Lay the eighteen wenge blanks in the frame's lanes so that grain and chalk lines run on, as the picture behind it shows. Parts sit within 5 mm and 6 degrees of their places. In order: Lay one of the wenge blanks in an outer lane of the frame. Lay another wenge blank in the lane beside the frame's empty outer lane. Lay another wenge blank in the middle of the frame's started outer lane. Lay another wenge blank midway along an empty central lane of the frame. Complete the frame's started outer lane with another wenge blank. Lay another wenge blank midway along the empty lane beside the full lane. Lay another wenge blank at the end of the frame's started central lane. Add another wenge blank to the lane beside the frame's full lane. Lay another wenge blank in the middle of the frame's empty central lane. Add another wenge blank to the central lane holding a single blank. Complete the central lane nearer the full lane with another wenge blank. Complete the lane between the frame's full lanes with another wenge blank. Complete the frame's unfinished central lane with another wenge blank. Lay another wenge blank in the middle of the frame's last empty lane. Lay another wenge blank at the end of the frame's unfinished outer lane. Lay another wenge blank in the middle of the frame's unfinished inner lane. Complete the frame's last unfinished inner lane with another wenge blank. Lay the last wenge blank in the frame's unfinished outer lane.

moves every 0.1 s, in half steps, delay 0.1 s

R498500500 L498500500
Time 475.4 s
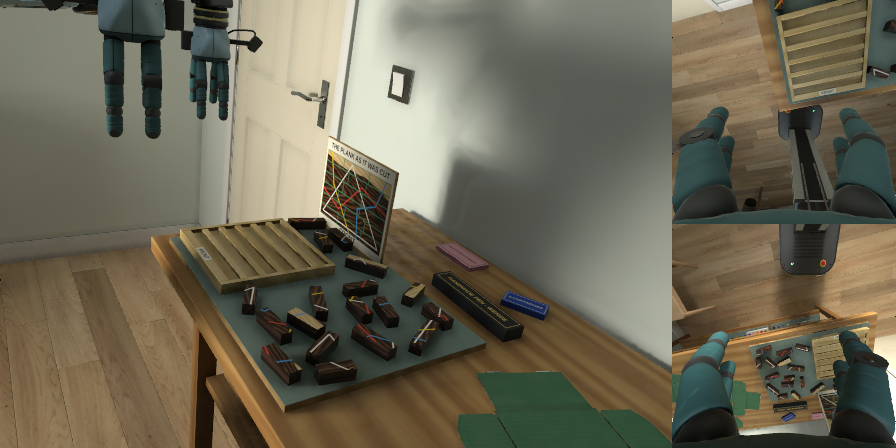C523 R451536406500600500467500595112t519434631i519566631m481566631r481434631e424469335 L453552500500600500533500405112t519566631i519434631m481434631r481566631e388511537

B503501502
B511502507
B522505515
L503502505 B532508522
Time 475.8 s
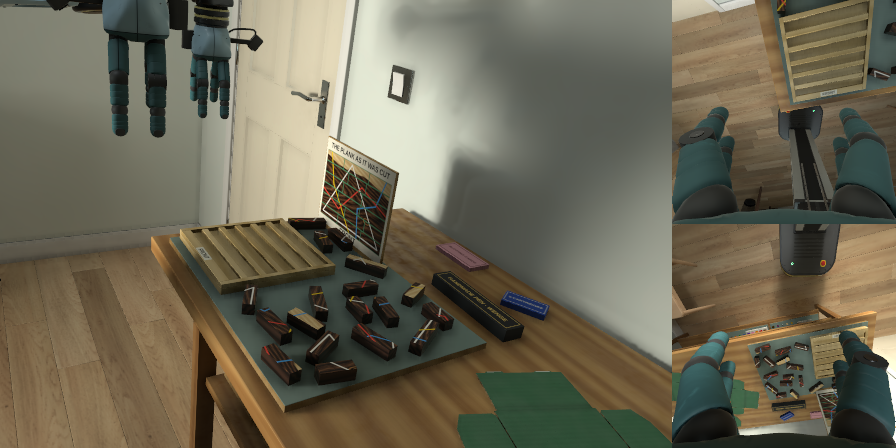C523 R453536408500600500466500594112t519434631i519566631m481566631r481434631e426469337 L453551502500600500534500406112t519566631i519434631m481434631r481566631e388511539

B541510527
B547511531
R499498504 B550512534
B551513534
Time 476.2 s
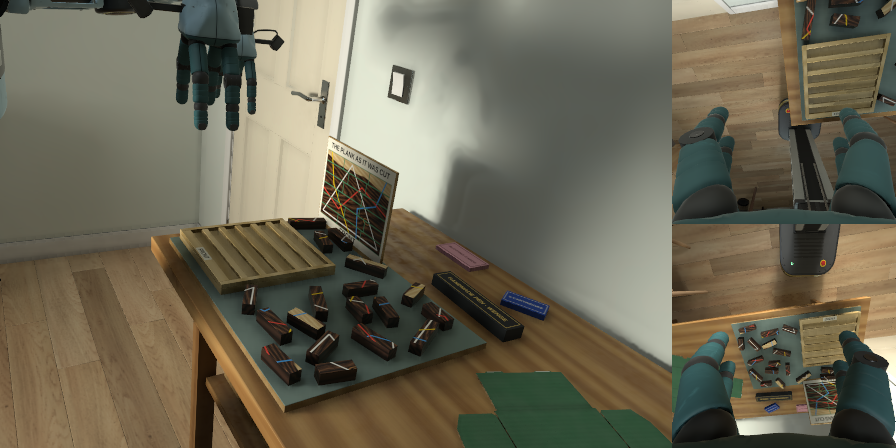C523 R470536427500600500459500591112t519434631i519566631m481566631r481434631e446469352 L463552521500600500541500409112t519566631i519434631m481434631r481566631e393511550

B549512533
B544511530
B537509526
B529507519
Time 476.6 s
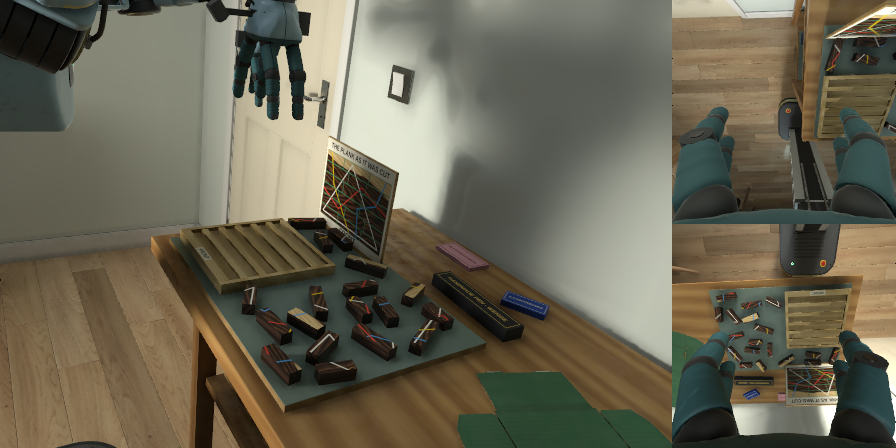C523 R487536453500600500449500586112t519434631i519566631m481566631r481434631e473469377 L470552545500600500550500414112t519566631i519434631m481434631r481566631e398511569

B519504512
B508502505
hold
hold
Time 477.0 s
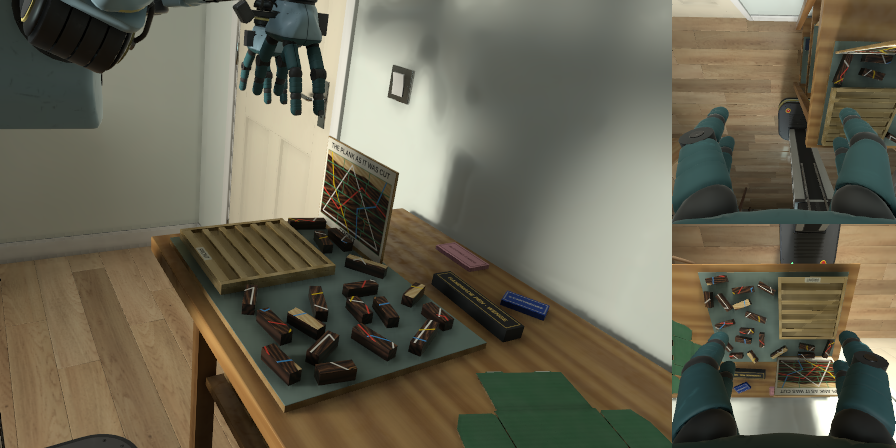C523 R490536459500600500448500585112t519434631i519566631m481566631r481434631e479469383 L471552550500600500552500415112t519566631i519434631m481434631r481566631e399511573

hold
hold
hold
hold
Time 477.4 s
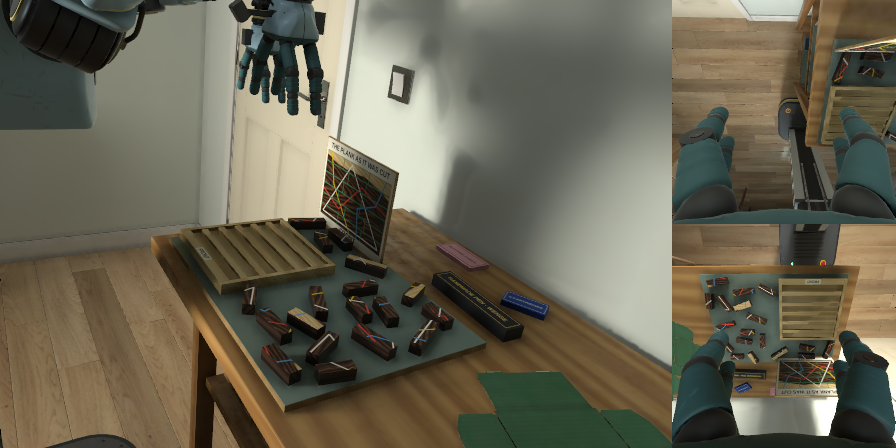C523 R490536458500600500448500585112t519434631i519566631m481566631r481434631e479469383 L471552550500600500552500415112t519566631i519434631m481434631r481566631e399511572

hold
hold
hold
hold
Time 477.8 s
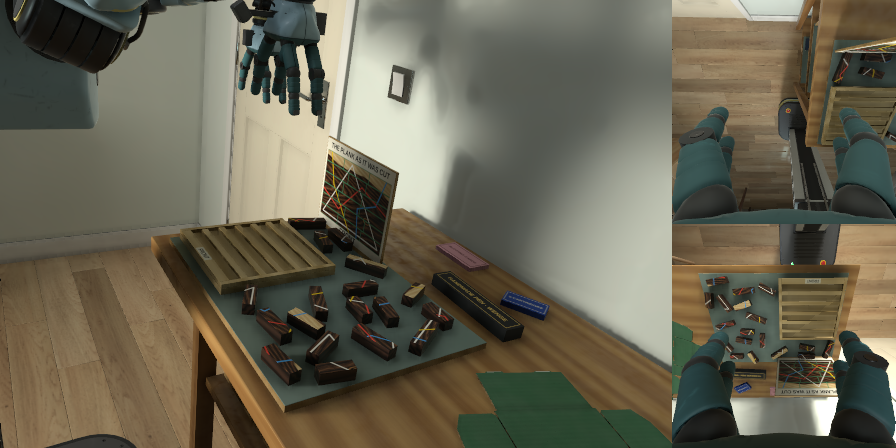C523 R490536458500600500448500585112t519434631i519566631m481566631r481434631e479469383 L471552550500600500552500415112t519566631i519434631m481434631r481566631e399511572

hold
R494510508501500498500t500506500i500494500m500494500r500506500 L488500503
R488524519t500512500i500488500m500488500r500512500 L473498506
R478548536502500494500t500512500 L447498512
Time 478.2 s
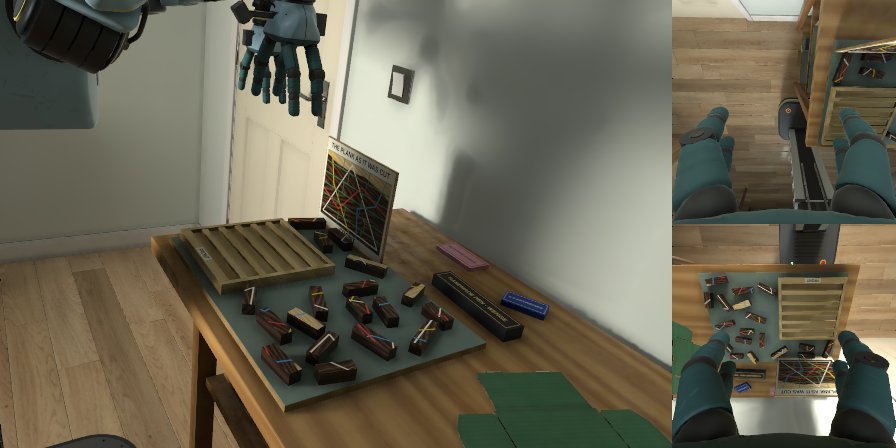C523 R490536458500600500448500585110t519437631i519563631m481563631r481437631e479469383 L471552550500600500552500415112t519566631i519434631m481434631r481566631e399511572

R469568552503500493500t500510500i500489500m500489500r500511500e524496561 L422498519
R462588567506500492500t500503501i500495501m500495501r500505501e544514576 L394500528
R457598575507500490500t500513501i500479501m500479501r500521501e558536586 L376500535
R457596575508500492500t500504500i500494500m500494500r500506500e557542590 L374500535
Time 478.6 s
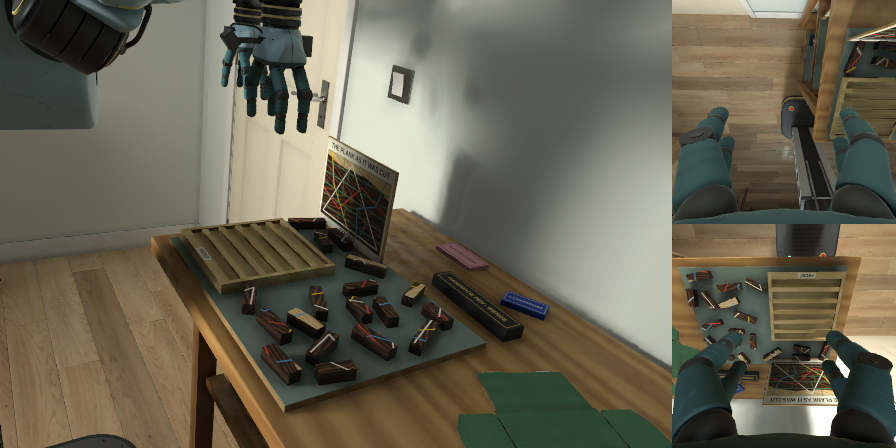C523 R486547466504600501448501585087t519448632i519552632m481552632r481448632e482468391 L459552553500600500552500415112t519566631i519434631m481434631r481566631e390512576

R460586568508500492500t500514499i500479499m500479499r500521499e550548585 L384500530
R469568552507500494500t500495498i500508498m500508498r500492498e544552565 L411498520
R478550536506500496500t500494499e538554543 L435498513
R487530520e529544524 L463498506
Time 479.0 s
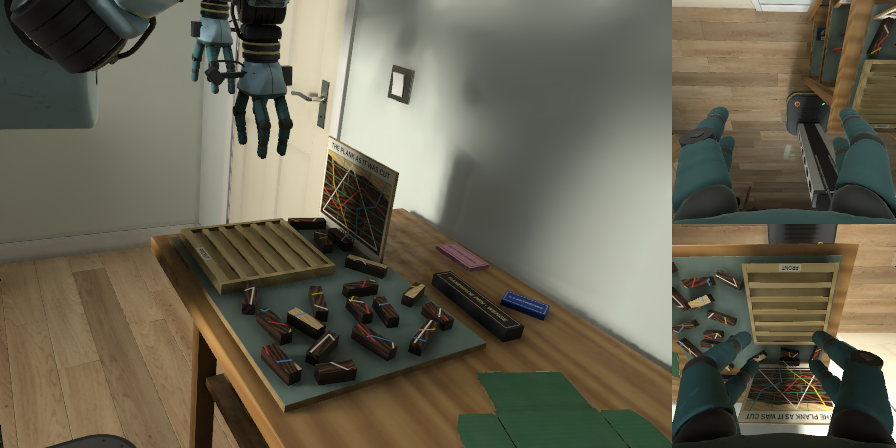C523 R480560477508600503448501585068t519456631i519540632m481540632r481460632e490474405 L442552558501600500552500415112t519566631i519434631m481434631r481566631e371512578

R493516510e517528512
Rt500499500e509514504
Ri500501500m500501500r500499500
hold
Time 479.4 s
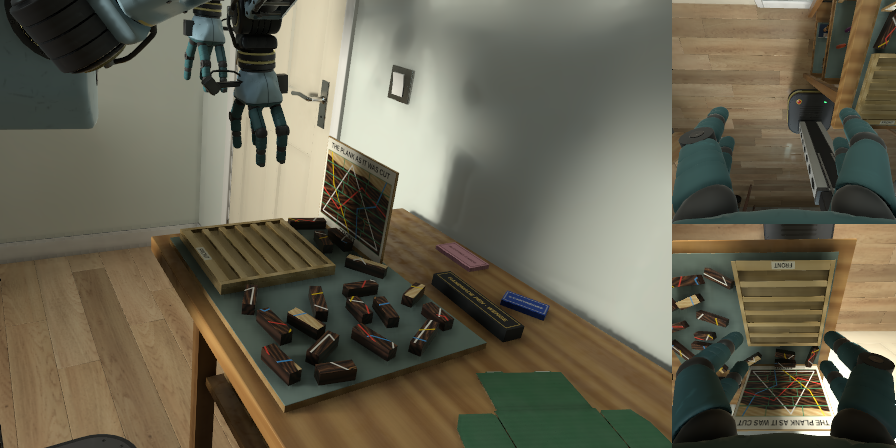C523 R479563479509600505448500585084t519450631i519550631m481550631r481450631e493480408 L439552559500600500552500415112t519566631i519434631m481434631r481566631e366512578

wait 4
R498498495 L500498496
hold
hold
L497498497
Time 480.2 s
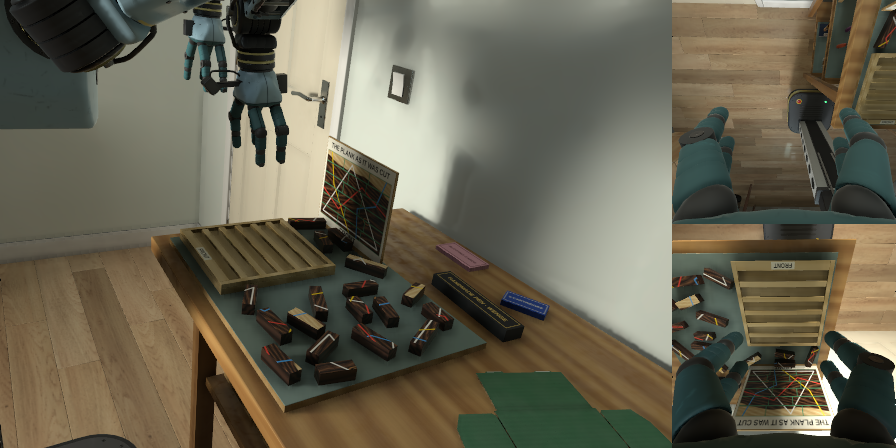C523 R479563479509599505448500585084t519450631i519550631m481550631r481450631e493480407 L439552558500600500552500415112t519566631i519434631m481434631r481566631e366512578

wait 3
R499500497501498498500t500512500i500487500m500487500r500513500
R501500494500496500500
R502500486498490499500t500512500i500488500m500488500r500512500
R502498475497482501500t500512500i500488500m500488500r500512500
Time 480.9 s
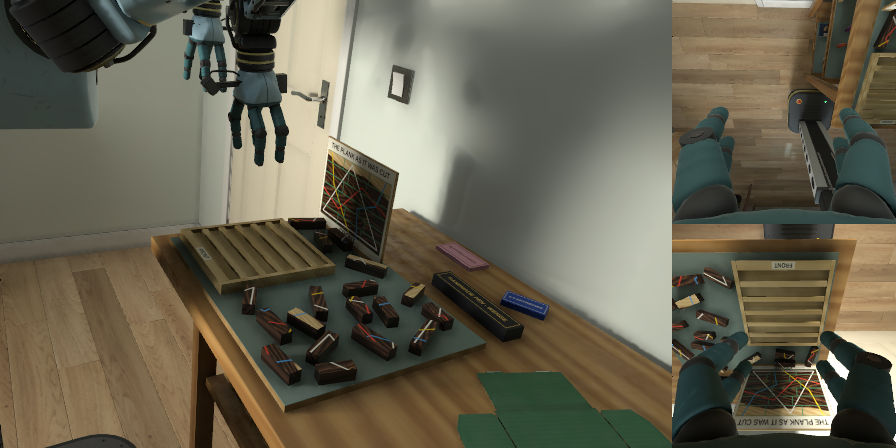C523 R479563479509599505447500585068t519458631i519543631m481543631r481457631e493480407 L438551559500600500552500415112t519566631i519434631m481434631r481566631e366512578

R505498459496470500500t500512500i500488500m500488500r500512500
R506500446496460500500t500512500i500488500m500488500r500512500
R509500434495452502500t500512500i500488500m500488500r500512500
R510502428495448502500t500503499i500495499m500495499r500505499e499528423
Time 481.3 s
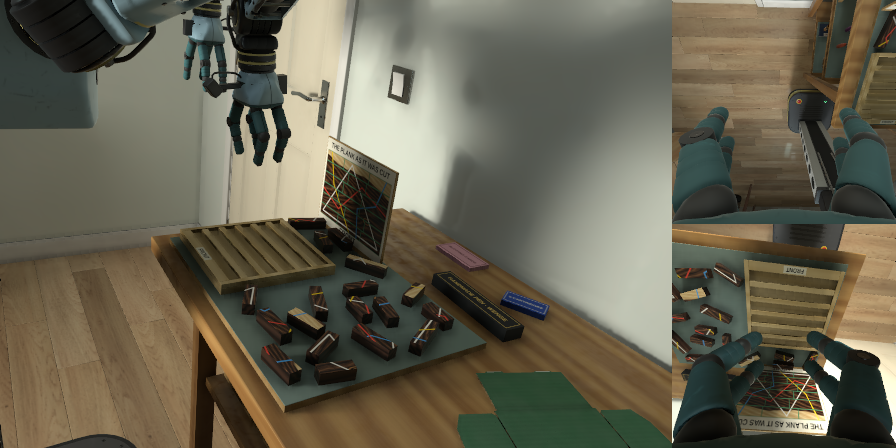C523 R480563474508600505436501577042t519472631i519530631m481530631r481470631e493481402 L438552559500600500552500415112t519566631i519434631m481434631r481566631e366512578

R510514426495448502500t500512497i500482495m500482495r500518495e499536423
R511532424493448501500t500503499i500495499m500495499r500505499e495530432
R511562424493448501500t500513496i500482494m500482494r500518494e493530445
R510590426492446503500t500497501i500504502m500504502r500496502e496524459
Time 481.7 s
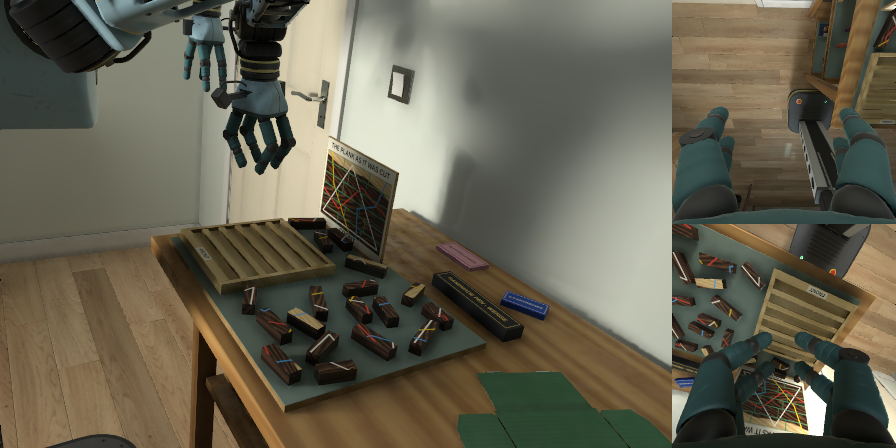C523 R482565463506600504417502556018t519482629i519517629m481517629r481483629e493485390 L438551558500600500552500415112t519566631i519434631m481434631r481566631e366512578

R508612425494446504500t500506499i500490498m500490498r500510498e499528471
R508624425495446502500t500494503i500508504m500508504r500492504e504532480
R508626425495446502500i500506502m500506502r500494502e509524495
R508622427497448503500e510526502
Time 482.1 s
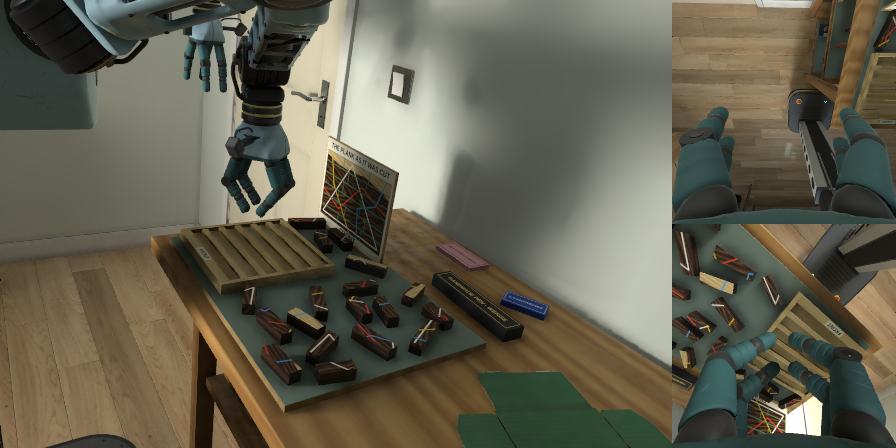C523 R484584450503600502404502526013t519484630i519513629m481513629r481487629e493491383 L438551558500600500552500415112t519566631i519434631m481434631r481566631e366512578

R506608435497452503500e511526505
R506592446497460501500
R504570460497470501500
R502550475
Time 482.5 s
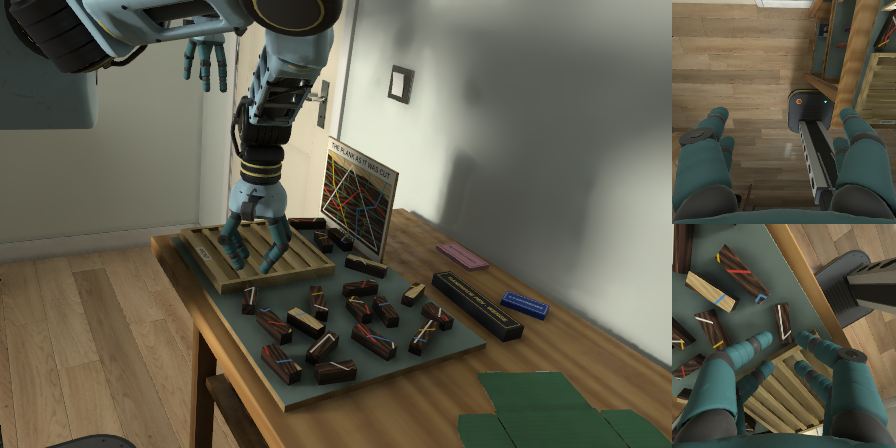C523 R485599441501600501400500503023t519480631i519519631m481519631r481481631e494494383 L438551558500600500552500415112t519566631i519434631m481434631r481566631e366512578

R499532487500490500500
Re506498520
R499508497
hold
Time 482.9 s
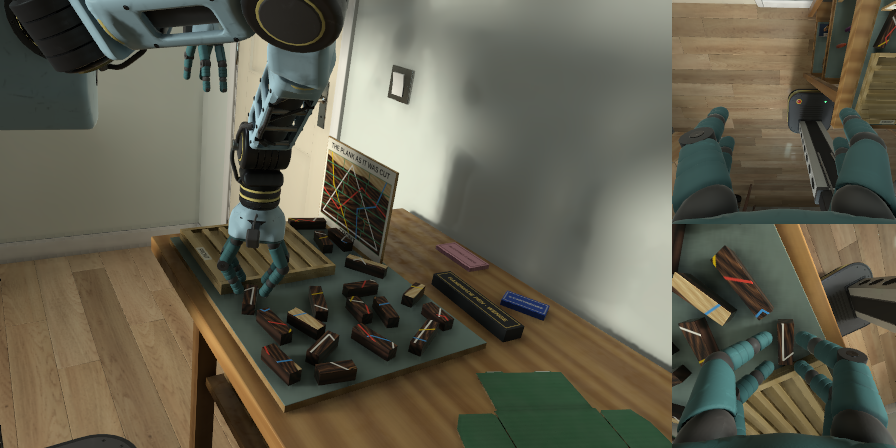C523 R486606438500600500400500495023t519480631i519520631m481520631r481480631e495497385 L438551558500600500552500415112t519566631i519434631m481434631r481566631e366512578

hold
hold
hold
R496504498498502499500
R496510500t500501500
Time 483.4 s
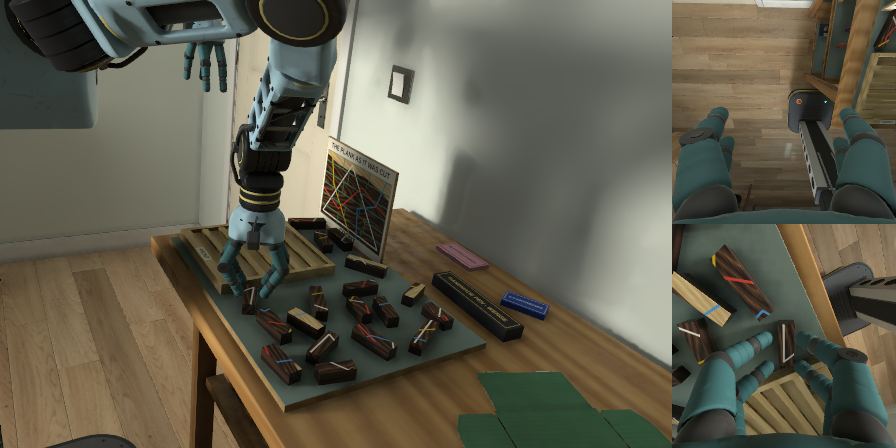C523 R486606438500600501400500495023t519480631i519520631m481520631r481480631e496496386 L438551558500600500552500415112t519566631i519434631m481434631r481566631e366512578

R496516500t500504499i500495499m500495499r500505499
R496516500t500505500i500496500m500496500r500504500
Rt500505500
R498506499t500504501i500497501m500497501r500503501
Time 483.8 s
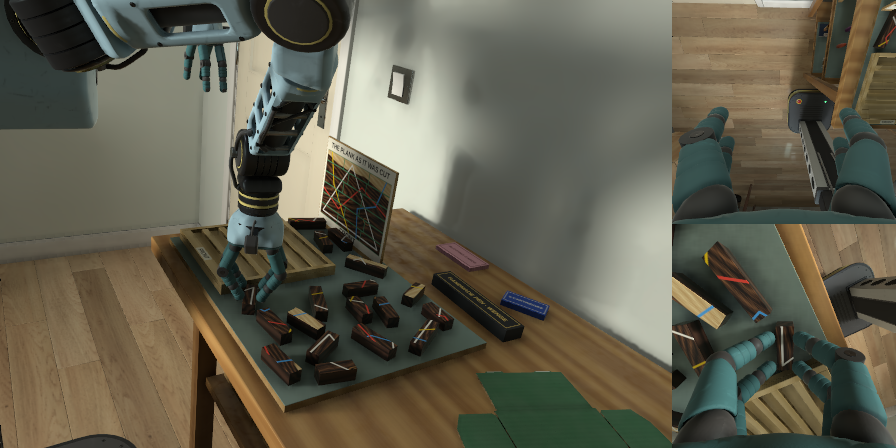C523 R485609438500600500400500496016t519484631i519516630m481516630r481484630e497497388 L438551558500600500552500415112t519566631i519434631m481434631r481566631e366512578

Rt500505500i500496501m500496501r500504501
Rt500501500i500501500m500501500
hold
Rt500506498i500492497m500492497r500507497
Ri500490497m500490497r500508497
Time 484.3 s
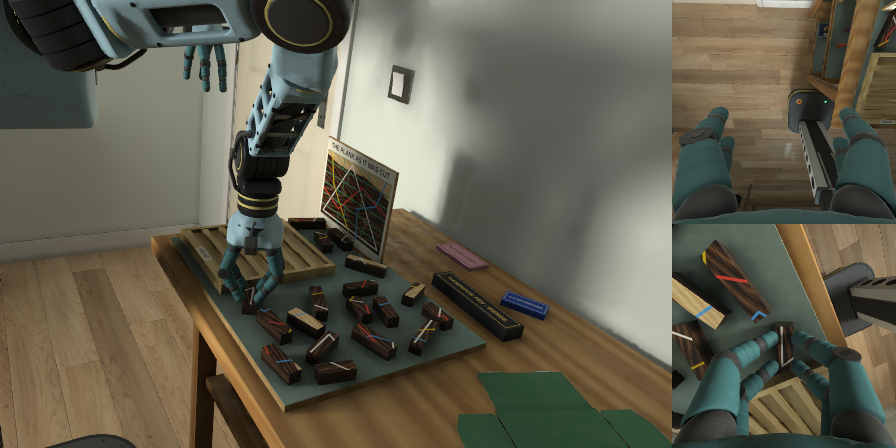C523 R485609438501600500400501496013t519486631i519516631m481516631r481486632e497497388 L438551558500600500552500415112t519566631i519434631m481434631r481566631e366512578

Rt500506498m500490497r500507497
Rt500505498i500493498r500506497
Rt500504499i500494498m500494498r500506498
R499502497499500502500t500505498i500492497m500492497r500507497
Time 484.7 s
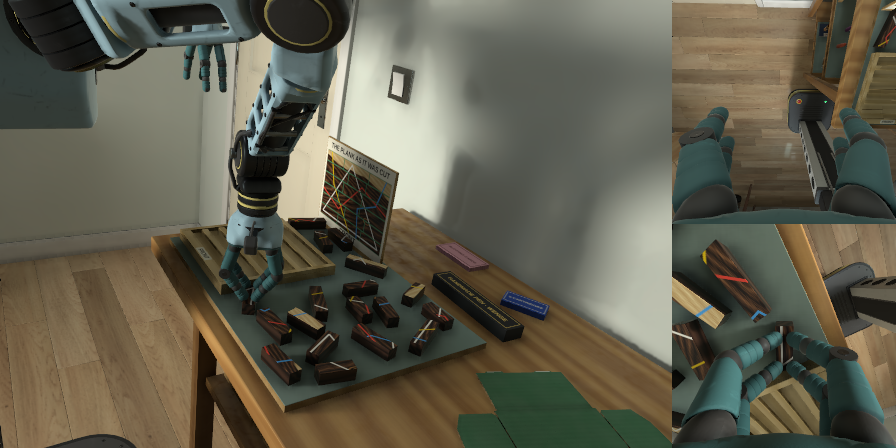C523 R485609438501600500400501496003t519491630i519510630m481510629r481491629e497497388 L438551558500600500552500415112t519566631i519434631m481434631r481566631e366512578

R499498497t500506498i500491497m500491497r500508497
R499496497t500506497i500490496m500490496r500509496
R499490497t500507497i500488495m500488495r500511495
R498482499500498500500t500508496i500487494m500487494r500512494
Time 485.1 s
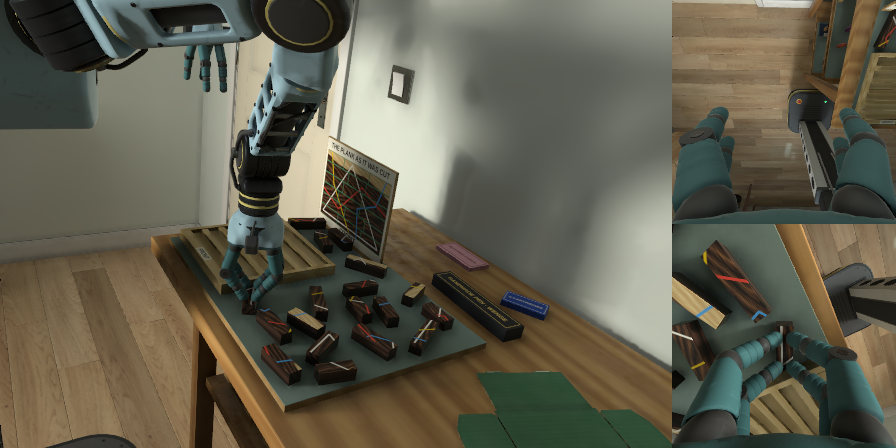C523 R485608438500600499400500496003t519491630i519510630m481510630r481491630e497497388 L438552558500600500552500415112t519566631i519434631m481434631r481566631e366512578

R497472501500492500500
R495458502500474500500t500510496i500485493m500485493r500514493
R493448506500450500500
R489452510500418500500
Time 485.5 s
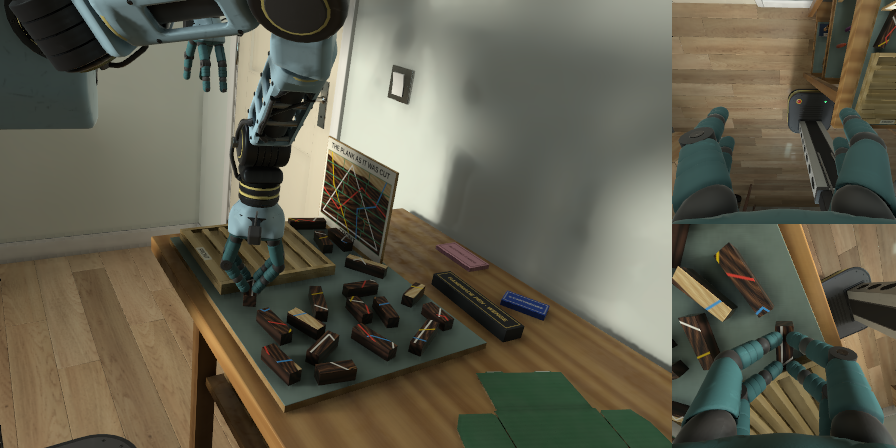C523 R485603439500600500401500485003t519491630i519510630m481510630r481491630e495493386 L438551558500600500552500415112t519566631i519434631m481434631r481566631e366512578

R487464516500392500500
R483480519500374500500
R482492521500364500500
R482496523500358500500e507496529
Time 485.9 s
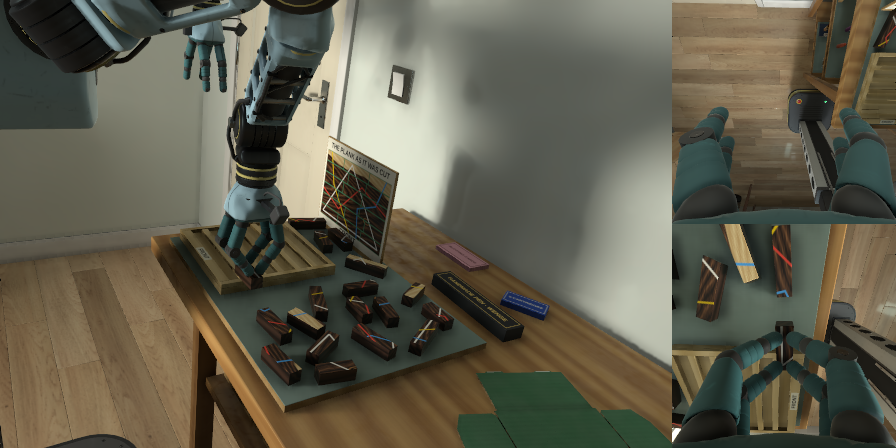C523 R483598441500600499422500437003t519491630i519510630m481510630r481491630e494489389 L438551558500600500552500415112t519566631i519434631m481434631r481566631e366512578

R482498521500356500500e507500529
R482500521501356503500e509514515
R482500521501354503500e508508521
R482500523501354503500e509514519
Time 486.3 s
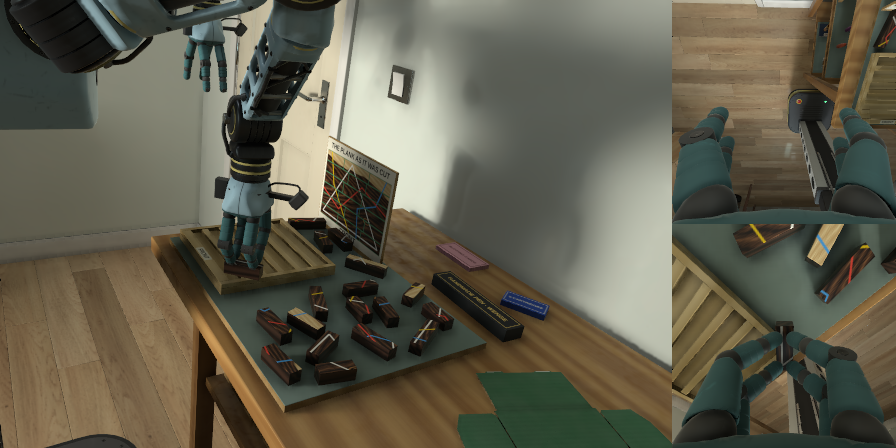C523 R481598445500600499489499401003t519491630i519510630m481510630r481491630e495488394 L438551558500600500552500415112t519566631i519434631m481434631r481566631e366512578

R482500523500354500500e510512522
R482500523502356501500e508504527
R482500523502356501500e508512521
R482500523502356501500e507508525
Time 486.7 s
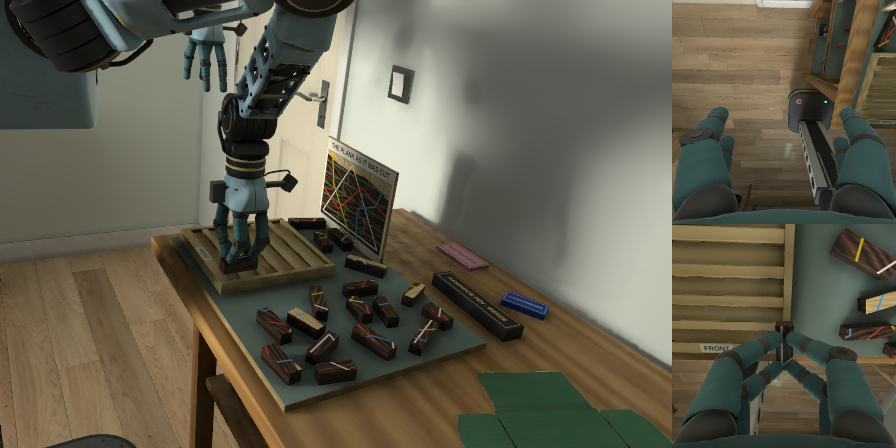C523 R478598449500600499570500429003t519491630i519510630m481510630r481491630e497490398 L438551558500600500552500415112t519566631i519434631m481434631r481566631e366512578

R482500523500354500500e508514521
R482498521500354500500e506512520
R482498521500358500500e504504526
R484498517502372501500e504508515
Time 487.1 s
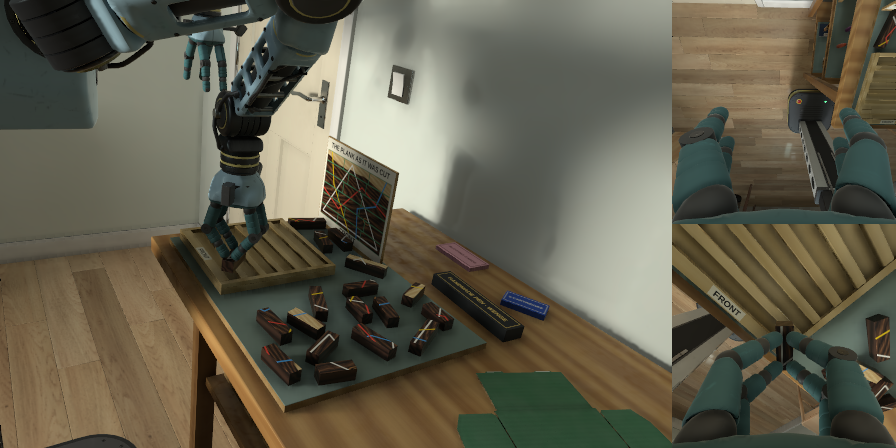C523 R475598452500600499599500490003t519491630i519510630m481510630r481491630e498491401 L438551558500600500552500415112t519566631i519434631m481434631r481566631e366512578

R485500513501392503500e505512509
R490502509501422503500e505514504
R493502506500450500500e504510506
R497504503500474500500e503506508
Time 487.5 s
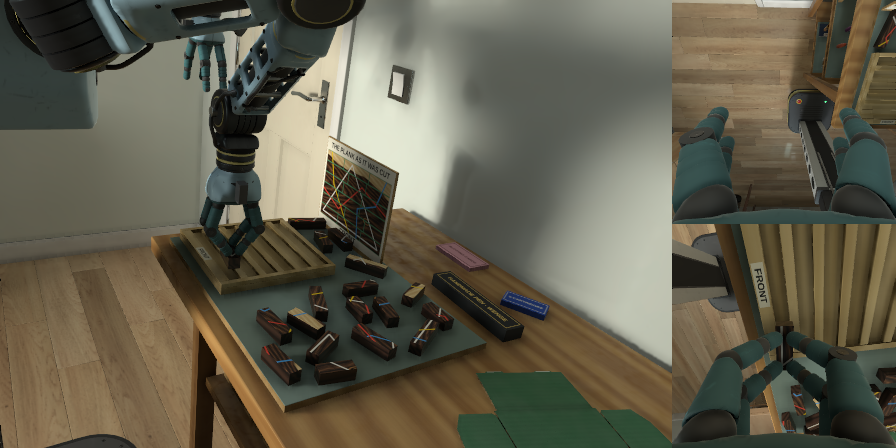C523 R473598455500600500590500544003t519491630i519510630m481510630r481491630e499492403 L438551558500600500552500415112t519566631i519434631m481434631r481566631e366512578

R497504501
R498504499
hold
hold
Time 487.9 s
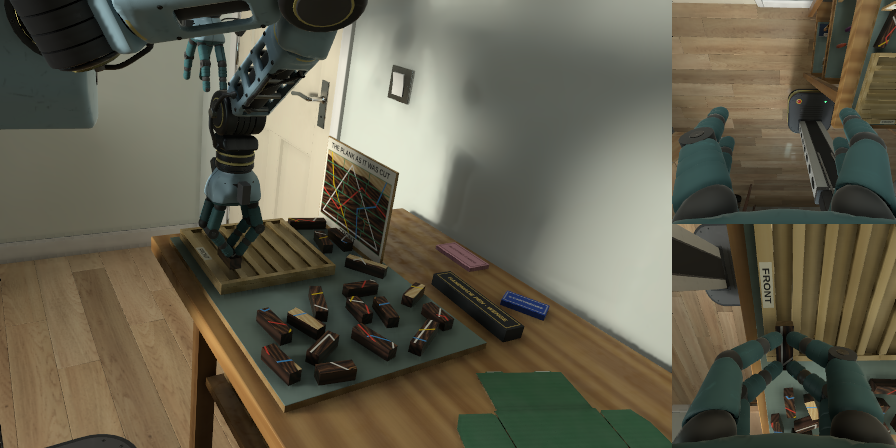C523 R473599455500600499586500551003t519491630i519510630m481510630r481491630e499493404 L438551559500600500552500415112t519566631i519434631m481434631r481566631e366512578

R499500497
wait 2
R499504497503498499500
R499510497
R500514496
R502516496500498500500
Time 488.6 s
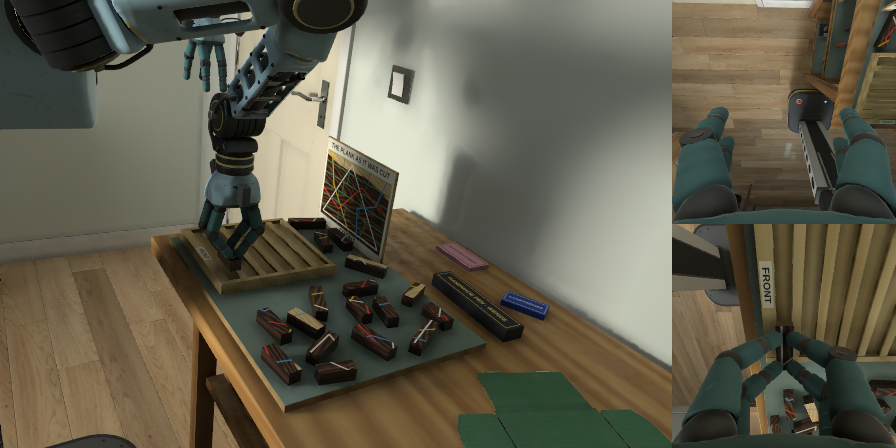C523 R473600455500600500586500552003t519491630i519510630m481510630r481491630e499494404 L438551558500600500552500415112t519566631i519434631m481434631r481566631e366512578

R499518497
R499518497
R500518496
R502518494e502504512
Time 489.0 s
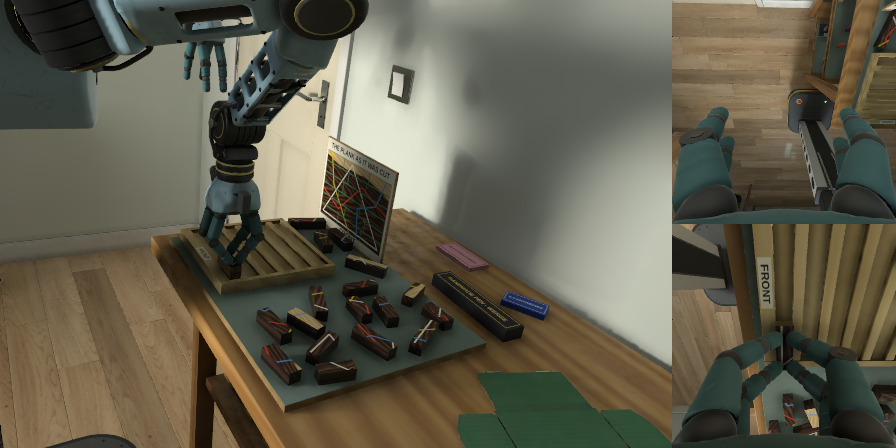C523 R473603455500600500585500552003t519491630i519510630m481510630r481491630e500495405 L438551558500600500552500415112t519566631i519434631m481434631r481566631e366512578

R501514494e501502507
Re500498509
hold
hold
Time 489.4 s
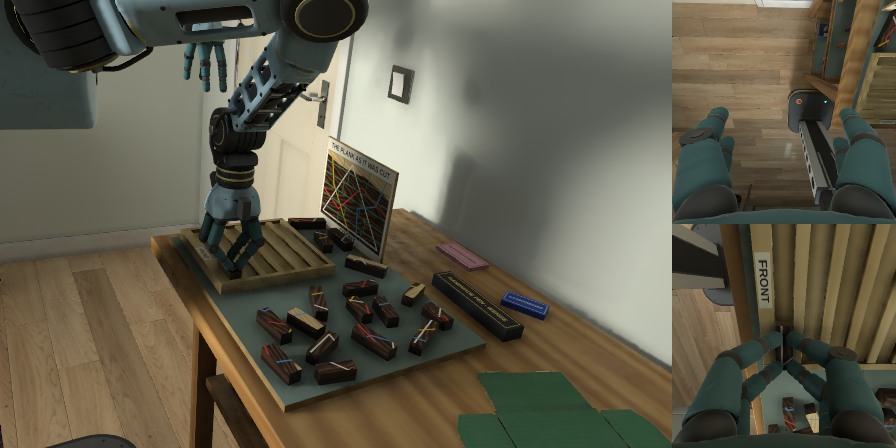C523 R474605454500600500585500552003t519491630i519510630m481510630r481491630e500496407 L438551559500600500552500415112t519566631i519434631m481434631r481566631e366512578

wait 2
Rt500509496i500486494m500486494r500513494
Rt500502498i500494497m500494497r500505497
Rt500495500i500503500m500503500r500496500
Rt500492501i500507501m500507501r500492501
R499498497t500491502i500508502m500508502r500491502
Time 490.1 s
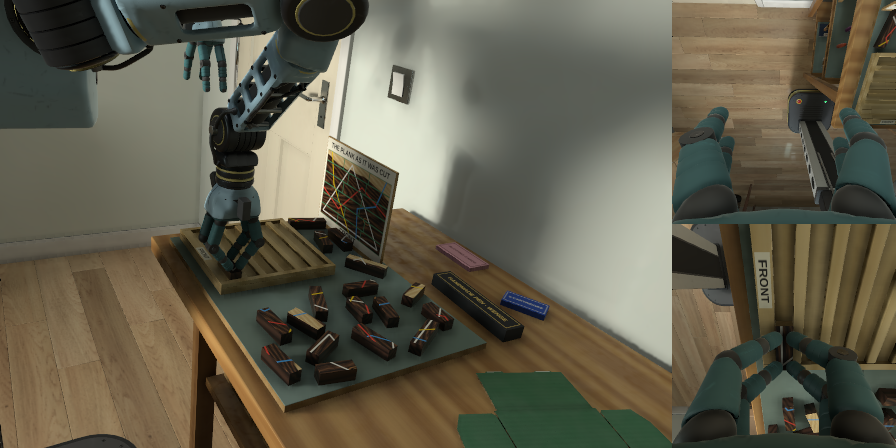C523 R474605454500600500585500552003t519490630i519510630m481510630r481490629e500496407 L438552559500600500552500415112t519566631i519434631m481434631r481566631e366512578

Ri500508502m500507502r500494502
Rt500498500i500504501m500503501
Ri500501500
R499494497
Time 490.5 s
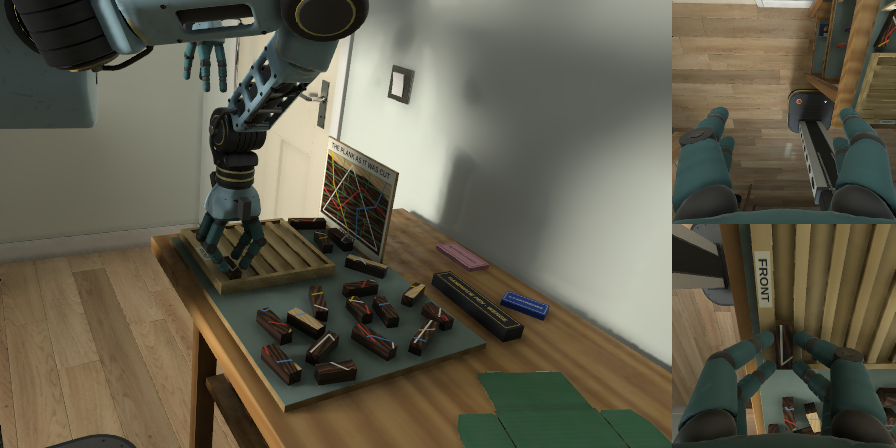C523 R474605454500600500585500552019t519482631i519518631m481517631r481483631e500496407 L438551558500600500552500415112t519566631i519434631m481434631r481566631e366512578

R500484496500504500500
R505478489500516500500t500497500i500502500m500503500r500497500
R510474478500534500500
R517478461500560500500
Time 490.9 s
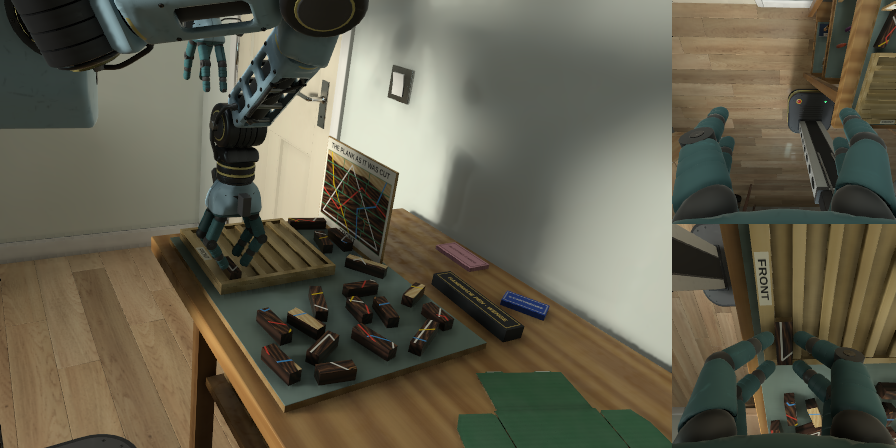C523 R474603454500600500587500549021t519481631i519518631m481518631r481482631e499494406 L438552559500600500552500415112t519566631i519434631m481434631r481566631e366512578

R524486445500586500500
R532494431500608500500
R537498420500622500500e471504400
R539500415500628500500
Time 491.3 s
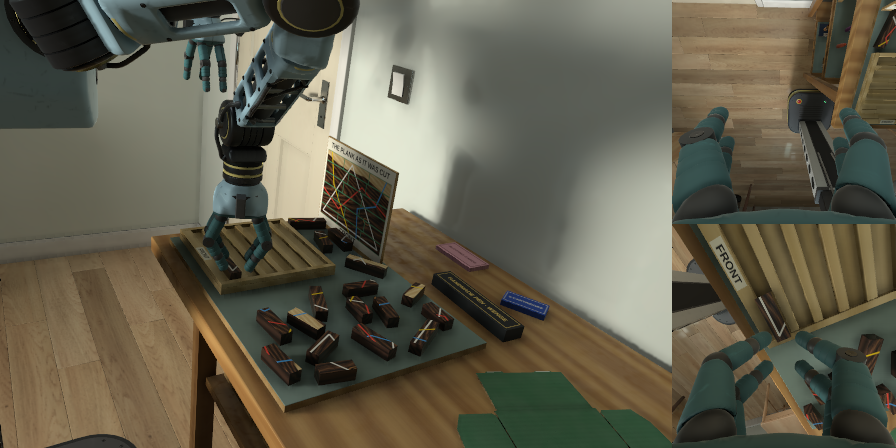C523 R478600445500600500600500505024t519480631i519520631m481520631r481480631e498494394 L438551559500600500552500415112t519566631i519434631m481434631r481566631e366512578

R540500413500630500500
R540500413500632500500
R541500411498632499500
R541500411498632499500e419548384
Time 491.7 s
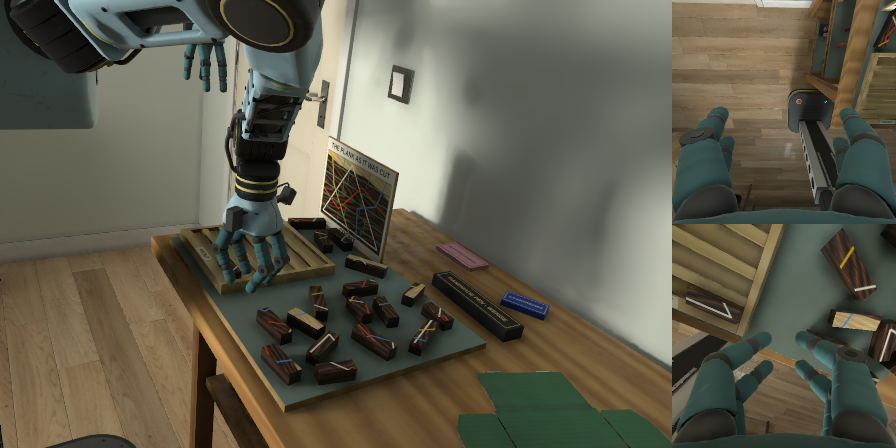C523 R486600430500600501573501432024t519480631i519520631m481520631r481480631e487499369 L438551558500600500552500415112t519566631i519434631m481434631r481566631e366512578

R537502414498632499500e433510423
R537502416497632501500e454462465
R539500415497632501500
R543498412497632501500
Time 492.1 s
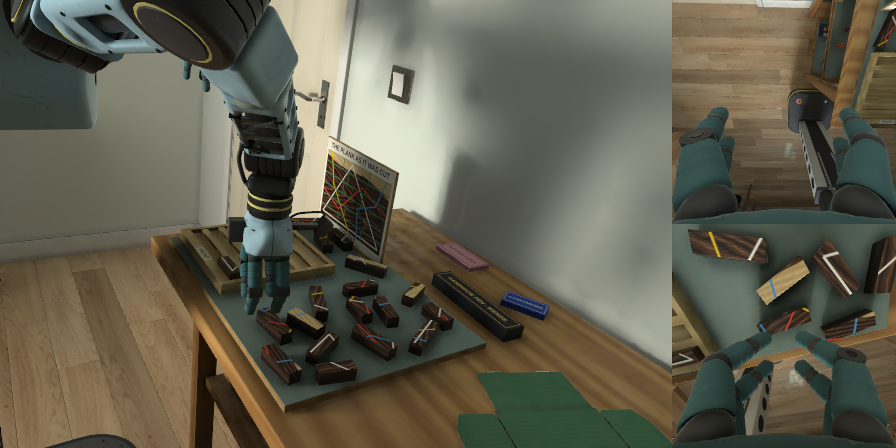C523 R491601418500600501519501402024t519480631i519520631m481520631r481480631e479500360 L438551558500600500552500415112t519566631i519434631m481434631r481566631e366512578

R543496412498632499500
R538502416498624499500
R533512429498610499500
R524522445498586499500
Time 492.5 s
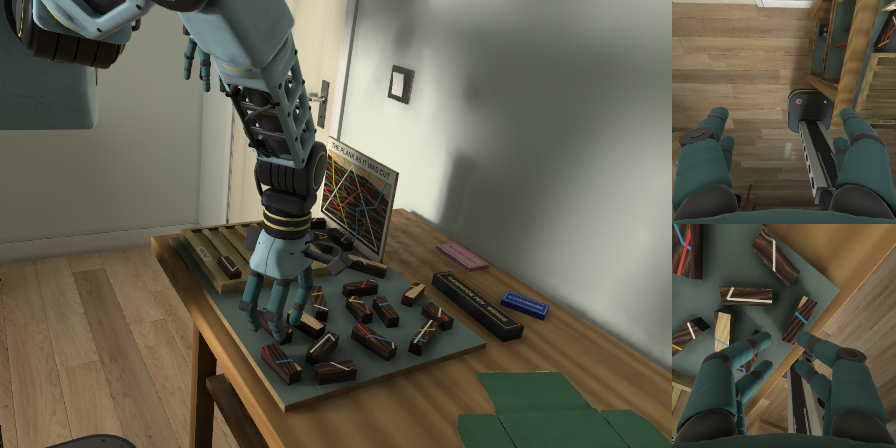C523 R498601405500600501451501413024t519480631i519520631m481520631r481480631e475490359 L438551558500600500552500415112t519566631i519434631m481434631r481566631e366512578

R516528463498558499500
R507528479498534499500
R504520491
R500512496
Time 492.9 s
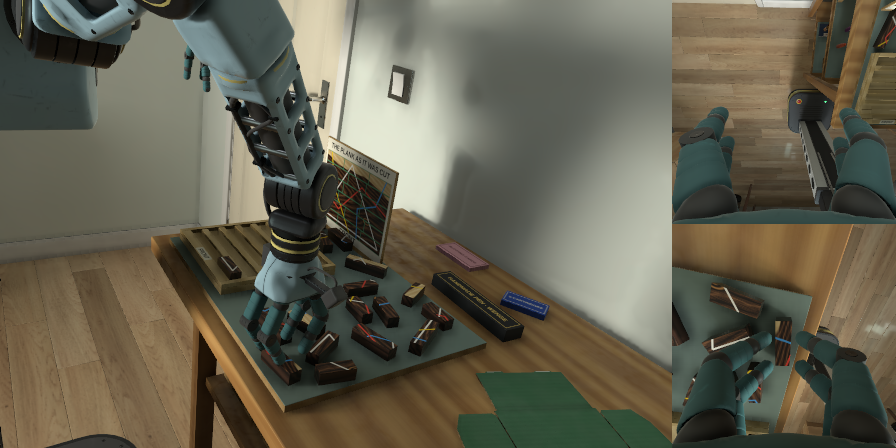C523 R501605400500600500426500433024t519480631i519520631m481520631r481480631e474491358 L439551558500600500552500415112t519566631i519434631m481434631r481566631e366512578

hold
R498502499
hold
hold
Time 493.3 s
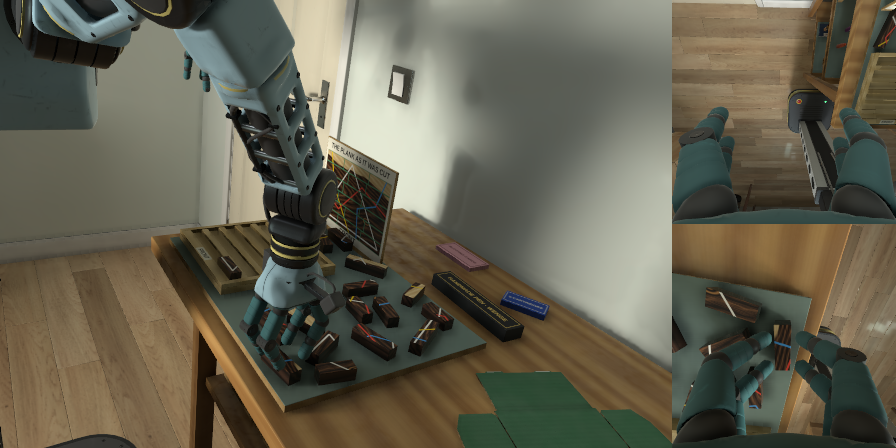C523 R501607399500600500425500434024t519480631i519520631m481520631r481480631e474493358 L438551558500600500552500415112t519566631i519434631m481434631r481566631e366512578

hold
hold
hold
R497498501
R497498503
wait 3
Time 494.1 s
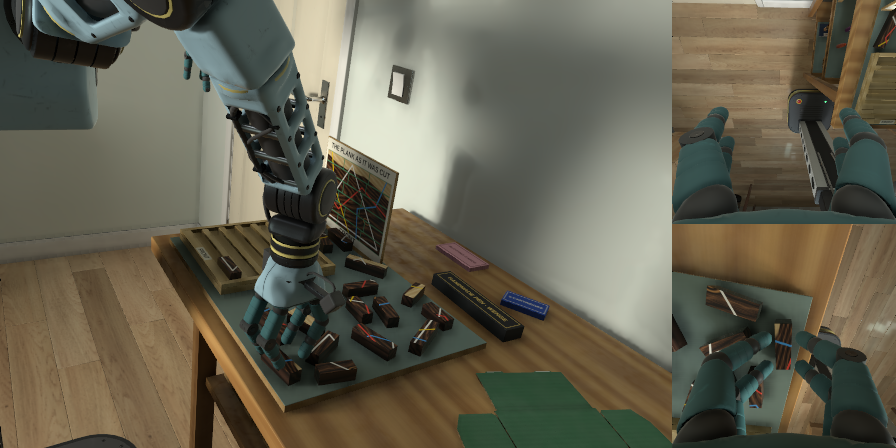C523 R501607400500600500425500434024t519480631i519520631m481520631r481480631e474493358 L438551558500600500552500415112t519566631i519434631m481434631r481566631e366512578

hold
R497504501
R497508501
R497516503500502500500
R497522503
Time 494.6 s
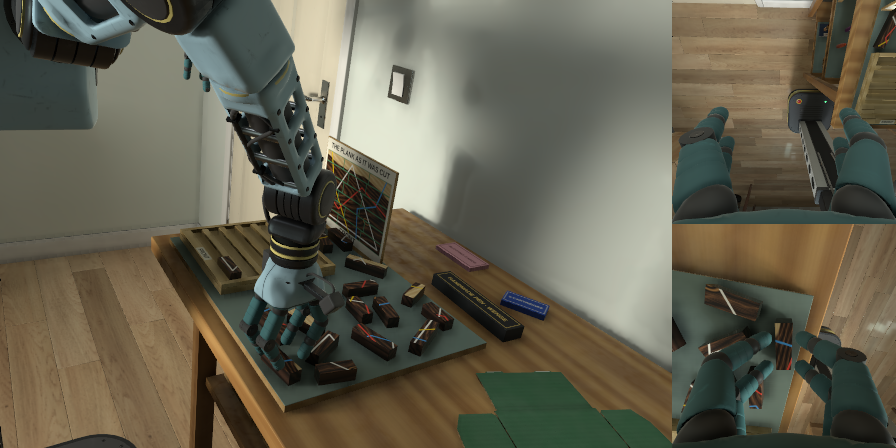C523 R501607400500600500425500434024t519480631i519520631m481520631r481480631e475494358 L438551558500600500552500415112t519566631i519434631m481434631r481566631e366512578

R497522503
R497518501t500504500i500495500m500495500r500506500
hold
Rt500504500m500495500
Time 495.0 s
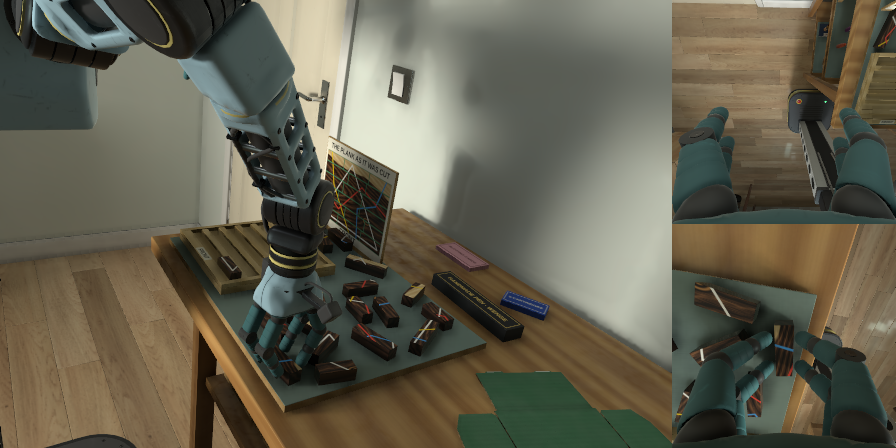C523 R501611400500600500424500434020t519481631i519518631m481519631r481482631e475498357 L439551558500600500552500415112t519566631i519434631m481434631r481566631e366512578

Rt500501500i500496499m500496499r500504499
Rt500506498i500489496m500490496r500510496
Rt500510496i500482492m500483492r500517492
R498498499t500512495i500481491m500481491r500519491
R498488504i500482492m500482492
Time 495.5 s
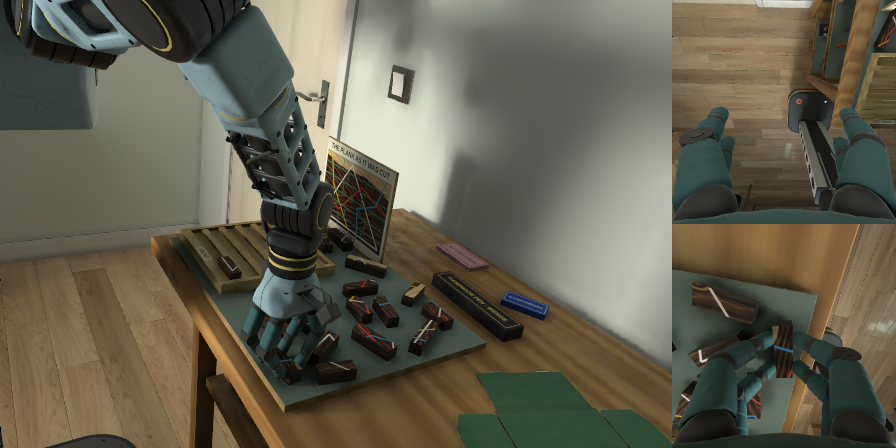C523 R501611400500600500424500434015t519484631i519515631m481516631r481484631e475499357 L438551558500600500552500415112t519566631i519434631m481434631r481566631e366512578

R498476510
R500452530500502500500
R499432556500504500500
R498426595500506500500e507522499
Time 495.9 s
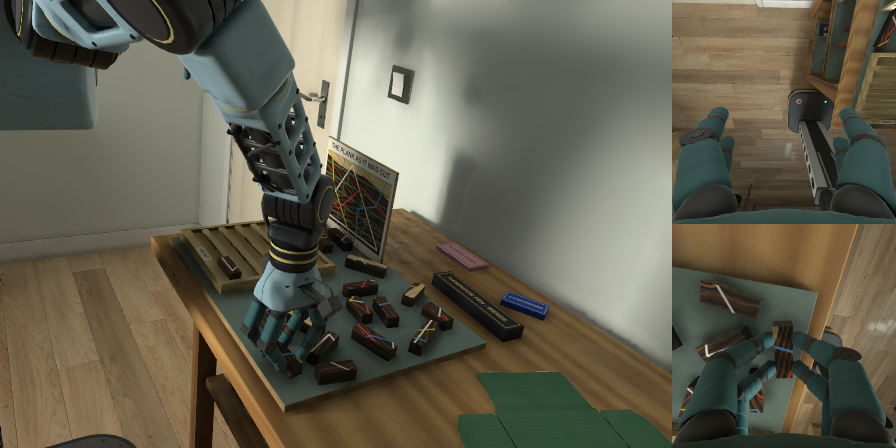C523 R501608402500600500424500435014t519484630i519515631m481515631r481485631e475497357 L439551558500600500552500415112t519566631i519434631m481434631r481566631e366512578

R496432625502508501500e507612483
R499452622500508500500
R502470601501510498500
R504484580501510498500
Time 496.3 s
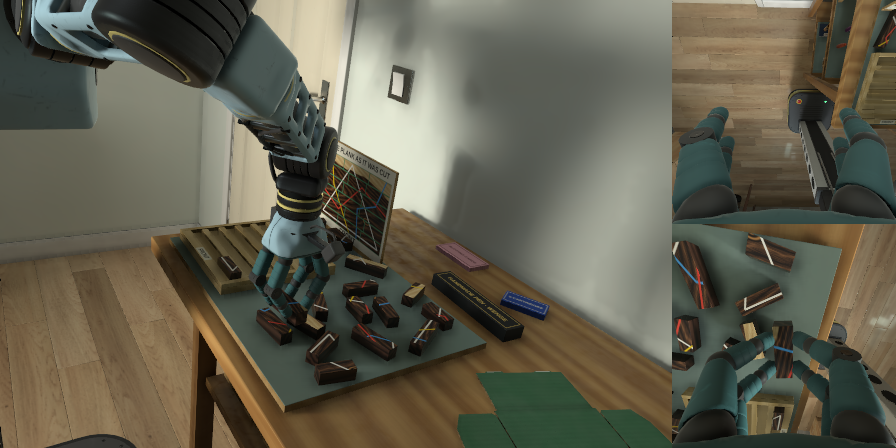C523 R501597421500600500423500437014t519484630i519515631m481515631r481485631e474519354 L438552559500600500552500415112t519566631i519434631m481434631r481566631e366512578

R500492574
R498496591500506500500
R499498622500508500500
R499498652500510500500
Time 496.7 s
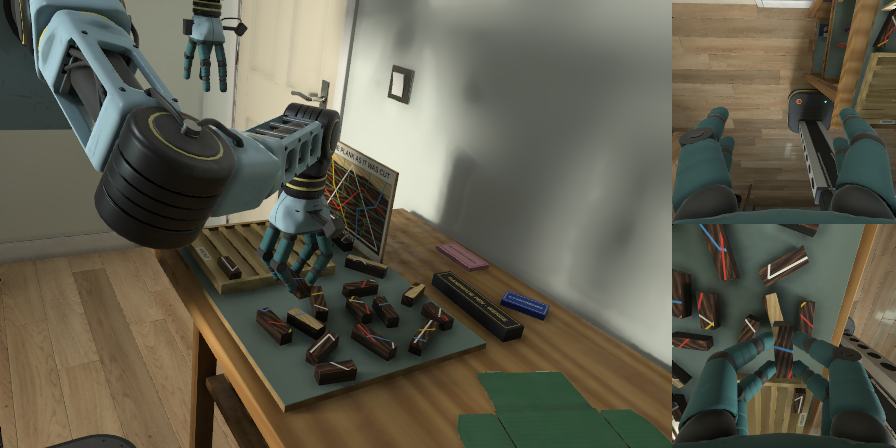C523 R501596431500600500420500440014t519484630i519515631m481515631r481485631e473540360 L438551558500600500552500415112t519566631i519434631m481434631r481566631e366512578

R500496672500510500500e563576662
R498498671501510498500e563542660
R497506652501508498500e554514637
R498516621501506498500e538502608
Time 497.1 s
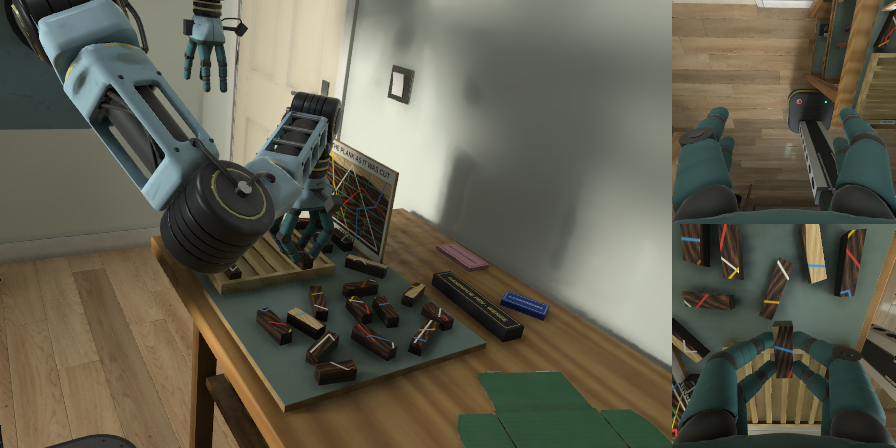C523 R502596456499600500416499445014t519484630i519515631m481515631r481485631e482555383 L439551558500600500552500415112t519566631i519434631m481434631r481566631e366512578

R499524582501506498500e523500573
R499528548
R499524522
R499518506
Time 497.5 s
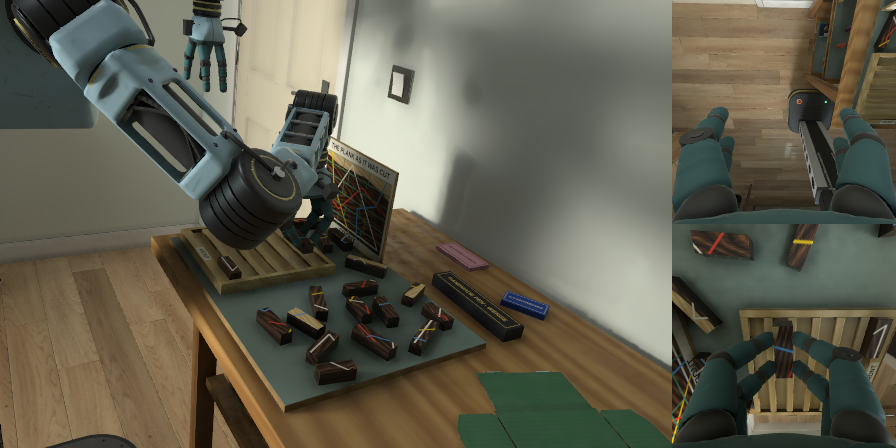C523 R502599472500600499415499448014t519484630i519515631m481515631r481485631e486556398 L438552559500600500552500415112t519566631i519434631m481434631r481566631e366512578

R500510500503500499500
hold
hold
hold
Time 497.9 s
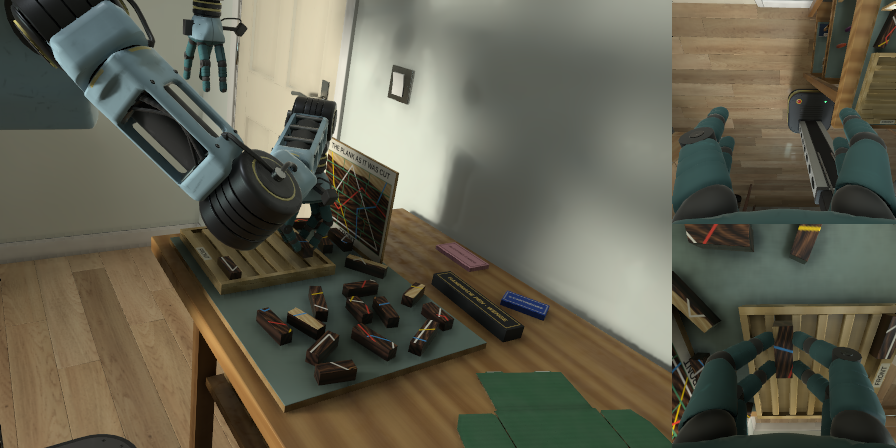C523 R502601473500600500415500448014t519484630i519515631m481515631r481485631e486556399 L438551558500600500552500415112t519566631i519434631m481434631r481566631e366512578

hold
hold
hold
R500498496
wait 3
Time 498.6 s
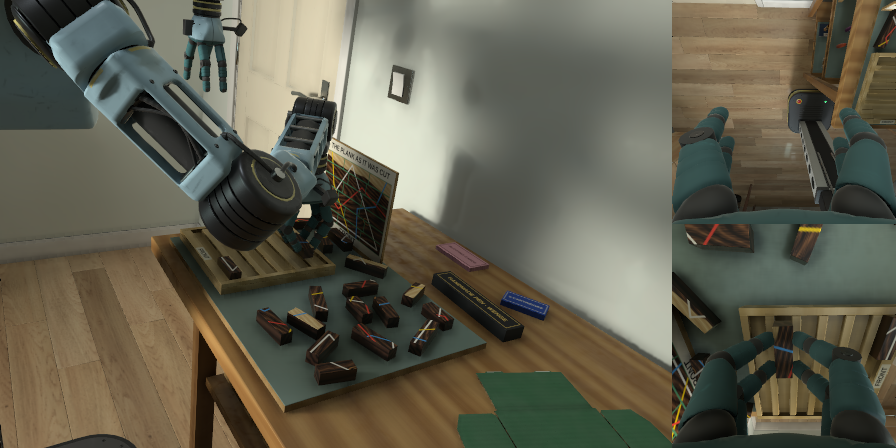C523 R502601473500600500415500448014t519484630i519515631m481515631r481485631e486556398 L438551558500600500552500415112t519566631i519434631m481434631r481566631e366512578

R498506499500502500500
R498512499
R498516499500504500500
R499518497
R499518497
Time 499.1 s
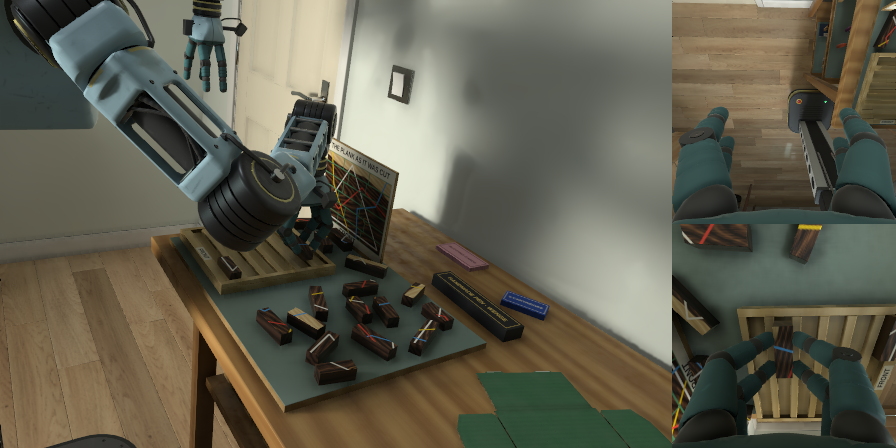C523 R502603473500600500414500449014t519484630i519515631m481515631r481485631e486556398 L438551558500600500552500415112t519566631i519434631m481434631r481566631e366512578

R499518497500500500500
R500518496
R502518494
hold
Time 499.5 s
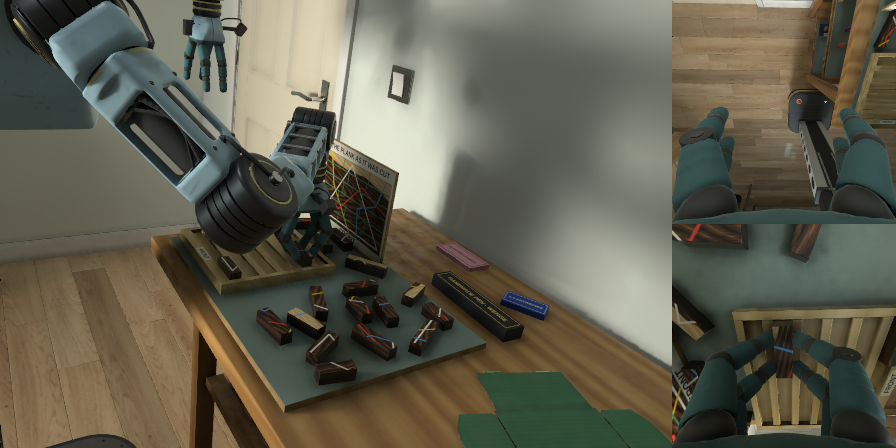C523 R502606473500600500414500449014t519484630i519515631m481515631r481485631e485557398 L438551558500600500552500415112t519566631i519434631m481434631r481566631e366512578

hold
R500502496
hold
hold
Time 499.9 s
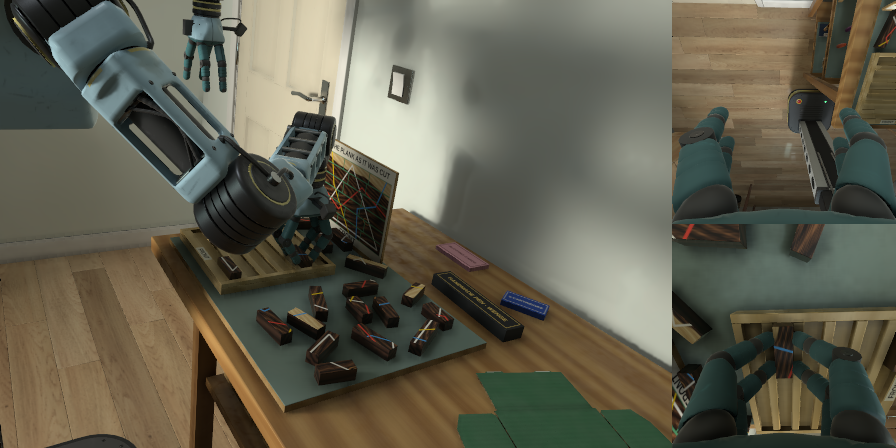C523 R502607473500600500414500449014t519484630i519515631m481515631r481485631e485557398 L438552559500600500552500415112t519566631i519434631m481434631r481566631e366512578

Rt500505498i500491497m500491497r500509497
Rt501500500i500501500m500501500r500501500
Rt500498500i500502500m500502500r500498500
Rt500496500i500504500m500504500r500496500
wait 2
Rt499500500
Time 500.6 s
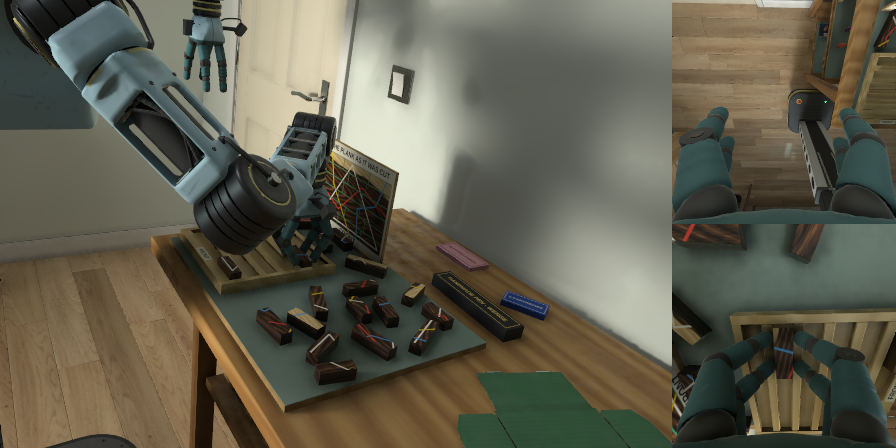C523 R502608472500600500414500449022t519480630i519518631m481519631r481482631e485557398 L438551558500600500552500415112t519566631i519434631m481434631r481566631e366512578

Rt500501500
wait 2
R501492498
R502482494500502500500
R513470486500508500500t500499500i500502500m500501500r500498500
R528460471500520500500
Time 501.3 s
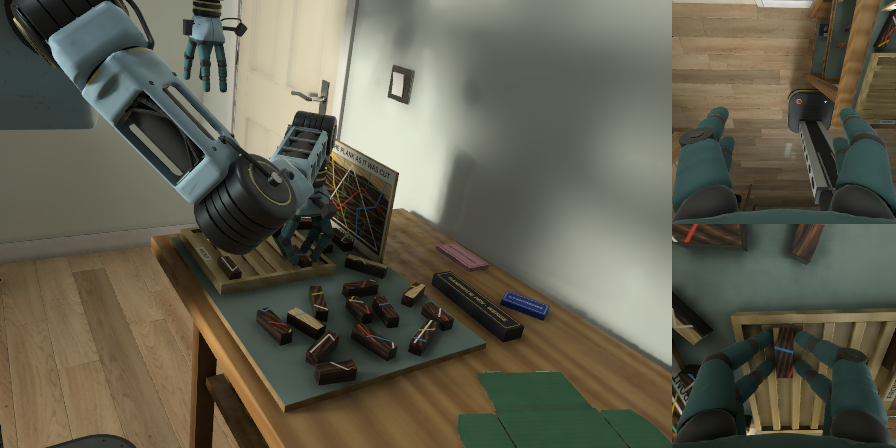C523 R502607472500600500414500449022t519481630i519519631m481520631r481480631e485557398 L438551558500600500552500415112t519566631i519434631m481434631r481566631e366512578

R553462449500534500500t500499501i500501500m500500501r500499500
R579472423500548500500t500500501m500499500r500501500
R601484402500560500500
R616494389500566500500
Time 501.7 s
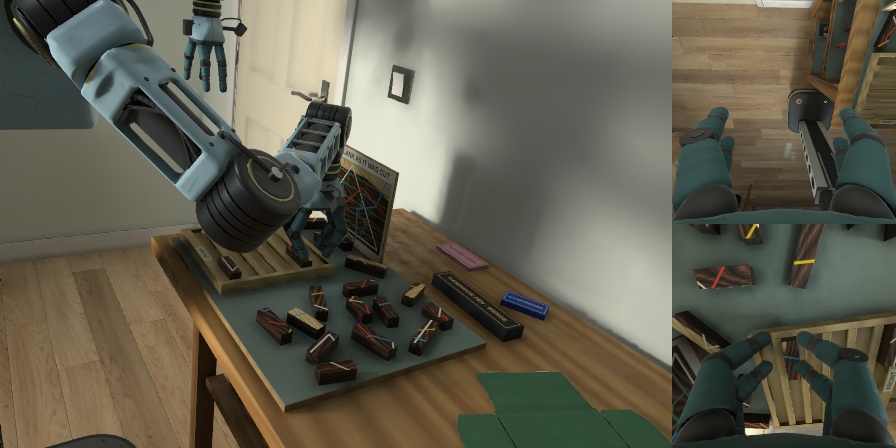C523 R509601466500600500407500463025t519479631i519521631m481520631r481479631e486554393 L438552559500600500552500415112t519566631i519434631m481434631r481566631e366512578

R626498380500570500500
R630498377498572499500
R630498377498574499500
R627498378499574497500
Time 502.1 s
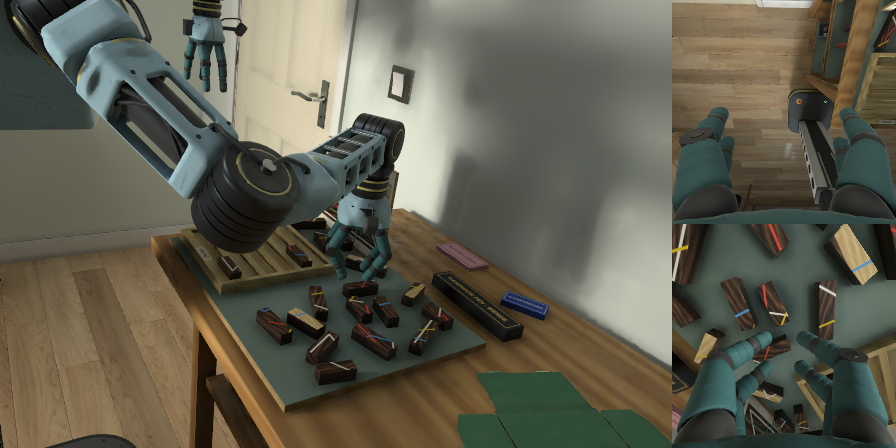C523 R528601448499600500400499499024t519480631i519521631m481520631r481480631e486550384 L438551558500600500552500415112t519566631i519434631m481434631r481566631e366512578

R616502389499568497500
R599512403499560497500
R574522425499546497500
R550528450499532497500
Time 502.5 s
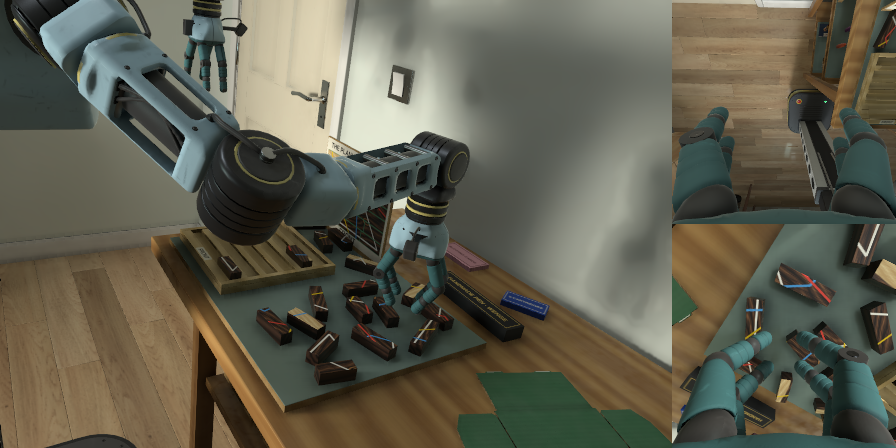C523 R547601431499600500407499536024t519480631i519521631m481520631r481480631e488546383 L439551558500600500552500415112t519566631i519434631m481434631r481566631e366512578

R527528473499518497500
R512522488
hold
hold
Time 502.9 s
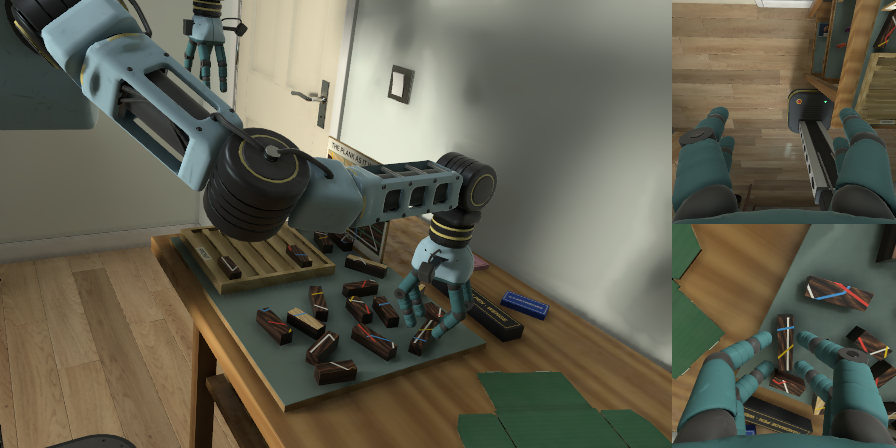C523 R554606424500600500413499549024t519480631i519521631m481520631r481480631e489546384 L439551558500600500552500415112t519566631i519434631m481434631r481566631e366512578

R498502499
hold
hold
hold
hold
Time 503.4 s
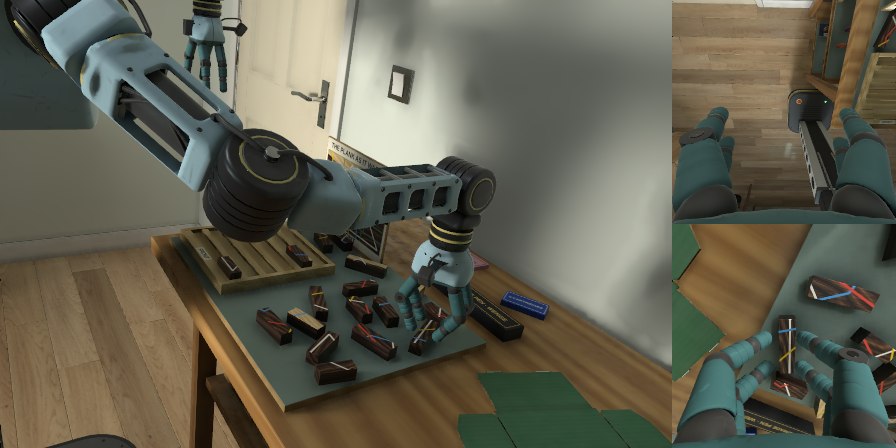C523 R554607424500600500413500549024t519480631i519521631m481520631r481480631e489546385 L438551558500600500552500415112t519566631i519434631m481434631r481566631e366512578

hold
R496498500
hold
R497498501
R497498501500502500500
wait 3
R497500501
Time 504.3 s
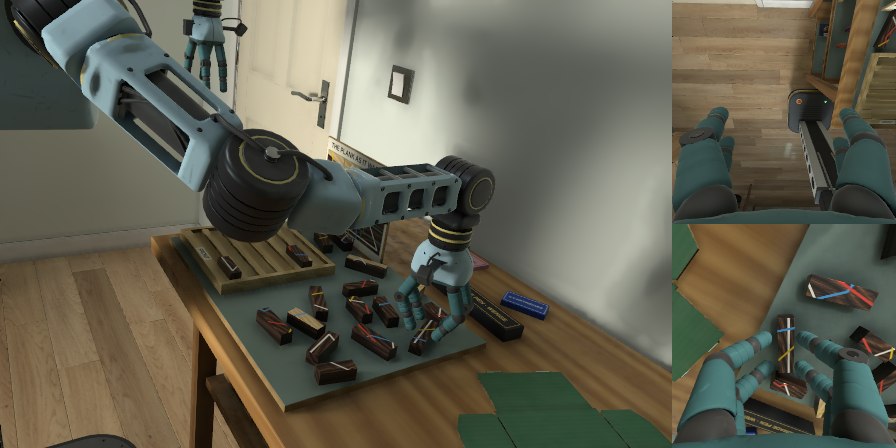C523 R554606425500600500413500550024t519480631i519521631m481520631r481480631e489546385 L439551558500600500552500415112t519566631i519434631m481434631r481566631e366512578

R497504501
R497508503
R498514504
R498516504
R497518503
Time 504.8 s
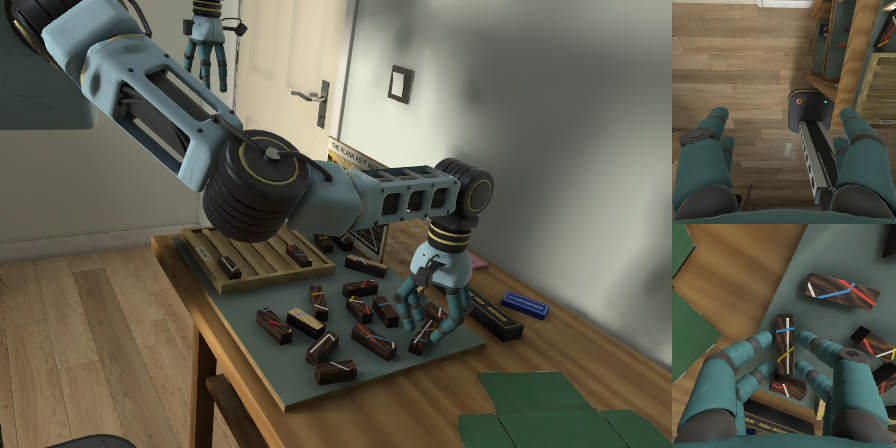C523 R554608425500600500413500550024t519480631i519521631m481520631r481480631e489547385 L438551558500600500552500415112t519566631i519434631m481434631r481566631e366512578

R497514501
R496510500t500505500i500495500m500495500r500505500
R498506499
Ri500495500
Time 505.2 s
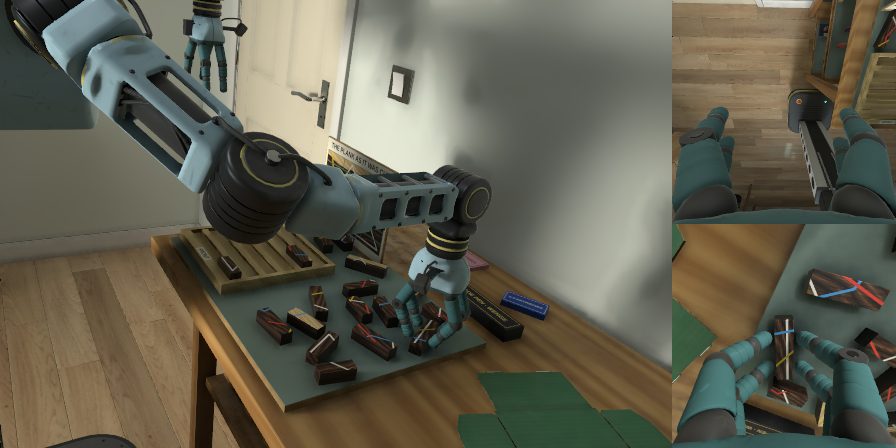C523 R554610425500600500413500550023t519481631i519520631m481519631r481481631e488548386 L439551558500600500552500415112t519566631i519434631m481434631r481566631e366512578

Rt500503499i500497499m500496499r500504499
Rt500507497i500490496m500489496r500511496
Rt500511495i500483492m500482492r500517492
R498498499
R496488500t500511496i500483493m500482492r500517493
R488474503500496500500t500511496r500517493
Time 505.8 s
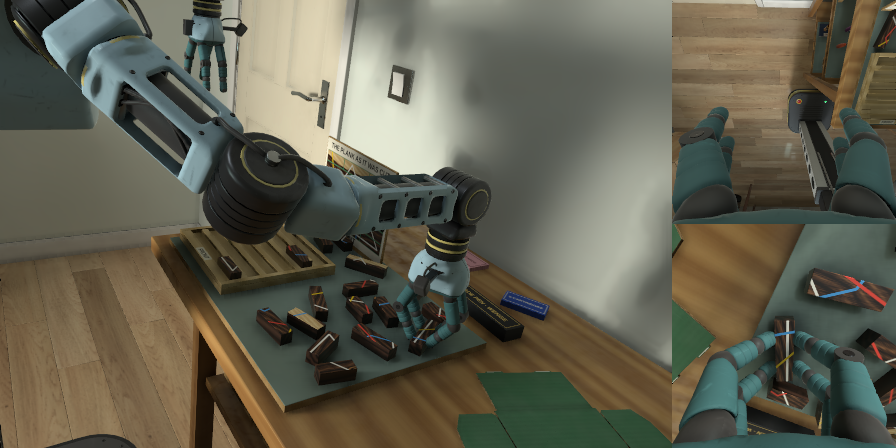C523 R554611425500600500413500550014t519485630i519516630m481516631r481485630e488548386 L439551558500600500552500415112t519566631i519434631m481434631r481566631e366512578

R470450513500490500500e493496482
R446432524500482500500
R415426540500470500500
R385432555500460500500
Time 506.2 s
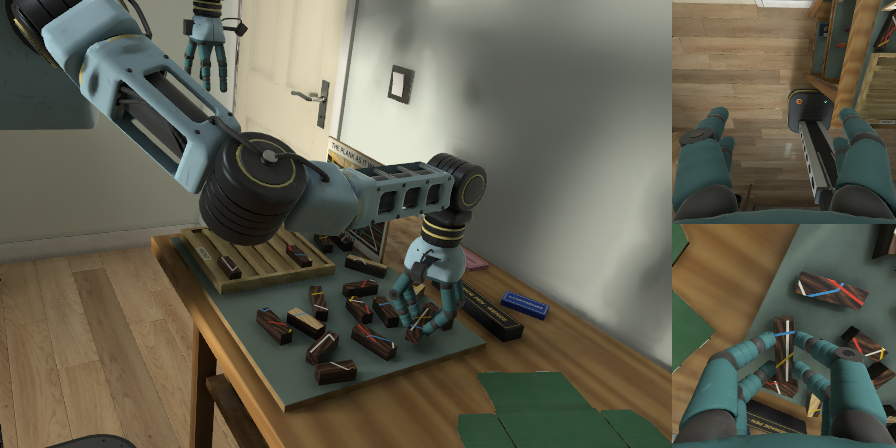C523 R549603428500600500410500545014t519485630i519516630m481516631r481485630e487547381 L439551558500600500552500415112t519566631i519434631m481434631r481566631e366512578

R360452566499452502500
R344470574499448502500
R336486577501446503500
R331494579501446503500
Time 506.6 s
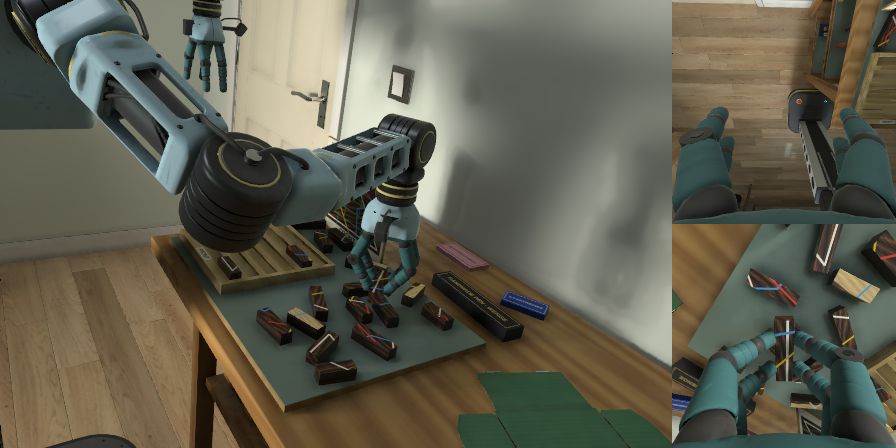C523 R532596437501600500403501525014t519485630i519516630m481516631r481485630e484546376 L438551558500600500552500415112t519566631i519434631m481434631r481566631e366512578

R331498579500446504500
R331500579500446504500
R332500580501444503500
R332500582501444503500
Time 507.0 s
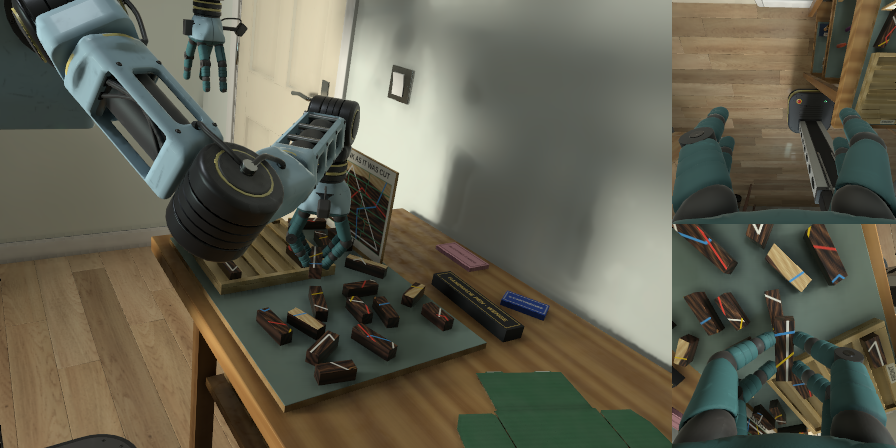C523 R506596449501600500400501496014t519485630i519516630m481516631r481485630e482549377 L438551558500600500552500415112t519566631i519434631m481434631r481566631e366512578

R334498581501446503500e512532573
R340498577501448503500e528514582
R360506566501452503500e530502581
R384516552499458502500e518508573
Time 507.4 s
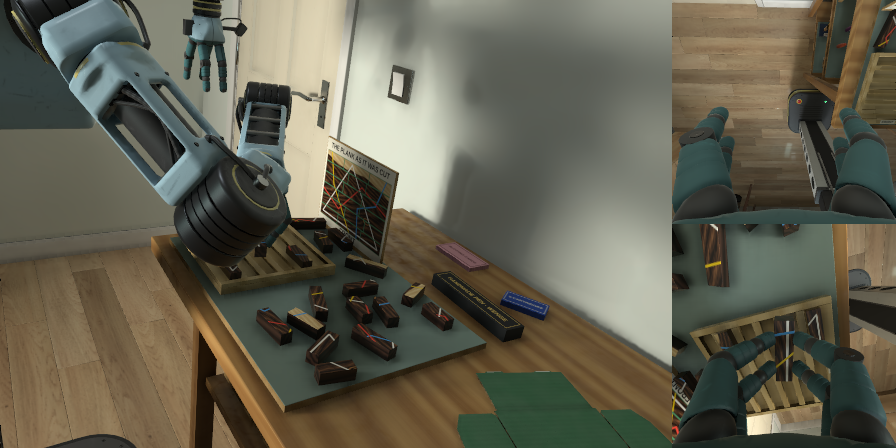C523 R481596462501600500406501467014t519485630i519516630m481516631r481485630e483555387 L438551558500600500552500415112t519566631i519434631m481434631r481566631e366512578

R417526536499470502500
R447528523502480501500
R472526510
R486518503
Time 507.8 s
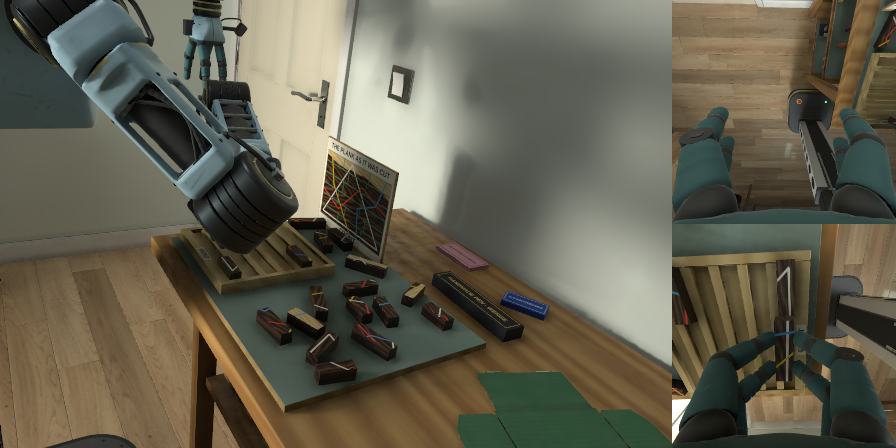C523 R465600470500600500414500449014t519485630i519516630m481516631r481485630e485557397 L438552559500600500552500415112t519566631i519434631m481434631r481566631e366512578

hold
hold
hold
hold
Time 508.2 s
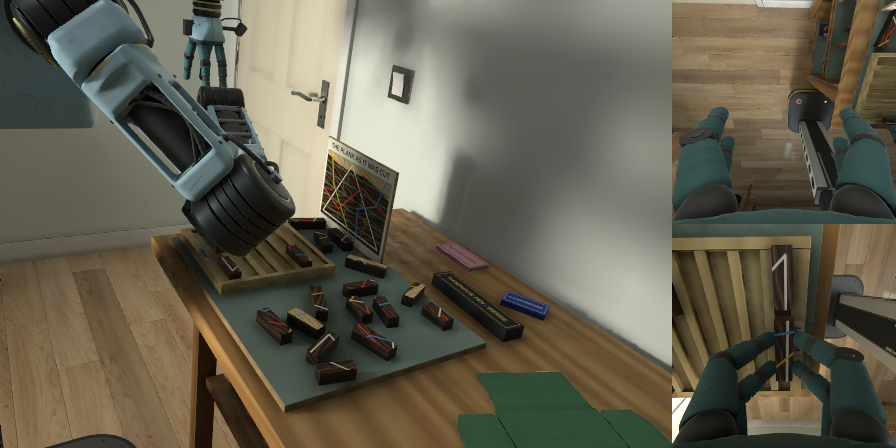C523 R464601470500600500414500448014t519485630i519516630m481516631r481485630e485557397 L438551558500600500552500415112t519566631i519434631m481434631r481566631e366512578

hold
hold
hold
R502500496
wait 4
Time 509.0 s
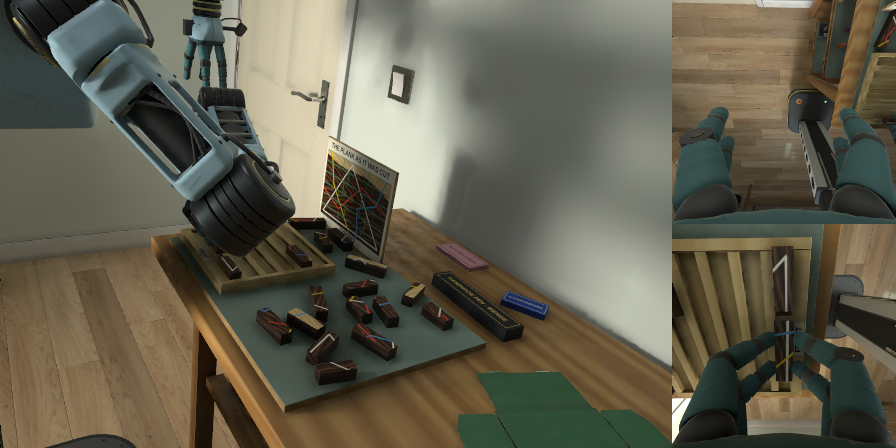C523 R464601470500600500414500448014t519485630i519516630m481516631r481485630e485557397 L438551558500600500552500415112t519566631i519434631m481434631r481566631e366512578

R498506499498500499500
R500512500
R501516498
R502516496500498500500
R500516496
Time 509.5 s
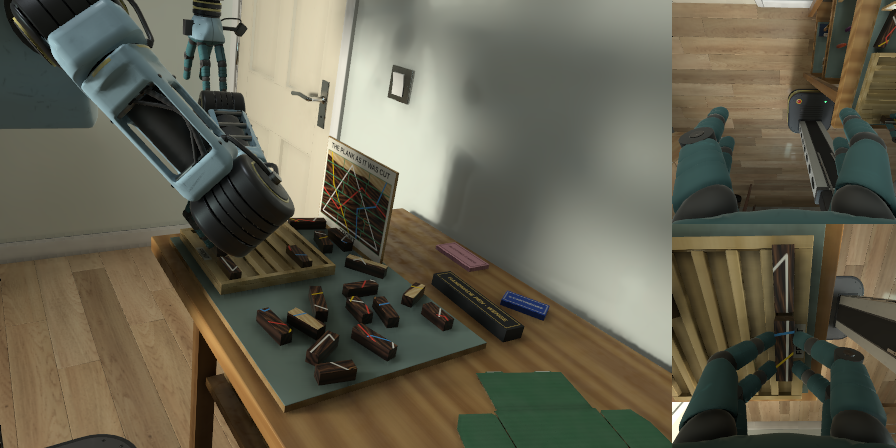C523 R465604470500600499415500448014t519485630i519516630m481516631r481485630e484558397 L438552559500600500552500415112t519566631i519434631m481434631r481566631e366512578

R500516496
R500518496
R502518494t500510496m500481491
hold
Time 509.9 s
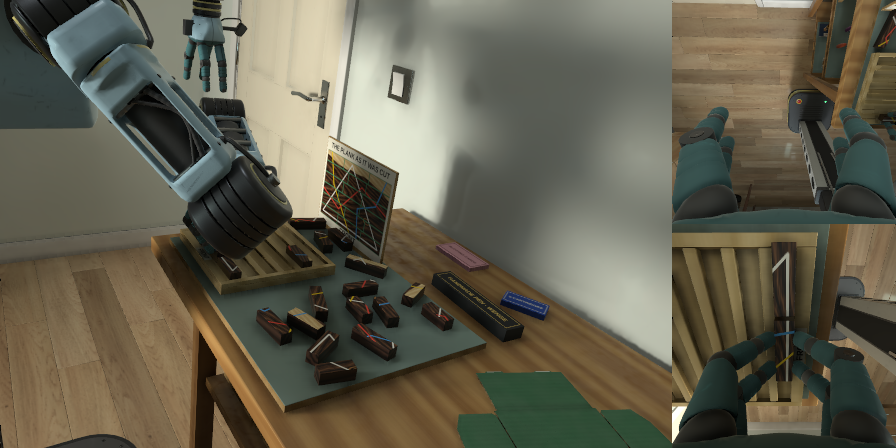C523 R465606469500600500415500447014t519485630i519516630m481515631r481485630e484558396 L438551558500600500552500415112t519566631i519434631m481434631r481566631e366512578

R500508496
R499502497
hold
hold
Rt500508497i500487495m500486494r500513495
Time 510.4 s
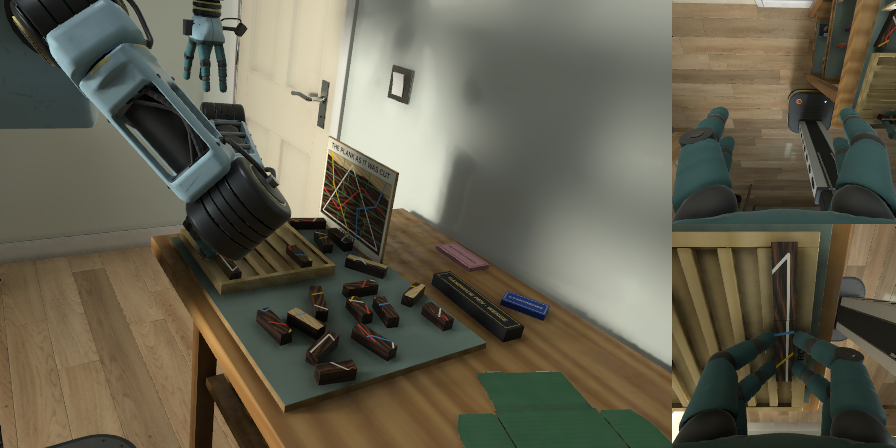C523 R465607469500600500415500447016t519485630i519517630m481516630r481484631e484558395 L438551558500600500552500415112t519566631i519434631m481434631r481566631e366512578

Rt500503499i500496498m500495498r500505498
Rt500499500i500501500m500501500r500499500
Rt500497500i500503500m500503500r500497500
Rt500496500i500504500m500504500r500496500
Ri500503500
Rt500497500i500501500
Ri500501500r500498500
Rm500501500
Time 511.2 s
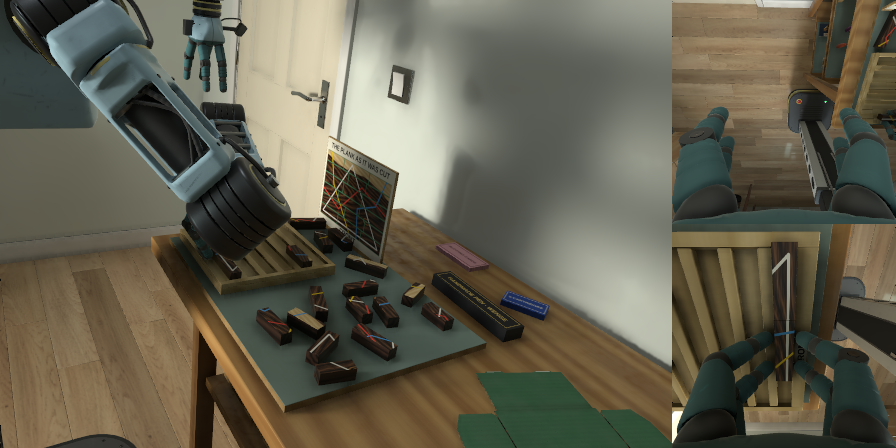C523 R465607469500600500415500447024t519480631i519520630m481520631r481480631e484558395 L438551558500600500552500415112t519566631i519434631m481434631r481566631e366512578

Rt500499500m500501500
R499496497i500501500
R500488496r500499500
R504478491
R516466474
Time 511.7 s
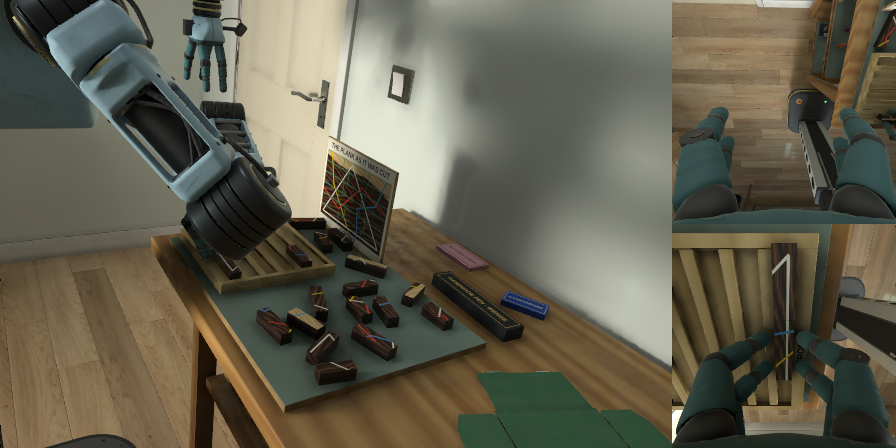C523 R465606469500600500415500447026t519479631i519521631m481521631r481479631e484557395 L438551559500600500552500415112t519566631i519434631m481434631r481566631e366512578

R530460452500498500500
R549468421500496500500t500503500i500495499m500494499r500506499
R566480393500492500500t500499500i500501500m500500501r500500501
R582492372500492500500t500504499i500493498m500493498r500507498
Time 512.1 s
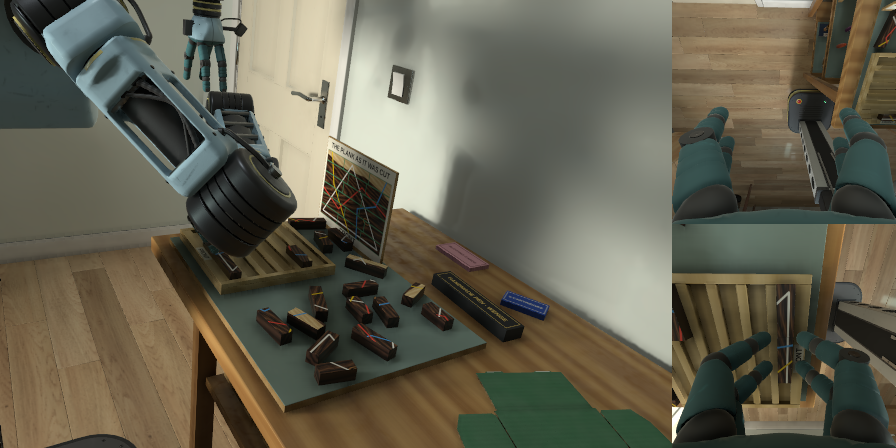C523 R470601461500600500416500446024t519480631i519520630m481519630r481480630e485553389 L438552559500600500552500415112t519566631i519434631m481434631r481566631e366512578

R590496358500492500500t500499501i500501501m500501501r500499501
R593498355500492500500t500500501
R590498358500490500500t500499501m500503501
R581506374
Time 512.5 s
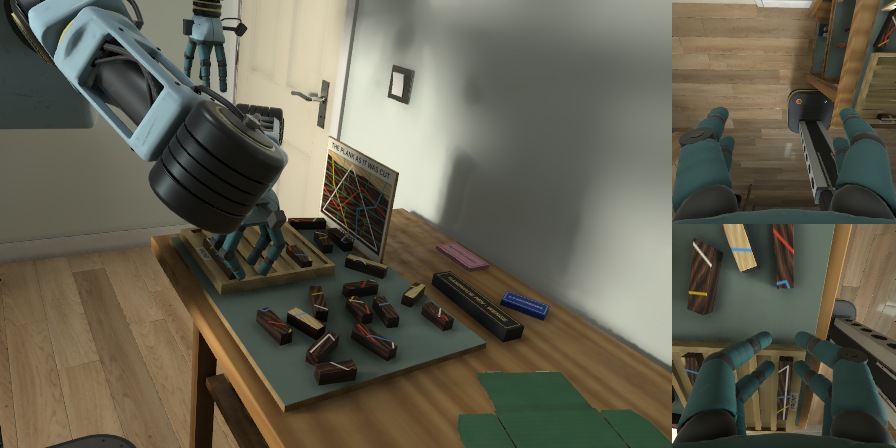C523 R484601440499600500418500443023t519480631i519519631m481519631r481481631e482537367 L438551558500600500552500415112t519566631i519434631m481434631r481566631e366512578

R568514394499494497500
R548524425499496497500
R530528452
R513524475
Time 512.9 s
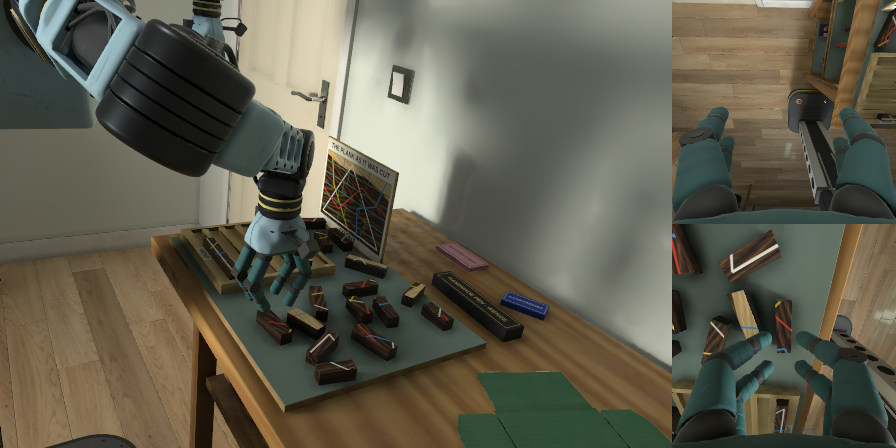C523 R495604423500600500420500440024t519480631i519520631m481520631r481480631e476520355 L438551558500600500552500415112t519566631i519434631m481434631r481566631e366512578

R505516489
R500508496
hold
hold
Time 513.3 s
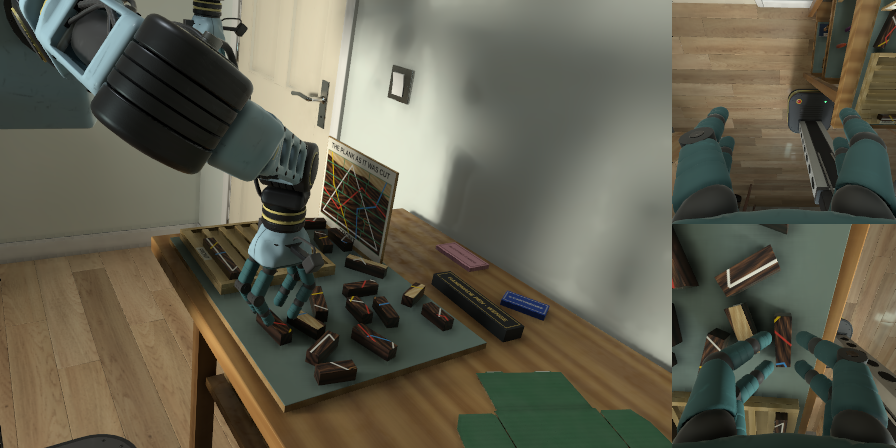C523 R496606422500600500420500440024t519480631i519520631m481520631r481480631e475520355 L439551558500600500552500415112t519566631i519434631m481434631r481566631e366512578

hold
R498500499
hold
hold
R497500501
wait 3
R501504498
R501508498
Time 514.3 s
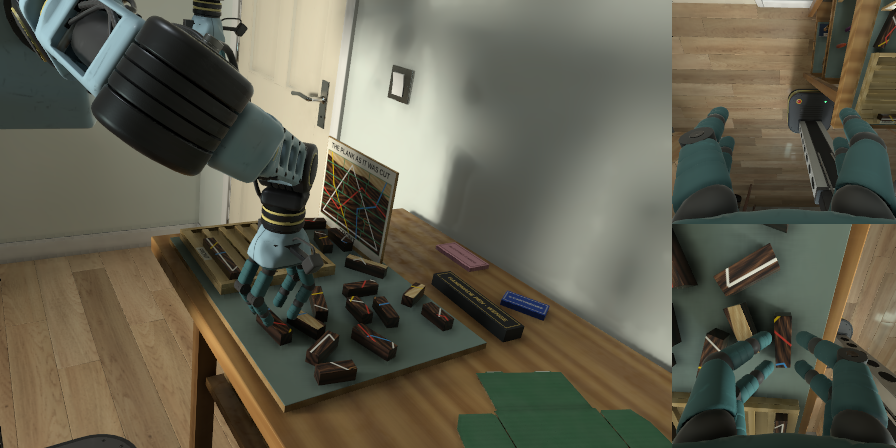C523 R496606422500600500420500440024t519480631i519520631m481520631r481480631e475520355 L438551558500600500552500415112t519566631i519434631m481434631r481566631e366512578

R501516498
R501522498499500502500
R501522498
R500518500t500505500i500495500m500495500r500505500
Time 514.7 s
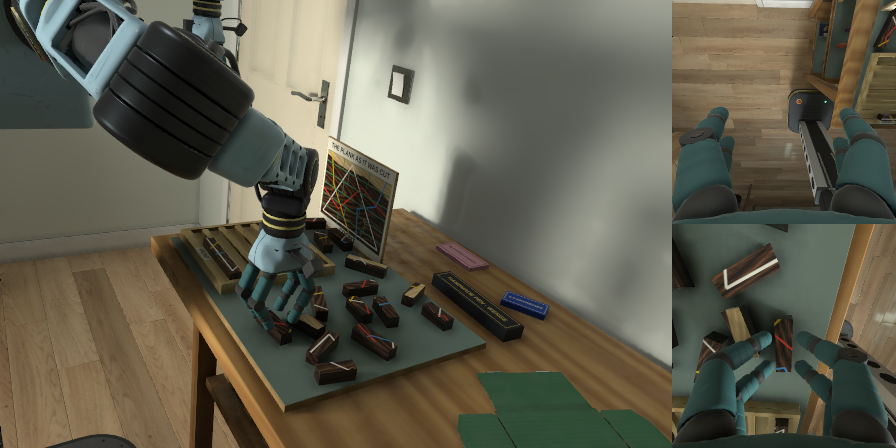C523 R496609422500600500420500440024t519480631i519520631m481520631r481480631e476521356 L438551558500600500552500415112t519566631i519434631m481434631r481566631e366512578

R500512500
Rt500501500i500499500m500499500r500502500
Rt500504498i500493497m500493497r500508497
R498500499t500509496i500486494m500486494r500514494
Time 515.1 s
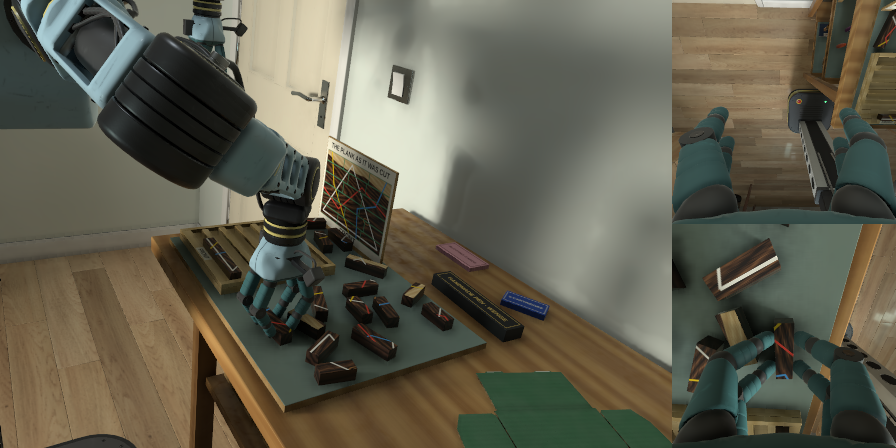C523 R496611422499600500420499440019t519483631i519518631m481518631r481483632e476523356 L438551558500600500552500415112t519566631i519434631m481434631r481566631e366512578

Rt500513495i500480492m500480492r500520491
R498496499i500482493
R497488501501498498500
R497476503501492498500
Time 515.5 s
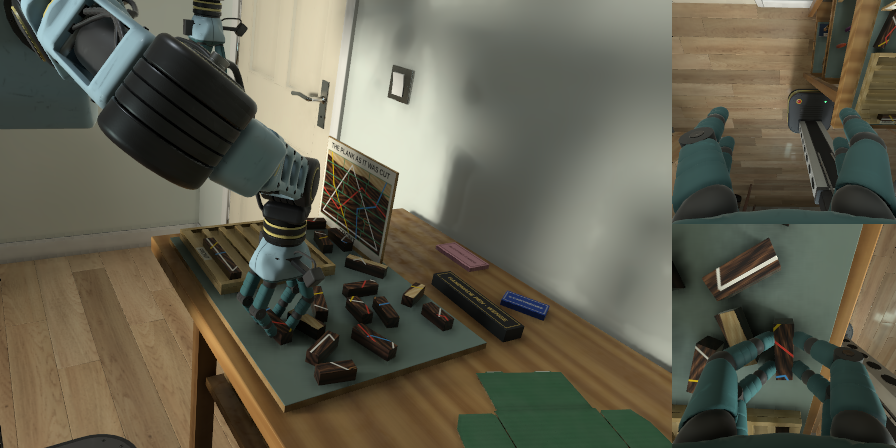C523 R496611422499600500420499440014t519485630i519515630m481515630r481485631e476523356 L439551558500600500552500415112t519566631i519434631m481434631r481566631e366512578

R494452515500474500500
R490432528500454500500
R484426547500424500500
R478432565500400500500
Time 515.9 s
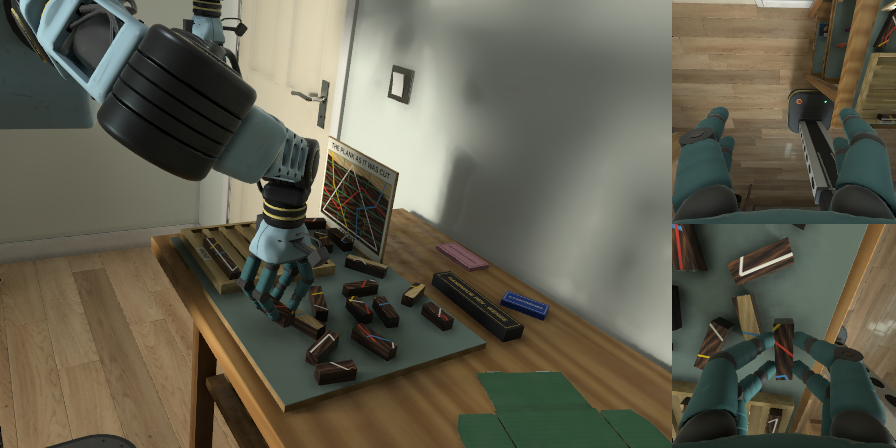C523 R496604425500600500430500428014t519485630i519515630m481515630r481485631e476521356 L438551558500600500552500415112t519566631i519434631m481434631r481566631e366512578

R473452578500382500500
R470470585500372500500
R468486589500366500500e541570566
R467494590502364501500
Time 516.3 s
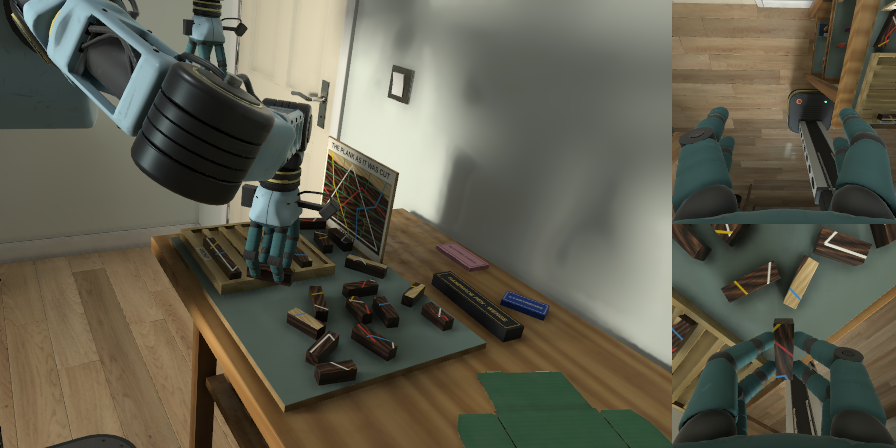C523 R492596437500600500486500401014t519485630i519515630m481515630r481485631e480528361 L438551558500600500552500415112t519566631i519434631m481434631r481566631e366512578

R467498590502364501500
R469498591502364501500
R469498591500366500500
R468498593500364500500
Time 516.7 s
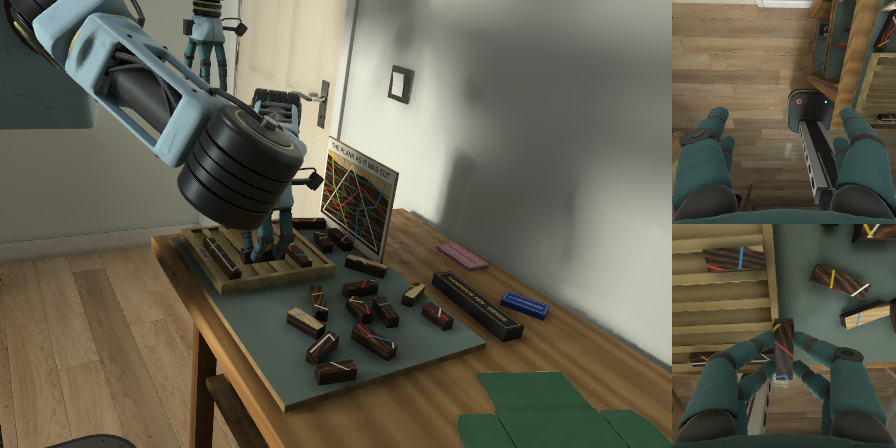C523 R487596451499600500556500417014t519485630i519515630m481515630r481485631e486538373 L438551558500600500552500415112t519566631i519434631m481434631r481566631e366512578

R468498593502364501500
R467498590502364501500
R468498589502366501500
R470500585503368499500
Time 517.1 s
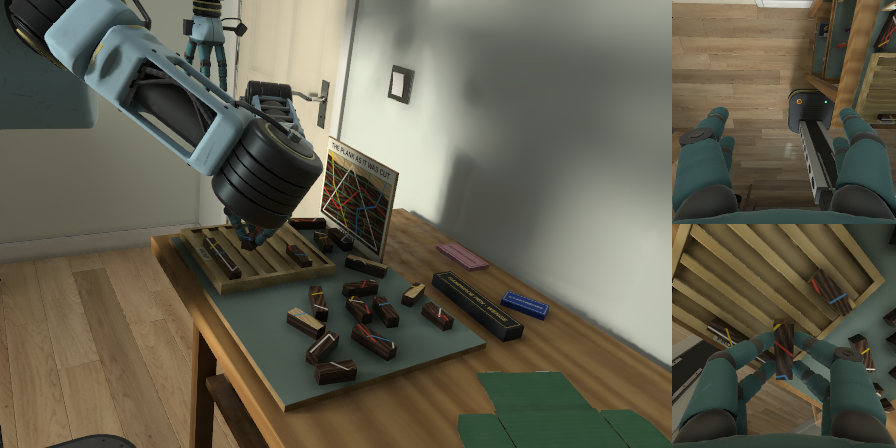C523 R482596466499600499597500476014t519485630i519515630m481515630r481485631e491544388 L438551558500600500552500415112t519566631i519434631m481434631r481566631e366512578

R474508576503380499500
R477516562502398501500
R484524543502426501500
R489528526502452501500
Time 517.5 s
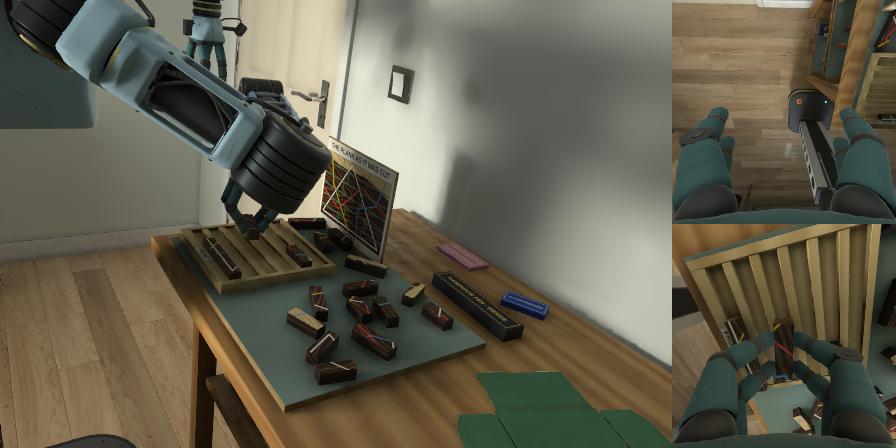C523 R478598478500600499592501538014t519485630i519515630m481515630r481485631e494545402 L438552559500600500552500415112t519566631i519434631m481434631r481566631e366512578

R494524513
R497518503
R498510499
hold
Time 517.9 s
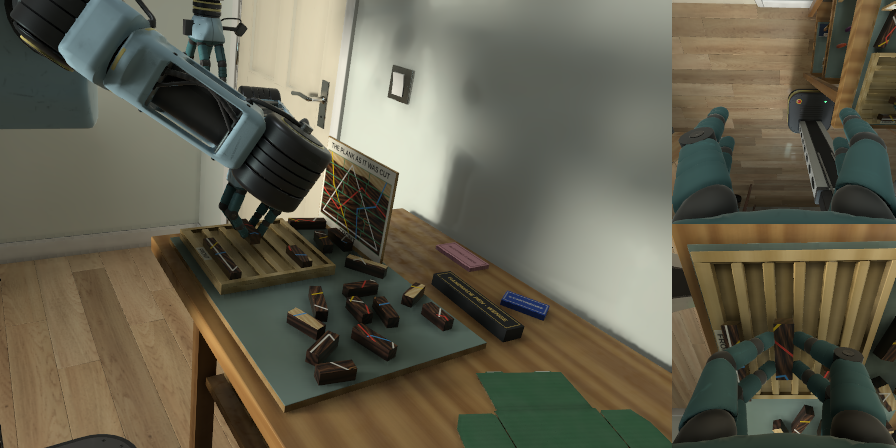C523 R477602480500600500585501552014t519485630i519515630m481515630r481485631e494546406 L438551558500600500552500415112t519566631i519434631m481434631r481566631e366512578

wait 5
R499498497
hold
hold
R501504498
R501508498
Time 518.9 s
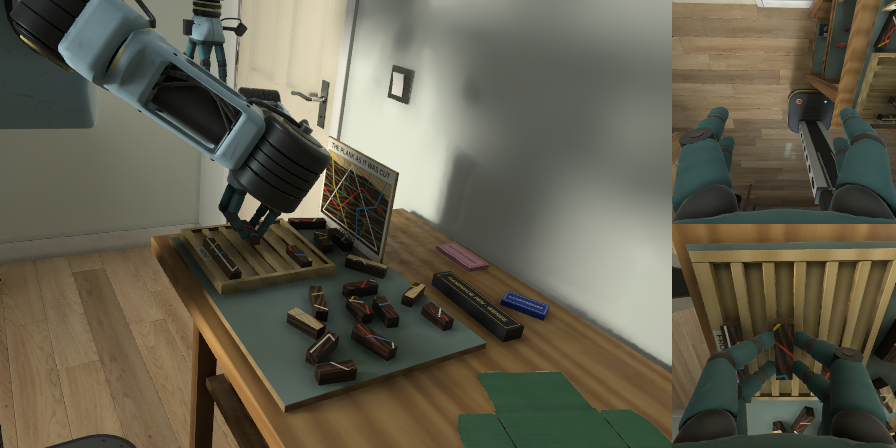C523 R477602480500600500585500552014t519485630i519515630m481515630r481485631e494546405 L438551559500600500552500415112t519566631i519434631m481434631r481566631e366512578

R501514498
R499516497
R499516497501500498500
R499518497
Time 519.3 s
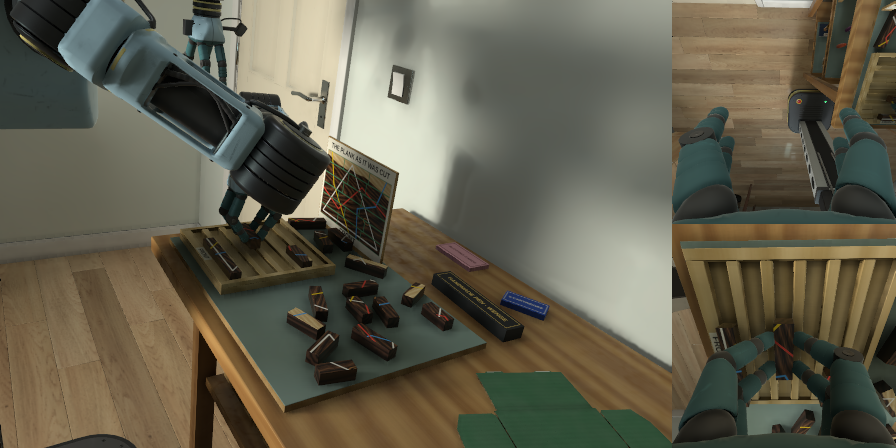C523 R478604480500600500585500552014t519485630i519515630m481515630r481485631e493547405 L438551559500600500552500415112t519566631i519434631m481434631r481566631e366512578

R498518499
R498518499
R498512499
hold
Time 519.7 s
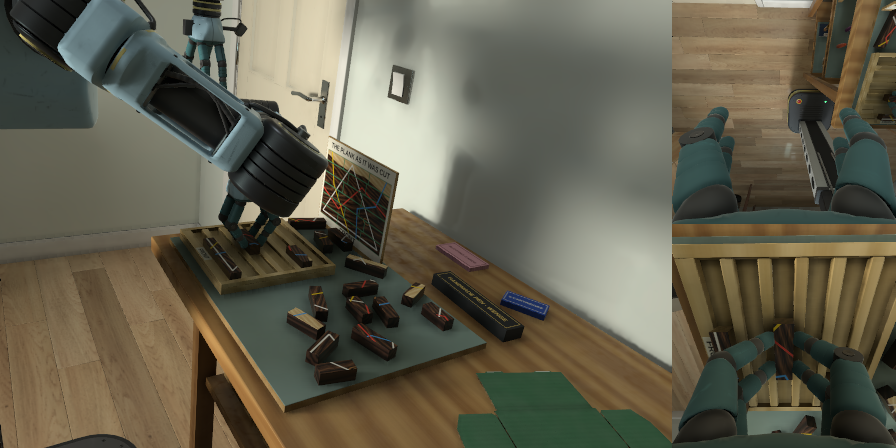C523 R478607480500600500585500552014t519485630i519515630m481515630r481485631e493547405 L438551559500600500552500415112t519566631i519434631m481434631r481566631e366512578

R499502497
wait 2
Rt500505498i500491497m500491497r500510497
Rt500501500i500501500m500501500r500501500
Rt500498500i500502500m500502500r500498500
Rt500496500i500504500m500504500r500496500
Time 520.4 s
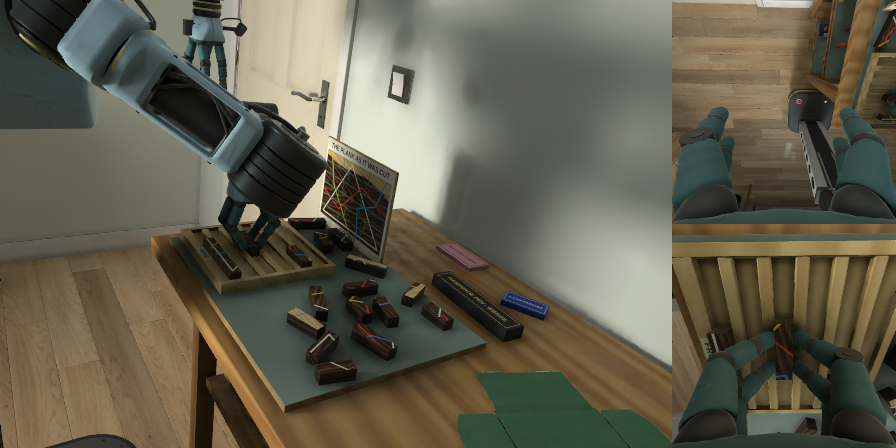C523 R478607480500600500585500552016t519484630i519516631m481516631r481484631e493548405 L438551559500600500552500415112t519566631i519434631m481434631r481566631e366512578

hold
hold
Rt500498500m500502500r500498500
Ri500502500r500498500
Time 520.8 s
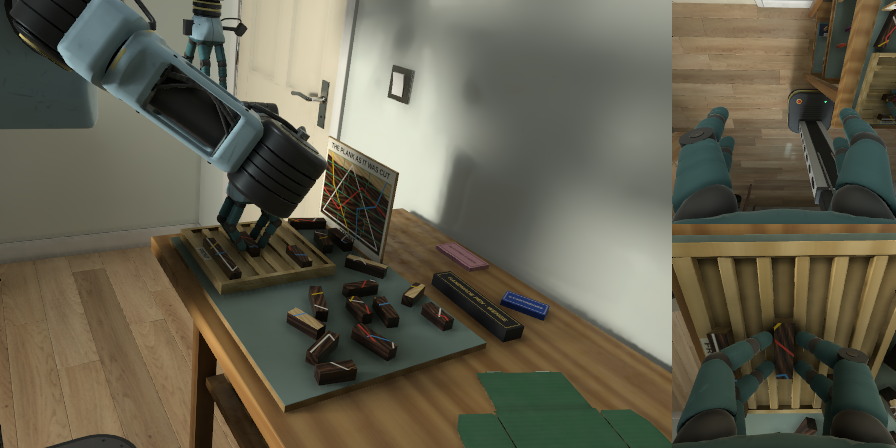C523 R478607480500600500585500552024t519480630i519520631m481520631r481480631e493548405 L438551559500600500552500415112t519566631i519434631m481434631r481566631e366512578

hold
R499498497t500499500m500501500
R500492496r500499500
R501482494500502500500
R507470483500508500500
R518462464500516500500
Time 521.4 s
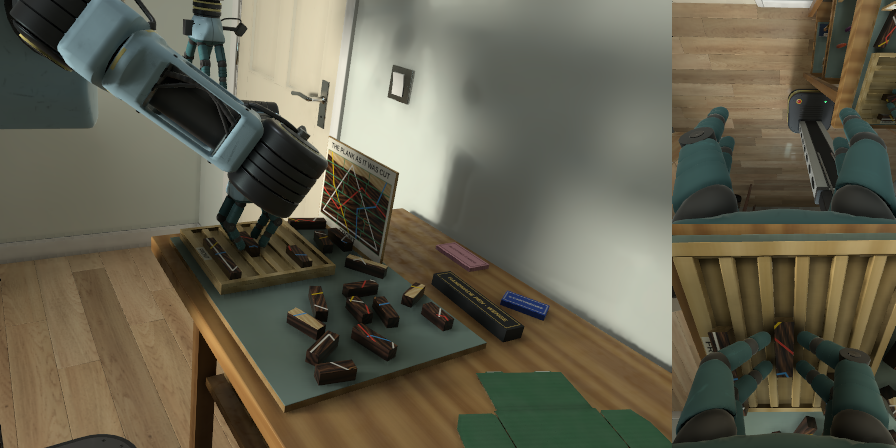C523 R478606480500600500586500552027t519479630i519522631m481521631r481479631e493547405 L438551559500600500552500415112t519566631i519434631m481434631r481566631e366512578

R532464437500528500500t500503500i500496500m500496500r500505500
R545474406500540500500
R558486381500550500500t500503500r500504500
R568494364499556502500t500501500m500497499r500503499
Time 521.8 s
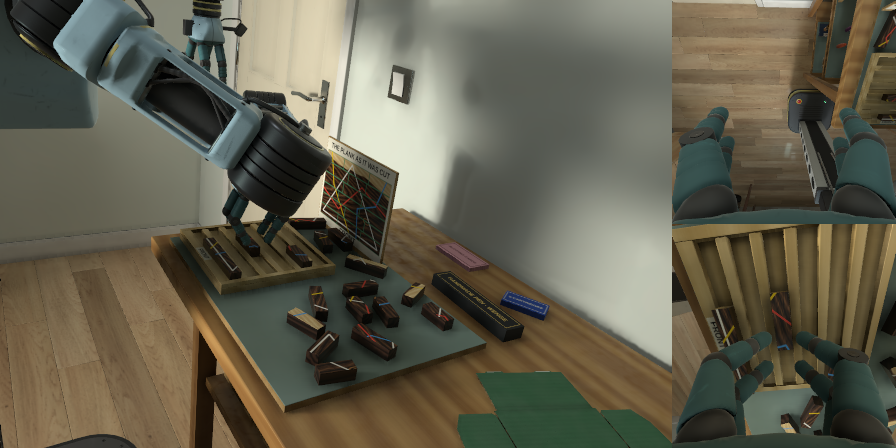C523 R482601473500600500591500541022t519481630i519519631m481519631r481481631e494544397 L438552559500600500552500415112t519566631i519434631m481434631r481566631e366512578

R573496353497560501500t500505499i500491498m500491497r500509497
R574498349498562499500t500501500i500498499m500497499r500503499
R575498347498562499500t500505498i500491497m500491497r500509497
R575498347498562499500t500499501i500503501m500504502r500496502
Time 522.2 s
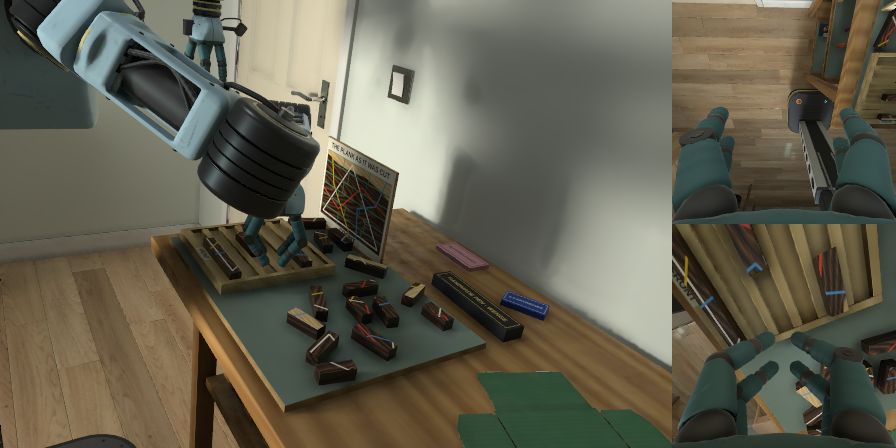C523 R493600451500600500599500510013t519484630i519514630m481513629r481487629e489535375 L438551558500600500552500415112t519566631i519434631m481434631r481566631e366512578

R576498350498560499500
R574498354498560499500
R568502364498556499500
R558510381500550500500
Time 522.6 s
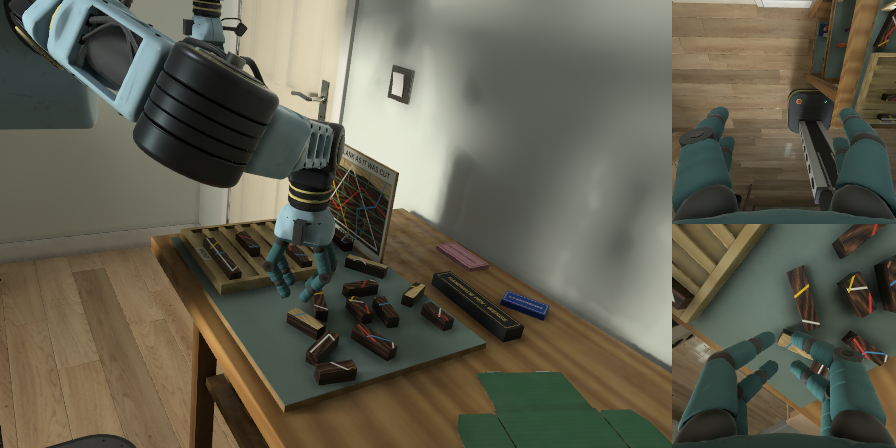C523 R505601427500600500597500477016t519483631i519516630m481516631r481485631e479522359 L438551558500600500552500415112t519566631i519434631m481434631r481566631e366512578

R543520410500540500500r500499500
R529528438498528499500
R515528465498516499500
R507520483
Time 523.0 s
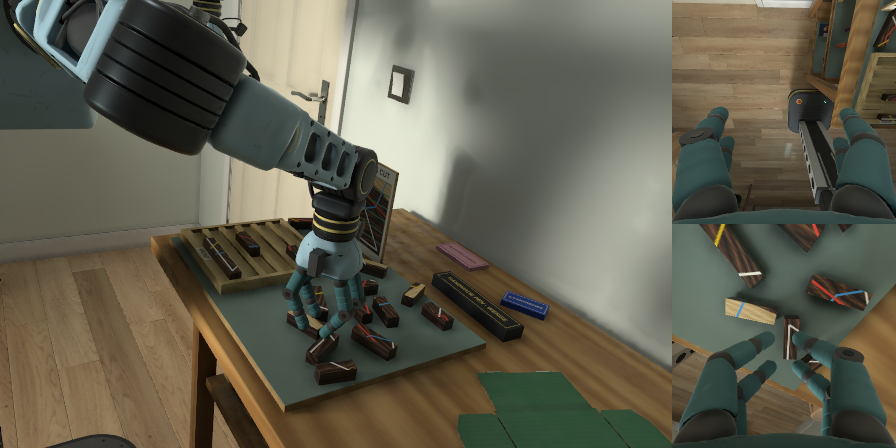C523 R513603411499600500589501455017t519483631i519516631m481517631r481483631e474516354 L438551558500600500552500415112t519566631i519434631m481434631r481566631e366512578

R501512494
hold
hold
hold
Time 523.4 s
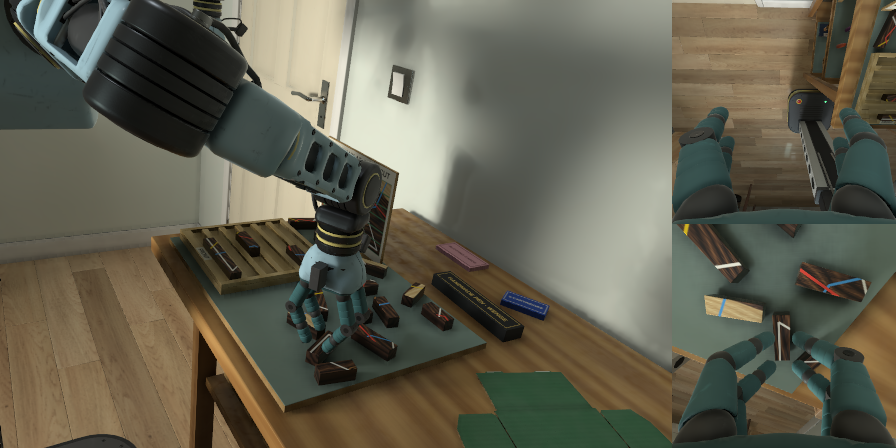C523 R514606409499600500588500452017t519483631i519516631m481517631r481483631e474516354 L439551558500600500552500415112t519566631i519434631m481434631r481566631e366512578

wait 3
R497500501
hold
hold
R497498501
hold
hold
R499502502t500497500i500504500m500503500r500497500
R498506504501500498500
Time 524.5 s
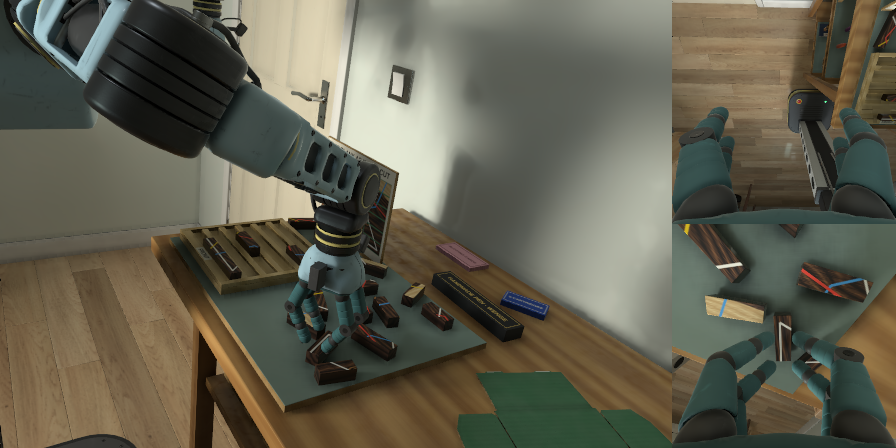C523 R514606410500600500588500452017t519483631i519517631m481517631r481483631e474516354 L439551558500600500552500415112t519566631i519434631m481434631r481566631e366512578

R497510503
R497514503t500501500i500499500m500498500r500502500
R497514503t500505499i500493499m500492498r500508498
R497510501t500504500i500496500m500495500r500505500
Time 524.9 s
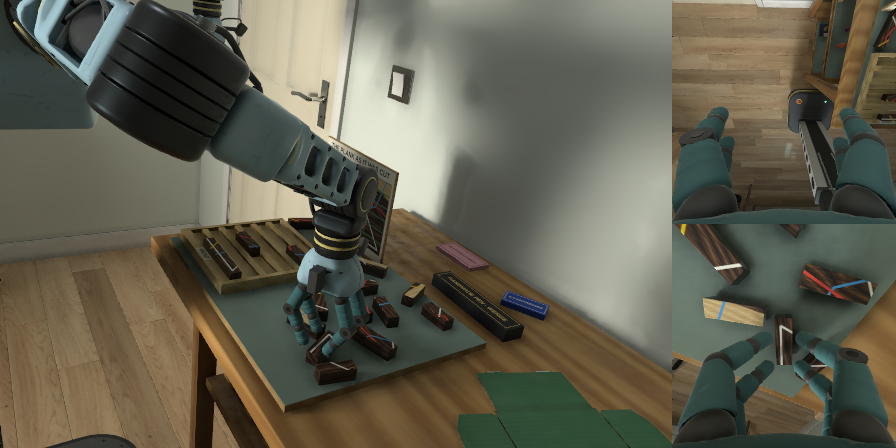C523 R514608410500600500588500452022t519481631i519519631m481519631r481481631e475517354 L439551558500600500552500415112t519566631i519434631m481434631r481566631e366512578

R497506501t500504500i500496500m500495500r500505500
Rt500503501i500497501m500497501r500504501
Rt500504500m500501500r500499500
Rt500505500i500501500
Rt500502499i500496498m500494498r500505498
Rt500504498i500491496m500489496r500510496
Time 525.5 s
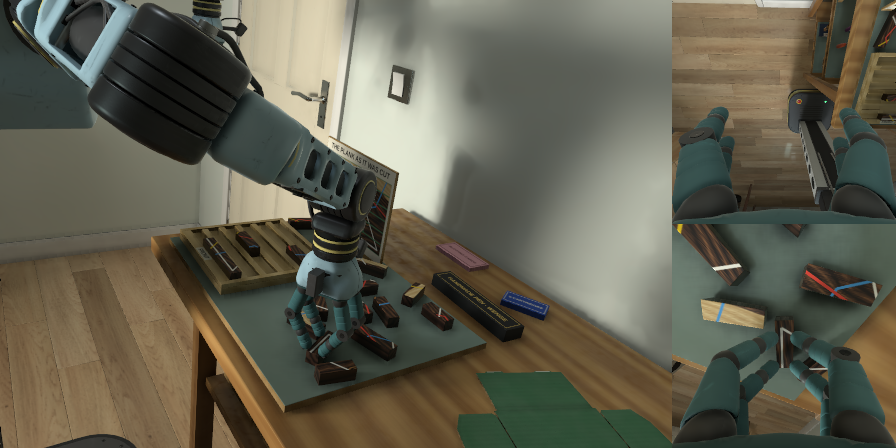C523 R514609410500600500588500452011t519487631i519515631m481515631r481486631e475518355 L438551558500600500552500415112t519566631i519434631m481434631r481566631e366512578

Rt500503498r500510497
Rt500504498r500508497
R498500499t500503499i500494498m500492497r500507498
R498498499t500503499i500493498m500491497r500509497
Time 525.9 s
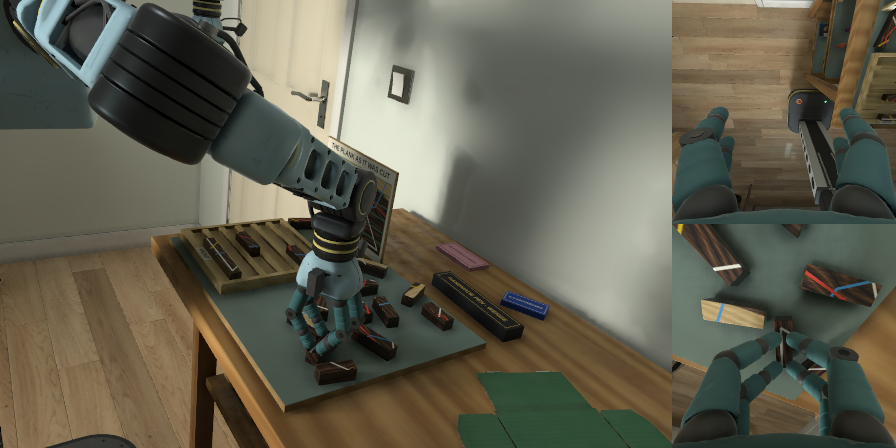C523 R514609410500600500588500452003t519490629i519510629m481510630r481491630e475518355 L438551558500600500552500415112t519566631i519434631m481434631r481566631e366512578

R498494499t500504498i500492497m500490496r500510496
R498490499t500505498i500491496m500488495r500511495
R498482499t500506497i500489495m500487494r500513494
R497470501500498500500t500507497i500488495m500486494r500514494
R490452509500494500500t500508497i500487494m500485493r500515493
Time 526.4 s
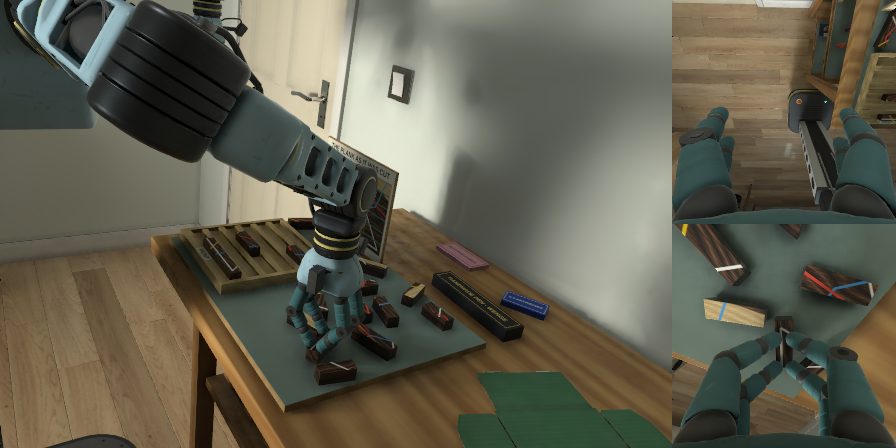C523 R514607410500600500588500452003t519490629i519510629m481510630r481491630e475517354 L439551558500600500552500415112t519566631i519434631m481434631r481566631e366512578

R480440522500490500500t500508496i500486493m500484492r500516492
R461442544500480500500t500509496i500485493m500483492r500517492
R441454570500470500500
R420472598500458500500
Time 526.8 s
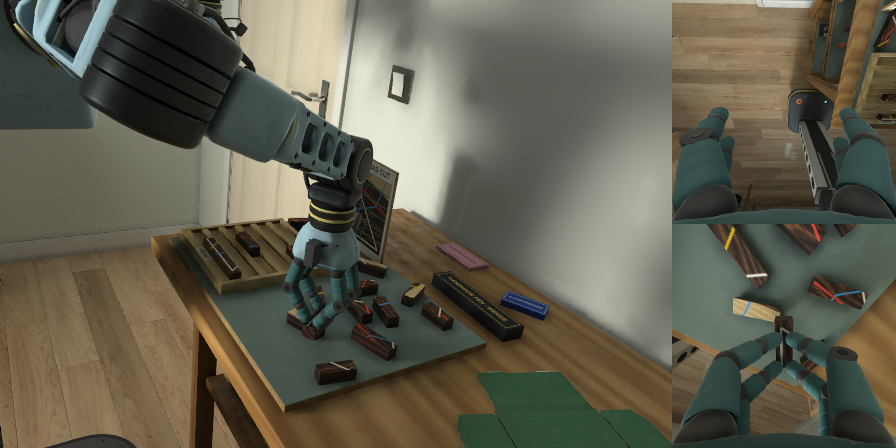C523 R511599414500600500591500458003t519490629i519510629m481510630r481491630e474515353 L438551558500600500552500415112t519566631i519434631m481434631r481566631e366512578

R404486620500450500500
R394494635500446500500
R389496641502444501500e564588584
R386498642502444501500
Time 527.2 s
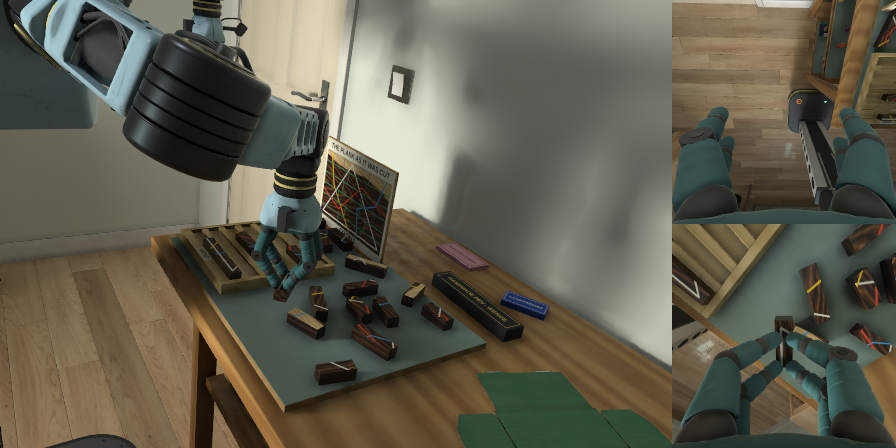C523 R494597436501600500599499487003t519491629i519510629m481510630r481491630e482526362 L439551558500600500552500415112t519566631i519434631m481434631r481566631e366512578

R384498642502444501500
R384498642500444500500
R384498642500444500500
R387498641500444500500
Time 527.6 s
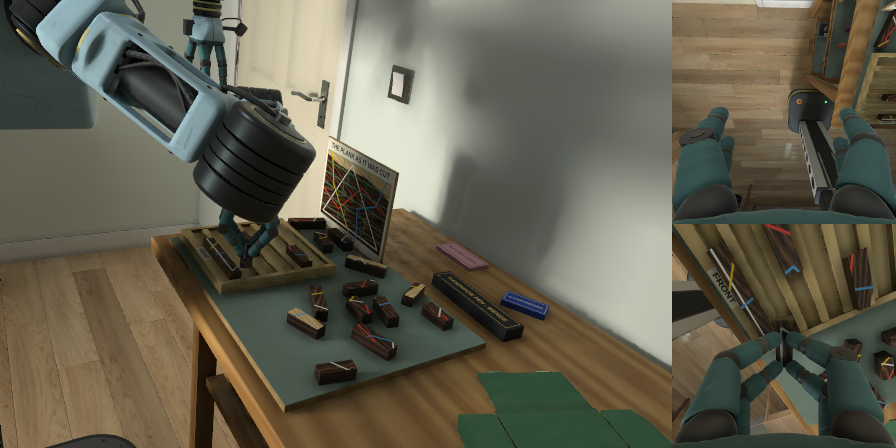C523 R479597455500600500599500513003t519491629i519510629m481510630r481491630e489538377 L438551558500600500552500415112t519566631i519434631m481434631r481566631e366512578

R389498635502444501500
R403498619502450501500
R417500597502458501500
R440506568502470501500
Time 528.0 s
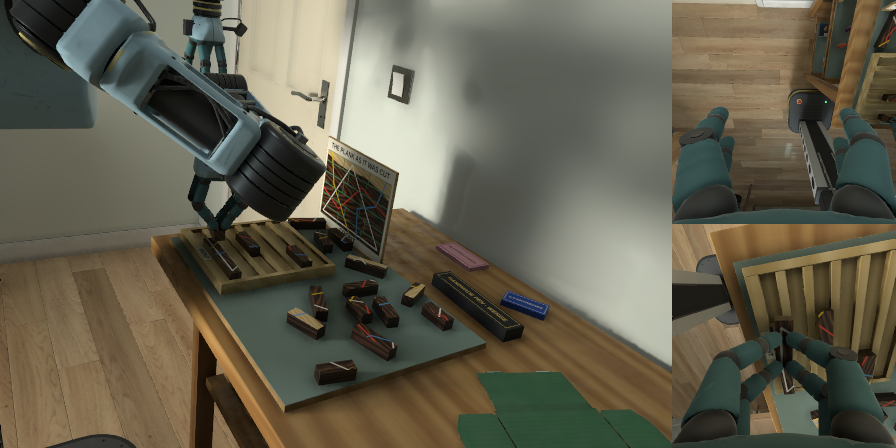C523 R462597476500600499591500541003t519491629i519510629m481510630r481491630e492548404 L438552559500600500552500415112t519566631i519434631m481434631r481566631e366512578

R462514542502480501500
R480514520
R492512508
R497508501
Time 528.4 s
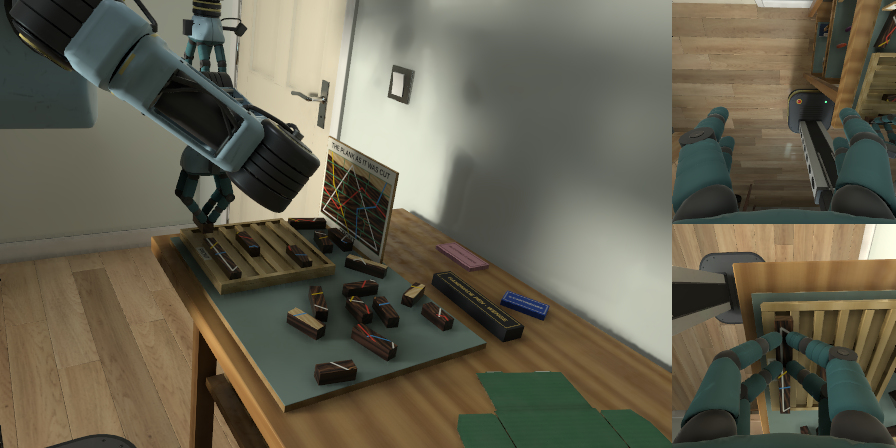C523 R456598484500600499586500551003t519491629i519510629m481510630r481491630e491551416 L438552559500600500552500415112t519566631i519434631m481434631r481566631e366512578

hold
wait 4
R500498496
hold
R501498494
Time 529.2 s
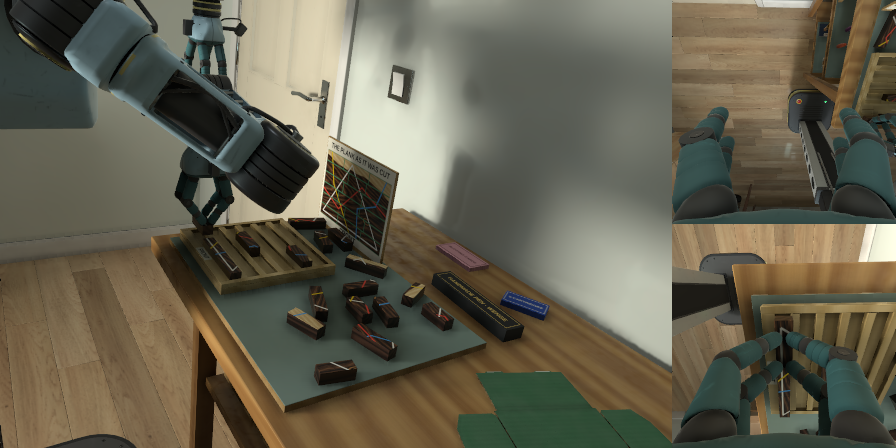C523 R456599484500600500586500551003t519491629i519510629m481510630r481491630e490551416 L438552559500600500552500415112t519566631i519434631m481434631r481566631e366512578

hold
hold
R499500497
hold
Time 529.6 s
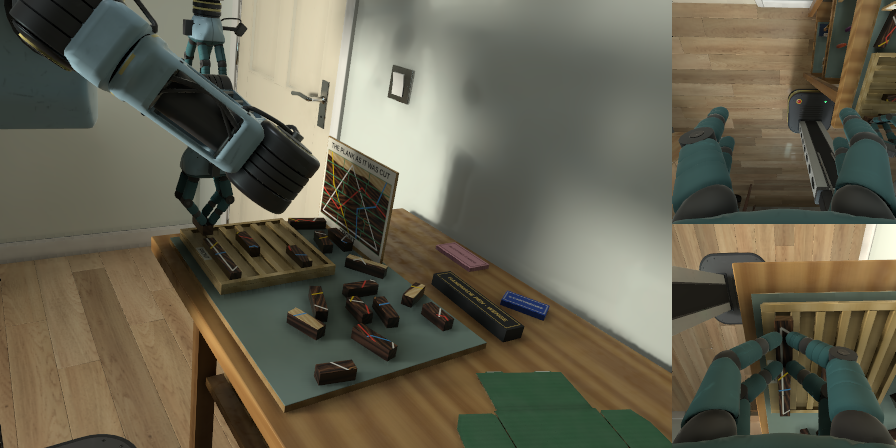C523 R456599483500600500586500551003t519491629i519510629m481510630r481491630e491551415 L438552559500600500552500415112t519566631i519434631m481434631r481566631e366512578

hold
R498506499
R498512499502498501500
R500516496
R501516492
R501516492
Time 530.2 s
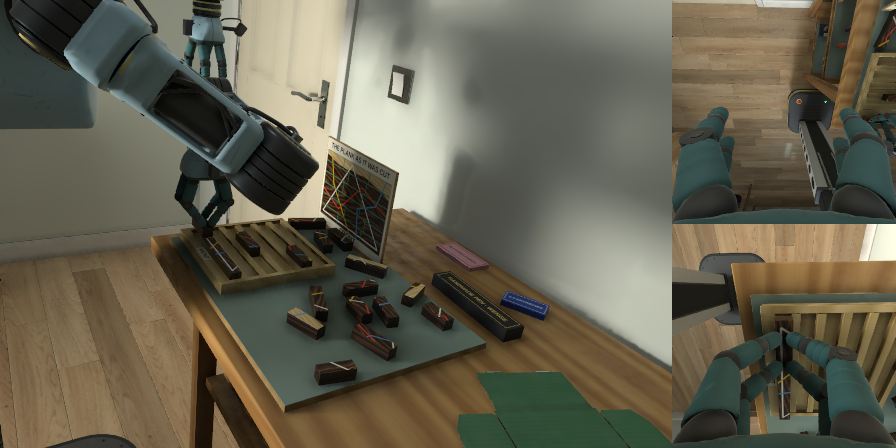C523 R456601484500600500586500552003t519491629i519510629m481510630r481491630e490551415 L438552559500600500552500415112t519566631i519434631m481434631r481566631e366512578

R501518494
R500520496
R499520497
hold
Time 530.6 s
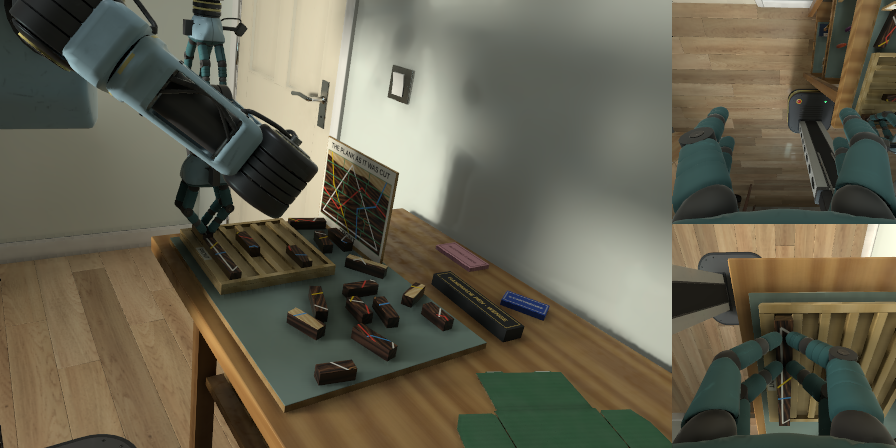C523 R456604483500600500585500552003t519491629i519510629m481510630r481491630e490552414 L438551559500600500552500415112t519566631i519434631m481434631r481566631e366512578

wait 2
Rr500516492
Rt500505498i500490496m500489495r500511495
Rt500498501i500500499m500499499r500501499
Rt500493502i500506502m500506501r500493501
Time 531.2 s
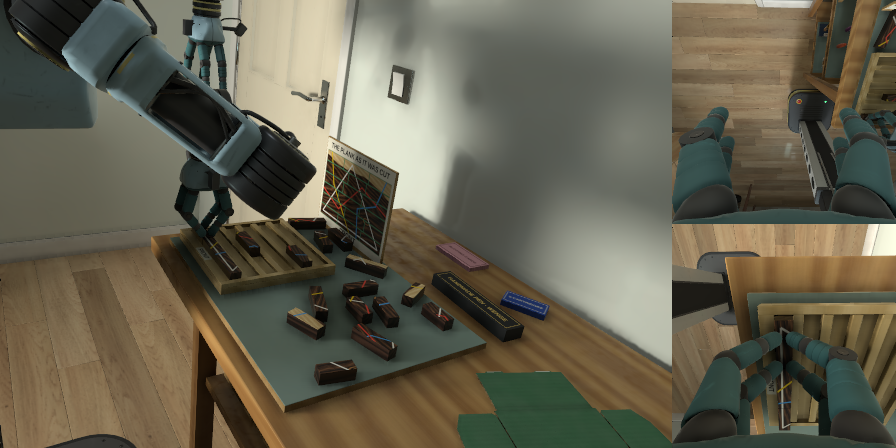C523 R456605483500600500585500552003t519490629i519510630m481510630r481491630e490552414 L438552559500600500552500415112t519566631i519434631m481434631r481566631e366512578

Rt500492502i500508502m500508501r500492501
R499500497t500492502m500509502r500491502
Rt500496500m500509501r500492501
Rt500499500i500501500m500504501r500497501
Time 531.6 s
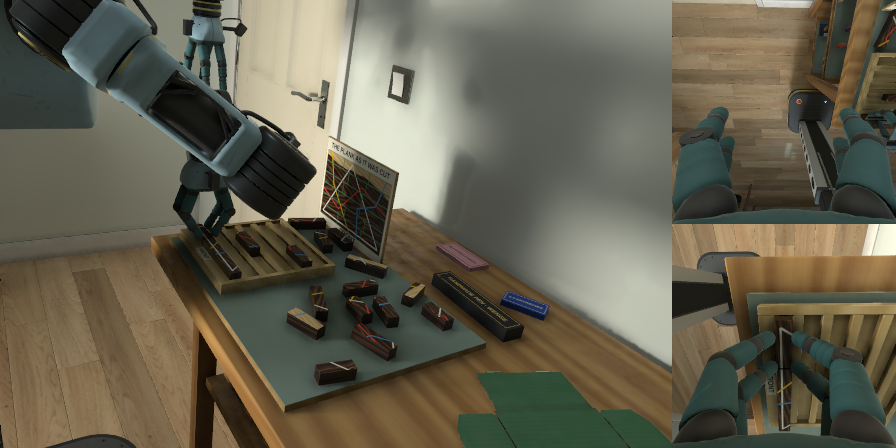C523 R456605483500600500585500552018t519482632i519517631m481517631r481483631e490552414 L438552559500600500552500415112t519566631i519434631m481434631r481566631e366512578

Rm500501500r500500499
R502488496t500501500m500498500r500502500
R507480494t500498500i500503500m500501500r500499500
R524474484501502498500r500498500
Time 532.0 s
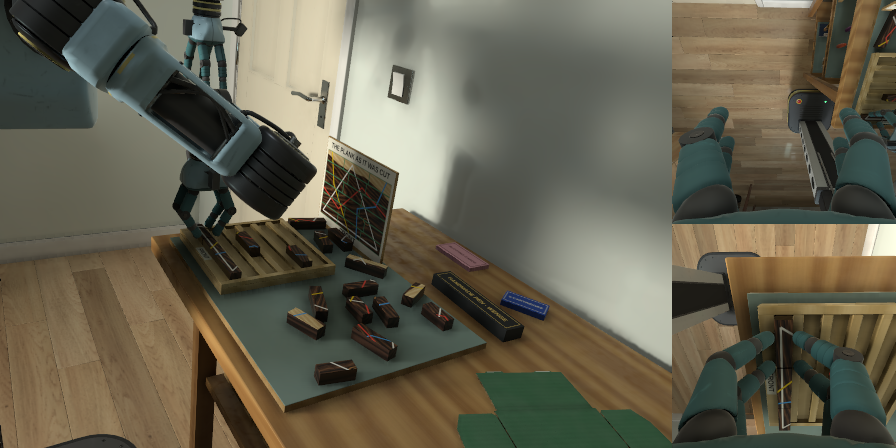C523 R456604483500600500585500552018t519483631i519517631m481518632r481482631e490552414 L438551559500600500552500415112t519566631i519434631m481434631r481566631e366512578

R546476474501504498500
R577482457500508500500
R605490443500510500500
R628494431498510499500
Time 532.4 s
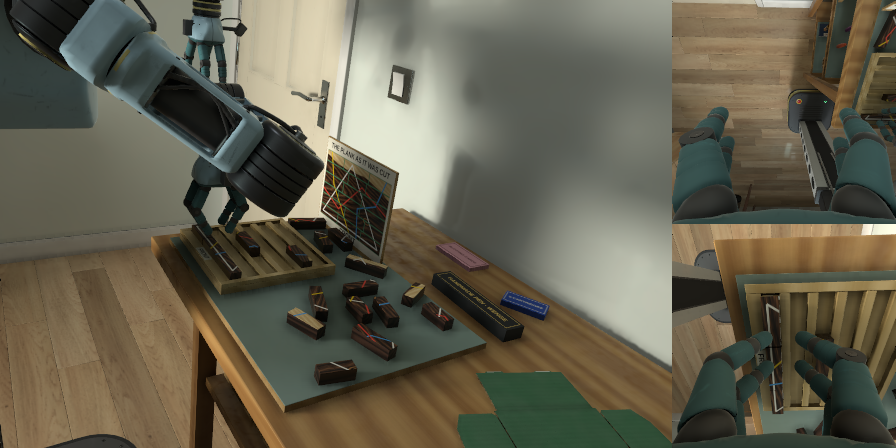C523 R464601479500600501587500550023t519480631i519520631m481520632r481480631e492549409 L438552559500600500552500415112t519566631i519434631m481434631r481566631e366512578

R642496424498510499500
R648498420498512499500
R651498419500512500500
R651498419501512498500
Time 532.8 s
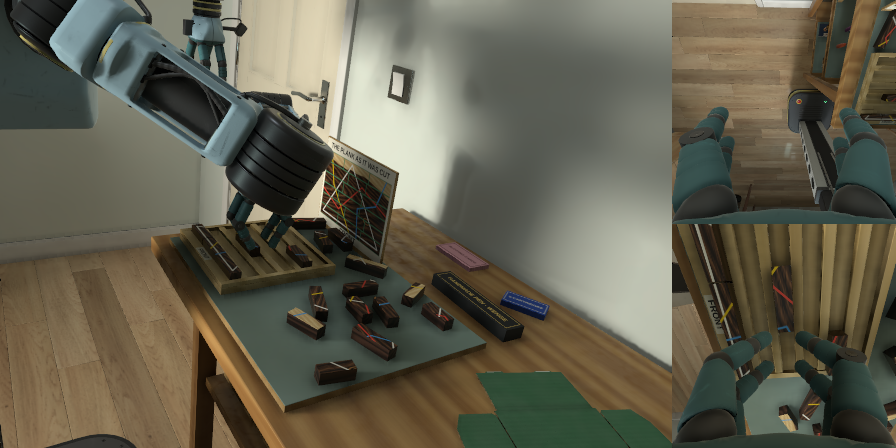C523 R486601468500600500589500545023t519480631i519520631m481520632r481480631e494542393 L438551558500600500552500415112t519566631i519434631m481434631r481566631e366512578

R652498420501512498500
R652498420499512497500
R652498420499512497500
R648498420499512497500
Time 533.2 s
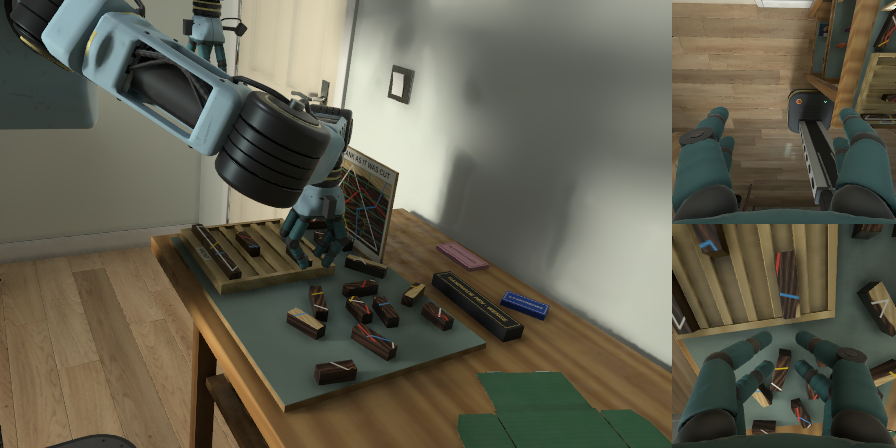C523 R510601455500600500592500539023t519480631i519520631m481520632r481480631e493535382 L438551558500600500552500415112t519566631i519434631m481434631r481566631e366512578

R643498422501512498500
R625506432499510497500
R603516442499508497500
R571526461499506497500
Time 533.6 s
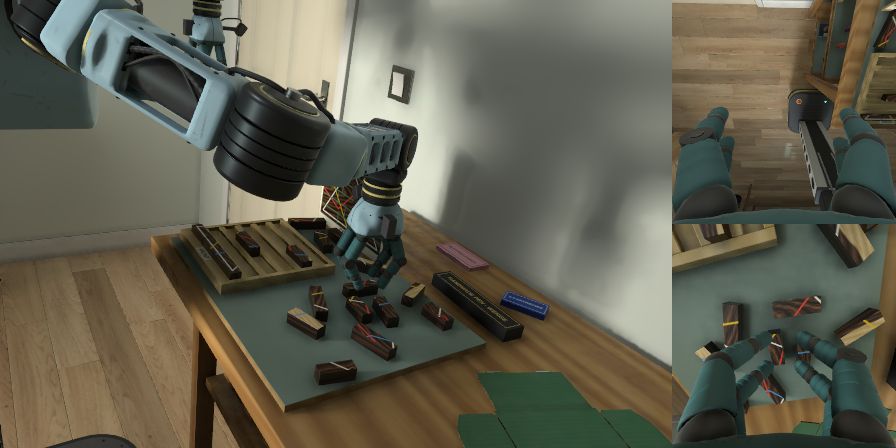C523 R533601444500600500594500533023t519480631i519520631m481520632r481480631e492533379 L438551558500600500552500415112t519566631i519434631m481434631r481566631e366512578

R543530475
R521526487
R507518494
hold
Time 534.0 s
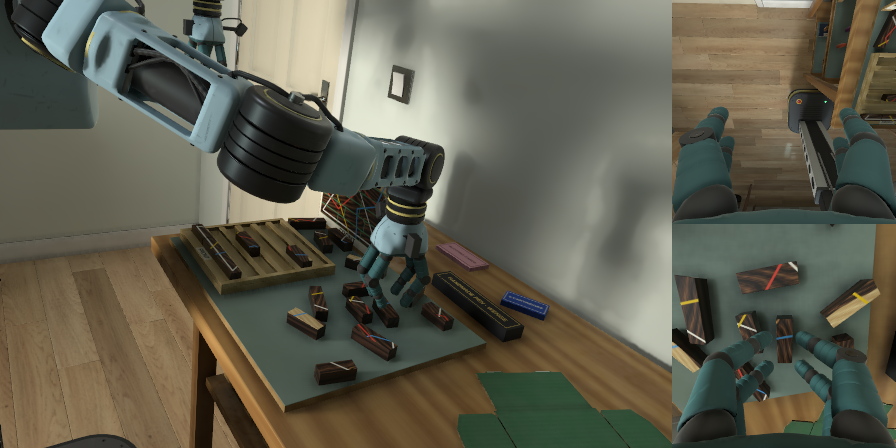C523 R540605440500600500595500531023t519480631i519520631m481520632r481480631e493534381 L439551558500600500552500415112t519566631i519434631m481434631r481566631e366512578

R498502499500500500500
hold
hold
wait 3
R497498501
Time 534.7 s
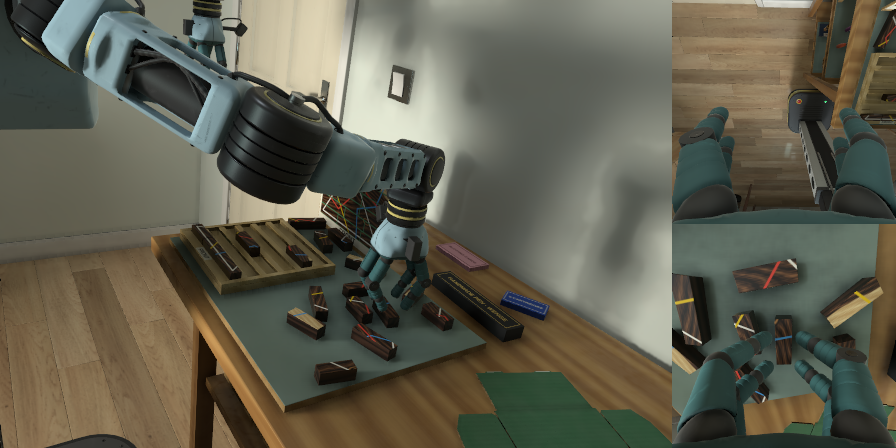C523 R540606440500600500595500531023t519480631i519520631m481520632r481480631e493534382 L438551558500600500552500415112t519566631i519434631m481434631r481566631e366512578

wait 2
R497502503
R494506504
R494510504500502500500
R494514504t500501500i500498500m500498499r500501500
R497514503t500505498i500493498m500492497r500506498
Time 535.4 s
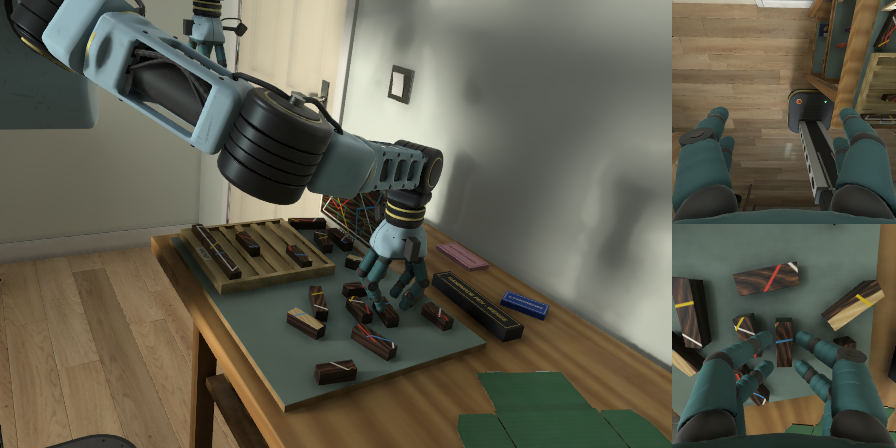C523 R540607440500600500595500531023t519480631i519520631m481520632r481480631e493534382 L438551558500600500552500415112t519566631i519434631m481434631r481566631e366512578

R497512501t500505500i500495500m500494500r500505500
Rt500505500i500495500
Rt500503501i500496501m500497501r500503501
Rt500505500i500501500m500502500r500504500
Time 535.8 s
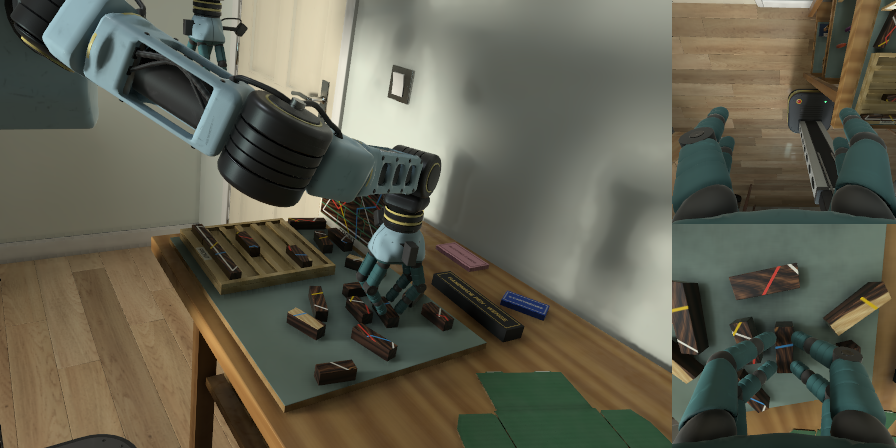C523 R540609441500600500595500530013t519485631i519515631m481514631r481485631e493535383 L438551558500600500552500415112t519566631i519434631m481434631r481566631e366512578

Rt500499500r500504500
Rt500501499i500497499m500498499r500501499
Rt500505497i500488496m500489496r500507497
Rt500506498m500489497
Ri500491497
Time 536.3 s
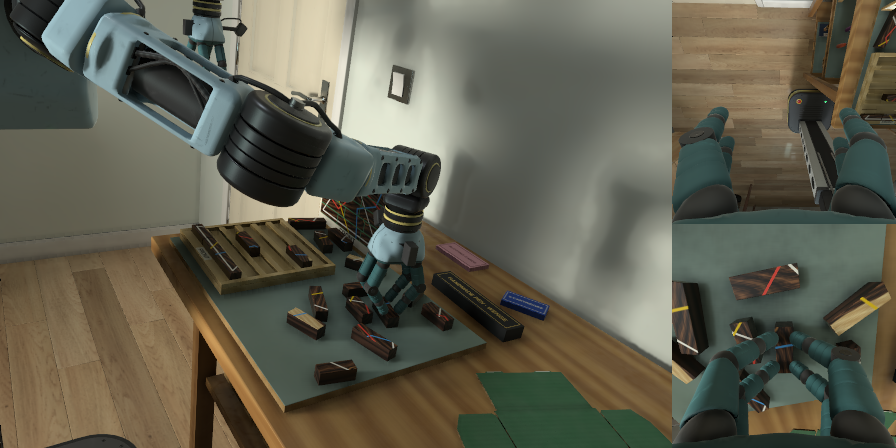C523 R540609441500600500595500530007t519488630i519511630m481511630r481489630e493535383 L438551558500600500552500415112t519566631i519434631m481434631r481566631e366512578

Rt500503499i500494498m500494498r500505498
Rt500504499i500493498m500493498r500506498
Ri500491497m500492497r500508497
R496498498t500505498i500490496m500490496r500509496
R496496498t500506497i500489495m500489495r500510495
R496490498t500507497i500488494m500488495r500512495
R496482498500502500500t500508497i500486494m500487494r500513494
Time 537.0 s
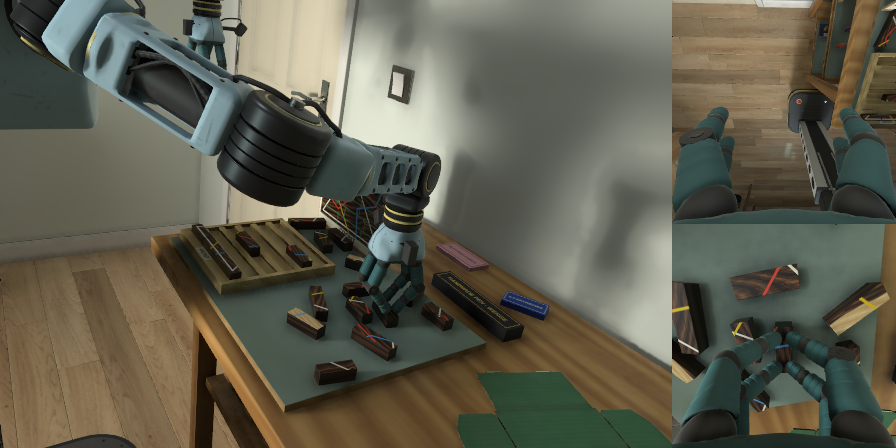C523 R540609441500600500595500530003t519490630i519509630m481510630r481490630e493535383 L438551558500600500552500415112t519566631i519434631m481434631r481566631e366512578

R493470501500508500500t500509496i500485492m500486493r500514493
R479452508500528500500i500484492m500485492r500515493
R460438517500550500500
R436442527500582500500
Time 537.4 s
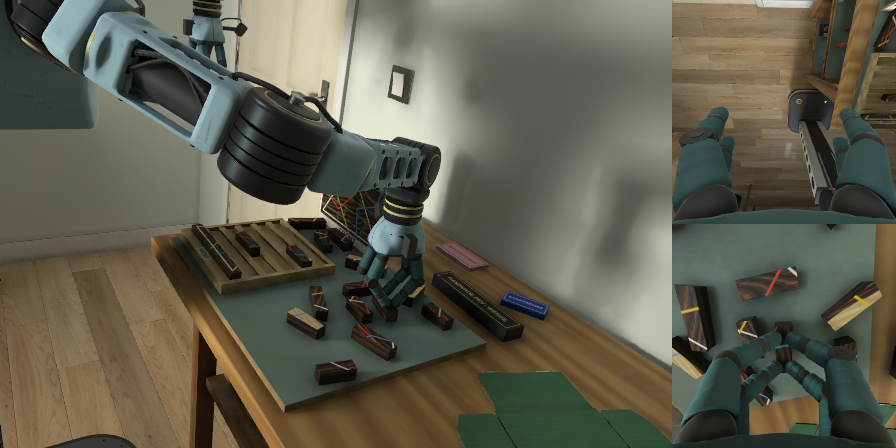C523 R539605441500600500597500526003t519490630i519509630m481509630r481490630e493534381 L438551558500600500552500415112t519566631i519434631m481434631r481566631e366512578

R414454537500608500500
R398472545500630500500
R386486551500640500500
R381494553502646501500
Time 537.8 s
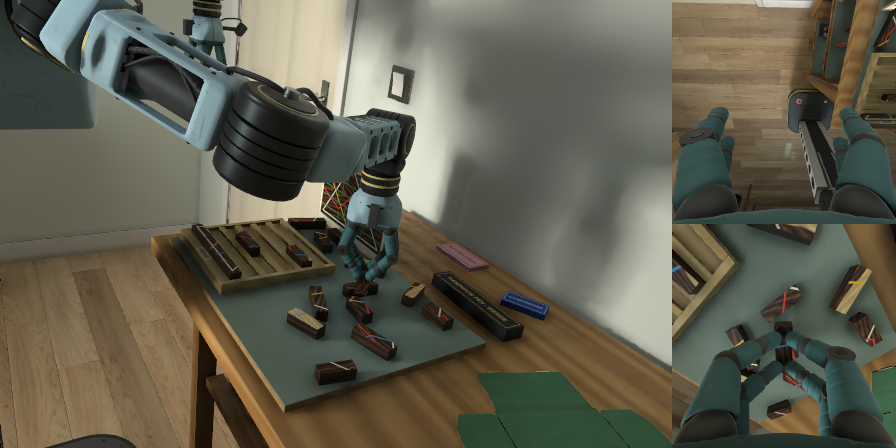C523 R525597447501600500594499467003t519490630i519509630m481509630r481490630e492533379 L438551558500600500552500415112t519566631i519434631m481434631r481566631e366512578

R377498553502648501500
R377498553502650501500
R377500553501650503500
R377500553501648503500
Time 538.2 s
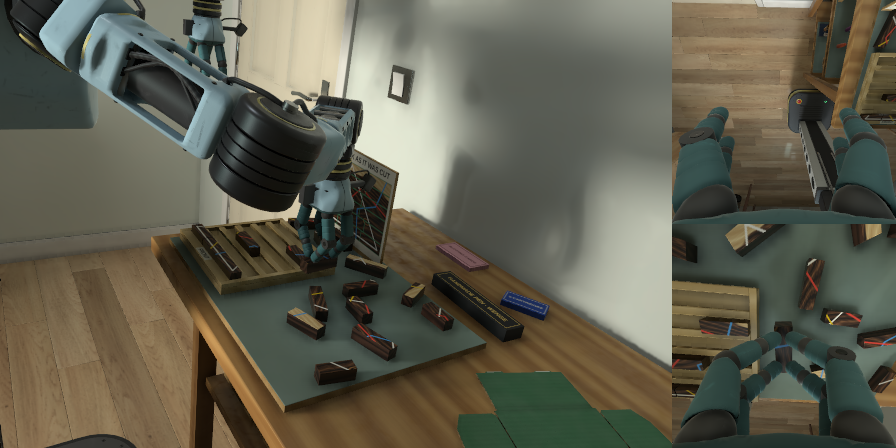C523 R509596455501600500551499414003t519490630i519509630m481509630r481490630e491536380 L438551558500600500552500415112t519566631i519434631m481434631r481566631e366512578

R378500554502648501500
R380500555500648500500
R384500552500646500500
R398498545502632501500
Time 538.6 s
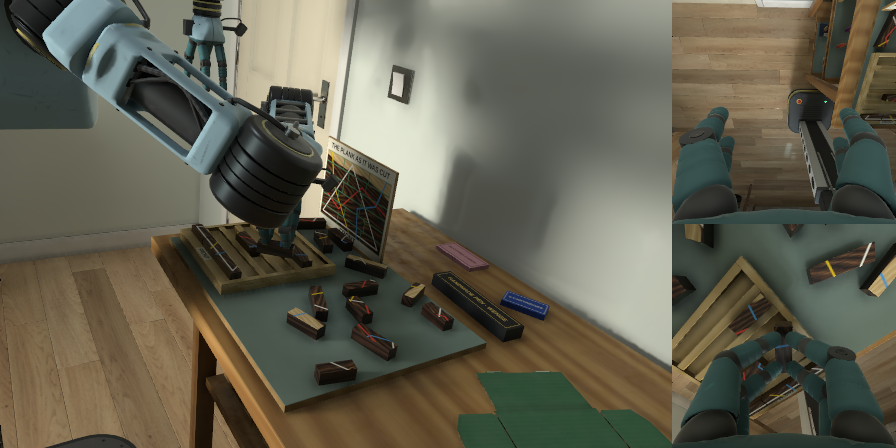C523 R490597464501600500474500403003t519490630i519509630m481509630r481490630e491544387 L438551558500600500552500415112t519566631i519434631m481434631r481566631e366512578

R414500537502612501500
R439508524502582501500
R461516514499552502500
R480516506499528502500
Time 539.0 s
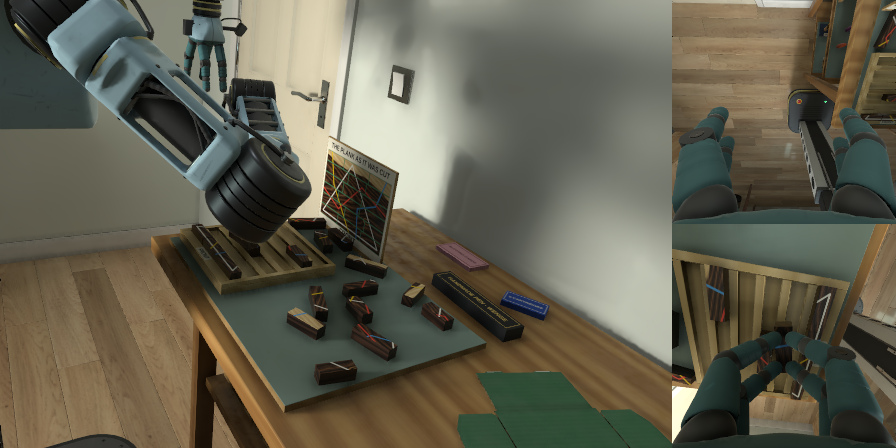C523 R475597470501600500419501441003t519490630i519509630m481509630r481490630e488553396 L438551559500600500552500415112t519566631i519434631m481434631r481566631e366512578

R490514502
hold
hold
hold
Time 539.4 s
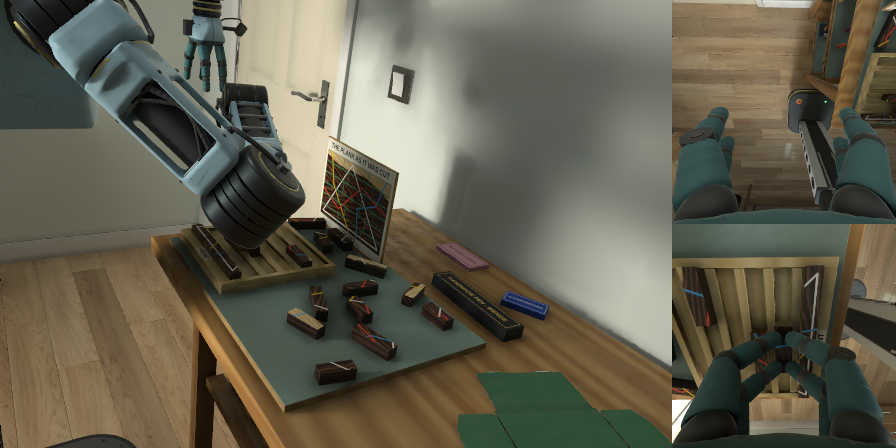C523 R473599471500600499414500448003t519490630i519509630m481509630r481490630e487554397 L438551558500600500552500415112t519566631i519434631m481434631r481566631e366512578

hold
hold
hold
R502500496
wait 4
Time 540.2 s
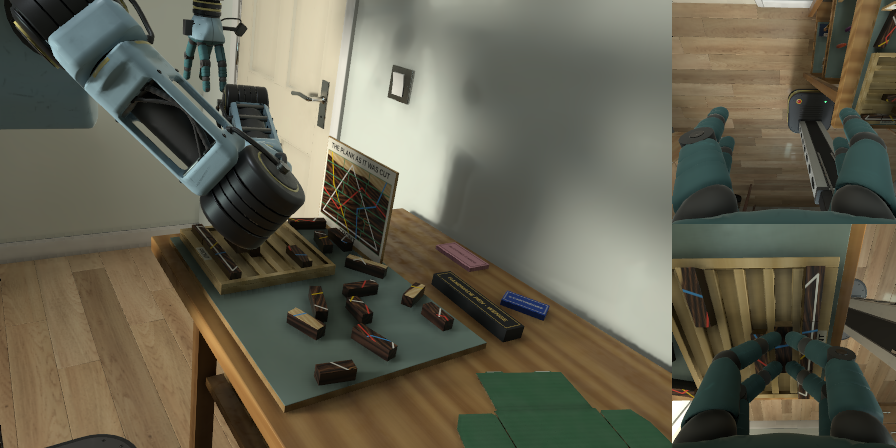C523 R473600471500600500414500448003t519490630i519509630m481509630r481490630e487554397 L438551558500600500552500415112t519566631i519434631m481434631r481566631e366512578

R500504496503500499500
R502508494
R502512494
R502514496
R499516497
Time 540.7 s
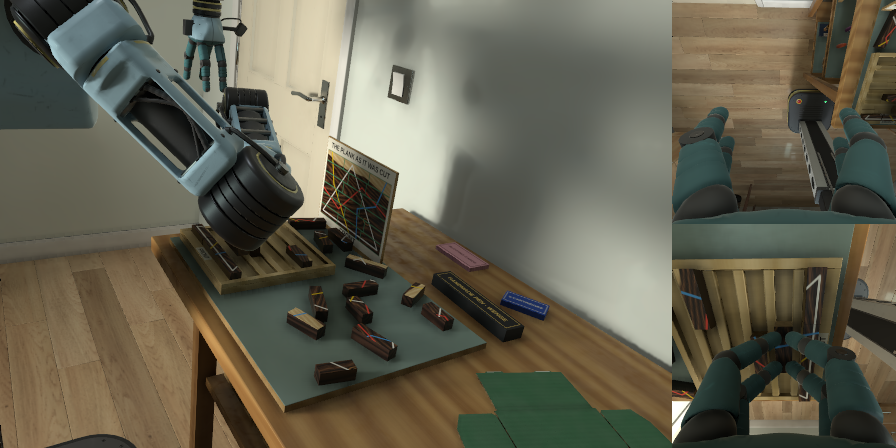C523 R474601471500600501415500448003t519490630i519509630m481509630r481490630e487554396 L438551558500600500552500415112t519566631i519434631m481434631r481566631e366512578

R499518497
R499520497
R499520497
hold
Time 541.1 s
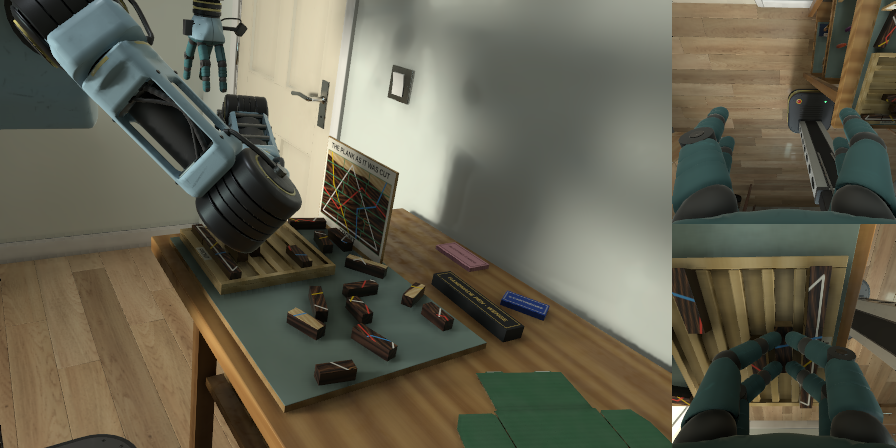C523 R474604471500600500414500448003t519490630i519509630m481509630r481490630e486555395 L438551559500600500552500415112t519566631i519434631m481434631r481566631e366512578

hold
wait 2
Rt500508497i500486494m500487494r500513494
Rt500502499i500495497m500495497r500505497
Rt500495501i500504501m500504501r500496501
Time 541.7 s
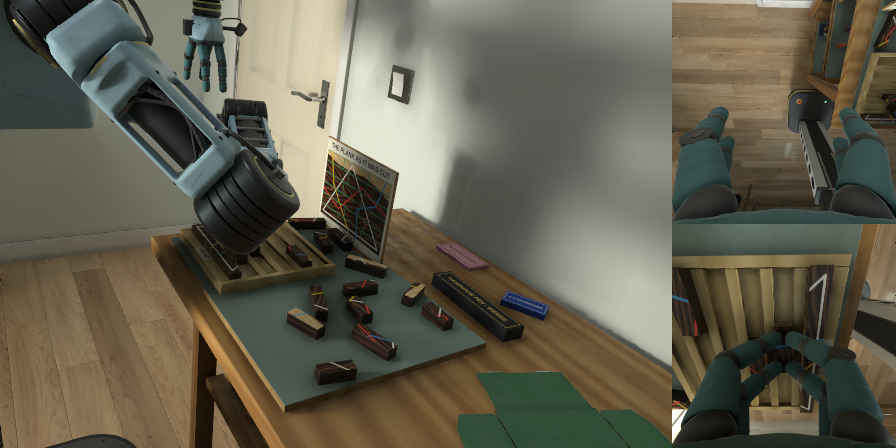C523 R474605471500600500414500448003t519490630i519509630m481509630r481490630e486555395 L438551558500600500552500415112t519566631i519434631m481434631r481566631e366512578

Rt500493501i500508501m500508501r500493501
Rt500492502i500509502m500509502r500492502
Rt500495501i500509501r500494501
Ri500507501m500505501r500497501
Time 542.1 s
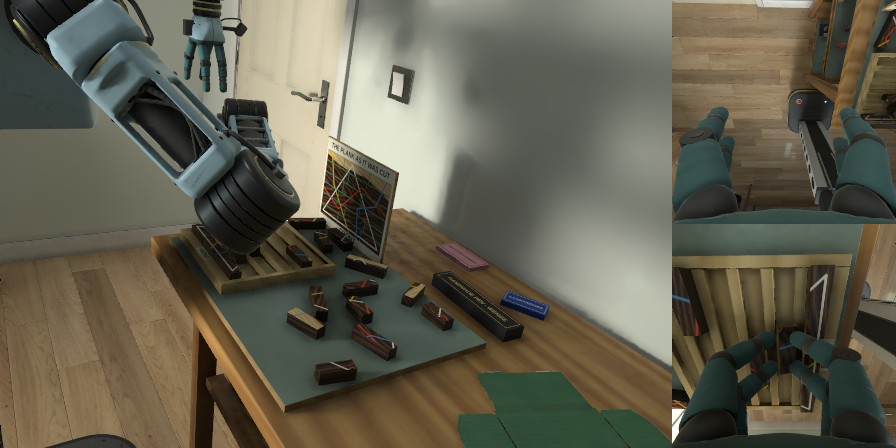C523 R474605471500600501414501448016t519483631i519515631m481516631r481484631e486555395 L438551559500600500552500415112t519566631i519434631m481434631r481566631e366512578

Rt499500500r500499500
R499494497t500501500i500501500
R502484496i500498500m500500501
R513476490t500497500i500501500m500502500r500497500
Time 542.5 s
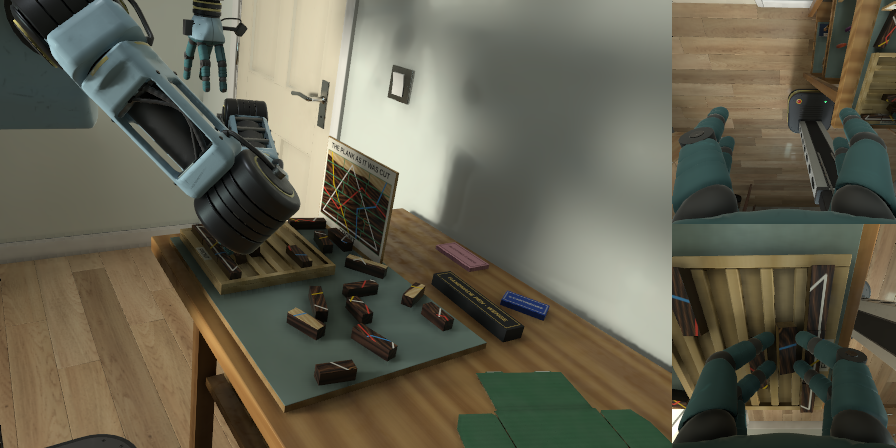C523 R474605471500600501415501448021t518483631i519520631m481519631r481483631e486555395 L438551558500600500552500415112t519566631i519434631m481434631r481566631e366512578

R530472480t500497500i500501500m500501500
R556478466500502500500i500501500
R584486452
R608492438500504500500
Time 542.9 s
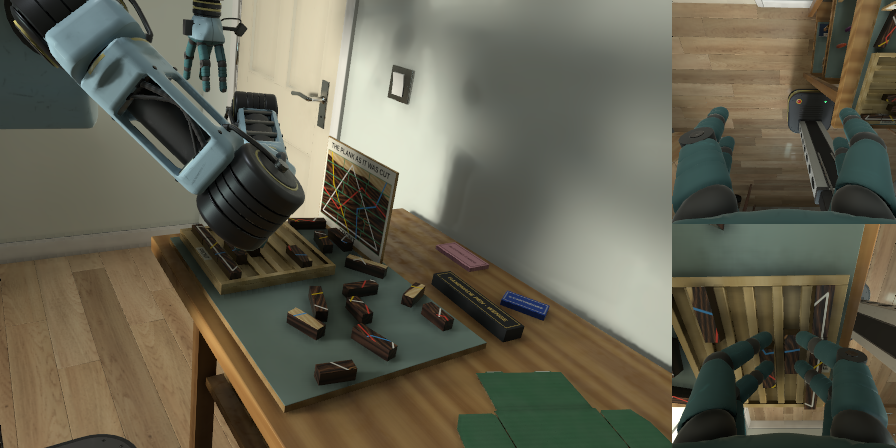C523 R479601468500600501414501448024t518480631i519520631m481520631r481480631e487553392 L438552559500600500552500415112t519566631i519434631m481434631r481566631e366512578

R624496430
R634498423500504500500
R638498423500504500500
R639498421499506497500
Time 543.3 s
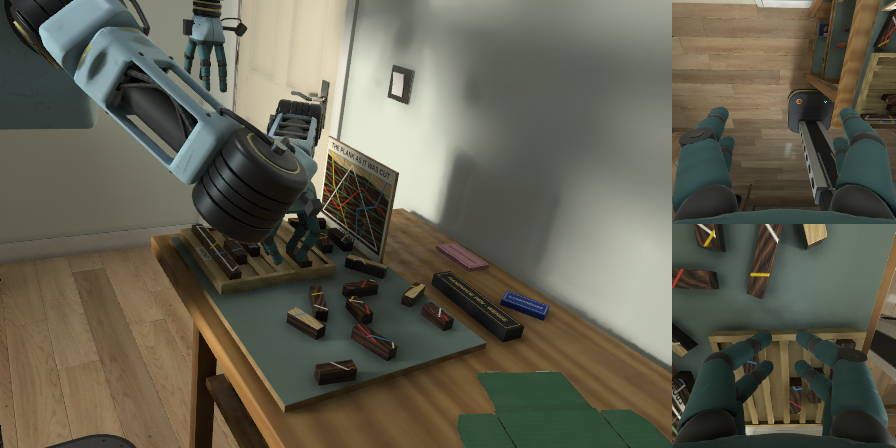C523 R499601457500600501413500450024t518480631i519520631m481520631r481480631e488545382 L438551558500600500552500415112t519566631i519434631m481434631r481566631e366512578

R636498424499506497500
R625502428
R607512440501504498500
R582520453
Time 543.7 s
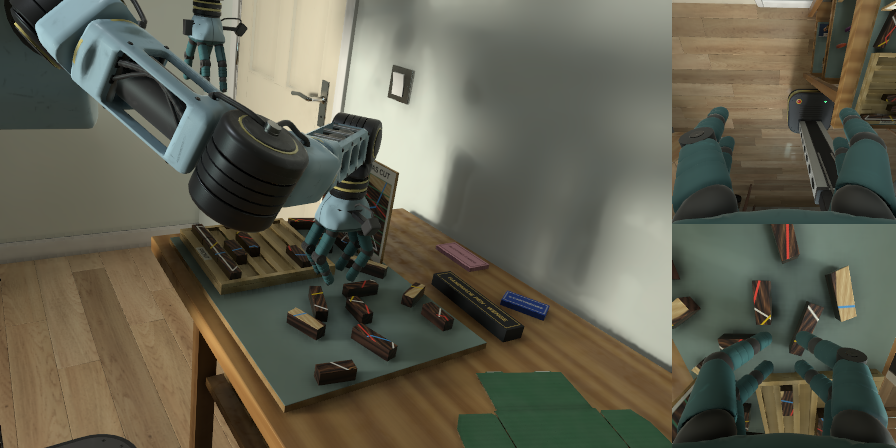C523 R522601444500600500412500453024t518480631i519520631m481520631r481480631e488539376 L438551558500600500552500415112t519566631i519434631m481434631r481566631e366512578

R553528468
R529528482
R512522492
R504514495
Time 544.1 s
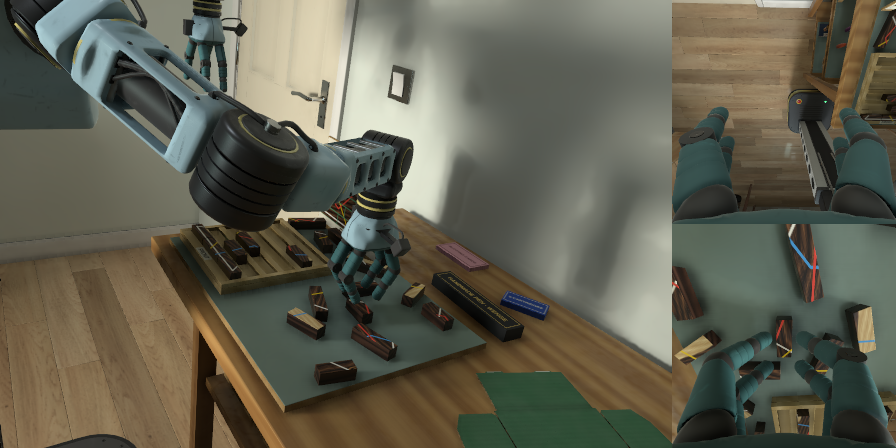C523 R529605440500600501412500453024t518480631i519520631m481520631r481480631e488539376 L439551558500600500552500415112t519566631i519434631m481434631r481566631e366512578

hold
hold
hold
hold
hold
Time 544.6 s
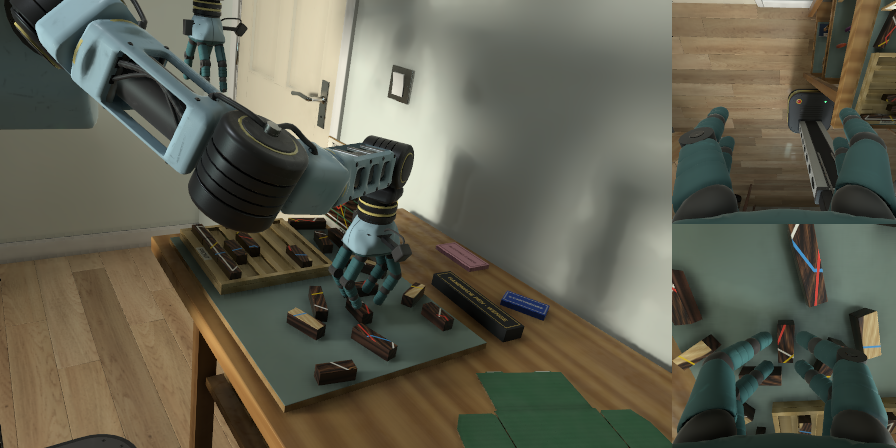C523 R529606440500600501412501453024t518480631i519520631m481520631r481480631e488540376 L438551558500600500552500415112t519566631i519434631m481434631r481566631e366512578

hold
hold
R496498500
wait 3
R499504497
R499508497497500501500
R497518497
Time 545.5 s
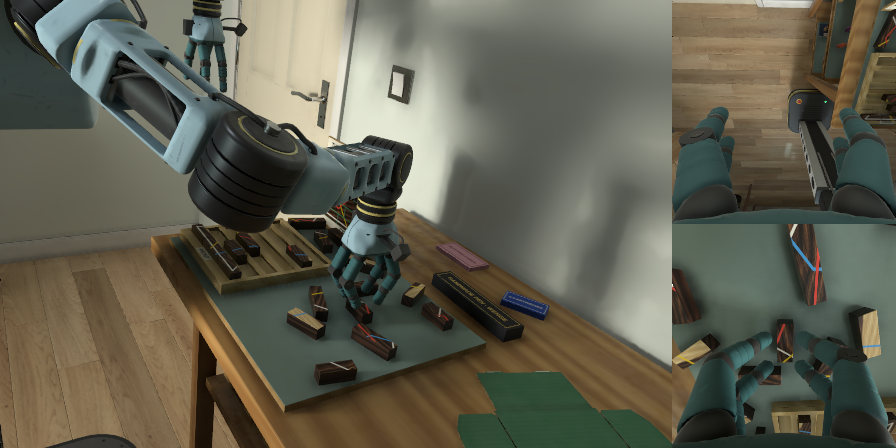C523 R529607440500600501412501453024t518480631i519520631m481520631r481480631e488540376 L438551558500600500552500415112t519566631i519434631m481434631r481566631e366512578

R497522497
R497522497
R497518497500502500500t500505500i500495500m500495500r500505500
hold
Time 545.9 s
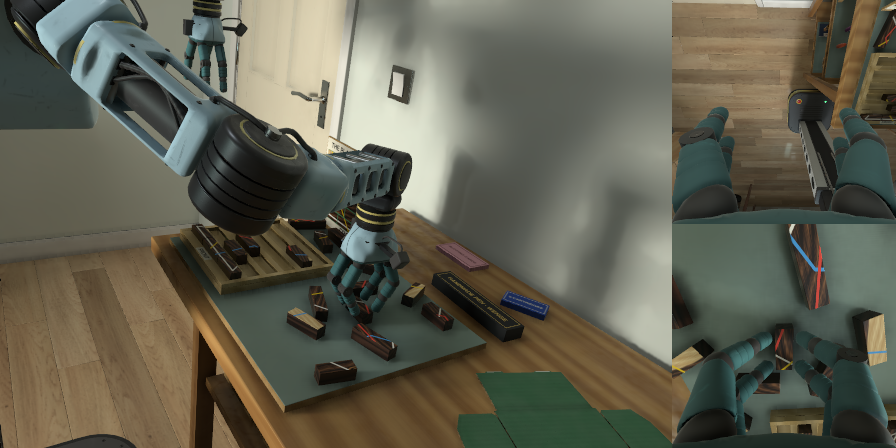C523 R529610440500600499412500453024t518480631i519520631m481520631r481480631e487541377 L438551558500600500552500415112t519566631i519434631m481434631r481566631e366512578

R498506499r500505500
Rt500503499i500494498m500494498r500505498
Rt500508496i500487494m500487494r500512495
Rt500511495i500482492m500482492r500517493
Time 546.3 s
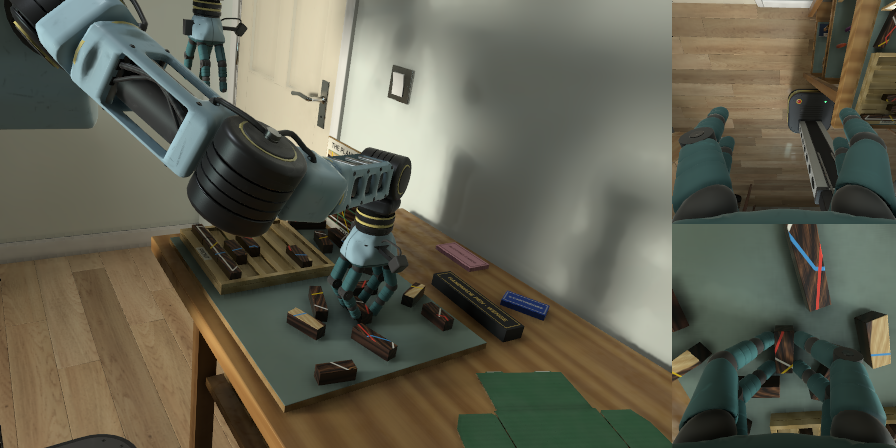C523 R529611440500600499411499454017t518484631i519517631m481516631r481484631e487541377 L438551558500600500552500415112t519566631i519434631m481434631r481566631e366512578

R498498499
R497488501500496500500t500511496i500483493m500482493r500517493
R494476504500490500500i500482492m500482492
R483452514500474500500r500518492
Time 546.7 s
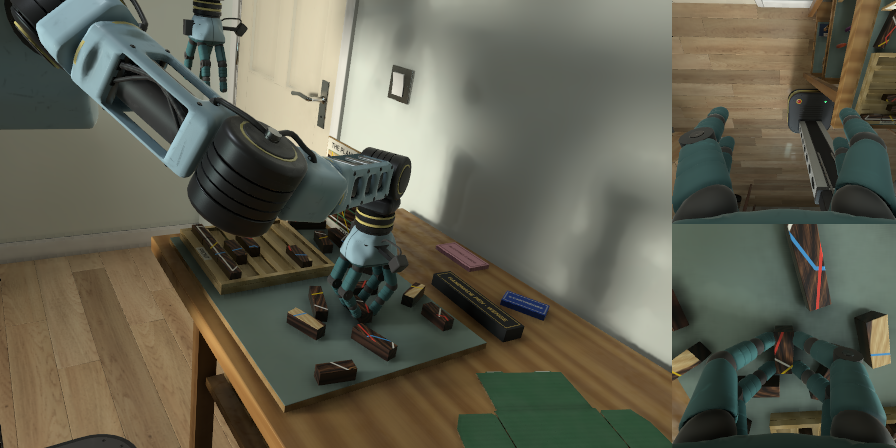C523 R529610440500600499412499452014t518485630i519515630m481515631r481484631e487541377 L439551558500600500552500415112t519566631i519434631m481434631r481566631e366512578

R469432526500452500500
R448424545500420500500
R431430559500394500500
R419452572499374502500
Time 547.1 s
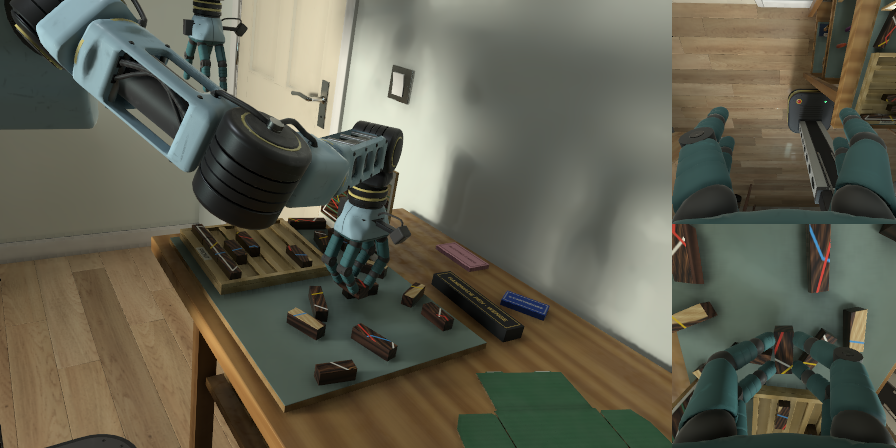C523 R524601444500600499428500430014t518485630i519515630m481515631r481484630e488539377 L438551558500600500552500415112t519566631i519434631m481434631r481566631e366512578

R411470579499364502500
R407486584501360503500
R403494587501358503500
R402498586501358503500
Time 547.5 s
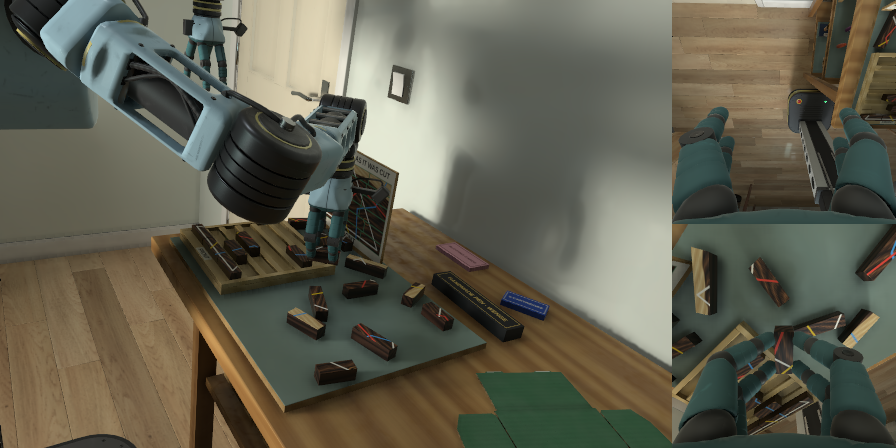C523 R511596457500600499493499400014t518485630i519515630m481515631r481484630e491540382 L438551558500600500552500415112t519566631i519434631m481434631r481566631e366512578

R402500586502358501500
R402498584502358501500
R402500584502358501500
R402498584501358503500
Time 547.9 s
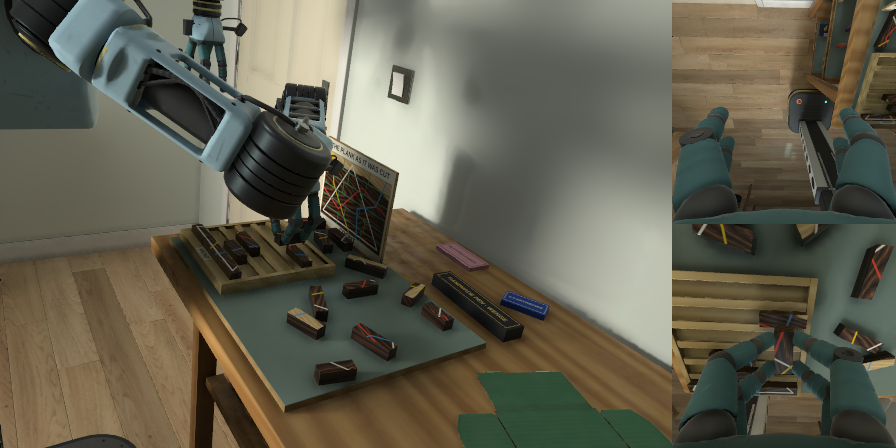C523 R495596471500600499565499424014t518485630i519515630m481515631r481484630e493543393 L438551558500600500552500415112t519566631i519434631m481434631r481566631e366512578

R404498585501358503500
R405498583501358503500
R409500580502360501500
R419508572502374501500
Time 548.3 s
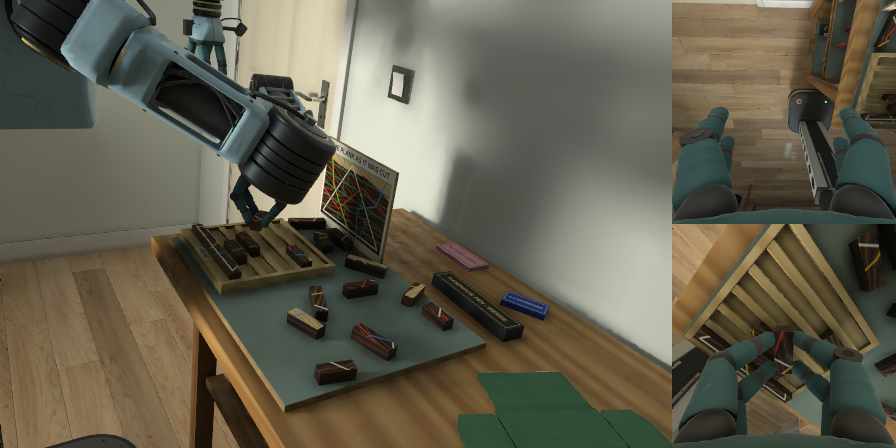C523 R481596484500600499600500490014t518485630i519515630m481515631r481484630e495544408 L438551559500600500552500415112t519566631i519434631m481434631r481566631e366512578

R433516558502394501500
R453526538502424501500
R470530524502450501500
R483526510
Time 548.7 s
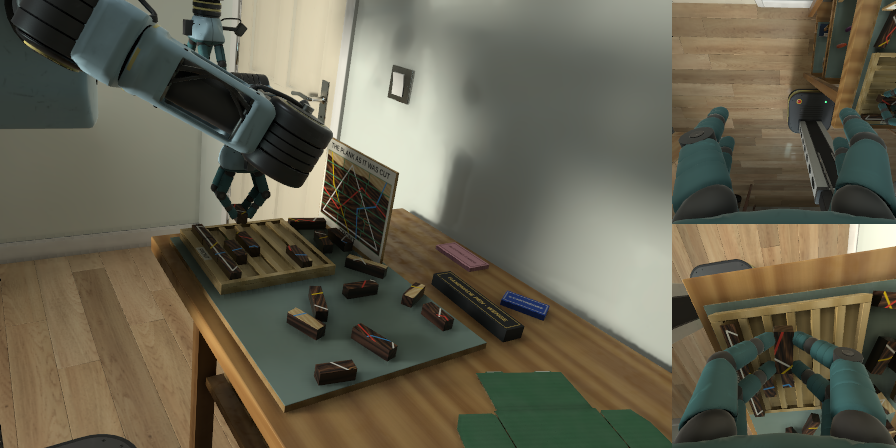C523 R470599494500600499588500547014t518485630i519515630m481515631r481484630e494544422 L438552559500600500552500415112t519566631i519434631m481434631r481566631e366512578

R492518503
R496508498500496500500
hold
hold
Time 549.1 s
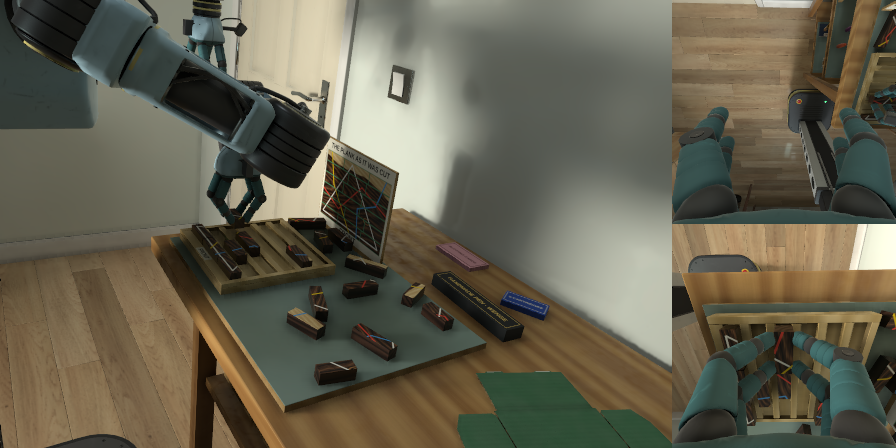C523 R469602495500600499586500552014t518485630i519515630m481515631r481484630e493544422 L438551559500600500552500415112t519566631i519434631m481434631r481566631e366512578

hold
hold
hold
R502500496
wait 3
R498504495502500501500
R499510493
R501514492
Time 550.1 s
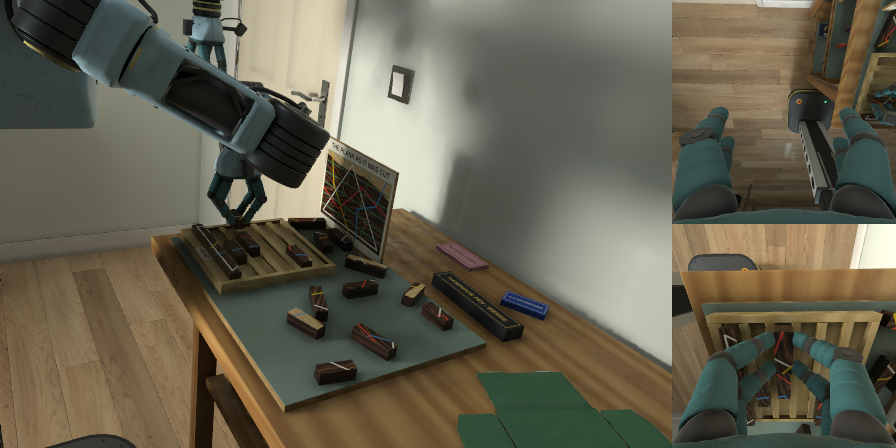C523 R469602495500600499586500552014t518485630i519515630m481515631r481484630e493545422 L438552559500600500552500415112t519566631i519434631m481434631r481566631e366512578

R503514488
R504516491
R503516493
R501518498
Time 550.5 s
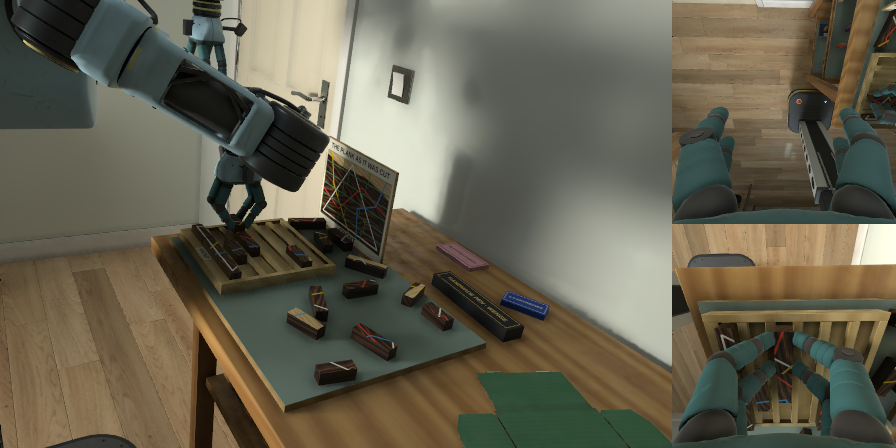C523 R470604493500600500586500552014t518485630i519515630m481515631r481484630e493545421 L438552559500600500552500415112t519566631i519434631m481434631r481566631e366512578

R498518499
hold
hold
R498502499
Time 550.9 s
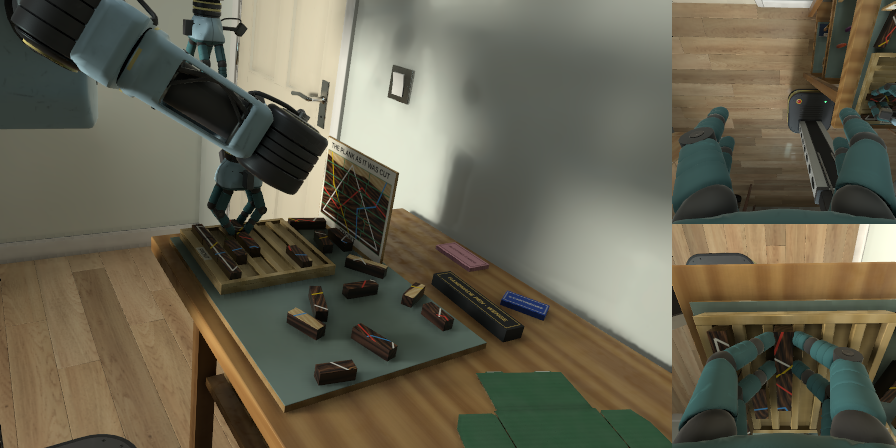C523 R470607494500600500586500552014t518485630i519515630m481515631r481484630e493546421 L438552559500600500552500415112t519566631i519434631m481434631r481566631e366512578

hold
R499500497
hold
Rt500508497i500487495m500486494r500514494
Rt500503499i500495498m500495498r500505498
R499498497t500499500i500501500m500501500r500499500
Rt500497500i500503500m500503500r500497500
Rt500496500i500504500m500504500r500496500
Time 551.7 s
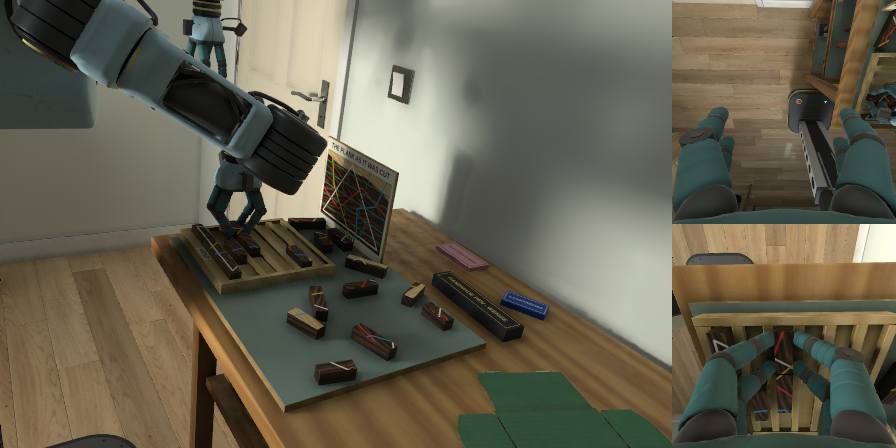C523 R470608494500600500586500552017t518483630i519517631m481517631r481483631e493546421 L438552559500600500552500415112t519566631i519434631m481434631r481566631e366512578

hold
Rm500503500
Rt500499500i500502500r500498500
Rt500499500m500502500
hold
R499496497t500499500
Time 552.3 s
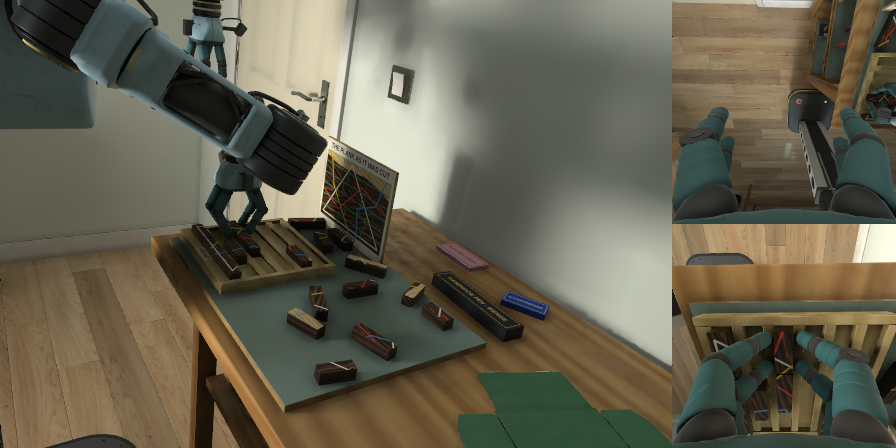C523 R470607494500600500586500552025t518479630i519521631m481521631r481479631e493546421 L438552559500600500552500415112t519566631i519434631m481434631r481566631e366512578

R501488498502502501500
R501478498502508501500
R504468502500526500500
R508464506500546500500m500499500
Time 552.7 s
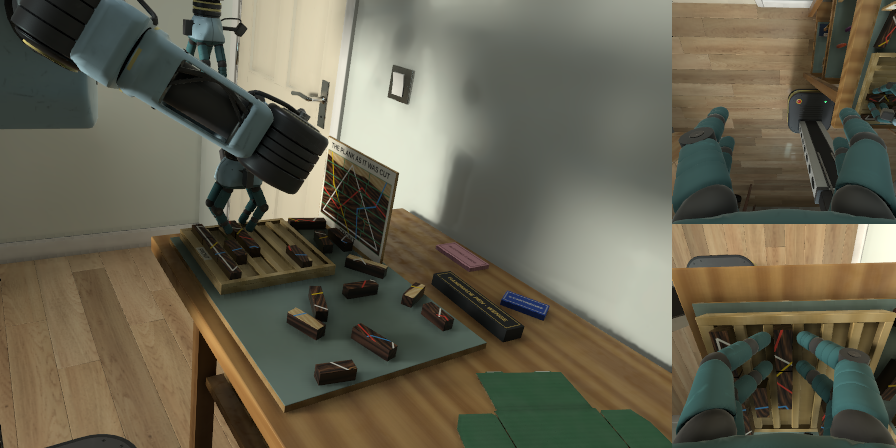C523 R470606494499600500587500550026t518479631i519521631m481522631r481479631e493546421 L438552559500600500552500415112t519566631i519434631m481434631r481566631e366512578

R515470511500576500500t500503500i500494499m500494499r500506499
R521482516500600500500t500499500i500500501m500499500r500500501
R524492519500620500500t500504499i500493498m500493498r500507498e484524511
R528498521500630500500t500500501i500501501m500501501r500499501
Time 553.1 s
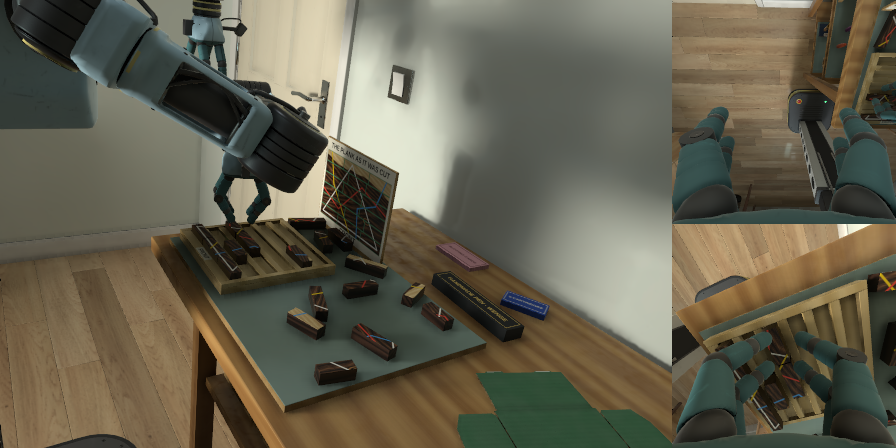C523 R472601496499600500599501511023t518480631i519519631m481519631r481481631e493546421 L438552559500600500552500415112t519566631i519434631m481434631r481566631e366512578

R528500521500634500500
R530500522500636500500t500499501i500503501m500503501
R529500524500636500500
R530500522500638500500r500499500
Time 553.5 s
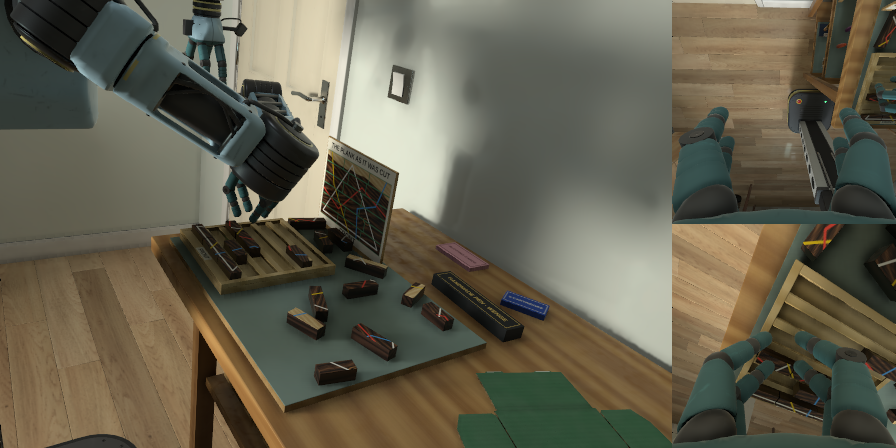C523 R477601500499600500582501443023t518480631i519519631m481519631r481481631e490550424 L438551559500600500552500415112t519566631i519434631m481434631r481566631e366512578

R529498524500638500500e477524523
R530498522500638500500e474524524
R529498524498636499500
R530500522498636499500
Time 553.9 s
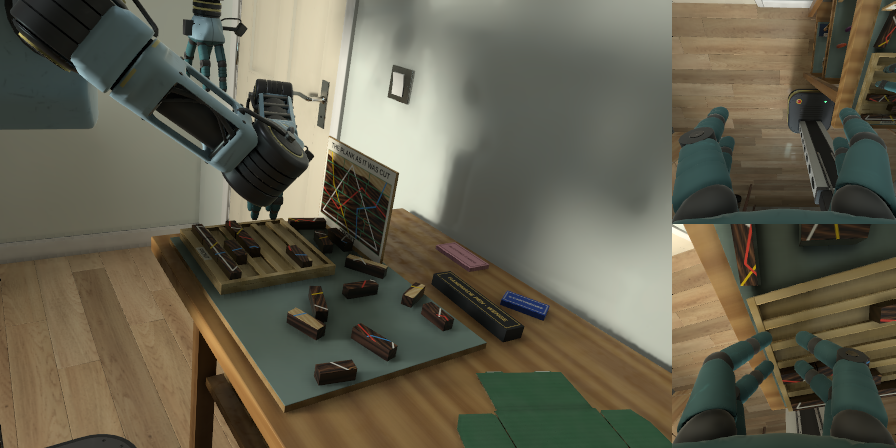C523 R482601504499600501521501402024t518480631i519520631m481520631r481480631e487553427 L438551559500600500552500415112t519566631i519434631m481434631r481566631e366512578

R530500522499636497500
R527500523501638498500e486504527
R527498523501638498500e489500526
R530498522500638500500e490496528
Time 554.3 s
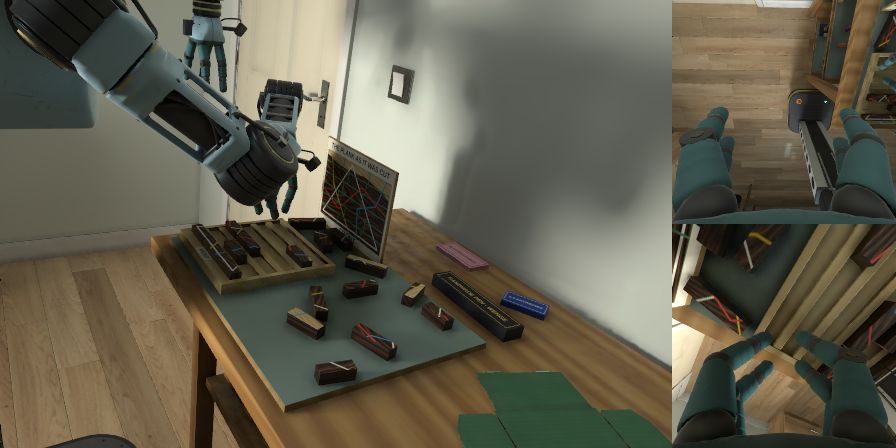C523 R486601508500600500449500414024t518480631i519520631m481520631r481480631e483555431 L438552559500600500552500415112t519566631i519434631m481434631r481566631e366512578

R530498522500636500500e494490528
R530498522500636500500
R529498524501636498500
R529498524500638500500e494486530
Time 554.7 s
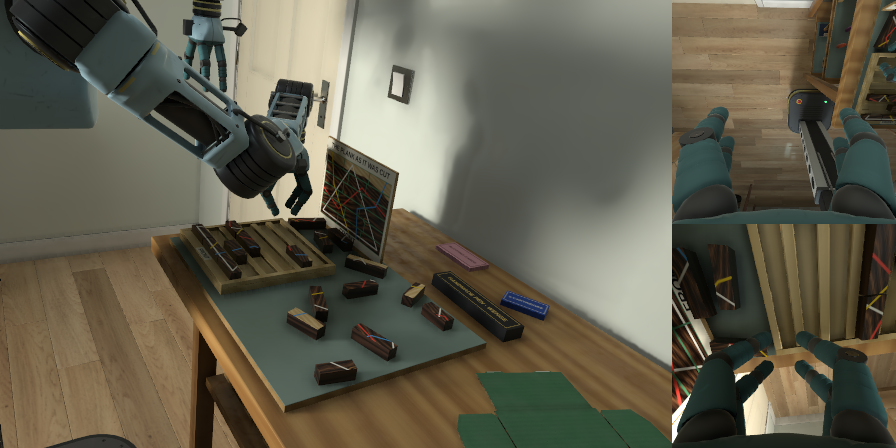C523 R491601512499600500404500471024t518480631i519520631m481520631r481480631e482554435 L438552559500600500552500415112t519566631i519434631m481434631r481566631e366512578

R529498524500638500500
R530498522500638500500e496482529
R528498521501636498500e495482531
R528500521501634498500
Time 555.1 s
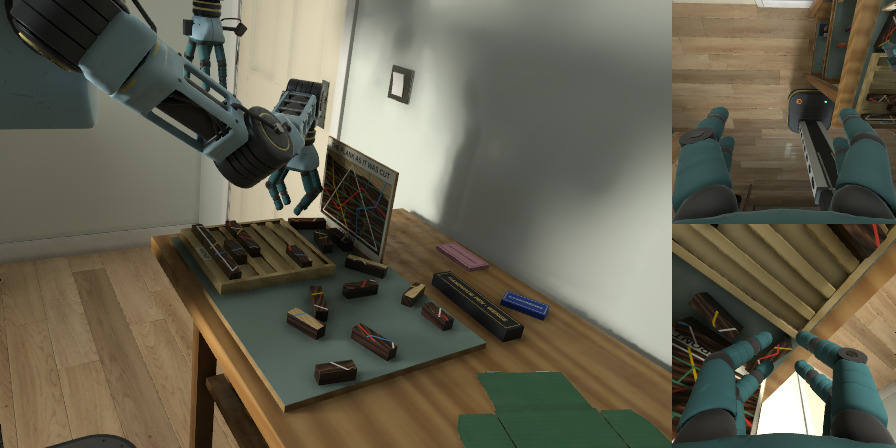C523 R496601516499600500410499544024t518480631i519520631m481520631r481480631e481552440 L438552559500600500552500415112t519566631i519434631m481434631r481566631e366512578

R524504519501620498500
R520510515502602501500
R514520508502574501500
R507524503500548500500
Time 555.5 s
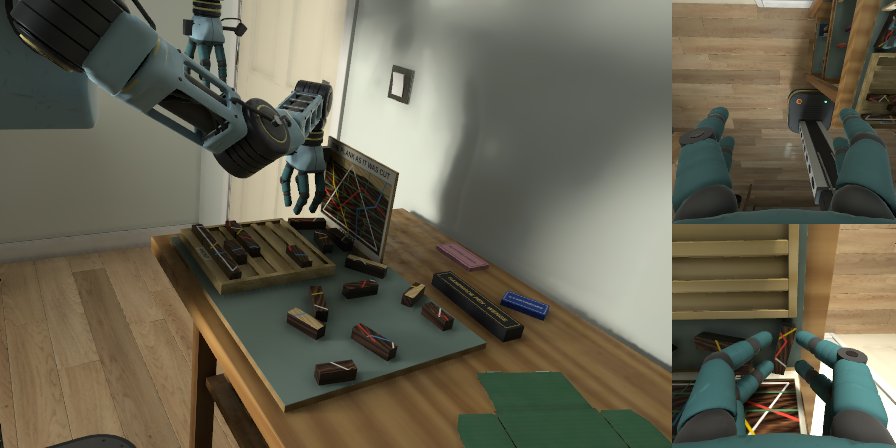C523 R500603519500600500458500591024t518480631i519520631m481520631r481480631e479550445 L438552559500600500552500415112t519566631i519434631m481434631r481566631e366512578

R504522500501526498500
R501516498
hold
hold
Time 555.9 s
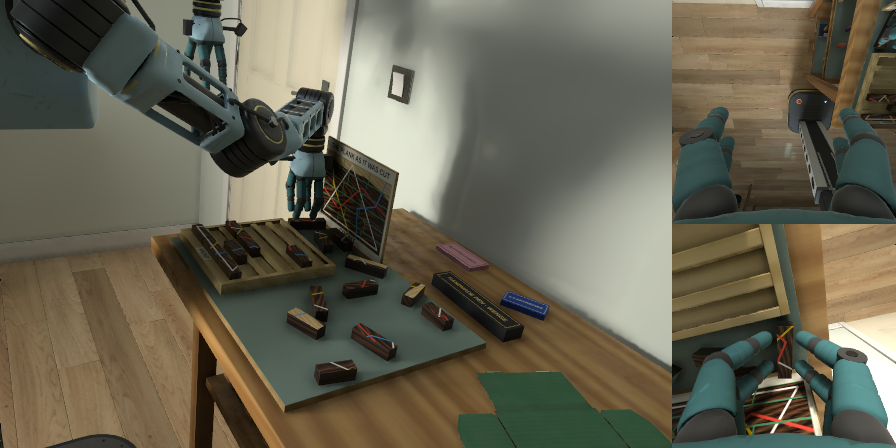C523 R501606520500600500468500595024t518480631i519520631m481520631r481480631e478551446 L438552559500600500552500415112t519566631i519434631m481434631r481566631e366512578

hold
hold
R501506498499502502500
R503512499t500501500i500499500m500499500r500501500
R503516499t500505499i500493498m500493498r500507498
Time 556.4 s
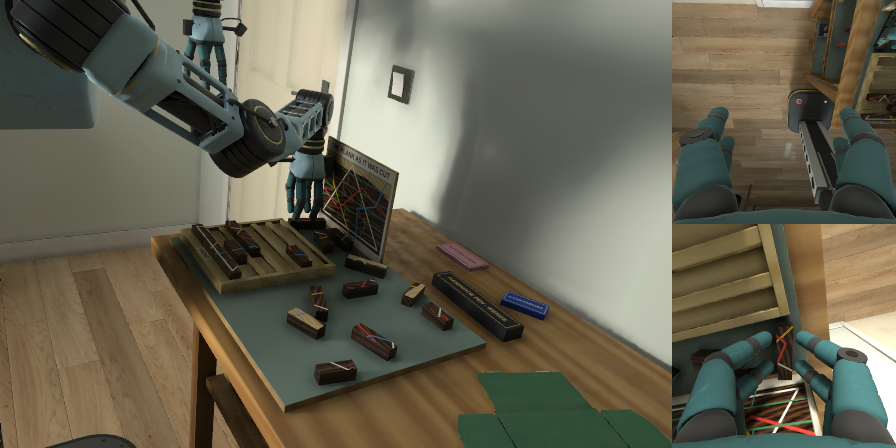C523 R501607520500600500469500595024t518480631i519520631m481520631r481480631e477551446 L438552559500600500552500415112t519566631i519434631m481434631r481566631e366512578

R501516498500502500500t500505500i500495500m500495500r500505500
R501512498t500505500i500495500m500495500r500505500
Rt500504501i500497501m500497501r500503501
Rt500502500i500496500m500501500r500504500
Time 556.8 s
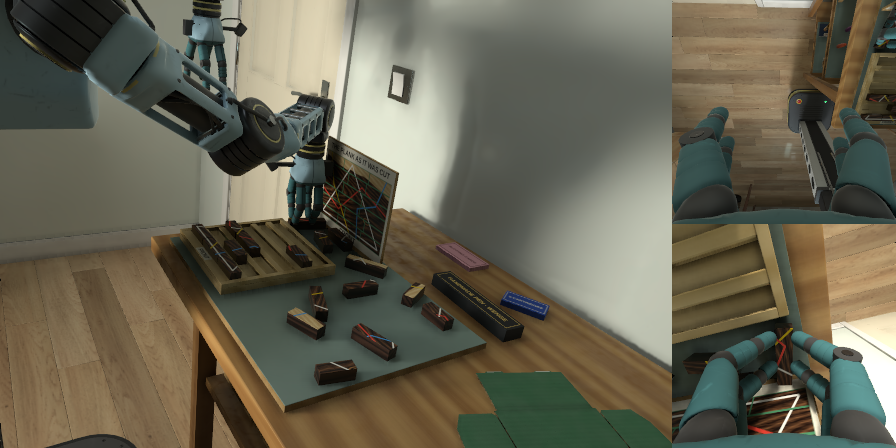C523 R501609520500600500470500595014t518485631i519515631m481515631r481485631e477551447 L438552559500600500552500415112t519566631i519434631m481434631r481566631e366512578

Rt500503499i500496499m500496499r500504499
Rt500505497i500492497m500492497r500507497
hold
hold
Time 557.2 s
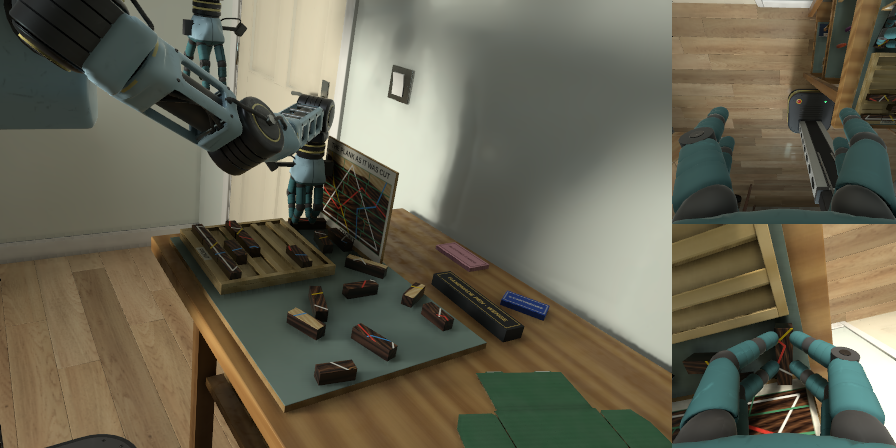C523 R501609520500600500470500595008t518488630i519512630m481512630r481488630e477551447 L438551559500600500552500415112t519566631i519434631m481434631r481566631e366512578

Rt500504499i500494498m500494498r500506498
R500500496t500504499i500494498m500494498r500506498
R500498496i500493497m500493497r500508497
R500496496t500505498i500492496m500492496r500509496
R498490495t500506498i500490496m500490496r500510496
R498482495500498500500t500507497i500489495m500489495r500511495
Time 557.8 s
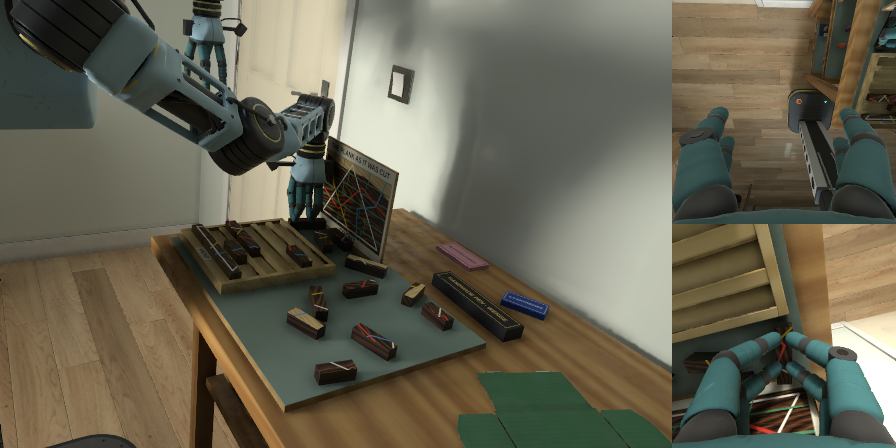C523 R501609520500600500470500595003t518490629i519509629m481510629r481490629e477551447 L438552559500600500552500415112t519566631i519434631m481434631r481566631e366512578

R492470492500492500500t500508497i500488495m500488495r500512495
R484454482500476500500i500487494m500487494r500514494
R470440469500456500500t500509496i500486493m500485493r500515493
R453442451500430500500e534508443
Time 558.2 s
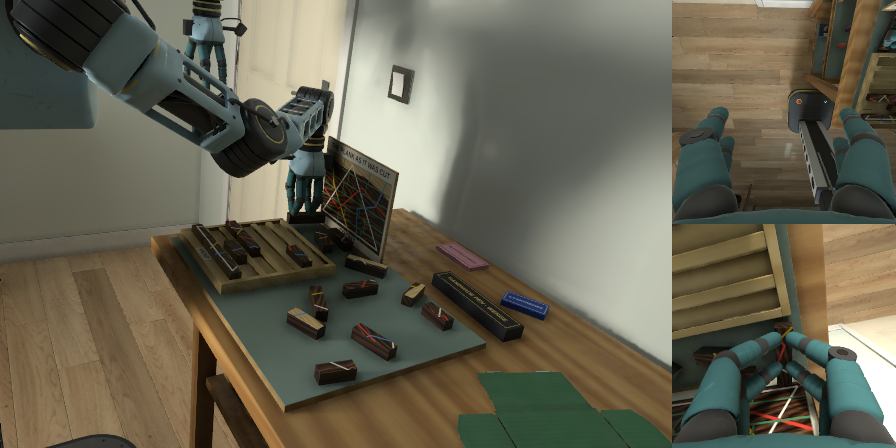C523 R500604519500600500464500593003t518490630i519510630m481510629r481490630e478551446 L438552559500600500552500415112t519566631i519434631m481434631r481566631e366512578

R437456434500406500500e538510427
R421474420500388500500
R412488412499378502500
R405496407497374501500
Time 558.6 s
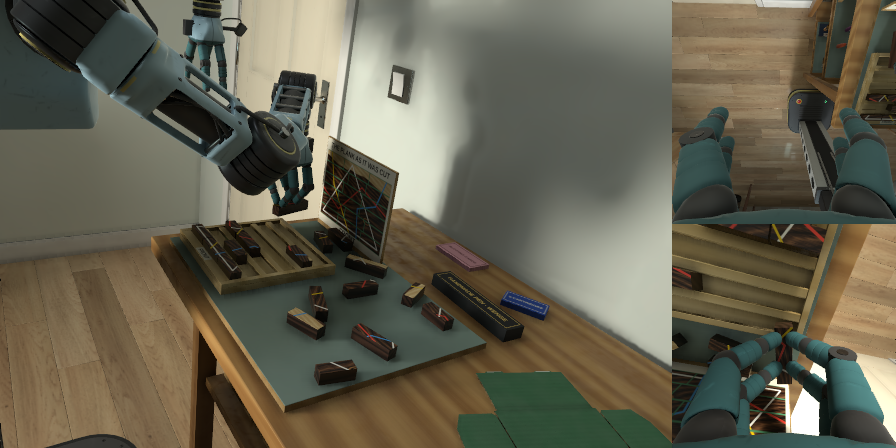C523 R491597510501600501424500565003t518490630i519510630m481510629r481490630e483553435 L438551559500600500552500415112t519566631i519434631m481434631r481566631e366512578

R406500405497372501500
R406500405497372501500
R411500409497376503500
R421500420497388503500
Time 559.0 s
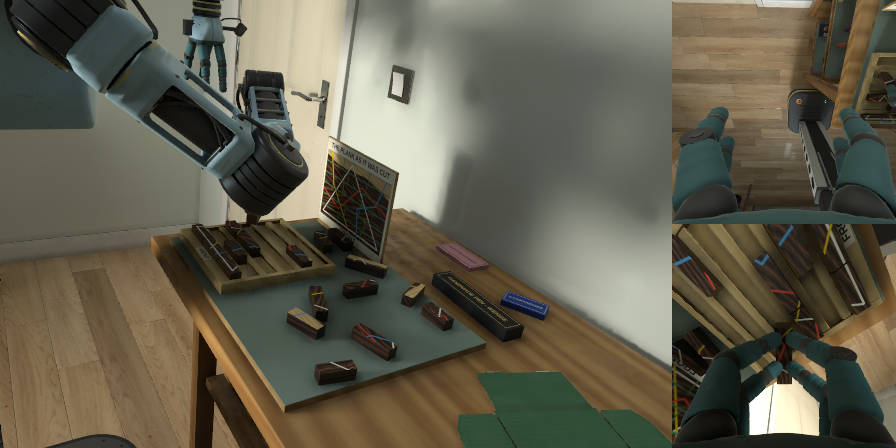C523 R476597496501600501400501502003t518490629i519510630m481510629r481490630e487554422 L438552559500600500552500415112t519566631i519434631m481434631r481566631e366512578

R433502434497404503500
R453508453499430502500
R470512469499454502500
R484514482
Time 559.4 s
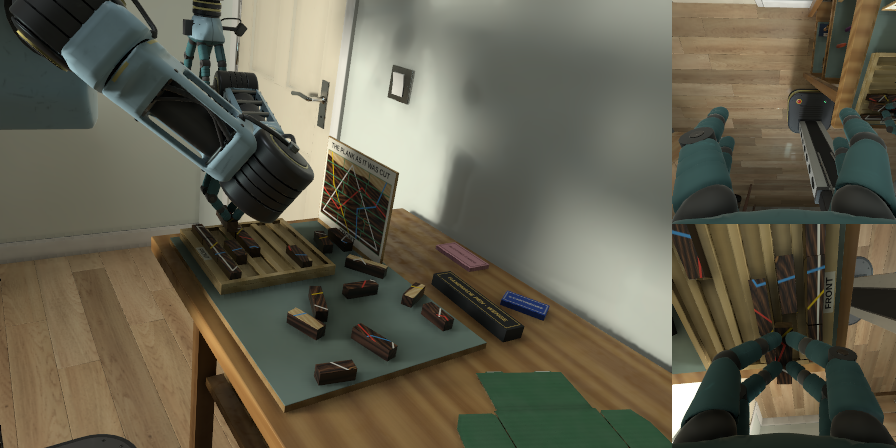C523 R466598486500600500412500452003t518490629i519510630m481510629r481490630e489553413 L438551559500600500552500415112t519566631i519434631m481434631r481566631e366512578

R491512490
hold
hold
hold
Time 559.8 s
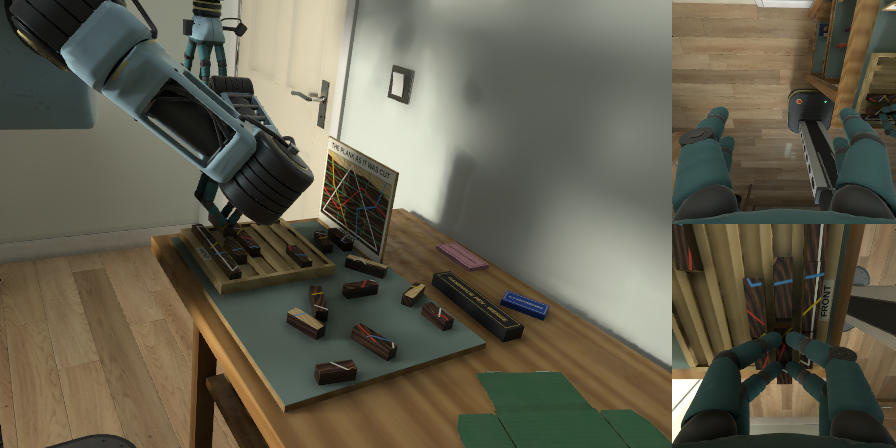C523 R465599485500600500414500448003t518490629i519510630m481510629r481490630e489554412 L438552559500600500552500415112t519566631i519434631m481434631r481566631e366512578

hold
R499506497
R499512497
R501516494
R502516490
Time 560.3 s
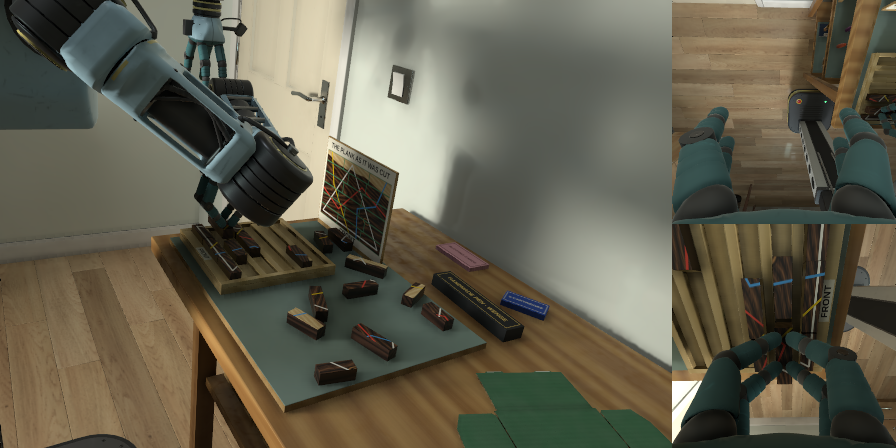C523 R465600484500600500414500448003t518490629i519510630m481510629r481490630e489554412 L438551559500600500552500415112t519566631i519434631m481434631r481566631e366512578

R504516491
R501518492
R500520496
R498518499
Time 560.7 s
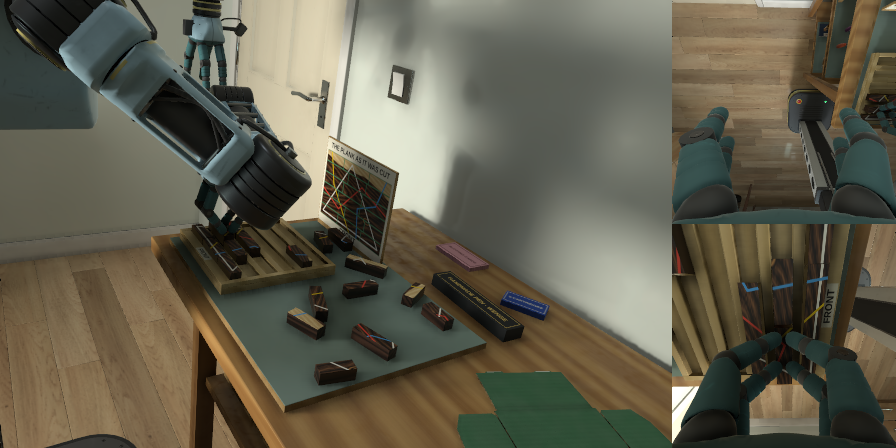C523 R466604483500600500414500448003t518490629i519510630m481510629r481490630e488555411 L438551559500600500552500415112t519566631i519434631m481434631r481566631e366512578

R497514501
hold
hold
hold
Rt500508497i500487494m500487494r500513494
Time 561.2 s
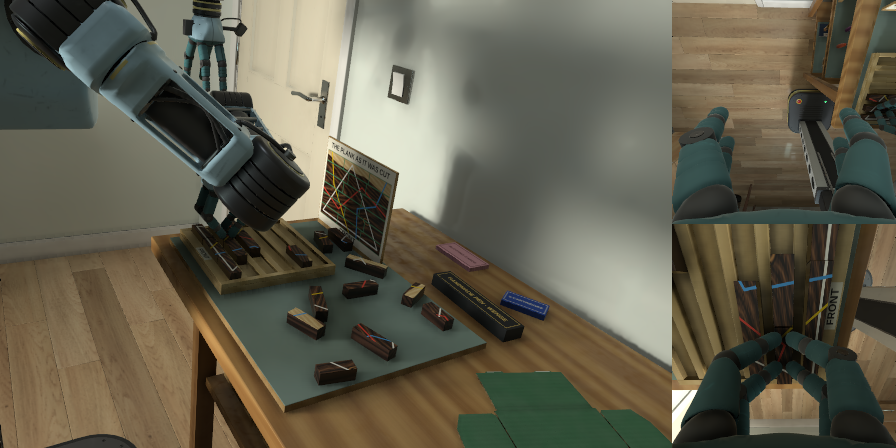C523 R465605484500600500414500448003t518490629i519509629m481510629r481490630e488555411 L438551558500600500552500415112t519566631i519434631m481434631r481566631e366512578

R499500497t500502499i500495498m500495498r500505498
Rt500495501i500504501m500504501r500496501
Rt500493502i500508502m500507502r500493502
Rt500492502i500509502m500509502r500491502
Rt500493502i500508502m500508502r500491502
Ri500503500m500503500r500492501
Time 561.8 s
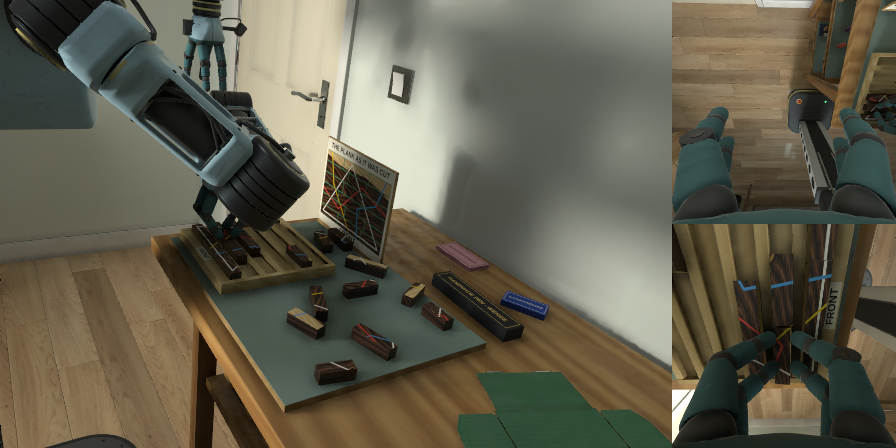C523 R465605484500600500414500448016t518483631i519516631m481516631r481486631e488555411 L438551559500600500552500415112t519566631i519434631m481434631r481566631e366512578

Rt500497500r500494501
R501494498500498500500t500499500
R502484496500496500500r500499500
R517476490500488500500t500498500i500503500m500503500r500498500
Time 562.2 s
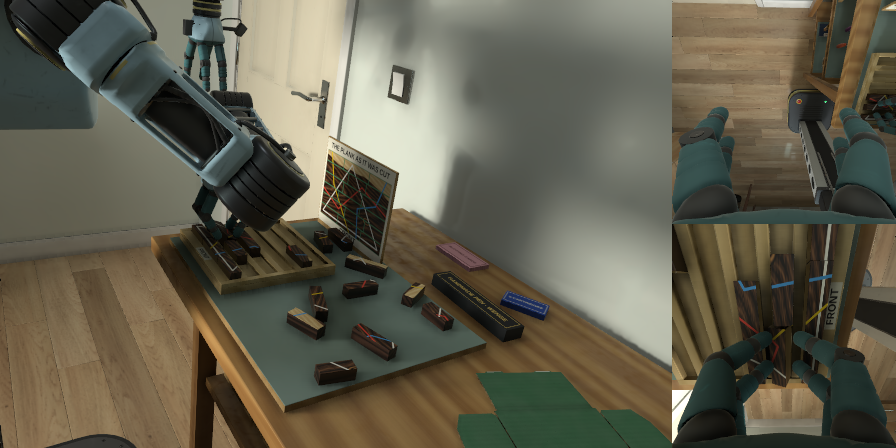C523 R465605484500600500415500448021t518480632i519517631m481517631r481480632e488555411 L438552559500600500552500415112t519566631i519434631m481434631r481566631e366512578

R537472481500474500500t500499499r500500499
R568476469500452500500t500500499i500502500
R600486456500430500500r500501500
R629492445500414500500
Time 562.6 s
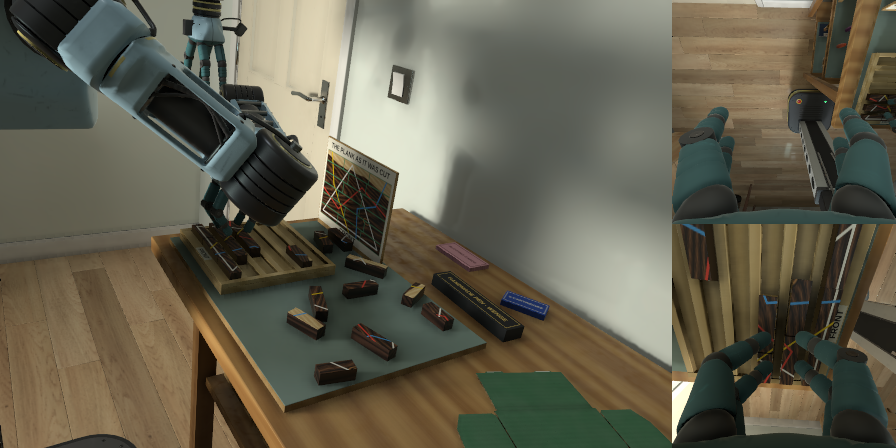C523 R472601481500600500424500435024t518480631i519520631m481520631r481479631e490552408 L438552559500600500552500415112t519566631i519434631m481434631r481566631e366512578

R648496436500404500500
R658498431501398498500
R662498429501396498500
R662498429501394498500
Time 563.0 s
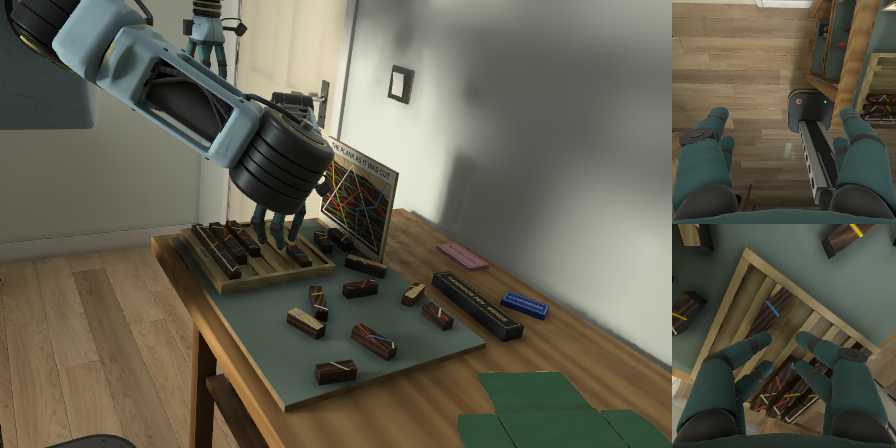C523 R495601472499600500466499406024t518480631i519520631m481520631r481480631e494543397 L438551558500600500552500415112t519566631i519434631m481434631r481566631e366512578

R661498430501394498500
R648502436501400498500
R627510444501412498500
R595520456501432498500
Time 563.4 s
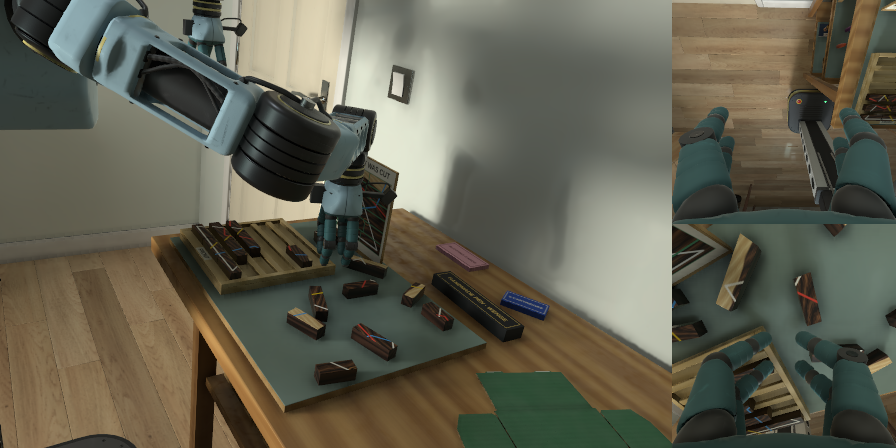C523 R520601461499600500520500402024t518480631i519520631m481520631r481480631e495536390 L438551558500600500552500415112t519566631i519434631m481434631r481566631e366512578

R563528471501452498500
R536528483501472498500
R515522491
R506514496
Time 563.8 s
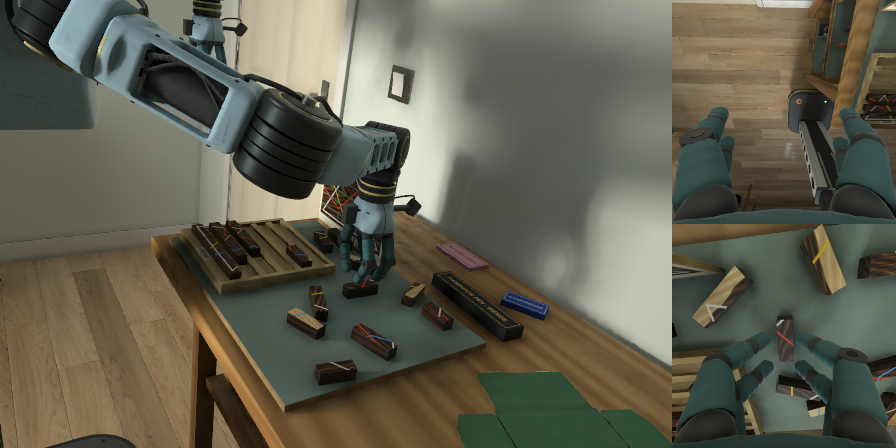C523 R530605457500600500545500411024t518480631i519520631m481520631r481480631e495535389 L438551558500600500552500415112t519566631i519434631m481434631r481566631e366512578

hold
R498502499
hold
hold
hold
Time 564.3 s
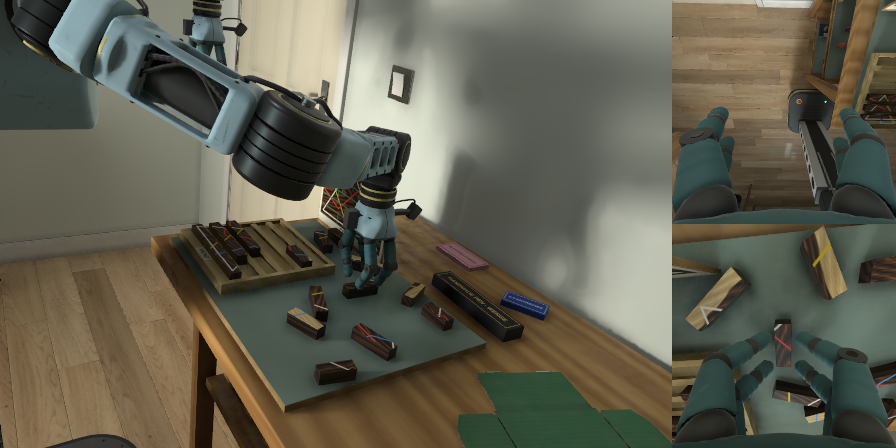C523 R531606456500600500546500411024t518480631i519520631m481520631r481480631e495536390 L438551558500600500552500415112t519566631i519434631m481434631r481566631e366512578

hold
R497498501
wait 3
R496504500
R496510500500498500500r500501500
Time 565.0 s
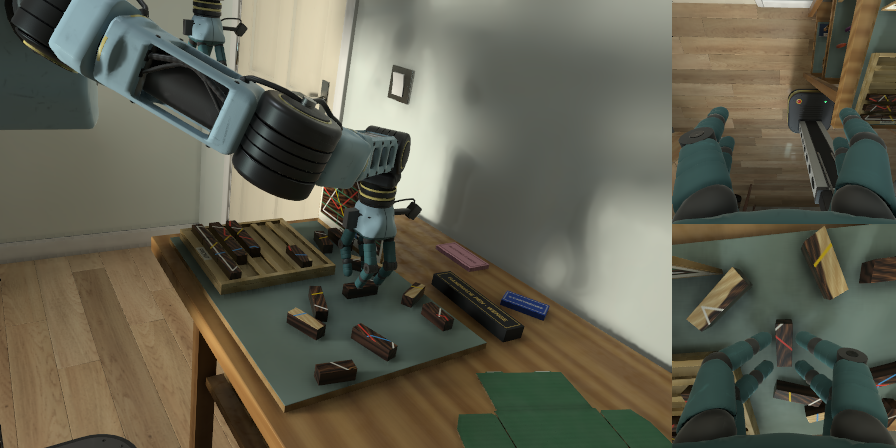C523 R531606457500600500546500411024t518480631i519520631m481520631r481480631e495536390 L438551558500600500552500415112t519566631i519434631m481434631r481566631e366512578

R496516500t500503499i500494498m500494498r500507498
R496516498t500504500i500496500m500495500r500505500
R496512498i500496500r500505500
Rt500503501i500497501m500497501r500503501
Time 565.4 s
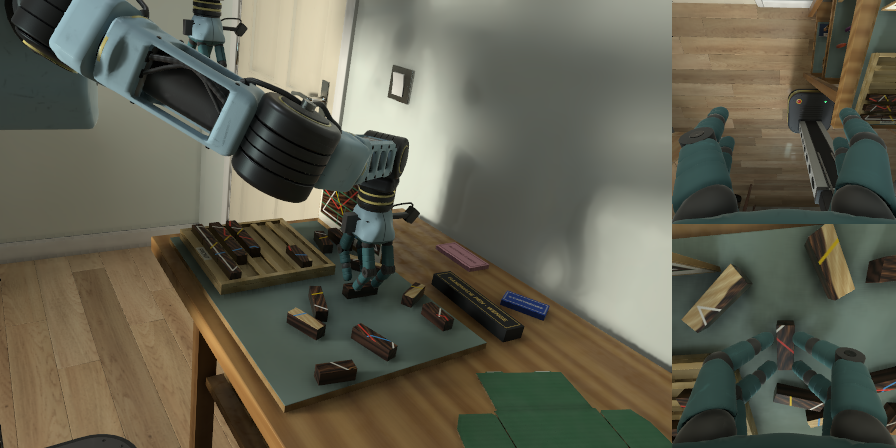C523 R530609457500600500546500411017t518483631i519516630m481516631r481485631e495537390 L438551558500600500552500415112t519566631i519434631m481434631r481566631e366512578

R498502499t500504501i500499501m500499501r500504501
Rt500504500i500502500m500501500r500505500
Rt500505500i500502500m500502500r500501500
Rt500502499i500495499m500495499r500505498
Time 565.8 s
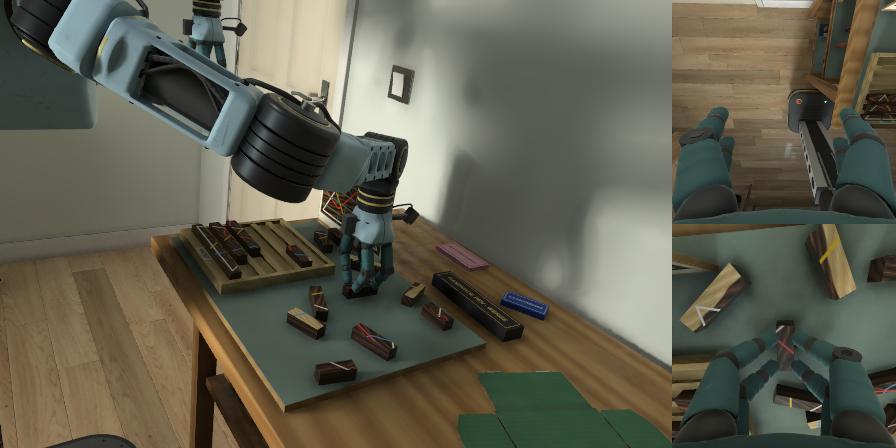C523 R530609457500600500547500411013t518487631i519516631m481516631r481487632e495537390 L438551558500600500552500415112t519566631i519434631m481434631r481566631e366512578

Rt500504498i500490497m500490497r500509496
hold
Rt500504498r500508497
Rt500503499i500493498m500493498r500507498
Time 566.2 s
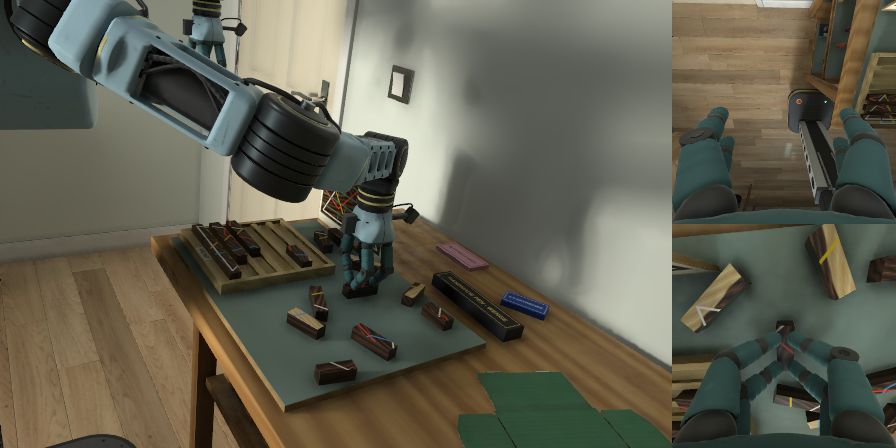C523 R530609457500600500546500411004t518490629i519511630m481511630r481492630e495537390 L438551558500600500552500415112t519566631i519434631m481434631r481566631e366512578

R498502499t500503499i500492497m500492497r500508497
R498498499t500503499i500491497m500491497r500509496
R498496499t500504499i500490496m500490496r500510496
R496490498t500505498i500489495m500488495r500512495
R496482500500502500500t500506498i500488495r500513494
R490470502500508500500t500507497i500487494m500486494r500515493
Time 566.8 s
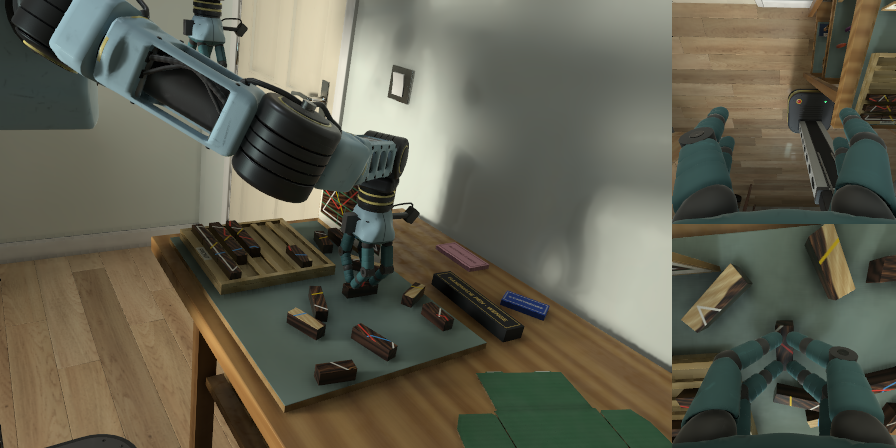C523 R530608457500600500547500412003t518491630i519510630m481510630r481491630e495537390 L439552558500600500552500415112t519566631i519434631m481434631r481566631e366512578

R475454513500524500500t500508496i500485493m500485493r500516492
R455440524500546500500
R427444542500574500500
R401456557500596500500m500484492r500517491
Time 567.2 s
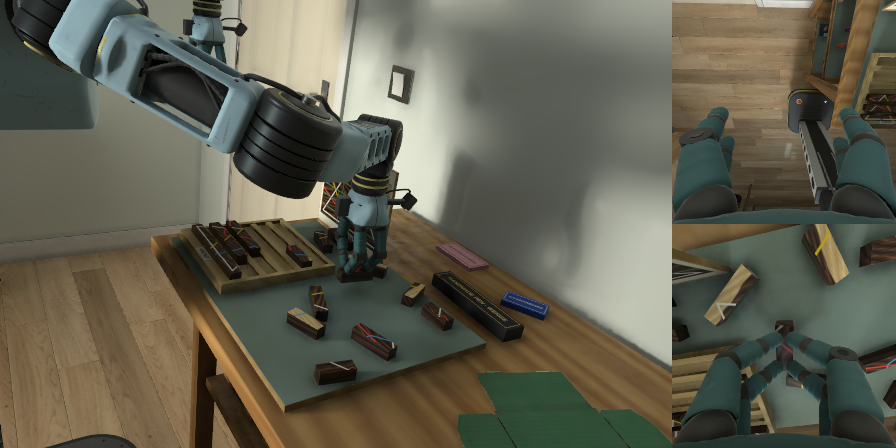C523 R525600460500600500528500404003t518491629i519510630m481510630r481491630e496535390 L438551558500600500552500415112t519566631i519434631m481434631r481566631e366512578

R378474569500614500500
R367486575500624500500
R361494579499628502500
R364498576499626502500
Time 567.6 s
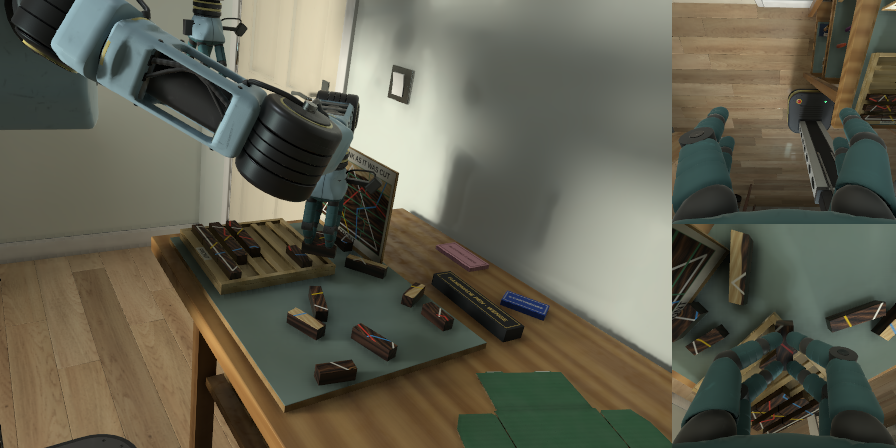C523 R508597470501600500474500403003t518491629i519510630m481510630r481491630e496537393 L438551558500600500552500415112t519566631i519434631m481434631r481566631e366512578

R379498567499614502500
R400500555500598500500
R429506539502572501500
R455512524502548501500
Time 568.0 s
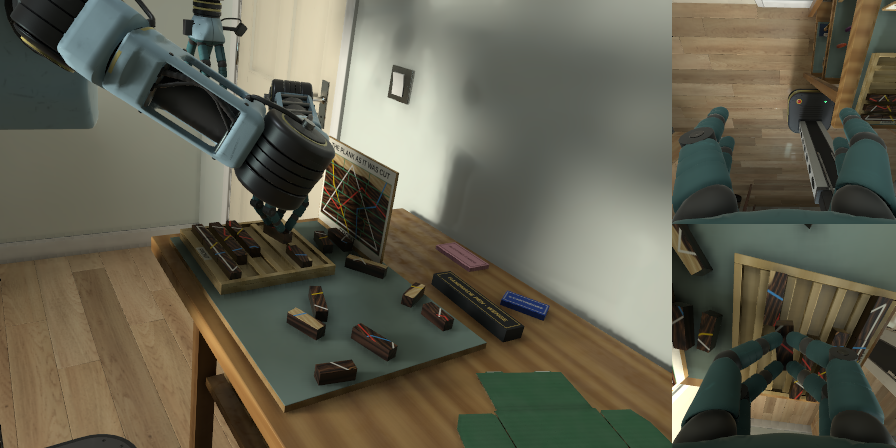C523 R490597481501600499424500435003t518491629i519510630m481510630r481491630e495544404 L438551559500600500552500415112t519566631i519434631m481434631r481566631e366512578

R476514511
R490512502
R496508498
hold
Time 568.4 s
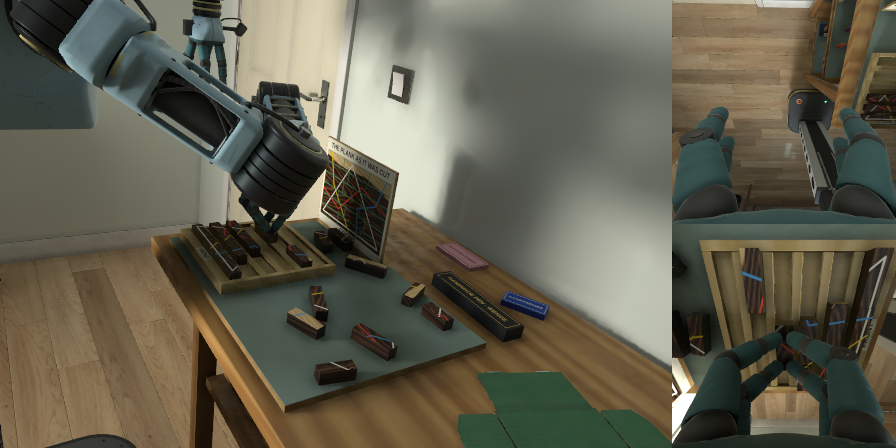C523 R486599483500600500415500447003t518491629i519510630m481510630r481491630e493547407 L438551559500600500552500415112t519566631i519434631m481434631r481566631e366512578

hold
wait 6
R501504498500502500500
R502510501
R502514501
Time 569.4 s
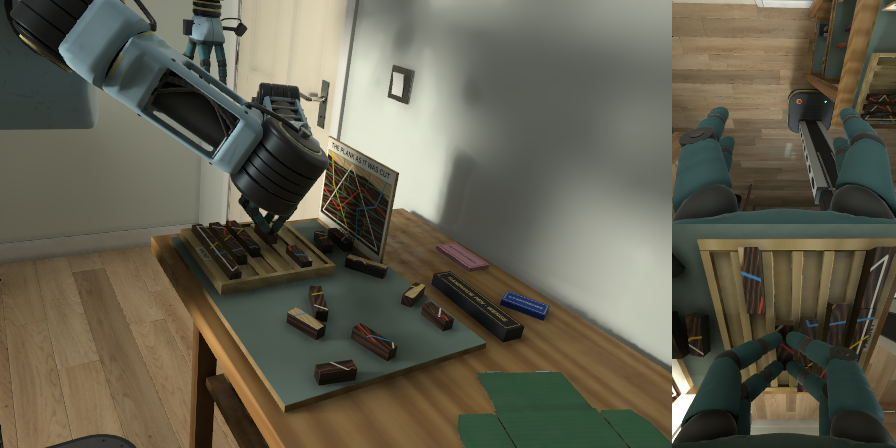C523 R486599483500600500415500448003t518491629i519510630m481510630r481491630e493547407 L438551559500600500552500415112t519566631i519434631m481434631r481566631e366512578

R500516500
R501516498
R499518497
R499518497
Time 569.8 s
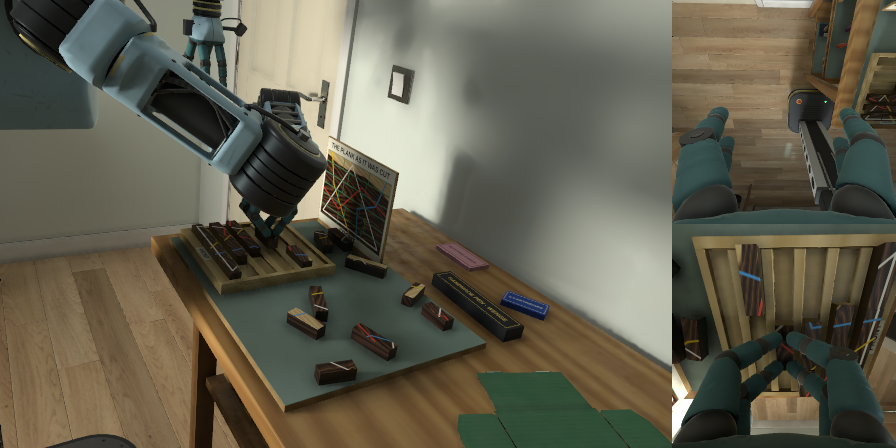C523 R486602483500600500414500448003t518491629i519510630m481510630r481491630e493548407 L438551559500600500552500415112t519566631i519434631m481434631r481566631e366512578

R499518497
R499514497
hold
hold
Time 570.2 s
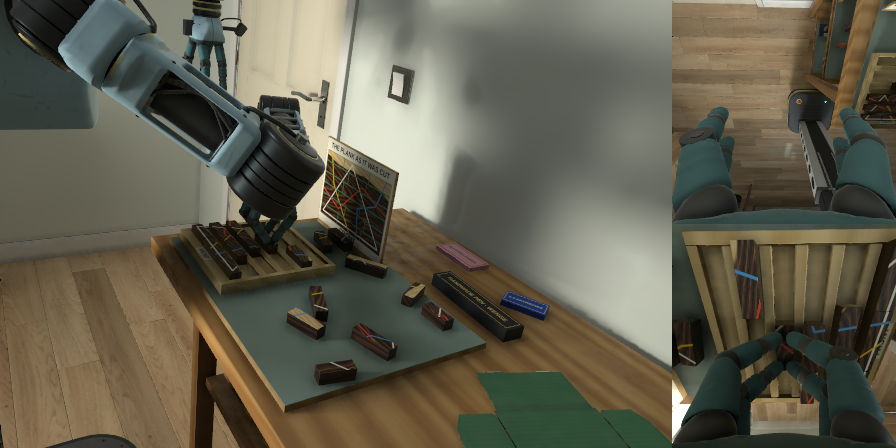C523 R486605483500600500414500448003t518491629i519510630m481510630r481491630e492549407 L438551559500600500552500415112t519566631i519434631m481434631r481566631e366512578

hold
Rt500507497i500486494m500486494r500515493
R498500499t500501499i500494497m500494497r500506497
Rt500494501i500503500m500503500r500495500
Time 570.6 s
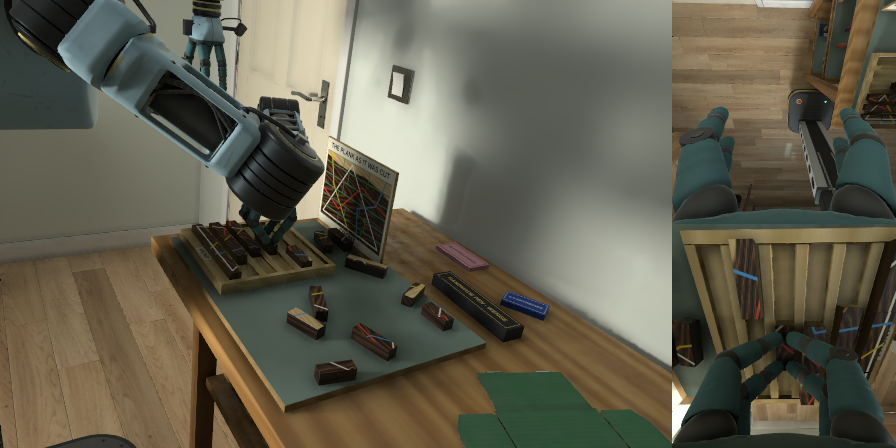C523 R486605483500600500414500448003t518491629i519510630m481510630r481491630e492549407 L438551558500600500552500415112t519566631i519434631m481434631r481566631e366512578

Rt500492502i500507501m500507501r500492501
Rt500492502i500508502m500508501r500491501
Rm500507502r500491502
R501494498t500499500i500502501r500496501
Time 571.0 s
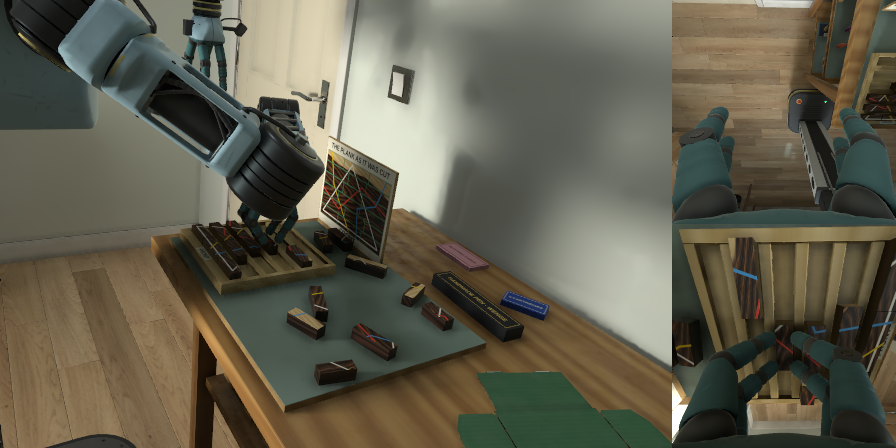C523 R486605484500600500414500448017t518483631i519517631m481517631r481484631e492549407 L438552559500600500552500415112t519566631i519434631m481434631r481566631e366512578

R504484500501502498500m500501500r500499500
R518480508501506498500r500501500
R540480519500510500500m500499500
R570486535500516500500t500502499i500497499m500497499r500503499
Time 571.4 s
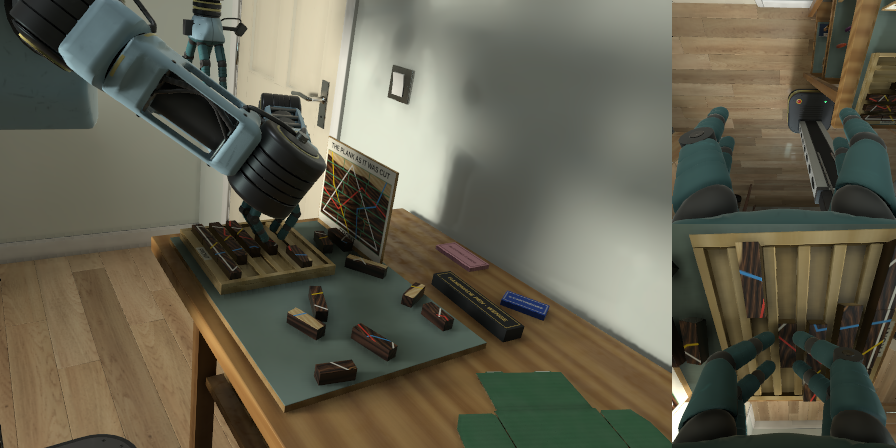C523 R487603484500600500414500450017t518483631i519517631m481518631r481482631e492549407 L438551558500600500552500415112t519566631i519434631m481434631r481566631e366512578

R604492552500524500500t500506498i500490497m500491497r500509497
R618498560501526498500t500502500i500496499m500497499r500504499
R618502560501526498500t500505499i500491497m500491497r500509497
R595508548501522498500t500500501i500499500m500499500r500501500
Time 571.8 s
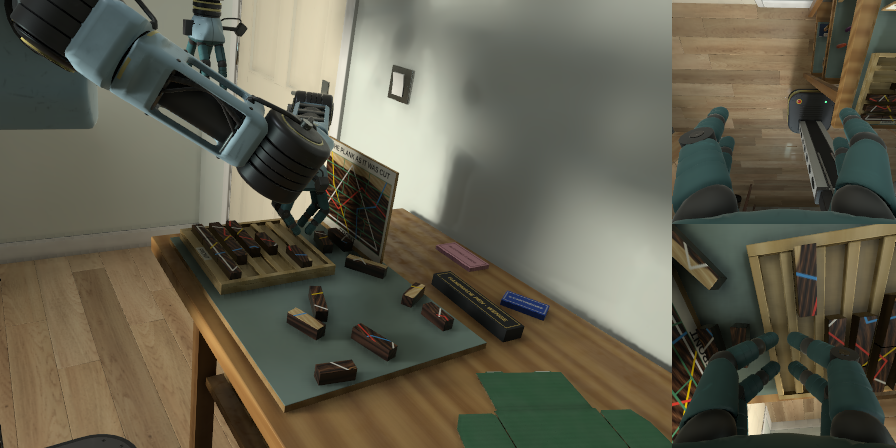C523 R503602492500600499408499460008t518487630i519511630m481512629r481488630e493546415 L438551559500600500552500415112t519566631i519434631m481434631r481566631e366512578

R566516533501516498500t500499501i500504502m500503502r500497502
R540518518i500506502
R518518508m500504502
hold
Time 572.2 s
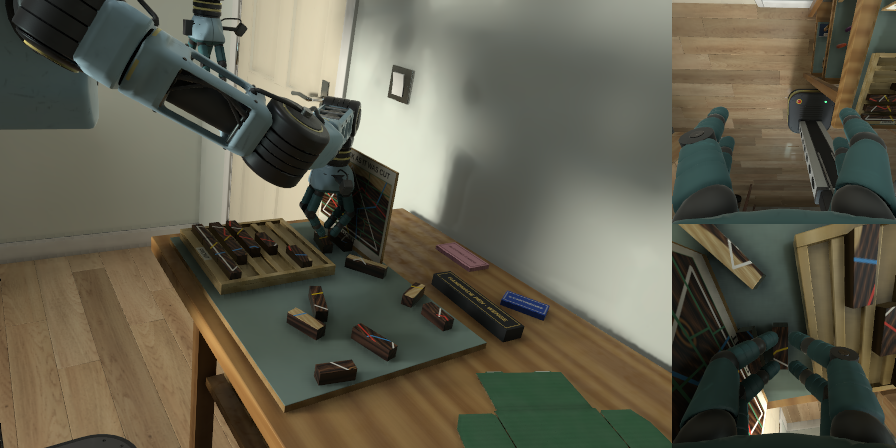C523 R514605498500600499405499468011t518486631i519513631m481514631r481487631e493545424 L438552559500600500552500415112t519566631i519434631m481434631r481566631e366512578

R501506498501502498500r500499500
hold
hold
hold
R501506498502500501500
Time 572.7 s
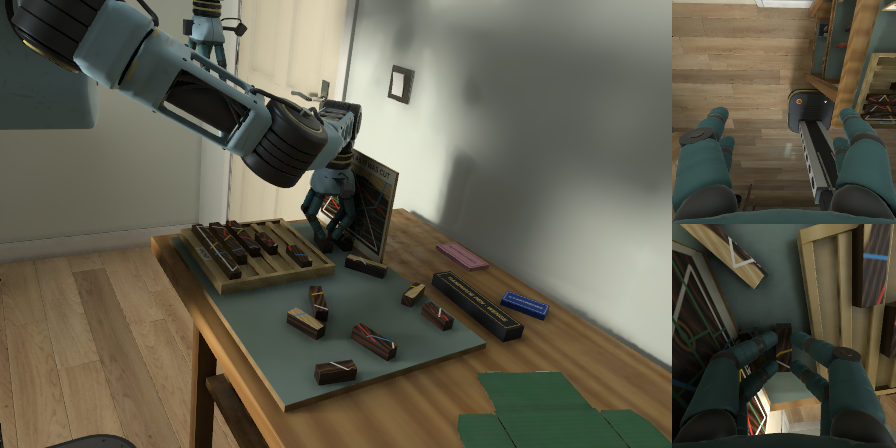C523 R514606498500600499405500469012t518486631i519515631m481514631r481486631e492545425 L438551559500600500552500415112t519566631i519434631m481434631r481566631e366512578

R501512498502502501500
R501516498
R501516498t500504500i500495500m500495500r500505500
R501512498
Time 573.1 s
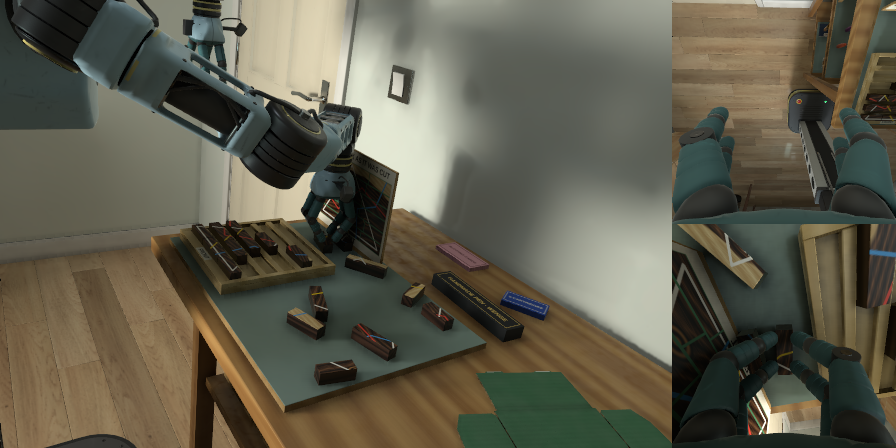C523 R514608498500600500405500470011t518486631i519514631m481514631r481486631e492546425 L438551559500600500552500415112t519566631i519434631m481434631r481566631e366512578

Rt500502500i500498500m500498500r500502500
Rt500504498i500494497m500493497r500506497
Rt500509496i500487494m500485494r500513494
Rt500513494i500481490m500480490r500519490
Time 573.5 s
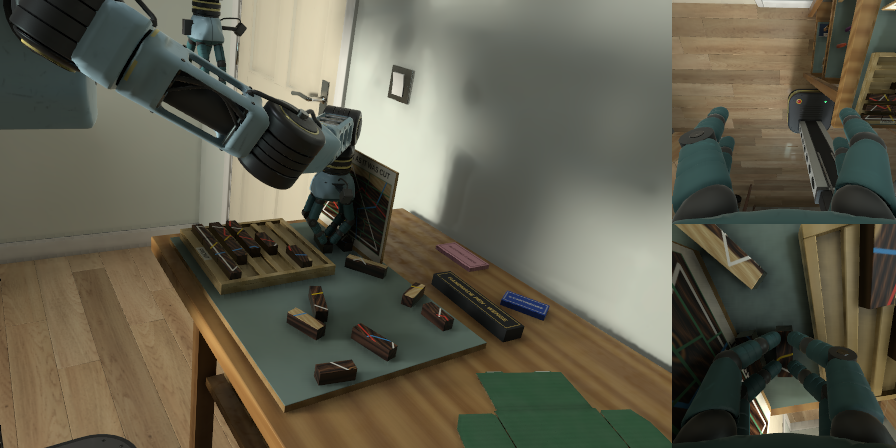C523 R514608498500600500405500470004t518490630i519510630m481510630r481490630e492546425 L438551558500600500552500415112t519566631i519434631m481434631r481566631e366512578

Ri500482492r500518492
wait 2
R501502498
R499500497
R499496497
R499492497
R499484497501498498500
R497472497501492498500
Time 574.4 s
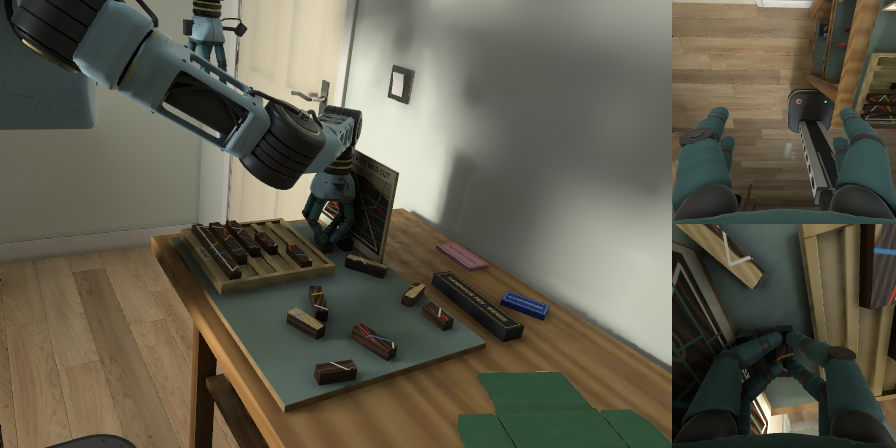C523 R514608498500600500405500470003t518491630i519510630m481510630r481491630e492546425 L438552559500600500552500415112t519566631i519434631m481434631r481566631e366512578

R491454496500476500500
R482442497500454500500
R470446498500424500500
R461460499500400500500
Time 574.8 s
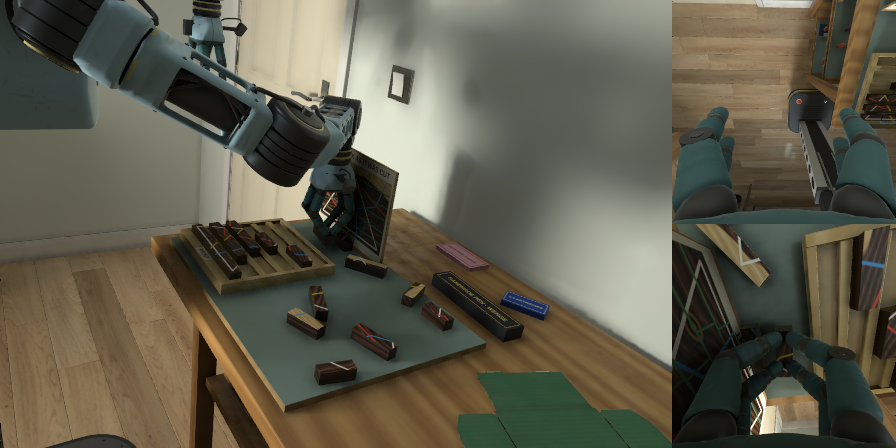C523 R513603498501600500408501460003t518491630i519510630m481510630r481491630e493544424 L438551559500600500552500415112t519566631i519434631m481434631r481566631e366512578

R452478499500382500500
R448488499500374500500
R446496498500368500500
R446498498500366500500
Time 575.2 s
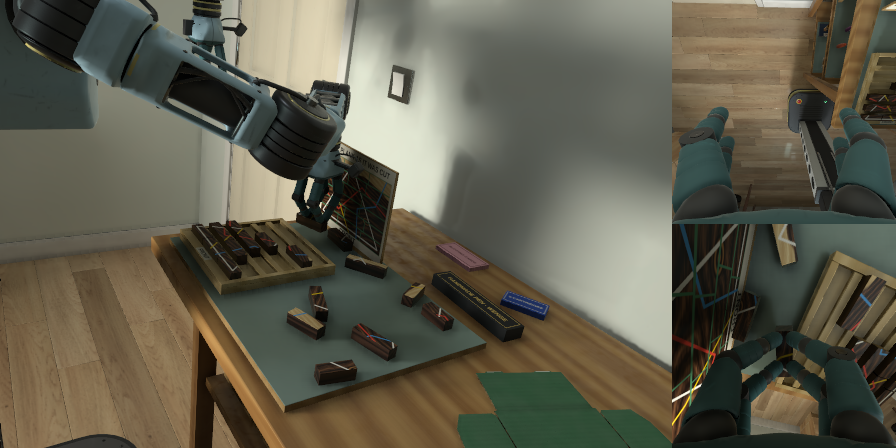C523 R507598498501600501445501416003t518491630i519510630m481510630r481491630e495541422 L438551559500600500552500415112t519566631i519434631m481434631r481566631e366512578

R446498498500366500500
R446500498500366500500
R444500498500366500500
R444500498500366500500
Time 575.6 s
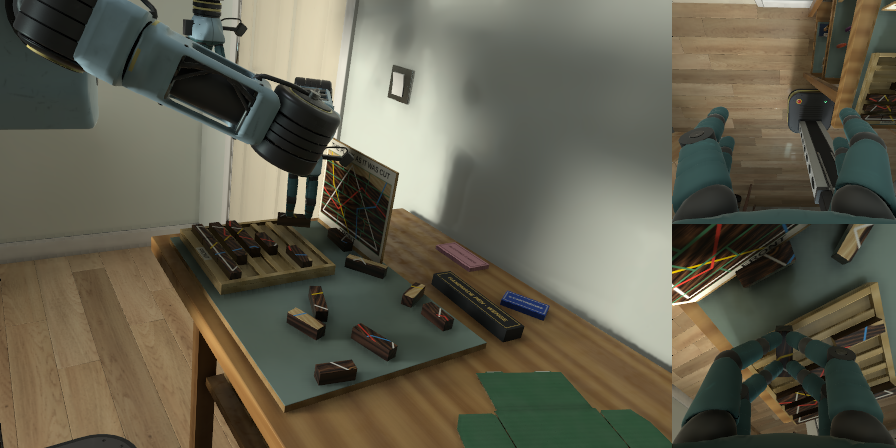C523 R497598499501600501524501403003t518491630i519510630m481510630r481491630e496539421 L438551559500600500552500415112t519566631i519434631m481434631r481566631e366512578

R444498498500366500500
R444498498498366499500
R446498498498366499500
R445498500500366500500
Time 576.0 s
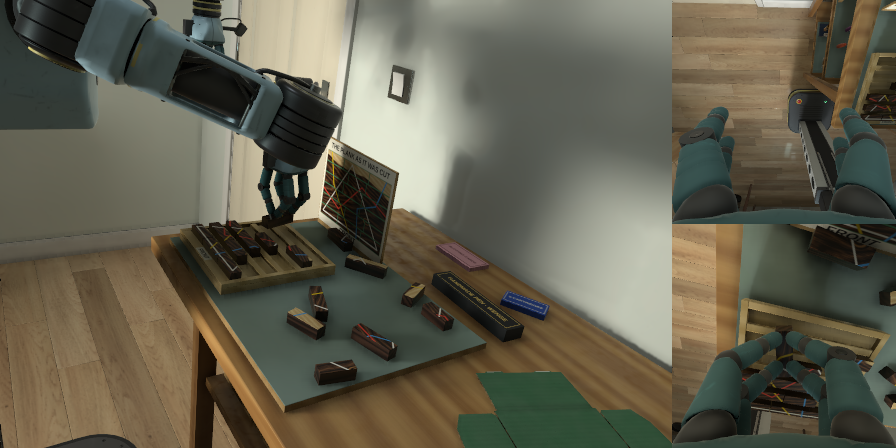C523 R490598499500600501577500436003t518491630i519510630m481510630r481491630e497537422 L438551559500600500552500415112t519566631i519434631m481434631r481566631e366512578

R446500498500366500500
R448500499500370500500
R455500498500382500500
R461500499500400500500
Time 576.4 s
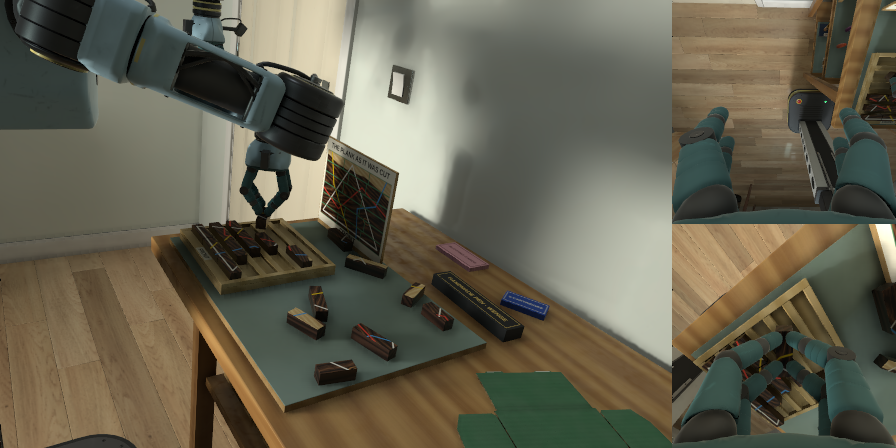C523 R482598499501600501600499503003t518491630i519510630m481510630r481491630e497535424 L438552559500600500552500415112t519566631i519434631m481434631r481566631e366512578

R472502499500426500500
R484506497500452500500
R490510498
R495510496
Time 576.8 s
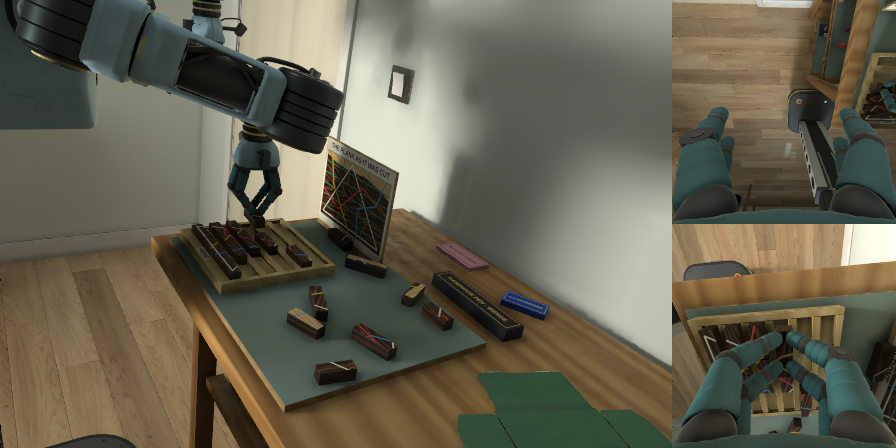C523 R477598499501600501588499548003t518491630i519510630m481510630r481491630e497534425 L438552559500600500552500415112t519566631i519434631m481434631r481566631e366512578

hold
hold
hold
hold
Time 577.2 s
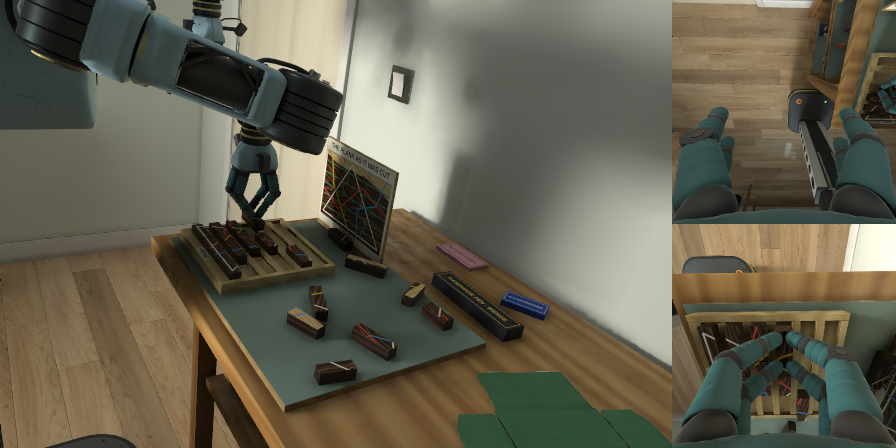C523 R476599499500600501586499552003t518491630i519510630m481510630r481491630e497534425 L438552559500600500552500415112t519566631i519434631m481434631r481566631e366512578

R498504499499500502500
R498508499
R499512497
R503514493
R503516493
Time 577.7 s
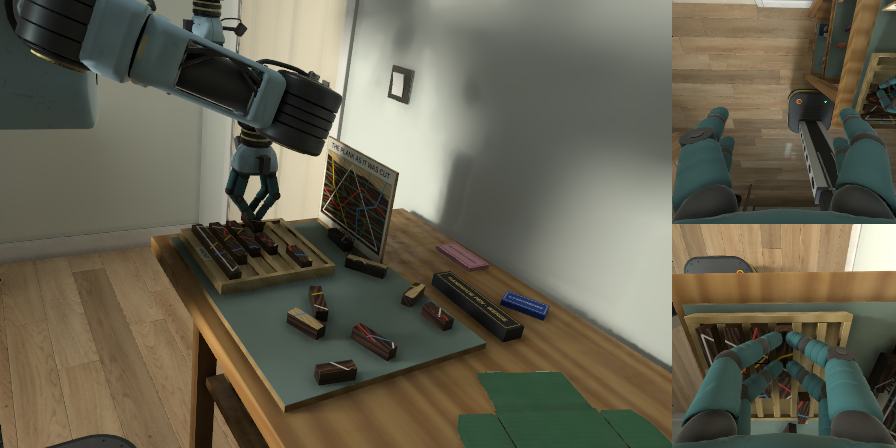C523 R476601499500600500586500552003t518491630i519510630m481510630r481491630e496535426 L438552559500600500552500415112t519566631i519434631m481434631r481566631e366512578

R502516494
R499518497
R498518499
R497514501
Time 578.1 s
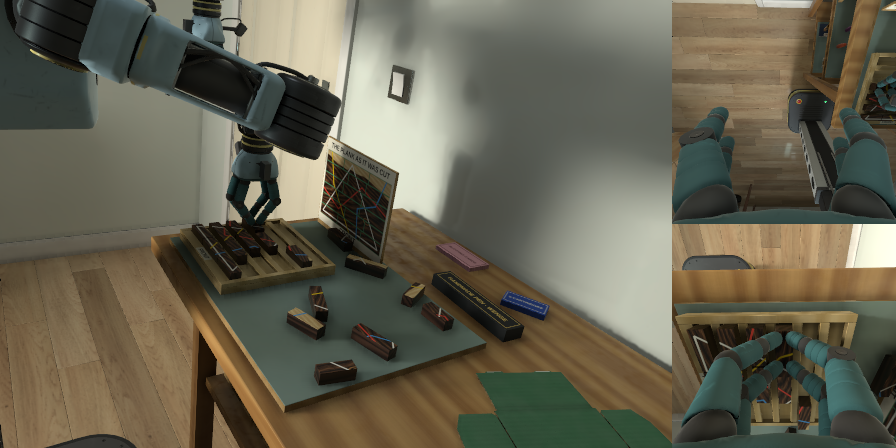C523 R477604499500600500586500552003t518491630i519510630m481510630r481491630e496536425 L438551559500600500552500415112t519566631i519434631m481434631r481566631e366512578

hold
hold
hold
R499500497500498500500t500511495i500483491m500482491r500517491
Rt500507497i500488494m500487494r500511494
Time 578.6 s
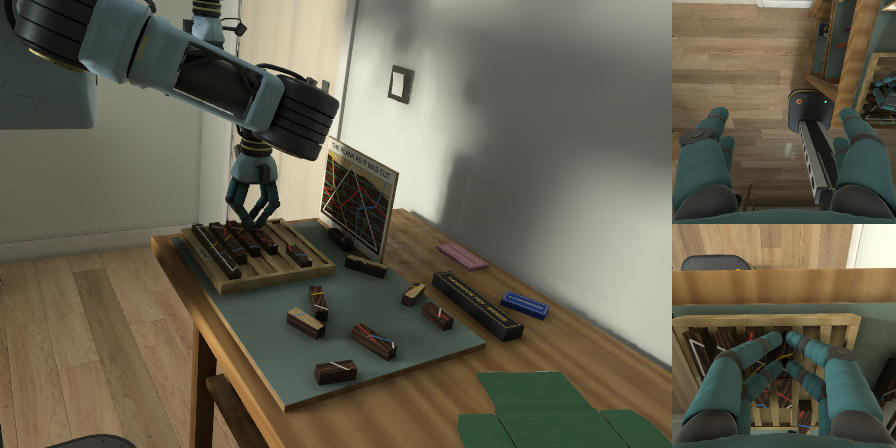C523 R476605499500600500586500552003t518491630i519510630m481510630r481491630e496537426 L438551559500600500552500415112t519566631i519434631m481434631r481566631e366512578

Rt500499499i500499498m500498498r500501498
R499500497500500500500t500493501i500506501m500506501r500493501
Rt500492501i500508501m500508501r500492501
R499498497m500509501r500491501
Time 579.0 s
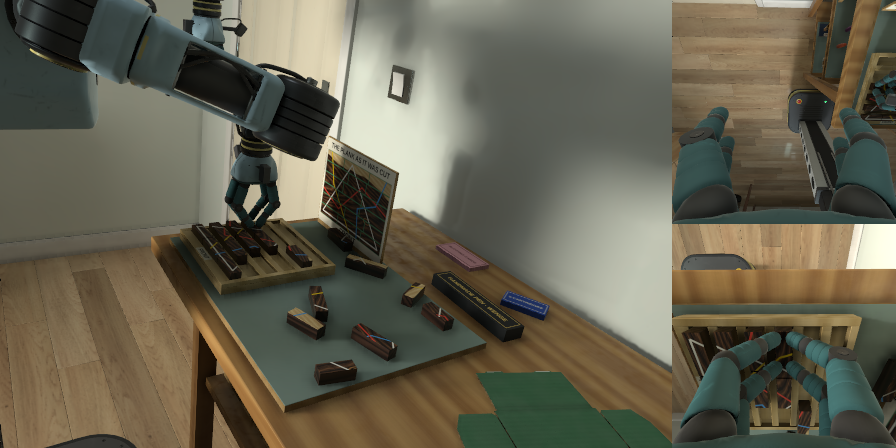C523 R476605499500600500585500552007t518488630i519511630m481511630r481489630e496537426 L438552559500600500552500415112t519566631i519434631m481434631r481566631e366512578

Rm500506501r500495501
Ri500502500m500502500
R499496497
R499490497500502500500m500499500r500501500
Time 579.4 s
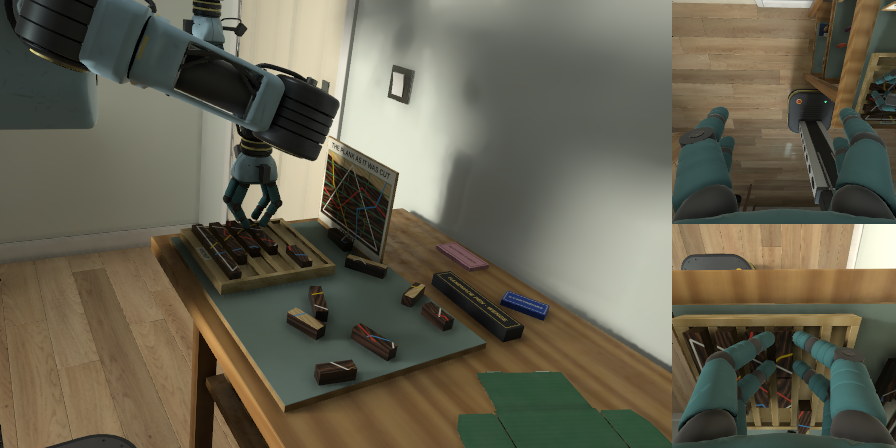C523 R476605499500600500585500552018t518483631i519517631m481518631r481482631e496537426 L438552559500600500552500415112t519566631i519434631m481434631r481566631e366512578

R502482496500508500500r500501500
R505480498501526498500
R512482498501550498500t500494500i500506500m500506500r500494500
R522488501503580497500t500482500i500518500m500518500r500482500
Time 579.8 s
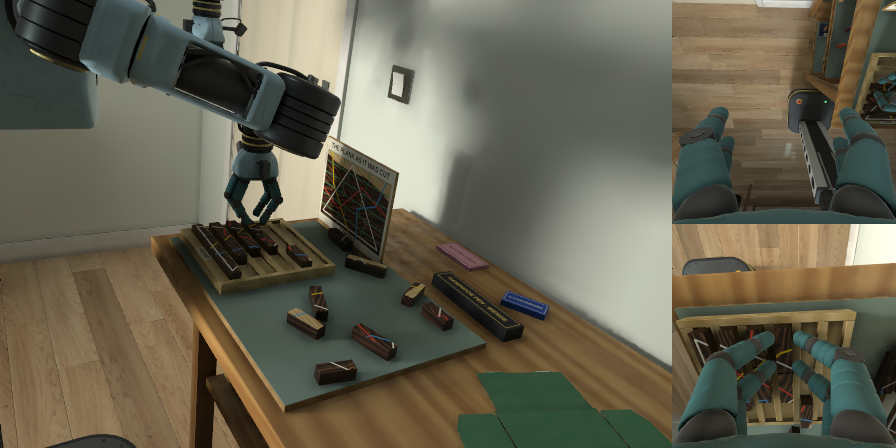C523 R477602499500600500591500542020t518482631i519518631m481518631r481482631e496536426 L438552559500600500552500415112t519566631i519434631m481434631r481566631e366512578

R529494499503606497500t500471500i500529500m500530500r500470500e496518489
R535496500504626495500t500475500i500526500m500526500
R539498500506636496500
R541498500506640496500r500492499
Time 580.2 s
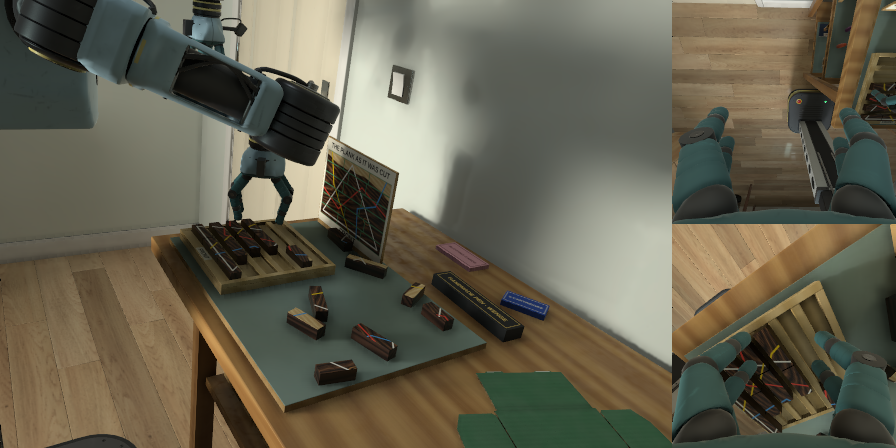C523 R481601499502600501600498491072t518455631i519543632m481543632r481457632e496538424 L438551559500600500552500415112t519566631i519434631m481434631r481566631e366512578

R543500501508642497500
R543500501510642498500
R542500503510644498500
R541498500512642498500
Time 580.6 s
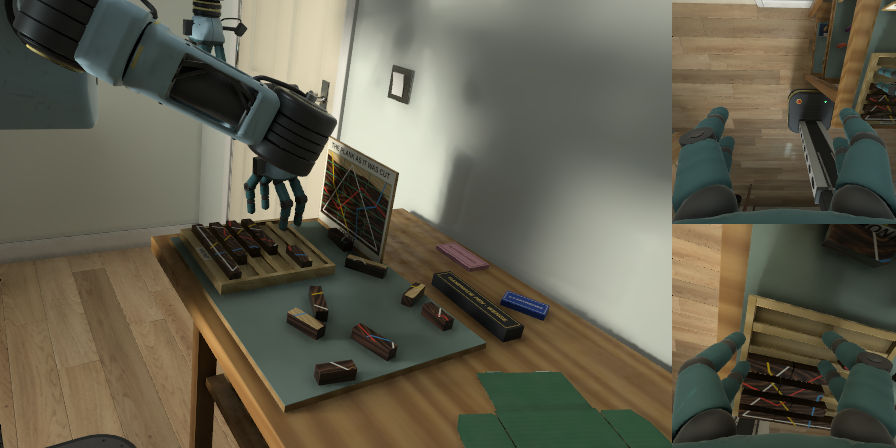C523 R488601500505600502565499424079t518452631i519548631m481548631r481452631e495540423 L438552559500600500552500415112t519566631i519434631m481434631r481566631e366512578

R541498500512642498500
R541498500513642499500
R541500500513644501500
R540500502514644502500
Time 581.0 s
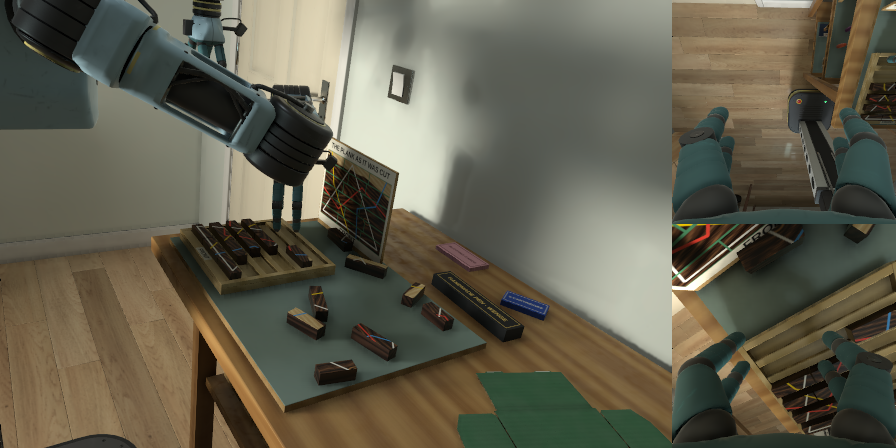C523 R495601501507600504494505400080t518452631i519548631m481548631r481452631e494543422 L438551559500600500552500415112t519566631i519434631m481434631r481566631e366512578

R540500502514642502500
R540500502516642503500
R543498501517642501500e483526504
R543498501519642502500
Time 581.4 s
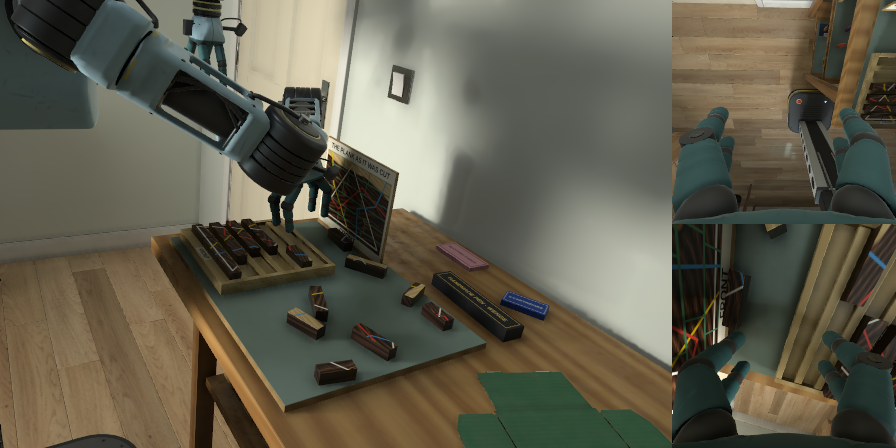C523 R502601502510599506420511441080t518452631i519548631m481548631r481452631e492548422 L438551559500600500552500415112t519566631i519434631m481434631r481566631e366512578

R541498500519642502500
R541500500520642504500
R541500500520642504500
R541500500522642505500
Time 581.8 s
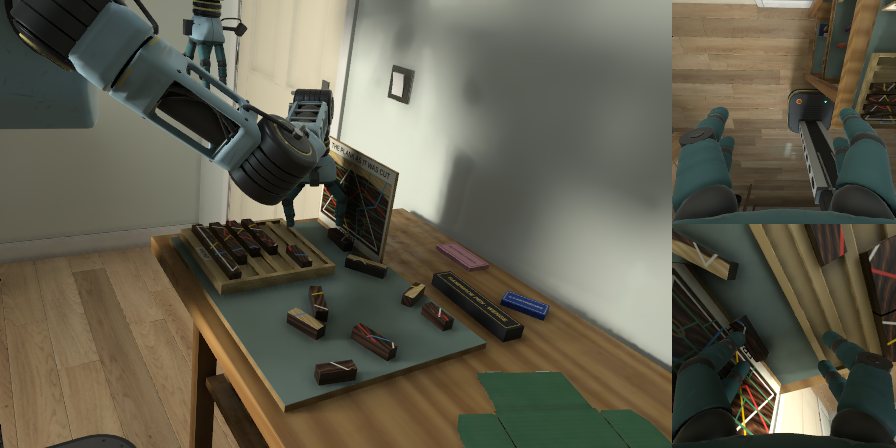C523 R508601502513599507401512505080t518452631i519548631m481548631r481452631e490551422 L438551559500600500552500415112t519566631i519434631m481434631r481566631e366512578

R539500501522638505500
R534502502522624505500
R529508499518604503500
R520516500514576502500
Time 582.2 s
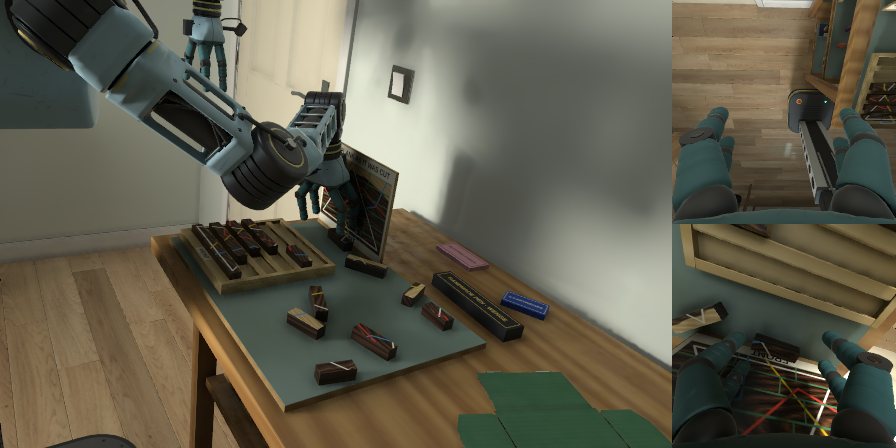C523 R515602503515599508430505571080t518452631i519548631m481548631r481452631e487554424 L438552559500600500552500415112t519566631i519434631m481434631r481566631e366512578

R512522497508548501500
R505520498506526501500
R502514496
R499508497
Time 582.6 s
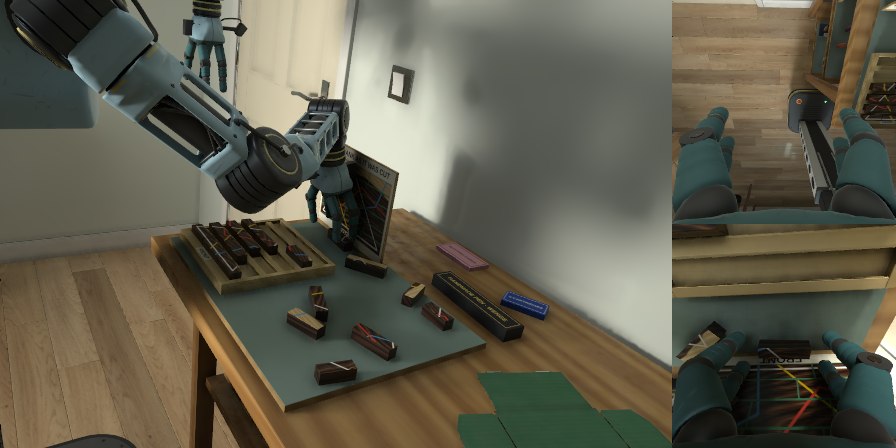C523 R517605503516598509452500588080t518452631i519548631m481548631r481452631e485556425 L438552559500600500552500415112t519566631i519434631m481434631r481566631e366512578

hold
R499502497500500500500
R499500497
hold
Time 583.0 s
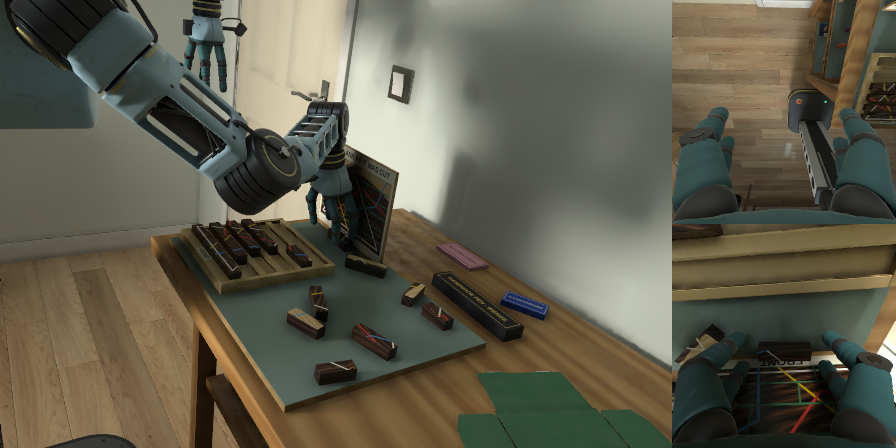C523 R517606503516598509453500588080t518452631i519548631m481548631r481452631e485556425 L438551559500600500552500415112t519566631i519434631m481434631r481566631e366512578

hold
R499502497
R499506497
R499514497
R501520498500502500500
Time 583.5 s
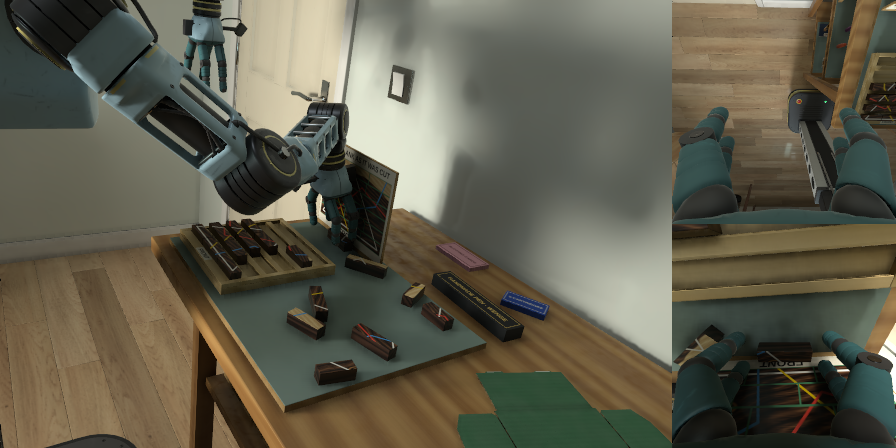C523 R517606503516598509453500588080t518452631i519548631m481548631r481452631e485556425 L438551559500600500552500415112t519566631i519434631m481434631r481566631e366512578

R501524498
R501526498
R499522497
R499516497t500505500i500495500m500495500r500505500
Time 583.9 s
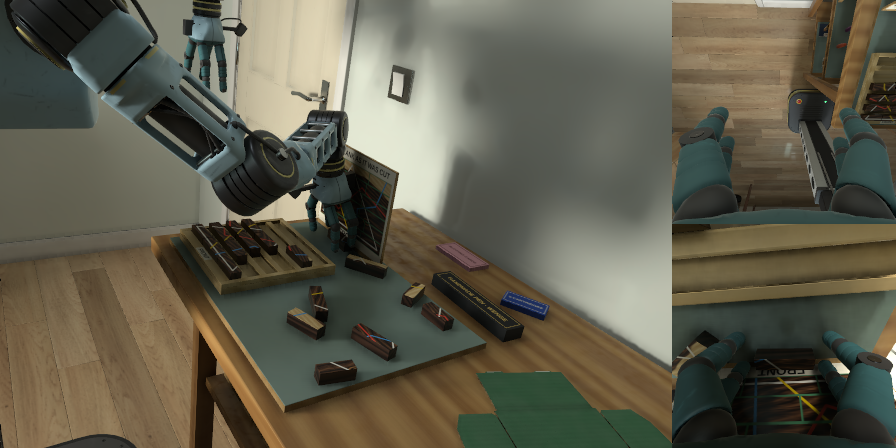C523 R517610503516598508453500588080t518452631i519548631m481548631r481452631e484557425 L438552559500600500552500415112t519566631i519434631m481434631r481566631e366512578

hold
Rr500505500
Rt500501500i500499500m500499500r500501500
Rt500507500i500488500m500488500r500512500
Rt500518499i500473497m500473497r500527497
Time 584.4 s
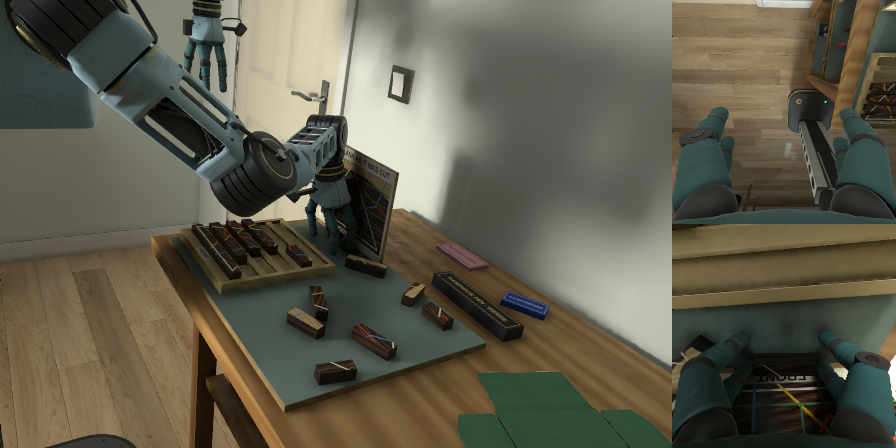C523 R517612503516598508453500589071t518457631i519544631m481544631r481456631e483557425 L438552559500600500552500415112t519566631i519434631m481434631r481566631e366512578

Rt500527495i500460490m500459490r500541490
Rt500496500i500506500m500499500r500501500
Rr500501500
Rm500499500
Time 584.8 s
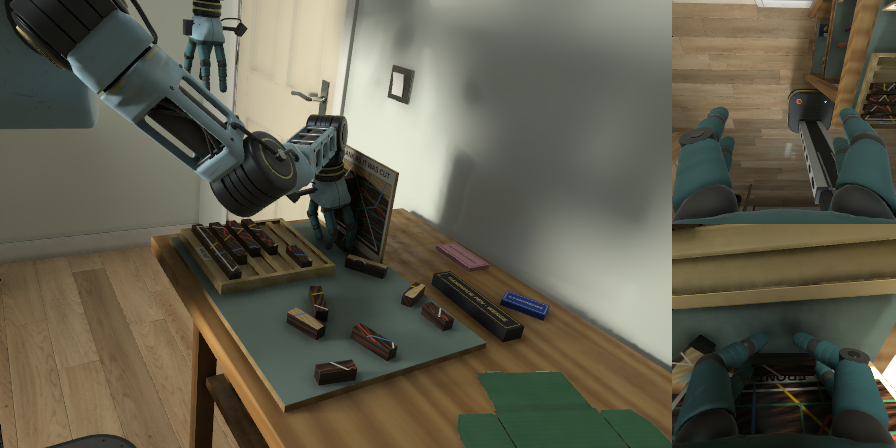C523 R517612503516598508453500589023t518476629i519516627m481542631r481458631e483557425 L438552559500600500552500415112t519566631i519434631m481434631r481566631e366512578

Rr500503500
Rm500496500
R499498497r500504500
R498488495
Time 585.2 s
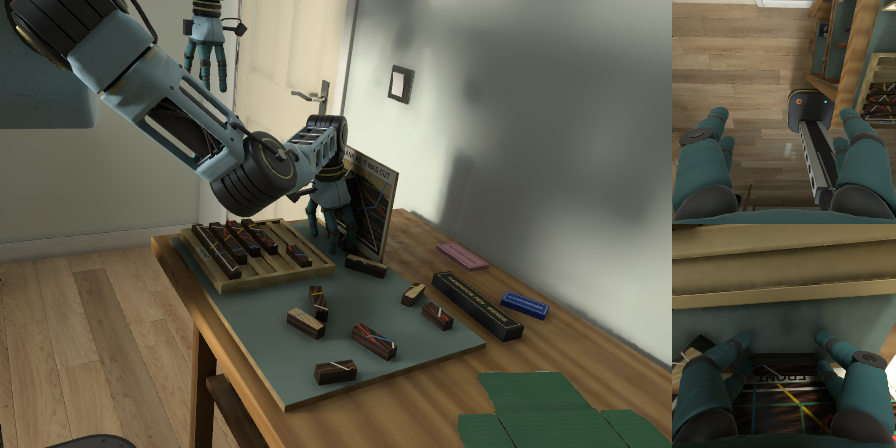C523 R517612503516598508453500589064t518459631i519540631m481543631r481457631e483557425 L438552559500600500552500415112t519566631i519434631m481434631r481566631e366512578

R498476488m500495499r500505500
R499452471
R499432447m500494499
R500424415r500506500
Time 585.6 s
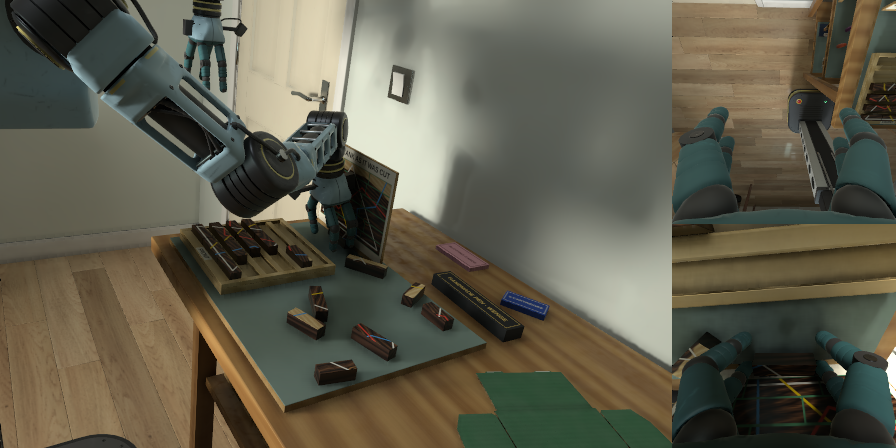C523 R517609502516598508453500589065t518459631i519541631m481543631r481457631e484557424 L438552559500600500552500415112t519566631i519434631m481434631r481566631e366512578

R499428386m500494500
R499448362m500494500r500507500
R501468348e494496364
R499490341m500493501
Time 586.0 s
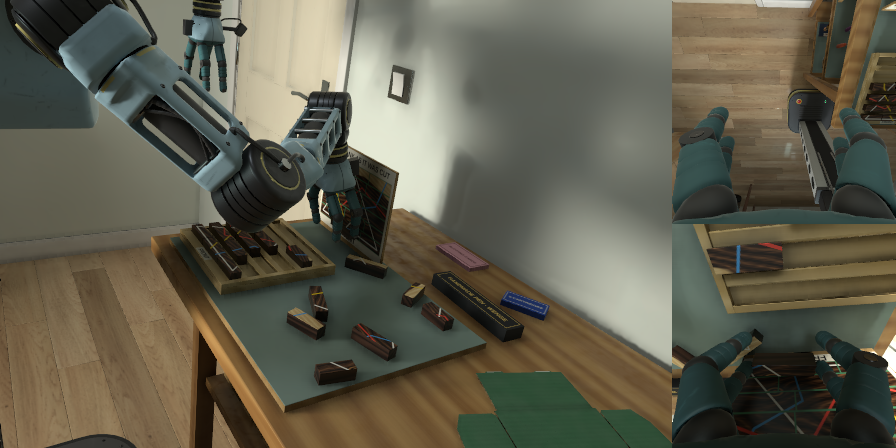C523 R517598487517598509454500589065t518459631i519541631m481543630r481457631e487556409 L438552559500600500552500415112t519566631i519434631m481434631r481566631e366512578

R499504341r500508500
R498526353m500492501
R498544373m500492500r500509499
R498560403
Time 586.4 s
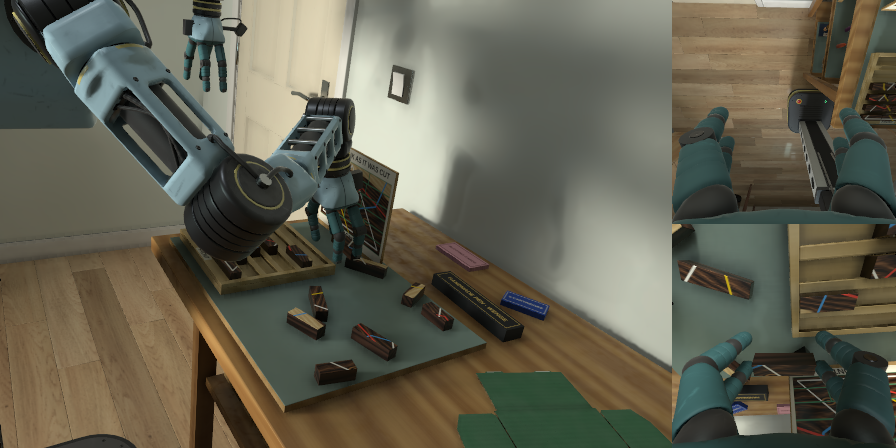C523 R517598463517598509454500589065t518459631i519541631m481543631r481457631e483554386 L438551558500600500552500415112t519566631i519434631m481434631r481566631e366512578

R499564432m500491500r500509499
R497558462
R497548481r500510500
R497534492
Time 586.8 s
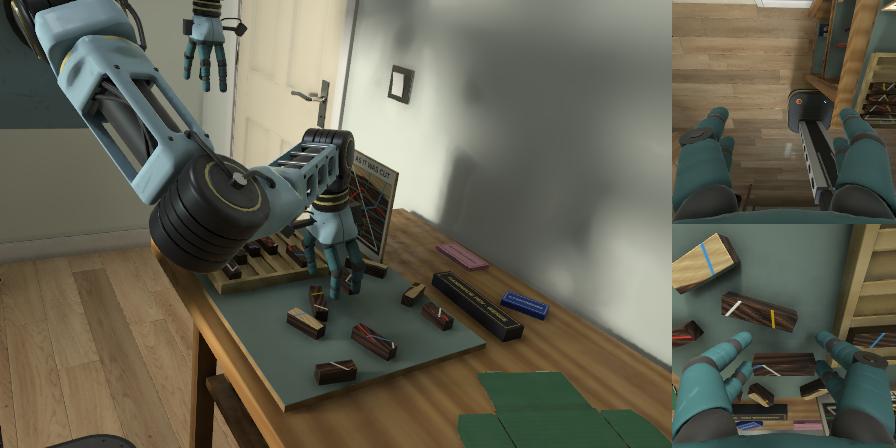C523 R517607450516598509453500588065t518459631i519541631m481543631r481457631e479551375 L438551558500600500552500415112t519566631i519434631m481434631r481566631e366512578

R497520497m500490500
Rm500490499r500510500
Rm500489499r500511500
hold
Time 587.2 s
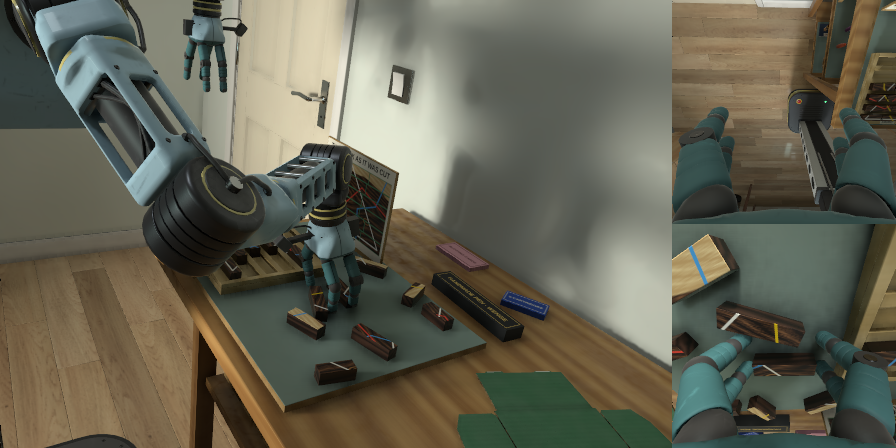C523 R517612449516598508453500589065t518459631i519541631m481543631r481458631e478552374 L438551558500600500552500415112t519566631i519434631m481434631r481566631e366512578

hold
Rm500489499
Rr500512500
hold
Rm500488500r500513500
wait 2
Rt500491500i500509500m500497501r500503501
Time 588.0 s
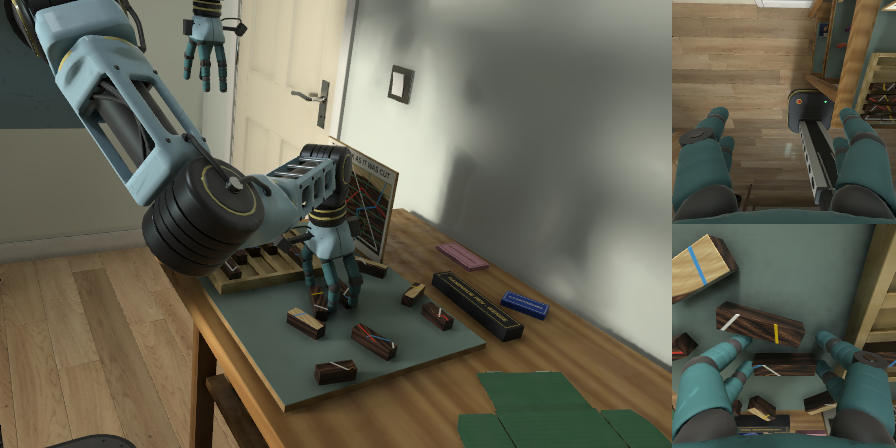C523 R517612449516598508453500589065t518459631i519541631m481543631r481458631e478552374 L438551558500600500552500415112t519566631i519434631m481434631r481566631e366512578

R500498500m500498501r500501501
Rm500500501r500500501
Rm500500501r500499501
Rm500501500r500499500
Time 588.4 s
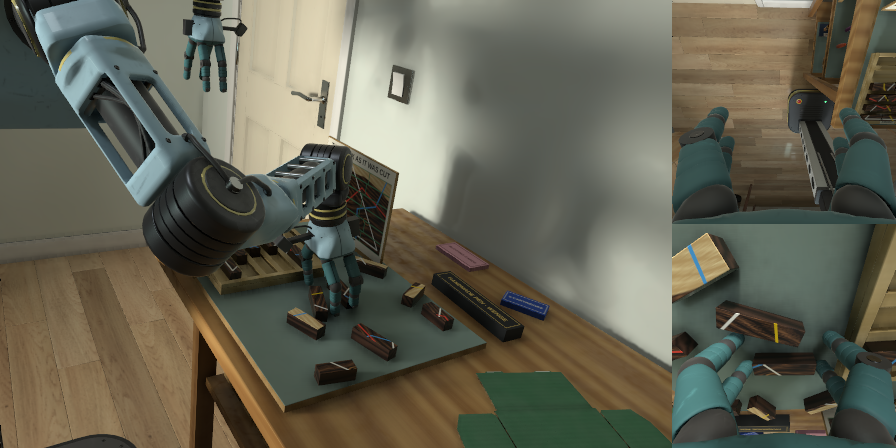C523 R517611449516598508453500589082t518451631i519549631m481544632r481456632e478552375 L438551558500600500552500415112t519566631i519434631m481434631r481566631e366512578

Rm500502500r500498500
Rm500504499r500496499
Ri500501500m500505499r500495499
R498492499
R498482499500498500500
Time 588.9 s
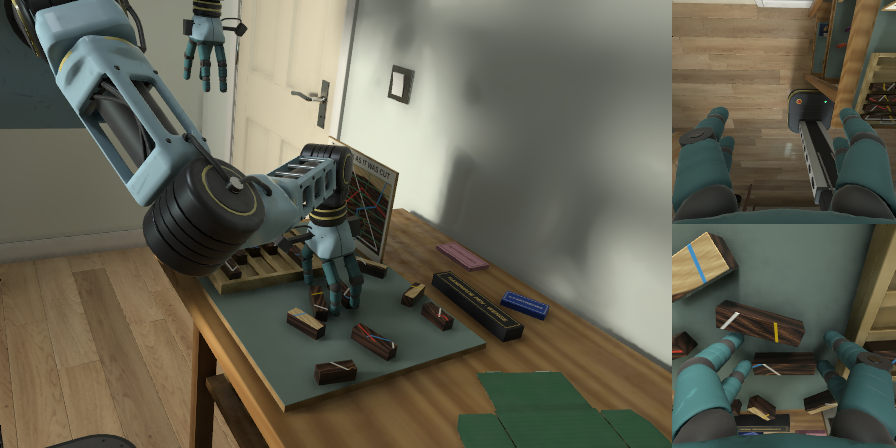C523 R517611450516598508453500589083t518450631i519549631m481547632r481453632e478552375 L438551558500600500552500415112t519566631i519434631m481434631r481566631e366512578

R498468499497492501500
R500454500496484500500m500501500
R502454501493472501500t500511500i500489500m500488500r500511500
R504464502493460501500
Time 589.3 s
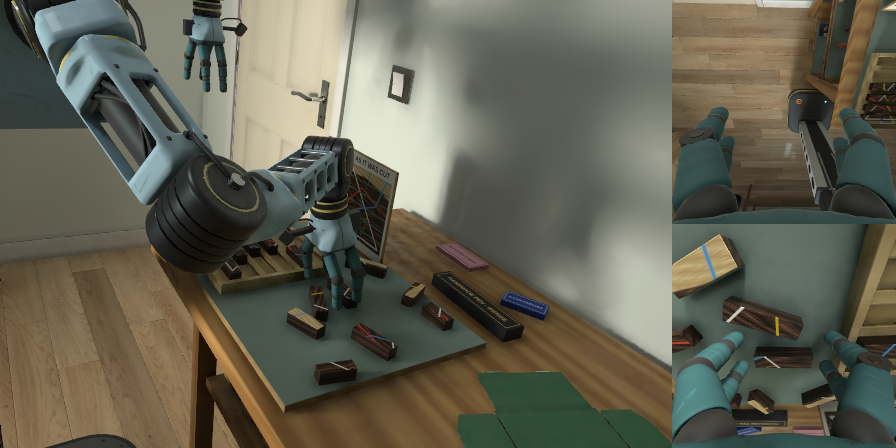C523 R517608450516598508450501587083t518450631i519550631m481549631r481451631e479551374 L438551558500600500552500415112t519566631i519434631m481434631r481566631e366512578

R504478502490450502500t500511500i500489500m500488500r500511500
R506490502490444502500t500511500i500489500m500488500r500511500
R506496502490440502500t500512500i500489500m500488500r500511500
R505498504490438502500t500512500i500488500m500488500r500512500
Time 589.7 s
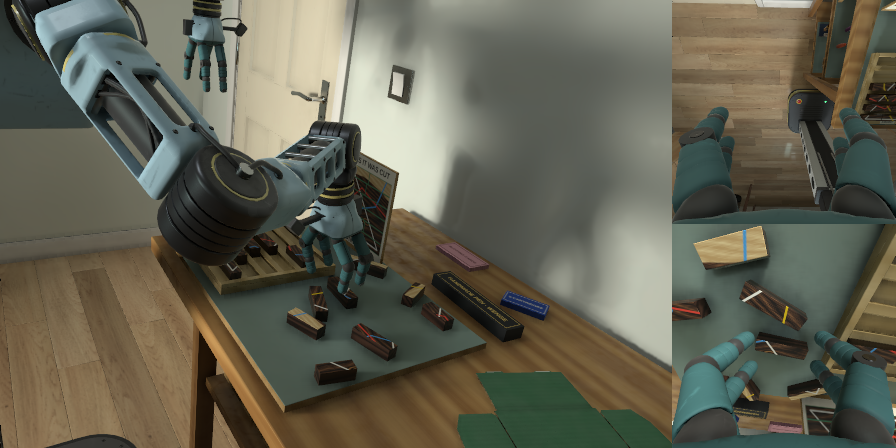C523 R518603450513599507431504573059t518463631i519538631m481537631r481462631e481549375 L438551558500600500552500415112t519566631i519434631m481434631r481566631e366512578

R505498504490438502500t500512500i500488500m500488500r500512500
R506498502490438502500t500506500i500488500m500495500r500511500
R506498502490438502500t500506500i500494500m500494500r500506500
R507498503492438503500t500502499i500498499m500498499r500502499
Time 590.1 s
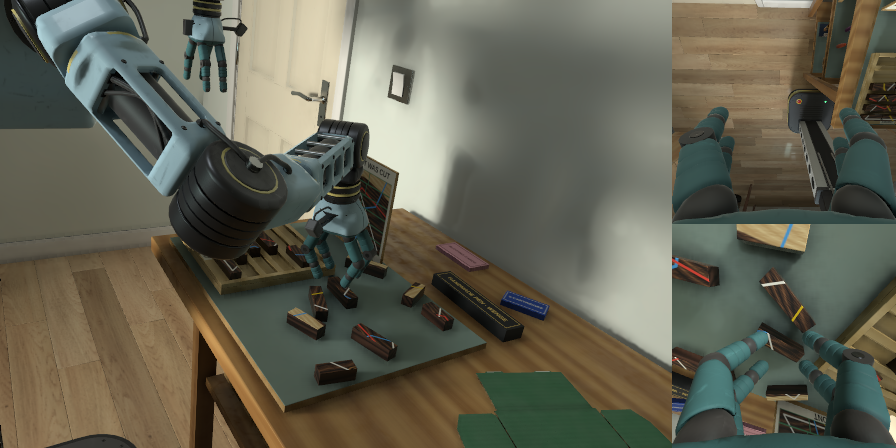C523 R519603451509599505409506541030t518477631i519523632m481524631r481477632e484548378 L438551558500600500552500415112t519566631i519434631m481434631r481566631e366512578

R506500502492438503500t500508498i500491497m500488497r500510497
R507498503492438503500t500501500i500498500m500499500r500502500
R506500502494438504500t500505499i500490498m500492498r500509498
R507498503494438504500t500498501i500502501m500503501r500497501
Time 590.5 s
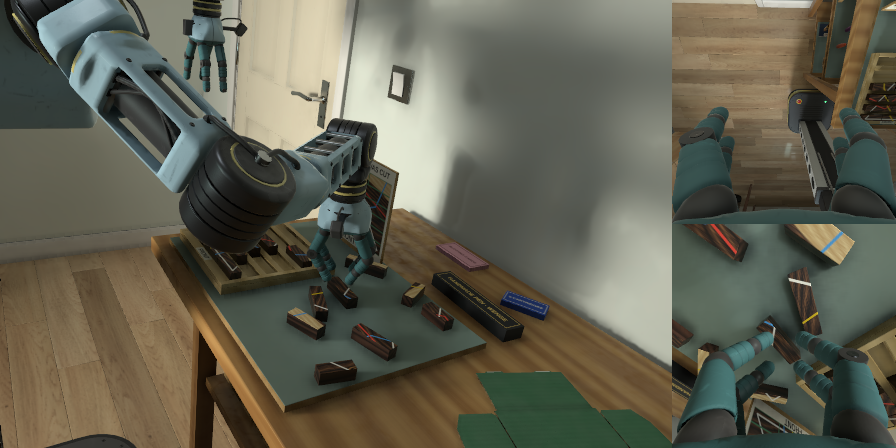C523 R521603451506600503401506508020t518482630i519518630m481518630r481482630e486547380 L438551558500600500552500415112t519566631i519434631m481434631r481566631e366512578

R506498502493438506500
R506498502495440507500t500497501r500496501
R506500502496444505500
R506500502496450505500
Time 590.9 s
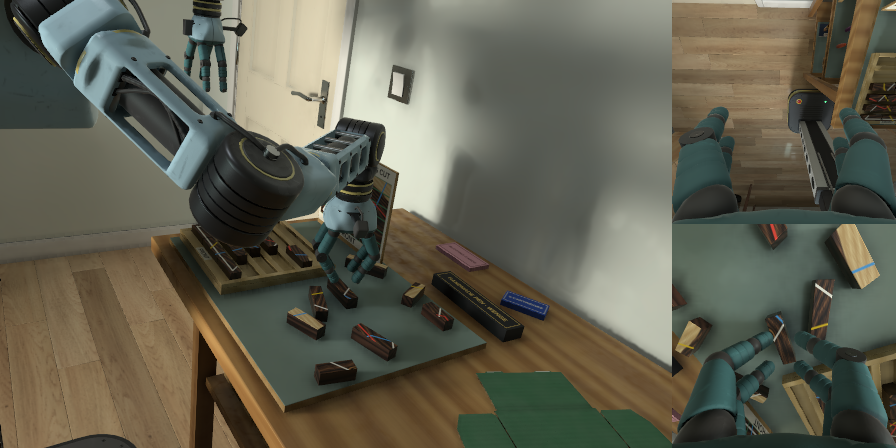C523 R522603452502600501403502475022t518481631i519519631m481520631r481481631e487546382 L438551558500600500552500415112t519566631i519434631m481434631r481566631e366512578

R504504502498460504500
R502512501499472502500
R498518499
R498516499500492500500
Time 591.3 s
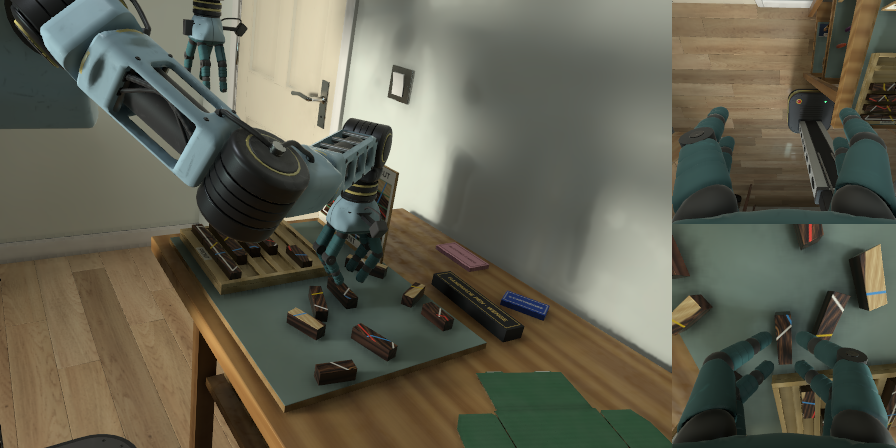C523 R522604452500600500410500456023t518480631i519520631m481520631r481480631e488546384 L438551558500600500552500415112t519566631i519434631m481434631r481566631e366512578

R498510499
hold
hold
hold
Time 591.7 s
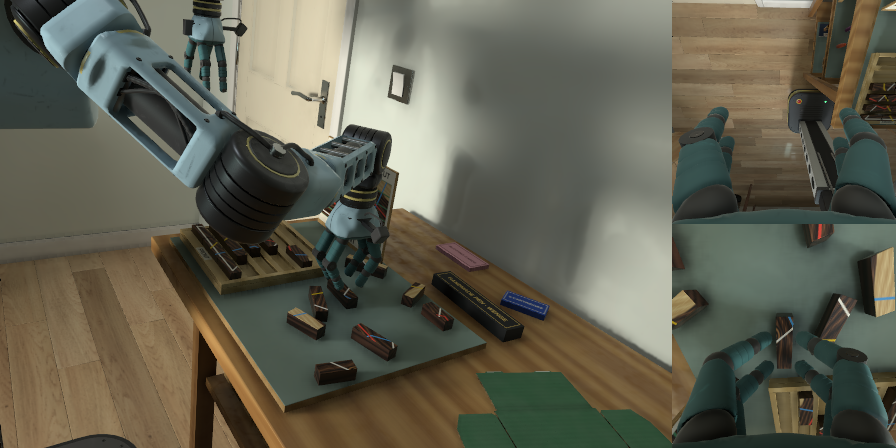C523 R522606452500600500412500453023t518480631i519520631m481520631r481480631e488546384 L438551558500600500552500415112t519566631i519434631m481434631r481566631e366512578

hold
R499506497500502500500
R499512497t500501500
R499516497501502498500t500504499i500494499m500495499r500506499
R499516497501502498500t500505500i500495500m500496500r500504500
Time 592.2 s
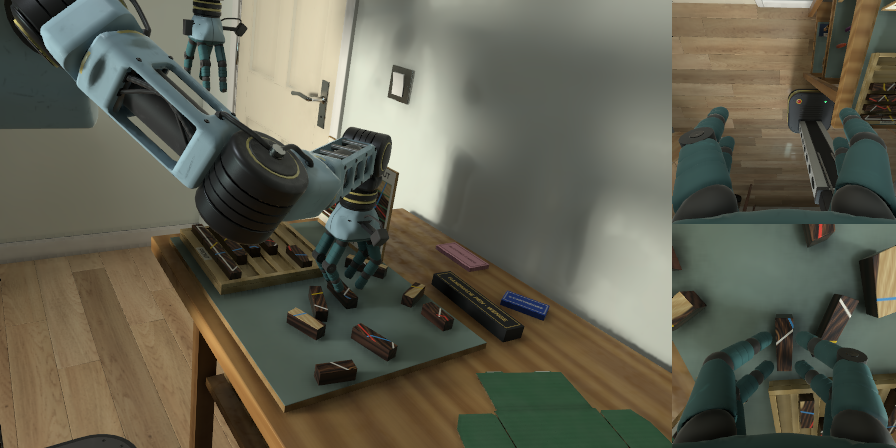C523 R522607452500600500411500454023t518480631i519520631m481520631r481480631e488547384 L438551558500600500552500415112t519566631i519434631m481434631r481566631e366512578

R499512497t500505500m500496500r500504500
Rt500504500i500496500m500497500r500504500
Rt500505500i500496500m500496500r500504500
Rt501500500i500501500m500499500r500504500
Rt500503499i500496499m500497499r500503499
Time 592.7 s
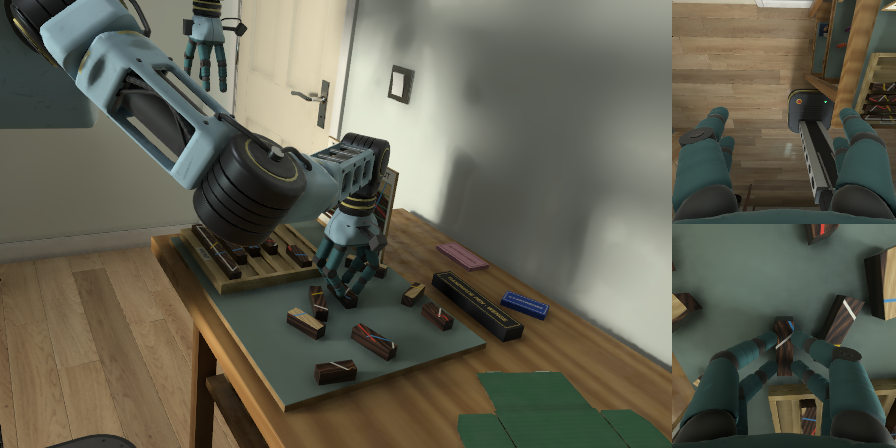C523 R523609452500600500411500454012t518486631i519515631m481515631r481486631e487547384 L438551558500600500552500415112t519566631i519434631m481434631r481566631e366512578

Rt500506497i500491496m500493497r500507497
Ri500491497
Rt500504498
R498500499t500503499i500495498m500495498r500505498
R498498499t500503499i500494498m500495498r500505498
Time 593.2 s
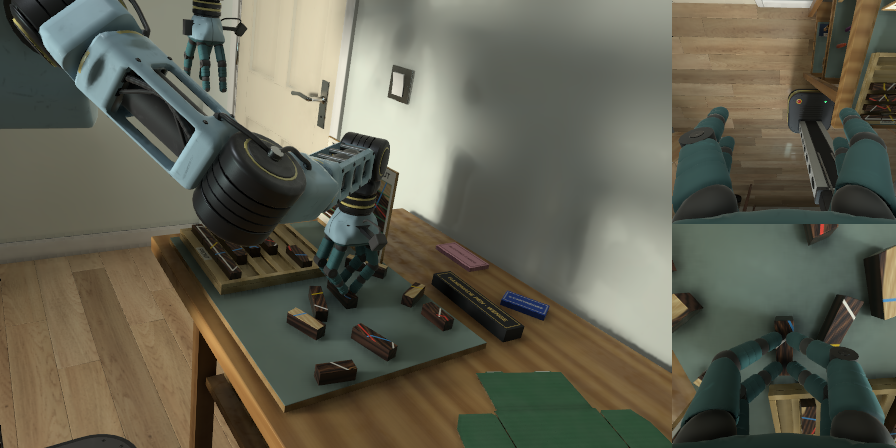C523 R522609452500600500411500454003t519490629i519510629m481510629r481491629e488547384 L438551558500600500552500415112t519566631i519434631m481434631r481566631e366512578

R498494499t500504499i500493497m500494498r500507497
R498490499t500505499i500491497m500492498r500508497
R498480499500498500500t500505498i500490496m500491497r500509496
R496470498500492500500t500506498i500489496m500490496r500510496
R488456502500474500500t500507497i500488494m500489495r500512495
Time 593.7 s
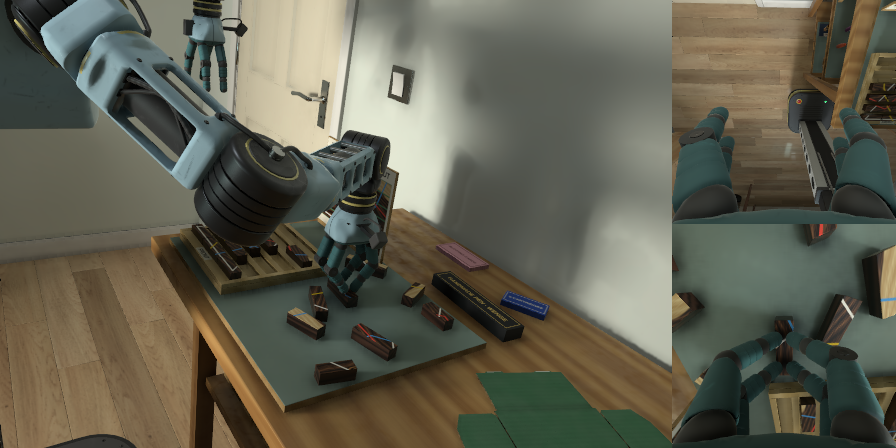C523 R522608452500600500411500454003t519491630i519510630m481510629r481490629e488547384 L439551558500600500552500415112t519566631i519434631m481434631r481566631e366512578

R481444505500450500500t500508496i500486493m500488494r500513494
R470448509500420500500t500509496i500485493m500487494r500514493
R460460511500394500500
R451478513499376502500
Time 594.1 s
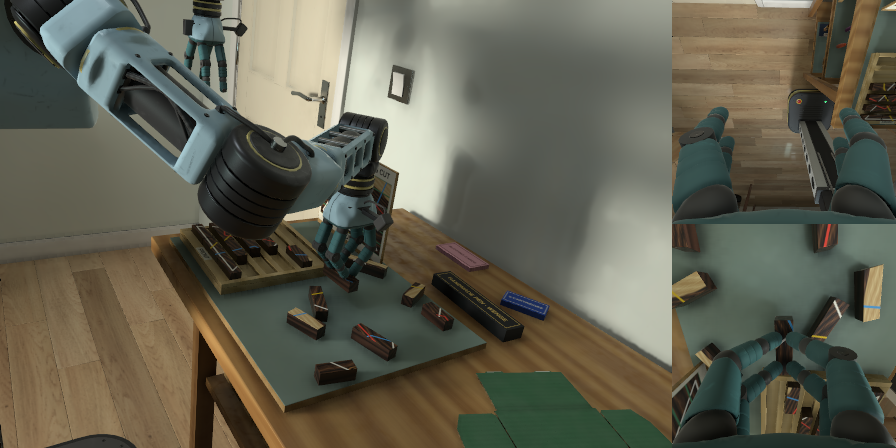C523 R520600453501600500423501436003t519491630i519510630m481510629r481491629e489544383 L438551558500600500552500415112t519566631i519434631m481434631r481566631e366512578

R447488516500364500500
R445496517500360500500
R445498517500358500500
R443500517500356500500
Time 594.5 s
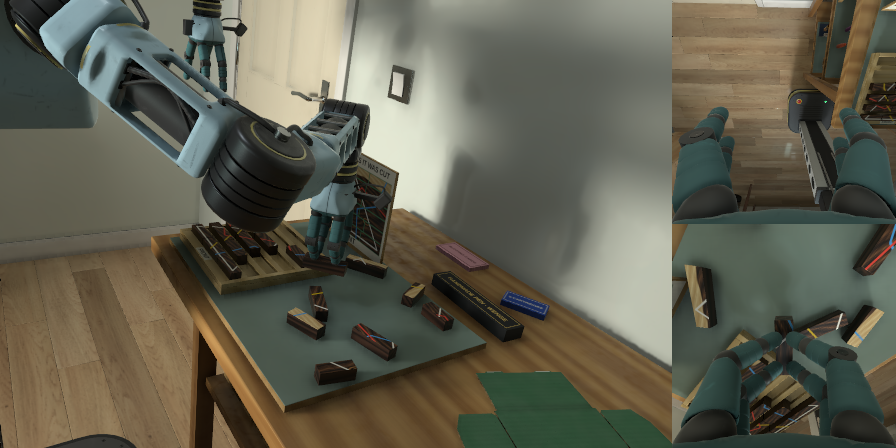C523 R512598456501600500492500400003t519491630i519510630m481510629r481491629e490542382 L438551558500600500552500415112t519566631i519434631m481434631r481566631e366512578

R443500517499356502500
R442500518499356502500
R442498518499356502500
R443498517500358500500
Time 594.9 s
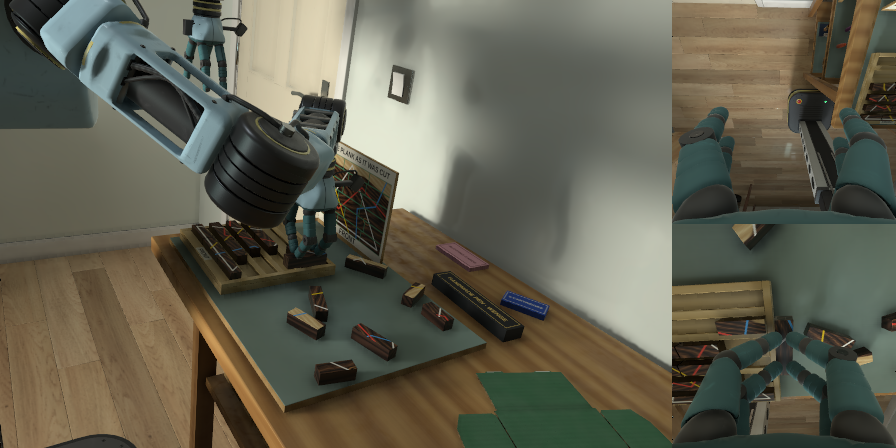C523 R504598458500600500557500418003t519491630i519510630m481510629r481491629e490541383 L438551558500600500552500415112t519566631i519434631m481434631r481566631e366512578

R443498517500358500500
R445500517500358500500
R447500516499360502500
R452498514499374502500
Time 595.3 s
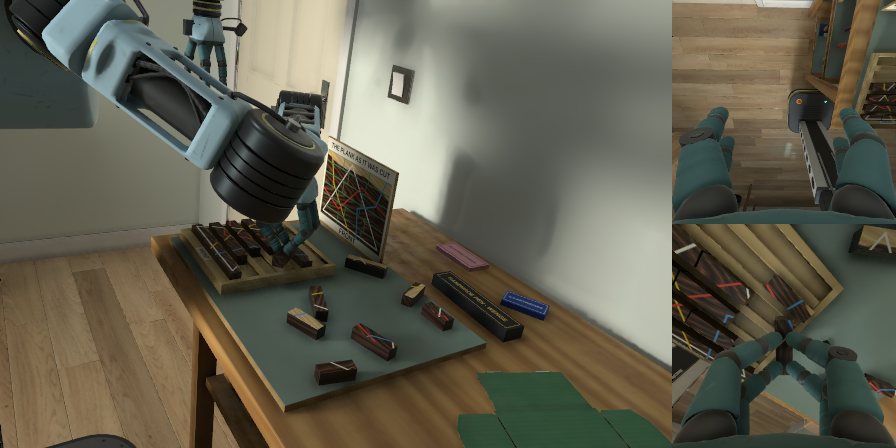C523 R495598461501600500598499480003t519491630i519510630m481510629r481491629e492541385 L438551558500600500552500415112t519566631i519434631m481434631r481566631e366512578

R460500511499392502500
R471502507502422501500
R481508505502450501500
R490508502502474501500
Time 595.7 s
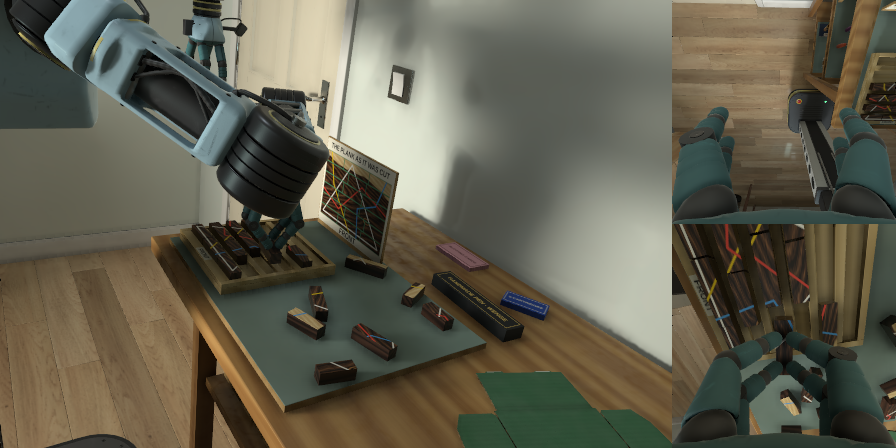C523 R489598463500600500591500541003t519491630i519510630m481510629r481491629e493540387 L438551558500600500552500415112t519566631i519434631m481434631r481566631e366512578

R496508500
hold
hold
hold
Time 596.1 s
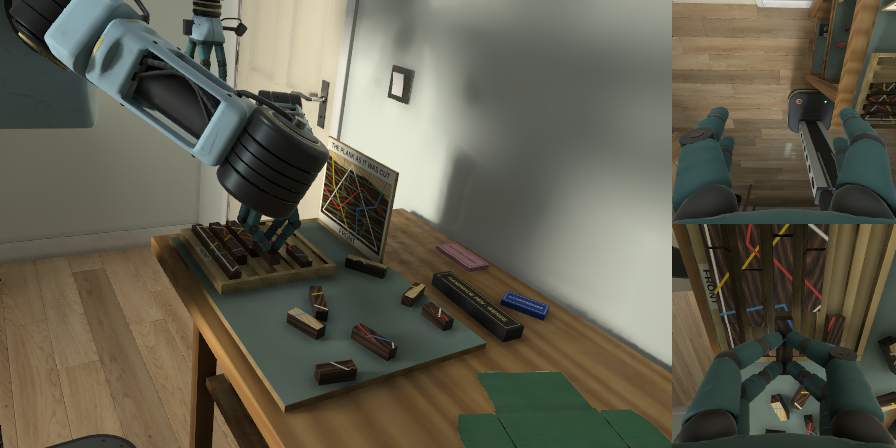C523 R488599464500600500586500552003t519491630i519510630m481510629r481491629e493540387 L438551558500600500552500415112t519566631i519434631m481434631r481566631e366512578

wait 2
R498506499498498499500
R497512501498496499500
R494516504
R492516508
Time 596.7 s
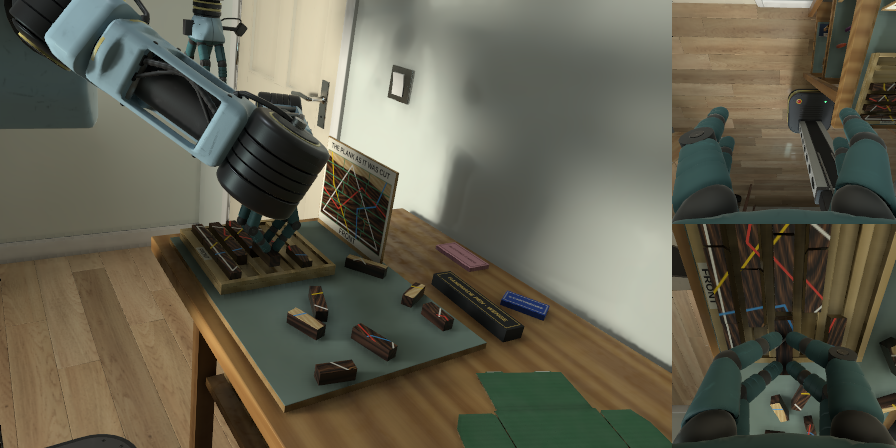C523 R487600464500600500585500553003t519491630i519510630m481510629r481491629e493541388 L438551558500600500552500415112t519566631i519434631m481434631r481566631e366512578

R493516506
R496518505
R497518501
R499518497
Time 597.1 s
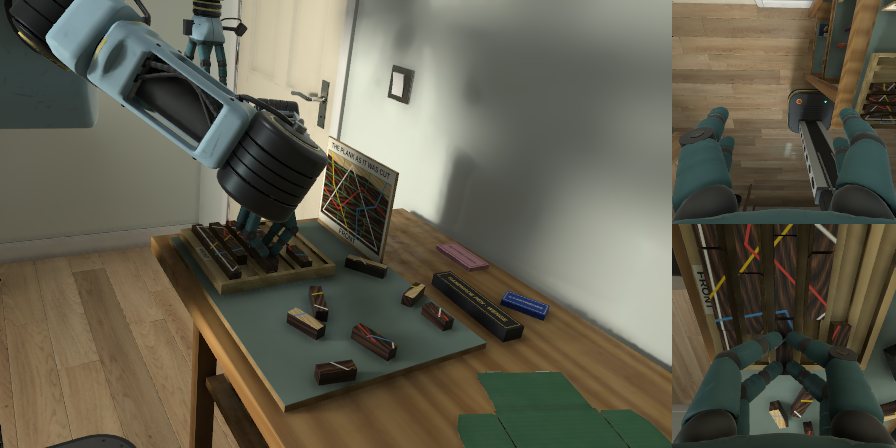C523 R487603465500600499585500553003t519491630i519510630m481510629r481491629e492542389 L438551558500600500552500415112t519566631i519434631m481434631r481566631e366512578

R499514497
hold
R499502497
R499502497
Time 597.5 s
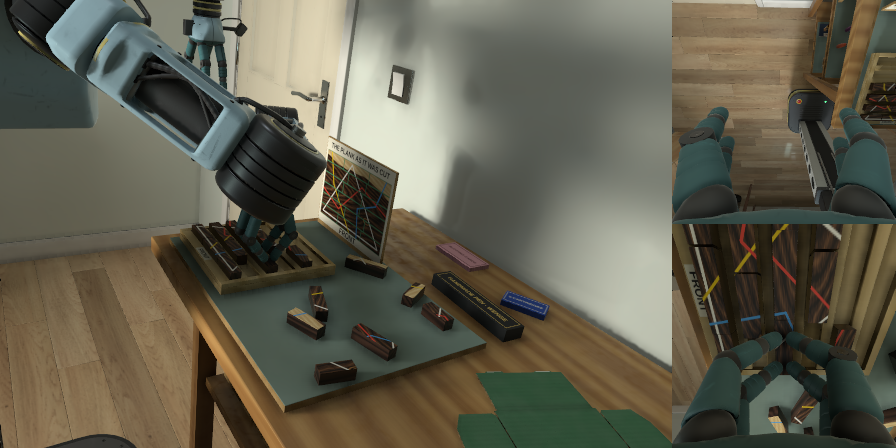C523 R487605465500600500585500553003t519491630i519510630m481510629r481491629e492543389 L438551558500600500552500415112t519566631i519434631m481434631r481566631e366512578

hold
hold
R498500499500500500500
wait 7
Rt500508496i500486493
R499500497t500504498i500491496m500492496r500508496
Rt500497500i500501499m500501500r500499500
Rt500493502i500507502m500506502r500493502
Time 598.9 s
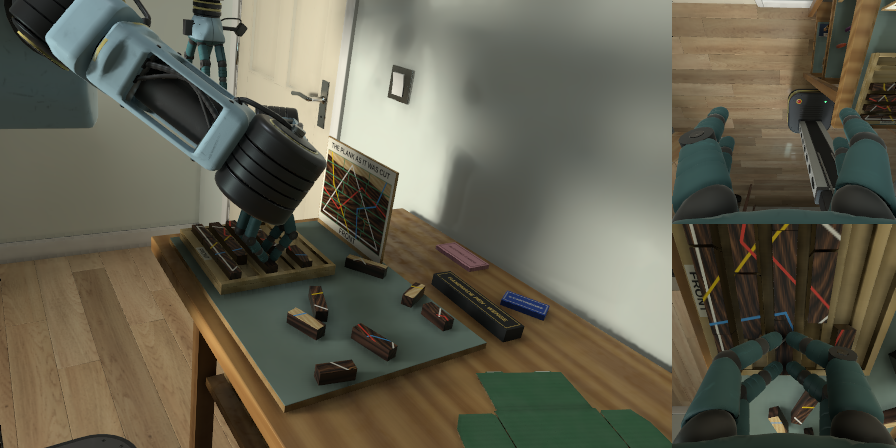C523 R487605465500600500585500553003t519491630i519510630m481510629r481491629e492543389 L438551558500600500552500415112t519566631i519434631m481434631r481566631e366512578

Rt500492502i500508502m500508502r500492502
Rt500493502r500492502
Rt500497500i500505501m500505501
Ri500502500m500502500r500498500
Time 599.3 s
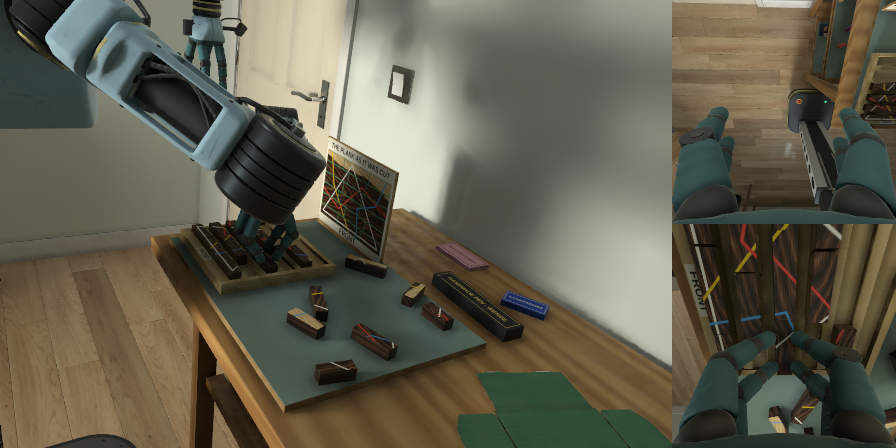C523 R487605465500600500585500553016t519483631i519516631m481516631r481484631e492543389 L438551558500600500552500415112t519566631i519434631m481434631r481566631e366512578

R499498497t500501500i500501500
R500488496500502500500i500499500
R503478488500508500500t500497500i500502500m500502500r500498500
R514474469500524500500t500497500
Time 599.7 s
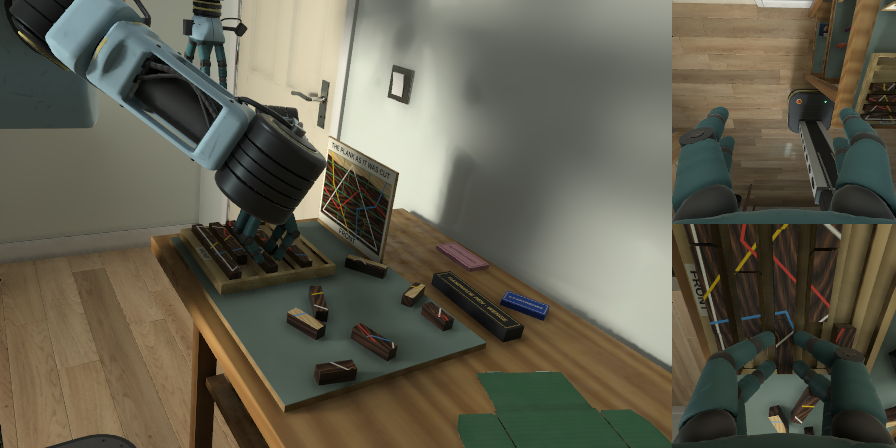C523 R487604465500600500585500552019t519483631i519518631m481518631r481482631e492542389 L438551558500600500552500415112t519566631i519434631m481434631r481566631e366512578

R527474444500544500500m500502500r500498500
R544482408500572500500
R559490379500594500500
R570496354500610500500
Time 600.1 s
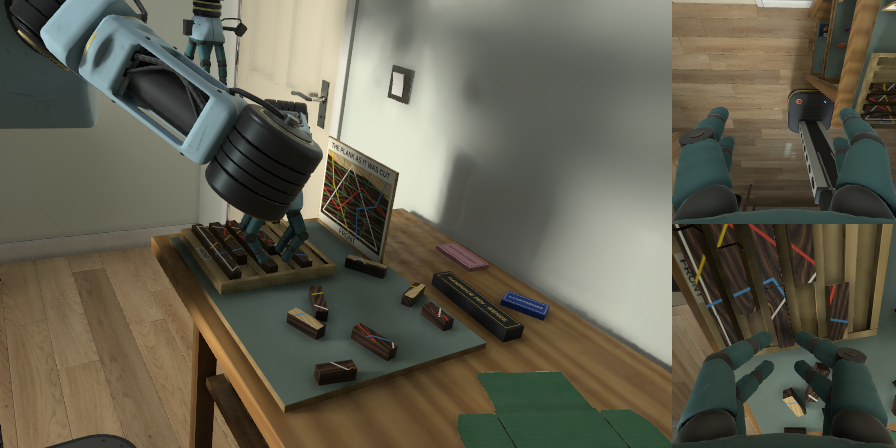C523 R492601456500600500596500529023t519480631i519520631m481520631r481480631e491539382 L438552559500600500552500415112t519566631i519434631m481434631r481566631e366512578

R577498342498618499500
R581498334498622499500
R581498333498624499500
R581496334498624499500
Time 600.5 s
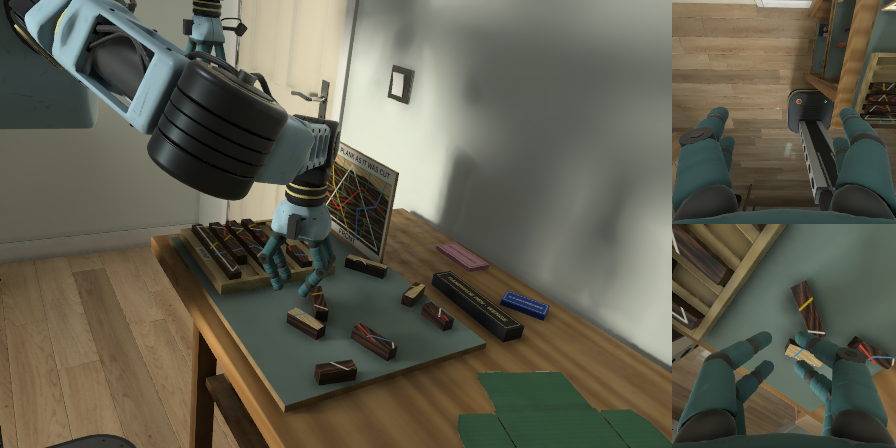C523 R505601428499600500591501459023t519480631i519520631m481520631r481480631e480524360 L438551558500600500552500415112t519566631i519434631m481434631r481566631e366512578

R578498340498620499500
R569506362499608497500
R556516385499590497500
R537526420499564497500
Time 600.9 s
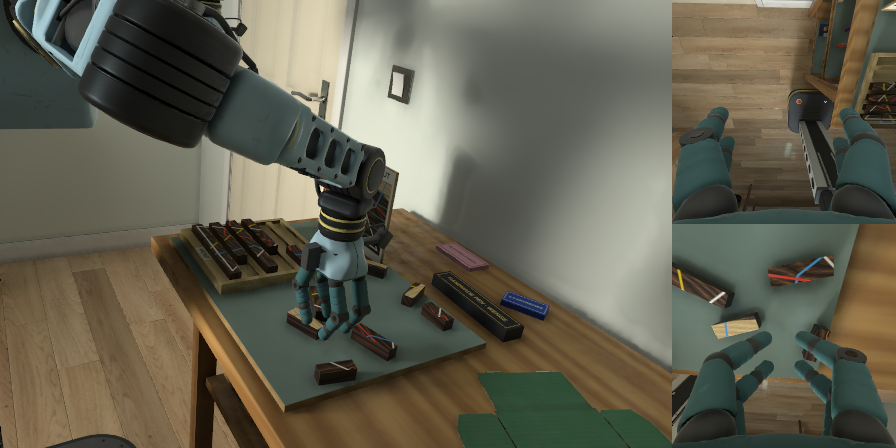C523 R516601408499600500556501417023t519480631i519520631m481520631r481480631e474515353 L438551558500600500552500415112t519566631i519434631m481434631r481566631e366512578

R522528449498540499500
R511524474498520499500
R503516488
R499508497
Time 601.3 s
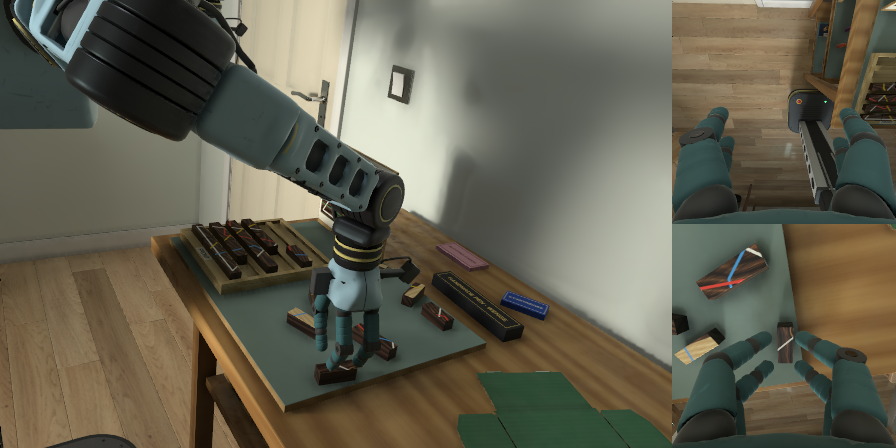C523 R520605399500600500535500406023t519480631i519520631m481520631r481480631e472513352 L439551558500600500552500415112t519566631i519434631m481434631r481566631e366512578

hold
hold
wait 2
R496504500
R494510499503500499500t500501500i500498500m500499500r500501500
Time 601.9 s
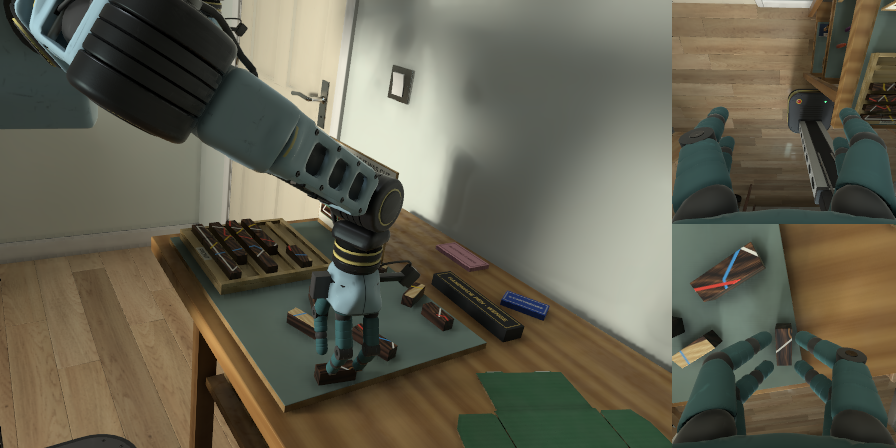C523 R520606399500600499535499406023t519480631i519520631m481520631r481480631e472513353 L439551558500600500552500415112t519566631i519434631m481434631r481566631e366512578

R494514499t500505499i500493498m500494498r500507498
R494516499t500505500i500495500m500496500r500505500
Rt500505500i500495500m500496500
Rt500504501i500497501m500497501r500503501
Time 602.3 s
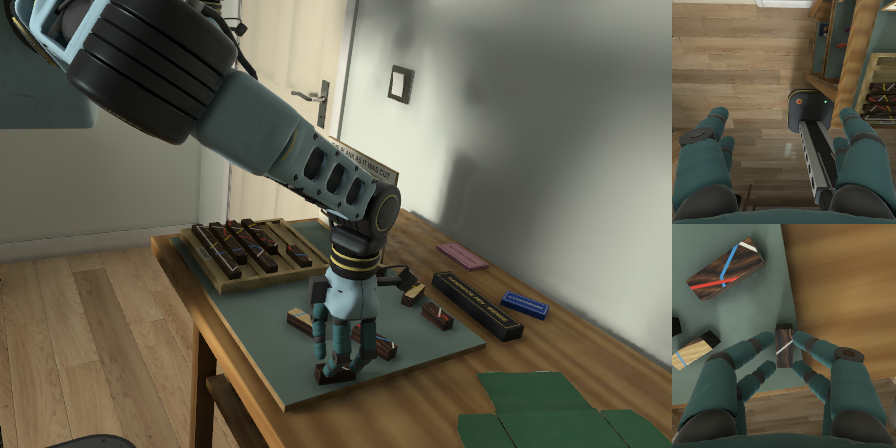C523 R519608399500600500535500406016t519484631i519516630m481517630r481484630e473514353 L439551558500600500552500415112t519566631i519434631m481434631r481566631e366512578

Rt500505500i500501500m500496500r500504500
Rt500501500m500502500r500505500
Rt500503499i500495499m500496499r500504499
R498502499t500505497i500489496m500491496r500507497
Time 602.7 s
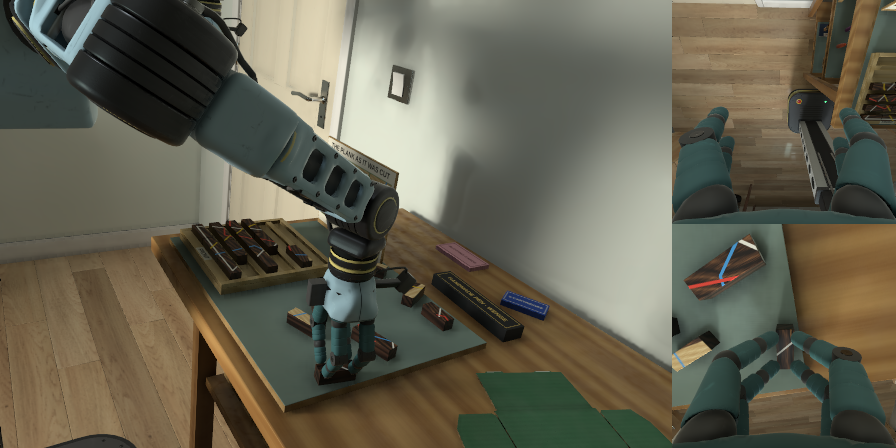C523 R519609399500600501535500406012t519487631i519515631m481516631r481488631e473514353 L438551558500600500552500415112t519566631i519434631m481434631r481566631e366512578

Rt500505498m500490497
Rt500505498i500491497r500507497
R498500499t500504499i500493498m500494498r500505498
R498498499i500492497m500493497r500507497
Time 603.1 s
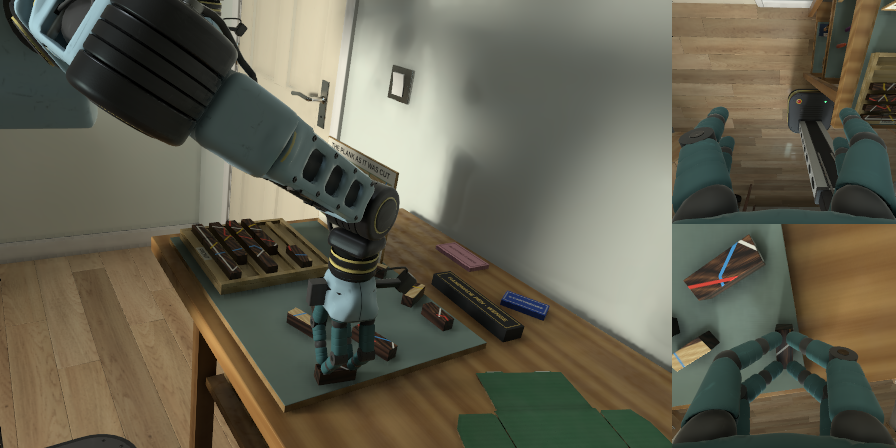C523 R519609399500600501535500406003t519491630i519510630m481510629r481491629e473514353 L438551558500600500552500415112t519566631i519434631m481434631r481566631e366512578

R498496499t500505498i500490496m500492497r500508497
R497490501t500506497i500489495m500491496r500509496
R495482502500498500500t500507497i500488494m500489495r500510495
R492470508500492500500t500508497i500487494m500488495r500512495
R481452524500476500500t500508496i500485493m500487494r500513494
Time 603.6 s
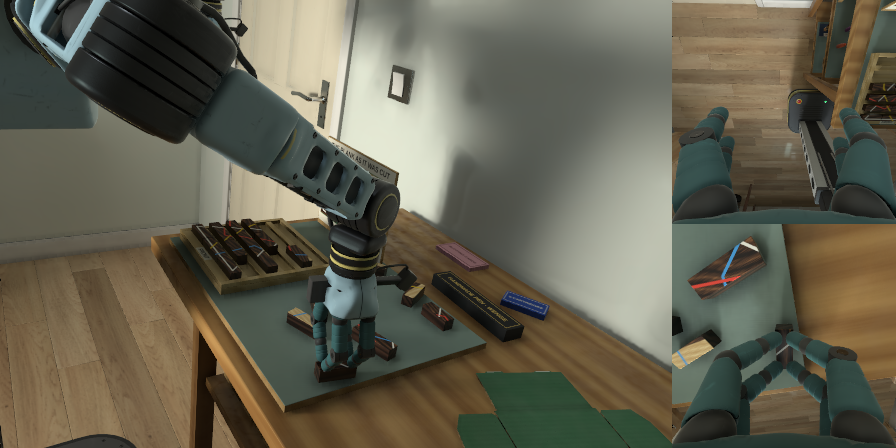C523 R519607399500600501535500406003t519491630i519510630m481510629r481491630e472513352 L439551558500600500552500415112t519566631i519434631m481434631r481566631e366512578

R469438546500458500500t500509496i500484493m500486494r500514493
R449442576500432500500t500510495i500484492m500485493r500515492
R432454601500410500500
R418472624500392500500
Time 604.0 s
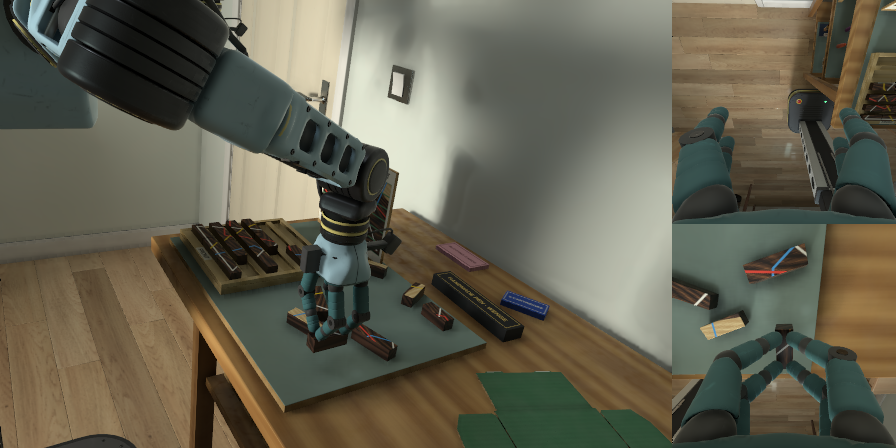C523 R514599407500600500557500418003t519491630i519510630m481510630r481491630e471511352 L438551558500600500552500415112t519566631i519434631m481434631r481566631e366512578

R410484637500382500500
R405494644500378500500
R404496646500378500500e564592574
R405498644500378500500e565596591
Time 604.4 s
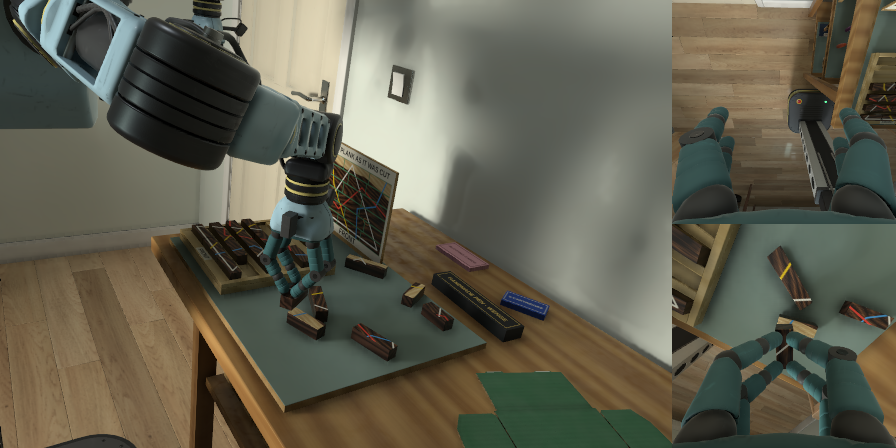C523 R501596428500600500594500467003t519491630i519510630m481510630r481491630e477520356 L439551558500600500552500415112t519566631i519434631m481434631r481566631e366512578

R406498640500382500500e563592606
R418498624500392500500e553578604
R431500603502408501500
R452506571503434499500
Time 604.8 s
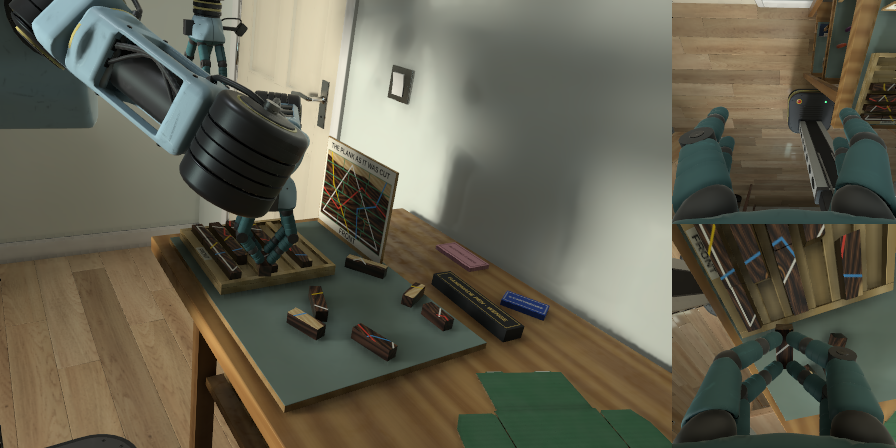C523 R486596452500600499594500535003t519491630i519510630m481510630r481491630e489537375 L438551558500600500552500415112t519566631i519434631m481434631r481566631e366512578

R467514545502458501500
R482516521502478501500
R492514508
hold
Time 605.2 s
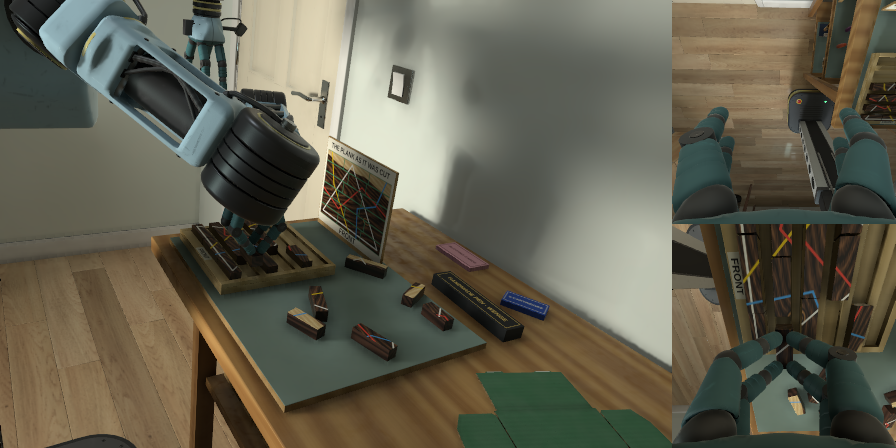C523 R482599457500600500586500552003t519491630i519510630m481510630r481491630e490540381 L438551558500600500552500415112t519566631i519434631m481434631r481566631e366512578

hold
hold
hold
R496504500
R495510502498500499500
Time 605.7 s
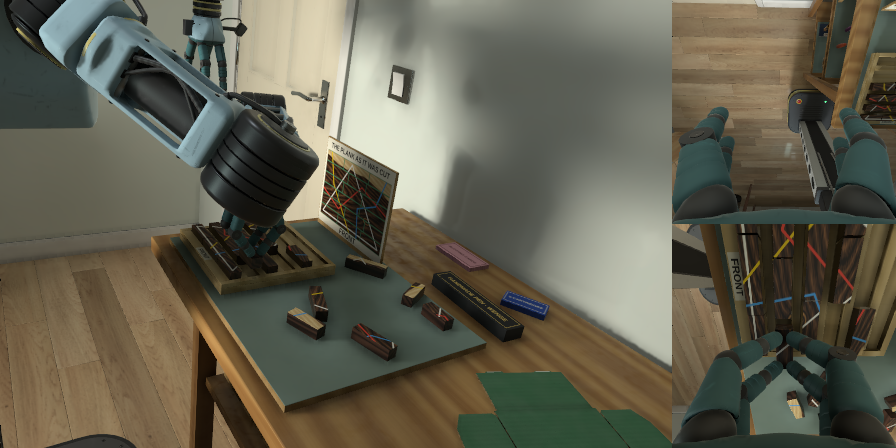C523 R482599457500600500585500552003t519491630i519510630m481510630r481491630e490540381 L438551558500600500552500415112t519566631i519434631m481434631r481566631e366512578

R493514506
R492516509
R494518508
R496518505
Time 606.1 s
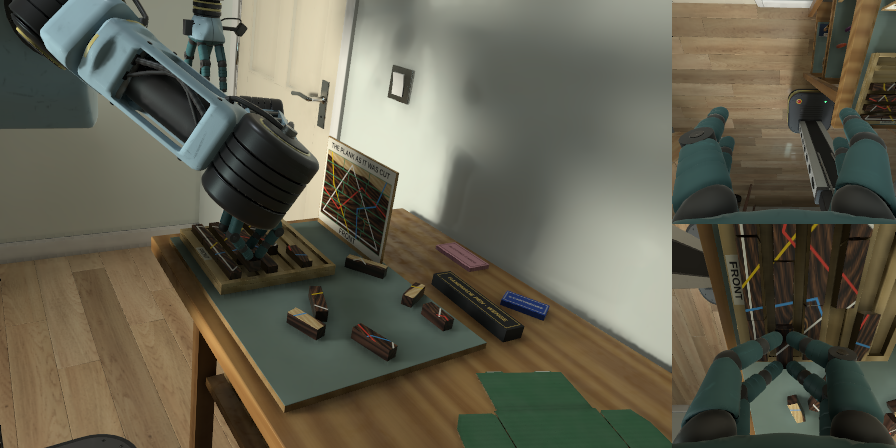C523 R481601459500600500585500552003t519491630i519510630m481510630r481491630e490542383 L438551558500600500552500415112t519566631i519434631m481434631r481566631e366512578

R498520499
R497518497
R499514497
hold
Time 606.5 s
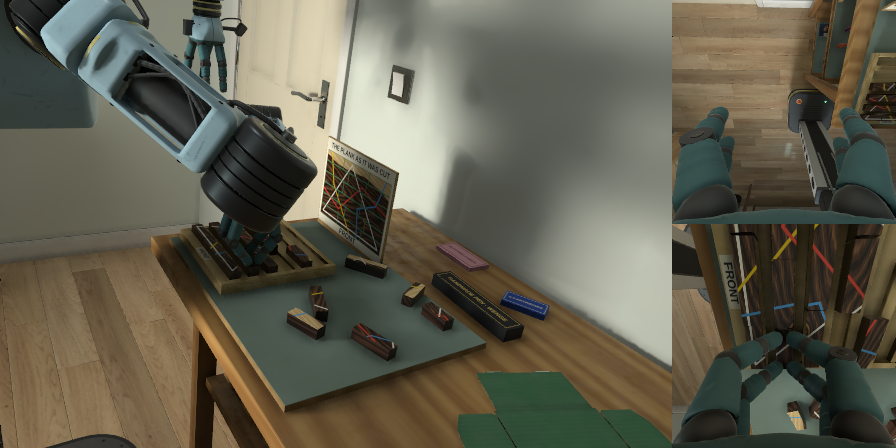C523 R481605459500600499585500552003t519491630i519510630m481510630r481491630e490543383 L438551558500600500552500415112t519566631i519434631m481434631r481566631e366512578

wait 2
Rt500508496i500486493m500487494r500513494
Rt500502499i500494497m500495498r500505498
R498498499t500495501i500503500m500503501r500495501
Rt500492501i500507501m500507501r500492501
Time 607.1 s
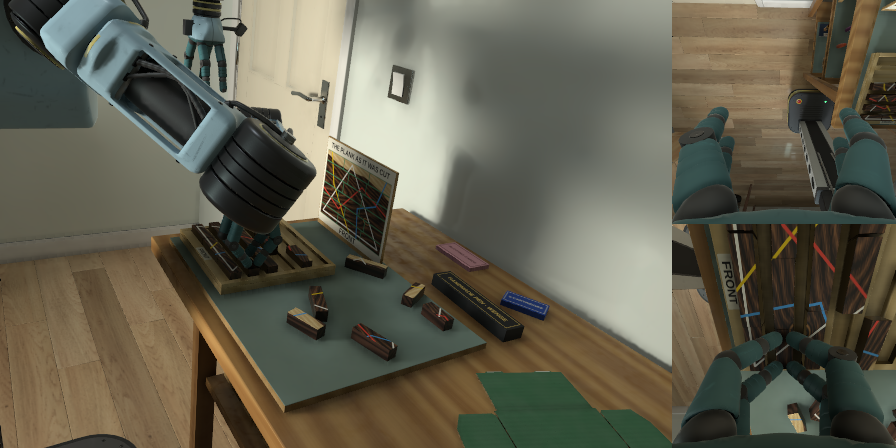C523 R481605459500600500585500552003t519491630i519510630m481510630r481491630e490543383 L438551558500600500552500415112t519566631i519434631m481434631r481566631e366512578

Rt500491502i500508502m500508502r500491502
Rt500494501m500506501r500494501
Rt500498501i500503501
hold
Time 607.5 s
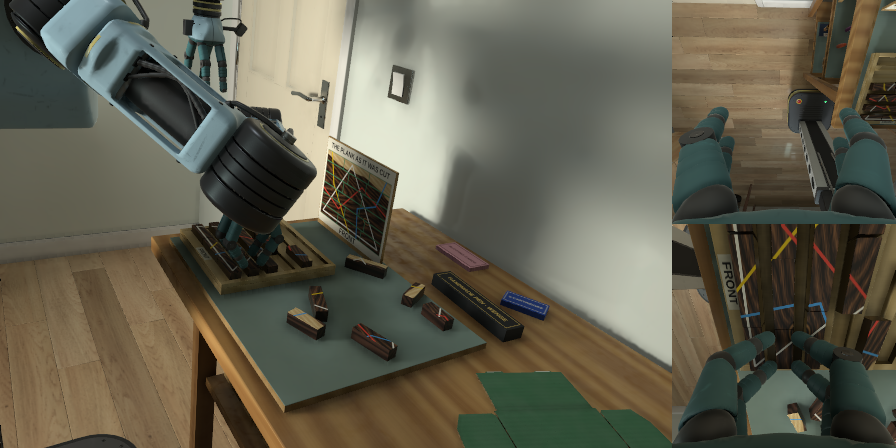C523 R481605459500600500585500552018t519482631i519516631m481517631r481483631e490543383 L438551558500600500552500415112t519566631i519434631m481434631r481566631e366512578

R499494497500502500500t500501500
R502484496500504500500
R508476491500518500500t500498500i500503500m500503500r500497500
R521474481500536500500
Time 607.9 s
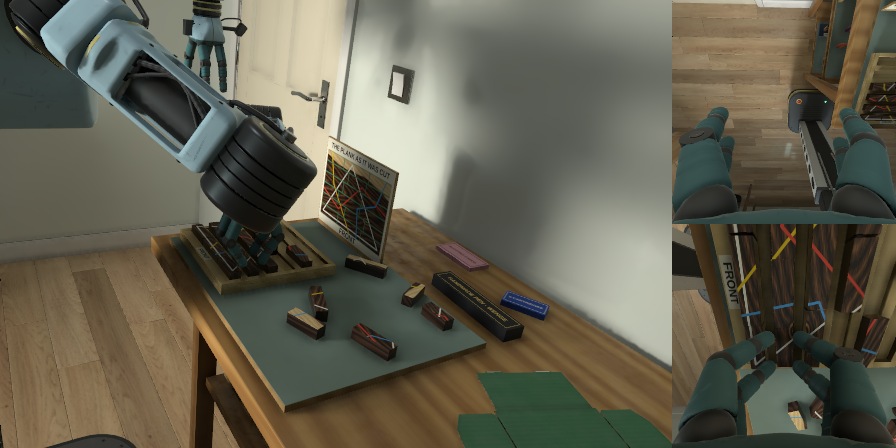C523 R481604459500600500586500551018t519483631i519517631m481518631r481482631e490543383 L438551558500600500552500415112t519566631i519434631m481434631r481566631e366512578

R538478467500566500500m500502500r500498500
R557486453501594498500
R574494440501618498500
R584498432501634498500
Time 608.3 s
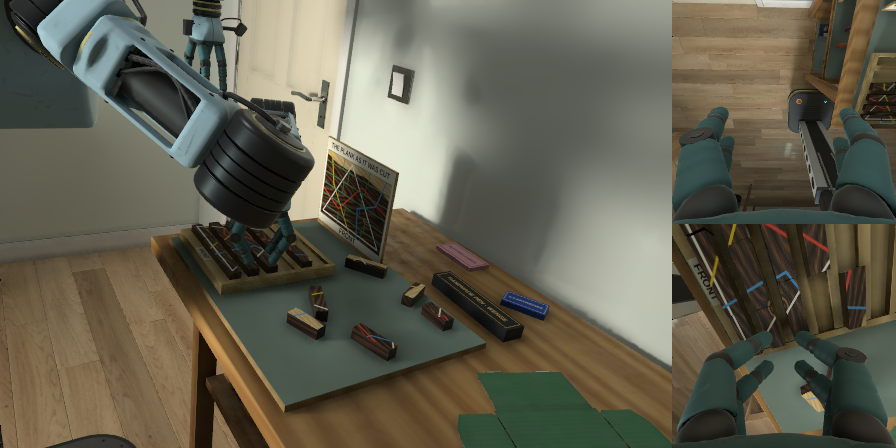C523 R487601454500600500599500517023t519480632i519520631m481520631r481480631e489540379 L438551558500600500552500415112t519566631i519434631m481434631r481566631e366512578

R591500426500640500500
R594498425500644500500
R596498424500644500500
R596498424501646498500
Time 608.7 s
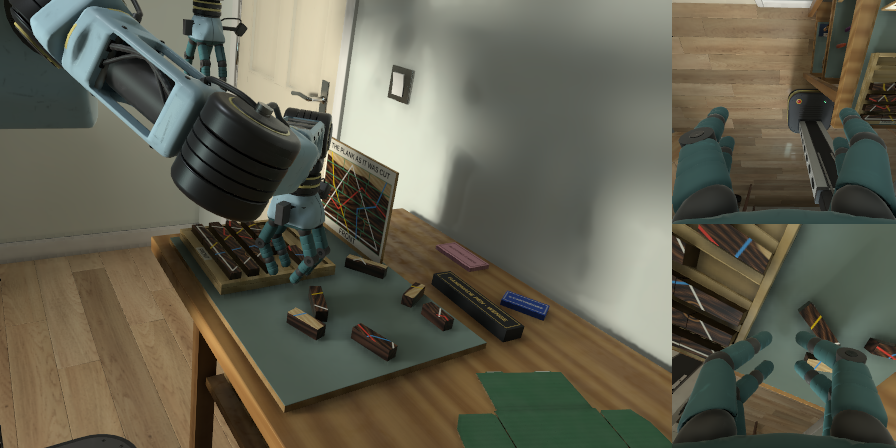C523 R502601443500600500583500445023t519480632i519520631m481520631r481480631e486535370 L438551558500600500552500415112t519566631i519434631m481434631r481566631e366512578

R596498424499644497500
R594498423499644497500
R594498425500644500500
R591500426500644500500
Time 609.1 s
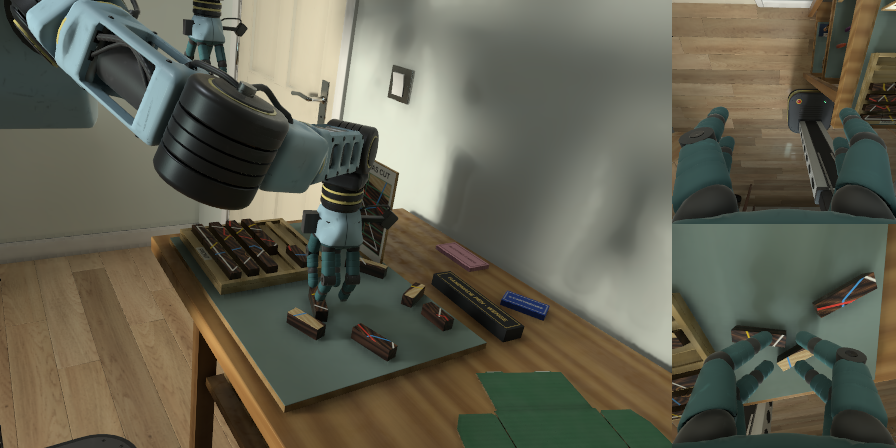C523 R517600431500600500520500402023t519480632i519520631m481520631r481480631e483530365 L438551558500600500552500415112t519566631i519434631m481434631r481566631e366512578

R586504433501636498500
R571512441498620499500
R554520456499594497500
R534528471498564499500
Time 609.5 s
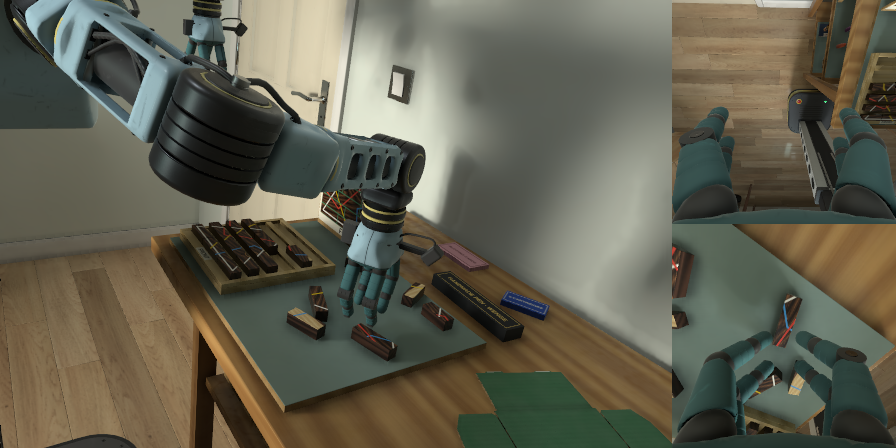C523 R531602420499600501445500417023t519480632i519520631m481520631r481480631e482529363 L439551558500600500552500415112t519566631i519434631m481434631r481566631e366512578

R519528482499536497500
R508522492498518499500
hold
hold
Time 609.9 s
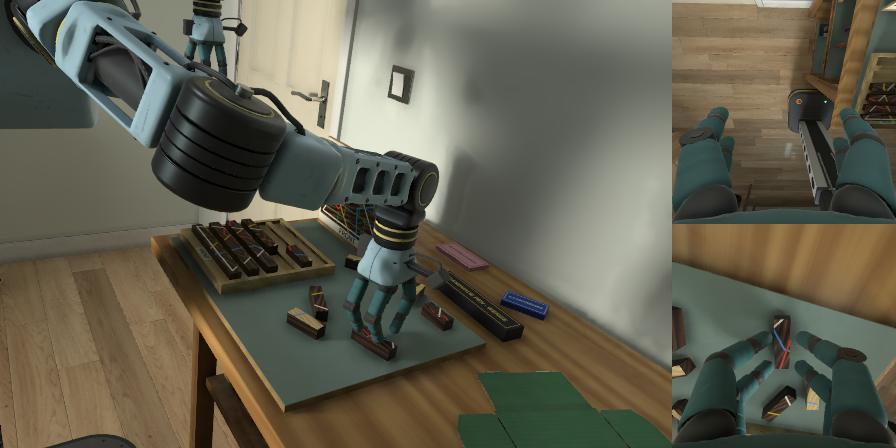C523 R534606418500600500432500426023t519480632i519520631m481520631r481480631e482530364 L439551558500600500552500415112t519566631i519434631m481434631r481566631e366512578

R498500499501500498500
R498500499
hold
hold
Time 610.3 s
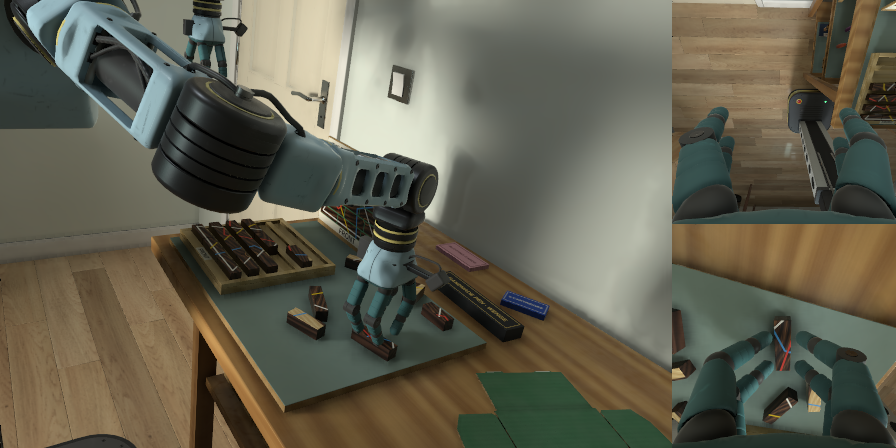C523 R534606418500600500432500427023t519480632i519520631m481520631r481480631e483531364 L439551558500600500552500415112t519566631i519434631m481434631r481566631e366512578

hold
R499504502
R498510504499500502500t500502500i500498500m500499500r500501500
R498514504t500505498i500492498m500494498r500507498
R498514504t500506500i500494500m500495500r500505500
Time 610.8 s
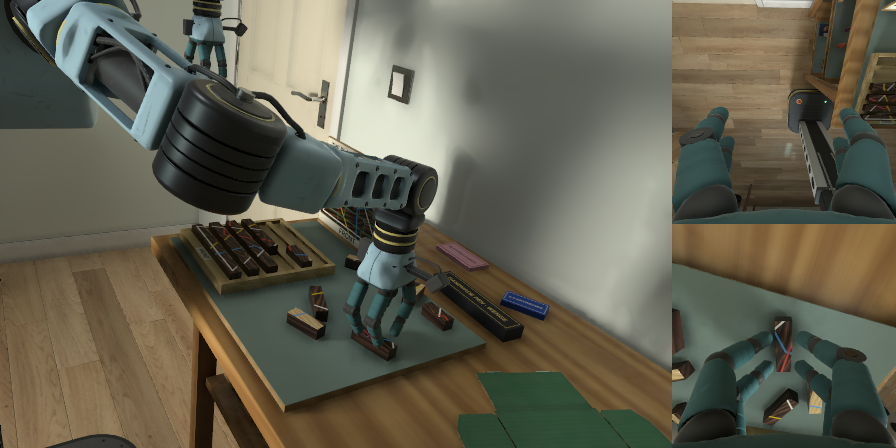C523 R534607418500600500432500427022t519481631i519519631m481520631r481480631e483531365 L438551558500600500552500415112t519566631i519434631m481434631r481566631e366512578

R497510501t500505500i500495500r500505500
Rt500504501i500496501m500497501r500503501
Rt500505500i500501500m500496500r500504500
Rt500500499i500501500m500496500r500505500
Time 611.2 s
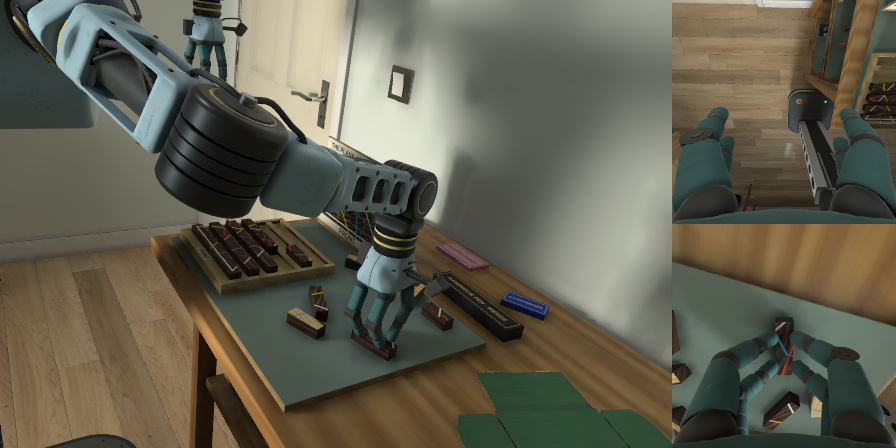C523 R534609419500600500432500427011t519486632i519514631m481515631r481486631e483532366 L438551558500600500552500415112t519566631i519434631m481434631r481566631e366512578

Rt500502499i500497499m500499499r500502499
Rt500506497i500488496m500493497r500507497
hold
R498502499t500506498i500491497m500492497r500508497
Rt500504499i500492497m500494498r500506498
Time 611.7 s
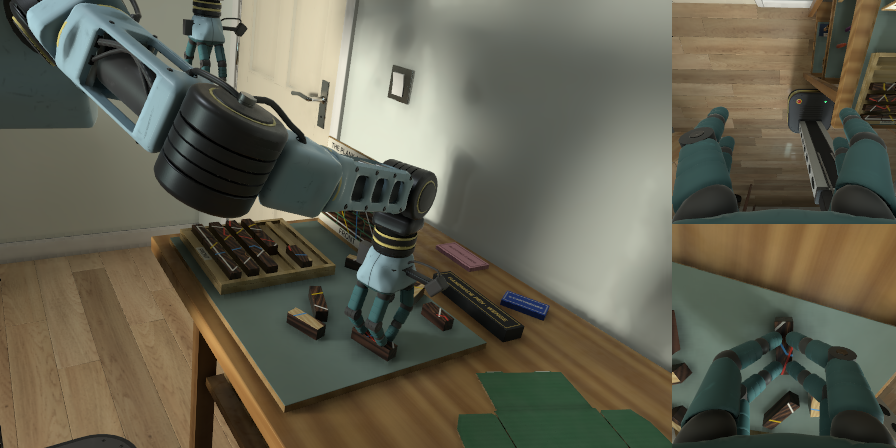C523 R534609419500600500432500427003t519490630i519510630m481510629r481490630e483532366 L438551558500600500552500415112t519566631i519434631m481434631r481566631e366512578

Rt500505498i500491496m500493497r500508497
R498502499t500506498i500489496m500491497r500509496
R498498499t500507497i500488495m500490496r500510495
R498496499t500508497i500487494m500489495r500511495
R498490499i500486493m500488494r500513494
R497482501500498500500t500509496i500485493m500487494r500514494
R494470504500492500500t500510496i500483492m500485493r500515493
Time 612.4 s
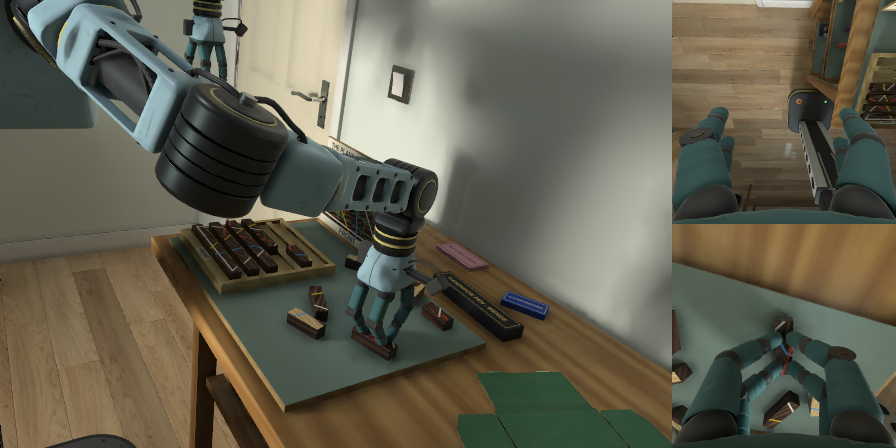C523 R534608419500600500432499427003t519491630i519510630m481510630r481491630e483532365 L439551558500600500552500415112t519566631i519434631m481434631r481566631e366512578

R485452515500474500500
R477438527500450500500
R463440545500420500500
R450454561500392500500
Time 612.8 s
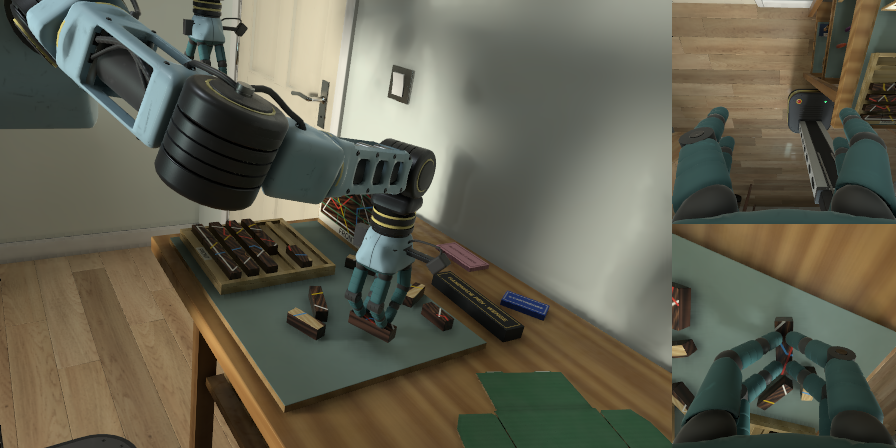C523 R532601421500600500445500417003t519491630i519510630m481510630r481491630e483530365 L438551558500600500552500415112t519566631i519434631m481434631r481566631e366512578

R439472576502372501500
R431486583502362501500
R429492587502358501500e522520536
R427498588500356500500e524522541
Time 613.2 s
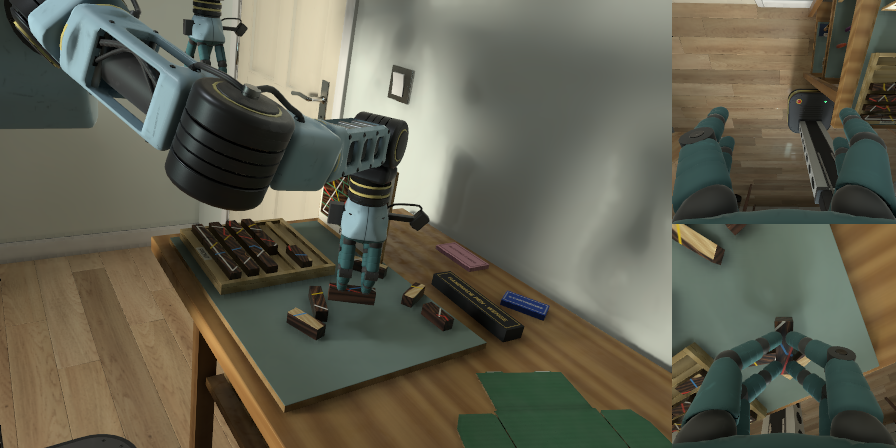C523 R521596435500600500518500402003t519491630i519510630m481510630r481491630e485532368 L438551558500600500552500415112t519566631i519434631m481434631r481566631e366512578

R429498589500356500500
R427498588502354501500
R427498588501354503500
R427498588501354503500
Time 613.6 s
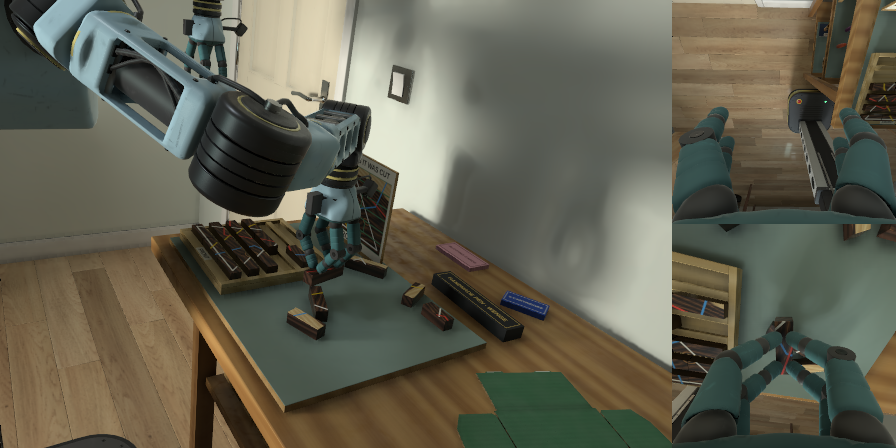C523 R512596447500600500577500436003t519491630i519510630m481510630r481491630e488534373 L438551558500600500552500415112t519566631i519434631m481434631r481566631e366512578

R429498587502356501500
R431500583502360501500
R440500572502372501500
R450500561502390501500
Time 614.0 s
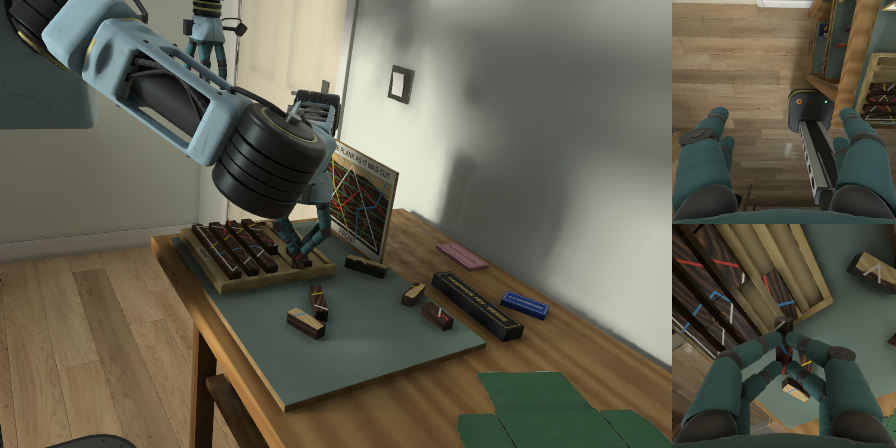C523 R501596461500600500600500508003t519491630i519510630m481510630r481491630e492539383 L438551558500600500552500415112t519566631i519434631m481434631r481566631e366512578

R465506541500422500500
R476514525500450500500
R486516511500474500500
R494514504502488501500
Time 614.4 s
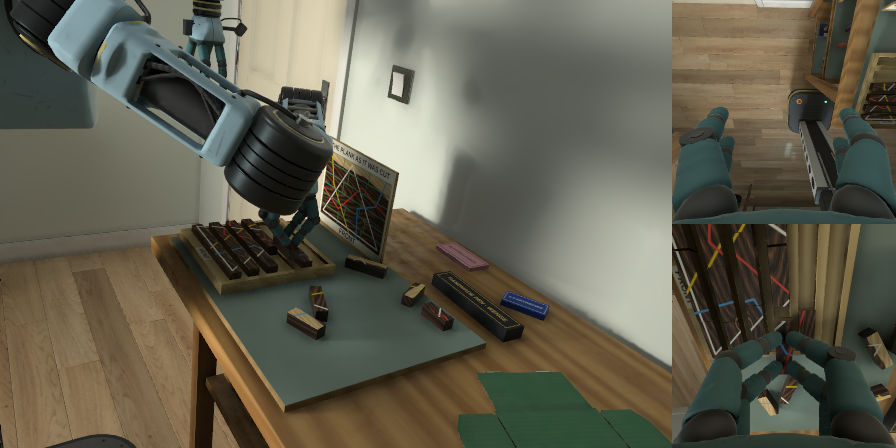C523 R496598468500600499587500549003t519491630i519510630m481510630r481491630e494541391 L438551559500600500552500415112t519566631i519434631m481434631r481566631e366512578

hold
hold
hold
hold
R496506498
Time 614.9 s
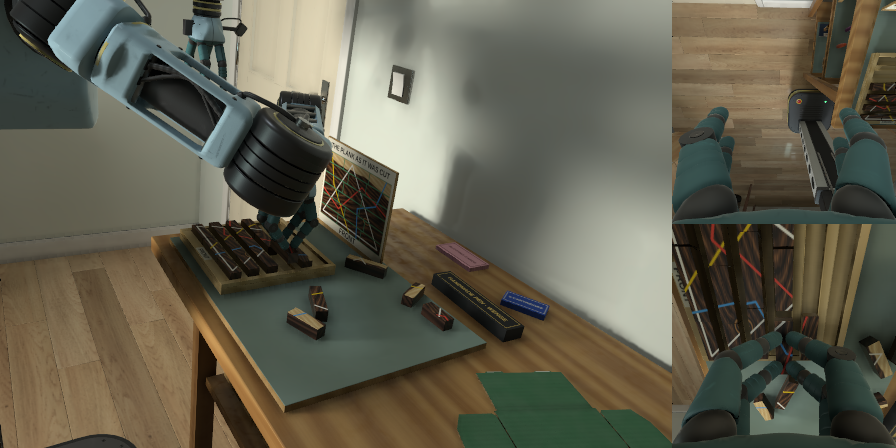C523 R495599468499600500585500552003t519491630i519510630m481510630r481491630e494541391 L438551558500600500552500415112t519566631i519434631m481434631r481566631e366512578

R495510502
R493514506501502498500
R492516509
R492518508
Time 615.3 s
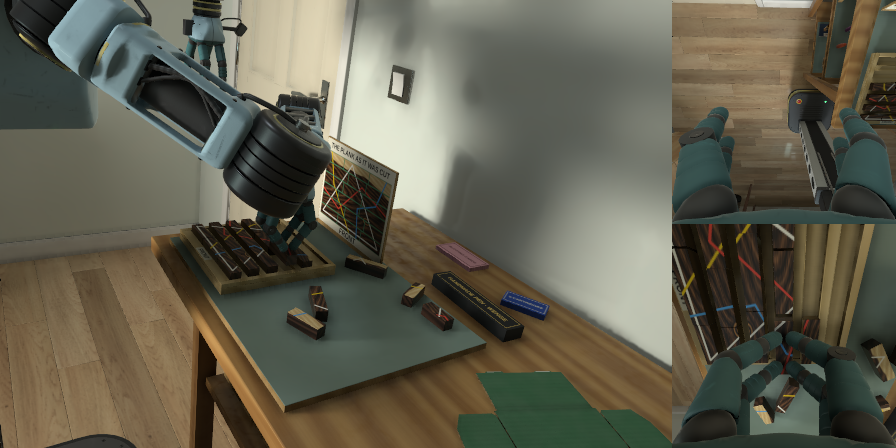C523 R495601469500600500586500551003t519491630i519510630m481510630r481491630e493542392 L438551558500600500552500415112t519566631i519434631m481434631r481566631e366512578

R496518505
R497518501
R499518497
R499514497
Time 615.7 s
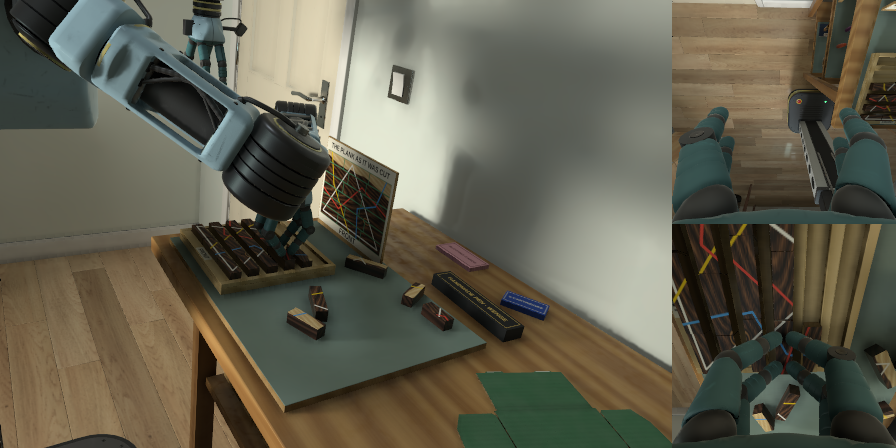C523 R494604470500600500586500551003t519491630i519510630m481510630r481491630e493543393 L438551558500600500552500415112t519566631i519434631m481434631r481566631e366512578

hold
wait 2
Rt500509496i500485493m500487494r500513494
Rt500502498i500494496m500495497r500505497
R499498497t500495501i500504500m500504501r500496501
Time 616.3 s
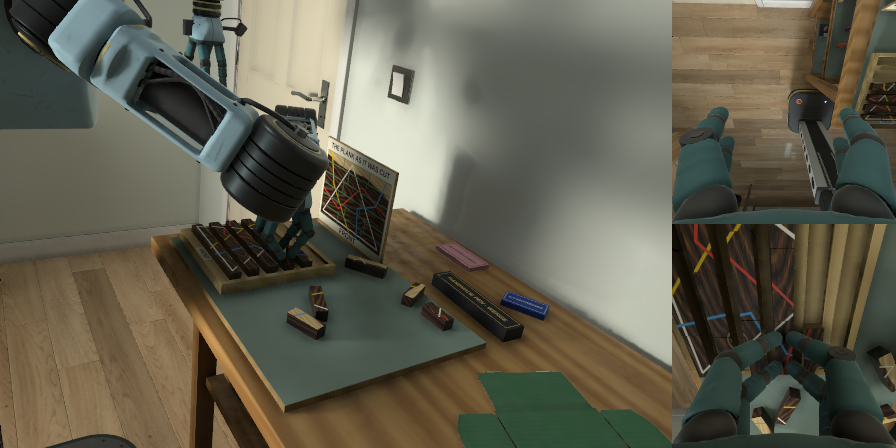C523 R494605470500600500586500551003t519491630i519510630m481510630r481491630e493544393 L438551558500600500552500415112t519566631i519434631m481434631r481566631e366512578

Rt500492501i500507501m500507501r500492501
Rt500491502i500509502m500508502r500491502
Rt500494501i500506501r500494501
R498500499t500498500
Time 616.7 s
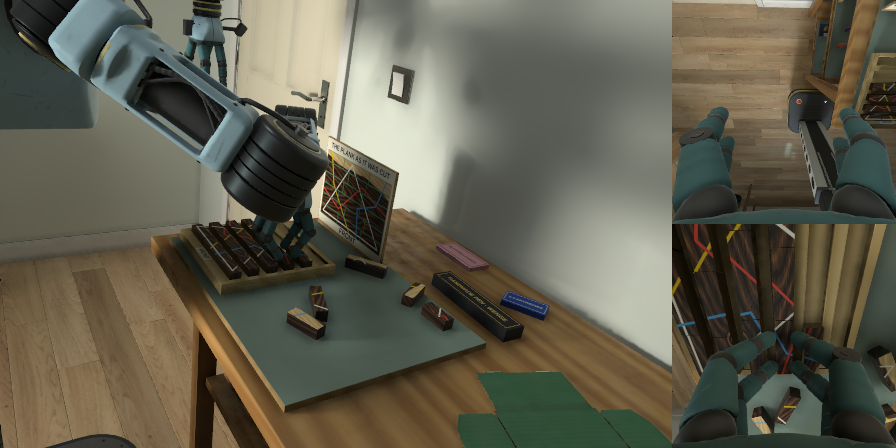C523 R494605469500600500586500551016t519483631i519516631m481516631r481484631e493544393 L438551558500600500552500415112t519566631i519434631m481434631r481566631e366512578

Rm500501500
R498494499t500501500
R501484498500504500500
R504478500500516500500
R513478501503538499500
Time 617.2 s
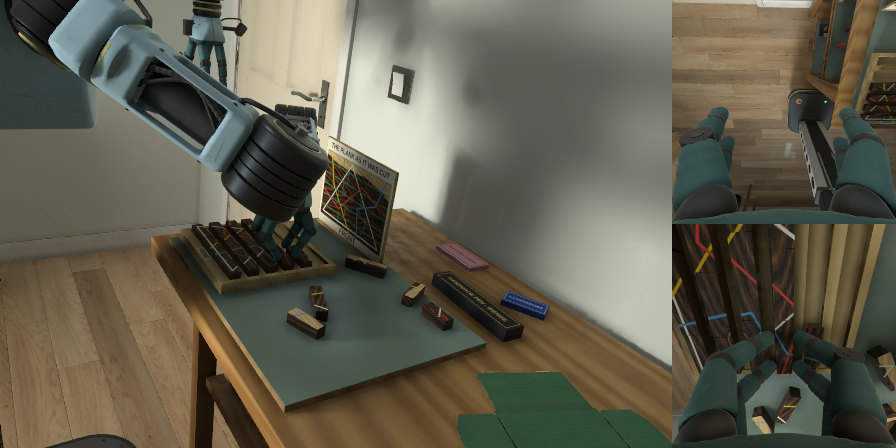C523 R494604470500600500586500551018t519483631i519517631m481517631r481483631e493544393 L438551558500600500552500415112t519566631i519434631m481434631r481566631e366512578

R524484500507566499500t500488500i500512500m500512500r500488500
R537490496510596498500t500476500i500524500m500524500r500476500
R550496491513620499500t500468500i500532500m500532500r500468500
R563498486515634500500
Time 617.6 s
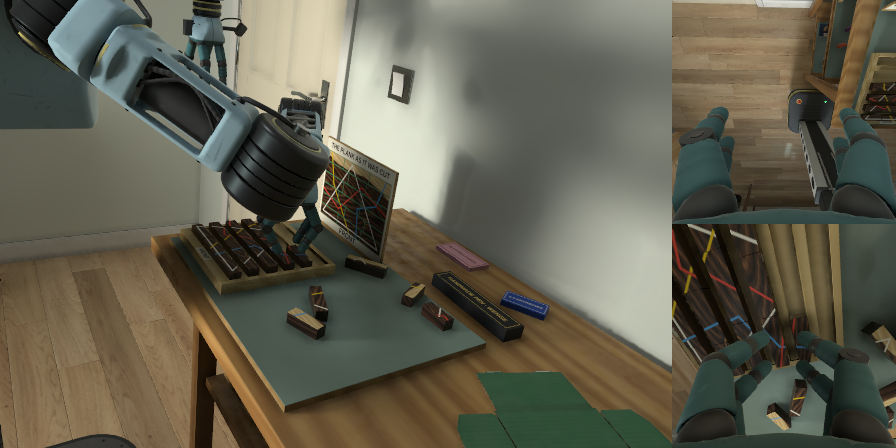C523 R498601470501600503599498516047t519468632i519531632m481530631r481470632e492543391 L438551559500600500552500415112t519566631i519434631m481434631r481566631e366512578

R570500478518642503500
R577498474519644506500
R578498471520646509500
R579498469521646511500
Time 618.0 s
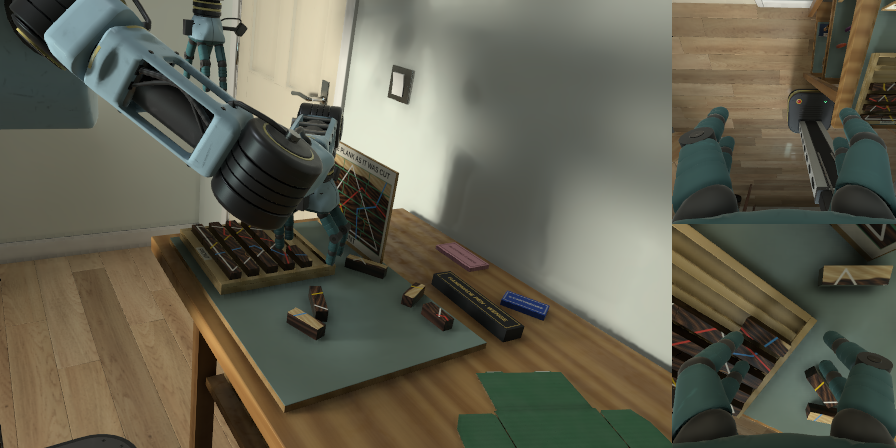C523 R509601467504599510582502443084t519449631i519550631m481550631r481450631e490544386 L438551558500600500552500415112t519566631i519434631m481434631r481566631e366512578

R579500469522646514500m500501500
R575500472523644517500
R573500477524644519500
R568498484525644522500
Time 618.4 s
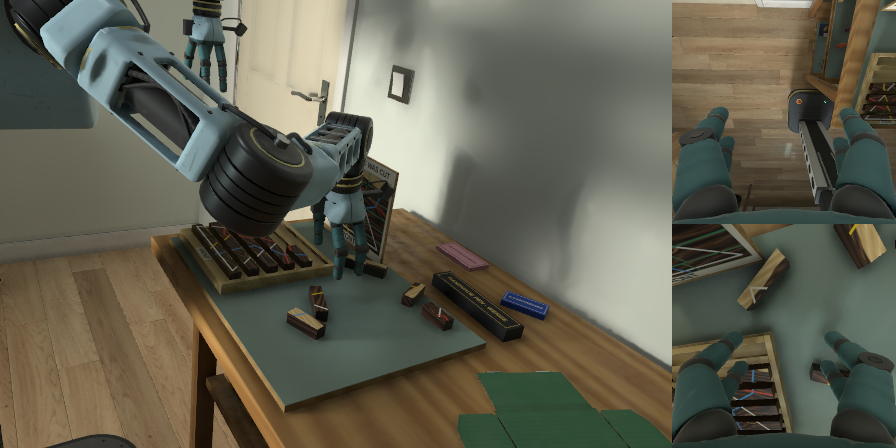C523 R521601463507598517527514405085t519449631i519550631m481551631r481450631e489544383 L438551558500600500552500415112t519566631i519434631m481434631r481566631e366512578

R563498495526644525500
R557498505527642527500
R548500519528642530500
R540500533530640531500
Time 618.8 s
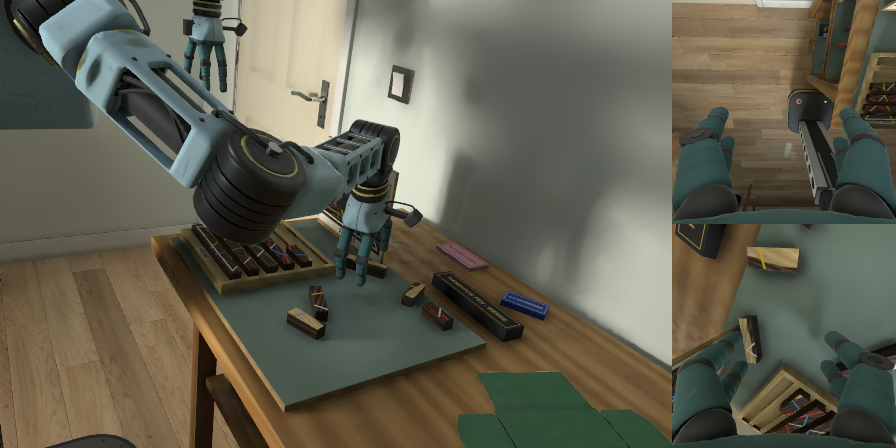C523 R531601462510597524450526417085t519449631i519550631m481551631r481450631e488546382 L438551558500600500552500415112t519566631i519434631m481434631r481566631e366512578

R529500549531640533500
R517500566532638536500
R506500577532630538500e489546565
R496502579531614535500
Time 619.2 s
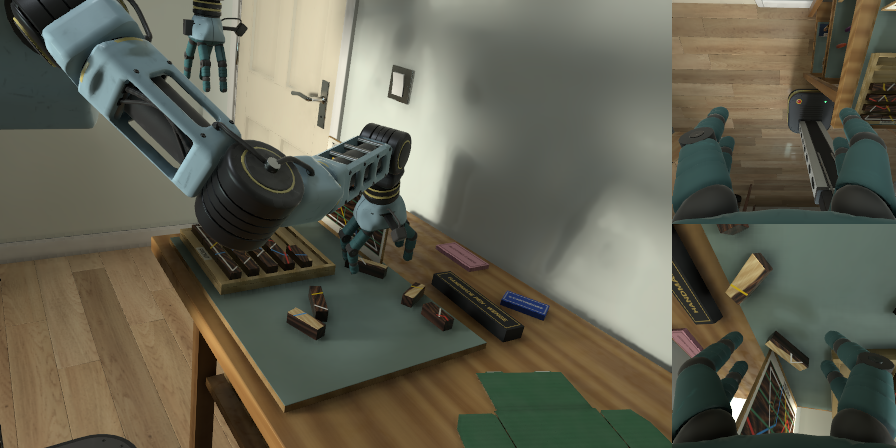C523 R537601469514594531404521480085t519449631i519550631m481551631r481449631e487551388 L438551558500600500552500415112t519566631i519434631m481434631r481566631e366512578

R491508566525588528500
R490516548518560519500
R493520527510536511500
R496516514
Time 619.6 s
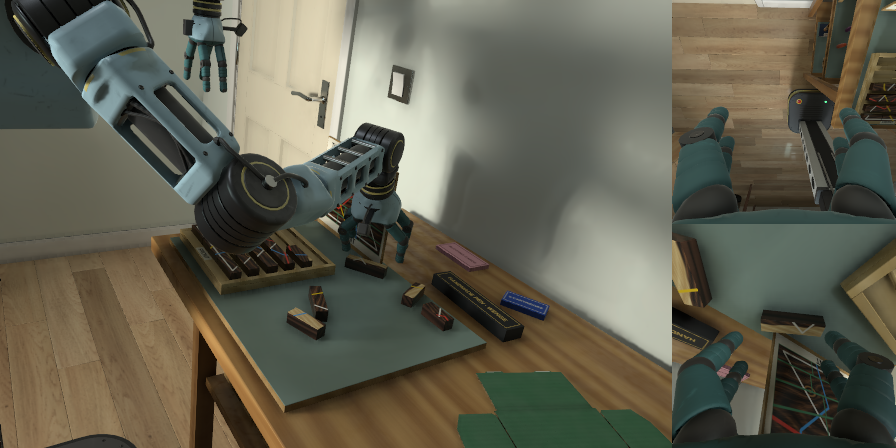C523 R537603480516592536406503534085t519449631i519550631m481551631r481449631e485557397 L438551559500600500552500415112t519566631i519434631m481434631r481566631e366512578

R498510506
hold
R498502499
hold
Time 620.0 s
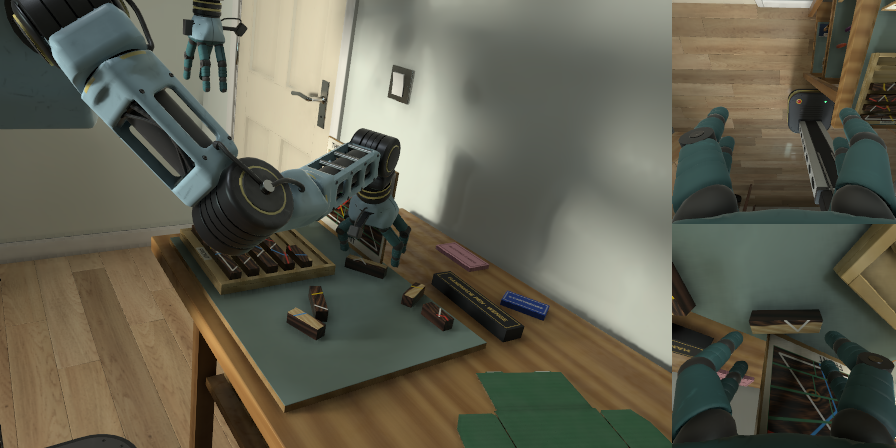C523 R536605482517591537409500541085t519449631i519550631m481551631r481449631e484558398 L438551558500600500552500415112t519566631i519434631m481434631r481566631e366512578

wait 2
R497502497
R497504497
R495508496500498500500
R495512496
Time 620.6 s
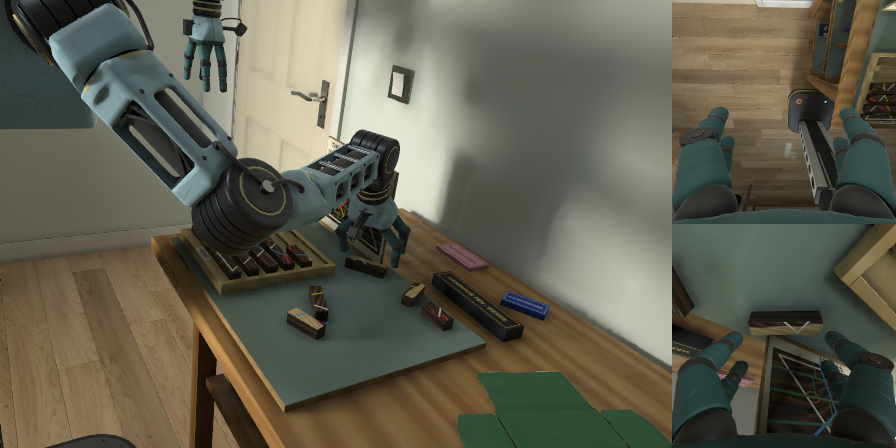C523 R536605482517591537409500541085t519449631i519550631m481551631r481449631e484559398 L438551558500600500552500415112t519566631i519434631m481434631r481566631e366512578

R497516497
R496518498
R496514498
R496510498
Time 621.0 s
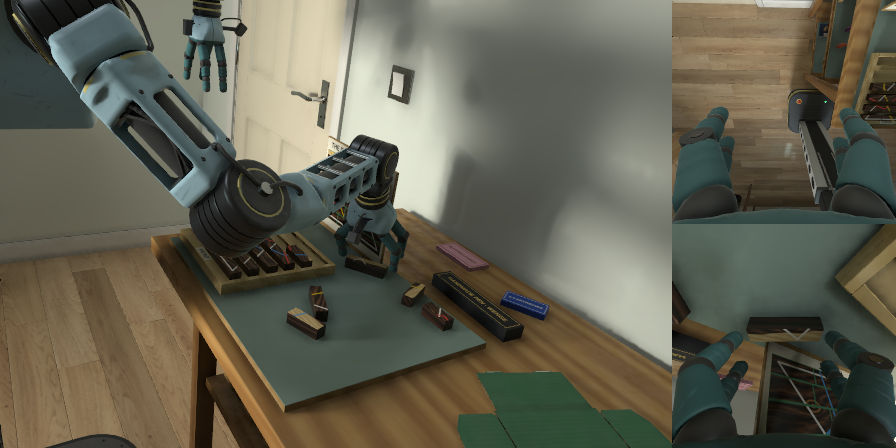C523 R536608482516591537408500540085t519449631i519550631m481551631r481449631e483559398 L438551558500600500552500415112t519566631i519434631m481434631r481566631e366512578

hold
hold
hold
Rt500504500i500495500m500495500r500505500
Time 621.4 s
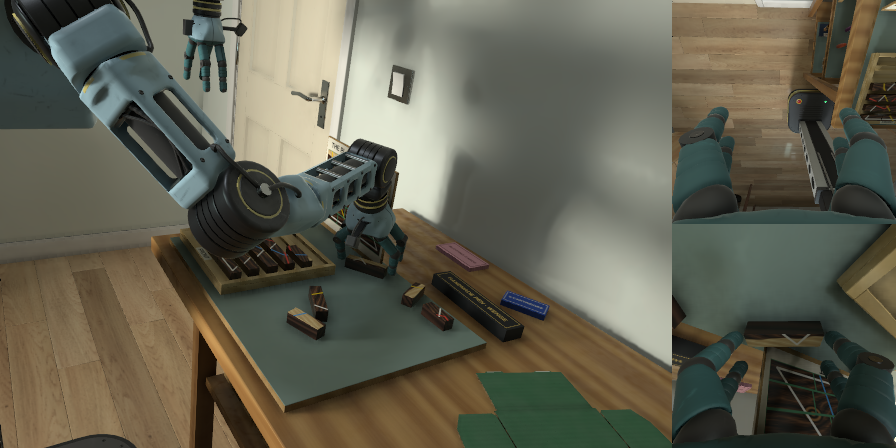C523 R536609482516592537408500540085t519449631i519550631m481551631r481450631e483559398 L438551558500600500552500415112t519566631i519434631m481434631r481566631e366512578

hold
Ri500495500m500495500
Rt500504500i500496500m500496500r500504500
Rt500506500i500490500m500491500r500509500
Rt500517499i500473498m500473498r500526498
Rt500527496i500457491m500459491r500540491
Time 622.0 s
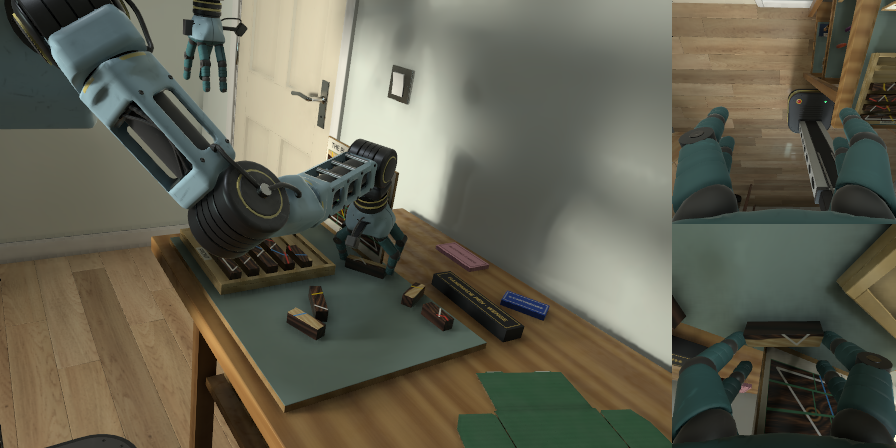C523 R536609482516592537408500540076t519454631i519546631m481544631r481456631e483559398 L438551558500600500552500415112t519566631i519434631m481434631r481566631e366512578

Rt500524497i500463493m500470493r500530493
R499496497t500515499i500474497m500494499r500506499
R496490494t500510500i500481499m500515504r500489503
R494486480t500506501i500487500m500522506r500483504
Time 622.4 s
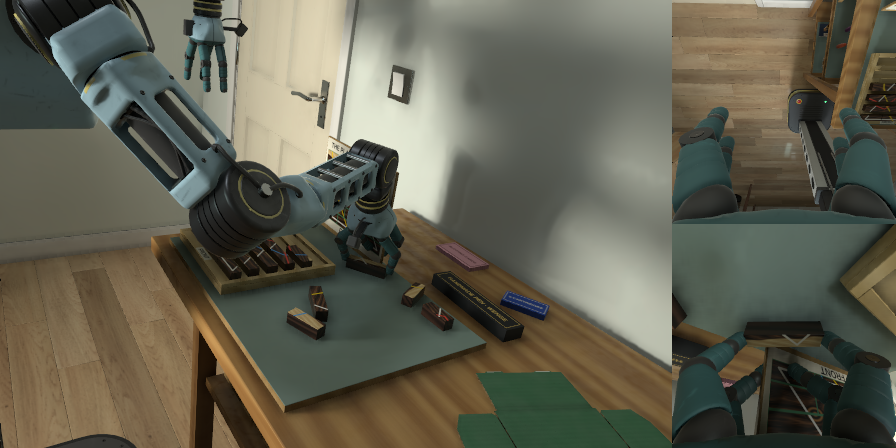C523 R536609482516592537408500540072t519456631i519544631m481512626r481481628e483559398 L439552558500600500552500415112t519566631i519434631m481434631r481566631e366512578

R493488456t500504500i500491500m500520503r500483502
R495494446t500503500i500494500m500515501
R498502449t500502500i500496500m500511500r500491500
R498508464t500501500i500498500m500508500r500493500
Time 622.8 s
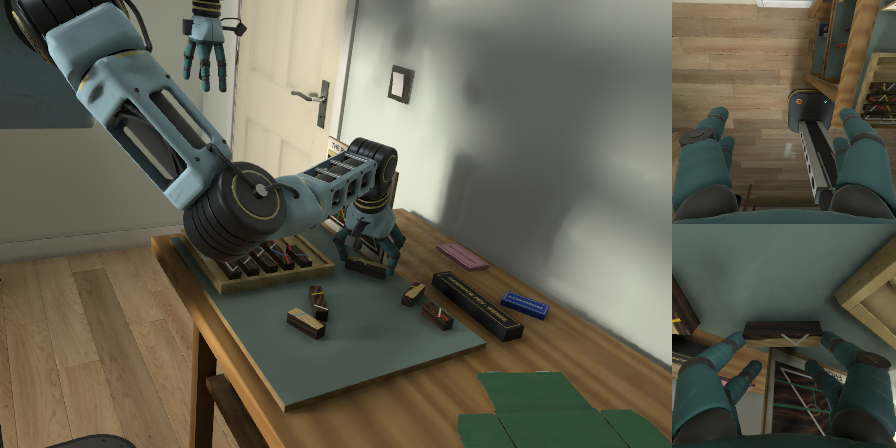C523 R535607477517591537408500540074t519454631i519544631m481534631r481465632e482559393 L438551558500600500552500415112t519566631i519434631m481434631r481566631e366512578

R497508481i500499500m500506500r500494500
R498508490t500501500m500505500
Rt500501500i500499500r500497499
Rt500504501i500494501m500498501r500502500
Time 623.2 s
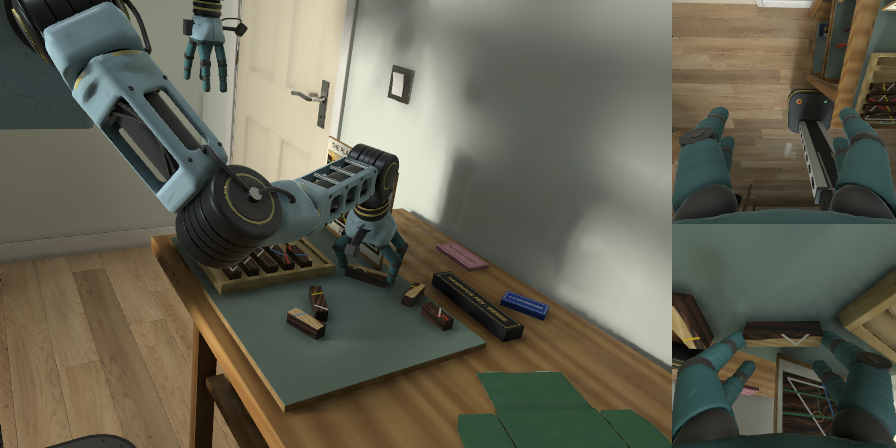C523 R535609473516591537408500540076t519453631i519546631m481542631r481458632e481558390 L438551558500600500552500415112t519566631i519434631m481434631r481566631e366512578

Rt500507501i500489500m500492500r500508500
Rt500509501i500485500m500488500r500512500
Rt500510500i500485499m500489499r500511499
Rt500507500i500488500m500496500r500504500
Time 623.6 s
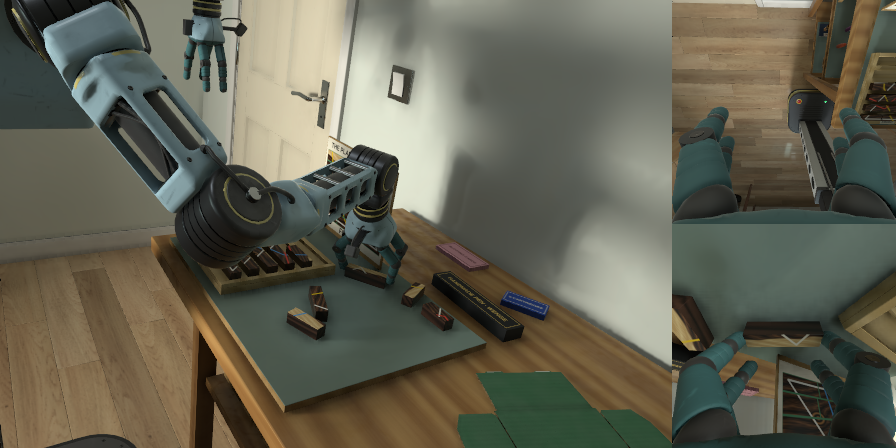C523 R535609473516591537408500540074t519454631i519545631m481537632r481463631e481558390 L438551558500600500552500415112t519566631i519434631m481434631r481566631e366512578

Rt500503500i500494500m500501500r500498500
R498498499t500499500i500501500m500505500r500495500
Rt500498500i500502500m500507500r500494500
Rt500496500i500504500m500508500r500493500
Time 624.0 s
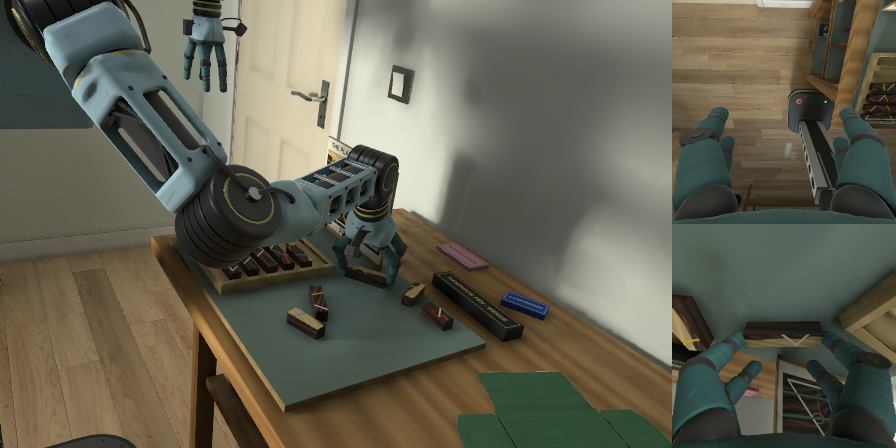C523 R535609473516592537408500540076t519453631i519546631m481535631r481465631e481558390 L438551558500600500552500415112t519566631i519434631m481434631r481566631e366512578

Rt500491500i500509500m500517500r500483500
Rm500515500
Rt500497500i500505500
Ri500501500
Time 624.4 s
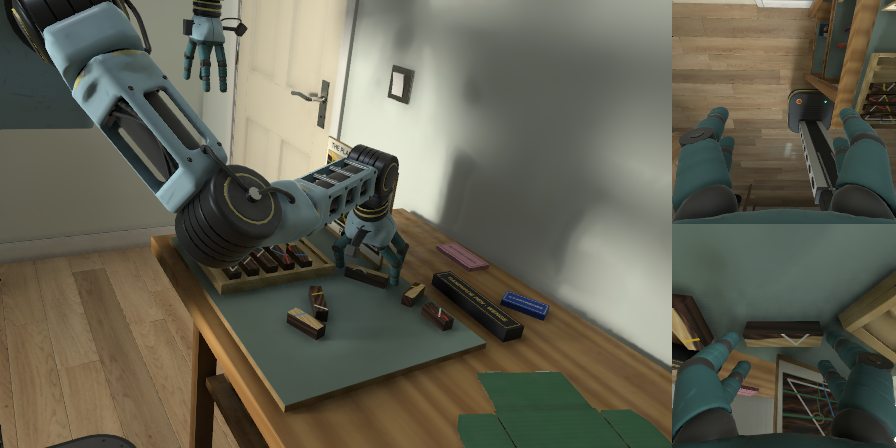C523 R535609473516592537408500540092t519445631i519553631m481549632r481451631e481558390 L438551558500600500552500415112t519566631i519434631m481434631r481566631e366512578

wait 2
R498492499
R498482499500498500500
R497472497498494499500
R493466495495486496500
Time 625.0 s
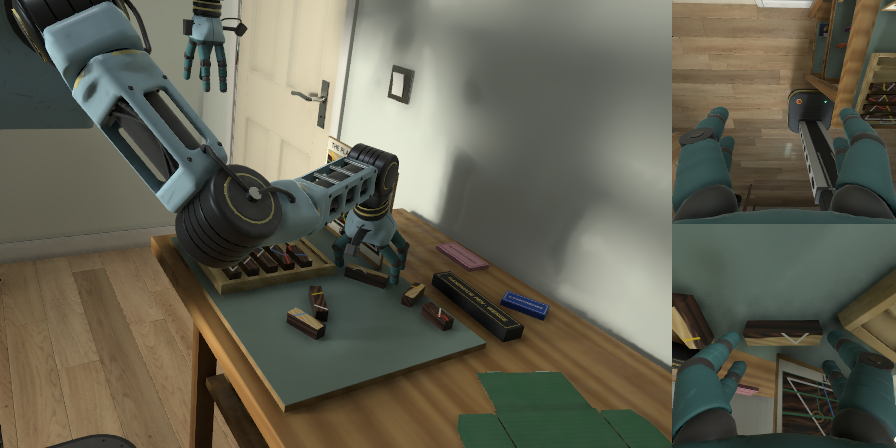C523 R535608473516592537408500540091t519446631i519553631m481552631r481448631e482558390 L438551558500600500552500415112t519566631i519434631m481434631r481566631e366512578

R489468491492476494500t500511500i500489500m500489500r500512500
R484478487486466492500
R482488486482458490500t500511500i500489500m500489500r500511500
R480496485481452489500t500511500i500489500m500489500r500511500
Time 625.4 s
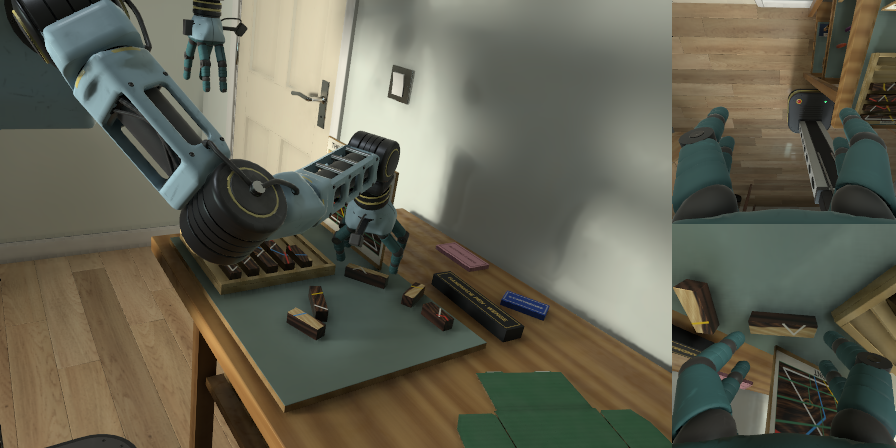C523 R534604472515592535405504530077t519454631i519547631m481546631r481455631e483556388 L438551558500600500552500415112t519566631i519434631m481434631r481566631e366512578

R482498486479448489500t500511500i500489500m500489500r500512500
R484498487479446489500t500511500i500489500m500489500r500512500
R488498488480446491500t500512500i500488500m500488500r500512500
R490498489482446492500t500512500i500488500m500488500r500512500
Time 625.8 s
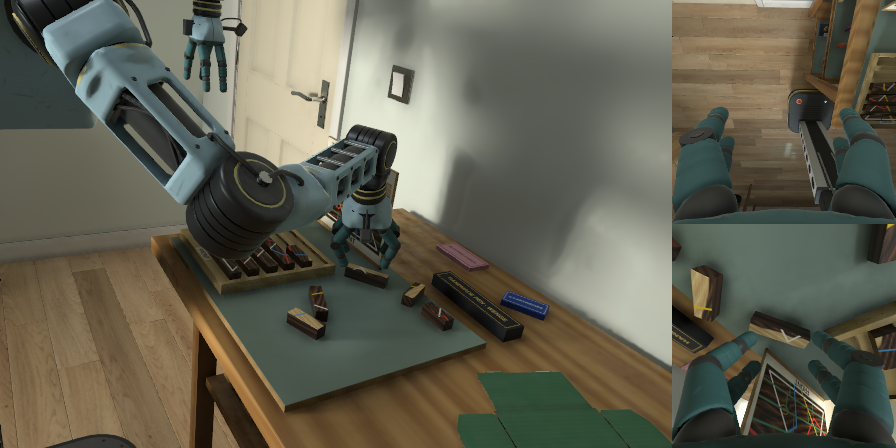C523 R531603469512595528401512503052t519466631i519535631m481534631r481467631e485554388 L438551558500600500552500415112t519566631i519434631m481434631r481566631e366512578

R493498491481446494500t500508500i500488500m500489500r500506500
R494498493481446494500t500506500i500494500m500494500r500506500
R496498494481446494500t500502499i500498499m500498499r500502499
R500498496482446497500t500508498i500491497m500490497r500511497
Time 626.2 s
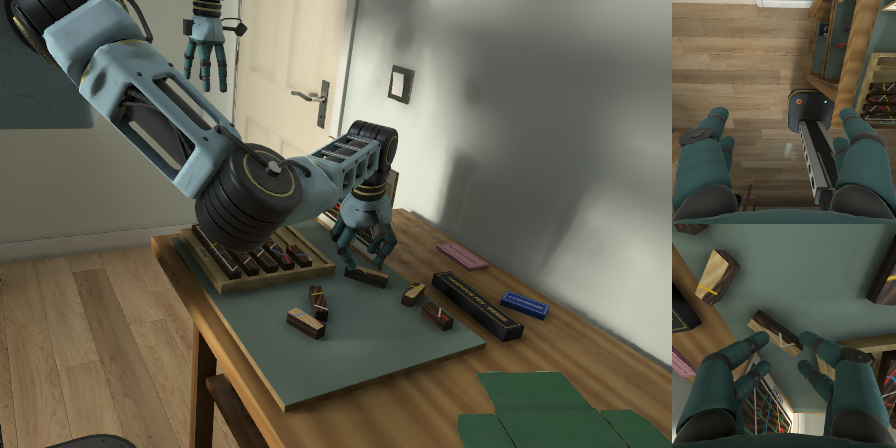C523 R530603468509597521405515472029t519478631i519523632m481523632r481476631e487551390 L438551558500600500552500415112t519566631i519434631m481434631r481566631e366512578

R502500496482444497500t500501500i500497500m500498500r500502500
R507498499484444497500
R508498501483444499500
R512498503485444500500
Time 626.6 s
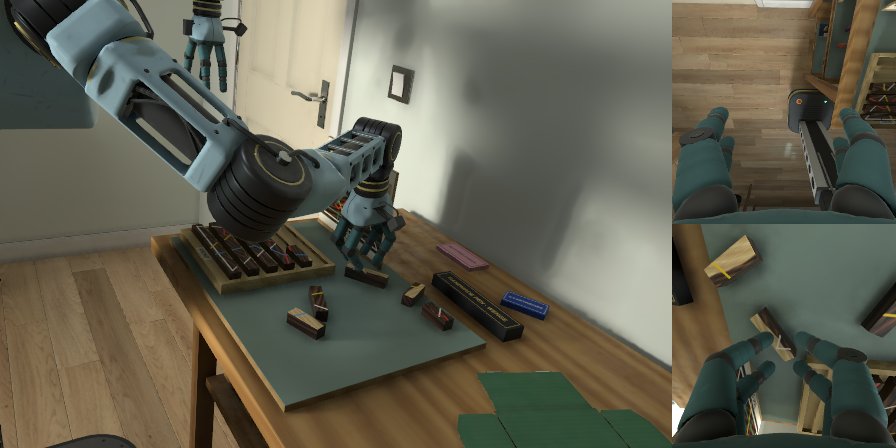C523 R530603467506599514418512444022t519481631i519519631m481519631r481481631e489550393 L438551558500600500552500415112t519566631i519434631m481434631r481566631e366512578

R513498506485444500500
R515498505487444501500
R515498506486448503500
R515500505488454503500
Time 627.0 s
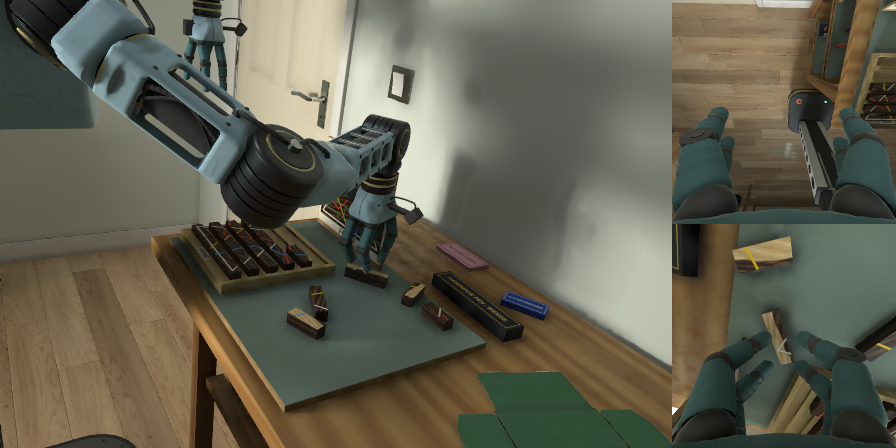C523 R532603468502600507439507421024t519480631i519520631m481520631r481480631e492548398 L438551558500600500552500415112t519566631i519434631m481434631r481566631e366512578

R511504505490464502500
R507512503495476502500
R504516502
R503516499
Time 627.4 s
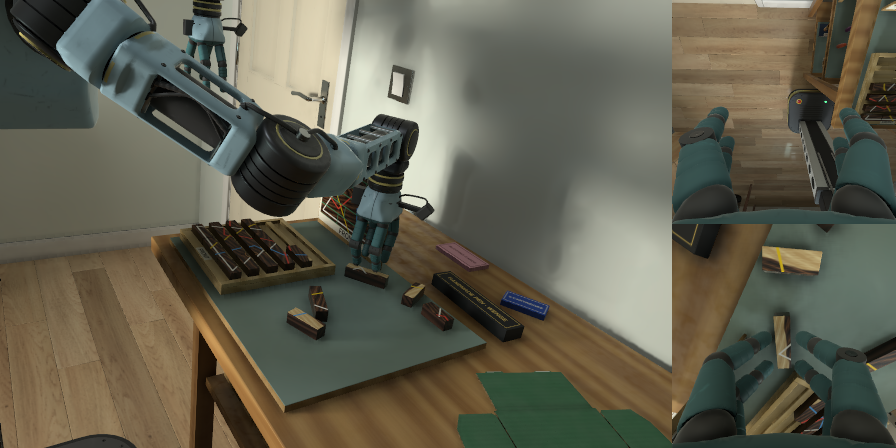C523 R535604469500600501458501409024t519480631i519520631m481520631r481480631e494546404 L438551558500600500552500415112t519566631i519434631m481434631r481566631e366512578

R501510498
hold
hold
R498500499
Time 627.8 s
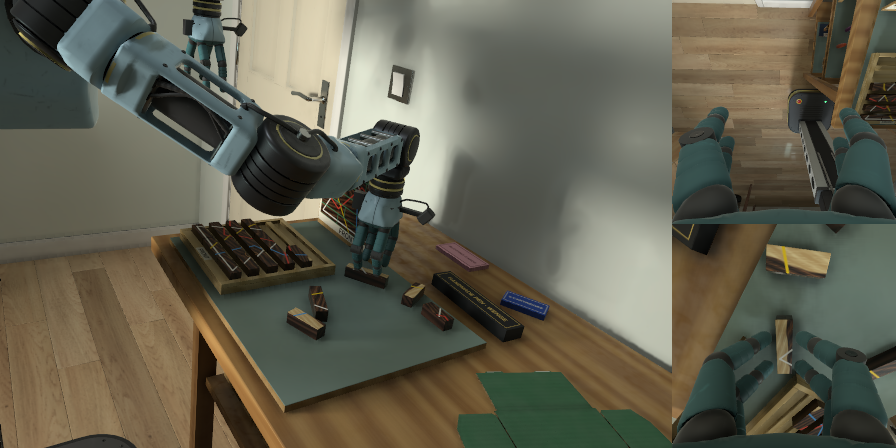C523 R535606469499600501460500408024t519480631i519520631m481520631r481480631e493546404 L438551558500600500552500415112t519566631i519434631m481434631r481566631e366512578

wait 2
R498502499
R498508499499502497500
R499516497
R501522498
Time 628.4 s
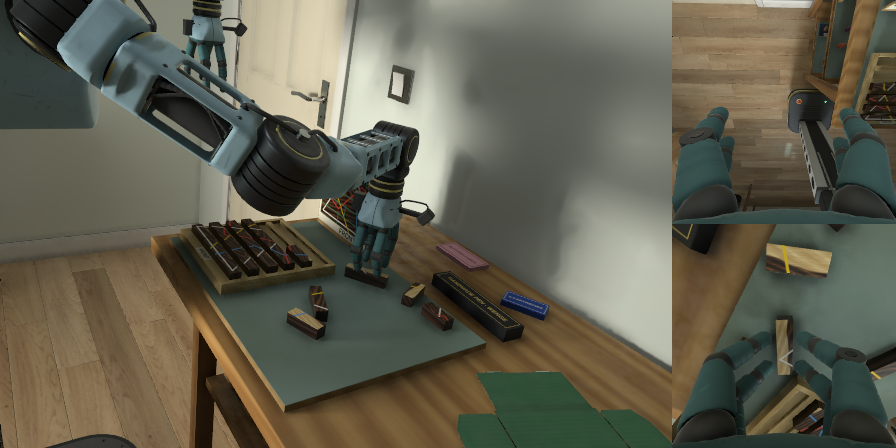C523 R535607469500600500460500409024t519480631i519520631m481520631r481480631e493547405 L438551558500600500552500415112t519566631i519434631m481434631r481566631e366512578

R501522498
R499518497t500505500i500495500m500495500r500505500
R499510497t500504499i500494498m500494498r500506498
Rt500505500i500496500m500495500r500505500
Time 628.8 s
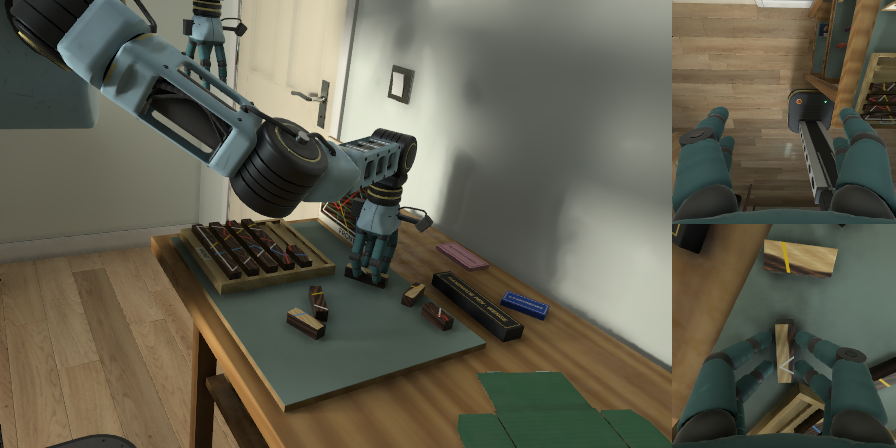C523 R535610469500600500459500409022t519480631i519519631m481519631r481480631e493547405 L438551558500600500552500415112t519566631i519434631m481434631r481566631e366512578

Rt500504499i500493498m500493498r500506498
R498500499t500509496i500487495m500487495r500513495
Rt500513494i500480491m500480491r500519491
R498498499t500512495i500481492m500482492r500518492
R494490498500502500500m500482492
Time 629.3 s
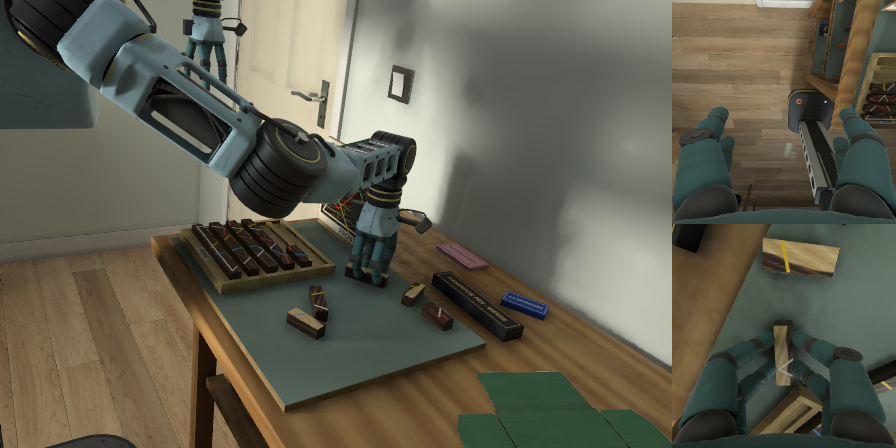C523 R535611469500600500459500409014t519485630i519515631m481515631r481485630e493548405 L438551558500600500552500415112t519566631i519434631m481434631r481566631e366512578

R488476497500506500500
R470452494500514500500
R447434497500524500500
R417430516500536500500
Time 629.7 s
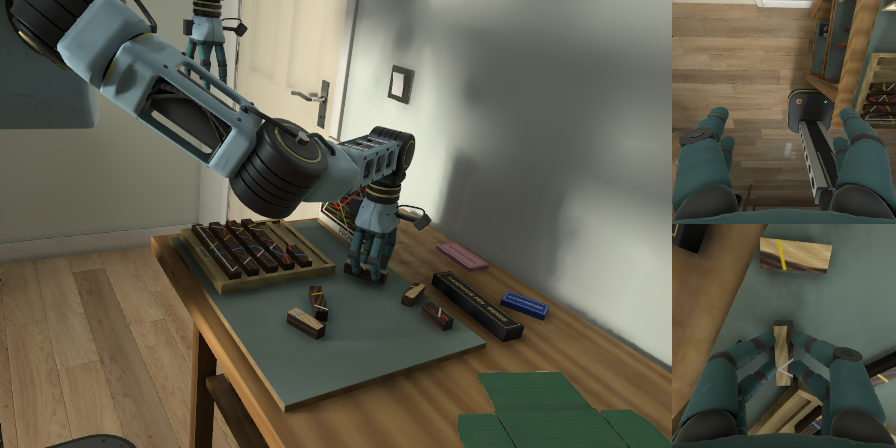C523 R534608469500600500456500410014t519485630i519515631m481515631r481485630e493547404 L438552558500600500552500415112t519566631i519434631m481434631r481566631e366512578

R393438541500550500500
R378458576500558500500e486528542
R376476599499562502500
R386494601501558503500
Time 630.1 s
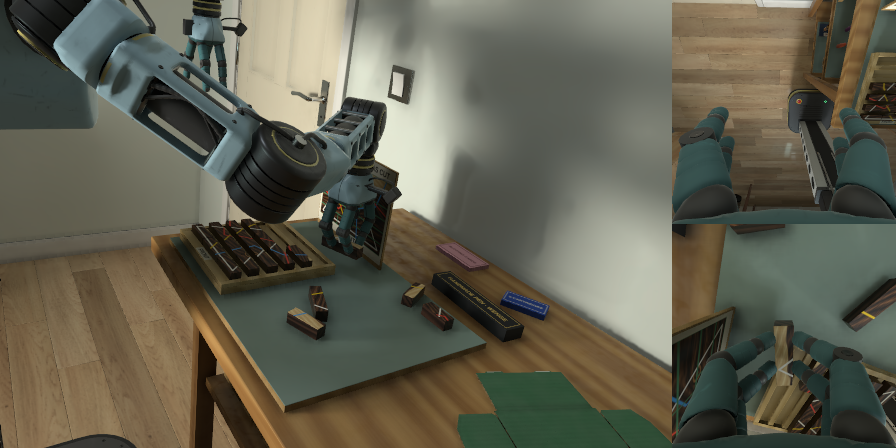C523 R520598474501600500437501422014t519485630i519515631m481515631r481485630e492548402 L438551558500600500552500415112t519566631i519434631m481434631r481566631e366512578

R403506587501550503500
R431516559502536501500
R455522533500524500500
R477522514
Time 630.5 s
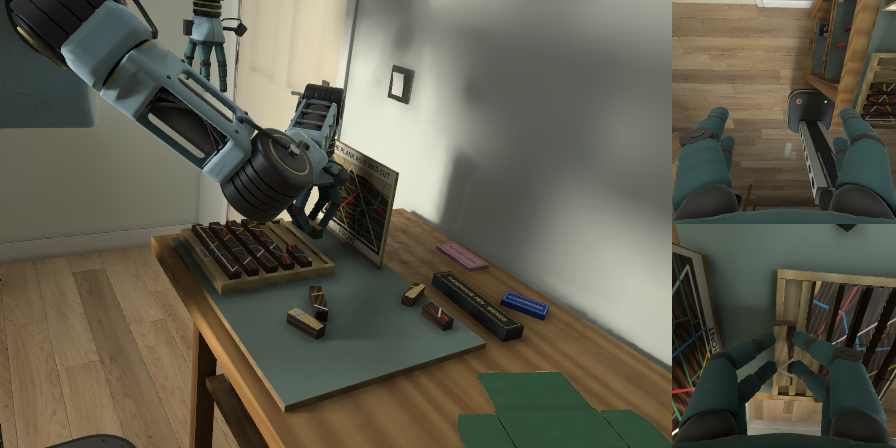C523 R504598488501600500418500443014t519485630i519515631m481515631r481485630e489553414 L438552559500600500552500415112t519566631i519434631m481434631r481566631e366512578

R489518504
hold
hold
hold
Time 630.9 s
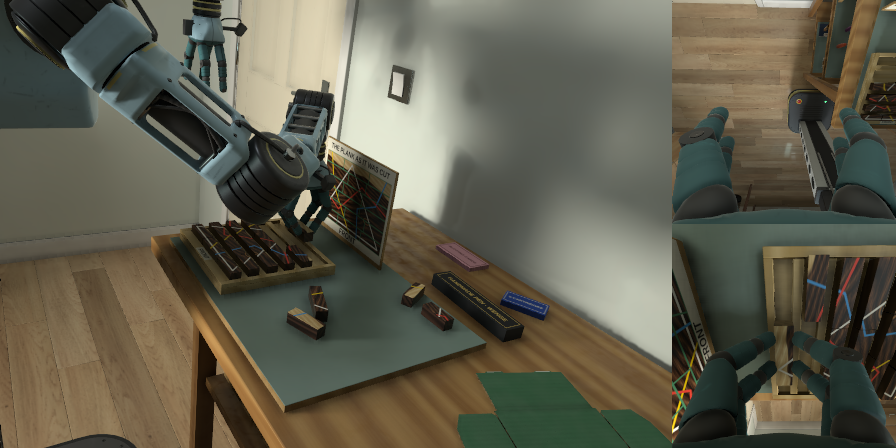C523 R501602490501600499415500448014t519485630i519515631m481515631r481485630e487555416 L438551558500600500552500415112t519566631i519434631m481434631r481566631e366512578

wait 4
R500498496
hold
hold
hold
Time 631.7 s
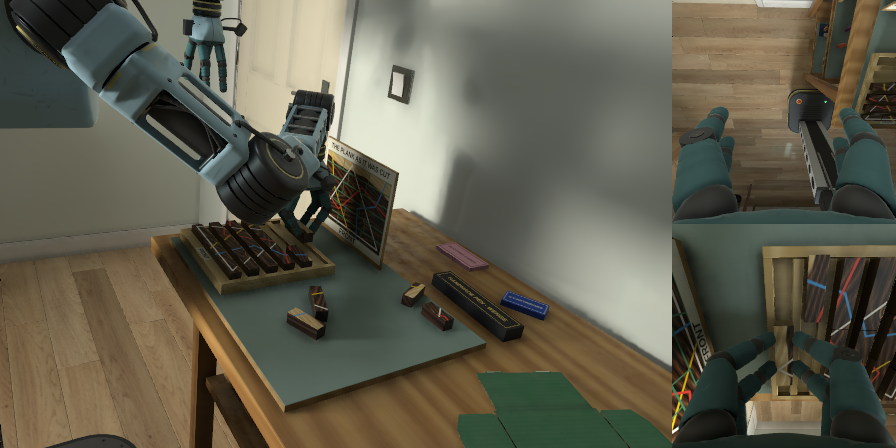C523 R501602490501600500415500448014t519485630i519515631m481515631r481485630e487555415 L438551559500600500552500415112t519566631i519434631m481434631r481566631e366512578

hold
R498504499502500501500
R497510501
R497514501
R497514501
R498516499
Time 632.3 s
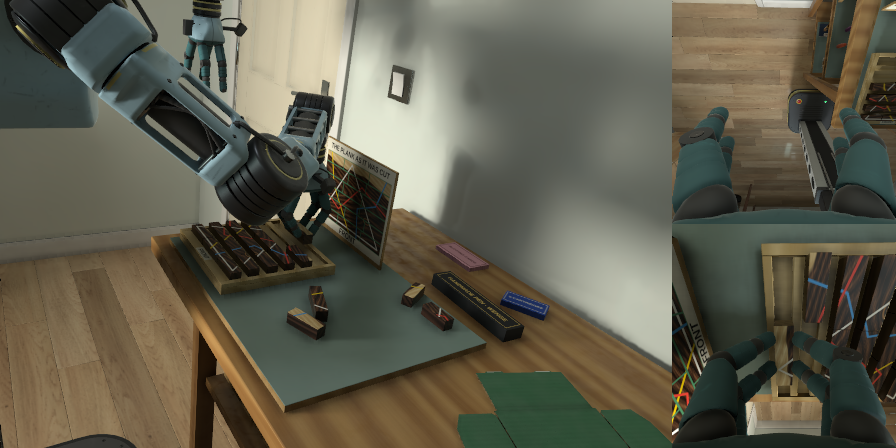C523 R501603491500600500415500448014t519485630i519515631m481515631r481485630e487555415 L438551559500600500552500415112t519566631i519434631m481434631r481566631e366512578

R499518497
R499520497
R499518497
hold
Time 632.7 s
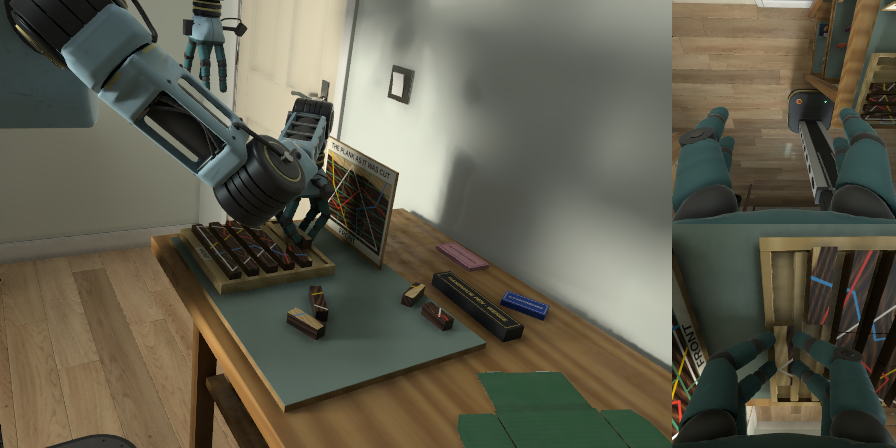C523 R501606491500600500415500448014t519485630i519515631m481515631r481485630e487556415 L438551559500600500552500415112t519566631i519434631m481434631r481566631e366512578

R499506497
hold
hold
Rt500508497i500486494m500486494r500513495
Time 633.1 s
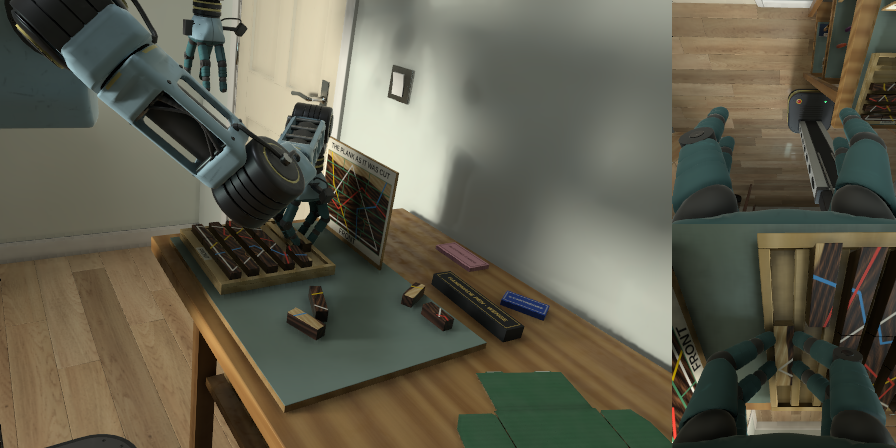C523 R501607491500600500415500448014t519485630i519515631m481515631r481485630e486556415 L438551559500600500552500415112t519566631i519434631m481434631r481566631e366512578

Rt500503499i500495498m500495498r500504498
Rt500499500i500501500m500501500r500499500
Rt500497500i500503500m500503500r500497500
Rt500496500i500504500m500504500r500497500
hold
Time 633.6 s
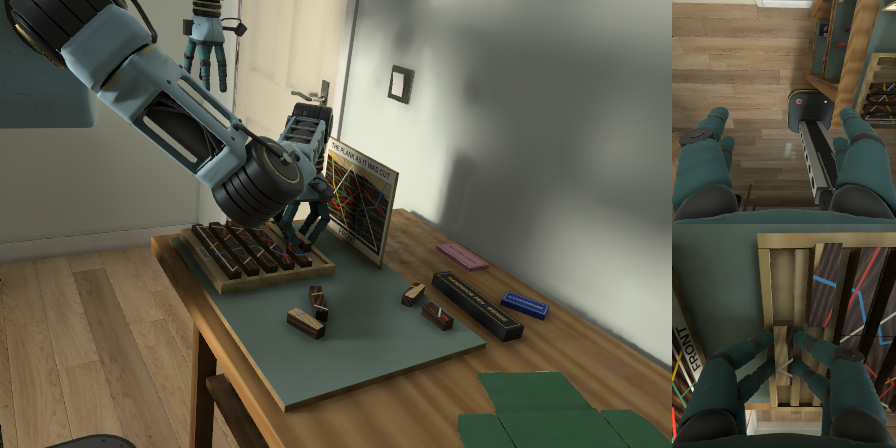C523 R501607491500600500415500448018t519483630i519517631m481517631r481483630e486556415 L438552559500600500552500415112t519566631i519434631m481434631r481566631e366512578

Ri500503500m500503500
Rt500499500r500498500
Rt500499500i500502500m500502500
hold
R499496497
R502486496500502500500r500499500
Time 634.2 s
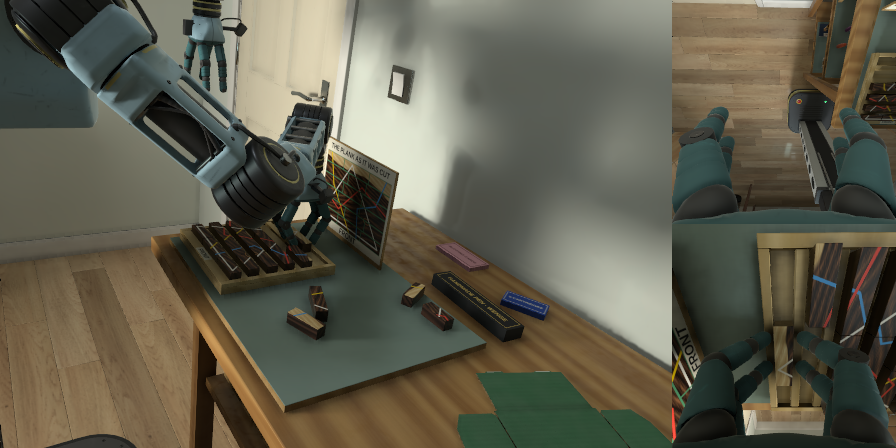C523 R501607491500600500415500448026t519479630i519521631m481521631r481479630e486556415 L438551559500600500552500415112t519566631i519434631m481434631r481566631e366512578

R505476493500504500500
R517464481500514500500
R534460467500526500500t500499500
R557468449500542500500t500503500i500494499m500494499r500505499
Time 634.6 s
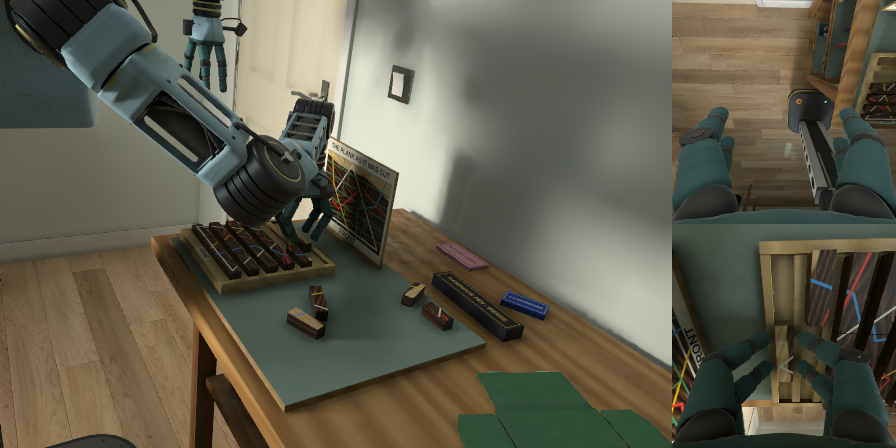C523 R502605490500600500414500450026t519479630i519522631m481522631r481479630e487556415 L438552559500600500552500415112t519566631i519434631m481434631r481566631e366512578

R580480432499556502500t500501500i500498500m500498500r500501500
R600492419500566500500t500504499i500493498m500493498r500506498
R617496411500572500500t500499501i500501501m500501501r500498501e507490459
R626498411500576500500t500499501r500499501
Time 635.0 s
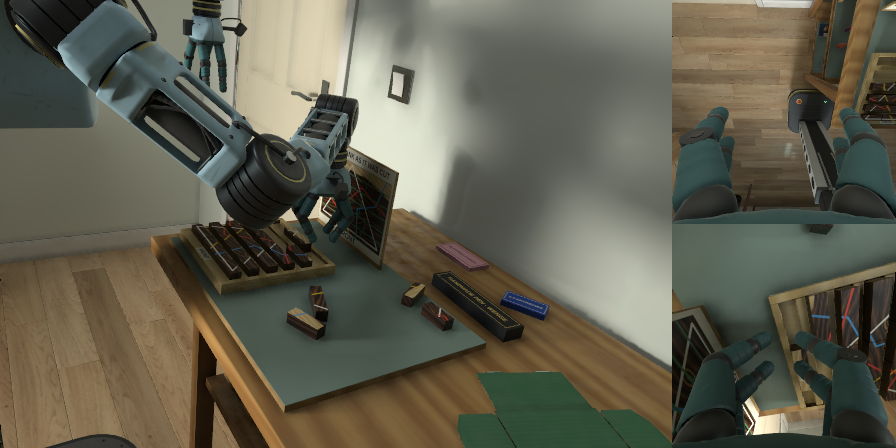C523 R515601479500600500402500479020t519481630i519518630m481518630r481482630e489553407 L438551559500600500552500415112t519566631i519434631m481434631r481566631e366512578

R632498411500576500500i500503501m500503501
R636498417500576500500
R635500421498574499500
R623508433498566499500
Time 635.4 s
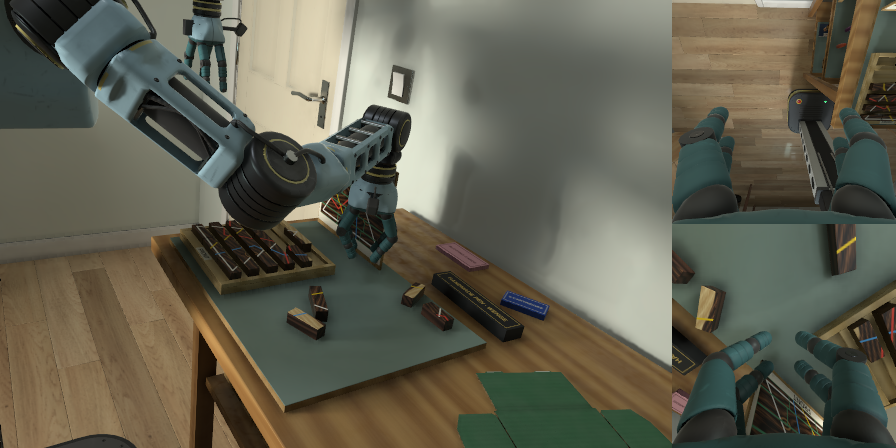C523 R536601466499600501402499520024t519480631i519520631m481520631r481480631e491550405 L438551558500600500552500415112t519566631i519434631m481434631r481566631e366512578

R602518446499556497500
R573526462499540497500
R545530476499526497500
R523524488499514497500
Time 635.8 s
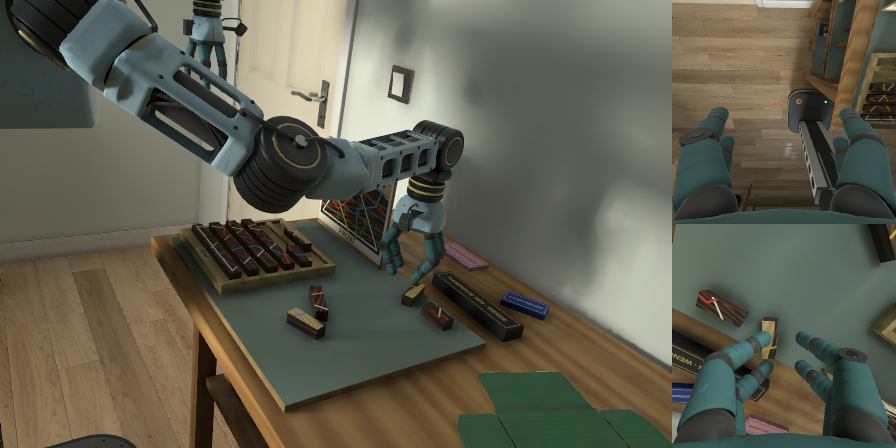C523 R551603458499600500411499546024t519480631i519520631m481520631r481480631e493547408 L439551558500600500552500415112t519566631i519434631m481434631r481566631e366512578

R509516495
hold
hold
hold
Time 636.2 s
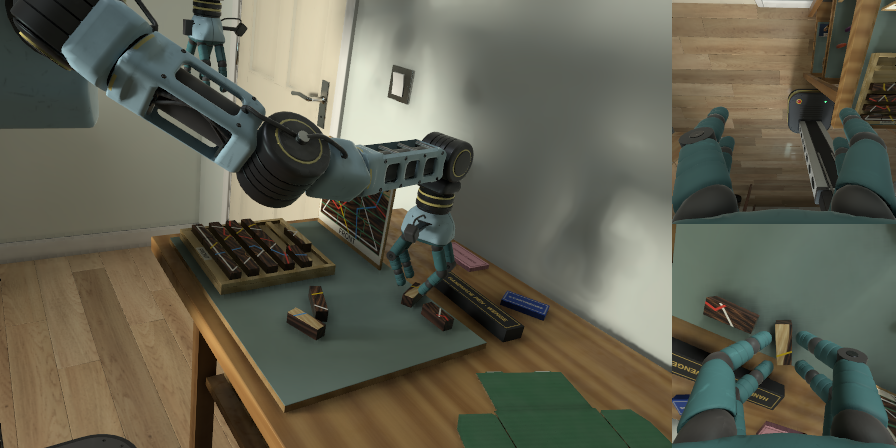C523 R554606457499600500414499551024t519480631i519520631m481520631r481480631e493547410 L438551558500600500552500415112t519566631i519434631m481434631r481566631e366512578

R498500499
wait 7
R496502498
R496506498
R496514498
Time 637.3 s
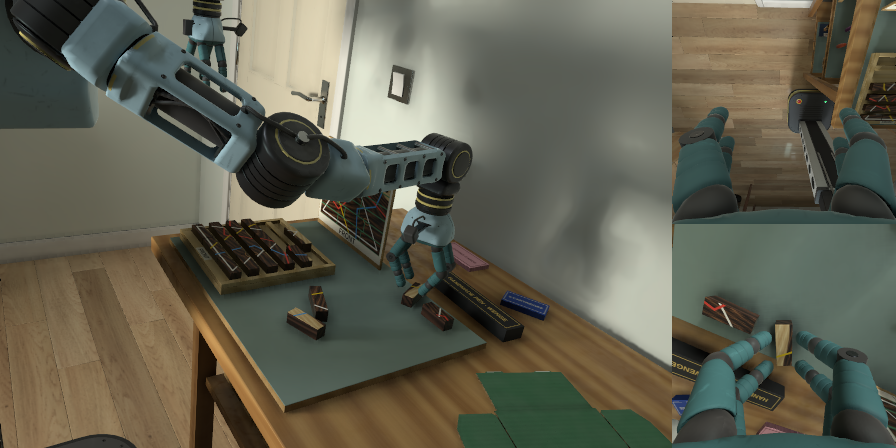C523 R554607457500600500414500551024t519480631i519520631m481520631r481480631e493547410 L438551558500600500552500415112t519566631i519434631m481434631r481566631e366512578

R499520497
R499520497
R499516497t500506500i500495500m500495500r500505500
hold
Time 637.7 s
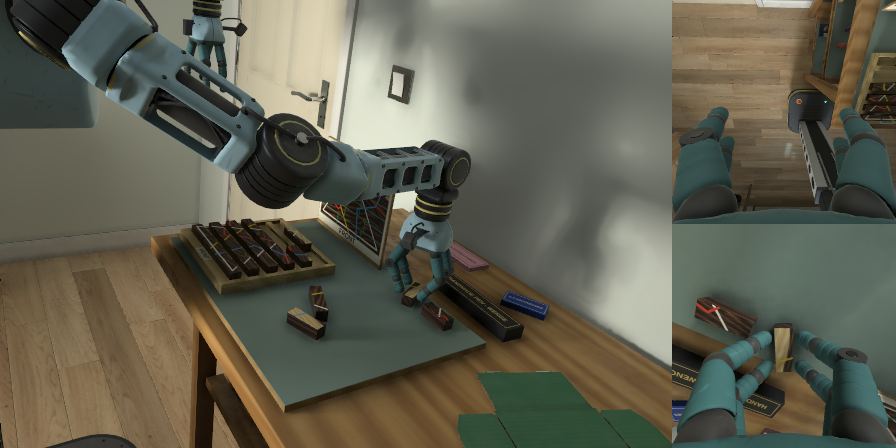C523 R554610457500600500414500551024t519480631i519520631m481520631r481480631e493547411 L438551558500600500552500415112t519566631i519434631m481434631r481566631e366512578

hold
Rt500504498i500494498m500494498r500506498
Rt500508496i500487495m500487495r500512495
Rt500511495i500483493m500483493r500517493
Ri500482493m500483493r500517493
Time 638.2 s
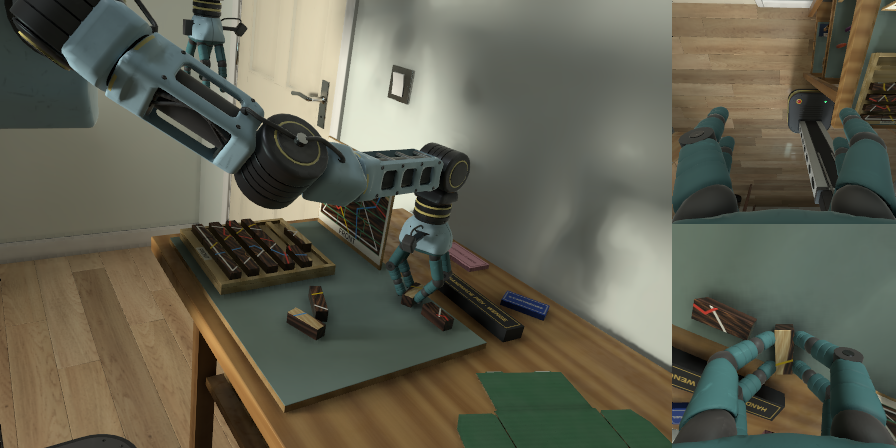C523 R554611457500600500414500551016t519484631i519516631m481516631r481484631e493547411 L438551558500600500552500415112t519566631i519434631m481434631r481566631e366512578

R496490500t500511496i500482492m500482492r500517493
R489476500501498498500i500482492
R473452506501488498500
R451432512500478500500
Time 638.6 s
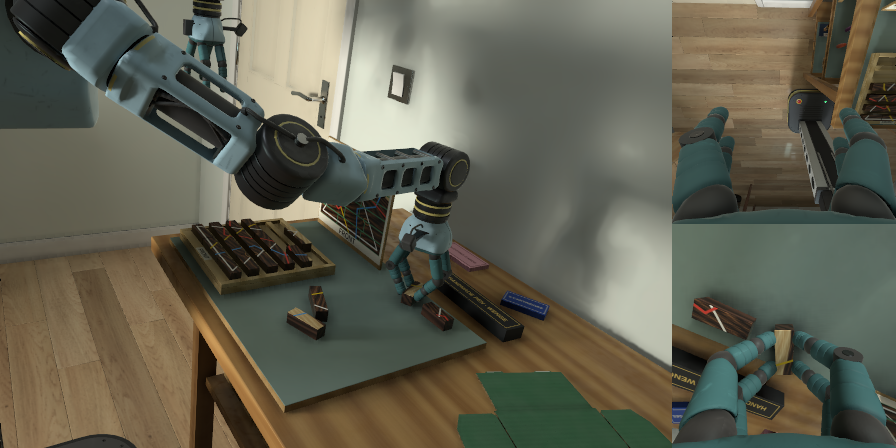C523 R554610457500600500414500551014t519485630i519516631m481515631r481485630e493547411 L438551558500600500552500415112t519566631i519434631m481434631r481566631e366512578

R423426527500464500500
R398432545499454502500
R379452567499444502500
R369472585499438502500e487524516
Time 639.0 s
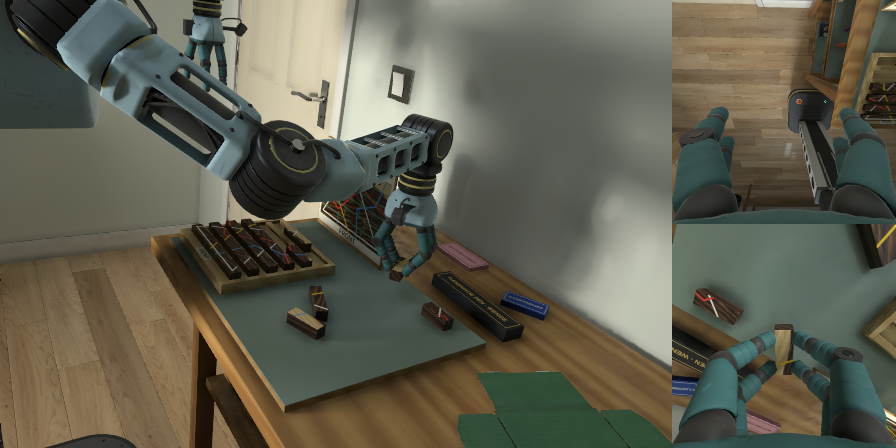C523 R544599461501600500407501537014t519485630i519516631m481515630r481485630e492548404 L438551558500600500552500415112t519566631i519434631m481434631r481566631e366512578

R367486601499436502500
R364494613499436502500
R366496623501436503500
R366498627501436503500
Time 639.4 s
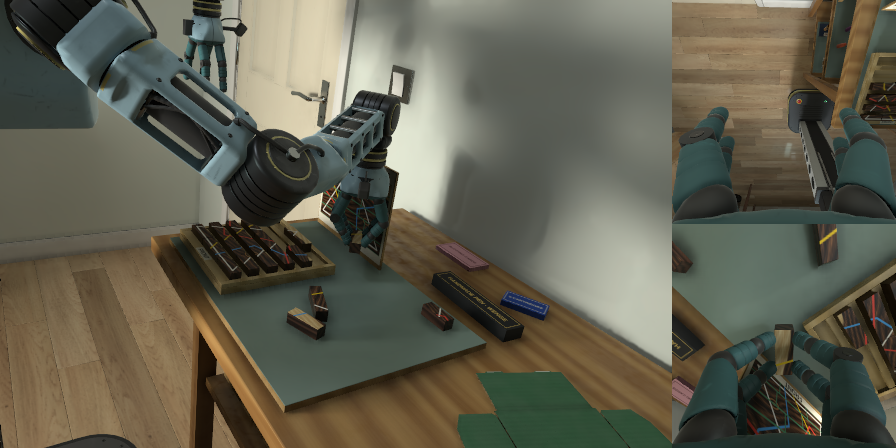C523 R524596475501600499400501505014t519485630i519516631m481515630r481485630e490552408 L438551558500600500552500415112t519566631i519434631m481434631r481566631e366512578

R372498625501436503500
R376500621502438501500
R390506603502444501500
R408516582502452501500
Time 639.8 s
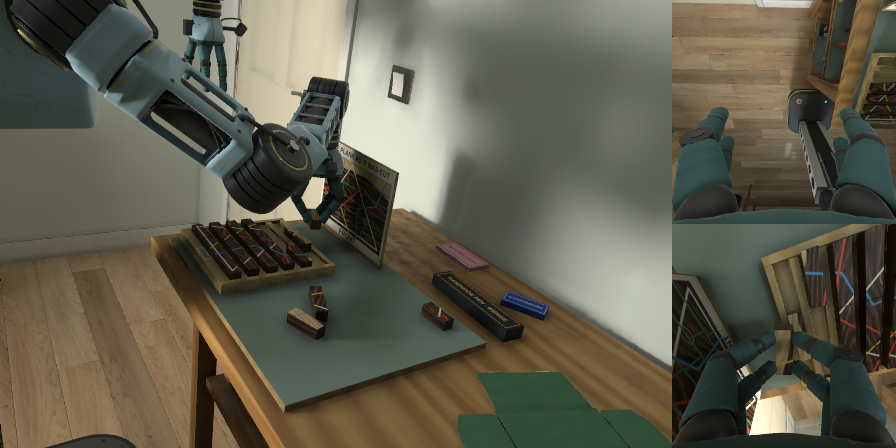C523 R504596495500600499404500471014t519485630i519516631m481515630r481485630e488553422 L438551559500600500552500415112t519566631i519434631m481434631r481566631e366512578

R435524555502466501500
R458528532502478501500
R478524515
R489516504
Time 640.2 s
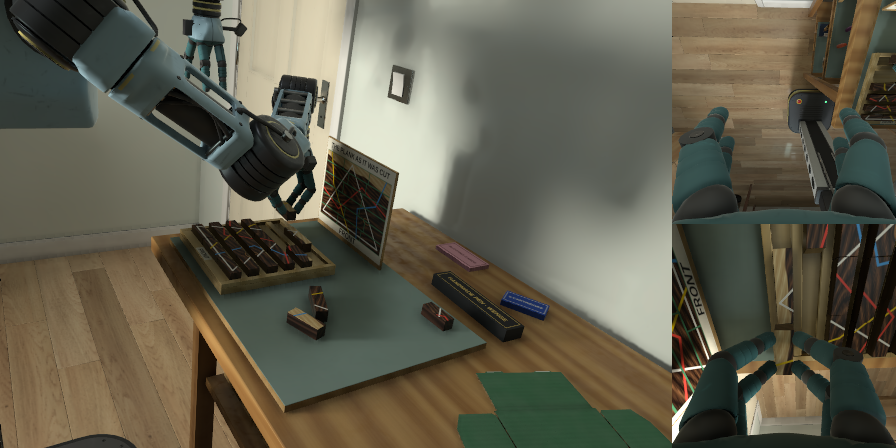C523 R492599507500600500413500451014t519485630i519516631m481515630r481485630e485553431 L438552559500600500552500415112t519566631i519434631m481434631r481566631e366512578

R496508498500498500500
R499504497
hold
hold
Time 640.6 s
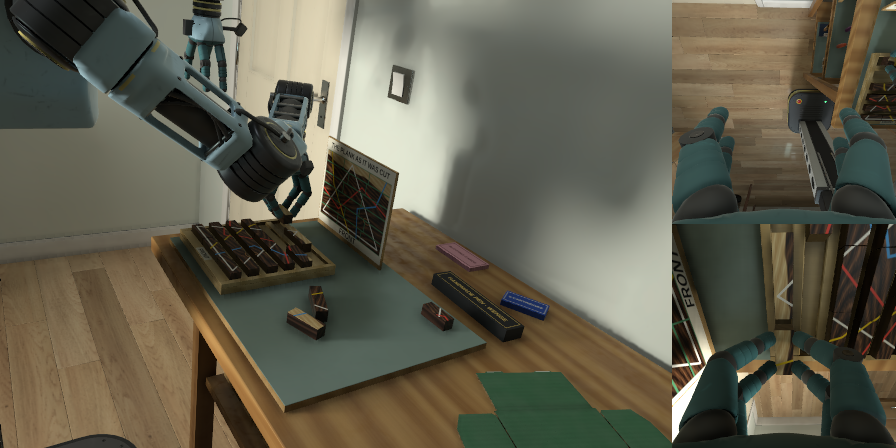C523 R491601508500600500414500448014t519485630i519516631m481515630r481485630e484554432 L438551559500600500552500415112t519566631i519434631m481434631r481566631e366512578

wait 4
R500498496
hold
hold
hold
R499506497
R501512498502498501500
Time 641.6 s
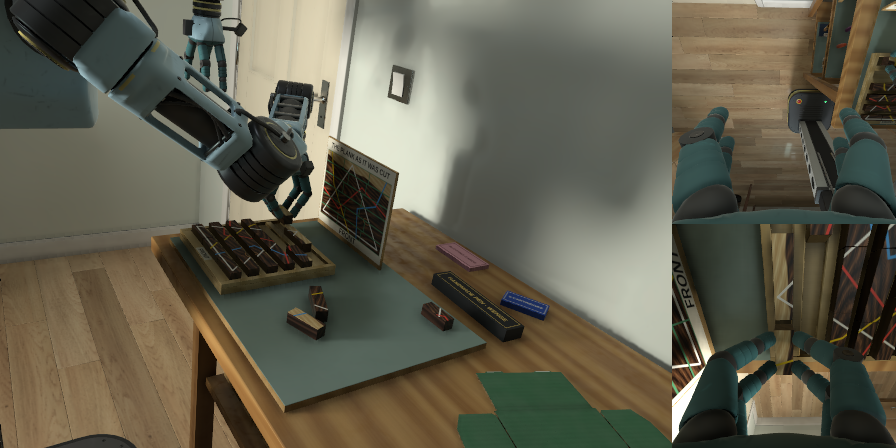C523 R491601507500600500414500448014t519485630i519516631m481515630r481485630e484554431 L438552559500600500552500415112t519566631i519434631m481434631r481566631e366512578

R502516494
R504516491
R503516488
R501518492
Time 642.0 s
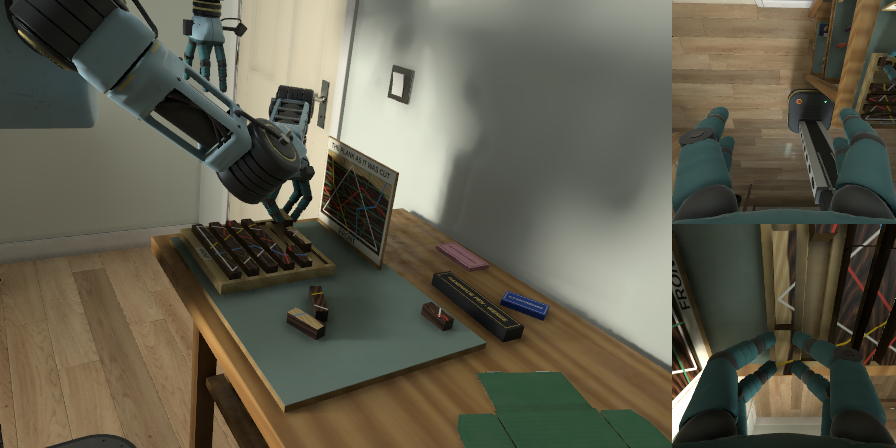C523 R492604507500600500415500448014t519485630i519516631m481515630r481485630e484554431 L438552559500600500552500415112t519566631i519434631m481434631r481566631e366512578

R499518497501500498500
R497518501
hold
hold
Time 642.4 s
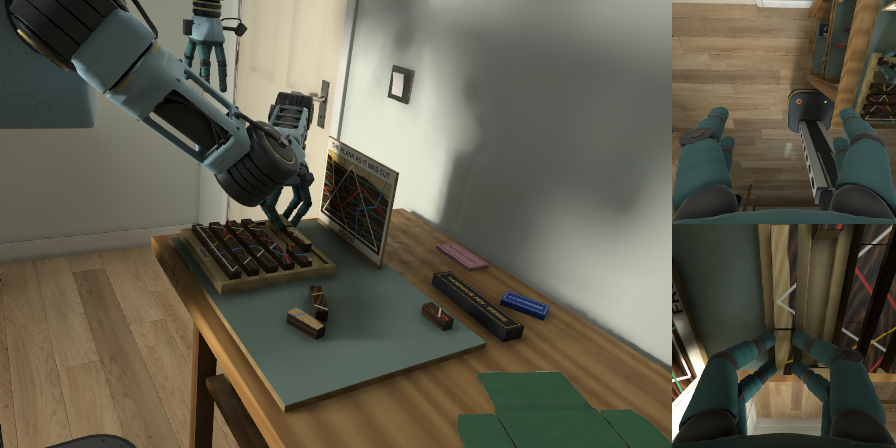C523 R492607507500600500415500448014t519485630i519516631m481515630r481485630e483555430 L438552559500600500552500415112t519566631i519434631m481434631r481566631e366512578

R499502497
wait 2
Rt500505499i500490497m500491497r500509497
Rt500501500i500501500m500501500r500501500
R499500497t500498500i500502500m500502500r500498500
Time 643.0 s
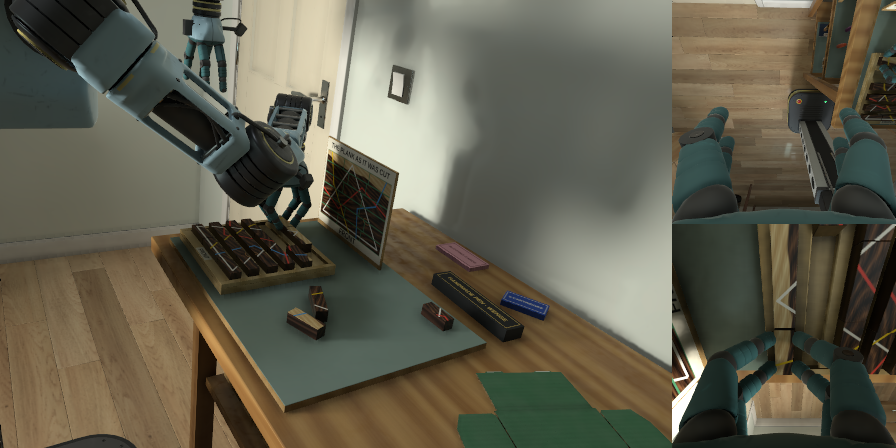C523 R491607507500600500415500448015t519485631i519516630m481515630r481484630e483555430 L438552559500600500552500415112t519566631i519434631m481434631r481566631e366512578

Rt500496500i500504500m500504500r500496500
Ri500503500m500503500
hold
Rt500498500
Ri500501500m500501500r500499500
Rt500498500i500501500m500502500r500499500
Ri500501500r500498500
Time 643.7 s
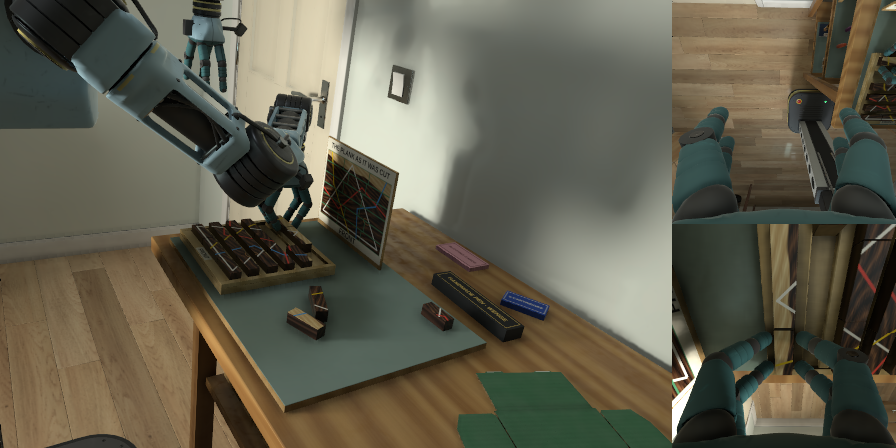C523 R491607507500600500415500448025t519479631i519521631m481521631r481480631e483555430 L438552559500600500552500415112t519566631i519434631m481434631r481566631e366512578

R500492496i500501500e497502503
R503482493e500500500
R509470480
R521462461
R539462434t500502499i500497499m500497499r500503499
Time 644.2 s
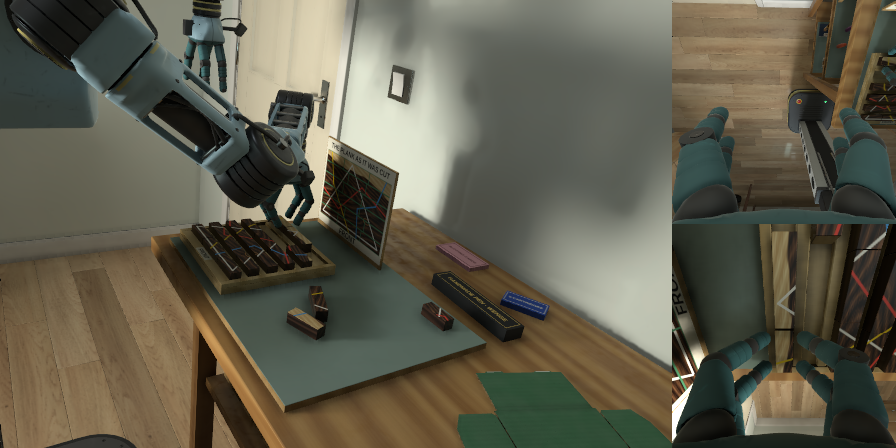C523 R493604505500600501415501448027t519478631i519521631m481522631r481478631e484555428 L438552559500600500552500415112t519566631i519434631m481434631r481566631e366512578

R560474406t500506498i500490497m500491497r500510497
R579486384499498502500t500502499i500496499m500496499r500504499
R594494369t500506499i500491498m500491498r500509498
R605496364t500498502i500504502m500504502r500496502
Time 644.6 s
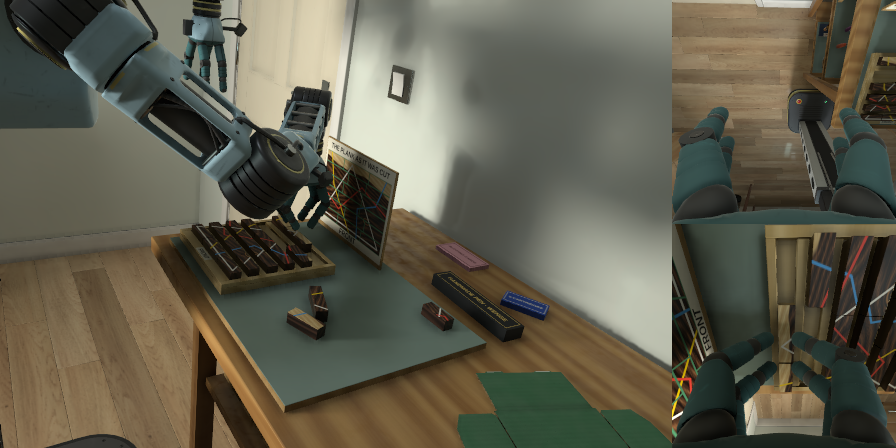C523 R502601492500600501415500447017t519482629i519516629m481516629r481484629e488554418 L438552559500600500552500415112t519566631i519434631m481434631r481566631e366512578

R611498365i500505502
R617500370
R624498375498498499500e507472429
R631500380t500499500
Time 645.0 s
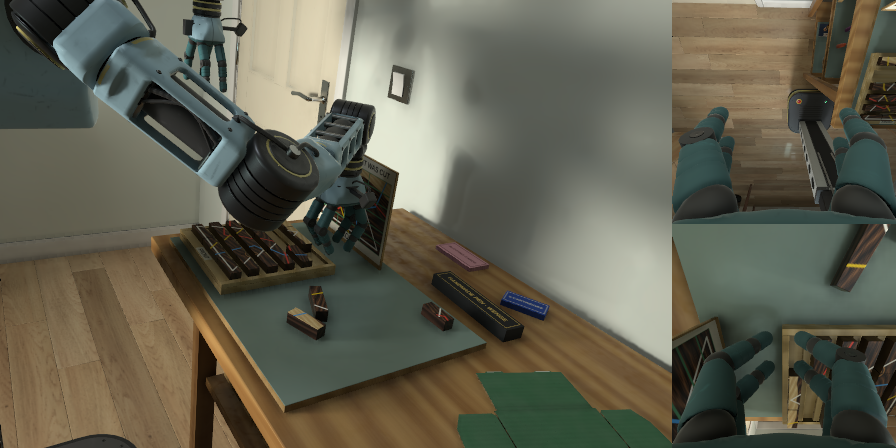C523 R519601471499600501415500447022t519481631i519519631m481519631r481481631e491550401 L438551558500600500552500415112t519566631i519434631m481434631r481566631e366512578

R634498386
R640498393
R641498400
R634504412
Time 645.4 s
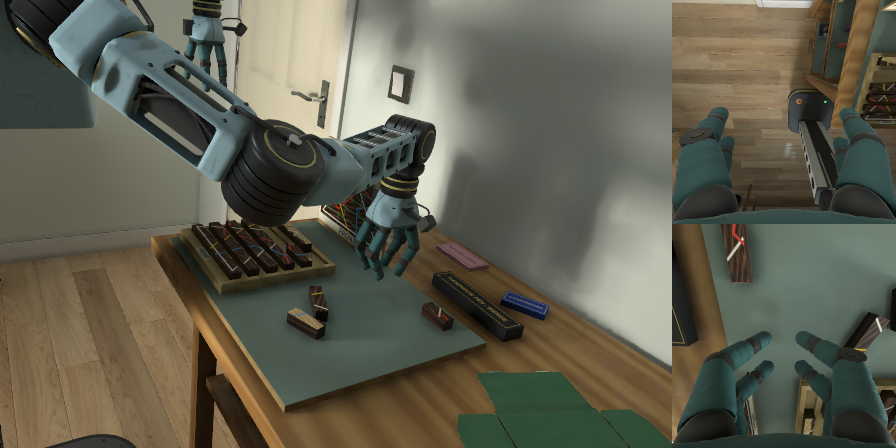C523 R541601454499600500416499446024t519480631i519520631m481520631r481480631e492546394 L438551558500600500552500415112t519566631i519434631m481434631r481566631e366512578

R616512428
R590522448499498497500
R560528467
R534528482
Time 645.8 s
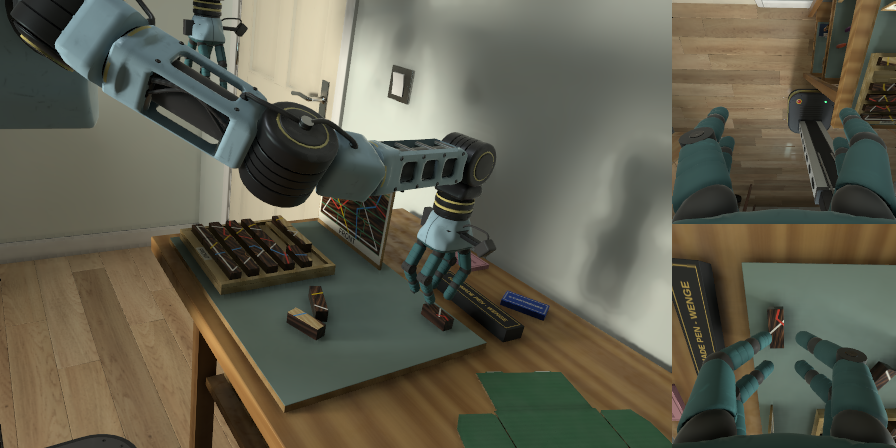C523 R559603443498600500416499446024t519480631i519520631m481520631r481480631e495541399 L439551558500600500552500415112t519566631i519434631m481434631r481566631e366512578

R514520493
R503512497
hold
hold
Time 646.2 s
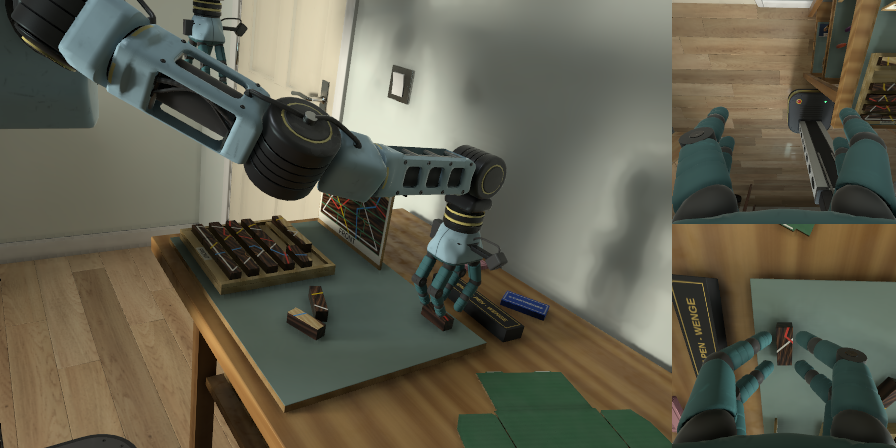C523 R562606441499600500416499445024t519480631i519520631m481520631r481480631e496541404 L438551558500600500552500415112t519566631i519434631m481434631r481566631e366512578

hold
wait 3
R495498502
hold
hold
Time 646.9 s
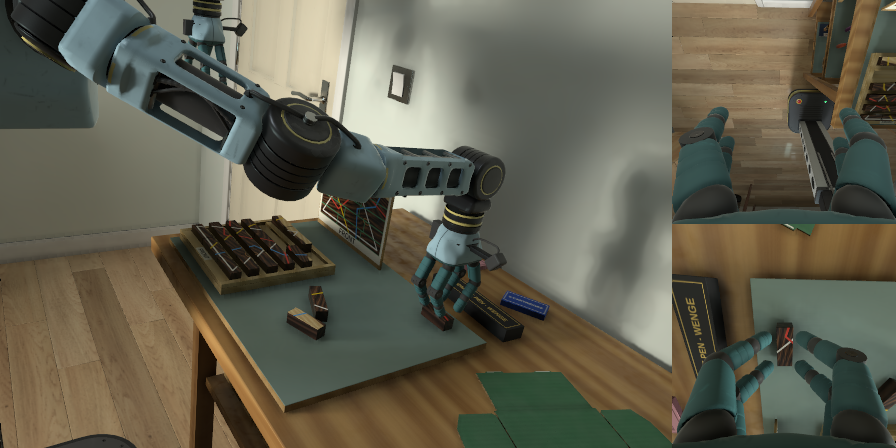C523 R562606441500600500416500445024t519480631i519520631m481520631r481480631e496541404 L438551558500600500552500415112t519566631i519434631m481434631r481566631e366512578

hold
hold
R496504500
R496510500t500501500i500499500m500499500r500501500
R496514500t500505498i500493498m500493498r500507498
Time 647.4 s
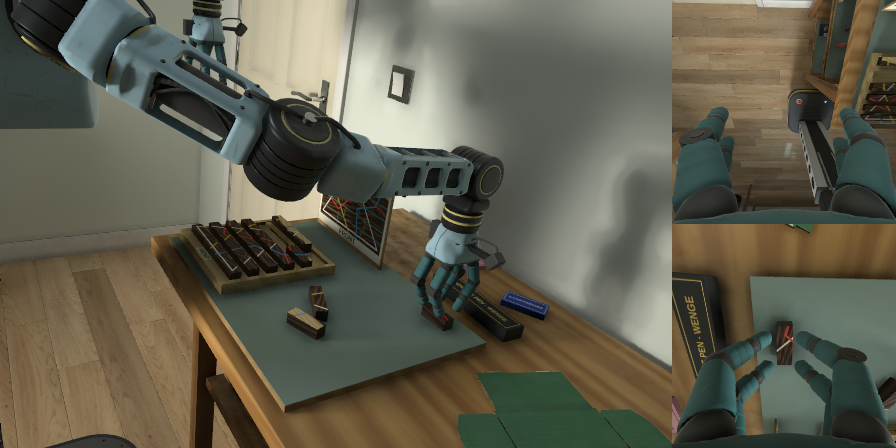C523 R562607442500600500416500445024t519480631i519520631m481520631r481480631e496541404 L438551558500600500552500415112t519566631i519434631m481434631r481566631e366512578

R496514500501502498500t500505500i500495500m500495500r500505500
R496510498t500505500i500495500r500505500
Rt500503501i500497501m500497501r500503501
R496502498500500500500t500504500i500501500m500499500r500504500
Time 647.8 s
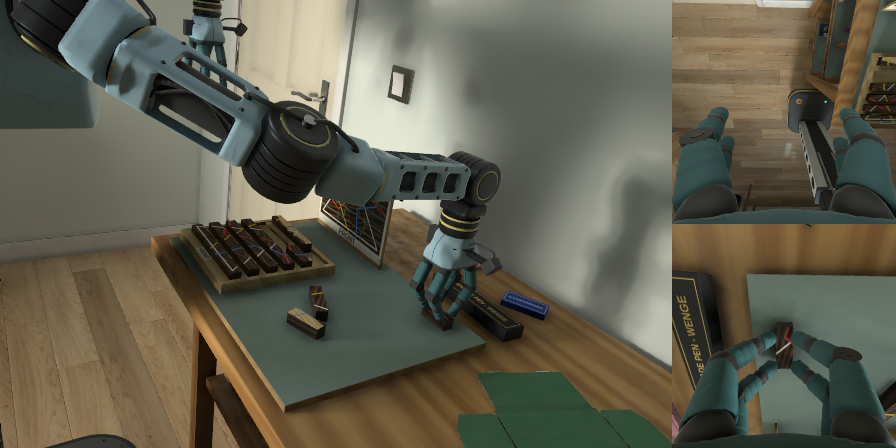C523 R562609442500600500416500446014t519485631i519515631m481515631r481485631e496542404 L438551558500600500552500415112t519566631i519434631m481434631r481566631e366512578

Rt500502499i500497499m500497499r500503499
R498502499t500505498i500492497m500492497r500508497
Ri500491497
hold
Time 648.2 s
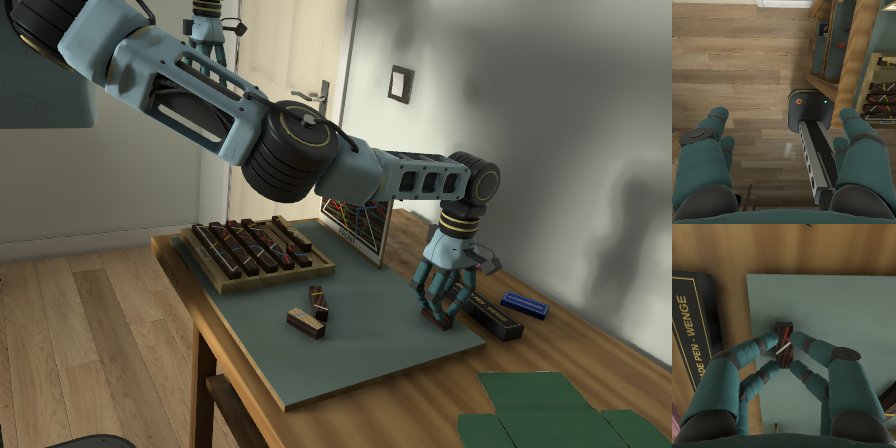C523 R562609442500600500416500446009t519488630i519512630m481513630r481488630e496542404 L438551558500600500552500415112t519566631i519434631m481434631r481566631e366512578

Rt500504499i500494498m500494498r500506498
R499500497t500504499i500493498m500494498r500506498
R499498497i500492497m500492497r500508497
R499496497t500505498i500491496m500491496r500509496
R498490499i500489496m500490496r500510496
R496482500t500506497i500488495m500489495r500511495
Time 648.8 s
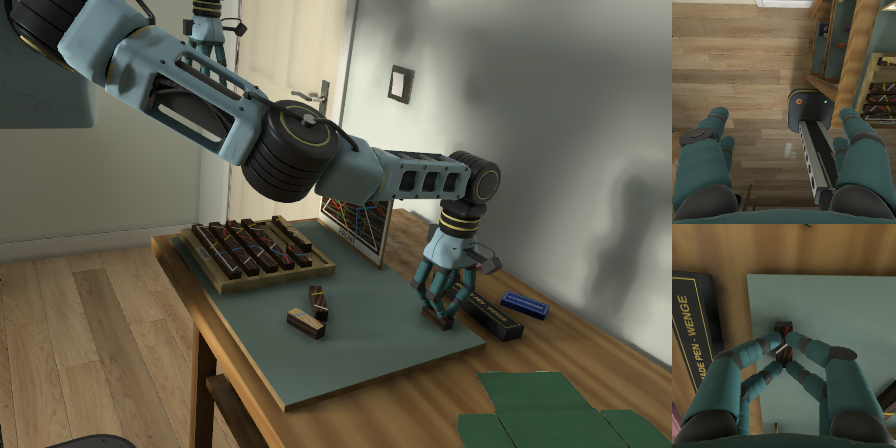C523 R562609442500600500416500446003t519490630i519510630m481510629r481491630e496542404 L438552558500600500552500415112t519566631i519434631m481434631r481566631e366512578

R489470504t500507496i500487494m500488494r500513494
R472452514t500508496i500486493m500486493r500514493
R451438527t500509496i500485493m500485493r500515493
R423440547
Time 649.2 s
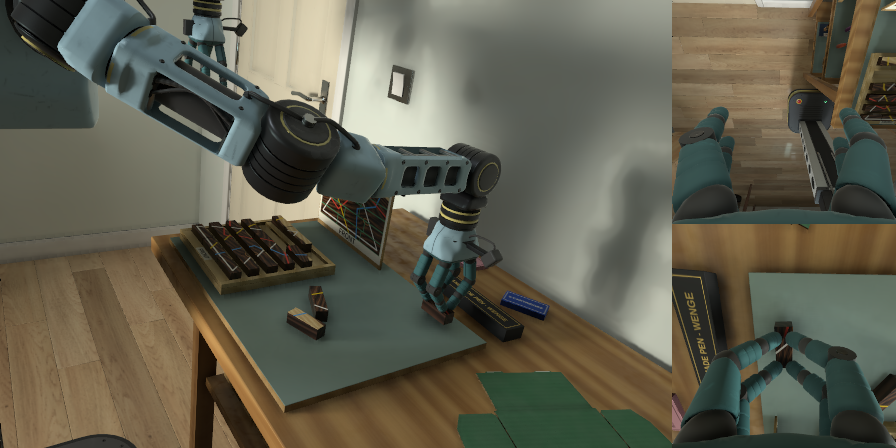C523 R561605443500600500416500446003t519490629i519509630m481510629r481490630e496541402 L439551558500600500552500415112t519566631i519434631m481434631r481566631e366512578

R398452565500502500500
R376472579
R361486588e483532495
R355494592501502503500
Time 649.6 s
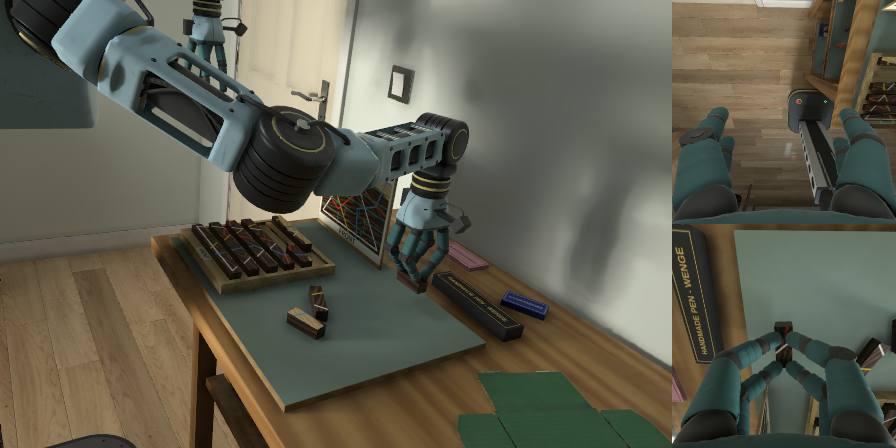C523 R547597451501600500416501446003t519490629i519509630m481510630r481490630e494542395 L438551558500600500552500415112t519566631i519434631m481434631r481566631e366512578

R352496595
R352498595501502503500
R352498595
R355500594501502503500
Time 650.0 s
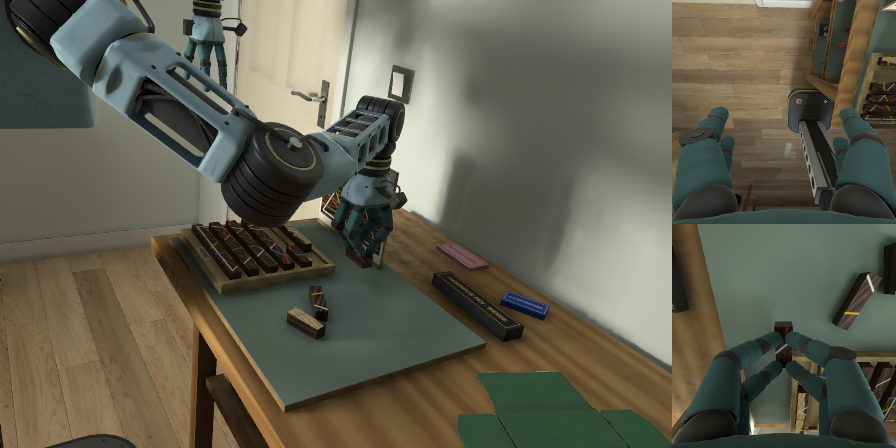C523 R522596468501600500415501447003t519490629i519509630m481510630r481490630e491549399 L438551558500600500552500415112t519566631i519434631m481434631r481566631e366512578

R360498592
R375500581
R395500566
R426508544
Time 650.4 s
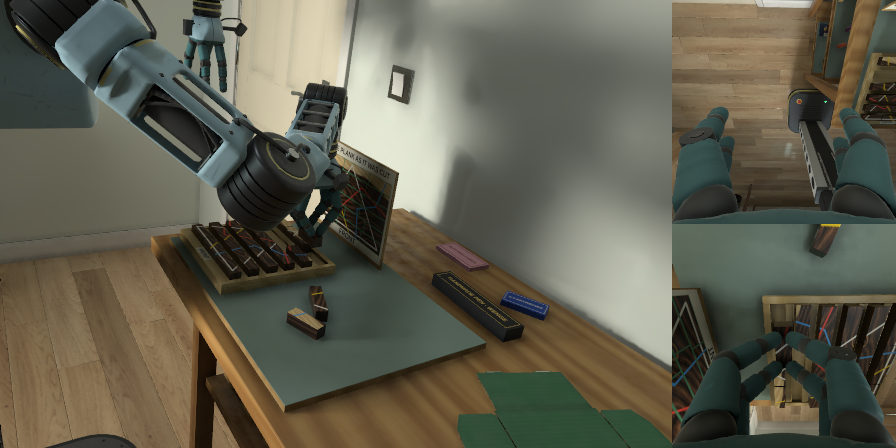C523 R503596481500600500415500448003t519490629i519509630m481510630r481490630e490553406 L438551558500600500552500415112t519566631i519434631m481434631r481566631e366512578

R453514528
R477516514
R489514504
hold
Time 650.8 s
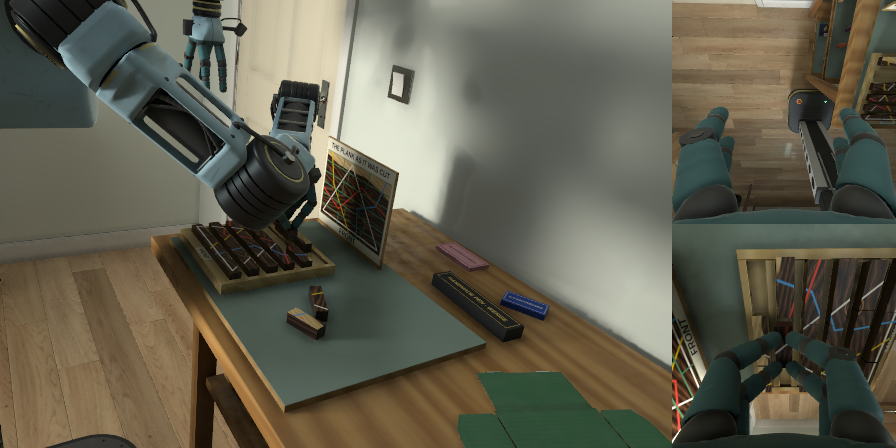C523 R494598487500600500415500448003t519490629i519509630m481510630r481490630e488555411 L438551559500600500552500415112t519566631i519434631m481434631r481566631e366512578

hold
hold
hold
R499500497500502500500
hold
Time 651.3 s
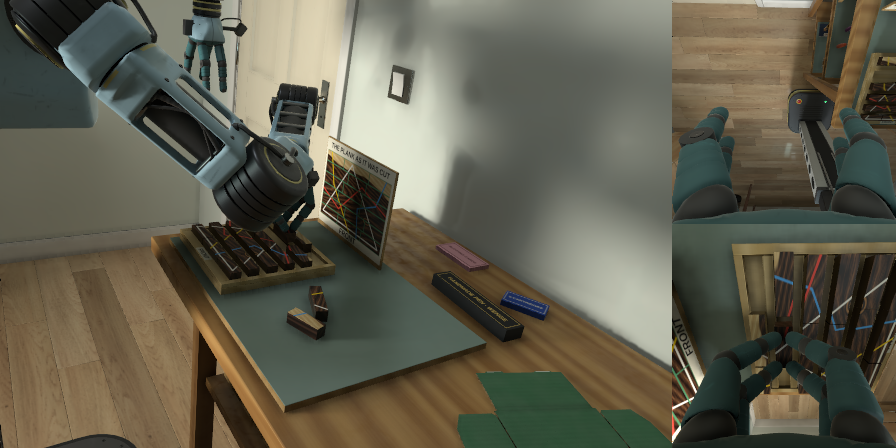C523 R494599487500600500415500448003t519490629i519509630m481510630r481490630e487555411 L438551559500600500552500415112t519566631i519434631m481434631r481566631e366512578

R498502499
R497508501
R497512501
R500514500
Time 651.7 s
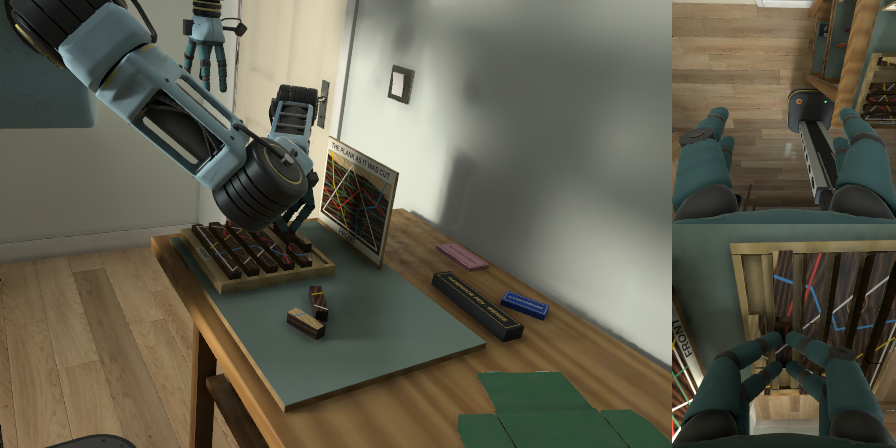C523 R494600487500600500414500449003t519490629i519509630m481510630r481490630e487556411 L438551559500600500552500415112t519566631i519434631m481434631r481566631e366512578

R502516496
R502516496
R500518496
R501520494
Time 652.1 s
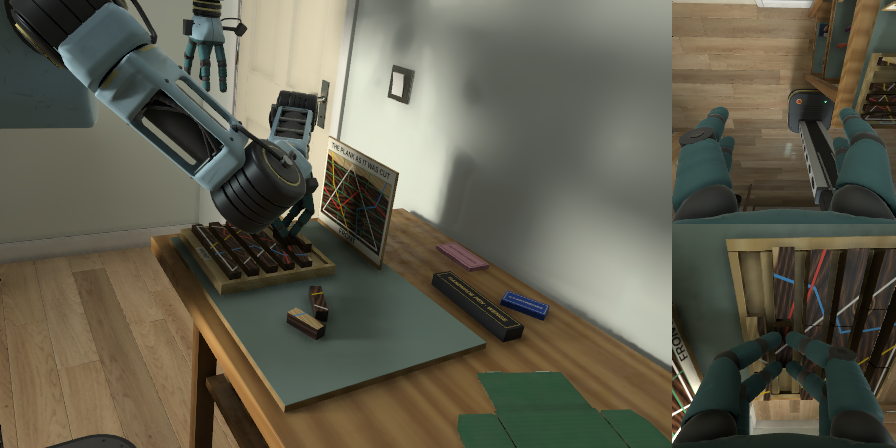C523 R494603487500600500414500449003t519490629i519509630m481510630r481490630e487556411 L438551559500600500552500415112t519566631i519434631m481434631r481566631e366512578

R501518494
hold
hold
hold
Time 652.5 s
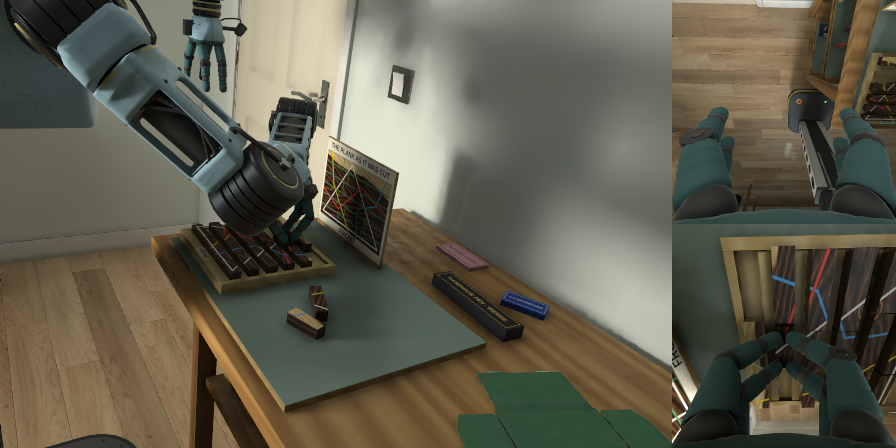C523 R494605487500600500414500449003t519490629i519509630m481510630r481490630e486557411 L438551559500600500552500415112t519566631i519434631m481434631r481566631e366512578

hold
R499500497t500505497i500490495m500490495r500510495
Rt500498500i500500499m500500499r500500499
Rt500493501i500507501m500506501r500493501
Rt500493502i500508502m500508502r500492502
Rt500493502i500509502m500508502r500491502
R499498497t500497501m500505501
R500488496t500499500i500502500m500502500r500498500
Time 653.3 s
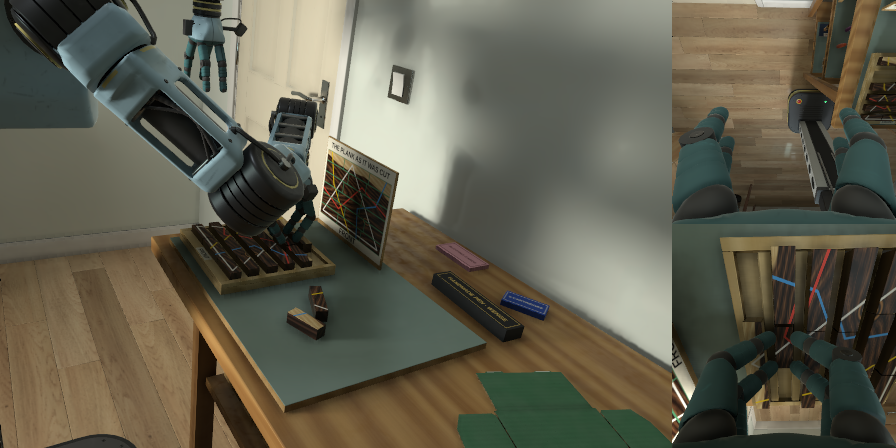C523 R494605487500600500414500449016t519483631i519516631m481516631r481484631e486557411 L438552559500600500552500415112t519566631i519434631m481434631r481566631e366512578

R502478490t500497500i500503500m500503500r500497500
R509474475501506498500r500498500
R516478453500512500500t500498500
R528486425500518500500e498496434
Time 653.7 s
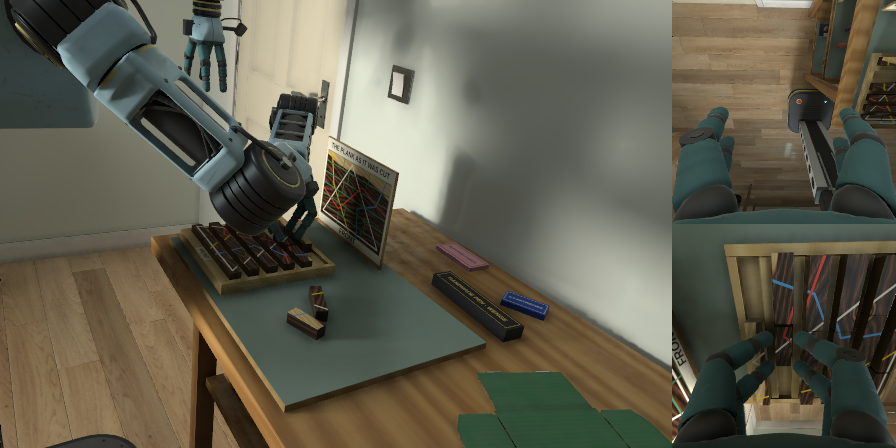C523 R494603486500600500414500449022t519481631i519519631m481519631r481481631e487556409 L438552559500600500552500415112t519566631i519434631m481434631r481566631e366512578

R538492397500524500500
R548496375500528500500
R553498362498530499500
R555498358498532499500
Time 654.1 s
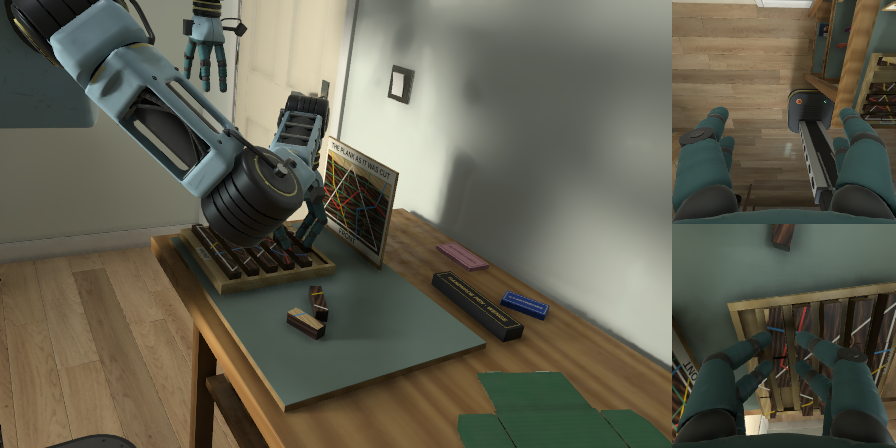C523 R500601472500600500409500459024t519480631i519520631m481520631r481480631e486555397 L438552559500600500552500415112t519566631i519434631m481434631r481566631e366512578

R552500361498530499500
R544504378500528500500
R537512399500524500500
R527520429498518499500
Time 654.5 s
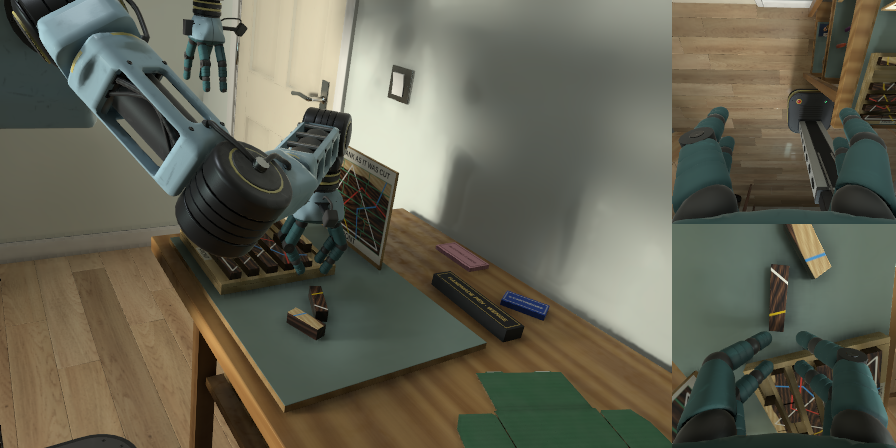C523 R509602448500600501403500477024t519480631i519520631m481520631r481480631e483546374 L438551558500600500552500415112t519566631i519434631m481434631r481566631e366512578

R517526455
R508524477
R502518490500502500500
hold
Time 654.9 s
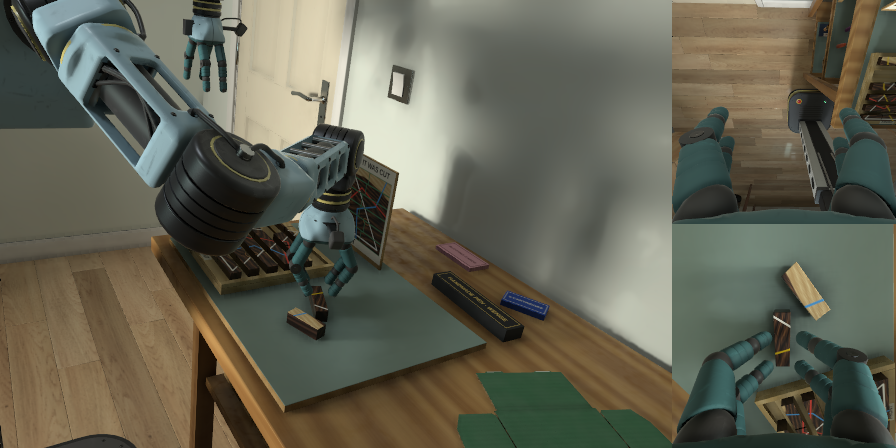C523 R512605441500600500402500483024t519480631i519520631m481520631r481480631e482544371 L438551558500600500552500415112t519566631i519434631m481434631r481566631e366512578

hold
hold
hold
R501504498
R501510498i500499500m500499500r500501500
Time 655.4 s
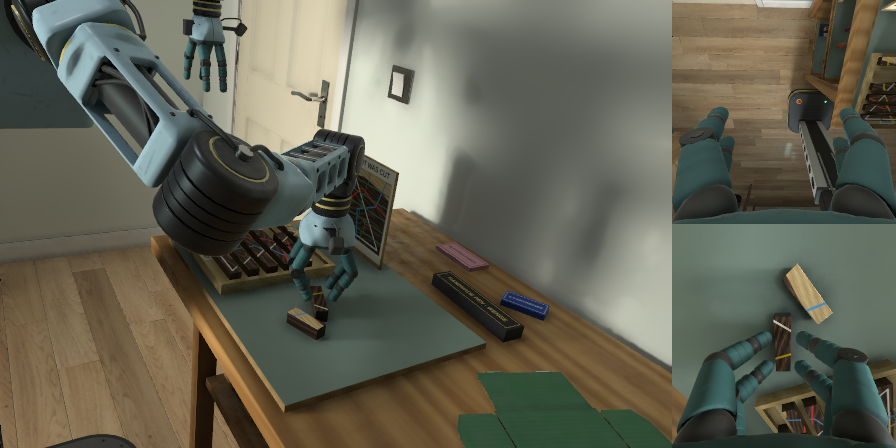C523 R512606441500600500401500483024t519480631i519520631m481520631r481480631e481544371 L438551558500600500552500415112t519566631i519434631m481434631r481566631e366512578

R501516498t500504499i500493498m500493498r500507498
R501516498t500505500i500495500m500495500r500505500
R499512497i500495500r500505500
Rt500504501i500497501m500497501r500503501
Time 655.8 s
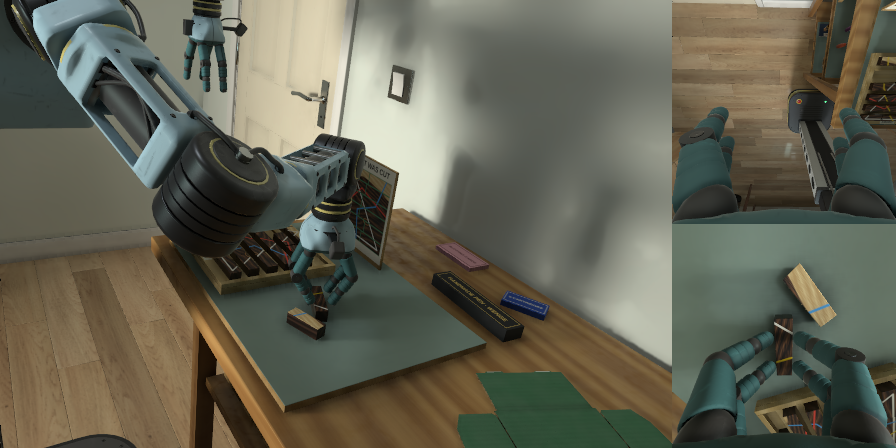C523 R512608441500600500401500483017t519483631i519516630m481516630r481484630e481545371 L438551558500600500552500415112t519566631i519434631m481434631r481566631e366512578

Rt500504500i500496500m500496500r500504500
Rt500502499i500498499m500498499r500503499
Rt500505498i500492497m500492497r500508497
hold
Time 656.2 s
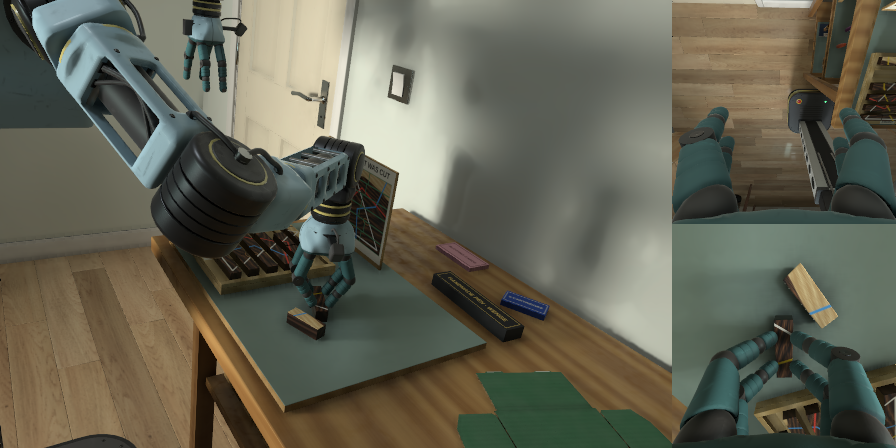C523 R512609441500600500401500483012t519486631i519514631m481514631r481486631e481545371 L438551558500600500552500415112t519566631i519434631m481434631r481566631e366512578

hold
Rt500504499i500494498m500494498r500507498
R498502499t500504499i500493498m500493498r500507498
R498498499t500504498i500492497m500492497r500508497
R498496499t500505498i500491496m500491496r500509496
R498490499i500490495m500490495r500511495
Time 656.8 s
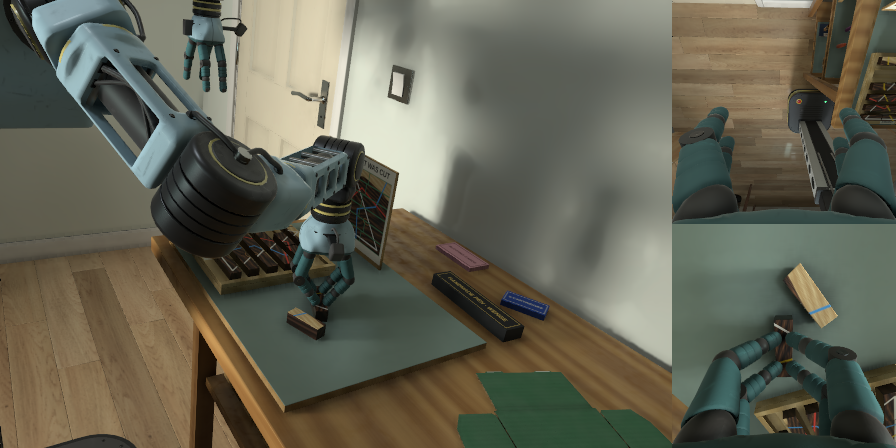C523 R512609441500600500401500483003t519490630i519509630m481510630r481490630e481545371 L438551558500600500552500415112t519566631i519434631m481434631r481566631e366512578

R497482501t500507498i500488495m500488495r500512495
R495470507t500507497i500487494m500487494r500513494
R487454525500496500500t500508496i500486493m500486493r500515493
R477440547500492500500t500509496i500485493m500485493r500516492
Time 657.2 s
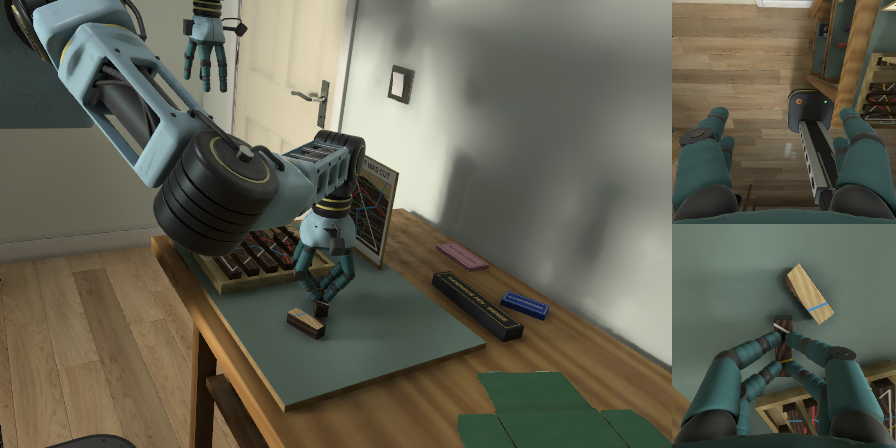C523 R512606441500600500401500483003t519490630i519509630m481509630r481490630e481544371 L438551558500600500552500415112t519566631i519434631m481434631r481566631e366512578

R464442578500486500500
R450454605500480500500
R441472627500476500500
R434484642500474500500
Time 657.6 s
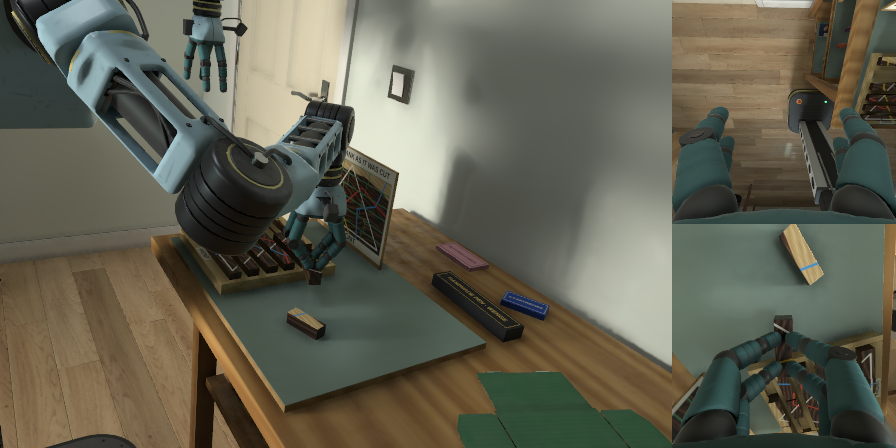C523 R507598454500600500403500475003t519490630i519509630m481509630r481490630e484547378 L438551558500600500552500415112t519566631i519434631m481434631r481566631e366512578

R429492648500474500500
R428496652500474500500e515526646
R428498650500474500500e514508643
R431498644502474501500
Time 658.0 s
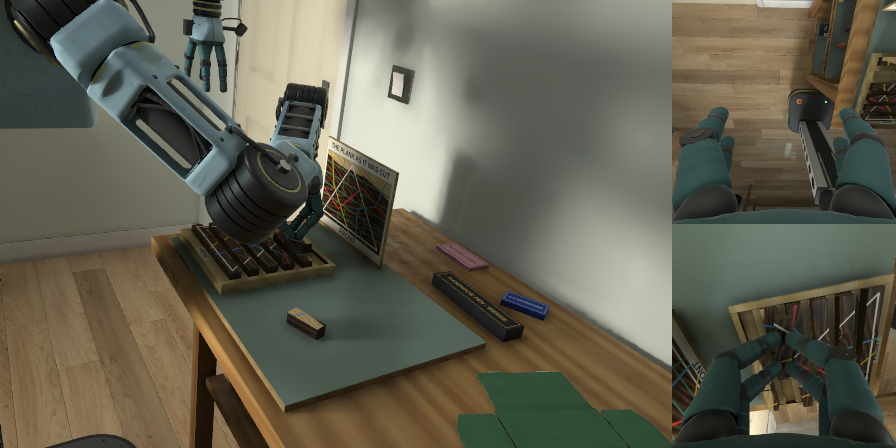C523 R496597477500600499407500462003t519490630i519509630m481509630r481490630e488554399 L438551558500600500552500415112t519566631i519434631m481434631r481566631e366512578

R439498626503476499500
R449500602503480499500
R464508572503486499500
R477514542502490501500
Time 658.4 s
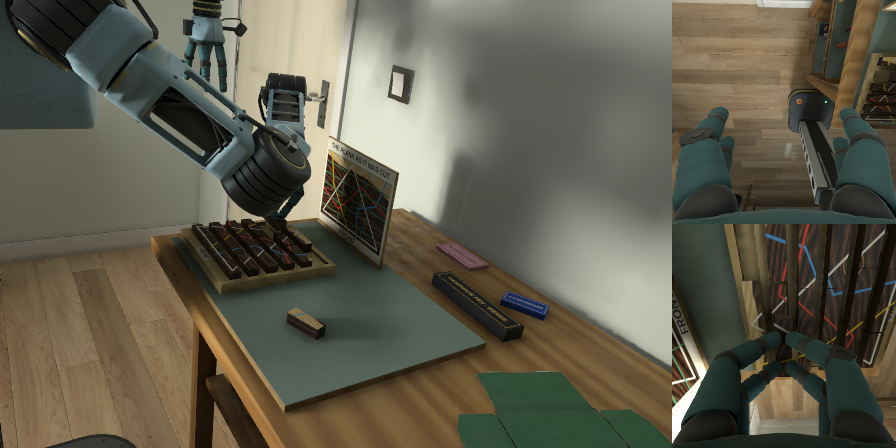C523 R487597497500600499413500451003t519490630i519509630m481509630r481490630e488554420 L438552559500600500552500415112t519566631i519434631m481434631r481566631e366512578

R489516521
R495512507
R497508501
hold
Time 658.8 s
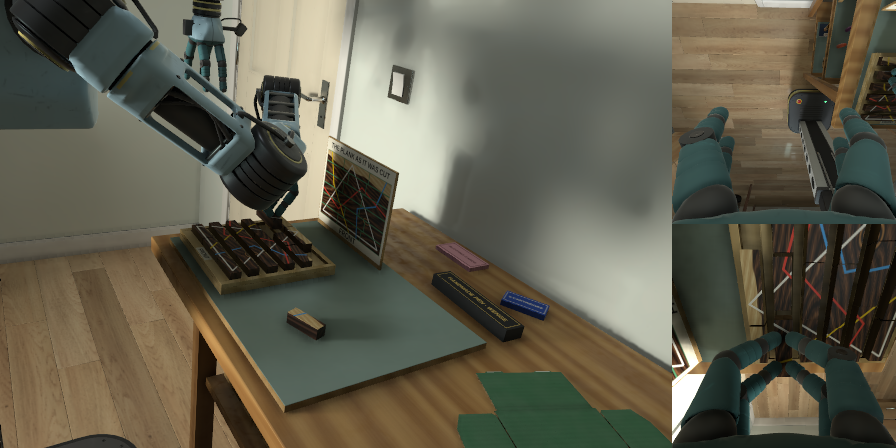C523 R485599501500600499415500448003t519490630i519509630m481509630r481490630e486554425 L438551559500600500552500415112t519566631i519434631m481434631r481566631e366512578

hold
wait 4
R502498494
hold
hold
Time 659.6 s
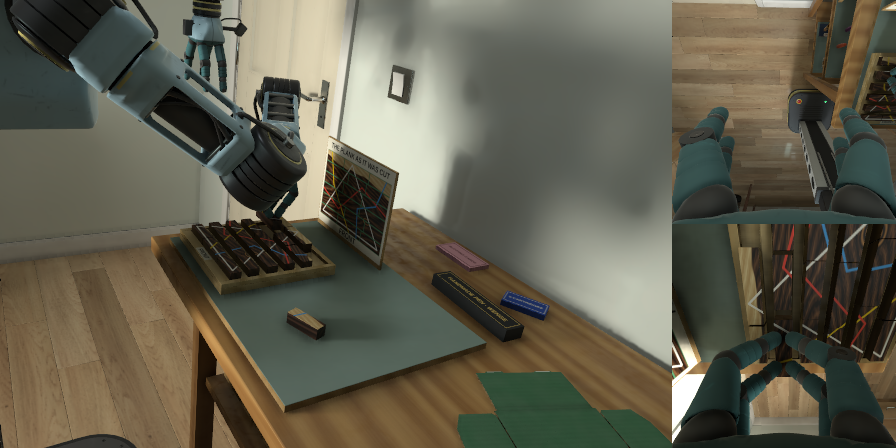C523 R485599501500600500415500448003t519490630i519509630m481509630r481490630e486554425 L438552559500600500552500415112t519566631i519434631m481434631r481566631e366512578

R500500496
hold
hold
R498504499501502498500
R498508499
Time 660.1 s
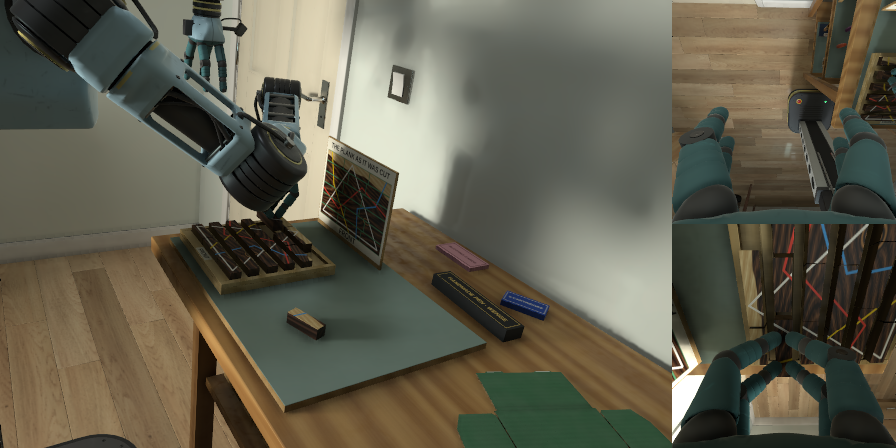C523 R485600501500600500415500448003t519490630i519509630m481509630r481490630e486554425 L438552559500600500552500415112t519566631i519434631m481434631r481566631e366512578

R500512496
R504514491
R505516489
R503518493
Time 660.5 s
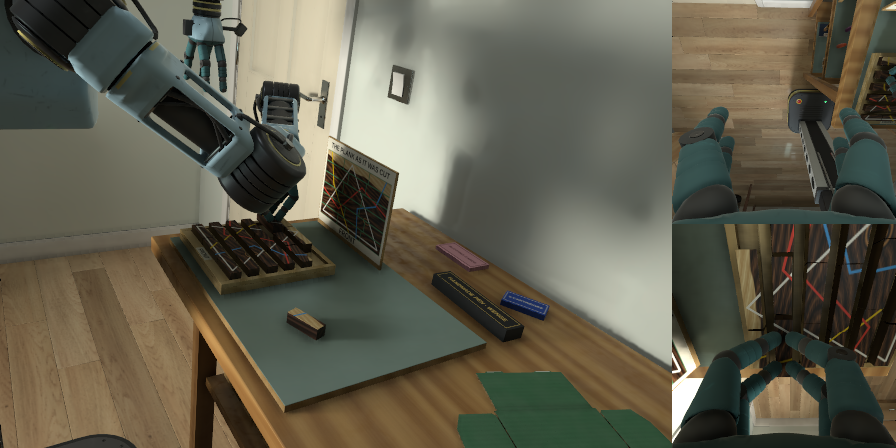C523 R486602500501600500414500449003t519490630i519509630m481509630r481490630e486555424 L438552559500600500552500415112t519566631i519434631m481434631r481566631e366512578

R500520496
R499518497
R499514497
hold
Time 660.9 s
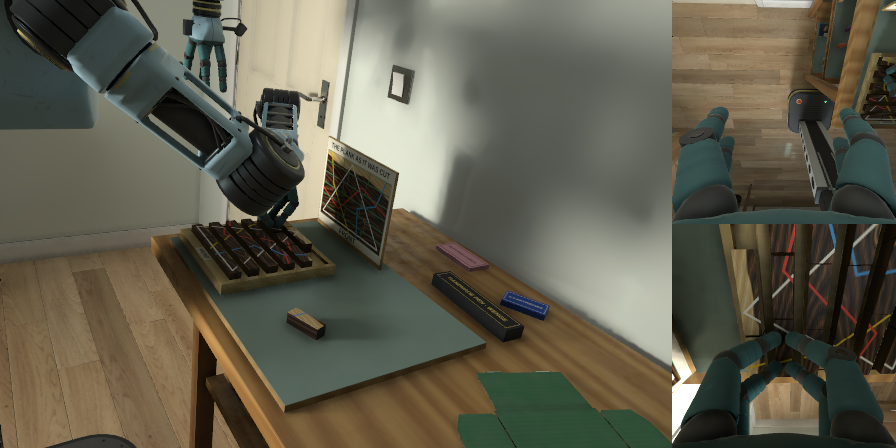C523 R486605500501600500414500449003t519490630i519509630m481509630r481490630e486555423 L438551559500600500552500415112t519566631i519434631m481434631r481566631e366512578

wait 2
Rt500508496i500487493m500487493r500514493
R499500497t500502499i500495497m500495497r500506497
Rt500495501i500504501m500504501r500496501
Rt500493501i500508501m500508501r500493501
Rt500492502i500509502m500509502r500492502
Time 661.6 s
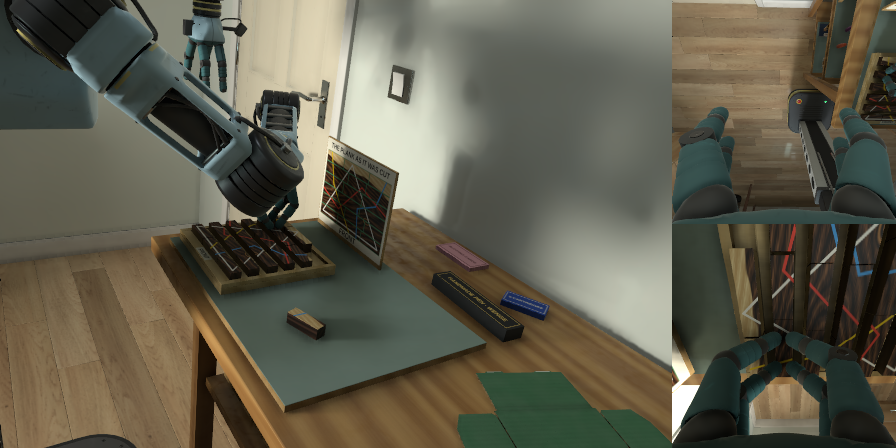C523 R486605500501600500414500449008t519487630i519511630m481511630r481489630e486556423 L438552559500600500552500415112t519566631i519434631m481434631r481566631e366512578

Rm500509502r500491502
Rt500498501i500503501m500503501
Rr500499500
R500492496t500501500m500499500
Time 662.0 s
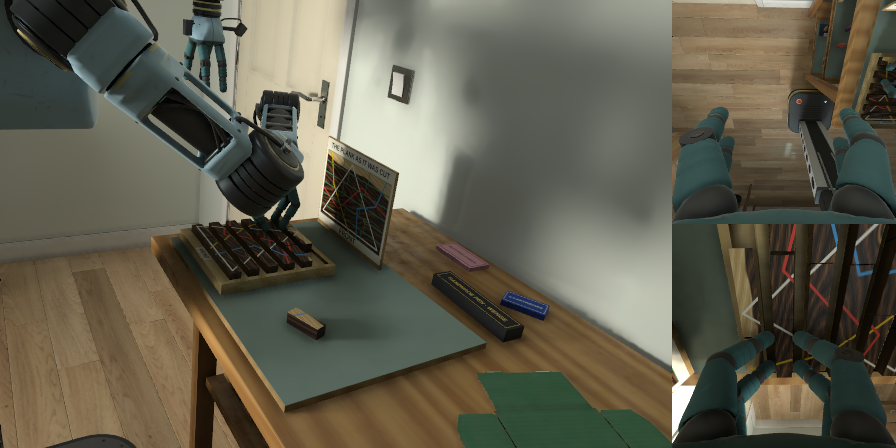C523 R486605500501600500414500449019t519482631i519518631m481518631r481482631e486556423 L438552559500600500552500415112t519566631i519434631m481434631r481566631e366512578

R501484494
R505476478502498501500t500498500i500502500m500502500r500498500
R513474455502494501500
R524478419500488500500
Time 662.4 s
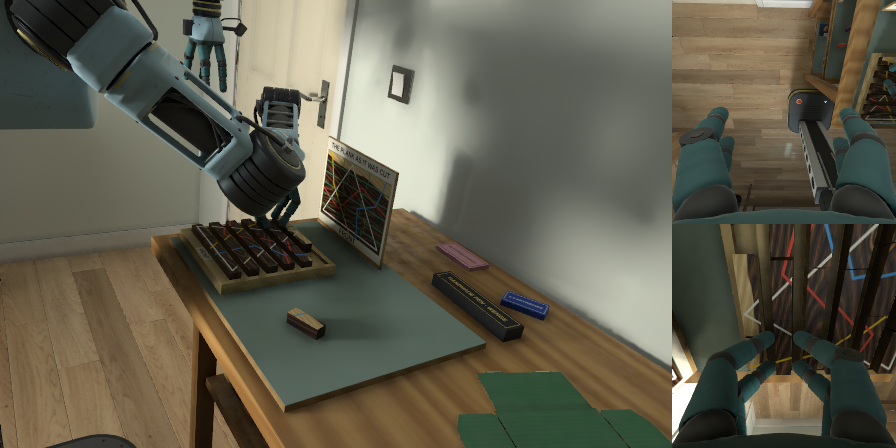C523 R486603499500600500414501448020t519482632i519518631m481518631r481481631e486555423 L438552559500600500552500415112t519566631i519434631m481434631r481566631e366512578

R534486382500484500500
R543494351499480502500
R548498329499478502500
R551500317499476502500
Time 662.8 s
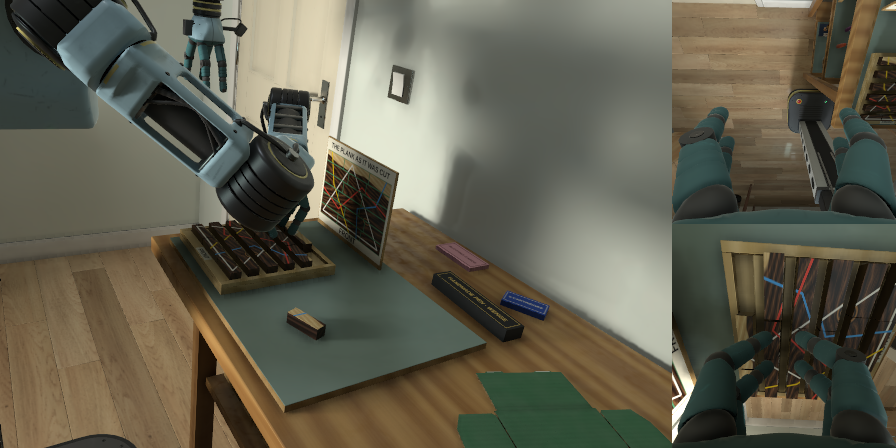C523 R493601478500600501420501440023t519480632i519520631m481520631r481480631e490552401 L438552559500600500552500415112t519566631i519434631m481434631r481566631e366512578

R553500312498474499500
R554500310498474499500
R553498314497474501500
R548502329497478501500
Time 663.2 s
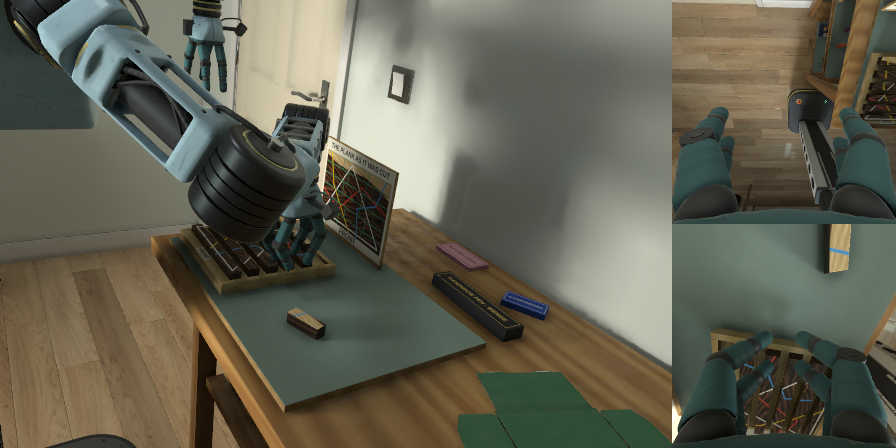C523 R500601452500600501428501431023t519480632i519520631m481520631r481480631e487544379 L438551558500600500552500415112t519566631i519434631m481434631r481566631e366512578

R542510353497480501500
R532522387498484499500
R522528424
R513528455500494500500
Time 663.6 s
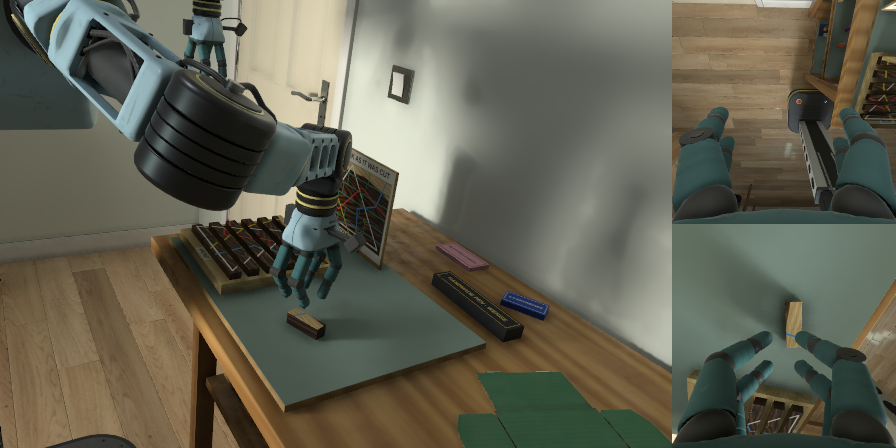C523 R507603430500600501436500424023t519480632i519520631m481520631r481480631e480529362 L438551558500600500552500415112t519566631i519434631m481434631r481566631e366512578

R505522478
hold
hold
hold
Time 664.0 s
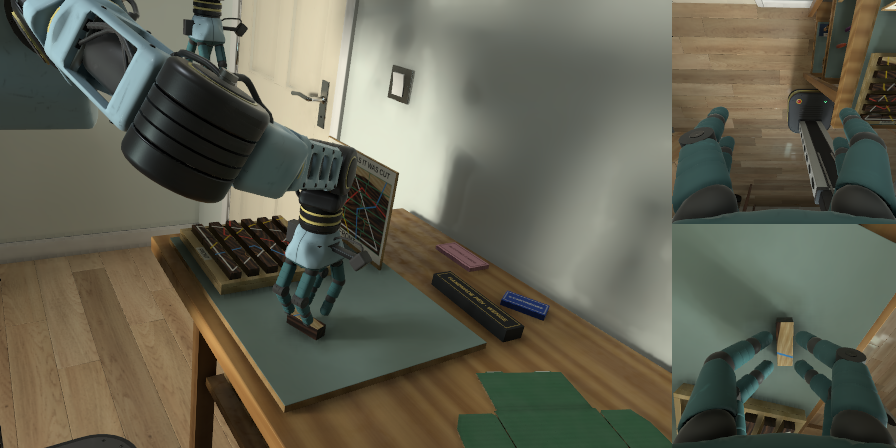C523 R508607426499600501437500422023t519480632i519520631m481520631r481480631e479527359 L439551558500600500552500415112t519566631i519434631m481434631r481566631e366512578

hold
hold
hold
R497500501
R497500503
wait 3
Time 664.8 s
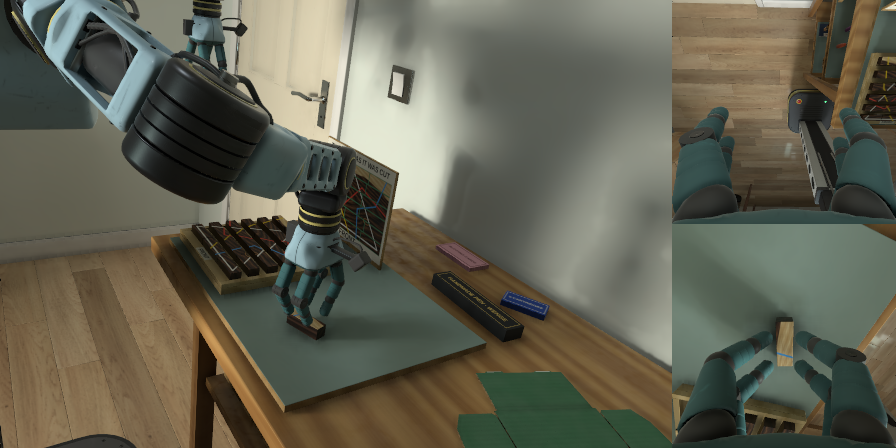C523 R508607426499600500437500422023t519480632i519520631m481520631r481480631e479527359 L438551558500600500552500415112t519566631i519434631m481434631r481566631e366512578

hold
R499502497
R499508497498500499500t500502499i500498499m500498499r500502499
R499512497t500505498i500493498m500493498r500507498
R499512497t500506500i500495500m500495500r500505500
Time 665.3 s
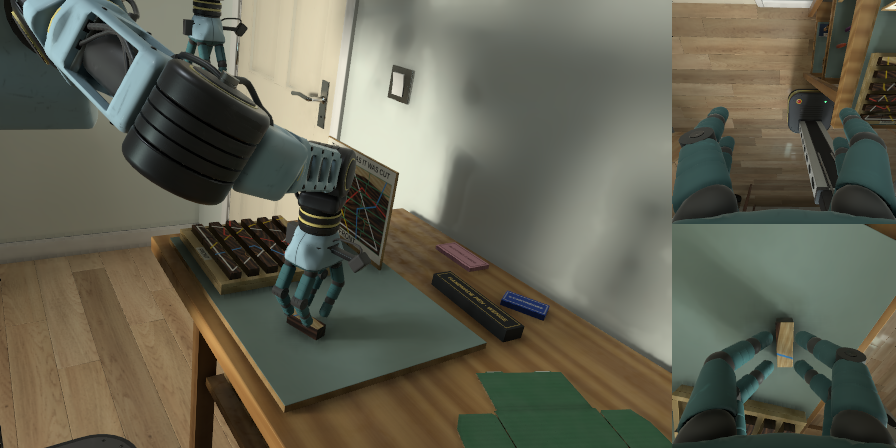C523 R508608426500600500437500422021t519481631i519519631m481519631r481481631e479527360 L438551558500600500552500415112t519566631i519434631m481434631r481566631e366512578

Ri500496500r500504500
R498504499501500498500t500503501i500497501m500497501r500503501
Rt500499500i500501500m500499500r500504500
Rt500499500m500501500r500504500
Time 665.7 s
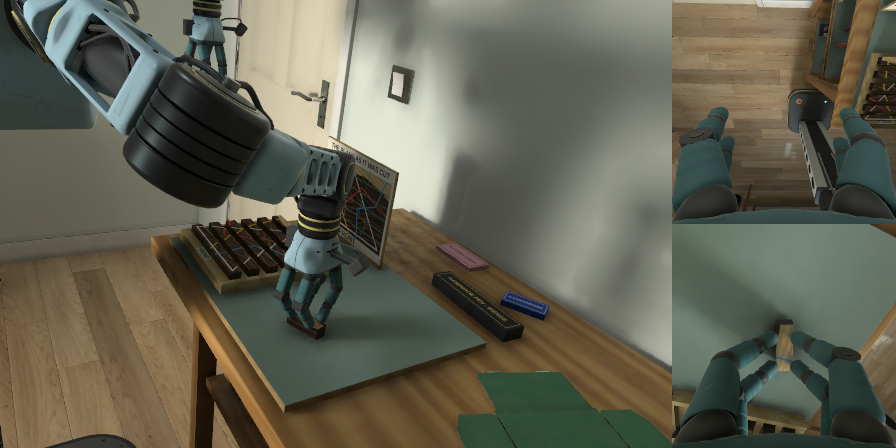C523 R508609426500600500437500422012t519486631i519514631m481514631r481486631e479528360 L438551558500600500552500415112t519566631i519434631m481434631r481566631e366512578

Rt500504499i500496499m500496499r500503499
Rt500507498i500491497m500491497r500508497
hold
Rt500505498
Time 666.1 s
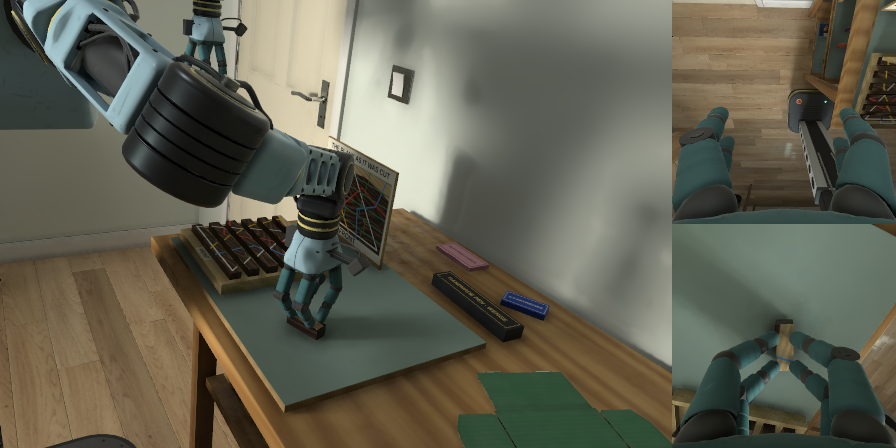C523 R508609426500600500437500422006t519489630i519511630m481512630r481489630e479528360 L438551558500600500552500415112t519566631i519434631m481434631r481566631e366512578

R501500498t500504499i500494498m500494498r500505498
R501498498t500504498i500492497m500492497r500507497
R501494498t500505498i500491497m500491497r500508497
R500490500t500506498i500490496m500490496r500509496
R497480501500496500500t500507497i500489495m500489495r500510495
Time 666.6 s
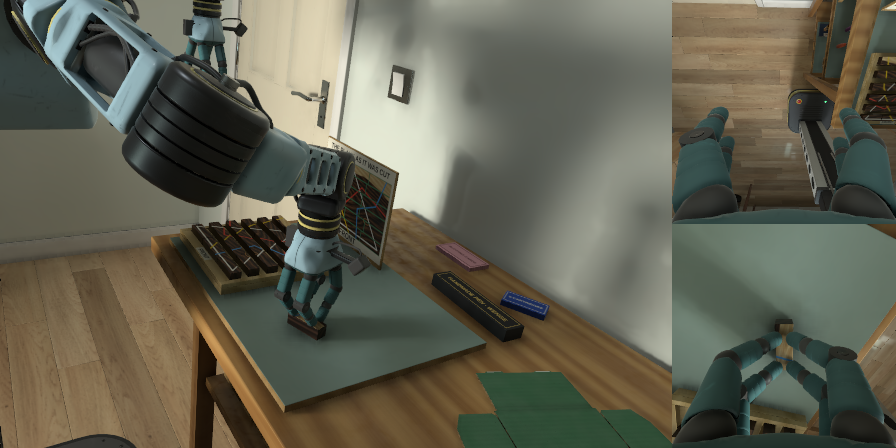C523 R508608426500600500437500422003t519491630i519510630m481510630r481491630e479528360 L439551558500600500552500415112t519566631i519434631m481434631r481566631e366512578

R496472505500490500500t500508496i500488494m500487494r500512494
R498454514500474500500t500509496i500486494r500513494
R499442528500452500500i500485493m500485493r500514493
R502444546500422500500t500510495i500484492m500484492r500515492
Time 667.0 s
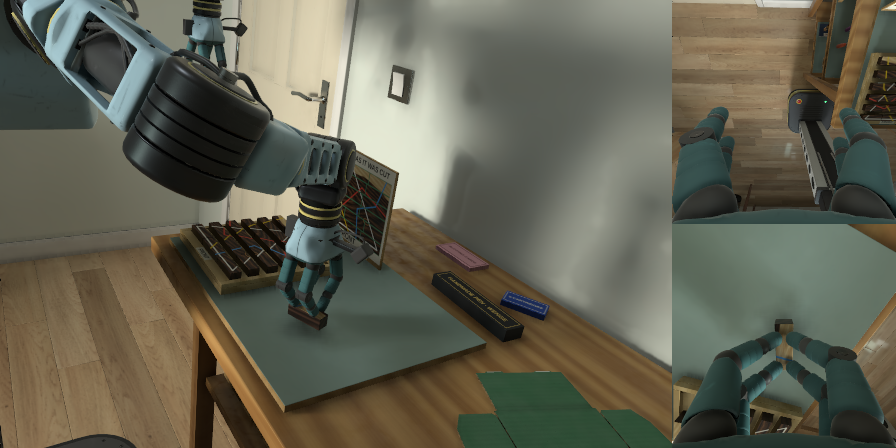C523 R508604427500600500443500418003t519491630i519510630m481510630r481491630e479527359 L438551558500600500552500415112t519566631i519434631m481434631r481566631e366512578

R502456562500396500500
R502474575500376500500
R501488583500366500500
R501496588500360500500
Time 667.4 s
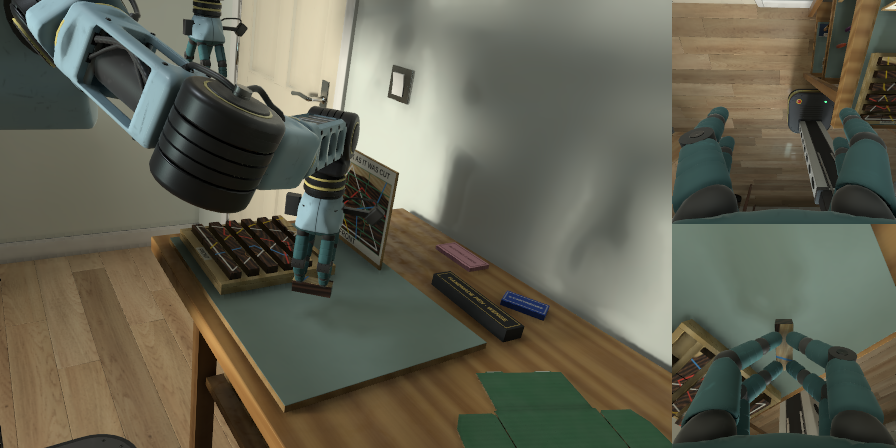C523 R509597437500600500495500400003t519491630i519510630m481510630r481491630e482531364 L438551558500600500552500415112t519566631i519434631m481434631r481566631e366512578

R500498590500358500500
R502498590500358500500
R500498590500358500500
R500498590501358498500
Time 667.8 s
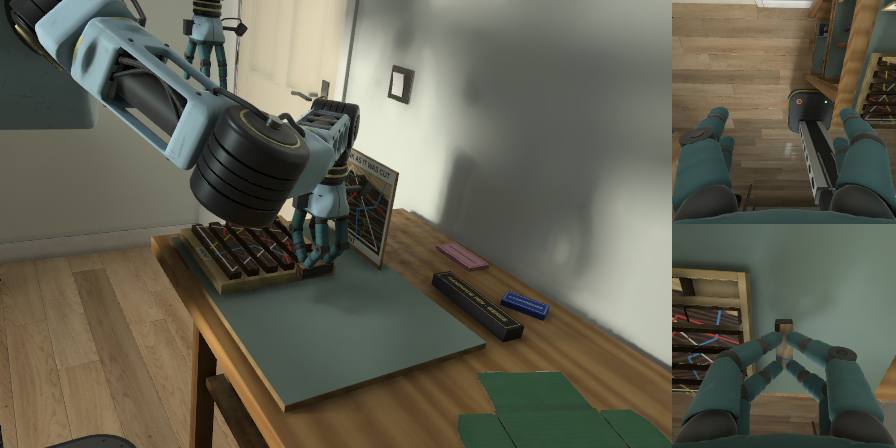C523 R509597451500600500565500424003t519491630i519510630m481510630r481491630e488538376 L438551558500600500552500415112t519566631i519434631m481434631r481566631e366512578

R500498590503358499500
R501498588501358498500
R503498584500360500500
R500498574500374500500
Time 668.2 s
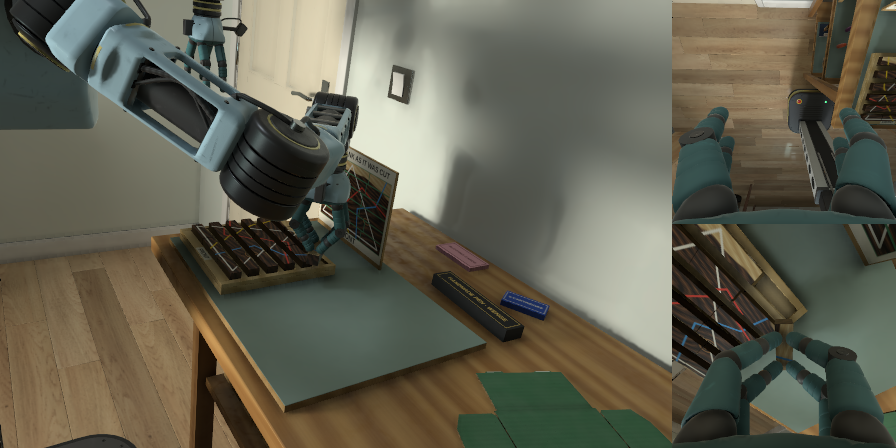C523 R510597465500600499600500491003t519491630i519510630m481510630r481491630e493541389 L438551558500600500552500415112t519566631i519434631m481434631r481566631e366512578

R502500562502392501500
R500504541503422499500
R500510526503450499500
R500512511
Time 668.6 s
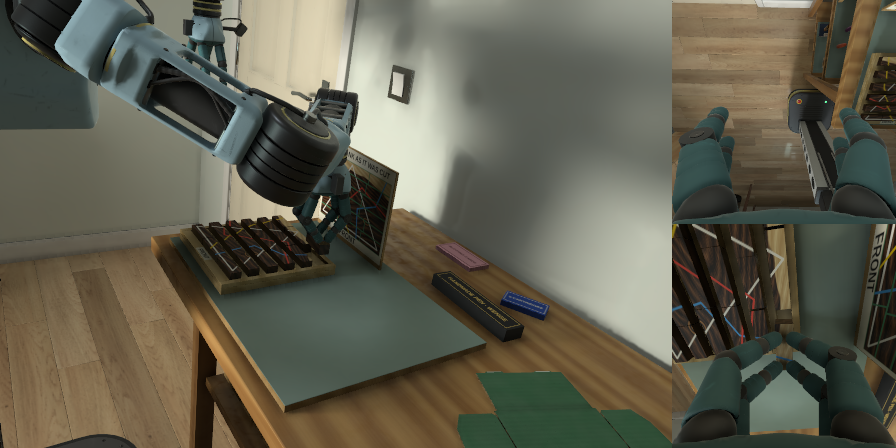C523 R510597475500600500589500545003t519491630i519510630m481510630r481491630e495541399 L438552559500600500552500415112t519566631i519434631m481434631r481566631e366512578

R498512504500488500500
R498508499500496500500
R498504499
hold
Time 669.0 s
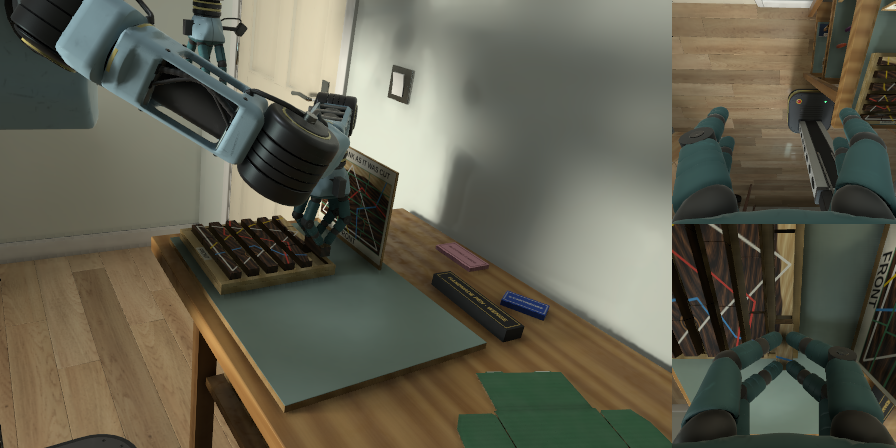C523 R510599476500600500585500552003t519491630i519510630m481510630r481491630e496542401 L438551558500600500552500415112t519566631i519434631m481434631r481566631e366512578

hold
R499504497500502500500
R500510496500504500500
R497514501
R496516505
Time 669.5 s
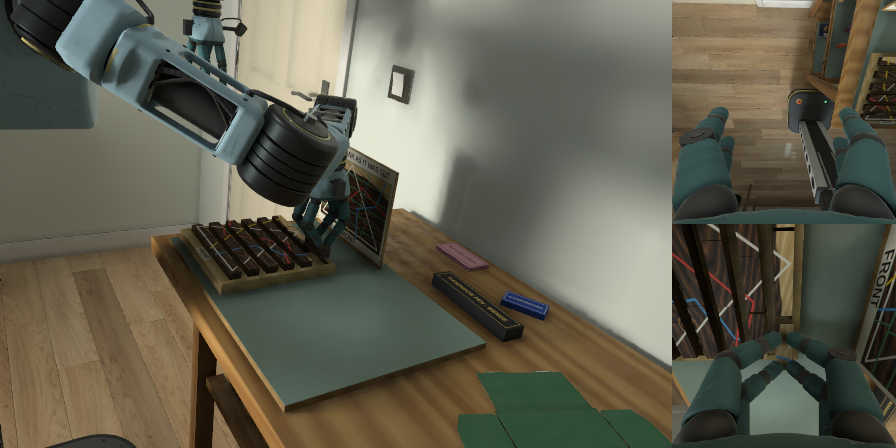C523 R510600476500600500586500551003t519491630i519510630m481510630r481491630e495542401 L438551558500600500552500415112t519566631i519434631m481434631r481566631e366512578

R495516507
R497518503
R497518501
R499518497
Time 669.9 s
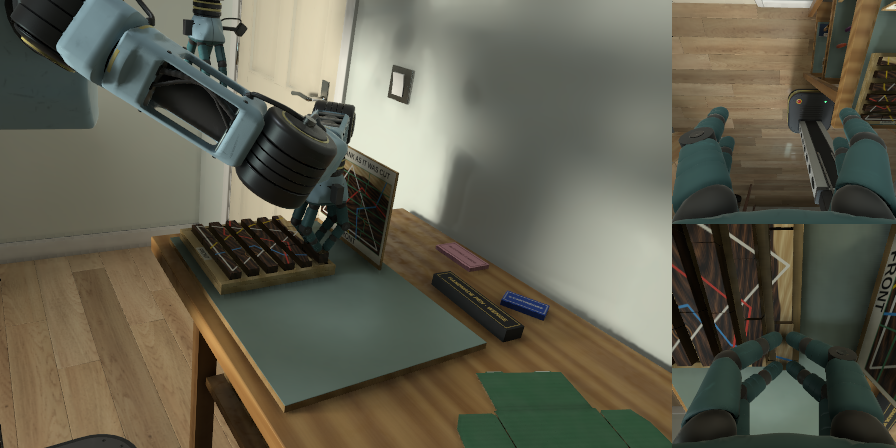C523 R510603477500600500586500551003t519491630i519510630m481510630r481491630e495543402 L438551559500600500552500415112t519566631i519434631m481434631r481566631e366512578

R499514497
hold
hold
hold
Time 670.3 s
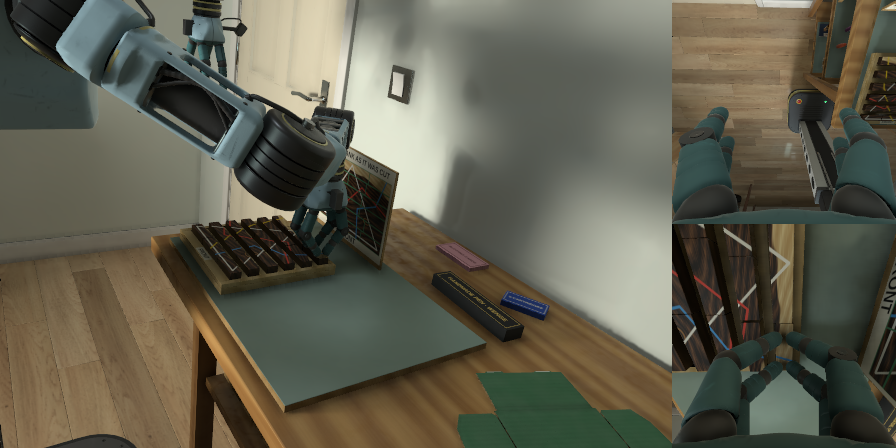C523 R510605477500600500586500551003t519491630i519510630m481510630r481491630e495544402 L438551558500600500552500415112t519566631i519434631m481434631r481566631e366512578

Rt500508496i500486493m500486493r500513494
R498500499t500502499i500494497m500494497r500505498
Rt500495501i500504500m500504500r500496501
R498498499t500493501i500507501m500507501r500493501
Rt500492502i500509502m500509502r500491502
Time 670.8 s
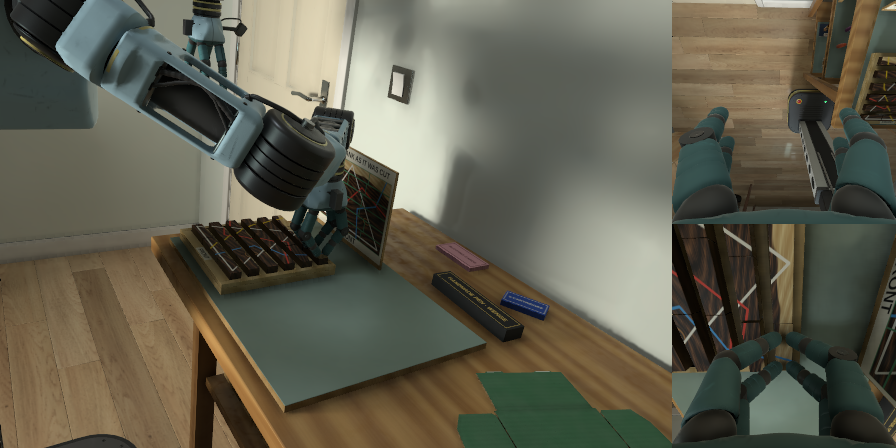C523 R510605477500600500586500551003t519490630i519510629m481510630r481490630e495544402 L438551558500600500552500415112t519566631i519434631m481434631r481566631e366512578

Rt500493502i500506502m500507502r500491502
Rt500498501m500503501r500496501
Rr500499500
R499494497r500501500
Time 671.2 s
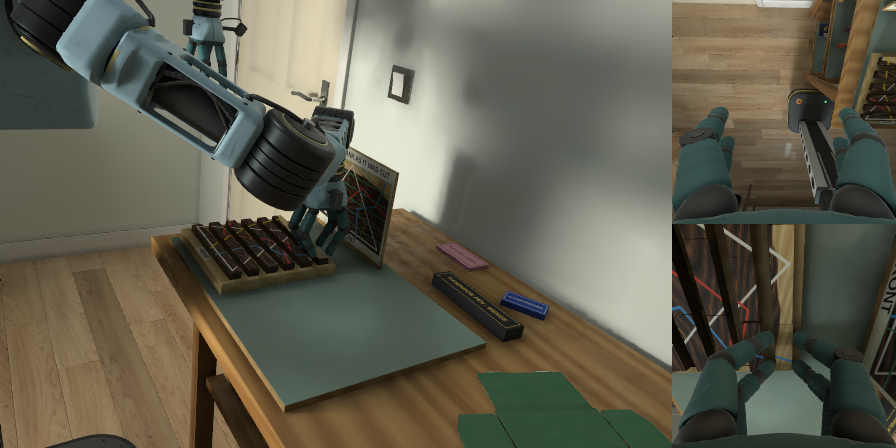C523 R510605477500600500586500551019t519482632i519517631m481518631r481482632e495544402 L438551558500600500552500415112t519566631i519434631m481434631r481566631e366512578

R499486497
R497470497
R494452498
R484434502t500489500i500511500m500511500r500489500
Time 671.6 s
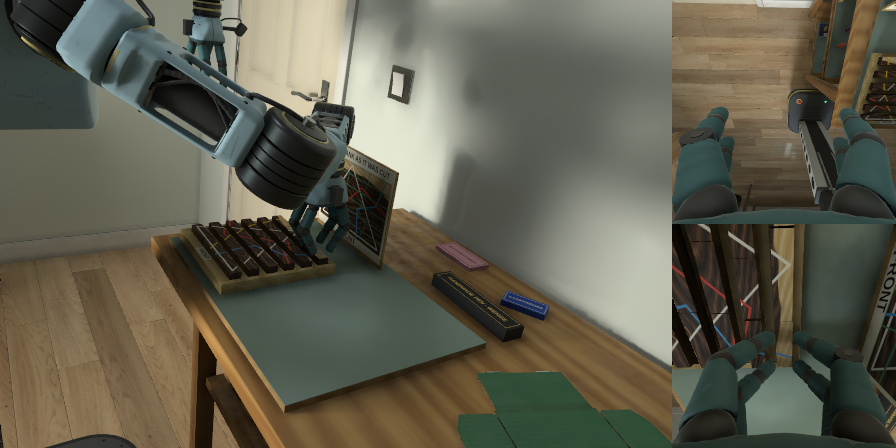C523 R510602477500600500586500551019t519483632i519518632m481518631r481482631e495543402 L438551558500600500552500415112t519566631i519434631m481434631r481566631e366512578

R466420507t500479500i500520500m500521500r500479500
R443412517t500481499
R415410524i500513499m500513499r500487499
R392410532
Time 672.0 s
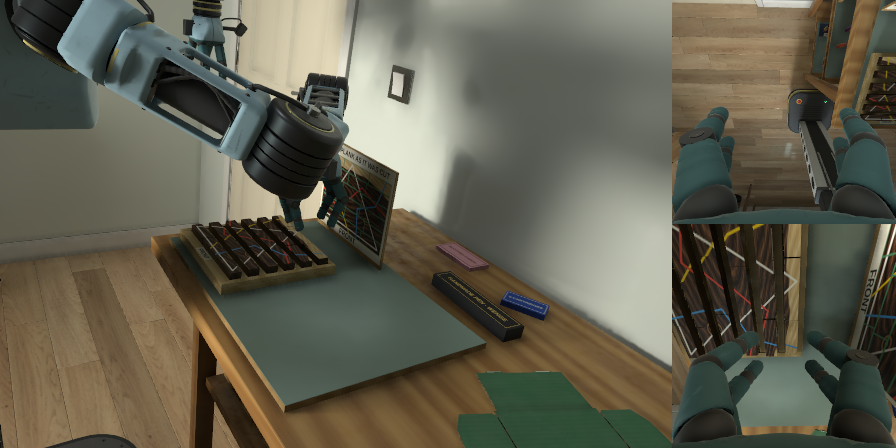C523 R504590478500600500586500551053t519464631i519534632m481535632r481465632e496540402 L438551558500600500552500415112t519566631i519434631m481434631r481566631e366512578

R373414536e512474553
R368420539500500500500e516454564
R368428539e517440571
R381442533e513444571
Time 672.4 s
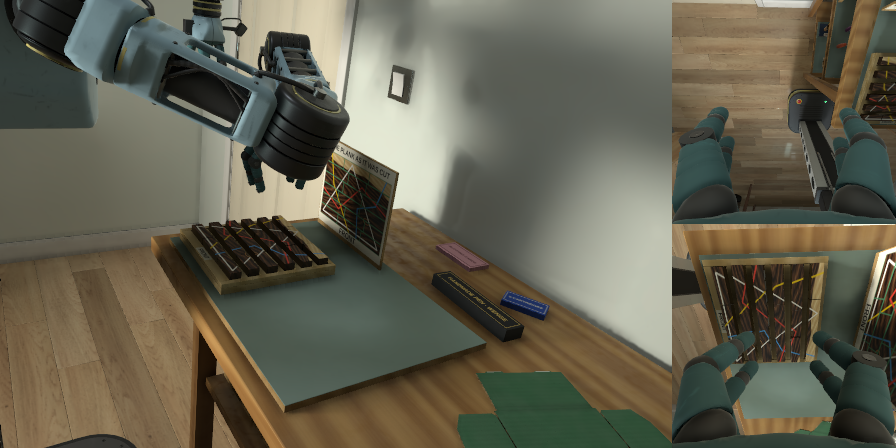C523 R485577484501600500586499551059t519462631i519538631m481538631r481462631e498536409 L438551558500600500552500415112t519566631i519434631m481434631r481566631e366512578

R401458527e508452562
R427474518e503462547
R454484511e502470529
Re503476514
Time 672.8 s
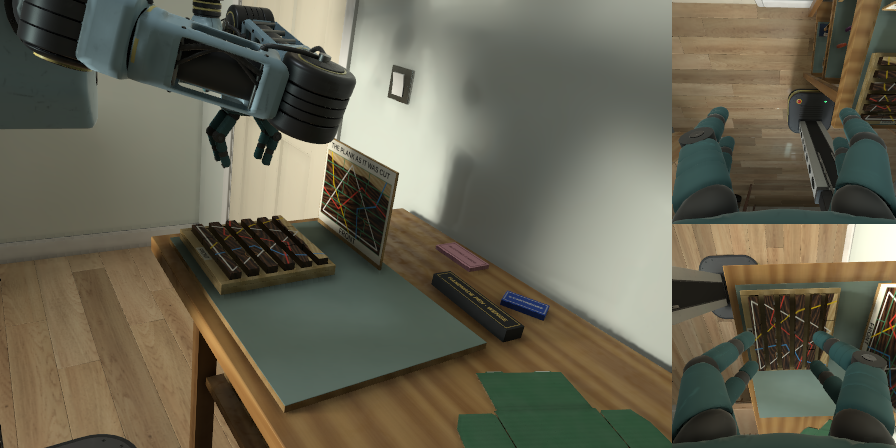C523 R471570489501600500586499551060t519462631i519538631m481538631r481462631e500528419 L438551559500600500552500415112t519566631i519434631m481434631r481566631e366512578

R489496500
hold
hold
hold
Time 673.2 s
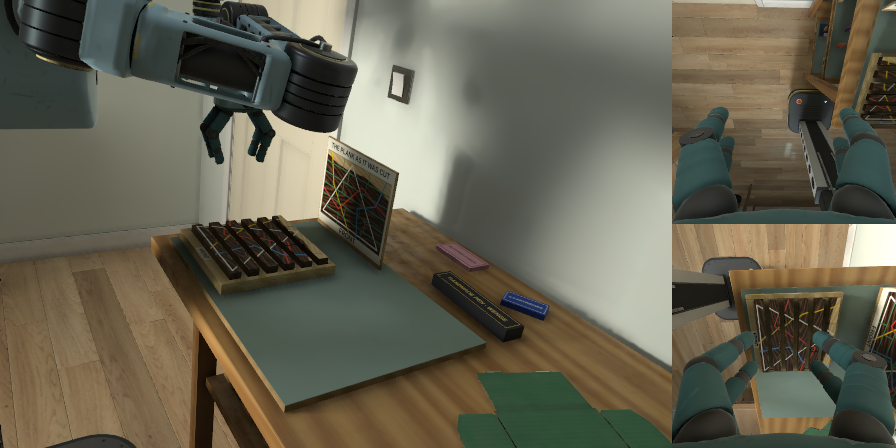C523 R469570489501600500586500551060t519462631i519538631m481538631r481462631e500525421 L438552559500600500552500415112t519566631i519434631m481434631r481566631e366512578

hold
hold
R500500496
hold
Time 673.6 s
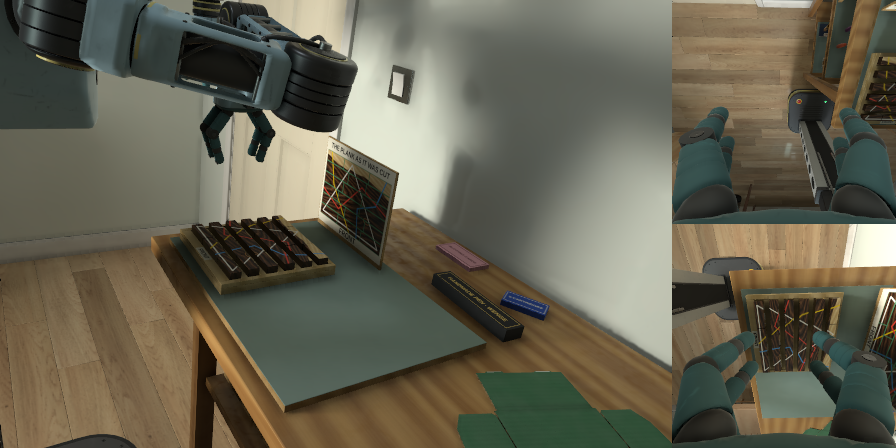C523 R469570489500600500586500551060t519462631i519538631m481538631r481462631e500525421 L438551559500600500552500415112t519566631i519434631m481434631r481566631e366512578

hold
hold
hold
hold
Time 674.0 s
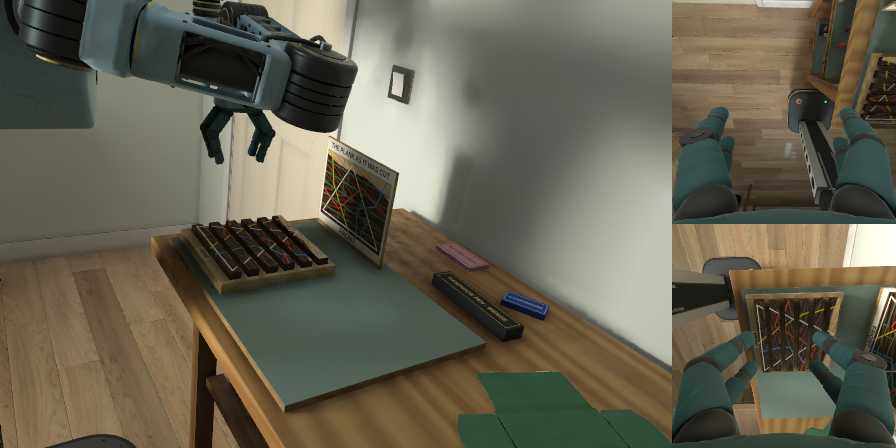C523 R469570489500600500586500551060t519462631i519538631m481538631r481462631e500525420 L438551559500600500552500415112t519566631i519434631m481434631r481566631e366512578

done
